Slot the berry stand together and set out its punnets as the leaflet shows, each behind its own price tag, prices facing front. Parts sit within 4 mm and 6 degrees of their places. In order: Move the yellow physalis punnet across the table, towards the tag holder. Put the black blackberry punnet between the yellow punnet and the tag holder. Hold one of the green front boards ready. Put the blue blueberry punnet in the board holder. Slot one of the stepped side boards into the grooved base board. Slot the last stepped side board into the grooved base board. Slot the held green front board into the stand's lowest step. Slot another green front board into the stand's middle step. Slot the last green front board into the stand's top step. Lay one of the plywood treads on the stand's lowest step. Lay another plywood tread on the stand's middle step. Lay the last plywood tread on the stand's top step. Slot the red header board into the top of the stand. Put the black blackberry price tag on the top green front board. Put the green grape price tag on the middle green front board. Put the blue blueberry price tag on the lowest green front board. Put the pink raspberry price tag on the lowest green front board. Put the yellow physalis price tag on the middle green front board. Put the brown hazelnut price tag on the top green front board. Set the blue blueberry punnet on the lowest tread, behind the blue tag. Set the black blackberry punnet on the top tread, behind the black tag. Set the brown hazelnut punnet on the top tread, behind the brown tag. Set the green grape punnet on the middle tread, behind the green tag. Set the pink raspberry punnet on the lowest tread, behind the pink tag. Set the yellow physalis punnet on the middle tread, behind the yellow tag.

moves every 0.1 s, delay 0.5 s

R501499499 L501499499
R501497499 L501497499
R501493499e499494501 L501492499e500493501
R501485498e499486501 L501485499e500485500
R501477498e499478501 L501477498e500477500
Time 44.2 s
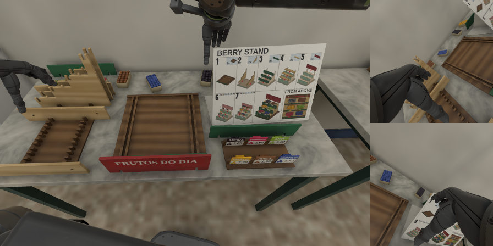C552 R512559364500600500520500598081t513490603i518589604m503590605r489590602l476588586e564507290 L404569331500600500480500402081t513510603i518411604m503410605r489410602l476412586e370558247 E512551

R501470498e499474500 L501470498e500473501
R501466498e499472500 L501466498e500471503
R501468499e499472500 L501467499e500471503
R501469499e499472500 L501469499e500471502
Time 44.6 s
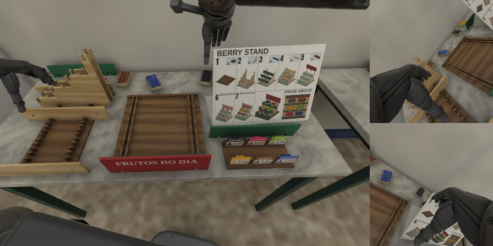C552 R512558364500600500520500598081t513490603i518589604m503590605r489590602l476588586e564507290 L405569331500600500480500402081t513510603i518411604m503410605r489410602l476412586e370558248 E512551

R501471499e499473501 L501471499e500472501
R501472498e499473501 L501472498e500472500
R501473498e499473501 L500472498e500473500
R501472498e499473501 L500472498e500472500
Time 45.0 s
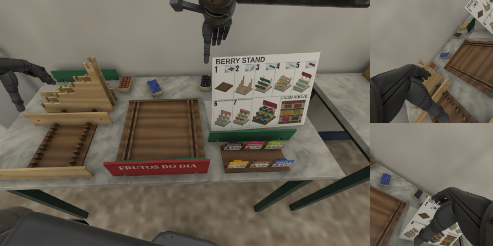C552 R512557364500600500520500598081t513490603i518589604m503590605r489590602l476588586e564508290 L405568331500600500480500402081t513510603i518411604m503410605r489410602l476412586e370559248 E512551

R501472498e499473501 L501472499e500472500
R501472499e499473501 L501472499e500472501
R501472499e499473501 L501471499e500472501
R501473499e499473501 L501473499e500472499
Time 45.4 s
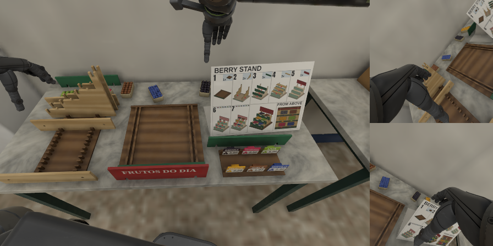C552 R512557364500600500520500598081t513490603i518589604m503590605r489590602l476588586e564508290 L405568331500600500480500402081t513510603i518411604m503410605r489410602l476412586e370559248 E512551

R501478498e499475502 L501478498e500474497
R501486498 L501486498e500482498
hold
L501497499
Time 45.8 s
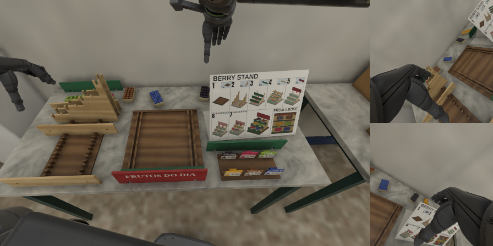C552 R512557364500600500520500598081t513490603i518589604m503590605r489590602l476588586e565508290 L404568331500600500480500402081t513510603i518411604m503410605r489410602l476412586e370559248 E512551

hold
hold
hold
hold
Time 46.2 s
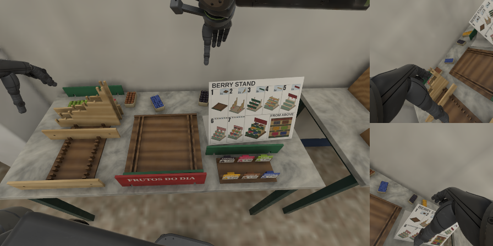C552 R512559364500600500520500598081t513490603i518589604m503590605r489590602l476588586e565508290 L404570331500600500480500402081t513510603i518411604m503410605r489410602l476412586e370559247 E512551

R501499498
L501501499499501500500
L501505500498503499500
L501510501497505497500e501505504
L502515502495506496500e501507506
L503519503494508494500e501511506
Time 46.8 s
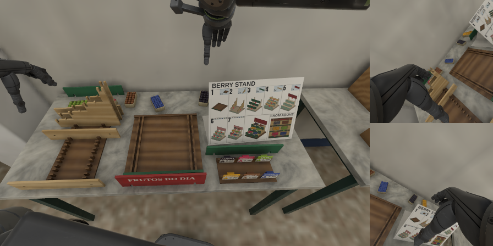C552 R512558364500600500520500598081t513490603i518589604m503590605r489590602l476588586e565507290 L404569331500600500480500402081t513510603i518411604m503410605r489410602l476412586e370558247 E512551

L504524504493511493500e502512510
L505528504492513492500e502512510
L506532505492515491500e503514513
L508536505492516490500e503513513
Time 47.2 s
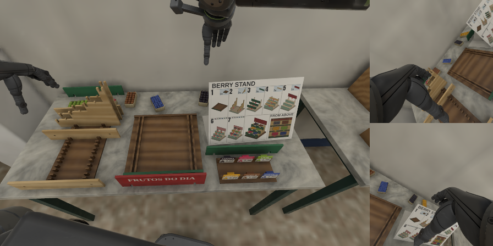C552 R512559364500600500520500598081t513490603i518589604m503590605r489590602l476588586e565507290 L405572331502600497477498403081t513510603i518411604m503410605r489410602l476412586e370559248 E512551

L510538506493517488500e504514515
L512540506494518487500e505515517
L512542506494518487500e505513518
L513543506495518487500e506513521
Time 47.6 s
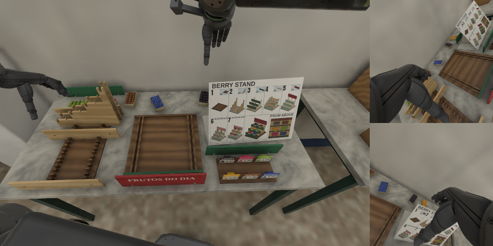C552 R512559364500600500520500598081t513490603i518589604m503590605r489590602l476588586e565507290 L406580333509599488464492407081t513510603i518411604m503410605r489410602l476412586e371563251 E512551

L513544506497518487500e507512523
L512544506498517487500e507510522
L510543505500516488500e507508522
L508542504501514489500e507506522
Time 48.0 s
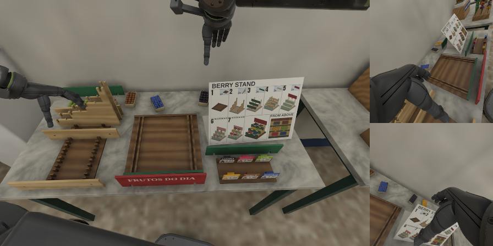C552 R512559364500600500520500598081t513490603i518589604m503590605r489590602l476588586e565507290 L410595335521595475442491419081t513510603i518411604m503410605r489410602l476412586e373568257 E512551

L504541504502512491500e507504521
L500539504503511493500e507501521
L496537503504509495500e507501520
L492535503505507496500e506498518
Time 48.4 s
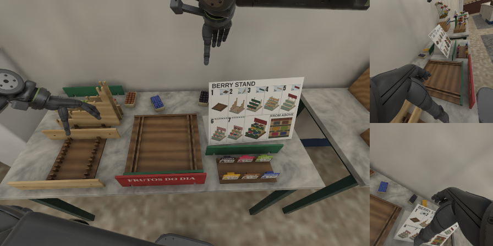C552 R512559364500600500520500598081t513490603i518589604m503590605r489590602l476588586e565507290 L414608337528590467427497431081t513510603i518411604m503410605r489410602l476412586e374571262 E512551

L488532502506506498500e506499517
L484528502507505500500e505497515
L481525502507504501500e505497514
L479521502507503503500e504495512
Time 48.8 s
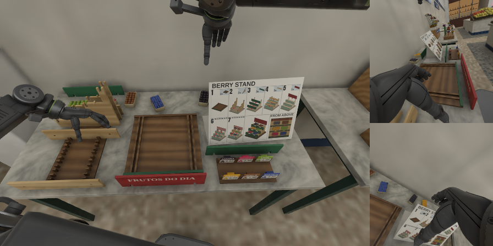C552 R512558364500600500520500598081t513490603i518589604m503590605r489590602l476588586e565507290 L415622339532588464418507443081t513510603i518411604m503410605r489410602l476412586e376573270 E512551

L478517502507502503500e503495511
L478514501507502504500e502495509
L480511501506501504500e502495508
L482508500505501504500e502496506
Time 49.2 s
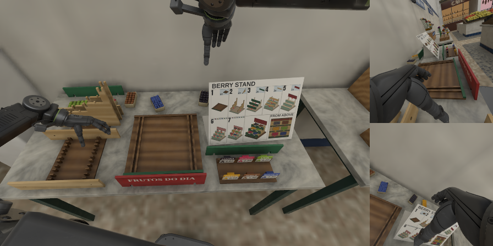C552 R512559364500600500520500598081t513490603i518589604m503590605r489590602l476588586e565507290 L411633340532589467414513450081t513510603i518411604m503410605r489410602l476412586e378572275 E512551

L486505500504501503500e502497506
L490503500503501503500
L494501500
hold
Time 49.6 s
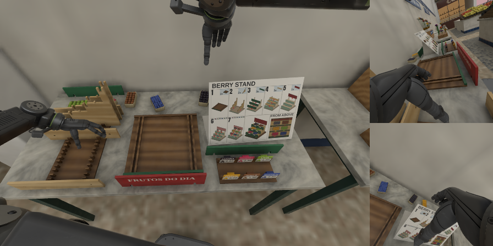C552 R512558364500600500520500598081t513490603i518589604m503590605r489590602l476588586e565507290 L403639341529592474413514453081t513510603i518411604m503410605r489410602l476412586e379570279 E512551

hold
L501499498
hold
hold
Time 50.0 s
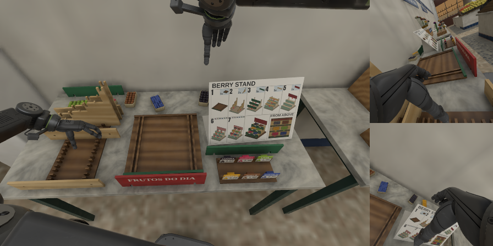C552 R512558364500600500520500598081t513490603i518589604m503590605r489590602l476588586e565507290 L398641342525594477412513455081t513510603i518411604m503410605r489410602l476412586e379568280 E512551

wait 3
L502498498
hold
hold
L501498498
hold
hold
L510492504501500501500t500499500i500501500m500502500r500502500l500501501
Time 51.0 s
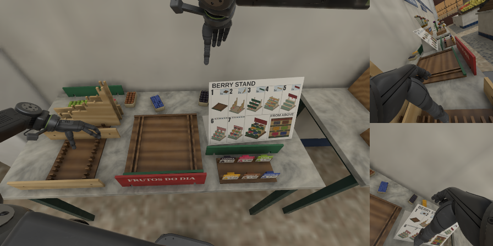C552 R512558364500600500520500598081t513490603i518589604m503590605r489590602l476588586e565507290 L397642342525594478412512455081t513510603i518411604m503410605r489410602l476412586e379568280 E512551

L521484510502501503500t500496501i500505501m500505500r500505500l500503502
L533474517503501504500t500496501i500505501r500505500
L541468521504501506500t500493501i500506501m500505500r500505500l500503502
L547462523505502506500t500496501i500502500m500501500r500504500l500504502
L550458522505502507500t500489502i500505501m500502500
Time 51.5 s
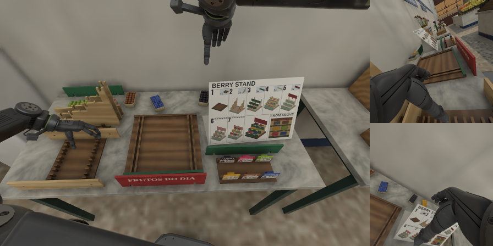C552 R512558364500600500520500598081t513490603i518589604m503590605r489590602l476588586e565507290 L398641342525594478412512455081t513510603i518411604m503410605r489410602l476412586e379568280 E512551

L551455519506502506500t500499500i500501500m500502500l500501500
L551453516507501507500t500493501i500504501m500503500r500501500l500501500
L551452512508501506500t500484500i500508501m500505500
L551451509508500506500t500502499i500499499m500501500
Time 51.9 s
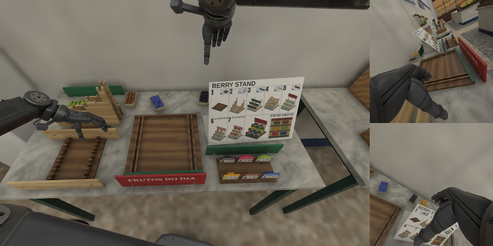C552 R512558364500600500520500598081t513490603i518589604m503590605r489590602l476588586e565507290 L410632349518597481410508457074t513504605i518418606m503416605r490417602l476416588e379564281 E512551

L549452506509500506500t500499500i500501500m500502500
L545455504508500506500t500511499i500495499m500499500l501501501
L538463502507500505500m500499500e508494514
L529471501506500503500e507494512
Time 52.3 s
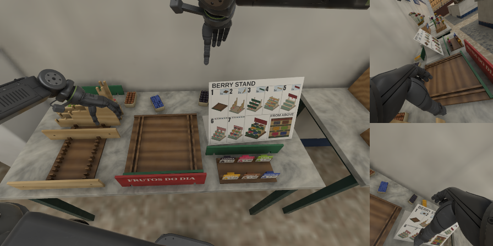C552 R512558364500600500520500598081t513490603i518589604m503590605r489590602l476588586e565507290 L424619355510599486409504459067t513499606i518421606m503418605r490418602l476418589e379562283 E512551

L518482500504500502500t500503499l500499500
hold
hold
hold
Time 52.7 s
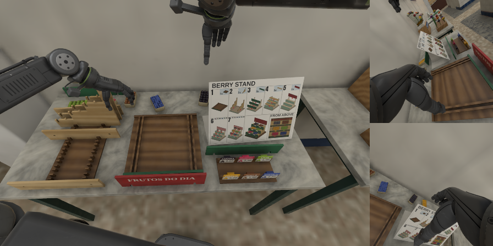C552 R512558364500600500520500598081t513490603i518589604m503590605r489590602l476588586e564507290 L441602358502600497409500459067t513499605i518421606m503420605r490419602l477419589e382560288 E512551

hold
hold
hold
L501499498 B502500498
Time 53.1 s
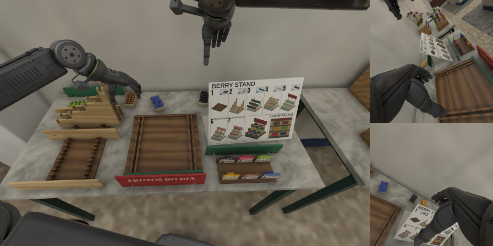C552 R512559364500600500520500598081t513490603i518589604m503590605r489590602l476588586e564507290 L445598359500600500409500459070t513502604i518420605m503419605r490419602l477419589e382559290 E512551

B507499492
B514497484
B522495475
B530493467
B536492460
B541491454
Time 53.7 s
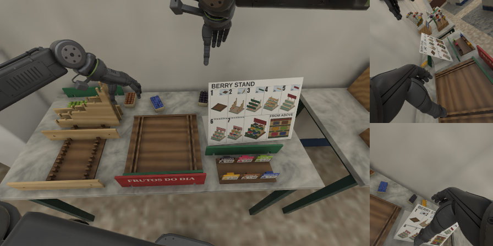C552 R512559364500600500520500598081t513490603i518589604m503590605r489590602l476588586e564507290 L446598359500600500409500459071t513502604i518420605m503419605r490419602l477419589e383559290 E512551

B546489449
B549488445
B551488442
B552487440
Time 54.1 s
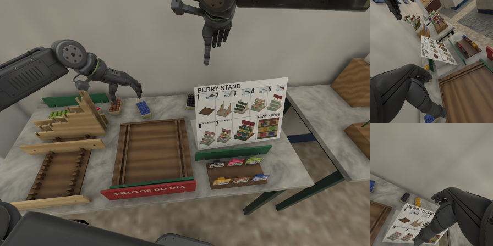C552 R513559365500600500520500598081t513490603i518589604m503590605r489590602l476588586e565508290 L446598359500600500409500459071t513502604i518420605m503419605r490419602l477419589e383559291 E512551

B553487440
B552488442
B549489445
B545489449
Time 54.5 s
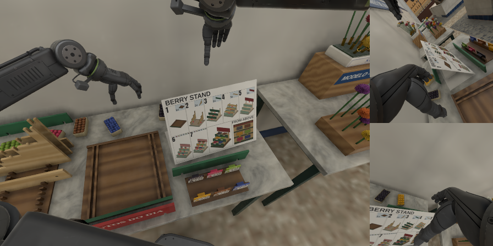C552 R512559364500600500520500598081t513490603i518589604m503590605r489590602l476588586e565507290 L446598359500600500409500459071t513502604i518420605m503419605r490419602l477419589e383559290 E512551

B541490454
B535492460
B529494467
B523495475
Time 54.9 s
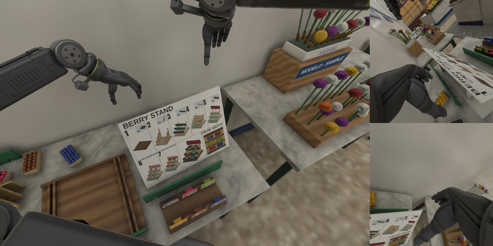C552 R512559364500600500520500598081t513490603i518589604m503590605r489590602l476588586e562507288 L446598358500600500409500459071t513502604i518420605m503419605r490419602l477419589e380559284 E512551

B515497483
B507499492
hold
hold
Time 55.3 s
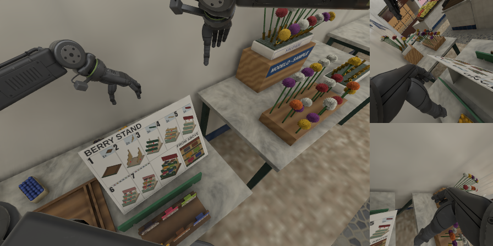C552 R512559363500600500520500598081t513490603i518589604m503590605r489590602l476588586e563507288 L445598358500600500409500459071t513502604i518420605m503419605r490419602l477419589e380559285 E512551

hold
hold
hold
hold
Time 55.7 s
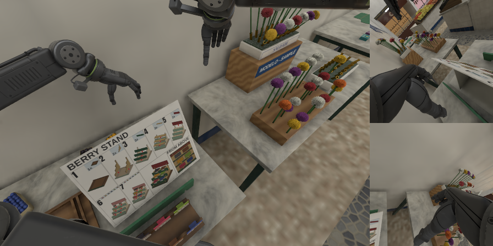C552 R512559363500600500520500598081t513490603i518589604m503590605r489590602l476588586e564507288 L445598358500600500409500459071t513502604i518420605m503419605r490419602l477419589e382559288 E512551

hold
hold
L494510499500497500500
L488523502500494500500
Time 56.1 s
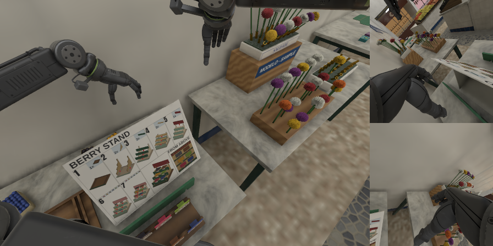C552 R512559364500600500520500598081t513490603i518589604m503590605r489590602l476588586e565507290 L446598359500600500409500459071t513502604i518420605m503419605r490419602l477419589e383559290 E512551

L480538504499490500500
L475549504499487500500
L470556504499486500500
L468559503500485501500
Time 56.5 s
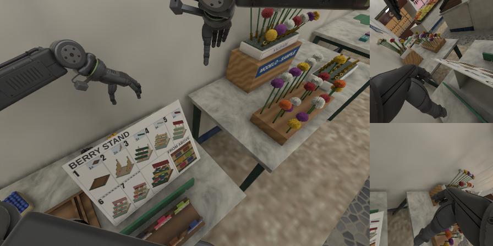C552 R512559364500600500520500598081t513490603i518589604m503590605r489590602l476588586e564507290 L446598359500600500409500459071t513502604i518420605m503419605r490419602l477419589e383559290 E512551

L467559501500484501500
L467560499500484501500
L467561496501484501500
L468561495501485501500
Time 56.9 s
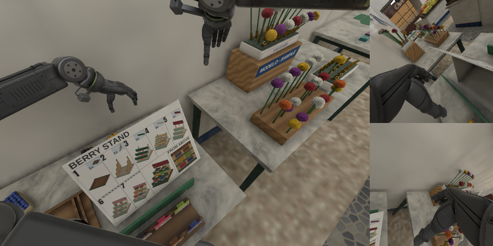C552 R512559364500600500520500598081t513490603i518589604m503590605r489590602l476588586e564507290 L439611360501600499414500449071t513502604i518420605m503419605r490419602l477419589e381561287 E512551

L472560493502486501500
L477557493502488501500
L484548493501491501500e507517504
L490538495501494501500
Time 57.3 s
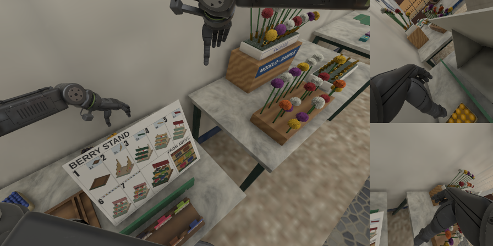C552 R512559364500600500520500598081t513490603i518589604m503590605r489590602l476588586e565507290 L427632361501600498425499434071t513502604i518420605m503419605r490419602l477419589e380564284 E512551

L495522497
hold
hold
hold
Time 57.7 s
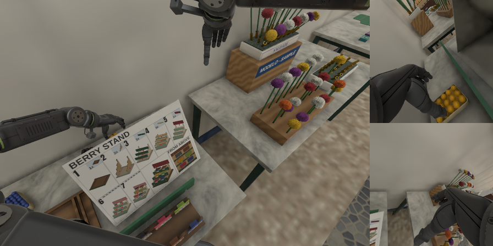C552 R512559364500600500520500598081t513490603i518589604m503590605r489590602l476588586e565507290 L418652359500600499436500423071t513502604i518420605m503419605r490419602l477419589e381570282 E512551

L501499499
hold
hold
hold
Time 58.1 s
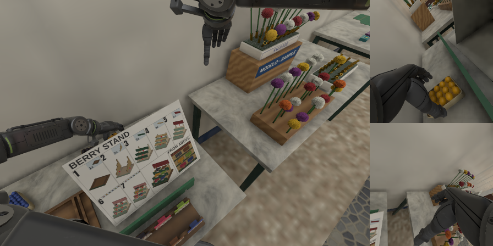C552 R512559364500600500520500598081t513490603i518589604m503590605r489590602l476588586e565507290 L416660359500600500439500421071t513502604i518420605m503419605r490419602l477419589e382573283 E512551

L501505499
L501511499
L501516499
L502517499
L502517499
L502515499
L501510499
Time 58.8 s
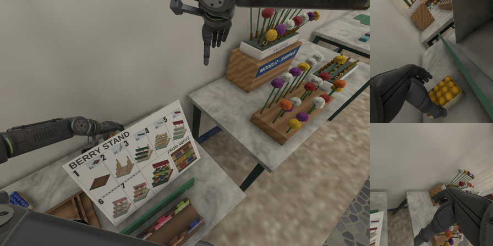C552 R512559364500600500520500598081t513490603i518589604m503590605r489590602l476588586e565507290 L416660359500600500439500421071t513502604i518420605m503419605r490419602l477419589e382573283 E512551

L501505498
hold
Lt500496500i500502500m500503500r500503500l500503501
Lt500494500i500504500m500505500r500505500l500505502
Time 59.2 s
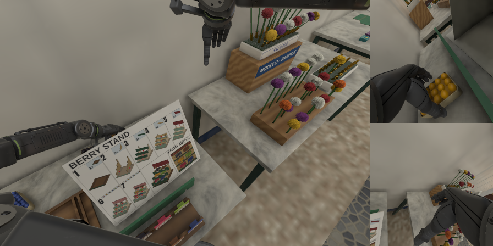C552 R512559364500600500520500598081t513490603i518589604m503590605r489590602l476588586e565507290 L416666359500600500439500421071t513502604i518420605m503419605r490419602l477419589e385578284 E512551

Li500504500m500505500r500505500l500505502
Lt500495500i500504500m500505500r500505500l500505501
Lt500494500i500504500m500505500r500505500l500505500
Li500504500m500505500r500505500
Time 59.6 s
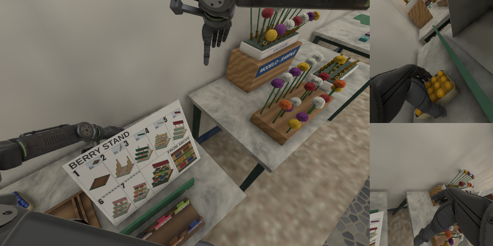C552 R512559364500600500520500598081t513490603i518589604m503590605r489590602l476588586e565507290 L416669359500600500439500421071t513502604i518420605m503419605r490419602l477419589e386580285 E512551

Lt500495500i500504500m500505500r500505500l499498500
Lt500501500i500504500m500502500r500505500
Li500505500m500499500r500501500
Lt500492500i500502500m500501500l500499500
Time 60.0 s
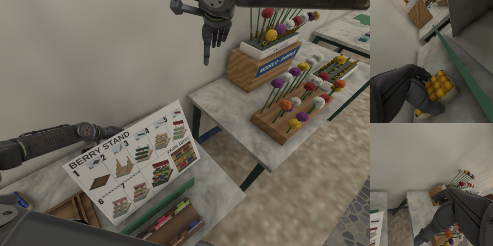C552 R512559364500600500520500598081t513490603i518589604m503590605r489590602l476588586e565507290 L416669359500600500439500421060t513497604i518424605m503424605r490424602l477426592e386580285 E512551

Lt500483499i500504500m500503499r500501500
Lt501477498i500507500m500505500r500502500
Lt501480498m500505499
Li500510499m500507499r500503500
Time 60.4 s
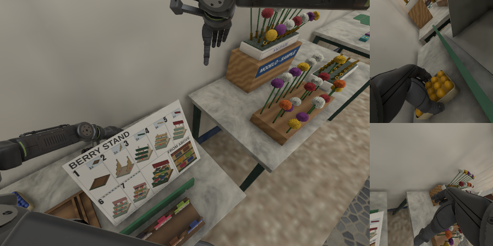C552 R512559364500600500520500598081t513490603i518589604m503590605r489590602l476588586e565507290 L416669359500600500439500421054t513494604i517428605m503428605r490429602l477426592e386580285 E512551

Lt500482498
hold
hold
L501488499
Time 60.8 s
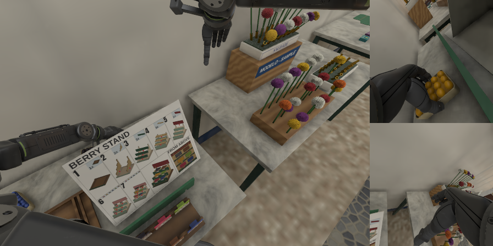C552 R512559364500600500520500598081t513490603i518589604m503590605r489590602l476588586e565507290 L416669359500600500439500421051t513492605i518428605m503428605r490429602l476425592e386580285 E512551

L501476500
L503462503500501500500
L506453505
L512444509499502499500
L518439510499502499500
L524436510499503499500
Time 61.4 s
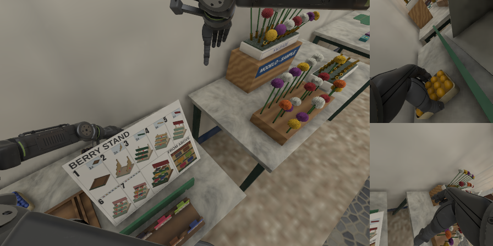C552 R512559364500600500520500598081t513490603i518589604m503590605r489590602l476588586e565507290 L416667359500600500439500421051t513492605i518429605m503429605r489429602l476425592e385579284 E512551

L528436508499503500500e498480506
L532437505499503500500
L535438503500503499500
L537440500500503499500
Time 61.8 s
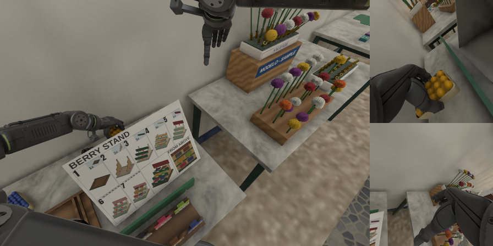C552 R512559364500600500520500598081t513490603i518589604m503590605r489590602l476588586e565507290 L419652361500600500438500422051t513492605i518429605m503429605r489429602l476425592e382572283 E512551

L539441498500504499500
L541442495
L543444493500503500500t499481497
L546447489500503500500
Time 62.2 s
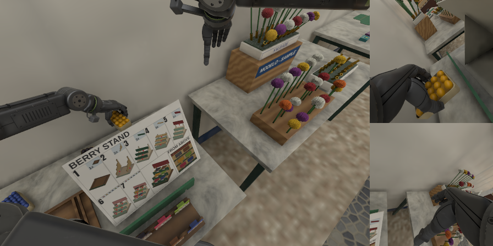C552 R512559364500600500520500598081t513490603i518589604m503590605r489590602l476588586e565507290 L428631364500600498435499424051t513492605i518429605m503429605r489429602l476425592e380564284 E512551

L549452485501504500500
L553461480501504500500
L557471475501504501500e518498524
L560481470500505501500e520500525
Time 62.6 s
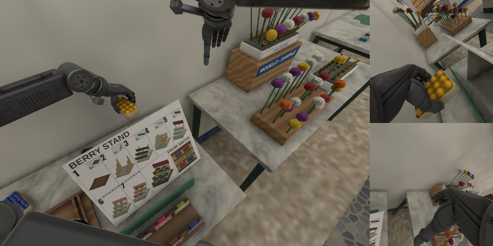C552 R512559364500600500520500598081t513490603i518589604m503590605r489590602l476588586e565507290 L441611364501600499433500426051t513492605i518429605m503429605r489429602l476425592e381561287 E512551

L561491467500505501500
L561501466500505500500
L560509465500505500500
L557519466499505500500
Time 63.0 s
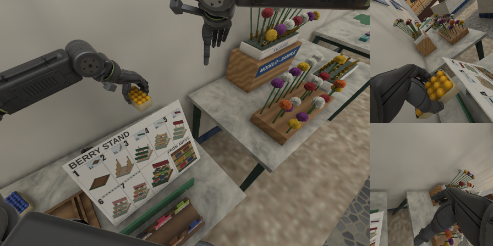C552 R512559364500600500520500598081t513490603i518589604m503590605r489590602l476588586e564507290 L460595358500600499429500429051t513492604i518429605m503429605r489429602l476425592e386560295 E512551

L555527466499505500500
L551534468499504500500
L549539469499504500500e536524517
L546542470500504500500
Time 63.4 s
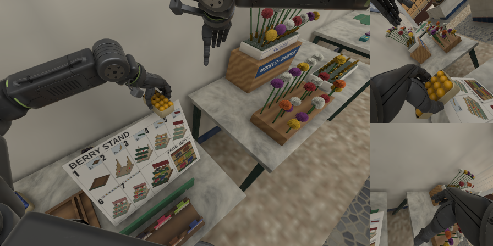C552 R512559364500600500520500598081t513490603i518589604m503590605r489590602l476588586e564507290 L477594349499600500426499433051t513492604i518429605m503429605r489429602l476425592e392561301 E512551

L544545471500504500500
L542547471500504500500
L541548471500504500500
L540549470500503499500
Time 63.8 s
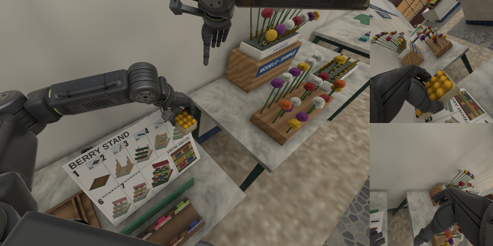C552 R512559364500600500520500598081t513490603i518589604m503590605r489590602l476588586e564507290 L495604339499600498423498437051t513492604i518429605m503429605r489429602l476425592e403567309 E512551

L539550469500503499500
L537551469501503499500e535534492
L535551470e535532490
L533552471501502499500
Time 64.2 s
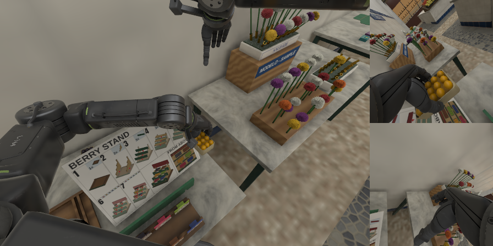C552 R512559364500600500520500598081t513490603i518589604m503590605r489590602l476588586e564507290 L510619330498600498420497440051t513492604i518429605m503429605r489429602l476425592e415577313 E512551

L531553472501502499500
L525551476
L519547480502501500500
L512540486502501500500
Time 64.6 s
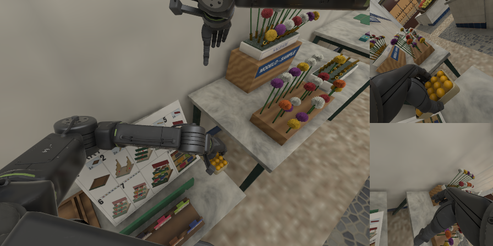C552 R512559364500600500520500598081t513490603i518589604m503590605r489590602l476588586e564507290 L523636320499600498418498443051t513492604i518429605m503429605r489429602l476425592e427589312 E512551

L507533491
L503521496
hold
hold
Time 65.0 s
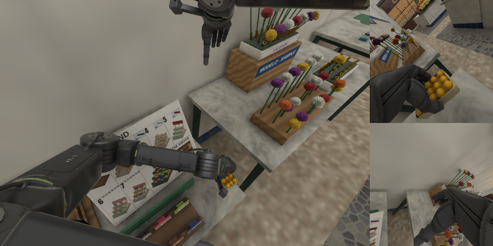C552 R512559364500600500520500598081t513490603i518589604m503590605r489590602l476588586e564507290 L534656311499600499417498445051t513492604i518429605m503429605r489429602l476425592e440601306 E512551

L499501499
hold
hold
hold
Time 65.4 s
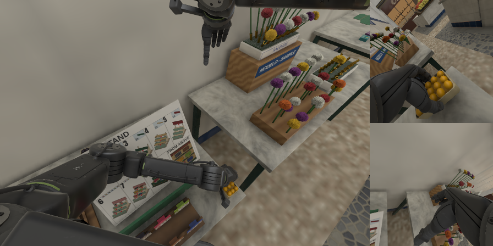C552 R512559364500600500520500598081t513490603i518589604m503590605r489590602l476588586e564507290 L536664309499600500416499445051t513492604i518429605m503429605r489429602l476425592e443605302 E512551

hold
hold
L500499500
L499499500
hold
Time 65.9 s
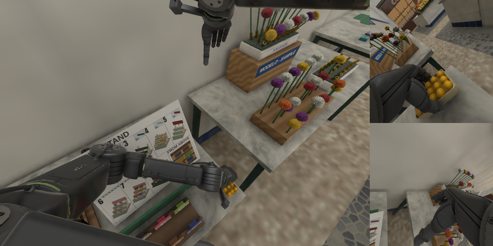C552 R512559364500600500520500598081t513490603i518589604m503590605r489590602l476588586e564507290 L536665309499600500416499445051t513492604i518429605m503429605r489429602l476425592e443606302 E512551

Lt501481498
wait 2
L500504499501500500500
L500508499502500501500e504500500
L500511498503500501500
L500511498503500502500
hold
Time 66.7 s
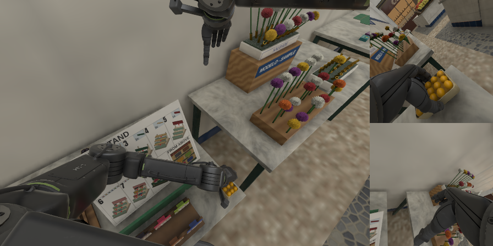C552 R512559364500600500520500598081t513490603i518589604m503590605r489590602l476588586e564507290 L536665309499600500416499445051t513492604i518429605m503429605r489429602l476425592e442606302 E512551

L500503499
hold
hold
hold
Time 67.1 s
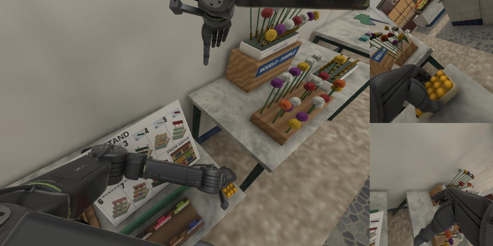C552 R512559364500600500520500598081t513490603i518589604m503590605r489590602l476588586e564507290 L536667309498600502416500445051t513492605i518429605m503429605r489429602l476425592e443606301 E512551

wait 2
L500500499t500490499i500505500m500503500r500502500
Lt500499500i500500501m500500501r500499500
Lt500501500i500499500m500499500l500499500
Lt500501500i500498500m500498500r500498500l500498499
Lt500502500i500498499m500498499r500498500l500497499
L500500499t500502500i500497500m500497500r500497500l500496499
Lt500509500i500493500m500492500r500492500l500494498
Lt500507500m500493500l500494497
Ll500496498
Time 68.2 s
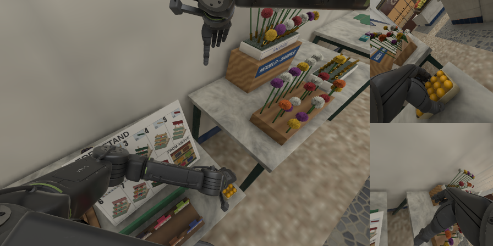C552 R512559364500600500520500598081t513490603i518589604m503590605r489590602l476588586e564507290 L536669309497600503416499445055t513494604i518427605m503427605r489428602l477425592e444607301 E512551

hold
L500493499l500501501
L500483499
L498471502l500501500
L496462505499501501500l500499500
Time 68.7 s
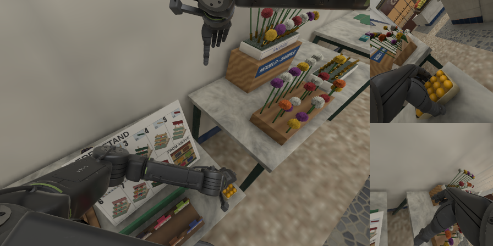C552 R512559364500600500520500598081t513490603i518589604m503590605r489590602l476588586e564507290 L536669309497600503416499445068t513501605i518421605m503421605r489421603l477420590e444607301 E512551

L490455512
L482450519498503502500l501500500e482469525
L473448525498503502500l501500500
L466448528497503502500l500499500
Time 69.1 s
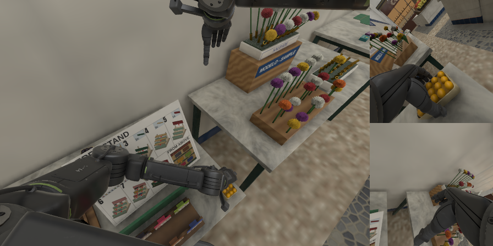C552 R512559364500600500520500598081t513490603i518589604m503590605r489590602l476588586e564507290 L536667309497600503416499445070t513502604i518420605m503419605r489419602l477419589e444606301 E512551

L461451529497503502500l499499500
L458453530497503502500
L456454530498503502500
L454455529498503502500
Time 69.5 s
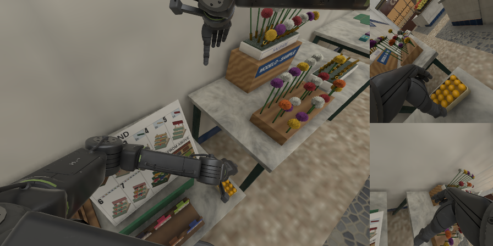C552 R512559364500600500520500598081t513490603i518589604m503590605r489590602l476588586e564507290 L533653313496600502416498446071t513502604i518420605m503419605r489419602l477418589e440600307 E512551

L453456529
L452457528499502501500e457462495
L450458527499502500500
L449458526
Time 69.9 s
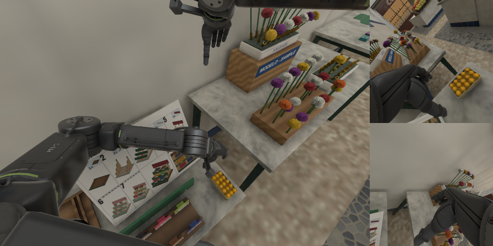C552 R512559364500600500520500598081t513490603i518589604m503590605r489590602l476588586e564507290 L521637322494600500414495450071t513502604i518420605m503419605r489419602l477418589e427588313 E512551

L448459525499501500500
L447461525500501500500
L445464524500501500500
L442468524500501500500
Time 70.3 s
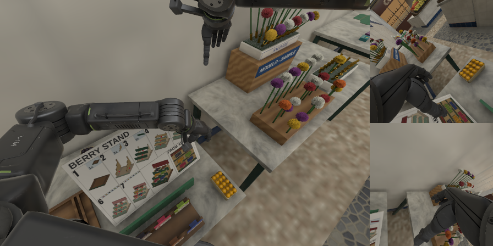C552 R512559364500600500520500598081t513490603i518589604m503590605r489590602l476588586e564507290 L505622332493600498412493452071t513502604i518420605m503419605r489419602l476418589e413576313 E512551

L440475523499502500500
L438484523
L437497521499502500500
L438511518
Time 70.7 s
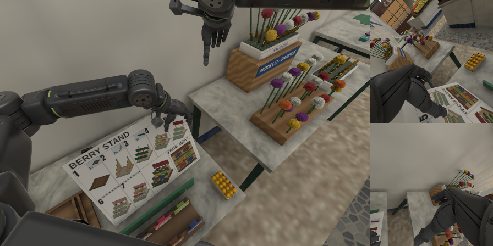C552 R512559364500600500520500598081t513490603i518589604m503590605r489590602l476588586e564507290 L488609341493600498412493454071t513502604i518420605m503419605r489419602l476418589e399565307 E512551

L440524514499502501500
L443534509498502502500
L445540505498502502500
L447544502499502502500
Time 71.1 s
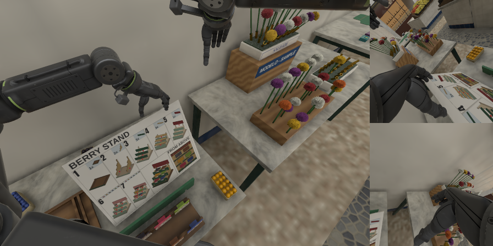C552 R512559364500600500520500598081t513490603i518589604m503590605r489590602l476588586e564507290 L468600349494600497411493456071t513502604i518420605m503419605r489419602l476418589e389560298 E512551

L449545498499502502500
L449546495500502502500
L450546491500502502500
L449545488
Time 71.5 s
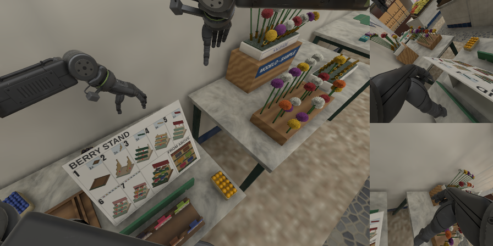C552 R512559364500600500520500598081t513490603i518589604m503590605r489590602l476588586e564507290 L447607354494600496410493458071t513502604i518420605m503419605r489419602l476418589e382559289 E512551

L450544485501501502500
L449542481502501502500
L450541477503501502500
L450539474503500502500
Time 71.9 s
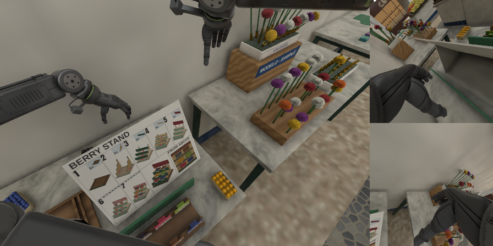C552 R512559364500600500520500598081t513490603i518589604m503590605r489590602l476588586e565507290 L427624354492600494409491461071t513502604i518420605m503419605r489419602l476418589e379561283 E512551

L451538472503500502500
L455538472503500502500
L463536476503500501500
L475532483503500501500
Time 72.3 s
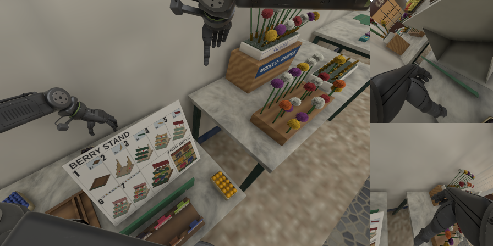C552 R512559364500600500520500598081t513490603i518589604m503590605r489590602l476588586e565507290 L412637350491599495408490462071t513502604i518420605m503419605r489419602l476418589e377562279 E512551

L486524490e503510504
L494513494e502505504
L498505498e502502504
hold
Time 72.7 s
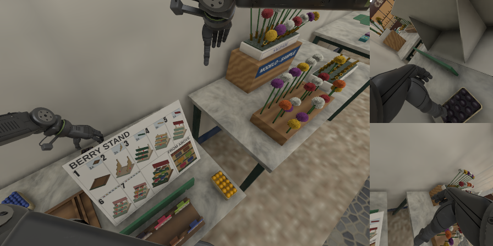C552 R512559364500600500520500598081t513490603i518589604m503590605r489590602l476588586e565507290 L396651341489599499408490462071t513502604i518420605m503419605r489419602l476418589e376562275 E512551

L501499499
hold
hold
hold
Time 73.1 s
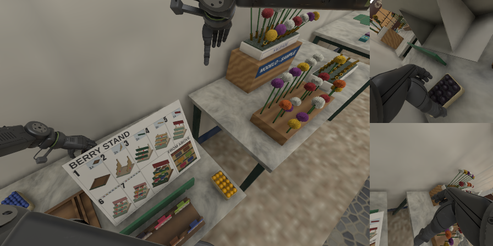C552 R512559364500600500520500598081t513490603i518589604m503590605r489590602l476588586e565507290 L389660337489599501408490461071t513502604i518420605m503419605r489419602l476418589e376564275 E512551

hold
hold
hold
L502498499
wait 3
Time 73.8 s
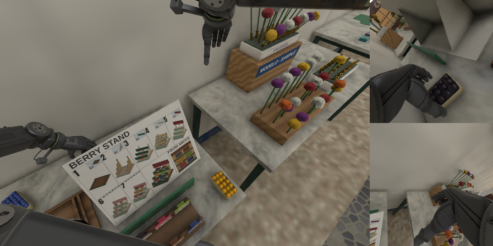C552 R512559364500600500520500598081t513490603i518589604m503590605r489590602l476588586e565507290 L389660337489599501408490462071t513502604i518420605m503419605r489419602l476418589e376564275 E512551

L501505499500499500500
L501511499
L501516499
L501517499500499501500
L502516499500498501500
L502514498
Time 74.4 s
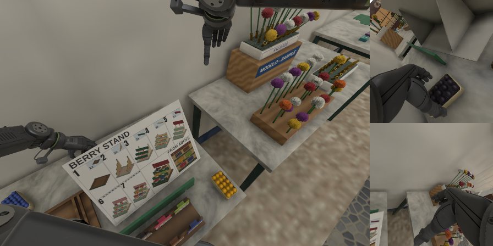C552 R512559364500600500520500598081t513490603i518589604m503590605r489590602l476588586e565507290 L389660337489599501408490462071t513502604i518420605m503419605r489419602l476418589e376564275 E512551

L502510498
hold
hold
Lt499497500i500503500m500503500r500502500l500502501
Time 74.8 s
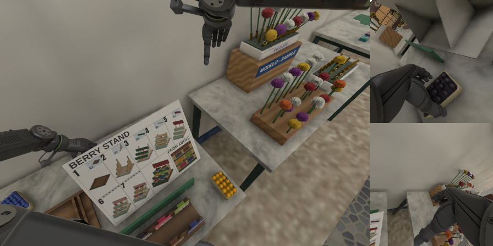C552 R512559364500600500520500598081t513490603i518589604m503590605r489590602l476588586e565507290 L389665337488599501409490460071t513502604i518420605m503419605r489419602l476418589e378568277 E512551

Lt499495500i500505500m500505500r500504500l500504502
Li500505500m500505500r500504500
Lt500495500i500505500m500505500r500504500l501504502
Lt500495500i500505500m500505500r500505500l501505501
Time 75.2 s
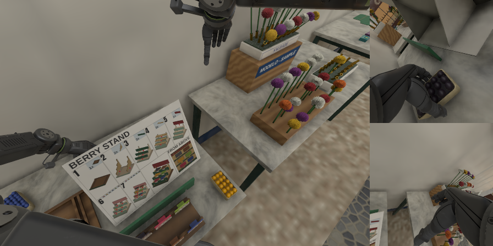C552 R512559364500600500520500598081t513490603i518589604m503590605r489590602l476588586e565507290 L389669337488599500409489459071t513502604i518420605m503419605r489419602l476418589e379570278 E512551

Lt500495500i500505500m500505500
Lt500495500i500505500m500505500r500505500l500506500
Lt500501500i500501500m500505500r500505500l500505500
Lt500497500i500502500m500501500r500506500l500505500
Lt501489500i500505500m500501500
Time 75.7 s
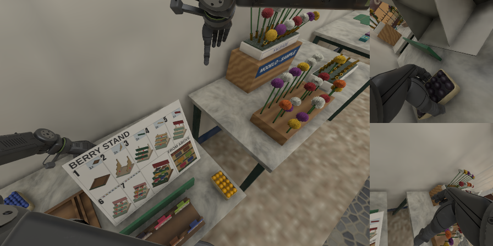C552 R512559364500600500520500598081t513490603i518589604m503590605r489590602l476588586e565507290 L389669337488599500409489459059t512496605i518426605m503425605r489424602l477423591e379570278 E512551

Lt501480499i500509500m500502500r500502500
Lt501479498i500509499m500504499
Li500510499m500505499l500501500
Lt500481498r500503499l500502500
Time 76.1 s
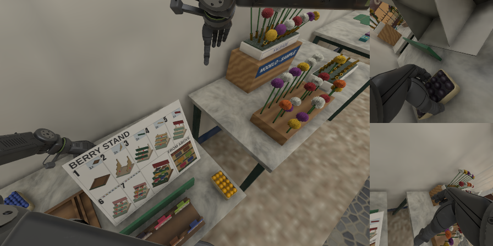C552 R512559364500600500520500598081t513490603i518589604m503590605r489590602l476588586e565507290 L389669337488599500409489459054t512495604i518428605m503429605r489429602l477430592e379570278 E512551

Li500511499
hold
Lt499481498
hold
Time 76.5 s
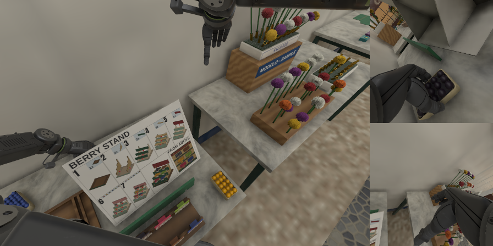C552 R512559364500600500520500598081t513490603i518589604m503590605r489590602l476588586e565507290 L389669337488599500409489459052t513493605i518429605m503429605r489430603l477432591e379570278 E512551

hold
L501487499
L502476500
L507464505499500500500
L515457511
L525453519498500500500
L534451524497500501500
L541450526497500501500
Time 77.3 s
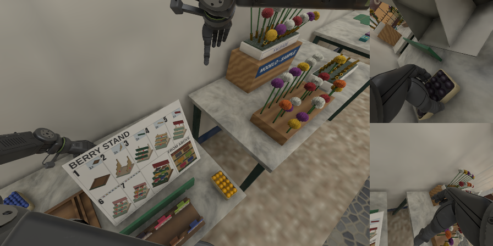C552 R512559364500600500520500598081t513490603i518589604m503590605r489590602l476588586e565507290 L390667337488599500409489459051t513493605i518430605m503429605r489430602l477432591e379570277 E512551

L544450526497500501500
L545450524498499500500t498481498r501503500
L545449521498499500500
L546448517498499500500
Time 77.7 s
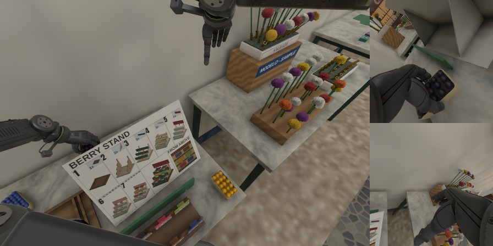C552 R512559364500600500520500598081t513490603i518589604m503590605r489590602l476588586e565507290 L397651343488599498409488460051t513493605i518430605m503429605r489430602l477432591e376562276 E512551

L545447514
L546446510499498500500e507493515
L546446506e507490515
L546445501500498500500e508490516
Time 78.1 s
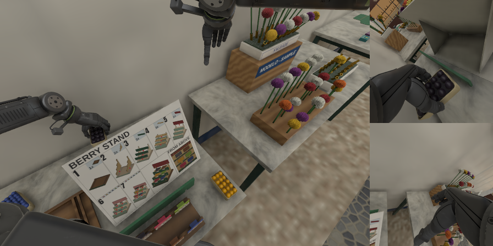C552 R512559364500600500520500598081t513490603i518589604m503590605r489590602l476588586e565507290 L411635351487599495410486460051t513493605i518430605m503429605r490430602l477432591e377560280 E512551

L547446497501498500500e508493515
L549449491501497500500
L552454487
L556462481501498501500
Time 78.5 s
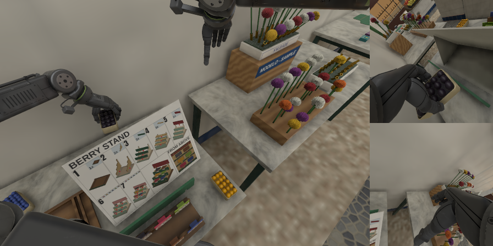C552 R512559364500600500520500598081t513490603i518589604m503590605r489590602l476588586e565507290 L426617356487599493410485458051t512493605i518430605m503429605r490430602l477432591e380558284 E512551

L559471475501498501500
L561482470501498501500
L562491467
L561500465501499500500e522503525
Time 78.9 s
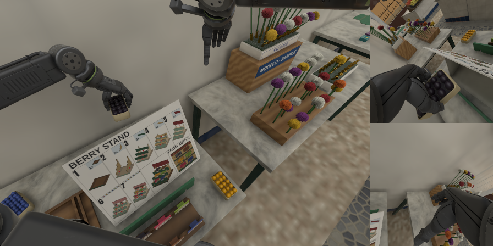C552 R512559364500600500520500598081t513490603i518589604m503590605r489590602l476588586e565507290 L440602355486599494412485456051t512493605i518430605m503429605r490430602l477432591e381556288 E512551

L560509464501499500500e526505527
L557519464
L555526465500499500500
L551533466
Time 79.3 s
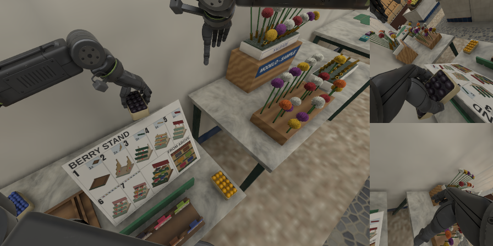C552 R512559364500600500520500598081t513490603i518589604m503590605r489590602l476588586e564507290 L459593347485599495413484454051t512493605i518430605m503429605r490430602l477432591e386555295 E512551

L549538466500499500500
L546541465e538524520
L543543464500499499500e538519518
L541544463e538521515
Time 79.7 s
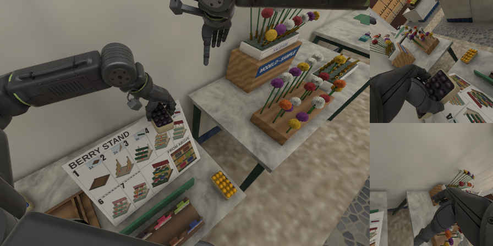C552 R512559364500600500520500598081t513490603i518589604m503590605r489590602l476588586e564507290 L481598335484599495414484452051t512493605i518430605m503429605r490430602l477432591e396559306 E512551

L538545462500499499500e539529510
L536547461501499499500e539536505
L533548460502498498500e537539500
L531550459502498498500
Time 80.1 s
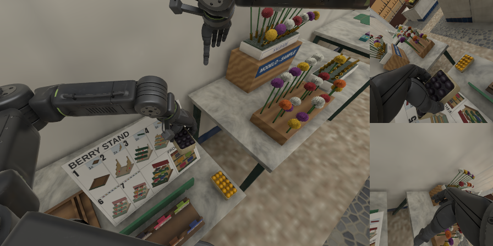C552 R512559364500600500520500598081t513490603i518589604m503590605r489590602l476588586e564507290 L497612324484599495414484451051t512493605i518430605m503429605r490430602l477432591e409566313 E512551

L528551460503498498500
L523554463503498498500
L517556467504498498500
L509556475504498499500
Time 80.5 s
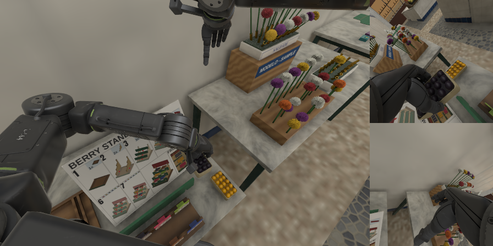C552 R512559364500600500520500598081t513490603i518589604m503590605r489590602l476588586e564507290 L508626314485599495415484450051t512493605i518430605m503429605r490430602l477432591e419574316 E512551

L503552484503498499500e507528481
L499544491503498499500e502520485
L497536496
L497523498
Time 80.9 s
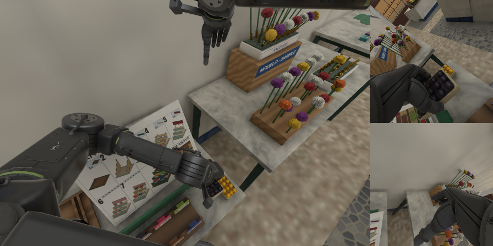C552 R512559364500600500520500598081t513490603i518589604m503590605r489590602l476588586e564507290 L517643301487599497416488447051t512493605i518430605m503429605r490430602l477432591e430588314 E512551

hold
hold
hold
L500500499
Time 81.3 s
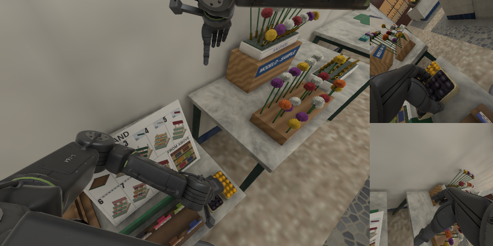C552 R512559364500600500520500598081t513490603i518589604m503590605r489590602l476588586e564507290 L519661296489599501417491445051t512493605i518430605m503429605r490430602l477432591e434600306 E512551

hold
hold
hold
hold
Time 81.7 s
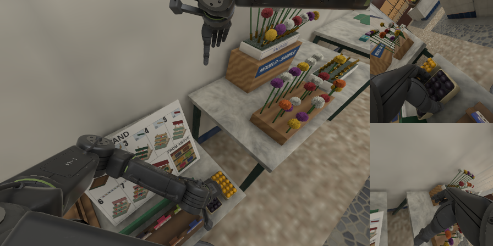C552 R512559364500600500520500598081t513490603i518589604m503590605r489590602l476588586e564507290 L519664296489599501417491445051t512493605i518430605m503429605r490430602l477432591e434601305 E512551

hold
L499500499
hold
hold
Lm501505500r499502500l501502500
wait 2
L500504499
L500508499500500501500
L500512499
L500512499
hold
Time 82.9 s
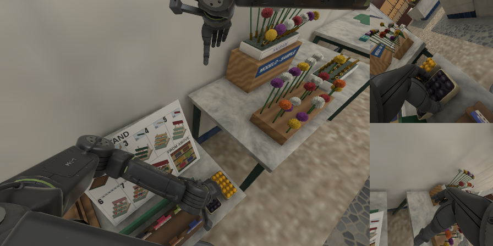C552 R512559364500600500520500598081t513490603i518589604m503590605r489590602l476588586e564507290 L519664296489599501417491445051t512493605i518430605m504429605r489430602l478432591e434601305 E512551

L500504499
hold
hold
hold
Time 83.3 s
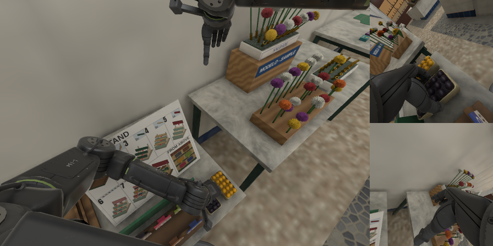C552 R512559364500600500520500598081t513490603i518589604m503590605r489590602l476588586e564507290 L518668296488599501417490445051t512493605i518430605m504429605r489430602l478432591e434602304 E512551

hold
hold
L500499499
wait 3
L500500499t500489499i499506500m500503499r501502500l500501500
Lt500498500i500501500m500501500r500501500l500501500
Lt500501500i500499500m500499500r500499500l500499500
Lt500501500i500498500m500498500r500498500l500498500
Lt500501500i500498500m500497500r500497500l500497500
Lt500502500i500497500m500497500r500497500l500497500
Lt500507500i500492500m500492500r500491500l500493500
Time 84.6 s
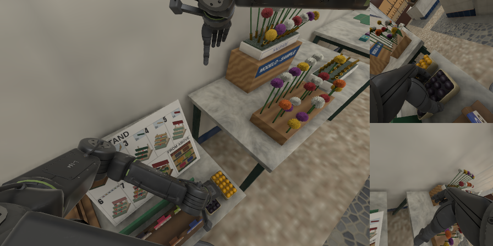C552 R512559364500600500520500598081t513490603i518589604m503590605r489590602l476588586e564507290 L519669296488599501417490445052t512494605i517429605m504429605r489430602l478432591e434603304 E512551

Lt500507500i500492500r500491500l500491498
Lt500504500m500494500
Ll499495498
L500496499
L500486499r501500500
L500475501500501501500t500496500i500505500m500504500r501504500l500506502
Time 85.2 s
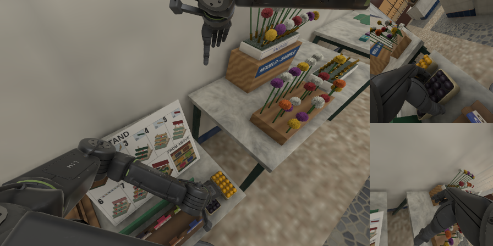C552 R512559364500600500520500598081t513490603i518589604m503590605r489590602l476588586e564507290 L519669296488599501417490445065t512500605i518423605m504423606r489423602l478425591e434603304 E512551

L498465506500502501500t500491500i500511500m500510500r500510500l500511503
L494458513499505502500t500489500i500513500m500512500r500512500l500510502e491473520
L488453522499510503500t500489500i500512500m500512500r500512500l500510500e485462525
L481451530500514504500t500489500i500512500m500512500r500512500l500511500e479453526
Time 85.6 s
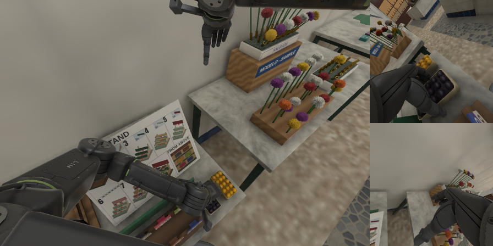C552 R512559364500600500520500598081t513490603i518589604m503590605r489590602l476588586e564507290 L518668296488599501417490445071t512502605i518419605m504419606r489419602l477419589e434603304 E512551

L476451535500516505500t500490500i500510500m500511500r500511500l500506500e473447524
L473451538501518505500t500491500i500505500m500506500r500505500l500505500
L471452539502519506500t501500500i500501500m500501500r500504500l500503500
L469453539503519506500t501494499i500505499m500503499
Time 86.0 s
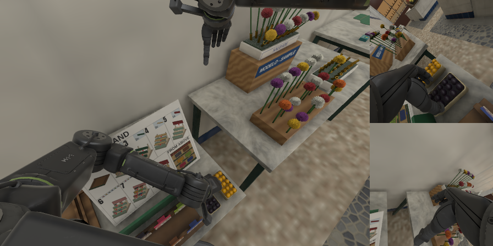C552 R512559364500600500520500598081t513490603i518589604m503590605r489590602l476588586e564507290 L517657299487599501415489448051t512493605i518430605m504429606r489429602l477429592e433598307 E512551

L467455539503519506500t500498500i500501500m500502500
L466455539503520505500t500493499i500503500m500503500
L464455538503520505500t499500500i500499500m499500500
L463456538504520505500i500499500m499500500
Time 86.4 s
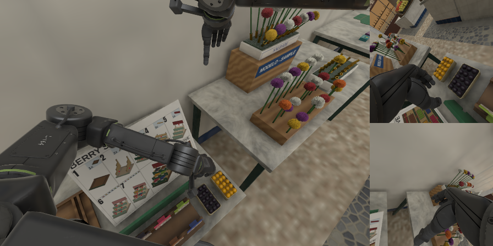C552 R512559364500600500520500598081t513490603i518589604m503590605r489590602l476588586e564507290 L509641311482598505408485465029t512482605i518441605m504440606r489440602l477438592e424582315 E512551

L462456537504520504500t500502500m500499500
L461457537504520504500
L460459536504520504500
L458461536504521503500
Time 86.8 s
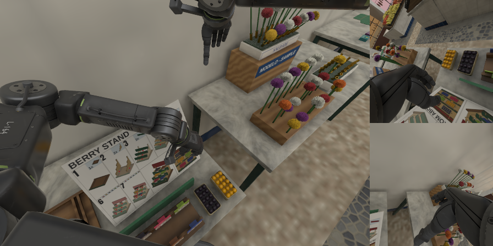C552 R512559364500600500520500598081t513490603i518589604m503590605r489590602l476588586e564507290 L496624326477596514403479488022t513478604i518443605m503443605r489442602l477440592e410561315 E512551

L455465537504522503500
L453471537504523503500e484489486
L451482537504523503500e486494488
L452496535503523502500e491501492
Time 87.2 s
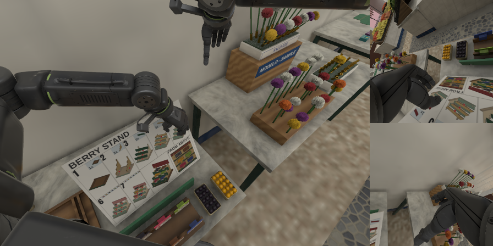C552 R512559364500600500520500598081t513490603i518589604m503590605r489590602l476588586e564507290 L483610338478594524404475510025t513480604i518442605m503442605r489442602l477440592e401552310 E512551

L454512531502523502500e495507495
L457527526502524502500e498511498
L462539519501524503500
L468547512500524503500
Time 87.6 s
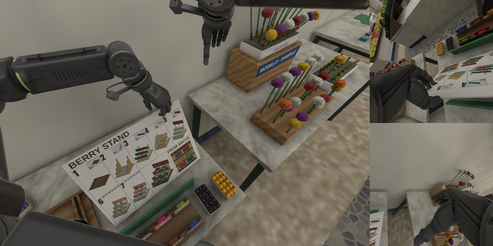C552 R512558364500600500520500598081t513490603i518589604m503590605r489590602l476588586e564507290 L467600351482593534410471533025t513480604i518442605m503442605r489442602l477440592e395548305 E512551

L476554505499523503500
L482558498499523503500
L488562491499523503500
L493563487498522503500e514522509
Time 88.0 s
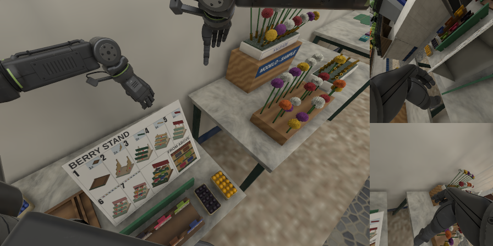C552 R512559364500600500520500598081t513490603i518589604m503590605r489590602l476588586e564507290 L454605360490592539421469553025t513480604i518442605m503442605r489442602l477440592e393550303 E512551

L497561485498520502500
L500555486499516502500
L501545489499510501500
L502532493500506501500
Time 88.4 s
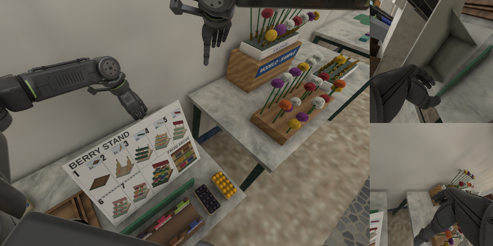C552 R512559364500600500520500598081t513490603i518589604m503590605r489590602l476588586e564507290 L446624362498592539439468573025t513480604i518442605m503442605r489442602l477440592e395557304 E512551

L501518495
hold
hold
hold
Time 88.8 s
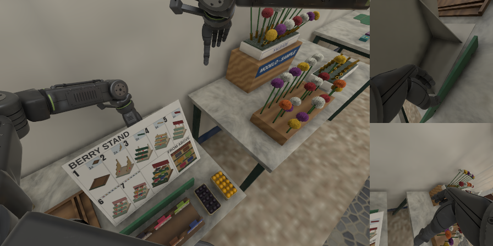C552 R512559364500600500520500598081t513490603i518589604m503590605r489590602l476588586e564507289 L445646357505593536459469586025t513480604i518442605m503442605r489442602l477440592e399566307 E512551

hold
hold
hold
hold
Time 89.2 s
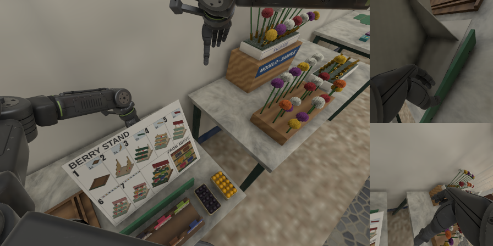C552 R512559364500600500520500598081t513490603i518589604m503590605r489590602l476588586e564507290 L445650357505593536461469587025t513480604i518442605m503442605r489442602l477440592e401568307 E512551

hold
L501498499
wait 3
L501507498
L501515498
L501521498
L501523498
L501523499500500500500
L501521498
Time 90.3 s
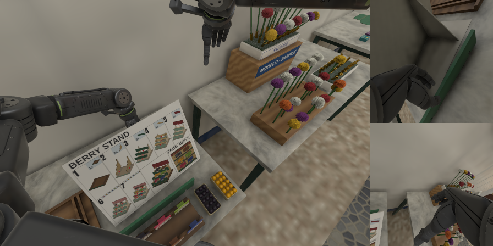C552 R512559364500600500520500598081t513490603i518589604m503590605r489590602l476588586e564507290 L445650357505593536461469587025t513480604i518442605m503442605r489442602l477440592e401568307 E512551

L501514498
hold
L501502499
Lt500498500i500502500m500503500r500503500l500503500
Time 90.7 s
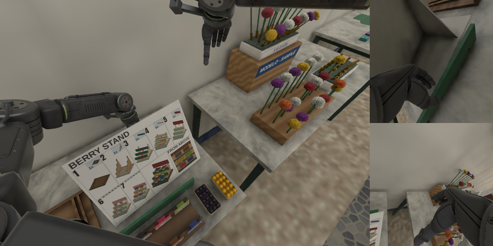C552 R512559364500600500520500598081t513490603i518589604m503590605r489590602l476588586e564507290 L445657357505593536461469587025t513480604i518442605m503442605r489442602l477440592e403573308 E512551

Lt500496500i500504500m500505500r500505500l500505500
Lm500505500r500506500l500505500
Lt500496500i500504500m500505500r500506500l500505500
Lt500497500i500504500m500505500r500506500l500505500
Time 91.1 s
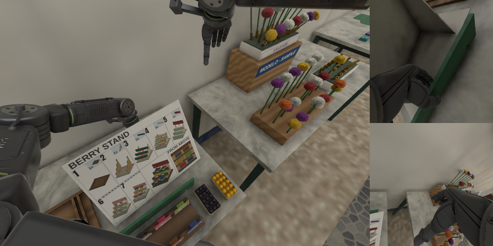C552 R512559364500600500520500598081t513490603i518589604m503590605r489590602l476588586e564507289 L445662356505593536461469587025t513480604i518442605m503442605r489442602l477440592e405575308 E512551

Lt500497500i500504500m500505500r500506500l500505500
Lt500497500i500504500m500506499r500506500l500505500
Lt500496500i500505500m500506500r500506500l500505500
Li500503500m500505500r500505500l500505500
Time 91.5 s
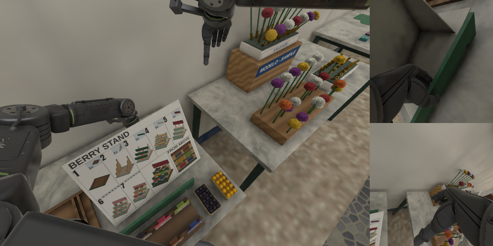C552 R512559364500600500520500598081t513490603i518589604m503590605r489590602l476588586e564507290 L446662356505593536461469587019t513477604i518445605m503446605r489446602l477444592e405575308 E512551

Lt500501500i500499500m500505500l500505500
Lt501488496i500506497m500502498
Lt502476490i499513495m500505497
Lt504467483i499518493m501507495
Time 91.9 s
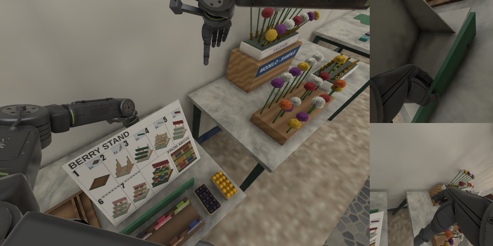C552 R512559364500600500520500598081t513490603i518589604m503590605r489590602l476588586e564507290 L446662356505593536461469587011t513473604i518449605m503452605r489453603l477450592e405575308 E512551

Lt503470485i499517493m501509495
Li499519492m501510495r500501500l500501500
Li496520491m500512494r501507496
Lr502508496
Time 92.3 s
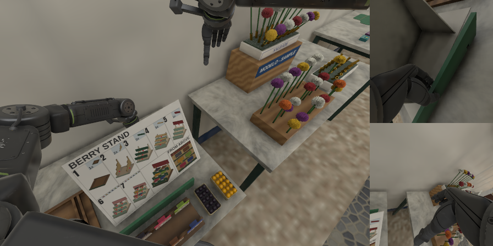C552 R512559364500600500520500598081t513490603i518589604m503590605r489590602l476588586e564507290 L446662356505593536461469587006t513472604i518451605m503455605r489458603l477456592e405575308 E512551

Lt502473486i501518491
hold
Lt500472485m503510494r501505498
hold
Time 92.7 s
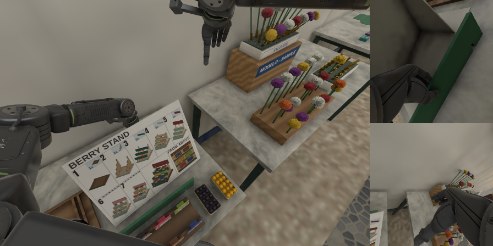C552 R512559364500600500520500598081t513490603i518589604m503590605r489590602l476588586e564507290 L446662356505593536461469587003t514468603i519451606m504454606r489456603l477456592e405575308 E512551

R501496498t500505501i500495501m500495500r500495500l500497502 L500493498e500495502
R501489498 L500483498e496489502
R501486498t500504501i500495501m500495500r500495500l500497502 L500470500500498500500
R501489498t500504500i500496500m500495500r500495500l500496502 L500459501500497500500t498472485
Rt500509502i500496501m500498500 L499449503501494499500
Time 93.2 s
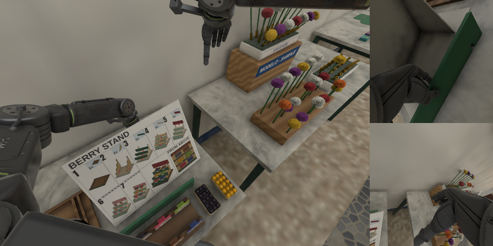C552 R512559364500600500520500598081t513490603i518589604m503590605r489590602l476588586e564507290 L446662357505593536461469587002t515469603i518452605m501456605r490458602l477457592e405575308 E512551

Rt500502500i500499500m500498500r500498500l500499501 L498442506501491499500
Rt500507501i500497500m500498500l500499500 L496437508502488499500
Rt500516500i500491500m500495500 L495434509502486498500t497472486m503510494e484474492
Rt500501500i499500500m500499500 L494433509502485498500e486473493
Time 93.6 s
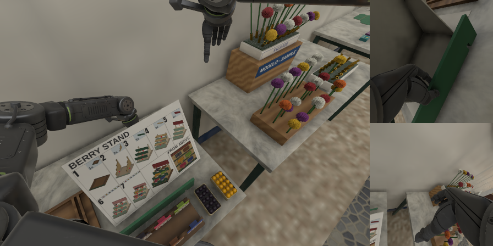C552 R512556364500600500520500598078t513494604i518584605m503585605r490585602l476585587e564506289 L446658356505593536461469587002t516469603i518452605m501456605r490459602l477457592e403572308 E512551

Rt500494499i500503500 L494432509502484498500e488474493
L494433508502483498500e489478492
L494432507501483497500t496472485m503511493e490478492
Re499502502 L494433504501482496500e491475492
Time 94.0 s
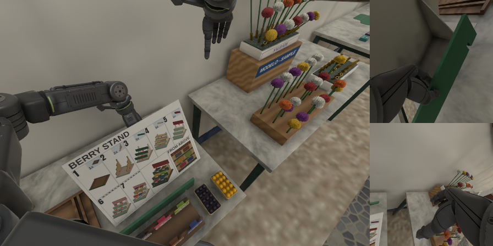C552 R512555364500600500520500598069t513500605i518580606m503582605r490582602l476582589e564506289 L445640359503593538452468582002t516469603i518452605m501456605r490459602l477457592e397564305 E512551

L494432502500482496500e493471492
L496435497499481495500t495472485m499508495e493472491
L499441491498480494500e491480488
L502452485497479493500e489487485
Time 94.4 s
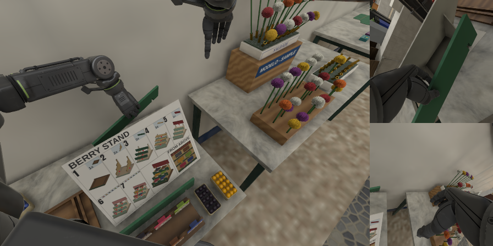C552 R512555364500600500520500598068t513500605i517580606m503581605r490582602l477579590e564506289 L442618362498592540438467571002t516469604i518452605m501456604r490459602l477457592e392555302 E512551

L505464479496479492500m501510495r500504498
L506475475496479491500m502511494
L506482473495479490500
L506487472495480489500
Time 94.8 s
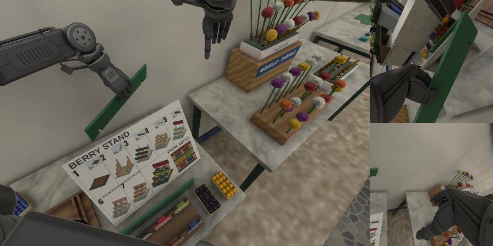C552 R512555364500600500520500598070t513498605i518580606m503581605r490582602l477579590e564506289 L440595363493592539423470556003t515469604i518452605m505456605r490459602l477457592e388546298 E512551

L506490472495481490500m500510495
L505493475496484491500
L504494480496487493500
L503496485497491495500
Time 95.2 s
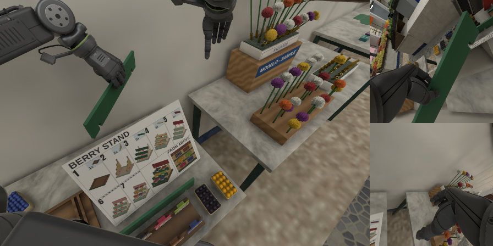C552 R512555364500600500520500598070t513498605i518580606m503581605r490582602l477579590e564506289 L441582358492594534409479536003t514469604i518452605m503455605r490459602l477457592e384543292 E512551

L502497491498495497500t495473486m501511494
hold
L501499498
Lt496472485m503512493
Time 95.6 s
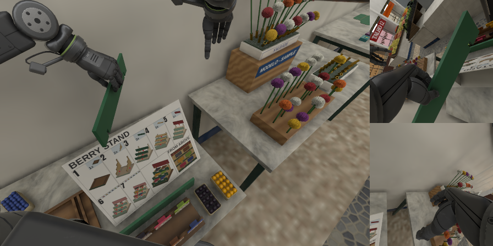C552 R512555364500600500520500598070t513498605i518580606m503581605r490582602l477579590e564506289 L443578349496596528402492515003t514469604i518452605m503455605r489459602l477457592e379545284 E512551

hold
hold
Li498517492m499508496
Li498516493m498507497
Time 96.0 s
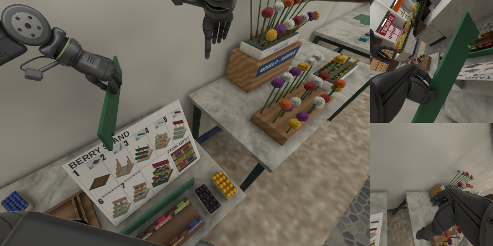C552 R512555364500600500520500598070t513498605i518580606m503581605r490582602l477579590e564506289 L443577345499597526400497507003t514469604i518452605m501456605r489459602l477457592e377546280 E512551

hold
Lm500509495r502507497
Li494513493m500510494r502509495l500501499
Lt502469485r502511494
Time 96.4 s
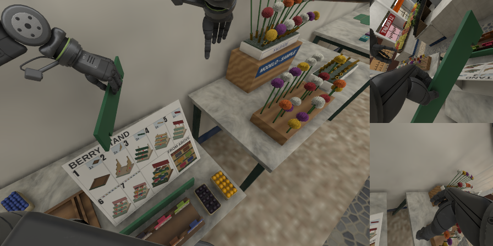C552 R512555364500600500520500598070t513498605i518580606m503581605r490582602l477579590e564506289 L443578345499597526400497507003t513470604i518453605m506456605r489459602l477457592e377546280 E512551

hold
R502499497
R502498497 Lt504468484m502510494l502500500
R502498497
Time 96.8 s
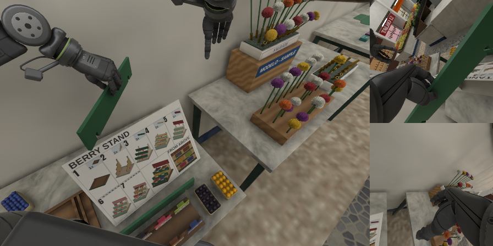C552 R512555364500600500520500598070t513498605i518580606m503581605r490582602l477579590e564506289 L443578345499597526400497507003t509471604i523456604m504455605r489455604l477457592e377546280 E512551

Lt505467484i494512494m501509495
Li494513493m499506497l500499500
Lt506467483i495513494
Li502510496m501508496r502506497
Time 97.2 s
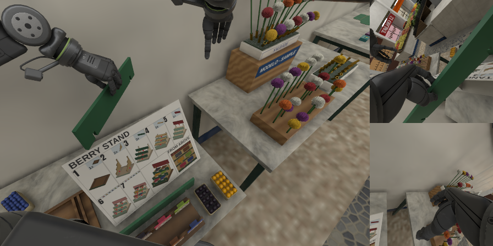C552 R512555364500600500520500598070t513498605i518580606m503581605r490582602l477579590e564506289 L443578345499597526400497507003t509472604i523457603m502456604r488456603l477458591e377546280 E512551

Li501513495r501504498 E499500
Li496516491 E486501
Lt501469484i497517492m499507497 E466501
E451502
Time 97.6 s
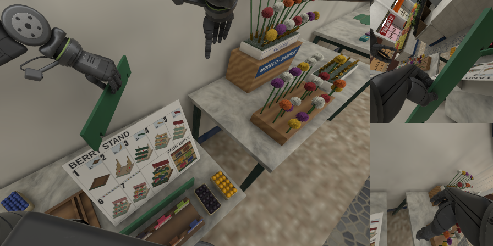C552 R512555364500600500520500598070t513498605i518580606m503581605r490582602l477579590e565506289 L443578345499597526400497507004t510472604i515455604m504456604r489459602l478458591e377546280 E512551

E455501
Li499517492m500508495r502505498
hold
hold
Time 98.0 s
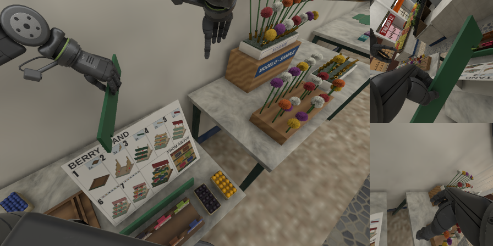C552 R511555364500600500518500598070t513498605i518580606m503581605r490582602l477579590e564506290 L442578345498597526400497506003t514470604i518453605m506456605r489460601l478457591e376546279 E511551

hold
hold
hold
hold
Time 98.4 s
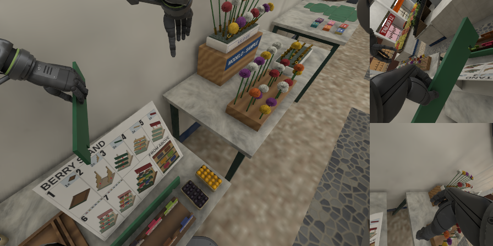C552 R487554364500600500500500600070t513498605i518580606m503581605r490582602l477579590e553506301 L423578333494597525401497488003t513470604i517453605m504456605r489460601l478457591e370546256 E501552

B497501504
B488505514
Li501516492m499508496r501503498 B476510528
B464514542
B454517553
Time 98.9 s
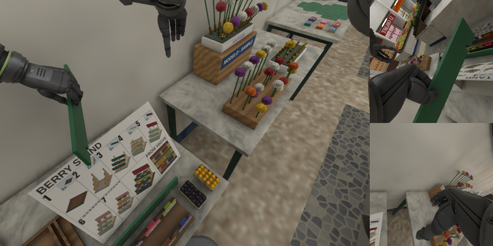C552 R485554364500600500499500600070t513498605i518580606m503581605r490582602l477579590e552506302 L421578332493597525401497486003t514470604i516453605m505456604r490461601l478457591e370546254 E500552

Lt499472485m501509495r500501499 B446519561
B442521566
B443521567
B446519563
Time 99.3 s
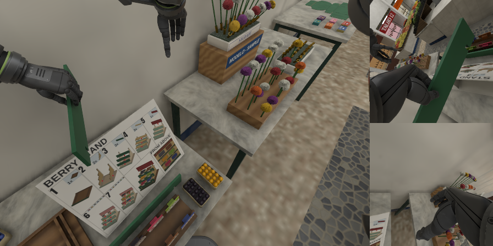C553 R485555363500600499499501600070t513498605i518580606m503581605r490582602l477579590e550505299 L421578331493597524401496486003t514470604i515453605m504456604r490461601l478457591e368545251 E500551

B451517556
B460515546
B471511534
Lt498472485i503518492r500501500 B484506519
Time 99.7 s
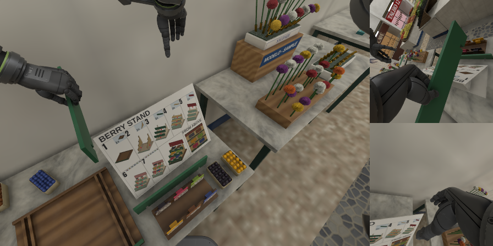C552 R485554364501600500499500600070t513498605i518580606m503581605r490582602l477579590e549506300 L421577331494597525401497486002t514469604i514452605m504456605r490460601l478457591e369546248 E500552

B495504509
B502508510
B504518520
B504528532
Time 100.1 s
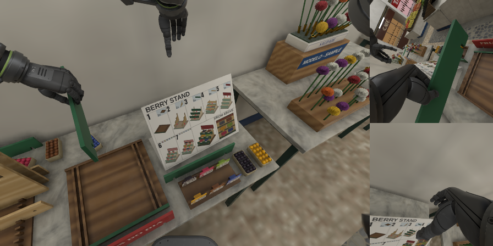C552 R486554365500600500499500600070t513498605i518580606m503581605r490582602l477579590e553506303 L422577332494597525401497486002t514469604i514452605m504456605r490460601l478457591e371546256 E500552

B504537542
B504544551
Lt497472486r500503499 B505550557
B505553561
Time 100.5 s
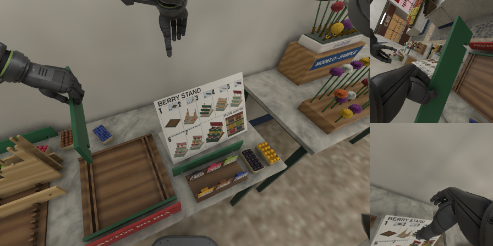C552 R485554365500600500499500600070t513498605i518580606m503581605r490582602l477579590e551506303 L421577333493597525401496486003t514469604i515452605m504455605r490459602l478457591e369545256 E500552

B505554563
B505554563
B505552560
B505547555
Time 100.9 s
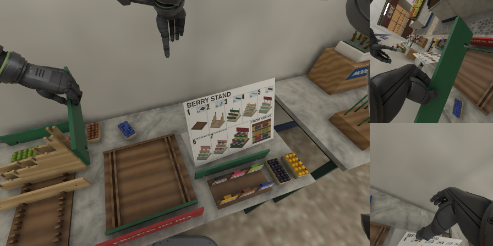C552 R484554364500600500499500600070t513498605i518580606m503581605r490582602l477579590e551506302 L421577332493597525401497486003t514469604i515452605m504455605r490459602l478457591e369546254 E500552

B504541548
B504533539
B503524529
B502515517
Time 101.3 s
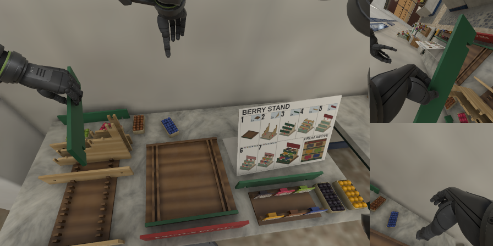C552 R485555364500600500499501600070t513498605i518580606m503581605r490582602l477579590e552506301 L421578332493597525401497486003t513469604i515452605m504455605r489459602l478457591e370546253 E500552

hold
hold
Lt497471485r501502499
hold
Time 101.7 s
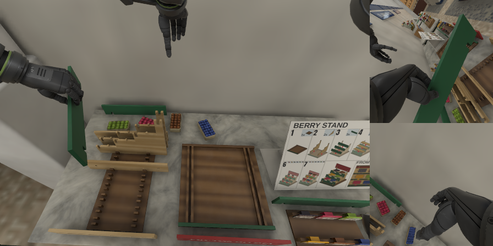C552 R486554364501600500499500600070t513498605i518580606m503581605r490582602l477579590e553506302 L422578332494597525401497486003t513469604i515452605m504455605r489459602l478457591e371546254 E500552

hold
R503509502500503501500 Lr501504498
R511520506500507502500
R521534510501512504500
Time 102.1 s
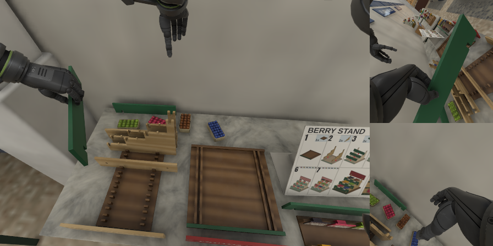C552 R486554364500600500499500600070t513498605i518580606m503581605r490582602l477579590e553506302 L422577332494597525401497486003t513469604i515452605m504455605r489459602l478457591e371545255 E500552

R526544513501515504500 L504498499
R529551514501517505500e506518511
R529554514500519505500e507525514
R529555513501520505500e509531515
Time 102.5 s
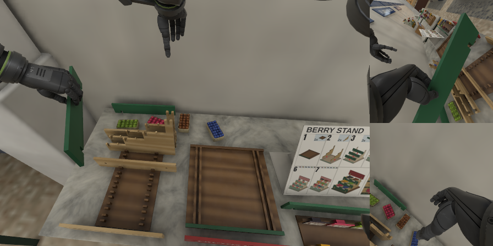C552 R485555364500600500500500600070t513498605i518580606m503581605r490582602l477579590e552506302 L421578332494597525401497486003t512469604i515452605m504455605r489458602l478457591e370546254 E500552

R530556512501520505500
R531556512501521504500
R531556511501521504500e507539514
R532556510502521504500e507541513
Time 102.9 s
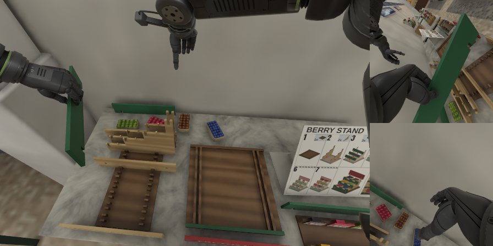C552 R492568369496600501515500599070t513498605i518580606m503581605r490582602l477579590e555511305 L421577332493597525401497486003t512469604i515452605m504455605r490459602l478457591e370546254 E500552

R532557508502521504500e506540511
R532557507503521504500e503537509
R531557505503522504500e501536507
R531557504503522503500e498537506
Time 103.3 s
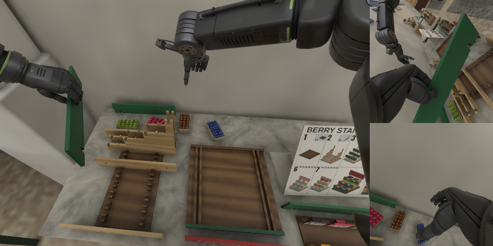C552 R502587374490599503538501593070t513498605i518580606m503581605r490582602l477579590e558521310 L421577332493597525401497486003t512469604i515452605m504455605r490459602l478457591e370546254 E500552

R531557502503522503500e496537505
R531557501503522503500e498543504
R530557499504522502500e499548501
R529558496504522501500
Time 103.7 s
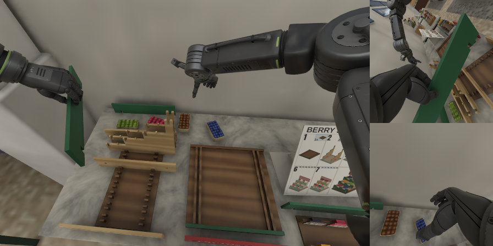C552 R513609378486599508562502579070t513498605i518580606m503581605r490582602l477579590e561537314 L421577332493597525401497486003t512469604i515452605m504455605r490459602l478457591e370546254 E500552

R527558493505522500500
R523556491504519500500e491550495
R518553491504516500500e490549492
R513544492503511499500e488540492
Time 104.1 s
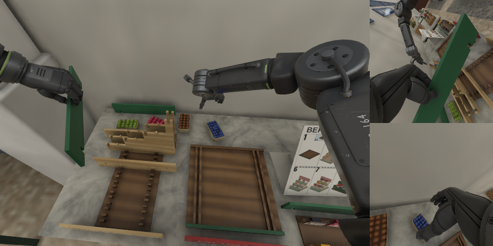C552 R521626380485598514578503563070t513498605i518580606m503581605r490582602l477579590e560546315 L421577332493597525401497486003t512469604i515452605m504455605r490459602l478457591e370546254 E500552

R509534494502507499500e487529493
R504520496
hold
hold
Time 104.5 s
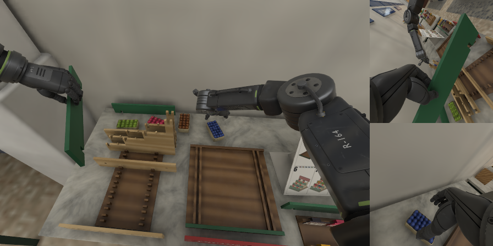C552 R531648379489597522592501540070t513498605i518580606m503581605r490582602l477579590e559566313 L421577332493597525401497486003t512469604i515452605m504455605r490459602l478457591e370546254 E500552

hold
hold
hold
hold
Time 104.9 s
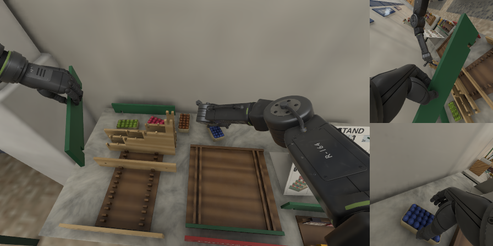C552 R534659377492597524595500532070t513498605i518580606m503581605r490582602l477579590e556573312 L421577332493597525401497486003t512469604i515452605m504455605r490459602l478457591e370546254 E500552

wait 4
R500505499
R500511499
R500515499e492518494
R500517498e492520492
R501516498501500501500
R501515498
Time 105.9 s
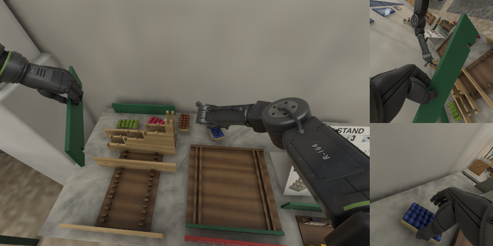C552 R534659377492597525595500532070t513498605i518580606m503581605r490582602l477579590e556574312 L421578332493597525401497486003t512469604i515452605m504455605r490459602l478457591e370546254 E500552

R501510499
R500505499
R501501499500500500500
Rt500502500i500499500m500497500r500497500l500496501
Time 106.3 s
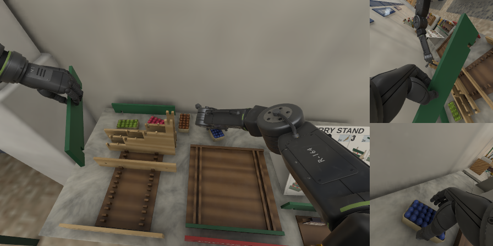C552 R533664377492597524595500532070t513498605i518580606m503581605r490582602l477579590e554578310 L421577332493597525401497486003t512469604i515452605m504455605r490459602l478457591e370546254 E500552

Rt500504500i500497500m500495500r500495500l500494502
Rt500504500m500495500l500498501
Rt500504500i500497500m500495500r500495500l499503499
Rt500504500i500497500m500495500r500495500
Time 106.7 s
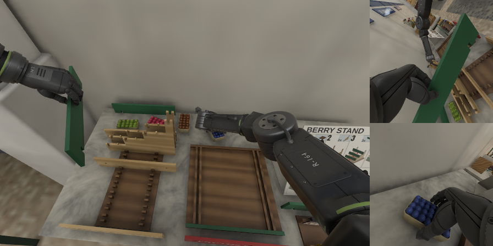C552 R533668377491596525595500532070t513498605i518580606m503581605r490582602l477579590e552582309 L421578332493597525401497486003t512469604i515452605m504455605r490459602l478457591e370546254 E500552

Rt500504500m500495500r500495500
Rt500499500i500497500m500495500r500495500
Rm500495500r500495500
Ri500497500m500499500r500495500
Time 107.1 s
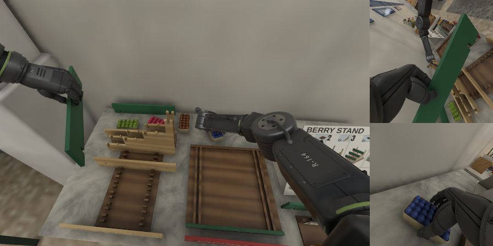C552 R533668377491596525595500532063t513501605i517578606m503577605r490577602l477573592e551582309 L421578332493597525401497486003t512469604i515452605m504455605r490459602l478457591e370546254 E500552

Rm500501500r500495500
Ri500498500r500495500
Rt500499500i500497500r500501500 Lt499471484r500503498
Rr500501500
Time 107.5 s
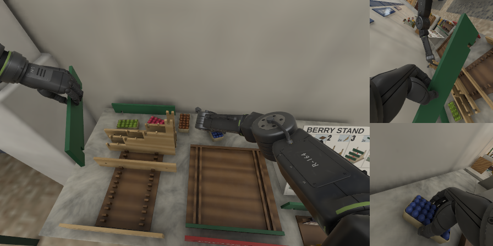C552 R533668377491596525595500532057t513503605i517574606m504570605r490570602l477576592e552582309 L421578332493597525401497486003t512469604i515452605m504455605r490459602l478457591e370546254 E500552

Ri500497500
Ri500497500
Ri500496500
Ri500500499
Rt500506501i500498500m500498500r500499500l500499500
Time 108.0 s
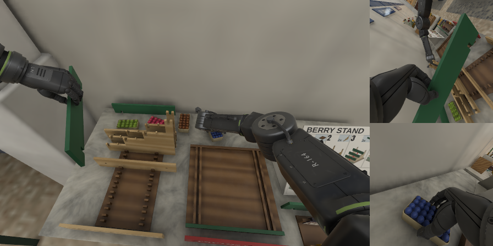C552 R533668377491596525595500532058t513501605i517571606m503571605r490567602l477576591e551582309 L421578332493597525401497486003t513469604i515452605m504455605r489459602l478457591e370546254 E500552

Rt500514500i500495499m500496499r500498500
Rt501520499i500492499m500495499r500497500
Rt501517499i500491499
Rt501517499i500488499m500495500r500496499
R501499498t500517499
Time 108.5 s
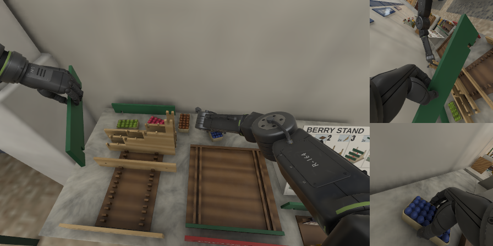C552 R533668377491596525595500532057t513501605i517569605m503571605r490568602l477576591e551582309 L421578332493597525401497486003t513469604i515452605m504455605r489459602l478457591e370546254 E500552

hold
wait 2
R501488499
R500477498500499500500
R498467497499495501500
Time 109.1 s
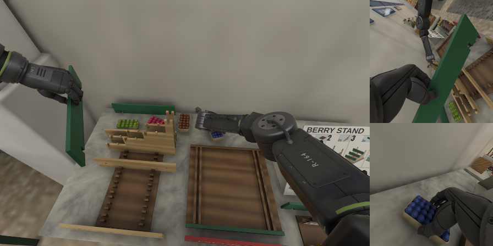C552 R533668377491596525595500532051t513505605i518568605m503568605r489567602l477572592e551582309 L421578332493597525401497486003t513469604i515452605m504455605r489459602l478457591e370546254 E500552

R495464494497490502500
R490468490495484503500e526470506
R487473485494480503500
R484479481494478503500
R483483478494477502500
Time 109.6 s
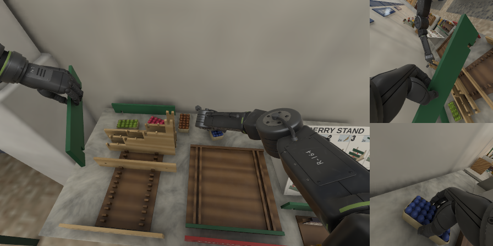C552 R533664377491596525594500533051t513504605i518568605m503568605r489567602l477573592e554580309 L421578332493597525401497486003t513469604i515452605m504455605r489458602l478457591e370546254 E500552

R482487476494477502500
R482488474494477502500
R481489473494476502500e512484500
R481489472494476502500
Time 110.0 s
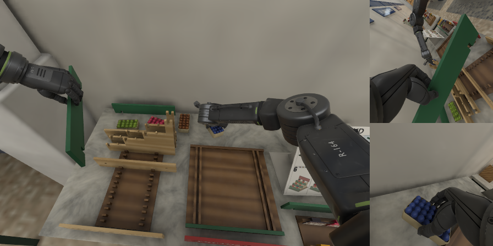C552 R529654374485597518587504549051t513504605i518568605m503568605r489567602l477573592e563571312 L421578332493597525401497486003t513469604i515452605m504455605r489458602l478457591e370546254 E500552

R480489471494476502500
R481490470494476502500
R480490469495476502500t499518499m500496499
R481490468495476502500
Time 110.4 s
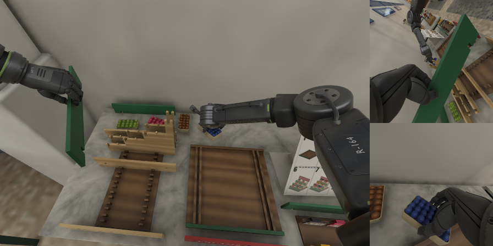C552 R523650366480598507571510570051t513504605i518568605m503568605r489567602l477573592e569565312 L421578332494597525401497486003t513469604i515452605m504455605r489458602l478457591e370546254 E500552

R480490468495476502500e506489499
R480490467495476503500e503489500
R480490467496477503500e503488500
R480490467496477503500
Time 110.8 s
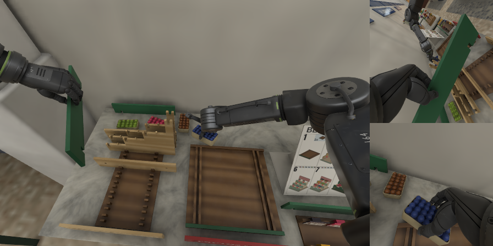C552 R516646355478597493546516587051t513504605i518568605m503568605r489567602l477574592e574559311 L421577332494597525401497486003t513469604i515452605m504455605r489458602l478457591e370546254 E500552

R479491467497476502500
R477491467497476503500
R476492468497476503500
R475492469498477503500
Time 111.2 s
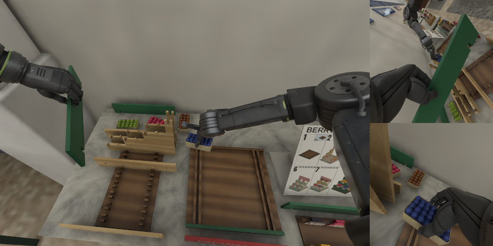C552 R509643344479596482521522595051t513504605i518568605m503568605r489567602l477574592e576556311 L421577332493597525401497486003t513469604i515452605m504455605r489458602l478457591e370546254 E500552

R473493471498477503500e486492505
R471494472499476503500
R468495475499476504500
R466497477499476504500
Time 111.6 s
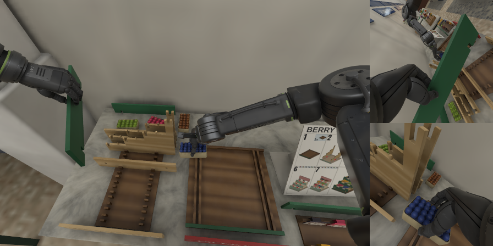C552 R502640334482595475497525597051t512504605i518568605m503568605r489567602l477574592e575554311 L421577332493597525401497486003t513469604i515452605m504455605r489458602l478457591e370546254 E500552

R465498479500477504500
R464499481500477504500
R463499481501477505500e475508504
R462500481502477505500e477515503
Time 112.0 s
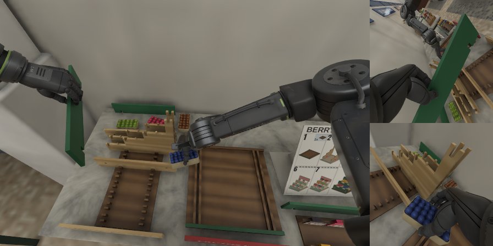C552 R493638324487594469470526592051t512504605i518568605m503568605r489567602l477574592e572552313 L421577332493597525401497486003t513469604i515452605m504455605r489458602l478457591e370546254 E500552

R462501481502477506500e480524501
R463503481502477506500e482530499
R463504482503477506500
R463507482504477506500
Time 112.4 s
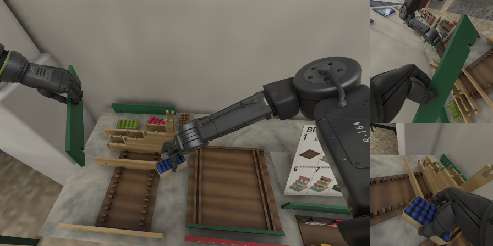C552 R481638317492594466445525580051t512504605i518568605m503568605r489567602l477574592e563552315 L421577332493597525401497486003t513469604i515452605m504455605r489458602l478457591e370546254 E500552

R463510482504477507500e470521497
R463514482504478507500e470524495
R463520483505478507500e469529492
R465526485506479507500e470536488
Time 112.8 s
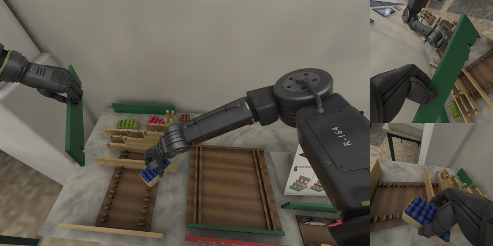C552 R468639311496594466424520562051t512504605i518568605m503568605r489567602l477574592e556558315 L421577332493597525401497486003t513469604i515452605m504455605r489458602l478457591e370546254 E500552

R468533486506480507500e474548482
R472539488505483507500e479555476 Lt498471485m500511494r501502499
R481539491504488505500e485553474
R490534494503493503500e491543476
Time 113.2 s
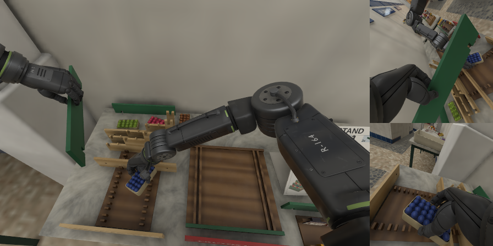C552 R456643305498595469409512540051t512504605i518568605m503568605r489567602l477574592e547565314 L421578332493597525401497486003t513469604i515452605m504455605r489458602l478457591e370546254 E500552

R497523496
Lm500510495
hold
hold
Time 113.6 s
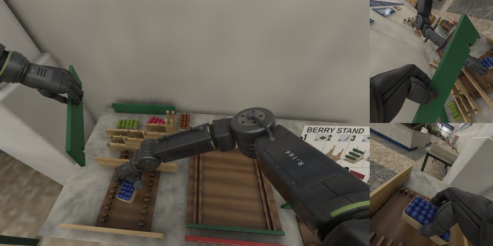C552 R445654301498596474402503519051t512504605i518568605m503568605r489567602l477574592e538579309 L421578332493597525401497486003t512469604i515452605m504455605r489458602l478457591e370546255 E500552

Lm502507497
hold
hold
R501503499500500501500
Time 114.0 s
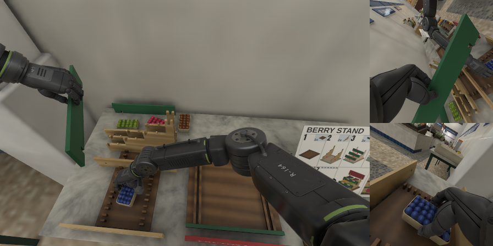C552 R443662300497597475401501515051t512504605i518568605m503568605r489567602l477574592e535590303 L421578332493597525401497486003t512469604i515452605m502455605r489458602l478457591e370546255 E500552

R501507499e500510493 Lt499472485m502508495
R501510499t501517498r501498500e500514491
R502511499501500501500e500514490
Re500510493
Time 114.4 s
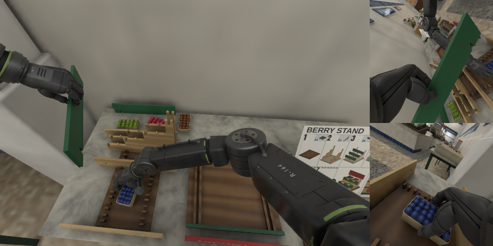C552 R443662300497597476401501515051t512504605i518568605m503568605r489567602l477574592e536590303 L421578332493597525401497486003t512469604i515452605m501455605r489457602l478457591e370546255 E500552

R502504499
hold
hold
hold
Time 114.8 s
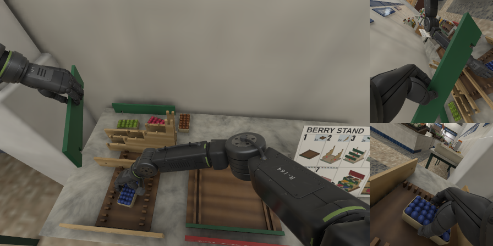C552 R443665300496597476401500515051t512504605i518568605m503568605r490567602l477574592e536594301 L421578332493597525401497486003t512469604i515452605m502455605r489457602l478457591e370546255 E500552

hold
hold
Rt500509500i499495499m500498499r500499500l500501500
Rt500499500i500499500m500499500r500499500l500501500
Ri500501500m500501500r500501500
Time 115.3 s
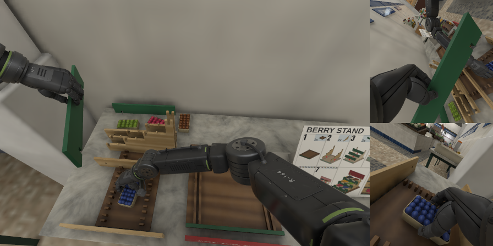C552 R443666301496597476401499515052t513504604i517568605m503568605r490567602l477574592e536595300 L421578332493597525401497486003t512469604i515452605m502455605r489457602l478457591e370546255 E500552

Rt500499500i500502500m500502500r500502500l500501500
Rt500499500i500502500m500503500r500503500l500502499
Rt500498500i500503500m500503500r500504500l500503499
Rt500493500i500510500m500510500r500511500l500508497
Rt500494500i500510500m500510500r500511500
Rt500497500l500504498
Rt500501500
R501493498l500499500 Lm502509495
R501483498e505499502
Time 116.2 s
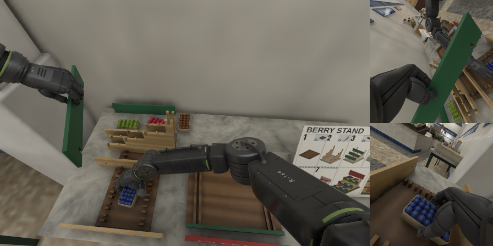C552 R443666301496597476401499515058t513501604i518571605m503571605r490571602l477577591e536595300 L421578332493597525401497486003t512469604i515452605m502455605r489457602l478457591e370546255 E500552

R501471501500501500500t500506500i500495500m500494500r499495500l500487503e509500502
R502463505500503499500t500511500i500489500m500488500r499489500l500482503e512500502
R503456513501508498500t500513500i500489500m500488500r500488500l500482502e511493507 Lm501510494
R505452523501513497500t500513500i500489500m500488500r500488500l500488500
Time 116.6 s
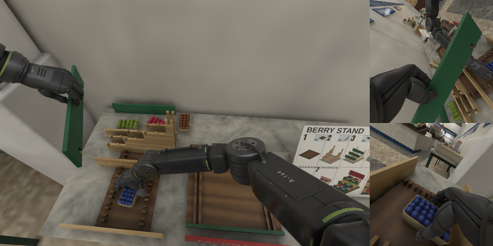C552 R443666300496597476401499515071t513497604i518580605m503581605r490581602l477582589e536595300 L421578332493597525401497486003t512469604i515452605m502455605r489457602l478457591e370546255 E500552

R507451531501518496500t500512500i500489500m500488500r500488500l500495500
R509454536501521495500t500511500i500488500m500489500r500489500l500497500
R510458537502522495500t500508500i500494500m500495500r500495500l500499500 Lm502509496r500503499
R510462536503523495500t500503500i500496500m500497500r500496500
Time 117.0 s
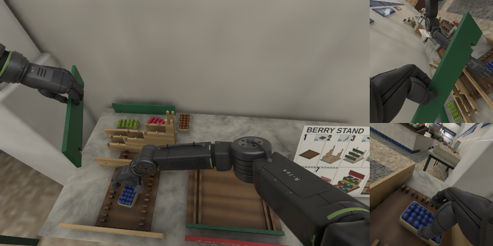C552 R443657301496597476401500517056t513504604i518573606m503573605r489574602l477568592e539595300 L421578332493597525401497486003t512469604i515452605m503455605r489457602l478457591e370546255 E500552

R511465535503523495500t500499500
R512468534503523495500t500504499i500495499m500498500
R513470534503523495500t500501500i500499500m500499500e500478510 Lm501510494
R514473534504523496500t500505499i500497499e500477510
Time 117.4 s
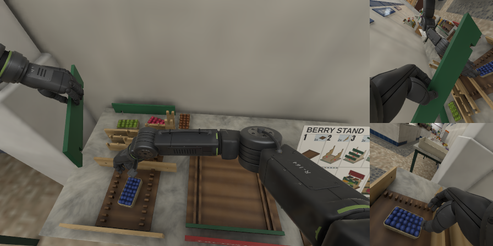C552 R445640314496598479408505540027t513519604i517559606m503558605r489559602l477559592e543588306 L421578332493597525401497486003t512469604i515452605m502455605r489457602l478457591e370546255 E500552

R515476533505523496500t500500501i500501500e500478509
R516478533505523497500i500501500e499482507 Lm503509496
R517481532505523497500
R517483532505523497500t500499500
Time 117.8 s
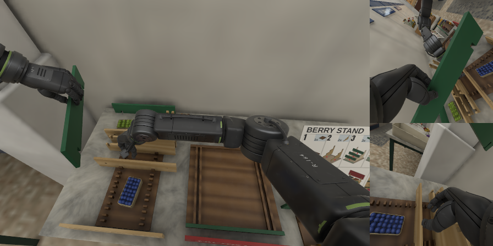C552 R448630324496598482420508560023t513521604i517556605m503557605r489557602l477559592e544583308 L421578332493597525401497486003t512469604i515452605m503455605r488457603l478457591e370546255 E500552

R518487531505523497500e496482505 Lm501511493
R518490530505523497500e495477506
R518496529505522497500e493475506 Lm500513492
R518502527505521497500e492480504
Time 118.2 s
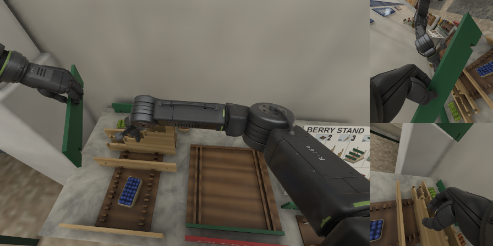C552 R453621338497599489443507582022t513522605i517556605m503557605r489557602l477559592e544575311 L421577332493597525401497486003t512469604i515452605m503454605r488457603l478457591e370546255 E500552

R516510522505518497500e490488502
R512517515504513498500 Lm503507497r501504498
R507518508503508499500
R504512503
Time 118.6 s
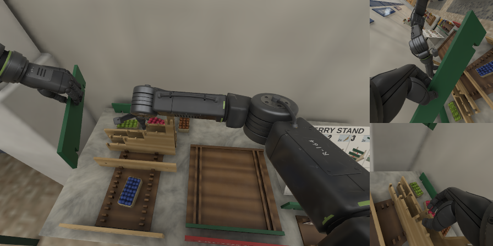C552 R459618349498600495466504594023t513521605i518557605m503557605r489557602l477559592e543569313 L421577332493597525401497486003t511470604i516453605m505455605r488457603l478457591e370546254 E500552

Lm502509495
hold
hold
hold
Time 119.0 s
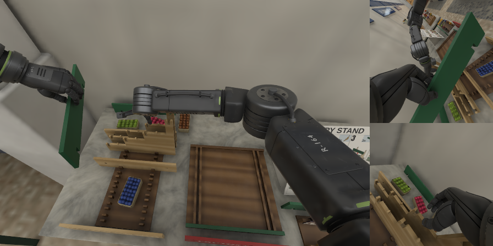C552 R463622355500600499482501598023t513521605i518557605m503557605r489557602l477559592e541566314 L421577332493597525401497486003t511469604i515453605m501455605r488457603l478457591e370546254 E500552

hold
hold
R501506499
R501513499
R501519499
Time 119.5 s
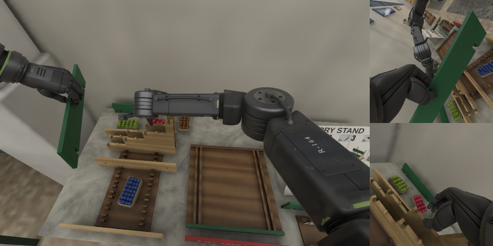C552 R463624356500600500484500599023t513521605i518557605m503557605r489557602l477559592e541567313 L421577332493597525401497486003t511469604i515453605m503455605r488457603l478457591e370546254 E500552

R501521499e496519494
R501521498e496521493
R501519498
R501513498
R501507498500500500500
R501502499
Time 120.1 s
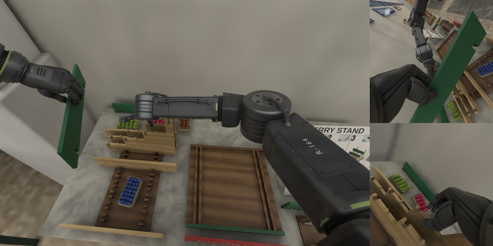C552 R463629356500600500484500599023t513521605i518557605m503557605r489557602l477559592e540571312 L421577332493597525401497486003t511469604i515453605m503455605r488457603l478457591e370546254 E500552

Rt500503500i500498500m500498500r500497500l500497500
Rt500506500i500496500m500495500r500495500l500495500
Ri500496500r500495500
Rt500505500i500495500m500495500r500495500l500495500
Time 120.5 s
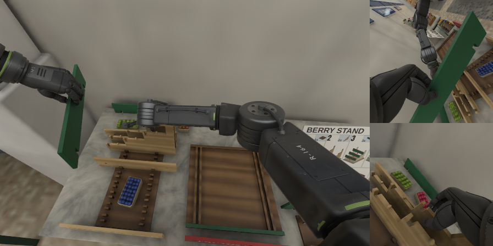C552 R463635356500600500484500599023t513521605i518557605m503557605r489557602l477559592e539576311 L421578332493597525401497486003t511469604i515453605m503455605r488457603l478457591e370546254 E500552

Rt500505500i500495500m500495500r500495500l500495500
Rt500505500i500495500m500495500r500495500l500495500
Rt500505500i500495500m500495500r500494500l500495500
Rt500500499i500500499m500495500r500494500l500495500
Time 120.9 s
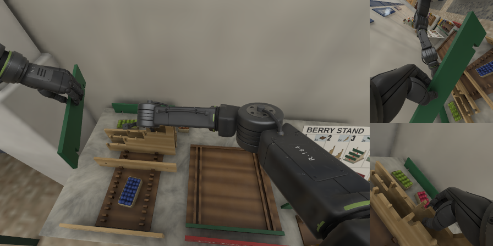C552 R463635356500600500484500599019t513524605i517555605m503555605r489555602l477557592e539576311 L421578332493597525401497486003t511469604i515453605m503455605r488457603l478457591e370546254 E500552

Rt500500499i500500499m500495500r500495500l500495500
Rt500509497i500495498m500499499r500496500l500495500
Rt502523491i499488496m500497497
Rt504533484i499483494m501494496
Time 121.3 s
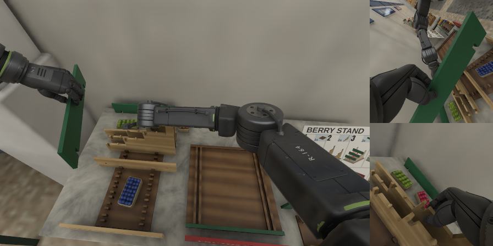C552 R463635356500600500484500599008t513529605i518550606m503549605r489549602l477551592e539576311 L421578332493597525401497486003t511469604i515453605m503455605r488457603l478457591e370546254 E500552

Rt504534482i499481492m501491495r501495497
hold
Rt503531483i499480491r501494497 Lt501472486i501516493m501510495r502505498
Rr502493497
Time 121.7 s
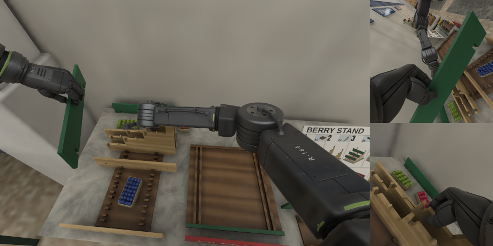C552 R463635356500600500484500599007t513528605i518549605m503545606r489543603l476545592e539576311 L421578332493597525401497486003t511469604i515453605m503455605r488457603l478457591e370546254 E500552

hold
Li499514494m502508496r501506497
hold
hold
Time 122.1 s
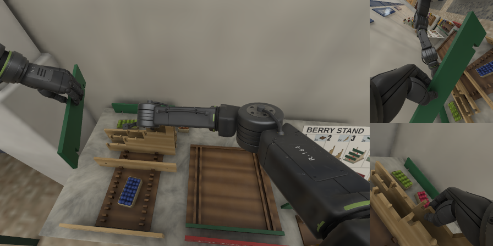C552 R463635356500600500484500599003t514532604i517549605m504546605r489543603l477543592e539576310 L421578332493597525401497486003t511469604i515453605m503455605r488457603l478457591e370546254 E500552

R501488499 Li500516493r501505498
R501477499
R502466499500500501500 Li499514494
R502460500500499501500e506480507 Lt501471485i496507497m502509495
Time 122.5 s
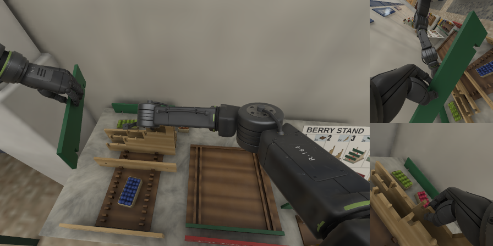C552 R463635356500600500484500599003t514532604i518548606m504546605r490542603l477543592e539576311 L421578332493597525401497486003t512469604i517453605m501455605r489457603l478457591e370546254 E500552

R504454502500498502500e509469509 Li495505498
R507450505500496503500t500532483m500492496r500495497e514465509 Li497510496
R510444507501494504500e519465508 Lt502473486i497514494r502504498
R514440509501492505500e525467506 Lt501474487i498518493
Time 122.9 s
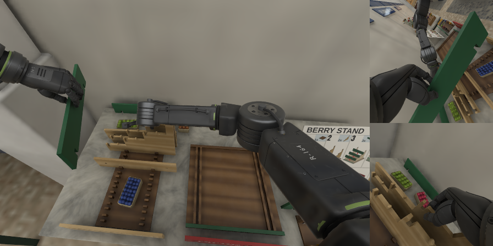C552 R463633356500600500484500599003t515532604i518548606m504546605r490542603l477543592e540575311 L421578332493597525401497486003t512470604i522453605m502455605r488457603l478457591e370546254 E500552

R519437510501490505500e529471504
R524436509501487505500i498479490r501497499e536472501 Lr501505497
R529437505502484504500e539473499 Li496514494r501506497
R534438501503481504500e543475496 Lt501473486i496512495m502510495e500500501
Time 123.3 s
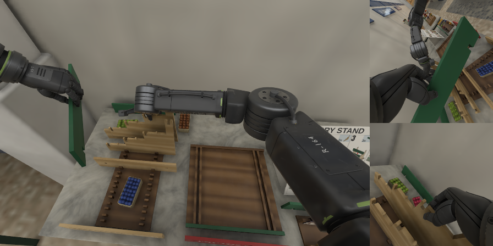C552 R464619357498600500482500598003t515532604i518549606m504545605r490541602l477543592e543566314 L421577332494597525401497486004t512468603i519449606m502454605r488458603l478457591e370546254 E500552

R537441497503479504500e547479492
R539443493503478504500e545482490 Li498516493
R539447488502477503500e545487487
R539453483502477503500t499531483m500493497r501495498e541490486
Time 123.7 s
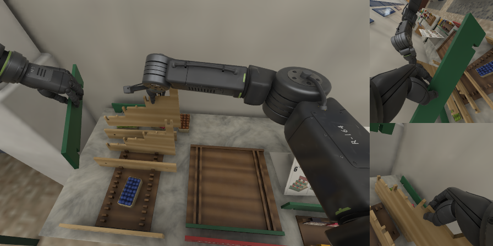C552 R470596361492600501469497595003t515532605i518549606m504545605r490541602l477543592e556553315 L421578332494597525401497486003t512469604i521452606m502455605r489456603l478457591e370546254 E500552

R537462479502476503500e540494484 Li499518492
R536473475502476503500
R535485473502476502500
R534497471502476502500 Lt500474487i501520491r501504498
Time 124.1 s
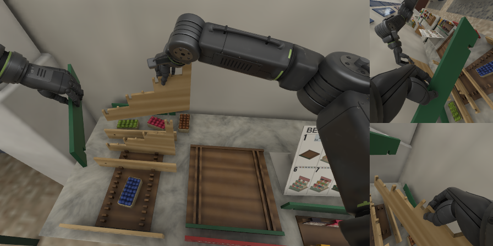C552 R482577360488599502448492585003t515532605i519549606m504545605r490542602l477543592e572547312 L421578332494597525401497486003t512468604i518451606m502455605r489458602l478457591e370546254 E500552

R532511472502476501500
R529523473502476501500e527530482
R526535475502476501500e522533483 Li499518492m502510495
R523544477503476501500e521535481 Li499516492
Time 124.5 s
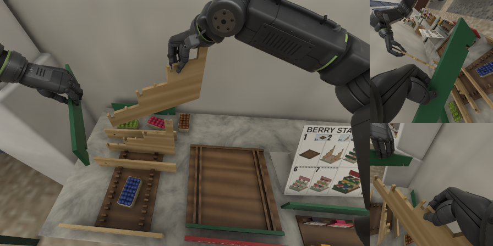C552 R493564353484599501427488568003t515532604i519549606m504546605r490542603l477543592e585545307 L421577332494597525401497486003t513468603i515451606m502455605r489459602l478457591e370546254 E500552

R520551478504476502500t498531483i498479489e519534480 Li498514493
R519555478505476502500e516533480 Lt500471485i495509496m501510494
R519559478505477502500e515531479 Li497511495
R519561478505477502500
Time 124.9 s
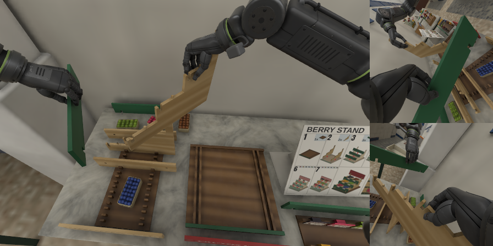C552 R502567346483599500413485548003t515532604i519549606m504546605r490542603l477543592e593550302 L421577332494597525401497486003t513469604i518452606m502455605r489458602l478457591e370546254 E500552

R518562479505478503500 Lt500472486i498515494
R517562480505480503500 Li498517493
R515561483504483503500
R513557485503486502500
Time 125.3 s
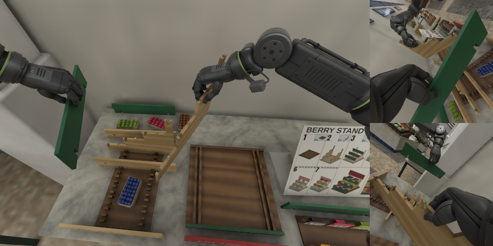C552 R510586338481598500403481518003t514532604i516549605m504546605r490542603l477543592e602565294 L421578332494597525401497486004t513470604i519453605m503456605r489458602l478457591e370546254 E500552

R510548489502490501500 Li500518491
R506537493
R503522496501497500500
Rt498530484i500478489 Li497513495
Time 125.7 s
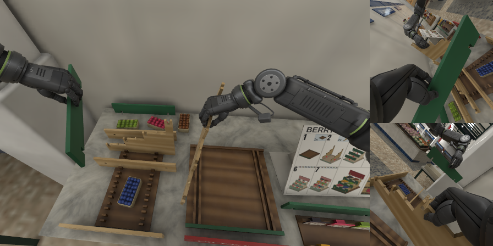C552 R516607331478597501403478493003t514532604i516549605m504546605r490542603l477543592e605575287 L421577332493597525401497486003t513469604i517452605m503456605r489459602l478457591e370546254 E500552

Li496510496
hold
Li498514494
Li499516493
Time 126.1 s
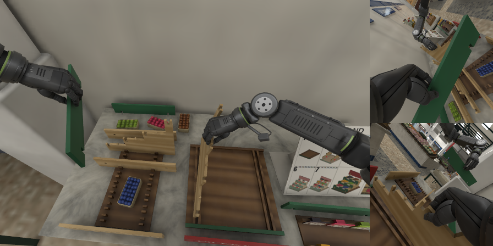C552 R518622328476597501405477482003t514532604i516548605m504546605r490542603l477543592e604580284 L421577332493597525401497486003t513470604i520453605m503456604r489458602l478457591e370546254 E500552

hold
hold
R501503499499500503500 Li497514494
R502506499498499505500
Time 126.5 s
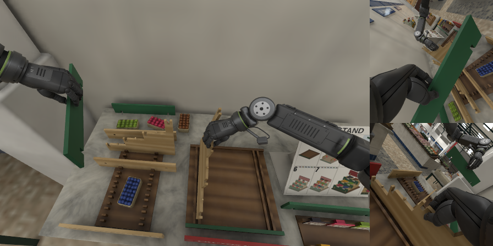C552 R519624328476597501405477480003t514532605i517548605m504546605r490542603l477543592e604581284 L421577332493597525401497486003t513470604i518452605m503456604r489459602l478457591e370546254 E500552

R502509499498498506500
R502509499498498506500e497506499
hold
hold
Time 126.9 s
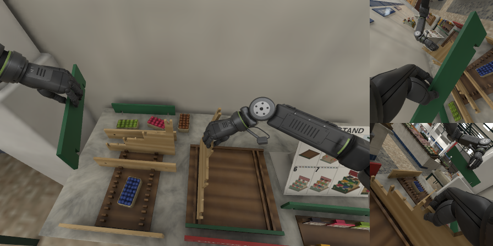C552 R519624328476597501405477480003t514532605i517548605m504546605r490542603l477543592e604581284 L421577332493597525401497486003t513470604i521453605m503456604r489458602l478457591e370546254 E500552

hold
hold
R501499499
hold
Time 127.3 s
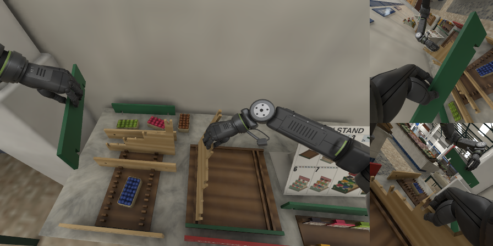C552 R519627328471596498407471479003t514532605i517548605m504546605r490542603l477543592e603583283 L421577332493597525401497486003t513470604i521453605m503456604r489458602l478457591e370546254 E500552

Li496515493
Rt497530484
hold
hold
R501500499499500500500 Li498516492
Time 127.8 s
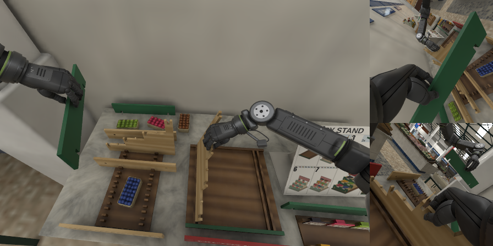C552 R519628328469595498407469479003t514532605i517548605m504546605r490542603l477543592e603584283 L421577332493597525401497486003t513470604i521453605m503456604r489458602l478457591e370546254 E500552

R501501499
R501502499499500501500
R501503499
R501504499
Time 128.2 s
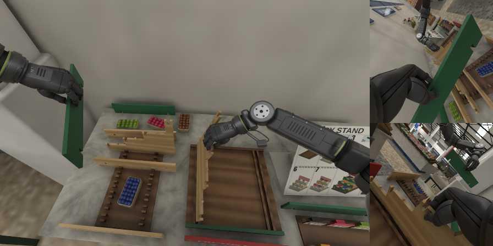C552 R519628328469595498407469479003t513532605i517548605m504546605r490542603l477543592e603584283 L421577332493597525401497486003t513470604i518453605m503456604r489459602l478457591e370546254 E500552

R501504499
R503504498
R505502498
R507502498
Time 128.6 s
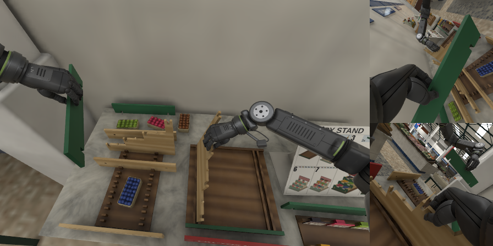C552 R519629328469595497407469480003t513532605i518548605m504546605r490543603l477543592e603584283 L421577332493597525401497486003t513470604i517453605m503456604r489459602l478457591e370546254 E500552

R506501498500500499500
R500500498500500497500
R493500498499501494500
R487499498499501491500
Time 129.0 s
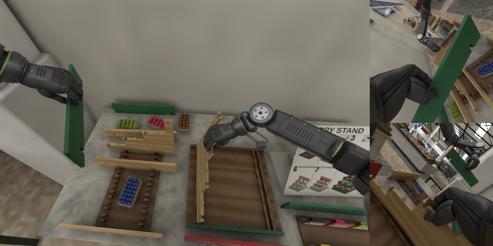C552 R519631328469595497407469480003t513532604i518548605m504546605r490543603l477543592e603585283 L421577332493597525401497486003t513470604i517453605m503456604r489459602l478457591e370546254 E500552

R485499497499500490500t497529485r501493496
R484498497499500490500
R485499497499500491500
R486501500498501492500
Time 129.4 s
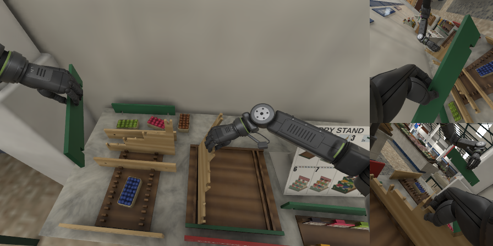C552 R520631328470595496407470480003t513532604i518548605m504546605r490543603l477543592e603585282 L421577332493597525401497486003t513470604i517453605m503456604r489459602l478457591e370546254 E500552

R489504503498501493500
R490507505497500494500
R492509506497500494500
R495509505497500496500
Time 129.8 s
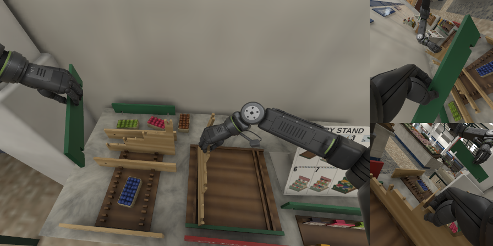C552 R516632327482598495404481481003t513531605i517548605m504546605r490542603l477543592e600584286 L421578332493597525401497486003t513470604i517453605m503456604r489459602l478457591e370546254 E500552

R498508504
Lt499471485i500517492m501509495
hold
hold
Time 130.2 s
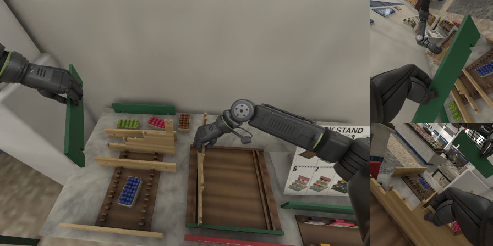C552 R512632329489599493402488481003t513531605i518548605m504546605r490542602l477543592e596583292 L421577332493597525401497486003t513470604i517453605m503456604r489459602l478457591e370546255 E500552

hold
hold
R501495499
R502487499501500502500e505493500
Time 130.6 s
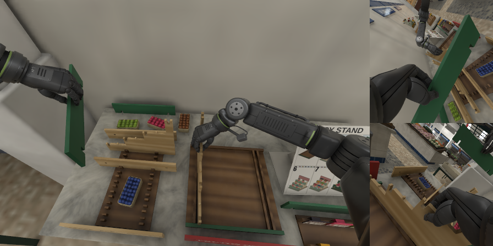C552 R511633330492599490402491482003t513531605i518548605m504546605r490542602l477543592e593583294 L421578332493597525401497486003t513470604i516453605m502456604r489459602l478457591e370546255 E500552

R509484498502501507500
R517485497504501514500 Lt498472485i502518491r501502499
R524490496505502518500
R525492497505502519500t499530485m500494497
R519495499504502514500
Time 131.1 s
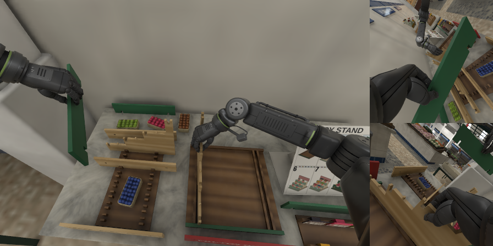C552 R511633330493599490402491482003t513531605i518548605m504546605r490542602l477543592e593583294 L421578332493597525401497486003t512470604i515453605m501456604r489459601l478457591e370546255 E500552

R510498500502501508500 Lt499471485i501517492
hold
hold
hold
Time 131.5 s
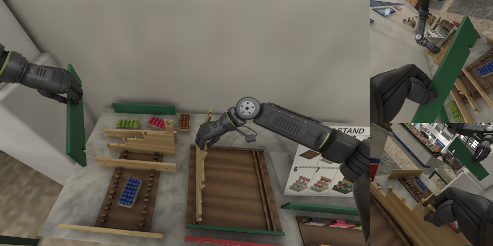C552 R514629329480598494404479482003t512531605i518547605m504545605r490542602l477543592e599583288 L421578332494597525401497486003t512470604i515453605m501456604r489459602l478457591e370546254 E500552

hold
hold
Rt500531485r501494497
hold
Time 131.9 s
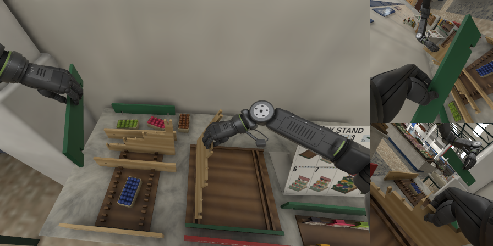C552 R518628329468595497407468483003t512530605i518547605m504545605r490542602l477543592e603584283 L421577332493597525401497486003t512470604i515453605m501456604r489458602l478457591e369546255 E500552

hold
hold
R501500498498500500500
R501502498497501500500
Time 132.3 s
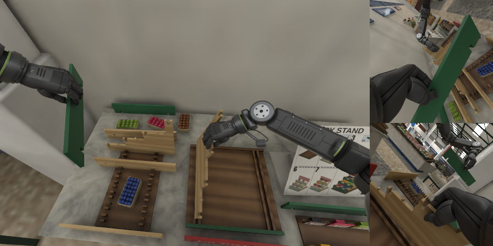C552 R518628329468595497407468483003t512530605i518547605m504545605r490542602l477543592e603584283 L421577332493597525401497486003t512470604i515453605m501456604r489458602l478457591e370546255 E500552

R501503498496501499500
R500503499496501499500
R500502499
R500500499498500500500
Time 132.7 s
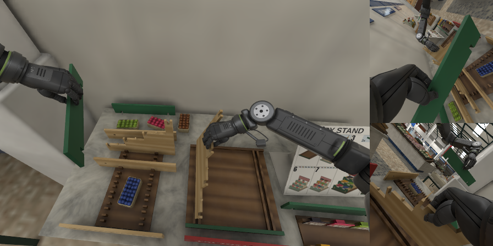C552 R518628329468595497407468483004t512530605i518547605m504545605r490542602l477543592e603584283 L421578332493597525401497486003t512470604i515453605m501456604r489458602l478457591e370546254 E500552

hold
Rt501531484
hold
R501499499 Lt498471485r500502499
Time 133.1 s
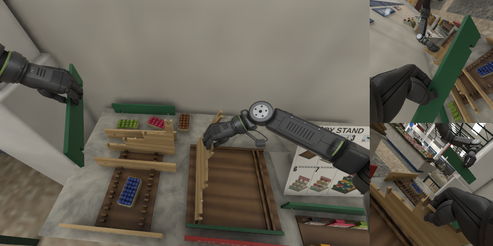C552 R518629329469595494406469485004t512530605i518547605m504545605r490542602l477543592e602585284 L421578332493597525401497486003t512470604i515453605m501456604r489458602l478457591e370546254 E500552

hold
hold
hold
R501500498499500500500
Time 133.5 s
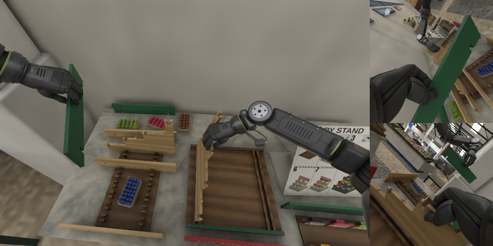C552 R518629329469595492406468486004t512530605i518547605m504545605r490542602l477543592e602585284 L421578332493597525401497486003t512470604i515453605m501456604r489458602l478457591e370546254 E500552

R501501499
R501503499
R501504499499501500500
R501504499
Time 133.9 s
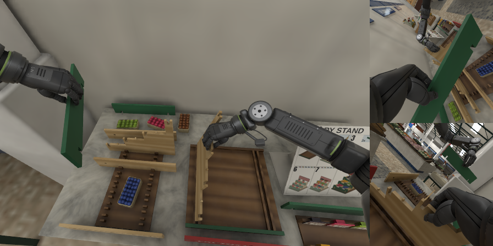C552 R518629329469595492406468486003t512530605i518547605m504545605r490542602l477543592e602585284 L421578332493597525401497486003t511470604i515453605m501456604r489458602l478457591e370546254 E500552

R501504499
R503503498500500500500
R505502498t502531484
R507501498
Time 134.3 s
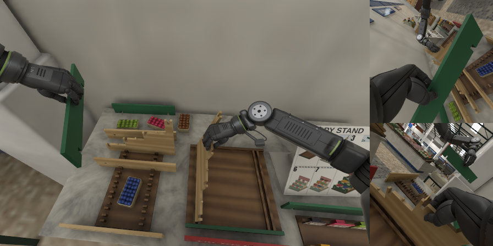C552 R518630329469595492406469486003t512530605i518547605m504545605r490542602l477543592e602585284 L421578332493597525401497486003t511470604i515453605m501456604r489458602l478457591e370546254 E500552

R507501499
R500501498500500497500
R493500498499500494500
R487499497499500491500
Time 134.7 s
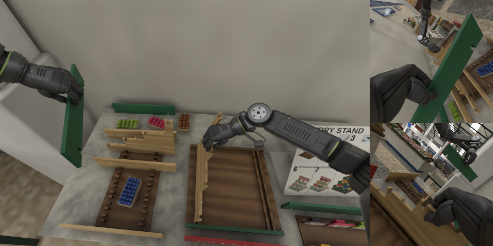C552 R519632329470595491406469487003t512530605i518547605m504545605r490542602l477543592e602586283 L421578332493597525401497486003t511470604i515453605m501456604r489458602l478457591e370546254 E500552

R485499497499500490500e491493516
R484499497499501490500e490493516
R485500497499501491500e488494516
R487503499498501492500
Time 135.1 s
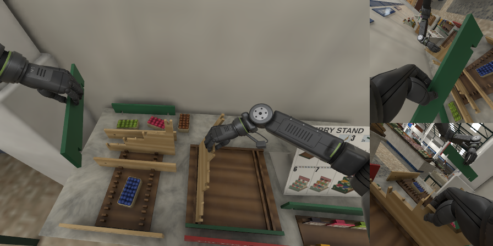C552 R520633329470595491406469487003t513531605i518547605m504545605r490542602l477543592e602586283 L421577332493597525401497486003t511470604i515453605m501456604r489458602l478457591e370546254 E500552

R489506501497500493500
R490508503496500493500
R491506504496500494500
R494505503
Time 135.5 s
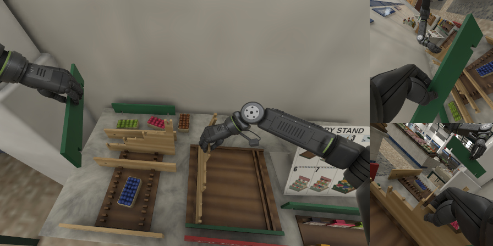C552 R516632328481598490403480487003t513531605i518547605m504545605r490542602l477543592e599584287 L421577332493597525401497486003t511470604i515453605m501456604r489458602l478457591e370546254 E500552

hold
R500500499
hold
hold
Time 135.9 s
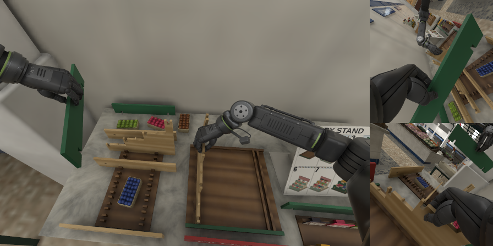C552 R512634329490599488401488488003t513530605i518547605m504545605r490542602l477543592e595583292 L421578332493597525401497486003t511470604i515453605m501456604r489458602l478457591e370546254 E500552

hold
hold
Rt501516494i499489495m500497498r500497499
Rt501500500i500499500m500499500r500499500
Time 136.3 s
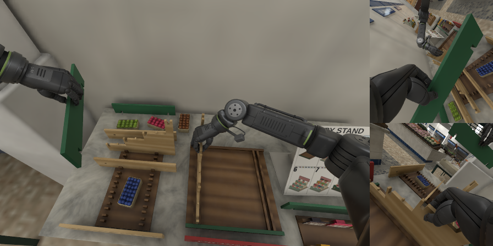C552 R510636330493599485401491488003t513531605i518547605m504545605r490543602l477543592e592583294 L421578332493597525401497486003t511470604i515453605m501456604r489458602l478457591e370546254 E500552

Rt500499500i500501500m500501500r500501500l500501500
R501500499t500499500i500502500m500502500r500502500l500502500
Rt500499500i500502500m500503500r500503500l500503500
Rt500498500i500503500m500503500r500503500l500504500
Rt500493499i500509500m500508500r500511500l500510500
Rt500494499i500508500m500508500r500511500l500512500
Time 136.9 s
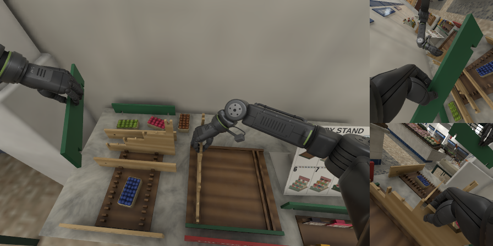C552 R511636330493599485401491488007t513528605i517548605m504546605r489543603l477543592e592583294 L421578332493597525401497486003t511470604i515453605m501456604r489458602l478457591e370546254 E500552

Rt500496499i500504500
Rl500506500
R501494499
R501484499t500501500m499500500
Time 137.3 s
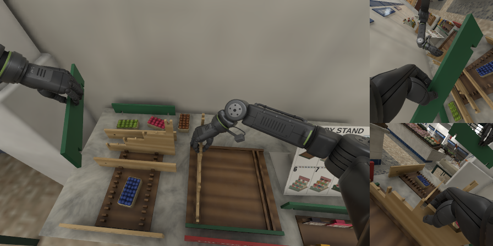C552 R511636330493599485401491489011t513527605i517551605m504549605r489546603l477546592e592583294 L421578332493597525401497486003t511470604i515453605m501456604r489458602l478457591e370546254 E500552

R499472499500501500500
R495464499500503499500
R488458500500508498500
R481454502500514497500 Lm503510495r500502500
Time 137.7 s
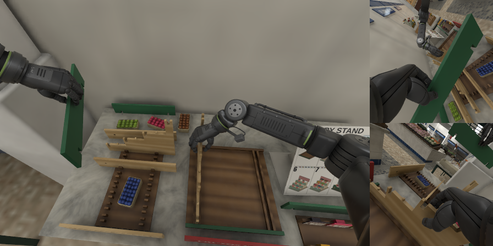C552 R511636330493599485401491489022t513522604i517556605m504556605r489556603l477558592e592583294 L421578332493597525401497486003t511470604i515453605m501456604r489458602l478457591e370546254 E500552

R475454505500518496500e493476516
R473458506501521496500
R472464507501522496500
R473469508501523496500
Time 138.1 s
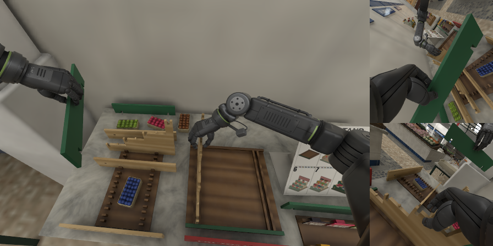C552 R509625330494599485401492492021t513523604i517556605m503556605r489556603l477558592e593579296 L421578332493597525401497486003t511470604i515453605m501456604r489458602l478457591e370546254 E500552

R473473508500523497500
R474477509500524497500
R473481509501524497500
R472486510501523497500
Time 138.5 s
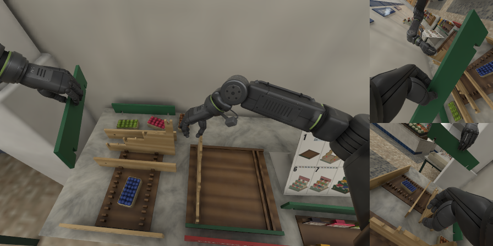C552 R501612332496599487401497511021t513523604i517556605m503556605r489556603l477558592e591573300 L421578332493597525401497486003t510470604i515453605m503455605r488456603l478457591e370546254 E500552

R472490510501523497500
R472494511502523498500
R472498510502523498500
R473502510502524498500e465495512
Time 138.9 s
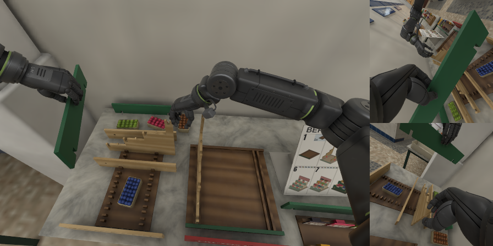C552 R492604335497599488407502538021t513523604i517556605m503556605r489556603l477558592e586567305 L421578332493597525401497486003t510470604i515453605m503455605r488456603l478457591e370546254 E500552

R474505509502524498500e464493511
R475509509503523498500e464489510 Lt501472486i501516493m501510495r501503499
R476512508503523498500e466488508
R478516507503523498500e463487507 Li500514494r501503498
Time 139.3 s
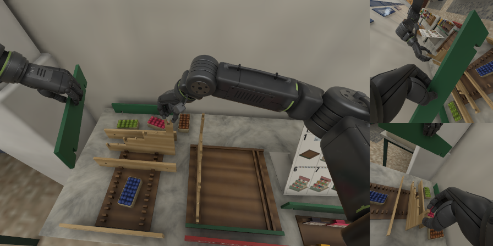C552 R482601339498599490421504561021t513523604i517556605m503556605r489556603l477558592e576564310 L421578332493597525401497486003t510470604i515453605m503455605r488456603l478457591e370546254 E500552

R481520506503523498500e464490505 Lt502471485i496508496r502505497
R483524505504523499500e464494503 Lt504471485i496506497r502508496
R485530503504523499500e463496501 Li498510496r502509496l501500500
R487535501504521499500e461497500 Lt504472486i498514494m501511494
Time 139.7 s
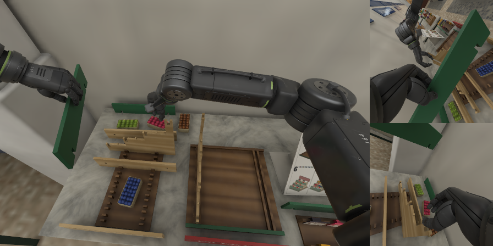C552 R473603343498600492440505580021t513523604i517556605m503556605r489556603l477558592e565562314 L421577332493597525401497486003t510470604i519454605m503455605r488456604l478457591e370546254 E500552

R490537500504517499500t500499500i500501500m500501500r500501499l500501500e467506498 Lr502506497l499500500
R493535499503512499500e474511497 Li498517493r502504498
R497526499502507499500r500501500e483512497
Re491508498
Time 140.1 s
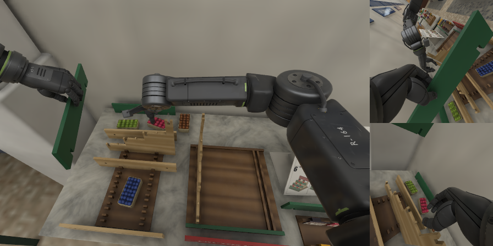C552 R466610345499600496464503593021t513523604i517556605m503556605r489556603l477558592e553558315 L421577332493597525401497486004t510469603i519452605m503454606r488455603l478457591e370546254 E500552

R501505499 Lr501505497
hold
hold
hold
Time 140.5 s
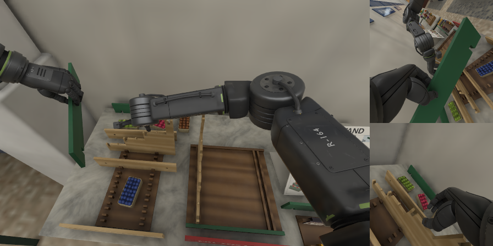C552 R463622346500600500482500598022t513522604i517557605m503557605r489557602l477559592e542559315 L421577332493597525401497486004t512469603i517452605m506454606r489457602l477457591e370546254 E500552

Lt502473486i499516492m498512493r501504498l501500500
hold
Lt502473487i501518492
Li503520491m503508496r501501499
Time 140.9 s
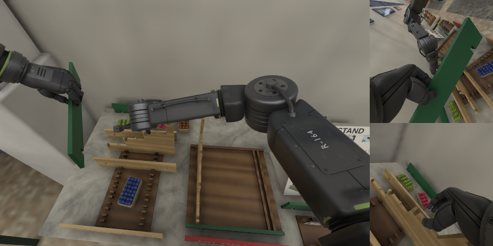C552 R462625346500600500484500599023t513522604i517557605m503557605r489558602l477559592e540561314 L421577332493597525401497486004t512469603i517452606m506454606r489457602l477457591e370546255 E500552

hold
hold
R501506499e500511498 Lt500473486i500517492m502509495
R502513499e500517497 Li499514494
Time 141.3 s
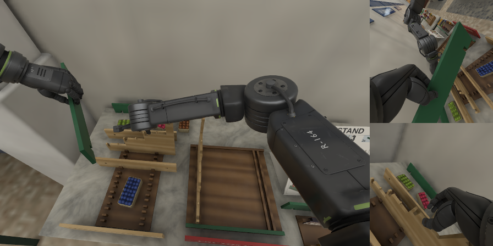C552 R462625346500600500484500599023t513522604i517557605m503557605r489558602l477559592e540561314 L421578332493597525401497486002t512469603i513451605m501456604r489460601l477457591e370546254 E500552

R502519499e499521496
R502521499500501501500e500522495 Li500516492
R501520499e499524494
R501519498e498523494
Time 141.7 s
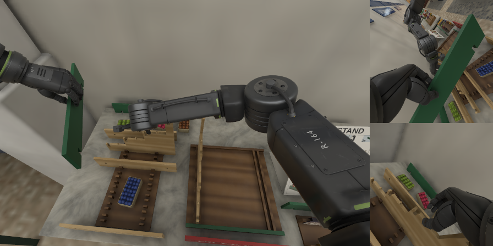C552 R462625346500600500484500599023t513522604i517557605m503557605r489558602l477559592e540561314 L421578332493597525401497486003t513470604i518453605m502455605r490457601l477457591e370546254 E500552

R502513498500500500500e499518495
Li501518492m502510494r500502499
hold
R501500499t500502500i500497500m500497500r500497500l500497500
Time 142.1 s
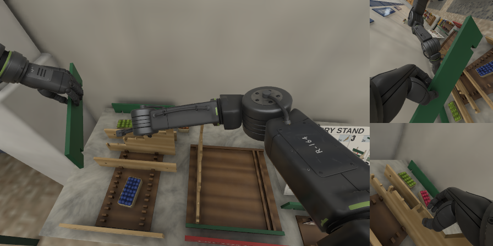C552 R462631346500600500484500599023t513522604i517557605m503557605r489558602l477559592e540567313 L421578332493597525401497486003t513469604i516452605m502455605r490457601l477457591e370546254 E500552

Rt500505500i500495500m500495500r500494500l500495500 Li500517492
Ri500495500m500495500l500495500
Rt500504500i500495500m500495500r500494500l500495500 Li499516493r500502499
Rt500504500i500495500m500495500r500494500l500495500 Li498513494
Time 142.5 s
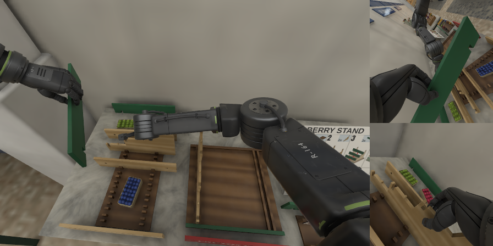C552 R463635346500600500484500599023t513522604i517557605m503557605r489558602l477559592e541573312 L421577332493597525401497486003t513469604i516452605m502455605r489458601l477457591e370546254 E500552

Rt500504500i500495500m500495500r500494500l500495500
Rt499504500i500494500m500495500r500494500l501495500 Li501518492m501511494r500501500
Rt499499500i500499500m500494500r500494500l501495500 Li499516493
Rm500494500l500495500
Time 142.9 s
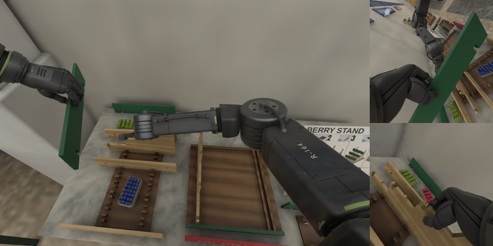C552 R463635346500600500484500599013t513526604i517552605m503552605r489552602l476554592e541574312 L421578332493597525401497486003t513469604i518453605m503455605r489456602l477457591e370546255 E500552

Rt501513496i500492497m501498498r500496499l500495500
Rt503527489i499485494m501496497l500496500 Lt500473486i501518491
Rt505535482i499481491m501494495 Lt499474487i502520491
Rr501495498 Li501518491
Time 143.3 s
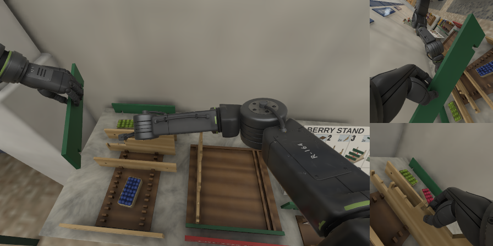C552 R463635346500600500484500599007t513528605i518549606m503547606r489545603l477549592e540574312 L421578332493597525401497486003t513469604i518452605m501455605r489457602l477457591e370546255 E500552

R501499499t504531483i499480490m500491495r502494497l500499500 Lt499473486i498514494r501503499
hold
Rt503531484
Rt502531483m502493496 Li500516493
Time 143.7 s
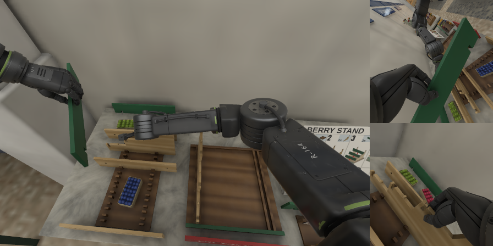C552 R463635346500600500484500599004t513530604i517548606m504545605r489542603l477543592e540574312 L421578332493597525401497486003t513469604i518453605m501455605r488457602l477457591e370546254 E500552

hold
Li501518492
Lt500473487i502519491
hold
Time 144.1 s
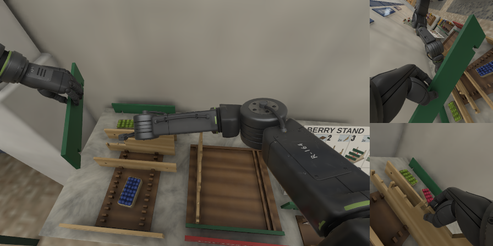C552 R463635346500600500484500599003t515531604i519547606m502544604r490541602l477542592e540574312 L421577332493597525401497486003t512469604i516453605m501456605r489457602l477457591e370546254 E500552

R501493499 Li499514493
R501483499e501490503 Lt500471486i498511495
R502472499e501475507
R502465500500499501500e502463509
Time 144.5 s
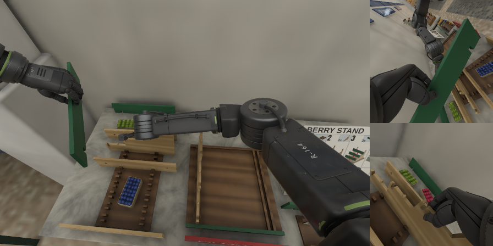C552 R463635346500600500484500599003t515531604i519547606m504545604r490541602l477542592e540574312 L421578332493597525401497486003t512470604i518453605m501455605r489457602l477457591e370546254 E500552

R506458503499497501500e508458509
R512452507499493501500e516458508
R520446511499490501500 Lt502471486m503511494
R526443514498486502500
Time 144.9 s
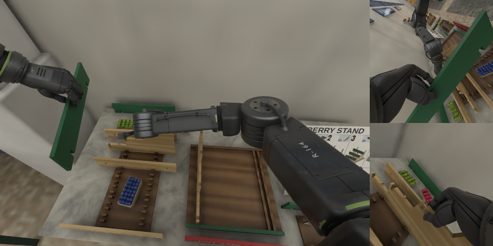C552 R463633346500600500484500599003t515531604i519547606m504544604r490541602l477542592e541573312 L421578332493597525401497486003t511471604i520454605m501456605r489456602l477457591e370546254 E500552

R532441515498484502500
R535441514499482502500 Li497512495m504512493
R538442512500482502500t500531483i497479490m500494497r500496498e547471493
R540442510501481502500e546472490 Li498513494
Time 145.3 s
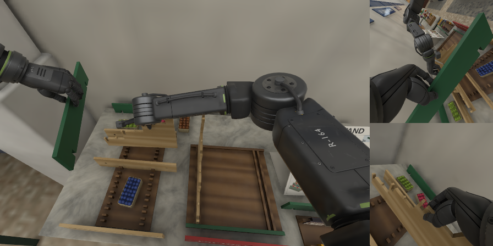C552 R465619347499600500480500598003t515531604i519547606m504544604r490541602l477542592e544560315 L421577332494597525401497486003t511470604i519454605m501456605r489456602l477457591e370546254 E500552

R542443508501481502500 Lt502472486i499516493
R543444506501481502500
R545446504502481503500
R548448501502481503500 Li502518492
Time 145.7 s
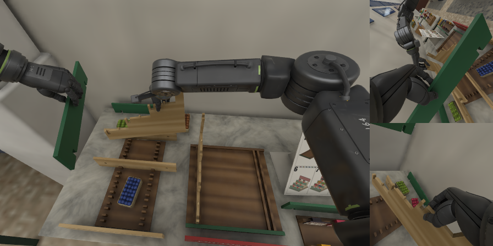C552 R474600352497600498462501593003t515531604i519547606m504544604r490541602l477542592e557549315 L421577332494597525401497486003t511470604i518453605m501456605r489456602l477457591e370546254 E500552

R551452498502481503500
R555457493502480503500
R559465488502480503500e544502473 Lt499472486i498515493
R562476484502479503500e544506470 Li497513494
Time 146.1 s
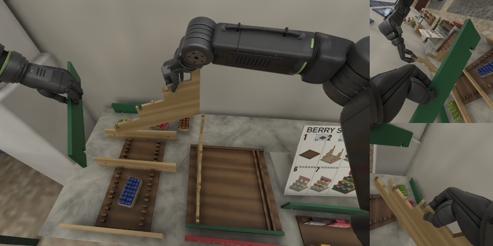C552 R490580356496600498441499581003t515531604i518548606m504545604r489540602l477542592e577540310 L421577332494597525401497486003t512469604i513452605m501456605r489458602l477457591e370546254 E500552

R564490480501479502500
R564504478501479502500 Li501517492
R562517478501480502500
R559527479501481502500
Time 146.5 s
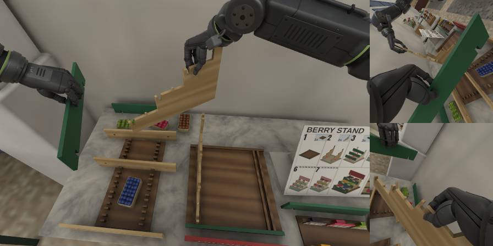C552 R504567355493600499427495568003t515531604i518548606m504545604r489540602l477542592e588538305 L421577332494597525401497486003t513470604i520454605m501456605r489457602l477457591e370546254 E500552

R555535479501482502500 Li499515493
R553540480502482502500
R551543479502483502500e522517466
R549545479502483502500t499531484i498478489m500494498r501495498 Lt500471485i495512494m503512492
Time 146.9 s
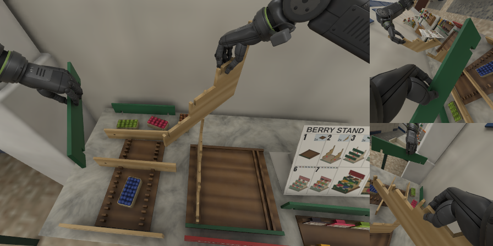C552 R525564349490600500413491548003t515531604i518548606m504545604r489541602l477542592e602542294 L421577332494597525401497486003t513470604i517453605m501456605r489458602l477457591e370546254 E500552

R548545478502484503500
R547546478503484503500
R545546478503485503500 Lt502471485i498514494m500510495
R544547477503485503500r502494497 Lm499509496
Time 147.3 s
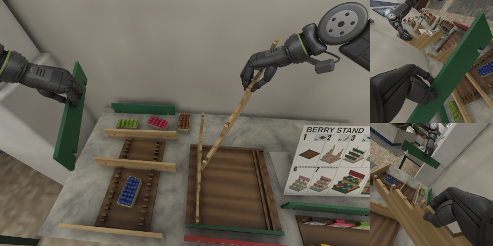C552 R543575343488599500405488529003t515531604i518548606m504545604r489540602l477542592e613550282 L421577332493597525401497486003t512471604i522454605m501456605r489457602l477457591e370546254 E500552

R544547477503485503500
R543547477503485503500
R540547478503487503500 Lt502472486i500515493m499511494
R536547480502488503500
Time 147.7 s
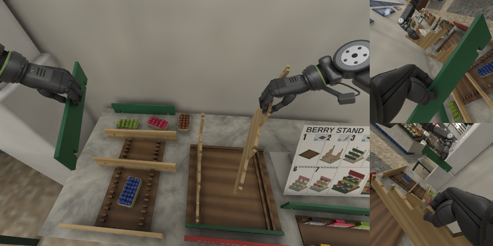C552 R559591337484599501402484510003t514531604i518548606m504545605r489541602l477542592e619555271 L421577332493597525401497486003t511470604i517454605m505455604r489457602l477457591e369546254 E500552

R529543484502491502500
R520537489501494501500 Li495513494m503513492r501504498
R511526493501496500500
R505514496500498500500
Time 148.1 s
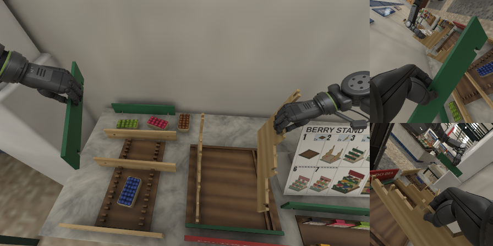C552 R573608330480598501402480492003t514531604i518548606m504545605r489541602l477542592e622558264 L421577332493597525401497486003t512470604i517453605m504455605r489457602l477457591e369546255 E500552

Li500515493m501511494
hold
hold
Rt498531484 Lt502471485i495512494m499510495
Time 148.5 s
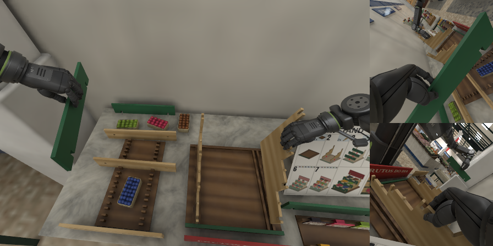C552 R583623325477597501404477482003t514531604i518548606m504545605r489541602l477542592e622562262 L421577332493597525401497486003t512470604i517453605m503455605r489457602l477457591e369546255 E500552

hold
hold
Li497514493m502512493
Lt503472486i499517493
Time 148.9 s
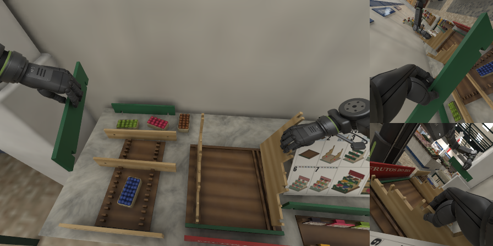C552 R583625325477597501404477481003t514531604i518548606m504545605r489541602l477542592e622563263 L421577332493597525401497486003t513471604i523455605m505455605r489456602l477457591e369546255 E500552

R499499499
R498499499
Lt500473487i503518492r501502499
hold
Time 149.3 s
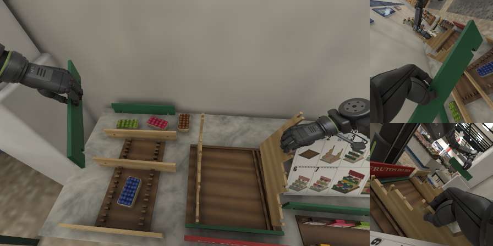C552 R583625325477597501404478481003t514531604i518548606m504545605r489541602l477542592e622563263 L421577332493597525401497486003t512470604i517452605m502456605r489458602l477457591e369546255 E500552

hold
R501501498500499503500
R501505498499498505500e497504507 Lt499471485i498515492
R502507498498497507500e496504509
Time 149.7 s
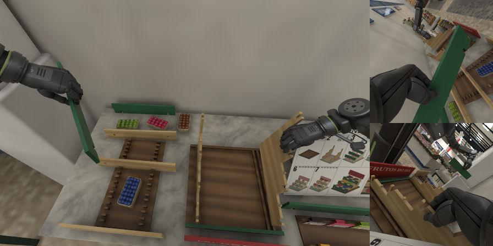C552 R583625325477597501404478481003t514531604i518548606m504545605r489541602l477542592e622563263 L421577332493597525401497486002t514469604i513452605m502456604r490459601l477457591e369546255 E500552

R502507499498497507500
R501505499 Lt499470485i494512495
hold
hold
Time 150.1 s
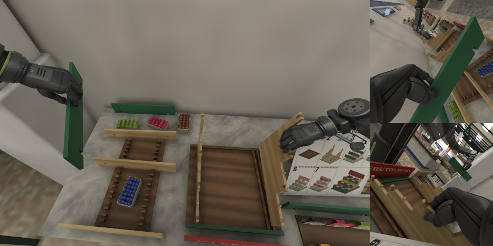C552 R583625325475597501405476481003t514531604i518548606m504545605r489541602l477542592e622563263 L421577332493597525401497486003t514470604i519454605m502457604r490459601l477457591e369546255 E500552

Li499515493
hold
hold
R500499499
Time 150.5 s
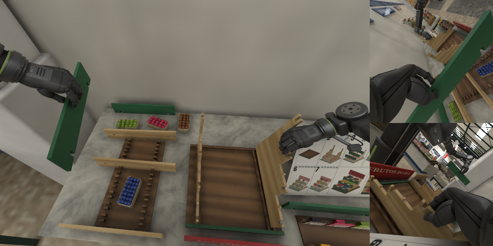C552 R583627325469595498407469479003t514531604i518548606m504545605r489541602l477542592e620564265 L421577332493597525401497486003t513471604i519454604m502457604r490458602l477457591e369546255 E500552

hold
hold
R500500499500499501500 Lt498472486i503517492
R501502499500499502500
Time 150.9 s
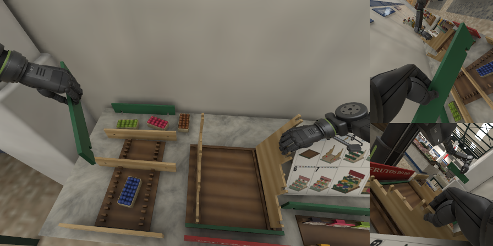C552 R583627325469595498407469478003t514531604i518548606m504545605r489541602l477542592e620565266 L421577332493597525401497486002t513469604i513453605m502457604r490460601l477457591e369546255 E500552

R501503499
R501504499
R500504499 Lt498471485i500515493
R500504498
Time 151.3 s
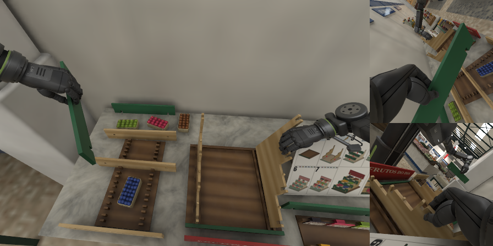C552 R583628325469595498407469478003t514531604i518548606m504545605r489541602l477542592e620565266 L421577332493597525401497486002t513470604i514453605m502457604r490460601l477457591e369546255 E500552

R502503498
R504503498
R506502499e498500504 Lt500470485i496513494r500504498
R506502499499500500500i498477488e499496504
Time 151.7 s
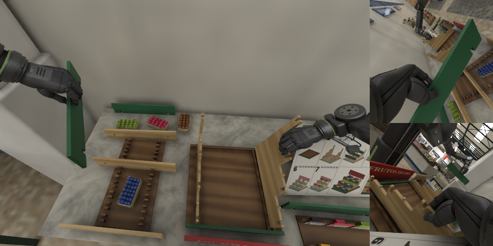C552 R583629325467594497408468478003t514531604i518548606m504545605r489541602l477542592e620565266 L421577332493597525401497486003t513470604i517453605m502457604r490459601l477457591e369546255 E500552

R500501499499500497500
R492500498499500494500 Li500515493
R486499497498500492500
R484499496498500491500
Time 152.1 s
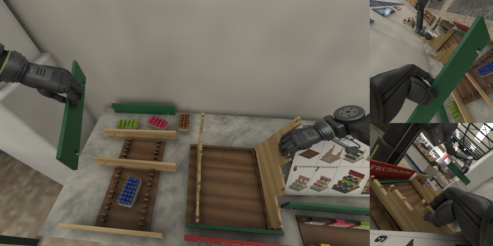C552 R584630325468595498408468478003t514531604i518548606m504545605r489541602l477542592e620566267 L421577332493597525401497486003t512471604i520454605m502457604r490458601l477457591e370546255 E500552

R483499496499500491500
R484499497499500491500
R486501500498500492500
R488504503497500493500
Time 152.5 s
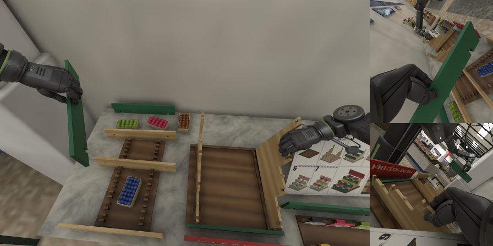C552 R584631324472596497407472478003t514531604i518547606m504545605r489540602l477542592e620564267 L421577332493597525401497486003t512470604i516453605m502457604r489459601l477457591e369546255 E500552

R489507505496500494500
R490507506496500495500
R493505503497500496500
R496502501
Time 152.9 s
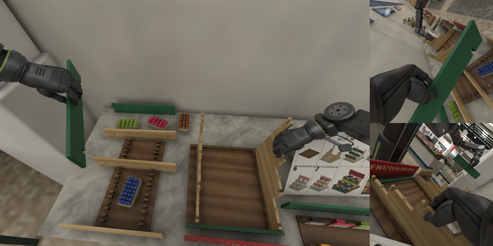C552 R579631324482598496404482479003t514531604i518547606m504545605r489540602l477542592e620563267 L421577332493597525401497486003t512470604i517453605m502457604r489459601l477457591e369546255 E500552

hold
R500499499500500500500
hold
hold
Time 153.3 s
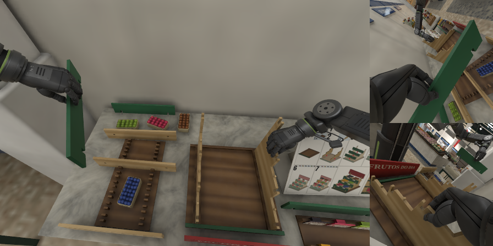C552 R576633325490599491403488479003t514530604i518547606m504545605r489540602l477542592e619564270 L421577332493597525401497486003t512470604i517453605m502457604r489459601l477457591e369546255 E500552

Lm502510495
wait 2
R499500499t498517493i499488495m500497498r501497499 Lm503511494
Rt499500500i500499500m500499500r500499500
Rt500499500i500501500m500501500r500501500l500501500 Lm502510495
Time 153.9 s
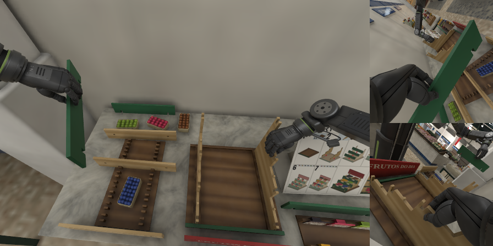C552 R575634326491599491403489480003t514531604i518547606m504545605r489541602l477542592e618564271 L421577332493597525401497486003t512470604i517453605m501457604r489459601l477457591e369546255 E500552

R500500499t500499500i500502500m500502500r500502500l500502500 Lm500506497
Rt500499500i500502500m500503500r500503500l500503500
Rt500498500i500503500m500503500r500503500l500504500 Lm502509495r501504498
Rt499493499i500508499m500509500r500514501l499511500 Li499514494m500508496
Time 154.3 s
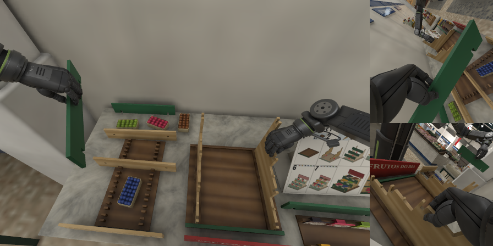C552 R575634326491599491403489480004t514530605i518548606m504545605r489541603l477542592e618564272 L421577332493597525401497486003t512470604i517453605m505456605r489459601l477457591e370546255 E500552

Ri500506499r500512500l500511500 Lm499507497
Rt499496500
Rr500504499l500507500 Li501516493m501509495
R500494499m499501500l500504500 L507499497500502500500
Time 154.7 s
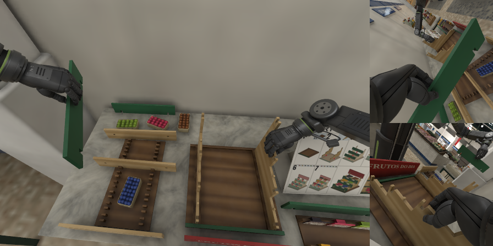C552 R575634326491599491403489480009t514528605i518550606m504547605r489543602l477544592e618564272 L421577332493597525401497486003t512470604i517453605m504455605r489458601l477457591e370546255 E500552

R500484499t500501500 L518501495500506500500
R497473498500501500500 L533502490500510500500t500472486m499507497
R492466497501503500500 L546503486500515500500
R482461495501506500500 L555503480500518500500e508493524
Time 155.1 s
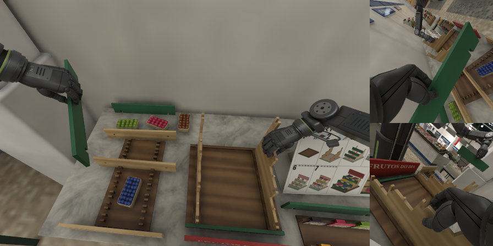C552 R575634326491599491403489480022t513522604i518556605m504555605r489555603l477555592e618564272 L421577332493597525401497486003t512469604i515452605m503455605r490459601l477457591e370546255 E500552

R471456494501509499500 L560504475500521500500i499515493m500508496r501505497e509491526
R462453493500512499500 L559504472500522500500m500509495e511490528
R457453492500514499500 L556503470500522499500
R454452492500514500500 L548502472500520499500
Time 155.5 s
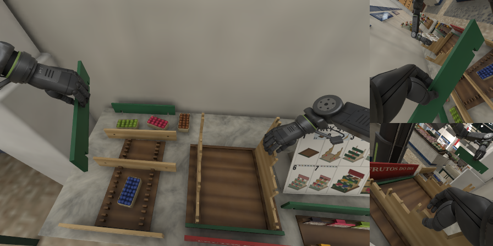C552 R574628326491599491403489480022t513522605i518557605m503556605r489556602l477558592e619563271 L428578330495597525400496494004t512470604i518453605m505455606r489458601l477457591e370545257 E500552

R453453491500515501500 L539502477500516499500
R452453490500515501500 L527501483500511499500
R452453489499516502500
R453454489499515502500e497488511
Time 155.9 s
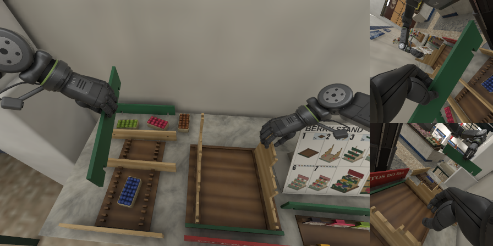C552 R565614324492599493401491491022t513522605i518557605m503556605r489557602l477558592e621558267 L448579323500597526402496517003t512470604i517453605m505455605r489458601l477457591e373543265 E500552

R456457488500515502500e496486512
R462462489500513502500t500498500i500501500m500502500r500502500l500502500
R469470490500510502500
R480479493500507502500
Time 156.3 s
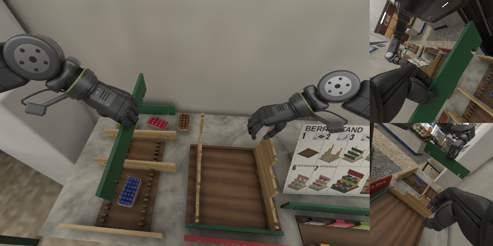C552 R547597321491599495401492511022t513522605i518557605m503556605r489557602l477558592e621554266 L461580316506597525406496535003t512470604i517453605m504455605r490458601l477457591e377542274 E500552

R489489496
R496495498
hold
hold
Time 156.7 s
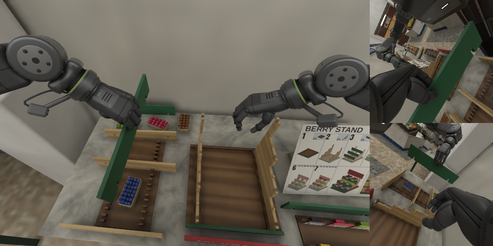C552 R535585318489599496404491525023t513522605i518557605m503557605r489557602l477559592e620551269 L461581316506597525406497535003t512470604i517453605m504455605r490458601l477457591e377542274 E500552

hold
hold
hold
hold
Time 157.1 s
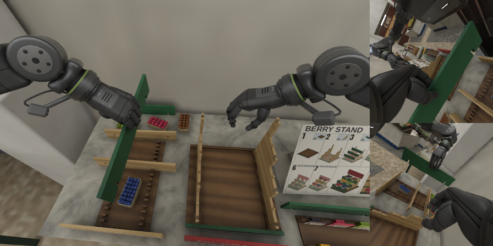C552 R531581317488599497405489529025t513520605i518557605m503558605r489558602l477560592e619549271 L461581316506597525406497535003t512470604i517453605m504455605r490458601l477457591e377542274 E500552

hold
Lt501472486
L500500499
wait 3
L500499498 B500500501
B502504508
B506510522
B510517538
B513523551
B515528561
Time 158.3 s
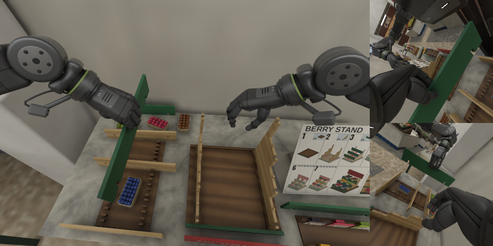C552 R531581317488599497405489529025t513520605i518557605m503558605r489558602l477560592e619549271 L461581316506597525406497535003t512470604i517453605m504455605r490458601l477457591e377542274 E500552

B517531567
B518532570
B517531568
B515528562
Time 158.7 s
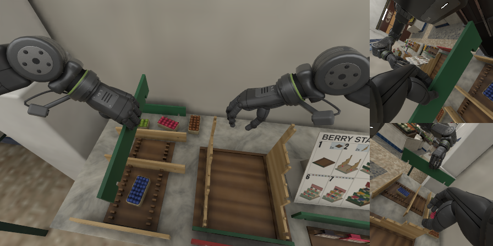C552 R530581317487599497405489529025t513520605i518557605m503558605r489558602l477560592e620549269 L460581316506597525406496535003t512470604i517453605m504455605r490458601l477457591e377542276 E500552

B513524553
B510518540
B506511525
hold
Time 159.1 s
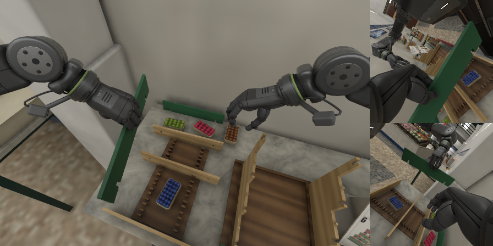C552 R531581317488599497405489529025t513520605i518557605m503558605r489558602l477560592e620549271 L461581316506597525406497535003t512470604i517453605m504455605r490458601l477457591e377542273 E500552

hold
hold
hold
hold
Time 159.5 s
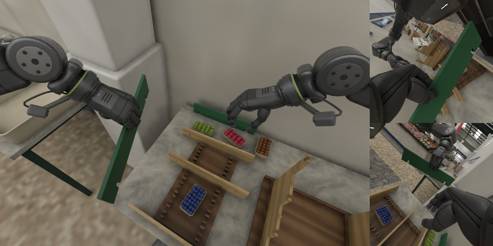C552 R532581317488599497405490529025t513520605i518558605m503558605r489558602l477560592e621549270 L462581315507597525406498535003t513470604i517453605m504455605r490458601l477457591e379542273 E500552

Lt502472486m500509494
hold
hold
hold
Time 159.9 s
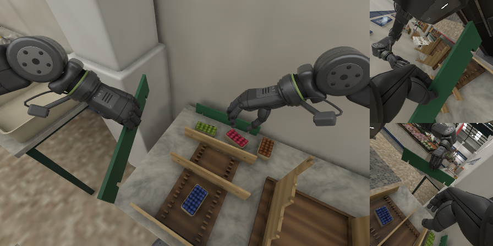C552 R531581317488599497405489529025t513520605i518558605m503558605r489558602l477560592e619549272 L461580316506597525406497535003t512470604i517453605m504455605r490458601l477457591e376542274 E500552

hold
hold
R499500500500501500500
R500504507501504499500
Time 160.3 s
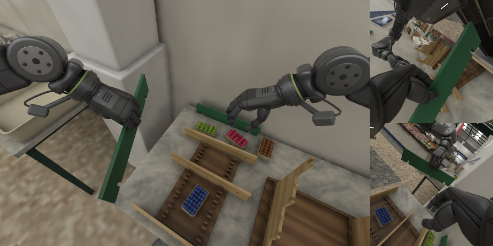C552 R531581317488599497405489529025t513520605i518558605m503558605r489558602l477560592e620549271 L461581316506597525406497535003t513470604i517453605m504455605r490459601l477457591e377542274 E500552

R501509516501509499500
R503516526502514498500
R503521534503519498500
R504524539504522497500
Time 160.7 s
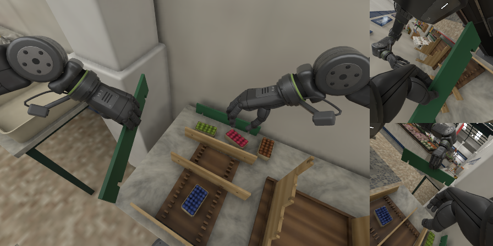C552 R531581317488599497405489529025t513520605i518558605m503558605r489558602l477560592e619549271 L461581316506597525406497535003t513470604i517453605m504455605r490459601l477457591e377542274 E500552

R504526542504523497500
R505526543505524497500
R506527543505524498500
R507528542506524498500
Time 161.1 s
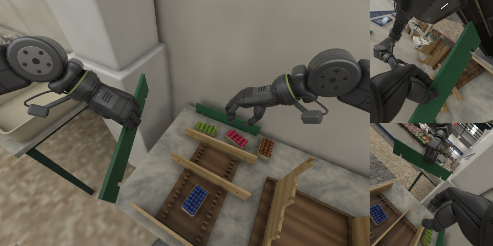C552 R532585323489599499408490539025t513520605i518558605m503558605r489558602l477560592e619550273 L461581316506597525406497535003t513470604i517453605m504455605r490459601l477457591e377542274 E500552

R507529542506524498500e487511519
R508530541507524498500e486512519
R509530541507524499500
R509530540507524499500
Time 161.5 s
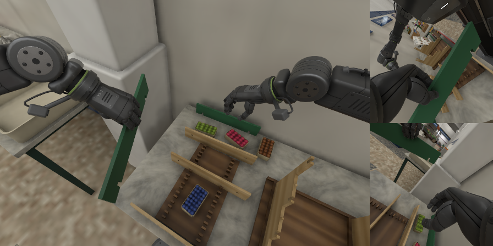C552 R533594338493600505422491561025t513520605i518558605m503558605r489558602l477560592e616552278 L461581316506597525406497535003t513470604i517453605m504455605r490459601l477457591e377542274 E500552

R510530540507524499500
R510531538508524499500
R510532537509524499500
R510533535509524499500
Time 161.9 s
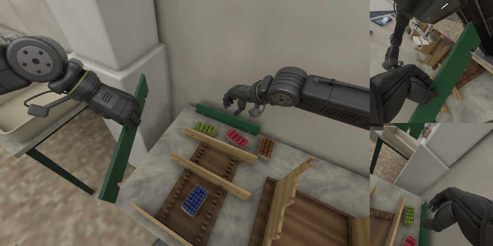C552 R536604352497599512441489580025t513520605i518558605m503558605r489558602l477560592e612556284 L461581316506597525406497535003t513470604i517453605m504455605r490459601l477457591e377542274 E500552

R510533534509523499500 Lm500509496
R510534533510523500500
R510535531510523500500e470529514
R511539530511523500500e466530513
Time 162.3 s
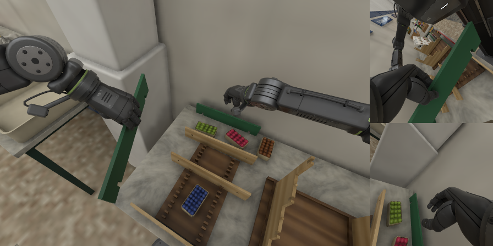C552 R539614366502598519465483592025t513520605i518558605m503558605r489558602l477560592e606562289 L461581316506597525406497535003t513470604i517453605m504455605r490459600l477457591e377542274 E500552

R511541529511522500500
R511543526511520499500
R511543523509517499500
R509539517507512500500
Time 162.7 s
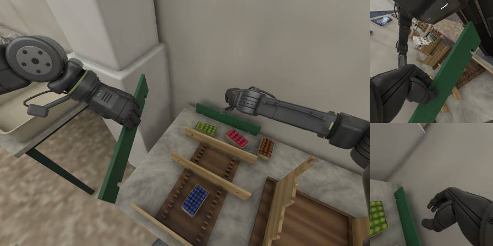C552 R542625378509596527490474596025t513520605i518558605m503558605r489558602l477560592e598572294 L461581316506597525406497535003t513470604i517453605m505455605r490459601l477457591e377542274 E500552

R507533511505507500500
R504521505503504500500
hold
hold
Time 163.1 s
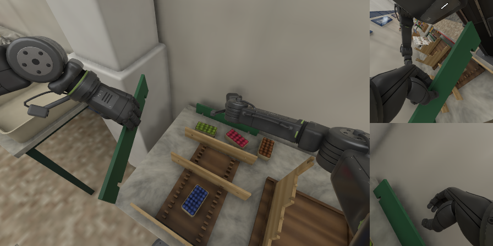C552 R547641390517592535515463591025t513520605i518558605m503558605r489558602l477560592e584585299 L461581316506597525406497535003t513470604i517453605m505455605r490459601l477457591e377542273 E500552

hold
hold
hold
hold
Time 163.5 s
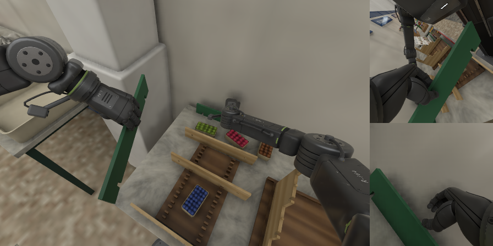C552 R548650393519591537521459589025t513520605i518558605m503558605r489558602l477560592e577589299 L461581316506597525406497535003t513470604i517453605m505455605r490459601l477457591e377542273 E500552

hold
hold
R502499499
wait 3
R501505498
R501512498
R500517498
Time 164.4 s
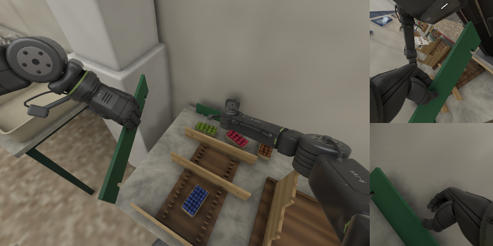C552 R548650393520591537521459589025t513520605i518558605m503558605r489558602l477560592e577590299 L461581316506597525406497535003t513470604i517453605m505455605r490459601l477457591e377542273 E500552

R501518499
R500518499e487505502
R501518498
R501517498
R501515498
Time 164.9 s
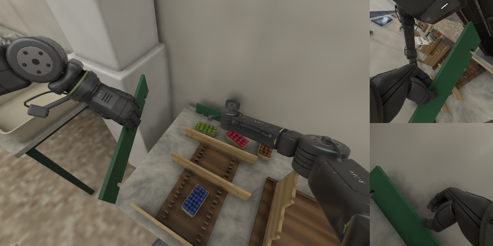C552 R549653393520591537521459589025t513520605i518558605m503558605r489558602l477560592e575591299 L461581316506597525406497535003t513470604i517453605m505455605r490459601l477457591e377542273 E500552

R501511498
hold
hold
Rt500504500i500497500m500497500r500497500l500497500
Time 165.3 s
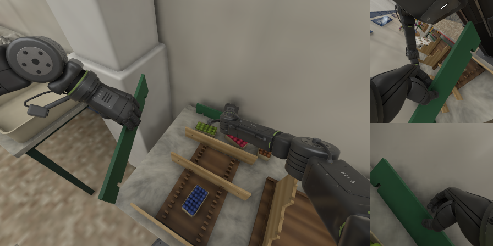C552 R549659393520591537521459589025t513520605i518558605m503558605r489558602l477560592e571593299 L461581316506597525406497535003t513470604i517453605m505455605r490459601l477457591e377542273 E500552

Rt500506500i500495500m500494500r500495500l500495500
Rr500495500l500495500
Rt500505500i500495500m500494500r500495500l500494500
Rt500505500i500495500m500494500r500495500l500494500
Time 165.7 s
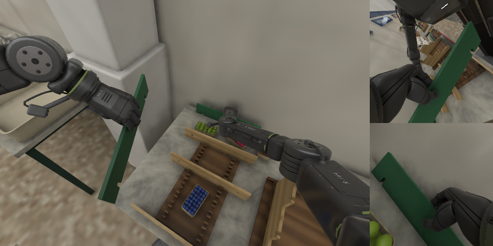C552 R549663393520591537521459589025t513520605i518558605m503558605r489558602l477560592e569594299 L461581316506597525406497535003t513470604i517453605m505455605r490459601l477457591e377542273 E500552

Rt500505500i500495500m500494500r500495500l500494500
Rt499500500m500494500r500495500l501494500 Lm499510494
Ri500500499m500494500r500495500l501494500
Rt500509497i499495498m500498498r500493500l500495500
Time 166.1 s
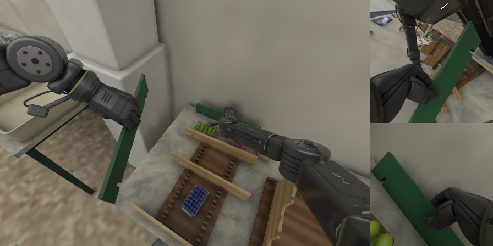C552 R549663393520591537521459589016t513525605i518554605m503553606r489554602l476556592e569595299 L461581316506597525406497535003t513470604i517453605m505455605r490459601l477457591e377542273 E500552

Rt502523491i499490496m501497497 Lm502506497
Rt504533484i499484494m501494495
Rt504533483i499483493m501491495r501494497
Rt503529485i499482492
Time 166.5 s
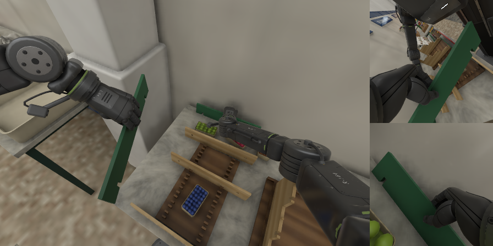C552 R549663393520591537521459589009t513527605i518550606m503547606r489549602l476549592e569595299 L461581316506597525406497535003t513470604i517453605m504455605r490459601l477457591e377542274 E500552

Rm501490495
Rt501527485i502480491
Rt499528485r501499500
hold
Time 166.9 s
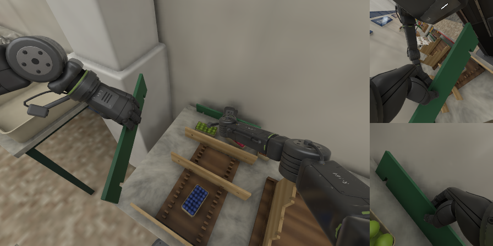C552 R549663393520591537522459589004t514531604i518549605m503546605r489544603l476544592e569595299 L461581316506597525406497535003t513470604i517452605m502456605r490459600l477457591e377542273 E500552

Lt500473486i500516493m501507496r501503498
hold
hold
R500488499t498527485r500498499 L501498499i497511495
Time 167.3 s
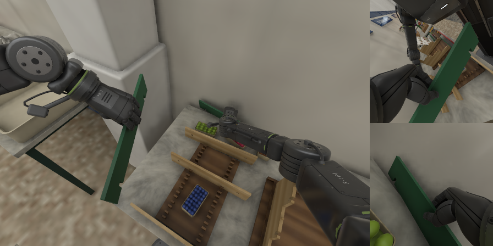C552 R549663393520591537521459589002t516533604i516549605m504545605r489540601l476544592e569595299 L461581316506597525406497535003t513470604i517452605m503456605r490459600l477457591e377542273 E500552

R500477498 L501497500t500471486i496509497
R500469496500499500500 L501496500
R499467492500498500500t497527485i501479490 Lt500473486i498514494
R498467488499497500500 Lt499475487i498518491m502509496
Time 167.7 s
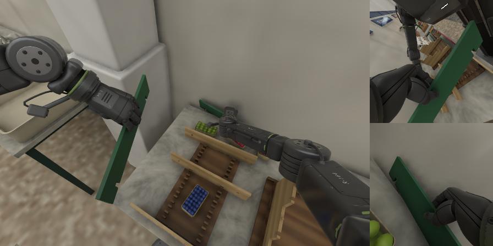C552 R549663393520591537521459589002t516533604i516549605m505545605r490540602l476544592e569595299 L461581316506597525406497535003t514470604i520453605m502456605r490458601l477457591e377542273 E500552

R498466486499497500500e525484498 L500499499
R499461484498496500500e528480497
R501455483498495500500t496527485i500480490e532476495 Li502521490m501509495r500502499
R504447481498493500500e536473492
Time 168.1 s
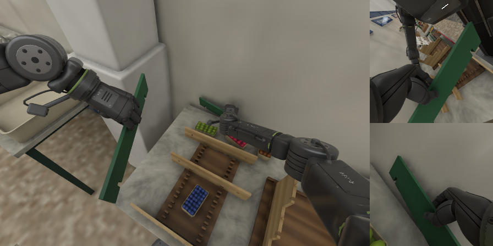C552 R549657392520591537521459589002t516533604i516549605m505545605r490540601l476544592e574592298 L461580316506597525406497535003t514468604i518450606m502455605r490458600l477457591e377541274 E500552

R508441480498492501500e537469491 Lt497475487i502520491
R510437480498492501500 Lt497473487i499515494
R512436480497492501500t496528485i499482492 Lt498472486i499511495
R513436480498492500500 Li499513494
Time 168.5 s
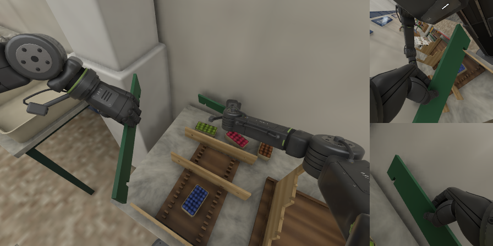C552 R548646388518591537518460590002t516533604i516549605m505545605r490541602l476544592e583588297 L461580316506597525406497535002t514468604i513452605m503455605r490460600l477457591e377542274 E500552

R514436479498491500500 Li499512494
R514437478499491500500i497485493r501494497e529465480
R515437477499492500500i497487494 Li499513494
R515438476499492501500 Li498511495
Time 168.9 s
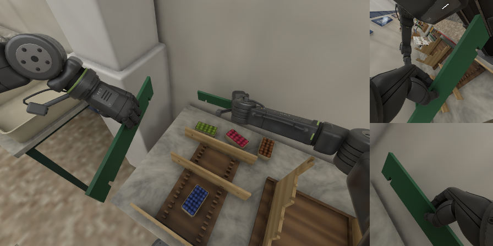C552 R550625382514592537510462592003t515532604i517548605m505545605r490542602l476544592e598575293 L461580316506597525406497535003t514470604i518454605m504456605r490458601l477457591e377542274 E500552

R515438476500492501500t499530485i499484493m499492496
R515439475500492500500 Li499513495r501504498
R515439474501492500500i496487494
R516439472501492500500t500532484i493493497m500493497l501498499
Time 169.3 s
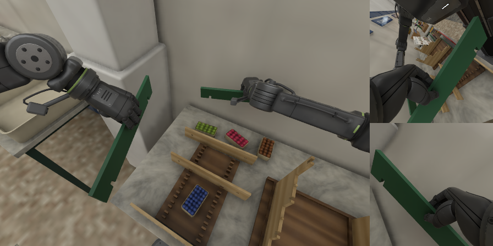C552 R554607376512593536502464593003t513531604i520547605m505545605r489544603l476544592e606567288 L461580316506597525406497535003t513470604i519453605m504455605r490458601l477457591e377541274 E500552

R516440471501492500500t502533483i494493497m501494497
R516440470502492500500i497487494
R515441469502492501500t503529484i497483492m501492496
R515444469503492501500
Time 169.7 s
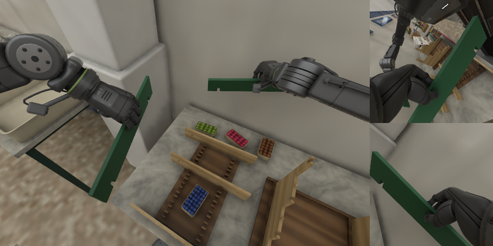C552 R559586368508593537494464593004t512529605i525545604m503545605r489544603l476544592e614557280 L461580316506597525406497535003t513470604i518453605m504455605r490458601l477457591e377542274 E500552

R515449471503493501500
R512458475502494500500t502528485i501480490
R509468480502496500500
R505480487501497500500
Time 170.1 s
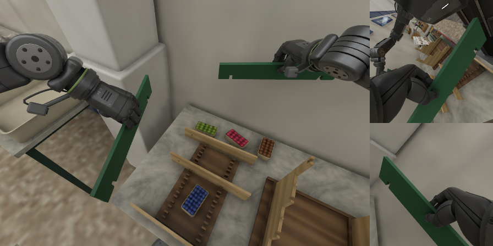C552 R564567359504592539485462591004t511531604i520549606m503546605r489543602l477543591e620551270 L461580316506597525406497535003t513470604i518453605m504455605r490458601l477457591e377542274 E500552

hold
R501495497
hold
hold
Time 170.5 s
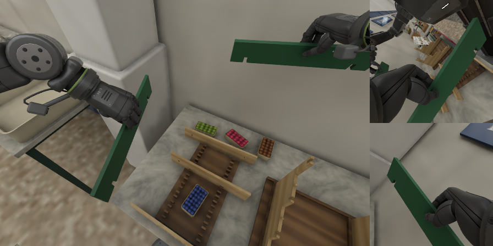C552 R569550350501591542478459589003t513532604i514549605m502545605r490541602l477542591e623547261 L461580316506597525406497535003t513470604i518453605m504455605r490458601l477457591e377542274 E500552

hold
Rt500528486r501496498
hold
hold
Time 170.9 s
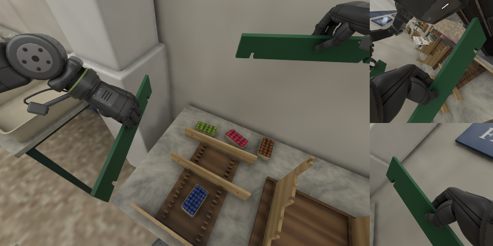C552 R571545348499591542476459588003t513532604i515549605m502545605r490541602l477542591e624546258 L461580317506597525406497535003t513470604i518453605m504455605r490458601l477457591e377542274 E500552

hold
hold
R499499498
hold
hold
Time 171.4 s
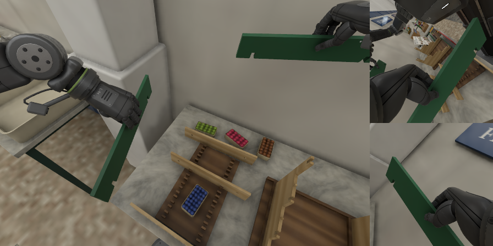C552 R571545347499591542476459588003t513532604i515549605m502545605r490541602l477542591e624546258 L461580316506597525406497535003t513470604i518453605m504455605r490458601l477457591e377542274 E500552

R499499499
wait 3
B498499499
B493497498
B485494496
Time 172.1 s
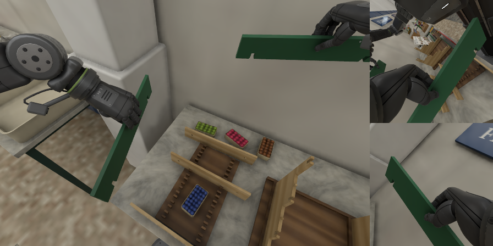C552 R571545348499591542476459588003t513531604i515548605m502545605r490541602l477542591e624546258 L461580316506597525406497535003t513470604i518453605m504455605r490458601l477457591e377542274 E500552

R501498495 Lt500473487i499513494m500510495 B477491493
B469489490
Rt499528485i501480491r500497498 B462486488
Li498511495m499511494 B456483486
B451481484
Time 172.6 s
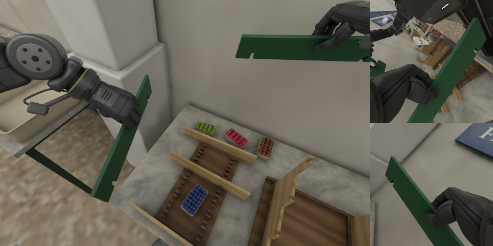C552 R571545347500591542476459588003t513531604i515548605m502545605r490541602l477542591e624546257 L461580316506597525406497535003t513470604i518453605m504455605r490458601l477457591e377541273 E500552

Ri499484492 B446480482
Rt500530485i499486494 Lt499472486i498512495m497512492 B441479481
B438477480
Rt501530485i498487494m501493496 B436476480
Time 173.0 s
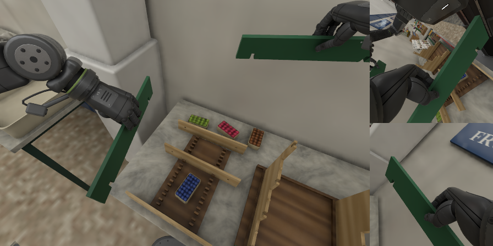C552 R571545347500591542476459588003t513531604i516548605m502545605r490541602l477542591e624546257 L461580316506597525406497535003t514470604i519453605m506455605r490458601l477457591e377541273 E500551

Ri496489495 Li499514494m500508496 B435476479
Li499515493m501506497 B434476479
Ri497487494 B435476479
Rt502529485i498485493 B438477480
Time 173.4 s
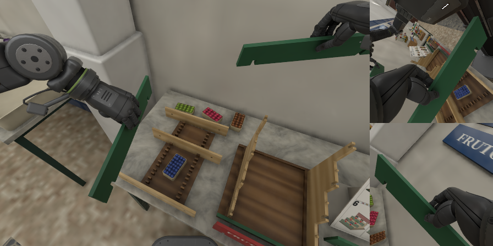C552 R570545347499591542476459588004t512530604i520547605m502545605r489543602l477543591e626546253 L461580316506597525406497535003t514470604i518453605m505456605r490458600l477457591e379541271 E500551

Lt500473487i502519491m501508496 B441478481
B444479483
Ri496487494 B449481484
Lt499473487i500516493m500509495 B454483485
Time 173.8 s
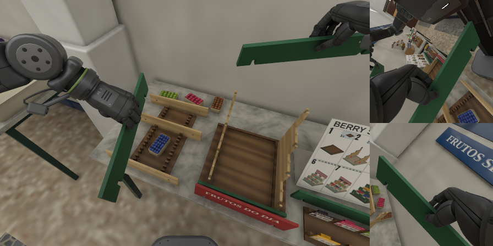C552 R570545347499591542476459588004t511531604i519548605m502545605r489543602l477543591e624546258 L461580316506597525406497535003t513470604i516453605m503456604r490459600l477457591e377542274 E500552

Li499514494 B460485487
Rt503529485i498483492 B467488490
B475490492
Li500516493 B483493494
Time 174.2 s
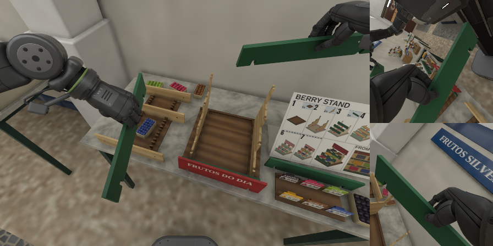C552 R570545348499591543476459588004t511530604i521547605m502545605r489543602l477543591e625546256 L461580317506597525406497535003t514470604i517453605m504456605r490459600l477457591e378542273 E500552

B491496497
hold
Li498513494
hold
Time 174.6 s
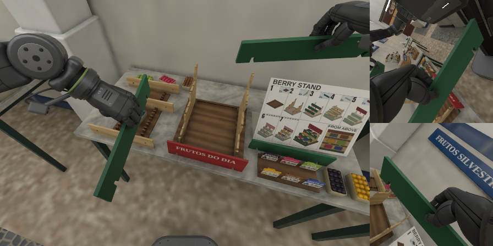C552 R570545348499590543476458588004t512531604i518549605m502545605r489543602l477542591e623546260 L461580317506597525406497535003t514470604i517453605m504456605r490458600l477457591e376542275 E500552

hold
Lt498473486i499515493m500508496
hold
hold
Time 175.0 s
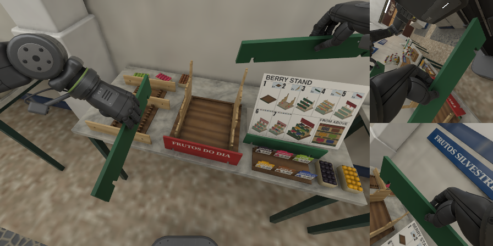C552 R570545348499590543476459588004t512531604i518548605m502545605r489543602l477542591e623546260 L461580317506597525406497535003t514470604i519453605m504456605r490458600l477457591e377542275 E500552

hold
L506504504500496500500
L514509509501491499500
L523515515501485499500
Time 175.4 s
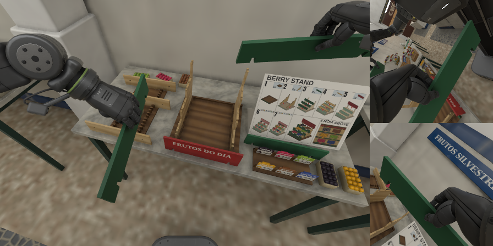C552 R570545347499591542476459588004t512531604i518548605m502545605r489543602l477542591e624546258 L461580316506597525406497535003t514470604i517452605m503456605r490459600l477457591e377542274 E500552

L530519520502481498500
L534522524502478498500
L536524526502477497500
L536525526502477497500
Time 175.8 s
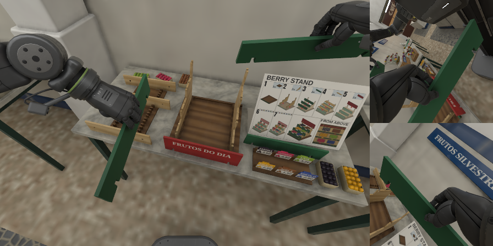C552 R570545348499591542476459588004t512531604i518548605m502545605r489543602l477542591e624546258 L462581317506597525406497533003t513470604i518453605m502456605r490458600l477457591e378542276 E500552

L536526526503477496500e529502532
L535527525503476495500e531505531
Rt504528486i499482492 L535527525504476495500
L534527525504477494500
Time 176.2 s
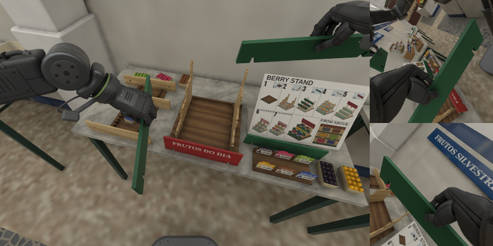C552 R570545348499591542476459588004t512531604i518548605m502545605r489543602l477542591e624546259 L471588325501596527401498512003t513470604i518453605m502456605r490458600l478457591e384541285 E500552

L534527524504477494500
Ri502480491 L533528523504477493500
Rt501528486i502479490r501499499 L532529522505477493500
L531530521505477493500
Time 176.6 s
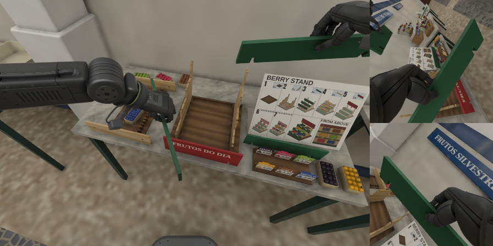C552 R570545347500591542476459588004t512531604i518548605m502545605r489543602l477542591e624546258 L482596333497596528401501488003t513470604i518453605m502456605r490458600l478457591e391542293 E500552

Ri501480490 L531530520506477492500
Ri498483492 L530531518506477492500
L529533516506477492500
L528535515507477492500e542544502
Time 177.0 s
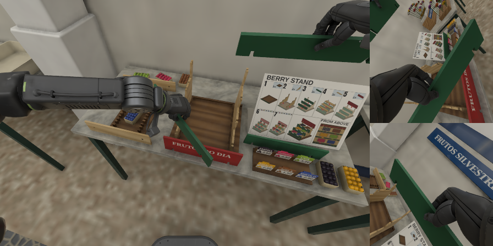C552 R570545347499591542476459588003t514532604i514548605m502545604r489540601l477542591e624546258 L493605342495595530408507462003t513470604i518453605m502456605r490458600l478457591e402550302 E500552

Rt499531484i494491496m501494497 L527538513507477492500e544544498
L525542511507479493500e544542494
L522544508507481494500e543541491
Rt501529485i497484493 L516541504505486495500e534534489
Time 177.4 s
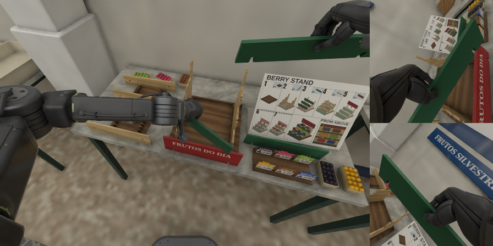C552 R570545347499591542476459588003t515531604i519547605m502545605r490542601l477542591e624546258 L503616350494594533422516440003t513470604i518453605m502456605r490458600l478457591e414564307 E500552

Rt501527486i498480491m502492496 L510534501504491497500e525526490
R498498498 L504521500
Rt500527486i496483492 L501510499502498499500
Ri498481491
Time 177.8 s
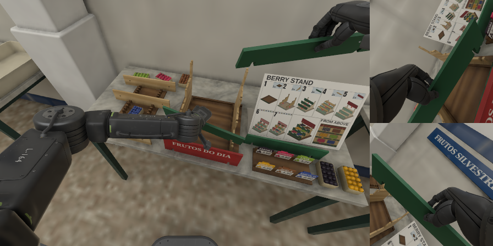C552 R570545347499591542476459588004t513531604i520548605m502545605r490544602l477543591e623546258 L512629355492592538441526423003t513470604i518453605m502456605r490458600l478457591e428578307 E500552

Lt497473486r500502499
hold
hold
hold
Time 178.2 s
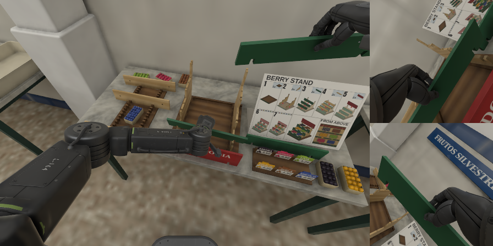C552 R570545347499591542476459588003t514532604i518549605m504546605r490543602l477542591e623546258 L517641357491591541453532418003t513470604i518453605m502456605r490458600l478457591e437588304 E500552

hold
hold
L498498499
hold
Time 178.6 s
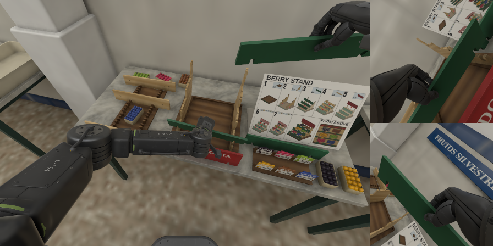C552 R570545347499591542476459588003t514532604i519548605m504546605r490543602l477542591e623546258 L517642357491591541453533418003t513470604i518453605m502455605r490457601l478457591e438589304 E500552

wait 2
L496502500500496496500
L494506500501493493500t499473487m502509495
Rl501499500 L495508500501493494500
L497509499
L499509499501499500500
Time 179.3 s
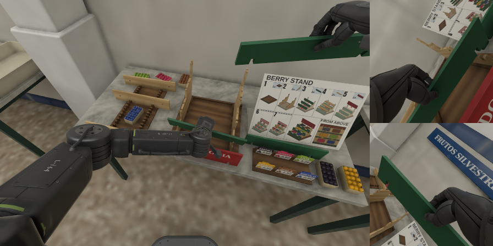C552 R570545347499591542476459588003t514531604i519548605m504546605r490543602l477542591e623546258 L517641357491591541453533418003t512470604i518453605m502455605r490457601l478457591e438588304 E500552

Rl500501500 L500510498501500502500
L500509498
L500507499501500502500
hold
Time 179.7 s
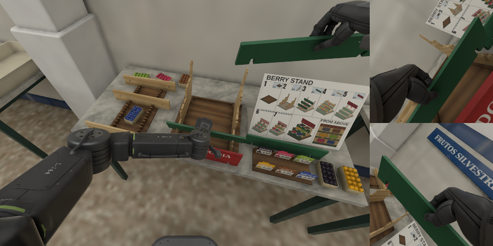C552 R570545347499591542476459588003t514531604i519548605m504546605r490543602l478542591e623546258 L516644357493591541461536415003t512470604i518453605m503455605r490457601l478457591e437591303 E500552

L499501499
hold
hold
hold
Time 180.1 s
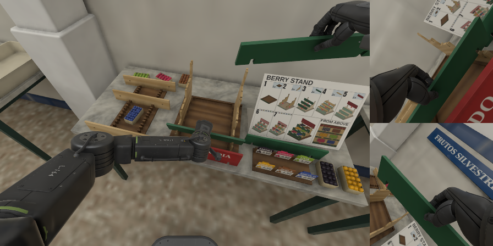C552 R570545347499591542476459588003t514531604i519548605m504546605r490543602l478543591e623546258 L516647357492590542460536415003t512470604i518453605m503455605r490457601l478457591e439593302 E500552

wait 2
L500501499500499500500
L500502498
L500503497500499501500
L499502495
L498502494
L498501494
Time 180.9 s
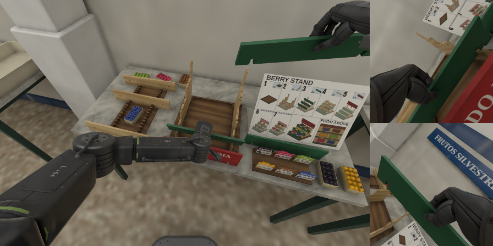C552 R570545347499591542476459588003t514531604i519548605m504546605r490543602l478543591e623546258 L516648357491590542460536415003t512470604i518453605m503455605r490457601l478457591e440593301 E500552

L498501495
L498500495
L498500494
L498500495
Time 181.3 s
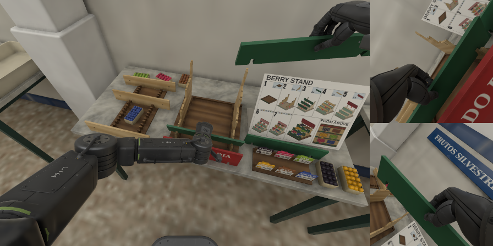C552 R570545347499591542476459588003t514531604i519548605m504546605r490543602l478543591e623546258 L516649356490590542461535415003t512470604i518453605m503455605r490457601l478457591e440594301 E500552

L498499498494500501500t500473487m501510495r500504498e502494505
L499499502488500503500
L501498505483500504500
L501498507481500505500
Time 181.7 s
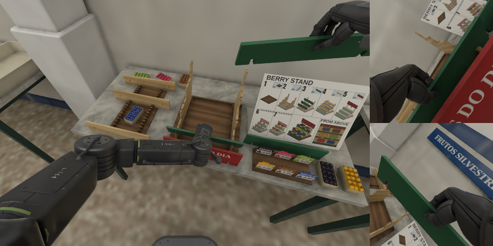C552 R570545347499591542476459588003t514531604i519548605m504546605r490543602l478543591e623546258 L516650355490590542461535415003t512470604i518453605m503455605r490457601l478457591e440595300 E500552

L501498507481500505500
L501498507482500505500
L501501505487500503500
L501503503
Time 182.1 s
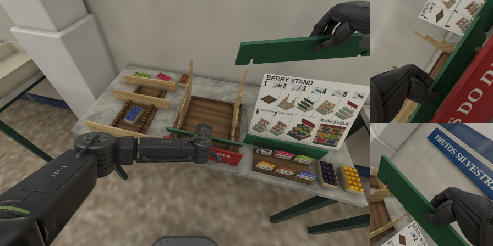C552 R570545347499591542476459588003t514531604i519548605m504546605r490543602l478543591e623546258 L515650355488593535460528413003t513470604i518453605m502456605r489458600l478457591e440593301 E500552

Rt501527486 L500505501
L499506500
L499507500500500500500
L499507500
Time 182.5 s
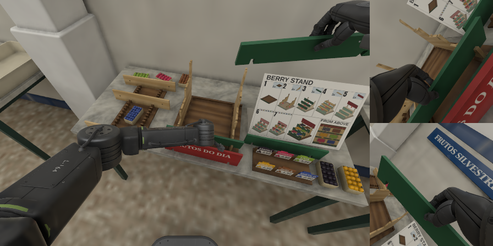C552 R570545347499591542476459588003t514531604i519548605m504546605r490543602l478543591e623546258 L516650357482597514459506409003t513470604i518453605m502456605r489458600l478457591e444589304 E500552

L499505500
L499502499
hold
hold
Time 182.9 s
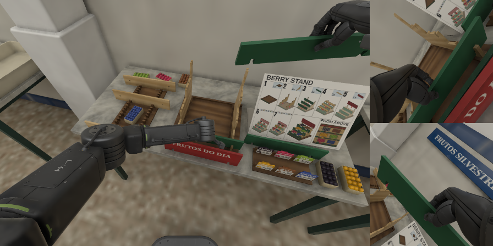C552 R570545347499591542476459588003t514531604i519548605m504546605r490543602l478543591e623546258 L516652358482598510459502409003t513470604i518453605m502456605r489458600l478457591e446589304 E500552

Lt500472486m503510494r501503499
hold
hold
Lm498508496
hold
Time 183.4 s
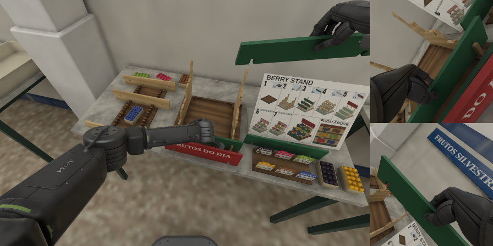C552 R570545347499591542476459588003t514531604i519548605m504546605r490543602l478543591e623546258 L516654358482598510459502409003t513470604i518453605m502456605r489458600l478457591e447589304 E500552

hold
L499500499t500485494i499507497m500504498r500502499
Lt501500500i500501500m502501500r500501500
Lt500501500i500499500m502499500r500499500l500499500
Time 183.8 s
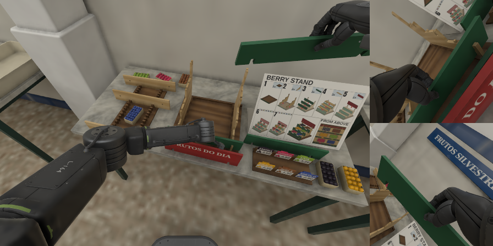C552 R570545347499591542476459588003t514531604i519548605m504546605r490543602l478543591e623546258 L516654358482598510459502409003t513470604i518454605m507455605r489458601l478457591e447589304 E500552

Lt500501500i500498500m501498500r500498500l500498500
Lt500501500i500498500m501498500r500497500l500497500
Lt500502500i500497500m501497500r500497500l500496500
Lt500507500i500492500m500492500r500492500l500490500
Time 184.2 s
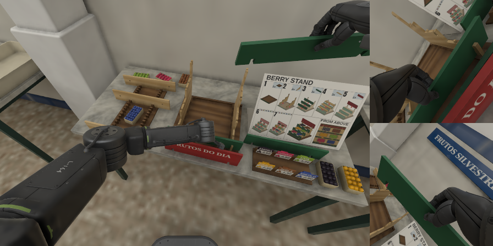C552 R570545347499591542476459588003t514531604i519548605m504546605r490543602l478543591e623546258 L516654358482598510459502409004t513471604i518453605m505455605r489457601l478457591e447589304 E500552

Lt500505500r500492501l500491501
Li500495500m498494500r500491501l500492501
Ll499494500
R495504502 L499493499m498499500
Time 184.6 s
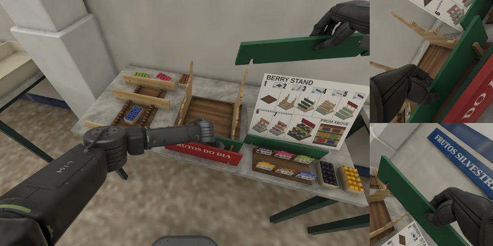C552 R570545347499591542476459588003t514531604i519548605m504546605r490543602l478543591e623546258 L516654358482598510459502409009t513473604i518450605m507452605r489455601l478454591e447590304 E500552

R489512507500501500500 L499483499m498499500e497490506
R481524514499502501500 L496473499l500499500
R473535521499504501500 L491466500500499499500i499500500
R468543525499504501500 L480463501499499498500
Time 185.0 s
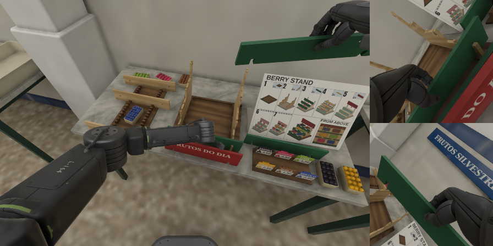C552 R570545347499591542476459588003t514531604i519548605m504546605r490543602l478543591e623546258 L516654358482598510459502409021t513478604i518444605m506445605r489446602l477445592e447590304 E500552

R464548527499505501500 L467461502498498497500
R463551526499505502500 L454461501497496496500
R463552525500505502500 L445463501497495496500e446480500
R463553524500505502500 L440466499497494496500
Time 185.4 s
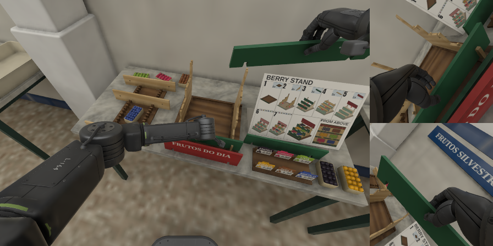C552 R566550351499591542477459588003t514531604i519548605m504546605r490543602l478543591e622547261 L516649358482598511459502409022t513478604i518444605m504444605r489444602l477442591e446587305 E500552

R464553523500505502500e475524536 L439468498497494496500
R464554522501505502500e474526533 L438470496497493497500
R465555522501505502500e470528532 L437471495497493497500
R465556520501505502500e467531530 L437471494497492497500
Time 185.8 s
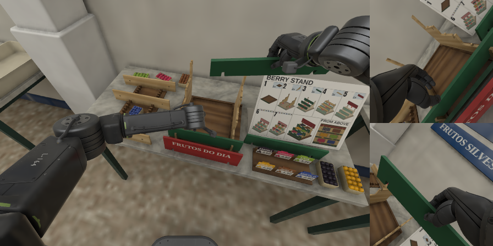C552 R555567360500592540483461590003t514531604i519548605m504546605r490543602l478543591e618551273 L505636359485599508462502407022t513478604i517444605m503444605r489444602l477442592e434582307 E500552

R465557519502505502500e465534527 L437472492497492497500
R465557517502505502500t502527486i497481490e464535523 L437472491498492497500
R467558515502505501500e462536520 L437472490498492497500
R470558513502505501500e462535516 L437472489498491498500
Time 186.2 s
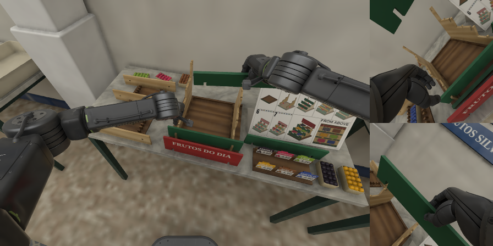C552 R544585368500592540489460591003t514531604i519548605m504546605r490543602l478543591e610559285 L485626358489599505469501405022t513478604i517444605m503444605r489444602l477442592e415576304 E500552

R474557511503505501500t502528486i497483492e464534511 L437472488499491498500
R479550508503504501500e469529507 L438472487499490498500
R486542504 L438473486499490497500
R492529501i501480490m500493497r500498499 L440474485499491497500
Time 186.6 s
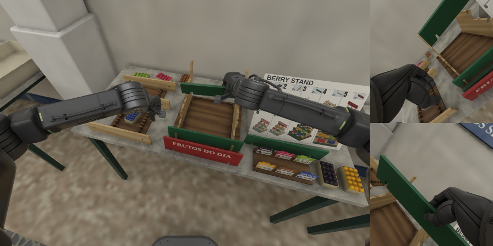C552 R531607375501591541496459591003t514531604i520547605m504546605r490543602l478543591e597573295 L462616355494600501479500402022t513478604i517444605m503444605r489444602l477442592e394569293 E500552

L443475485500491498500
R500506499500501500500 L451478486500492498500
Rt499528486i499481491 L461482489500493499500
Ri498483491 L473487492
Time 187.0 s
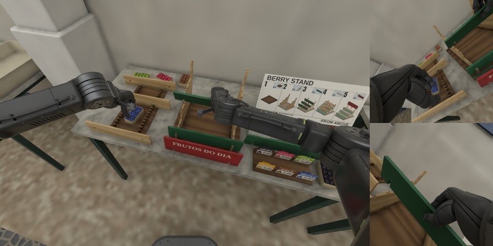C552 R524623379502590543501457590003t514531604i514547605m504545605r490542601l478543591e588581298 L445608351496600500488500401022t513478604i517444605m503444605r489444602l477442592e384564283 E500552

hold
L495497498500499500500
L499499499
Ri497485492
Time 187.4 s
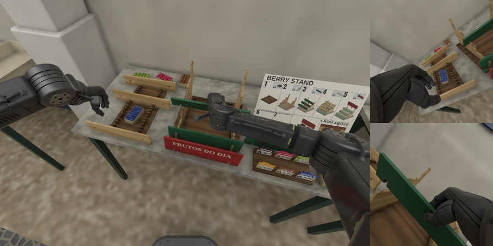C552 R523629379502590543501457590003t515531604i518547605m504545605r490543601l478543591e585585298 L426600347499600500498500400022t513478604i517444605m503444605r489444602l477442592e375558269 E500552

hold
hold
Ri496486493
hold
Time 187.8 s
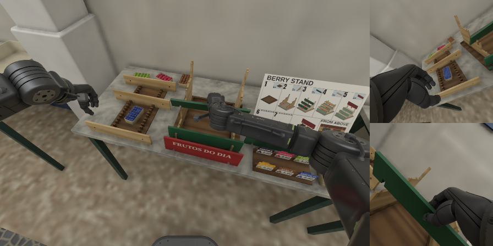C552 R523629379502590543502457590003t515530604i520547605m504545605r489543602l478543591e585585298 L421598346500600500501500400022t513478604i517444605m503444605r489444602l477442592e373556264 E500552

hold
hold
hold
R502499499 L503499498
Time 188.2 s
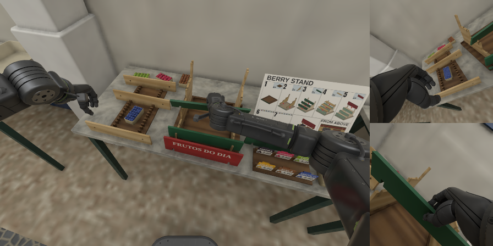C552 R523629379502590543502457590003t515530604i521546604m504545605r489544602l478543591e585585298 L421598346500600500501500400022t513478604i517444605m503444605r489444602l477442592e373556264 E500552

hold
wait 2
L501499499
hold
hold
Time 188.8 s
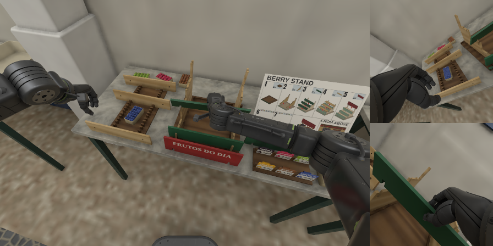C552 R523629379502590543502457590003t515530604i520547604m504545605r489544602l478543591e585585298 L421598346500600500501500400022t513478604i517444605m503444605r489444602l477442592e373556264 E500552

R502500501496505498500
R503502503492509497500
R502502502493508497500t498529485i496485493m500493496r501496498
hold
R500499499498502499500i498483493
Rt501528486i503480490m500492496
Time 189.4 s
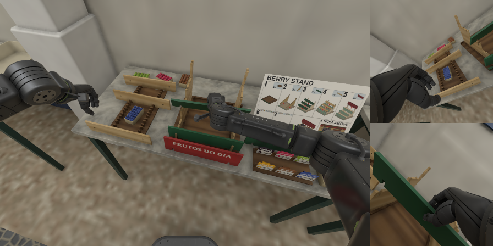C552 R523629379503590543502457590003t515530604i520547604m504545605r489544602l478543591e585585298 L422598346500600500501500400022t513478604i517444605m503444605r489444602l477442592e373556264 E500552

hold
Ri500481491r500498499
hold
hold
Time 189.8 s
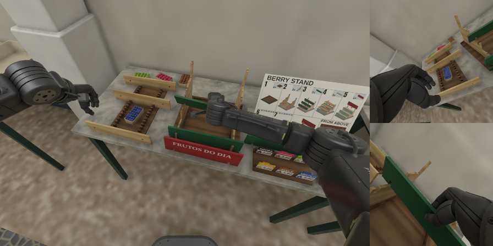C552 R524630380509593536508463593003t513531604i514548604m504545605r490542601l478543591e581585300 L422598345500600500501500400022t513478604i517444605m503444605r489444602l477442592e373556264 E500552

R501498499i499483492
R501497498
R501496498
R501496499501499501500
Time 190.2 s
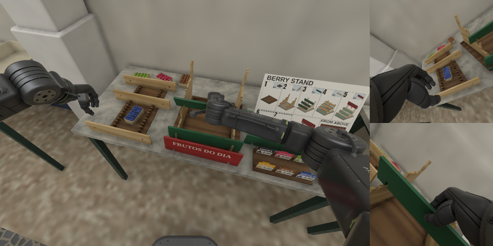C552 R524630380509593535508464593003t513531604i517547605m503545605r490543601l478543591e581585300 L422598345500600500501500400022t513478604i517444605m503444605r489444602l477442592e373556264 E500552

R500499499502493502500
R500503498503488504500
R500503497502489503500
R501502497
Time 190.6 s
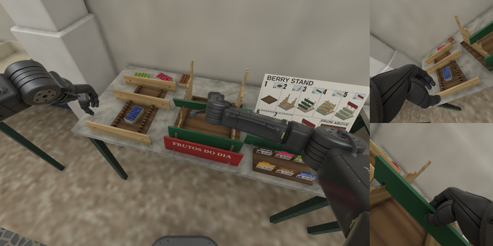C552 R524629380509593535508464593003t513531604i518547605m503545605r490544601l478543591e581584300 L422598345500600500501500400022t513478604i517444605m503444605r489444602l477442592e373556264 E500552

R501500498501497501500
hold
hold
hold
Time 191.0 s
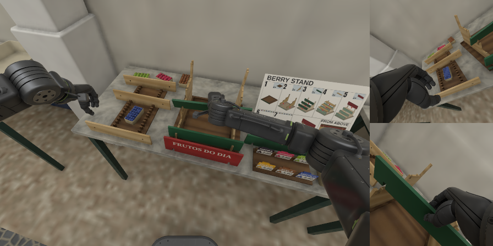C552 R523630380503593538501462593003t513531604i518547605m503545605r490544602l478543591e584584299 L422598345500600500501500400022t513478604i517444605m503444605r489444602l477442592e373556264 E500552

hold
R500498499500505501500
R500498500500510501500
R499498500500509500500e489501506
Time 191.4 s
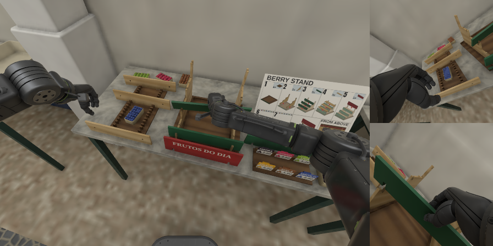C552 R523630380501592538498462592003t513531604i518547605m503545605r490544601l478543591e585585298 L422598346500600500501500400022t513478604i517444605m503444605r489444602l477442592e373556264 E500552

R499498499500506500500
hold
hold
R501499499
hold
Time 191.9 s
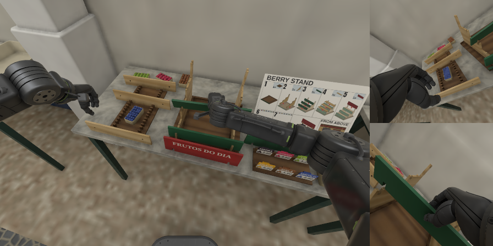C552 R523630380503592538505462592003t513531604i518547605m503545605r490544601l478543591e584585298 L421598346500600500501500400022t513478604i517444605m503444605r489444602l477442592e373556264 E500552

R501499499
hold
hold
R501501499
R502503499
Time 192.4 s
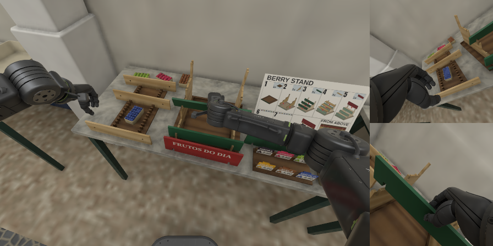C552 R523630380504592538508462592003t513531604i518547605m503545605r490544601l478543591e582585299 L422598345500600500501500400022t513478604i517444605m503444605r489444602l477442592e373556264 E500552

R502505499
R501507499
R501509498501499501500
R501510498501499502500t502529485i498484492
R502509498501500502500
R502507499501500502500i497485493
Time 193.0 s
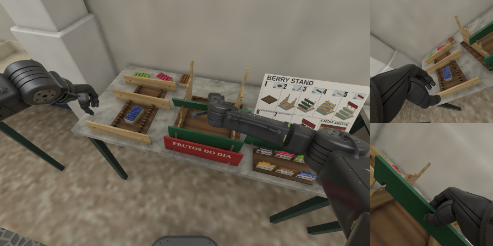C552 R523631380504592538508462592003t513531604i518547605m503545605r490544601l478543591e582585299 L422598345500600500501500400022t513478604i517444605m503444605r489444602l477442592e373556264 E500552

Ri494490495m501493496l501499499
R501501499500500501500
R501500499t503530485i498485493l499500500
hold
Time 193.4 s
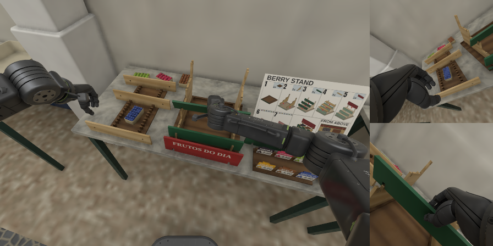C552 R523634380503592539508461592003t513530604i522546605m503545605r489544602l478544591e582587298 L422598345500600500501500400022t513478604i517444605m503444605r489444602l477442592e373556264 E500552

Rt503529486m500492496l500501500
Ri493489495l502498499
hold
Rt503530485i493488494l502499500
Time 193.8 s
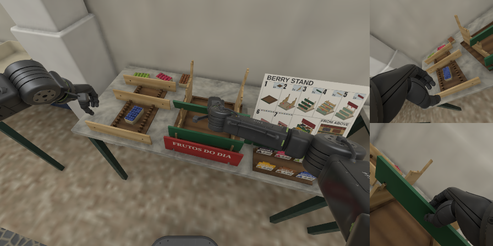C552 R524635380502592539508461592004t513531604i519548605m504546605r489544602l478543591e582588298 L422598346500600500501500400022t513478604i517444605m503444605r489444602l477442592e373556264 E500552

Ri495484493l499501500
Ri497483492
Ri500481491
hold
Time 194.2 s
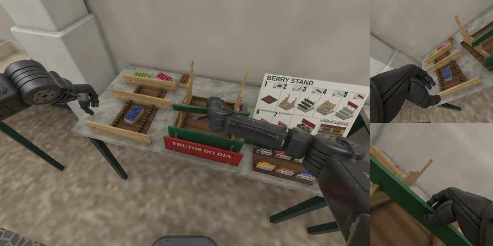C552 R524636380502592539508461592004t513530604i521547605m504546605r489544602l479543591e582588298 L422598346500600500501500400022t513478604i517444605m503444605r489444602l477442592e373556264 E500552

hold
R501501498499498501500
R501502497498498501500t501528486
R501502496
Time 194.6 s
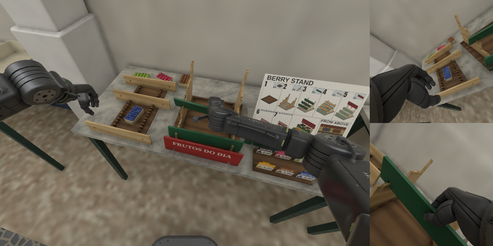C552 R524636380502592539508461592003t514531604i515548605m504546605r490543601l478544591e582588298 L422598345500600500501500400022t513478604i517444605m503444605r489444602l477442592e373556264 E500552

R500502495
R500501494
R500501494
R500501494t500528486r500498499
R500501494
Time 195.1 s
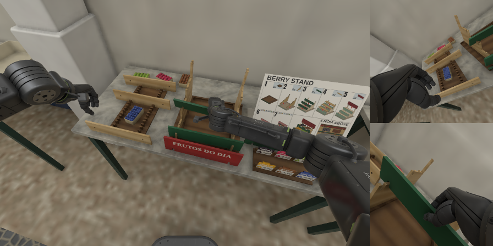C552 R524636380500593538507462592003t514531604i515547605m504546605r490543601l478544591e582588298 L422598345500600500501500400022t513478604i517444605m503444605r489444602l477442592e373556264 E500552

R500500494
R500499497497500501500
R501499500491500503500
R502499504485500504500e497486510
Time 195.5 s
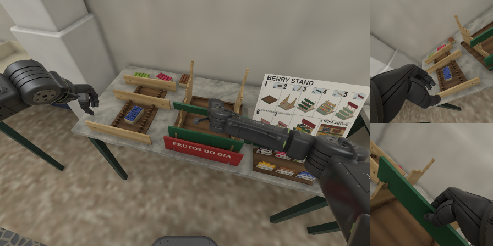C552 R523637378500593537507463593003t514531604i515547605m504546605r489544601l478544591e583588297 L422598345500600500501500400022t513478604i517444605m503444605r489444602l477442592e373556264 E500552

R502499505482500505500
R502498506481500505500
R502498506481500506500
R502500505484500505500
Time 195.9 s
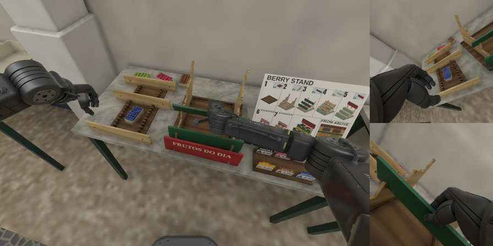C552 R523637377500593536507464593003t513531604i515547605m504546605r489544601l478544591e583589297 L422598345500600500501500400022t513478604i517444605m503444605r489444602l477442592e373556264 E500552

R502502504490500503500
R502505502
R502506500t500528486i501482491r501498500
R501507500
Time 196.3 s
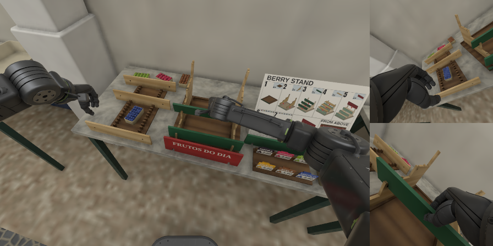C552 R524638379495599516508484598003t513531604i515547605m504546605r489544601l478544591e582584300 L422598345500600500501500400022t513478604i517444605m503444605r489444602l477442592e373556264 E500552

R501507499
R501506499t499529485i498486493r500497499
Ri497487494
hold
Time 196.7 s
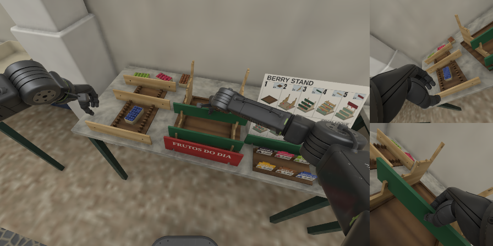C552 R524639380492600504508496600003t513531604i515547605m504546605r489544601l478544591e580582302 L422598345500600500501500400022t513478604i517444605m503444605r489444602l477442592e373556264 E500552

Ri499484492r501496498
R501499499
hold
hold
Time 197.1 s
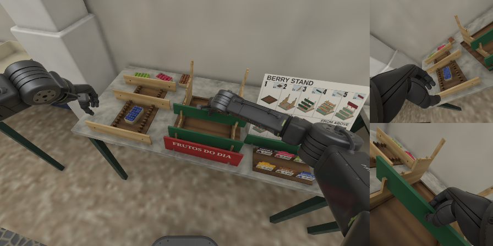C552 R524642380492600504509496600003t514531604i518547605m504546605r489544602l478544591e579583302 L422598345500600500501500400022t513478604i517444605m503444605r489444602l477442592e373556264 E500552

hold
Rt500515494i500491497m500496498r500498499
Rt501500500i500499500m500499500r500499500
Rt500499500i500501500m500501500r500501500l500501500
Rt500499500i500502500m500502500r500502500l500502500
Rt499499500i500502500m500503500r500503500l500503500
Rt499498500i500503500m500503500r500503500l500504500
Rt499493500i500507500m500508500r500507499l499510501
Rt500494500i501507500r500507500l499510501
Rr500508500
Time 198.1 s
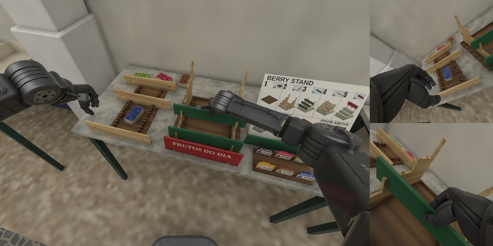C552 R524642381492600505508496600006t514529605i517548605m504547605r489544602l478544591e579584302 L422598345500600500501500400022t513478604i517444605m503444605r489444602l477442592e373556264 E500552

Ri501501500l500504500
Rr500503500
hold
R501494499
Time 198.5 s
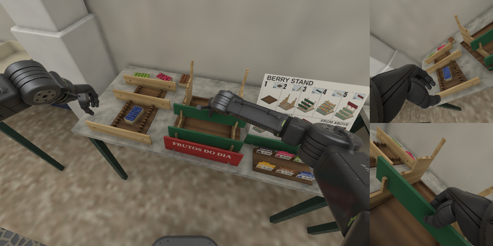C552 R524642381492600505508496600013t513526605i517552605m504551605r489548602l478550591e579584302 L422598345500600500501500400022t513478604i517444605m503444605r489444602l477442592e373556264 E500552

R501483499
R504473498
R510468496e514484501
R523468494499499500500e523482496
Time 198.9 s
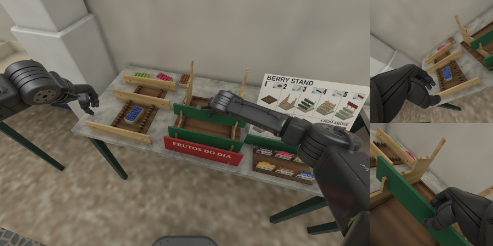C552 R524642381492600505508496600022t513522605i518557605m504556605r489556602l477558592e579584302 L422598346500600500501500400022t513478604i517444605m503444605r489444602l477442592e373556264 E500552

R540473491e533482489
R554480488499498499500e540485481
R562488485e543486475
R565494483498498499500
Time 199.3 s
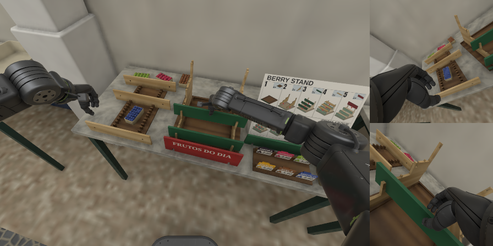C552 R525636380492600505509496600022t513522605i518556605m504556605r489556602l477558592e580582302 L422598345500600500501500400022t513478604i517444605m503444605r489444602l477442592e373556264 E500552

R566498482498499499500
R566502481498499498500
R566505480499499498500
R564508478499499498500
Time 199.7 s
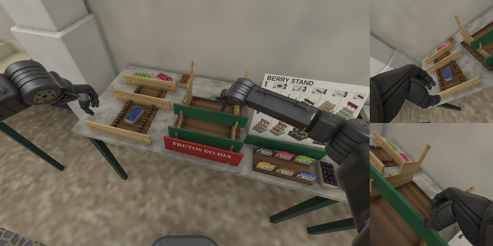C552 R540628377493600504507497600022t513522605i518556605m504556605r489556602l477558592e594575297 L422598345500600500501500400022t513478604i517444605m503444605r489444602l477442592e373556264 E500552

R563511477499499498500
R562515475499499498500
R561517474499499498500
R559520473499499498500e517490472
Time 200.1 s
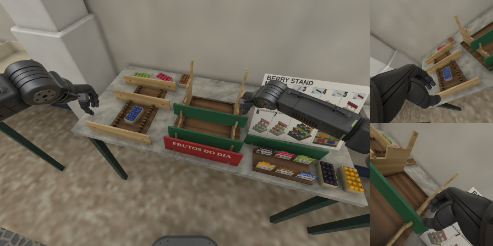C552 R559628372494600502506498600022t513522605i518556605m504556605r489556602l477558592e604572289 L421598346500600500501500400022t513478604i517444605m503444605r489444602l477442592e372556264 E500552

R558523473499500498500
R554526474500500498500
R548530475500500498500
R538531479t500499500i500502500m500502500r500502500l500502500
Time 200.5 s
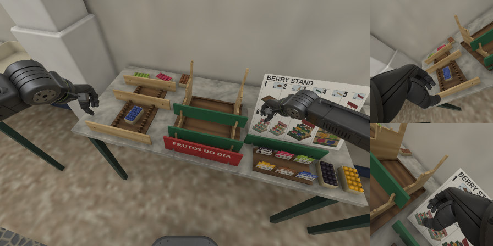C552 R583633364496600501504499600022t513522605i518556605m504556605r489556602l477558592e615569274 L421598346500600500501500400022t513478604i517444605m503444605r489444602l477442592e372556264 E500552

R527530485499500498500
R516523491
R507513496500500499500t500499500
hold
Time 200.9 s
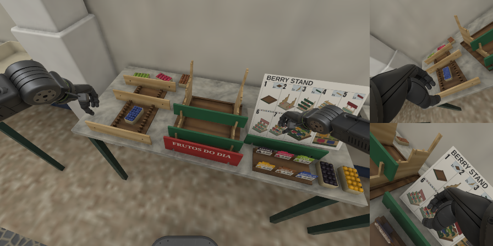C552 R600640357498600501503499600022t513522605i518556605m504556605r489556602l477558592e619567268 L421598346500600500501500400022t513478604i517444605m503444605r489444602l477442592e372556264 E500552

hold
hold
hold
hold
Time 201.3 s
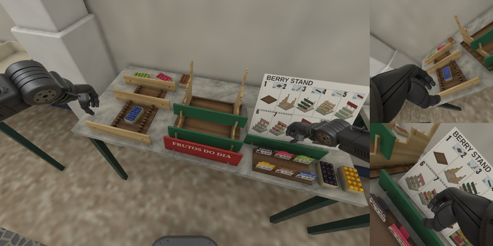C552 R609649353500600500503500600024t513521605i518558605m504558605r489558602l477560592e620568265 L421598346500600500501500400022t513478604i517444605m503444605r489444602l477442592e372556264 E500552

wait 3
R499499499
hold
hold
R498506499
R498512499
R499516499
R499517499
R499518498500499500500
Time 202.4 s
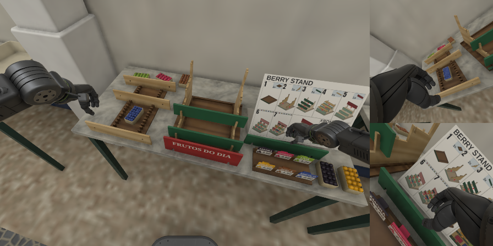C552 R609650353500600500503500600025t513521605i518558605m504558605r489558602l477560592e620569265 L421598346500600500501500400022t513478604i517444605m503444605r489444602l477442592e372556264 E500552

R499518498
R499518498
R499516499
R500511499
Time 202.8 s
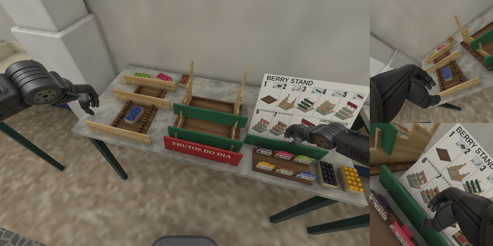C552 R609654353500600500503500600025t513521605i518558605m504558605r489558602l477560592e618571266 L421598346500600500501500400022t513478604i517444605m503444605r489444602l477442592e372556264 E500552

hold
R500501499
Rt500504500i500498500m500497500r500498500l500497500
Rt500506500i500496500m500495500r500495500l500495500
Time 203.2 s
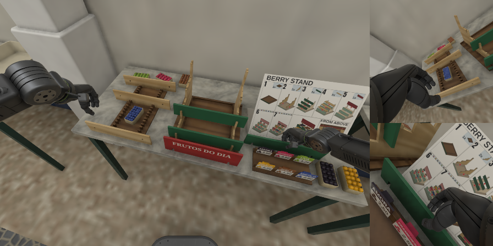C552 R608660352500600500502500600025t513521605i518558605m504558605r489558602l477560592e617574268 L421598346500600500501500400022t513478604i517444605m503444605r489444602l477442592e372556264 E500552

Rm500495500
Rt500505500i500496500m500495500r500495500l500495500
Rt500505500i500496500m500495500r500495500l500495500
Rt500505500i500496500m500495500r500495500l500495500
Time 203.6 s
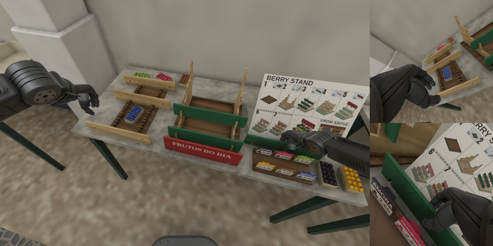C552 R608663352500600500502500600025t513521605i518558605m504558605r489558602l477560592e616575268 L421598346500600500501500400022t513478604i517444605m503444605r489444602l477442592e372556264 E500552

Rt500505500i500496500m500495500r500495500l500495500
Rt500505500i500496500m500495500r500495500l500495500
Rt500500499i500501500m500494500r500495500l500495500
Rt500509497i500497499m500498499l500497500
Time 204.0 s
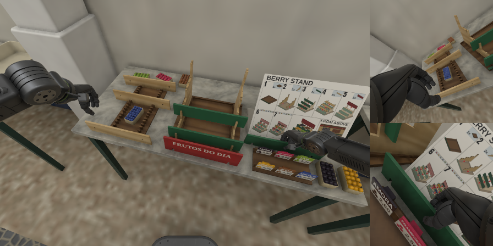C552 R608663352500600500502500600015t513527605i518554605m504553605r489553602l477555592e616575269 L421598346500600500501500400022t513478604i517444605m503444605r489444602l477442592e372556264 E500552

Rt502521490i499490496m500495496
Rt504532483i499484493m500493494
Rt504532482i499483492m500490494r501495498
Rt503530484r501494497
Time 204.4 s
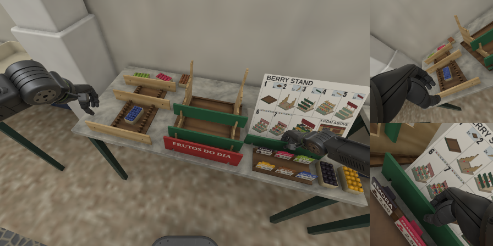C552 R608663352500600500502500600007t513530605i518551605m504548606r489547602l477548592e616575269 L421598346500600500501500400022t513478604i517444605m503444605r489444602l477442592e372556264 E500552

Rt503529484
hold
Rr501496498
hold
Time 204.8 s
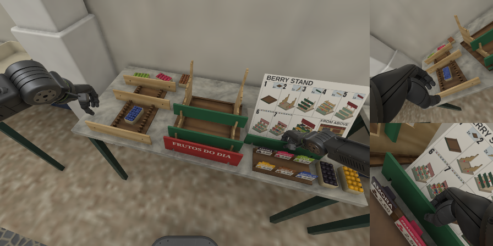C552 R608663352500600500502500600004t513533604i517550605m503548605r489545602l477546592e616575268 L421598346500600500501500400022t513478604i517444605m503444605r489444602l477442592e372556264 E500552

hold
R500488499
R501476499
R507463502501501499500t501529484i500482492
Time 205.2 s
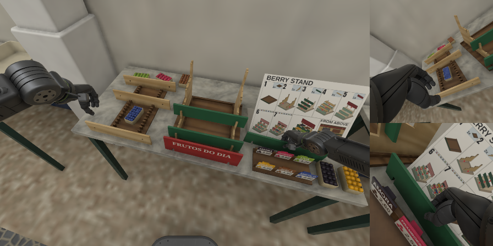C552 R608663352500600500502500600003t514534604i517551605m502547605r489543602l477546592e616575268 L421598346500600500501500400022t513478604i517444605m503444605r489444602l477442592e372556264 E500552

R513455505502502499500
R514447512505504499500
R510442519506504499500
R499440525507503499500e504482500
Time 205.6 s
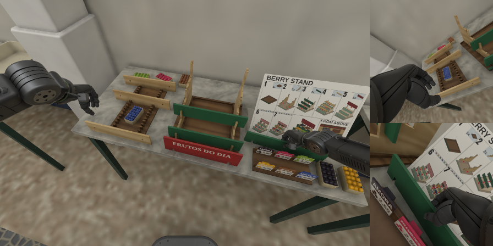C552 R609660352500600500503500600003t515534604i517551605m502547605r490543601l477546592e617574267 L421598346500600500501500400022t513478604i517444605m503444605r489444602l477442592e372556264 E500552

R486441527507501499500
R471445525507499500500t499529484r500497499
R458450521507497500500
R449457519506495500500
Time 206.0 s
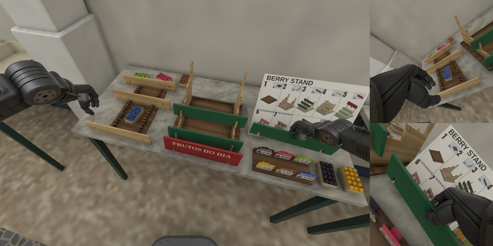C552 R612646355501600504505496600003t515533604i518551605m503546605r490543601l477546592e619569265 L421598346500600500501500400022t513478604i517444605m503444605r489444602l477442592e372556264 E500552

R444465519506495500500
R441471523505495499500
R439477527505496499500
R439481530505496499500e477508539
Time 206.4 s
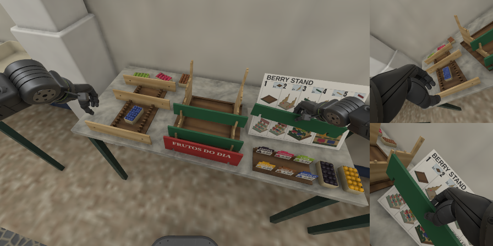C552 R607627364502599511506488599003t514533604i518551605m502547605r489543602l477546592e620563266 L421598346500600500501500400022t513478604i517444605m503444605r489444602l477442592e372556264 E500552

R439484531506497499500e473508541
R439485531506497498500
R438487531506498497500
R438489531506499497500
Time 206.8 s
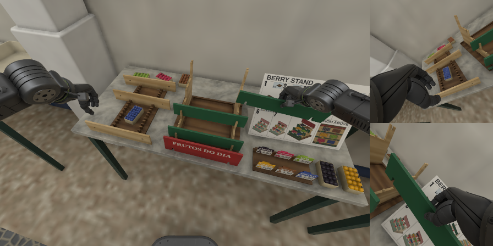C552 R589615372502598518501482598003t514533604i518551605m502547605r489543602l477546592e618563271 L421597346500600500501500400022t513478604i517444605m503444605r489444602l477442592e372556264 E500552

R438491531506499497500t498528484
R437494530507499497500e453508538
R437497529507499497500e449508536
R440504527507500497500e448509531
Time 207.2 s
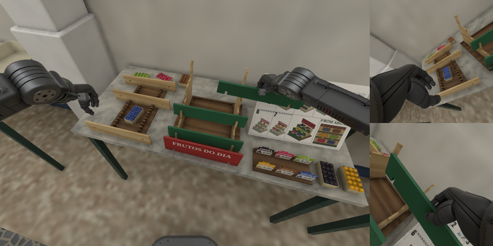C552 R568610382503597524497477597003t514533604i518551605m502547605r489543602l477546592e610566284 L421598346500600500501500400022t513478604i517444605m503444605r489444602l477442592e372556264 E500552

R446511524507500497500e448511526
R460518517
R474521510
R488517504502500499500
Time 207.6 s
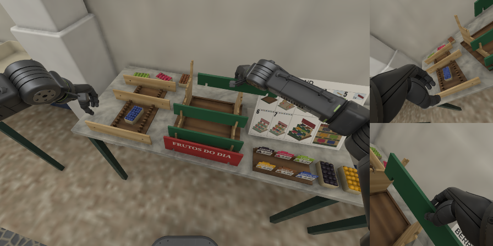C552 R547608393506595530495470595003t514533604i518551605m502547605r489543602l477546592e596570297 L421598345500600500501500400022t513478604i517444605m503444605r489444602l477442592e372556264 E500552

hold
R500503499
hold
hold
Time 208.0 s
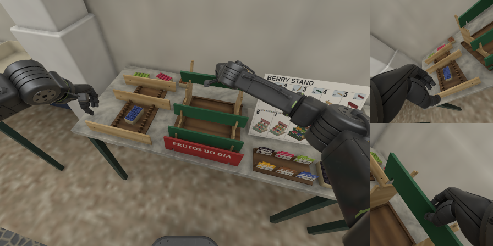C552 R531612401508593536494465593003t513533604i518551605m502547605r489543602l477546592e580573306 L422598345500600500501500400022t513478604i517444605m503444605r489444602l477442592e373556264 E500552

hold
Rt498528485i499482492r501496498
hold
hold
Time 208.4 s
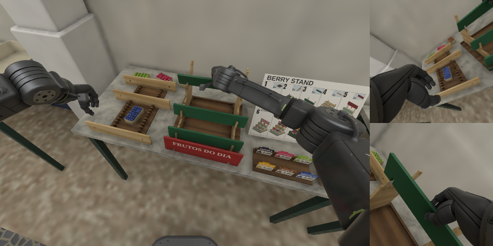C552 R528615402509592537493463593003t513533604i518551605m502547605r489543602l477546592e576575307 L422598345500600500501500400022t513478604i517444605m503444605r489444602l477442592e373556264 E500552

Rt499530484i494484493r501493497
hold
R502499498
hold
Rt503531484r501496498
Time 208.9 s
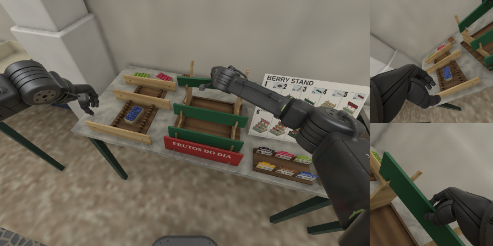C552 R528615402509592537493463593003t513532604i523549605m503547605r489545602l477546592e576575307 L422598345500600500501500400022t513478604i517444605m503444605r489444602l477442592e373556264 E500552

hold
hold
R502500499499505507500
R502501500499508512500i501485493r501495497
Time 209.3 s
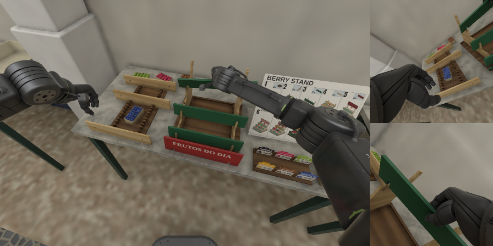C552 R528615402509592537493463593004t510531604i516549605m502546605r489544602l477546592e576575307 L422598345500600500501500400022t513478604i517444605m503444605r489444602l477442592e373556264 E500552

R502501500499508511500
hold
hold
hold
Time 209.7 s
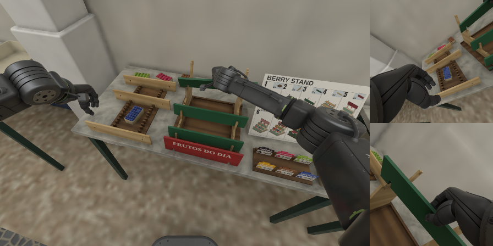C552 R528616402509593537494464593004t511532604i516549605m502546605r489544602l477546592e576575307 L422598345500600500501500400022t513478604i517444605m503444605r489444602l477442592e373556264 E500552

hold
hold
hold
R500500498500501501500t504531483i498485493
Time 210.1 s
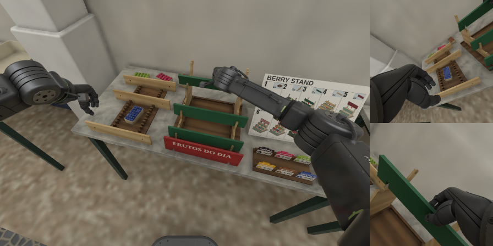C552 R529616403502594535505465593004t511531604i519548604m503546605r489544602l477546592e575577306 L422598345500600500501500400022t513478604i517444605m503444605r489444602l477442592e373556264 E500552

R500502498499503502500
R500505499
R500507499
R500509499500501499500
R500509499500500498500
R500508499500500498500
R500506499500500498500
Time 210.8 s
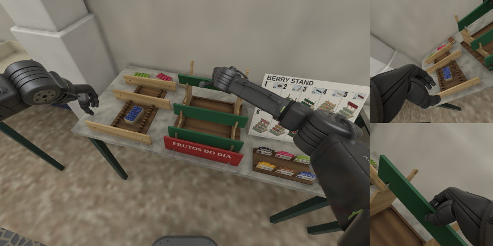C552 R528617402501594535507465593003t511532604i518548604m503546605r489544602l477546592e575577306 L422598345500600500501500400022t513478604i517444605m503444605r489444602l477442592e373556264 E500552

R500504499
hold
hold
hold
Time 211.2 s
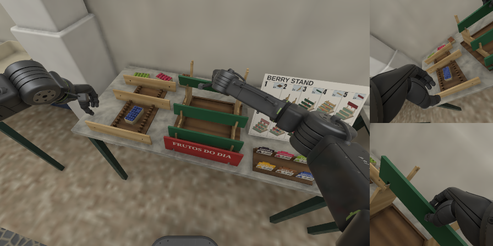C552 R528620403502594534508466594003t512532604i518549605m503546605r489544601l477546592e573579306 L422598345500600500501500400022t513478604i517444605m503444605r489444602l477442592e373556264 E500552

hold
hold
hold
R502500499500498500500
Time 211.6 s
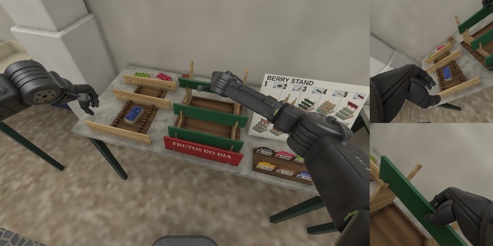C552 R528622403504594534507466594003t512532604i518549605m503546605r489544601l477546592e572579306 L422598345500600500501500400022t513478604i517444605m503444605r489444602l477442592e373556264 E500552

R502502498500497500500
R502503497500497500500
R501503495
R500502494
R500501494t504531483i498484492m502492496
R500500494
R500500495
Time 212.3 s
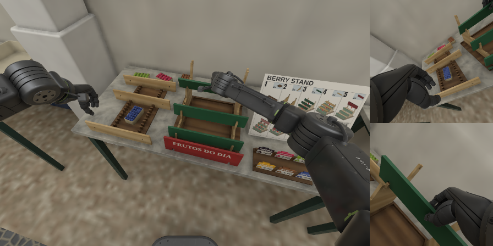C552 R528622403503594534505466594003t512532604i518549605m503546605r489544601l477546592e573579306 L422598345500600500501500400022t513478604i517444605m503444605r489444602l477442592e373556264 E500552

R499500494i503487495m500493497
R500500495499500500500
R501499498493500502500
R502499502487500504500
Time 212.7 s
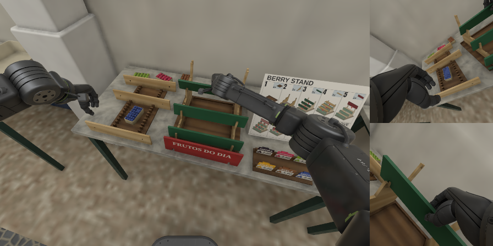C552 R528623401503594534504466594003t512532604i515549604m504547605r489544601l477546592e574580305 L422598345500600500501500400022t513478604i517444605m503444605r489444602l477442592e373556264 E500552

R502499504483500505500t503530484i501485494
R502499505482500505500
R502498506481500505500
R502499506482500505500i499484493
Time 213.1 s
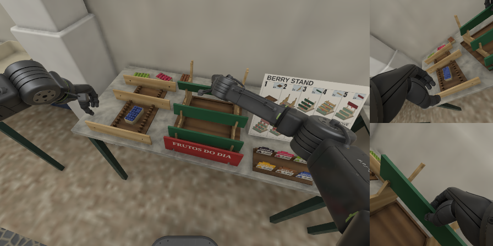C552 R528624400503594533504467594003t513532604i516549604m504547605r489544601l477546592e574581305 L422598345500600500501500400022t513478604i517444605m503444605r489444602l477442592e373556264 E500552

R501501504487500504500
R501503502
R501505500
R501506500
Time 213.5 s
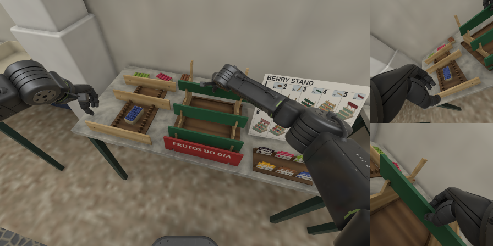C552 R528624401498599515505485599003t513532604i518549605m504547605r489544601l477546592e571577308 L422598345500600500501500400022t513478604i517444605m503444605r489444602l477442592e373556264 E500552

R501507499
R501507499
hold
R501502499
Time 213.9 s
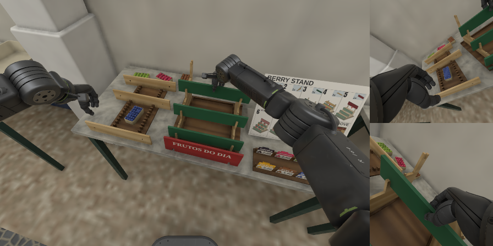C552 R528625403494600501505499600003t513532604i517549605m504547605r489544601l477546592e564573311 L422598345500600500501500400022t513478604i517444605m503444605r489444602l477442592e373556264 E500552

hold
R501499498
hold
hold
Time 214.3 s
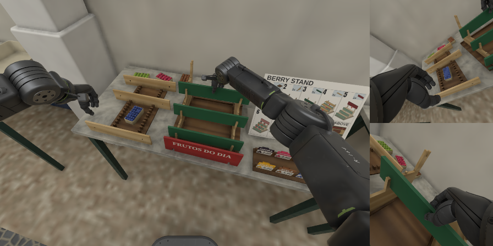C552 R528628403494600501505500600003t513532604i517549605m504547605r489544601l477546592e561574311 L422598345500600500501500400022t513478604i517444605m503444605r489444602l477442592e373556264 E500552

Rt501530484m500492496
hold
hold
Rt500516494i500492497m500496498r501497499
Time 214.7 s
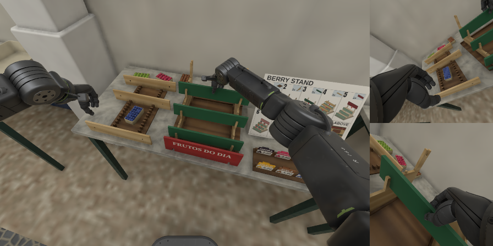C552 R528628403494600501505499600003t513532604i517549605m504547605r489544601l477546592e561574311 L422598345500600500501500400022t513478604i517444605m503444605r489444602l477442592e373556264 E500552

Rt501500500i500499500m501500500r500499500
Rt500499500i500501500m500501500r500501500l500501500
R501500498t500499500i500502500m500502500r500502500l500502500
Rt500499500i500502500m500502500r500503500l500503500
Rt500498500i500503500m500503500r500503500l500504500
Rt500492499i500508500m500507500r500507500l500510500
Rt499493500r500508500
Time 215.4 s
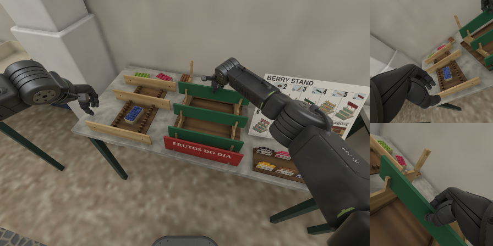C552 R528628403494600501505499600006t514530605i517550605m504548605r489544602l477546592e561574311 L422598345500600500501500400022t513478604i517444605m503444605r489444602l477442592e373556264 E500552

Ri501504500r501508500
Ri501499500l500503500
R501493498
R501482498l500501500e504489504
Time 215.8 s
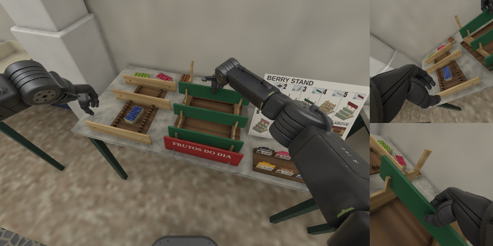C552 R528628403494600501506499600010t513529605i517553605m504550605r489548602l477549592e561575311 L422598345500600500501500400022t513478604i517444605m503444605r489444602l477442592e373556264 E500552

R500471496500499500500e509486504
R497464491500497500500
R491460482499492500500
R483459470499486501500
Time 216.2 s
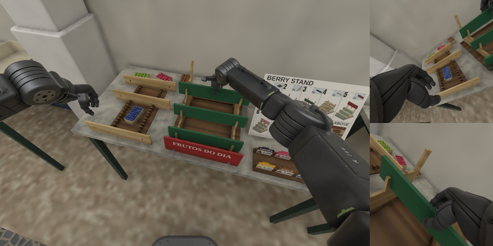C552 R528628403494600501506499600022t513522605i518557605m504556605r490556602l477557592e561575311 L422598345500600500501500400022t513478604i517444605m503444605r489444602l477442592e373556264 E500552

R477460459499481501500
R473463451499477500500
R472468447499476500500e527493491
R472472447499477500500e523492492
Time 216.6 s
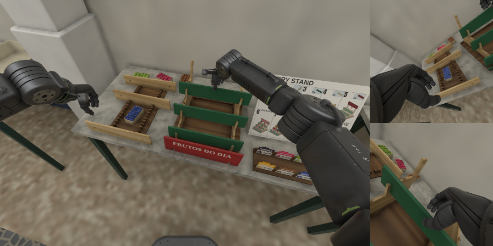C552 R528619402495600501504499600022t512522605i518556605m504556605r490556602l477558592e565571311 L422598345500600500501500400022t513478604i517444605m503444605r489444602l477442592e373556264 E500552

R476477452499480501500t500498500i500502501m499502500r500502500l500502500
R480482460499483501500
R487488472499488500500t500499500i500501500
R493493484
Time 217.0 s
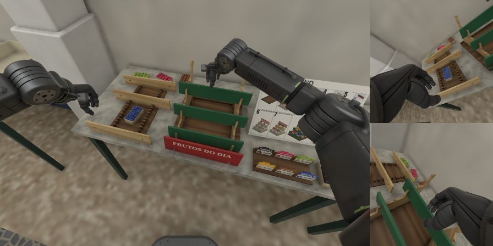C552 R519605387495600500479499598022t512522605i518556605m504556605r490556602l477558592e577568308 L421598345500600500501500400022t513478604i517444605m503444605r489444602l477442592e373556264 E500552

hold
hold
hold
hold
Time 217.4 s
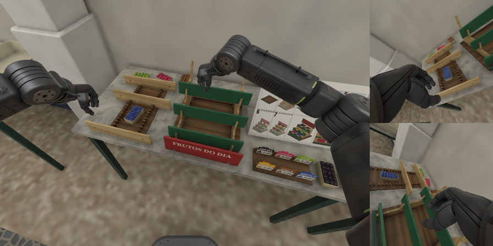C552 R512599374494600499461499592025t512521605i518558606m503558605r490558602l477560592e582566307 L422598346500600500501500400022t513478604i517444605m503444605r489444602l477442592e373556264 E500552

hold
hold
B501502499
B503508497
B506516494
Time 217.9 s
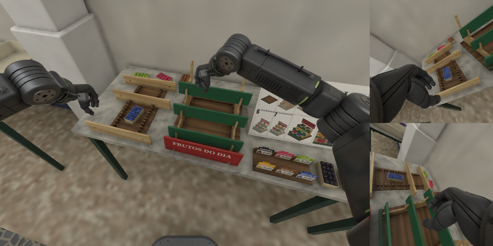C552 R511598372495600498458500591025t512521605i518558605m503558605r490558602l477560592e583566306 L422598345500600500501500400022t513478604i517444605m503444605r489444602l477442592e373556264 E500552

B509524491
B512532487
B514539484
B517545482
B519551480
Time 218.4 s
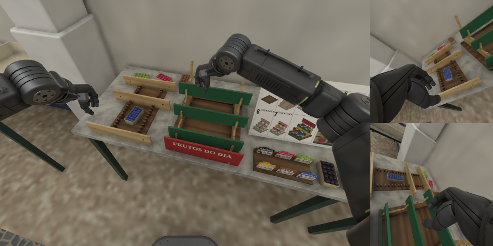C552 R510598372494600498458500591025t512521605i518558605m503558605r490558602l477560592e582566307 L421597346499600500501500400022t513478604i517444605m503444605r489444602l477442592e372556264 E500552

B521555478
B522558477
B523560477
B524561476
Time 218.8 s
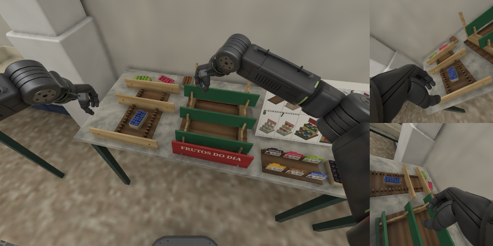C552 R511598372495600498458500591025t512521605i518558605m503558605r490558602l477560592e584566306 L421598346500600500501500400022t513478604i517444605m503444605r489444602l477442592e374556263 E500552

B524561476
B523560476
B522557477
B520553479
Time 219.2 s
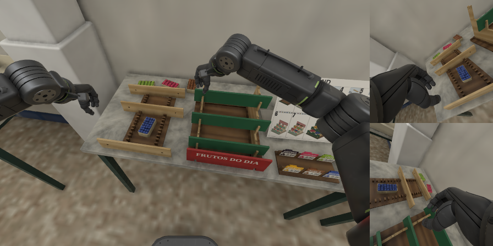C552 R511598372495600498458500591025t512521605i518558605m503558605r490558602l477560592e585566306 L421598346500600500501500400022t513478604i517444605m503444605r489444602l477442592e376556262 E500552

B518549481
B516543483
R502499498 B514536486
B511529489
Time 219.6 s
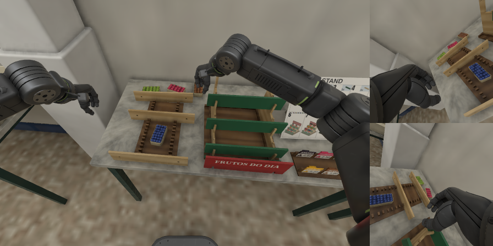C552 R511598372495600498458500591025t512521605i518558605m503558605r490558602l477560592e586566306 L422598346500600500501500400022t513478604i517444605m503444605r489444602l477442592e376556262 E500552

B508521491
B505513494
hold
hold
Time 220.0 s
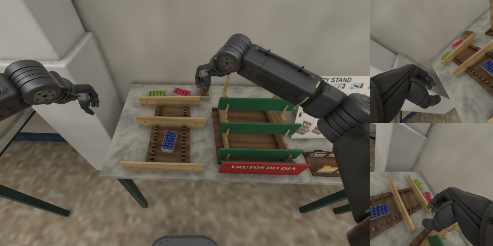C552 R511598371495600498458500591025t512521605i518558605m503558605r490558602l477560592e586566306 L422598345500600500501500400022t513478604i517444605m503444605r489444602l477442592e375556263 E500552

R501500497 B500500500
R494507491500501500500
R485516484500502499500
R477526474499503499500
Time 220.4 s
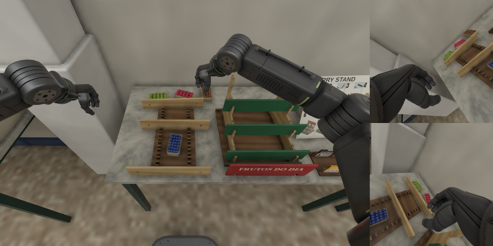C552 R511598371495600498458500591025t512521605i518558605m503558605r490558602l477560592e585566306 L422598345500600500501500400022t513478604i517444605m503444605r489444602l477442592e374556264 E500552

R472533465499504499500
R469538459499504499500
R468540456499505499500e486514502
R468541455500505499500e483507505
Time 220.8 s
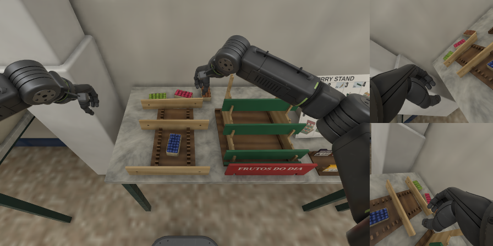C552 R509600369495600498458500591025t512521605i518558605m503558605r490558602l477560592e582567306 L421598346500600500501500400022t513478604i517444605m503444605r489444602l477442592e372556264 E500552

R469541454500505499500e482503506
R470542453500505499500e478501508
R471542452500505499500e473498510
R473543452500505499500e468496511
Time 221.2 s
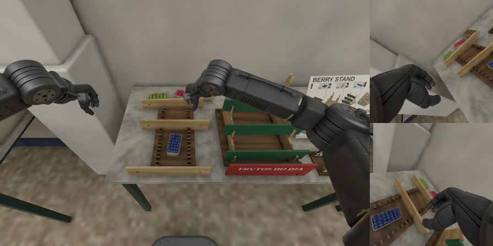C552 R501610359496600497462502593025t512521605i518558605m503558605r490558602l477560592e580572306 L422598345500600500501500400022t513478604i517444605m503444605r489444602l477442592e373556264 E500552

R475543453501505499500e463496511
R479544455501505499500e461498509
R482542460502504499500e463508504
R488537469502503499500e472515499
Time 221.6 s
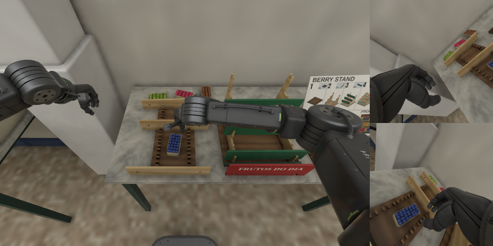C552 R490625344498600497468502595025t512521605i518558605m503558605r490558602l477560592e575574308 L422598346500600500501500400022t513478604i517444605m503444605r489444602l477442592e373556264 E500552

R492531479501502499500
R497519488
R499509494500501500500
hold
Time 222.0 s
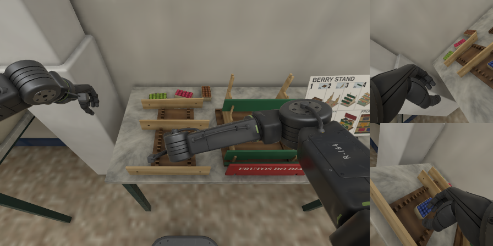C552 R482640329499600499474501597025t512521605i518558605m503558605r490558602l477560592e563573311 L422598346500600500501500400022t513478604i517444605m503444605r489444602l477442592e373556264 E500552

hold
hold
hold
hold
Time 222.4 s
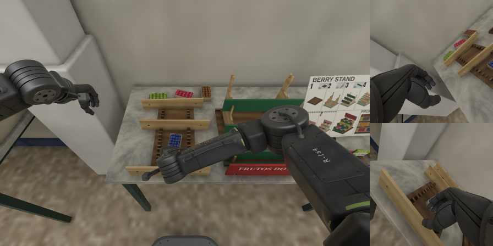C552 R479649322500600500476500597025t512521605i518558605m503558605r490558602l477560592e555579310 L422598346500600500501500400022t513478604i517444605m503444605r489444602l477442592e373556264 E500552

R501506499
R501512499
R502517499
R502518499
R502518499
R501518498e496507497
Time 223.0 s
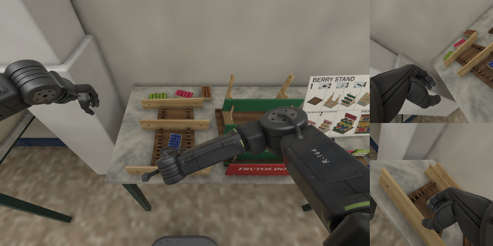C552 R479649322500600500477500597025t512521605i518558605m503558605r490558602l477560592e555579310 L422598346500600500501500400022t513478604i517444605m503444605r489444602l477442592e373556264 E500552

R501518498
R502516498
R502511499
hold
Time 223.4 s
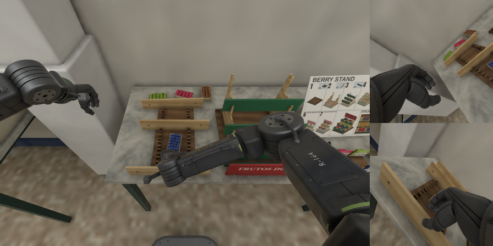C552 R479655322500600500477500597025t512521605i518558605m503558605r490558602l477560592e555582309 L422598346500600500501500400022t513478604i517444605m503444605r489444602l477442592e373556264 E500552

hold
Rt500504500i500498500m500497500r500498500l500497500
Rt500506500i500496500m500495500r500496500l500495500
Rt500506500i500496500m500495500
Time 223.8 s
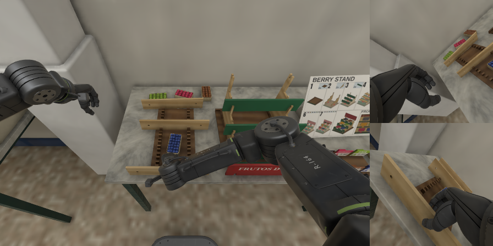C552 R479661322500600500477500597025t512521605i518558605m503558605r490558602l477560592e554585308 L422598346500600500501500400022t513478604i517444605m503444605r489444602l477442592e373556264 E500552

Rt500506500i500496500m500495500r500496500l500495500
Rt500505500i500495500m500495500r500496500l500495500
Rt500505500m500495500r500496500l500495500
Rt500505500i500495500m500494500r500496500l500495500
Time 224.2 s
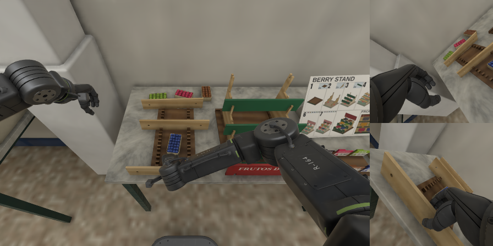C552 R479662322500600500477500597020t512524605i518556605m503556605r490557602l477558592e553586307 L422598346500600500501500400022t513478604i517444605m503444605r489444602l477442592e373556264 E500552

Rt500501500i500499500m500494500r500496500l500495500
Rm500494500r500496500l500495500
Rt501510497i499495499m501498499r500493500l500495500
Rt502524491i499489496m501496497
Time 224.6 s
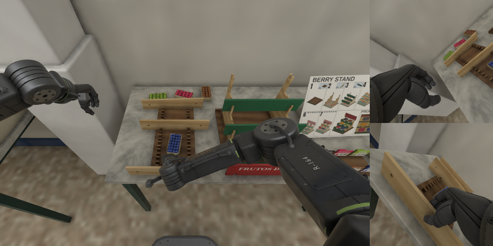C552 R479662322500600500477500597009t513529605i518551605m503550605r490552602l477552592e553586307 L422598346500600500501500400022t513478604i517444605m503444605r489444602l477442592e373556264 E500552

R501500499t504534483i499484493m501493495
Rt504534481i499482491m501490494r501496498
Ri499481491m501489494r501495498l500499500
Rt503532482i499480491
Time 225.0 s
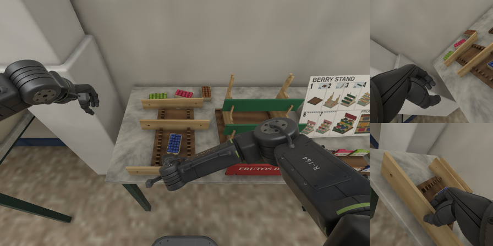C552 R479662322500600500477500597007t513529605i518550606m503546606r490548602l477546592e554585307 L422598346500600500501500400022t513478604i517444605m503444605r489444602l477442592e373556264 E500552

hold
hold
R501489499
R502478500499500501500
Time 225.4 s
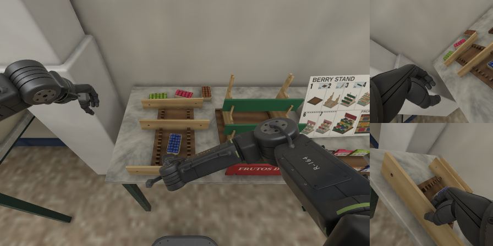C552 R479662322500600500477500597003t514533605i518550605m504547606r490544602l477544592e553586307 L422598346500600500501500400022t513478604i517444605m503444605r489444602l477442592e373556264 E500552

R504466505497500503500
R508459510494499505500e522472510 L502498499
R513454516490499509500e532468508 L508497501499499496500
R518451520486500512500t500531482e540464505 L514494503498497492500
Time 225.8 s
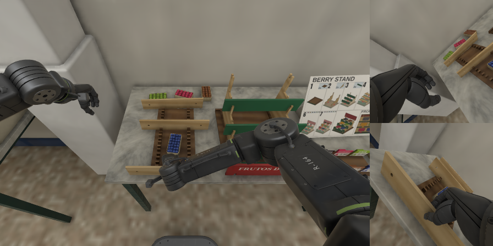C552 R479661322500600500477500597003t514533605i516550605m504547606r490543602l477543592e554585307 L422598346500600500501500400022t513478604i517444605m503444605r489444602l477442592e373556264 E500552

R521451522483501514500 L523491506496495487500
R524453522483502515500 L529488507495493484500
R525455520483502516500 L534485508494492481500
R526457518483502516500 L537484508493492480500
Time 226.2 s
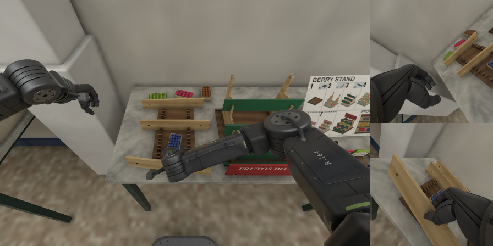C552 R481651324496600496476503597002t515533605i516550605m504547605r490542602l477543592e558580309 L422598346500600500501500400022t513478604i517444605m503444605r489444602l477442592e373556264 E500552

R527459517484503517500 L539481509492491480500
R529461516484503517500t499531483i501479490m500489494 L541480509492491480500
R532463514484504518500 L541478509491490481500
R534465512485504518500 L542478508491490481500
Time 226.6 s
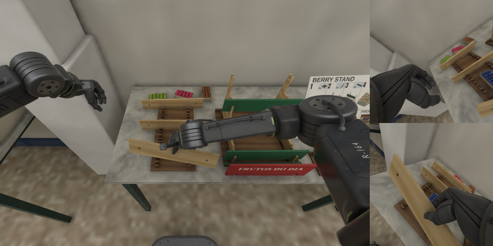C552 R487636330481596478476518595002t515534604i516550605m504547605r490542602l477543592e572570310 L429595348515599495507494400022t513478604i517444605m503444605r489444602l477442592e374557268 E500552

R537467511485504518500 L542477508490490481500
R538470509486503518500e530501477 L543477507490490481500
R541473508486503518500t498531483i500480491e528503476 L543477507490490481500e520499525
R542476506486504518500 L544477507490491481500
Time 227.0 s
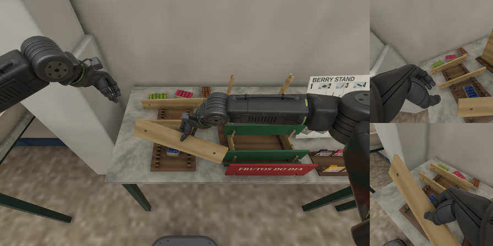C552 R495623335464585461474531591002t515534604i516550605m504547605r490542602l477543592e585563306 L443589351538592490514483403022t513478604i517444605m503444605r489444602l477442592e378558276 E500552

R541478505486504518500 L544478507489491482500
R538481504488503517500t498532482i498482492 L545480507489491482500t500503500i500497500m500497500r500496500l500497500
R532485503490502514500i497484493r501495497 L545482506489491482500t500506500i500494500m500494500r500493500l500494500
R525488501493502510500 L544486505490491483500
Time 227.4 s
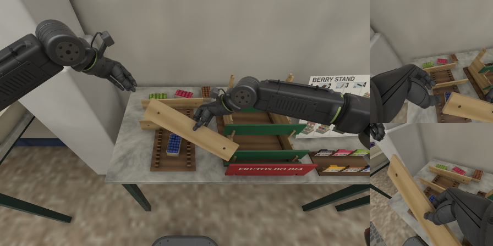C552 R508610339445565448470542586003t515533605i517550605m505546605r490542602l477543592e599561296 L459580355561578485521466408022t513478604i517444605m503444605r489444602l477442592e386558287 E500552

R515493500495501506500 L538490504492493486500
L530493502494494490500
L518496500496496494500
L508498499
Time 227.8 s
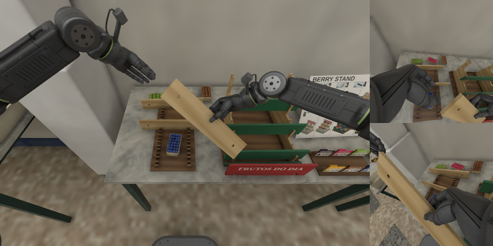C552 R519604341433547443465548581003t514532605i521549605m505547605r490544602l477543592e605563290 L473573357576563484521452415025t513479604i517442605m503442605r489442602l477440592e391558293 E500552

hold
hold
hold
hold
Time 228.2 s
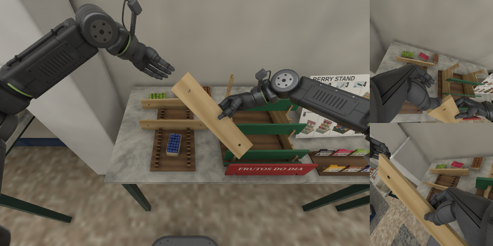C552 R524601341429539442463550579003t513532605i520549605m505547605r490544602l477543592e607565287 L486570359586549485520441422034t513484604i517438605m503438605r489437602l477436592e398560298 E500552

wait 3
R498499499 L498500498
hold
hold
L499499499
Rt501533482i497483492r500496498l500499499
hold
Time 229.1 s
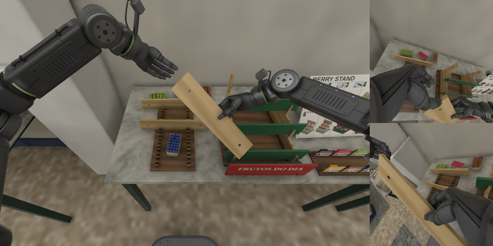C552 R524601341429539442463550578003t513532605i520549605m505547605r490544602l477543592e608565287 L487569359587548485520440422034t513484604i517438605m503438605r489437602l477436592e400560299 E500552

hold
Ri495485493r501495498l501499500 L506503492504500499500
L512507486507499497500
L517509484507499497500
Ri497483493 L519510487505499498500e503505501
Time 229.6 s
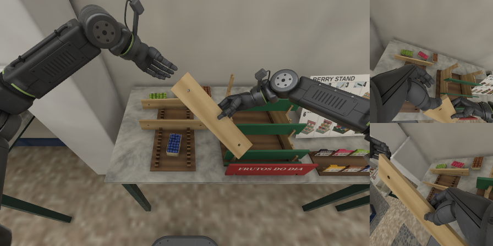C552 R523601342429539442463550578003t513532605i520549605m505547605r490544602l477543592e607565287 L487569359587548485520440422034t513484604i517438605m503438605r489437602l477436592e399560299 E500552

L520510491
Rt502533482i499482492 L519509495
Ri500481491 L514507496
hold
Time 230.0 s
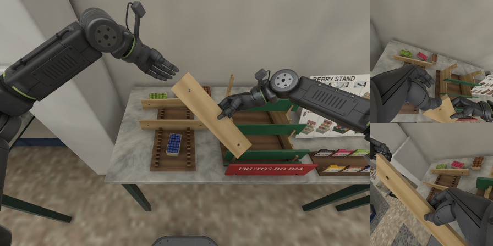C552 R523601341429539442463550578003t513532605i519549605m505547605r490544602l477543592e607565287 L488570358587547487520443421034t513484604i517438605m503438605r489437602l477436592e399561298 E500552

hold
Ri497483493 Lt500496500i500502500m500503500r500503500l500503500
Ri496485494m499490495 Lt500494500i500504500m500505500r500505500l500506500
Li500504500m500505500
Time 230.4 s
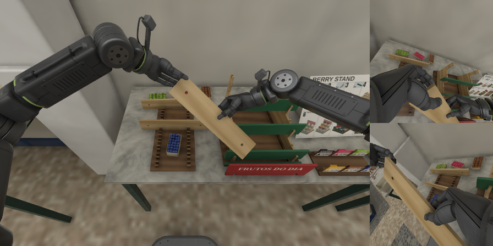C552 R523601342429539442463550578003t513532605i515549605m504546605r490543601l478542591e607565287 L495574355588546490519446418034t513484604i517437605m503438605r489437602l477436592e400563299 E500552

Ri499481491 Lt500495500i500504500m500506500r500505500l500505500
Ri497482492m501491496 Lt500496500i500504500m500505500r500505500l500505500
Lt500496500i500504500m500506500r500505500l500505500
Ri500481491 Lt500496500i500505500m500501500r500505500l500505500
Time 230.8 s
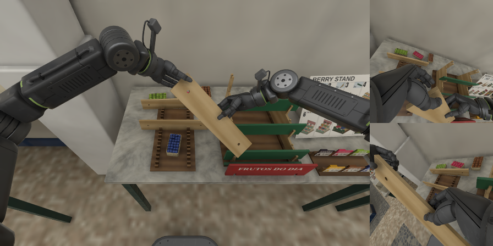C552 R523601342429539442463550578003t513532605i518549605m505546605r490544602l478542592e607565287 L497575354588546490519446418031t513482604i517438605m503439605r489438602l477437592e401564300 E500552

Lt499496500i500505500r500505500l500505500
Lt499496500i500505500r500505500l500505500
Ri498483492 Lt500496500i500505500r500505500l500505500
Lt500495500i500505500m500499500r501505500l501505500
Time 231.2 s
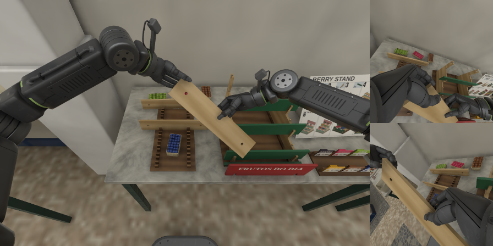C552 R523601342429539442463550578003t513532605i516549606m502546605r490544602l478542592e607565287 L497575354588546490519446418021t513477604i517443605m503445606r489444602l477443592e401564300 E500552

Lt500495500i500505500r501505500l501505500
Lt500494498i500503499m500503499r500502500l501500500
Lt502482492i500509496m500506498r500502499l500499500
Lt504471484i499515492m500509496r500502499
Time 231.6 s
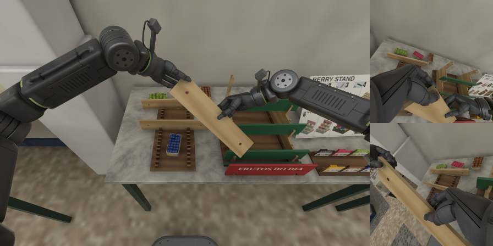C552 R523601342429539442463550578003t513532605i520548606m503546605r490544602l478542592e607565287 L497575354588546490519446418013t513472605i517448605m503446606r489450602l476449592e401564300 E500552

Lt504469483i499517492m500508497r501504498
Li499520491m500506498r501506497
L499499499t503473485r501507497l500501500
Rt500533482l502499499 Lr501506497
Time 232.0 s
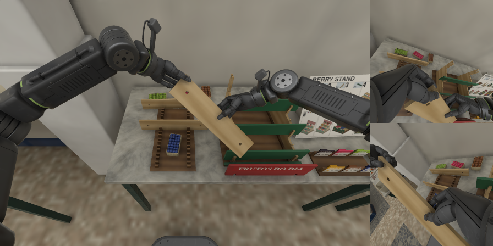C552 R523601342429539442463550578003t513532605i521548606m503546605r490544602l478542592e607565287 L497575354588546490519446418010t513471605i517452606m503446606r490454603l477455592e401564300 E500552

Lt502472485
hold
Rl500501500
Li498508496m501511495r501507497l500501500
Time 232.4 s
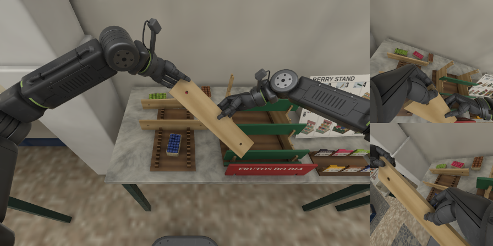C552 R523601342429539441463550578003t514532605i521549606m503546605r490544602l478542592e607565287 L497575354588546490519446418003t513466603i515451605m503451604r489453602l477453592e401564300 E500552

Li499505498m501513494
Ri496481491 Lt505475486i499505498
Lt503487495i500503499m501507498r500504498
Lt501500500i500501499m501500500r500501500l500499500
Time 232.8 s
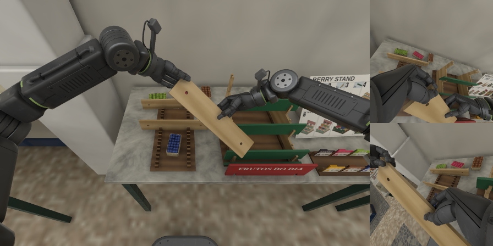C552 R523601342429539441463550578003t514532605i521549606m503546606r490544602l479543591e607565287 L497575355588546490519446418000t513464603i518459603m503449605r490453602l477454592e401564300 E500552

Lt501501500i500500499m501499500r500499500l500498500
Lt501501499i500499499m500498499r500498500l500497500
Lt501501500i500498500m500498500r500498500l500497500
Lt501502500i500497500m500497500r500498500l500497500
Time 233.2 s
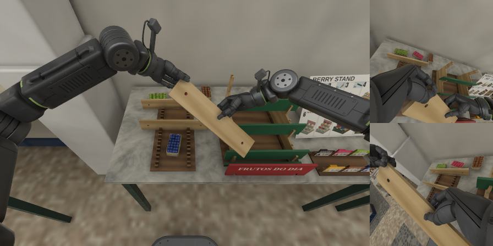C552 R523601341429539441463550578003t513532605i519549606m503546606r490544602l478544591e607565287 L497575355588546490519446418000t511463602i518460603m502449605r490452602l477455592e401564300 E500552

Lt501511501i501489502m500492500r500490500l500492500
Lt502513502i501486503m501491500r500490499l500487500
Rt501532483i503480491m501490495l499500500 Lt502512501i500486502r501491499l500489500
Lt501507501i499491501r501497499l500493500
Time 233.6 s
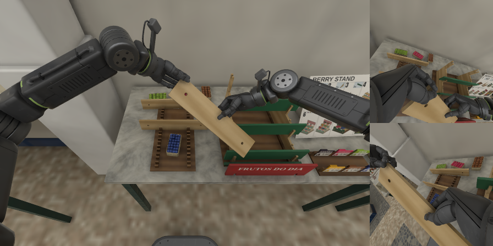C552 R523601342429539441463550578003t512532605i514549605m503547606r490545602l478544591e607565287 L497575355588546490519446418001t510466603i518459602m502447605r489450603l477452592e401564300 E500552

hold
Lt500502500i499497501m500502500
Lm500503500
hold
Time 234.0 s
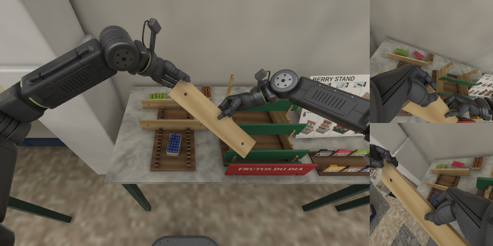C552 R523601342429539442463550578003t512533605i514549605m503547606r490544602l479543591e607565287 L497575355588546490519446418017t511474604i519450604m502440605r489442603l477445592e401564300 E500552

hold
hold
L497503500
L494507500500500499500
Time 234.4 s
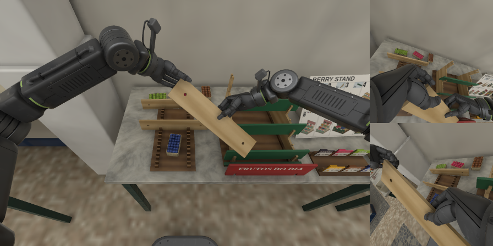C552 R523601342429539442463550578003t513532605i515549605m502546606r490544602l477543591e607565287 L497575355588546490519446418030t512481604i518440605m503438605r490439602l477438592e401564300 E500552

L491509498496496496500
L490509495493492492500
L492507495493492493500
L495503496
hold
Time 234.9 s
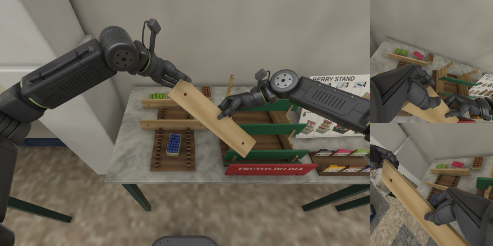C552 R523601342429539442463550578003t513532605i515549605m502546606r490544602l477543591e607565287 L496576355588546490519446418029t512481604i517440606m503440605r490439602l477438592e401564300 E500552

Rt500531483r500496498
hold
hold
hold
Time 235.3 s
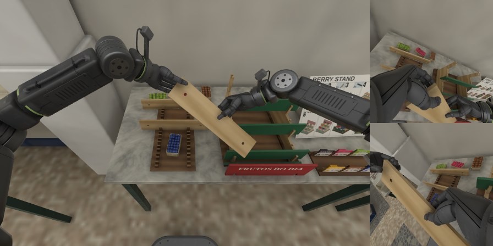C552 R523601342429539442463550578003t513532605i515549605m502546606r490544602l477543591e607565287 L494578354592539494521439423029t512481604i517440606m503440605r490439602l477438592e398567297 E500552

Lt500496500i500506500m500505500r500504500l500505500
hold
Lt500496500i500507499m500505500r500504500l500505500
Lt500496500i500507499m500505500r500504500l500505500
Li500506500m500505500r500504500l500505500
Rt499531483m501490494 Lt500497500m500505500r500504500l500506500
Lt500496500i500504500m500505500r500504500l500506500
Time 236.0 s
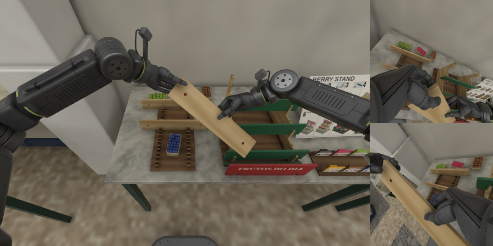C552 R523601342429539442463550578003t513532605i515549605m502546606r490544602l477543591e607565287 L494578354592539494521439424028t512481604i517441606m503440605r490440602l477439592e398567297 E500552

Lt500496500i500506500m500505500r500504500l500506500
Lt500496500i500506500m500505500r500504500l501506500
Lt500499500i500501500m500506500r500504500l501505500
Li500503499m500502500r500505500l500504500
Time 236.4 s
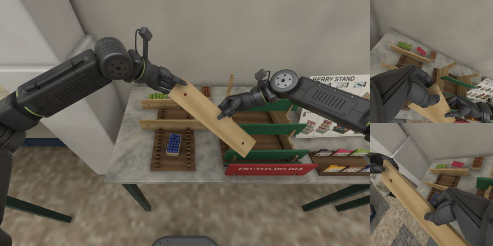C552 R523601342429539442463550578003t513532605i515549605m502546606r490544602l477543591e607565287 L494578354592539494521439424015t512476604i517449605m503447605r490445602l476446592e398567297 E500552

Lt501486495i500509496m500502498r500509500l500504500
Lt503474488i499516493m501505496
Lt504466483i498519491m501508495
Lt504468484i498519491r501505498
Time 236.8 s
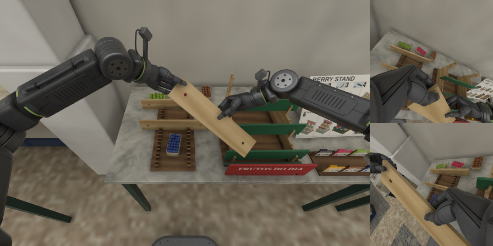C552 R523601342429539442463550578003t512532605i515549605m501546605r489544602l477543591e607565287 L494578354592539494521439424007t512473605i517454606m503454606r490451602l477454592e398567297 E500552

Li498520490r501506497l501503499
hold
Ll501502499
Rt498531483m503491495r501497499
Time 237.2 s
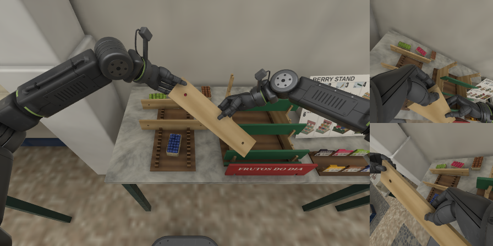C552 R523601342429539442463550578003t512532605i515549605m501546605r489544602l477543591e607565287 L494579354592539494521439424004t513471604i518455606m504455605r490457603l477458592e398567297 E500552

hold
hold
Rt498517494i501489496m500495498r500498499
Rt500499500i500499500m499499500r499500500
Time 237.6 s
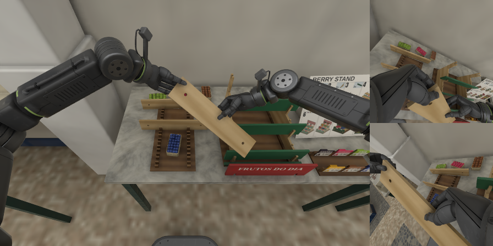C552 R523601342429539441463550578003t512532605i515549605m501546605r489544602l477543591e607565287 L494578354592539494521439424003t513471604i517455606m504455604r490457603l477459592e398567297 E500552

Ri500501500m499500500r500501500l500501500
Rt500499500i500502500m499501500r500502500l500502500
Rt500499499i500502499m499502499r500503500l500503500
Rt500498499i499502499m499503499r500503500l500504500 Lt503469484m500506497r501505497l499500500
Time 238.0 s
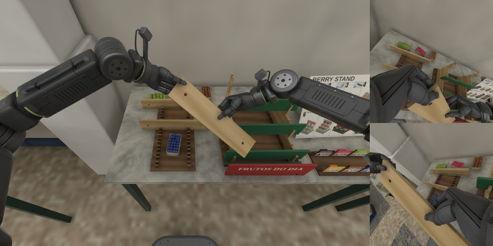C552 R523601342429539441463550578003t512532605i515549605m504547605r490545602l477544591e607565287 L494578354592539494521439424003t513471604i517455606m504456604r490458602l477460592e398567296 E500552

Rt500491499i500508499m500509499r500509500l500510500
Rt500487500i501515500m501513500r500514500l499513501
Rt500489500i502515499m501510500
Rt500494500i502508500m501505500l500509500 Lt502469483r500503498l501500500
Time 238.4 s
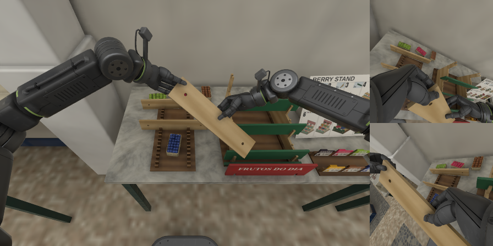C552 R523601342429539441463550578008t512530605i515551606m502548606r490546602l477545591e607565287 L494579354592539494521439424003t513471604i517455606m504456604r490458602l477460591e398567297 E500552

Ri502499500m501501500l500506500
Ri501494501
R503497501l500502500
R510493507
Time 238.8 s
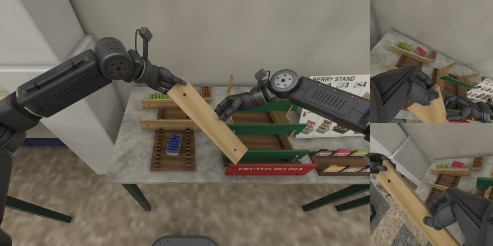C552 R523601342429539442463550578022t512523604i515559605m502556605r490554602l477554592e607565287 L494579354592539494521439424003t513471604i517455606m504456604r490459601l476460591e398567297 E500552

R517489512
R521487515
R526483515500502500500
R531477512500505500500 Lm500505498
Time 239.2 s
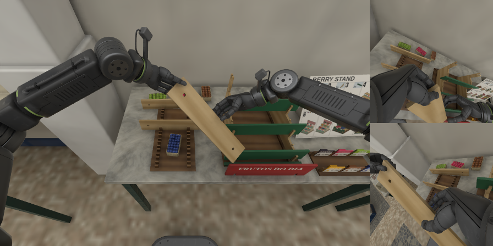C552 R523601342429539442463550578034t512517604i518564605m503562605r489561602l477563592e607565287 L494579354592539494521439424003t513471604i517455606m504456604r489458601l477460591e398567297 E500552

R537471508500509500500 L503500498498499498500
R543465504500512499500e518480480 L509503499496497495500
R546461500500515499500 L516508499492495491500
R547459497500516500500 L523514500489493488500
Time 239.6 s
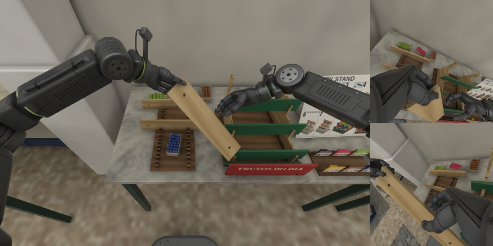C552 R528599345429539442463550578032t512517604i518561605m503562605r489561602l477563592e607564288 L494579354592539494521439424004t512471604i516455606m504456604r489458601l477460591e398567297 E500552

R547459495500517500500 L529521499486491486500
R547459493500518500500 L533527499485490486500
R545460492500518500500 L536532499484490485500
R542462491500516501500 L537535498484489485500e527528503
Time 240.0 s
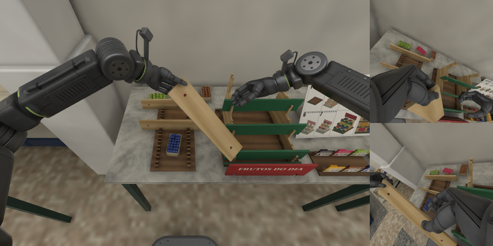C552 R542588350423539450472550582032t512517604i518561605m503562605r489562602l477564592e613558281 L495579354593536495521436426004t512471604i516455606m503456605r489458601l477460591e399568297 E500552

R536467492500514501500 L537536496483489485500e528530500
R528473493501511500500 L536537495483488486500e529531498
R519482495500508500500 L536539494483488486500
R509490497 L536539494483488486500
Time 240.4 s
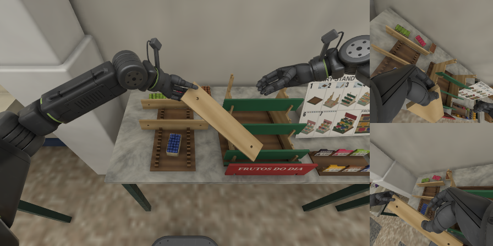C552 R555576349416540464487550586032t512517604i518561605m503562605r489562602l477564592e618554272 L504585355597523499518424437004t512471604i516455606m503455605r489458601l477460591e404574299 E500552

R503495498 L536539493483488486500
L536538492484487486500e539539483
L536537491484487487500e541540478
L534535491485488488500e541537477
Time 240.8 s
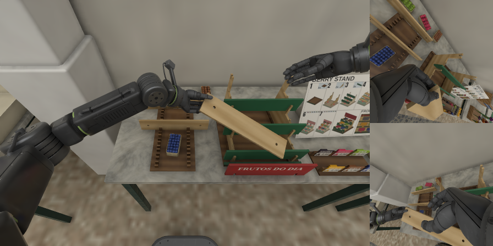C552 R568565348410539480502550587032t512517604i518561605m503562605r489561602l477564592e622550263 L517596355599508508511412454004t512471604i516455606m503455605r489457601l477459592e413584299 E500552

L529530491486489489500e536529480
L523523492489491491500i499519491m500504499l500501499e530522481
L515516494493493493500e523516485
L508508497496496496500e514510490
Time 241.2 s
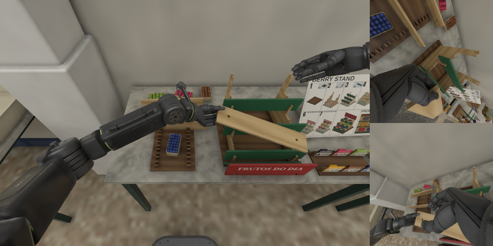C552 R571563347410539483505550586032t512517604i518561605m503562605r489562602l477564592e623550261 L529609354597495522501404473004t512472604i516455606m503455605r489457601l477459592e424596296 E500552

L503503498i498518492m500505498l500501500
hold
hold
hold
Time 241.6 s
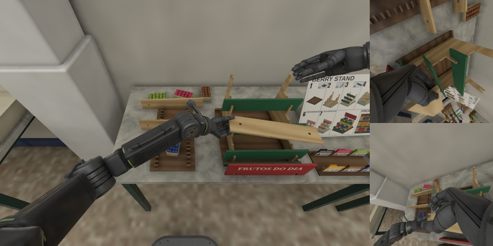C552 R571563347410539483505550586032t512517604i518561605m503562605r489562602l477564592e623550261 L539620352593487535491401488004t512472604i517455606m503455605r489457602l477459592e436607289 E500552

hold
hold
hold
hold
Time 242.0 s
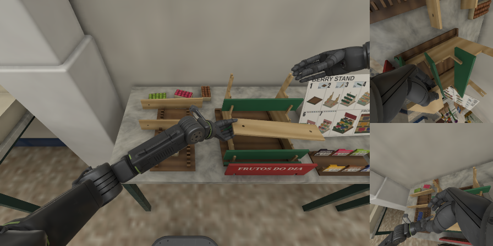C552 R571563347410539483505550586032t512517604i518561605m503562605r489561602l477564592e623550261 L542622352591486539489401491004t512472604i517456606m503455605r489456602l476459592e440609287 E500552

R498499499 L498498499
hold
hold
Lt504468484i499518491l501502499
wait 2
L499520500501500496500
L499541500501501493500
L498558501502501491500e505502497
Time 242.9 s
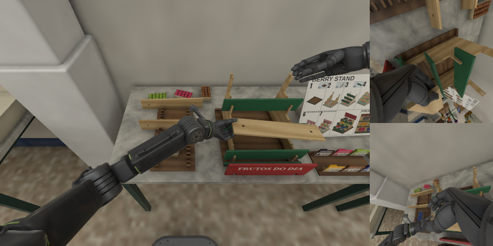C552 R571563348410539483505550586032t512517604i518561605m503562605r489562602l477564592e623550261 L542622352591486539489401491004t512472604i517456606m503455605r489457602l476459592e440609287 E500552

L496561502502500491500e510501498
L495551503
L495537502501497497500
L496523501500495499500
L497515501500493500500
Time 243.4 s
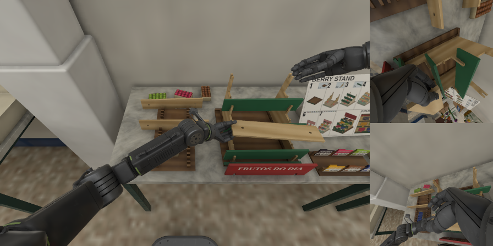C552 R571563348410539483505550586032t512517604i518561605m503562605r489562602l477564592e623550261 L542627352591483538486401490004t512472604i517456606m503455605r489457602l476460591e440610286 E500552

L498515500500494500500
L499518499500497501500
L499519499500499503500
L499516499500500504500
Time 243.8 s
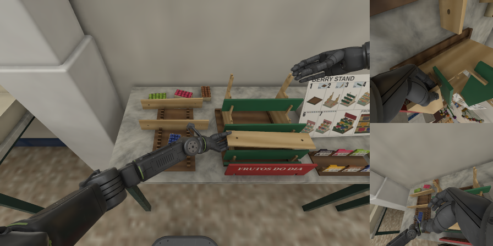C552 R571563348410539483505550586032t512517604i518561605m503562605r489561602l477564592e623550261 L541645353589475538478403489004t512472604i517456606m503455605r489457602l477460591e444611285 E500552

L499510499
L498504498499499502500
L499500498
L499498498500500500500
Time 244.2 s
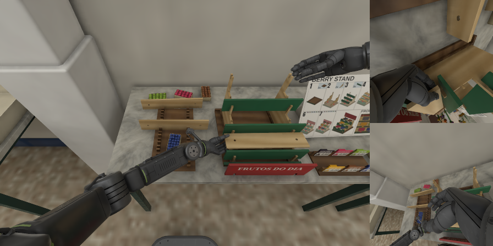C552 R571563348410539483505550586032t512517604i518561605m503562605r489561602l477564592e623550261 L541651354587476543480403487004t512472604i517456606m503455605r489457602l477460591e447613283 E500552

hold
hold
hold
hold
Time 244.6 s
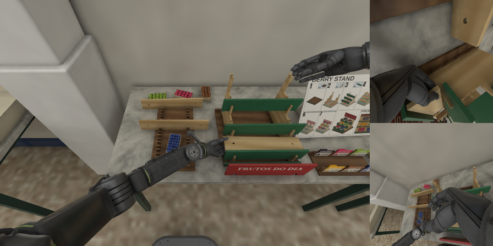C552 R571563348410539483505550586032t512517604i518561605m503562605r489561602l477564592e623550261 L541656353588480543484402487004t512472604i517456606m503455605r489457602l477460591e449613283 E500552

hold
hold
hold
L499497499
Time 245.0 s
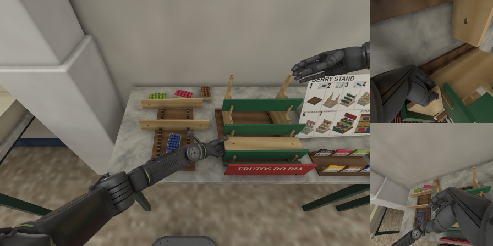C552 R571563348410539483505550586032t512517604i518561605m503562605r489562602l477564592e623550261 L541656353588480543484402487004t512472604i517456606m503455605r489457602l477460591e449612283 E500552

hold
hold
L499498498
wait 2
L499499499500500498500
L499500499500500497500
L499500499
L499501499
L499500498
L499499497500499499500
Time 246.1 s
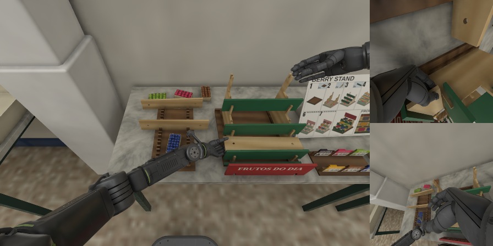C552 R571563348410539483505550586032t512517604i518561605m503562605r489562602l477564592e623550261 L541656353588480543484402487004t512472604i517456606m503455605r489457602l477460591e449612283 E500552

L499499496
L498499496
hold
L499499499500500500500m501505497r502505498l502502499
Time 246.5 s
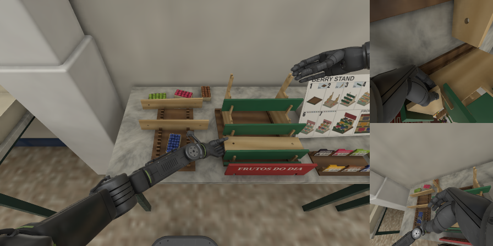C552 R571563348410539483505550586032t512517604i518561605m503562605r489562602l477564592e623550261 L541656354588479543482402488004t512472604i517456606m503455605r489457602l477460591e451613282 E500552

L499499499500501500500
L500500500500502500500
L500500500500502500500
L500500499500502500500e503497503
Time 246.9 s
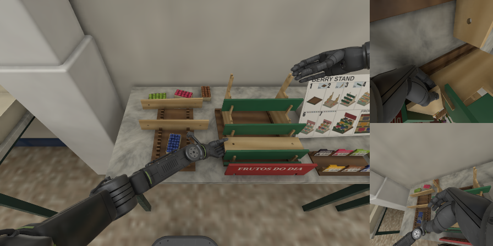C552 R571563348410539483505550586032t512517604i518561605m503562605r489561602l477564592e623550261 L541657353587478543482402487004t512472604i517456606m503455605r489457602l477460591e451613281 E500552

L500499498500500500500e499497505
L499499498500497499500e497497505
L498500498e499500501
hold
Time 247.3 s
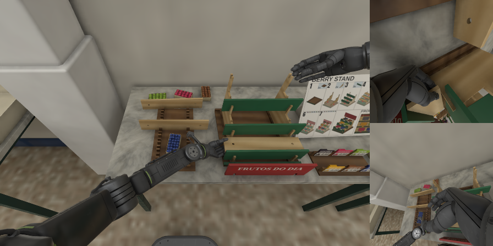C552 R571563348410539483505550586032t512517604i518561605m503562605r489562602l477564592e623550261 L541657353588479542483402488004t512472604i517456606m503455605r490457602l477460591e451613281 E500552

L498499498500500499500r500504498l501501500
hold
hold
hold
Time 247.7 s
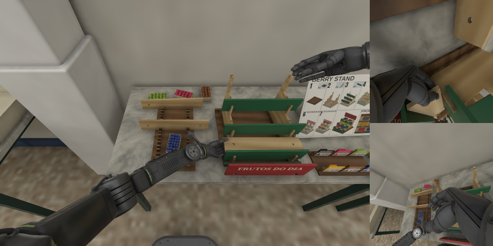C552 R571563348410539483505550586032t512517604i518561605m503562605r489562602l477564592e623550261 L541658353588479543483402488004t512472604i517456606m503455605r490457602l477460591e451612282 E500552

Lt504467483l501502499
hold
hold
Lt502482494i499509496m500502499r500502499l500501500
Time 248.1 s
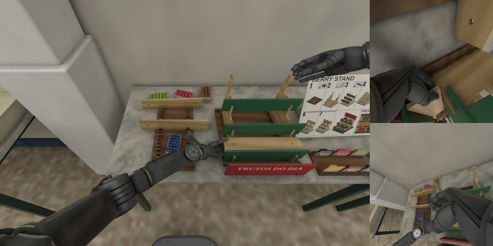C552 R571563348410539483505550586032t512517604i518561605m503562605r489561602l477564592e623550261 L541658353588479543482402487004t512472604i517456606m503455605r490457602l477460591e451613282 E500552

Lt499500500i500501500m500501500r500500501l500499500
Lt500501500i500499500m500499500r500499500
Lt500501500i500498500m500498500r500498500l500498500
Lt500501500i500498500m500497500r500497500l500498500
Lt500502500i500497500m500497500r500497500l500497500
Lt500506499i500489499m500491500r500490500l499488500
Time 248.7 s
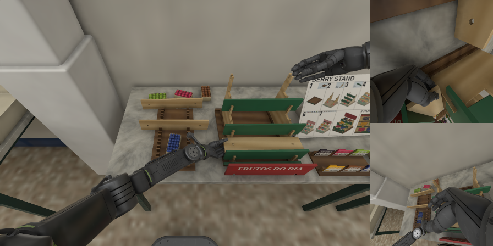C552 R571563348410539483505550586032t512517604i518561605m503562605r489562602l477564592e623550261 L541658353588478543482402487005t512473604i517455606m503455605r490457602l477460592e451613282 E500552

Lt501505500i500486499m500491500r500490500l499485500
L499499499t501503500i500488498
Lt501500500i500497500r500495500l500492500
Rt500501500i500499500r500497500l500497500 L494498499500500501500t500499500
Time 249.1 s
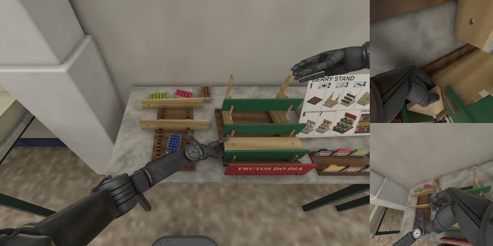C552 R571563348410539483505550586032t512517604i518561605m503562605r489562602l477564592e623550261 L541658353587478543482402487009t512475605i517453606m503453605r490455602l477458591e451613282 E500552

R500499498t501509498i500495499m500497499 L485497497500500503500i500503501m500499500
Rt500502500i500498500m500498500r500498500l500499500 L475495497500501506500e464485521
Rt501506499i500496499r500499500l500499500 L470492496500502508500e459486517
Rt501516496i500491498m500495499 L464485498501504509500
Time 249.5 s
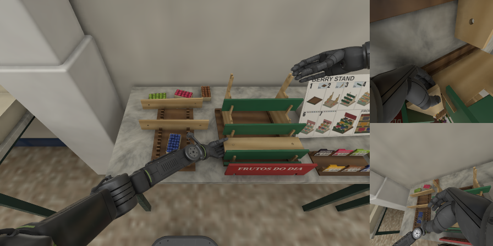C552 R571563348410539483505550586032t512517604i518561605m503562605r489561602l477564592e623550261 L541658353587478543482402487025t512480604i517441605m503444605r490445602l476444592e451613282 E500552

Rt500501500i500499500m500499500 L459475501504507510500
R499499498t500508498i500496499m500496499 L456468503507510512500
Rt499490503i500505502m500501501 L456465504509513514500
L458467503510514515500
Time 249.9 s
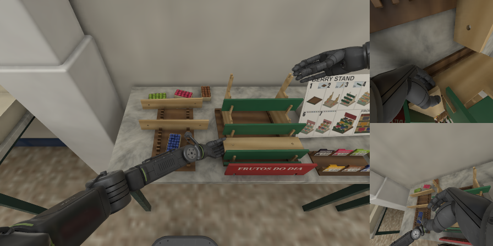C552 R571563348410539483505550586025t513522604i518558605m503560605r489559602l477561592e622550261 L537658353588481543485402487024t513479604i517442605m503443605r490442602l477441592e445611285 E500552

Ri500504501 L460470503511515515500
L462472501511515515500
Rt500499500 L463472500511515516500e468467511
L464472500511514516500e470467509
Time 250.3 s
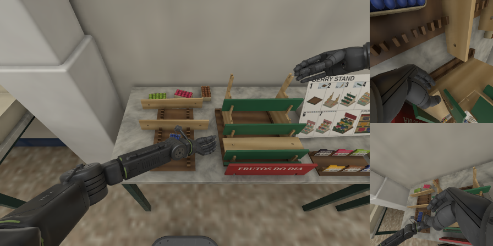C552 R571563347410539483505550586014t513529602i518554604m503557605r489559602l477561592e623550261 L523650353593492535498401484024t512479604i517443606m503443605r490442602l477441592e426605289 E500552

L463473499511514517500
L463474499511514517500
L464474499511514517500
L464473498511514516500
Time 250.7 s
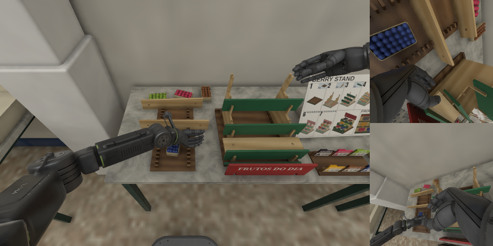C552 R571563347410539483505550586024t512521605i518558605m503558605r489559602l477561592e623550261 L510641354598506520512405472024t512479604i517443606m503443605r490442602l477441592e413595292 E500552

L464473498510514516500
L464473497510515516500
L464473497510515517500
L464473497511515517500e481471496
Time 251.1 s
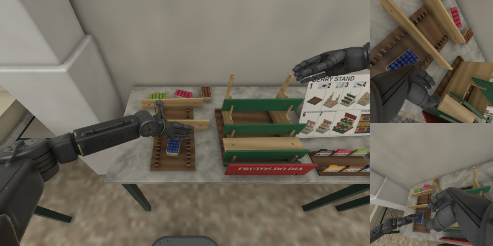C552 R571563347410539483505550586025t512521605i518558605m503558605r489559602l477561592e623550261 L499634353597522508523412459024t512479604i517443606m503443605r490442602l477441592e405587293 E500552

L464473497511514517500
L464473497510514516500
L464473496510514517500
L464472496510514517500
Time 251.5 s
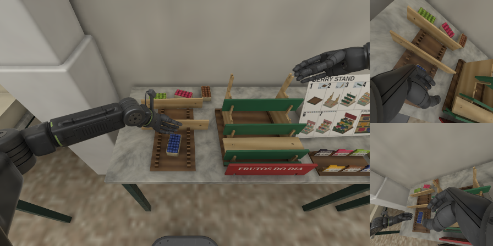C552 R571563347410539483505550586025t512521605i518558605m503558605r489559602l477561592e623550261 L487626353592540497532423445024t512479604i517443606m503443605r490442602l477441592e398578292 E500552

L464472496510514517500
L463472496510514517500
L463472496510514517500
L464472496509514517500
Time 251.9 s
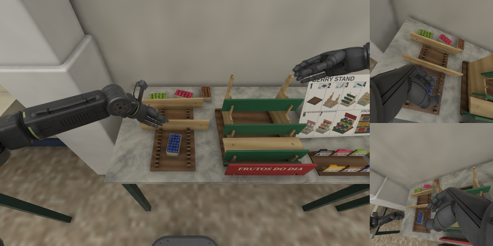C552 R571563347410539483505550586025t512521605i518558605m503558605r489559602l477561592e623550261 L475618352581558489536437431024t512479604i517443606m503443605r490442602l477441592e391569290 E500552

L464472496509514517500e487480486
L464472495509514517500e487479485
L464472495509514517500e487478484
L464472495509514517500
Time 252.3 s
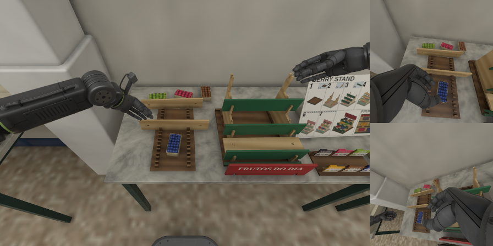C552 R571563347410539483505550586025t512521605i518558605m503558605r489559602l477561592e623550261 L461609350564576485535455418024t512479604i517443606m503443605r490442602l477441592e384560285 E500552

L464471495509514517500
L464471494509514517500
L464471494509513517500
L465472493509513517500
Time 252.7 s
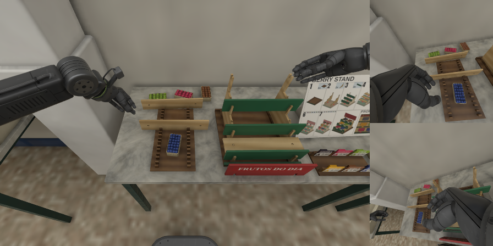C552 R571563347410539483505550586025t512521605i518558605m503558605r489559602l477561592e623550261 L450601349547587485529469410024t512479604i517443606m503443605r490442602l477441592e381555281 E500552

L467473493508512516500
L471476494507510514500
L477480495506508512500
L484486496504506508500
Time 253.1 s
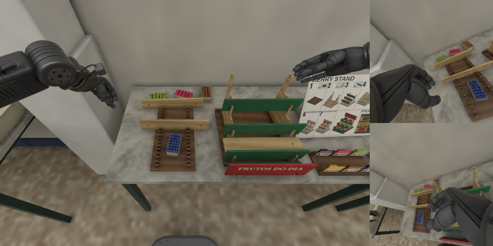C552 R571563347410539483505550586025t512521605i518558605m503558605r489559602l477561592e623550261 L437592348527596489519484403024t512479604i517443606m503443605r490442602l477441592e377550275 E500552

L491493497502503505500
L496497498
hold
hold
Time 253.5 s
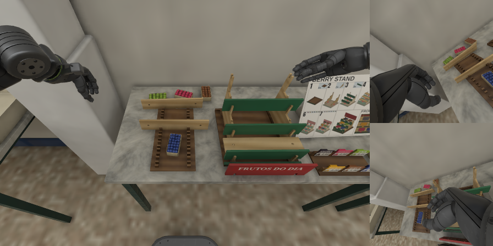C552 R571563347410539483505550586025t512521605i518558605m503558605r489559602l477561592e623550261 L425583346508600496507496400024t512479604i517443606m503443605r490442602l477441592e373547268 E500552

hold
hold
hold
hold
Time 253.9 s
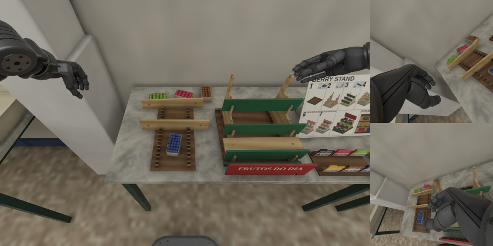C552 R571563348410539483505550586025t512521605i518558605m503558605r489559602l477561592e623550261 L421580346500600499502499400024t512479604i517443606m503443605r490442602l477441592e372547265 E500552

L500500499
R501500499 L501501499
hold
hold
L500500499
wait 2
B503498503
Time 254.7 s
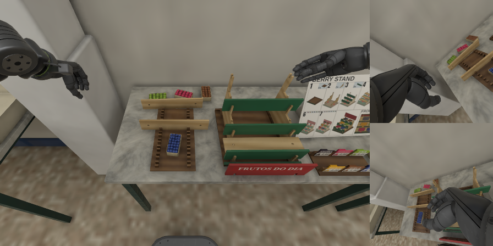C552 R572563348410539483505550586025t512521605i518558605m503558605r489559602l477561592e623550261 L421580346500600499502499400024t512479604i517443606m503443605r490442602l477441592e373547265 E500552

B512494512
B524488524
R501502504500500500500 B535483536
B543480544
B547478547
B547477547
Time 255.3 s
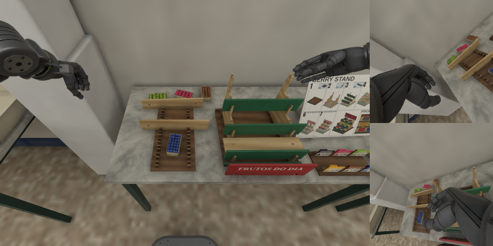C552 R572563348410539483505550587025t512521605i518558605m503558605r489559602l477561592e624550262 L421580346500600499502499400024t512479604i517443606m503443605r490442602l477441592e373547266 E500552

B544479544
B536483537
B526488527
B513493514
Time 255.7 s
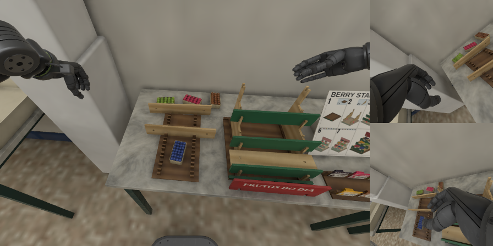C552 R572563348410539483505550587025t512521605i518558605m503558605r489559602l477561592e623550262 L421580346500600499502499400024t512479604i517443606m503443605r490442602l477441592e373547267 E500552

hold
hold
hold
hold
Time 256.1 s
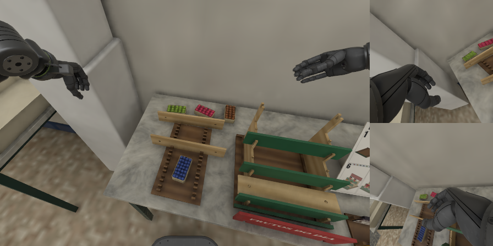C552 R571563347410539483505550586025t512521605i518558605m503558605r489559602l477561592e623550259 L421580345500600499502499400024t512479604i517443606m503443605r490442602l477441592e372547264 E500551

hold
hold
hold
hold
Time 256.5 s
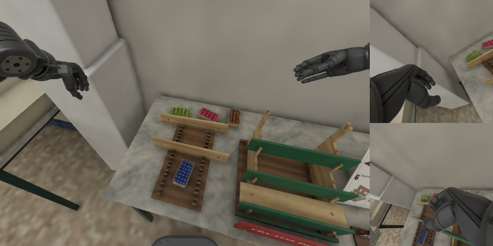C552 R572563347410539483505549587025t512521605i518558605m503558605r489559602l477561592e623550260 L421580345500600499502499400024t512479604i517443606m503443605r490442602l477441592e372547265 E500552

R490506499501499496500
R480515504502497491500 L500500499
R467526508502495486500
R458533509503494483500
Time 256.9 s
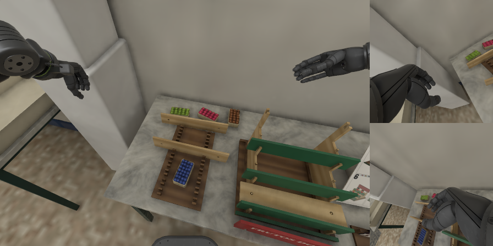C552 R572563348410539483505550587025t512521605i518558605m503558605r489559602l477561592e623550261 L421580346500600499502499400024t512479604i517443606m503443605r490442602l477441592e373547265 E500552

R452538507504494480500
R449541505506493479500
R449542504506493478500
R449544504507493478500
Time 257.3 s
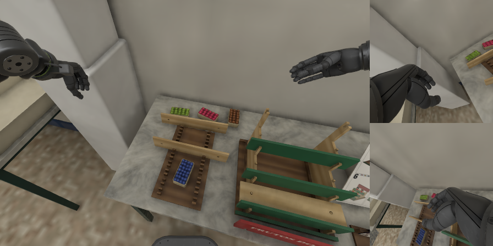C552 R569565348411543482506549587025t512521605i518558605m503558605r489559602l477561592e623550263 L421580346500600499502499400024t512479604i517443606m503443605r490442602l477441592e372547266 E500552

R450545503507493479500e477502539
R450546502507493479500e474504539
R450547500508493479500e469506541
R450548498508493479500
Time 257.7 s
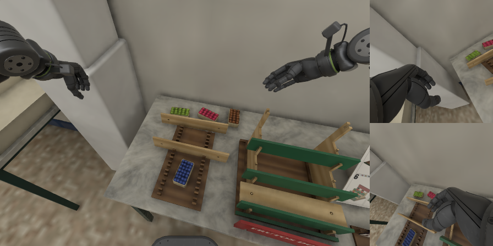C552 R555578351424562478510543590025t512521605i518558605m503558605r489559602l477561592e620551271 L421580346500600499502499400024t512479604i517443606m503443605r490442602l477441592e373547265 E500552

R451548496509493480500
R453549495509493480500
R454550493510493481500
R455552492510493482500
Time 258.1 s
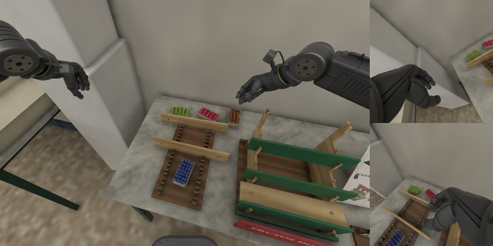C552 R539594352444580478511534593025t512521605i518558605m503558605r489558602l477561592e612553283 L421580346500600499502499400024t512479604i517443606m503443605r490442602l477441592e373547265 E500552

R457553490511494483500e450525528
R460555489511494483500e447527524
R465554489510495485500e450528518
R472553489508496488500e455530511
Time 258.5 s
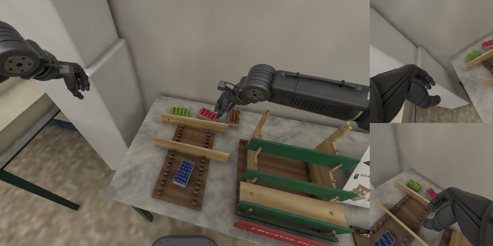C552 R523611352466593482510522597025t512521605i518558605m503558605r489558602l477561592e600557297 L421580346500600499502499400024t512479604i517443606m503443605r490442602l477441592e373547265 E500552

R481545491506498491500
R489536494504499495500
R496522496
R500511498501500499500
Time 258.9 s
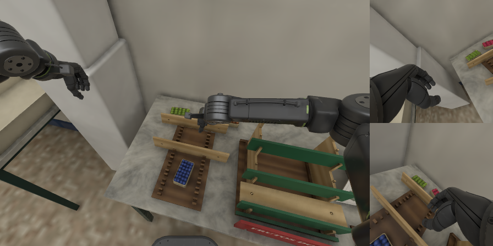C552 R509629349487599492505509599025t512521605i518558605m503558605r489558602l477561592e584565306 L422580346500600499502499400024t512479604i517443606m503443605r490442602l477441592e373547265 E500552

hold
hold
hold
hold
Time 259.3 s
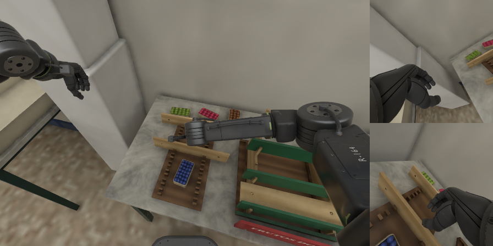C552 R501645347499600499502501600025t512521605i518558605m503558605r489558602l477561592e572574309 L422580346500600499502499400024t512479604i517443606m503443605r490442602l477441592e373547265 E500552

hold
hold
hold
R502499499
hold
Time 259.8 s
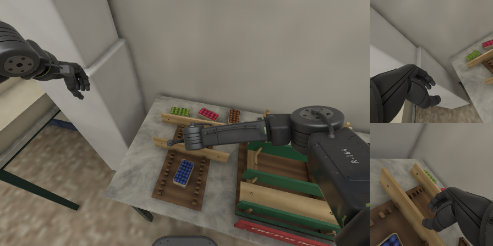C552 R501648346500600500502500600025t512521605i518558605m503558605r489558602l477561592e570576309 L422580346500600499502499400024t512479604i517443606m503443605r490442602l477441592e373547265 E500552

R502499500
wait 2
R501500499
hold
R501504498
R501511498
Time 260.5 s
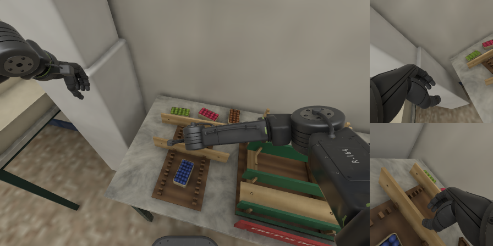C552 R501648347500600500502500600025t512521605i518558605m503558605r489558602l477561592e571576308 L422580346500600499502499400024t512479604i517443606m503443605r490442602l477441592e373547265 E500552

R501519498
R501523498501500500500
R502524498e493512497
R502523498e493510498
R501519498
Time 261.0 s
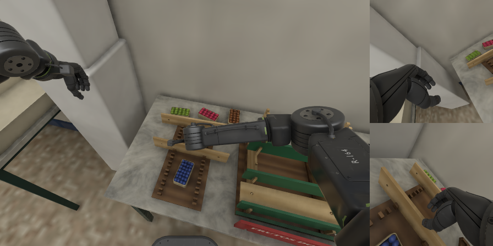C552 R501649347500600500502500600025t512521605i518558605m503558605r489558602l477561592e570576308 L422580346500600499502499400024t512479604i517443606m503443605r490442602l477441592e373547265 E500552

R501511498
hold
hold
R501500499t500506500i500495500m500495500r500495500l500495500
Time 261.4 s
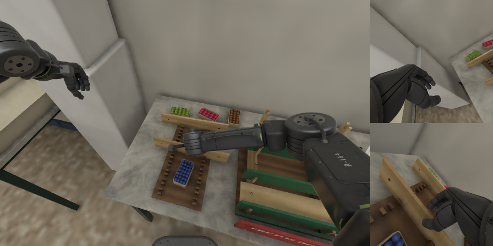C552 R501657346500600501502499600025t512521605i518558605m503558605r489558602l477561592e568581307 L422580346500600499502499400024t512479604i517443606m503443605r490442602l477441592e373547265 E500552

hold
Ri500495500m500494500r500495500l500495500
Rt500505500i500495500m500494500r500495500l500494500
Rt500505500i500495500m500494500r500495500l500494500
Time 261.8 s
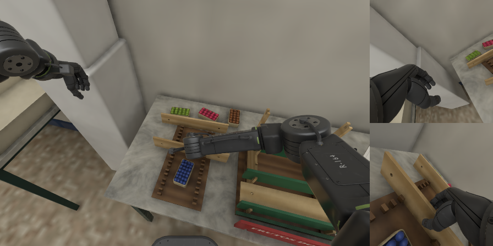C552 R501660346500600501502499600025t512521605i518558605m503558605r489558602l477561592e568582307 L422580346500600499502499400024t512479604i517443606m503443605r490442602l477441592e373547265 E500552

Rt500505500i500495500m500494500r500495500l500494500
Rt500505500i500494500m500494500r500495500l501494500
Rt500500499i500499500m500494500r500495500l501494500
Rt501509497i500495498m500498499r500494500l500495500
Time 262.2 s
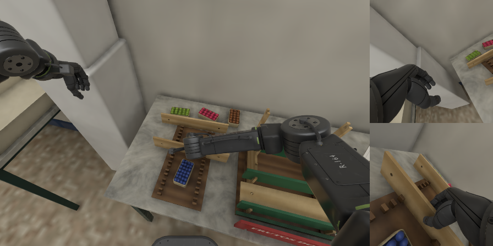C552 R501660346500600501502499600014t512526605i518553605m503552606r489553602l476555592e568582307 L422580346500600499502499400024t512479604i517443606m503443605r490442602l477441592e373547265 E500552

Rt502522491i499489495m500496497
Rt504533483i499484492m501494495
Rt504533482i499482492m501491495r501495498
Ri499481491r501494497l501499500
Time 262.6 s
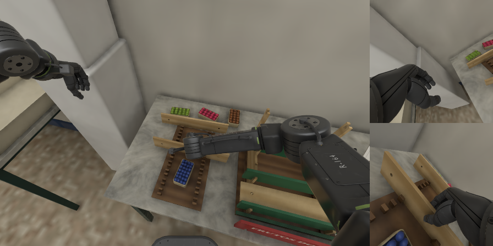C552 R501660346500600501502499600006t512529606i518549606m503546606r489547602l477547592e568582307 L422580346500600499502499400024t512479604i517443606m503443605r490442602l477441592e373547265 E500552

Rt503531483m500490494r501493497
hold
hold
R501487499
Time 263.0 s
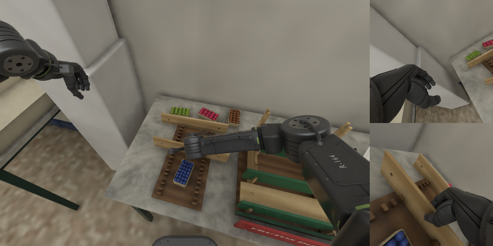C552 R501660346500600501502499600003t513532604i518549605m503546606r489544603l476544592e568582307 L422580346500600499502499400024t512479604i517443606m503443605r490442602l477441592e373547265 E500552

R501476499
R501466500499500501500
R502460501498500502500t501531483 L502499499
R504453503495499506500e519472504 L507498501500499496500
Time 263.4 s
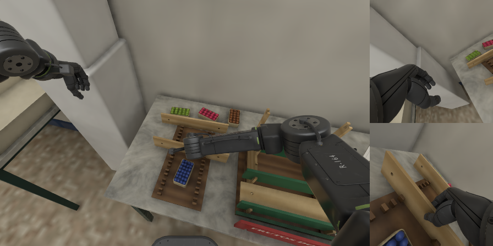C552 R501660346500600501502499600003t514532604i516549605m502546605r489543603l477543592e568582307 L422580346500600499502499400024t512479604i517443606m503443605r490442602l477441592e373547265 E500552

R506446505491498510500e526467502 L513497504499498491500
R507442506488497515500i501480491m502492497r501498499e531466498 L522495507498496486500
R508441505486497517500e534468494 L529493509497495482500
R509443503485498519500t498530483r501497499e533472491 L534490509496494480500
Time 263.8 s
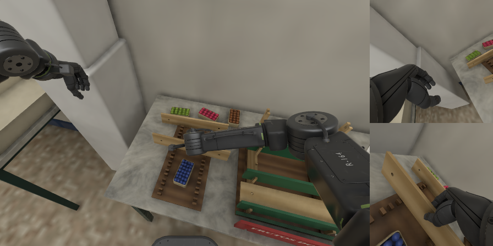C552 R501653346500600500502500600002t515532604i516549605m502545604r489542602l477543592e570579307 L422580346500600499502499400024t512479604i517443606m503443605r490442602l477441592e373547265 E500552

R510445502485498520500e531476489 L537488509494493479500
R511447500485498520500t498529484i502478490m502491495r500497498 L539485509493492479500
R512449499486498520500 L541482509492491479500
R514451497486498521500 L542480509492491480500
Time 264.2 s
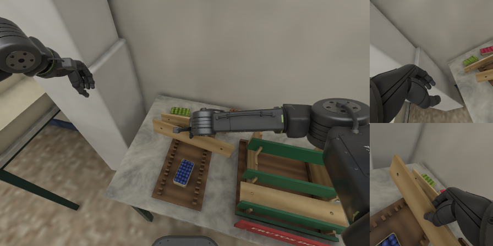C552 R503636348488599490499510599002t515533604i515549605m502545605r490541602l477543592e577570308 L426579348511599498505497400024t512479604i517443606m503443605r490442602l477441592e374547267 E500552

R516453496486498521500t496530484i500479490 L543478508491491481500
R520456495486498521500 L543477507490490481500
R522459494486498521500 L543476507489490481500
R526462492487498522500i499481491m499491495 L543475506489490481500e521492525
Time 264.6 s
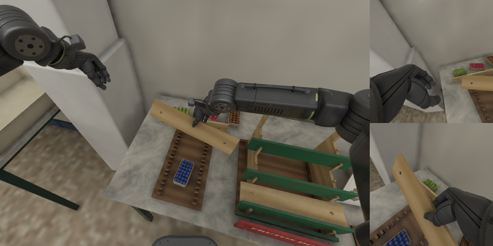C552 R505617348468591473493526596002t515533604i516550606m504545605r490540602l477543592e588561305 L439575351535594493511489401024t512479604i517443606m503443605r490442602l477441592e377546273 E500552

R528464492487498522500 L544474506488491482500t500503500i500497500m500497500r500497500l500497500
R529467491488498521500 L545474506488491482500t500508500i500492500m500492500r500492500l500492500
R529471491489498520500t498531483i502480491 L546476506487491482500t500508500r500492500
R525476493490499516500 L546479505488491483500l500494500
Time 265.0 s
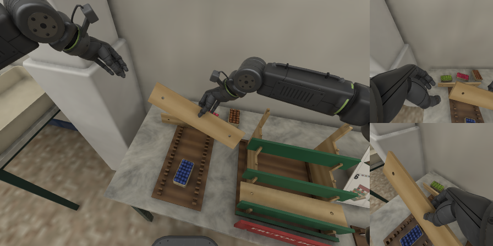C552 R510602346449575458483539591003t515532604i518548605m505546605r489542602l477543592e597558299 L454568354556582488518475405024t512479604i517443606m503443605r490442602l477441592e382545282 E500552

R519482494492499513500 L545483505488492484500
R511489496 L539488503490493487500
L531492502492495490500
L519495500496496494500
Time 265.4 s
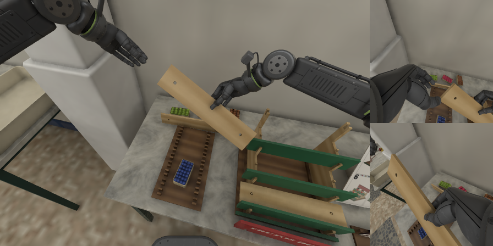C552 R519589343433552447470547583003t513532604i514548605m504546605r489541602l477543592e606560290 L471558357575564485521455413036t512485604i517436606m503436605r490436602l477435592e391543292 E500552

hold
hold
hold
Rt497531483
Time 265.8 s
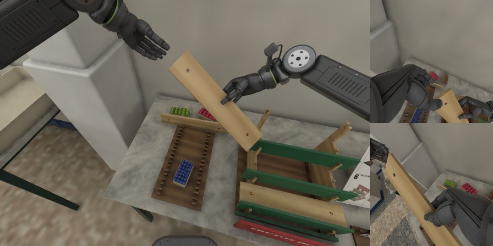C552 R524584342429541443464549580003t513532604i515548605m504546605r489542602l477543592e608561287 L484553359585551484520443421040t512487604i517435606m503435605r490434602l477432592e397542298 E500552

R500499499
hold
hold
hold
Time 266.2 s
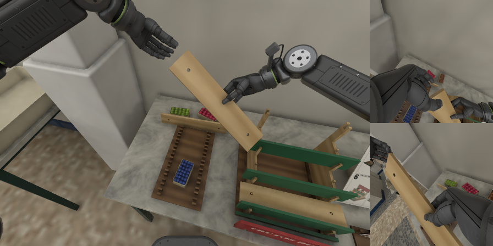C552 R524584341429540443464549579003t513532604i515548605m504546605r489542602l477543592e609561287 L488552359587547485520440422040t512487604i517435606m503435605r490434602l477432592e400542300 E500552

hold
R498499498
L499499498
R498499498
hold
L499499499
hold
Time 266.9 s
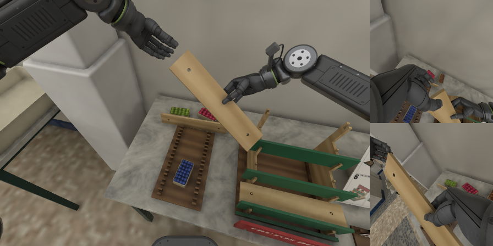C552 R524584341429540443464549579003t513532604i515548605m504546605r489542602l477543592e609561287 L488552359587547485520440422040t512487604i517435606m503435605r490434602l477432592e400543300 E500552

Rt496531483
L502504498500501498500
L507511498499503495500e502508502
Re499498502 L512516497499503494500
L516516496
L518513495500501497500
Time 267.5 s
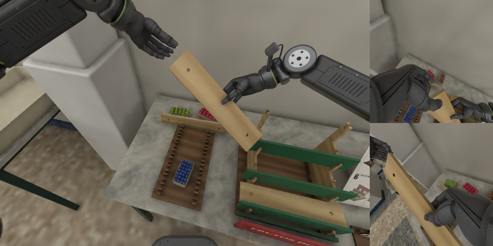C552 R523584341429540443464549579003t513532604i515548605m504546605r489542602l477543592e609561287 L487552359587547485520440422040t512487604i517435606m503435605r490434602l477432592e399542299 E500552

L519511494
L516508495
hold
hold
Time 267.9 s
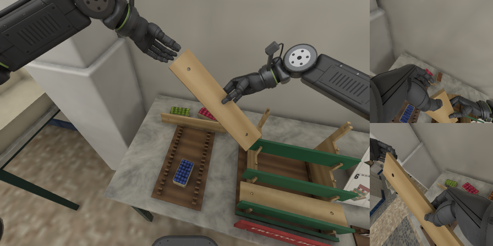C552 R523583341429540443464549579003t512532604i516548605m504546605r489542602l477543592e609561287 L490555359589543483515439422040t512487604i517435606m503435605r490434602l477432592e400544300 E500552

hold
hold
hold
Lt500494500i500506500m500505500r500505500l500505500
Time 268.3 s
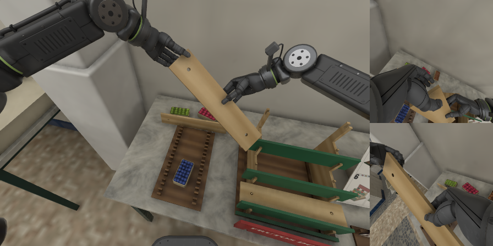C552 R523584341429540443464549579003t512532604i516548605m504546605r489542602l477543592e609560287 L496559358589542482513438422040t512487604i517435606m503435605r490434602l477432592e401546301 E500552

hold
Lm500505500r500505500l500505500
Lt500496500i500506500m500505500r500505500l500505500
Lt500496500i500506500m500505500r500505500l500505500
Lt500496500i500506500m500505500r500505500l500505500
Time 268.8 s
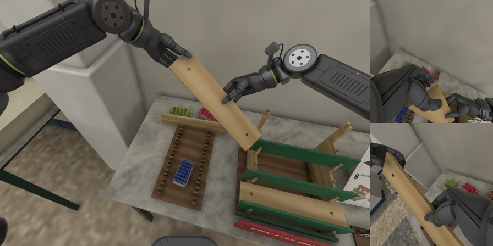C552 R523584341429540443464549579003t512532604i516548605m504546605r489542602l477543592e609560287 L497560358589541482513438422038t512486604i517436606m503435605r490435602l477433592e402546302 E500552

Lt500496500i500506500m500505500r500505500l500505500
Lt500496500i500506500m500505500r500505500l500505500
Lt500496500i500506500m500505500r500505500l500505500
Lt500496500i500507500m500505500r500505500l500505500
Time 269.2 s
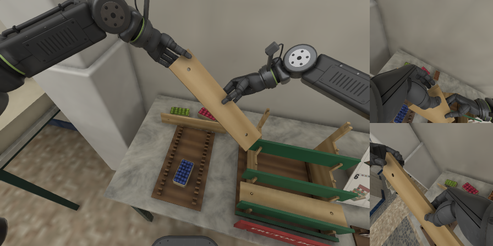C552 R523584341429540443464549579003t512532604i516548605m504546605r489542602l477543592e609560287 L497560358589541482513438422025t513480605i517443606m503442605r490441602l477440592e402546302 E500552

Lt500495500i500507500m500505500r500505500l500505500
Lt500495500i500506499m500505500r500505500l500505500
Lt500500499i500503499m500505500r500505500l500505500
Li500502499m500505500r500505500l500505500
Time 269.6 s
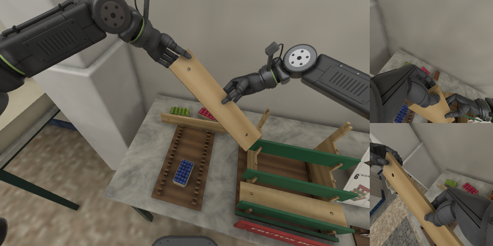C552 R523584341429540443464549579003t512532604i516548605m504546605r489542602l477543592e609560287 L497560358589541482513438422014t513476605i517450606m503448605r490447602l477446592e402546302 E500552

Lt501490497i500507498m501501499r500508500l500508500
Lt502476492i499513495m501503497
Lt504466485i498519492m501506496
Lt504466483i498521490m500507496r501506497
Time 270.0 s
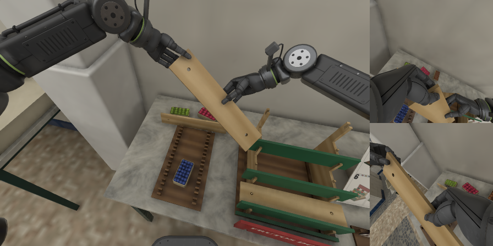C552 R523584341429540443464549579003t512532604i516548605m504546605r489542602l477543592e609560287 L497560358589541482513438422007t513474605i518455606m503453605r490453602l477451592e402546302 E500552

Lr502508496
Ll501502499
Li498522489
hold
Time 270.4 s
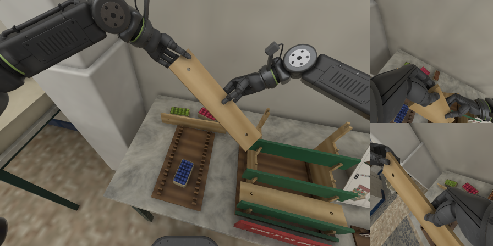C552 R523584341429540443464549579003t512532604i516548605m504546605r489542602l477543592e609560287 L497560358589541482513438422004t513472604i518455606m504456604r489458603l476459592e402546302 E500552

hold
Rt497516494i501489496m500495498r501497499
Rt501500500i500499500m500499500r500499500
Rt500499500i500501500m500501500r500501500l500501500
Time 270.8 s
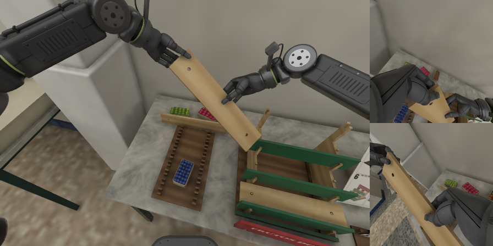C552 R523584341429540443464549579003t512532604i516548605m504546605r489542602l477543592e609560287 L497560358589542482513438422003t514471604i517455606m503456604r490459603l477460591e402546302 E500552

Rt500499500i499502500m500502500r500502500l500502500
Rt499499499i500502499m500502499r500503500l500503500
Rt499498499i500502499m500503499r500504500l500504500 Lt502467483m501505498
Rt500492499i500508499m500509499r500512500l500512500
Rt500487500i501515500m500514500r500515500l499517500
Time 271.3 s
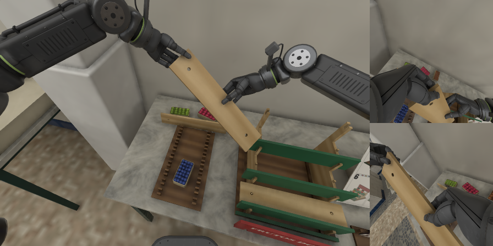C552 R523584341429540443464549579006t513530605i516549606m504547606r489543603l477543592e609560287 L497560358589541482513438422003t514472605i518455606m503457604r490459603l477461591e402546302 E500552

Ri502516499m500511500r501512500l500512500
Rm499506500r501509500l501508500
Ri501500500l500505500
Ri501495501
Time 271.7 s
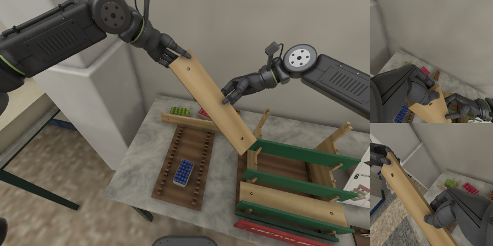C552 R523584341429540443464549579010t512528604i515552605m504550605r489547602l477547592e609560287 L497560358589542482513438422003t514472605i518455606m503457604r490459603l477461591e402546302 E500552

R503497501
R510494507
R517490512
R522487515
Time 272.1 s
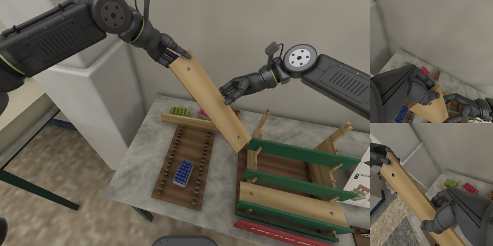C552 R523584341429540443464549579036t512517604i517568604m504562605r489561603l477561592e609560287 L497560358589542482513439422003t514472605i518456606m503457604r490459603l477461591e402546302 E500552

R528484514500503500500 Lm501504498r501507496
R535482511501507500500
R544479507501513500500 L501501493498501499500
R552477502501517500500 L504504485494501498500
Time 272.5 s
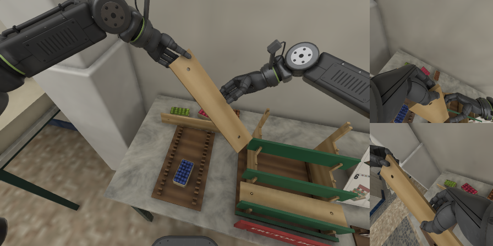C552 R525583343429540443464549579035t512516604i518563605m503562605r490563603l477564592e609560287 L497560358589542482513439422003t514472605i518456606m503457604r490459603l477461591e402546302 E500552

R557475498500520500500 L510510475489502496500
R558475495500521500500 L515518467485502494500
R556477493500521500500e520486462 L522526465482501492500
R553479492499519500500e516488464 L529534466480498491500t501466483m500503499r502507496
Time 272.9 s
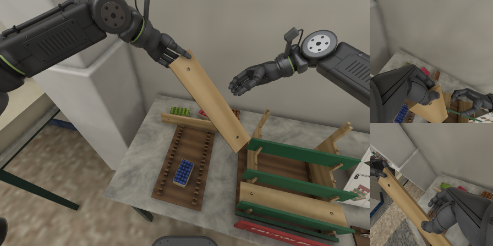C552 R535578348426540446468549581034t512516604i518563605m503562605r490563603l477565592e610559286 L497560358589542482513438422003t514472605i518456606m504457604r489460602l477461591e402546301 E500552

R545481493499517500500e512490470 L535540470480496489500
R536485494500514500500e508494476 L539545474481495489500
R524489495500509500500e506495485 L541546477482493488500
R513494497500505500500 L541547479483492488500
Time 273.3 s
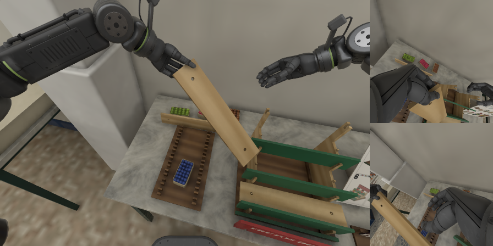C552 R554570349416540465487548587034t512516604i518563605m503562605r490563603l477565592e617555275 L500564350591535476509429430003t514472605i518456606m504457604r489460602l477461591e401548302 E500552

L542547479483491488500
L542548479484490488500
L542548479484489488500
R498499498 L542548479484489488500e531541498
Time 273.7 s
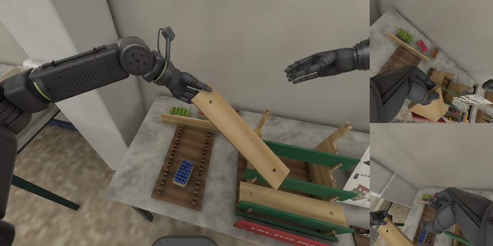C552 R569564348410540481504549587034t512516604i518563605m503562605r490563603l477565592e622552263 L513577341595518474502415448004t513472605i518456606m504456605r489459602l477461591e404557303 E500552

L542548479484488488500e533544494
L543547478484488488500e536555485
L543545479485488489500e540568472
L541542482486488490500e543573460
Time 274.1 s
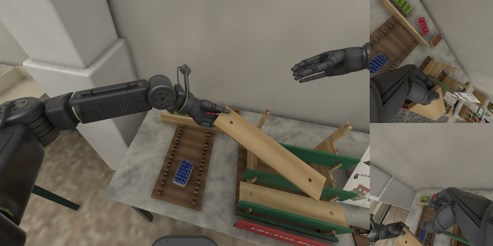C552 R571563348410540484506549587034t512516604i518563605m503562605r490563603l477565592e623551261 L528593335598501482495407465004t513472605i518456606m504456605r489459602l477461591e412569305 E500552

L535537486488489492500e542566456
L528531490491490493500e537551459
L519522494494493495500e527533469
hold
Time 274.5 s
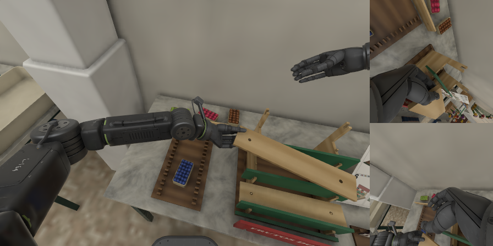C552 R571563348410540484506549587034t512516604i518563605m503562605r490563603l477565592e623551261 L542608329599486496485403481004t513472605i518456606m504456605r489459602l477461591e423584304 E500552

Lm499503499l501501500
L500501499
hold
hold
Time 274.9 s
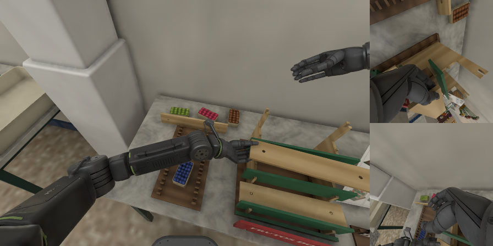C552 R571563348410540484506549587034t512516604i518563605m503562605r490563603l477565592e623551261 L554620325597477510478403492004t513472605i518456606m504456605r489459602l477461591e436605291 E500552

hold
hold
hold
hold
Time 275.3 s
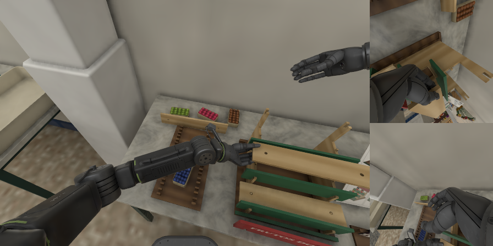C552 R571563348410540484506549587034t512516604i518563605m503562605r490563603l477565592e623551261 L556622325596476513477403493004t513472605i518456606m503456605r489459602l477461591e440609287 E500552

hold
R498499499 L498498500
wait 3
L499513501501500502500
L499526503503500503500
L499531502503499503500t503466482i498521490m501502499r502509495
L498526501
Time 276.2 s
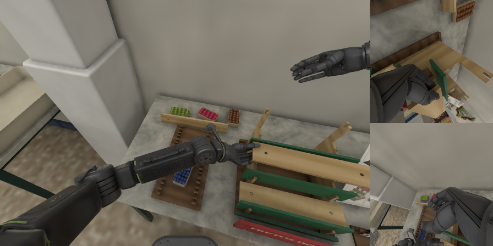C552 R571563348410540484506549587034t512516604i518563605m503562605r490563603l477565592e623551261 L556622325596476513477403493004t513472605i518456606m503456605r489459602l478461591e440609287 E500552

L498518500500496500500
L498514500500493499500r504510495
L498516500
L499519500500496500500r502509495e508509488
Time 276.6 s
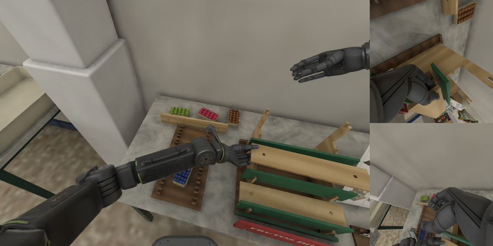C552 R571563348410540484506549587034t512516604i518563605m503562605r490563603l477565592e623551261 L556629326597479512480403490004t513472605i518456606m503456605r489459602l478461591e441610286 E500552

L499519499500499502500m500503499r498504497e508505493
L499516499500500503500e507503495
L499510499500500503500r502508496e504501498
Lr501507496e503500500
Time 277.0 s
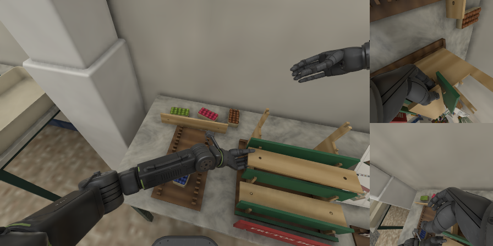C552 R571563348410540484506549587034t512516604i518563605m503562605r490563603l477565592e623551261 L556634327596479517481403489004t513472605i517456606m504456605r491459602l478461591e442612284 E500552

hold
hold
hold
hold
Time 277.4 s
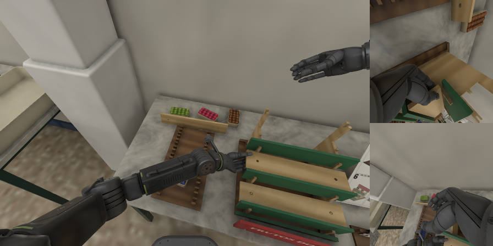C552 R571563348410540484506549587034t512516604i518563605m503562605r490563603l477565592e623551261 L555641327597482518484402488004t512472605i517456606m504456605r490458602l478461592e444614280 E500552

hold
L499500499
L499501500
L499502500
L499502499
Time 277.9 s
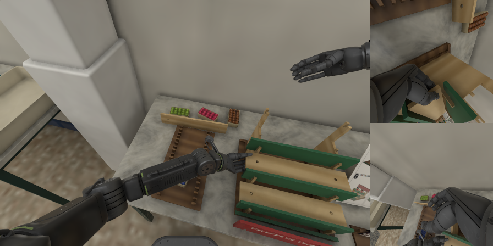C552 R571563348410540484506549587034t512516604i518563605m503562605r490563603l477565592e623551261 L556642327597483518485402488004t512472605i517456606m504456605r489458601l478461592e445614280 E500552

L499501498
L498501497
L498500497500499499500
Lt504466483r502506497l499501499
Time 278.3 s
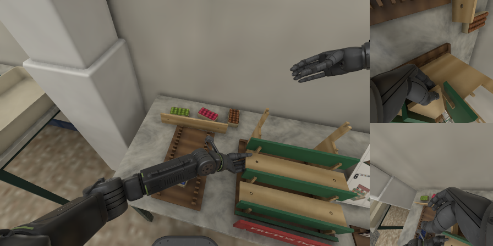C552 R571563348410540484506549587034t512516604i518563605m503562605r490563603l477565592e623551261 L556642327597483518485402488004t512472605i517456606m504456605r489458601l478461592e445614280 E500552

L499499498
L499500499500500500500
L500501500500501500500r501505498
L500501500500502501500
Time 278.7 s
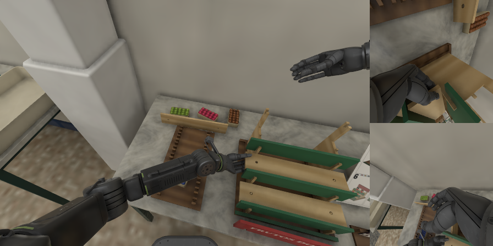C552 R571563348410540484506549587034t512516604i518563605m503562605r490563603l477565592e623551261 L555643327597483518485402488004t512472605i517456606m504456605r489458601l478461592e445614280 E500552

L500501500500503500500
hold
L499500498500500500500
L498500498500498500500
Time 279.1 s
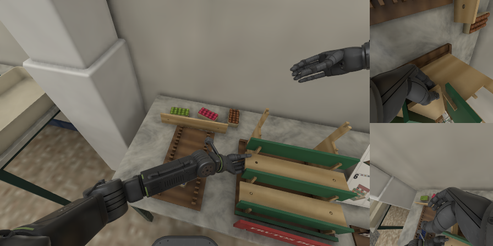C552 R571563348410540484506549587034t512516604i518563605m503562605r490563603l477565592e623551261 L555643327597483519485402488004t513472605i517456606m504456605r490458601l477461591e445615280 E500552

L498500498500498499500
Ll501502499
L499500499
hold
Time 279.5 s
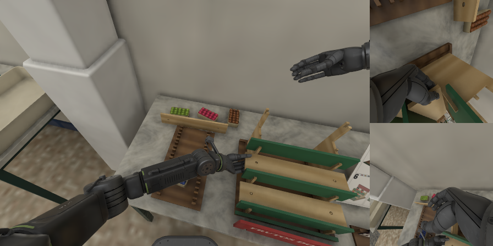C552 R571563348410540484506549587034t512516604i518563605m503562605r490563603l477565592e623551261 L556644327597483516485402488004t513472605i517456606m504456605r490458602l477461591e445614282 E500552

hold
hold
hold
hold
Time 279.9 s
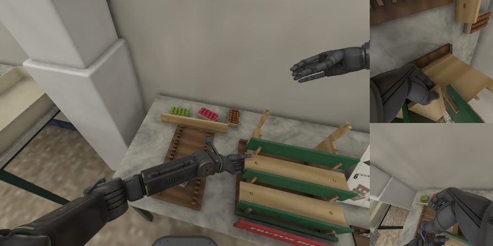C552 R571563348410540484506549587034t512516604i518563605m503562605r490563603l477565592e623551261 L555644327597483518485402488004t513472605i517456606m504456605r490458602l477461591e445614280 E500552

hold
Lt502482493i499511496m500502499r500502499l500501500
Lt500499500i500499500m500501500r500501500l500500501
Lt500501500m500499500r500499500l500499500
Lt500501500i500498500m500498500r500498500l499498500
Lt500501500i500497501m500497500r500497500l500498499
Lt500501499i500496500m500496500r500496500l500497500
Lt500506499i500486499m500491500r500493500l499489500
Lt500508499i500482497m500489500r500490500l499482501
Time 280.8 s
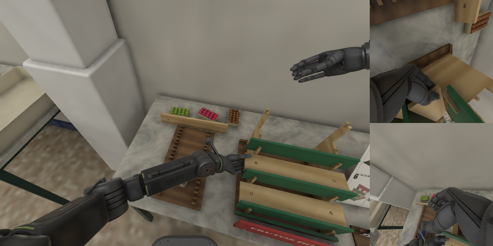C552 R571563348410540484506549587034t512516604i518563605m503562605r490563603l477565592e623551261 L556645327597483518485402488007t513475605i517456606m504456605r490458602l477461591e445614280 E500552

Lt500505500i500485498m500490500r500492500l499487501
Lt500501500i501494499r500491500l499491501
Li501501501r499494500l501495500
hold
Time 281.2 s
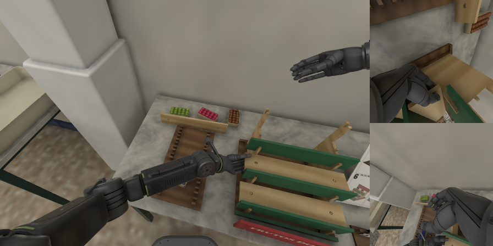C552 R571563348410540484506549587034t512516604i518563605m503562605r490563603l477565592e623551261 L556645327597483518485402488011t513476605i517453607m504452605r490454602l477458591e445614280 E500552

R494503502501499498500t500505500i500495500m500496500r500495500l500497499 L493498499t500499500i500502500
R487511507502498494500t501508499i499496499m500498500l500496499 L482497500500500502500l500499500
R477521515503496490500t500502500i500498500r500497500l500500499 L471494503501500504500e475497504
R467530522504495486500t500503500i500498500m500499500r500499499l500498500 L464489506502502505500
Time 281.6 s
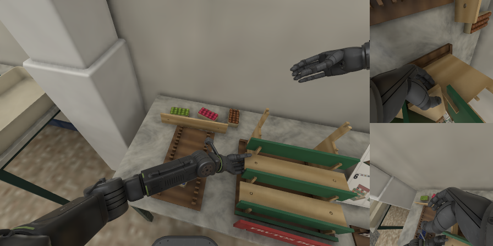C552 R571563348410540484506549587034t512516604i518563605m503562605r490563603l477565592e623551261 L556645327597483518485402488029t513481604i517438605m504441605r490444602l476443592e445614280 E500552

R460537527505494483500t501513497i500492499m500496499 L459483509505505507500
R457542528506494481500t500502500i500499500m500499500 L453477512508508510500
R455544528507494480500t501511498i500494499m500496500 L450474513511511512500
R455545528507493479500t499493502i500503501m500500501 L449475512512512514500
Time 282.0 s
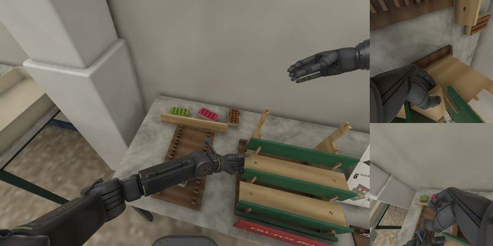C552 R568566349412543483507548588026t513521604i518559605m503560605r490559603l477561591e622551263 L552644327597484518486402488027t513480604i518441605m504441605r489441602l477439592e443615280 E500552

R454545527507493479500 L451478510513513515500e459465521
R454546526508493479500e467507542 L452480510514513516500
R454547526508493479500i500502500m500501500e463507541 L453481509514514516500
R454547525509493480500e459507541 L454483508513514516500
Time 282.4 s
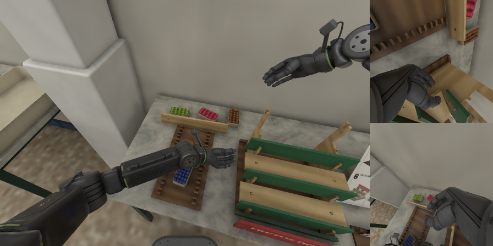C552 R556579358423560480508541591017t513527603i518555605m503558605r490559602l477560591e618553274 L539639330599493512495402483027t513480604i518441605m504441605r489441602l477439592e431611283 E500552

R454548523509493479500 L455483507513514516500
R454548522510493479500 L455484507513513516500
R455549521510493479500 L455483507513513516500
R455550520510493480500 L454483506513513516500
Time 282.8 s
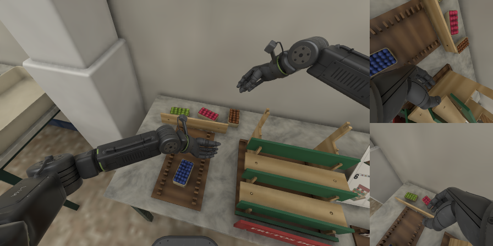C552 R540597369444580479509531595023t512522605i518557605m503557605r490559602l477560591e605557291 L521632334599512497510407466027t513480604i518441605m504441605r489441602l477439592e414597290 E500552

R456552518510494480500 L454483506513513517500
R457554516511494480500 L455483506513513517500
R461555512511494482500 L455483506513513517500
R466555509510495484500e441526509 L455483505513513517500e479472494
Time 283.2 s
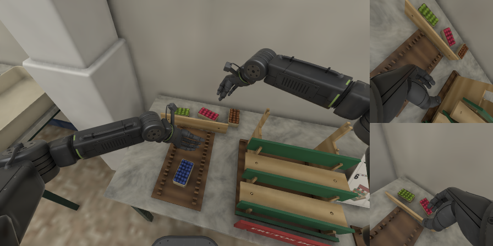C552 R528611376463591483507521598024t512521605i518558605m503558605r490559602l477560591e594559301 L507628335595529487520414453027t513480604i518441605m504441605r489441602l477439592e407589292 E500552

R474551506508496488500e449524504 L455482505513513517500e479472492
R483542503506498492500 L455482505513513517500e480474491
R491530501504499495500 L455481505512514517500e482478490
L455481505512513517500e482478488
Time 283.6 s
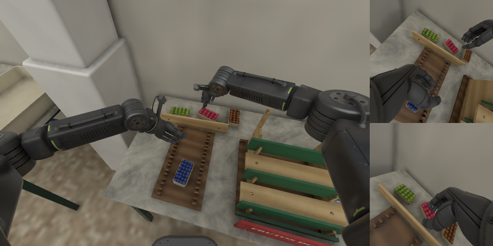C552 R513632383488599493501508600025t512521605i518558605m503558605r490559602l477560591e571568310 L490622338583552479528429435027t513480604i518441605m504441605r489441602l477439592e396578290 E500552

R500507499 L456481505512513517500
L456481505512513517500
L456481504512513517500
L455481504512513517500
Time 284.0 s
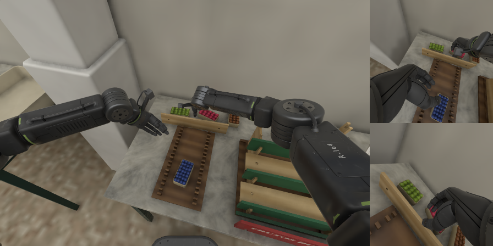C552 R506646385499600499498501600025t512521605i518558605m503558605r490559602l477560591e559574311 L476618339570568477530444423027t513480604i518441605m504441605r489441602l477439592e391571288 E500552

L455481504511513517500
L455480504511513517500
L455480504511513518500
L455479503512513518500
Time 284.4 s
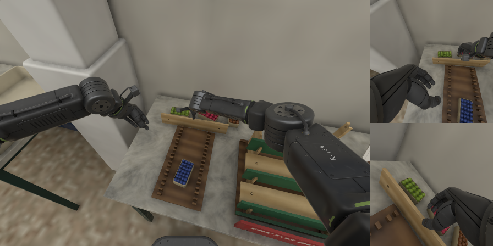C552 R506649385501600500498500600025t512521605i518558605m503558605r490559602l477560591e555576311 L460612341551583478527461412027t513480604i518441605m504441605r489441602l477439592e385564283 E500552

L457480503511512517500
L459480503511511517500
L464483502509510515500
L471486501508508512500
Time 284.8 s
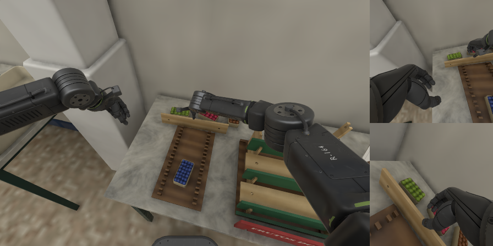C552 R506649385500600500498500600025t512521605i518558605m503558605r490559602l477560591e555576311 L444606343531594484519478404027t513480604i518441605m504441605r489441602l477439592e379559277 E500552

L480490500505506508500
L490494500503503505500
hold
L500499499
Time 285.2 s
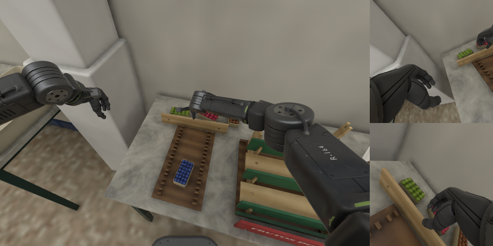C552 R506649385500600500498500600025t512521605i518558605m503558605r490559602l477560591e556576311 L428600345510599494508493401027t513480604i518441605m504441605r489441602l477439592e375556269 E500552

hold
hold
hold
hold
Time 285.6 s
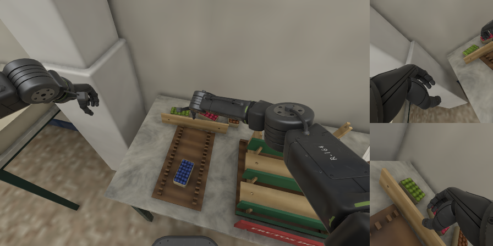C552 R506649385500600500498500600025t512521605i518558605m503558605r490559602l477560591e556576311 L421597345500600499502499400027t513480604i518441605m504441605r489441602l477439592e373554264 E500552

hold
L502499499
R503499498 L503499499
L504499499
R503499499
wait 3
R501506498
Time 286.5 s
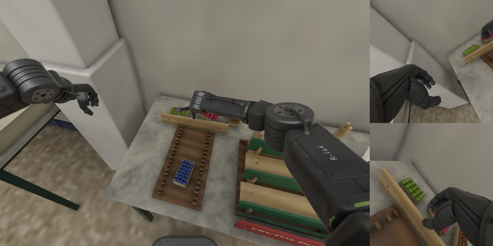C552 R506649385500600500498500600025t512521605i518558605m503558605r490559602l477560591e556576311 L421597345500600499502499400027t513480604i518441605m504441605r489441602l477439592e373554264 E500552

R501512498
R502517498
R502518498
R502519498
R501518498
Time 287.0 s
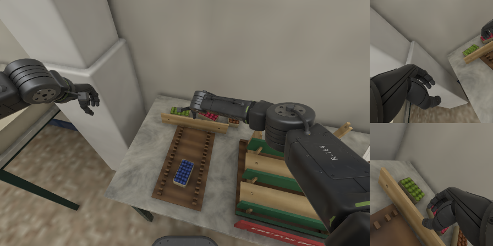C552 R506649385500600500498500600025t512521605i518558605m503558605r490559602l477560591e556576311 L422597345500600499502499400027t513480604i518441605m504441605r489441602l477439592e373554264 E500552

R501518498
R501516499
R501511498500500501500
hold
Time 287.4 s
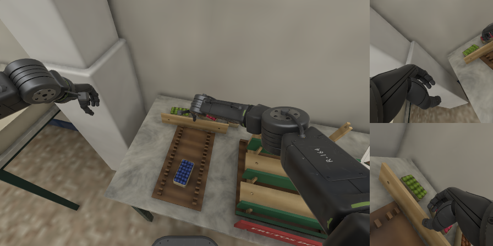C552 R507654385500600500498500600025t512521605i518558605m503558605r490559602l477560591e554579310 L422597345500600499502499400027t513480604i518441605m504441605r489441602l477439592e373554264 E500552

R501501498
Rt500504500i500497500m500497500r500498500l500497500
Rt500506500i500495500m500495500r500496500l500495500
Rt500506500i500495500m500495500l500495500
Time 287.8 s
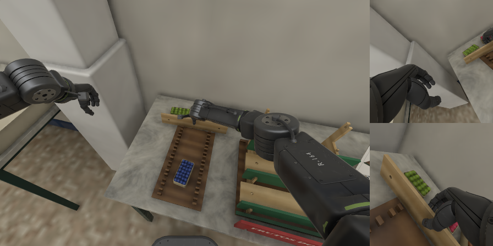C552 R507661385500600500498500600025t512521605i518558605m503558605r490559602l477560591e550583308 L422597345500600499502499400027t513480604i518441605m504441605r489441602l477439592e373554264 E500552

Rt500506500i500495500m500495500r500496500l500495500
Rt500505500i500495500m500495500r500496500l500495500
Rt500505500i500495500m500495500r500496500l500495500
Rt500506500i500495500m500495500r500496500l500495500
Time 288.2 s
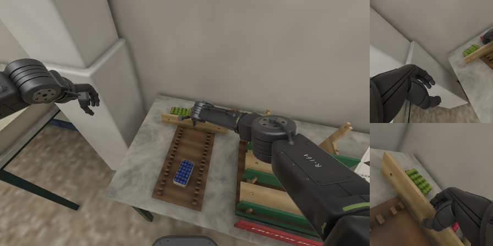C552 R507662385500600500498500600024t512522605i518558605m503558605r490558602l477559592e549584308 L422597345500600499502499400027t513480604i518441605m504441605r489441602l477439592e373554264 E500552

Rt500501500i500499500m500495500r500496500l500495500
Rt500500499m500495500r500496500l500495500
Rt500506498i500496499m500499499r500495500l501495500
Rt502519494i499490497m501497498r500493500
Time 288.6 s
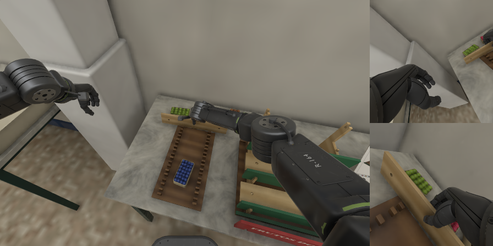C552 R507662385500600500498500600009t512529605i518551606m503550605r490553602l476552592e549584308 L422597345500600499502499400027t513480604i518441605m504441605r489441602l477439592e373554264 E500552

Rt503531487i499484494m501494496
Rt505536481i499480491m501491495r500496500l500499500
Rt504534481i499479490m500490494r501495498
Rr501494497
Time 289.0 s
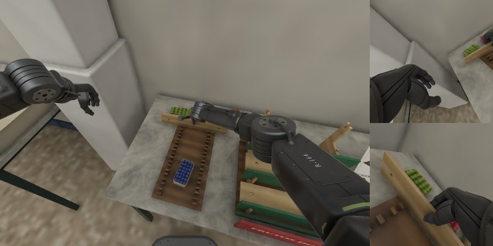C552 R507662385500600500498500600007t513529606i518550606m503546606r490549602l476547592e549584308 L422597345500600499502499400027t513480604i518441605m504441605r489441602l477439592e373554264 E500552

Rm501489494r501493497
Rm502490495r501494497
hold
hold
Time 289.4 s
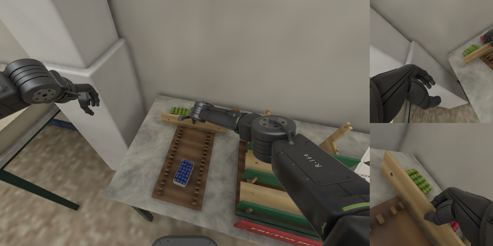C552 R507662385500600500498500600003t513533605i517550606m504547606r489544603l477543592e549584308 L422597345500600499502499400027t513480604i518441605m504441605r489441602l477439592e373554264 E500552

R501488499t501533482
R501477498
R502464497498500502500
R504456494496499505500i500478490r501497499e530475508 L502499499500500499500
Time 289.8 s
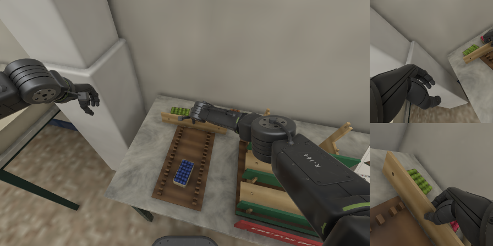C552 R507662385500600500498500600003t514533605i516549606m504547605r489543602l477543592e549584308 L422597345500600499502499400027t513480604i518441605m504441605r489441602l477439592e373554264 E500552

R505448489492499510500e538471506 L507495500499499496500
R507442484489498514500e543470503 L513491503498497492500e503496508
R508441479487498517500t499533481i499479490e545472499 L522485506497495487500
R509443476486498518500 L529481508496494483500
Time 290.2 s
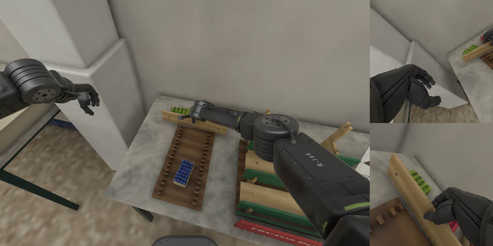C552 R507660385500600500498500600003t515533605i516550606m504546605r490542601l477543592e551582309 L422597345500600499502499400027t513480604i518441605m504441605r489441602l477439592e373554264 E500552

R510446474486498519500 L534477508495493481500
R510447472485498519500 L536474509494492480500
R510448471485498519500t499532482i501478490 L538472509493492479500
R510450470486498519500 L539470509493491479500
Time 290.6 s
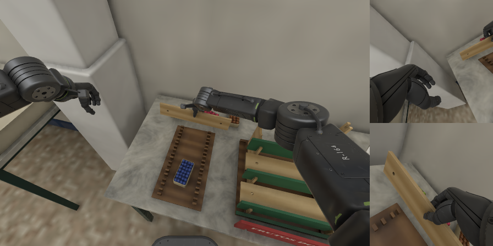C552 R508641381489599491496508600003t515533605i518549606m505546605r490543602l477543592e568571311 L425596346506600498504497400027t513480604i518441605m504441605r489441602l477439592e374553266 E500552

R511451469486498520500 L539468509492491480500
R512452468486498520500e530492484 L540467508491491480500
R513453468486497520500t498532482r500496498 L541465508491491481500
R514454468486497520500 L541465508490490481500e519492527
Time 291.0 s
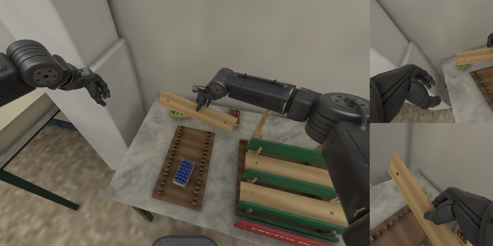C552 R510624372469592476491523597002t515533605i515550606m504546605r490542602l477543592e581565307 L436588349528596493511490401027t513480604i518441605m504441605r489441602l477439592e377553273 E500552

R516457467486497520500 L542464507490490481500
R519459466486498520500 L543464507489490481500t500503500i500497500m500497500r500497500l500497500
R521464466487498519500 L544464506488491482500t500507500i500493500m500493500r500493500l500493500
R522469468488498518500t497532482 L545465506488491482500l500493500
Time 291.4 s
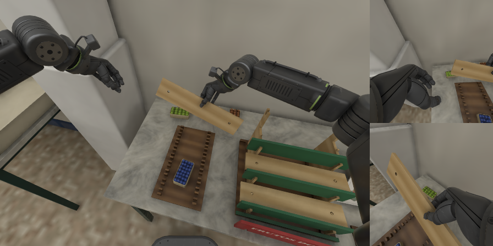C552 R512609363453580463485534593002t515533605i517550606m504546605r490542602l477543592e590563303 L448579352548587489516479404027t513480604i518441605m504441605r489441602l477439592e380552279 E500552

R520476473490498515500 L547469505488491483500
R516482478492498512500 L546474505489492484500e528491523
R510488486 L541481504491493487500e523494518
R504494493497499504500 L532488502493495490500
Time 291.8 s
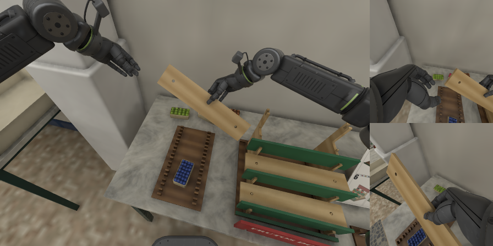C552 R517595352438561451474543586003t515533605i517550606m504546605r489542602l477543592e600562296 L462567355567573486521463409028t513481604i518440605m504440605r489441602l477439592e386550288 E500552

L520493500496497494500
Rt496532482r501495497
hold
L500499499
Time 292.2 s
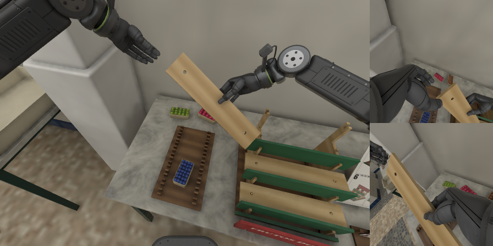C552 R523585343430543444465547581003t514533605i517550606m504546605r489542602l477543592e607563288 L478556358581556484521447418040t513487604i518434605m503434605r489434602l477432592e395547297 E500551

R500499498
hold
hold
hold
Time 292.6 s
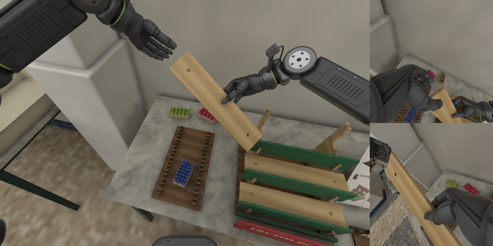C552 R524585341429540442462548579003t514533605i517550606m504546605r489542602l477543592e608564287 L487553359587548485519440422041t513487604i518434605m503434605r489434602l477432592e400547300 E500552

hold
R498499498 L498500498
Rt495532482r501496498 L497500498
hold
R499499499
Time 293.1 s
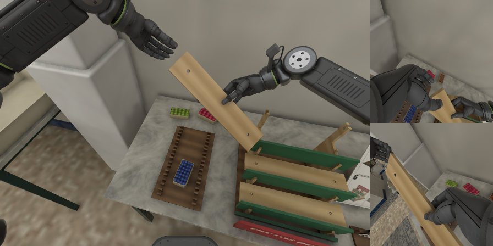C552 R524585341429539442462548579003t514533605i517550606m504546605r489542601l477543592e608564287 L487553359587547485519440422041t513487604i518434605m503434605r489434602l477432592e400547300 E500552

hold
hold
hold
L506507497499500497500
L513513495499500494500
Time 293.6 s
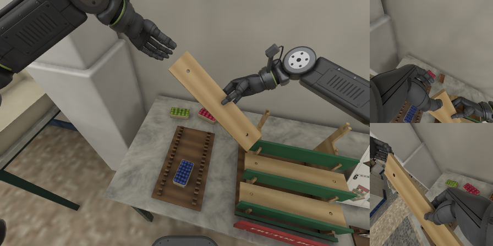C552 R524585341429539442462548579003t513533605i517549606m504546605r490543602l477543592e608564287 L487553359587547485519440422041t513487604i518434605m503434605r489434602l477432592e400547300 E500552

L518516494
L519514495
L519512495500500498500
L518509495
L512506496
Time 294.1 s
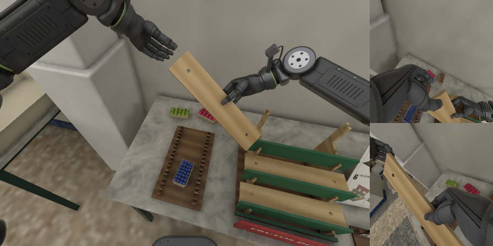C552 R524585341429539442462548579003t513533605i517549606m504547605r490543602l477543592e608564287 L488555359588545485518439423041t513487604i518434605m503434605r489434602l477432592e400548300 E500552

L506502497
hold
hold
hold
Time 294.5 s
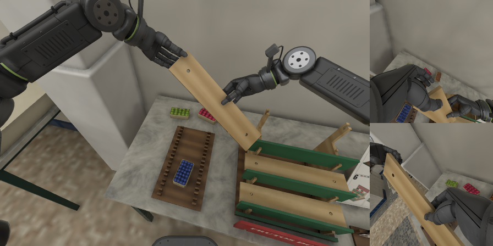C552 R524585341429539442462548579003t513533605i517549606m504547605r490543602l477543592e608564287 L494559358589542484516438423041t513487604i518434605m503434605r489434602l477432592e401551301 E500552

Lt500495500i500505500m500505500r500505500l500504500
hold
Lt500495500i500505500m500505500l500504500
Lt500496500i500505500m500505500r500505500l500504500
Rt495532482 Lt500496500i500505500m500505500l500504500
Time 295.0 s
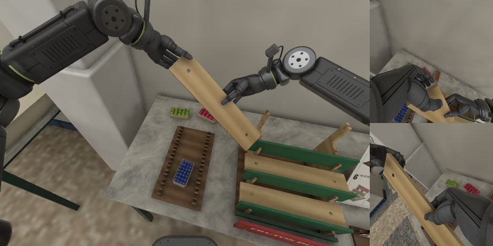C552 R524585341429539442462548579003t513533605i517549606m504547605r490543602l477543592e608564287 L497560357589542484515438423041t513487604i518434605m503434605r489434602l477432592e403552302 E500552

Lt500496500i500505500m500505500r500504500l500504500
Lt500496500i500505500m500505500r500504500l500505500
Lt500496500i500505500m500505500r500504500l500505500
Lt500496500i500505500m500505500r500504500l500505500
Lt500496500i500505500m500505500r500504500l500505500
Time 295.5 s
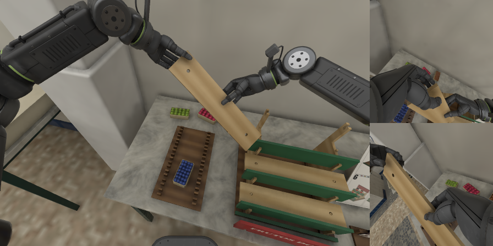C552 R524585341429539442462548579003t513533605i517549606m504547605r490543602l477543592e608564287 L497560357589542484515438423030t513482604i518440605m504440605r489439602l477437592e403552302 E500552

Lt500495500i500505500m500505500r500504500l500505500
Lt500495500i500505500m500505500r500504500l500505500
Lt500495500i500505500m500506500r500505500l500505500
Lt499500500i500505500m500506500r500505500l500505500
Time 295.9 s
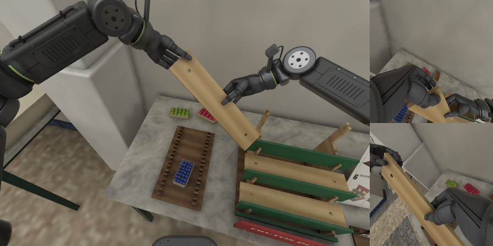C552 R524585341429539442462548579003t512532605i517549606m504547605r490543602l477543592e608564287 L497560357589542485515438423019t513478605i518446605m504446605r489445602l477442592e403552302 E500552

Lt500493498i500503499m500501499r500507500l500507500
Rr501494497 Lt502480492i499509496m500503497r500506500
L500500498t504468485i499513493m500505496
Lt504467482i499516491m500508495r501505498
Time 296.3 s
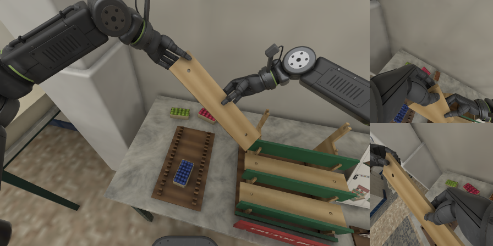C552 R524585341429539442462548579003t512532605i517549606m504547605r490543602l477543592e608564287 L497560357589542485515438423009t513473605i518452605m504452606r489449602l477448592e403552302 E500552

Lt504468483i499518491r502507497l500501500
Lm501509496
Lt503470484l500501500
Lr501505497
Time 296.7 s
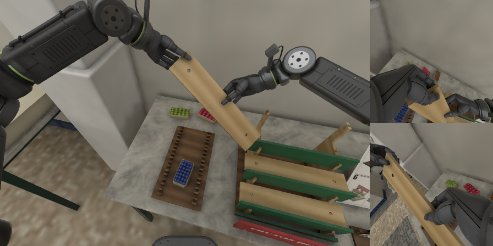C552 R524585341429539442462548579003t512532605i517549606m504547605r490543602l477543592e608564287 L497560357589542485516438423005t513472605i518454606m503454605r489456602l477455592e403552302 E500552

hold
hold
Rt497517493i500489496m500495498r501497498
Rt501500500i500499500m500499500r500499500
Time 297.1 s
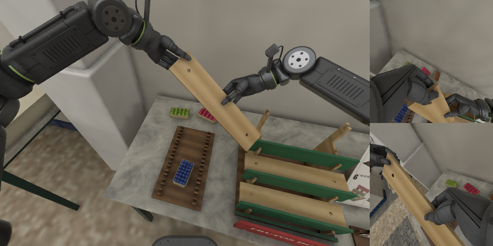C552 R524585341429539442462548579003t512532605i517549606m504547605r490543602l477543592e608564287 L497560357589542485516439423003t513469604i516453605m502455605r490457602l477457592e403552302 E500552

Rt500499500i500501500m500501500r500501500l500501500
Rt500499500i500502500m500502500r500502500l500502500
Rt499499499i500502499m500502499r500503500l500503500
Rt499498499i500503499m500503499r500503500l500504500 Lr500503498
Rt500492499i500507499m500508499r500510500l500512500
Rt500487500i501514499m500512500r500514500l499515500
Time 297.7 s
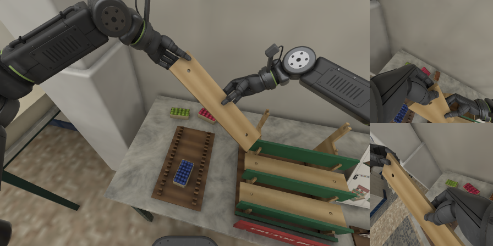C552 R524585341429539442462548579005t513531605i516550606m504547606r490543602l477543592e608564287 L497560357589542485515439423003t513470604i516453605m503455605r490457602l477458592e403552302 E500552

Ri501511500m499512501r500511500l500515500
Ri501506500r500509500 Lt502469484i501519491r501502500
Ri500499500m499504500l501505500
Rm499500500
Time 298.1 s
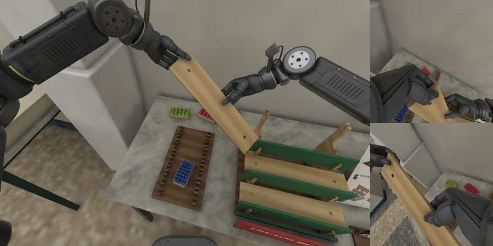C552 R524585341429539442462548579009t513529605i516552606m504550605r490546602l477546592e608564287 L497560357589542485516439423003t513470604i516453605m503455605r490458601l477458592e403552302 E500552

Rm500499500
hold
R503497502
R511493508i501498501
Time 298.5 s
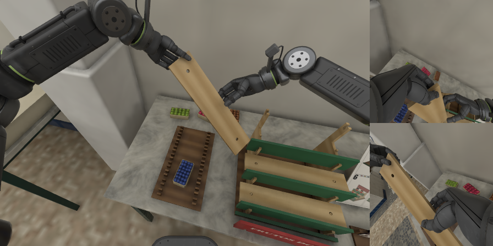C552 R524585341429539442462548579034t513517605i517565605m504563606r489560602l476562592e608564287 L497560357589542485516439423003t513470604i516453605m503455605r489458601l477458592e403552302 E500552

R519489514
R525487518501501499500i501498500 Lm501508496r500504498
R530488518504502496500
R534490518509503491500i500500499
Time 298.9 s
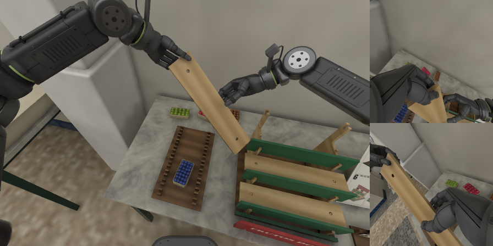C552 R524584342429539442462548579034t512516605i517563605m503563606r489562602l477564592e608564287 L497560357589542485516439423003t513470604i516454605m503455605r490457602l477458592e403552302 E500552

R536493516512504487500 L502498496498500498500
R536496513514505484500i499501500 L506497493495500496500
R535498511514505482500 L513497489490500493500
R534499510515504481500 L519497486487500490500
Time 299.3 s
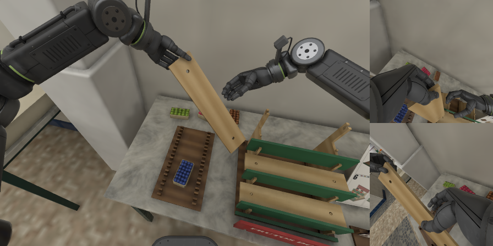C552 R530581347429540442463548579033t512516605i518561606m504562606r489562602l477564592e608563287 L497560357589542485516439423003t513471604i516454605m503455605r490457602l477458592e403552302 E500552

R533499510514503480500 L527502486484500488500
R534499510514503480500 L533510487482499487500e516514508
R534499510514502480500e505488495 L539520489481497487500
R534499509513502480500 L544529491481496487500
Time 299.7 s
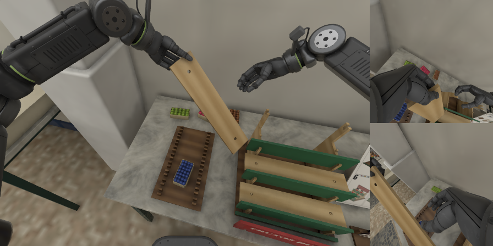C552 R542580353433557452473541587034t512516605i518562605m504562606r489562602l477564592e609559286 L498560356590540483514436425003t513471604i516454605m503455605r489457602l477458592e403552302 E500552

R534498509513502479500 L547536492482495487500
R535497509513502479500 L548541494482494488500
R535497509512502479500 L548544494482493488500
R535497509512501479500 L548545494483492489500
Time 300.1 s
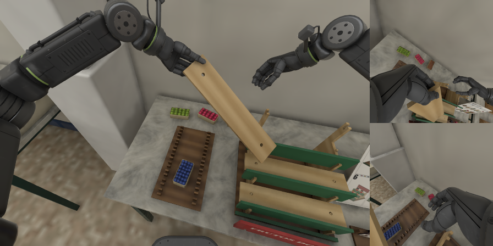C552 R554581357447578466485531594034t512516605i517562605m504562606r489562602l477564592e612556283 L508561352595524478505422438003t513471604i516454605m503455605r489457602l477458592e407555305 E500552

R534497509512501479500 L547546494483491489500
R532496509511501480500 L547547493484491490500e537534498
R528497507510501482500 L546547492484490490500e538532496
R522497505508501485500 L546547491484490490500e540532493
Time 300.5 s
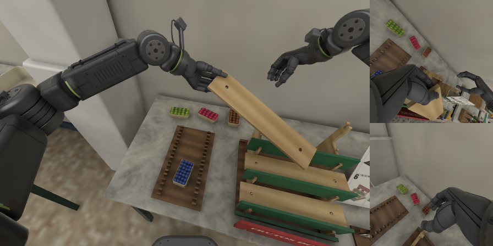C552 R569580362469593482494517598034t512516605i517562605m504562606r489562602l477564592e614551279 L526574350598504482495409458004t513471604i516454605m503455605r489457602l477458592e419566308 E500552

R515498503506501490500 L544546492485489490500e540531491
R508498501 L541543492486489491500i500517492m501507497
L535537494488490493500
L527529495490491495500
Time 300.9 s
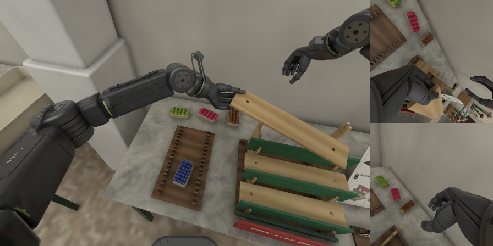C552 R579580366489599493497507600034t512516605i517562605m504562606r489562602l477564592e615550278 L540587349599491490489404473004t512471604i516454605m503455605r489457602l477458592e427574309 E500552

L518520496493493496500i499516492
L509511497i499515493l500502499
hold
hold
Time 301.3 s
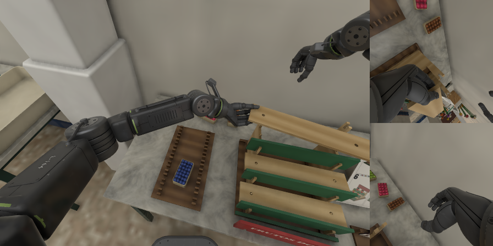C552 R585579367499600500498500600034t512516605i517562605m504562606r489562602l477564592e616550276 L555602348598480504480403487004t512471604i517455605m504455605r489456602l477458592e440584306 E500552

R498499499 Lt503468483i501518491l501500500
hold
hold
Li499515493
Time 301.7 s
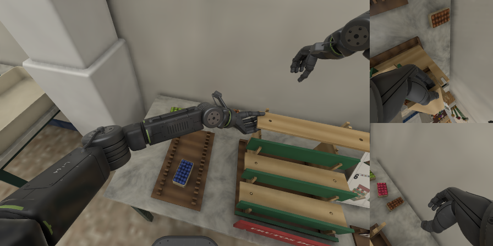C552 R585579367500600500499500600034t512516605i517562605m504562606r489562602l477564592e616550276 L561609348596476513477403493004t512471604i515455605m504454605r489456602l477459592e448589304 E500552

L499498498i498513494m499508496l500502499
hold
Lt504468483i500516492
hold
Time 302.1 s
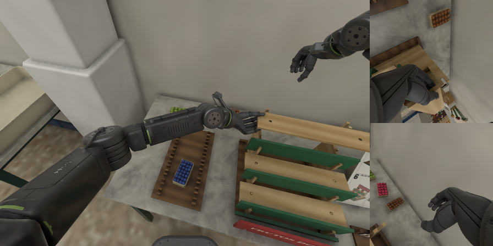C552 R585579367499600500499500600034t512516605i517562605m504562606r489562602l477564592e616550276 L561609348596477513477403493004t512471604i518455605m505454605r489455602l477458592e448589304 E500552

hold
Li498514494
hold
hold
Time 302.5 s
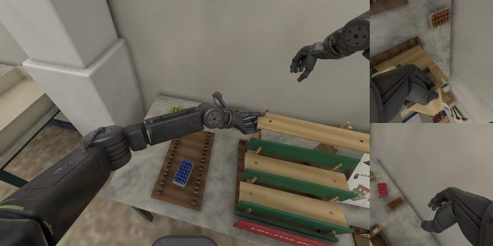C552 R585579367499600500499500600034t512516605i517562605m504562606r489562602l477564592e616550276 L561609348596477513477403493004t512471604i517454605m503455605r489456602l477459591e448589304 E500552

Li500518491
L498498498i501519490l500499500
hold
Li498515493
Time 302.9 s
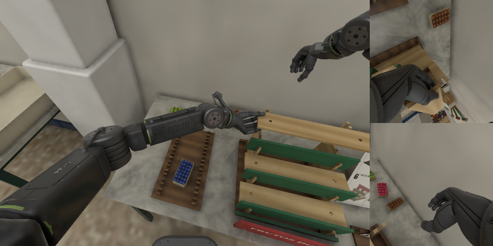C552 R585579367499600500499500600034t512516605i517562605m504562606r489562602l477564592e616550276 L561609348596477513477403493004t512471604i517454605m503454605r489456602l477459591e448589304 E500552

L499498498
L499500498i497512494r501506497
L500512500500501499500i494507497
L500524501501501499500
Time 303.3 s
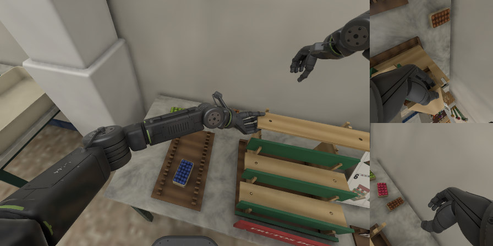C552 R585579367499600500499500600034t512516605i517562605m504562606r489562602l477564592e616550276 L561609348596477513477403493004t513471604i518455605m503454605r489456602l477458591e448589304 E500552

L500529501t505468483i497514494
L499525500501499500500
L499518500500495500500
L498514500500493499500i494512494
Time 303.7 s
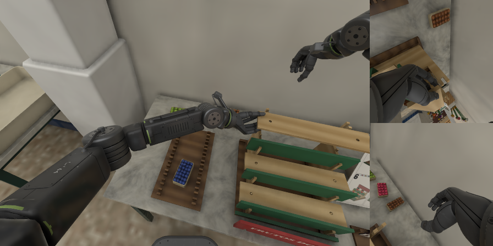C552 R585579367499600500499500600034t512516605i517562605m504562606r489562602l477564592e616550276 L561609348596477513477403493004t512471604i521455605m503454605r489455602l477457591e448589304 E500552

L498515499500494499500e503503497
L498518499e505503497
L499519498500499502500i495515493l501501500
L499516499500500503500
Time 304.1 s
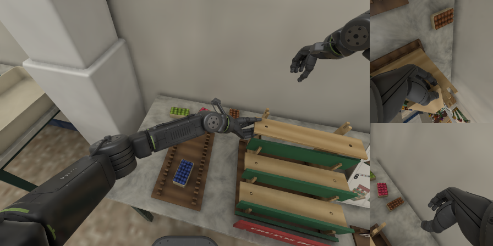C552 R585579367499600500499500600034t512516605i517562605m504562606r489562602l477564592e616550276 L562618348596476513477403492004t513471604i524455605m503454605r489455602l477457591e451594300 E500552

L499509498501500503500
hold
hold
hold
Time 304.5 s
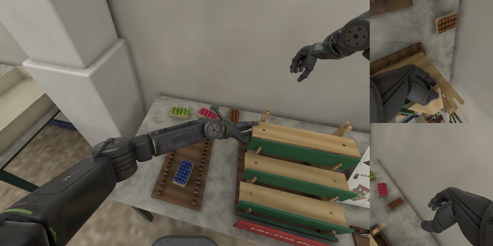C552 R585579367500600500499500600034t512516605i517562605m504562606r489562602l477564592e616550277 L561624349595476518478403490004t512471604i520454605m503454605r489456602l477458591e452595299 E500552

hold
Lt505468483i492515492l501502499
hold
hold
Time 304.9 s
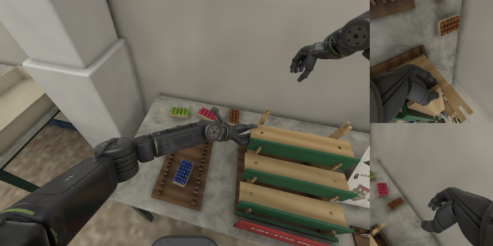C552 R585579367499600500499500600034t512516605i517562605m504562606r489562602l477564592e616550277 L561628349596479518481402490004t513471604i524455605m503455605r489456602l478457592e453595299 E500552

L499500499497500501500t506468483i494517492l500501500
L500501500494500502500
L500502500
hold
L499501498
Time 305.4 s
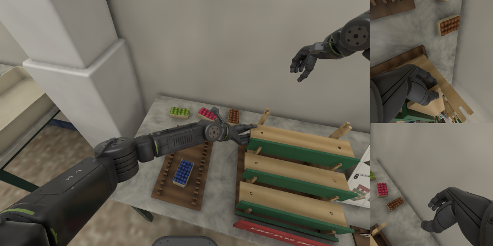C552 R585579367499600500499500600034t512516605i517562605m504562606r489562602l477564592e616550277 L561628349596479518481402490004t513471604i522455605m503455605r489456602l478458591e453595299 E500552

L499500496
L498499496
L498499496e499497502
Le500497502
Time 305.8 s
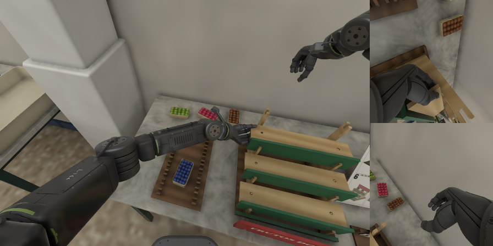C552 R585579367499600500499500600034t512516605i517562605m504562606r489562602l477564592e616550277 L562628350597482519483402494004t513471604i518454605m503455605r489456602l478459591e454595299 E500552

L499499499
L499500499500501500500
L499500499500502501500
L499500499500503500500t504468484i499517492
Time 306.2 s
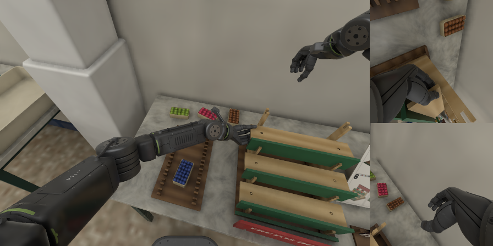C552 R585579367499600500499500600034t512516605i517562605m504562606r489562602l477564592e616550277 L562629349597483519483402495004t514471604i517454605m503455605r489457602l478459591e454595299 E500552

L500500499
L499500498499500500500e503497502
L499500497500498500500e500493505
L498500498500498499500
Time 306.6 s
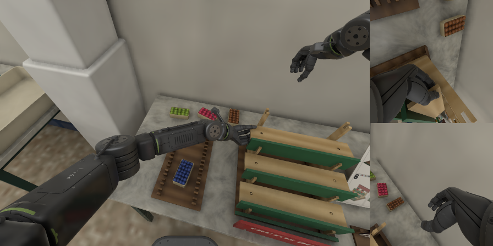C552 R585579367499600500499500600034t512516605i517562605m504562606r489562602l477564592e616550276 L562629349597483519483402495004t514471604i517454605m503455605r489457602l478459591e454594300 E500552

hold
hold
hold
hold
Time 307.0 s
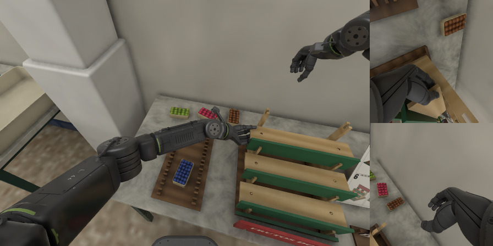C552 R585579367499600500499500600034t512516605i517562605m504562606r489562602l477564592e616550277 L562630349597484517484401495004t514471604i518454605m503455605r489457602l478459591e455593300 E500552

hold
hold
hold
hold
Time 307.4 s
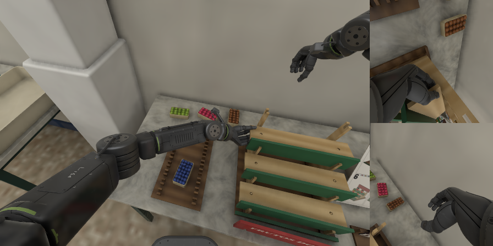C552 R585579367499600500499500600034t512516605i517562605m504562606r489562602l477564592e616550277 L562630349597483518484402495004t514471604i518454605m503455605r489457602l478459591e455593301 E500552

L499499498t501483493i499509496m501504498r501503499
Lt500499500i500501500m500501500r500501500
Lt500501500i500499500m500499500r500499500l500499500
Lt500501500i500498500m500498500r500498500l500498500
Lt500501500i500497500m500497500r500497500l500498500
Lt500501499i500497500m500497500r500497500l500497500
Lt500507499i500491500m500491500r500487501l499487501
Lt500505500m500491500r500490500l500482500
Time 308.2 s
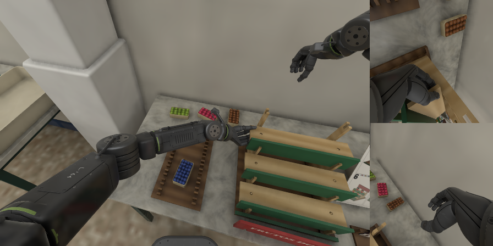C552 R585579368499600500499500600034t512516605i517562605m504562606r489562602l477564592e616550277 L562631349597483518484401495006t513473605i519454605m503454605r489456602l478459591e455593300 E500552

Li499493500l500489500
Lr501497499l500494499
hold
Lm501500500
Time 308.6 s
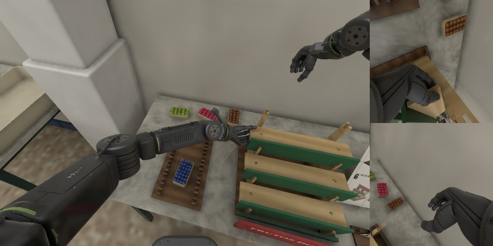C552 R585579367499600500499500600034t512516605i517562605m504562606r489562602l477564592e616550277 L562631349597483518483402495011t513474604i519451605m503451605r489453602l478455591e455593300 E500552

R499500498t500502500i500498500m500498500r500496500l500496500 L493498499500500502500
R500502498t501510498i500496499m500497499 L482497501501500504500
R500503499t500503500i500498500m500497500r500498500l500499500 L472494503503501506500
Rt500506499i500498500m500498500r500499500l500499500 L465489504504502508500
R499501499t501514496i500492499m500495499 L459481505506504510500
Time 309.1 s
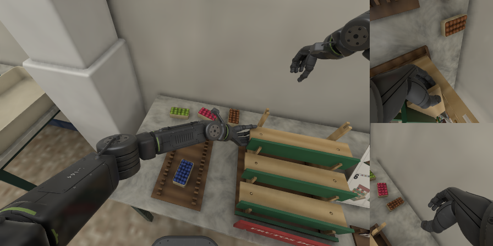C552 R585579367499600500499500600034t512516605i517562605m504562606r489562602l477564592e616550277 L562631349597483518483402495024t513479605i518443605m503443605r490443602l477441591e455593300 E500552

Rt500501500i501500500m500499500 L453474505508508511500
Rt500496501i501500500 L448471504511511513500e454467512
Ri500503501 L447472503512513514500e456466509
L447474501513514515500
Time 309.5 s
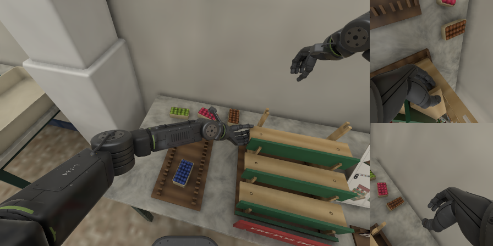C552 R585580367499600500499500600025t513522604i517559605m504560605r490559602l477561592e616550276 L557630350597486518487401494024t513479605i518443605m504443605r490442602l477440591e450591303 E500552

L449477500514514515500
L450479499514514515500
L450481498514514516500
L450481498514514516500
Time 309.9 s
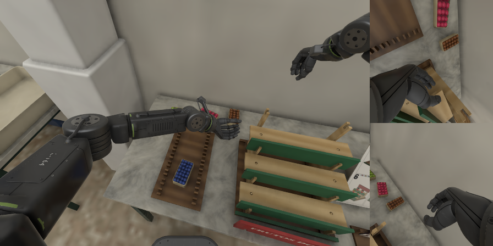C552 R585581367499600500499500600019t513526603i518557605m504558605r490559602l477561592e616550276 L543624352599497511499401486024t513479605i518443605m504443605r490442602l477440591e436581307 E500552

L451482498513514516500e470472494
L451482497513514516500
L451482497513514516500
L451481497513514516500
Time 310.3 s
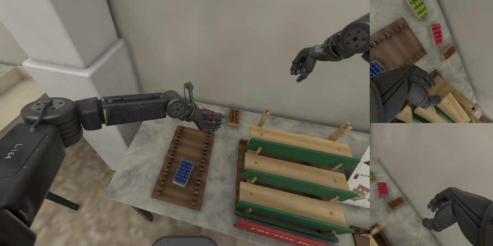C552 R586581367499600500499500600024t513521604i517558605m504558605r490559602l477561592e616550276 L526616352599514497513405470024t513479605i518443605m504443605r490442602l477440591e422570309 E500552

L451481497513514516500
L451481497513514516500
L451481497513514516500e475478485
L451481497513514516500e476477483
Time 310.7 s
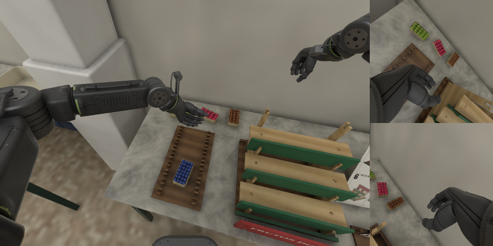C552 R586581367499600500499500600025t513521604i517558605m504558605r490559602l477561592e617551276 L510611351593534486524415454024t513479605i518443605m504443605r490442602l477440591e412561306 E500552

L451481497513514517500
L451481496513514517500
L451481496513514517500
L451481496512514517500
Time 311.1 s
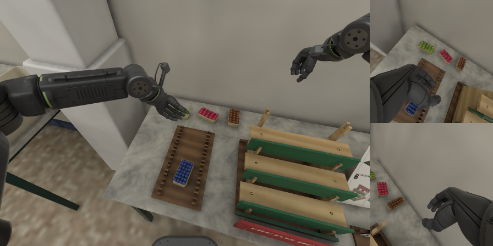C552 R586581367499600500499500600025t513521604i517558605m504558605r490559602l477561592e617551276 L493606350582553479530428437024t513479605i518443605m504443605r490442602l477440591e402554302 E500552

L450480497512514517500
L450480496512514517500
L451480496512514517500e480489475
L451480496512514517500e481490474
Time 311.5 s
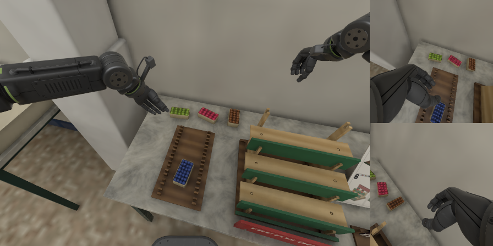C552 R586580367499600500499500600025t513521604i517558605m504558605r490559602l477561592e617550276 L476600349567571477532445423024t513479605i518443605m504443605r490442602l477440591e394546295 E500552

L452480496511514517500
L451480495511514517500
L452480495511513517500
L453480495511513517500
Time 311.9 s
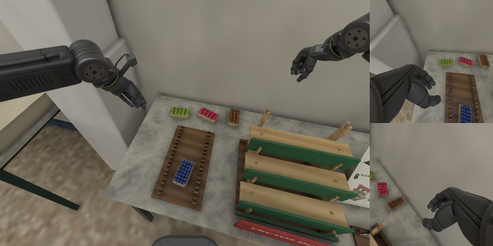C552 R586580367499600500499500600025t513521604i517558605m504558605r490559602l477561592e617550276 L457594348546587480527465410024t513479605i518443605m504443605r490442602l477440591e384542285 E500552

L456481495511512516500
L461483495510511515500
L468486495508509512500
L478490496505506508500
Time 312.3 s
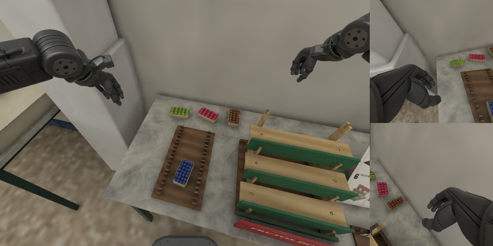C552 R586580368499600500499500600025t513521604i517558605m504558605r490559602l477561592e617551276 L443588347527595485518480404024t513479605i518443605m504443605r490442602l477440591e379540278 E500552

hold
L495498499501501502500
L499499499
hold
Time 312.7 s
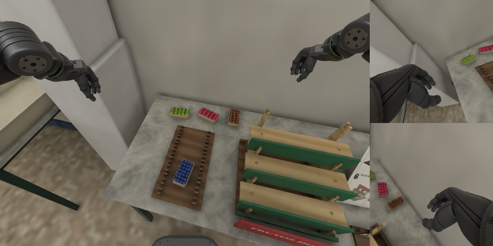C552 R586580368500600500499500600025t513521604i517558605m504558605r490559602l477561592e617551276 L427582346508600495507495400024t513479605i518443605m504443605r490442602l477440591e374541268 E500552

hold
hold
hold
hold
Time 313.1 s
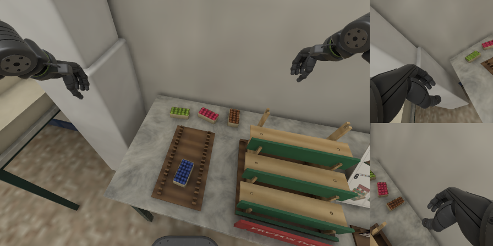C552 R586580368500600500499500600025t513521604i517558605m504558605r490559602l477561592e617551277 L421580346500600499502499400024t513479605i518443605m504443605r490442602l477440591e373542264 E500552

hold
L501500500
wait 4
B498498498
B490492492
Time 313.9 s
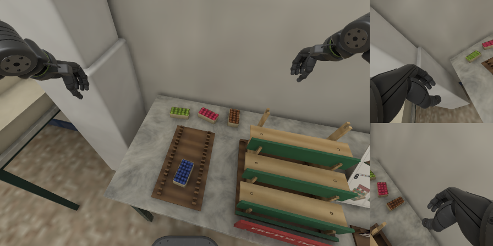C552 R586580368500600500499500600025t513521604i517558605m504558605r490559602l477561592e617551276 L421580346500600499502499400024t513479605i518443605m504443605r490442602l477440591e373542264 E500552

B480484483
B470476474
B461469467
L505497495 B455465463
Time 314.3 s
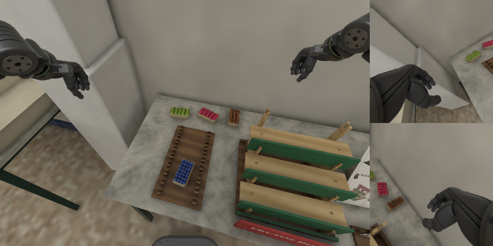C552 R586580368500600500499500600025t513521604i517558605m504558605r490559602l477561592e617550276 L421580346500600499502499400024t513479605i518443605m504443605r490442602l477440591e373542264 E500552

R502499498500500500500 B453463460
R498499500 B452462460
B454464462
B459468465
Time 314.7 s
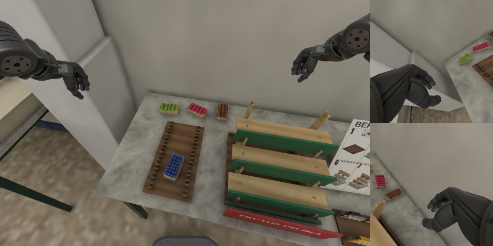C552 R587580366500600499499501600025t513521604i517558605m504558605r490559602l477561592e616550278 L422580345500600499502499400024t513479605i518443605m504443605r490442602l477440591e372541263 E500551

B466474471
B475480479
B486488488
hold
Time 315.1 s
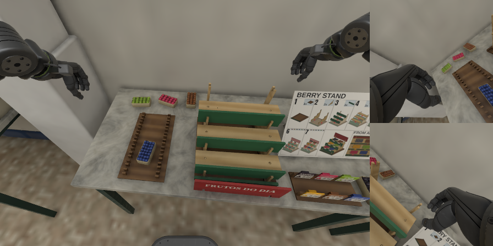C552 R586580368500600499499501600025t513521604i517558605m504558605r490559602l477561592e613550281 L421580346500600499502499400024t513479605i518443605m504443605r490442602l477440591e369542265 E500552

hold
hold
hold
hold
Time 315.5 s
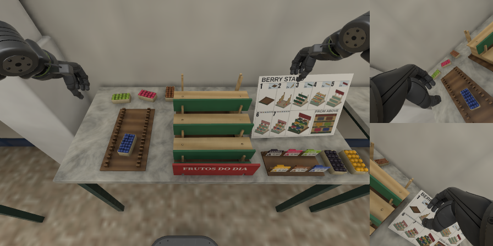C552 R585580368499600500499500600025t513521604i517558605m504558605r490559602l477561592e615551279 L421579347500600500502500400024t513479605i518443605m504443605r490442602l477440591e371542266 E500552

hold
hold
hold
hold
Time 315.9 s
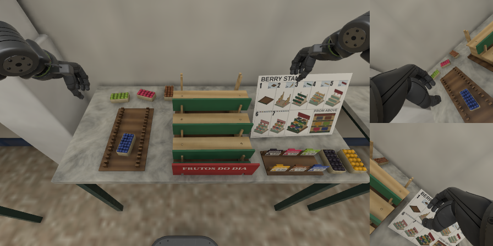C552 R586580367500600499499501600025t513521604i517558605m504558605r490559602l477561592e618550276 L422580346500600499502499400024t513479605i518443605m504443605r490442602l477440591e374542263 E500552

hold
hold
hold
hold
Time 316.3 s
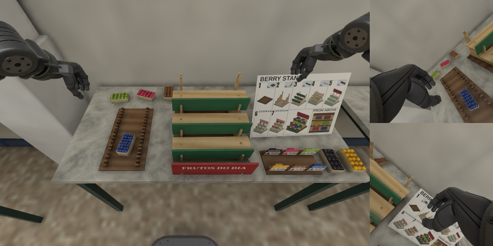C552 R586580368500600500499500600025t513521604i517558605m504558605r490559602l477561592e616550277 L421580346500600500502500400024t513479605i518443605m504443605r490442602l477440591e372542265 E500552

R491507495500499500500
R482515490500498500500
R471525483500497500500
R464531478500496500500
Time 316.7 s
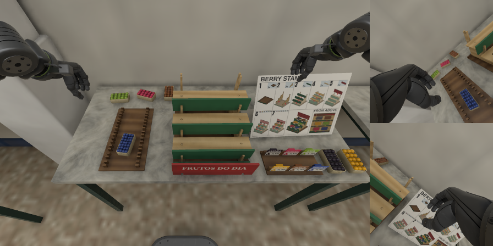C552 R586580368500600499499501600025t513521604i517558605m504558605r490559602l477561592e617550277 L421580346500600499502499400024t513479605i518443605m504443605r490442602l477440591e373542264 E500552

R458536474500496500500
R455538472500496500500
R454539471499495500500
R454540470499495500500
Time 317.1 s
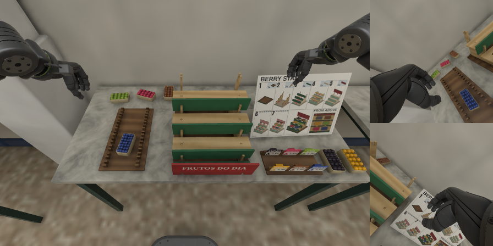C552 R582583366500600499497501600025t513521604i517558605m504558605r490559602l477561592e617551276 L421580346500600499502499400024t513479605i518443605m504443605r490442602l477440591e373542264 E500552

R454539469499495500500
R455539468499495501500e493514509
R455539467499494501500
R457539467500494501500
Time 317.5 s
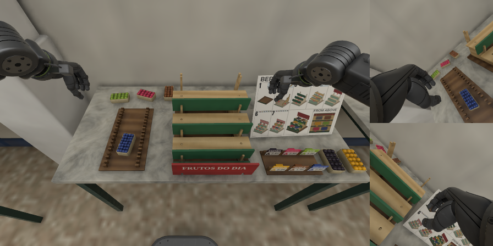C552 R567597356501600500492500600025t513521604i517558605m504558605r490559602l477561592e617556275 L421580346500600499502499400024t513479605i518443605m504443605r490442602l477440591e373542264 E500552

R457539466500495501500
R459539465500495501500
R460540464500495501500
R461540464500495501500
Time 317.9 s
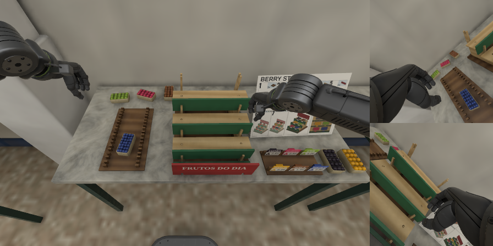C552 R553609347501600499487501599025t513521604i517558605m504558605r490559602l477561592e616560277 L421580346500600499502499400024t513479605i518443605m504443605r490442602l477440591e373542264 E500552

R465541465501496501500e482529510
R471540469
R479536476501498500500
R486529483
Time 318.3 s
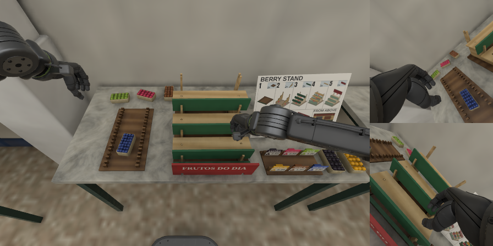C552 R539623336501600499481501598025t513521604i517558605m504558605r490559602l477561592e612567280 L421580346500600499502499400024t513479605i518443605m504443605r490442602l477440591e373542264 E500552

R493519490
hold
hold
hold
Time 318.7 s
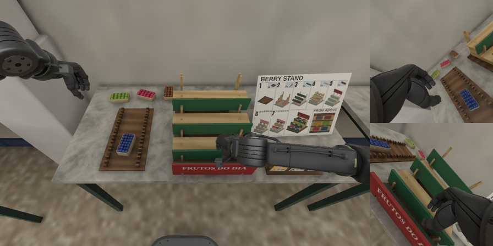C552 R528636325500600500477500597025t513521604i517558605m504558605r490559602l477561592e607576284 L421580346500600499502499400024t513479605i518443605m504443605r490442602l477440591e373542264 E500552

hold
hold
hold
hold
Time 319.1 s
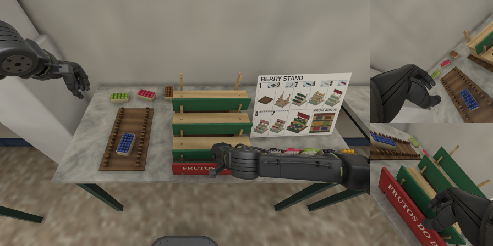C552 R525642322500600500476500597025t513521604i517558605m504558605r490559602l477561592e604582284 L421580346500600499502499400024t513479605i518443605m504443605r490442602l477440591e373542264 E500552

hold
R501499500
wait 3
R501506499
R501512499
R501517499
R501518499
R501518499
R501518500
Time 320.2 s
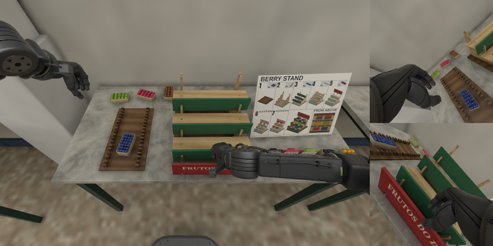C552 R526642323500600500476500597025t513521604i517558605m504558605r490559602l477561592e604582284 L421580346500600499502499400024t513479605i518443605m504443605r490442602l477440591e373542264 E500552

R501518500
R501517500501500500500
R501511499
hold
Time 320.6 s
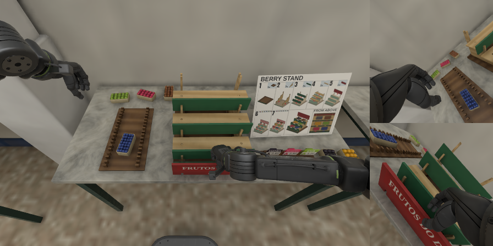C552 R526647323500600500476500597025t513521604i517558605m504558605r490559602l477561592e603584283 L421580346500600499502499400024t513479605i518443605m504443605r490442602l477440591e373542264 E500552

hold
Rt500503500i500497500m500497500r500498500l500497500
Rt500505500i500494500m500495500r500495500l500495500
Rt500505500m500495500
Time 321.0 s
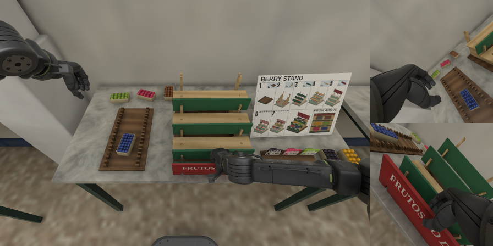C552 R526653323500600500476500597025t513521604i517558605m504558605r490559602l477561592e602587282 L421580346500600499502499400024t513479605i518443605m504443605r490442602l477440591e373542264 E500552

Rt500504500i500494500m500495500r500495500l500495500
Rt500504500i500494500m500495500r500495500l500495500
Rt500504500i500494500m500495500r500495500l500495500
Rt500504500i500494500m500495500r500495500l500495500
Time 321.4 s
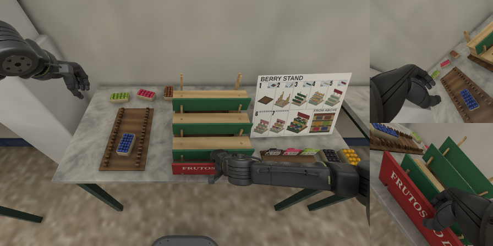C552 R526655323500600500476500597020t513523604i517556606m504556605r490557602l477558592e602587282 L421580346500600499502499400024t513479605i518443605m504443605r490442602l477440591e373542264 E500552

Rt499500500i500499500m500495500r500495500l500495500
Ri500499499m500495500r500495500l500495500
Rt500502500i500498499r500495500l500494500
Rt501515495i500489497m500498498r500494500l500494500
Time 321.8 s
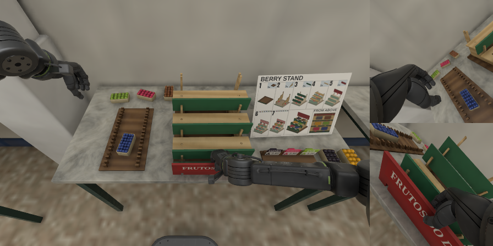C552 R526655323500600500476500597010t513527605i517549606m504551605r490551602l477553592e602587282 L421580346500600499502499400024t513479605i518443605m504443605r490442602l477440591e373542264 E500552

Rt503527488i499484494m500495496
Rt504535482i498479491m500493495
R500500499t504533483i498479490r501495497
Ri498478490m501492496r501494497
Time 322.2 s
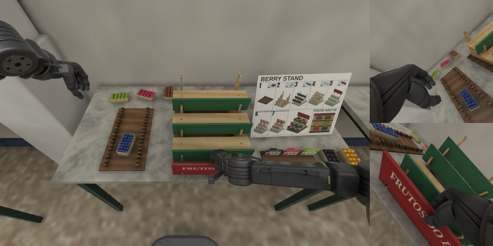C552 R526655323500600500476500597008t513527605i518548606m504545606r489545602l477547592e602587282 L421580346500600499502499400024t513479605i518443605m504443605r490442602l477440591e373542264 E500552

Rt503531483i498478489
hold
hold
R500489499e503493503
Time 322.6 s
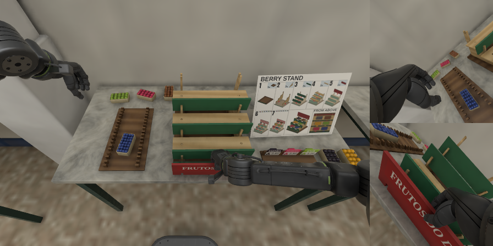C552 R526655323500600501476500597003t514531604i518547606m503545605r489542602l477542592e602587282 L421580346500600499502499400024t513479605i518443605m504443605r490442602l477440591e373542264 E500552

R501476499e505486505
R502462501500499501500
R503452503499499501500
R504443509499499501500
R504437515
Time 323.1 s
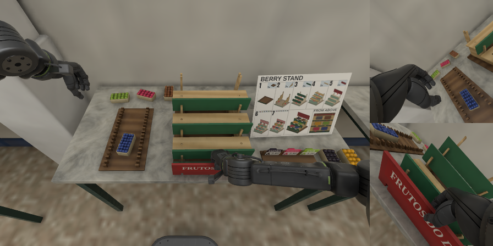C552 R526654323500600500476500597003t514531604i518547606m504545605r489541602l477542592e602587282 L421580346500600499502499400024t513479605i518443605m504443605r490442602l477440591e373542264 E500552

R503437523501499501500e506468511
R502439531502499501500e503469513
R501444540504500501500e498472515
R500449546505500501500e495476516
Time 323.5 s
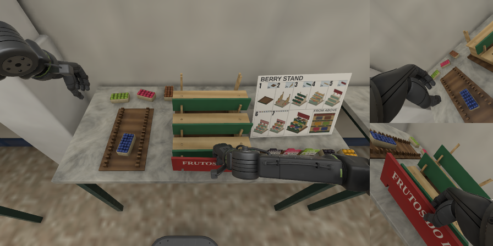C552 R526643324499600500476500597003t514531604i518547606m504544605r489541602l477542592e604582283 L421580346500600499502499400024t513479605i518443605m504443605r490442602l477440591e373542264 E500552

R499453551507500501500
R499456553508500500500t501531483r502495497
R498458555508500500500
R498459556509500500500
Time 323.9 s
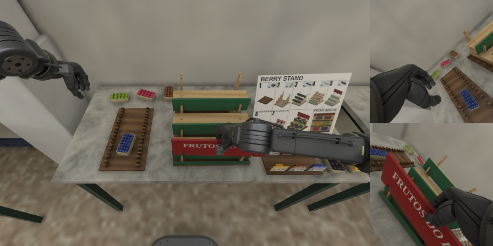C552 R527622332498600501475499597003t514531604i518547606m504544605r489541602l477542592e607572286 L421580346500600499502499400024t513479605i518443605m504443605r490442602l477440591e373542264 E500552

R498461556509500500500
R498462556510500500500m500494497r500497498e480484520
R498463557510501500500
R498463558510501499500
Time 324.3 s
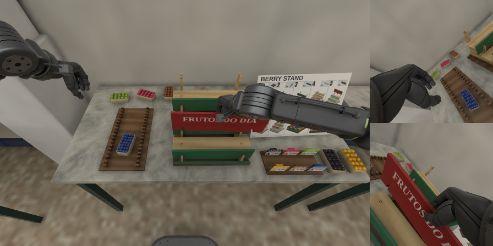C552 R527607350498600508475492596003t514531604i518547606m504544605r490540602l477542592e604565291 L421580346500600499502499400024t513479605i518443605m504443605r490442602l477440591e373542264 E500552

R499466559510501499500
R498470560510500499500
R499481560510500500500
R499492556509500500500
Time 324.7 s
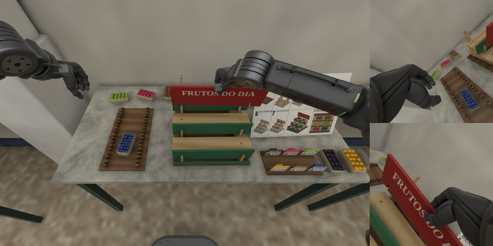C552 R525593372498598519475481595003t514531604i518547606m503545605r490541602l477542592e596559300 L421580346500600499502499400024t513479605i518443605m504443605r490442602l477440591e373542264 E500552

R500506543508501500500
R500515527t500531484i498477489r501495498
R501514513
Re494501503
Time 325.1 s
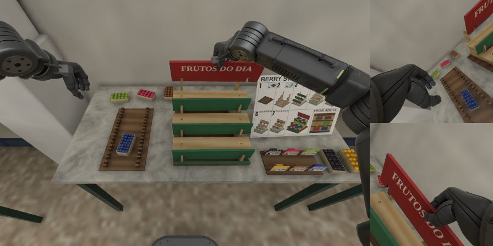C552 R524584390498596527475474593003t514531604i518547606m503545605r489541602l477542592e589556305 L421580345500600499502499400024t513479605i518443605m504443605r490442602l477440591e373542264 E500552

hold
hold
hold
hold
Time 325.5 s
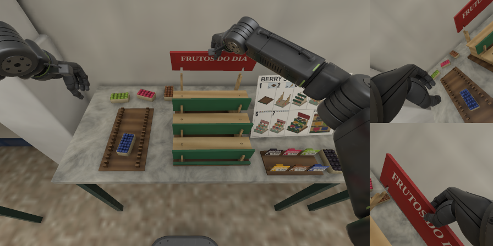C552 R524585404498594533475467591003t514531604i518547606m503545605r489541602l477542592e579557309 L421580345500600499502499400024t513479605i518443605m504443605r490442602l477440591e373542264 E500552

hold
R501503498504500499500
R500506498506500499500
R500509497506500499500t500531483r502493497
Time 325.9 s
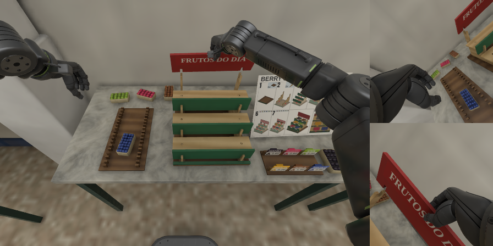C552 R524586405499594534475466591003t513530604i519547606m503545605r489542602l477542592e578557310 L421580345500600499502499400024t513479605i518443605m504443605r490442602l477440591e373542264 E500552

R500510498
R501510498501500501500
R502510498500500502500
R502509498
R502507499500500502500
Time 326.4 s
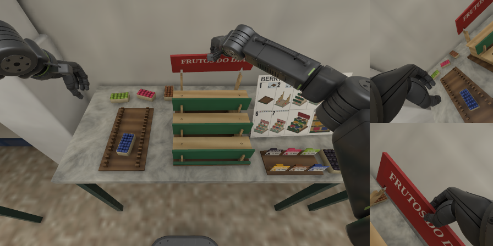C552 R524588405500592538475463590003t513530604i519547606m503545605r489542602l477542592e579558309 L421580345500600499502499400024t513479605i518443605m504443605r490442602l477440591e373542264 E500552

hold
hold
hold
hold
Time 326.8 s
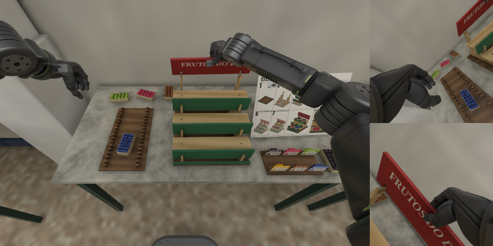C552 R524592405499592540476461589003t513530604i519547606m503545605r490542603l477542592e580561309 L421580345500600499502499400024t513479605i518443605m504443605r490442602l477440591e373542264 E500552

hold
hold
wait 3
R501498497
hold
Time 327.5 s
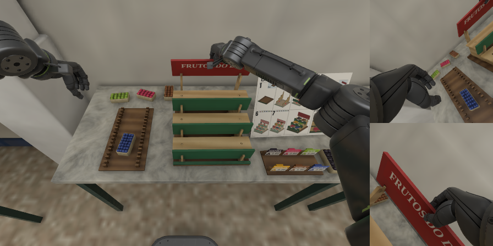C552 R524593405497592539476461589003t513530604i519547606m503545605r490542603l477542592e580562309 L421580345500600499502499400024t513479605i518443605m504443605r490442602l477440591e373542264 E500552

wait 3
R501500499501500500500
R501501499
R501502497
R501502495
R501502494m501495498r501493496
R501501494
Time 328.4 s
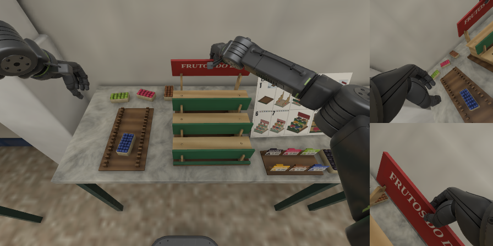C552 R524593405497592539476461589003t513530604i519547606m503545605r490542603l477542592e580562308 L421580345500600499502499400024t513479605i518443605m504443605r490442602l477440591e373542264 E500552

R501500494
R501500494
R501500493
R500500494499500501500
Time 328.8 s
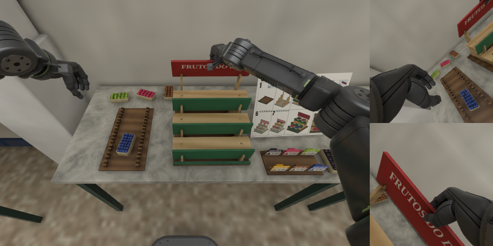C552 R524594405498592540476460589003t513530604i519547606m503545605r490542603l477542592e580563308 L421580345500600499502499400024t513479605i518443605m504443605r490442602l477440591e373542264 E500552

R501499499494500500500
R501498505487500500500
R501497510483500500500
R500497511481500500500
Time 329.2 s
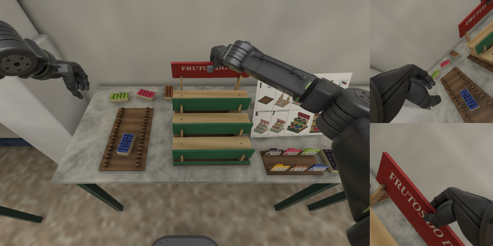C552 R524595403498592540476460589003t513530604i519547606m504545605r490542602l477542592e581563308 L421580345500600499502499400024t513479605i518443605m504443605r490442602l477440591e373542264 E500552

R500496511481500500500
R500496510481500500500
R500499507487500500500
R500503503t501531484
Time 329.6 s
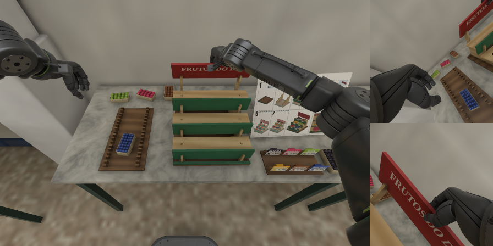C552 R524595403498594535476466591003t513530604i519547606m504545605r491541602l477542592e580562308 L421580345500600499502499400024t513479605i518443605m504443605r490442602l477440591e373542264 E500552

R501506501498500500500
R501507500
R501507499
R501506499
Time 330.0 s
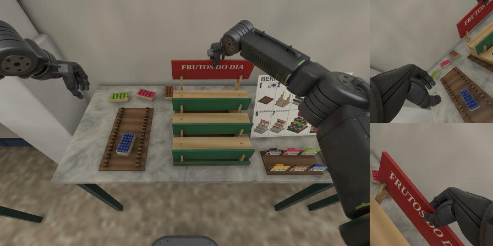C552 R524595407498599513476487596003t513530604i519547606m504545605r490541602l477542592e569557313 L421580345500600499502499400024t513479605i518443605m504443605r490442602l477440591e373542264 E500552

hold
R501501498
R501500498
hold
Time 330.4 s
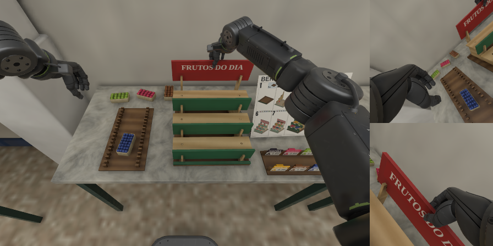C552 R524597408498600506476493597003t514530604i519547606m504545605r491541602l477542592e563557314 L421580345500600499502499400024t513479605i518443605m504443605r490442602l477440591e373542264 E500552

hold
hold
hold
hold
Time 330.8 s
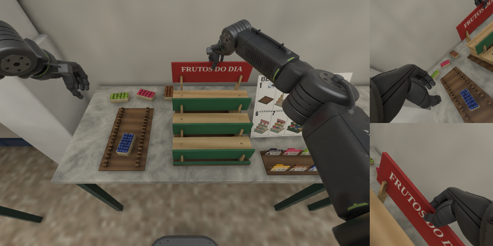C552 R524599408498600507476493597003t514530604i519547606m504545605r490541602l477542592e563558314 L421580345500600499502499400024t513479605i518443605m504443605r490442602l477440591e373542264 E500552

Rt500524490i498482492m500496499r500495497
Rt500509498i499494498m500499500r500498499
Rt500499500i501500500m500501500r500501500l500501500
Ri501502500l500502500
Rt500499499i501502500m500502499r500502500l500503500
R501500498t500499500i500502500m500503500r500503500l500503500
Rt500495500i500507500m500506500r501508500l500507500
Rt499493500i500509499m500509500r500508500l500515500
Rt499495500i499506499r500507499l500513500
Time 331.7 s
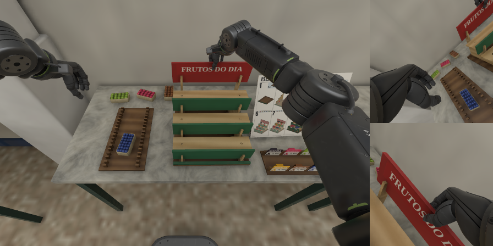C552 R524599408498600507476493597005t514529605i518547606m504545606r490542602l477542592e562558314 L421580345500600499502499400024t513479605i518443605m504443605r490442602l477440591e373542264 E500552

Rt499498500m499505500r499507500
hold
Ri500499500
R501497498
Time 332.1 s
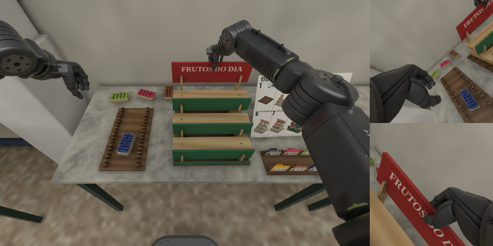C552 R524599408498600507476493597011t514527605i518551607m504549605r490546602l477546592e562558314 L421580345500600499502499400024t513479605i518443605m504443605r490442602l477440591e373542264 E500552

R501488498r500501500
R502477497
R506468492e511482499
R513465485e524483495
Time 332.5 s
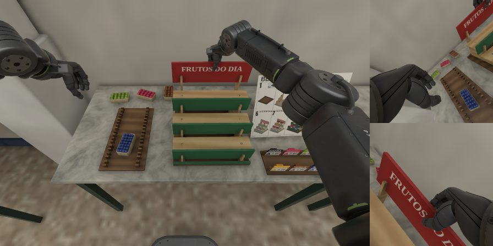C552 R524599408498600507476493597022t513522605i518557606m503556605r490555602l477558592e563558314 L421580345500600499502499400024t513479605i518443605m504443605r490442602l477440591e373542264 E500552

R523468472500499500500e544487488
R533472460
R540478451499499501500
R544484446
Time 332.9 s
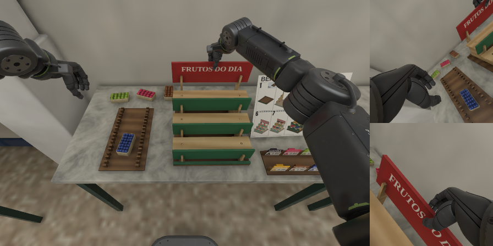C552 R524596408498600507476493597022t513522605i518556606m503556605r490556602l477559592e563556314 L421580345500600499502499400024t513479605i518443605m504443605r490442602l477440591e373542264 E500552

R544489444498499501500
R544493443
R543495442e552499455
R542497442e547498453
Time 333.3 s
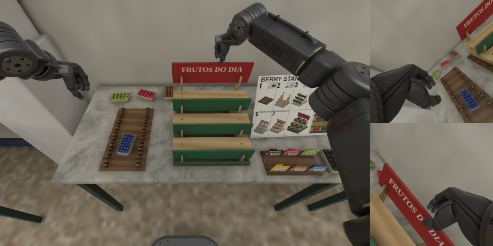C552 R530586401498600507476492597022t513522605i518556606m503557605r490557602l477559592e576552311 L422580345500600499502499400024t513479605i518443605m504443605r490442602l477440591e373542264 E500552

R542498441e544497448
R541499441499500500500
R539499442
R535500446499501499500
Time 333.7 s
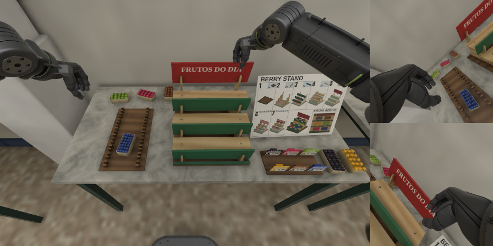C552 R544581384497600507475492597022t513522605i518556606m503557605r490557602l477559592e597552299 L421580345500600499502499400024t513479605i518443605m504443605r490442602l477440591e373542264 E500552

R529500454
R522500465
R513499478
hold
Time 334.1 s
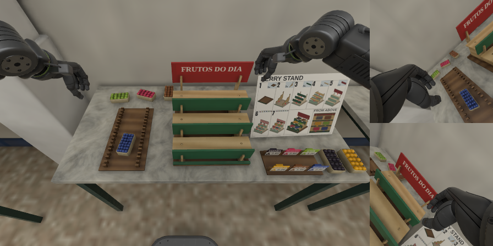C552 R560580363497600507475492597022t513522605i518556606m503557605r490557602l477559592e616551277 L421580346500600499502499400024t513479605i518443605m504443605r490442602l477440591e373542264 E500552

hold
R500500498500500500500
hold
hold
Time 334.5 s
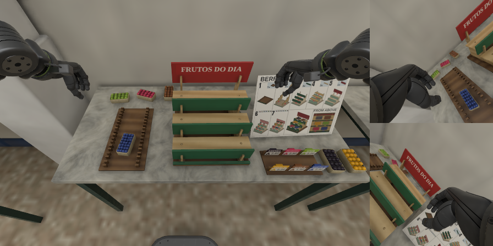C552 R569580350498600507476492597022t513522605i518556606m503557605r490557602l477559592e622551266 L421580346500600499502499400024t513479605i518443605m504443605r490442602l477440591e373542265 E500552

hold
Ri500502500
Rt500493501i501510502m500505501r500496498l501499500
Rt500481501i501518501m501516502r501484488l503489496
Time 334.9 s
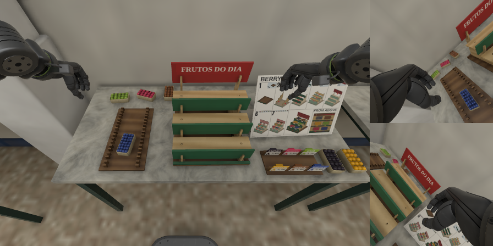C552 R571580347498600507476493597022t513522605i518556606m503557605r490557602l477559592e623550263 L421580346500600499502499400024t513479605i518443605m504443605r490442602l477440591e373542264 E500552

Rt500472499i502527499m502526501r502476469l506477483
Rt500474497i502524497m502526499r502482461l505475468
Rt500483497i501516497m501519498r501493470l504486466
Rr500501485l501497477
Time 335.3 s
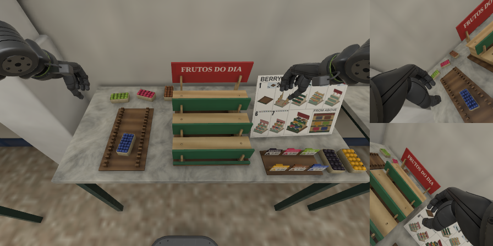C552 R571580347498600507476493597023t513522605i518557606m503557605r490557602l477559592e623550263 L421580346500600499502499400024t513479605i518443605m504443605r490442602l477440591e373542264 E500552

Rr500500496l500501488
Rr500500498l500500495
Rr500500498l500500498
Rr500500498l500500499
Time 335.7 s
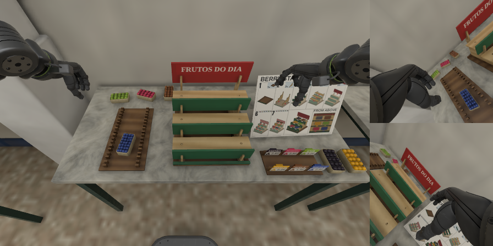C552 R571580347498600507476493597078t513494604i520586605m505583606r492533567l483533569e623551263 L421580346500600499502499400024t513479605i518443605m504443605r490442602l477440591e373542264 E500552

Rr500500498
Rr500500498
hold
hold
hold
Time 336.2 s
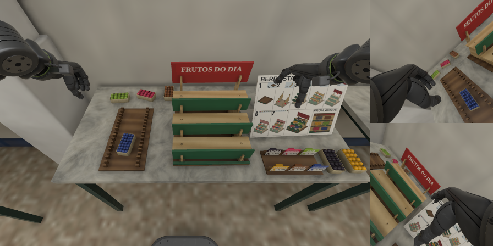C552 R571580347498600507476493597081t512489603i520589604m505590605r492534557l482533551e623550263 L421580346500600499502499400024t513479605i518443605m504443605r490442602l477440591e373542264 E500552

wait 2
R503511501499501500500t500509501i500492501m500496500
R507523503499503500500t500515501i500486501m500490500
R511539505498505499500t500516501i500485501m500488500
R514549506497506499500t500513500i500488500m500488500
R517557505497506499500t500514500i500488500m500488500
R519560504497506499500t500512500i500488500m500488500
R521562501498507499500t500506500i500495500m500488500
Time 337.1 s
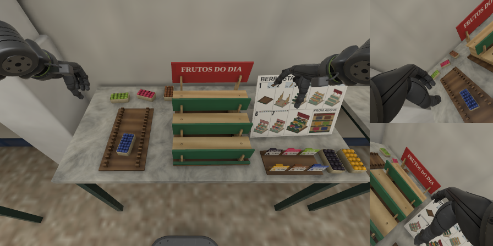C552 R571582348498600506476493597080t513494604i520585605m505588605r492534556l482533550e623551263 L421580346500600499502499400024t513479605i518443605m504443605r490442602l477440591e373542264 E500552

R522562498498507499500t500504500i500496500m500495500
R523562495499507499500i500498500m500495500
R524561494499506499500t501506499i500495499m500498499r500500499l500500499e499510500
R524561491499506499500t500500501i500499500m500498500r500501500
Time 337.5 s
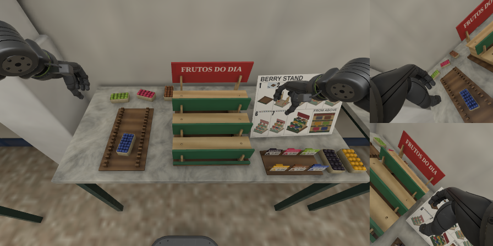C552 R576599350499600503483497598046t512511604i520568605m505572605r492534556l482533550e623554263 L421580346500600499502499400024t513479605i518443605m504443605r490442602l477440591e373542264 E500552

R524560490500505500500t500506499i500496499m500496499r500500499
R522558489500504500500t500498500i500501500m500499500r500500501
R519554490500504500500l500500501
R513545492i500502501
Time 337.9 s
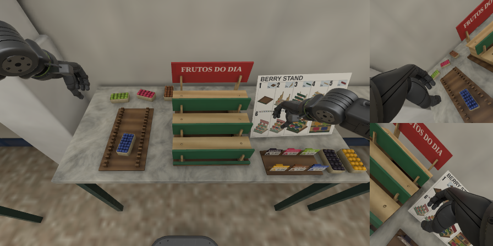C552 R583620350500600500491500600033t512517604i520562605m505563605r492534556l482533550e622558263 L421580346500600499502499400024t513479605i518443605m504443605r490442602l477440591e373542264 E500552

R508534494
R504521496r500500499
hold
hold
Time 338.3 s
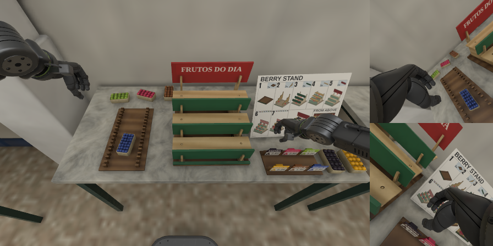C552 R591640347500600500496500600028t513520604i520560605m505560605r492534555l482533550e622562263 L421580346500600499502499400024t513479605i518443605m504443605r490442602l477440591e373542264 E500552

hold
hold
hold
hold
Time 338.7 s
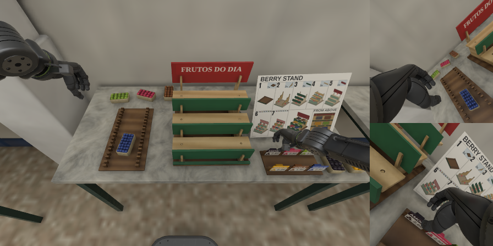C552 R594652345500600499498501600031t513518604i520561606m505561605r492534556l482533550e620567264 L421580346500600499502499400024t513479605i518443605m504443605r490442602l477440591e373542264 E500552

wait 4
R499499500
hold
hold
hold
R500507499
R500515499
R500521499
R500522499
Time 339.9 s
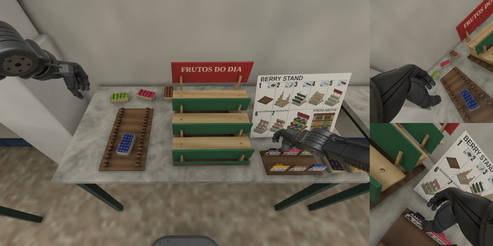C552 R594652346500600499498501600031t513518604i520561606m505561605r492534555l482533550e620568264 L421580346500600499502499400024t513479605i518443605m504443605r490442602l477440591e373542264 E500552

R499522499
R499521499
R500514499
R500507499
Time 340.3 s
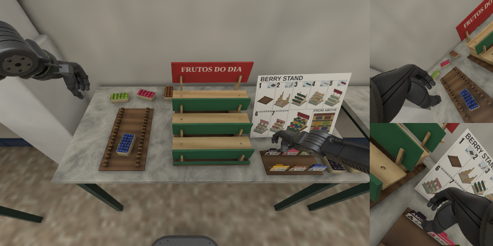C552 R594655346500600499498501600031t513518604i520561606m505561605r492534555l482533550e620569265 L421580346500600499502499400024t513479605i518443605m504443605r490442602l477440591e373542264 E500552

hold
Rt500502501i500496500m500498501
Rt500504501i500494500m500496501
Rt500504500i500494499m500496500
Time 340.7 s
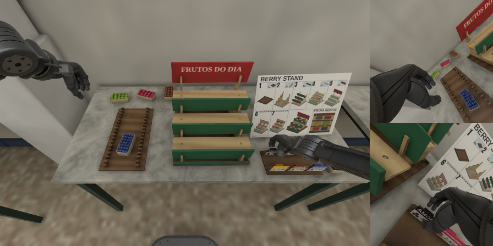C552 R594662346500600499498501600031t513518604i520561606m505561605r492534555l482533550e618573267 L421580346500600499502499400024t513479605i518443605m504443605r490442602l477440591e373542264 E500552

Rt500506500i500494500m500494500
Rt500506500i500494500m500494500
hold
Rt500505500i500494500m500494500
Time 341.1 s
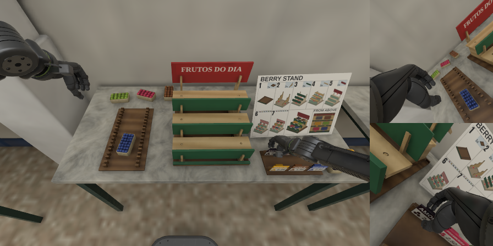C552 R594664346500600500498500600029t513518605i520559606m505560605r492534555l482533550e617574267 L421580346500600499502499400024t513479605i518443605m504443605r490442602l477440591e373542264 E500552

Rt500501500i500499500m500494500
Rt500502499i500498499m500498499
Rt500509497i499496498m500498498l500500499
Rt501515496i499493498m500496497r500500498l500500498
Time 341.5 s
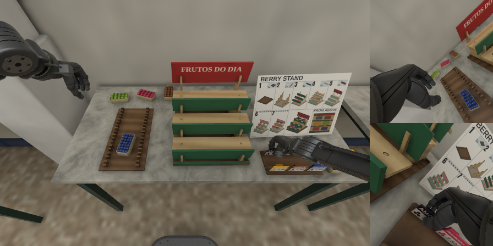C552 R594664346500600500498500600016t513524605i520552606m505554606r492534555l482533550e617574267 L421580346500600499502499400024t513479605i518443605m504443605r490442602l477440591e373542264 E500552

Rt501518494i498491497m500493496l501500498
Rr500500497l501500498
Rt501516495l501501498
Rm500493497r500500498
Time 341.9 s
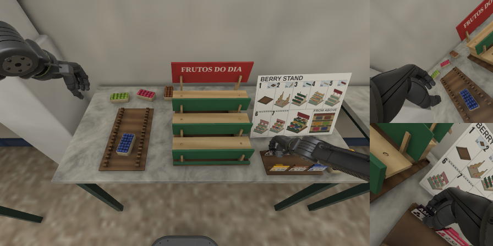C552 R594663346500600500498500600014t513524605i520551606m505551606r492534555l482533550e617574267 L421580346500600499502499400024t513479605i518443605m504443605r490442602l477440591e373542264 E500552

Rr500500498l500500498
hold
Rt502516495r500500498l500500498
hold
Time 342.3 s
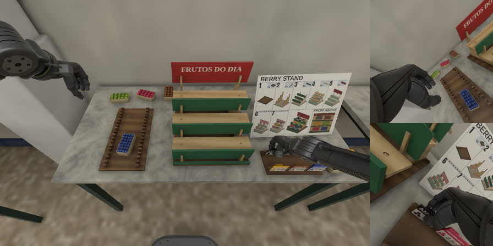C552 R594664346500600500498500600012t513527604i520550606m505551605r492534553l482533548e617574267 L421580346500600499502499400024t513479605i518443605m504443605r490442602l477440591e373542264 E500552

Rr500500498l500501498
hold
R499494499
R499483499r500501499l500501499
R496471500
R491461502500500501500e507480497
R482455505
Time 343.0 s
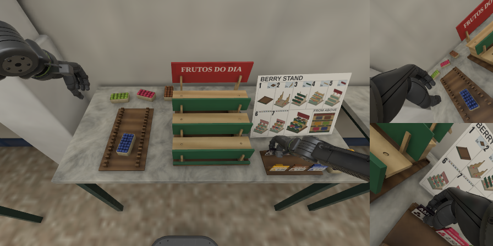C552 R594664346500600500498500600012t513527605i520550606m506551605r492533549l482534544e617574267 L421580346500600499502499400024t513479605i518443605m504443605r490442602l477440591e373542264 E500552

R472450508499500501500i499491497r499501499
R463449511498500501500
R457450514
R452453516498499501500
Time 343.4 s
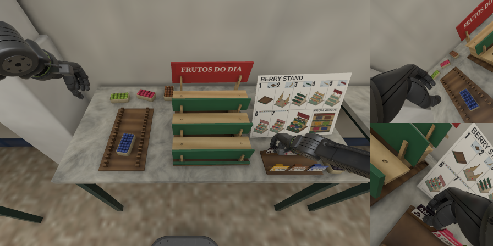C552 R593658346500600500498500600012t513527605i520550606m506551605r492534548l482535543e618572266 L421580346500600499502499400024t513479605i518443605m504443605r490442602l477440591e373542264 E500552

R450457518498499501500
R448461521
R447464523499500501500e478498540
R445468525499500501500
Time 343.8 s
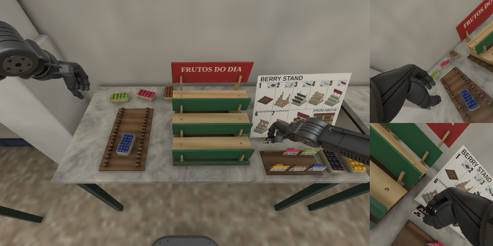C552 R584641349499600499499501600012t513527605i520550606m506551605r491535547l482535543e620566266 L421580346500600499502499400024t513479605i518443605m504443605r490442602l477440591e373542265 E500552

R444471527499500501500
R443474528499500501500
R442476528
R442478528
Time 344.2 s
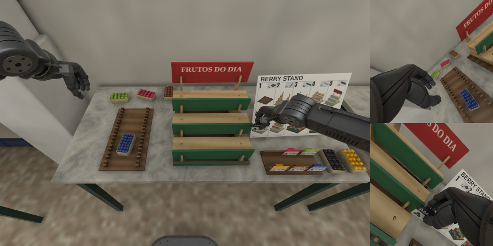C552 R567627355498600497498503600012t513527605i520550606m506551605r491535547l482535543e616565275 L421580346500600499502499400024t513479605i518443605m504443605r490442602l477440591e373542264 E500552

R442479528500500500500e452495541
R441481527500501500500e448493539
R440483527
R441488526
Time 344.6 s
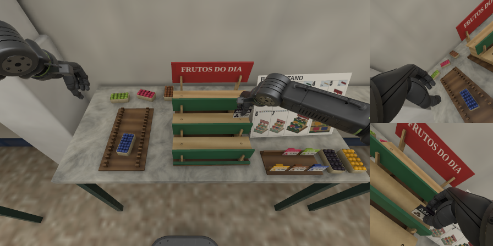C552 R548618364497600495498505600012t513527605i520550606m506551605r491535547l482535543e607565289 L421580346500600499502499400024t513479605i518443605m504443605r490442602l477440591e373542264 E500552

R444495524501501499500
R453503520
R467513514501501500500
R481515508501501500500t503516495m499493498r500501500
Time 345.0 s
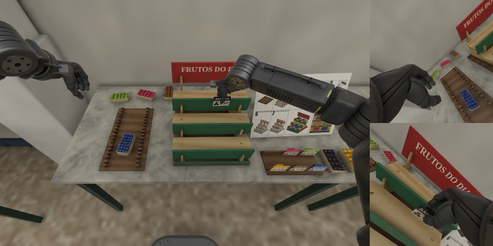C552 R529611374497600494498506600012t513527605i520550606m506551605r491535547l482535543e591564302 L421580346500600499502499400024t513479605i518443605m504443605r490442602l477440591e373542264 E500552

R493511503
R499505500
hold
hold
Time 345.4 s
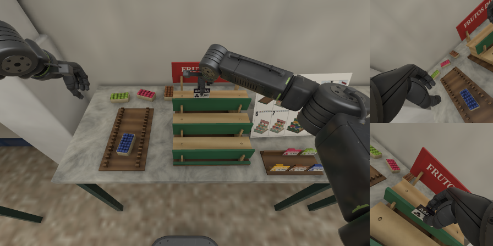C552 R511610382498600494499506600012t513527605i520550606m506551605r491535547l482535543e572563311 L422580345500600499502499400024t513479605i518443605m504443605r490442602l477440591e373542264 E500552

hold
hold
hold
hold
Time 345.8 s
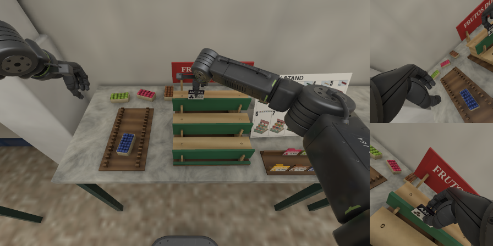C552 R507614383498600494500506600012t514526605i520550606m505551606r491536547l482535543e566565313 L422580345500600499502499400024t513479605i518443605m504443605r490442602l477440591e373542264 E500552

hold
hold
R502499498
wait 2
R502499499
hold
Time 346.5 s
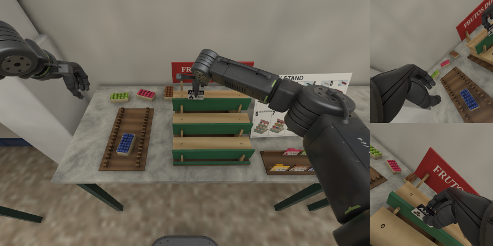C552 R507614383498600494500506600012t514526605i520550606m505551606r491536547l482535543e566565313 L422580345500600499502499400024t513479605i518443605m504443605r490442602l477440591e373542264 E500552

hold
R502502500499498500500
R502506501499496500500
R502508501
R502509501
R502507502
R501504503
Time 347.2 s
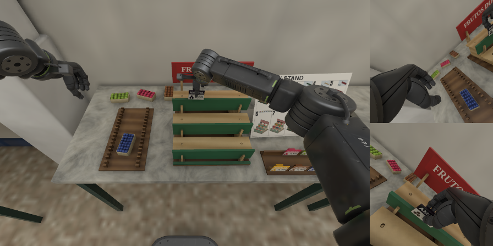C552 R507614383498600494500506600012t514526605i520550606m505551606r491536547l482535543e566565312 L422580345500600499502499400024t513479605i518443605m504443605r490442602l477440591e373542264 E500552

R501502503
R501503501
R501505499502500500500
R501507497503500500500
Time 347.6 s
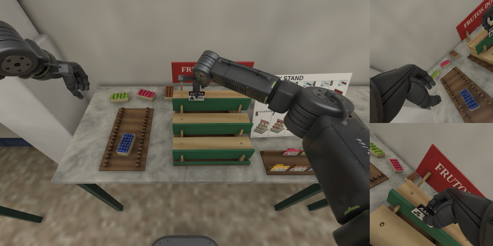C552 R508617384499600493497507600012t514526605i520550606m505551606r491536547l482535543e566567312 L422580345500600499502499400024t513479605i518443605m504443605r490442602l477440591e373542264 E500552

R501508496505500500500t501516494e504503498
R501508495506500500500
R501506496505500500500
hold
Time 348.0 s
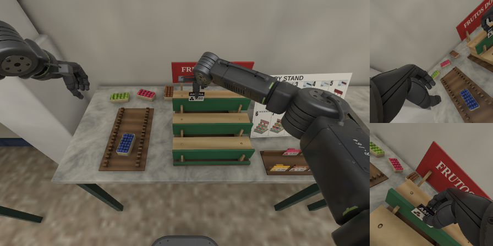C552 R508618385498600493497507600012t514526605i520550606m505550606r491536547l482535543e565567312 L422580345500600499502499400024t513479605i518443605m504443605r490442602l477440591e373542264 E500552

hold
hold
hold
hold
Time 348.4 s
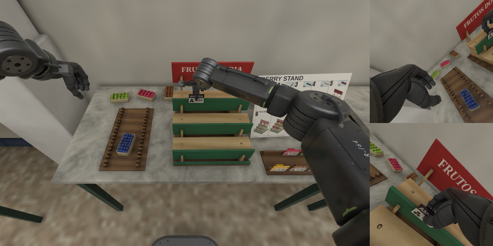C552 R508621385499600498497502600011t513527605i520550606m505551606r491536547l482535543e566568312 L422580345500600499502499400024t513479605i518443605m504443605r490442602l477440591e373542264 E500552

hold
Rt501508498i499496499m500497499
Rt500499500i500499500m500499500
Ri500501500m500501500
Rt500499500i500502500m500502500
Rt500499500i500503500m500503500
Rt500498500i500503500m500503500
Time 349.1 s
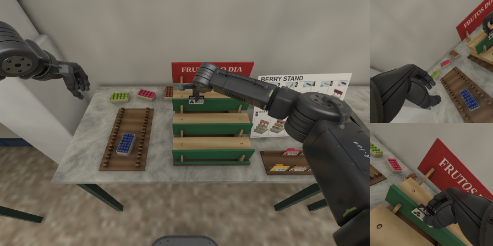C552 R508622384499600500497499600011t513527604i520550606m505551606r491536547l482535543e567569311 L421580345500600499502499400024t513479605i518443605m504443605r490442602l477440591e373542264 E500552

Rt500493500i500508500m500508500r500500501l500499502
Rt500494500r500498505l500499503
Rt500496500r500499504l501498504
Rl500500503
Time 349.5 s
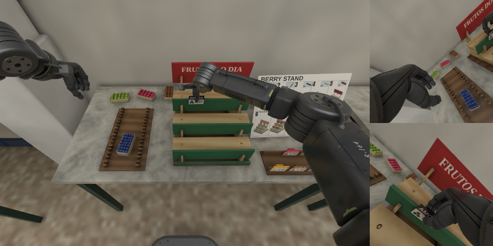C552 R508622384499600500497499600016t513524605i520552606m505552606r491536547l482535543e567569311 L422580345500600499502499400024t513479605i518443605m504443605r490442602l477440591e373542264 E500552

Rr500500502l500500502
Ri500500499m500500499
R501493499r500500502l500500501
R501483498
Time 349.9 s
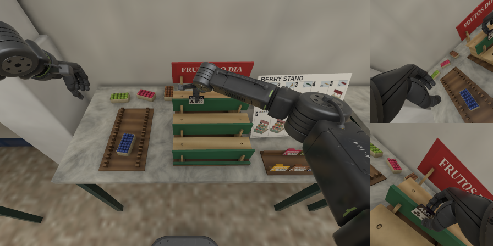C552 R508622384499600500497499600029t513519605i520560606m505560606r491535550l481534545e567569311 L422580345500600499502499400024t513479605i518443605m504443605r490442602l477440591e373542264 E500552

R506473498r500500502l501500501
R515468497500499501500
R530471495499498501500
R547479492498498502500l500499501e539488489
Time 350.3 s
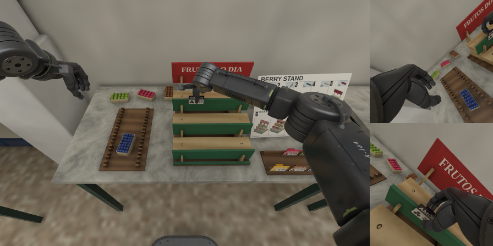C552 R508622384499600500497500600030t513518605i520560605m505561605r491534553l481534548e567569311 L422580345500600499502499400024t513479605i518443605m504443605r490442602l477440591e373542264 E500552

R559488490497498502500r500499501
R565495488497498502500
R567501487497498501500
R568506485498498501500
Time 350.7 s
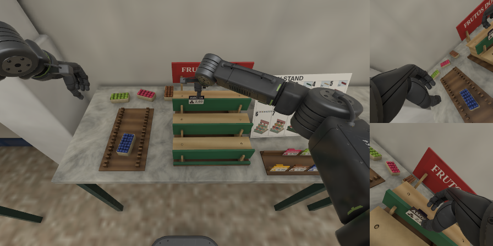C552 R510613384498600501496499600030t513518605i520560605m505561605r491534554l482534549e570566311 L422580345500600499502499400024t513479605i518443605m504443605r490442602l477440591e373542264 E500552

R567509484498498501500
R566510483498499501500e539499468
R566512483498499501500e535498468
R565514482498499501500e531498469
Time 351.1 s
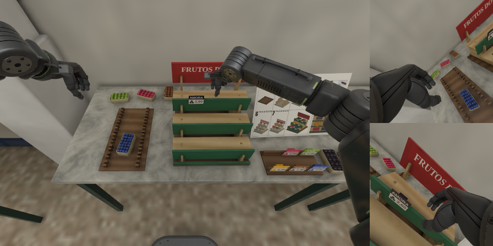C552 R528609381496600498494502600030t513518605i520560605m505561605r492534555l482533550e584563306 L421580345500600499502499400024t513479605i518443605m504443605r490442602l477440591e373542264 E500552

R565516482
R564517481
R563518481
R562519480
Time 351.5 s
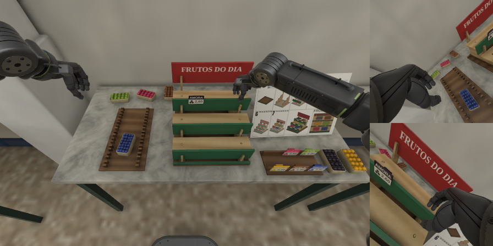C552 R554613376495600496492504600030t513518605i520560605m505561605r492533556l482533550e603563293 L421580346500600499502499400024t513479605i518443605m504443605r490442602l477440591e373542264 E500552

R561521479500501500500
R561521478
R561522477501502499500
R560522476
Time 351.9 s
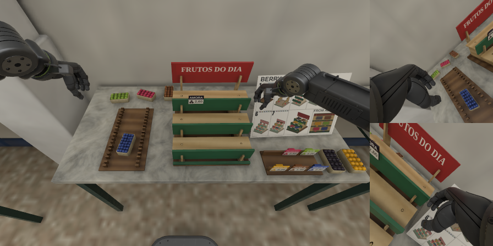C552 R572618371494600494491505599030t513518605i520560605m505561605r492533556l482533550e610563285 L421580346500600499502499400024t513479605i518443605m504443605r490442602l477440591e373542264 E500552

R559523475501502498500
R558524474501502498500
R556526473502503497500
R555528472502503497500
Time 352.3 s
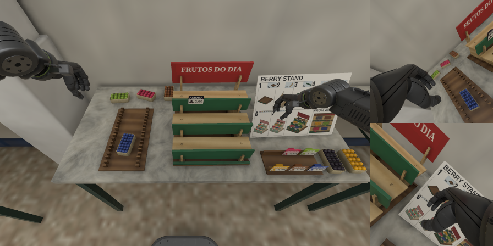C552 R596626364494600495492505600030t513518605i520560605m505561605r492533556l482533550e618563272 L421580346500600499502499400024t513479605i518443605m504443605r490442602l477440591e373542264 E500552

R551531472502503497500
R545534473502503497500
R535534478502502497500t500499500i500501500m500501500e499509499
R523531484
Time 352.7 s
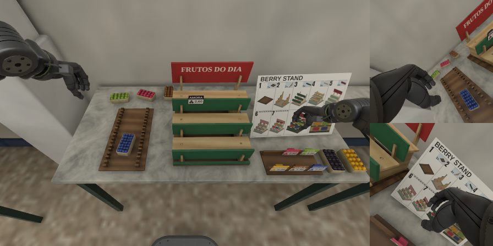C552 R613633357495600496494504600030t513518605i520560605m505561605r492533556l482533550e620563266 L421580346500600499502499400024t513479605i518443605m504443605r490442602l477440591e373542264 E500552

R513523491501501498500
R506514495
hold
hold
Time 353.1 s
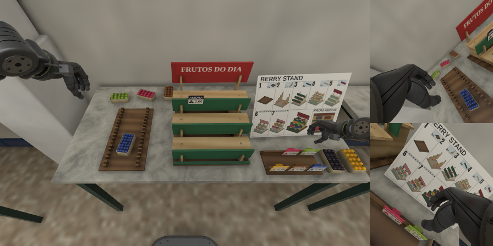C552 R630644349498600498497502600030t513518605i520561605m505561605r492533555l482533550e622565262 L421580346500600499502499400024t513479605i518443605m504443605r490442602l477440591e372542264 E500552

hold
hold
hold
hold
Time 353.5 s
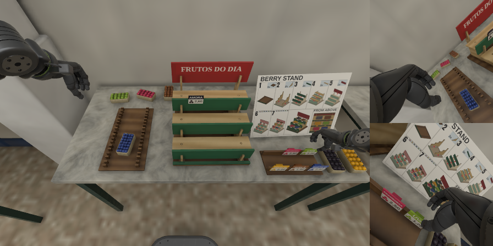C552 R635652346500600499498501600032t513517605i520561605m505561605r492533556l482533550e621568262 L421580346500600499502499400024t513479605i518443605m504443605r490442602l477440591e372542264 E500552

hold
hold
R498498500
R497498500
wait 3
R499508499
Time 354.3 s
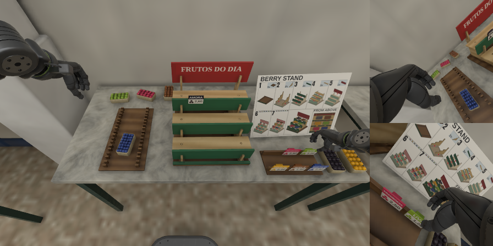C552 R635652346500600499498501600032t513517605i520561605m505561605r492533556l482533550e621568262 L421580346500600499502499400024t513479605i518443605m504443605r490442602l477440591e373542264 E500552

R498517500501500501500
R498522500
R499522499
R499521499
R499519498
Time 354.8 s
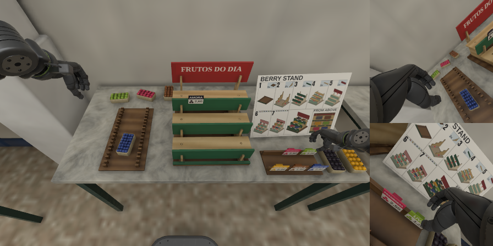C552 R634652346500600499498501600032t513517605i520561605m505561605r492533556l482533550e621568262 L421580346500600499502499400024t513479605i518443605m504443605r490442602l477440591e373542264 E500552

R500513498
hold
R500502499
Rt500503500i500498500m500498500
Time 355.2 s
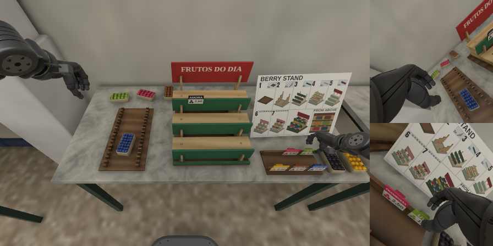C552 R634658346499600500498500600032t513517605i520561605m505561605r492533556l482533550e619573264 L421580346500600499502499400024t513479605i518443605m504443605r490442602l477440591e373542264 E500552

Rt500506500i500496500m500495500
hold
Rt500505500i500496500m500495500
Rt500504500i500496500m500495500
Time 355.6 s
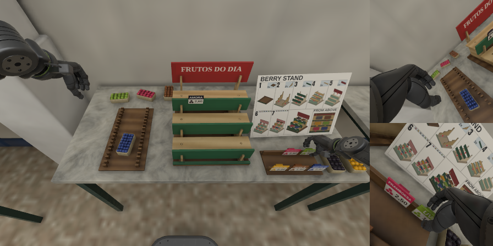C552 R634663346499600500498500600032t513517605i520561605m505561605r492533555l482533550e617577265 L421580346500600499502499400024t513479605i518443605m504443605r490442602l477440591e373542264 E500552

Rt500504500i500496500m500495500
Rt500505500i500496500m500495500
Rt500505500i500496500m500495500
Rt499500500i500496501m500501500
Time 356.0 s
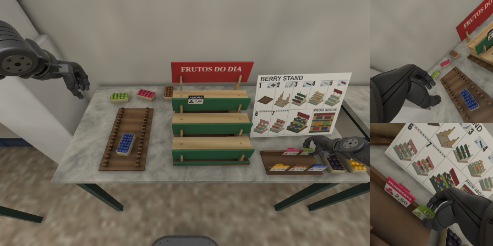C552 R634663346499600500498500600024t513522605i520558605m505558605r492533556l482533550e617577265 L421580346500600499502499400024t513479605i518443605m504443605r490442602l477440591e373542264 E500552

Rm500501499
Rt500508497i499498499m500496498
Rt501515496i499497498m500493498r500500498l501500498
Rt502519494i498495497m499491497
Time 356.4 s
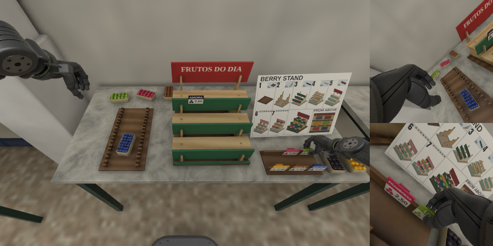C552 R633663346499600500498500600015t513526605i520554605m505553605r492533556l482533550e617577265 L421580346500600499502499400024t513479605i518443605m504443605r490442602l477440591e373542264 E500552

Rt502517494i499493497r500500497
Rt502516495l501500498
Rr500500498
Rr500500498l500500498
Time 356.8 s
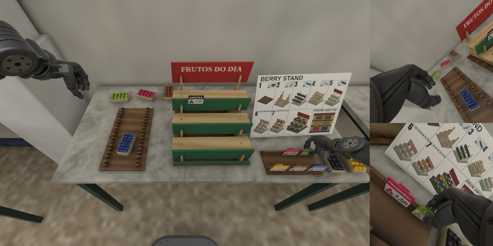C552 R634663346499600500498500600014t512526605i521552606m505553605r492533556l482533550e617577265 L421580346500600499502499400024t513479605i518443605m504443605r490442602l477440591e373542264 E500552

hold
Rr500500498l500500498
hold
Rr500500498l500501498
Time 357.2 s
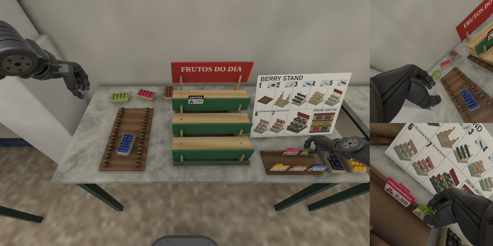C552 R634663346499600500498500600012t513528605i520552605m505552605r492533553l482533548e617577266 L421580346500600499502499400024t513479605i518443605m504443605r490442602l477440591e373542265 E500552

R499493499
R499483500
R496471501499500500500r500501499l500501499
R490462503
R479458505498499501500
R467457507497498502500
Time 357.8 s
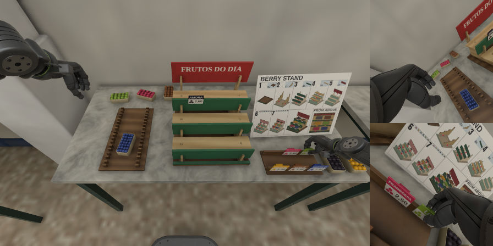C552 R634663346499600500498500600012t513528605i520552605m505552605r492533550l482533545e617577266 L421580346500600499502499400024t513479605i518443605m504443605r490442602l477440591e373542264 E500552

R456459507496498502500r500501499
R446464505496498502500
R441470503496498502500
R437476500496499501500
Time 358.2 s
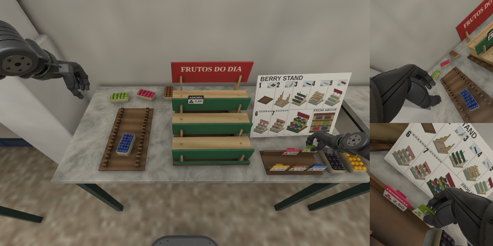C552 R631654347499600499498501600012t513528605i520552605m505551605r492534548l482534543e620569263 L421580346500600499502499400024t513479605i518443605m504443605r490442602l477440591e372542264 E500552

R435479497496499501500
R434482494497499500500r499501499l500501500e498496508
R434483492
R435484489499500499500
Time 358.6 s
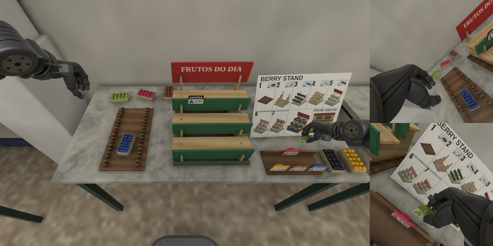C552 R617641349498600495495505600012t513528605i520552605m505551605r492535547l482535543e622563261 L421580346500600499502499400024t513479605i518443605m504443605r490442602l477440591e373542264 E500552

R435485487
R435486486
R435486484500501499500
R435487483
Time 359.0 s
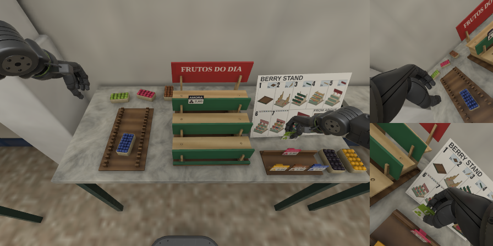C552 R595635348498600491494509599012t513528605i520552605m505551605r491535547l482535543e622561263 L421580346500600499502499400024t513479605i518443605m504443605r490442602l477440591e373542264 E500552

R438488482501501499500
R441489482502501499500e485510527
R449490483t500515494
R459491486
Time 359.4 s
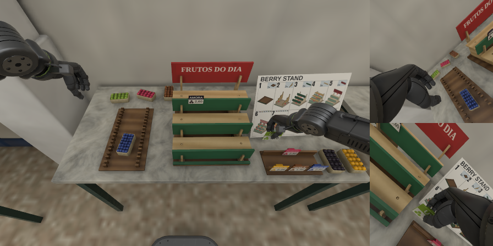C552 R574630344499600491495509599012t513528605i520552605m505551605r491536547l481536543e620563268 L421580346500600499502499400024t513479605i518443605m504443605r490442602l477440591e373542264 E500552

R472494490501500500500
R485497494
hold
hold
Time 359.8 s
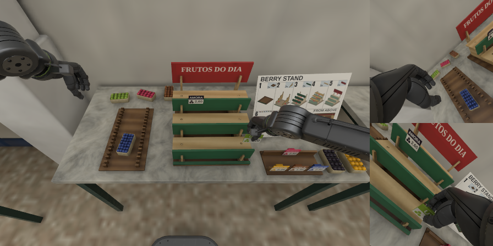C552 R556626339500600492496508600012t513528605i520552605m505551605r491536547l481536543e616566274 L421580346500600499502499400024t513479605i518443605m504443605r490442602l477440591e373542264 E500552

hold
hold
hold
hold
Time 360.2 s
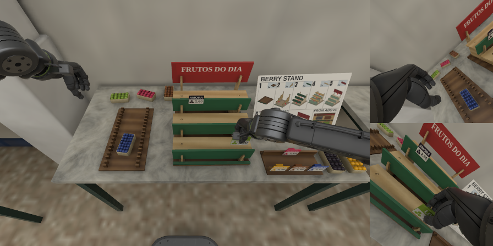C552 R545624335501600493497507600012t512528604i520552605m505551605r491536547l481536543e613568280 L421580346500600499502499400024t513479605i518443605m504443605r490442602l477440591e373542264 E500552

Rt501515495m500491496
hold
R501500498
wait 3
B499499500
B495493500
B487481500
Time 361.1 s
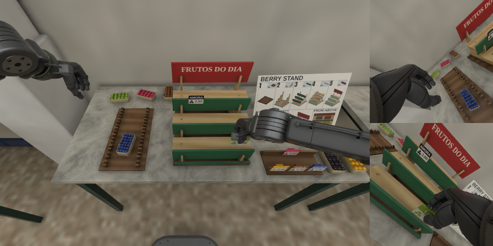C552 R544624335500600493497507600012t512528604i520552605m505551605r491536547l481536543e612568280 L421580346500600499502499400024t513479605i518443605m504443605r490442602l477440591e373542264 E500552

B478469501
B472461501
B470457500
B471458500
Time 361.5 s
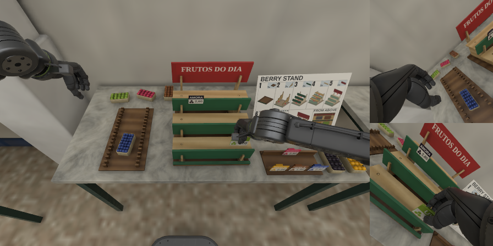C552 R544624335500600493497507600012t512528604i520552605m505551605r491536547l481536543e613568280 L422580346500600499502499400024t513479605i518443605m504443605r490442602l477440591e373542264 E500552

B475465501
B483477501
B493490500
hold
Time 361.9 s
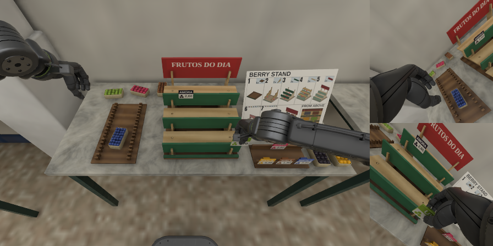C552 R545624334500600493497507600012t512528604i520552605m505551605r491536547l481536543e611568280 L422580345500600500502500400024t513479605i518443605m504443605r490442602l477440591e371541266 E500551

hold
Rt502515495
hold
hold
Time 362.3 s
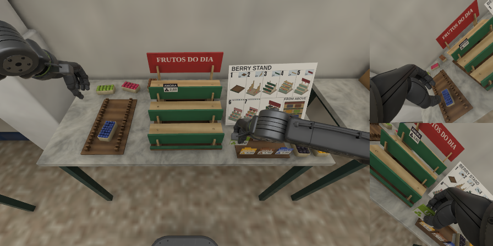C552 R543624336500600493496507600012t512528604i520552605m505551605r491536547l481536543e609569282 L421579346499600500502500400024t513479605i518443605m504443605r490442602l477440591e370542266 E500552

hold
hold
hold
hold
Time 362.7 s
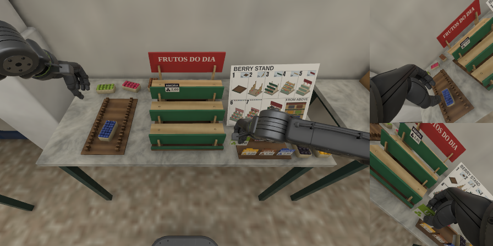C552 R545624335501600493497507600012t513528604i520552605m505551605r491536547l481536543e613568279 L422580346500600499502499400024t513479605i518443605m504443605r490442602l477440591e374542264 E500552

hold
hold
hold
R494499510
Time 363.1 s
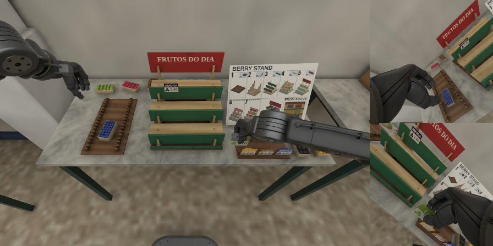C552 R544624335500600493497507600012t513528604i520552605m505551605r491536547l481536543e612568280 L421580346500600499502499400024t513479605i518443605m504443605r490442602l477440591e373542264 E500552

R487499523500499501500
R479498538501498501500
R473498548m500490495
R468496554502498500500
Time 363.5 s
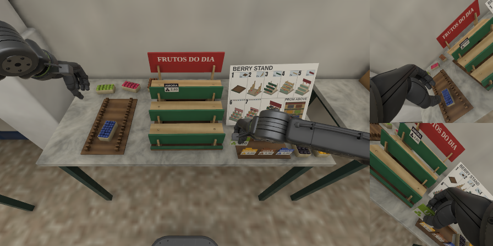C552 R544624335500600493497507600012t513528604i520552605m505551605r491536547l481536543e612568280 L421580346500600499502499400024t513479605i518443605m504443605r490442602l477440591e373542264 E500552

R464495557e456502542
R461495556502499499500
R460495556502499498500
R460499553501500498500
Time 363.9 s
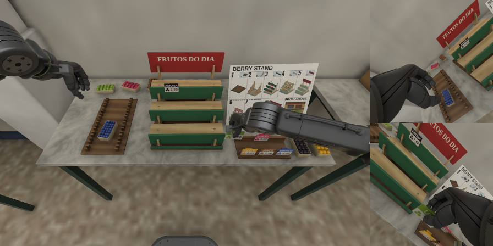C552 R540624343500600493495507600012t513528604i520552605m505551605r491536547l481536543e609570285 L421580346500600499502499400024t513479605i518443605m504443605r490442602l477440591e373542264 E500552

R463504548501500497500
R471510537
R480513525502500498500
R490511513
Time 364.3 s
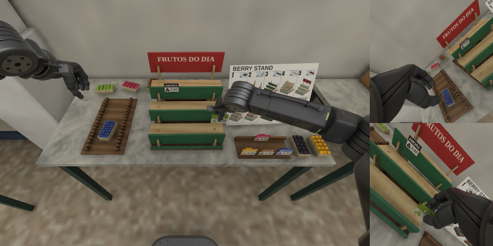C552 R526623364501600494494506600011t514527604i520552605m506551604r491536547l481536543e590571301 L421580346500600499502499400024t513479605i518443605m504443605r490442602l477440591e373542264 E500552

hold
hold
R501500499
hold
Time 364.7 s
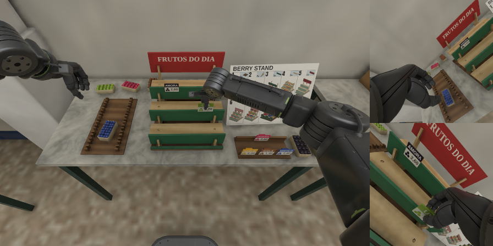C552 R516625377503600493494507600011t514527604i520552605m506551604r491536547l481536543e577572308 L422580345500600499502499400024t513479605i518443605m504443605r490442602l477440591e373542264 E500552

hold
hold
R501503500499500502500
R502506502498499503500t500515496i498495499
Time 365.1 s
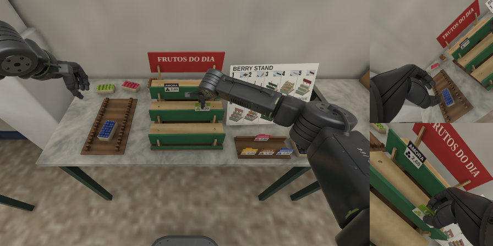C552 R514628380504600495494506600011t514527604i520552605m506551604r491536547l481536543e571573309 L422580345500600499502499400024t513479605i518443605m504443605r490442602l477440591e373542264 E500552

R502508502
R502509501499499502500
R501507502
R501505503
hold
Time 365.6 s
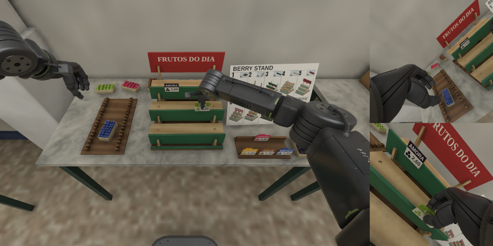C552 R514628380503600494494506600012t514527604i520552605m506551604r491536547l481536543e571573309 L421580346500600499502499400024t513479605i518443605m504443605r490442602l477440591e373542264 E500552

R501503501
R501505499501500500500
R501507498503500500500
R501508497505500500500
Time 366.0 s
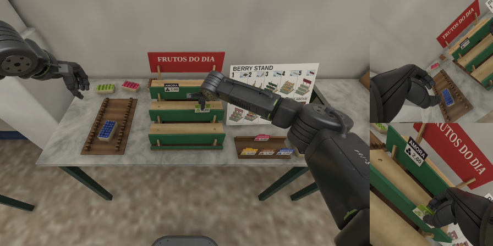C552 R514631381501600493493507599012t514527605i519552605m506550604r491536547l481536543e571575309 L421580345500600499502499400024t513479605i518443605m504443605r490442602l477440591e373542264 E500552

R501508496507500500500e504503498
R501506496e504502498
hold
Rt499516494i500495498m498491496
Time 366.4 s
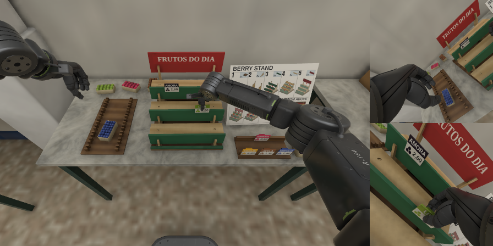C552 R514633382501600493493507599012t513527605i519552605m506550604r491536547l481536543e570575309 L421580346500600499502499400024t513479605i518443605m504443605r490442602l477440591e373542264 E500552

hold
hold
hold
hold
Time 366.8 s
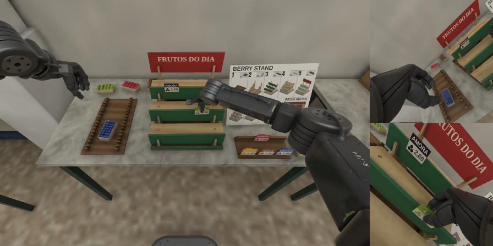C552 R514635381501600499492501600012t513527605i519552605m506550604r491536547l481536543e571577308 L421580346500600499502499400024t513479605i518443605m504443605r490442602l477440591e373542264 E500552

Rt500508498i500497499m500496498
Rt500500501i500499500m500499500
Rt500499500i500501500m500501500
Rt500499500i500502500m500502500
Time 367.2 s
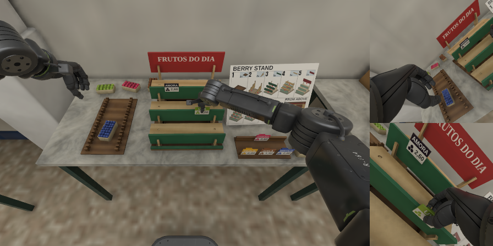C552 R514635381501600500492500600012t513527605i520552605m504551604r491536547l481536543e572577308 L422580346500600499502499400024t513479605i518443605m504443605r490442602l477440591e373542264 E500552

R501500499t500499499i500503500m500503500
Rt500498499i500503500m500503500
Rt500493499i500507500m500507500r500500502l501498502
Ri500505501r500499503l500499502
Rr500498506l500499503
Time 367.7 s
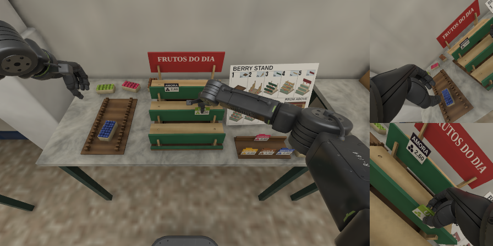C552 R514635381501600500493500600015t513525605i520552605m504551605r491536547l481536543e572577308 L421580346500600499502499400024t513479605i518443605m504443605r490442602l477440591e373542264 E500552

Rt500499500i500501500m501502500r500499503l500499502
R501493499m501501501l501498503
R501483499r500500502l501499503
R506475498l501499502
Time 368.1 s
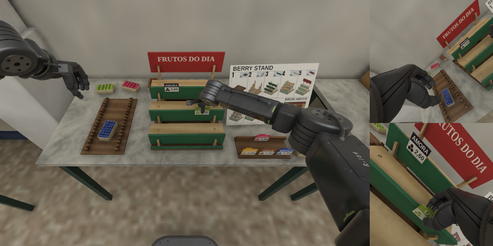C552 R514635381501600500493500600026t513520604i520559605m504558605r491535548l482534544e572577308 L421580346500600499502499400024t513479605i518443605m504443605r490442602l477440591e373542264 E500552

R515471497
R529473495500500501500r500500502l500500501
R544480491l500500501
R556489487500501501500e544490481
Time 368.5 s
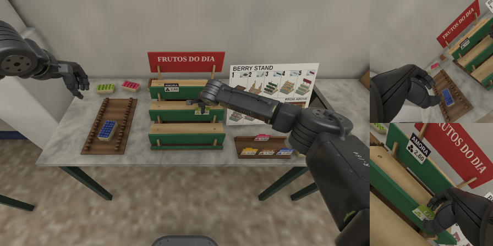C552 R514634381501600500493500600029t512519604i520560605m505560605r491534552l482533547e572577308 L421580346500600499502499400024t513479605i518443605m504443605r490442602l477440591e373542264 E500552

R561498483l500500501
R563505481499501501500
R563510479
R562512478
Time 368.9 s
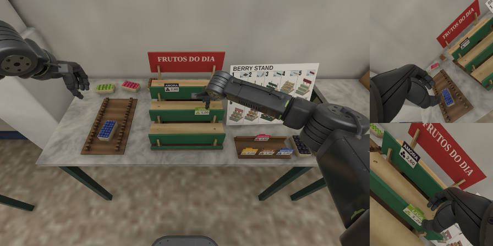C552 R520626380501600500493500600029t513519604i520560605m505560606r491534554l482532549e577573307 L422580345500600499502499400024t513479605i518443605m504443605r490442602l477440591e373542264 E500552

R561513477499501500500
R560514476
R560515475499502500500
R559516474e527492467
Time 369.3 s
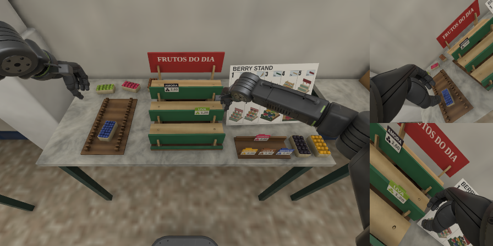C552 R540625375500600500493500600029t513519604i520560605m505560606r491534555l482532550e592571299 L421580346500600499502499400024t513479605i518443605m504443605r490442602l477440591e373542264 E500552

R559517474499502500500
R558517473
R557518472500502500500
R556519471
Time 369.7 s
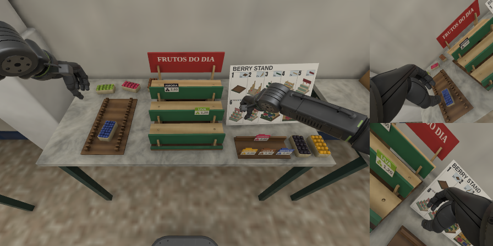C552 R560630368500600499494501600029t513519604i520560605m505560606r491534555l482532550e606570288 L421580346500600499502499400024t513479605i518443605m504443605r490442602l477440591e373542264 E500552

R555521470501502500500
R552524471
R547527473
R538527478500501499500t500498500i500502500m500501499
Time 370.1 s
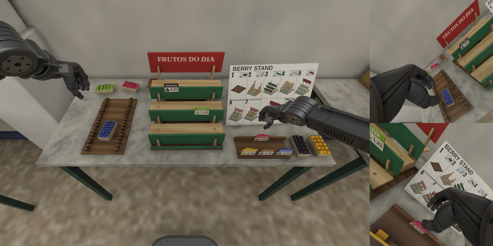C552 R580636360499600498496501600029t513519604i520560605m505560606r491534555l482532550e615568276 L421580346500600499502499400024t513479605i518443605m504443605r490442602l477440591e373542264 E500552

R527525484
R516519491m500501500
R507512495
hold
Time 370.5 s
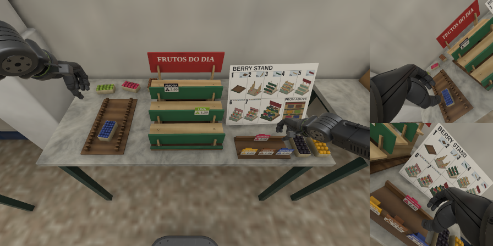C552 R598643351499600499498501600029t513519604i520560605m505560606r491534555l482532550e620566265 L421580346500600499502499400024t513479605i518443605m504443605r490442602l477440591e373542264 E500552

hold
hold
hold
R500499499
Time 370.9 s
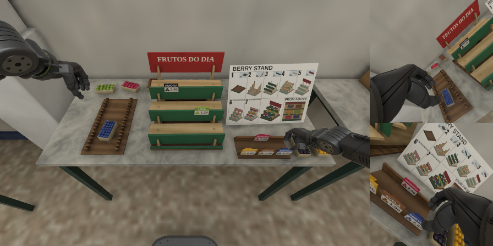C552 R607651346500600499499501600032t512517604i520562605m505561605r491534555l482532550e621566262 L421580346500600499502499400024t513479605i518443605m504443605r490442602l477440591e373542264 E500552

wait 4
R499499499
hold
hold
R499499499
hold
hold
R499507499
R499514499
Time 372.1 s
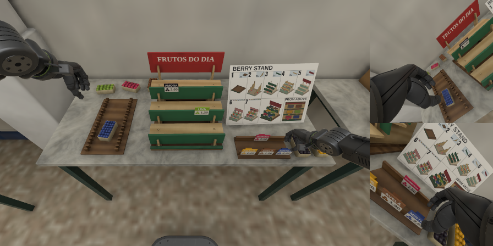C552 R607652346500600499499501600032t512517604i520562605m505561605r491534555l482532550e621567262 L421580346500600499502499400024t513479605i518443605m504443605r490442602l477440591e373542264 E500552

R499520499
R498521499
R499521499
R499520499
R499514499
hold
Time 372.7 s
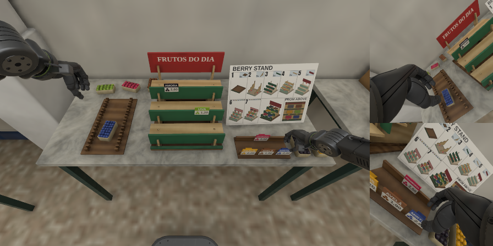C552 R607654346500600499499501600032t512517604i520562605m505561605r491534555l482532550e621568263 L421580346500600499502499400024t513479605i518443605m504443605r490442602l477440591e373542264 E500552

hold
Rt500503500i500498500m500497500
Rt500505500i500496500m500495500
Rm500495500
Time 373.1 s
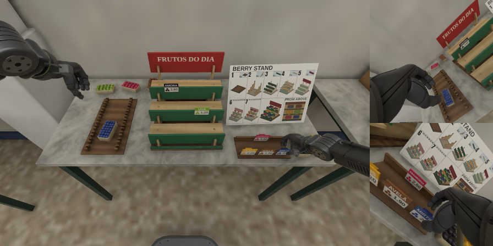C552 R607661346500600499499501600032t512517604i520562605m505561605r491534555l482532550e619572265 L421580346500600499502499400024t513479605i518443605m504443605r490442602l477440591e373542264 E500552

Rt500504500i500496500m500495500
Rt500504500i500496500m500495500
Ri500496500m500495500
Rt500503500i500496500m500495500
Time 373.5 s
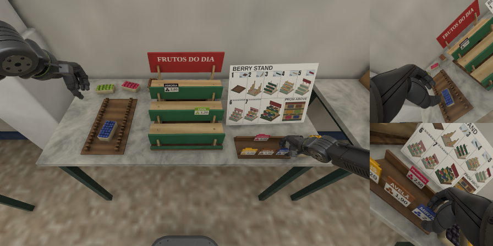C552 R607663346500600499499501600032t512517604i520561605m505561605r491534555l482532550e618573265 L421580346500600499502499400024t513479605i518443605m504443605r490442602l477440591e373542264 E500552

Rt500504500i500496500m500494500
Rt500504500i500496500m500499499
Rt500499500i500496500m500500499
Rt500501500i500499500m500498499
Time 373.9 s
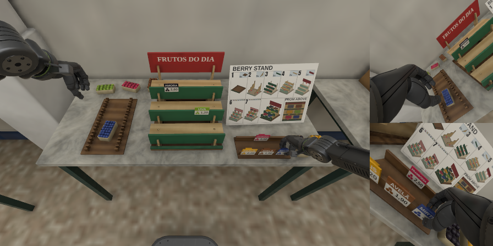C552 R607663346500600499499501600020t513523604i520556605m505555605r491534555l482532550e618573265 L421580346500600499502499400024t513479605i518443605m504443605r490442602l477440591e373542264 E500552

Rt501507498i499498499m499494498
Rt501513496i499495498m499491497r500500498l501501498
Rt501516495i499493497m499490496
Rr500500498
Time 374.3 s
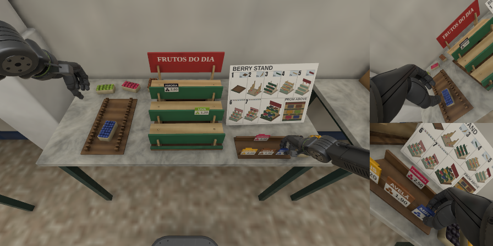C552 R607663346500600499499501600014t513525605i520552605m506552606r491534555l482532550e618573265 L421580346500600499502499400024t513479605i518443605m504443605r490442602l477440591e373542264 E500552

Rr500500498l501500498
Ri499494498r500500498
Rr500500498l500500498
hold
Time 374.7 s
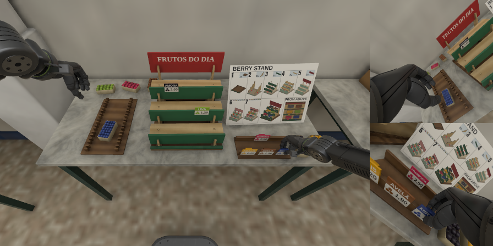C552 R607663346500600499499501600012t513526604i520551605m505551606r491534554l482533549e618573265 L421580346500600499502499400024t513479605i518443605m504443605r490442602l477440591e373542264 E500552

Rr500500498l500500498
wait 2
R500488498r500501498l500501498
R499476499
R494464502e507481495
R487459505
R474458509500500501500r500501499l500501499
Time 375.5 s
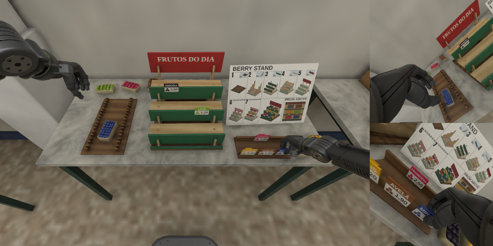C552 R607663346500600499499501600012t512527604i520551605m505551606r491534550l482533545e618573265 L421580346500600499502499400024t513479605i518443605m504443605r490442602l477440591e373542264 E500552

R462460512499500501500
R450465514
R441471515498499501500
R436478513498499501500
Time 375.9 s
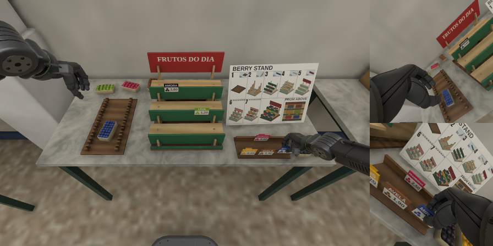C552 R606657346500600499499501600012t513527604i520551605m505550606r492535548l482534543e620570264 L421580346500600499502499400024t513479605i518443605m504443605r490442602l477440591e372542264 E500552

R433482512498499501500e485508530
R432486510498499501500
R432488509
R431490507499499501500
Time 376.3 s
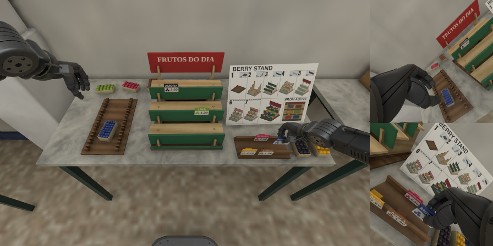C552 R595644350499600499499501600012t513527604i520551605m505550606r492536547l482535542e620566265 L421580346500600499502499400024t513479605i518443605m504443605r490442602l477440591e373542265 E500552

R431491506499499500500
R430493504499499500500e467513537
R430494503499499500500e464512537
R430497502e460512536
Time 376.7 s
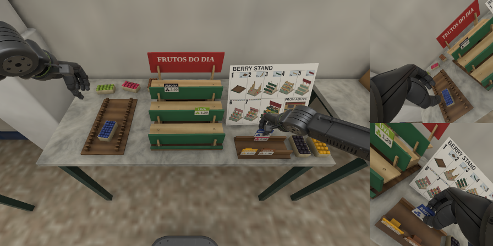C552 R573638354499600496498504600012t513526604i520551605m505550606r492536547l482535542e616569274 L421580346500600499502499400024t513479605i518443605m504443605r490442602l477440591e373542264 E500552

R431499501
R434505499
R440511498
R455517498t500514495
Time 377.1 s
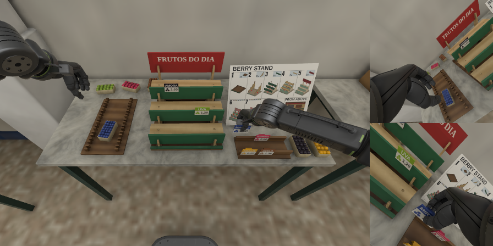C552 R547635357498600494497505600012t513526604i520551605m505550606r492536547l482535542e604575288 L421580346500600499502499400024t513479605i518443605m504443605r490442602l477440591e373542264 E500552

R470519498
R485514498
R495508498501500500500
hold
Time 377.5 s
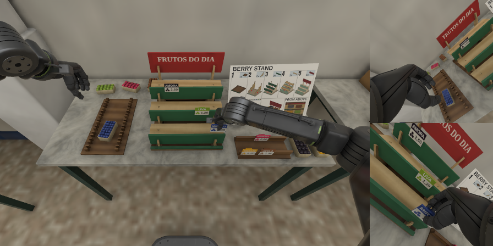C552 R527635357498600494496506600012t513526604i520551605m505550606r492536547l482535542e593578296 L421580346500600499502499400024t513479605i518443605m504443605r490442602l477440591e373542264 E500552

hold
hold
Ri499495499m500490496
hold
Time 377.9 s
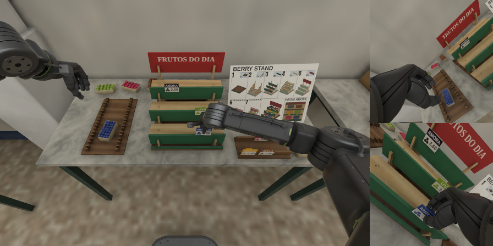C552 R515641357499600494496506600012t512526604i520551605m505550606r492536547l482535542e583584300 L422580346500600499502499400024t513479605i518443605m504443605r490442602l477440591e373542264 E500552

hold
hold
hold
R502499499
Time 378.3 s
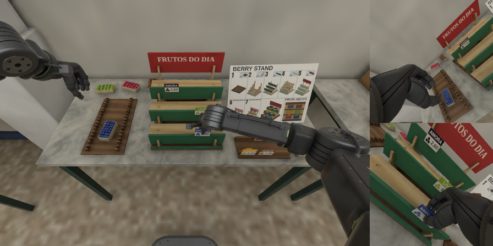C552 R514642356499600495496505600012t512526604i520551605m505550606r492536547l482535542e583584300 L421580346500600499502499400024t513479605i518443605m504443605r490442602l477440591e373542264 E500552

hold
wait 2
R502502500500500499500
R502505501501500498500
R502508501
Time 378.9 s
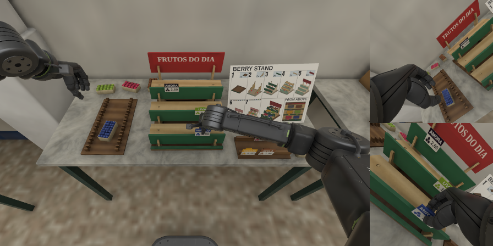C552 R514642356499600495496505600012t512526604i520551605m506550606r492536547l482535542e583584300 L421580346500600499502499400024t513479605i518443605m504443605r490442602l477440591e373542264 E500552

R501508501
R500507502
R500504503e497499503
R501503502
R501503501501500500500
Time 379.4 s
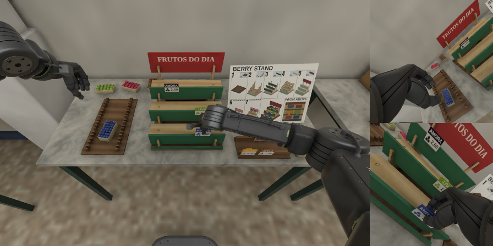C552 R515642357500600495497505600012t512526604i520551605m506550606r492536547l482535542e582584300 L421580346500600499502499400024t513479605i518443605m504443605r490442602l477440591e373542264 E500552

R501504499502500500500t499514495m499490494
R501506498503500500500
R501508497505500500500
R501509496506500500500
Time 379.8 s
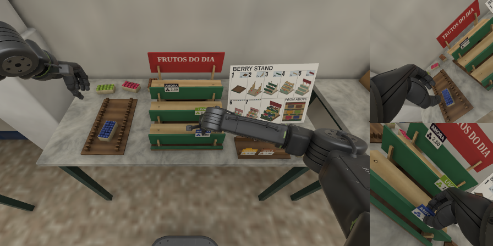C552 R515645358501600495496505600012t512526604i520551605m506550606r492536547l482535542e581585300 L421580346500600499502499400024t513479605i518443605m504443605r490442602l477440591e373542264 E500552

R501507496
R501503497503500501500
hold
hold
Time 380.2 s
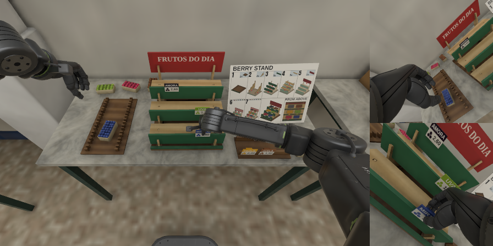C552 R515646358501600497497503600012t512526604i519550605m506550605r492536547l482535542e581585300 L421580346500600499502499400024t513479605i518443605m504443605r490442602l477440591e373542264 E500552

hold
hold
hold
R500499499500501502500
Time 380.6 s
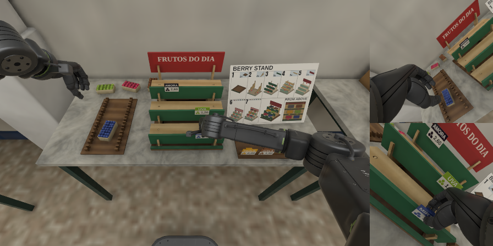C552 R515648358500600502496498600012t512526604i519550605m505550605r492536547l482535542e582587299 L421580346500600499502499400024t513479605i518443605m504443605r490442602l477440591e373542264 E500552

R499499499499501504500
R499499499499501504500
hold
Rt501515496i500496499m499490496
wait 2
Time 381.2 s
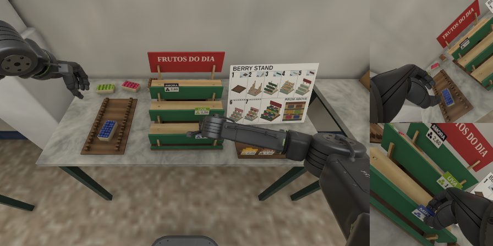C552 R515648357499600503497497600012t512526604i519550605m505550605r492536547l482535542e582587298 L421580346500600499502499400024t513479605i518443605m504443605r490442602l477440591e373542264 E500552

Rt500507498i499498499m500495498
Rt500500499i499500500m500500499
Rt500499500i500501500m500501500
Rt500498500i500502500m500501500
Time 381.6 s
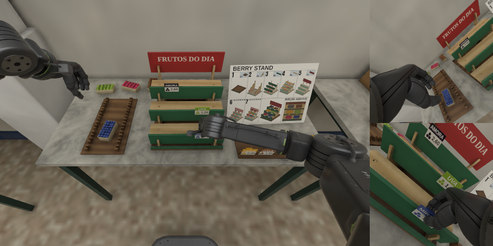C552 R514648357496600502498498600012t512526604i520550605m505550605r492536547l482535542e582588298 L421580346500600499502499400024t513479605i518443605m504443605r490442602l477440591e373542264 E500552

Rt500498500i500502500m500502500
Rt500498500i500503500m500503500
Rt500494500i500507500m500508500r500500501l500499503
Rt500496500r500498505
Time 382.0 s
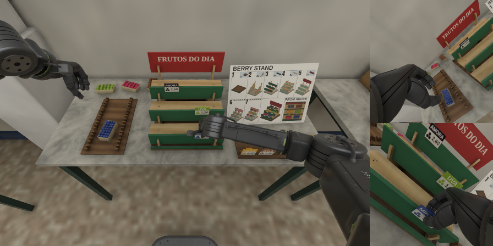C552 R514648357496600502498498600014t512524604i519551605m505551605r492536547l482535542e582588298 L421580346500600499502499400024t513479605i518443605m504443605r490442602l477440591e373542264 E500552

Rt501497500l501498505
Rr500499503l500499502
Rr500500502l500500501
Rr500500502l500500501
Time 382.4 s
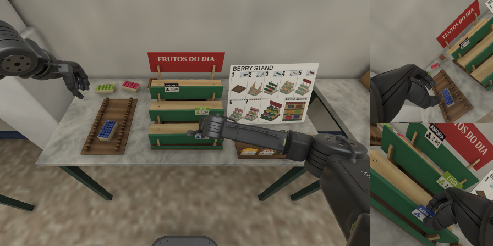C552 R514648357496600502498498600019t512523604i519554605m505554605r492536547l482535542e582588298 L421580346500600499502499400024t513479605i518443605m504443605r490442602l477440591e373542264 E500552

R501494499
R501483499r500500502
R507474500r500500502l500500501
R517470501l500500501
R532473503499499500500l500500501e526479495
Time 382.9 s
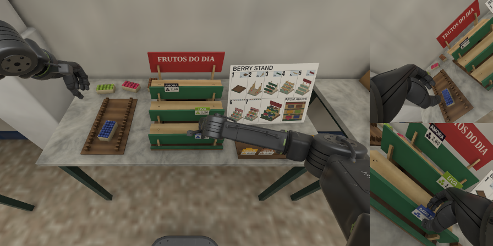C552 R514648357496600502498498600028t513519604i520559605m505560606r492534552l481533547e582588298 L421580346500600499502499400024t513479605i518443605m504443605r490442602l477440591e373542264 E500552

R547478505l501500502e533477489
R559486506e537478483
R565494507499500500500
R568500507499500499500
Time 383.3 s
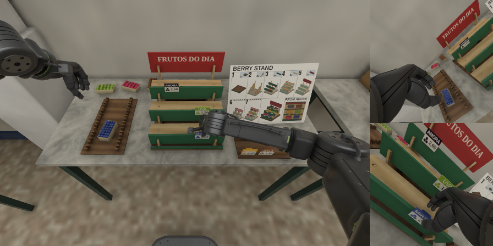C552 R516643358496600502498498600029t513519604i520560605m505560606r492534555l482533548e584586298 L421580346500600499502499400024t513479605i518443605m504443605r490442602l477440591e373542264 E500552

R568504506499501499500
R568507505499501499500
R567509504499501499500
R567512504500501498500e519490481
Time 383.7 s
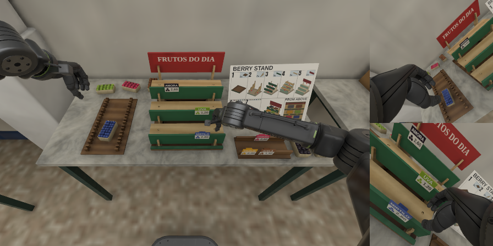C552 R531637360496600501497499600029t513519604i520560605m505560606r492534555l482533550e594579295 L421580346500600499502499400024t513479605i518443605m504443605r490442602l477440591e373542264 E500552

R567514503e516491483
R564518502e512494486
R559522501500501499500
R549524500t500498500i500502500m500502500
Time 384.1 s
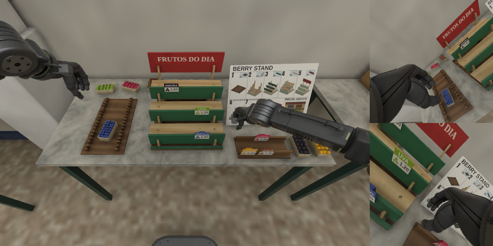C552 R553638362497600499497500600029t513519604i520560605m505560606r492534556l482533550e605575287 L421580346500600499502499400024t513479605i518443605m504443605r490442602l477440591e373542264 E500552

R535524500
R521519499
R510511499501500499500
hold
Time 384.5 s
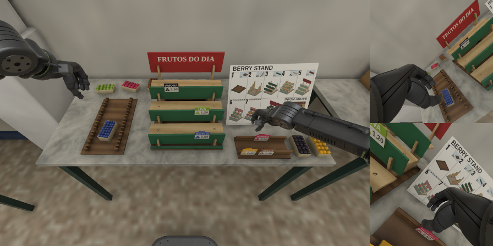C552 R577645364498600499498501600029t513519604i519560605m505560606r492534556l482533550e612572279 L421580346500600499502499400024t513479605i518443605m504443605r490442602l477440591e373542264 E500552

hold
hold
hold
hold
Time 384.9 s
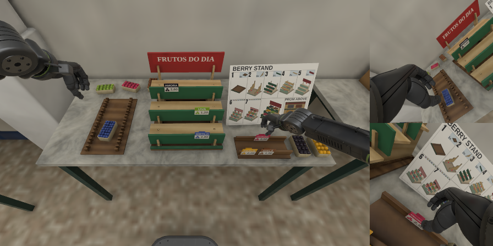C552 R587652364499600499499501600032t513517604i520561605m505562606r492534556l482533550e611573278 L421580346500600499502499400024t513479605i518443605m504443605r490442602l477440591e373542264 E500552

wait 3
R499499499
hold
hold
R499507499
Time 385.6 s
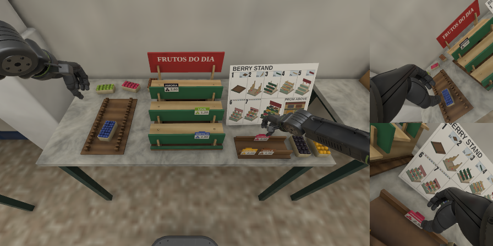C552 R587652365499600500498500600032t513517604i520561605m505562606r492534556l482533550e611574278 L421580346500600499502499400024t513479605i518443605m504443605r490442602l477440591e373542264 E500552

R499515499
R499521499
R499522499500501499500
R499522499
R499520499
R499514499
hold
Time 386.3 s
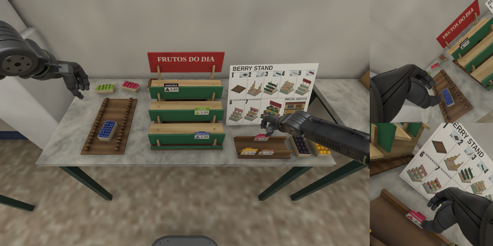C552 R587654365499600500498500600032t513517604i520561605m505562606r492534556l482533550e611575279 L421580346500600499502499400024t513479605i518443605m504443605r490442602l477440591e373542264 E500552

hold
Rt500503500i500497500m500496500
Rt500505500i500495500m500494500
Rt500505500
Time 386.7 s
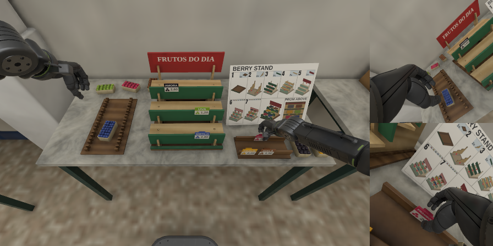C552 R586661365500600500499500600032t513517604i520561605m505562606r492534556l482533550e608579280 L421580346500600499502499400024t513479605i518443605m504443605r490442602l477440591e373542264 E500552

Rt500505500i500495500m500494500
Rt500504500i500495500m500494500
Rt500504500i500495500m500494500
Rt500504500i500495500m500494500
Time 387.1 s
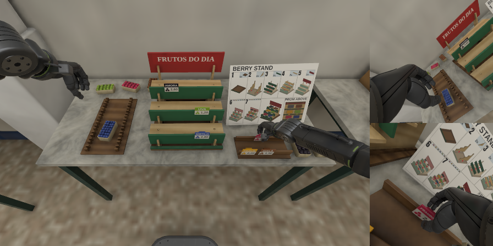C552 R586663365500600500499500600031t513517604i520561605m505561606r492534556l482533550e607580281 L421580346500600499502499400024t513479605i518443605m504443605r490442602l477440591e373542264 E500552

Rt500504500i500495500m500499499
Rt500499500i500494500
Rt500505499i500498499m500495498
Rt501511497i499495498m500492498r500500498l500500498
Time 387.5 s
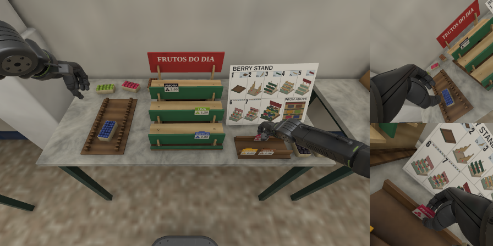C552 R586663365500600500499500600019t513523604i520555605m505554606r492534556l482533550e607580281 L421580346500600499502499400024t513479605i518443605m504443605r490442602l477440591e373542264 E500552

Rt501516495i499493497m500491497
Rr500500497
Rt501516495i499492497m499490496l501500498
Rr500500498
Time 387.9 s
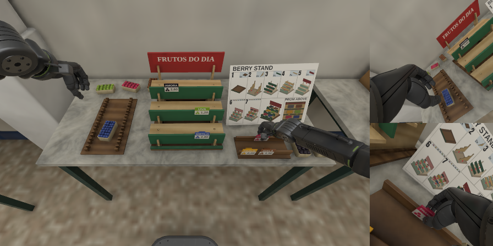C552 R586663365500600500499500600014t513524605i520551606m505552605r492534556l482533550e607580281 L421580346500600499502499400024t513479605i518443605m504443605r490442602l477440591e373542264 E500552

Rr500500498l501500498
hold
Rt502516495r500500498l500500498
hold
Rr500500498l500500498
hold
R500493498
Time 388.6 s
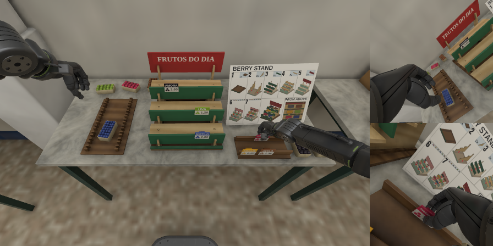C552 R586663365500600500499500600012t513526605i520550605m505550606r492534551l483533546e607580281 L421580346500600499502499400024t513479605i518443605m504443605r490442602l477440591e373542264 E500552

R500482498r500501499l500501499
R494471499
R484464500499499500500
R469461502498499501500e502485507
R455462503m499491496r499501499l500501499e496488513
R444466504498499501500
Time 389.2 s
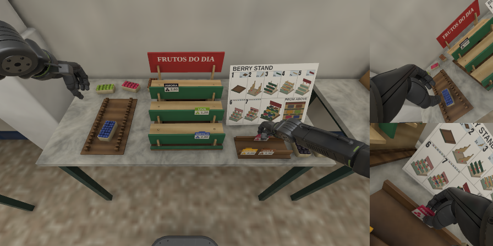C552 R586661364500600500499500600012t513526605i520550605m505550606r492534549l482533544e608579280 L421580346500600499502499400024t513479605i518443605m504443605r490442602l477440591e373542264 E500552

R439470503497499501500
R436473501
R435475500498499501500
R433477498498499501500e475501527
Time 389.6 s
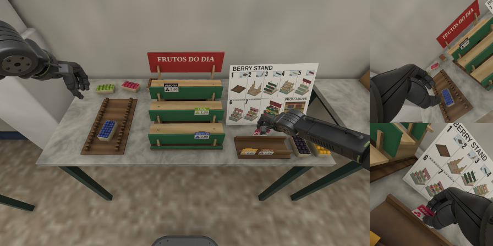C552 R580651365500600499499501600011t513526605i520550605m505550606r492534548l482534543e610575280 L421580346500600499502499400024t513479605i518443605m504443605r490442602l477440591e373542264 E500552

R433478498498499501500
R433481496
R433483495
R432485493499499501500
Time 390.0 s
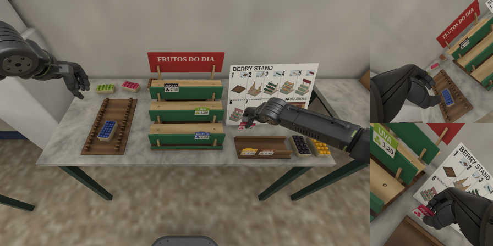C552 R560641366499600496498504600011t513526605i520550605m505550606r491535547l482535543e606574286 L421580346500600499502499400024t513479605i518443605m504443605r490442602l477440591e373542264 E500552

R431487492e457503527
R431490492e453502526
R431493491e450502524
R432498489e447496524
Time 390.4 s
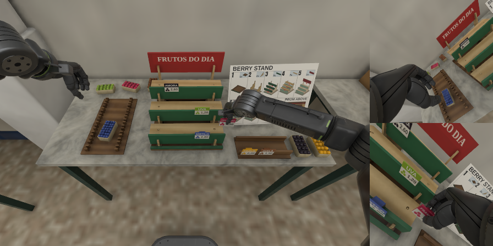C552 R534634365498600494497506600011t513526605i520550605m505550606r491535547l482535543e594575297 L421580346500600499502499400024t513479605i518443605m504443605r490442602l477440591e373542264 E500552

R432503488500500500500e444487524
R436510487e445492518
R442518487500501499500e445503510
R454523488e453512503
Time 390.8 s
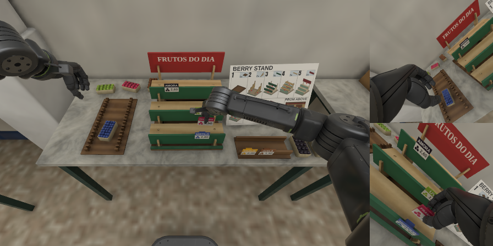C552 R514631363498600493496507600011t513526605i520550605m505550606r491535547l482535543e584576303 L421580346500600499502499400024t513479605i518443605m504443605r490442602l477440591e373542264 E500552

R469526490501501500500e466516498
R483521493e479512497
R493513496
Rt500516494i498492497m500492496r500501499
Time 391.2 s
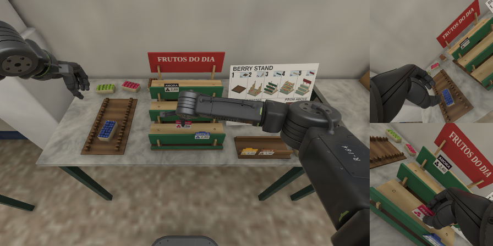C552 R491632359498600493497507600011t513526605i520550605m505550606r491535547l482535543e566574310 L422580346500600499502499400024t513479605i518443605m504443605r490442602l477440591e373542264 E500552

hold
hold
hold
hold
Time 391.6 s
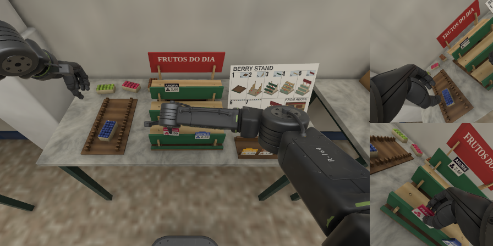C552 R481640356499600493498507600011t513526605i520550605m505550606r491535547l482535543e553578311 L422580346500600499502499400024t513479605i518443605m504443605r490442602l477440591e373542264 E500552

hold
hold
hold
R503500499
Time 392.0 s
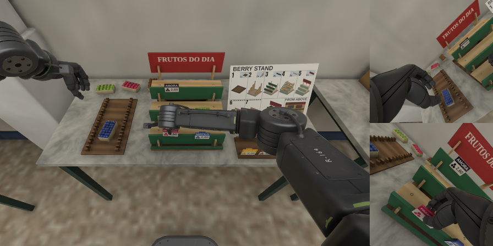C552 R480641356499600493498507600011t513526604i520550605m505550606r491536547l482535542e552579310 L422580346500600499502499400024t513479605i518443605m504443605r490442602l477440591e373542264 E500552

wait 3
R501499499
hold
hold
R501502500501499497500
R500505501501497495500
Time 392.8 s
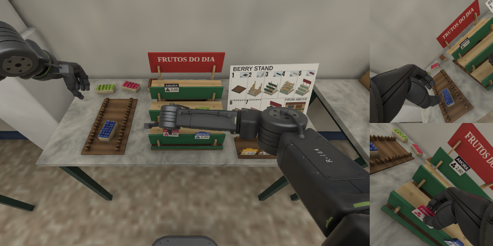C552 R481642356499600493498507600011t513526604i520550605m505550606r491536547l482535542e553579310 L422580346500600499502499400024t513479605i518443605m504443605r490442602l477440591e373542264 E500552

R500508501
R500508501
R501506502501500499500
R501504503
R501503503
R501503501
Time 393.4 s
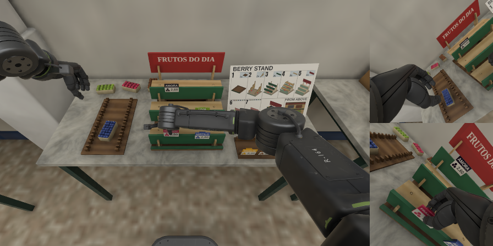C552 R481643356502600494496506600011t513526604i520550605m505550606r491536547l482535542e551579310 L422580346500600499502499400024t513479605i518443605m504443605r490442602l477440591e373542264 E500552

R501504499501500500500
R501506498502500500500
R501508497505500500500
R501508496506500500500
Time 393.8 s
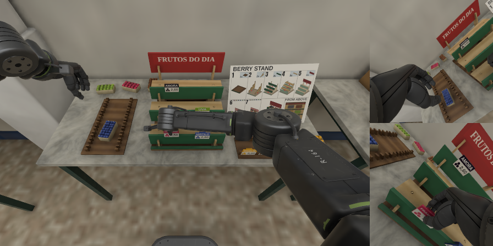C552 R481645357504600495496506600011t513526604i519550605m505550606r491536547l482535542e550580310 L422580346500600499502499400024t513479605i518443605m504443605r490442602l477440591e373542264 E500552

R501506496505500500500
hold
hold
hold
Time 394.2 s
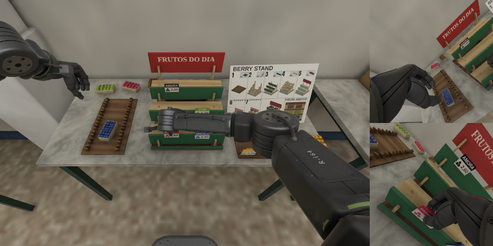C552 R481647358504600496496504600011t513526604i519550605m505550606r491536547l482535542e549581310 L422580346500600499502499400024t513479605i518443605m504443605r490442602l477440591e373542264 E500552

hold
hold
hold
Rt500508498i499496499m500496499
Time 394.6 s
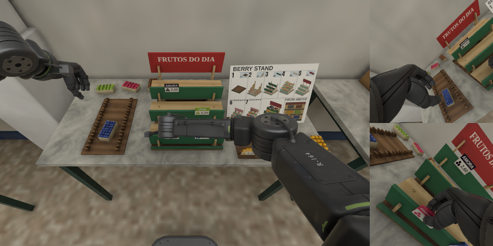C552 R481649357504600501496499600011t513526604i519550605m505550606r491536547l482535542e549582309 L422580346500600499502499400024t513479605i518443605m504443605r490442602l477440591e373542264 E500552

Rt500501500i500499500m500499500
Rt500499500i500501500m500501500
Rt500499500i500502500m500502500
Rt500498500i500503500
Rt500498500i500503500m500503500
Rt500493500i500507500m500509499r500499503l500499503
Rt500495500i500507500
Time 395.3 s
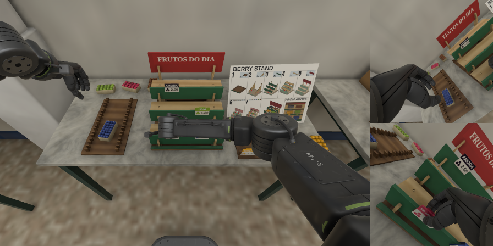C552 R481649357504600501496499600014t513524605i520551605m505550606r491536547l482535542e549583309 L422580346500600499502499400024t513479605i518443605m504443605r490442602l477440591e373542264 E500552

Rt500497500m500506499r500498506l501498505
Rr500500504l500499502
Rr500500502
Rr500500502l500500501
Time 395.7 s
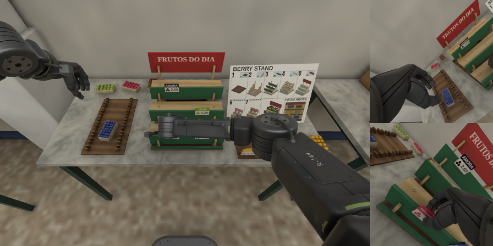C552 R481649357504600501496499600018t512522605i520554605m505553606r491536547l482535542e549583309 L422580346500600499502499400024t513479605i518443605m504443605r490442602l477440591e373542264 E500552

R501493499
R501482499
R507473499r500500502l500500501
R518469500500499501500l500500501e524483506
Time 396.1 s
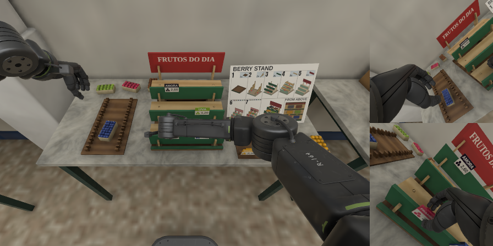C552 R481649357504600501496499600029t512518605i520560605m505560605r492534552l482533547e549583309 L422580346500600499502499400024t513479605i518443605m504443605r490442602l477440591e373542264 E500552

R535472500500499502500l500500501e539482504
R551478499l501500501e552483499
R564485498499499502500e561487492
R570492496e564489485
R572497494499500502500l500500501e563490480
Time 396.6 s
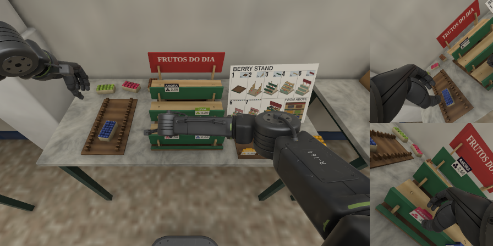C552 R481645357504600501496499600029t512518605i520560605m505560605r492534554l482533548e551581309 L422580346500600499502499400024t513479605i518443605m504443605r490442602l477440591e373542264 E500552

R571500492
R571503490499501501500
R571506489499501500500
R571508487499502500500e549491466
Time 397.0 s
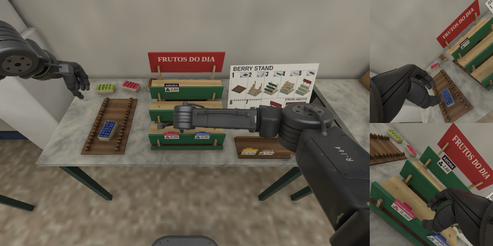C552 R498636357501600501494499600029t512518605i520560605m505560605r492534555l482533549e572574308 L422580346500600499502499400024t513479605i518443605m504443605r490442602l477440591e373542264 E500552

R570509486
R569511485
R568514483500502500500
R565518482
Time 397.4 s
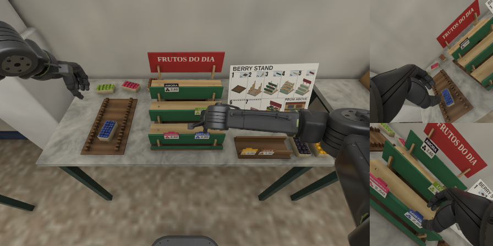C552 R518636356500600501495499600029t512518605i520560605m505560605r492534555l482533550e588572302 L421580346500600499502499400024t513479605i518443605m504443605r490442602l477440591e373542264 E500552

R560522483
R549525485t500499500i500501500m500501500
R535526489e508501486
R520521493
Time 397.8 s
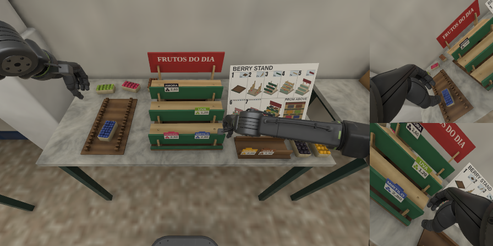C552 R542639352500600500496500600029t512518605i520560605m505560605r492534555l482533550e604569290 L421580346500600499502499400024t513479605i518443605m504443605r490442602l477440591e373542264 E500552

R509513497
R503505498499501500500
hold
hold
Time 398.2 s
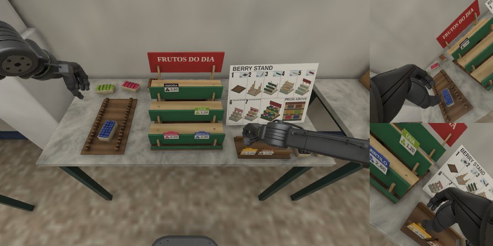C552 R563647347499600500498500600030t512518605i520561605m505561605r492534555l482533550e614569277 L421580346500600499502499400024t513479605i518443605m504443605r490442602l477440591e373542264 E500552

hold
hold
hold
hold
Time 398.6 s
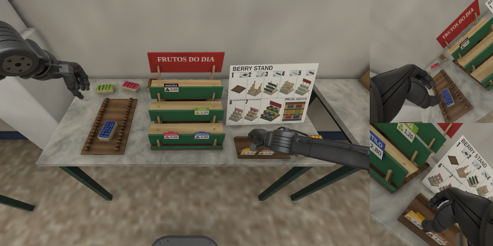C552 R567652346499600500498500600031t512518605i520561605m505561605r492534555l482533550e614569276 L421580346500600499502499400024t513479605i518443605m504443605r490442602l477440591e373542264 E500552

hold
R499500500
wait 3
R499507499
R499515499
R499520499
R500522500
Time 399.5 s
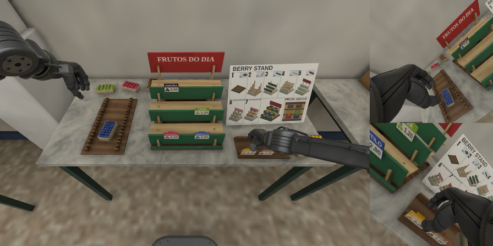C552 R567652346499600499499501600031t512518605i520561605m505561605r492534555l482533550e614569277 L421580346500600499502499400024t513479605i518443605m504443605r490442602l477440591e373542264 E500552

R499522499
R500520499501500499500
R500514499
hold
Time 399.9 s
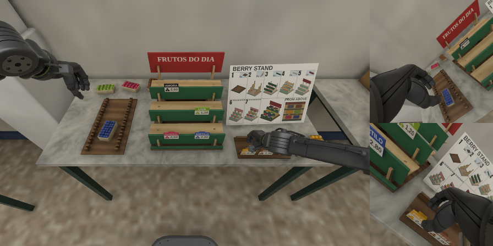C552 R567655346500600499499501600031t512518605i520561605m505561605r492534555l482533550e614570277 L421580346500600499502499400024t513479605i518443605m504443605r490442602l477440591e373542264 E500552

hold
R500500499t500504500i500497500m500498500
Rt500506500i500495500m500495500
Ri500495500
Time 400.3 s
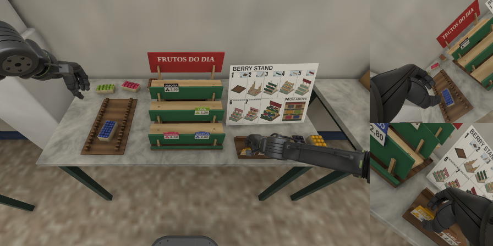C552 R567662346500600500499500600031t512518605i520561605m505561605r492534555l482533550e611574278 L421580346500600499502499400024t513479605i518443605m504443605r490442602l477440591e373542264 E500552

Rt500505500i500494500m500495500
Rt500504500i500494500m500495500
Rt500504500i500494500m500495500
Rt500505500i500494500m500495500
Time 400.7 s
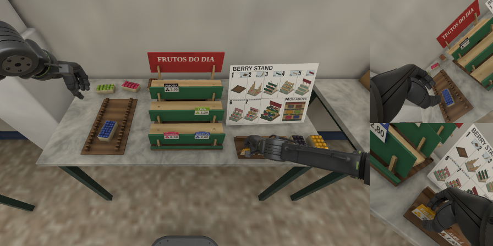C552 R567663346500600500499500600029t512519605i520560605m505560605r492534555l482533550e611576278 L421580346500600499502499400024t513479605i518443605m504443605r490442602l477440591e373542264 E500552

Rt500500499i500499500m500495500
Rt500503499i500498499m500499500
Rt501509497i499495498m500498498r500500499l500500499
Rt501515496i499492498m500496498r500500497l500500498
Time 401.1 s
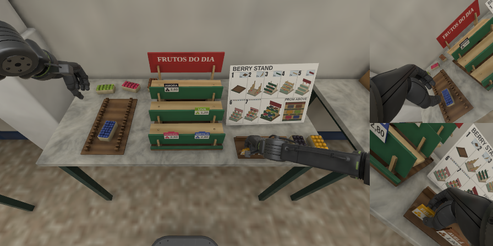C552 R567664346500600500499500600016t512525605i520553606m505554605r492534555l482533550e611576278 L421580346500600499502499400024t513479605i518443605m504443605r490442602l477440591e373542264 E500552

Rt502517495i499491497m499494497l501500498
Rm499493497l501500498
Rr500500498l501501498
Rr500500498
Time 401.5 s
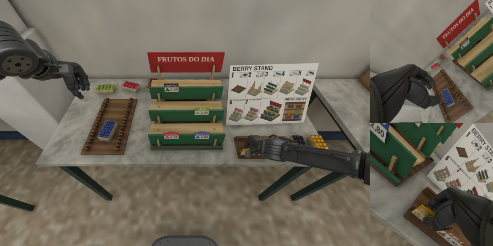C552 R567663346500600500499500600014t512525605i520551606m505551606r492534555l482533550e611576278 L421580346500600499502499400024t513479605i518443605m504443605r490442602l477440591e373542264 E500552

Rr500500498l500500498
hold
Rr500500498l500500498
hold
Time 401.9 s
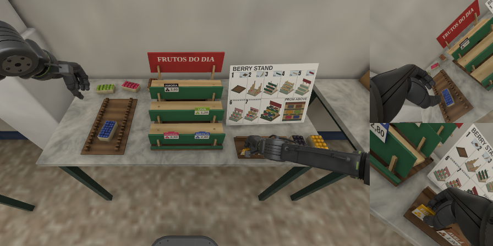C552 R567663346500600500499500600012t513527604i520551606m505551605r492534553l482533548e611576278 L421580346500600499502499400024t513479605i518443605m504443605r490442602l477440591e373542264 E500552

hold
R500488499r500501498l500501498
R498476500
R492464503
R483459506499499501500e502482507
R470456511i498491497r500501499e495482517
R459456516498499501500e488485525
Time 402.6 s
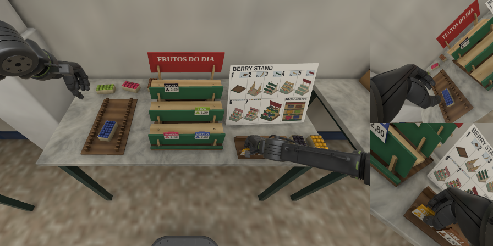C552 R567663346500600500499500600012t513527604i520551606m505551605r492534549l482534544e611576278 L421580346500600499502499400024t513479605i518443605m504443605r490442602l477440591e373542264 E500552

R451458520
R446461522498500501500
R444466523498499501500
R442469523
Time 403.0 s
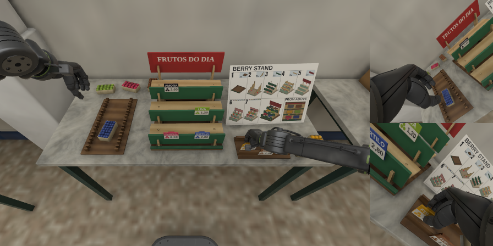C552 R562650348500600500498500600012t513527604i520551606m505551605r492535548l482535543e612570280 L421580346500600499502499400024t513479605i518443605m504443605r490442602l477440591e373542265 E500552

R440473523e458495539
R439475524499500501500
R438477523
R437479523
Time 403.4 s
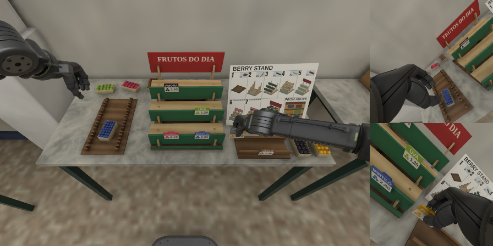C552 R547638354499600498498502600012t513527604i520551606m505551605r492536547l482535543e607567287 L421580346500600499502499400024t513479605i518443605m504443605r490442602l477440591e373542264 E500552

R437480522e443497529
R437483522e439495526
R436486522
R436489523
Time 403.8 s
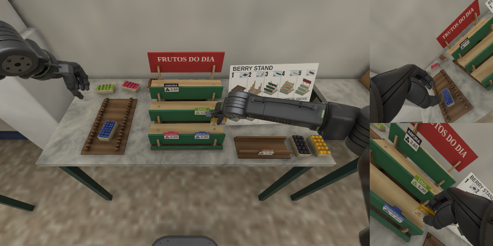C552 R524629363498600496497504600012t513527604i520551606m505551605r492536547l482535543e590566303 L421580346500600499502499400024t513479605i518443605m504443605r490442602l477440591e373542264 E500552

R439497522501501500500
R445505520
R459513515
R474517510
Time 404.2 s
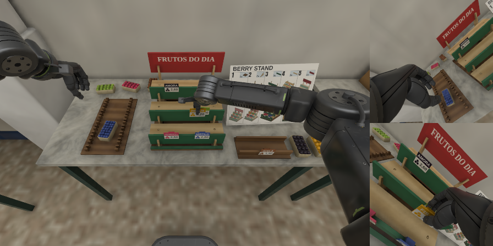C552 R503623371498600495497505600012t513527604i520551606m505551605r492536547l482535543e570565312 L421580346500600499502499400024t513479605i518443605m504443605r490442602l477440591e373542264 E500552

R488514505
R497509502
hold
hold
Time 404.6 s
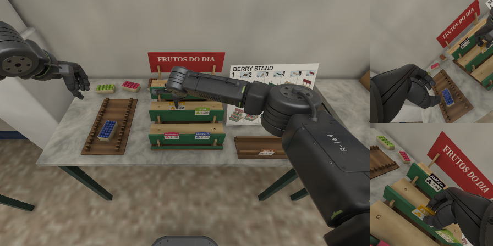C552 R485623377498600494498506600012t513527604i520551606m505551605r492536547l482535543e553566314 L422580345500600499502499400024t513479605i518443605m504443605r490442602l477440591e373542264 E500552

hold
hold
hold
hold
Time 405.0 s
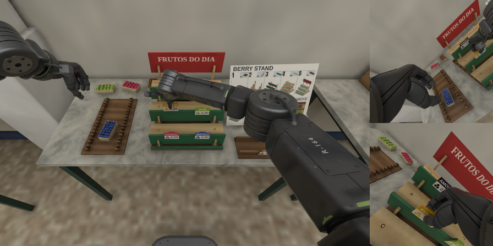C552 R480628379498600495498505600012t513527604i520551606m505551605r492536547l482535543e543568313 L422580345500600499502499400024t513479605i518443605m504443605r490442602l477440591e373542264 E500552

hold
Rt501515495
R502499498
hold
hold
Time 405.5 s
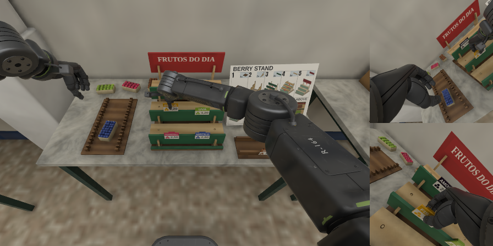C552 R480628379498600496498504600012t513527604i520551606m505551605r492536547l482535543e542569313 L422580345500600499502499400024t513479605i518443605m504443605r490442602l477440591e373542264 E500552

hold
R502502499499501500500
R503505500498502499500
R503507500498502499500
R502508500
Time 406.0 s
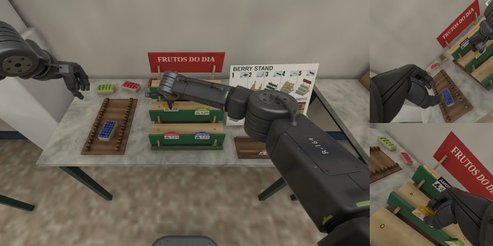C552 R480628379498600496498504600012t512527604i520550606m505551605r492536547l482535543e543569313 L422580345500600499502499400024t513479605i518443605m504443605r490442602l477440591e373542264 E500552

R501506502
R501504503
R501503502
R501503500
R501504499501500500500
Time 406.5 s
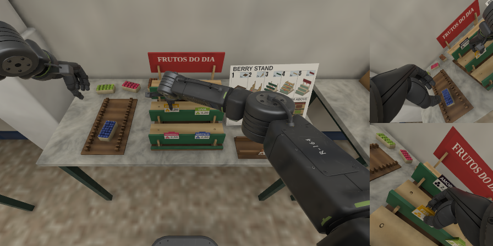C552 R481630379499600494500506600012t512527604i520550606m505551605r492536547l482535543e541569313 L422580345500600499502499400024t513479605i518443605m504443605r490442602l477440591e373542264 E500552

R501506498503500500500
R501508497505500500500e502502499
R502508495507500500500
R502506495
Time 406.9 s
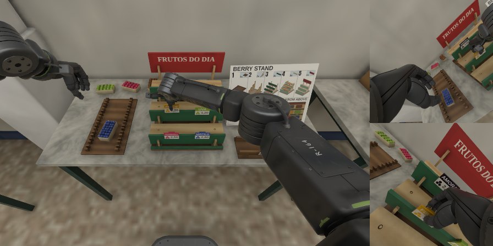C552 R481632380499600493500507600012t512527604i520550606m505551605r492536547l482535543e540570312 L422580345500600499502499400024t513479605i518443605m504443605r490442602l477440591e373542264 E500552

hold
hold
hold
hold
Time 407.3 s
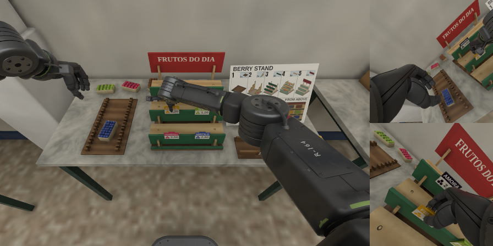C552 R481634380499600497500503600012t512527604i520550606m505551605r492536547l482535543e540571312 L422580345500600499502499400024t513479605i518443605m504443605r490442602l477440591e373542264 E500552

R501499499
hold
hold
Rt501511496i499493497m500495498
Rt500504499i500497499m500498499
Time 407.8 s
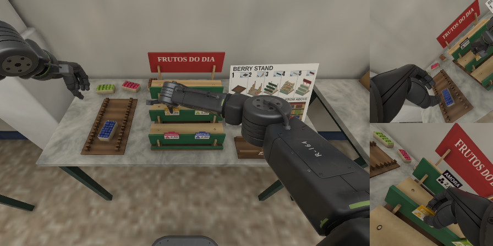C552 R481635380499600500500500600012t512527604i520550606m505551605r492536547l482535543e541572312 L422580345500600499502499400024t513479605i518443605m504443605r490442602l477440591e373542264 E500552

Rt500499500i500501500m500501500
Rt500499500i500502500m500502500
Rt500499500i500502500m500502500
Rt500498500i500503500m500502500
Rt500495500i500507500m500505500r500499501l500500501
Rt501494500i500508500m500506500r500498503l501498502
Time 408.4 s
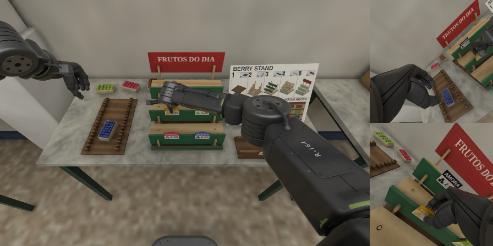C552 R481635380499600500500500600013t512526605i520551605m505552605r492536547l482535543e541572312 L422580345500600499502499400024t513479605i518443605m504443605r490442602l477440591e373542264 E500552

Ri500506500r500499505l500498504
Ri500502500r500499504l500499503
Rl500500502
Rm500501500r500500502l500501503
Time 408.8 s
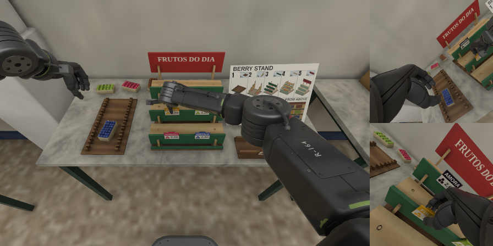C552 R481635380499600500500500600018t512524605i520554606m505554605r492536547l482535543e541572312 L422580345500600499502499400024t513479605i518443605m504443605r490442602l477440591e373542264 E500552

R501497498
R501488498r500500502
R502478498l500500501
R509469497r500500502
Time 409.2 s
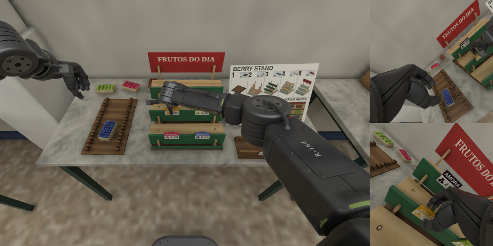C552 R481635380499600500500500600029t513519605i520560605m505560605r492534552l482533547e541572312 L422580345500600499502499400024t513479605i518443605m504443605r490442602l477440591e373542264 E500552

R519467494l501499501
R536471490500499500500
R549477485e557485500
R560486482499499501500e564488495
R564493480e565491489
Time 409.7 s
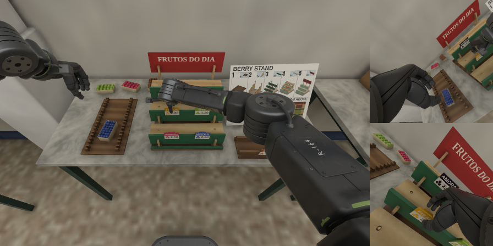C552 R481631380499600501500499600029t513519605i520560605m505560605r492534554l482534549e542570313 L422580345500600499502499400024t513479605i518443605m504443605r490442602l477440591e373542264 E500552

R566499479498499500500e564495483
R566503479e560498479
R565508479e557500475
R565511479498499500500e554500472
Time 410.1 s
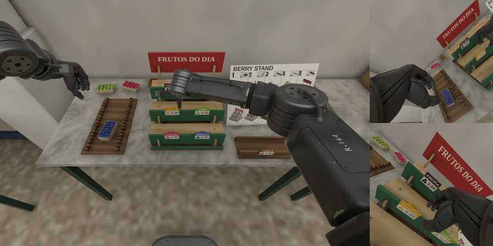C552 R495621376499600501499499600029t513518605i520560605m505560605r492534555l482533550e561564314 L422580345500600499502499400024t513479605i518443605m504443605r490442602l477440591e373542264 E500552

R565514479e550499470
R565516479
R564518478
R563519478
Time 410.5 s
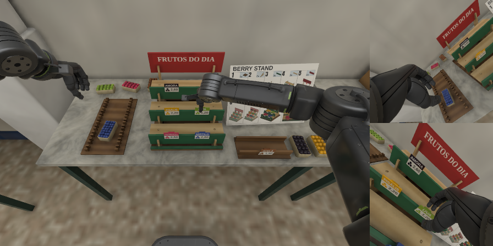C552 R514622371499600501499499600029t513518605i520560605m505560605r492534555l482533550e577563310 L421580345500600499502499400024t513479605i518443605m504443605r490442602l477440591e373542264 E500552

R562519478500500499500
R561519478
R560520477e529497463
R560521476
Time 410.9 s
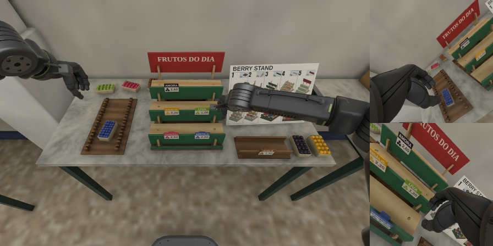C552 R535626365498600500498500600029t513518605i520560605m505560605r492534555l482533550e595563300 L421580346500600499502499400024t513479605i518443605m504443605r490442602l477440591e373542264 E500552

R559523476
R558525476
R553528477
R546530480t500499500i500501500m500501500
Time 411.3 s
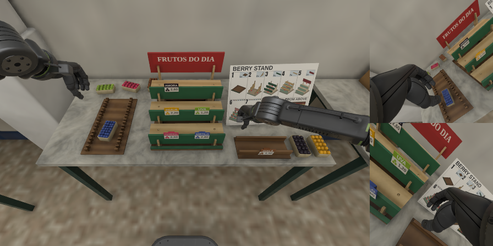C552 R556633358499600500498500600029t513518605i520560605m505560605r492534555l482533550e608564287 L421580346500600499502499400024t513479605i518443605m504443605r490442602l477440591e373542264 E500552

R534529485
R522526490
R511517494t500499500
R504509496500500499500
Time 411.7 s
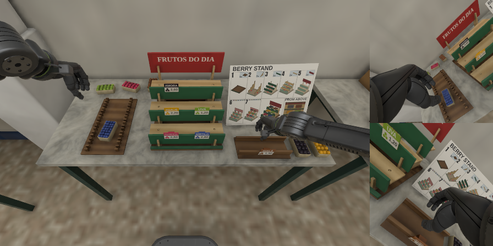C552 R578642350499600499498501600029t513518605i520560605m505560605r492534555l482533550e618563272 L421580346500600499502499400024t513479605i518443605m504443605r490442602l477440591e373542264 E500552

hold
hold
hold
hold
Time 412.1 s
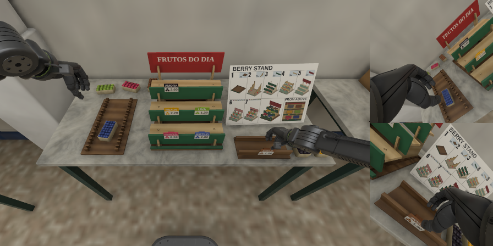C552 R587651346499600499498501600031t512518605i520561606m505561605r492534555l482533550e619565269 L421580346500600499502499400024t513479605i518443605m504443605r490442602l477440591e373542264 E500552

hold
hold
hold
R499499500
R498499500
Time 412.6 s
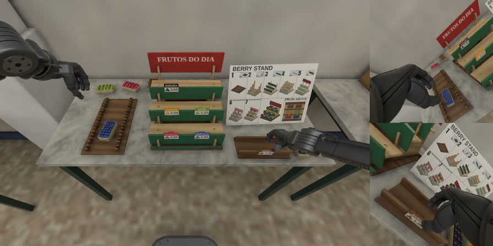C552 R587652346500600499498501600031t512517605i520561606m505561605r492534555l482533550e619565268 L421580346500600499502499400024t513479605i518443605m504443605r490442602l477440591e373542264 E500552

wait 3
R500507499
R500515499
R500521499
R500522500
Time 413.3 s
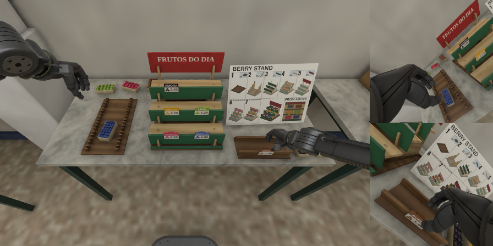C552 R587652346500600499498501600031t512517605i520561606m505561605r492534555l482533550e619566269 L421580346500600499502499400024t513479605i518443605m504443605r490442602l477440591e373542264 E500552

R499522500e493511509
R499521499e493510509
R499514499
hold
hold
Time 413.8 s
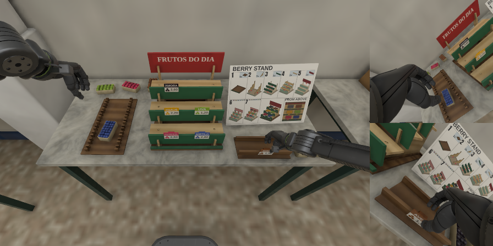C552 R587657346500600499498501600032t512517605i520561606m505561605r492534555l482533550e617569270 L421580346500600499502499400024t513479605i518443605m504443605r490442602l477440591e373542264 E500552

Rt500503500i500496500m500498500
Rt500505500i500494500m500495500
Rt500505500
Rt500505500i500494500m500495500
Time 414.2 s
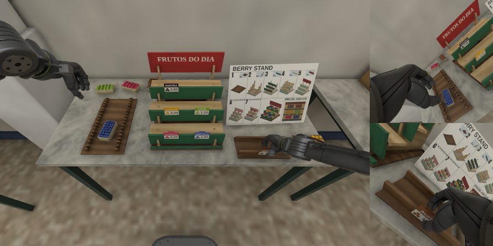C552 R586663346500600499497501600032t512517605i520561606m505561605r492534555l482533550e616571272 L421580346500600499502499400024t513479605i518443605m504443605r490442602l477440591e373542264 E500552

Rt500504500i500494500m500495500
Rt500504500i500494500m500495500
Rt500504500i500494500m500495500
Rt500503500i499499499m500495500
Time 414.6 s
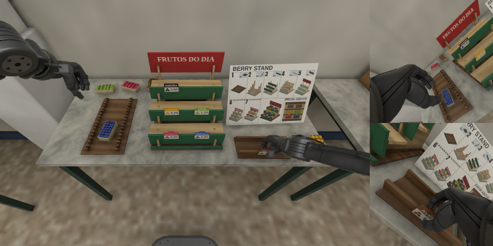C552 R587663346500600499498501600027t512519605i520558606m505560605r492534555l482533550e616571273 L421580346500600499502499400024t513479605i518443605m504443605r490442602l477440591e373542264 E500552

Rt500499500i499499499m500495500
Rt500505498i499495498m500499499
Rt501511497i499492498m500497498r500500498l500500498
Rt502517494i499490497m500495496
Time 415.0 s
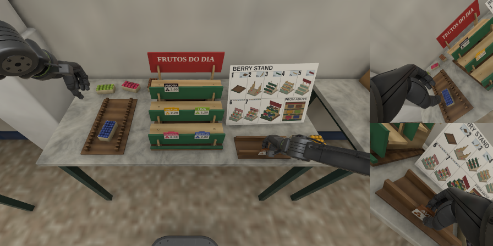C552 R587663346500600499498501600016t513524605i520552606m505553605r492534555l482533550e616571273 L421580346500600499502499400024t513479605i518443605m504443605r490442602l477440591e373542264 E500552

Rm500494497r500500497
Rt501515495i498490497l500500498
Rr500500498
Rr500500498l501500498
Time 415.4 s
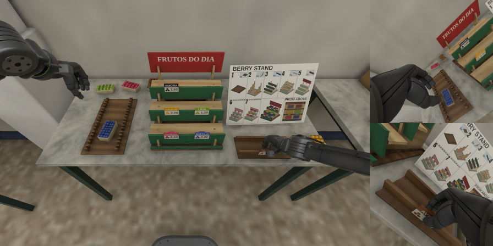C552 R587663346500600499498501600013t513525605i520550605m505551606r492534555l482533550e616571272 L421580346500600499502499400024t513479605i518443605m504443605r490442602l477440591e373542264 E500552

hold
Rr500500498l500501498
hold
Rr499500498l500500498
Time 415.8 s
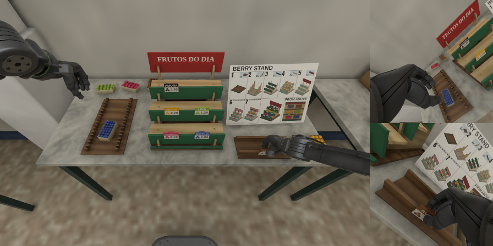C552 R587663346500600499498501600012t513526604i520550606m506551605r492534552l482533547e616571272 L421580346500600499502499400024t513479605i518443605m504443605r490442602l477440591e373542264 E500552

hold
R500494499r500501498l500501498
R500483499
R496471503
R488463511
R477459521r499501499
R468459530499500501500
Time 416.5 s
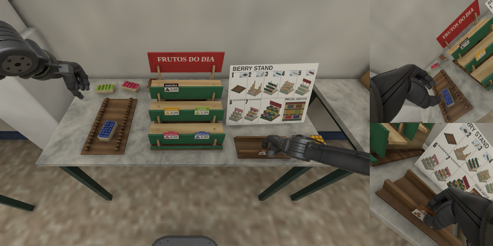C552 R587663346500600499498501600012t513526604i520550606m506551605r492534549l482533544e616571272 L421580346500600499502499400024t513479605i518443605m504443605r490442602l477440591e373542264 E500552

R461459536
R457461539498500501500e479489538
R455462540
R454464540498500500500
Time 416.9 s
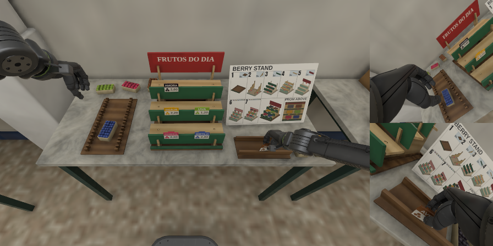C552 R584654348500600500498500600012t512526604i520550606m506551605r492535548l482535543e617568272 L421580346500600499502499400024t513479605i518443605m504443605r490442602l477440591e373542265 E500552

R453465539
R452465539t503515496m499493497r500501500
R451466539499500500500
R450468539
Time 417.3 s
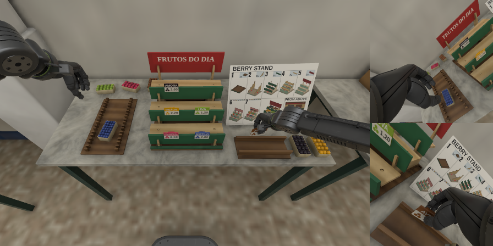C552 R570640362499600498498502600011t512526604i520550606m506551605r491535547l482535543e611563284 L421580346500600499502499400024t513479605i518443605m504443605r490442602l477440591e373542264 E500552

R450469538500501500500
R449469537500501500500e447490535
R448470537e443490531
R447472537e437491528
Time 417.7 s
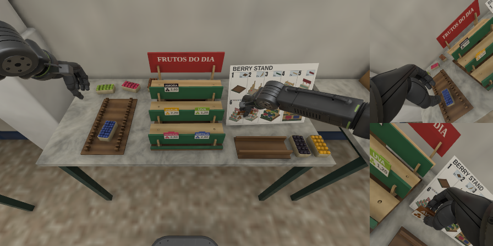C552 R556630374499600496498504600012t512526604i520549606m505551605r491536547l482535543e603561293 L421580346500600499502499400024t513479605i518443605m504443605r490442602l477440591e373542264 E500552

R447476536501501500500
R448482534
R455491528501502500500
R466502521
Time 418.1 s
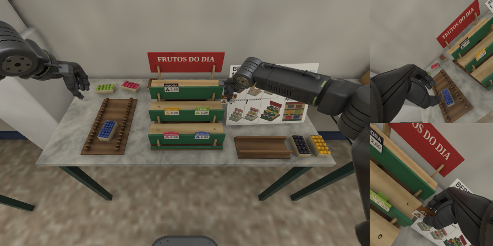C552 R539619387499600494499506600012t512526605i520549606m505551605r491536547l482535543e588559305 L421580346500600499502499400024t513479605i518443605m504443605r490442602l477440591e373542264 E500552

R479507512
R491507505
hold
hold
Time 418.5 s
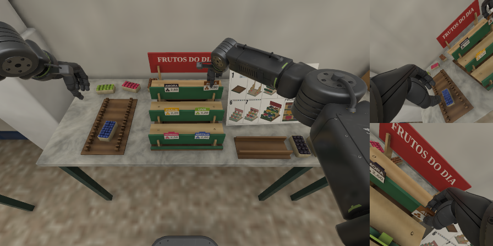C552 R521612399499600494499506600012t512526605i520549606m505551605r491536547l482535543e566557314 L421580345500600499502499400024t513479605i518443605m504443605r490442602l477440591e373542264 E500552

Rt504516495
hold
hold
hold
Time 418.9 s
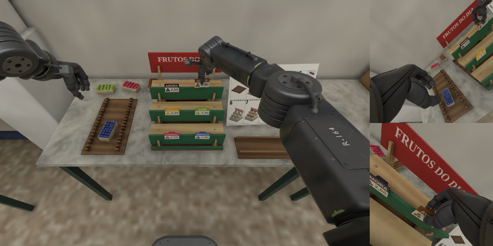C552 R513614403499600494500506600012t512526605i520549606m505551605r491536547l482535543e549559315 L422580345500600499502499400024t513479605i518443605m504443605r490442602l477440591e373542264 E500552

hold
hold
hold
hold
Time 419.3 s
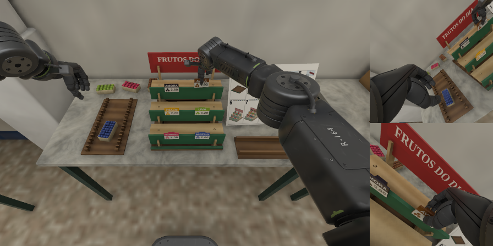C552 R513614404499600495500505600012t513526605i520549606m505550605r491536547l482535543e548559315 L422580345500600499502499400024t513479605i518443605m504443605r490442602l477440591e373542264 E500552

R502499497
R503499496
hold
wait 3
R501501499499499502500
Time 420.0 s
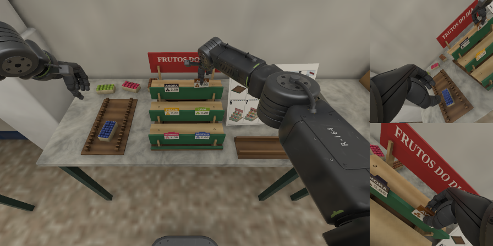C552 R513614404499600495501505600012t513526605i520550606m505550605r491536547l482535543e548559315 L422580345500600499502499400024t513479605i518443605m504443605r490442602l477440591e373542264 E500552

R502504499499499504500
R503506500499499504500t502516495i498491497m500495498
R502508500
R502506501
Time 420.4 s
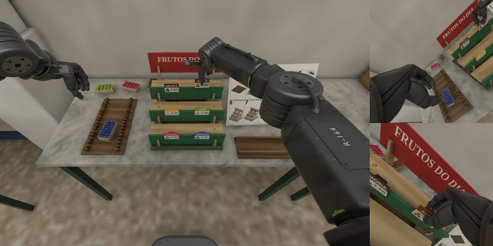C552 R514614403499600495501505600012t513526605i520550606m505550605r491536547l482535543e549559315 L422580345500600499502499400024t513479605i518443605m504443605r490442602l477440591e373542264 E500552

R501504502
R501502501
R501503499
R501504497501500500500
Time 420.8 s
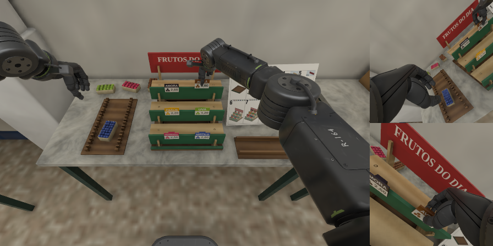C552 R514616404495600493499507600012t513526605i520550606m505550605r491536547l482535543e549560315 L422580345500600499502499400024t513479605i518443605m504443605r490442602l477440591e373542264 E500552

R502506496503500500500
R502507495505500500500
R502508494507500501500
R502506494
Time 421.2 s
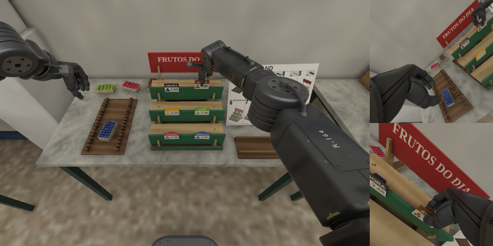C552 R514618405495600493499507600012t512526605i520550606m505551605r491536547l482535543e544561315 L422580345500600499502499400024t513479605i518443605m504443605r490442602l477440591e373542264 E500552

R501503495
hold
hold
hold
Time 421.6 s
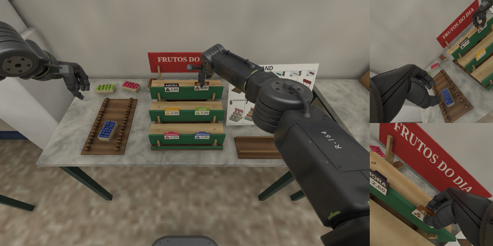C552 R514620405495600497499503600012t513526605i520550606m505551605r491536547l482535543e546563315 L422580345500600499502499400024t513479605i518443605m504443605r490442602l477440591e373542264 E500552

hold
hold
Lt499501500i500497500m500499500
Lt499513502i500483500m499491501r500496501
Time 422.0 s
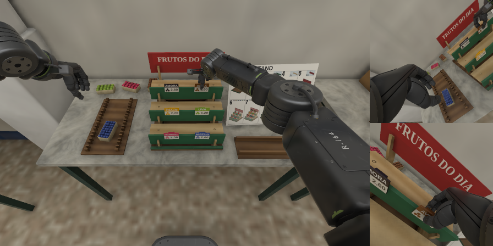C552 R514621404494600500499500600012t513526605i520550606m505551605r491536547l482535543e552563314 L421580345500600499502499400024t513479605i518443605m504443605r490442602l477440591e373542264 E500552

Lt498531498i500465495m499473499r500486502l499491500
Lt500544489i500458489m500459493r500469497l497476496
Lt499538485i500466486m500457486r500454487l497463486
Lt500525486i500481489r500464487l498466482
Lt501511492i500490493r500479490
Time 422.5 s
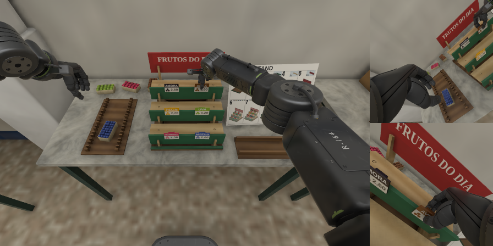C552 R514621404494600500499500600012t513526605i520550606m505551605r491536547l482535543e552563314 L422580345500600499502499400025t513480605i518441605m504442605r490442602l477440591e373542264 E500552

Lt501505495m500495495r500491494l501492492
Li500497498m500498498l500495494
Rt501508498i500496499m499497499
Rt501500500i500499500m500499500
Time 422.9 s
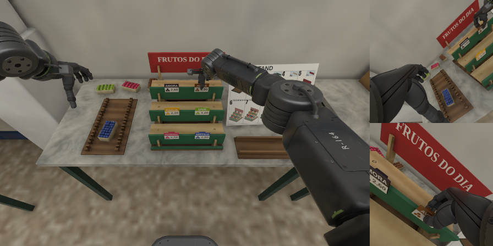C552 R514621404494600500499500600012t513526605i520550606m505551605r491536547l482535543e552563314 L422580345500600499502499400081t512527594i518395593m503395595r490398594l474406581e373542264 E500552

Rt500499500i500501500m500501500 Lr500499499
Rt500498500i499502500m500502500
Rt500498500i499502500m500503500
Rt500498500i500503500m500503500
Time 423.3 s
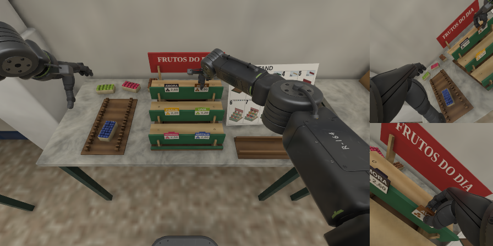C552 R514621404494600500499500600012t513526605i520550606m505551605r491536547l482535543e552563314 L422580345500600499502499400081t513531589i518390590m503390591r490390589l474396571e373542264 E500552

Rt500493500i500509499m500508500r500498502l500500502
Rt500495500m500506500r500497503l500499503
Ri500506499r500500504l500498505
Rr500500503
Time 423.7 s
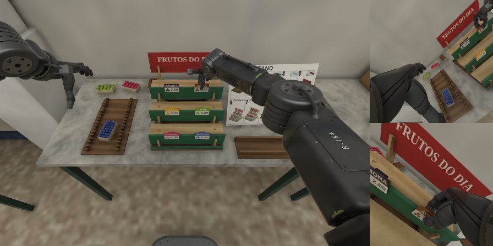C552 R514621404494600500499500600017t513523605i520552606m505553605r491536547l482535543e552563314 L422580345500600499502499400081t513531589i518390590m503389591r490389587l474395570e373542264 E500552

Rm500501500r500500502l500500503
Rr500500502l501500501
R501493498r500500502l501500501 L500505501
R501483498l500500501 L497514506500501501500
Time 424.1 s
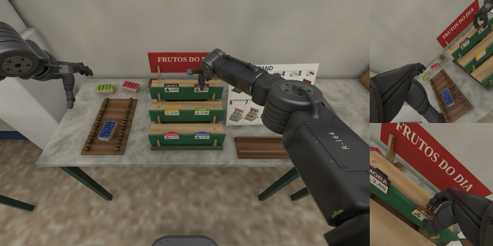C552 R514621404494600500499500600029t512518605i520560605m505559605r491534549l482534545e552563314 L422580345500600499502499400081t513531589i518390590m503389591r490389587l474395570e373542264 E500552

R505473495t500501500r500500502l500500501 L493527513500502502500
R511466490l500500501e525479502 L490539518500502503500
R520463483499499500500e540474497 L487548522500503504500
R530462474r500500501 L486553524500503504500
R538463466 L485556524500503504500
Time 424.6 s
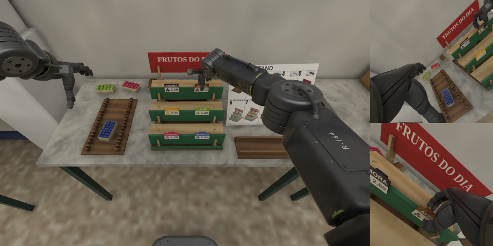C552 R514621404494600500499500600030t512518605i520561605m505560605r492534553l482533548e552563315 L421581346500600499502499400081t513531589i518390590m503389591r490389587l474395569e373542264 E500552

R543465461498499501500 L485558524500503504500
R546469457 L484559523501503505500
R547472455 L484559523501503505500e514516525
R547475454498499500500 L485559522502503505500e516517525
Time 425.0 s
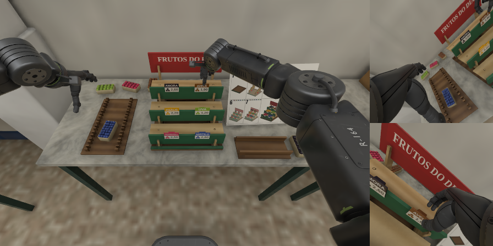C552 R516611402494600501499499600030t512519605i520561605m505560605r492534554l482533550e560557315 L418592351497600499499499400081t513531589i518390590m503389591r490389587l474395569e374544267 E500552

R546477453 L485559521502504505500e518520526
R546477452 L485560519502504504500e519523524
R545479451 L485561517502503504500
R545479451499500500500 L487559515502503504500
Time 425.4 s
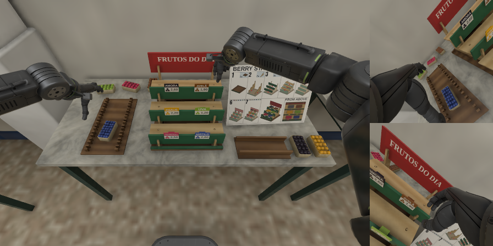C552 R531598389494600500498500600029t512519605i520561605m505560605r492534555l482533550e587548306 L412614361492600498495498400081t513531589i518390590m503389591r490389587l474395569e378551276 E500552

R544480450499501500500 L489557513502502504500
R543481451500501500500 L491550510502502503500
R540483452500501500500 L494541506502501502500
R534485457 L497528503
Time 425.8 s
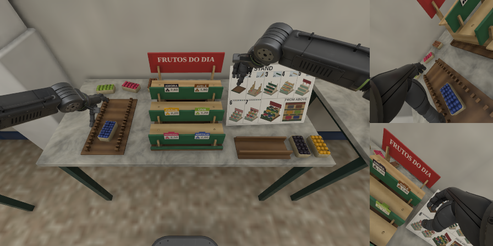C552 R547591374494600499497500600029t512519605i520561605m505560605r492534555l482533550e604545293 L406634368488599499491498400081t513531589i518390590m503389591r490389587l474395569e384558284 E500552

R528487465 L498515501
R519491475
hold
R504498494
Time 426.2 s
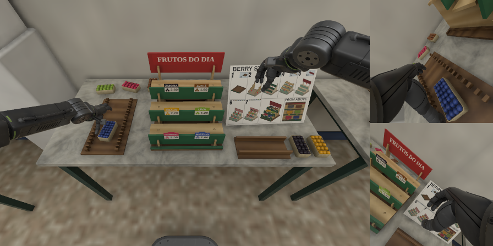C552 R560585360494600500498500600029t512519605i520561605m505560605r492534555l482533550e614545280 L402651372484599500489498401081t513531589i518390590m503389591r490389587l474395569e389566289 E500552

R501499498500501500500
hold
hold
hold
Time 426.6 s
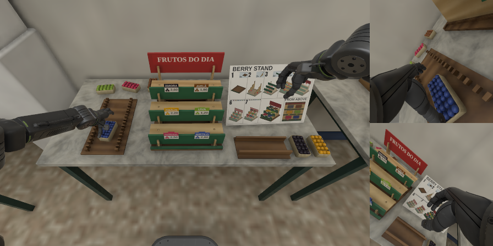C552 R570580348494600501499499600029t512519605i520561605m505560605r492534555l482533550e622546266 L401658374483599501488499401081t513531589i518390590m503389591r490389587l474395569e392571291 E500552

hold
hold
R500500499
hold
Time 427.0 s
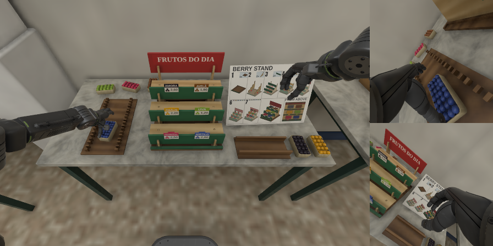C552 R571580347494600500499500600029t512519605i520561605m505560605r492534555l482533550e622546265 L401658374483599502488500401081t513531589i518390590m503389591r490389587l474395569e393571291 E500552

R499500499
R499500500
hold
R499500500
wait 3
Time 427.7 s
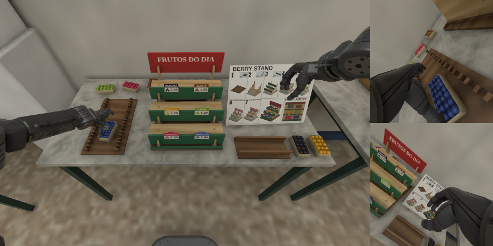C552 R571580347494600500499500600029t512519605i520561605m505560605r492534555l482533550e622546265 L401658374483599502488500401081t513531589i518390590m503389591r490389587l474395569e392571291 E500552

L501507498
L501516498
L501521498500500501500
L500521498
L500515498
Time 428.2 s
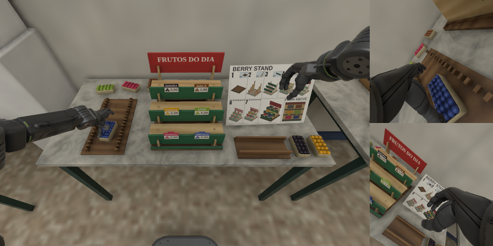C552 R570580348494600500499500600029t512519605i520561605m505560605r492534555l482533550e622546266 L401658374483599502488500401081t513531589i518390590m503389591r490389587l474395569e392571291 E500552

L500508498
hold
Lt500497502i500503502m500503502r500503503l501502503
Lt500495504i500505504m500505504r500505504l502504505
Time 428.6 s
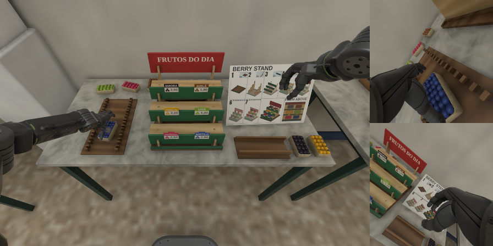C552 R570580348494600500499500600029t512519605i520561605m505560605r492534555l482533550e622546266 L401663374483598501488499401081t513531589i518390590m503389591r490389587l474395569e394573291 E500552

Lr500505504
Lt500497503i500504503m500505504r500505504l501504505
Li500504503m500505504r500505504l501505505
Lt500499501i500504503m500505503r500505504
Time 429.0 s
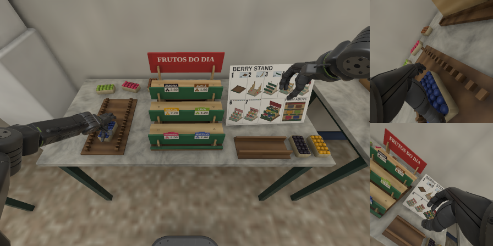C552 R570580348494600500499500600029t512519605i520561605m505560605r492534555l482533550e622546266 L402667373482598501488499401081t513531589i518390590m503390591r490389587l474395570e396576292 E500552

Lt500498502i500503503m500505504r500505504l501504504
Lt500497502i500504503m500505503r500505504l500504504
Lt500497502i500504503m500504503r500506504l500504504
Lt500496502i500505503m500505503r500507504l500504503
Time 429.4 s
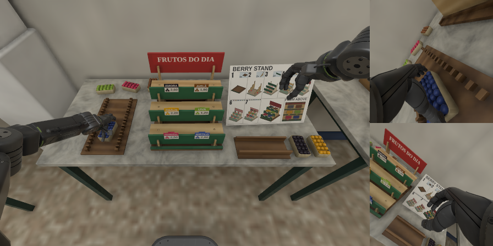C552 R570580348494600500499500600029t512519605i520561605m505560605r492534555l482533550e622546266 L402667373482598501488499401081t513527593i518395594m503395596r490395592l476399575e396576292 E500552

Lt500496503i501500500m500505503r500507503l500504503
Lt500498502i500499499m500505503r500502500l500507505
Lt500498501i500502501m500501500r500502501l500501501
Lt500492503i500506503m500502500r500502501
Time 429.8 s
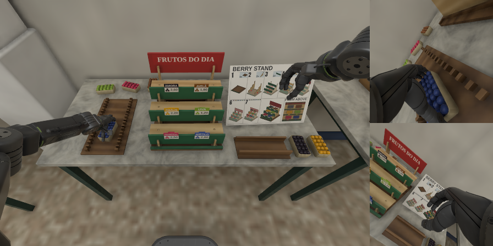C552 R570580348494600500499500600029t512519605i520561605m505560605r492534555l482533550e622546266 L402667373482598501488499401081t513524595i518400597m503401600r490401597l476405580e396576292 E500552

Lt500487505i500509504m500504500r500503501
Lt500486505i500509504m500506501r500505502
Lt500486505i500510504m500508502r500506502l500501501
Lr500505502
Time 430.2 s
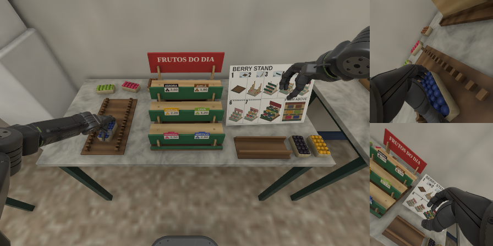C552 R570580348494600500499500600029t512519605i520561605m505560605r492534555l482533550e622546266 L402666373482598502488499401081t513521598i518401598m503404603r490404599l477412586e396576292 E500552

Lr500505502
hold
hold
L500490499e497491502
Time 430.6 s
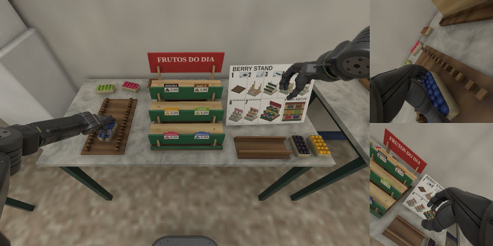C552 R570580348494600500499500600029t512519605i520561605m505560605r492534555l482533550e622546266 L402666373482598501488499401081t513518599i518403600m503405602r489405600l477411585e396576292 E500552

L500479499r501506502
L501468499
L504463497500501500500t497488503
L513459494499506499500
L524458491498511498500
L536461487498516498500t495489503m501507501r500506502
L545466483497520498500e492475497
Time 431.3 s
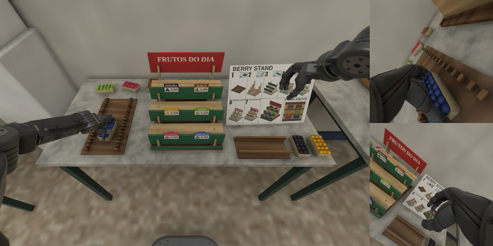C552 R570580348494600500499500600029t512519605i520561605m505560605r492534555l482533550e622546266 L402664373482598501488499401081t514518599i518404600m503405603r489405600l477412585e395573292 E500552

L551471481497522497500e496478500
Re499496501 L553474479497523497500e499481502
L554477478497524497500e501483503
L555479477497524497500
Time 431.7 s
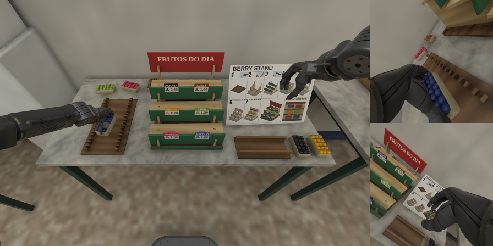C552 R570580348494600500499500600029t512519605i520561605m505560605r492534555l482533550e622546266 L405651372483599502483499401081t514517600i518403600m503405603r490405600l477412585e389565289 E500552

L555480478498524497500t496490503r501507502
L557481479498524498500
L558482481499524498500
L560483484499523498500e518492518
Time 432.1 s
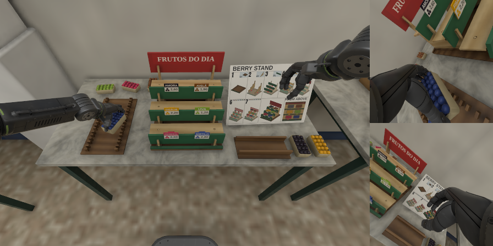C552 R570580348494600500499500600029t512519605i520561605m505560605r492534555l482533550e622545266 L421640367486599503460497408081t513518600i518403600m503405603r489405600l477412585e387558288 E500552

L562485488500523498500e524493523
L564487492500523498500
L565490496501523498500
L566491499502523499500t498490503
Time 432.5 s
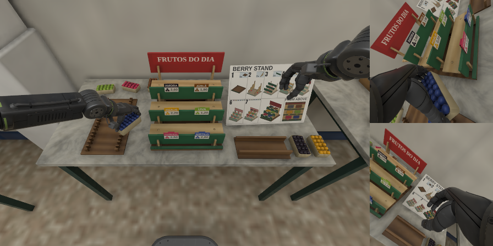C552 R570580348494600500499500600029t512519605i520561605m505560605r492534555l482533550e622545266 L439634361489599504437496422081t512518599i518404600m503405603r490405600l477412585e388554290 E500552

L566494502502522499500
L566496503502522499500e546512525
L566499503503521499500e548515522
L566501504504521498500e552518520
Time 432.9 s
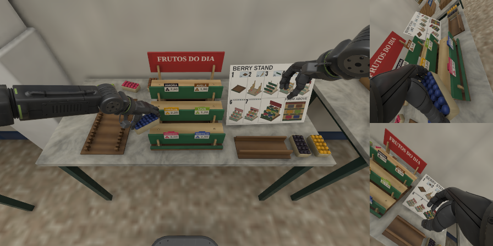C552 R570579348494600500499500600029t512519605i520561605m505560605r492534555l482533550e622545266 L460629357492599506419497442081t512518599i518404600m503405603r490406600l477412585e395551296 E500552

L564508506504520499500
L561514509504518499500
L551524513504515499500
L539532514504511499500
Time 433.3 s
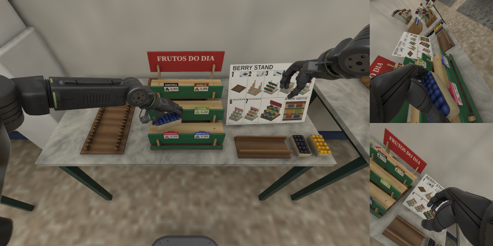C552 R570579348494600500499500600029t512519605i520561605m505560605r492534555l482533550e621544266 L482627358494599509406498465081t513518599i518404600m503405603r490406600l477412585e408553305 E500552

L523534511
L511530507502503500500t499490503i499509503m500508502r500508502
L503520503502501500500
hold
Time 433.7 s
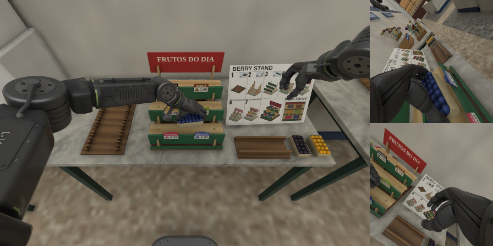C552 R570580348494600500499500600029t512519605i520561605m505560605r492534555l482533550e621545265 L504630361498599514401499488081t513518599i518404600m503405603r490406600l477412585e426561311 E500552

hold
hold
Lt496490503i500508503r501506502
hold
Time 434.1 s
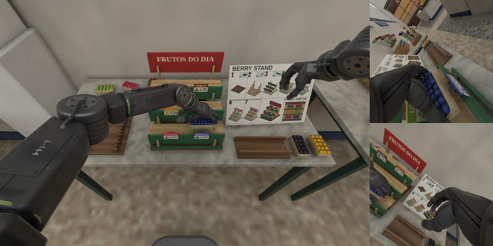C552 R570580347494600500499500600029t512519605i520561605m505560605r492534555l482533550e621545265 L514640365500599516400500499081t513518599i518404600m503405603r490406600l477412585e440572311 E500552

hold
hold
hold
L498499498t495490503r501507502
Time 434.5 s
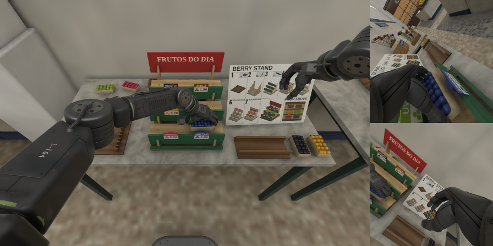C552 R570580348494600500499500600029t512519605i520561605m505560605r492534555l482533550e621545265 L515643366500598517400500499081t514519599i518404600m503406603r490406600l477412585e442574310 E500552

hold
hold
L498498499
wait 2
L499505499499500500500
L499511499498501501500
L499513499
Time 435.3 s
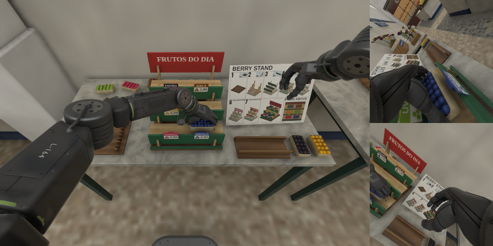C552 R570580348494600500499500600029t512519605i520561605m505560605r492534555l482533550e621545265 L514643366500598517400500499081t513519599i518404600m503406603r490406600l477412585e442574310 E500552

L500510499
L499508499i500508503r501508503
L499506499
hold
Lr501510503
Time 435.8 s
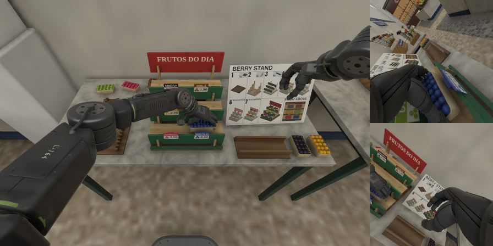C552 R570580348494600500499500600029t512519605i520561605m505560605r492534555l482533550e621545265 L514645366500599516400500499081t513519599i518404600m503406603r490406600l477412585e443576310 E500552

hold
hold
hold
hold
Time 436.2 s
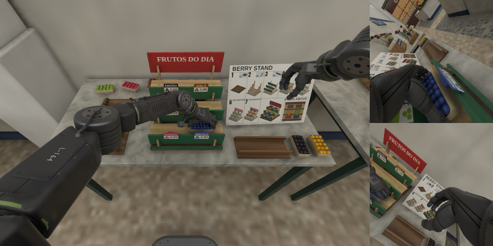C552 R570580348494600500499500600029t512519605i520561605m505560605r492534555l482533550e621545265 L514648366499599515400499500081t513519599i518404600m503406603r490406601l477412585e446578309 E500552

hold
Rt500498500i500502500
Rt500487501i500515500m500509500r500500503l500500501
Rt499470497i500533494m500523498r499507525l501500514
Rt500458489i498541488m499538492r496537541l498516534
Rt499465486i498535485m498540486r495569531l494552533
Rt500476486m498528488r499565512l490569510
Rt501489491m499514492l494555490
Rt501495495m500506496r502514494l499525485
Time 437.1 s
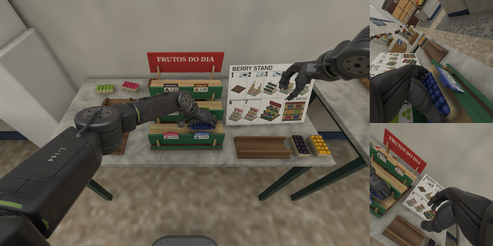C552 R570580348494600500499500600042t512512606i520569606m505565606r492534557l482533550e621545266 L514649366499599516400499500081t513519599i518405600m503406603r490406601l477412585e446578309 E500552

Rr501509495l501508492
Rm500501499r500507496 Lt499495502i500504502m500504501r500505502
Lt500501500i500500501m500500501r500500501
Rl499503496 Lt500501499i500499499m500499499r500499499l500499499
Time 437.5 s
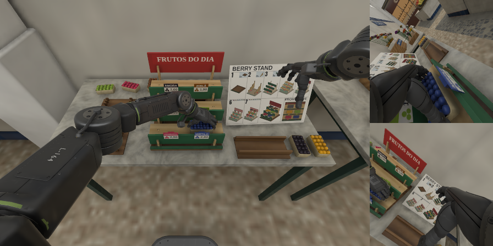C552 R570580348494600500499500600081t512472592i518609591m504607593r488599595l475589585e621545266 L514649366499599516400499500081t513519599i518405600m503406603r490406601l477412585e446578309 E500552

Lt499501499i500499499m500499499r500499499l500498499
Lt499501499i500499499m500498498r500498498l500497498
Lt499502498i500498498m500497498r500498498l500497498
L499499498t501507494i500491493m500490492r500490493l499489491
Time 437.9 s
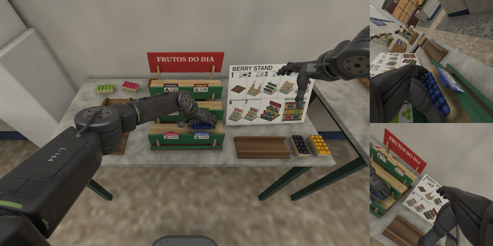C552 R570580348494600500499500600081t513469589i518610590m504611591r489610588l475603573e621545266 L514649366499599516400499500081t513519599i518404600m503405603r490406601l477412585e446578309 E500552

Lt500507493i500490492m500491493r500492494
Lt500504496i500494496r500493495
Li500499500r500497497l499495495
R503504500500500499500 L499493498t500499502i500502502
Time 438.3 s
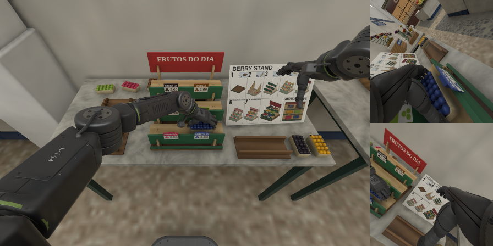C552 R570580348494600500499500600081t513469589i518610590m504611591r489611588l474604571e621545266 L514649366499599515400499500081t513522598i518401599m503403602r490403599l477409584e446578309 E500552

R509513503499500498500 L499483498t500499501e494488505
R518525506499500497500 L497470498500498500500e485478507
R527536510499500497500 L493458496499496500500e477469509
R534543512499501496500 L484451494498491499500e465463508
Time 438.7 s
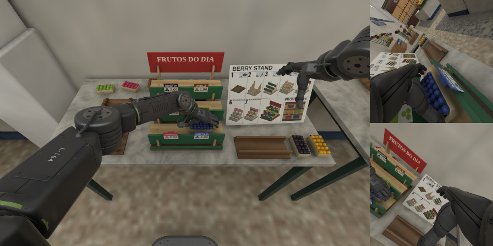C552 R570580348494600500499500600081t513469589i518610590m504611591r489611588l474604571e621545266 L514649366499599515400499500081t513529591i518393592m503394595r490395593l476400576e446578309 E500552

R538548511499501496500 L474448493497486499500e457457505
R540550510499501495500 L463450492496482499500e453455501
R540551509499501495500 L455454493495479499500
R541552507500501494500 L450459494495478499500
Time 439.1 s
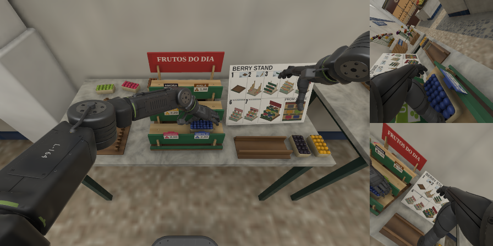C552 R575587350496600499499501600081t513469589i518610590m504610591r489611588l474605571e621546265 L514641366499599516400499498081t513528593i518394594m503394594r490394591l475398573e441572311 E500552

R542552506500501495500 L448464494495477500500
R543552503500501495500 L448467494495477500500e460465485
R543551502501501495500 L448468494496476499500
R543551500501501494500 L448470493496476499500
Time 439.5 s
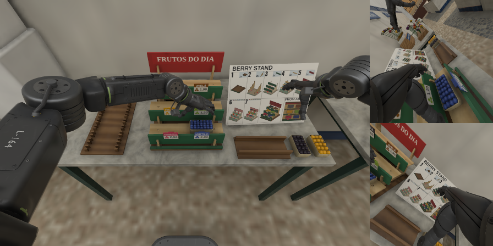C552 R587602354500600497500503600081t513469589i518610590m504610591r489611588l474605571e622549264 L505626364497599513402500483081t513527593i518394594m503394594r490394591l475398573e430561312 E500552

R542551500501501494500 L447471492497476499500
R541552499502500494500 L447472491497477500500
R540553497502500495500 L447472491497477500500e466479472
R537553496502500495500 L448473490497476499500e468482471
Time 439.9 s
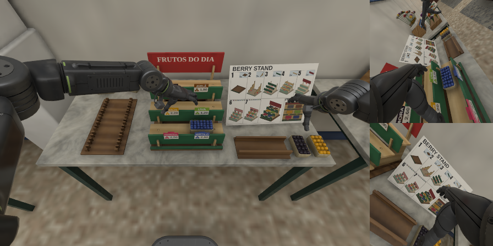C552 R602619356506600496501503600081t513469589i518610590m504610591r489611588l474605571e622553265 L489614362496600507410499457081t513527593i518394594m503394594r490394591l475398573e414548308 E500552

R532553496502501495500 L449474489498476499500e469485469
R525548497 L450475488499476499500e470490468
R517539498 L450475487499476499500e471493467
R510527498501500498500 L450476487499476499500e473496467
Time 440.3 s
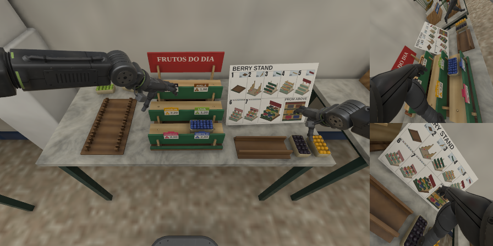C552 R616637357511599497502503600081t513469589i518610590m504610591r489611588l474605570e620558268 L471604360496600503424499435081t513527593i518394594m503394594r490394591l475398573e401538300 E500552

R504514499 L450476486499476499500e475497466
L450477485500476500500
L451477485500477500500
L453478485500477499500
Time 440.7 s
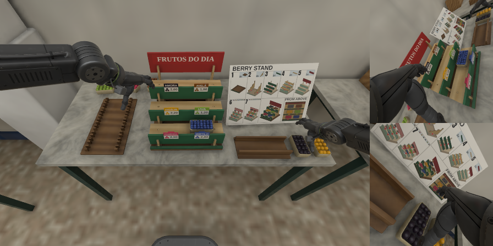C552 R627655356515599498502501600081t513469589i518610590m504610591r489611588l474605570e617565273 L455596356497600500445499416081t513528593i518394594m503394594r490394591l475398573e390533289 E500552

L456480485500478499500
L461483487500481499500
L469486489500484500500
L478490492500489501500
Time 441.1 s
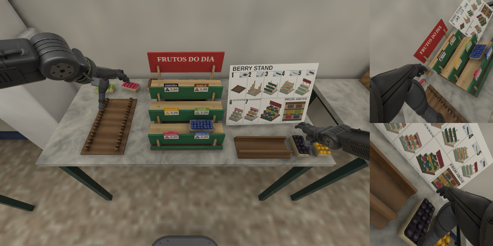C552 R629660356517599499502501600081t513469589i518610590m504610591r489611588l474605570e614569276 L437587351499600500473499404081t513528593i518394594m503394594r490394591l475398573e379532274 E500552

L488494495500494501500
hold
hold
hold
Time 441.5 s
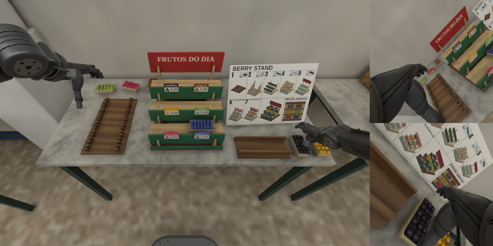C552 R629660356517599499502501600081t513469589i518610590m504610591r489611588l474605570e614569276 L425582347500600500494500400081t513528593i518394594m503394594r490394591l475398573e375535266 E500552

hold
hold
hold
hold
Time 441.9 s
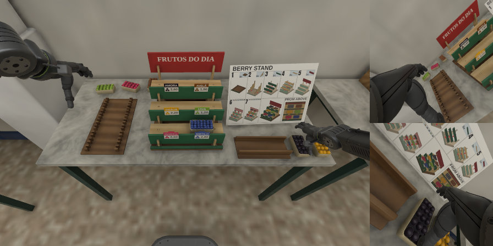C552 R629660356517599499502501600081t513469589i518610590m504610591r489611588l474605570e614569276 L421580346500600500501500400081t513528593i518394594m503394594r490394591l475398573e373536263 E500552

hold
R499499499 L500500499
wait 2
R499504499 L500500499
R499510499
R499514499
R499515499
R500515498e491508511
R500514499
R500509499
hold
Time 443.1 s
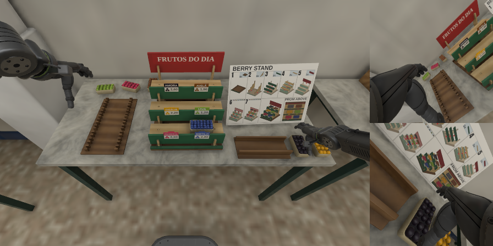C552 R629661356517599499502501600081t513469589i518610590m504610591r489611588l474605570e614570277 L421580346500600500501500400081t513528593i518394594m503394594r490394591l475398573e373536263 E500552

hold
Rt500503503i500496503m500497503r500497503l501497503
Rt500505504i500494504m500495504r500494504l502495505
Rt500504504i500494504r500494504l502495505
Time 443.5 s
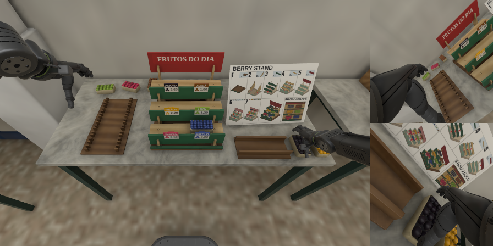C552 R629667356517599499502501600081t513469589i518610590m504610591r489611588l474605570e611572279 L421580346500600500501500400081t513528593i518394594m503394594r490394591l475398573e373536263 E500552

Rt500503503i500495504m500495504r500494504l501495505
Rm500496504r500496504l500495504
Rt500502502i500497503m500496504r500496503l500495504
Rt500503502i500495504m500495504r500495503l500496503
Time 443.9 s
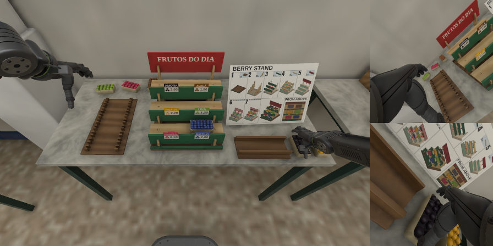C552 R629668356517599499502501600081t513469589i518609591m504610591r489611588l474604571e610573280 L421580346500600500501500400081t513528593i518394594m503394594r490394591l475398573e373536263 E500552

Rt500504503i500495504m500494504r500494504l500495504
Rt500504503i500493504m500494504l500495503
Rt500505503i500498501m500494504r500496503l500496503
Rt500502501i500499500m500494503r500495503l500496502
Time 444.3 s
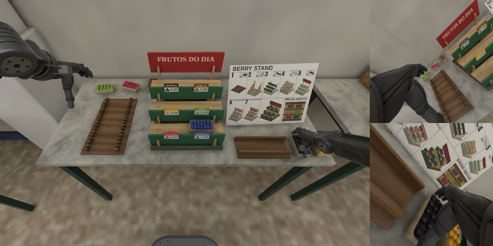C552 R629668356517599499502501600081t513474594i518603596m504604596r489604594l477596580e610573280 L421580346500600500501500400081t513528593i518394594m503394594r490394591l475398573e373536263 E500552

Rt500500499i500498501m500498501r500494503l500499501
Rt500506502i500492503m500497500r500498501
Rt499512505i500489504m500495500r500497501
Rt499518507i500488505m500494501r500497501
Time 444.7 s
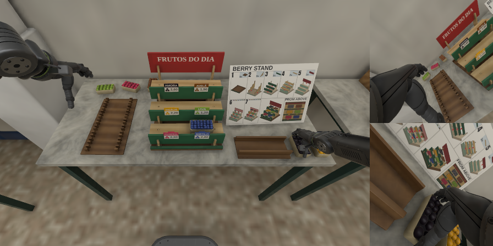C552 R629668356517599499502500600081t513477597i518599599m504598601r489598598l476590584e610573280 L421580346500600500501500400081t513528593i518394594m503394594r490394591l475398573e373536263 E500552

Rr500496501
Ri500490504m500494501
Rt500515505i500489504
Rr500497501
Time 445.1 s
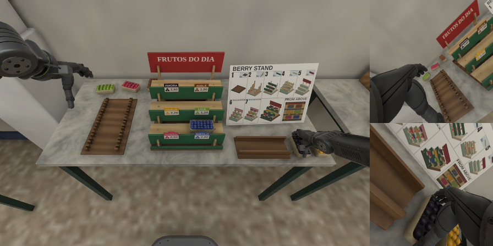C552 R629668356517599499502500600081t513479597i518598600m504595603r489595600l476587586e610573280 L421580346500600500501500400081t513528593i518394594m503394594r490394591l475398573e373536263 E500552

hold
hold
R500490499
R499478499
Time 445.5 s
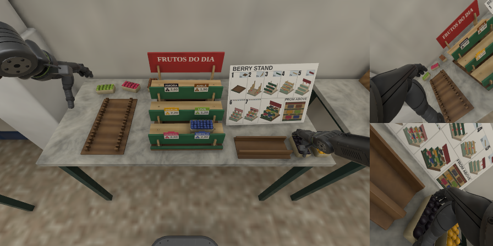C552 R629668356517599499502501600081t512481599i518596600m504595603r489595600l476587586e610573280 L421580346500600500501500400081t513528593i518394594m503394594r490394591l475398573e373536263 E500552

R494464499500498500500
R486456497500494501500
R473451496500488501500
R461452494499483501500
R450456492499479501500
R443461490498477501500t499514504
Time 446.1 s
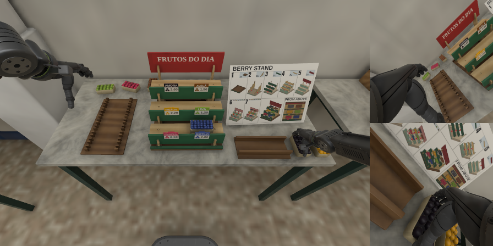C552 R629665356517599499502501600081t513481599i518596600m504595603r489595600l476587586e612571279 L421580346500600500501500400081t513528593i518394594m503394594r490394591l475398573e373536263 E500552

R440466488498476501500e507484488
R439469487498476501500e504486494
R439472486498476502500t498513504i499488504m500493502r501497501
R438473485499476502500
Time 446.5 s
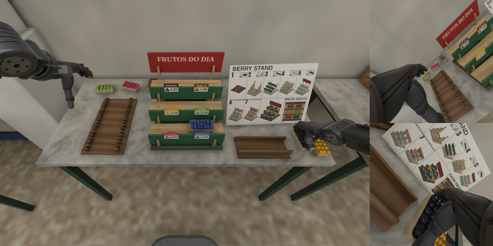C552 R622651355516599500491501600081t513481599i518596600m503595603r489595600l476587586e618563272 L421580346500600500501500400081t513528593i518394594m503394594r490394591l475398573e373536263 E500552

R439473483499476501500
R439473482499475501500
R440473482499475501500
R441473481499475501500t497513504i500489504
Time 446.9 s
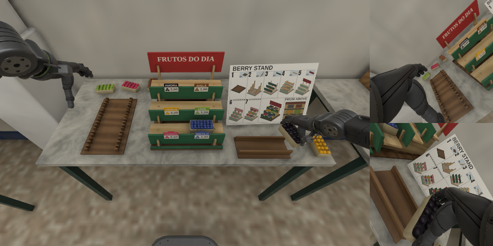C552 R603639352516599503466503594081t514482600i518596600m503595603r489595600l476587586e621557267 L421580346500600500501500400081t513528593i518394594m503394594r490394591l475398573e373536263 E500552

R442473480499476501500
R443473479499476501500e495492514
R444473478499476501500
R444472478500475501500
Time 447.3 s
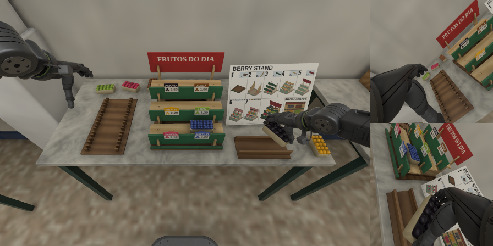C552 R580629346514599506438504579081t514481599i518596600m503595603r490595600l476587586e621554266 L421580346500600500501500400081t513528593i518394594m503394594r490394591l475398573e373536263 E500552

R445472476500475501500
R446472476500475501500
R447472475500476502500
R448473474500476502500t498512504m501493501r500497501e485490525
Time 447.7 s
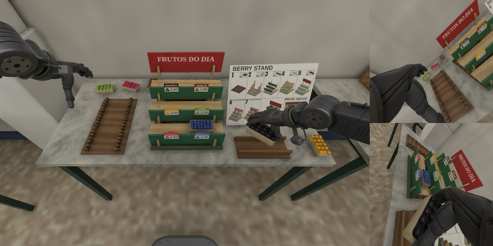C552 R564621341512599509421504562081t513481599i518596600m503595603r490595600l476587586e621553268 L421580346500600500501500400081t513528593i518394594m503394594r490394591l475398573e373536263 E500552

R449473473500476502500e484488526 Le501497501
R450472472501475501500
R451472471501475501500
R453473469501476501500
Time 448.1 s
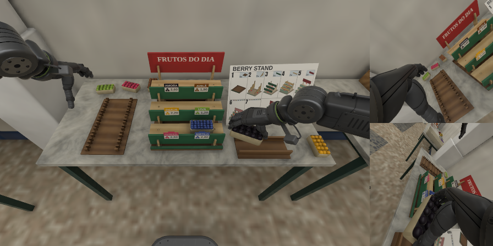C552 R546612334508599512407503537081t513481599i518596600m503595603r490595600l476587586e618550274 L421580346500600500501500400081t513528593i518394594m503394594r490394591l475398573e373536263 E500552

R456474469501477502500
R460475469501479502500
R467479473502482502500
R475483478501486502500e484490515
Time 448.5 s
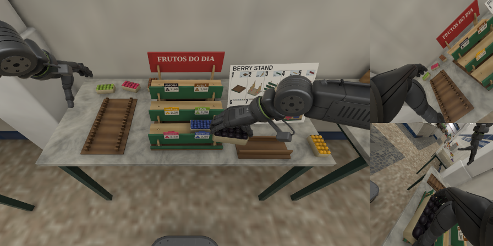C552 R529603325504599514401502510081t513481599i518596600m504594603r490595600l476587586e614547282 L421580346500600500501500400081t513528593i518394594m503394594r490394591l475398573e373535263 E500552

R485490486501491501500
hold
Rt499512504m500494501
hold
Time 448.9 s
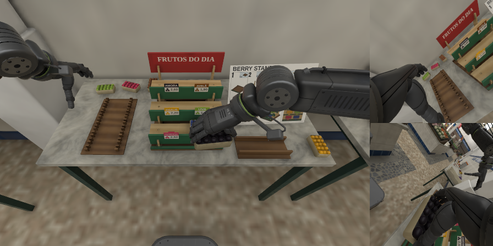C552 R512594314498599517402501481081t513481599i518596601m504594603r490595600l476587586e605543292 L421580346500600500501500400081t513528593i518394594m503394594r490394591l475398573e374535263 E500552

hold
hold
hold
hold
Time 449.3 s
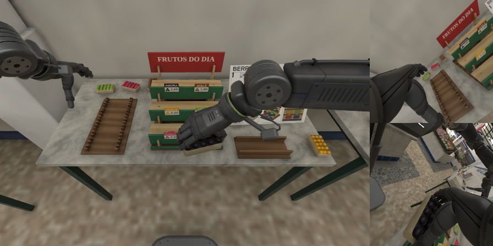C552 R507590310495598517404501471081t513481599i518596601m504594603r490595600l476587586e603540294 L421580346500600500501500400081t513528593i518394594m503394594r490394591l475398573e374535263 E500552

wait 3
B502501499
Rt499511503m500493501 B507506497
B514512494
R499500501 B521517490
B529523487
B535528484
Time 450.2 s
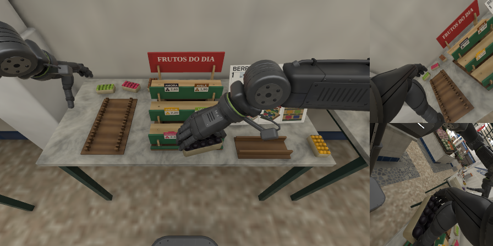C552 R507590310495598517404500471081t513481599i518596600m504594603r490595600l476587586e602540295 L421580346500600500501500400081t513528593i518394594m503394594r490394591l475398573e373535263 E500552

B540533481
B545536479
B549539478
B552541477
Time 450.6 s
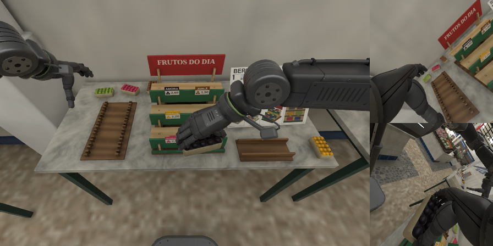C552 R507590311495598517404500471081t514482599i518596600m504595603r490595600l476587586e603541295 L421580346500600500501500400081t513528593i518394594m503394594r490394591l475398573e374535262 E500552

Rt497509502i499488504r500496501 B553542476
B554542475
B553541476
B551540477
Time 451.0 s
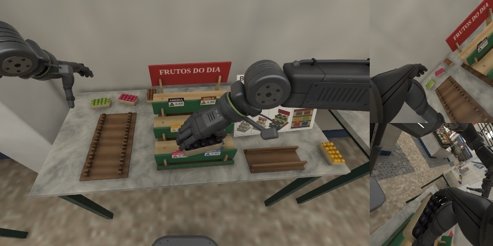C552 R507590311495598517404500471081t514482599i518596600m504595603r490595600l476587586e602541295 L421580346500600500501500400081t513528593i518394594m503394594r490394591l475398573e373535264 E500552

B548538478
B544535479
B539532482
B534527485
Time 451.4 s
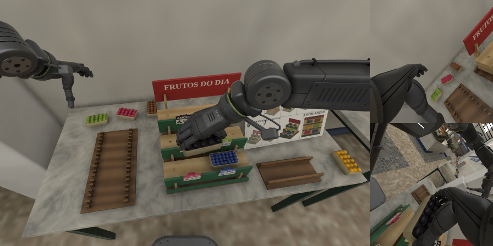C552 R507590310495598517404500471081t514482599i518596600m504594603r490594600l476587586e605540292 L421580346500600500501500400081t513528593i518394594m503394594r490394591l475398573e376535259 E500552

L502498497 B527522487
B520516490
Rt496509502i500488504m501492501r500497501 B513511494
hold
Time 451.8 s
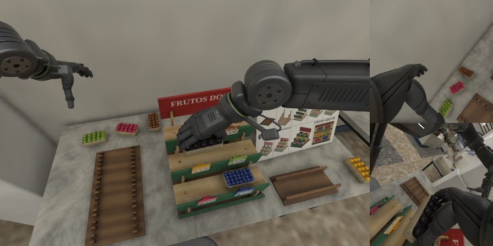C552 R507590310495598517404500471081t514482599i518596600m504594603r490594600l476587586e603540293 L421580345500600500501500400081t513528593i518394594m503394594r490394591l475398573e374535262 E500552

hold
hold
hold
hold
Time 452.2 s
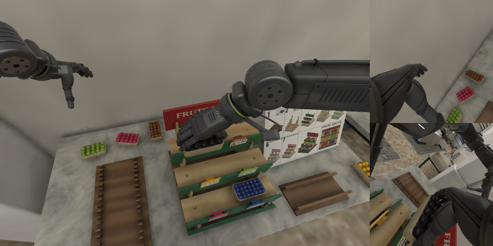C552 R508590310495598517404500471081t514482599i518596600m504594603r490594600l476587586e604540292 L422580345500600500501500400081t513528593i518394594m503394594r490394591l475398573e375535261 E500551

hold
hold
hold
hold
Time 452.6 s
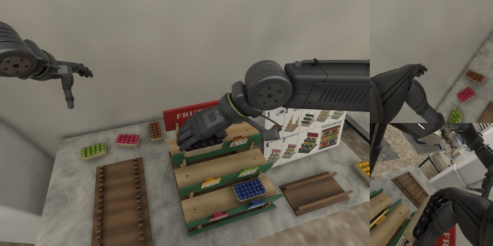C552 R507590310495598517404500471081t513482599i518596600m504594603r489595600l476587586e602540294 L421580346500600500501500400081t513528593i518394594m503394594r490394591l475398573e373535263 E500552

R501504506
R501510516
R501518528499500499500
R501523535
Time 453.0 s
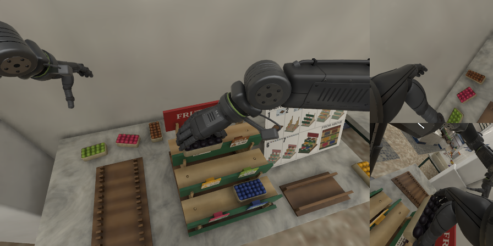C552 R507590310495598517404500471081t513482599i518596600m504594603r489595600l476587586e603540294 L421580346500600500501500400081t513528593i518394594m503394594r490394591l475398573e374535263 E500552

R502529538499501499500
R502534538
R502536532e487518512
R502537525500500500500
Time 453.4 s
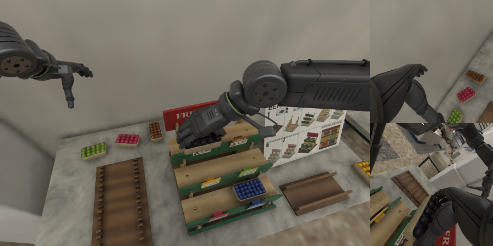C552 R507592314495598517404500471081t513482599i518596600m504594603r490595600l476587586e602541295 L421580346500600500501500400081t513528593i518394594m503394594r490394591l475398573e373535263 E500552

R502532515
R501526507500500500500
R501516502
hold
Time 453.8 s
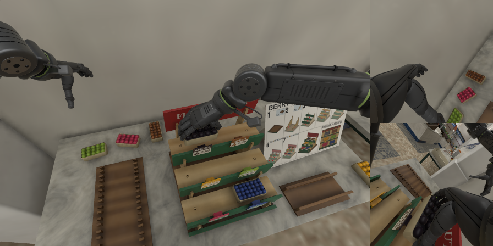C552 R507603326496599515404501472081t513482599i518596600m504594603r490595600l476587586e598547299 L421580346500600500501500400081t513528593i518394594m503394594r490394591l475398573e374535263 E500552

hold
hold
hold
R500499499
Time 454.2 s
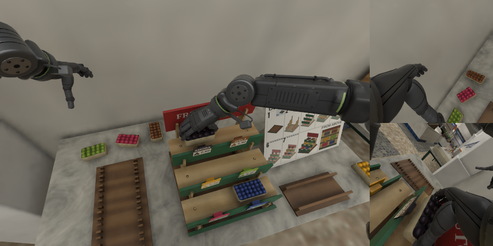C552 R508613332496599514404501471081t513482599i518596600m504594603r490595600l476587586e595553301 L421580346500600500501500400081t513528593i518394594m503394594r490394591l475398573e374535263 E500552

Rt498509503i500488504m500491502r500496501
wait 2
R501506498
R500512498500500499500
R500514498
R500511499
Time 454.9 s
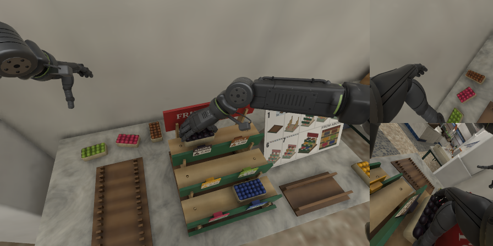C552 R508615332496599515404501472081t513482599i518596600m504594603r490595600l476587586e595554301 L421580346500600500501500400081t513528593i518394594m503394594r490394591l475398573e374535263 E500552

R501508499
R501506499
R501504498
hold
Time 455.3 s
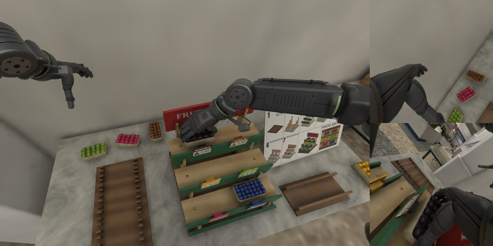C552 R508617332497599515404501472081t513481599i518595601m504594603r490594600l476587586e595555301 L421580346500600500501500400081t513528593i518394594m503394594r490394591l475398573e374535263 E500552

hold
hold
hold
hold
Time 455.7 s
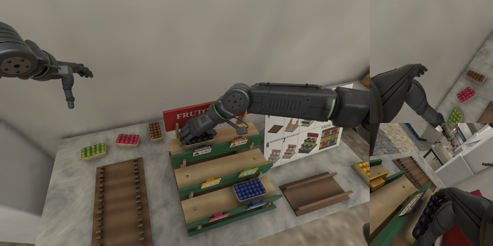C552 R507620332497599514404502472081t513481599i518595601m504594603r490594600l476587586e594557302 L421580346500600500501500400081t513528593i518394594m503394594r490394591l475398573e374535263 E500552

hold
R501500499t498505502i500494502m500496501r500499501
Rt500499500i500500501m500500501r500500501
Rt500499499i500501499m500501499r500501499l500501500
Rt499499499i500501499m500501499r500501498l500502499
Rt498499499i500501499m500502498r500502498l500503498
Rt497498499i500502498m500503498r500503498
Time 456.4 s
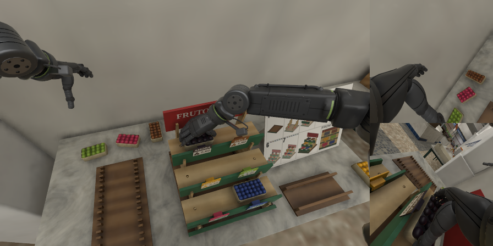C552 R507621332497599514404502472081t513481599i518595601m504594603r490594600l476587586e594557302 L421580346500600500501500400081t513528593i518394594m503394594r490394591l475398573e374535263 E500552

Rt500493495i500508494m500510493r500509494l500511491
Rt503492492i500508493m500509493l499514488
Rt501496495i500506496r500507495
Rt500500499i500501499
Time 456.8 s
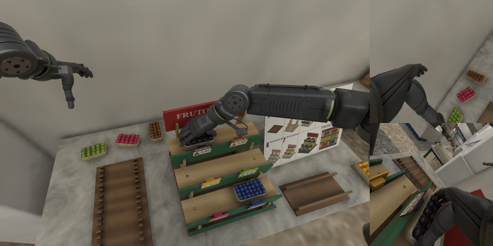C552 R508621332497599514404502472081t513479598i518598599m504596603r489596599l477587586e594558302 L421580346500600500501500400081t513528593i518394594m503394594r490394591l475398573e374535263 E500552

R501493499 L503504502
R502482498e503489499 L508513506499499501500
R511472496500502500500e511484493 L514525512498497502500
R524466493500505500500e523480483 L520536518497496503500
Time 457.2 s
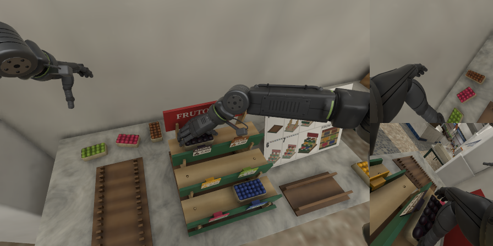C552 R508621332497599515404502472081t512473594i518604594m504604597r489603594l477596580e594557302 L421580346500600500501500400081t513528593i518394594m503394594r490394591l475398573e374535263 E500552

R541467491500509500500e535483471 L525543522497495503500
R554470491499512500500e542487460 L529548523497495503500
R563475493499515500500e544491452 L530550523498495503500
R567479495499516500500e541494448 L530552522498495503500
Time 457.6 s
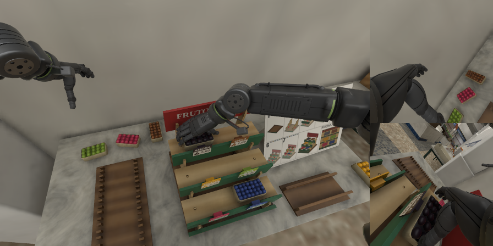C552 R508619332497599515404502472081t512473593i518605593m504606595r489606591l475602573e594556302 L422582347500600500501500400081t513528593i518394594m503394594r490394591l475398573e374535264 E500552

R569483496499517500500e537496445 L529553522499494503500
R570485496499518500500e532498444 L529554521499494503500
R569487495499518499500 L529554520500494503500
R566488495500517499500 L529554519500495503500
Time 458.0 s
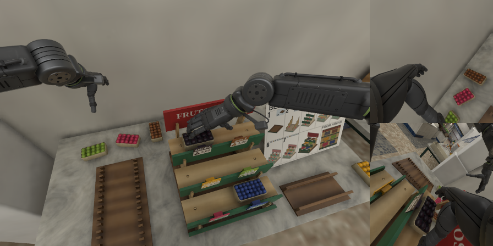C552 R519608330499599515402502480081t512473593i518605593m504606595r489606591l475602573e605550293 L429595354496600495507495400081t513528593i518394594m503394594r490394591l475398573e381533277 E500552

R558490494500515499500 L529555518501495503500
R547492494500512500500 L529555517502494503500e546535529
R533494496500509500500 L528556515502494504500e548538524
L528556515503495504500e550542520
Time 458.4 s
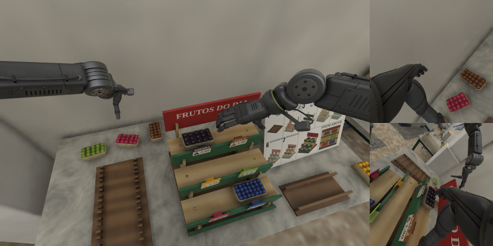C552 R541602329501599514400501499081t512473593i518605593m504606595r489606591l475602573e618548275 L438613361493599492513493401081t513528593i518394594m503394594r490394591l475398573e393537293 E500552

R507498498 L527555513503495504500t500503497i500495496m500496496r500495496l499497496e551543515
L525552512504496504500e547545508
L521545509504497503500t500503497r500496497e539545502
L515537505504498502500e529540498
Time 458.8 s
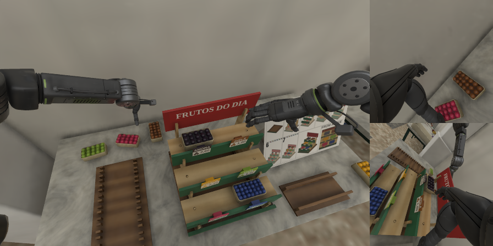C552 R561598328503599514401501517081t512473593i518605593m504606595r489606591l475602573e624549258 L447631368490599491520493402081t513528593i518394594m503394594r490394591l475398573e407548305 E500552

L508526502
R498499499 L503515500502499501500
hold
hold
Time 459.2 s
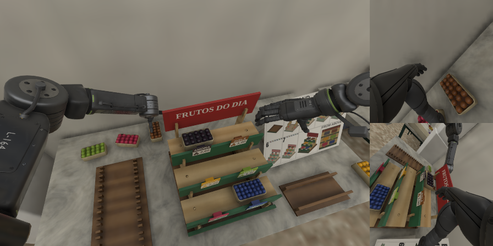C552 R566598327504599514402501521081t512473593i518605593m504606595r489606591l475602573e625550255 L456650373486599492526496403081t513530591i518391591m503391592r490390589l475396572e423562311 E500552

hold
hold
hold
hold
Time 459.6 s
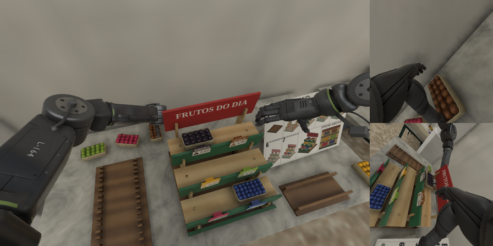C552 R566597327504599514402501521081t512473593i518605593m504606595r489606591l475602573e624550255 L460660375484599494528499404081t513531589i518390590m503390590r490389588l475396571e430572310 E500552

hold
hold
R498499499 L498499499
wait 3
L498507499
L497515498
L498521498
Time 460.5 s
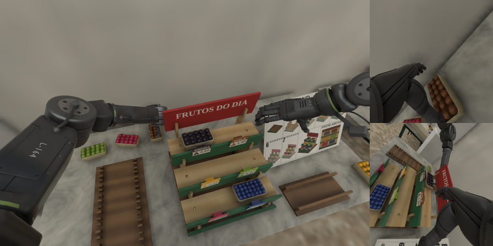C552 R566597327504599514402501521081t512473593i518605593m504606595r489606591l475602573e624550255 L460660375483598495528500404081t513531589i518390590m503390590r490389588l475396571e431572310 E500552

L498519498e507521493
L499514498
hold
hold
Lt500498503i500504503m500502503r500504503l501503504
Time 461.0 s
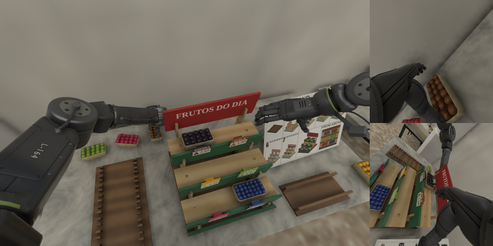C552 R565597327504599514402501521081t512473593i518605593m504606595r489606591l475602573e624550255 L460663375483598495528499404081t513531589i518389590m503390590r490389588l475396571e432574310 E500552

Lt500496505i500506505m500505505r500506504l501505505
Lt500496504i500506505r500506504l501505505
Lt500497502i500506504m500506504r500505504l501505505
Lt500498501i500506504m500506504r500504503l500505504
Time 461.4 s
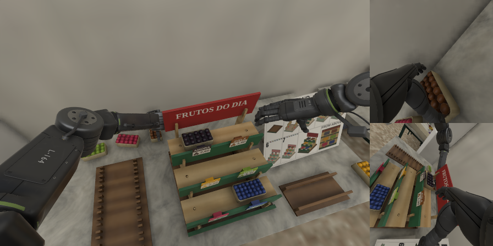C552 R565598327504599514402501521081t512473593i518605593m504606595r489606591l475602573e624550255 L460668375483598495528499404081t513531589i518389590m503390590r490389588l475396571e433579308 E500552

Lt500498501i500506504m500505504r500504503l500505504
Lt500497502m500505503r500505503l500504503
Lt500496502i500505503m500505503r500504503l500505504
Lt500496503i499500500m500505503r500504503l500505503
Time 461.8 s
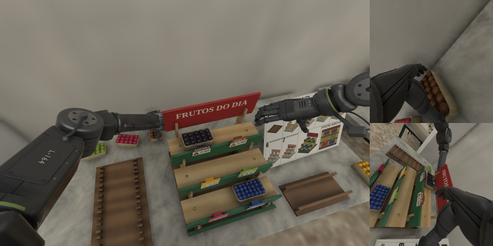C552 R565598327504599514402501521081t512473593i518605593m504606595r489606591l475602573e624550255 L460668375483598495528500404081t513528593i518394594m503393595r490394591l476401577e433580308 E500552

Lt500495503m500504503r500504503l500504503
Lt499500500i500499499m500504503r500504503l500504503
Lt500498501i500503502m500501500r500505503l500498499
Lt500492503i500506503m500503500r500502501
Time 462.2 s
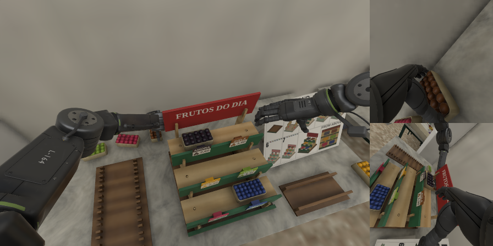C552 R565598327504599514402501521081t512473593i518605593m504606595r489606591l475602573e624550255 L460668375483598495528500404081t513525595i518401598m503400599r490399595l476407582e433580308 E500552

Lt501485506i500509504m500504500r500503501
Lt500484505i500509503m500505500r500504501
Lt500485505i500511504m500507502l500501501
Lm500507502
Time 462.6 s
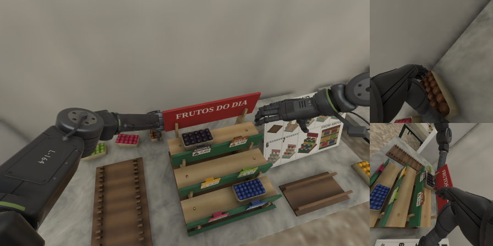C552 R565598327504599514402501521081t512473593i518605593m504606595r489606591l475602573e624550255 L460668375483598495528500404081t513522597i517401598m503403602r490403599l476413586e433580308 E500552

hold
Li500509504r500503501
hold
hold
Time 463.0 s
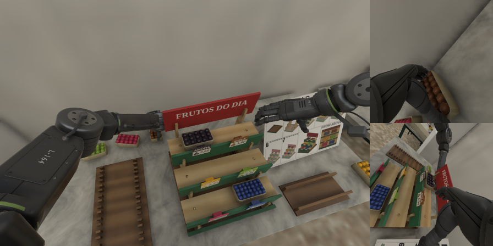C552 R565598327504599514402501521081t512473593i518605593m504606595r489606591l475602573e624550255 L460668375483598495528500404081t513518599i517403599m503404601r490404599l476410584e433579308 E500552

R498490507500504499500 L499489499
R498479516499508499500 L499477500500500499500
R499465525499513499500 L499464501498502498500
R501456530499517499500 L498454502497505497500
R504449531500520499500 L502445502495508496500e476464505
R507445529501522499500 L506438502494511495500e477460504
R509446525501522500500 L513435501495514496500t498487504i500511504m500507502e482459503
R509450521502521500500 L519434499496516496500e486463502
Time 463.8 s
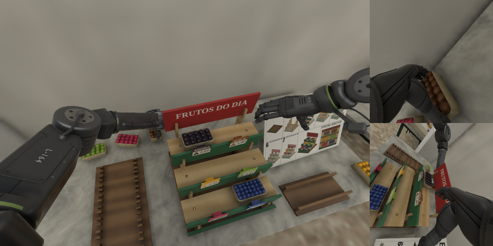C552 R565594330505599513404502526081t512473593i518605593m504606595r489606591l475602573e624548258 L460664375484599495528499404081t514518600i518403600m503404602r490404599l477411585e429576309 E500552

R508458516502517500500e494484510 L525435498497518497500e492465500
R506468511502513500500 L530437496499519497500e497466502
R504480506501508500500 L533439494500519498500
L536441492501519499500
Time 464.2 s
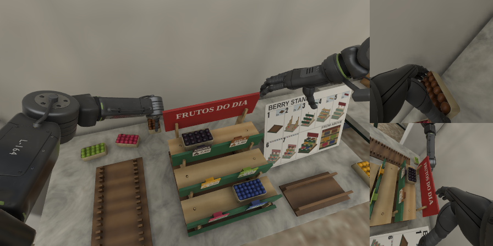C552 R567577341509599510412503548081t512473593i518605593m504606595r489606591l475602573e622544264 L461646376488599491518494402081t514517600i518403600m503404602r490404599l477411585e421563310 E500552

L537442489501520499500t497487503m501507501
L538443487502520499500
L538444484502521499500e508473500
L539446482503521500500
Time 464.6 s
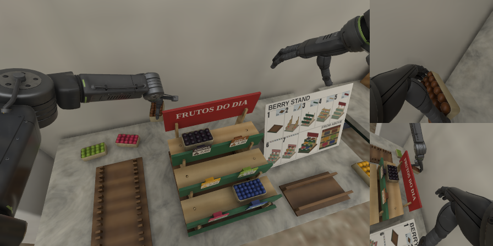C552 R570565346510599510422502563081t512473593i518605593m504606595r489606591l475602573e620540267 L468628376489599491501491400081t514518599i518403600m503405603r490404599l477411585e419554310 E500552

L540447479503521500500t498489504m500508502r501504502
L541450477503521500500
L543454473503522499500
L543459469503522499500i499509503m500507501r500505502e514481499
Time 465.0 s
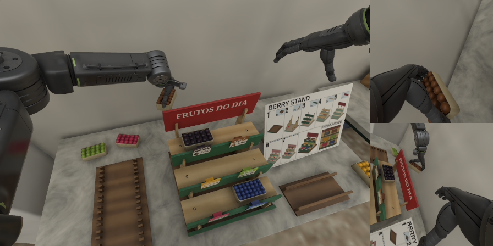C552 R571563347511599510424502565081t512473593i518605593m504606595r489606591l475602573e620539267 L480609373488599495478493403081t513517600i518403600m503404602r490404599l477411585e420544310 E500552

L545468463503523499500e516484500
L546477459503523499500e518488501
L548486455502523499500
L548494453502523500500
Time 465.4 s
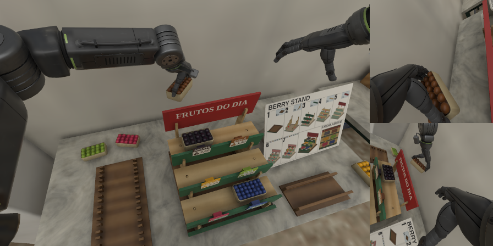C552 R571562347511599510424502565081t512473593i518605593m504606595r489606591l475602573e620539267 L494591368488599502455496411081t513518599i518404600m503405603r490405600l477411585e423536310 E500552

L547505454502523500500
L546515456501523500500
L541529465501522500500e529518507
L536542475501521500500e528525507
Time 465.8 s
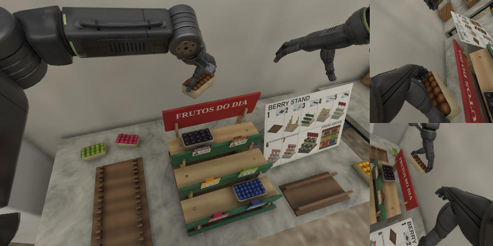C552 R571563347511599510424502565081t512473593i518605593m504606595r489606591l475602573e620539267 L510579357489599508433499425081t513519599i517405600m503406603r490405600l477411585e428530310 E500552

L528553488501518501500e526533507
L521559499501515501500e522536505
L513559508501511500500e518538504
L507555512500507500500e513535502
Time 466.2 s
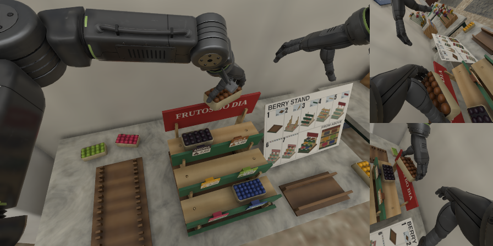C552 R570563347511599510424502565081t512473593i518605593m504606595r489606591l475602573e620539267 L526580343492599513416500446081t513519599i517405600m503406603r490405600l477411585e436530312 E500552

L502545511500504500500
L499536507
L498522503
L498511501
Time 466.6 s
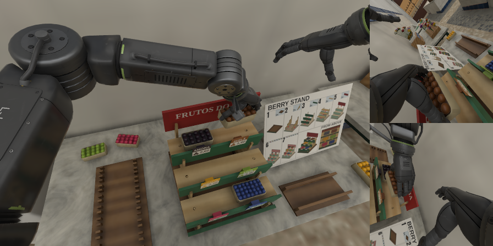C552 R570563347511599510424502565081t512473593i518605593m504606595r489606591l475602573e620539267 L538596337494599516406499466081t513519599i517405600m503406603r490405600l477411585e445540314 E500551

hold
hold
L499499499
hold
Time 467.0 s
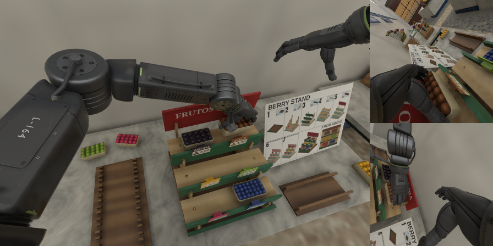C552 R570562347511599510424502565081t512473593i518605593m504606595r489606591l475602573e620539267 L540612341494599516404499472081t513519599i517405600m503406603r490405600l477411585e448549314 E500552

hold
L499505499500501499500t498487503i501508503
L499512500
L498513500
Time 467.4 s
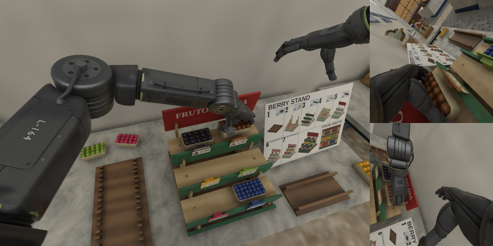C552 R570562347511599510424502565081t512473593i518605593m504606595r489606591l475602573e620539267 L540615342494599516404499472081t513519599i517405600m503406603r490405600l477411585e449551314 E500552

L499511499
L499508499t497490503i500511504m500508502
L499506498
hold
L499501498
hold
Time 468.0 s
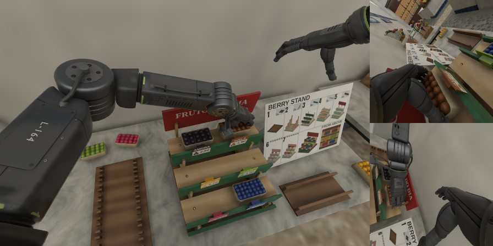C552 R570562347511599510424502565081t512473593i518605593m504606595r489606591l475602573e620539267 L540618342495599516404500473081t513517600i518403600m503405602r490405600l477411585e449554314 E500552

hold
hold
hold
hold
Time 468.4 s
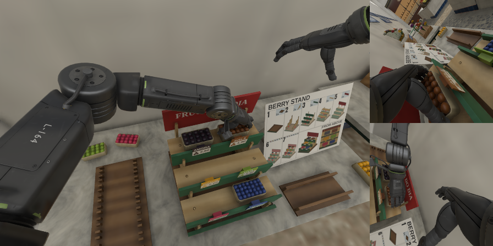C552 R570562347511599510424502565081t512473593i518605593m504606595r489606591l475602573e620539267 L540620342495599516404500473081t513518599i518404600m503405603r490405600l477411585e449555314 E500552

L498500499t499495502i500505502m500504501r500503501
Lt501500500i500500501m500500501r501500500
Lt500501499i500499499m500499499r500499499l500499499
L499500499t498501499i500499499m500499499r500498499l500498499
Lt498502499i500499499m500498498r500498499l500497498
Lt500503498i500498498m500498498r500497498l500497498
Lt502508494i500492493m500491492r500494495l500492494
Lt500507493i500492493m500492493r500494495l499490491
Lt499505495i500495496m500494495r500493495
Lt499500499i500499500
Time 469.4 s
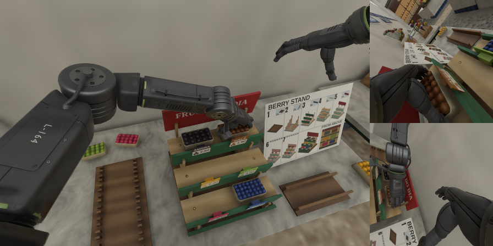C552 R570562347511599510424502565081t512473593i518605593m504606595r489606591l475602573e620539267 L540621342495599516404500473081t513520598i518401598m503403602r490403599l476410584e449555314 E500552

L498493498l499498497
L497483498
L491474494500501500500t500499501i500501501
Re500500501 L480469486499503499500t500500501e477479501
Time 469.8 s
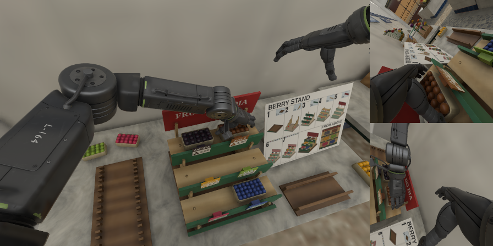C552 R570562347511599510424502565081t512473593i518605593m504606595r489606591l475602573e620539267 L540621342495599516404500473081t513528592i518394592m503395595r490397594l476402577e449555314 E500552

L466471480498505499500e463477500
L451478477497506499500
L441486476496506499500
R498499499 L435492477496506499500
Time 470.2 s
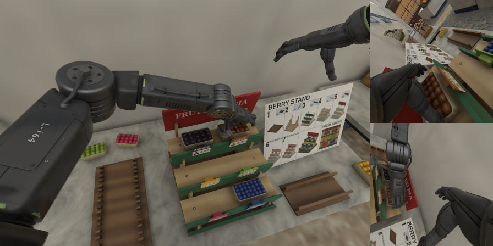C552 R570562347511599510424502565081t512473593i518605593m504606595r489606591l475602573e620539267 L539618342495599516404500473081t513527592i518394593m503394594r490393592l476400575e449554314 E500552

L434496478496505499500
L433500479496504500500e436496478
L433503479496504500500e440497474
L433505479497503500500
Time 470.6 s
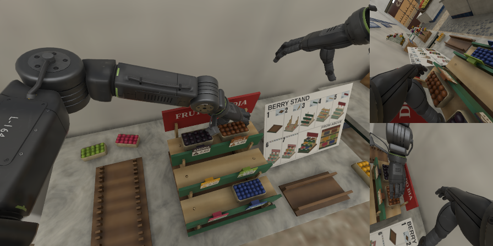C552 R570563347511599510424501565081t512473593i518605593m504606595r489606591l475602573e619539267 L528610336497599515402501478081t513527593i518395594m503394594r490393592l476400576e437548314 E500552

L434507480497503500500
L434510481
L434513483
L434516485498501500500
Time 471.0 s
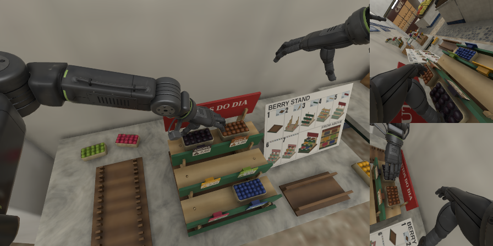C552 R571562347511599510424502565081t512473593i518605593m504606595r489606591l475602573e620539267 L504608328500599511401501484081t513527593i518395594m503394594r490393592l476400576e410545307 E500552

L434519490498500501500e458508453
L435521497499499501500e465508455
L436524504499497501500e472507459
L437525510500496501500
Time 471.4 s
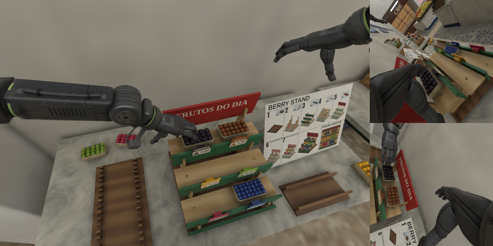C552 R571562347511599510424502565081t512473593i518605593m504606595r489606591l475602573e620539267 L485611322501600509401502487081t513527593i518395594m503394594r490393592l476400576e396547297 E500552

L438526515500495502500
L439526518501495502500
L440526520501495502500
L441526521502495502500
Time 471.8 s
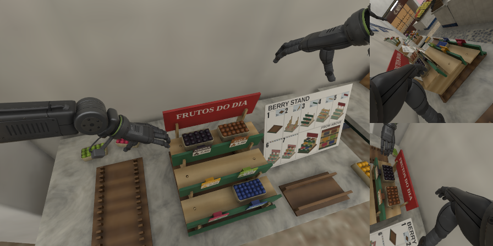C552 R571563347511599510424502565081t512473593i518605593m504606595r489606591l475602573e620540268 L461618320500600508401502486081t513527593i518395594m503394594r490393592l476400576e378551278 E500552

L442527522502494502500
L442527522503494502500
L442528522503494502500
L442528521503494502500e502510502
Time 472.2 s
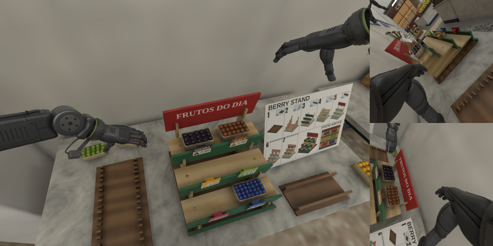C552 R571563348511599510424502565081t512473593i518605593m504606595r489606591l475602573e620539268 L440627326499600508402500480081t513527593i518395594m503394594r490393592l476400576e374554268 E500552

L443530520503494501500e504512506
L444532519504494501500e506515509
L449536517504494501500t500504496i500495496m500495497r500496496l499497497
L454538515504495502500
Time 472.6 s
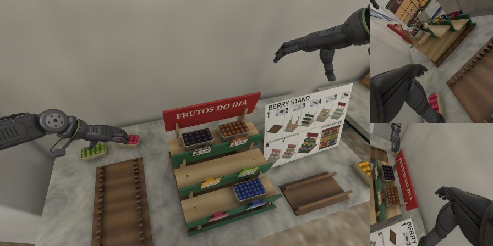C552 R571563348511599510424502565081t512473593i518605593m504606595r489606591l475602573e620539268 L423635333497599510403500475081t513527593i518395594m503394594r490393592l476400576e373557266 E500552

L465538511503496501500m500496497l499497496
L477534507l499496496
L488526503
L495515501501499501500
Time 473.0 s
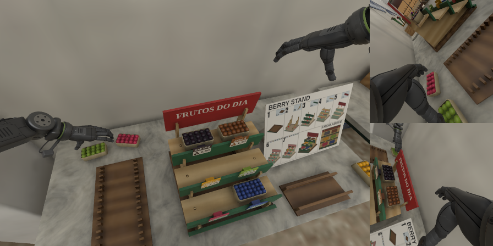C552 R571562348511599510424502565081t512473593i518605593m504606595r489606591l475602573e620539268 L404645339496599513405500468081t513527593i518395594m503394594r490393592l476400576e374561267 E500552

hold
hold
hold
hold
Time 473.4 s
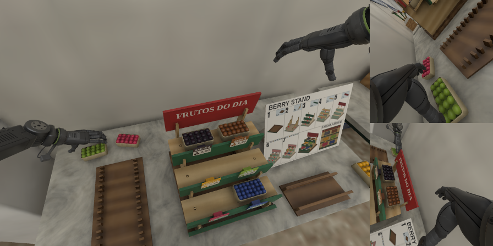C552 R571562347511599510424502565081t512473593i518605593m504606595r489606591l475602573e620539268 L393658343495599516406501465081t513531589i518390590m503390591r490389588l475396572e378569271 E500552

hold
hold
hold
hold
L501499499
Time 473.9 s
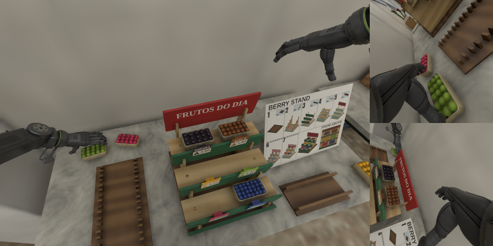C552 R571562347511599510424502565081t512473593i518605593m504606595r489606591l475602573e620539268 L392660343494599516407500464081t513531589i518390590m503389591r490389588l474395569e379572272 E500552

L502499499
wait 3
L501507500e504510501
L502516500500499500500e508517501
L502521499e510522502
L501520499e510520502
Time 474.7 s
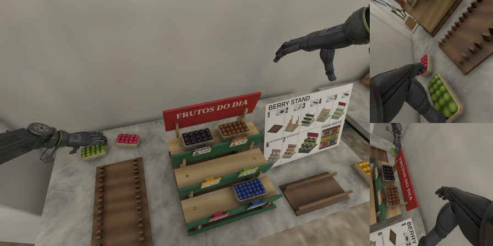C552 R571562347511599510424502565081t512473593i518605593m504606595r489606591l475602573e620539268 L392660343494599516407500464081t513531589i518390590m503389591r490389588l474395569e379572272 E500552

L501513499e507514501
hold
L500501499501500501500
Lt500498502i500504503m500503502r500503502l501502503
Lt500496504i500506505m500505504r500505504l501503504
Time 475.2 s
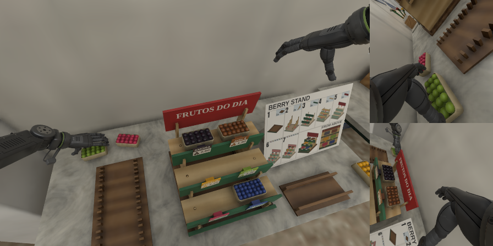C552 R571562348511599510424502565081t512473593i518605593m504606595r489606591l475602573e620539268 L392664344494599516407500463081t513531589i518390590m503389591r490389588l474395569e381576273 E500552

Lt500496504r500505504l501503504
Lt500497503i500505504m500504504r500505504l501504505
Lt500498502i500506504m500505504r500505504l501504505
Lt500498501i500506504m500505504r500505504l501505505
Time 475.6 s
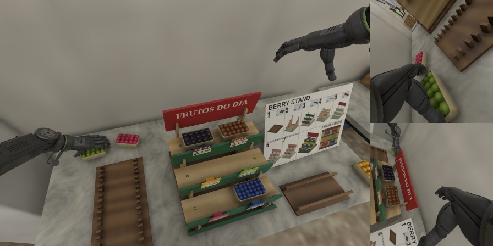C552 R571562347511599510424502565081t512473593i518605593m504606595r489606591l475602573e620539268 L393668344494599516407500463081t513531589i518390590m503389591r490389588l474395569e382579273 E500552

Lt500498501i500506504m500505504r500505503l501505504
Lt500496502i500505503m500505503r500505503l500505504
Lt500496502i500501500m500506503r500505503l500505504
L500500499t500496503i500499499m500506503l500507505
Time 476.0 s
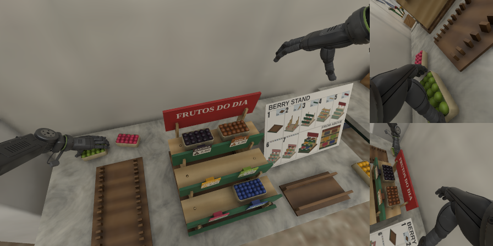C552 R571562347511599510424502565081t512473593i518605593m504606595r489606591l475602573e620539268 L392668344493598516407500463081t513527593i518396595m503394595r490395592l475398574e382579273 E500552

Lt500498501m500505503r500504503l500507505
Lm500499500r500504502l500501501
Lt500494503i500503502m500501500r500501500l499497498
Lt500488505i500507503m500503500r500503501
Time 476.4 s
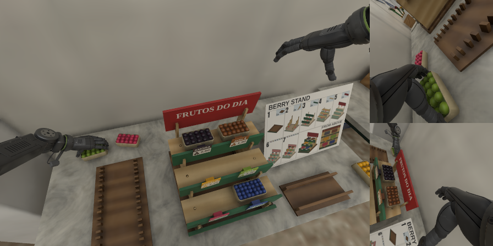C552 R571562347511599510424502565081t512473593i518605593m504606595r489606591l475602573e620539268 L392668344493598516407500463081t513524596i518402599m503401600r490401597l477407582e382579273 E500552

Lt500484506i500509504m500505501
hold
Lt501486505i500509504m500507502r500504501l500501500
Lr500505502
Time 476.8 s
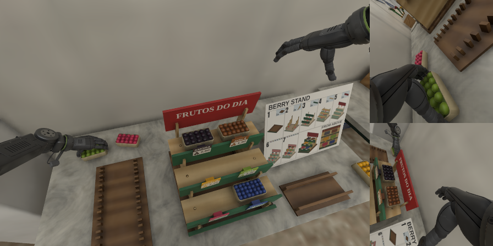C552 R571562347511599510424502565081t512473593i518605593m504606595r489606591l475602573e620539268 L392668344493598516407500463081t513522597i518401598m503404602r490404599l477414587e382579273 E500552

hold
Lr500503501l499498499
hold
Lr500504501
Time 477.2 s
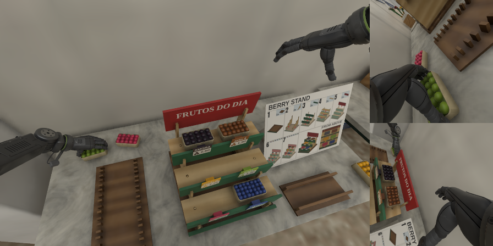C552 R571562348511599510424502565081t512473593i518605593m504606595r489606591l475602573e620539268 L392668344493598516407500463081t512518599i518403599m503404602r490404599l477411585e382579273 E500552

hold
L500494499
L501484499
L505471497499500499500
L513461493498501500500t498486504i499508503r500503501
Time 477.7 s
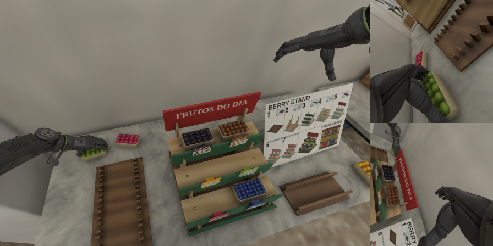C552 R571562348511599510424502565081t512473593i518605593m504606595r489606591l475602573e620539268 L392668344493598516407500463081t513519599i518403600m503405602r490405599l476412585e382579273 E500552

L524456488496503500500
L536455482494504500500
L546458477492505499500t497487504i500508503
L551462473491506499500e492476493
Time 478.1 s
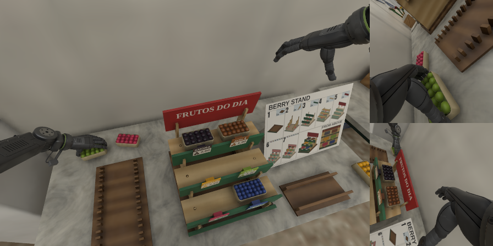C552 R571562347511599510424502565081t512473593i518605593m504606595r489606591l475602573e620539268 L393665343493598516407500463081t514519599i518404600m503405602r490405599l476411585e381578272 E500552

L554465471491506499500t496488503m501507501r501504502
L556467469491506500500
L556469468491506500500
L556471467491506500500r500507502
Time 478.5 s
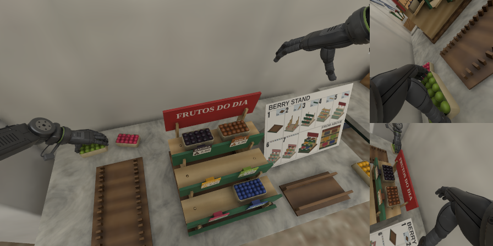C552 R571562347511599510424502565081t512473593i518605593m504606595r489606591l475602573e620539268 L401651340493599512406498466081t514518600i517403600m503405602r490405599l476411585e376569267 E500552

L556471466492506500500
L556472466492506500500
L556472465493505500500e506494515
L556473465493505500500
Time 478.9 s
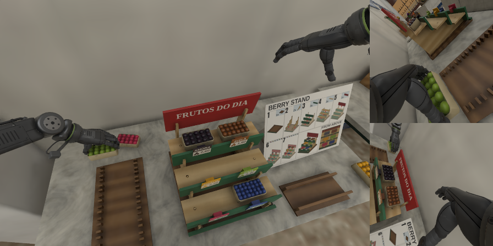C552 R571563347511599510424502565081t512473593i518605593m504606595r489606591l475602573e620539268 L419640330494600502404495473081t513517600i518403600m503404602r490404599l476411585e373562265 E500552

L557473465494505500500
L557474466494505500500t497490503i500508503
L559475468496504499500
L560477471497504499500
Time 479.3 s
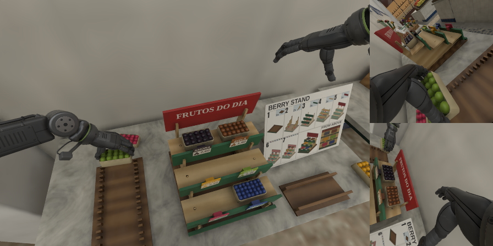C552 R571563348511599510424502565081t512473593i518605593m504606595r489606591l475602573e620539268 L438631319493600494402492480081t513517600i518403600m503405602r490405599l476411585e373560266 E500552

L563479476498503499500e531498545
L565482483499502499500e540498550
L568486491501501499500e547499552
L569489498503500498500e556501550
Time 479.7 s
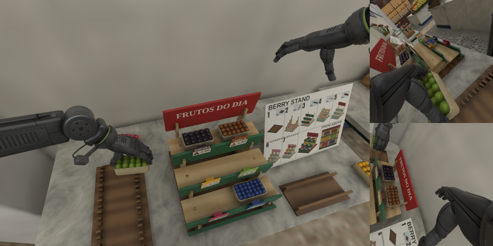C552 R571562348511599510424502565081t512473593i518605593m504606595r489606591l475602573e620539268 L457622308492599487401490486081t513517600i518403600m503405602r490405599l476411585e376558273 E500552

L570492503505498498500
L570494506507497498500
L569495508508496498500
L569497510509496497500t497491503m500508502
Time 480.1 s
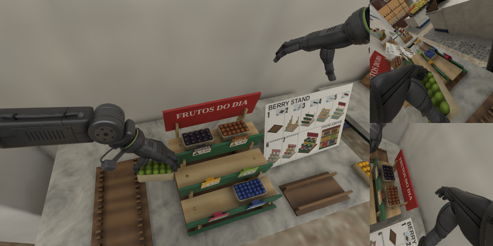C552 R571562348511599510424502565081t512473593i518605593m504606595r489606591l475602573e620539268 L478615301492599486401490489081t513518599i518404600m503405602r490405599l476411585e386558287 E500552

L569499512510495497500
L568502513511495497500e567507517
L567506515511494497500e567509511
L565512518512494497500e564510506
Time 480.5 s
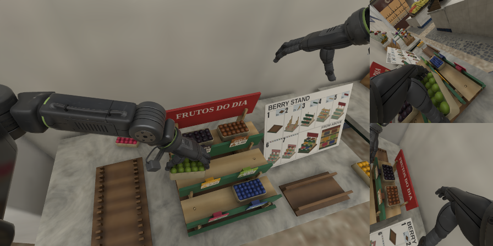C552 R571563347511599510424502565081t512473593i518605593m504606595r489606591l475602573e620539267 L501613303492599491401491487081t513518599i518404600m503405602r490405599l476411585e404558303 E500552

L558520520511494498500
L547529523510494498500
L534533521508496498500
L520533515506497499500
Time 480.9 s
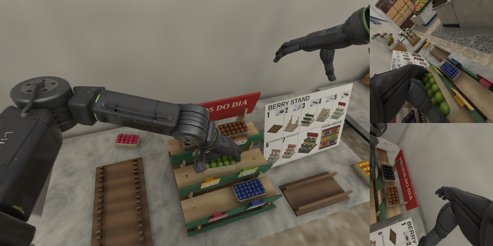C552 R570563347511599510424502565081t512473593i518605593m504606595r489606591l475602573e620539267 L524613308494600501402495481081t512519599i518404600m503405603r490406600l476411585e426560312 E500552

L509526508e511522493
L502515504e504516495
L500507501t499489503i500506502m500506501
hold
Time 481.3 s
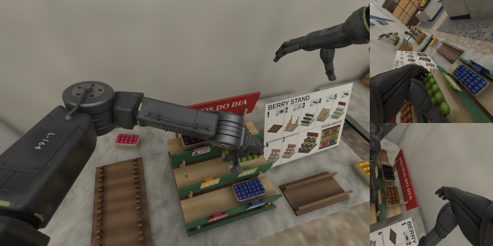C552 R570562347511599510424502565081t512473593i518605593m504606595r489606591l475602573e619539268 L543620316495599511403498474081t512519599i518404600m503405603r490406600l476411585e446564313 E500552

L499500499501500499500
hold
Lt497491503m501508502r501507502
hold
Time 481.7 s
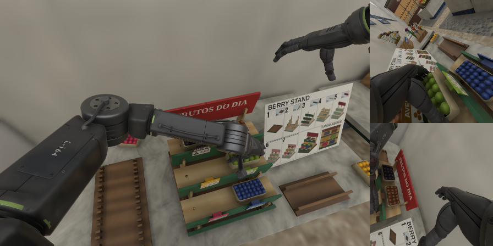C552 R570562347511599510424502565081t512473593i518605593m504606595r489606591l475602573e619539268 L547629319496599515404500473081t512519599i518404600m503405603r490406600l476411585e452571311 E500552

hold
hold
hold
L498499499
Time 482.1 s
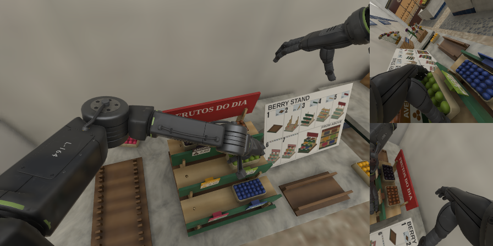C552 R570562347511599510424502565081t512473593i518605593m504606595r489606591l475602573e620539268 L547629319496599516404501473081t514518599i517404600m503405603r490406600l476411585e452573311 E500552

hold
Lt496490503
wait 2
L498505499500501501500
L497511499501502502500
L497512499
L498510499
L498507499
L499506499
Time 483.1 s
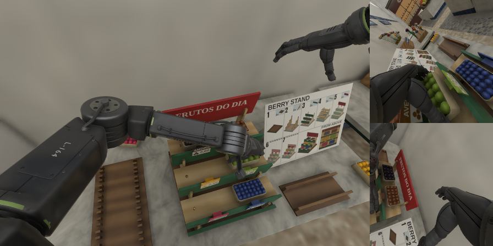C552 R570562347511599510424502565081t512473593i518605593m504606595r489606591l475602573e620539268 L547629319496599516404501473081t513518599i518404600m503405603r490406600l476411585e451573311 E500552

L499504499
hold
hold
hold
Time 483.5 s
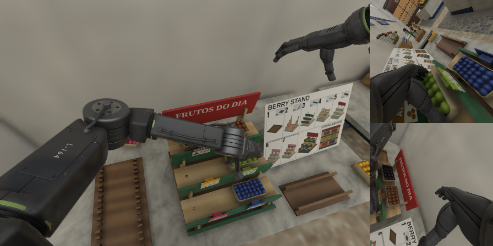C552 R570562347511599510424502565081t512473593i518605593m504606595r489606591l475602573e619539268 L546633319495599516403499474081t513518599i518404600m503405603r490406600l476411585e452574310 E500552

hold
hold
hold
Lt498495502i500503502m500504501r500503501
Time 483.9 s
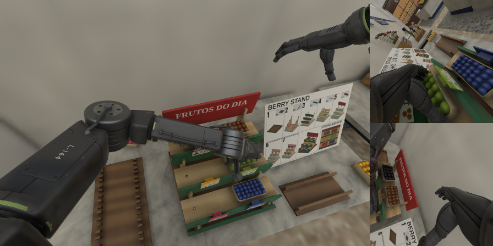C552 R570562347511599510424502565081t512473593i518605593m504606595r489606591l475602573e620539268 L546635319495599516403499474081t513519599i518403600m503405603r490405599l476411585e452575310 E500552

Lt501500500i500500501m500500501r500500501
Lt500501499i500499499m500499499r500499499l500499499
Lt499501499i500499499m500498499r500499499l500498499
Lt498502499i500499498m500498498r500498498l500498498
Lt498502499i500498498m500497498r500497498l500496497
Lt500508494i500490493m500491493r500493495l499488490
Lt501508493i500491494r500492494
Lt499504496i500494496r500493495
Lt500500499i500501500l499495495
L499494499
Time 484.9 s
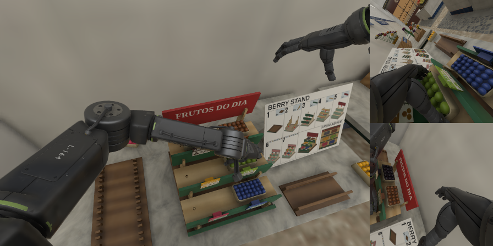C552 R570562347511599510424502565081t512473593i518605593m504606595r489606591l475602573e620539268 L546635319495599516403499474081t512521598i518401598m503402601r490403598l476411585e452575310 E500552

L498483498
L494470497499501500500i500500501
L488460495499503500500
L476456494499506499500e474471509
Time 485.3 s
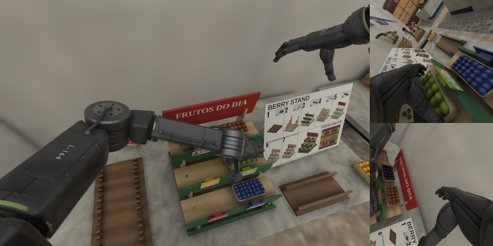C552 R570562347511599510424502565081t512473593i518605593m504606595r489606591l475602573e620539268 L546635319495599516403499474081t512528592i518393592m503394595r490394592l475399575e452575310 E500552

L461457494498508499500
L448463496497509499500
L439470499497509499500
L434478501497509500500
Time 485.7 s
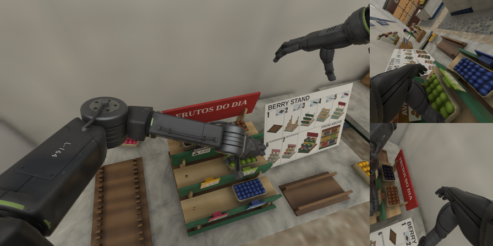C552 R570562347511599510424502565081t512473593i518605593m504606595r489606591l475602573e619539268 L545628319495599516403499475081t513527593i518394593m503394595r490394592l475398573e451573311 E500552

L432485502497508500500
L431490502497507500500e434485480
L431494502497507500500e436485475
L430497502498506500500e438490469
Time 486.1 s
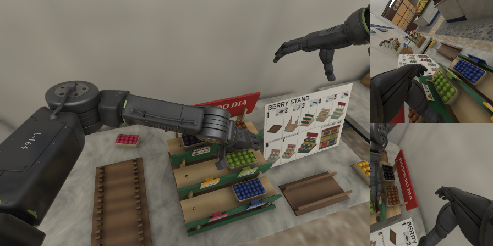C552 R570563347511599510424502565081t512473593i518605593m504606595r489606591l475602573e620539268 L530614317498599514401500485081t513527593i518394594m503394595r490394592l475398573e433562313 E500552

L430500502498506500500e441495464
L430504502498505501500e446497461
L431509503499505501500e449498458
L432514504499504501500
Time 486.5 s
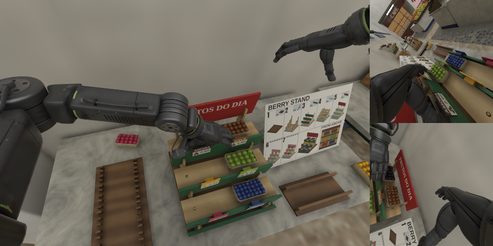C552 R570563347511599510424502565081t512473593i518605593m504606595r489606591l475602573e620539267 L511610318500599512400501493081t513527593i518394594m503394595r490394592l475398573e416558309 E500552

L433519506499504501500
L435523510500504501500
L438527515500503501500
L442530522500502501500
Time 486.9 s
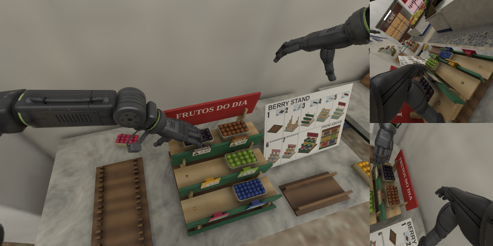C552 R571563347511599510424502565081t512473593i518605593m504606595r489606591l475602573e620540268 L488610319501599511400501499081t513527593i518394594m503394595r490394592l475398573e396556297 E500552

L447532529501502501500
L452534535
L457535539502501501500e506512506
L461536541502500501500e512514514
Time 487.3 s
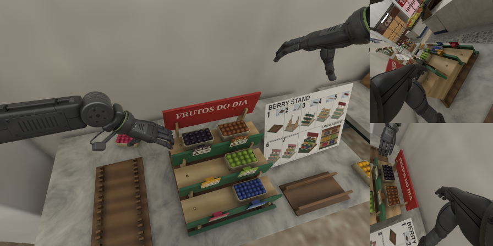C552 R571562347511599510424502565081t512473593i518605593m504606595r489606591l475602573e620539268 L464618322501599510400501505081t513527593i518394594m503394595r490394592l475398573e381558280 E500552

L463536543503500501500
L465538543
L467540543503499501500
L470543539503499500500t500504496i500496496m500496496r500495496l499497496
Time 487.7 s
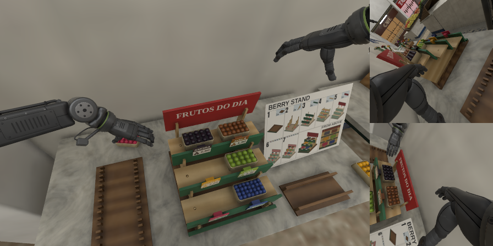C552 R571562348511599510424502565081t512473593i518605593m504606595r489606591l475602573e620539268 L449627331501599511400500506081t513527593i518394594m503394595r490394592l475398573e379561277 E500552

L474545534504499500500
L480543526
L487537516
R500499498 L494527508
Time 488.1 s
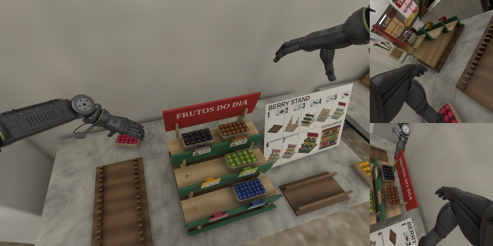C552 R571562347511599510424502565081t512473593i518605593m504606595r489606591l475602573e620539268 L436640346501599512400500507081t513527593i518394594m503394595r490394592l475398573e383567282 E500552

L498515503
hold
hold
L500500499
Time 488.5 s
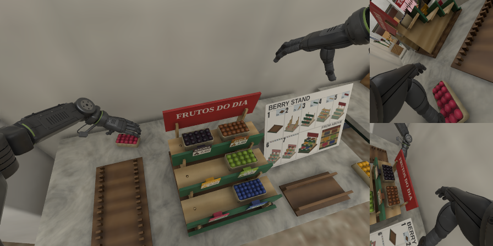C552 R571562347511599510424502565081t512473593i518605593m504606595r489606591l475602573e620539267 L427655357502599515400501506081t513531589i518391590m503390591r490389588l474396571e393577289 E500552

hold
hold
hold
hold
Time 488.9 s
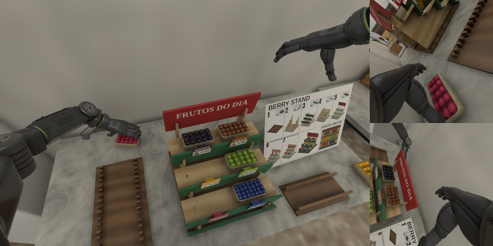C552 R571562347511599510424502565081t512473593i518605593m504606595r489606591l475602573e620539267 L426660359501599516400500506081t513531589i518390590m503390591r490389588l474395571e398581291 E500552

hold
hold
L501499499
hold
hold
L500499499
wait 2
L500507499
L500515499
L500521499501500500500
L501521499
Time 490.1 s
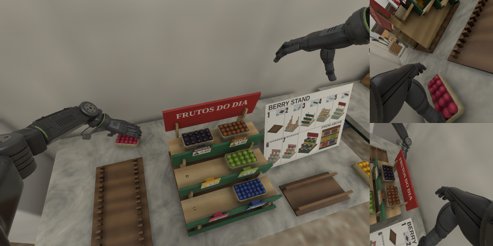C552 R571562347511599510424502565081t512473593i518605593m504606595r489606591l475602573e620539267 L427660359501599516400500506081t513531589i518390590m503390591r490389588l474395571e399581291 E500552

L501515498
hold
hold
Lt500498502i500502502m500502502r500503502l501503504
Lt500496504i500505504m500505504r500505504l502505505
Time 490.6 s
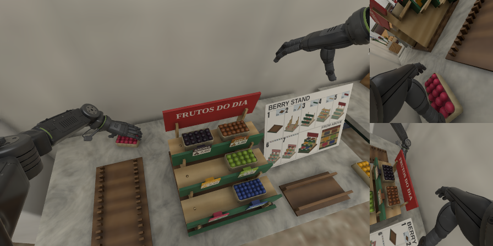C552 R571562347511599510424502565081t512473593i518605593m504606595r489606591l475602573e620539267 L427664359501599516400500506081t513531589i518390590m503390591r490389588l474395571e402584292 E500552

Lt500496504r500505504l502505505
Lt500497503i500505504m500505504r500504504l501504504
Lt500498502i500504503m500504503r500504504
Lt500498502i500504504m500504504r500505504l500503503
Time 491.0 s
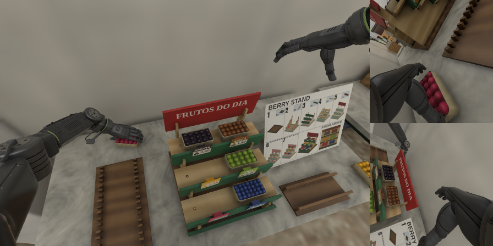C552 R571562347511599510424502565081t512473593i518605593m504606595r489606591l475602573e620539267 L427668359501599517400500506081t513531589i518390590m503390591r490389588l474395571e404586292 E500552

Lt500498502i500505504m500505504r500506504l500504503
Lt500496502i500505503m500505503r500507504l500504504
Lt500496502i500508504m500506503r500506504l500504504
Lt500496503i500502501m500505503r500505503l500505504
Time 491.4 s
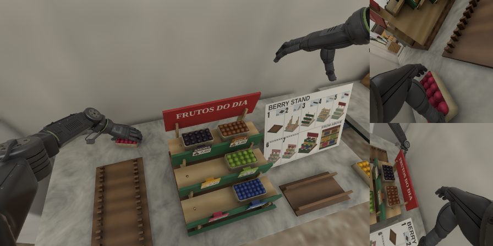C552 R571562347511599510424502565081t512473593i518605593m504606595r489606591l475602573e620539267 L427668359501599517400500506081t513527593i518395594m503395595r490394592l476401576e404586292 E500552

Lm500504503r500505503
Lt500501500m500504503r500501500l500506504
L499500499t500497501i500503502m500501500r500502501l500501501
Lt500490504i500507503m500502500r500503501
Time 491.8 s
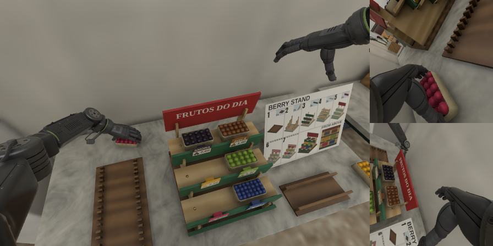C552 R571562347511599510424502565081t512473593i518605593m504606595r489606591l475602573e620539267 L427668359501599517400500506081t513524596i518400598m503400599r490400597l476405580e404586292 E500552

Lt500483506i500510504m500503500
Lm500505500r500504501
Lt500484505i500512504m500507501l500502501
Lm500507502r500505502
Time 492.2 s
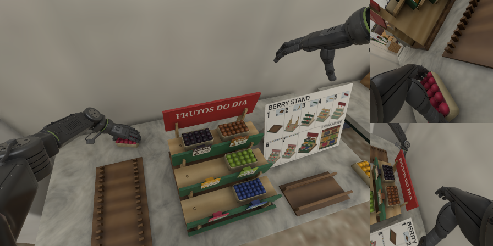C552 R571562347511599510424502565081t512473593i518605593m504606595r489606591l475602573e620539267 L427668359501599517400500506081t513522598i518402599m503404602r490404599l476410584e404586293 E500552

Lr500504501
hold
hold
L500490499e494491501
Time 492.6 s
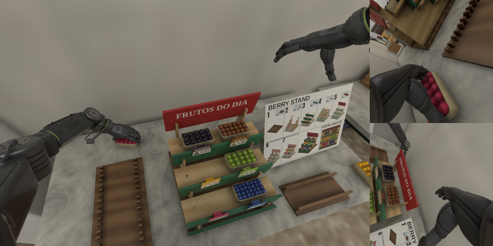C552 R571562347511599510424502565081t512473593i518605593m504606595r489606591l475602573e620539268 L427668359501599517400500506081t513518599i518404600m503405602r490405599l476412586e404586293 E500552

L500478498
L503465496500500499500
L506457492t498487503m500507501
L511449487499500499500
L515443483
L519441479498501499500e473465488
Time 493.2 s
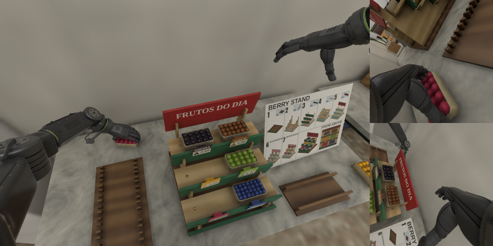C552 R571562347511599510424502565081t512473593i518605593m504606595r489606591l475602573e620539267 L427667359501599517400500506081t514518600i518404600m503405602r490405599l476412586e404586293 E500552

L521441476t497489503i500512505
L523442474
L524443472
L524444470t496489503i500513505m501508502
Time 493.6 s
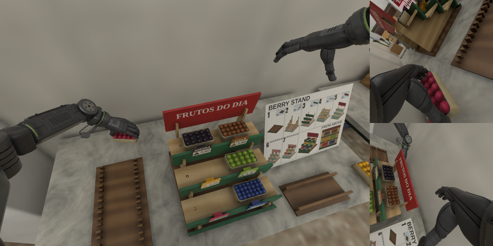C552 R571562347511599510424502565081t512473593i518605593m504606595r489606591l475602573e620539267 L429653356501599516400500506081t514517600i518403600m503404602r490405599l476412586e394577289 E500552

L524444469
L524445468e489477488
L524445468e490477488
L524446466
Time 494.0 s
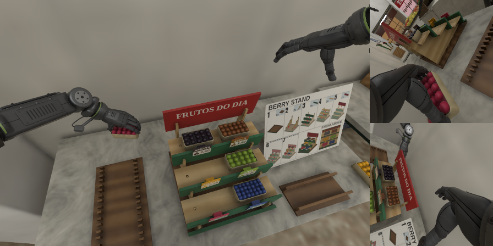C552 R571562347511599510424502565081t512473593i518605593m504606595r489606591l475602573e620539267 L436633349501599516400500507081t514517600i518403600m503405602r490405599l476412586e385566284 E500552

L525447465t497490503m500507501r500505502
L524448464500500500500
L524448464
L522451465
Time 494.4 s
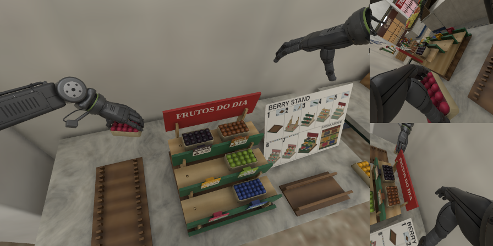C552 R571562347511599510424502565081t512473593i518605593m504606595r489606591l475602573e620539268 L445615339501599516400500507081t513517600i518403600m503405602r490405599l476412586e379558278 E500552

L521455468501500500500
L517463473
L513471479t498490503i499512504r501506502
L508482486e500492500
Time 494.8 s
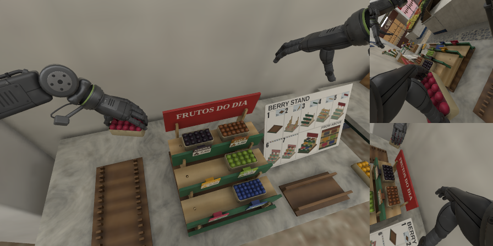C552 R571563347511599510424502565081t512473593i518605593m504606595r489606591l475602573e620540268 L453598328501599516400500506081t512518599i518404600m503405602r490405599l476412586e377552274 E500552

Le500494500
hold
hold
hold
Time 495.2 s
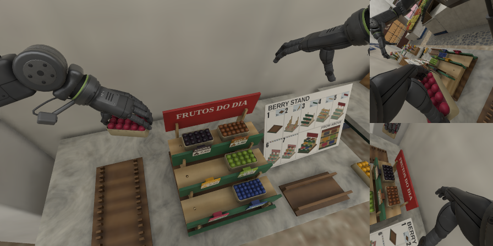C552 R571563347511599510424502565081t512473593i518605593m504606595r489606591l475602573e620540268 L460584318501599517400500506081t512518599i518404600m503405602r490405599l476412586e376547273 E500552

hold
Lt499489503r500506502
hold
hold
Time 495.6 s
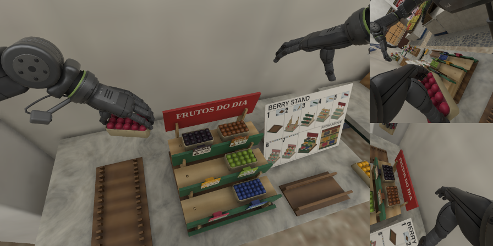C552 R571563347511599510424502565081t512473593i518605593m504606595r489606591l475602573e620539268 L461580316501599517400500506081t512518599i518404600m503405602r490405599l476412586e376545272 E500552

B498498500
B493492500
B485484500
B477476500
B471469499
B465462499
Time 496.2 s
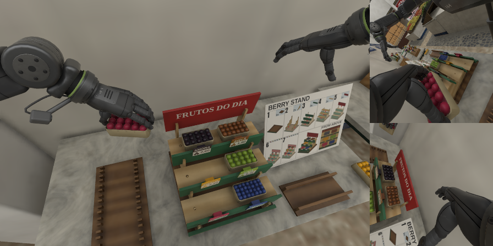C552 R571563347511599510424502565081t512473593i518605593m504606595r489606591l475602573e620539268 L461580316501599517400500506081t513518599i517404600m503405602r490406600l476412586e376545272 E500552

B460457500
B457454500
B456453499
B456453499
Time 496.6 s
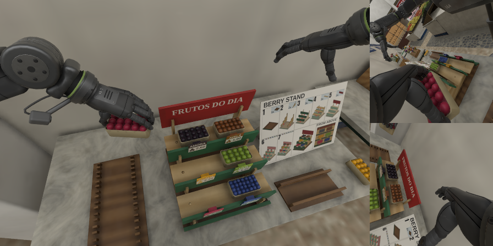C552 R571562347511599510424502565081t512473593i518605593m504606595r489606591l475602573e622539265 L462581315502599516400501506081t514518599i517404600m503405602r490406600l476412586e377544271 E500551

Lt496490503r501507502 B457454499
B459457500
B463461500
B469467499
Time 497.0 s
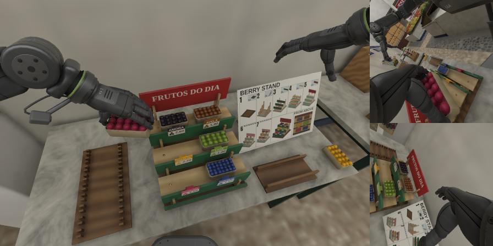C552 R571562347511599510424502565081t512473593i518605593m504606595r489606591l475602573e620539267 L461580316501599517400500506081t514518599i517404600m503405602r490406600l476412586e376545272 E500552

B476474499
B483481500
B490489500
hold
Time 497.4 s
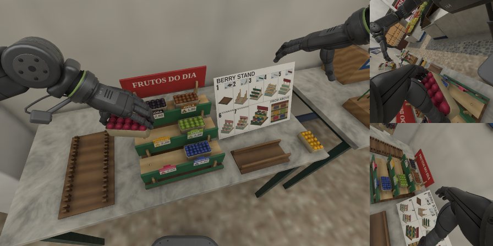C552 R571563348511599510424501565081t512473593i518605593m504606595r489606591l475602573e620539268 L461580316501599517400500506081t513518599i517404600m503405602r490406600l476412586e375545273 E500552

hold
hold
hold
hold
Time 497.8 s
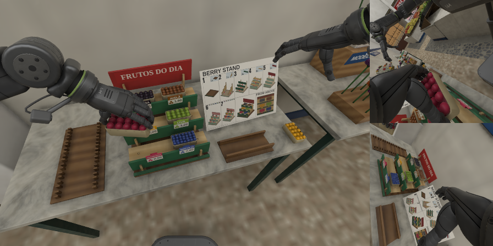C552 R570563348511599510424501565081t512473593i518605593m504606595r489606591l475602573e619539269 L461580317501599517400500506081t513519599i517404600m503405602r490406600l476412586e375545274 E500552

hold
R500502498e499503502 L500502498e501503501
R499509500e499509502 L499509500e501509501
R499516500e499516502 L499516500e501517501
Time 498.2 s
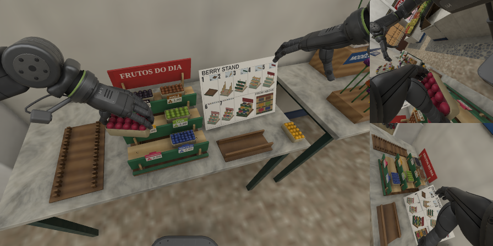C552 R571563348511599510424502565081t512473593i518605593m504606595r489606591l475602573e620539268 L461581316501599516400500506081t513519599i517404600m503405602r490406600l476412586e376545272 E500552

R499523499e500524501 L499523499e500525501
R500529498e500527500 L500530498e500527501
R500531498e500528500 L500531498e500528500
R500531499e500529500 L500531498e500529501
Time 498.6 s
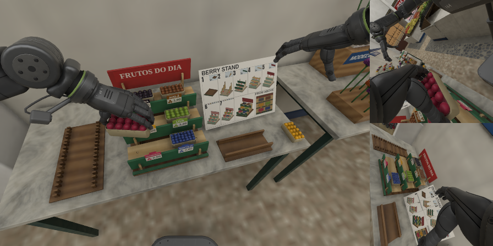C552 R570562347511599510424502565081t512473593i518605593m504606595r489606591l475602573e620540268 L461580316501599517400500506081t513519599i517404600m503405602r490406600l476412586e376545273 E500551

R500528499e500528501 L500528499e500528501
R500526499e500525501 L500525499e500526501
R500522498e499522501 L500521499e501522501
R499523498e499524501 L500523499e500524501
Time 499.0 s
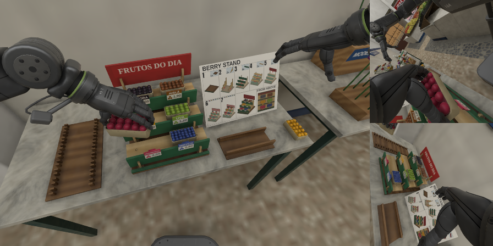C552 R571563347511599510424502565081t512473593i518605593m504606595r489606591l475602573e620540268 L461581316501599516400500506081t513519599i517404600m503405602r490406600l476412586e376545272 E500551

R499525498e499527502 L499525499e500527501
R499525499e499526502 L499526499e500527501
R500524499e499525502 L499524499e500525501
R500523499e499524501 L500523499e500524501
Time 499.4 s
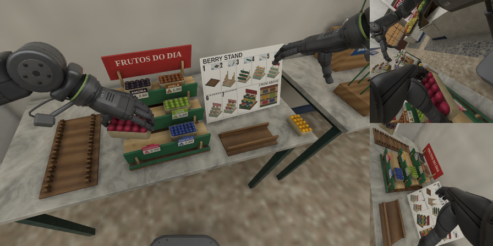C552 R571565348511599510424502565081t512473593i518605593m504606595r489606591l475602573e620540267 L461583316501599516400500506081t513519599i517404600m503405602r490406600l476412586e376546273 E500552

R500524499e499525501 L500523498e501525501
R500521499e499525502 L500521498e501525501
R500516499e499521502 L500516499e501521501
L500508499
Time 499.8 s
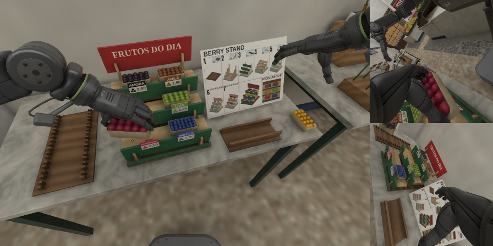C552 R570564347511599510424502565081t512473593i518605593m504606595r489606591l475602573e620540268 L461582316501599516400500506081t513519599i517404600m503405602r490406600l476412586e376545273 E500552

Lt498489503i500512504m501507502r500507502
hold
hold
hold
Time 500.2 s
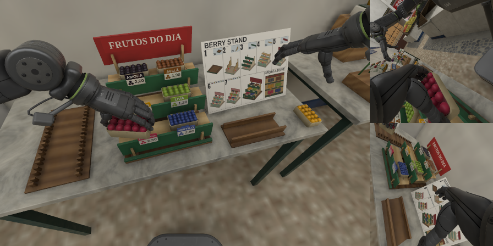C552 R571564348511599510424502565081t512473593i518605593m504606595r489606591l475602573e620540268 L461582316501599516400500506081t513519599i517404600m503405602r490406600l476412586e376545273 E500552

L500501501500499500500
L500505508500496500500
L501510517500492500500
L501517528499488500500
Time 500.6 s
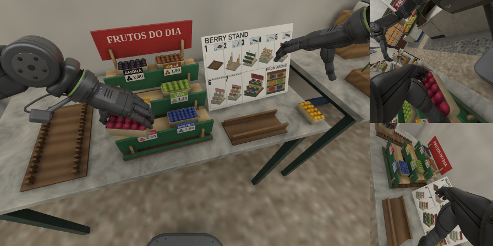C552 R571562348511599510424502565081t512473593i518605593m504606595r489606591l475602573e620539268 L461580316501599517400500506081t513518599i518404600m503406603r490406600l476412586e376544273 E500552

L502523536499484500500
L502530542499482500500
L502535542499482500500
L501539537500485501500
L501540529500488501500e511511516
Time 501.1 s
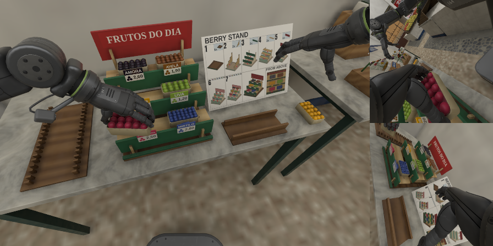C552 R571562348511599510424502565081t512473593i518605593m504606595r489606591l475602573e620539268 L461582319501599516400500502081t513518599i518404600m504406603r490406600l476412586e376545274 E500552

L500536518501492500500e508508511
L500529509e505508506
L500518503501498500500
hold
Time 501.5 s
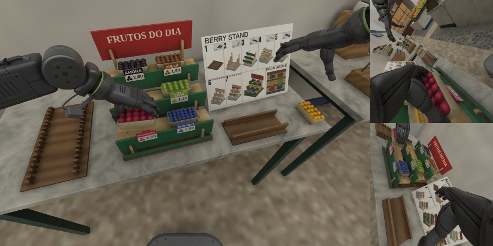C552 R571562348511599510424502565081t512473593i518605593m504606595r489606591l475602573e620539268 L462593333497599513402500481081t513518599i518404600m504406603r490406600l476412586e381549282 E500552

hold
hold
hold
hold
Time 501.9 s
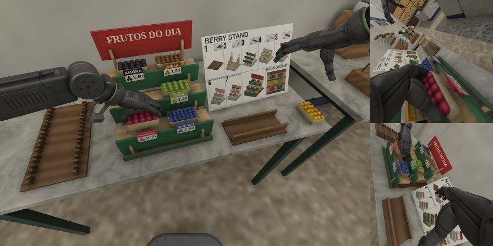C552 R571562347511599510424502565081t512473593i518605593m504606595r489606591l475602573e620539267 L462605340496599513404499473081t513518599i518404600m504406603r490406600l476412586e383551284 E500552

hold
L499507499
L499513499t496489503i500512504
L500515499
L500511499
L500508499
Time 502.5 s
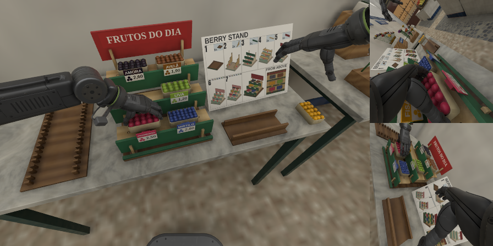C552 R571563347511599510424502565081t512473593i518605593m504606595r489606591l475602573e620539268 L462606340495599513404499472081t513518599i518404600m504406603r490406600l476412586e383552284 E500552

L500506499
L500504499
hold
hold
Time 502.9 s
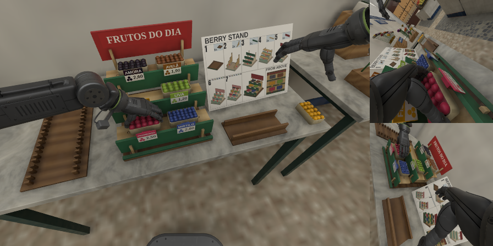C552 R571563347511599510424502565081t512473593i518605593m504606595r489606591l475602573e620539268 L462610340495599513404499472081t513518599i518404600m504406603r490406600l476412586e383553285 E500552

hold
hold
hold
hold
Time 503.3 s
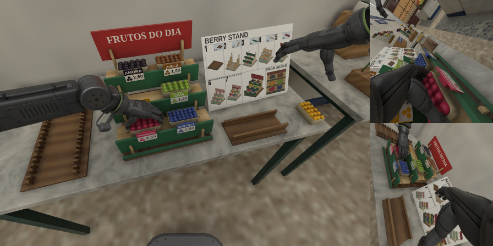C552 R571563347511599510424502565081t512473593i518605593m504606595r489606591l475602573e620539268 L462612340495599513404499472081t513518599i518404600m504406603r490406600l476412586e384554285 E500552

Lt498495502i500506503m500503501r500503501
Lt500501500i500500501m500500501r500500501
Li500499499m500499499r500499499l500499499
Lt498501499i500500499m500499499r500499499l500498499
Lt499501499i500499499m500498498r500498498l500497498
Lt503502498i500498498m500497498r500497498l500497498
Lt500507495i500492494m500491493r500491494l500492493
Lt499507493m500491493l499489490
Lt498504496i500495497r500493495
Li500499499
R504503501500501500500 L499495499l500498498
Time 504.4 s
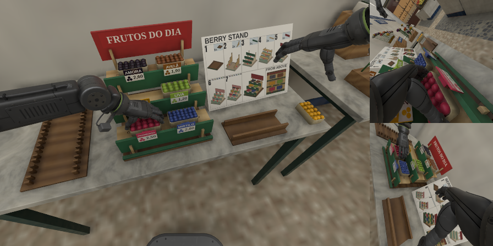C552 R571563348511599510424502565081t512473593i518605593m504606595r489606591l475602573e620539268 L462612340495599513404499472081t512521598i518401599m503403602r490404598l476410584e384554285 E500552

R512510506500504500500 L499485499l500499499
R523520513500507500500 L498473499
R534529518500510500500 L497463500500498500500
R542535522500512500500 L492455501500495500500
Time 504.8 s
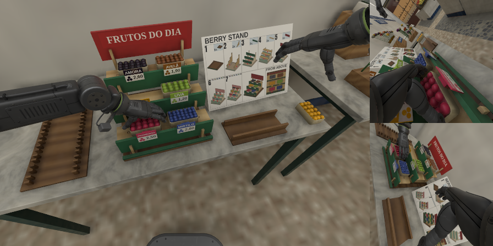C552 R571563347511599510424502565081t512473593i518605593m504606595r489606591l475602573e620539268 L462612340495599513404499472081t512528592i518394593m503394595r490395593l476400576e384554285 E500552

R546538524500514500500 L484449503500492500500
R547540524501514500500 L474448504500489500500e489481484
R548541524501515500500 L465450505500487500500e487480479
R548542523501515499500 L459453506500485500500
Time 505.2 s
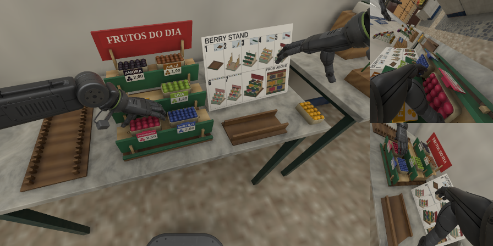C552 R575567350511599509428502569081t512473593i518605593m504606595r489606591l475602573e621541267 L462607340495599513404499472081t512528592i518395593m503393594r490394592l475398573e383552284 E500552

R549543522501515499500 L455457506500484500500
R549543521501515499500e495509512 L452460506500484500500
R548544520501515498500e493508515 L449462506500484500500
R547545519502515498500e492509518 L450465505500484500500
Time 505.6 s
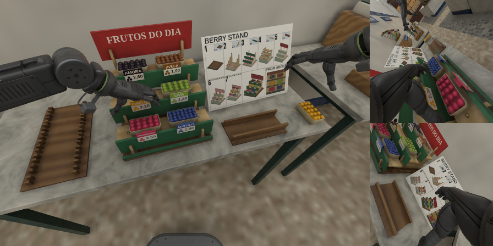C552 R588578358511599507437502578081t512473593i518605593m504606595r489606591l475602573e621544267 L457593341494599513406499465081t512528592i518395593m503393594r490394591l475398573e380548281 E500552

R545547518502515498500 L452468504500485501500
R542548516502514497500t500497497i500505496m500504496r500505496l499503496 L459472503499487501500
R536550513502513497500 L466478502499490501500
R528547509502510497500t500497497 L477485501500493500500
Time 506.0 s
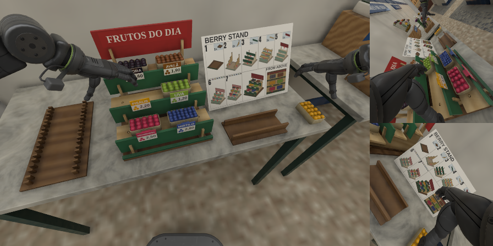C552 R605592366512599505452501588081t512473593i518605593m504606595r489606591l475602573e620547270 L443577343493599512414500449081t512528592i518395593m503393594r490394591l475398573e376543273 E500552

R519540506502507498500t500498498 L487491500
R511528503501504499500
hold
R501506500
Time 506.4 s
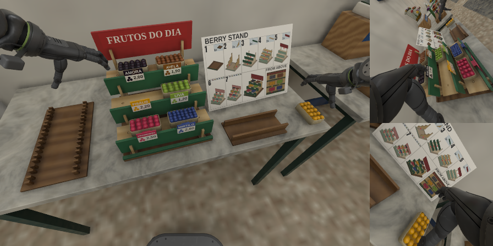C552 R620608373514599504467501594081t512472592i518606593m504607594r489607591l475603573e617552277 L427567345491599511424500435081t512528592i518395593m503393594r490394591l475398573e373541266 E500552

hold
L500500499
hold
hold
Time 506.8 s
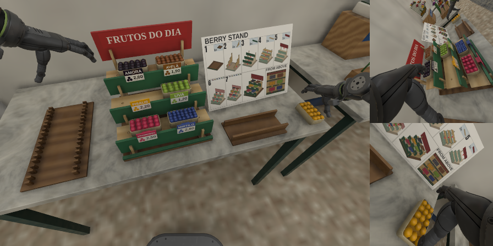C552 R628623375517599503476501597081t512469589i518610589m504610591r489611588l475604571e613559282 L421563345490599510429500430081t512528592i518395593m503393594r490394591l475398573e373541264 E500552

hold
R500507499
R500514499
R500520499
R501520499
R500515499
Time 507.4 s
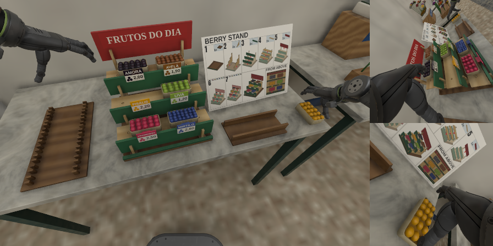C552 R628624376517599503477501597081t512469589i518610589m504610591r489611588l474605571e612559282 L421563345490599510429500430081t512528592i518395593m503393594r490394591l475398573e373541264 E500552

hold
hold
Rt500502503i500497503m500498503r500497502l501497504
Rt500505504i500495504m500495504r500495504l502495505
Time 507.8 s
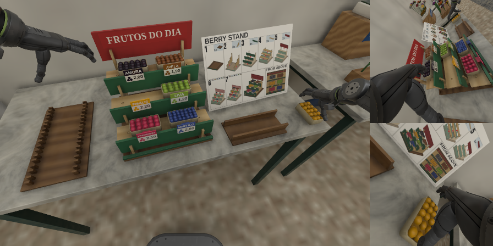C552 R629628376517599503477501597081t512469589i518610589m504610591r489611588l474605570e611561283 L421563345490599510429500430081t512528592i518395593m503393594r490394591l475398573e373541264 E500552

Rl501495505
Rt500504503i500495504m500495504r500496504l501496504
Ri500496504m500496504r500496503
Ri500496503m500496503r500496504l500498502
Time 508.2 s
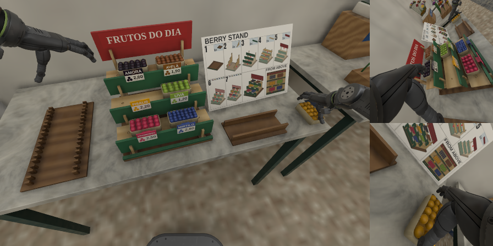C552 R629632376517599504477500597081t512469589i518610589m504610591r489611588l474605570e610564284 L421563345490599510429500430081t512528592i518395593m503393594r490394591l475398573e373541264 E500552

Rt500502502i500494504m500495504r500495504l500497503
Rt500503502i500493504m500494503r500495503l500496504
Rt500504502m500495503r500494504l500496504
Rt500504502i500501499m500495503r500494503l500495504
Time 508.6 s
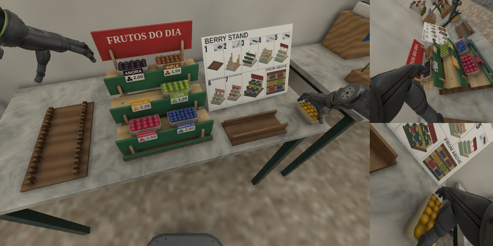C552 R629632376517599503477501597081t512473593i518605594m504605595r489606592l476599576e610564284 L421563345490599510429500430081t512528592i518395593m503393594r490394591l475398573e373541264 E500552

Rm500496503r500495503
Rt500498499i500502499m500495503r500495503l501493505
Rt500504502i500496502m500499500r500499500l500498501
Rt500510504i499493503m500498499r500498501
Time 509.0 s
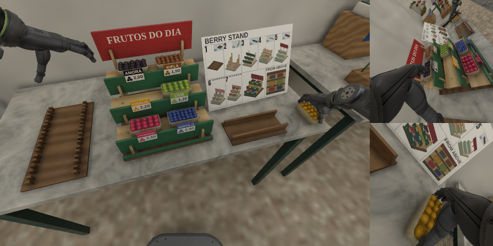C552 R629632376517599504477500597081t512476596i518599598m504600599r489601596l476596579e610564284 L421563345490599510429500430081t512528592i518395593m503393594r490394591l475398573e373541264 E500552

Rt500518507i499490504m500497499r500497501
Rt500516506m500496500r500498501
Ri500492504m500494502r500496501l500500501
hold
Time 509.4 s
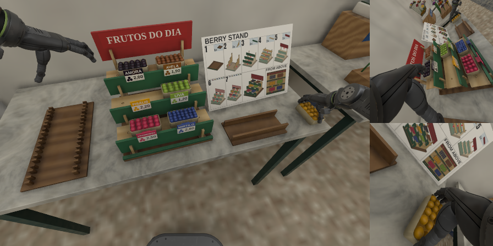C552 R629632376517599504477500597081t513478597i518600597m504596603r489595600l476589585e610564284 L421563345490599510429500430081t512528592i518395593m503393594r490394591l475398573e373541264 E500552

Ri500491504
Rr500497501
hold
hold
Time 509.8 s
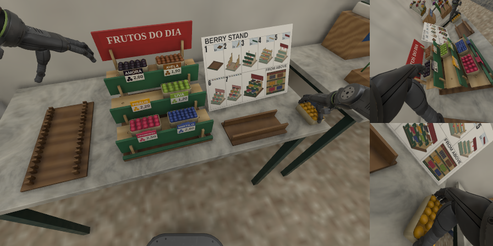C552 R629632376517599503477501597081t513482599i518597599m504596601r489596599l476590584e610564284 L421563345490599510429500430081t512528592i518395593m503393594r490394591l475398573e373541264 E500552

R499489500
R498478500t499512504
R492466501500498500500e506479495
R482459501500495500500e507476493
R467458502500491501500t497511503r501497501
R454461502499487501500
R444466503498484501500
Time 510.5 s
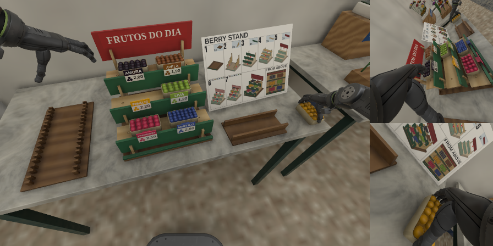C552 R629631376517599503477501597081t513482599i518597600m504596602r489595599l476589585e610563284 L421563346490599510429500430081t512528592i518395593m503393594r490394591l475398573e373541264 E500552

R439470503498483501500
R437473502498483501500
R435475501499482501500e494490511
R435477500499482501500e492491512
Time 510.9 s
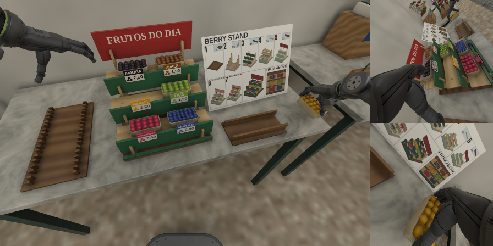C552 R624620376517599504472501596081t513482599i518597600m503595602r489595599l476589585e613556282 L421563345490599510429500430081t512528592i518395593m503393594r490394591l475398573e373541264 E500552

R434477499499482501500e489490515
R434478499499482501500e488490515
R434478498499482501500
R434479496499482501500t497509503i500490503m500494501r500496502
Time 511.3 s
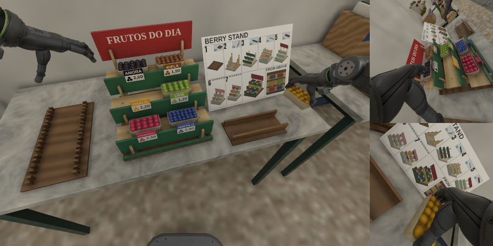C552 R604610377515599505455502589081t513482599i518597600m504595602r490595599l476589585e613552282 L421563345490599510429500430081t512528592i518395593m503393594r490394591l475398573e373541264 E500552

R435479495499482501500
R435479495500483501500
R436479494500483501500t498510503i500492503r500495502e480492520
R435479493500483501500e477492522
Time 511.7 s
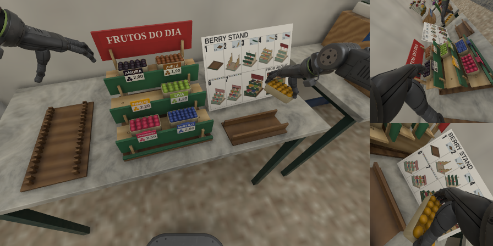C552 R583602378513599507438503578081t513482599i518597600m504595602r490595599l476589585e611548286 L421563345490599510429500430081t512528592i518395593m503393594r490394591l475398573e373541264 E500552

R436480492500482501500e475491522
R436480492500482501500
R436480491500482501500
R436481490501482501500
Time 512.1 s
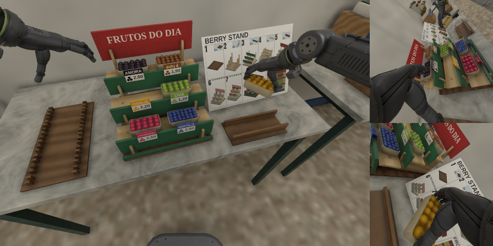C552 R561595376511599509423503564081t512481599i518595600m504595602r490595600l476589585e606546292 L421563345490599510429500430081t512528592i518395593m503393594r490394591l475398573e373541264 E500552

R436481489501482501500e466492521
R436483488501482501500t499509503r500494502
R436484488501482501500
R435486487501482501500
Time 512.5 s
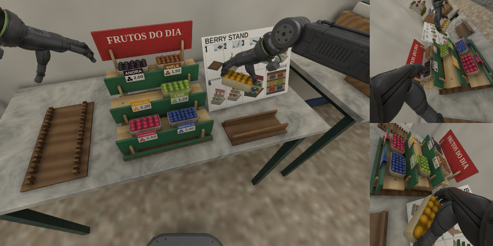C552 R536588374508599511410503544081t512482599i518596600m504595602r489595600l476589585e595543300 L421563345490599510429500430081t512528592i518395593m503393594r490394591l475398573e373541264 E500552

R435488486501482501500
R435491485501482501500e452498517
R435493485501482501500
R436496485502482501500
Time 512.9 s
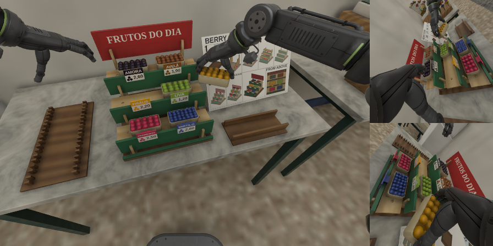C552 R515582370505599513403502524081t512482599i518596600m504595602r489595600l476589585e584540307 L421563345490599510429500430081t512528592i518395593m503393594r490394591l475398573e373541264 E500552

R436499485502482501500
R436505487502483501500
R438512489502484501500e438511503
R446523496502487502500e440516500
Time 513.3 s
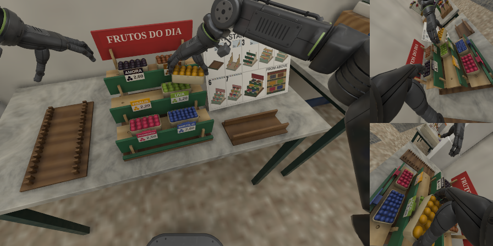C552 R492578366502599514400501503081t513482599i518596600m504595602r489595600l476589585e568540313 L421563345490599510429500430081t512528592i518395593m503393594r490394591l475398573e373541264 E500552

R456531501502490501500i500491504m500494502
R472533504502494501500
R485530503
R495520502501499501500
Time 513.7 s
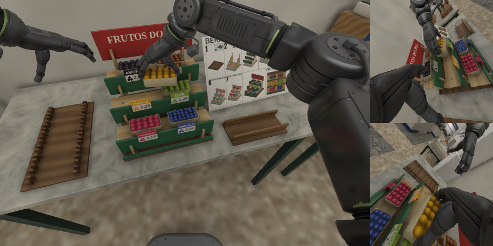C552 R473579362499599515401501485081t513482599i518596600m504595602r489595600l476589585e554542315 L421563345490599510429500430081t512528592i518395593m503393594r490394591l475398573e373541264 E500552

hold
hold
R501500498501500500500
R501499498
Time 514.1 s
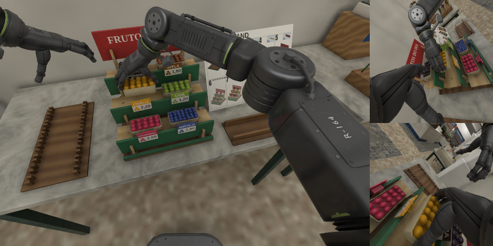C552 R457588362496599516404500472081t513481599i518596600m504595603r489594600l476589585e536547314 L421563345490599510429500430081t512528592i518395593m503393594r490394591l475398573e374541264 E500552

hold
hold
hold
hold
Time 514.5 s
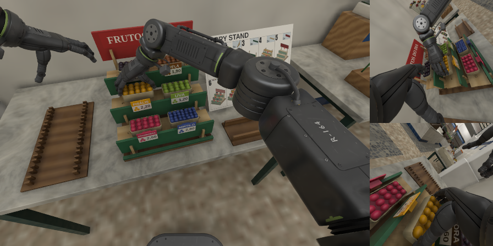C552 R455593363495598517404500471081t513481599i518596600m504595603r489594600l476589585e533551314 L421563345490599510428500430081t512528592i518395593m503393594r490394591l475398573e373541264 E500552

R503498498
R504498498
hold
hold
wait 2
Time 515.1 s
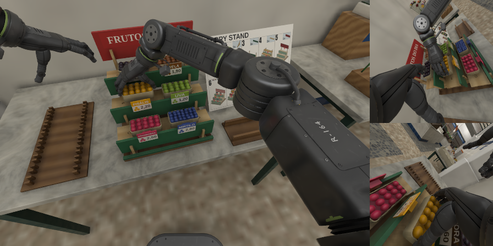C552 R455593363495598517404500471081t513481599i518596600m504595603r489594600l476589585e533551314 L421563345490599510429500430081t512528592i518395593m503393594r490394591l475398573e373541264 E500552

R501506498498499500500
R501511498497499500500t497509503i500490503r501495502
R501513498497499500500
R501510498
R501507498
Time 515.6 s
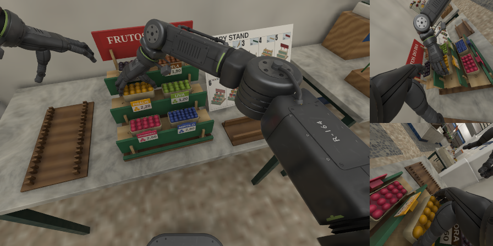C552 R456593363495598517404500471081t513481599i518596600m504595603r489594600l476589585e534551314 L421563345490599510429500430081t512528592i518395593m503393594r490394591l475398573e373541264 E500552

R501505498
R501504498
hold
hold
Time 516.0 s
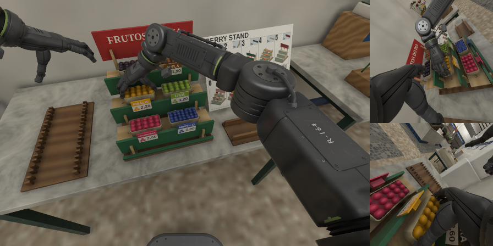C552 R456597362495599514405499470081t512481599i518595600m504594603r490594600l476589585e533553314 L421563345490599510429500430081t512528592i518395593m503393594r490394591l475398573e373541264 E500552

hold
hold
hold
hold
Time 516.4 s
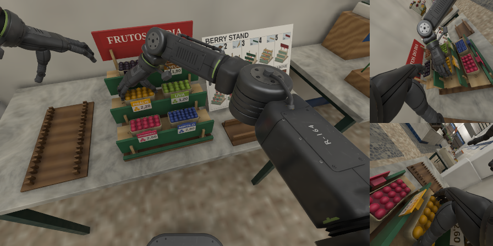C552 R455599362495599514405499470081t512481599i518595600m504594603r490594600l476589585e532554314 L421563345490599510429500430081t512528592i518395593m503393594r490394591l475398573e373541264 E500552

Rt498505502i500496502m500497501r500497501
Rt501500500i500500501m500500501r500500501
Rt500499499i500501499m500501499r500501499l500501499
Rt499499499i500501499m500501499r500501499l500502498
Rt498498499i500501499m500502498r500502498l500503498
Rt498497498i500502498m500503498r500503498l500504498
Rt501492494i500509493m500510493r500510493l499510491
Rt500493493i500510492m500509493r500508494l499509491
Rt499496496i500507495r500506495
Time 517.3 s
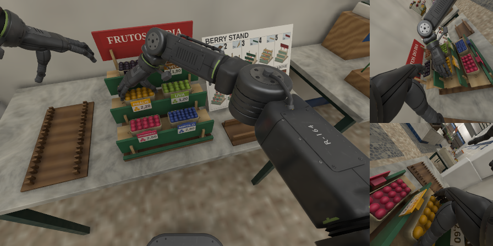C552 R456599362495599514405499470081t513479598i518597599m504596603r490596600l476590584e532554314 L421563345490599510429500430081t512528592i518395593m503393594r490394591l475398573e373541264 E500552

Rt500500499i499501500r500503497
R502493498t501502502 L499499502500497500500
R502482498 L495500508500494500500
R508470495500503500500 L490501516500489500500
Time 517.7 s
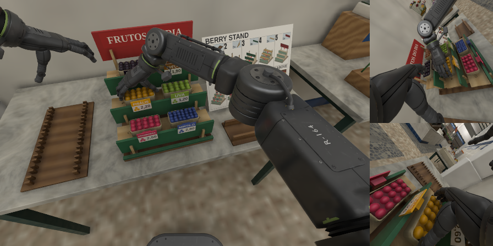C552 R456599362495599514405499470081t512473594i518603595m504602598r490602596l476596580e532554313 L421563345490599510429500430081t512528592i518395593m503393594r490394591l475398573e373541264 E500552

R517462489499508500500e532474506 L485501523501484500500
R529462486498514500500e550473506 L481500528501480500500
R540468486497519499500e557474503 L479499530501478500500
R548477489497522499500e560476498 L479497530501478500500
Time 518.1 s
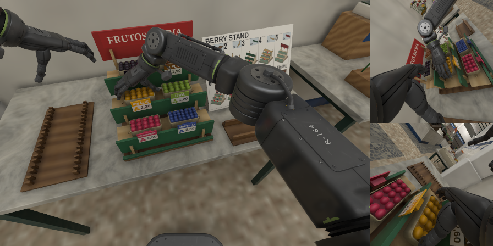C552 R456598362495599514405499470081t512472593i517606593m504606594r490606591l475600576e532554314 L421563346490599510430500429081t512528592i518395593m503393594r490394591l475398573e373541264 E500552

R551484492496524500500 L479497528500479501500
R553489495496524500500 L481496524500482501500
R554492496496524500500 L485496519500485501500
R554494497497524500500 L490497512500489501500
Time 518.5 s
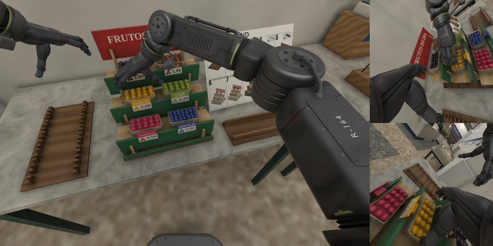C552 R462586360497599514402500480081t513473593i517606593m504606594r490607591l475600576e542547315 L415563354489599508444500417081t512528592i518395593m503393594r490394591l475398573e375540267 E500552

R554496496497524500500e547485482
R554496496497524500500e544485480
R555497496497525500500e542486478
R555497496497525500500e539489477
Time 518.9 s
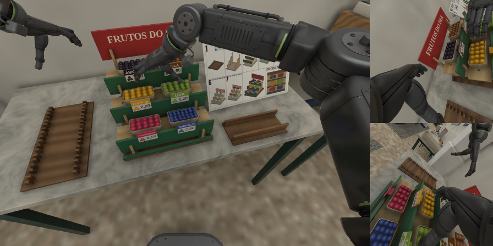C552 R478581358501599511400500507081t513473593i517606593m504606594r490607591l475600576e562539314 L408563363487599504464499407081t512528592i518395593m503393594r490394591l475398573e377539272 E500552

R555498495497524500500e538491475
R555498494498524500500
R555498494498524501500
R554498493498524501500
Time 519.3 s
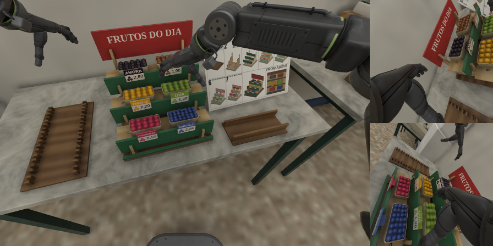C552 R498580357503600507408500538081t513473593i517606593m504606594r490607591l475600576e582533307 L406563365487599503471499404081t512528592i518395593m503393594r490394591l475398573e378538274 E500552

R554499493498524501500
R554500492499525500500e529500471
R554500491499525501500e528500469
R554500491499525501500
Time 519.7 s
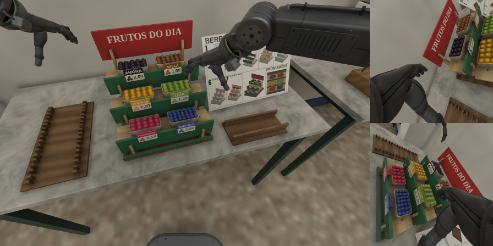C552 R514579356504600504420501560081t513473593i517606593m504606594r490607591l475600576e592530300 L406562365487599503471499404081t512528592i518395593m503393594r490394591l475398573e378538274 E500552

R554500490499524501500
R554501490499524501500
R554501489500524501500
R552501489500524501500
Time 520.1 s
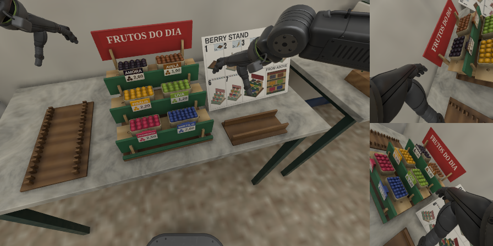C552 R532579354503600501441501580081t513473593i517606593m504606594r490607591l475600576e604531290 L405562365486599503471499404081t512528592i518395593m503393594r490394591l475398573e378538274 E500552

R550501489500523500500 L500499499
R543500490500520500500
R535500491500517500500
R524500494500511500500
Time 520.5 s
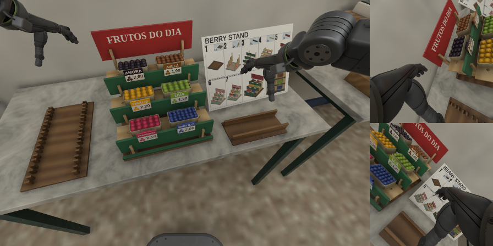C552 R550579351501600500466500594081t513473593i517606593m504606594r490607591l475600576e613533279 L405562365486599503471499404081t512528592i518395593m503393594r490394591l475398573e378538275 E500552

R513500496500506500500
hold
hold
hold
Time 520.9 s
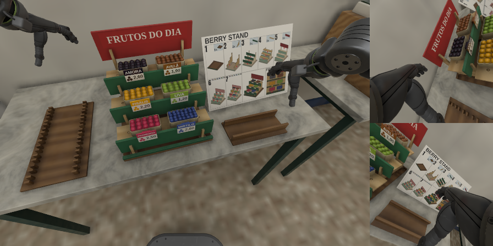C552 R566580348500600500491500600081t513473593i517606593m504606594r490607591l475600576e619537269 L405562365486599503471499404081t512528592i518395593m503393594r490394591l475398573e378538275 E500552

hold
hold
hold
hold
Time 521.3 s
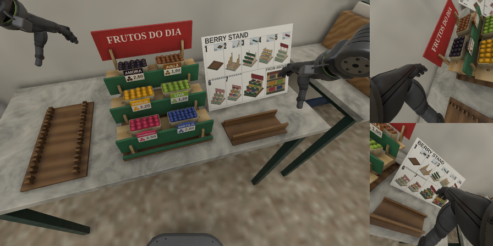C552 R571580347499600500498500600081t513473593i517606593m504606594r490607591l475600576e621539266 L405562366486599503471499404081t512528592i518395593m503393594r490394591l475398573e378538275 E500552

hold
R499500499
hold
hold
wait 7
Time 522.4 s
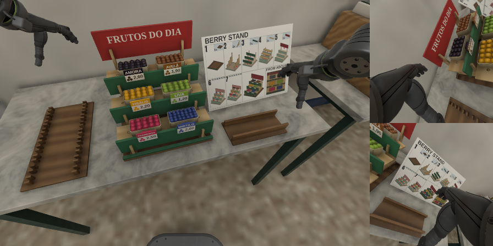C552 R571580347500600500498500600081t513473593i517606593m504606594r490607591l475600576e621539266 L405562366486599503471499404081t512528592i518395593m503393594r490394591l475398573e378538275 E500552

hold
hold
hold
hold
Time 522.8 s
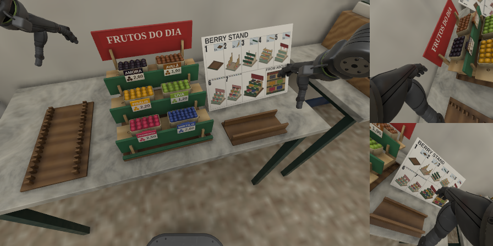C552 R571580347500600500498500600081t513473593i517606593m504606594r490607591l475600576e621539266 L405562366486599503471499404081t512528592i518395593m503393594r490394591l475398573e378538275 E500552

done
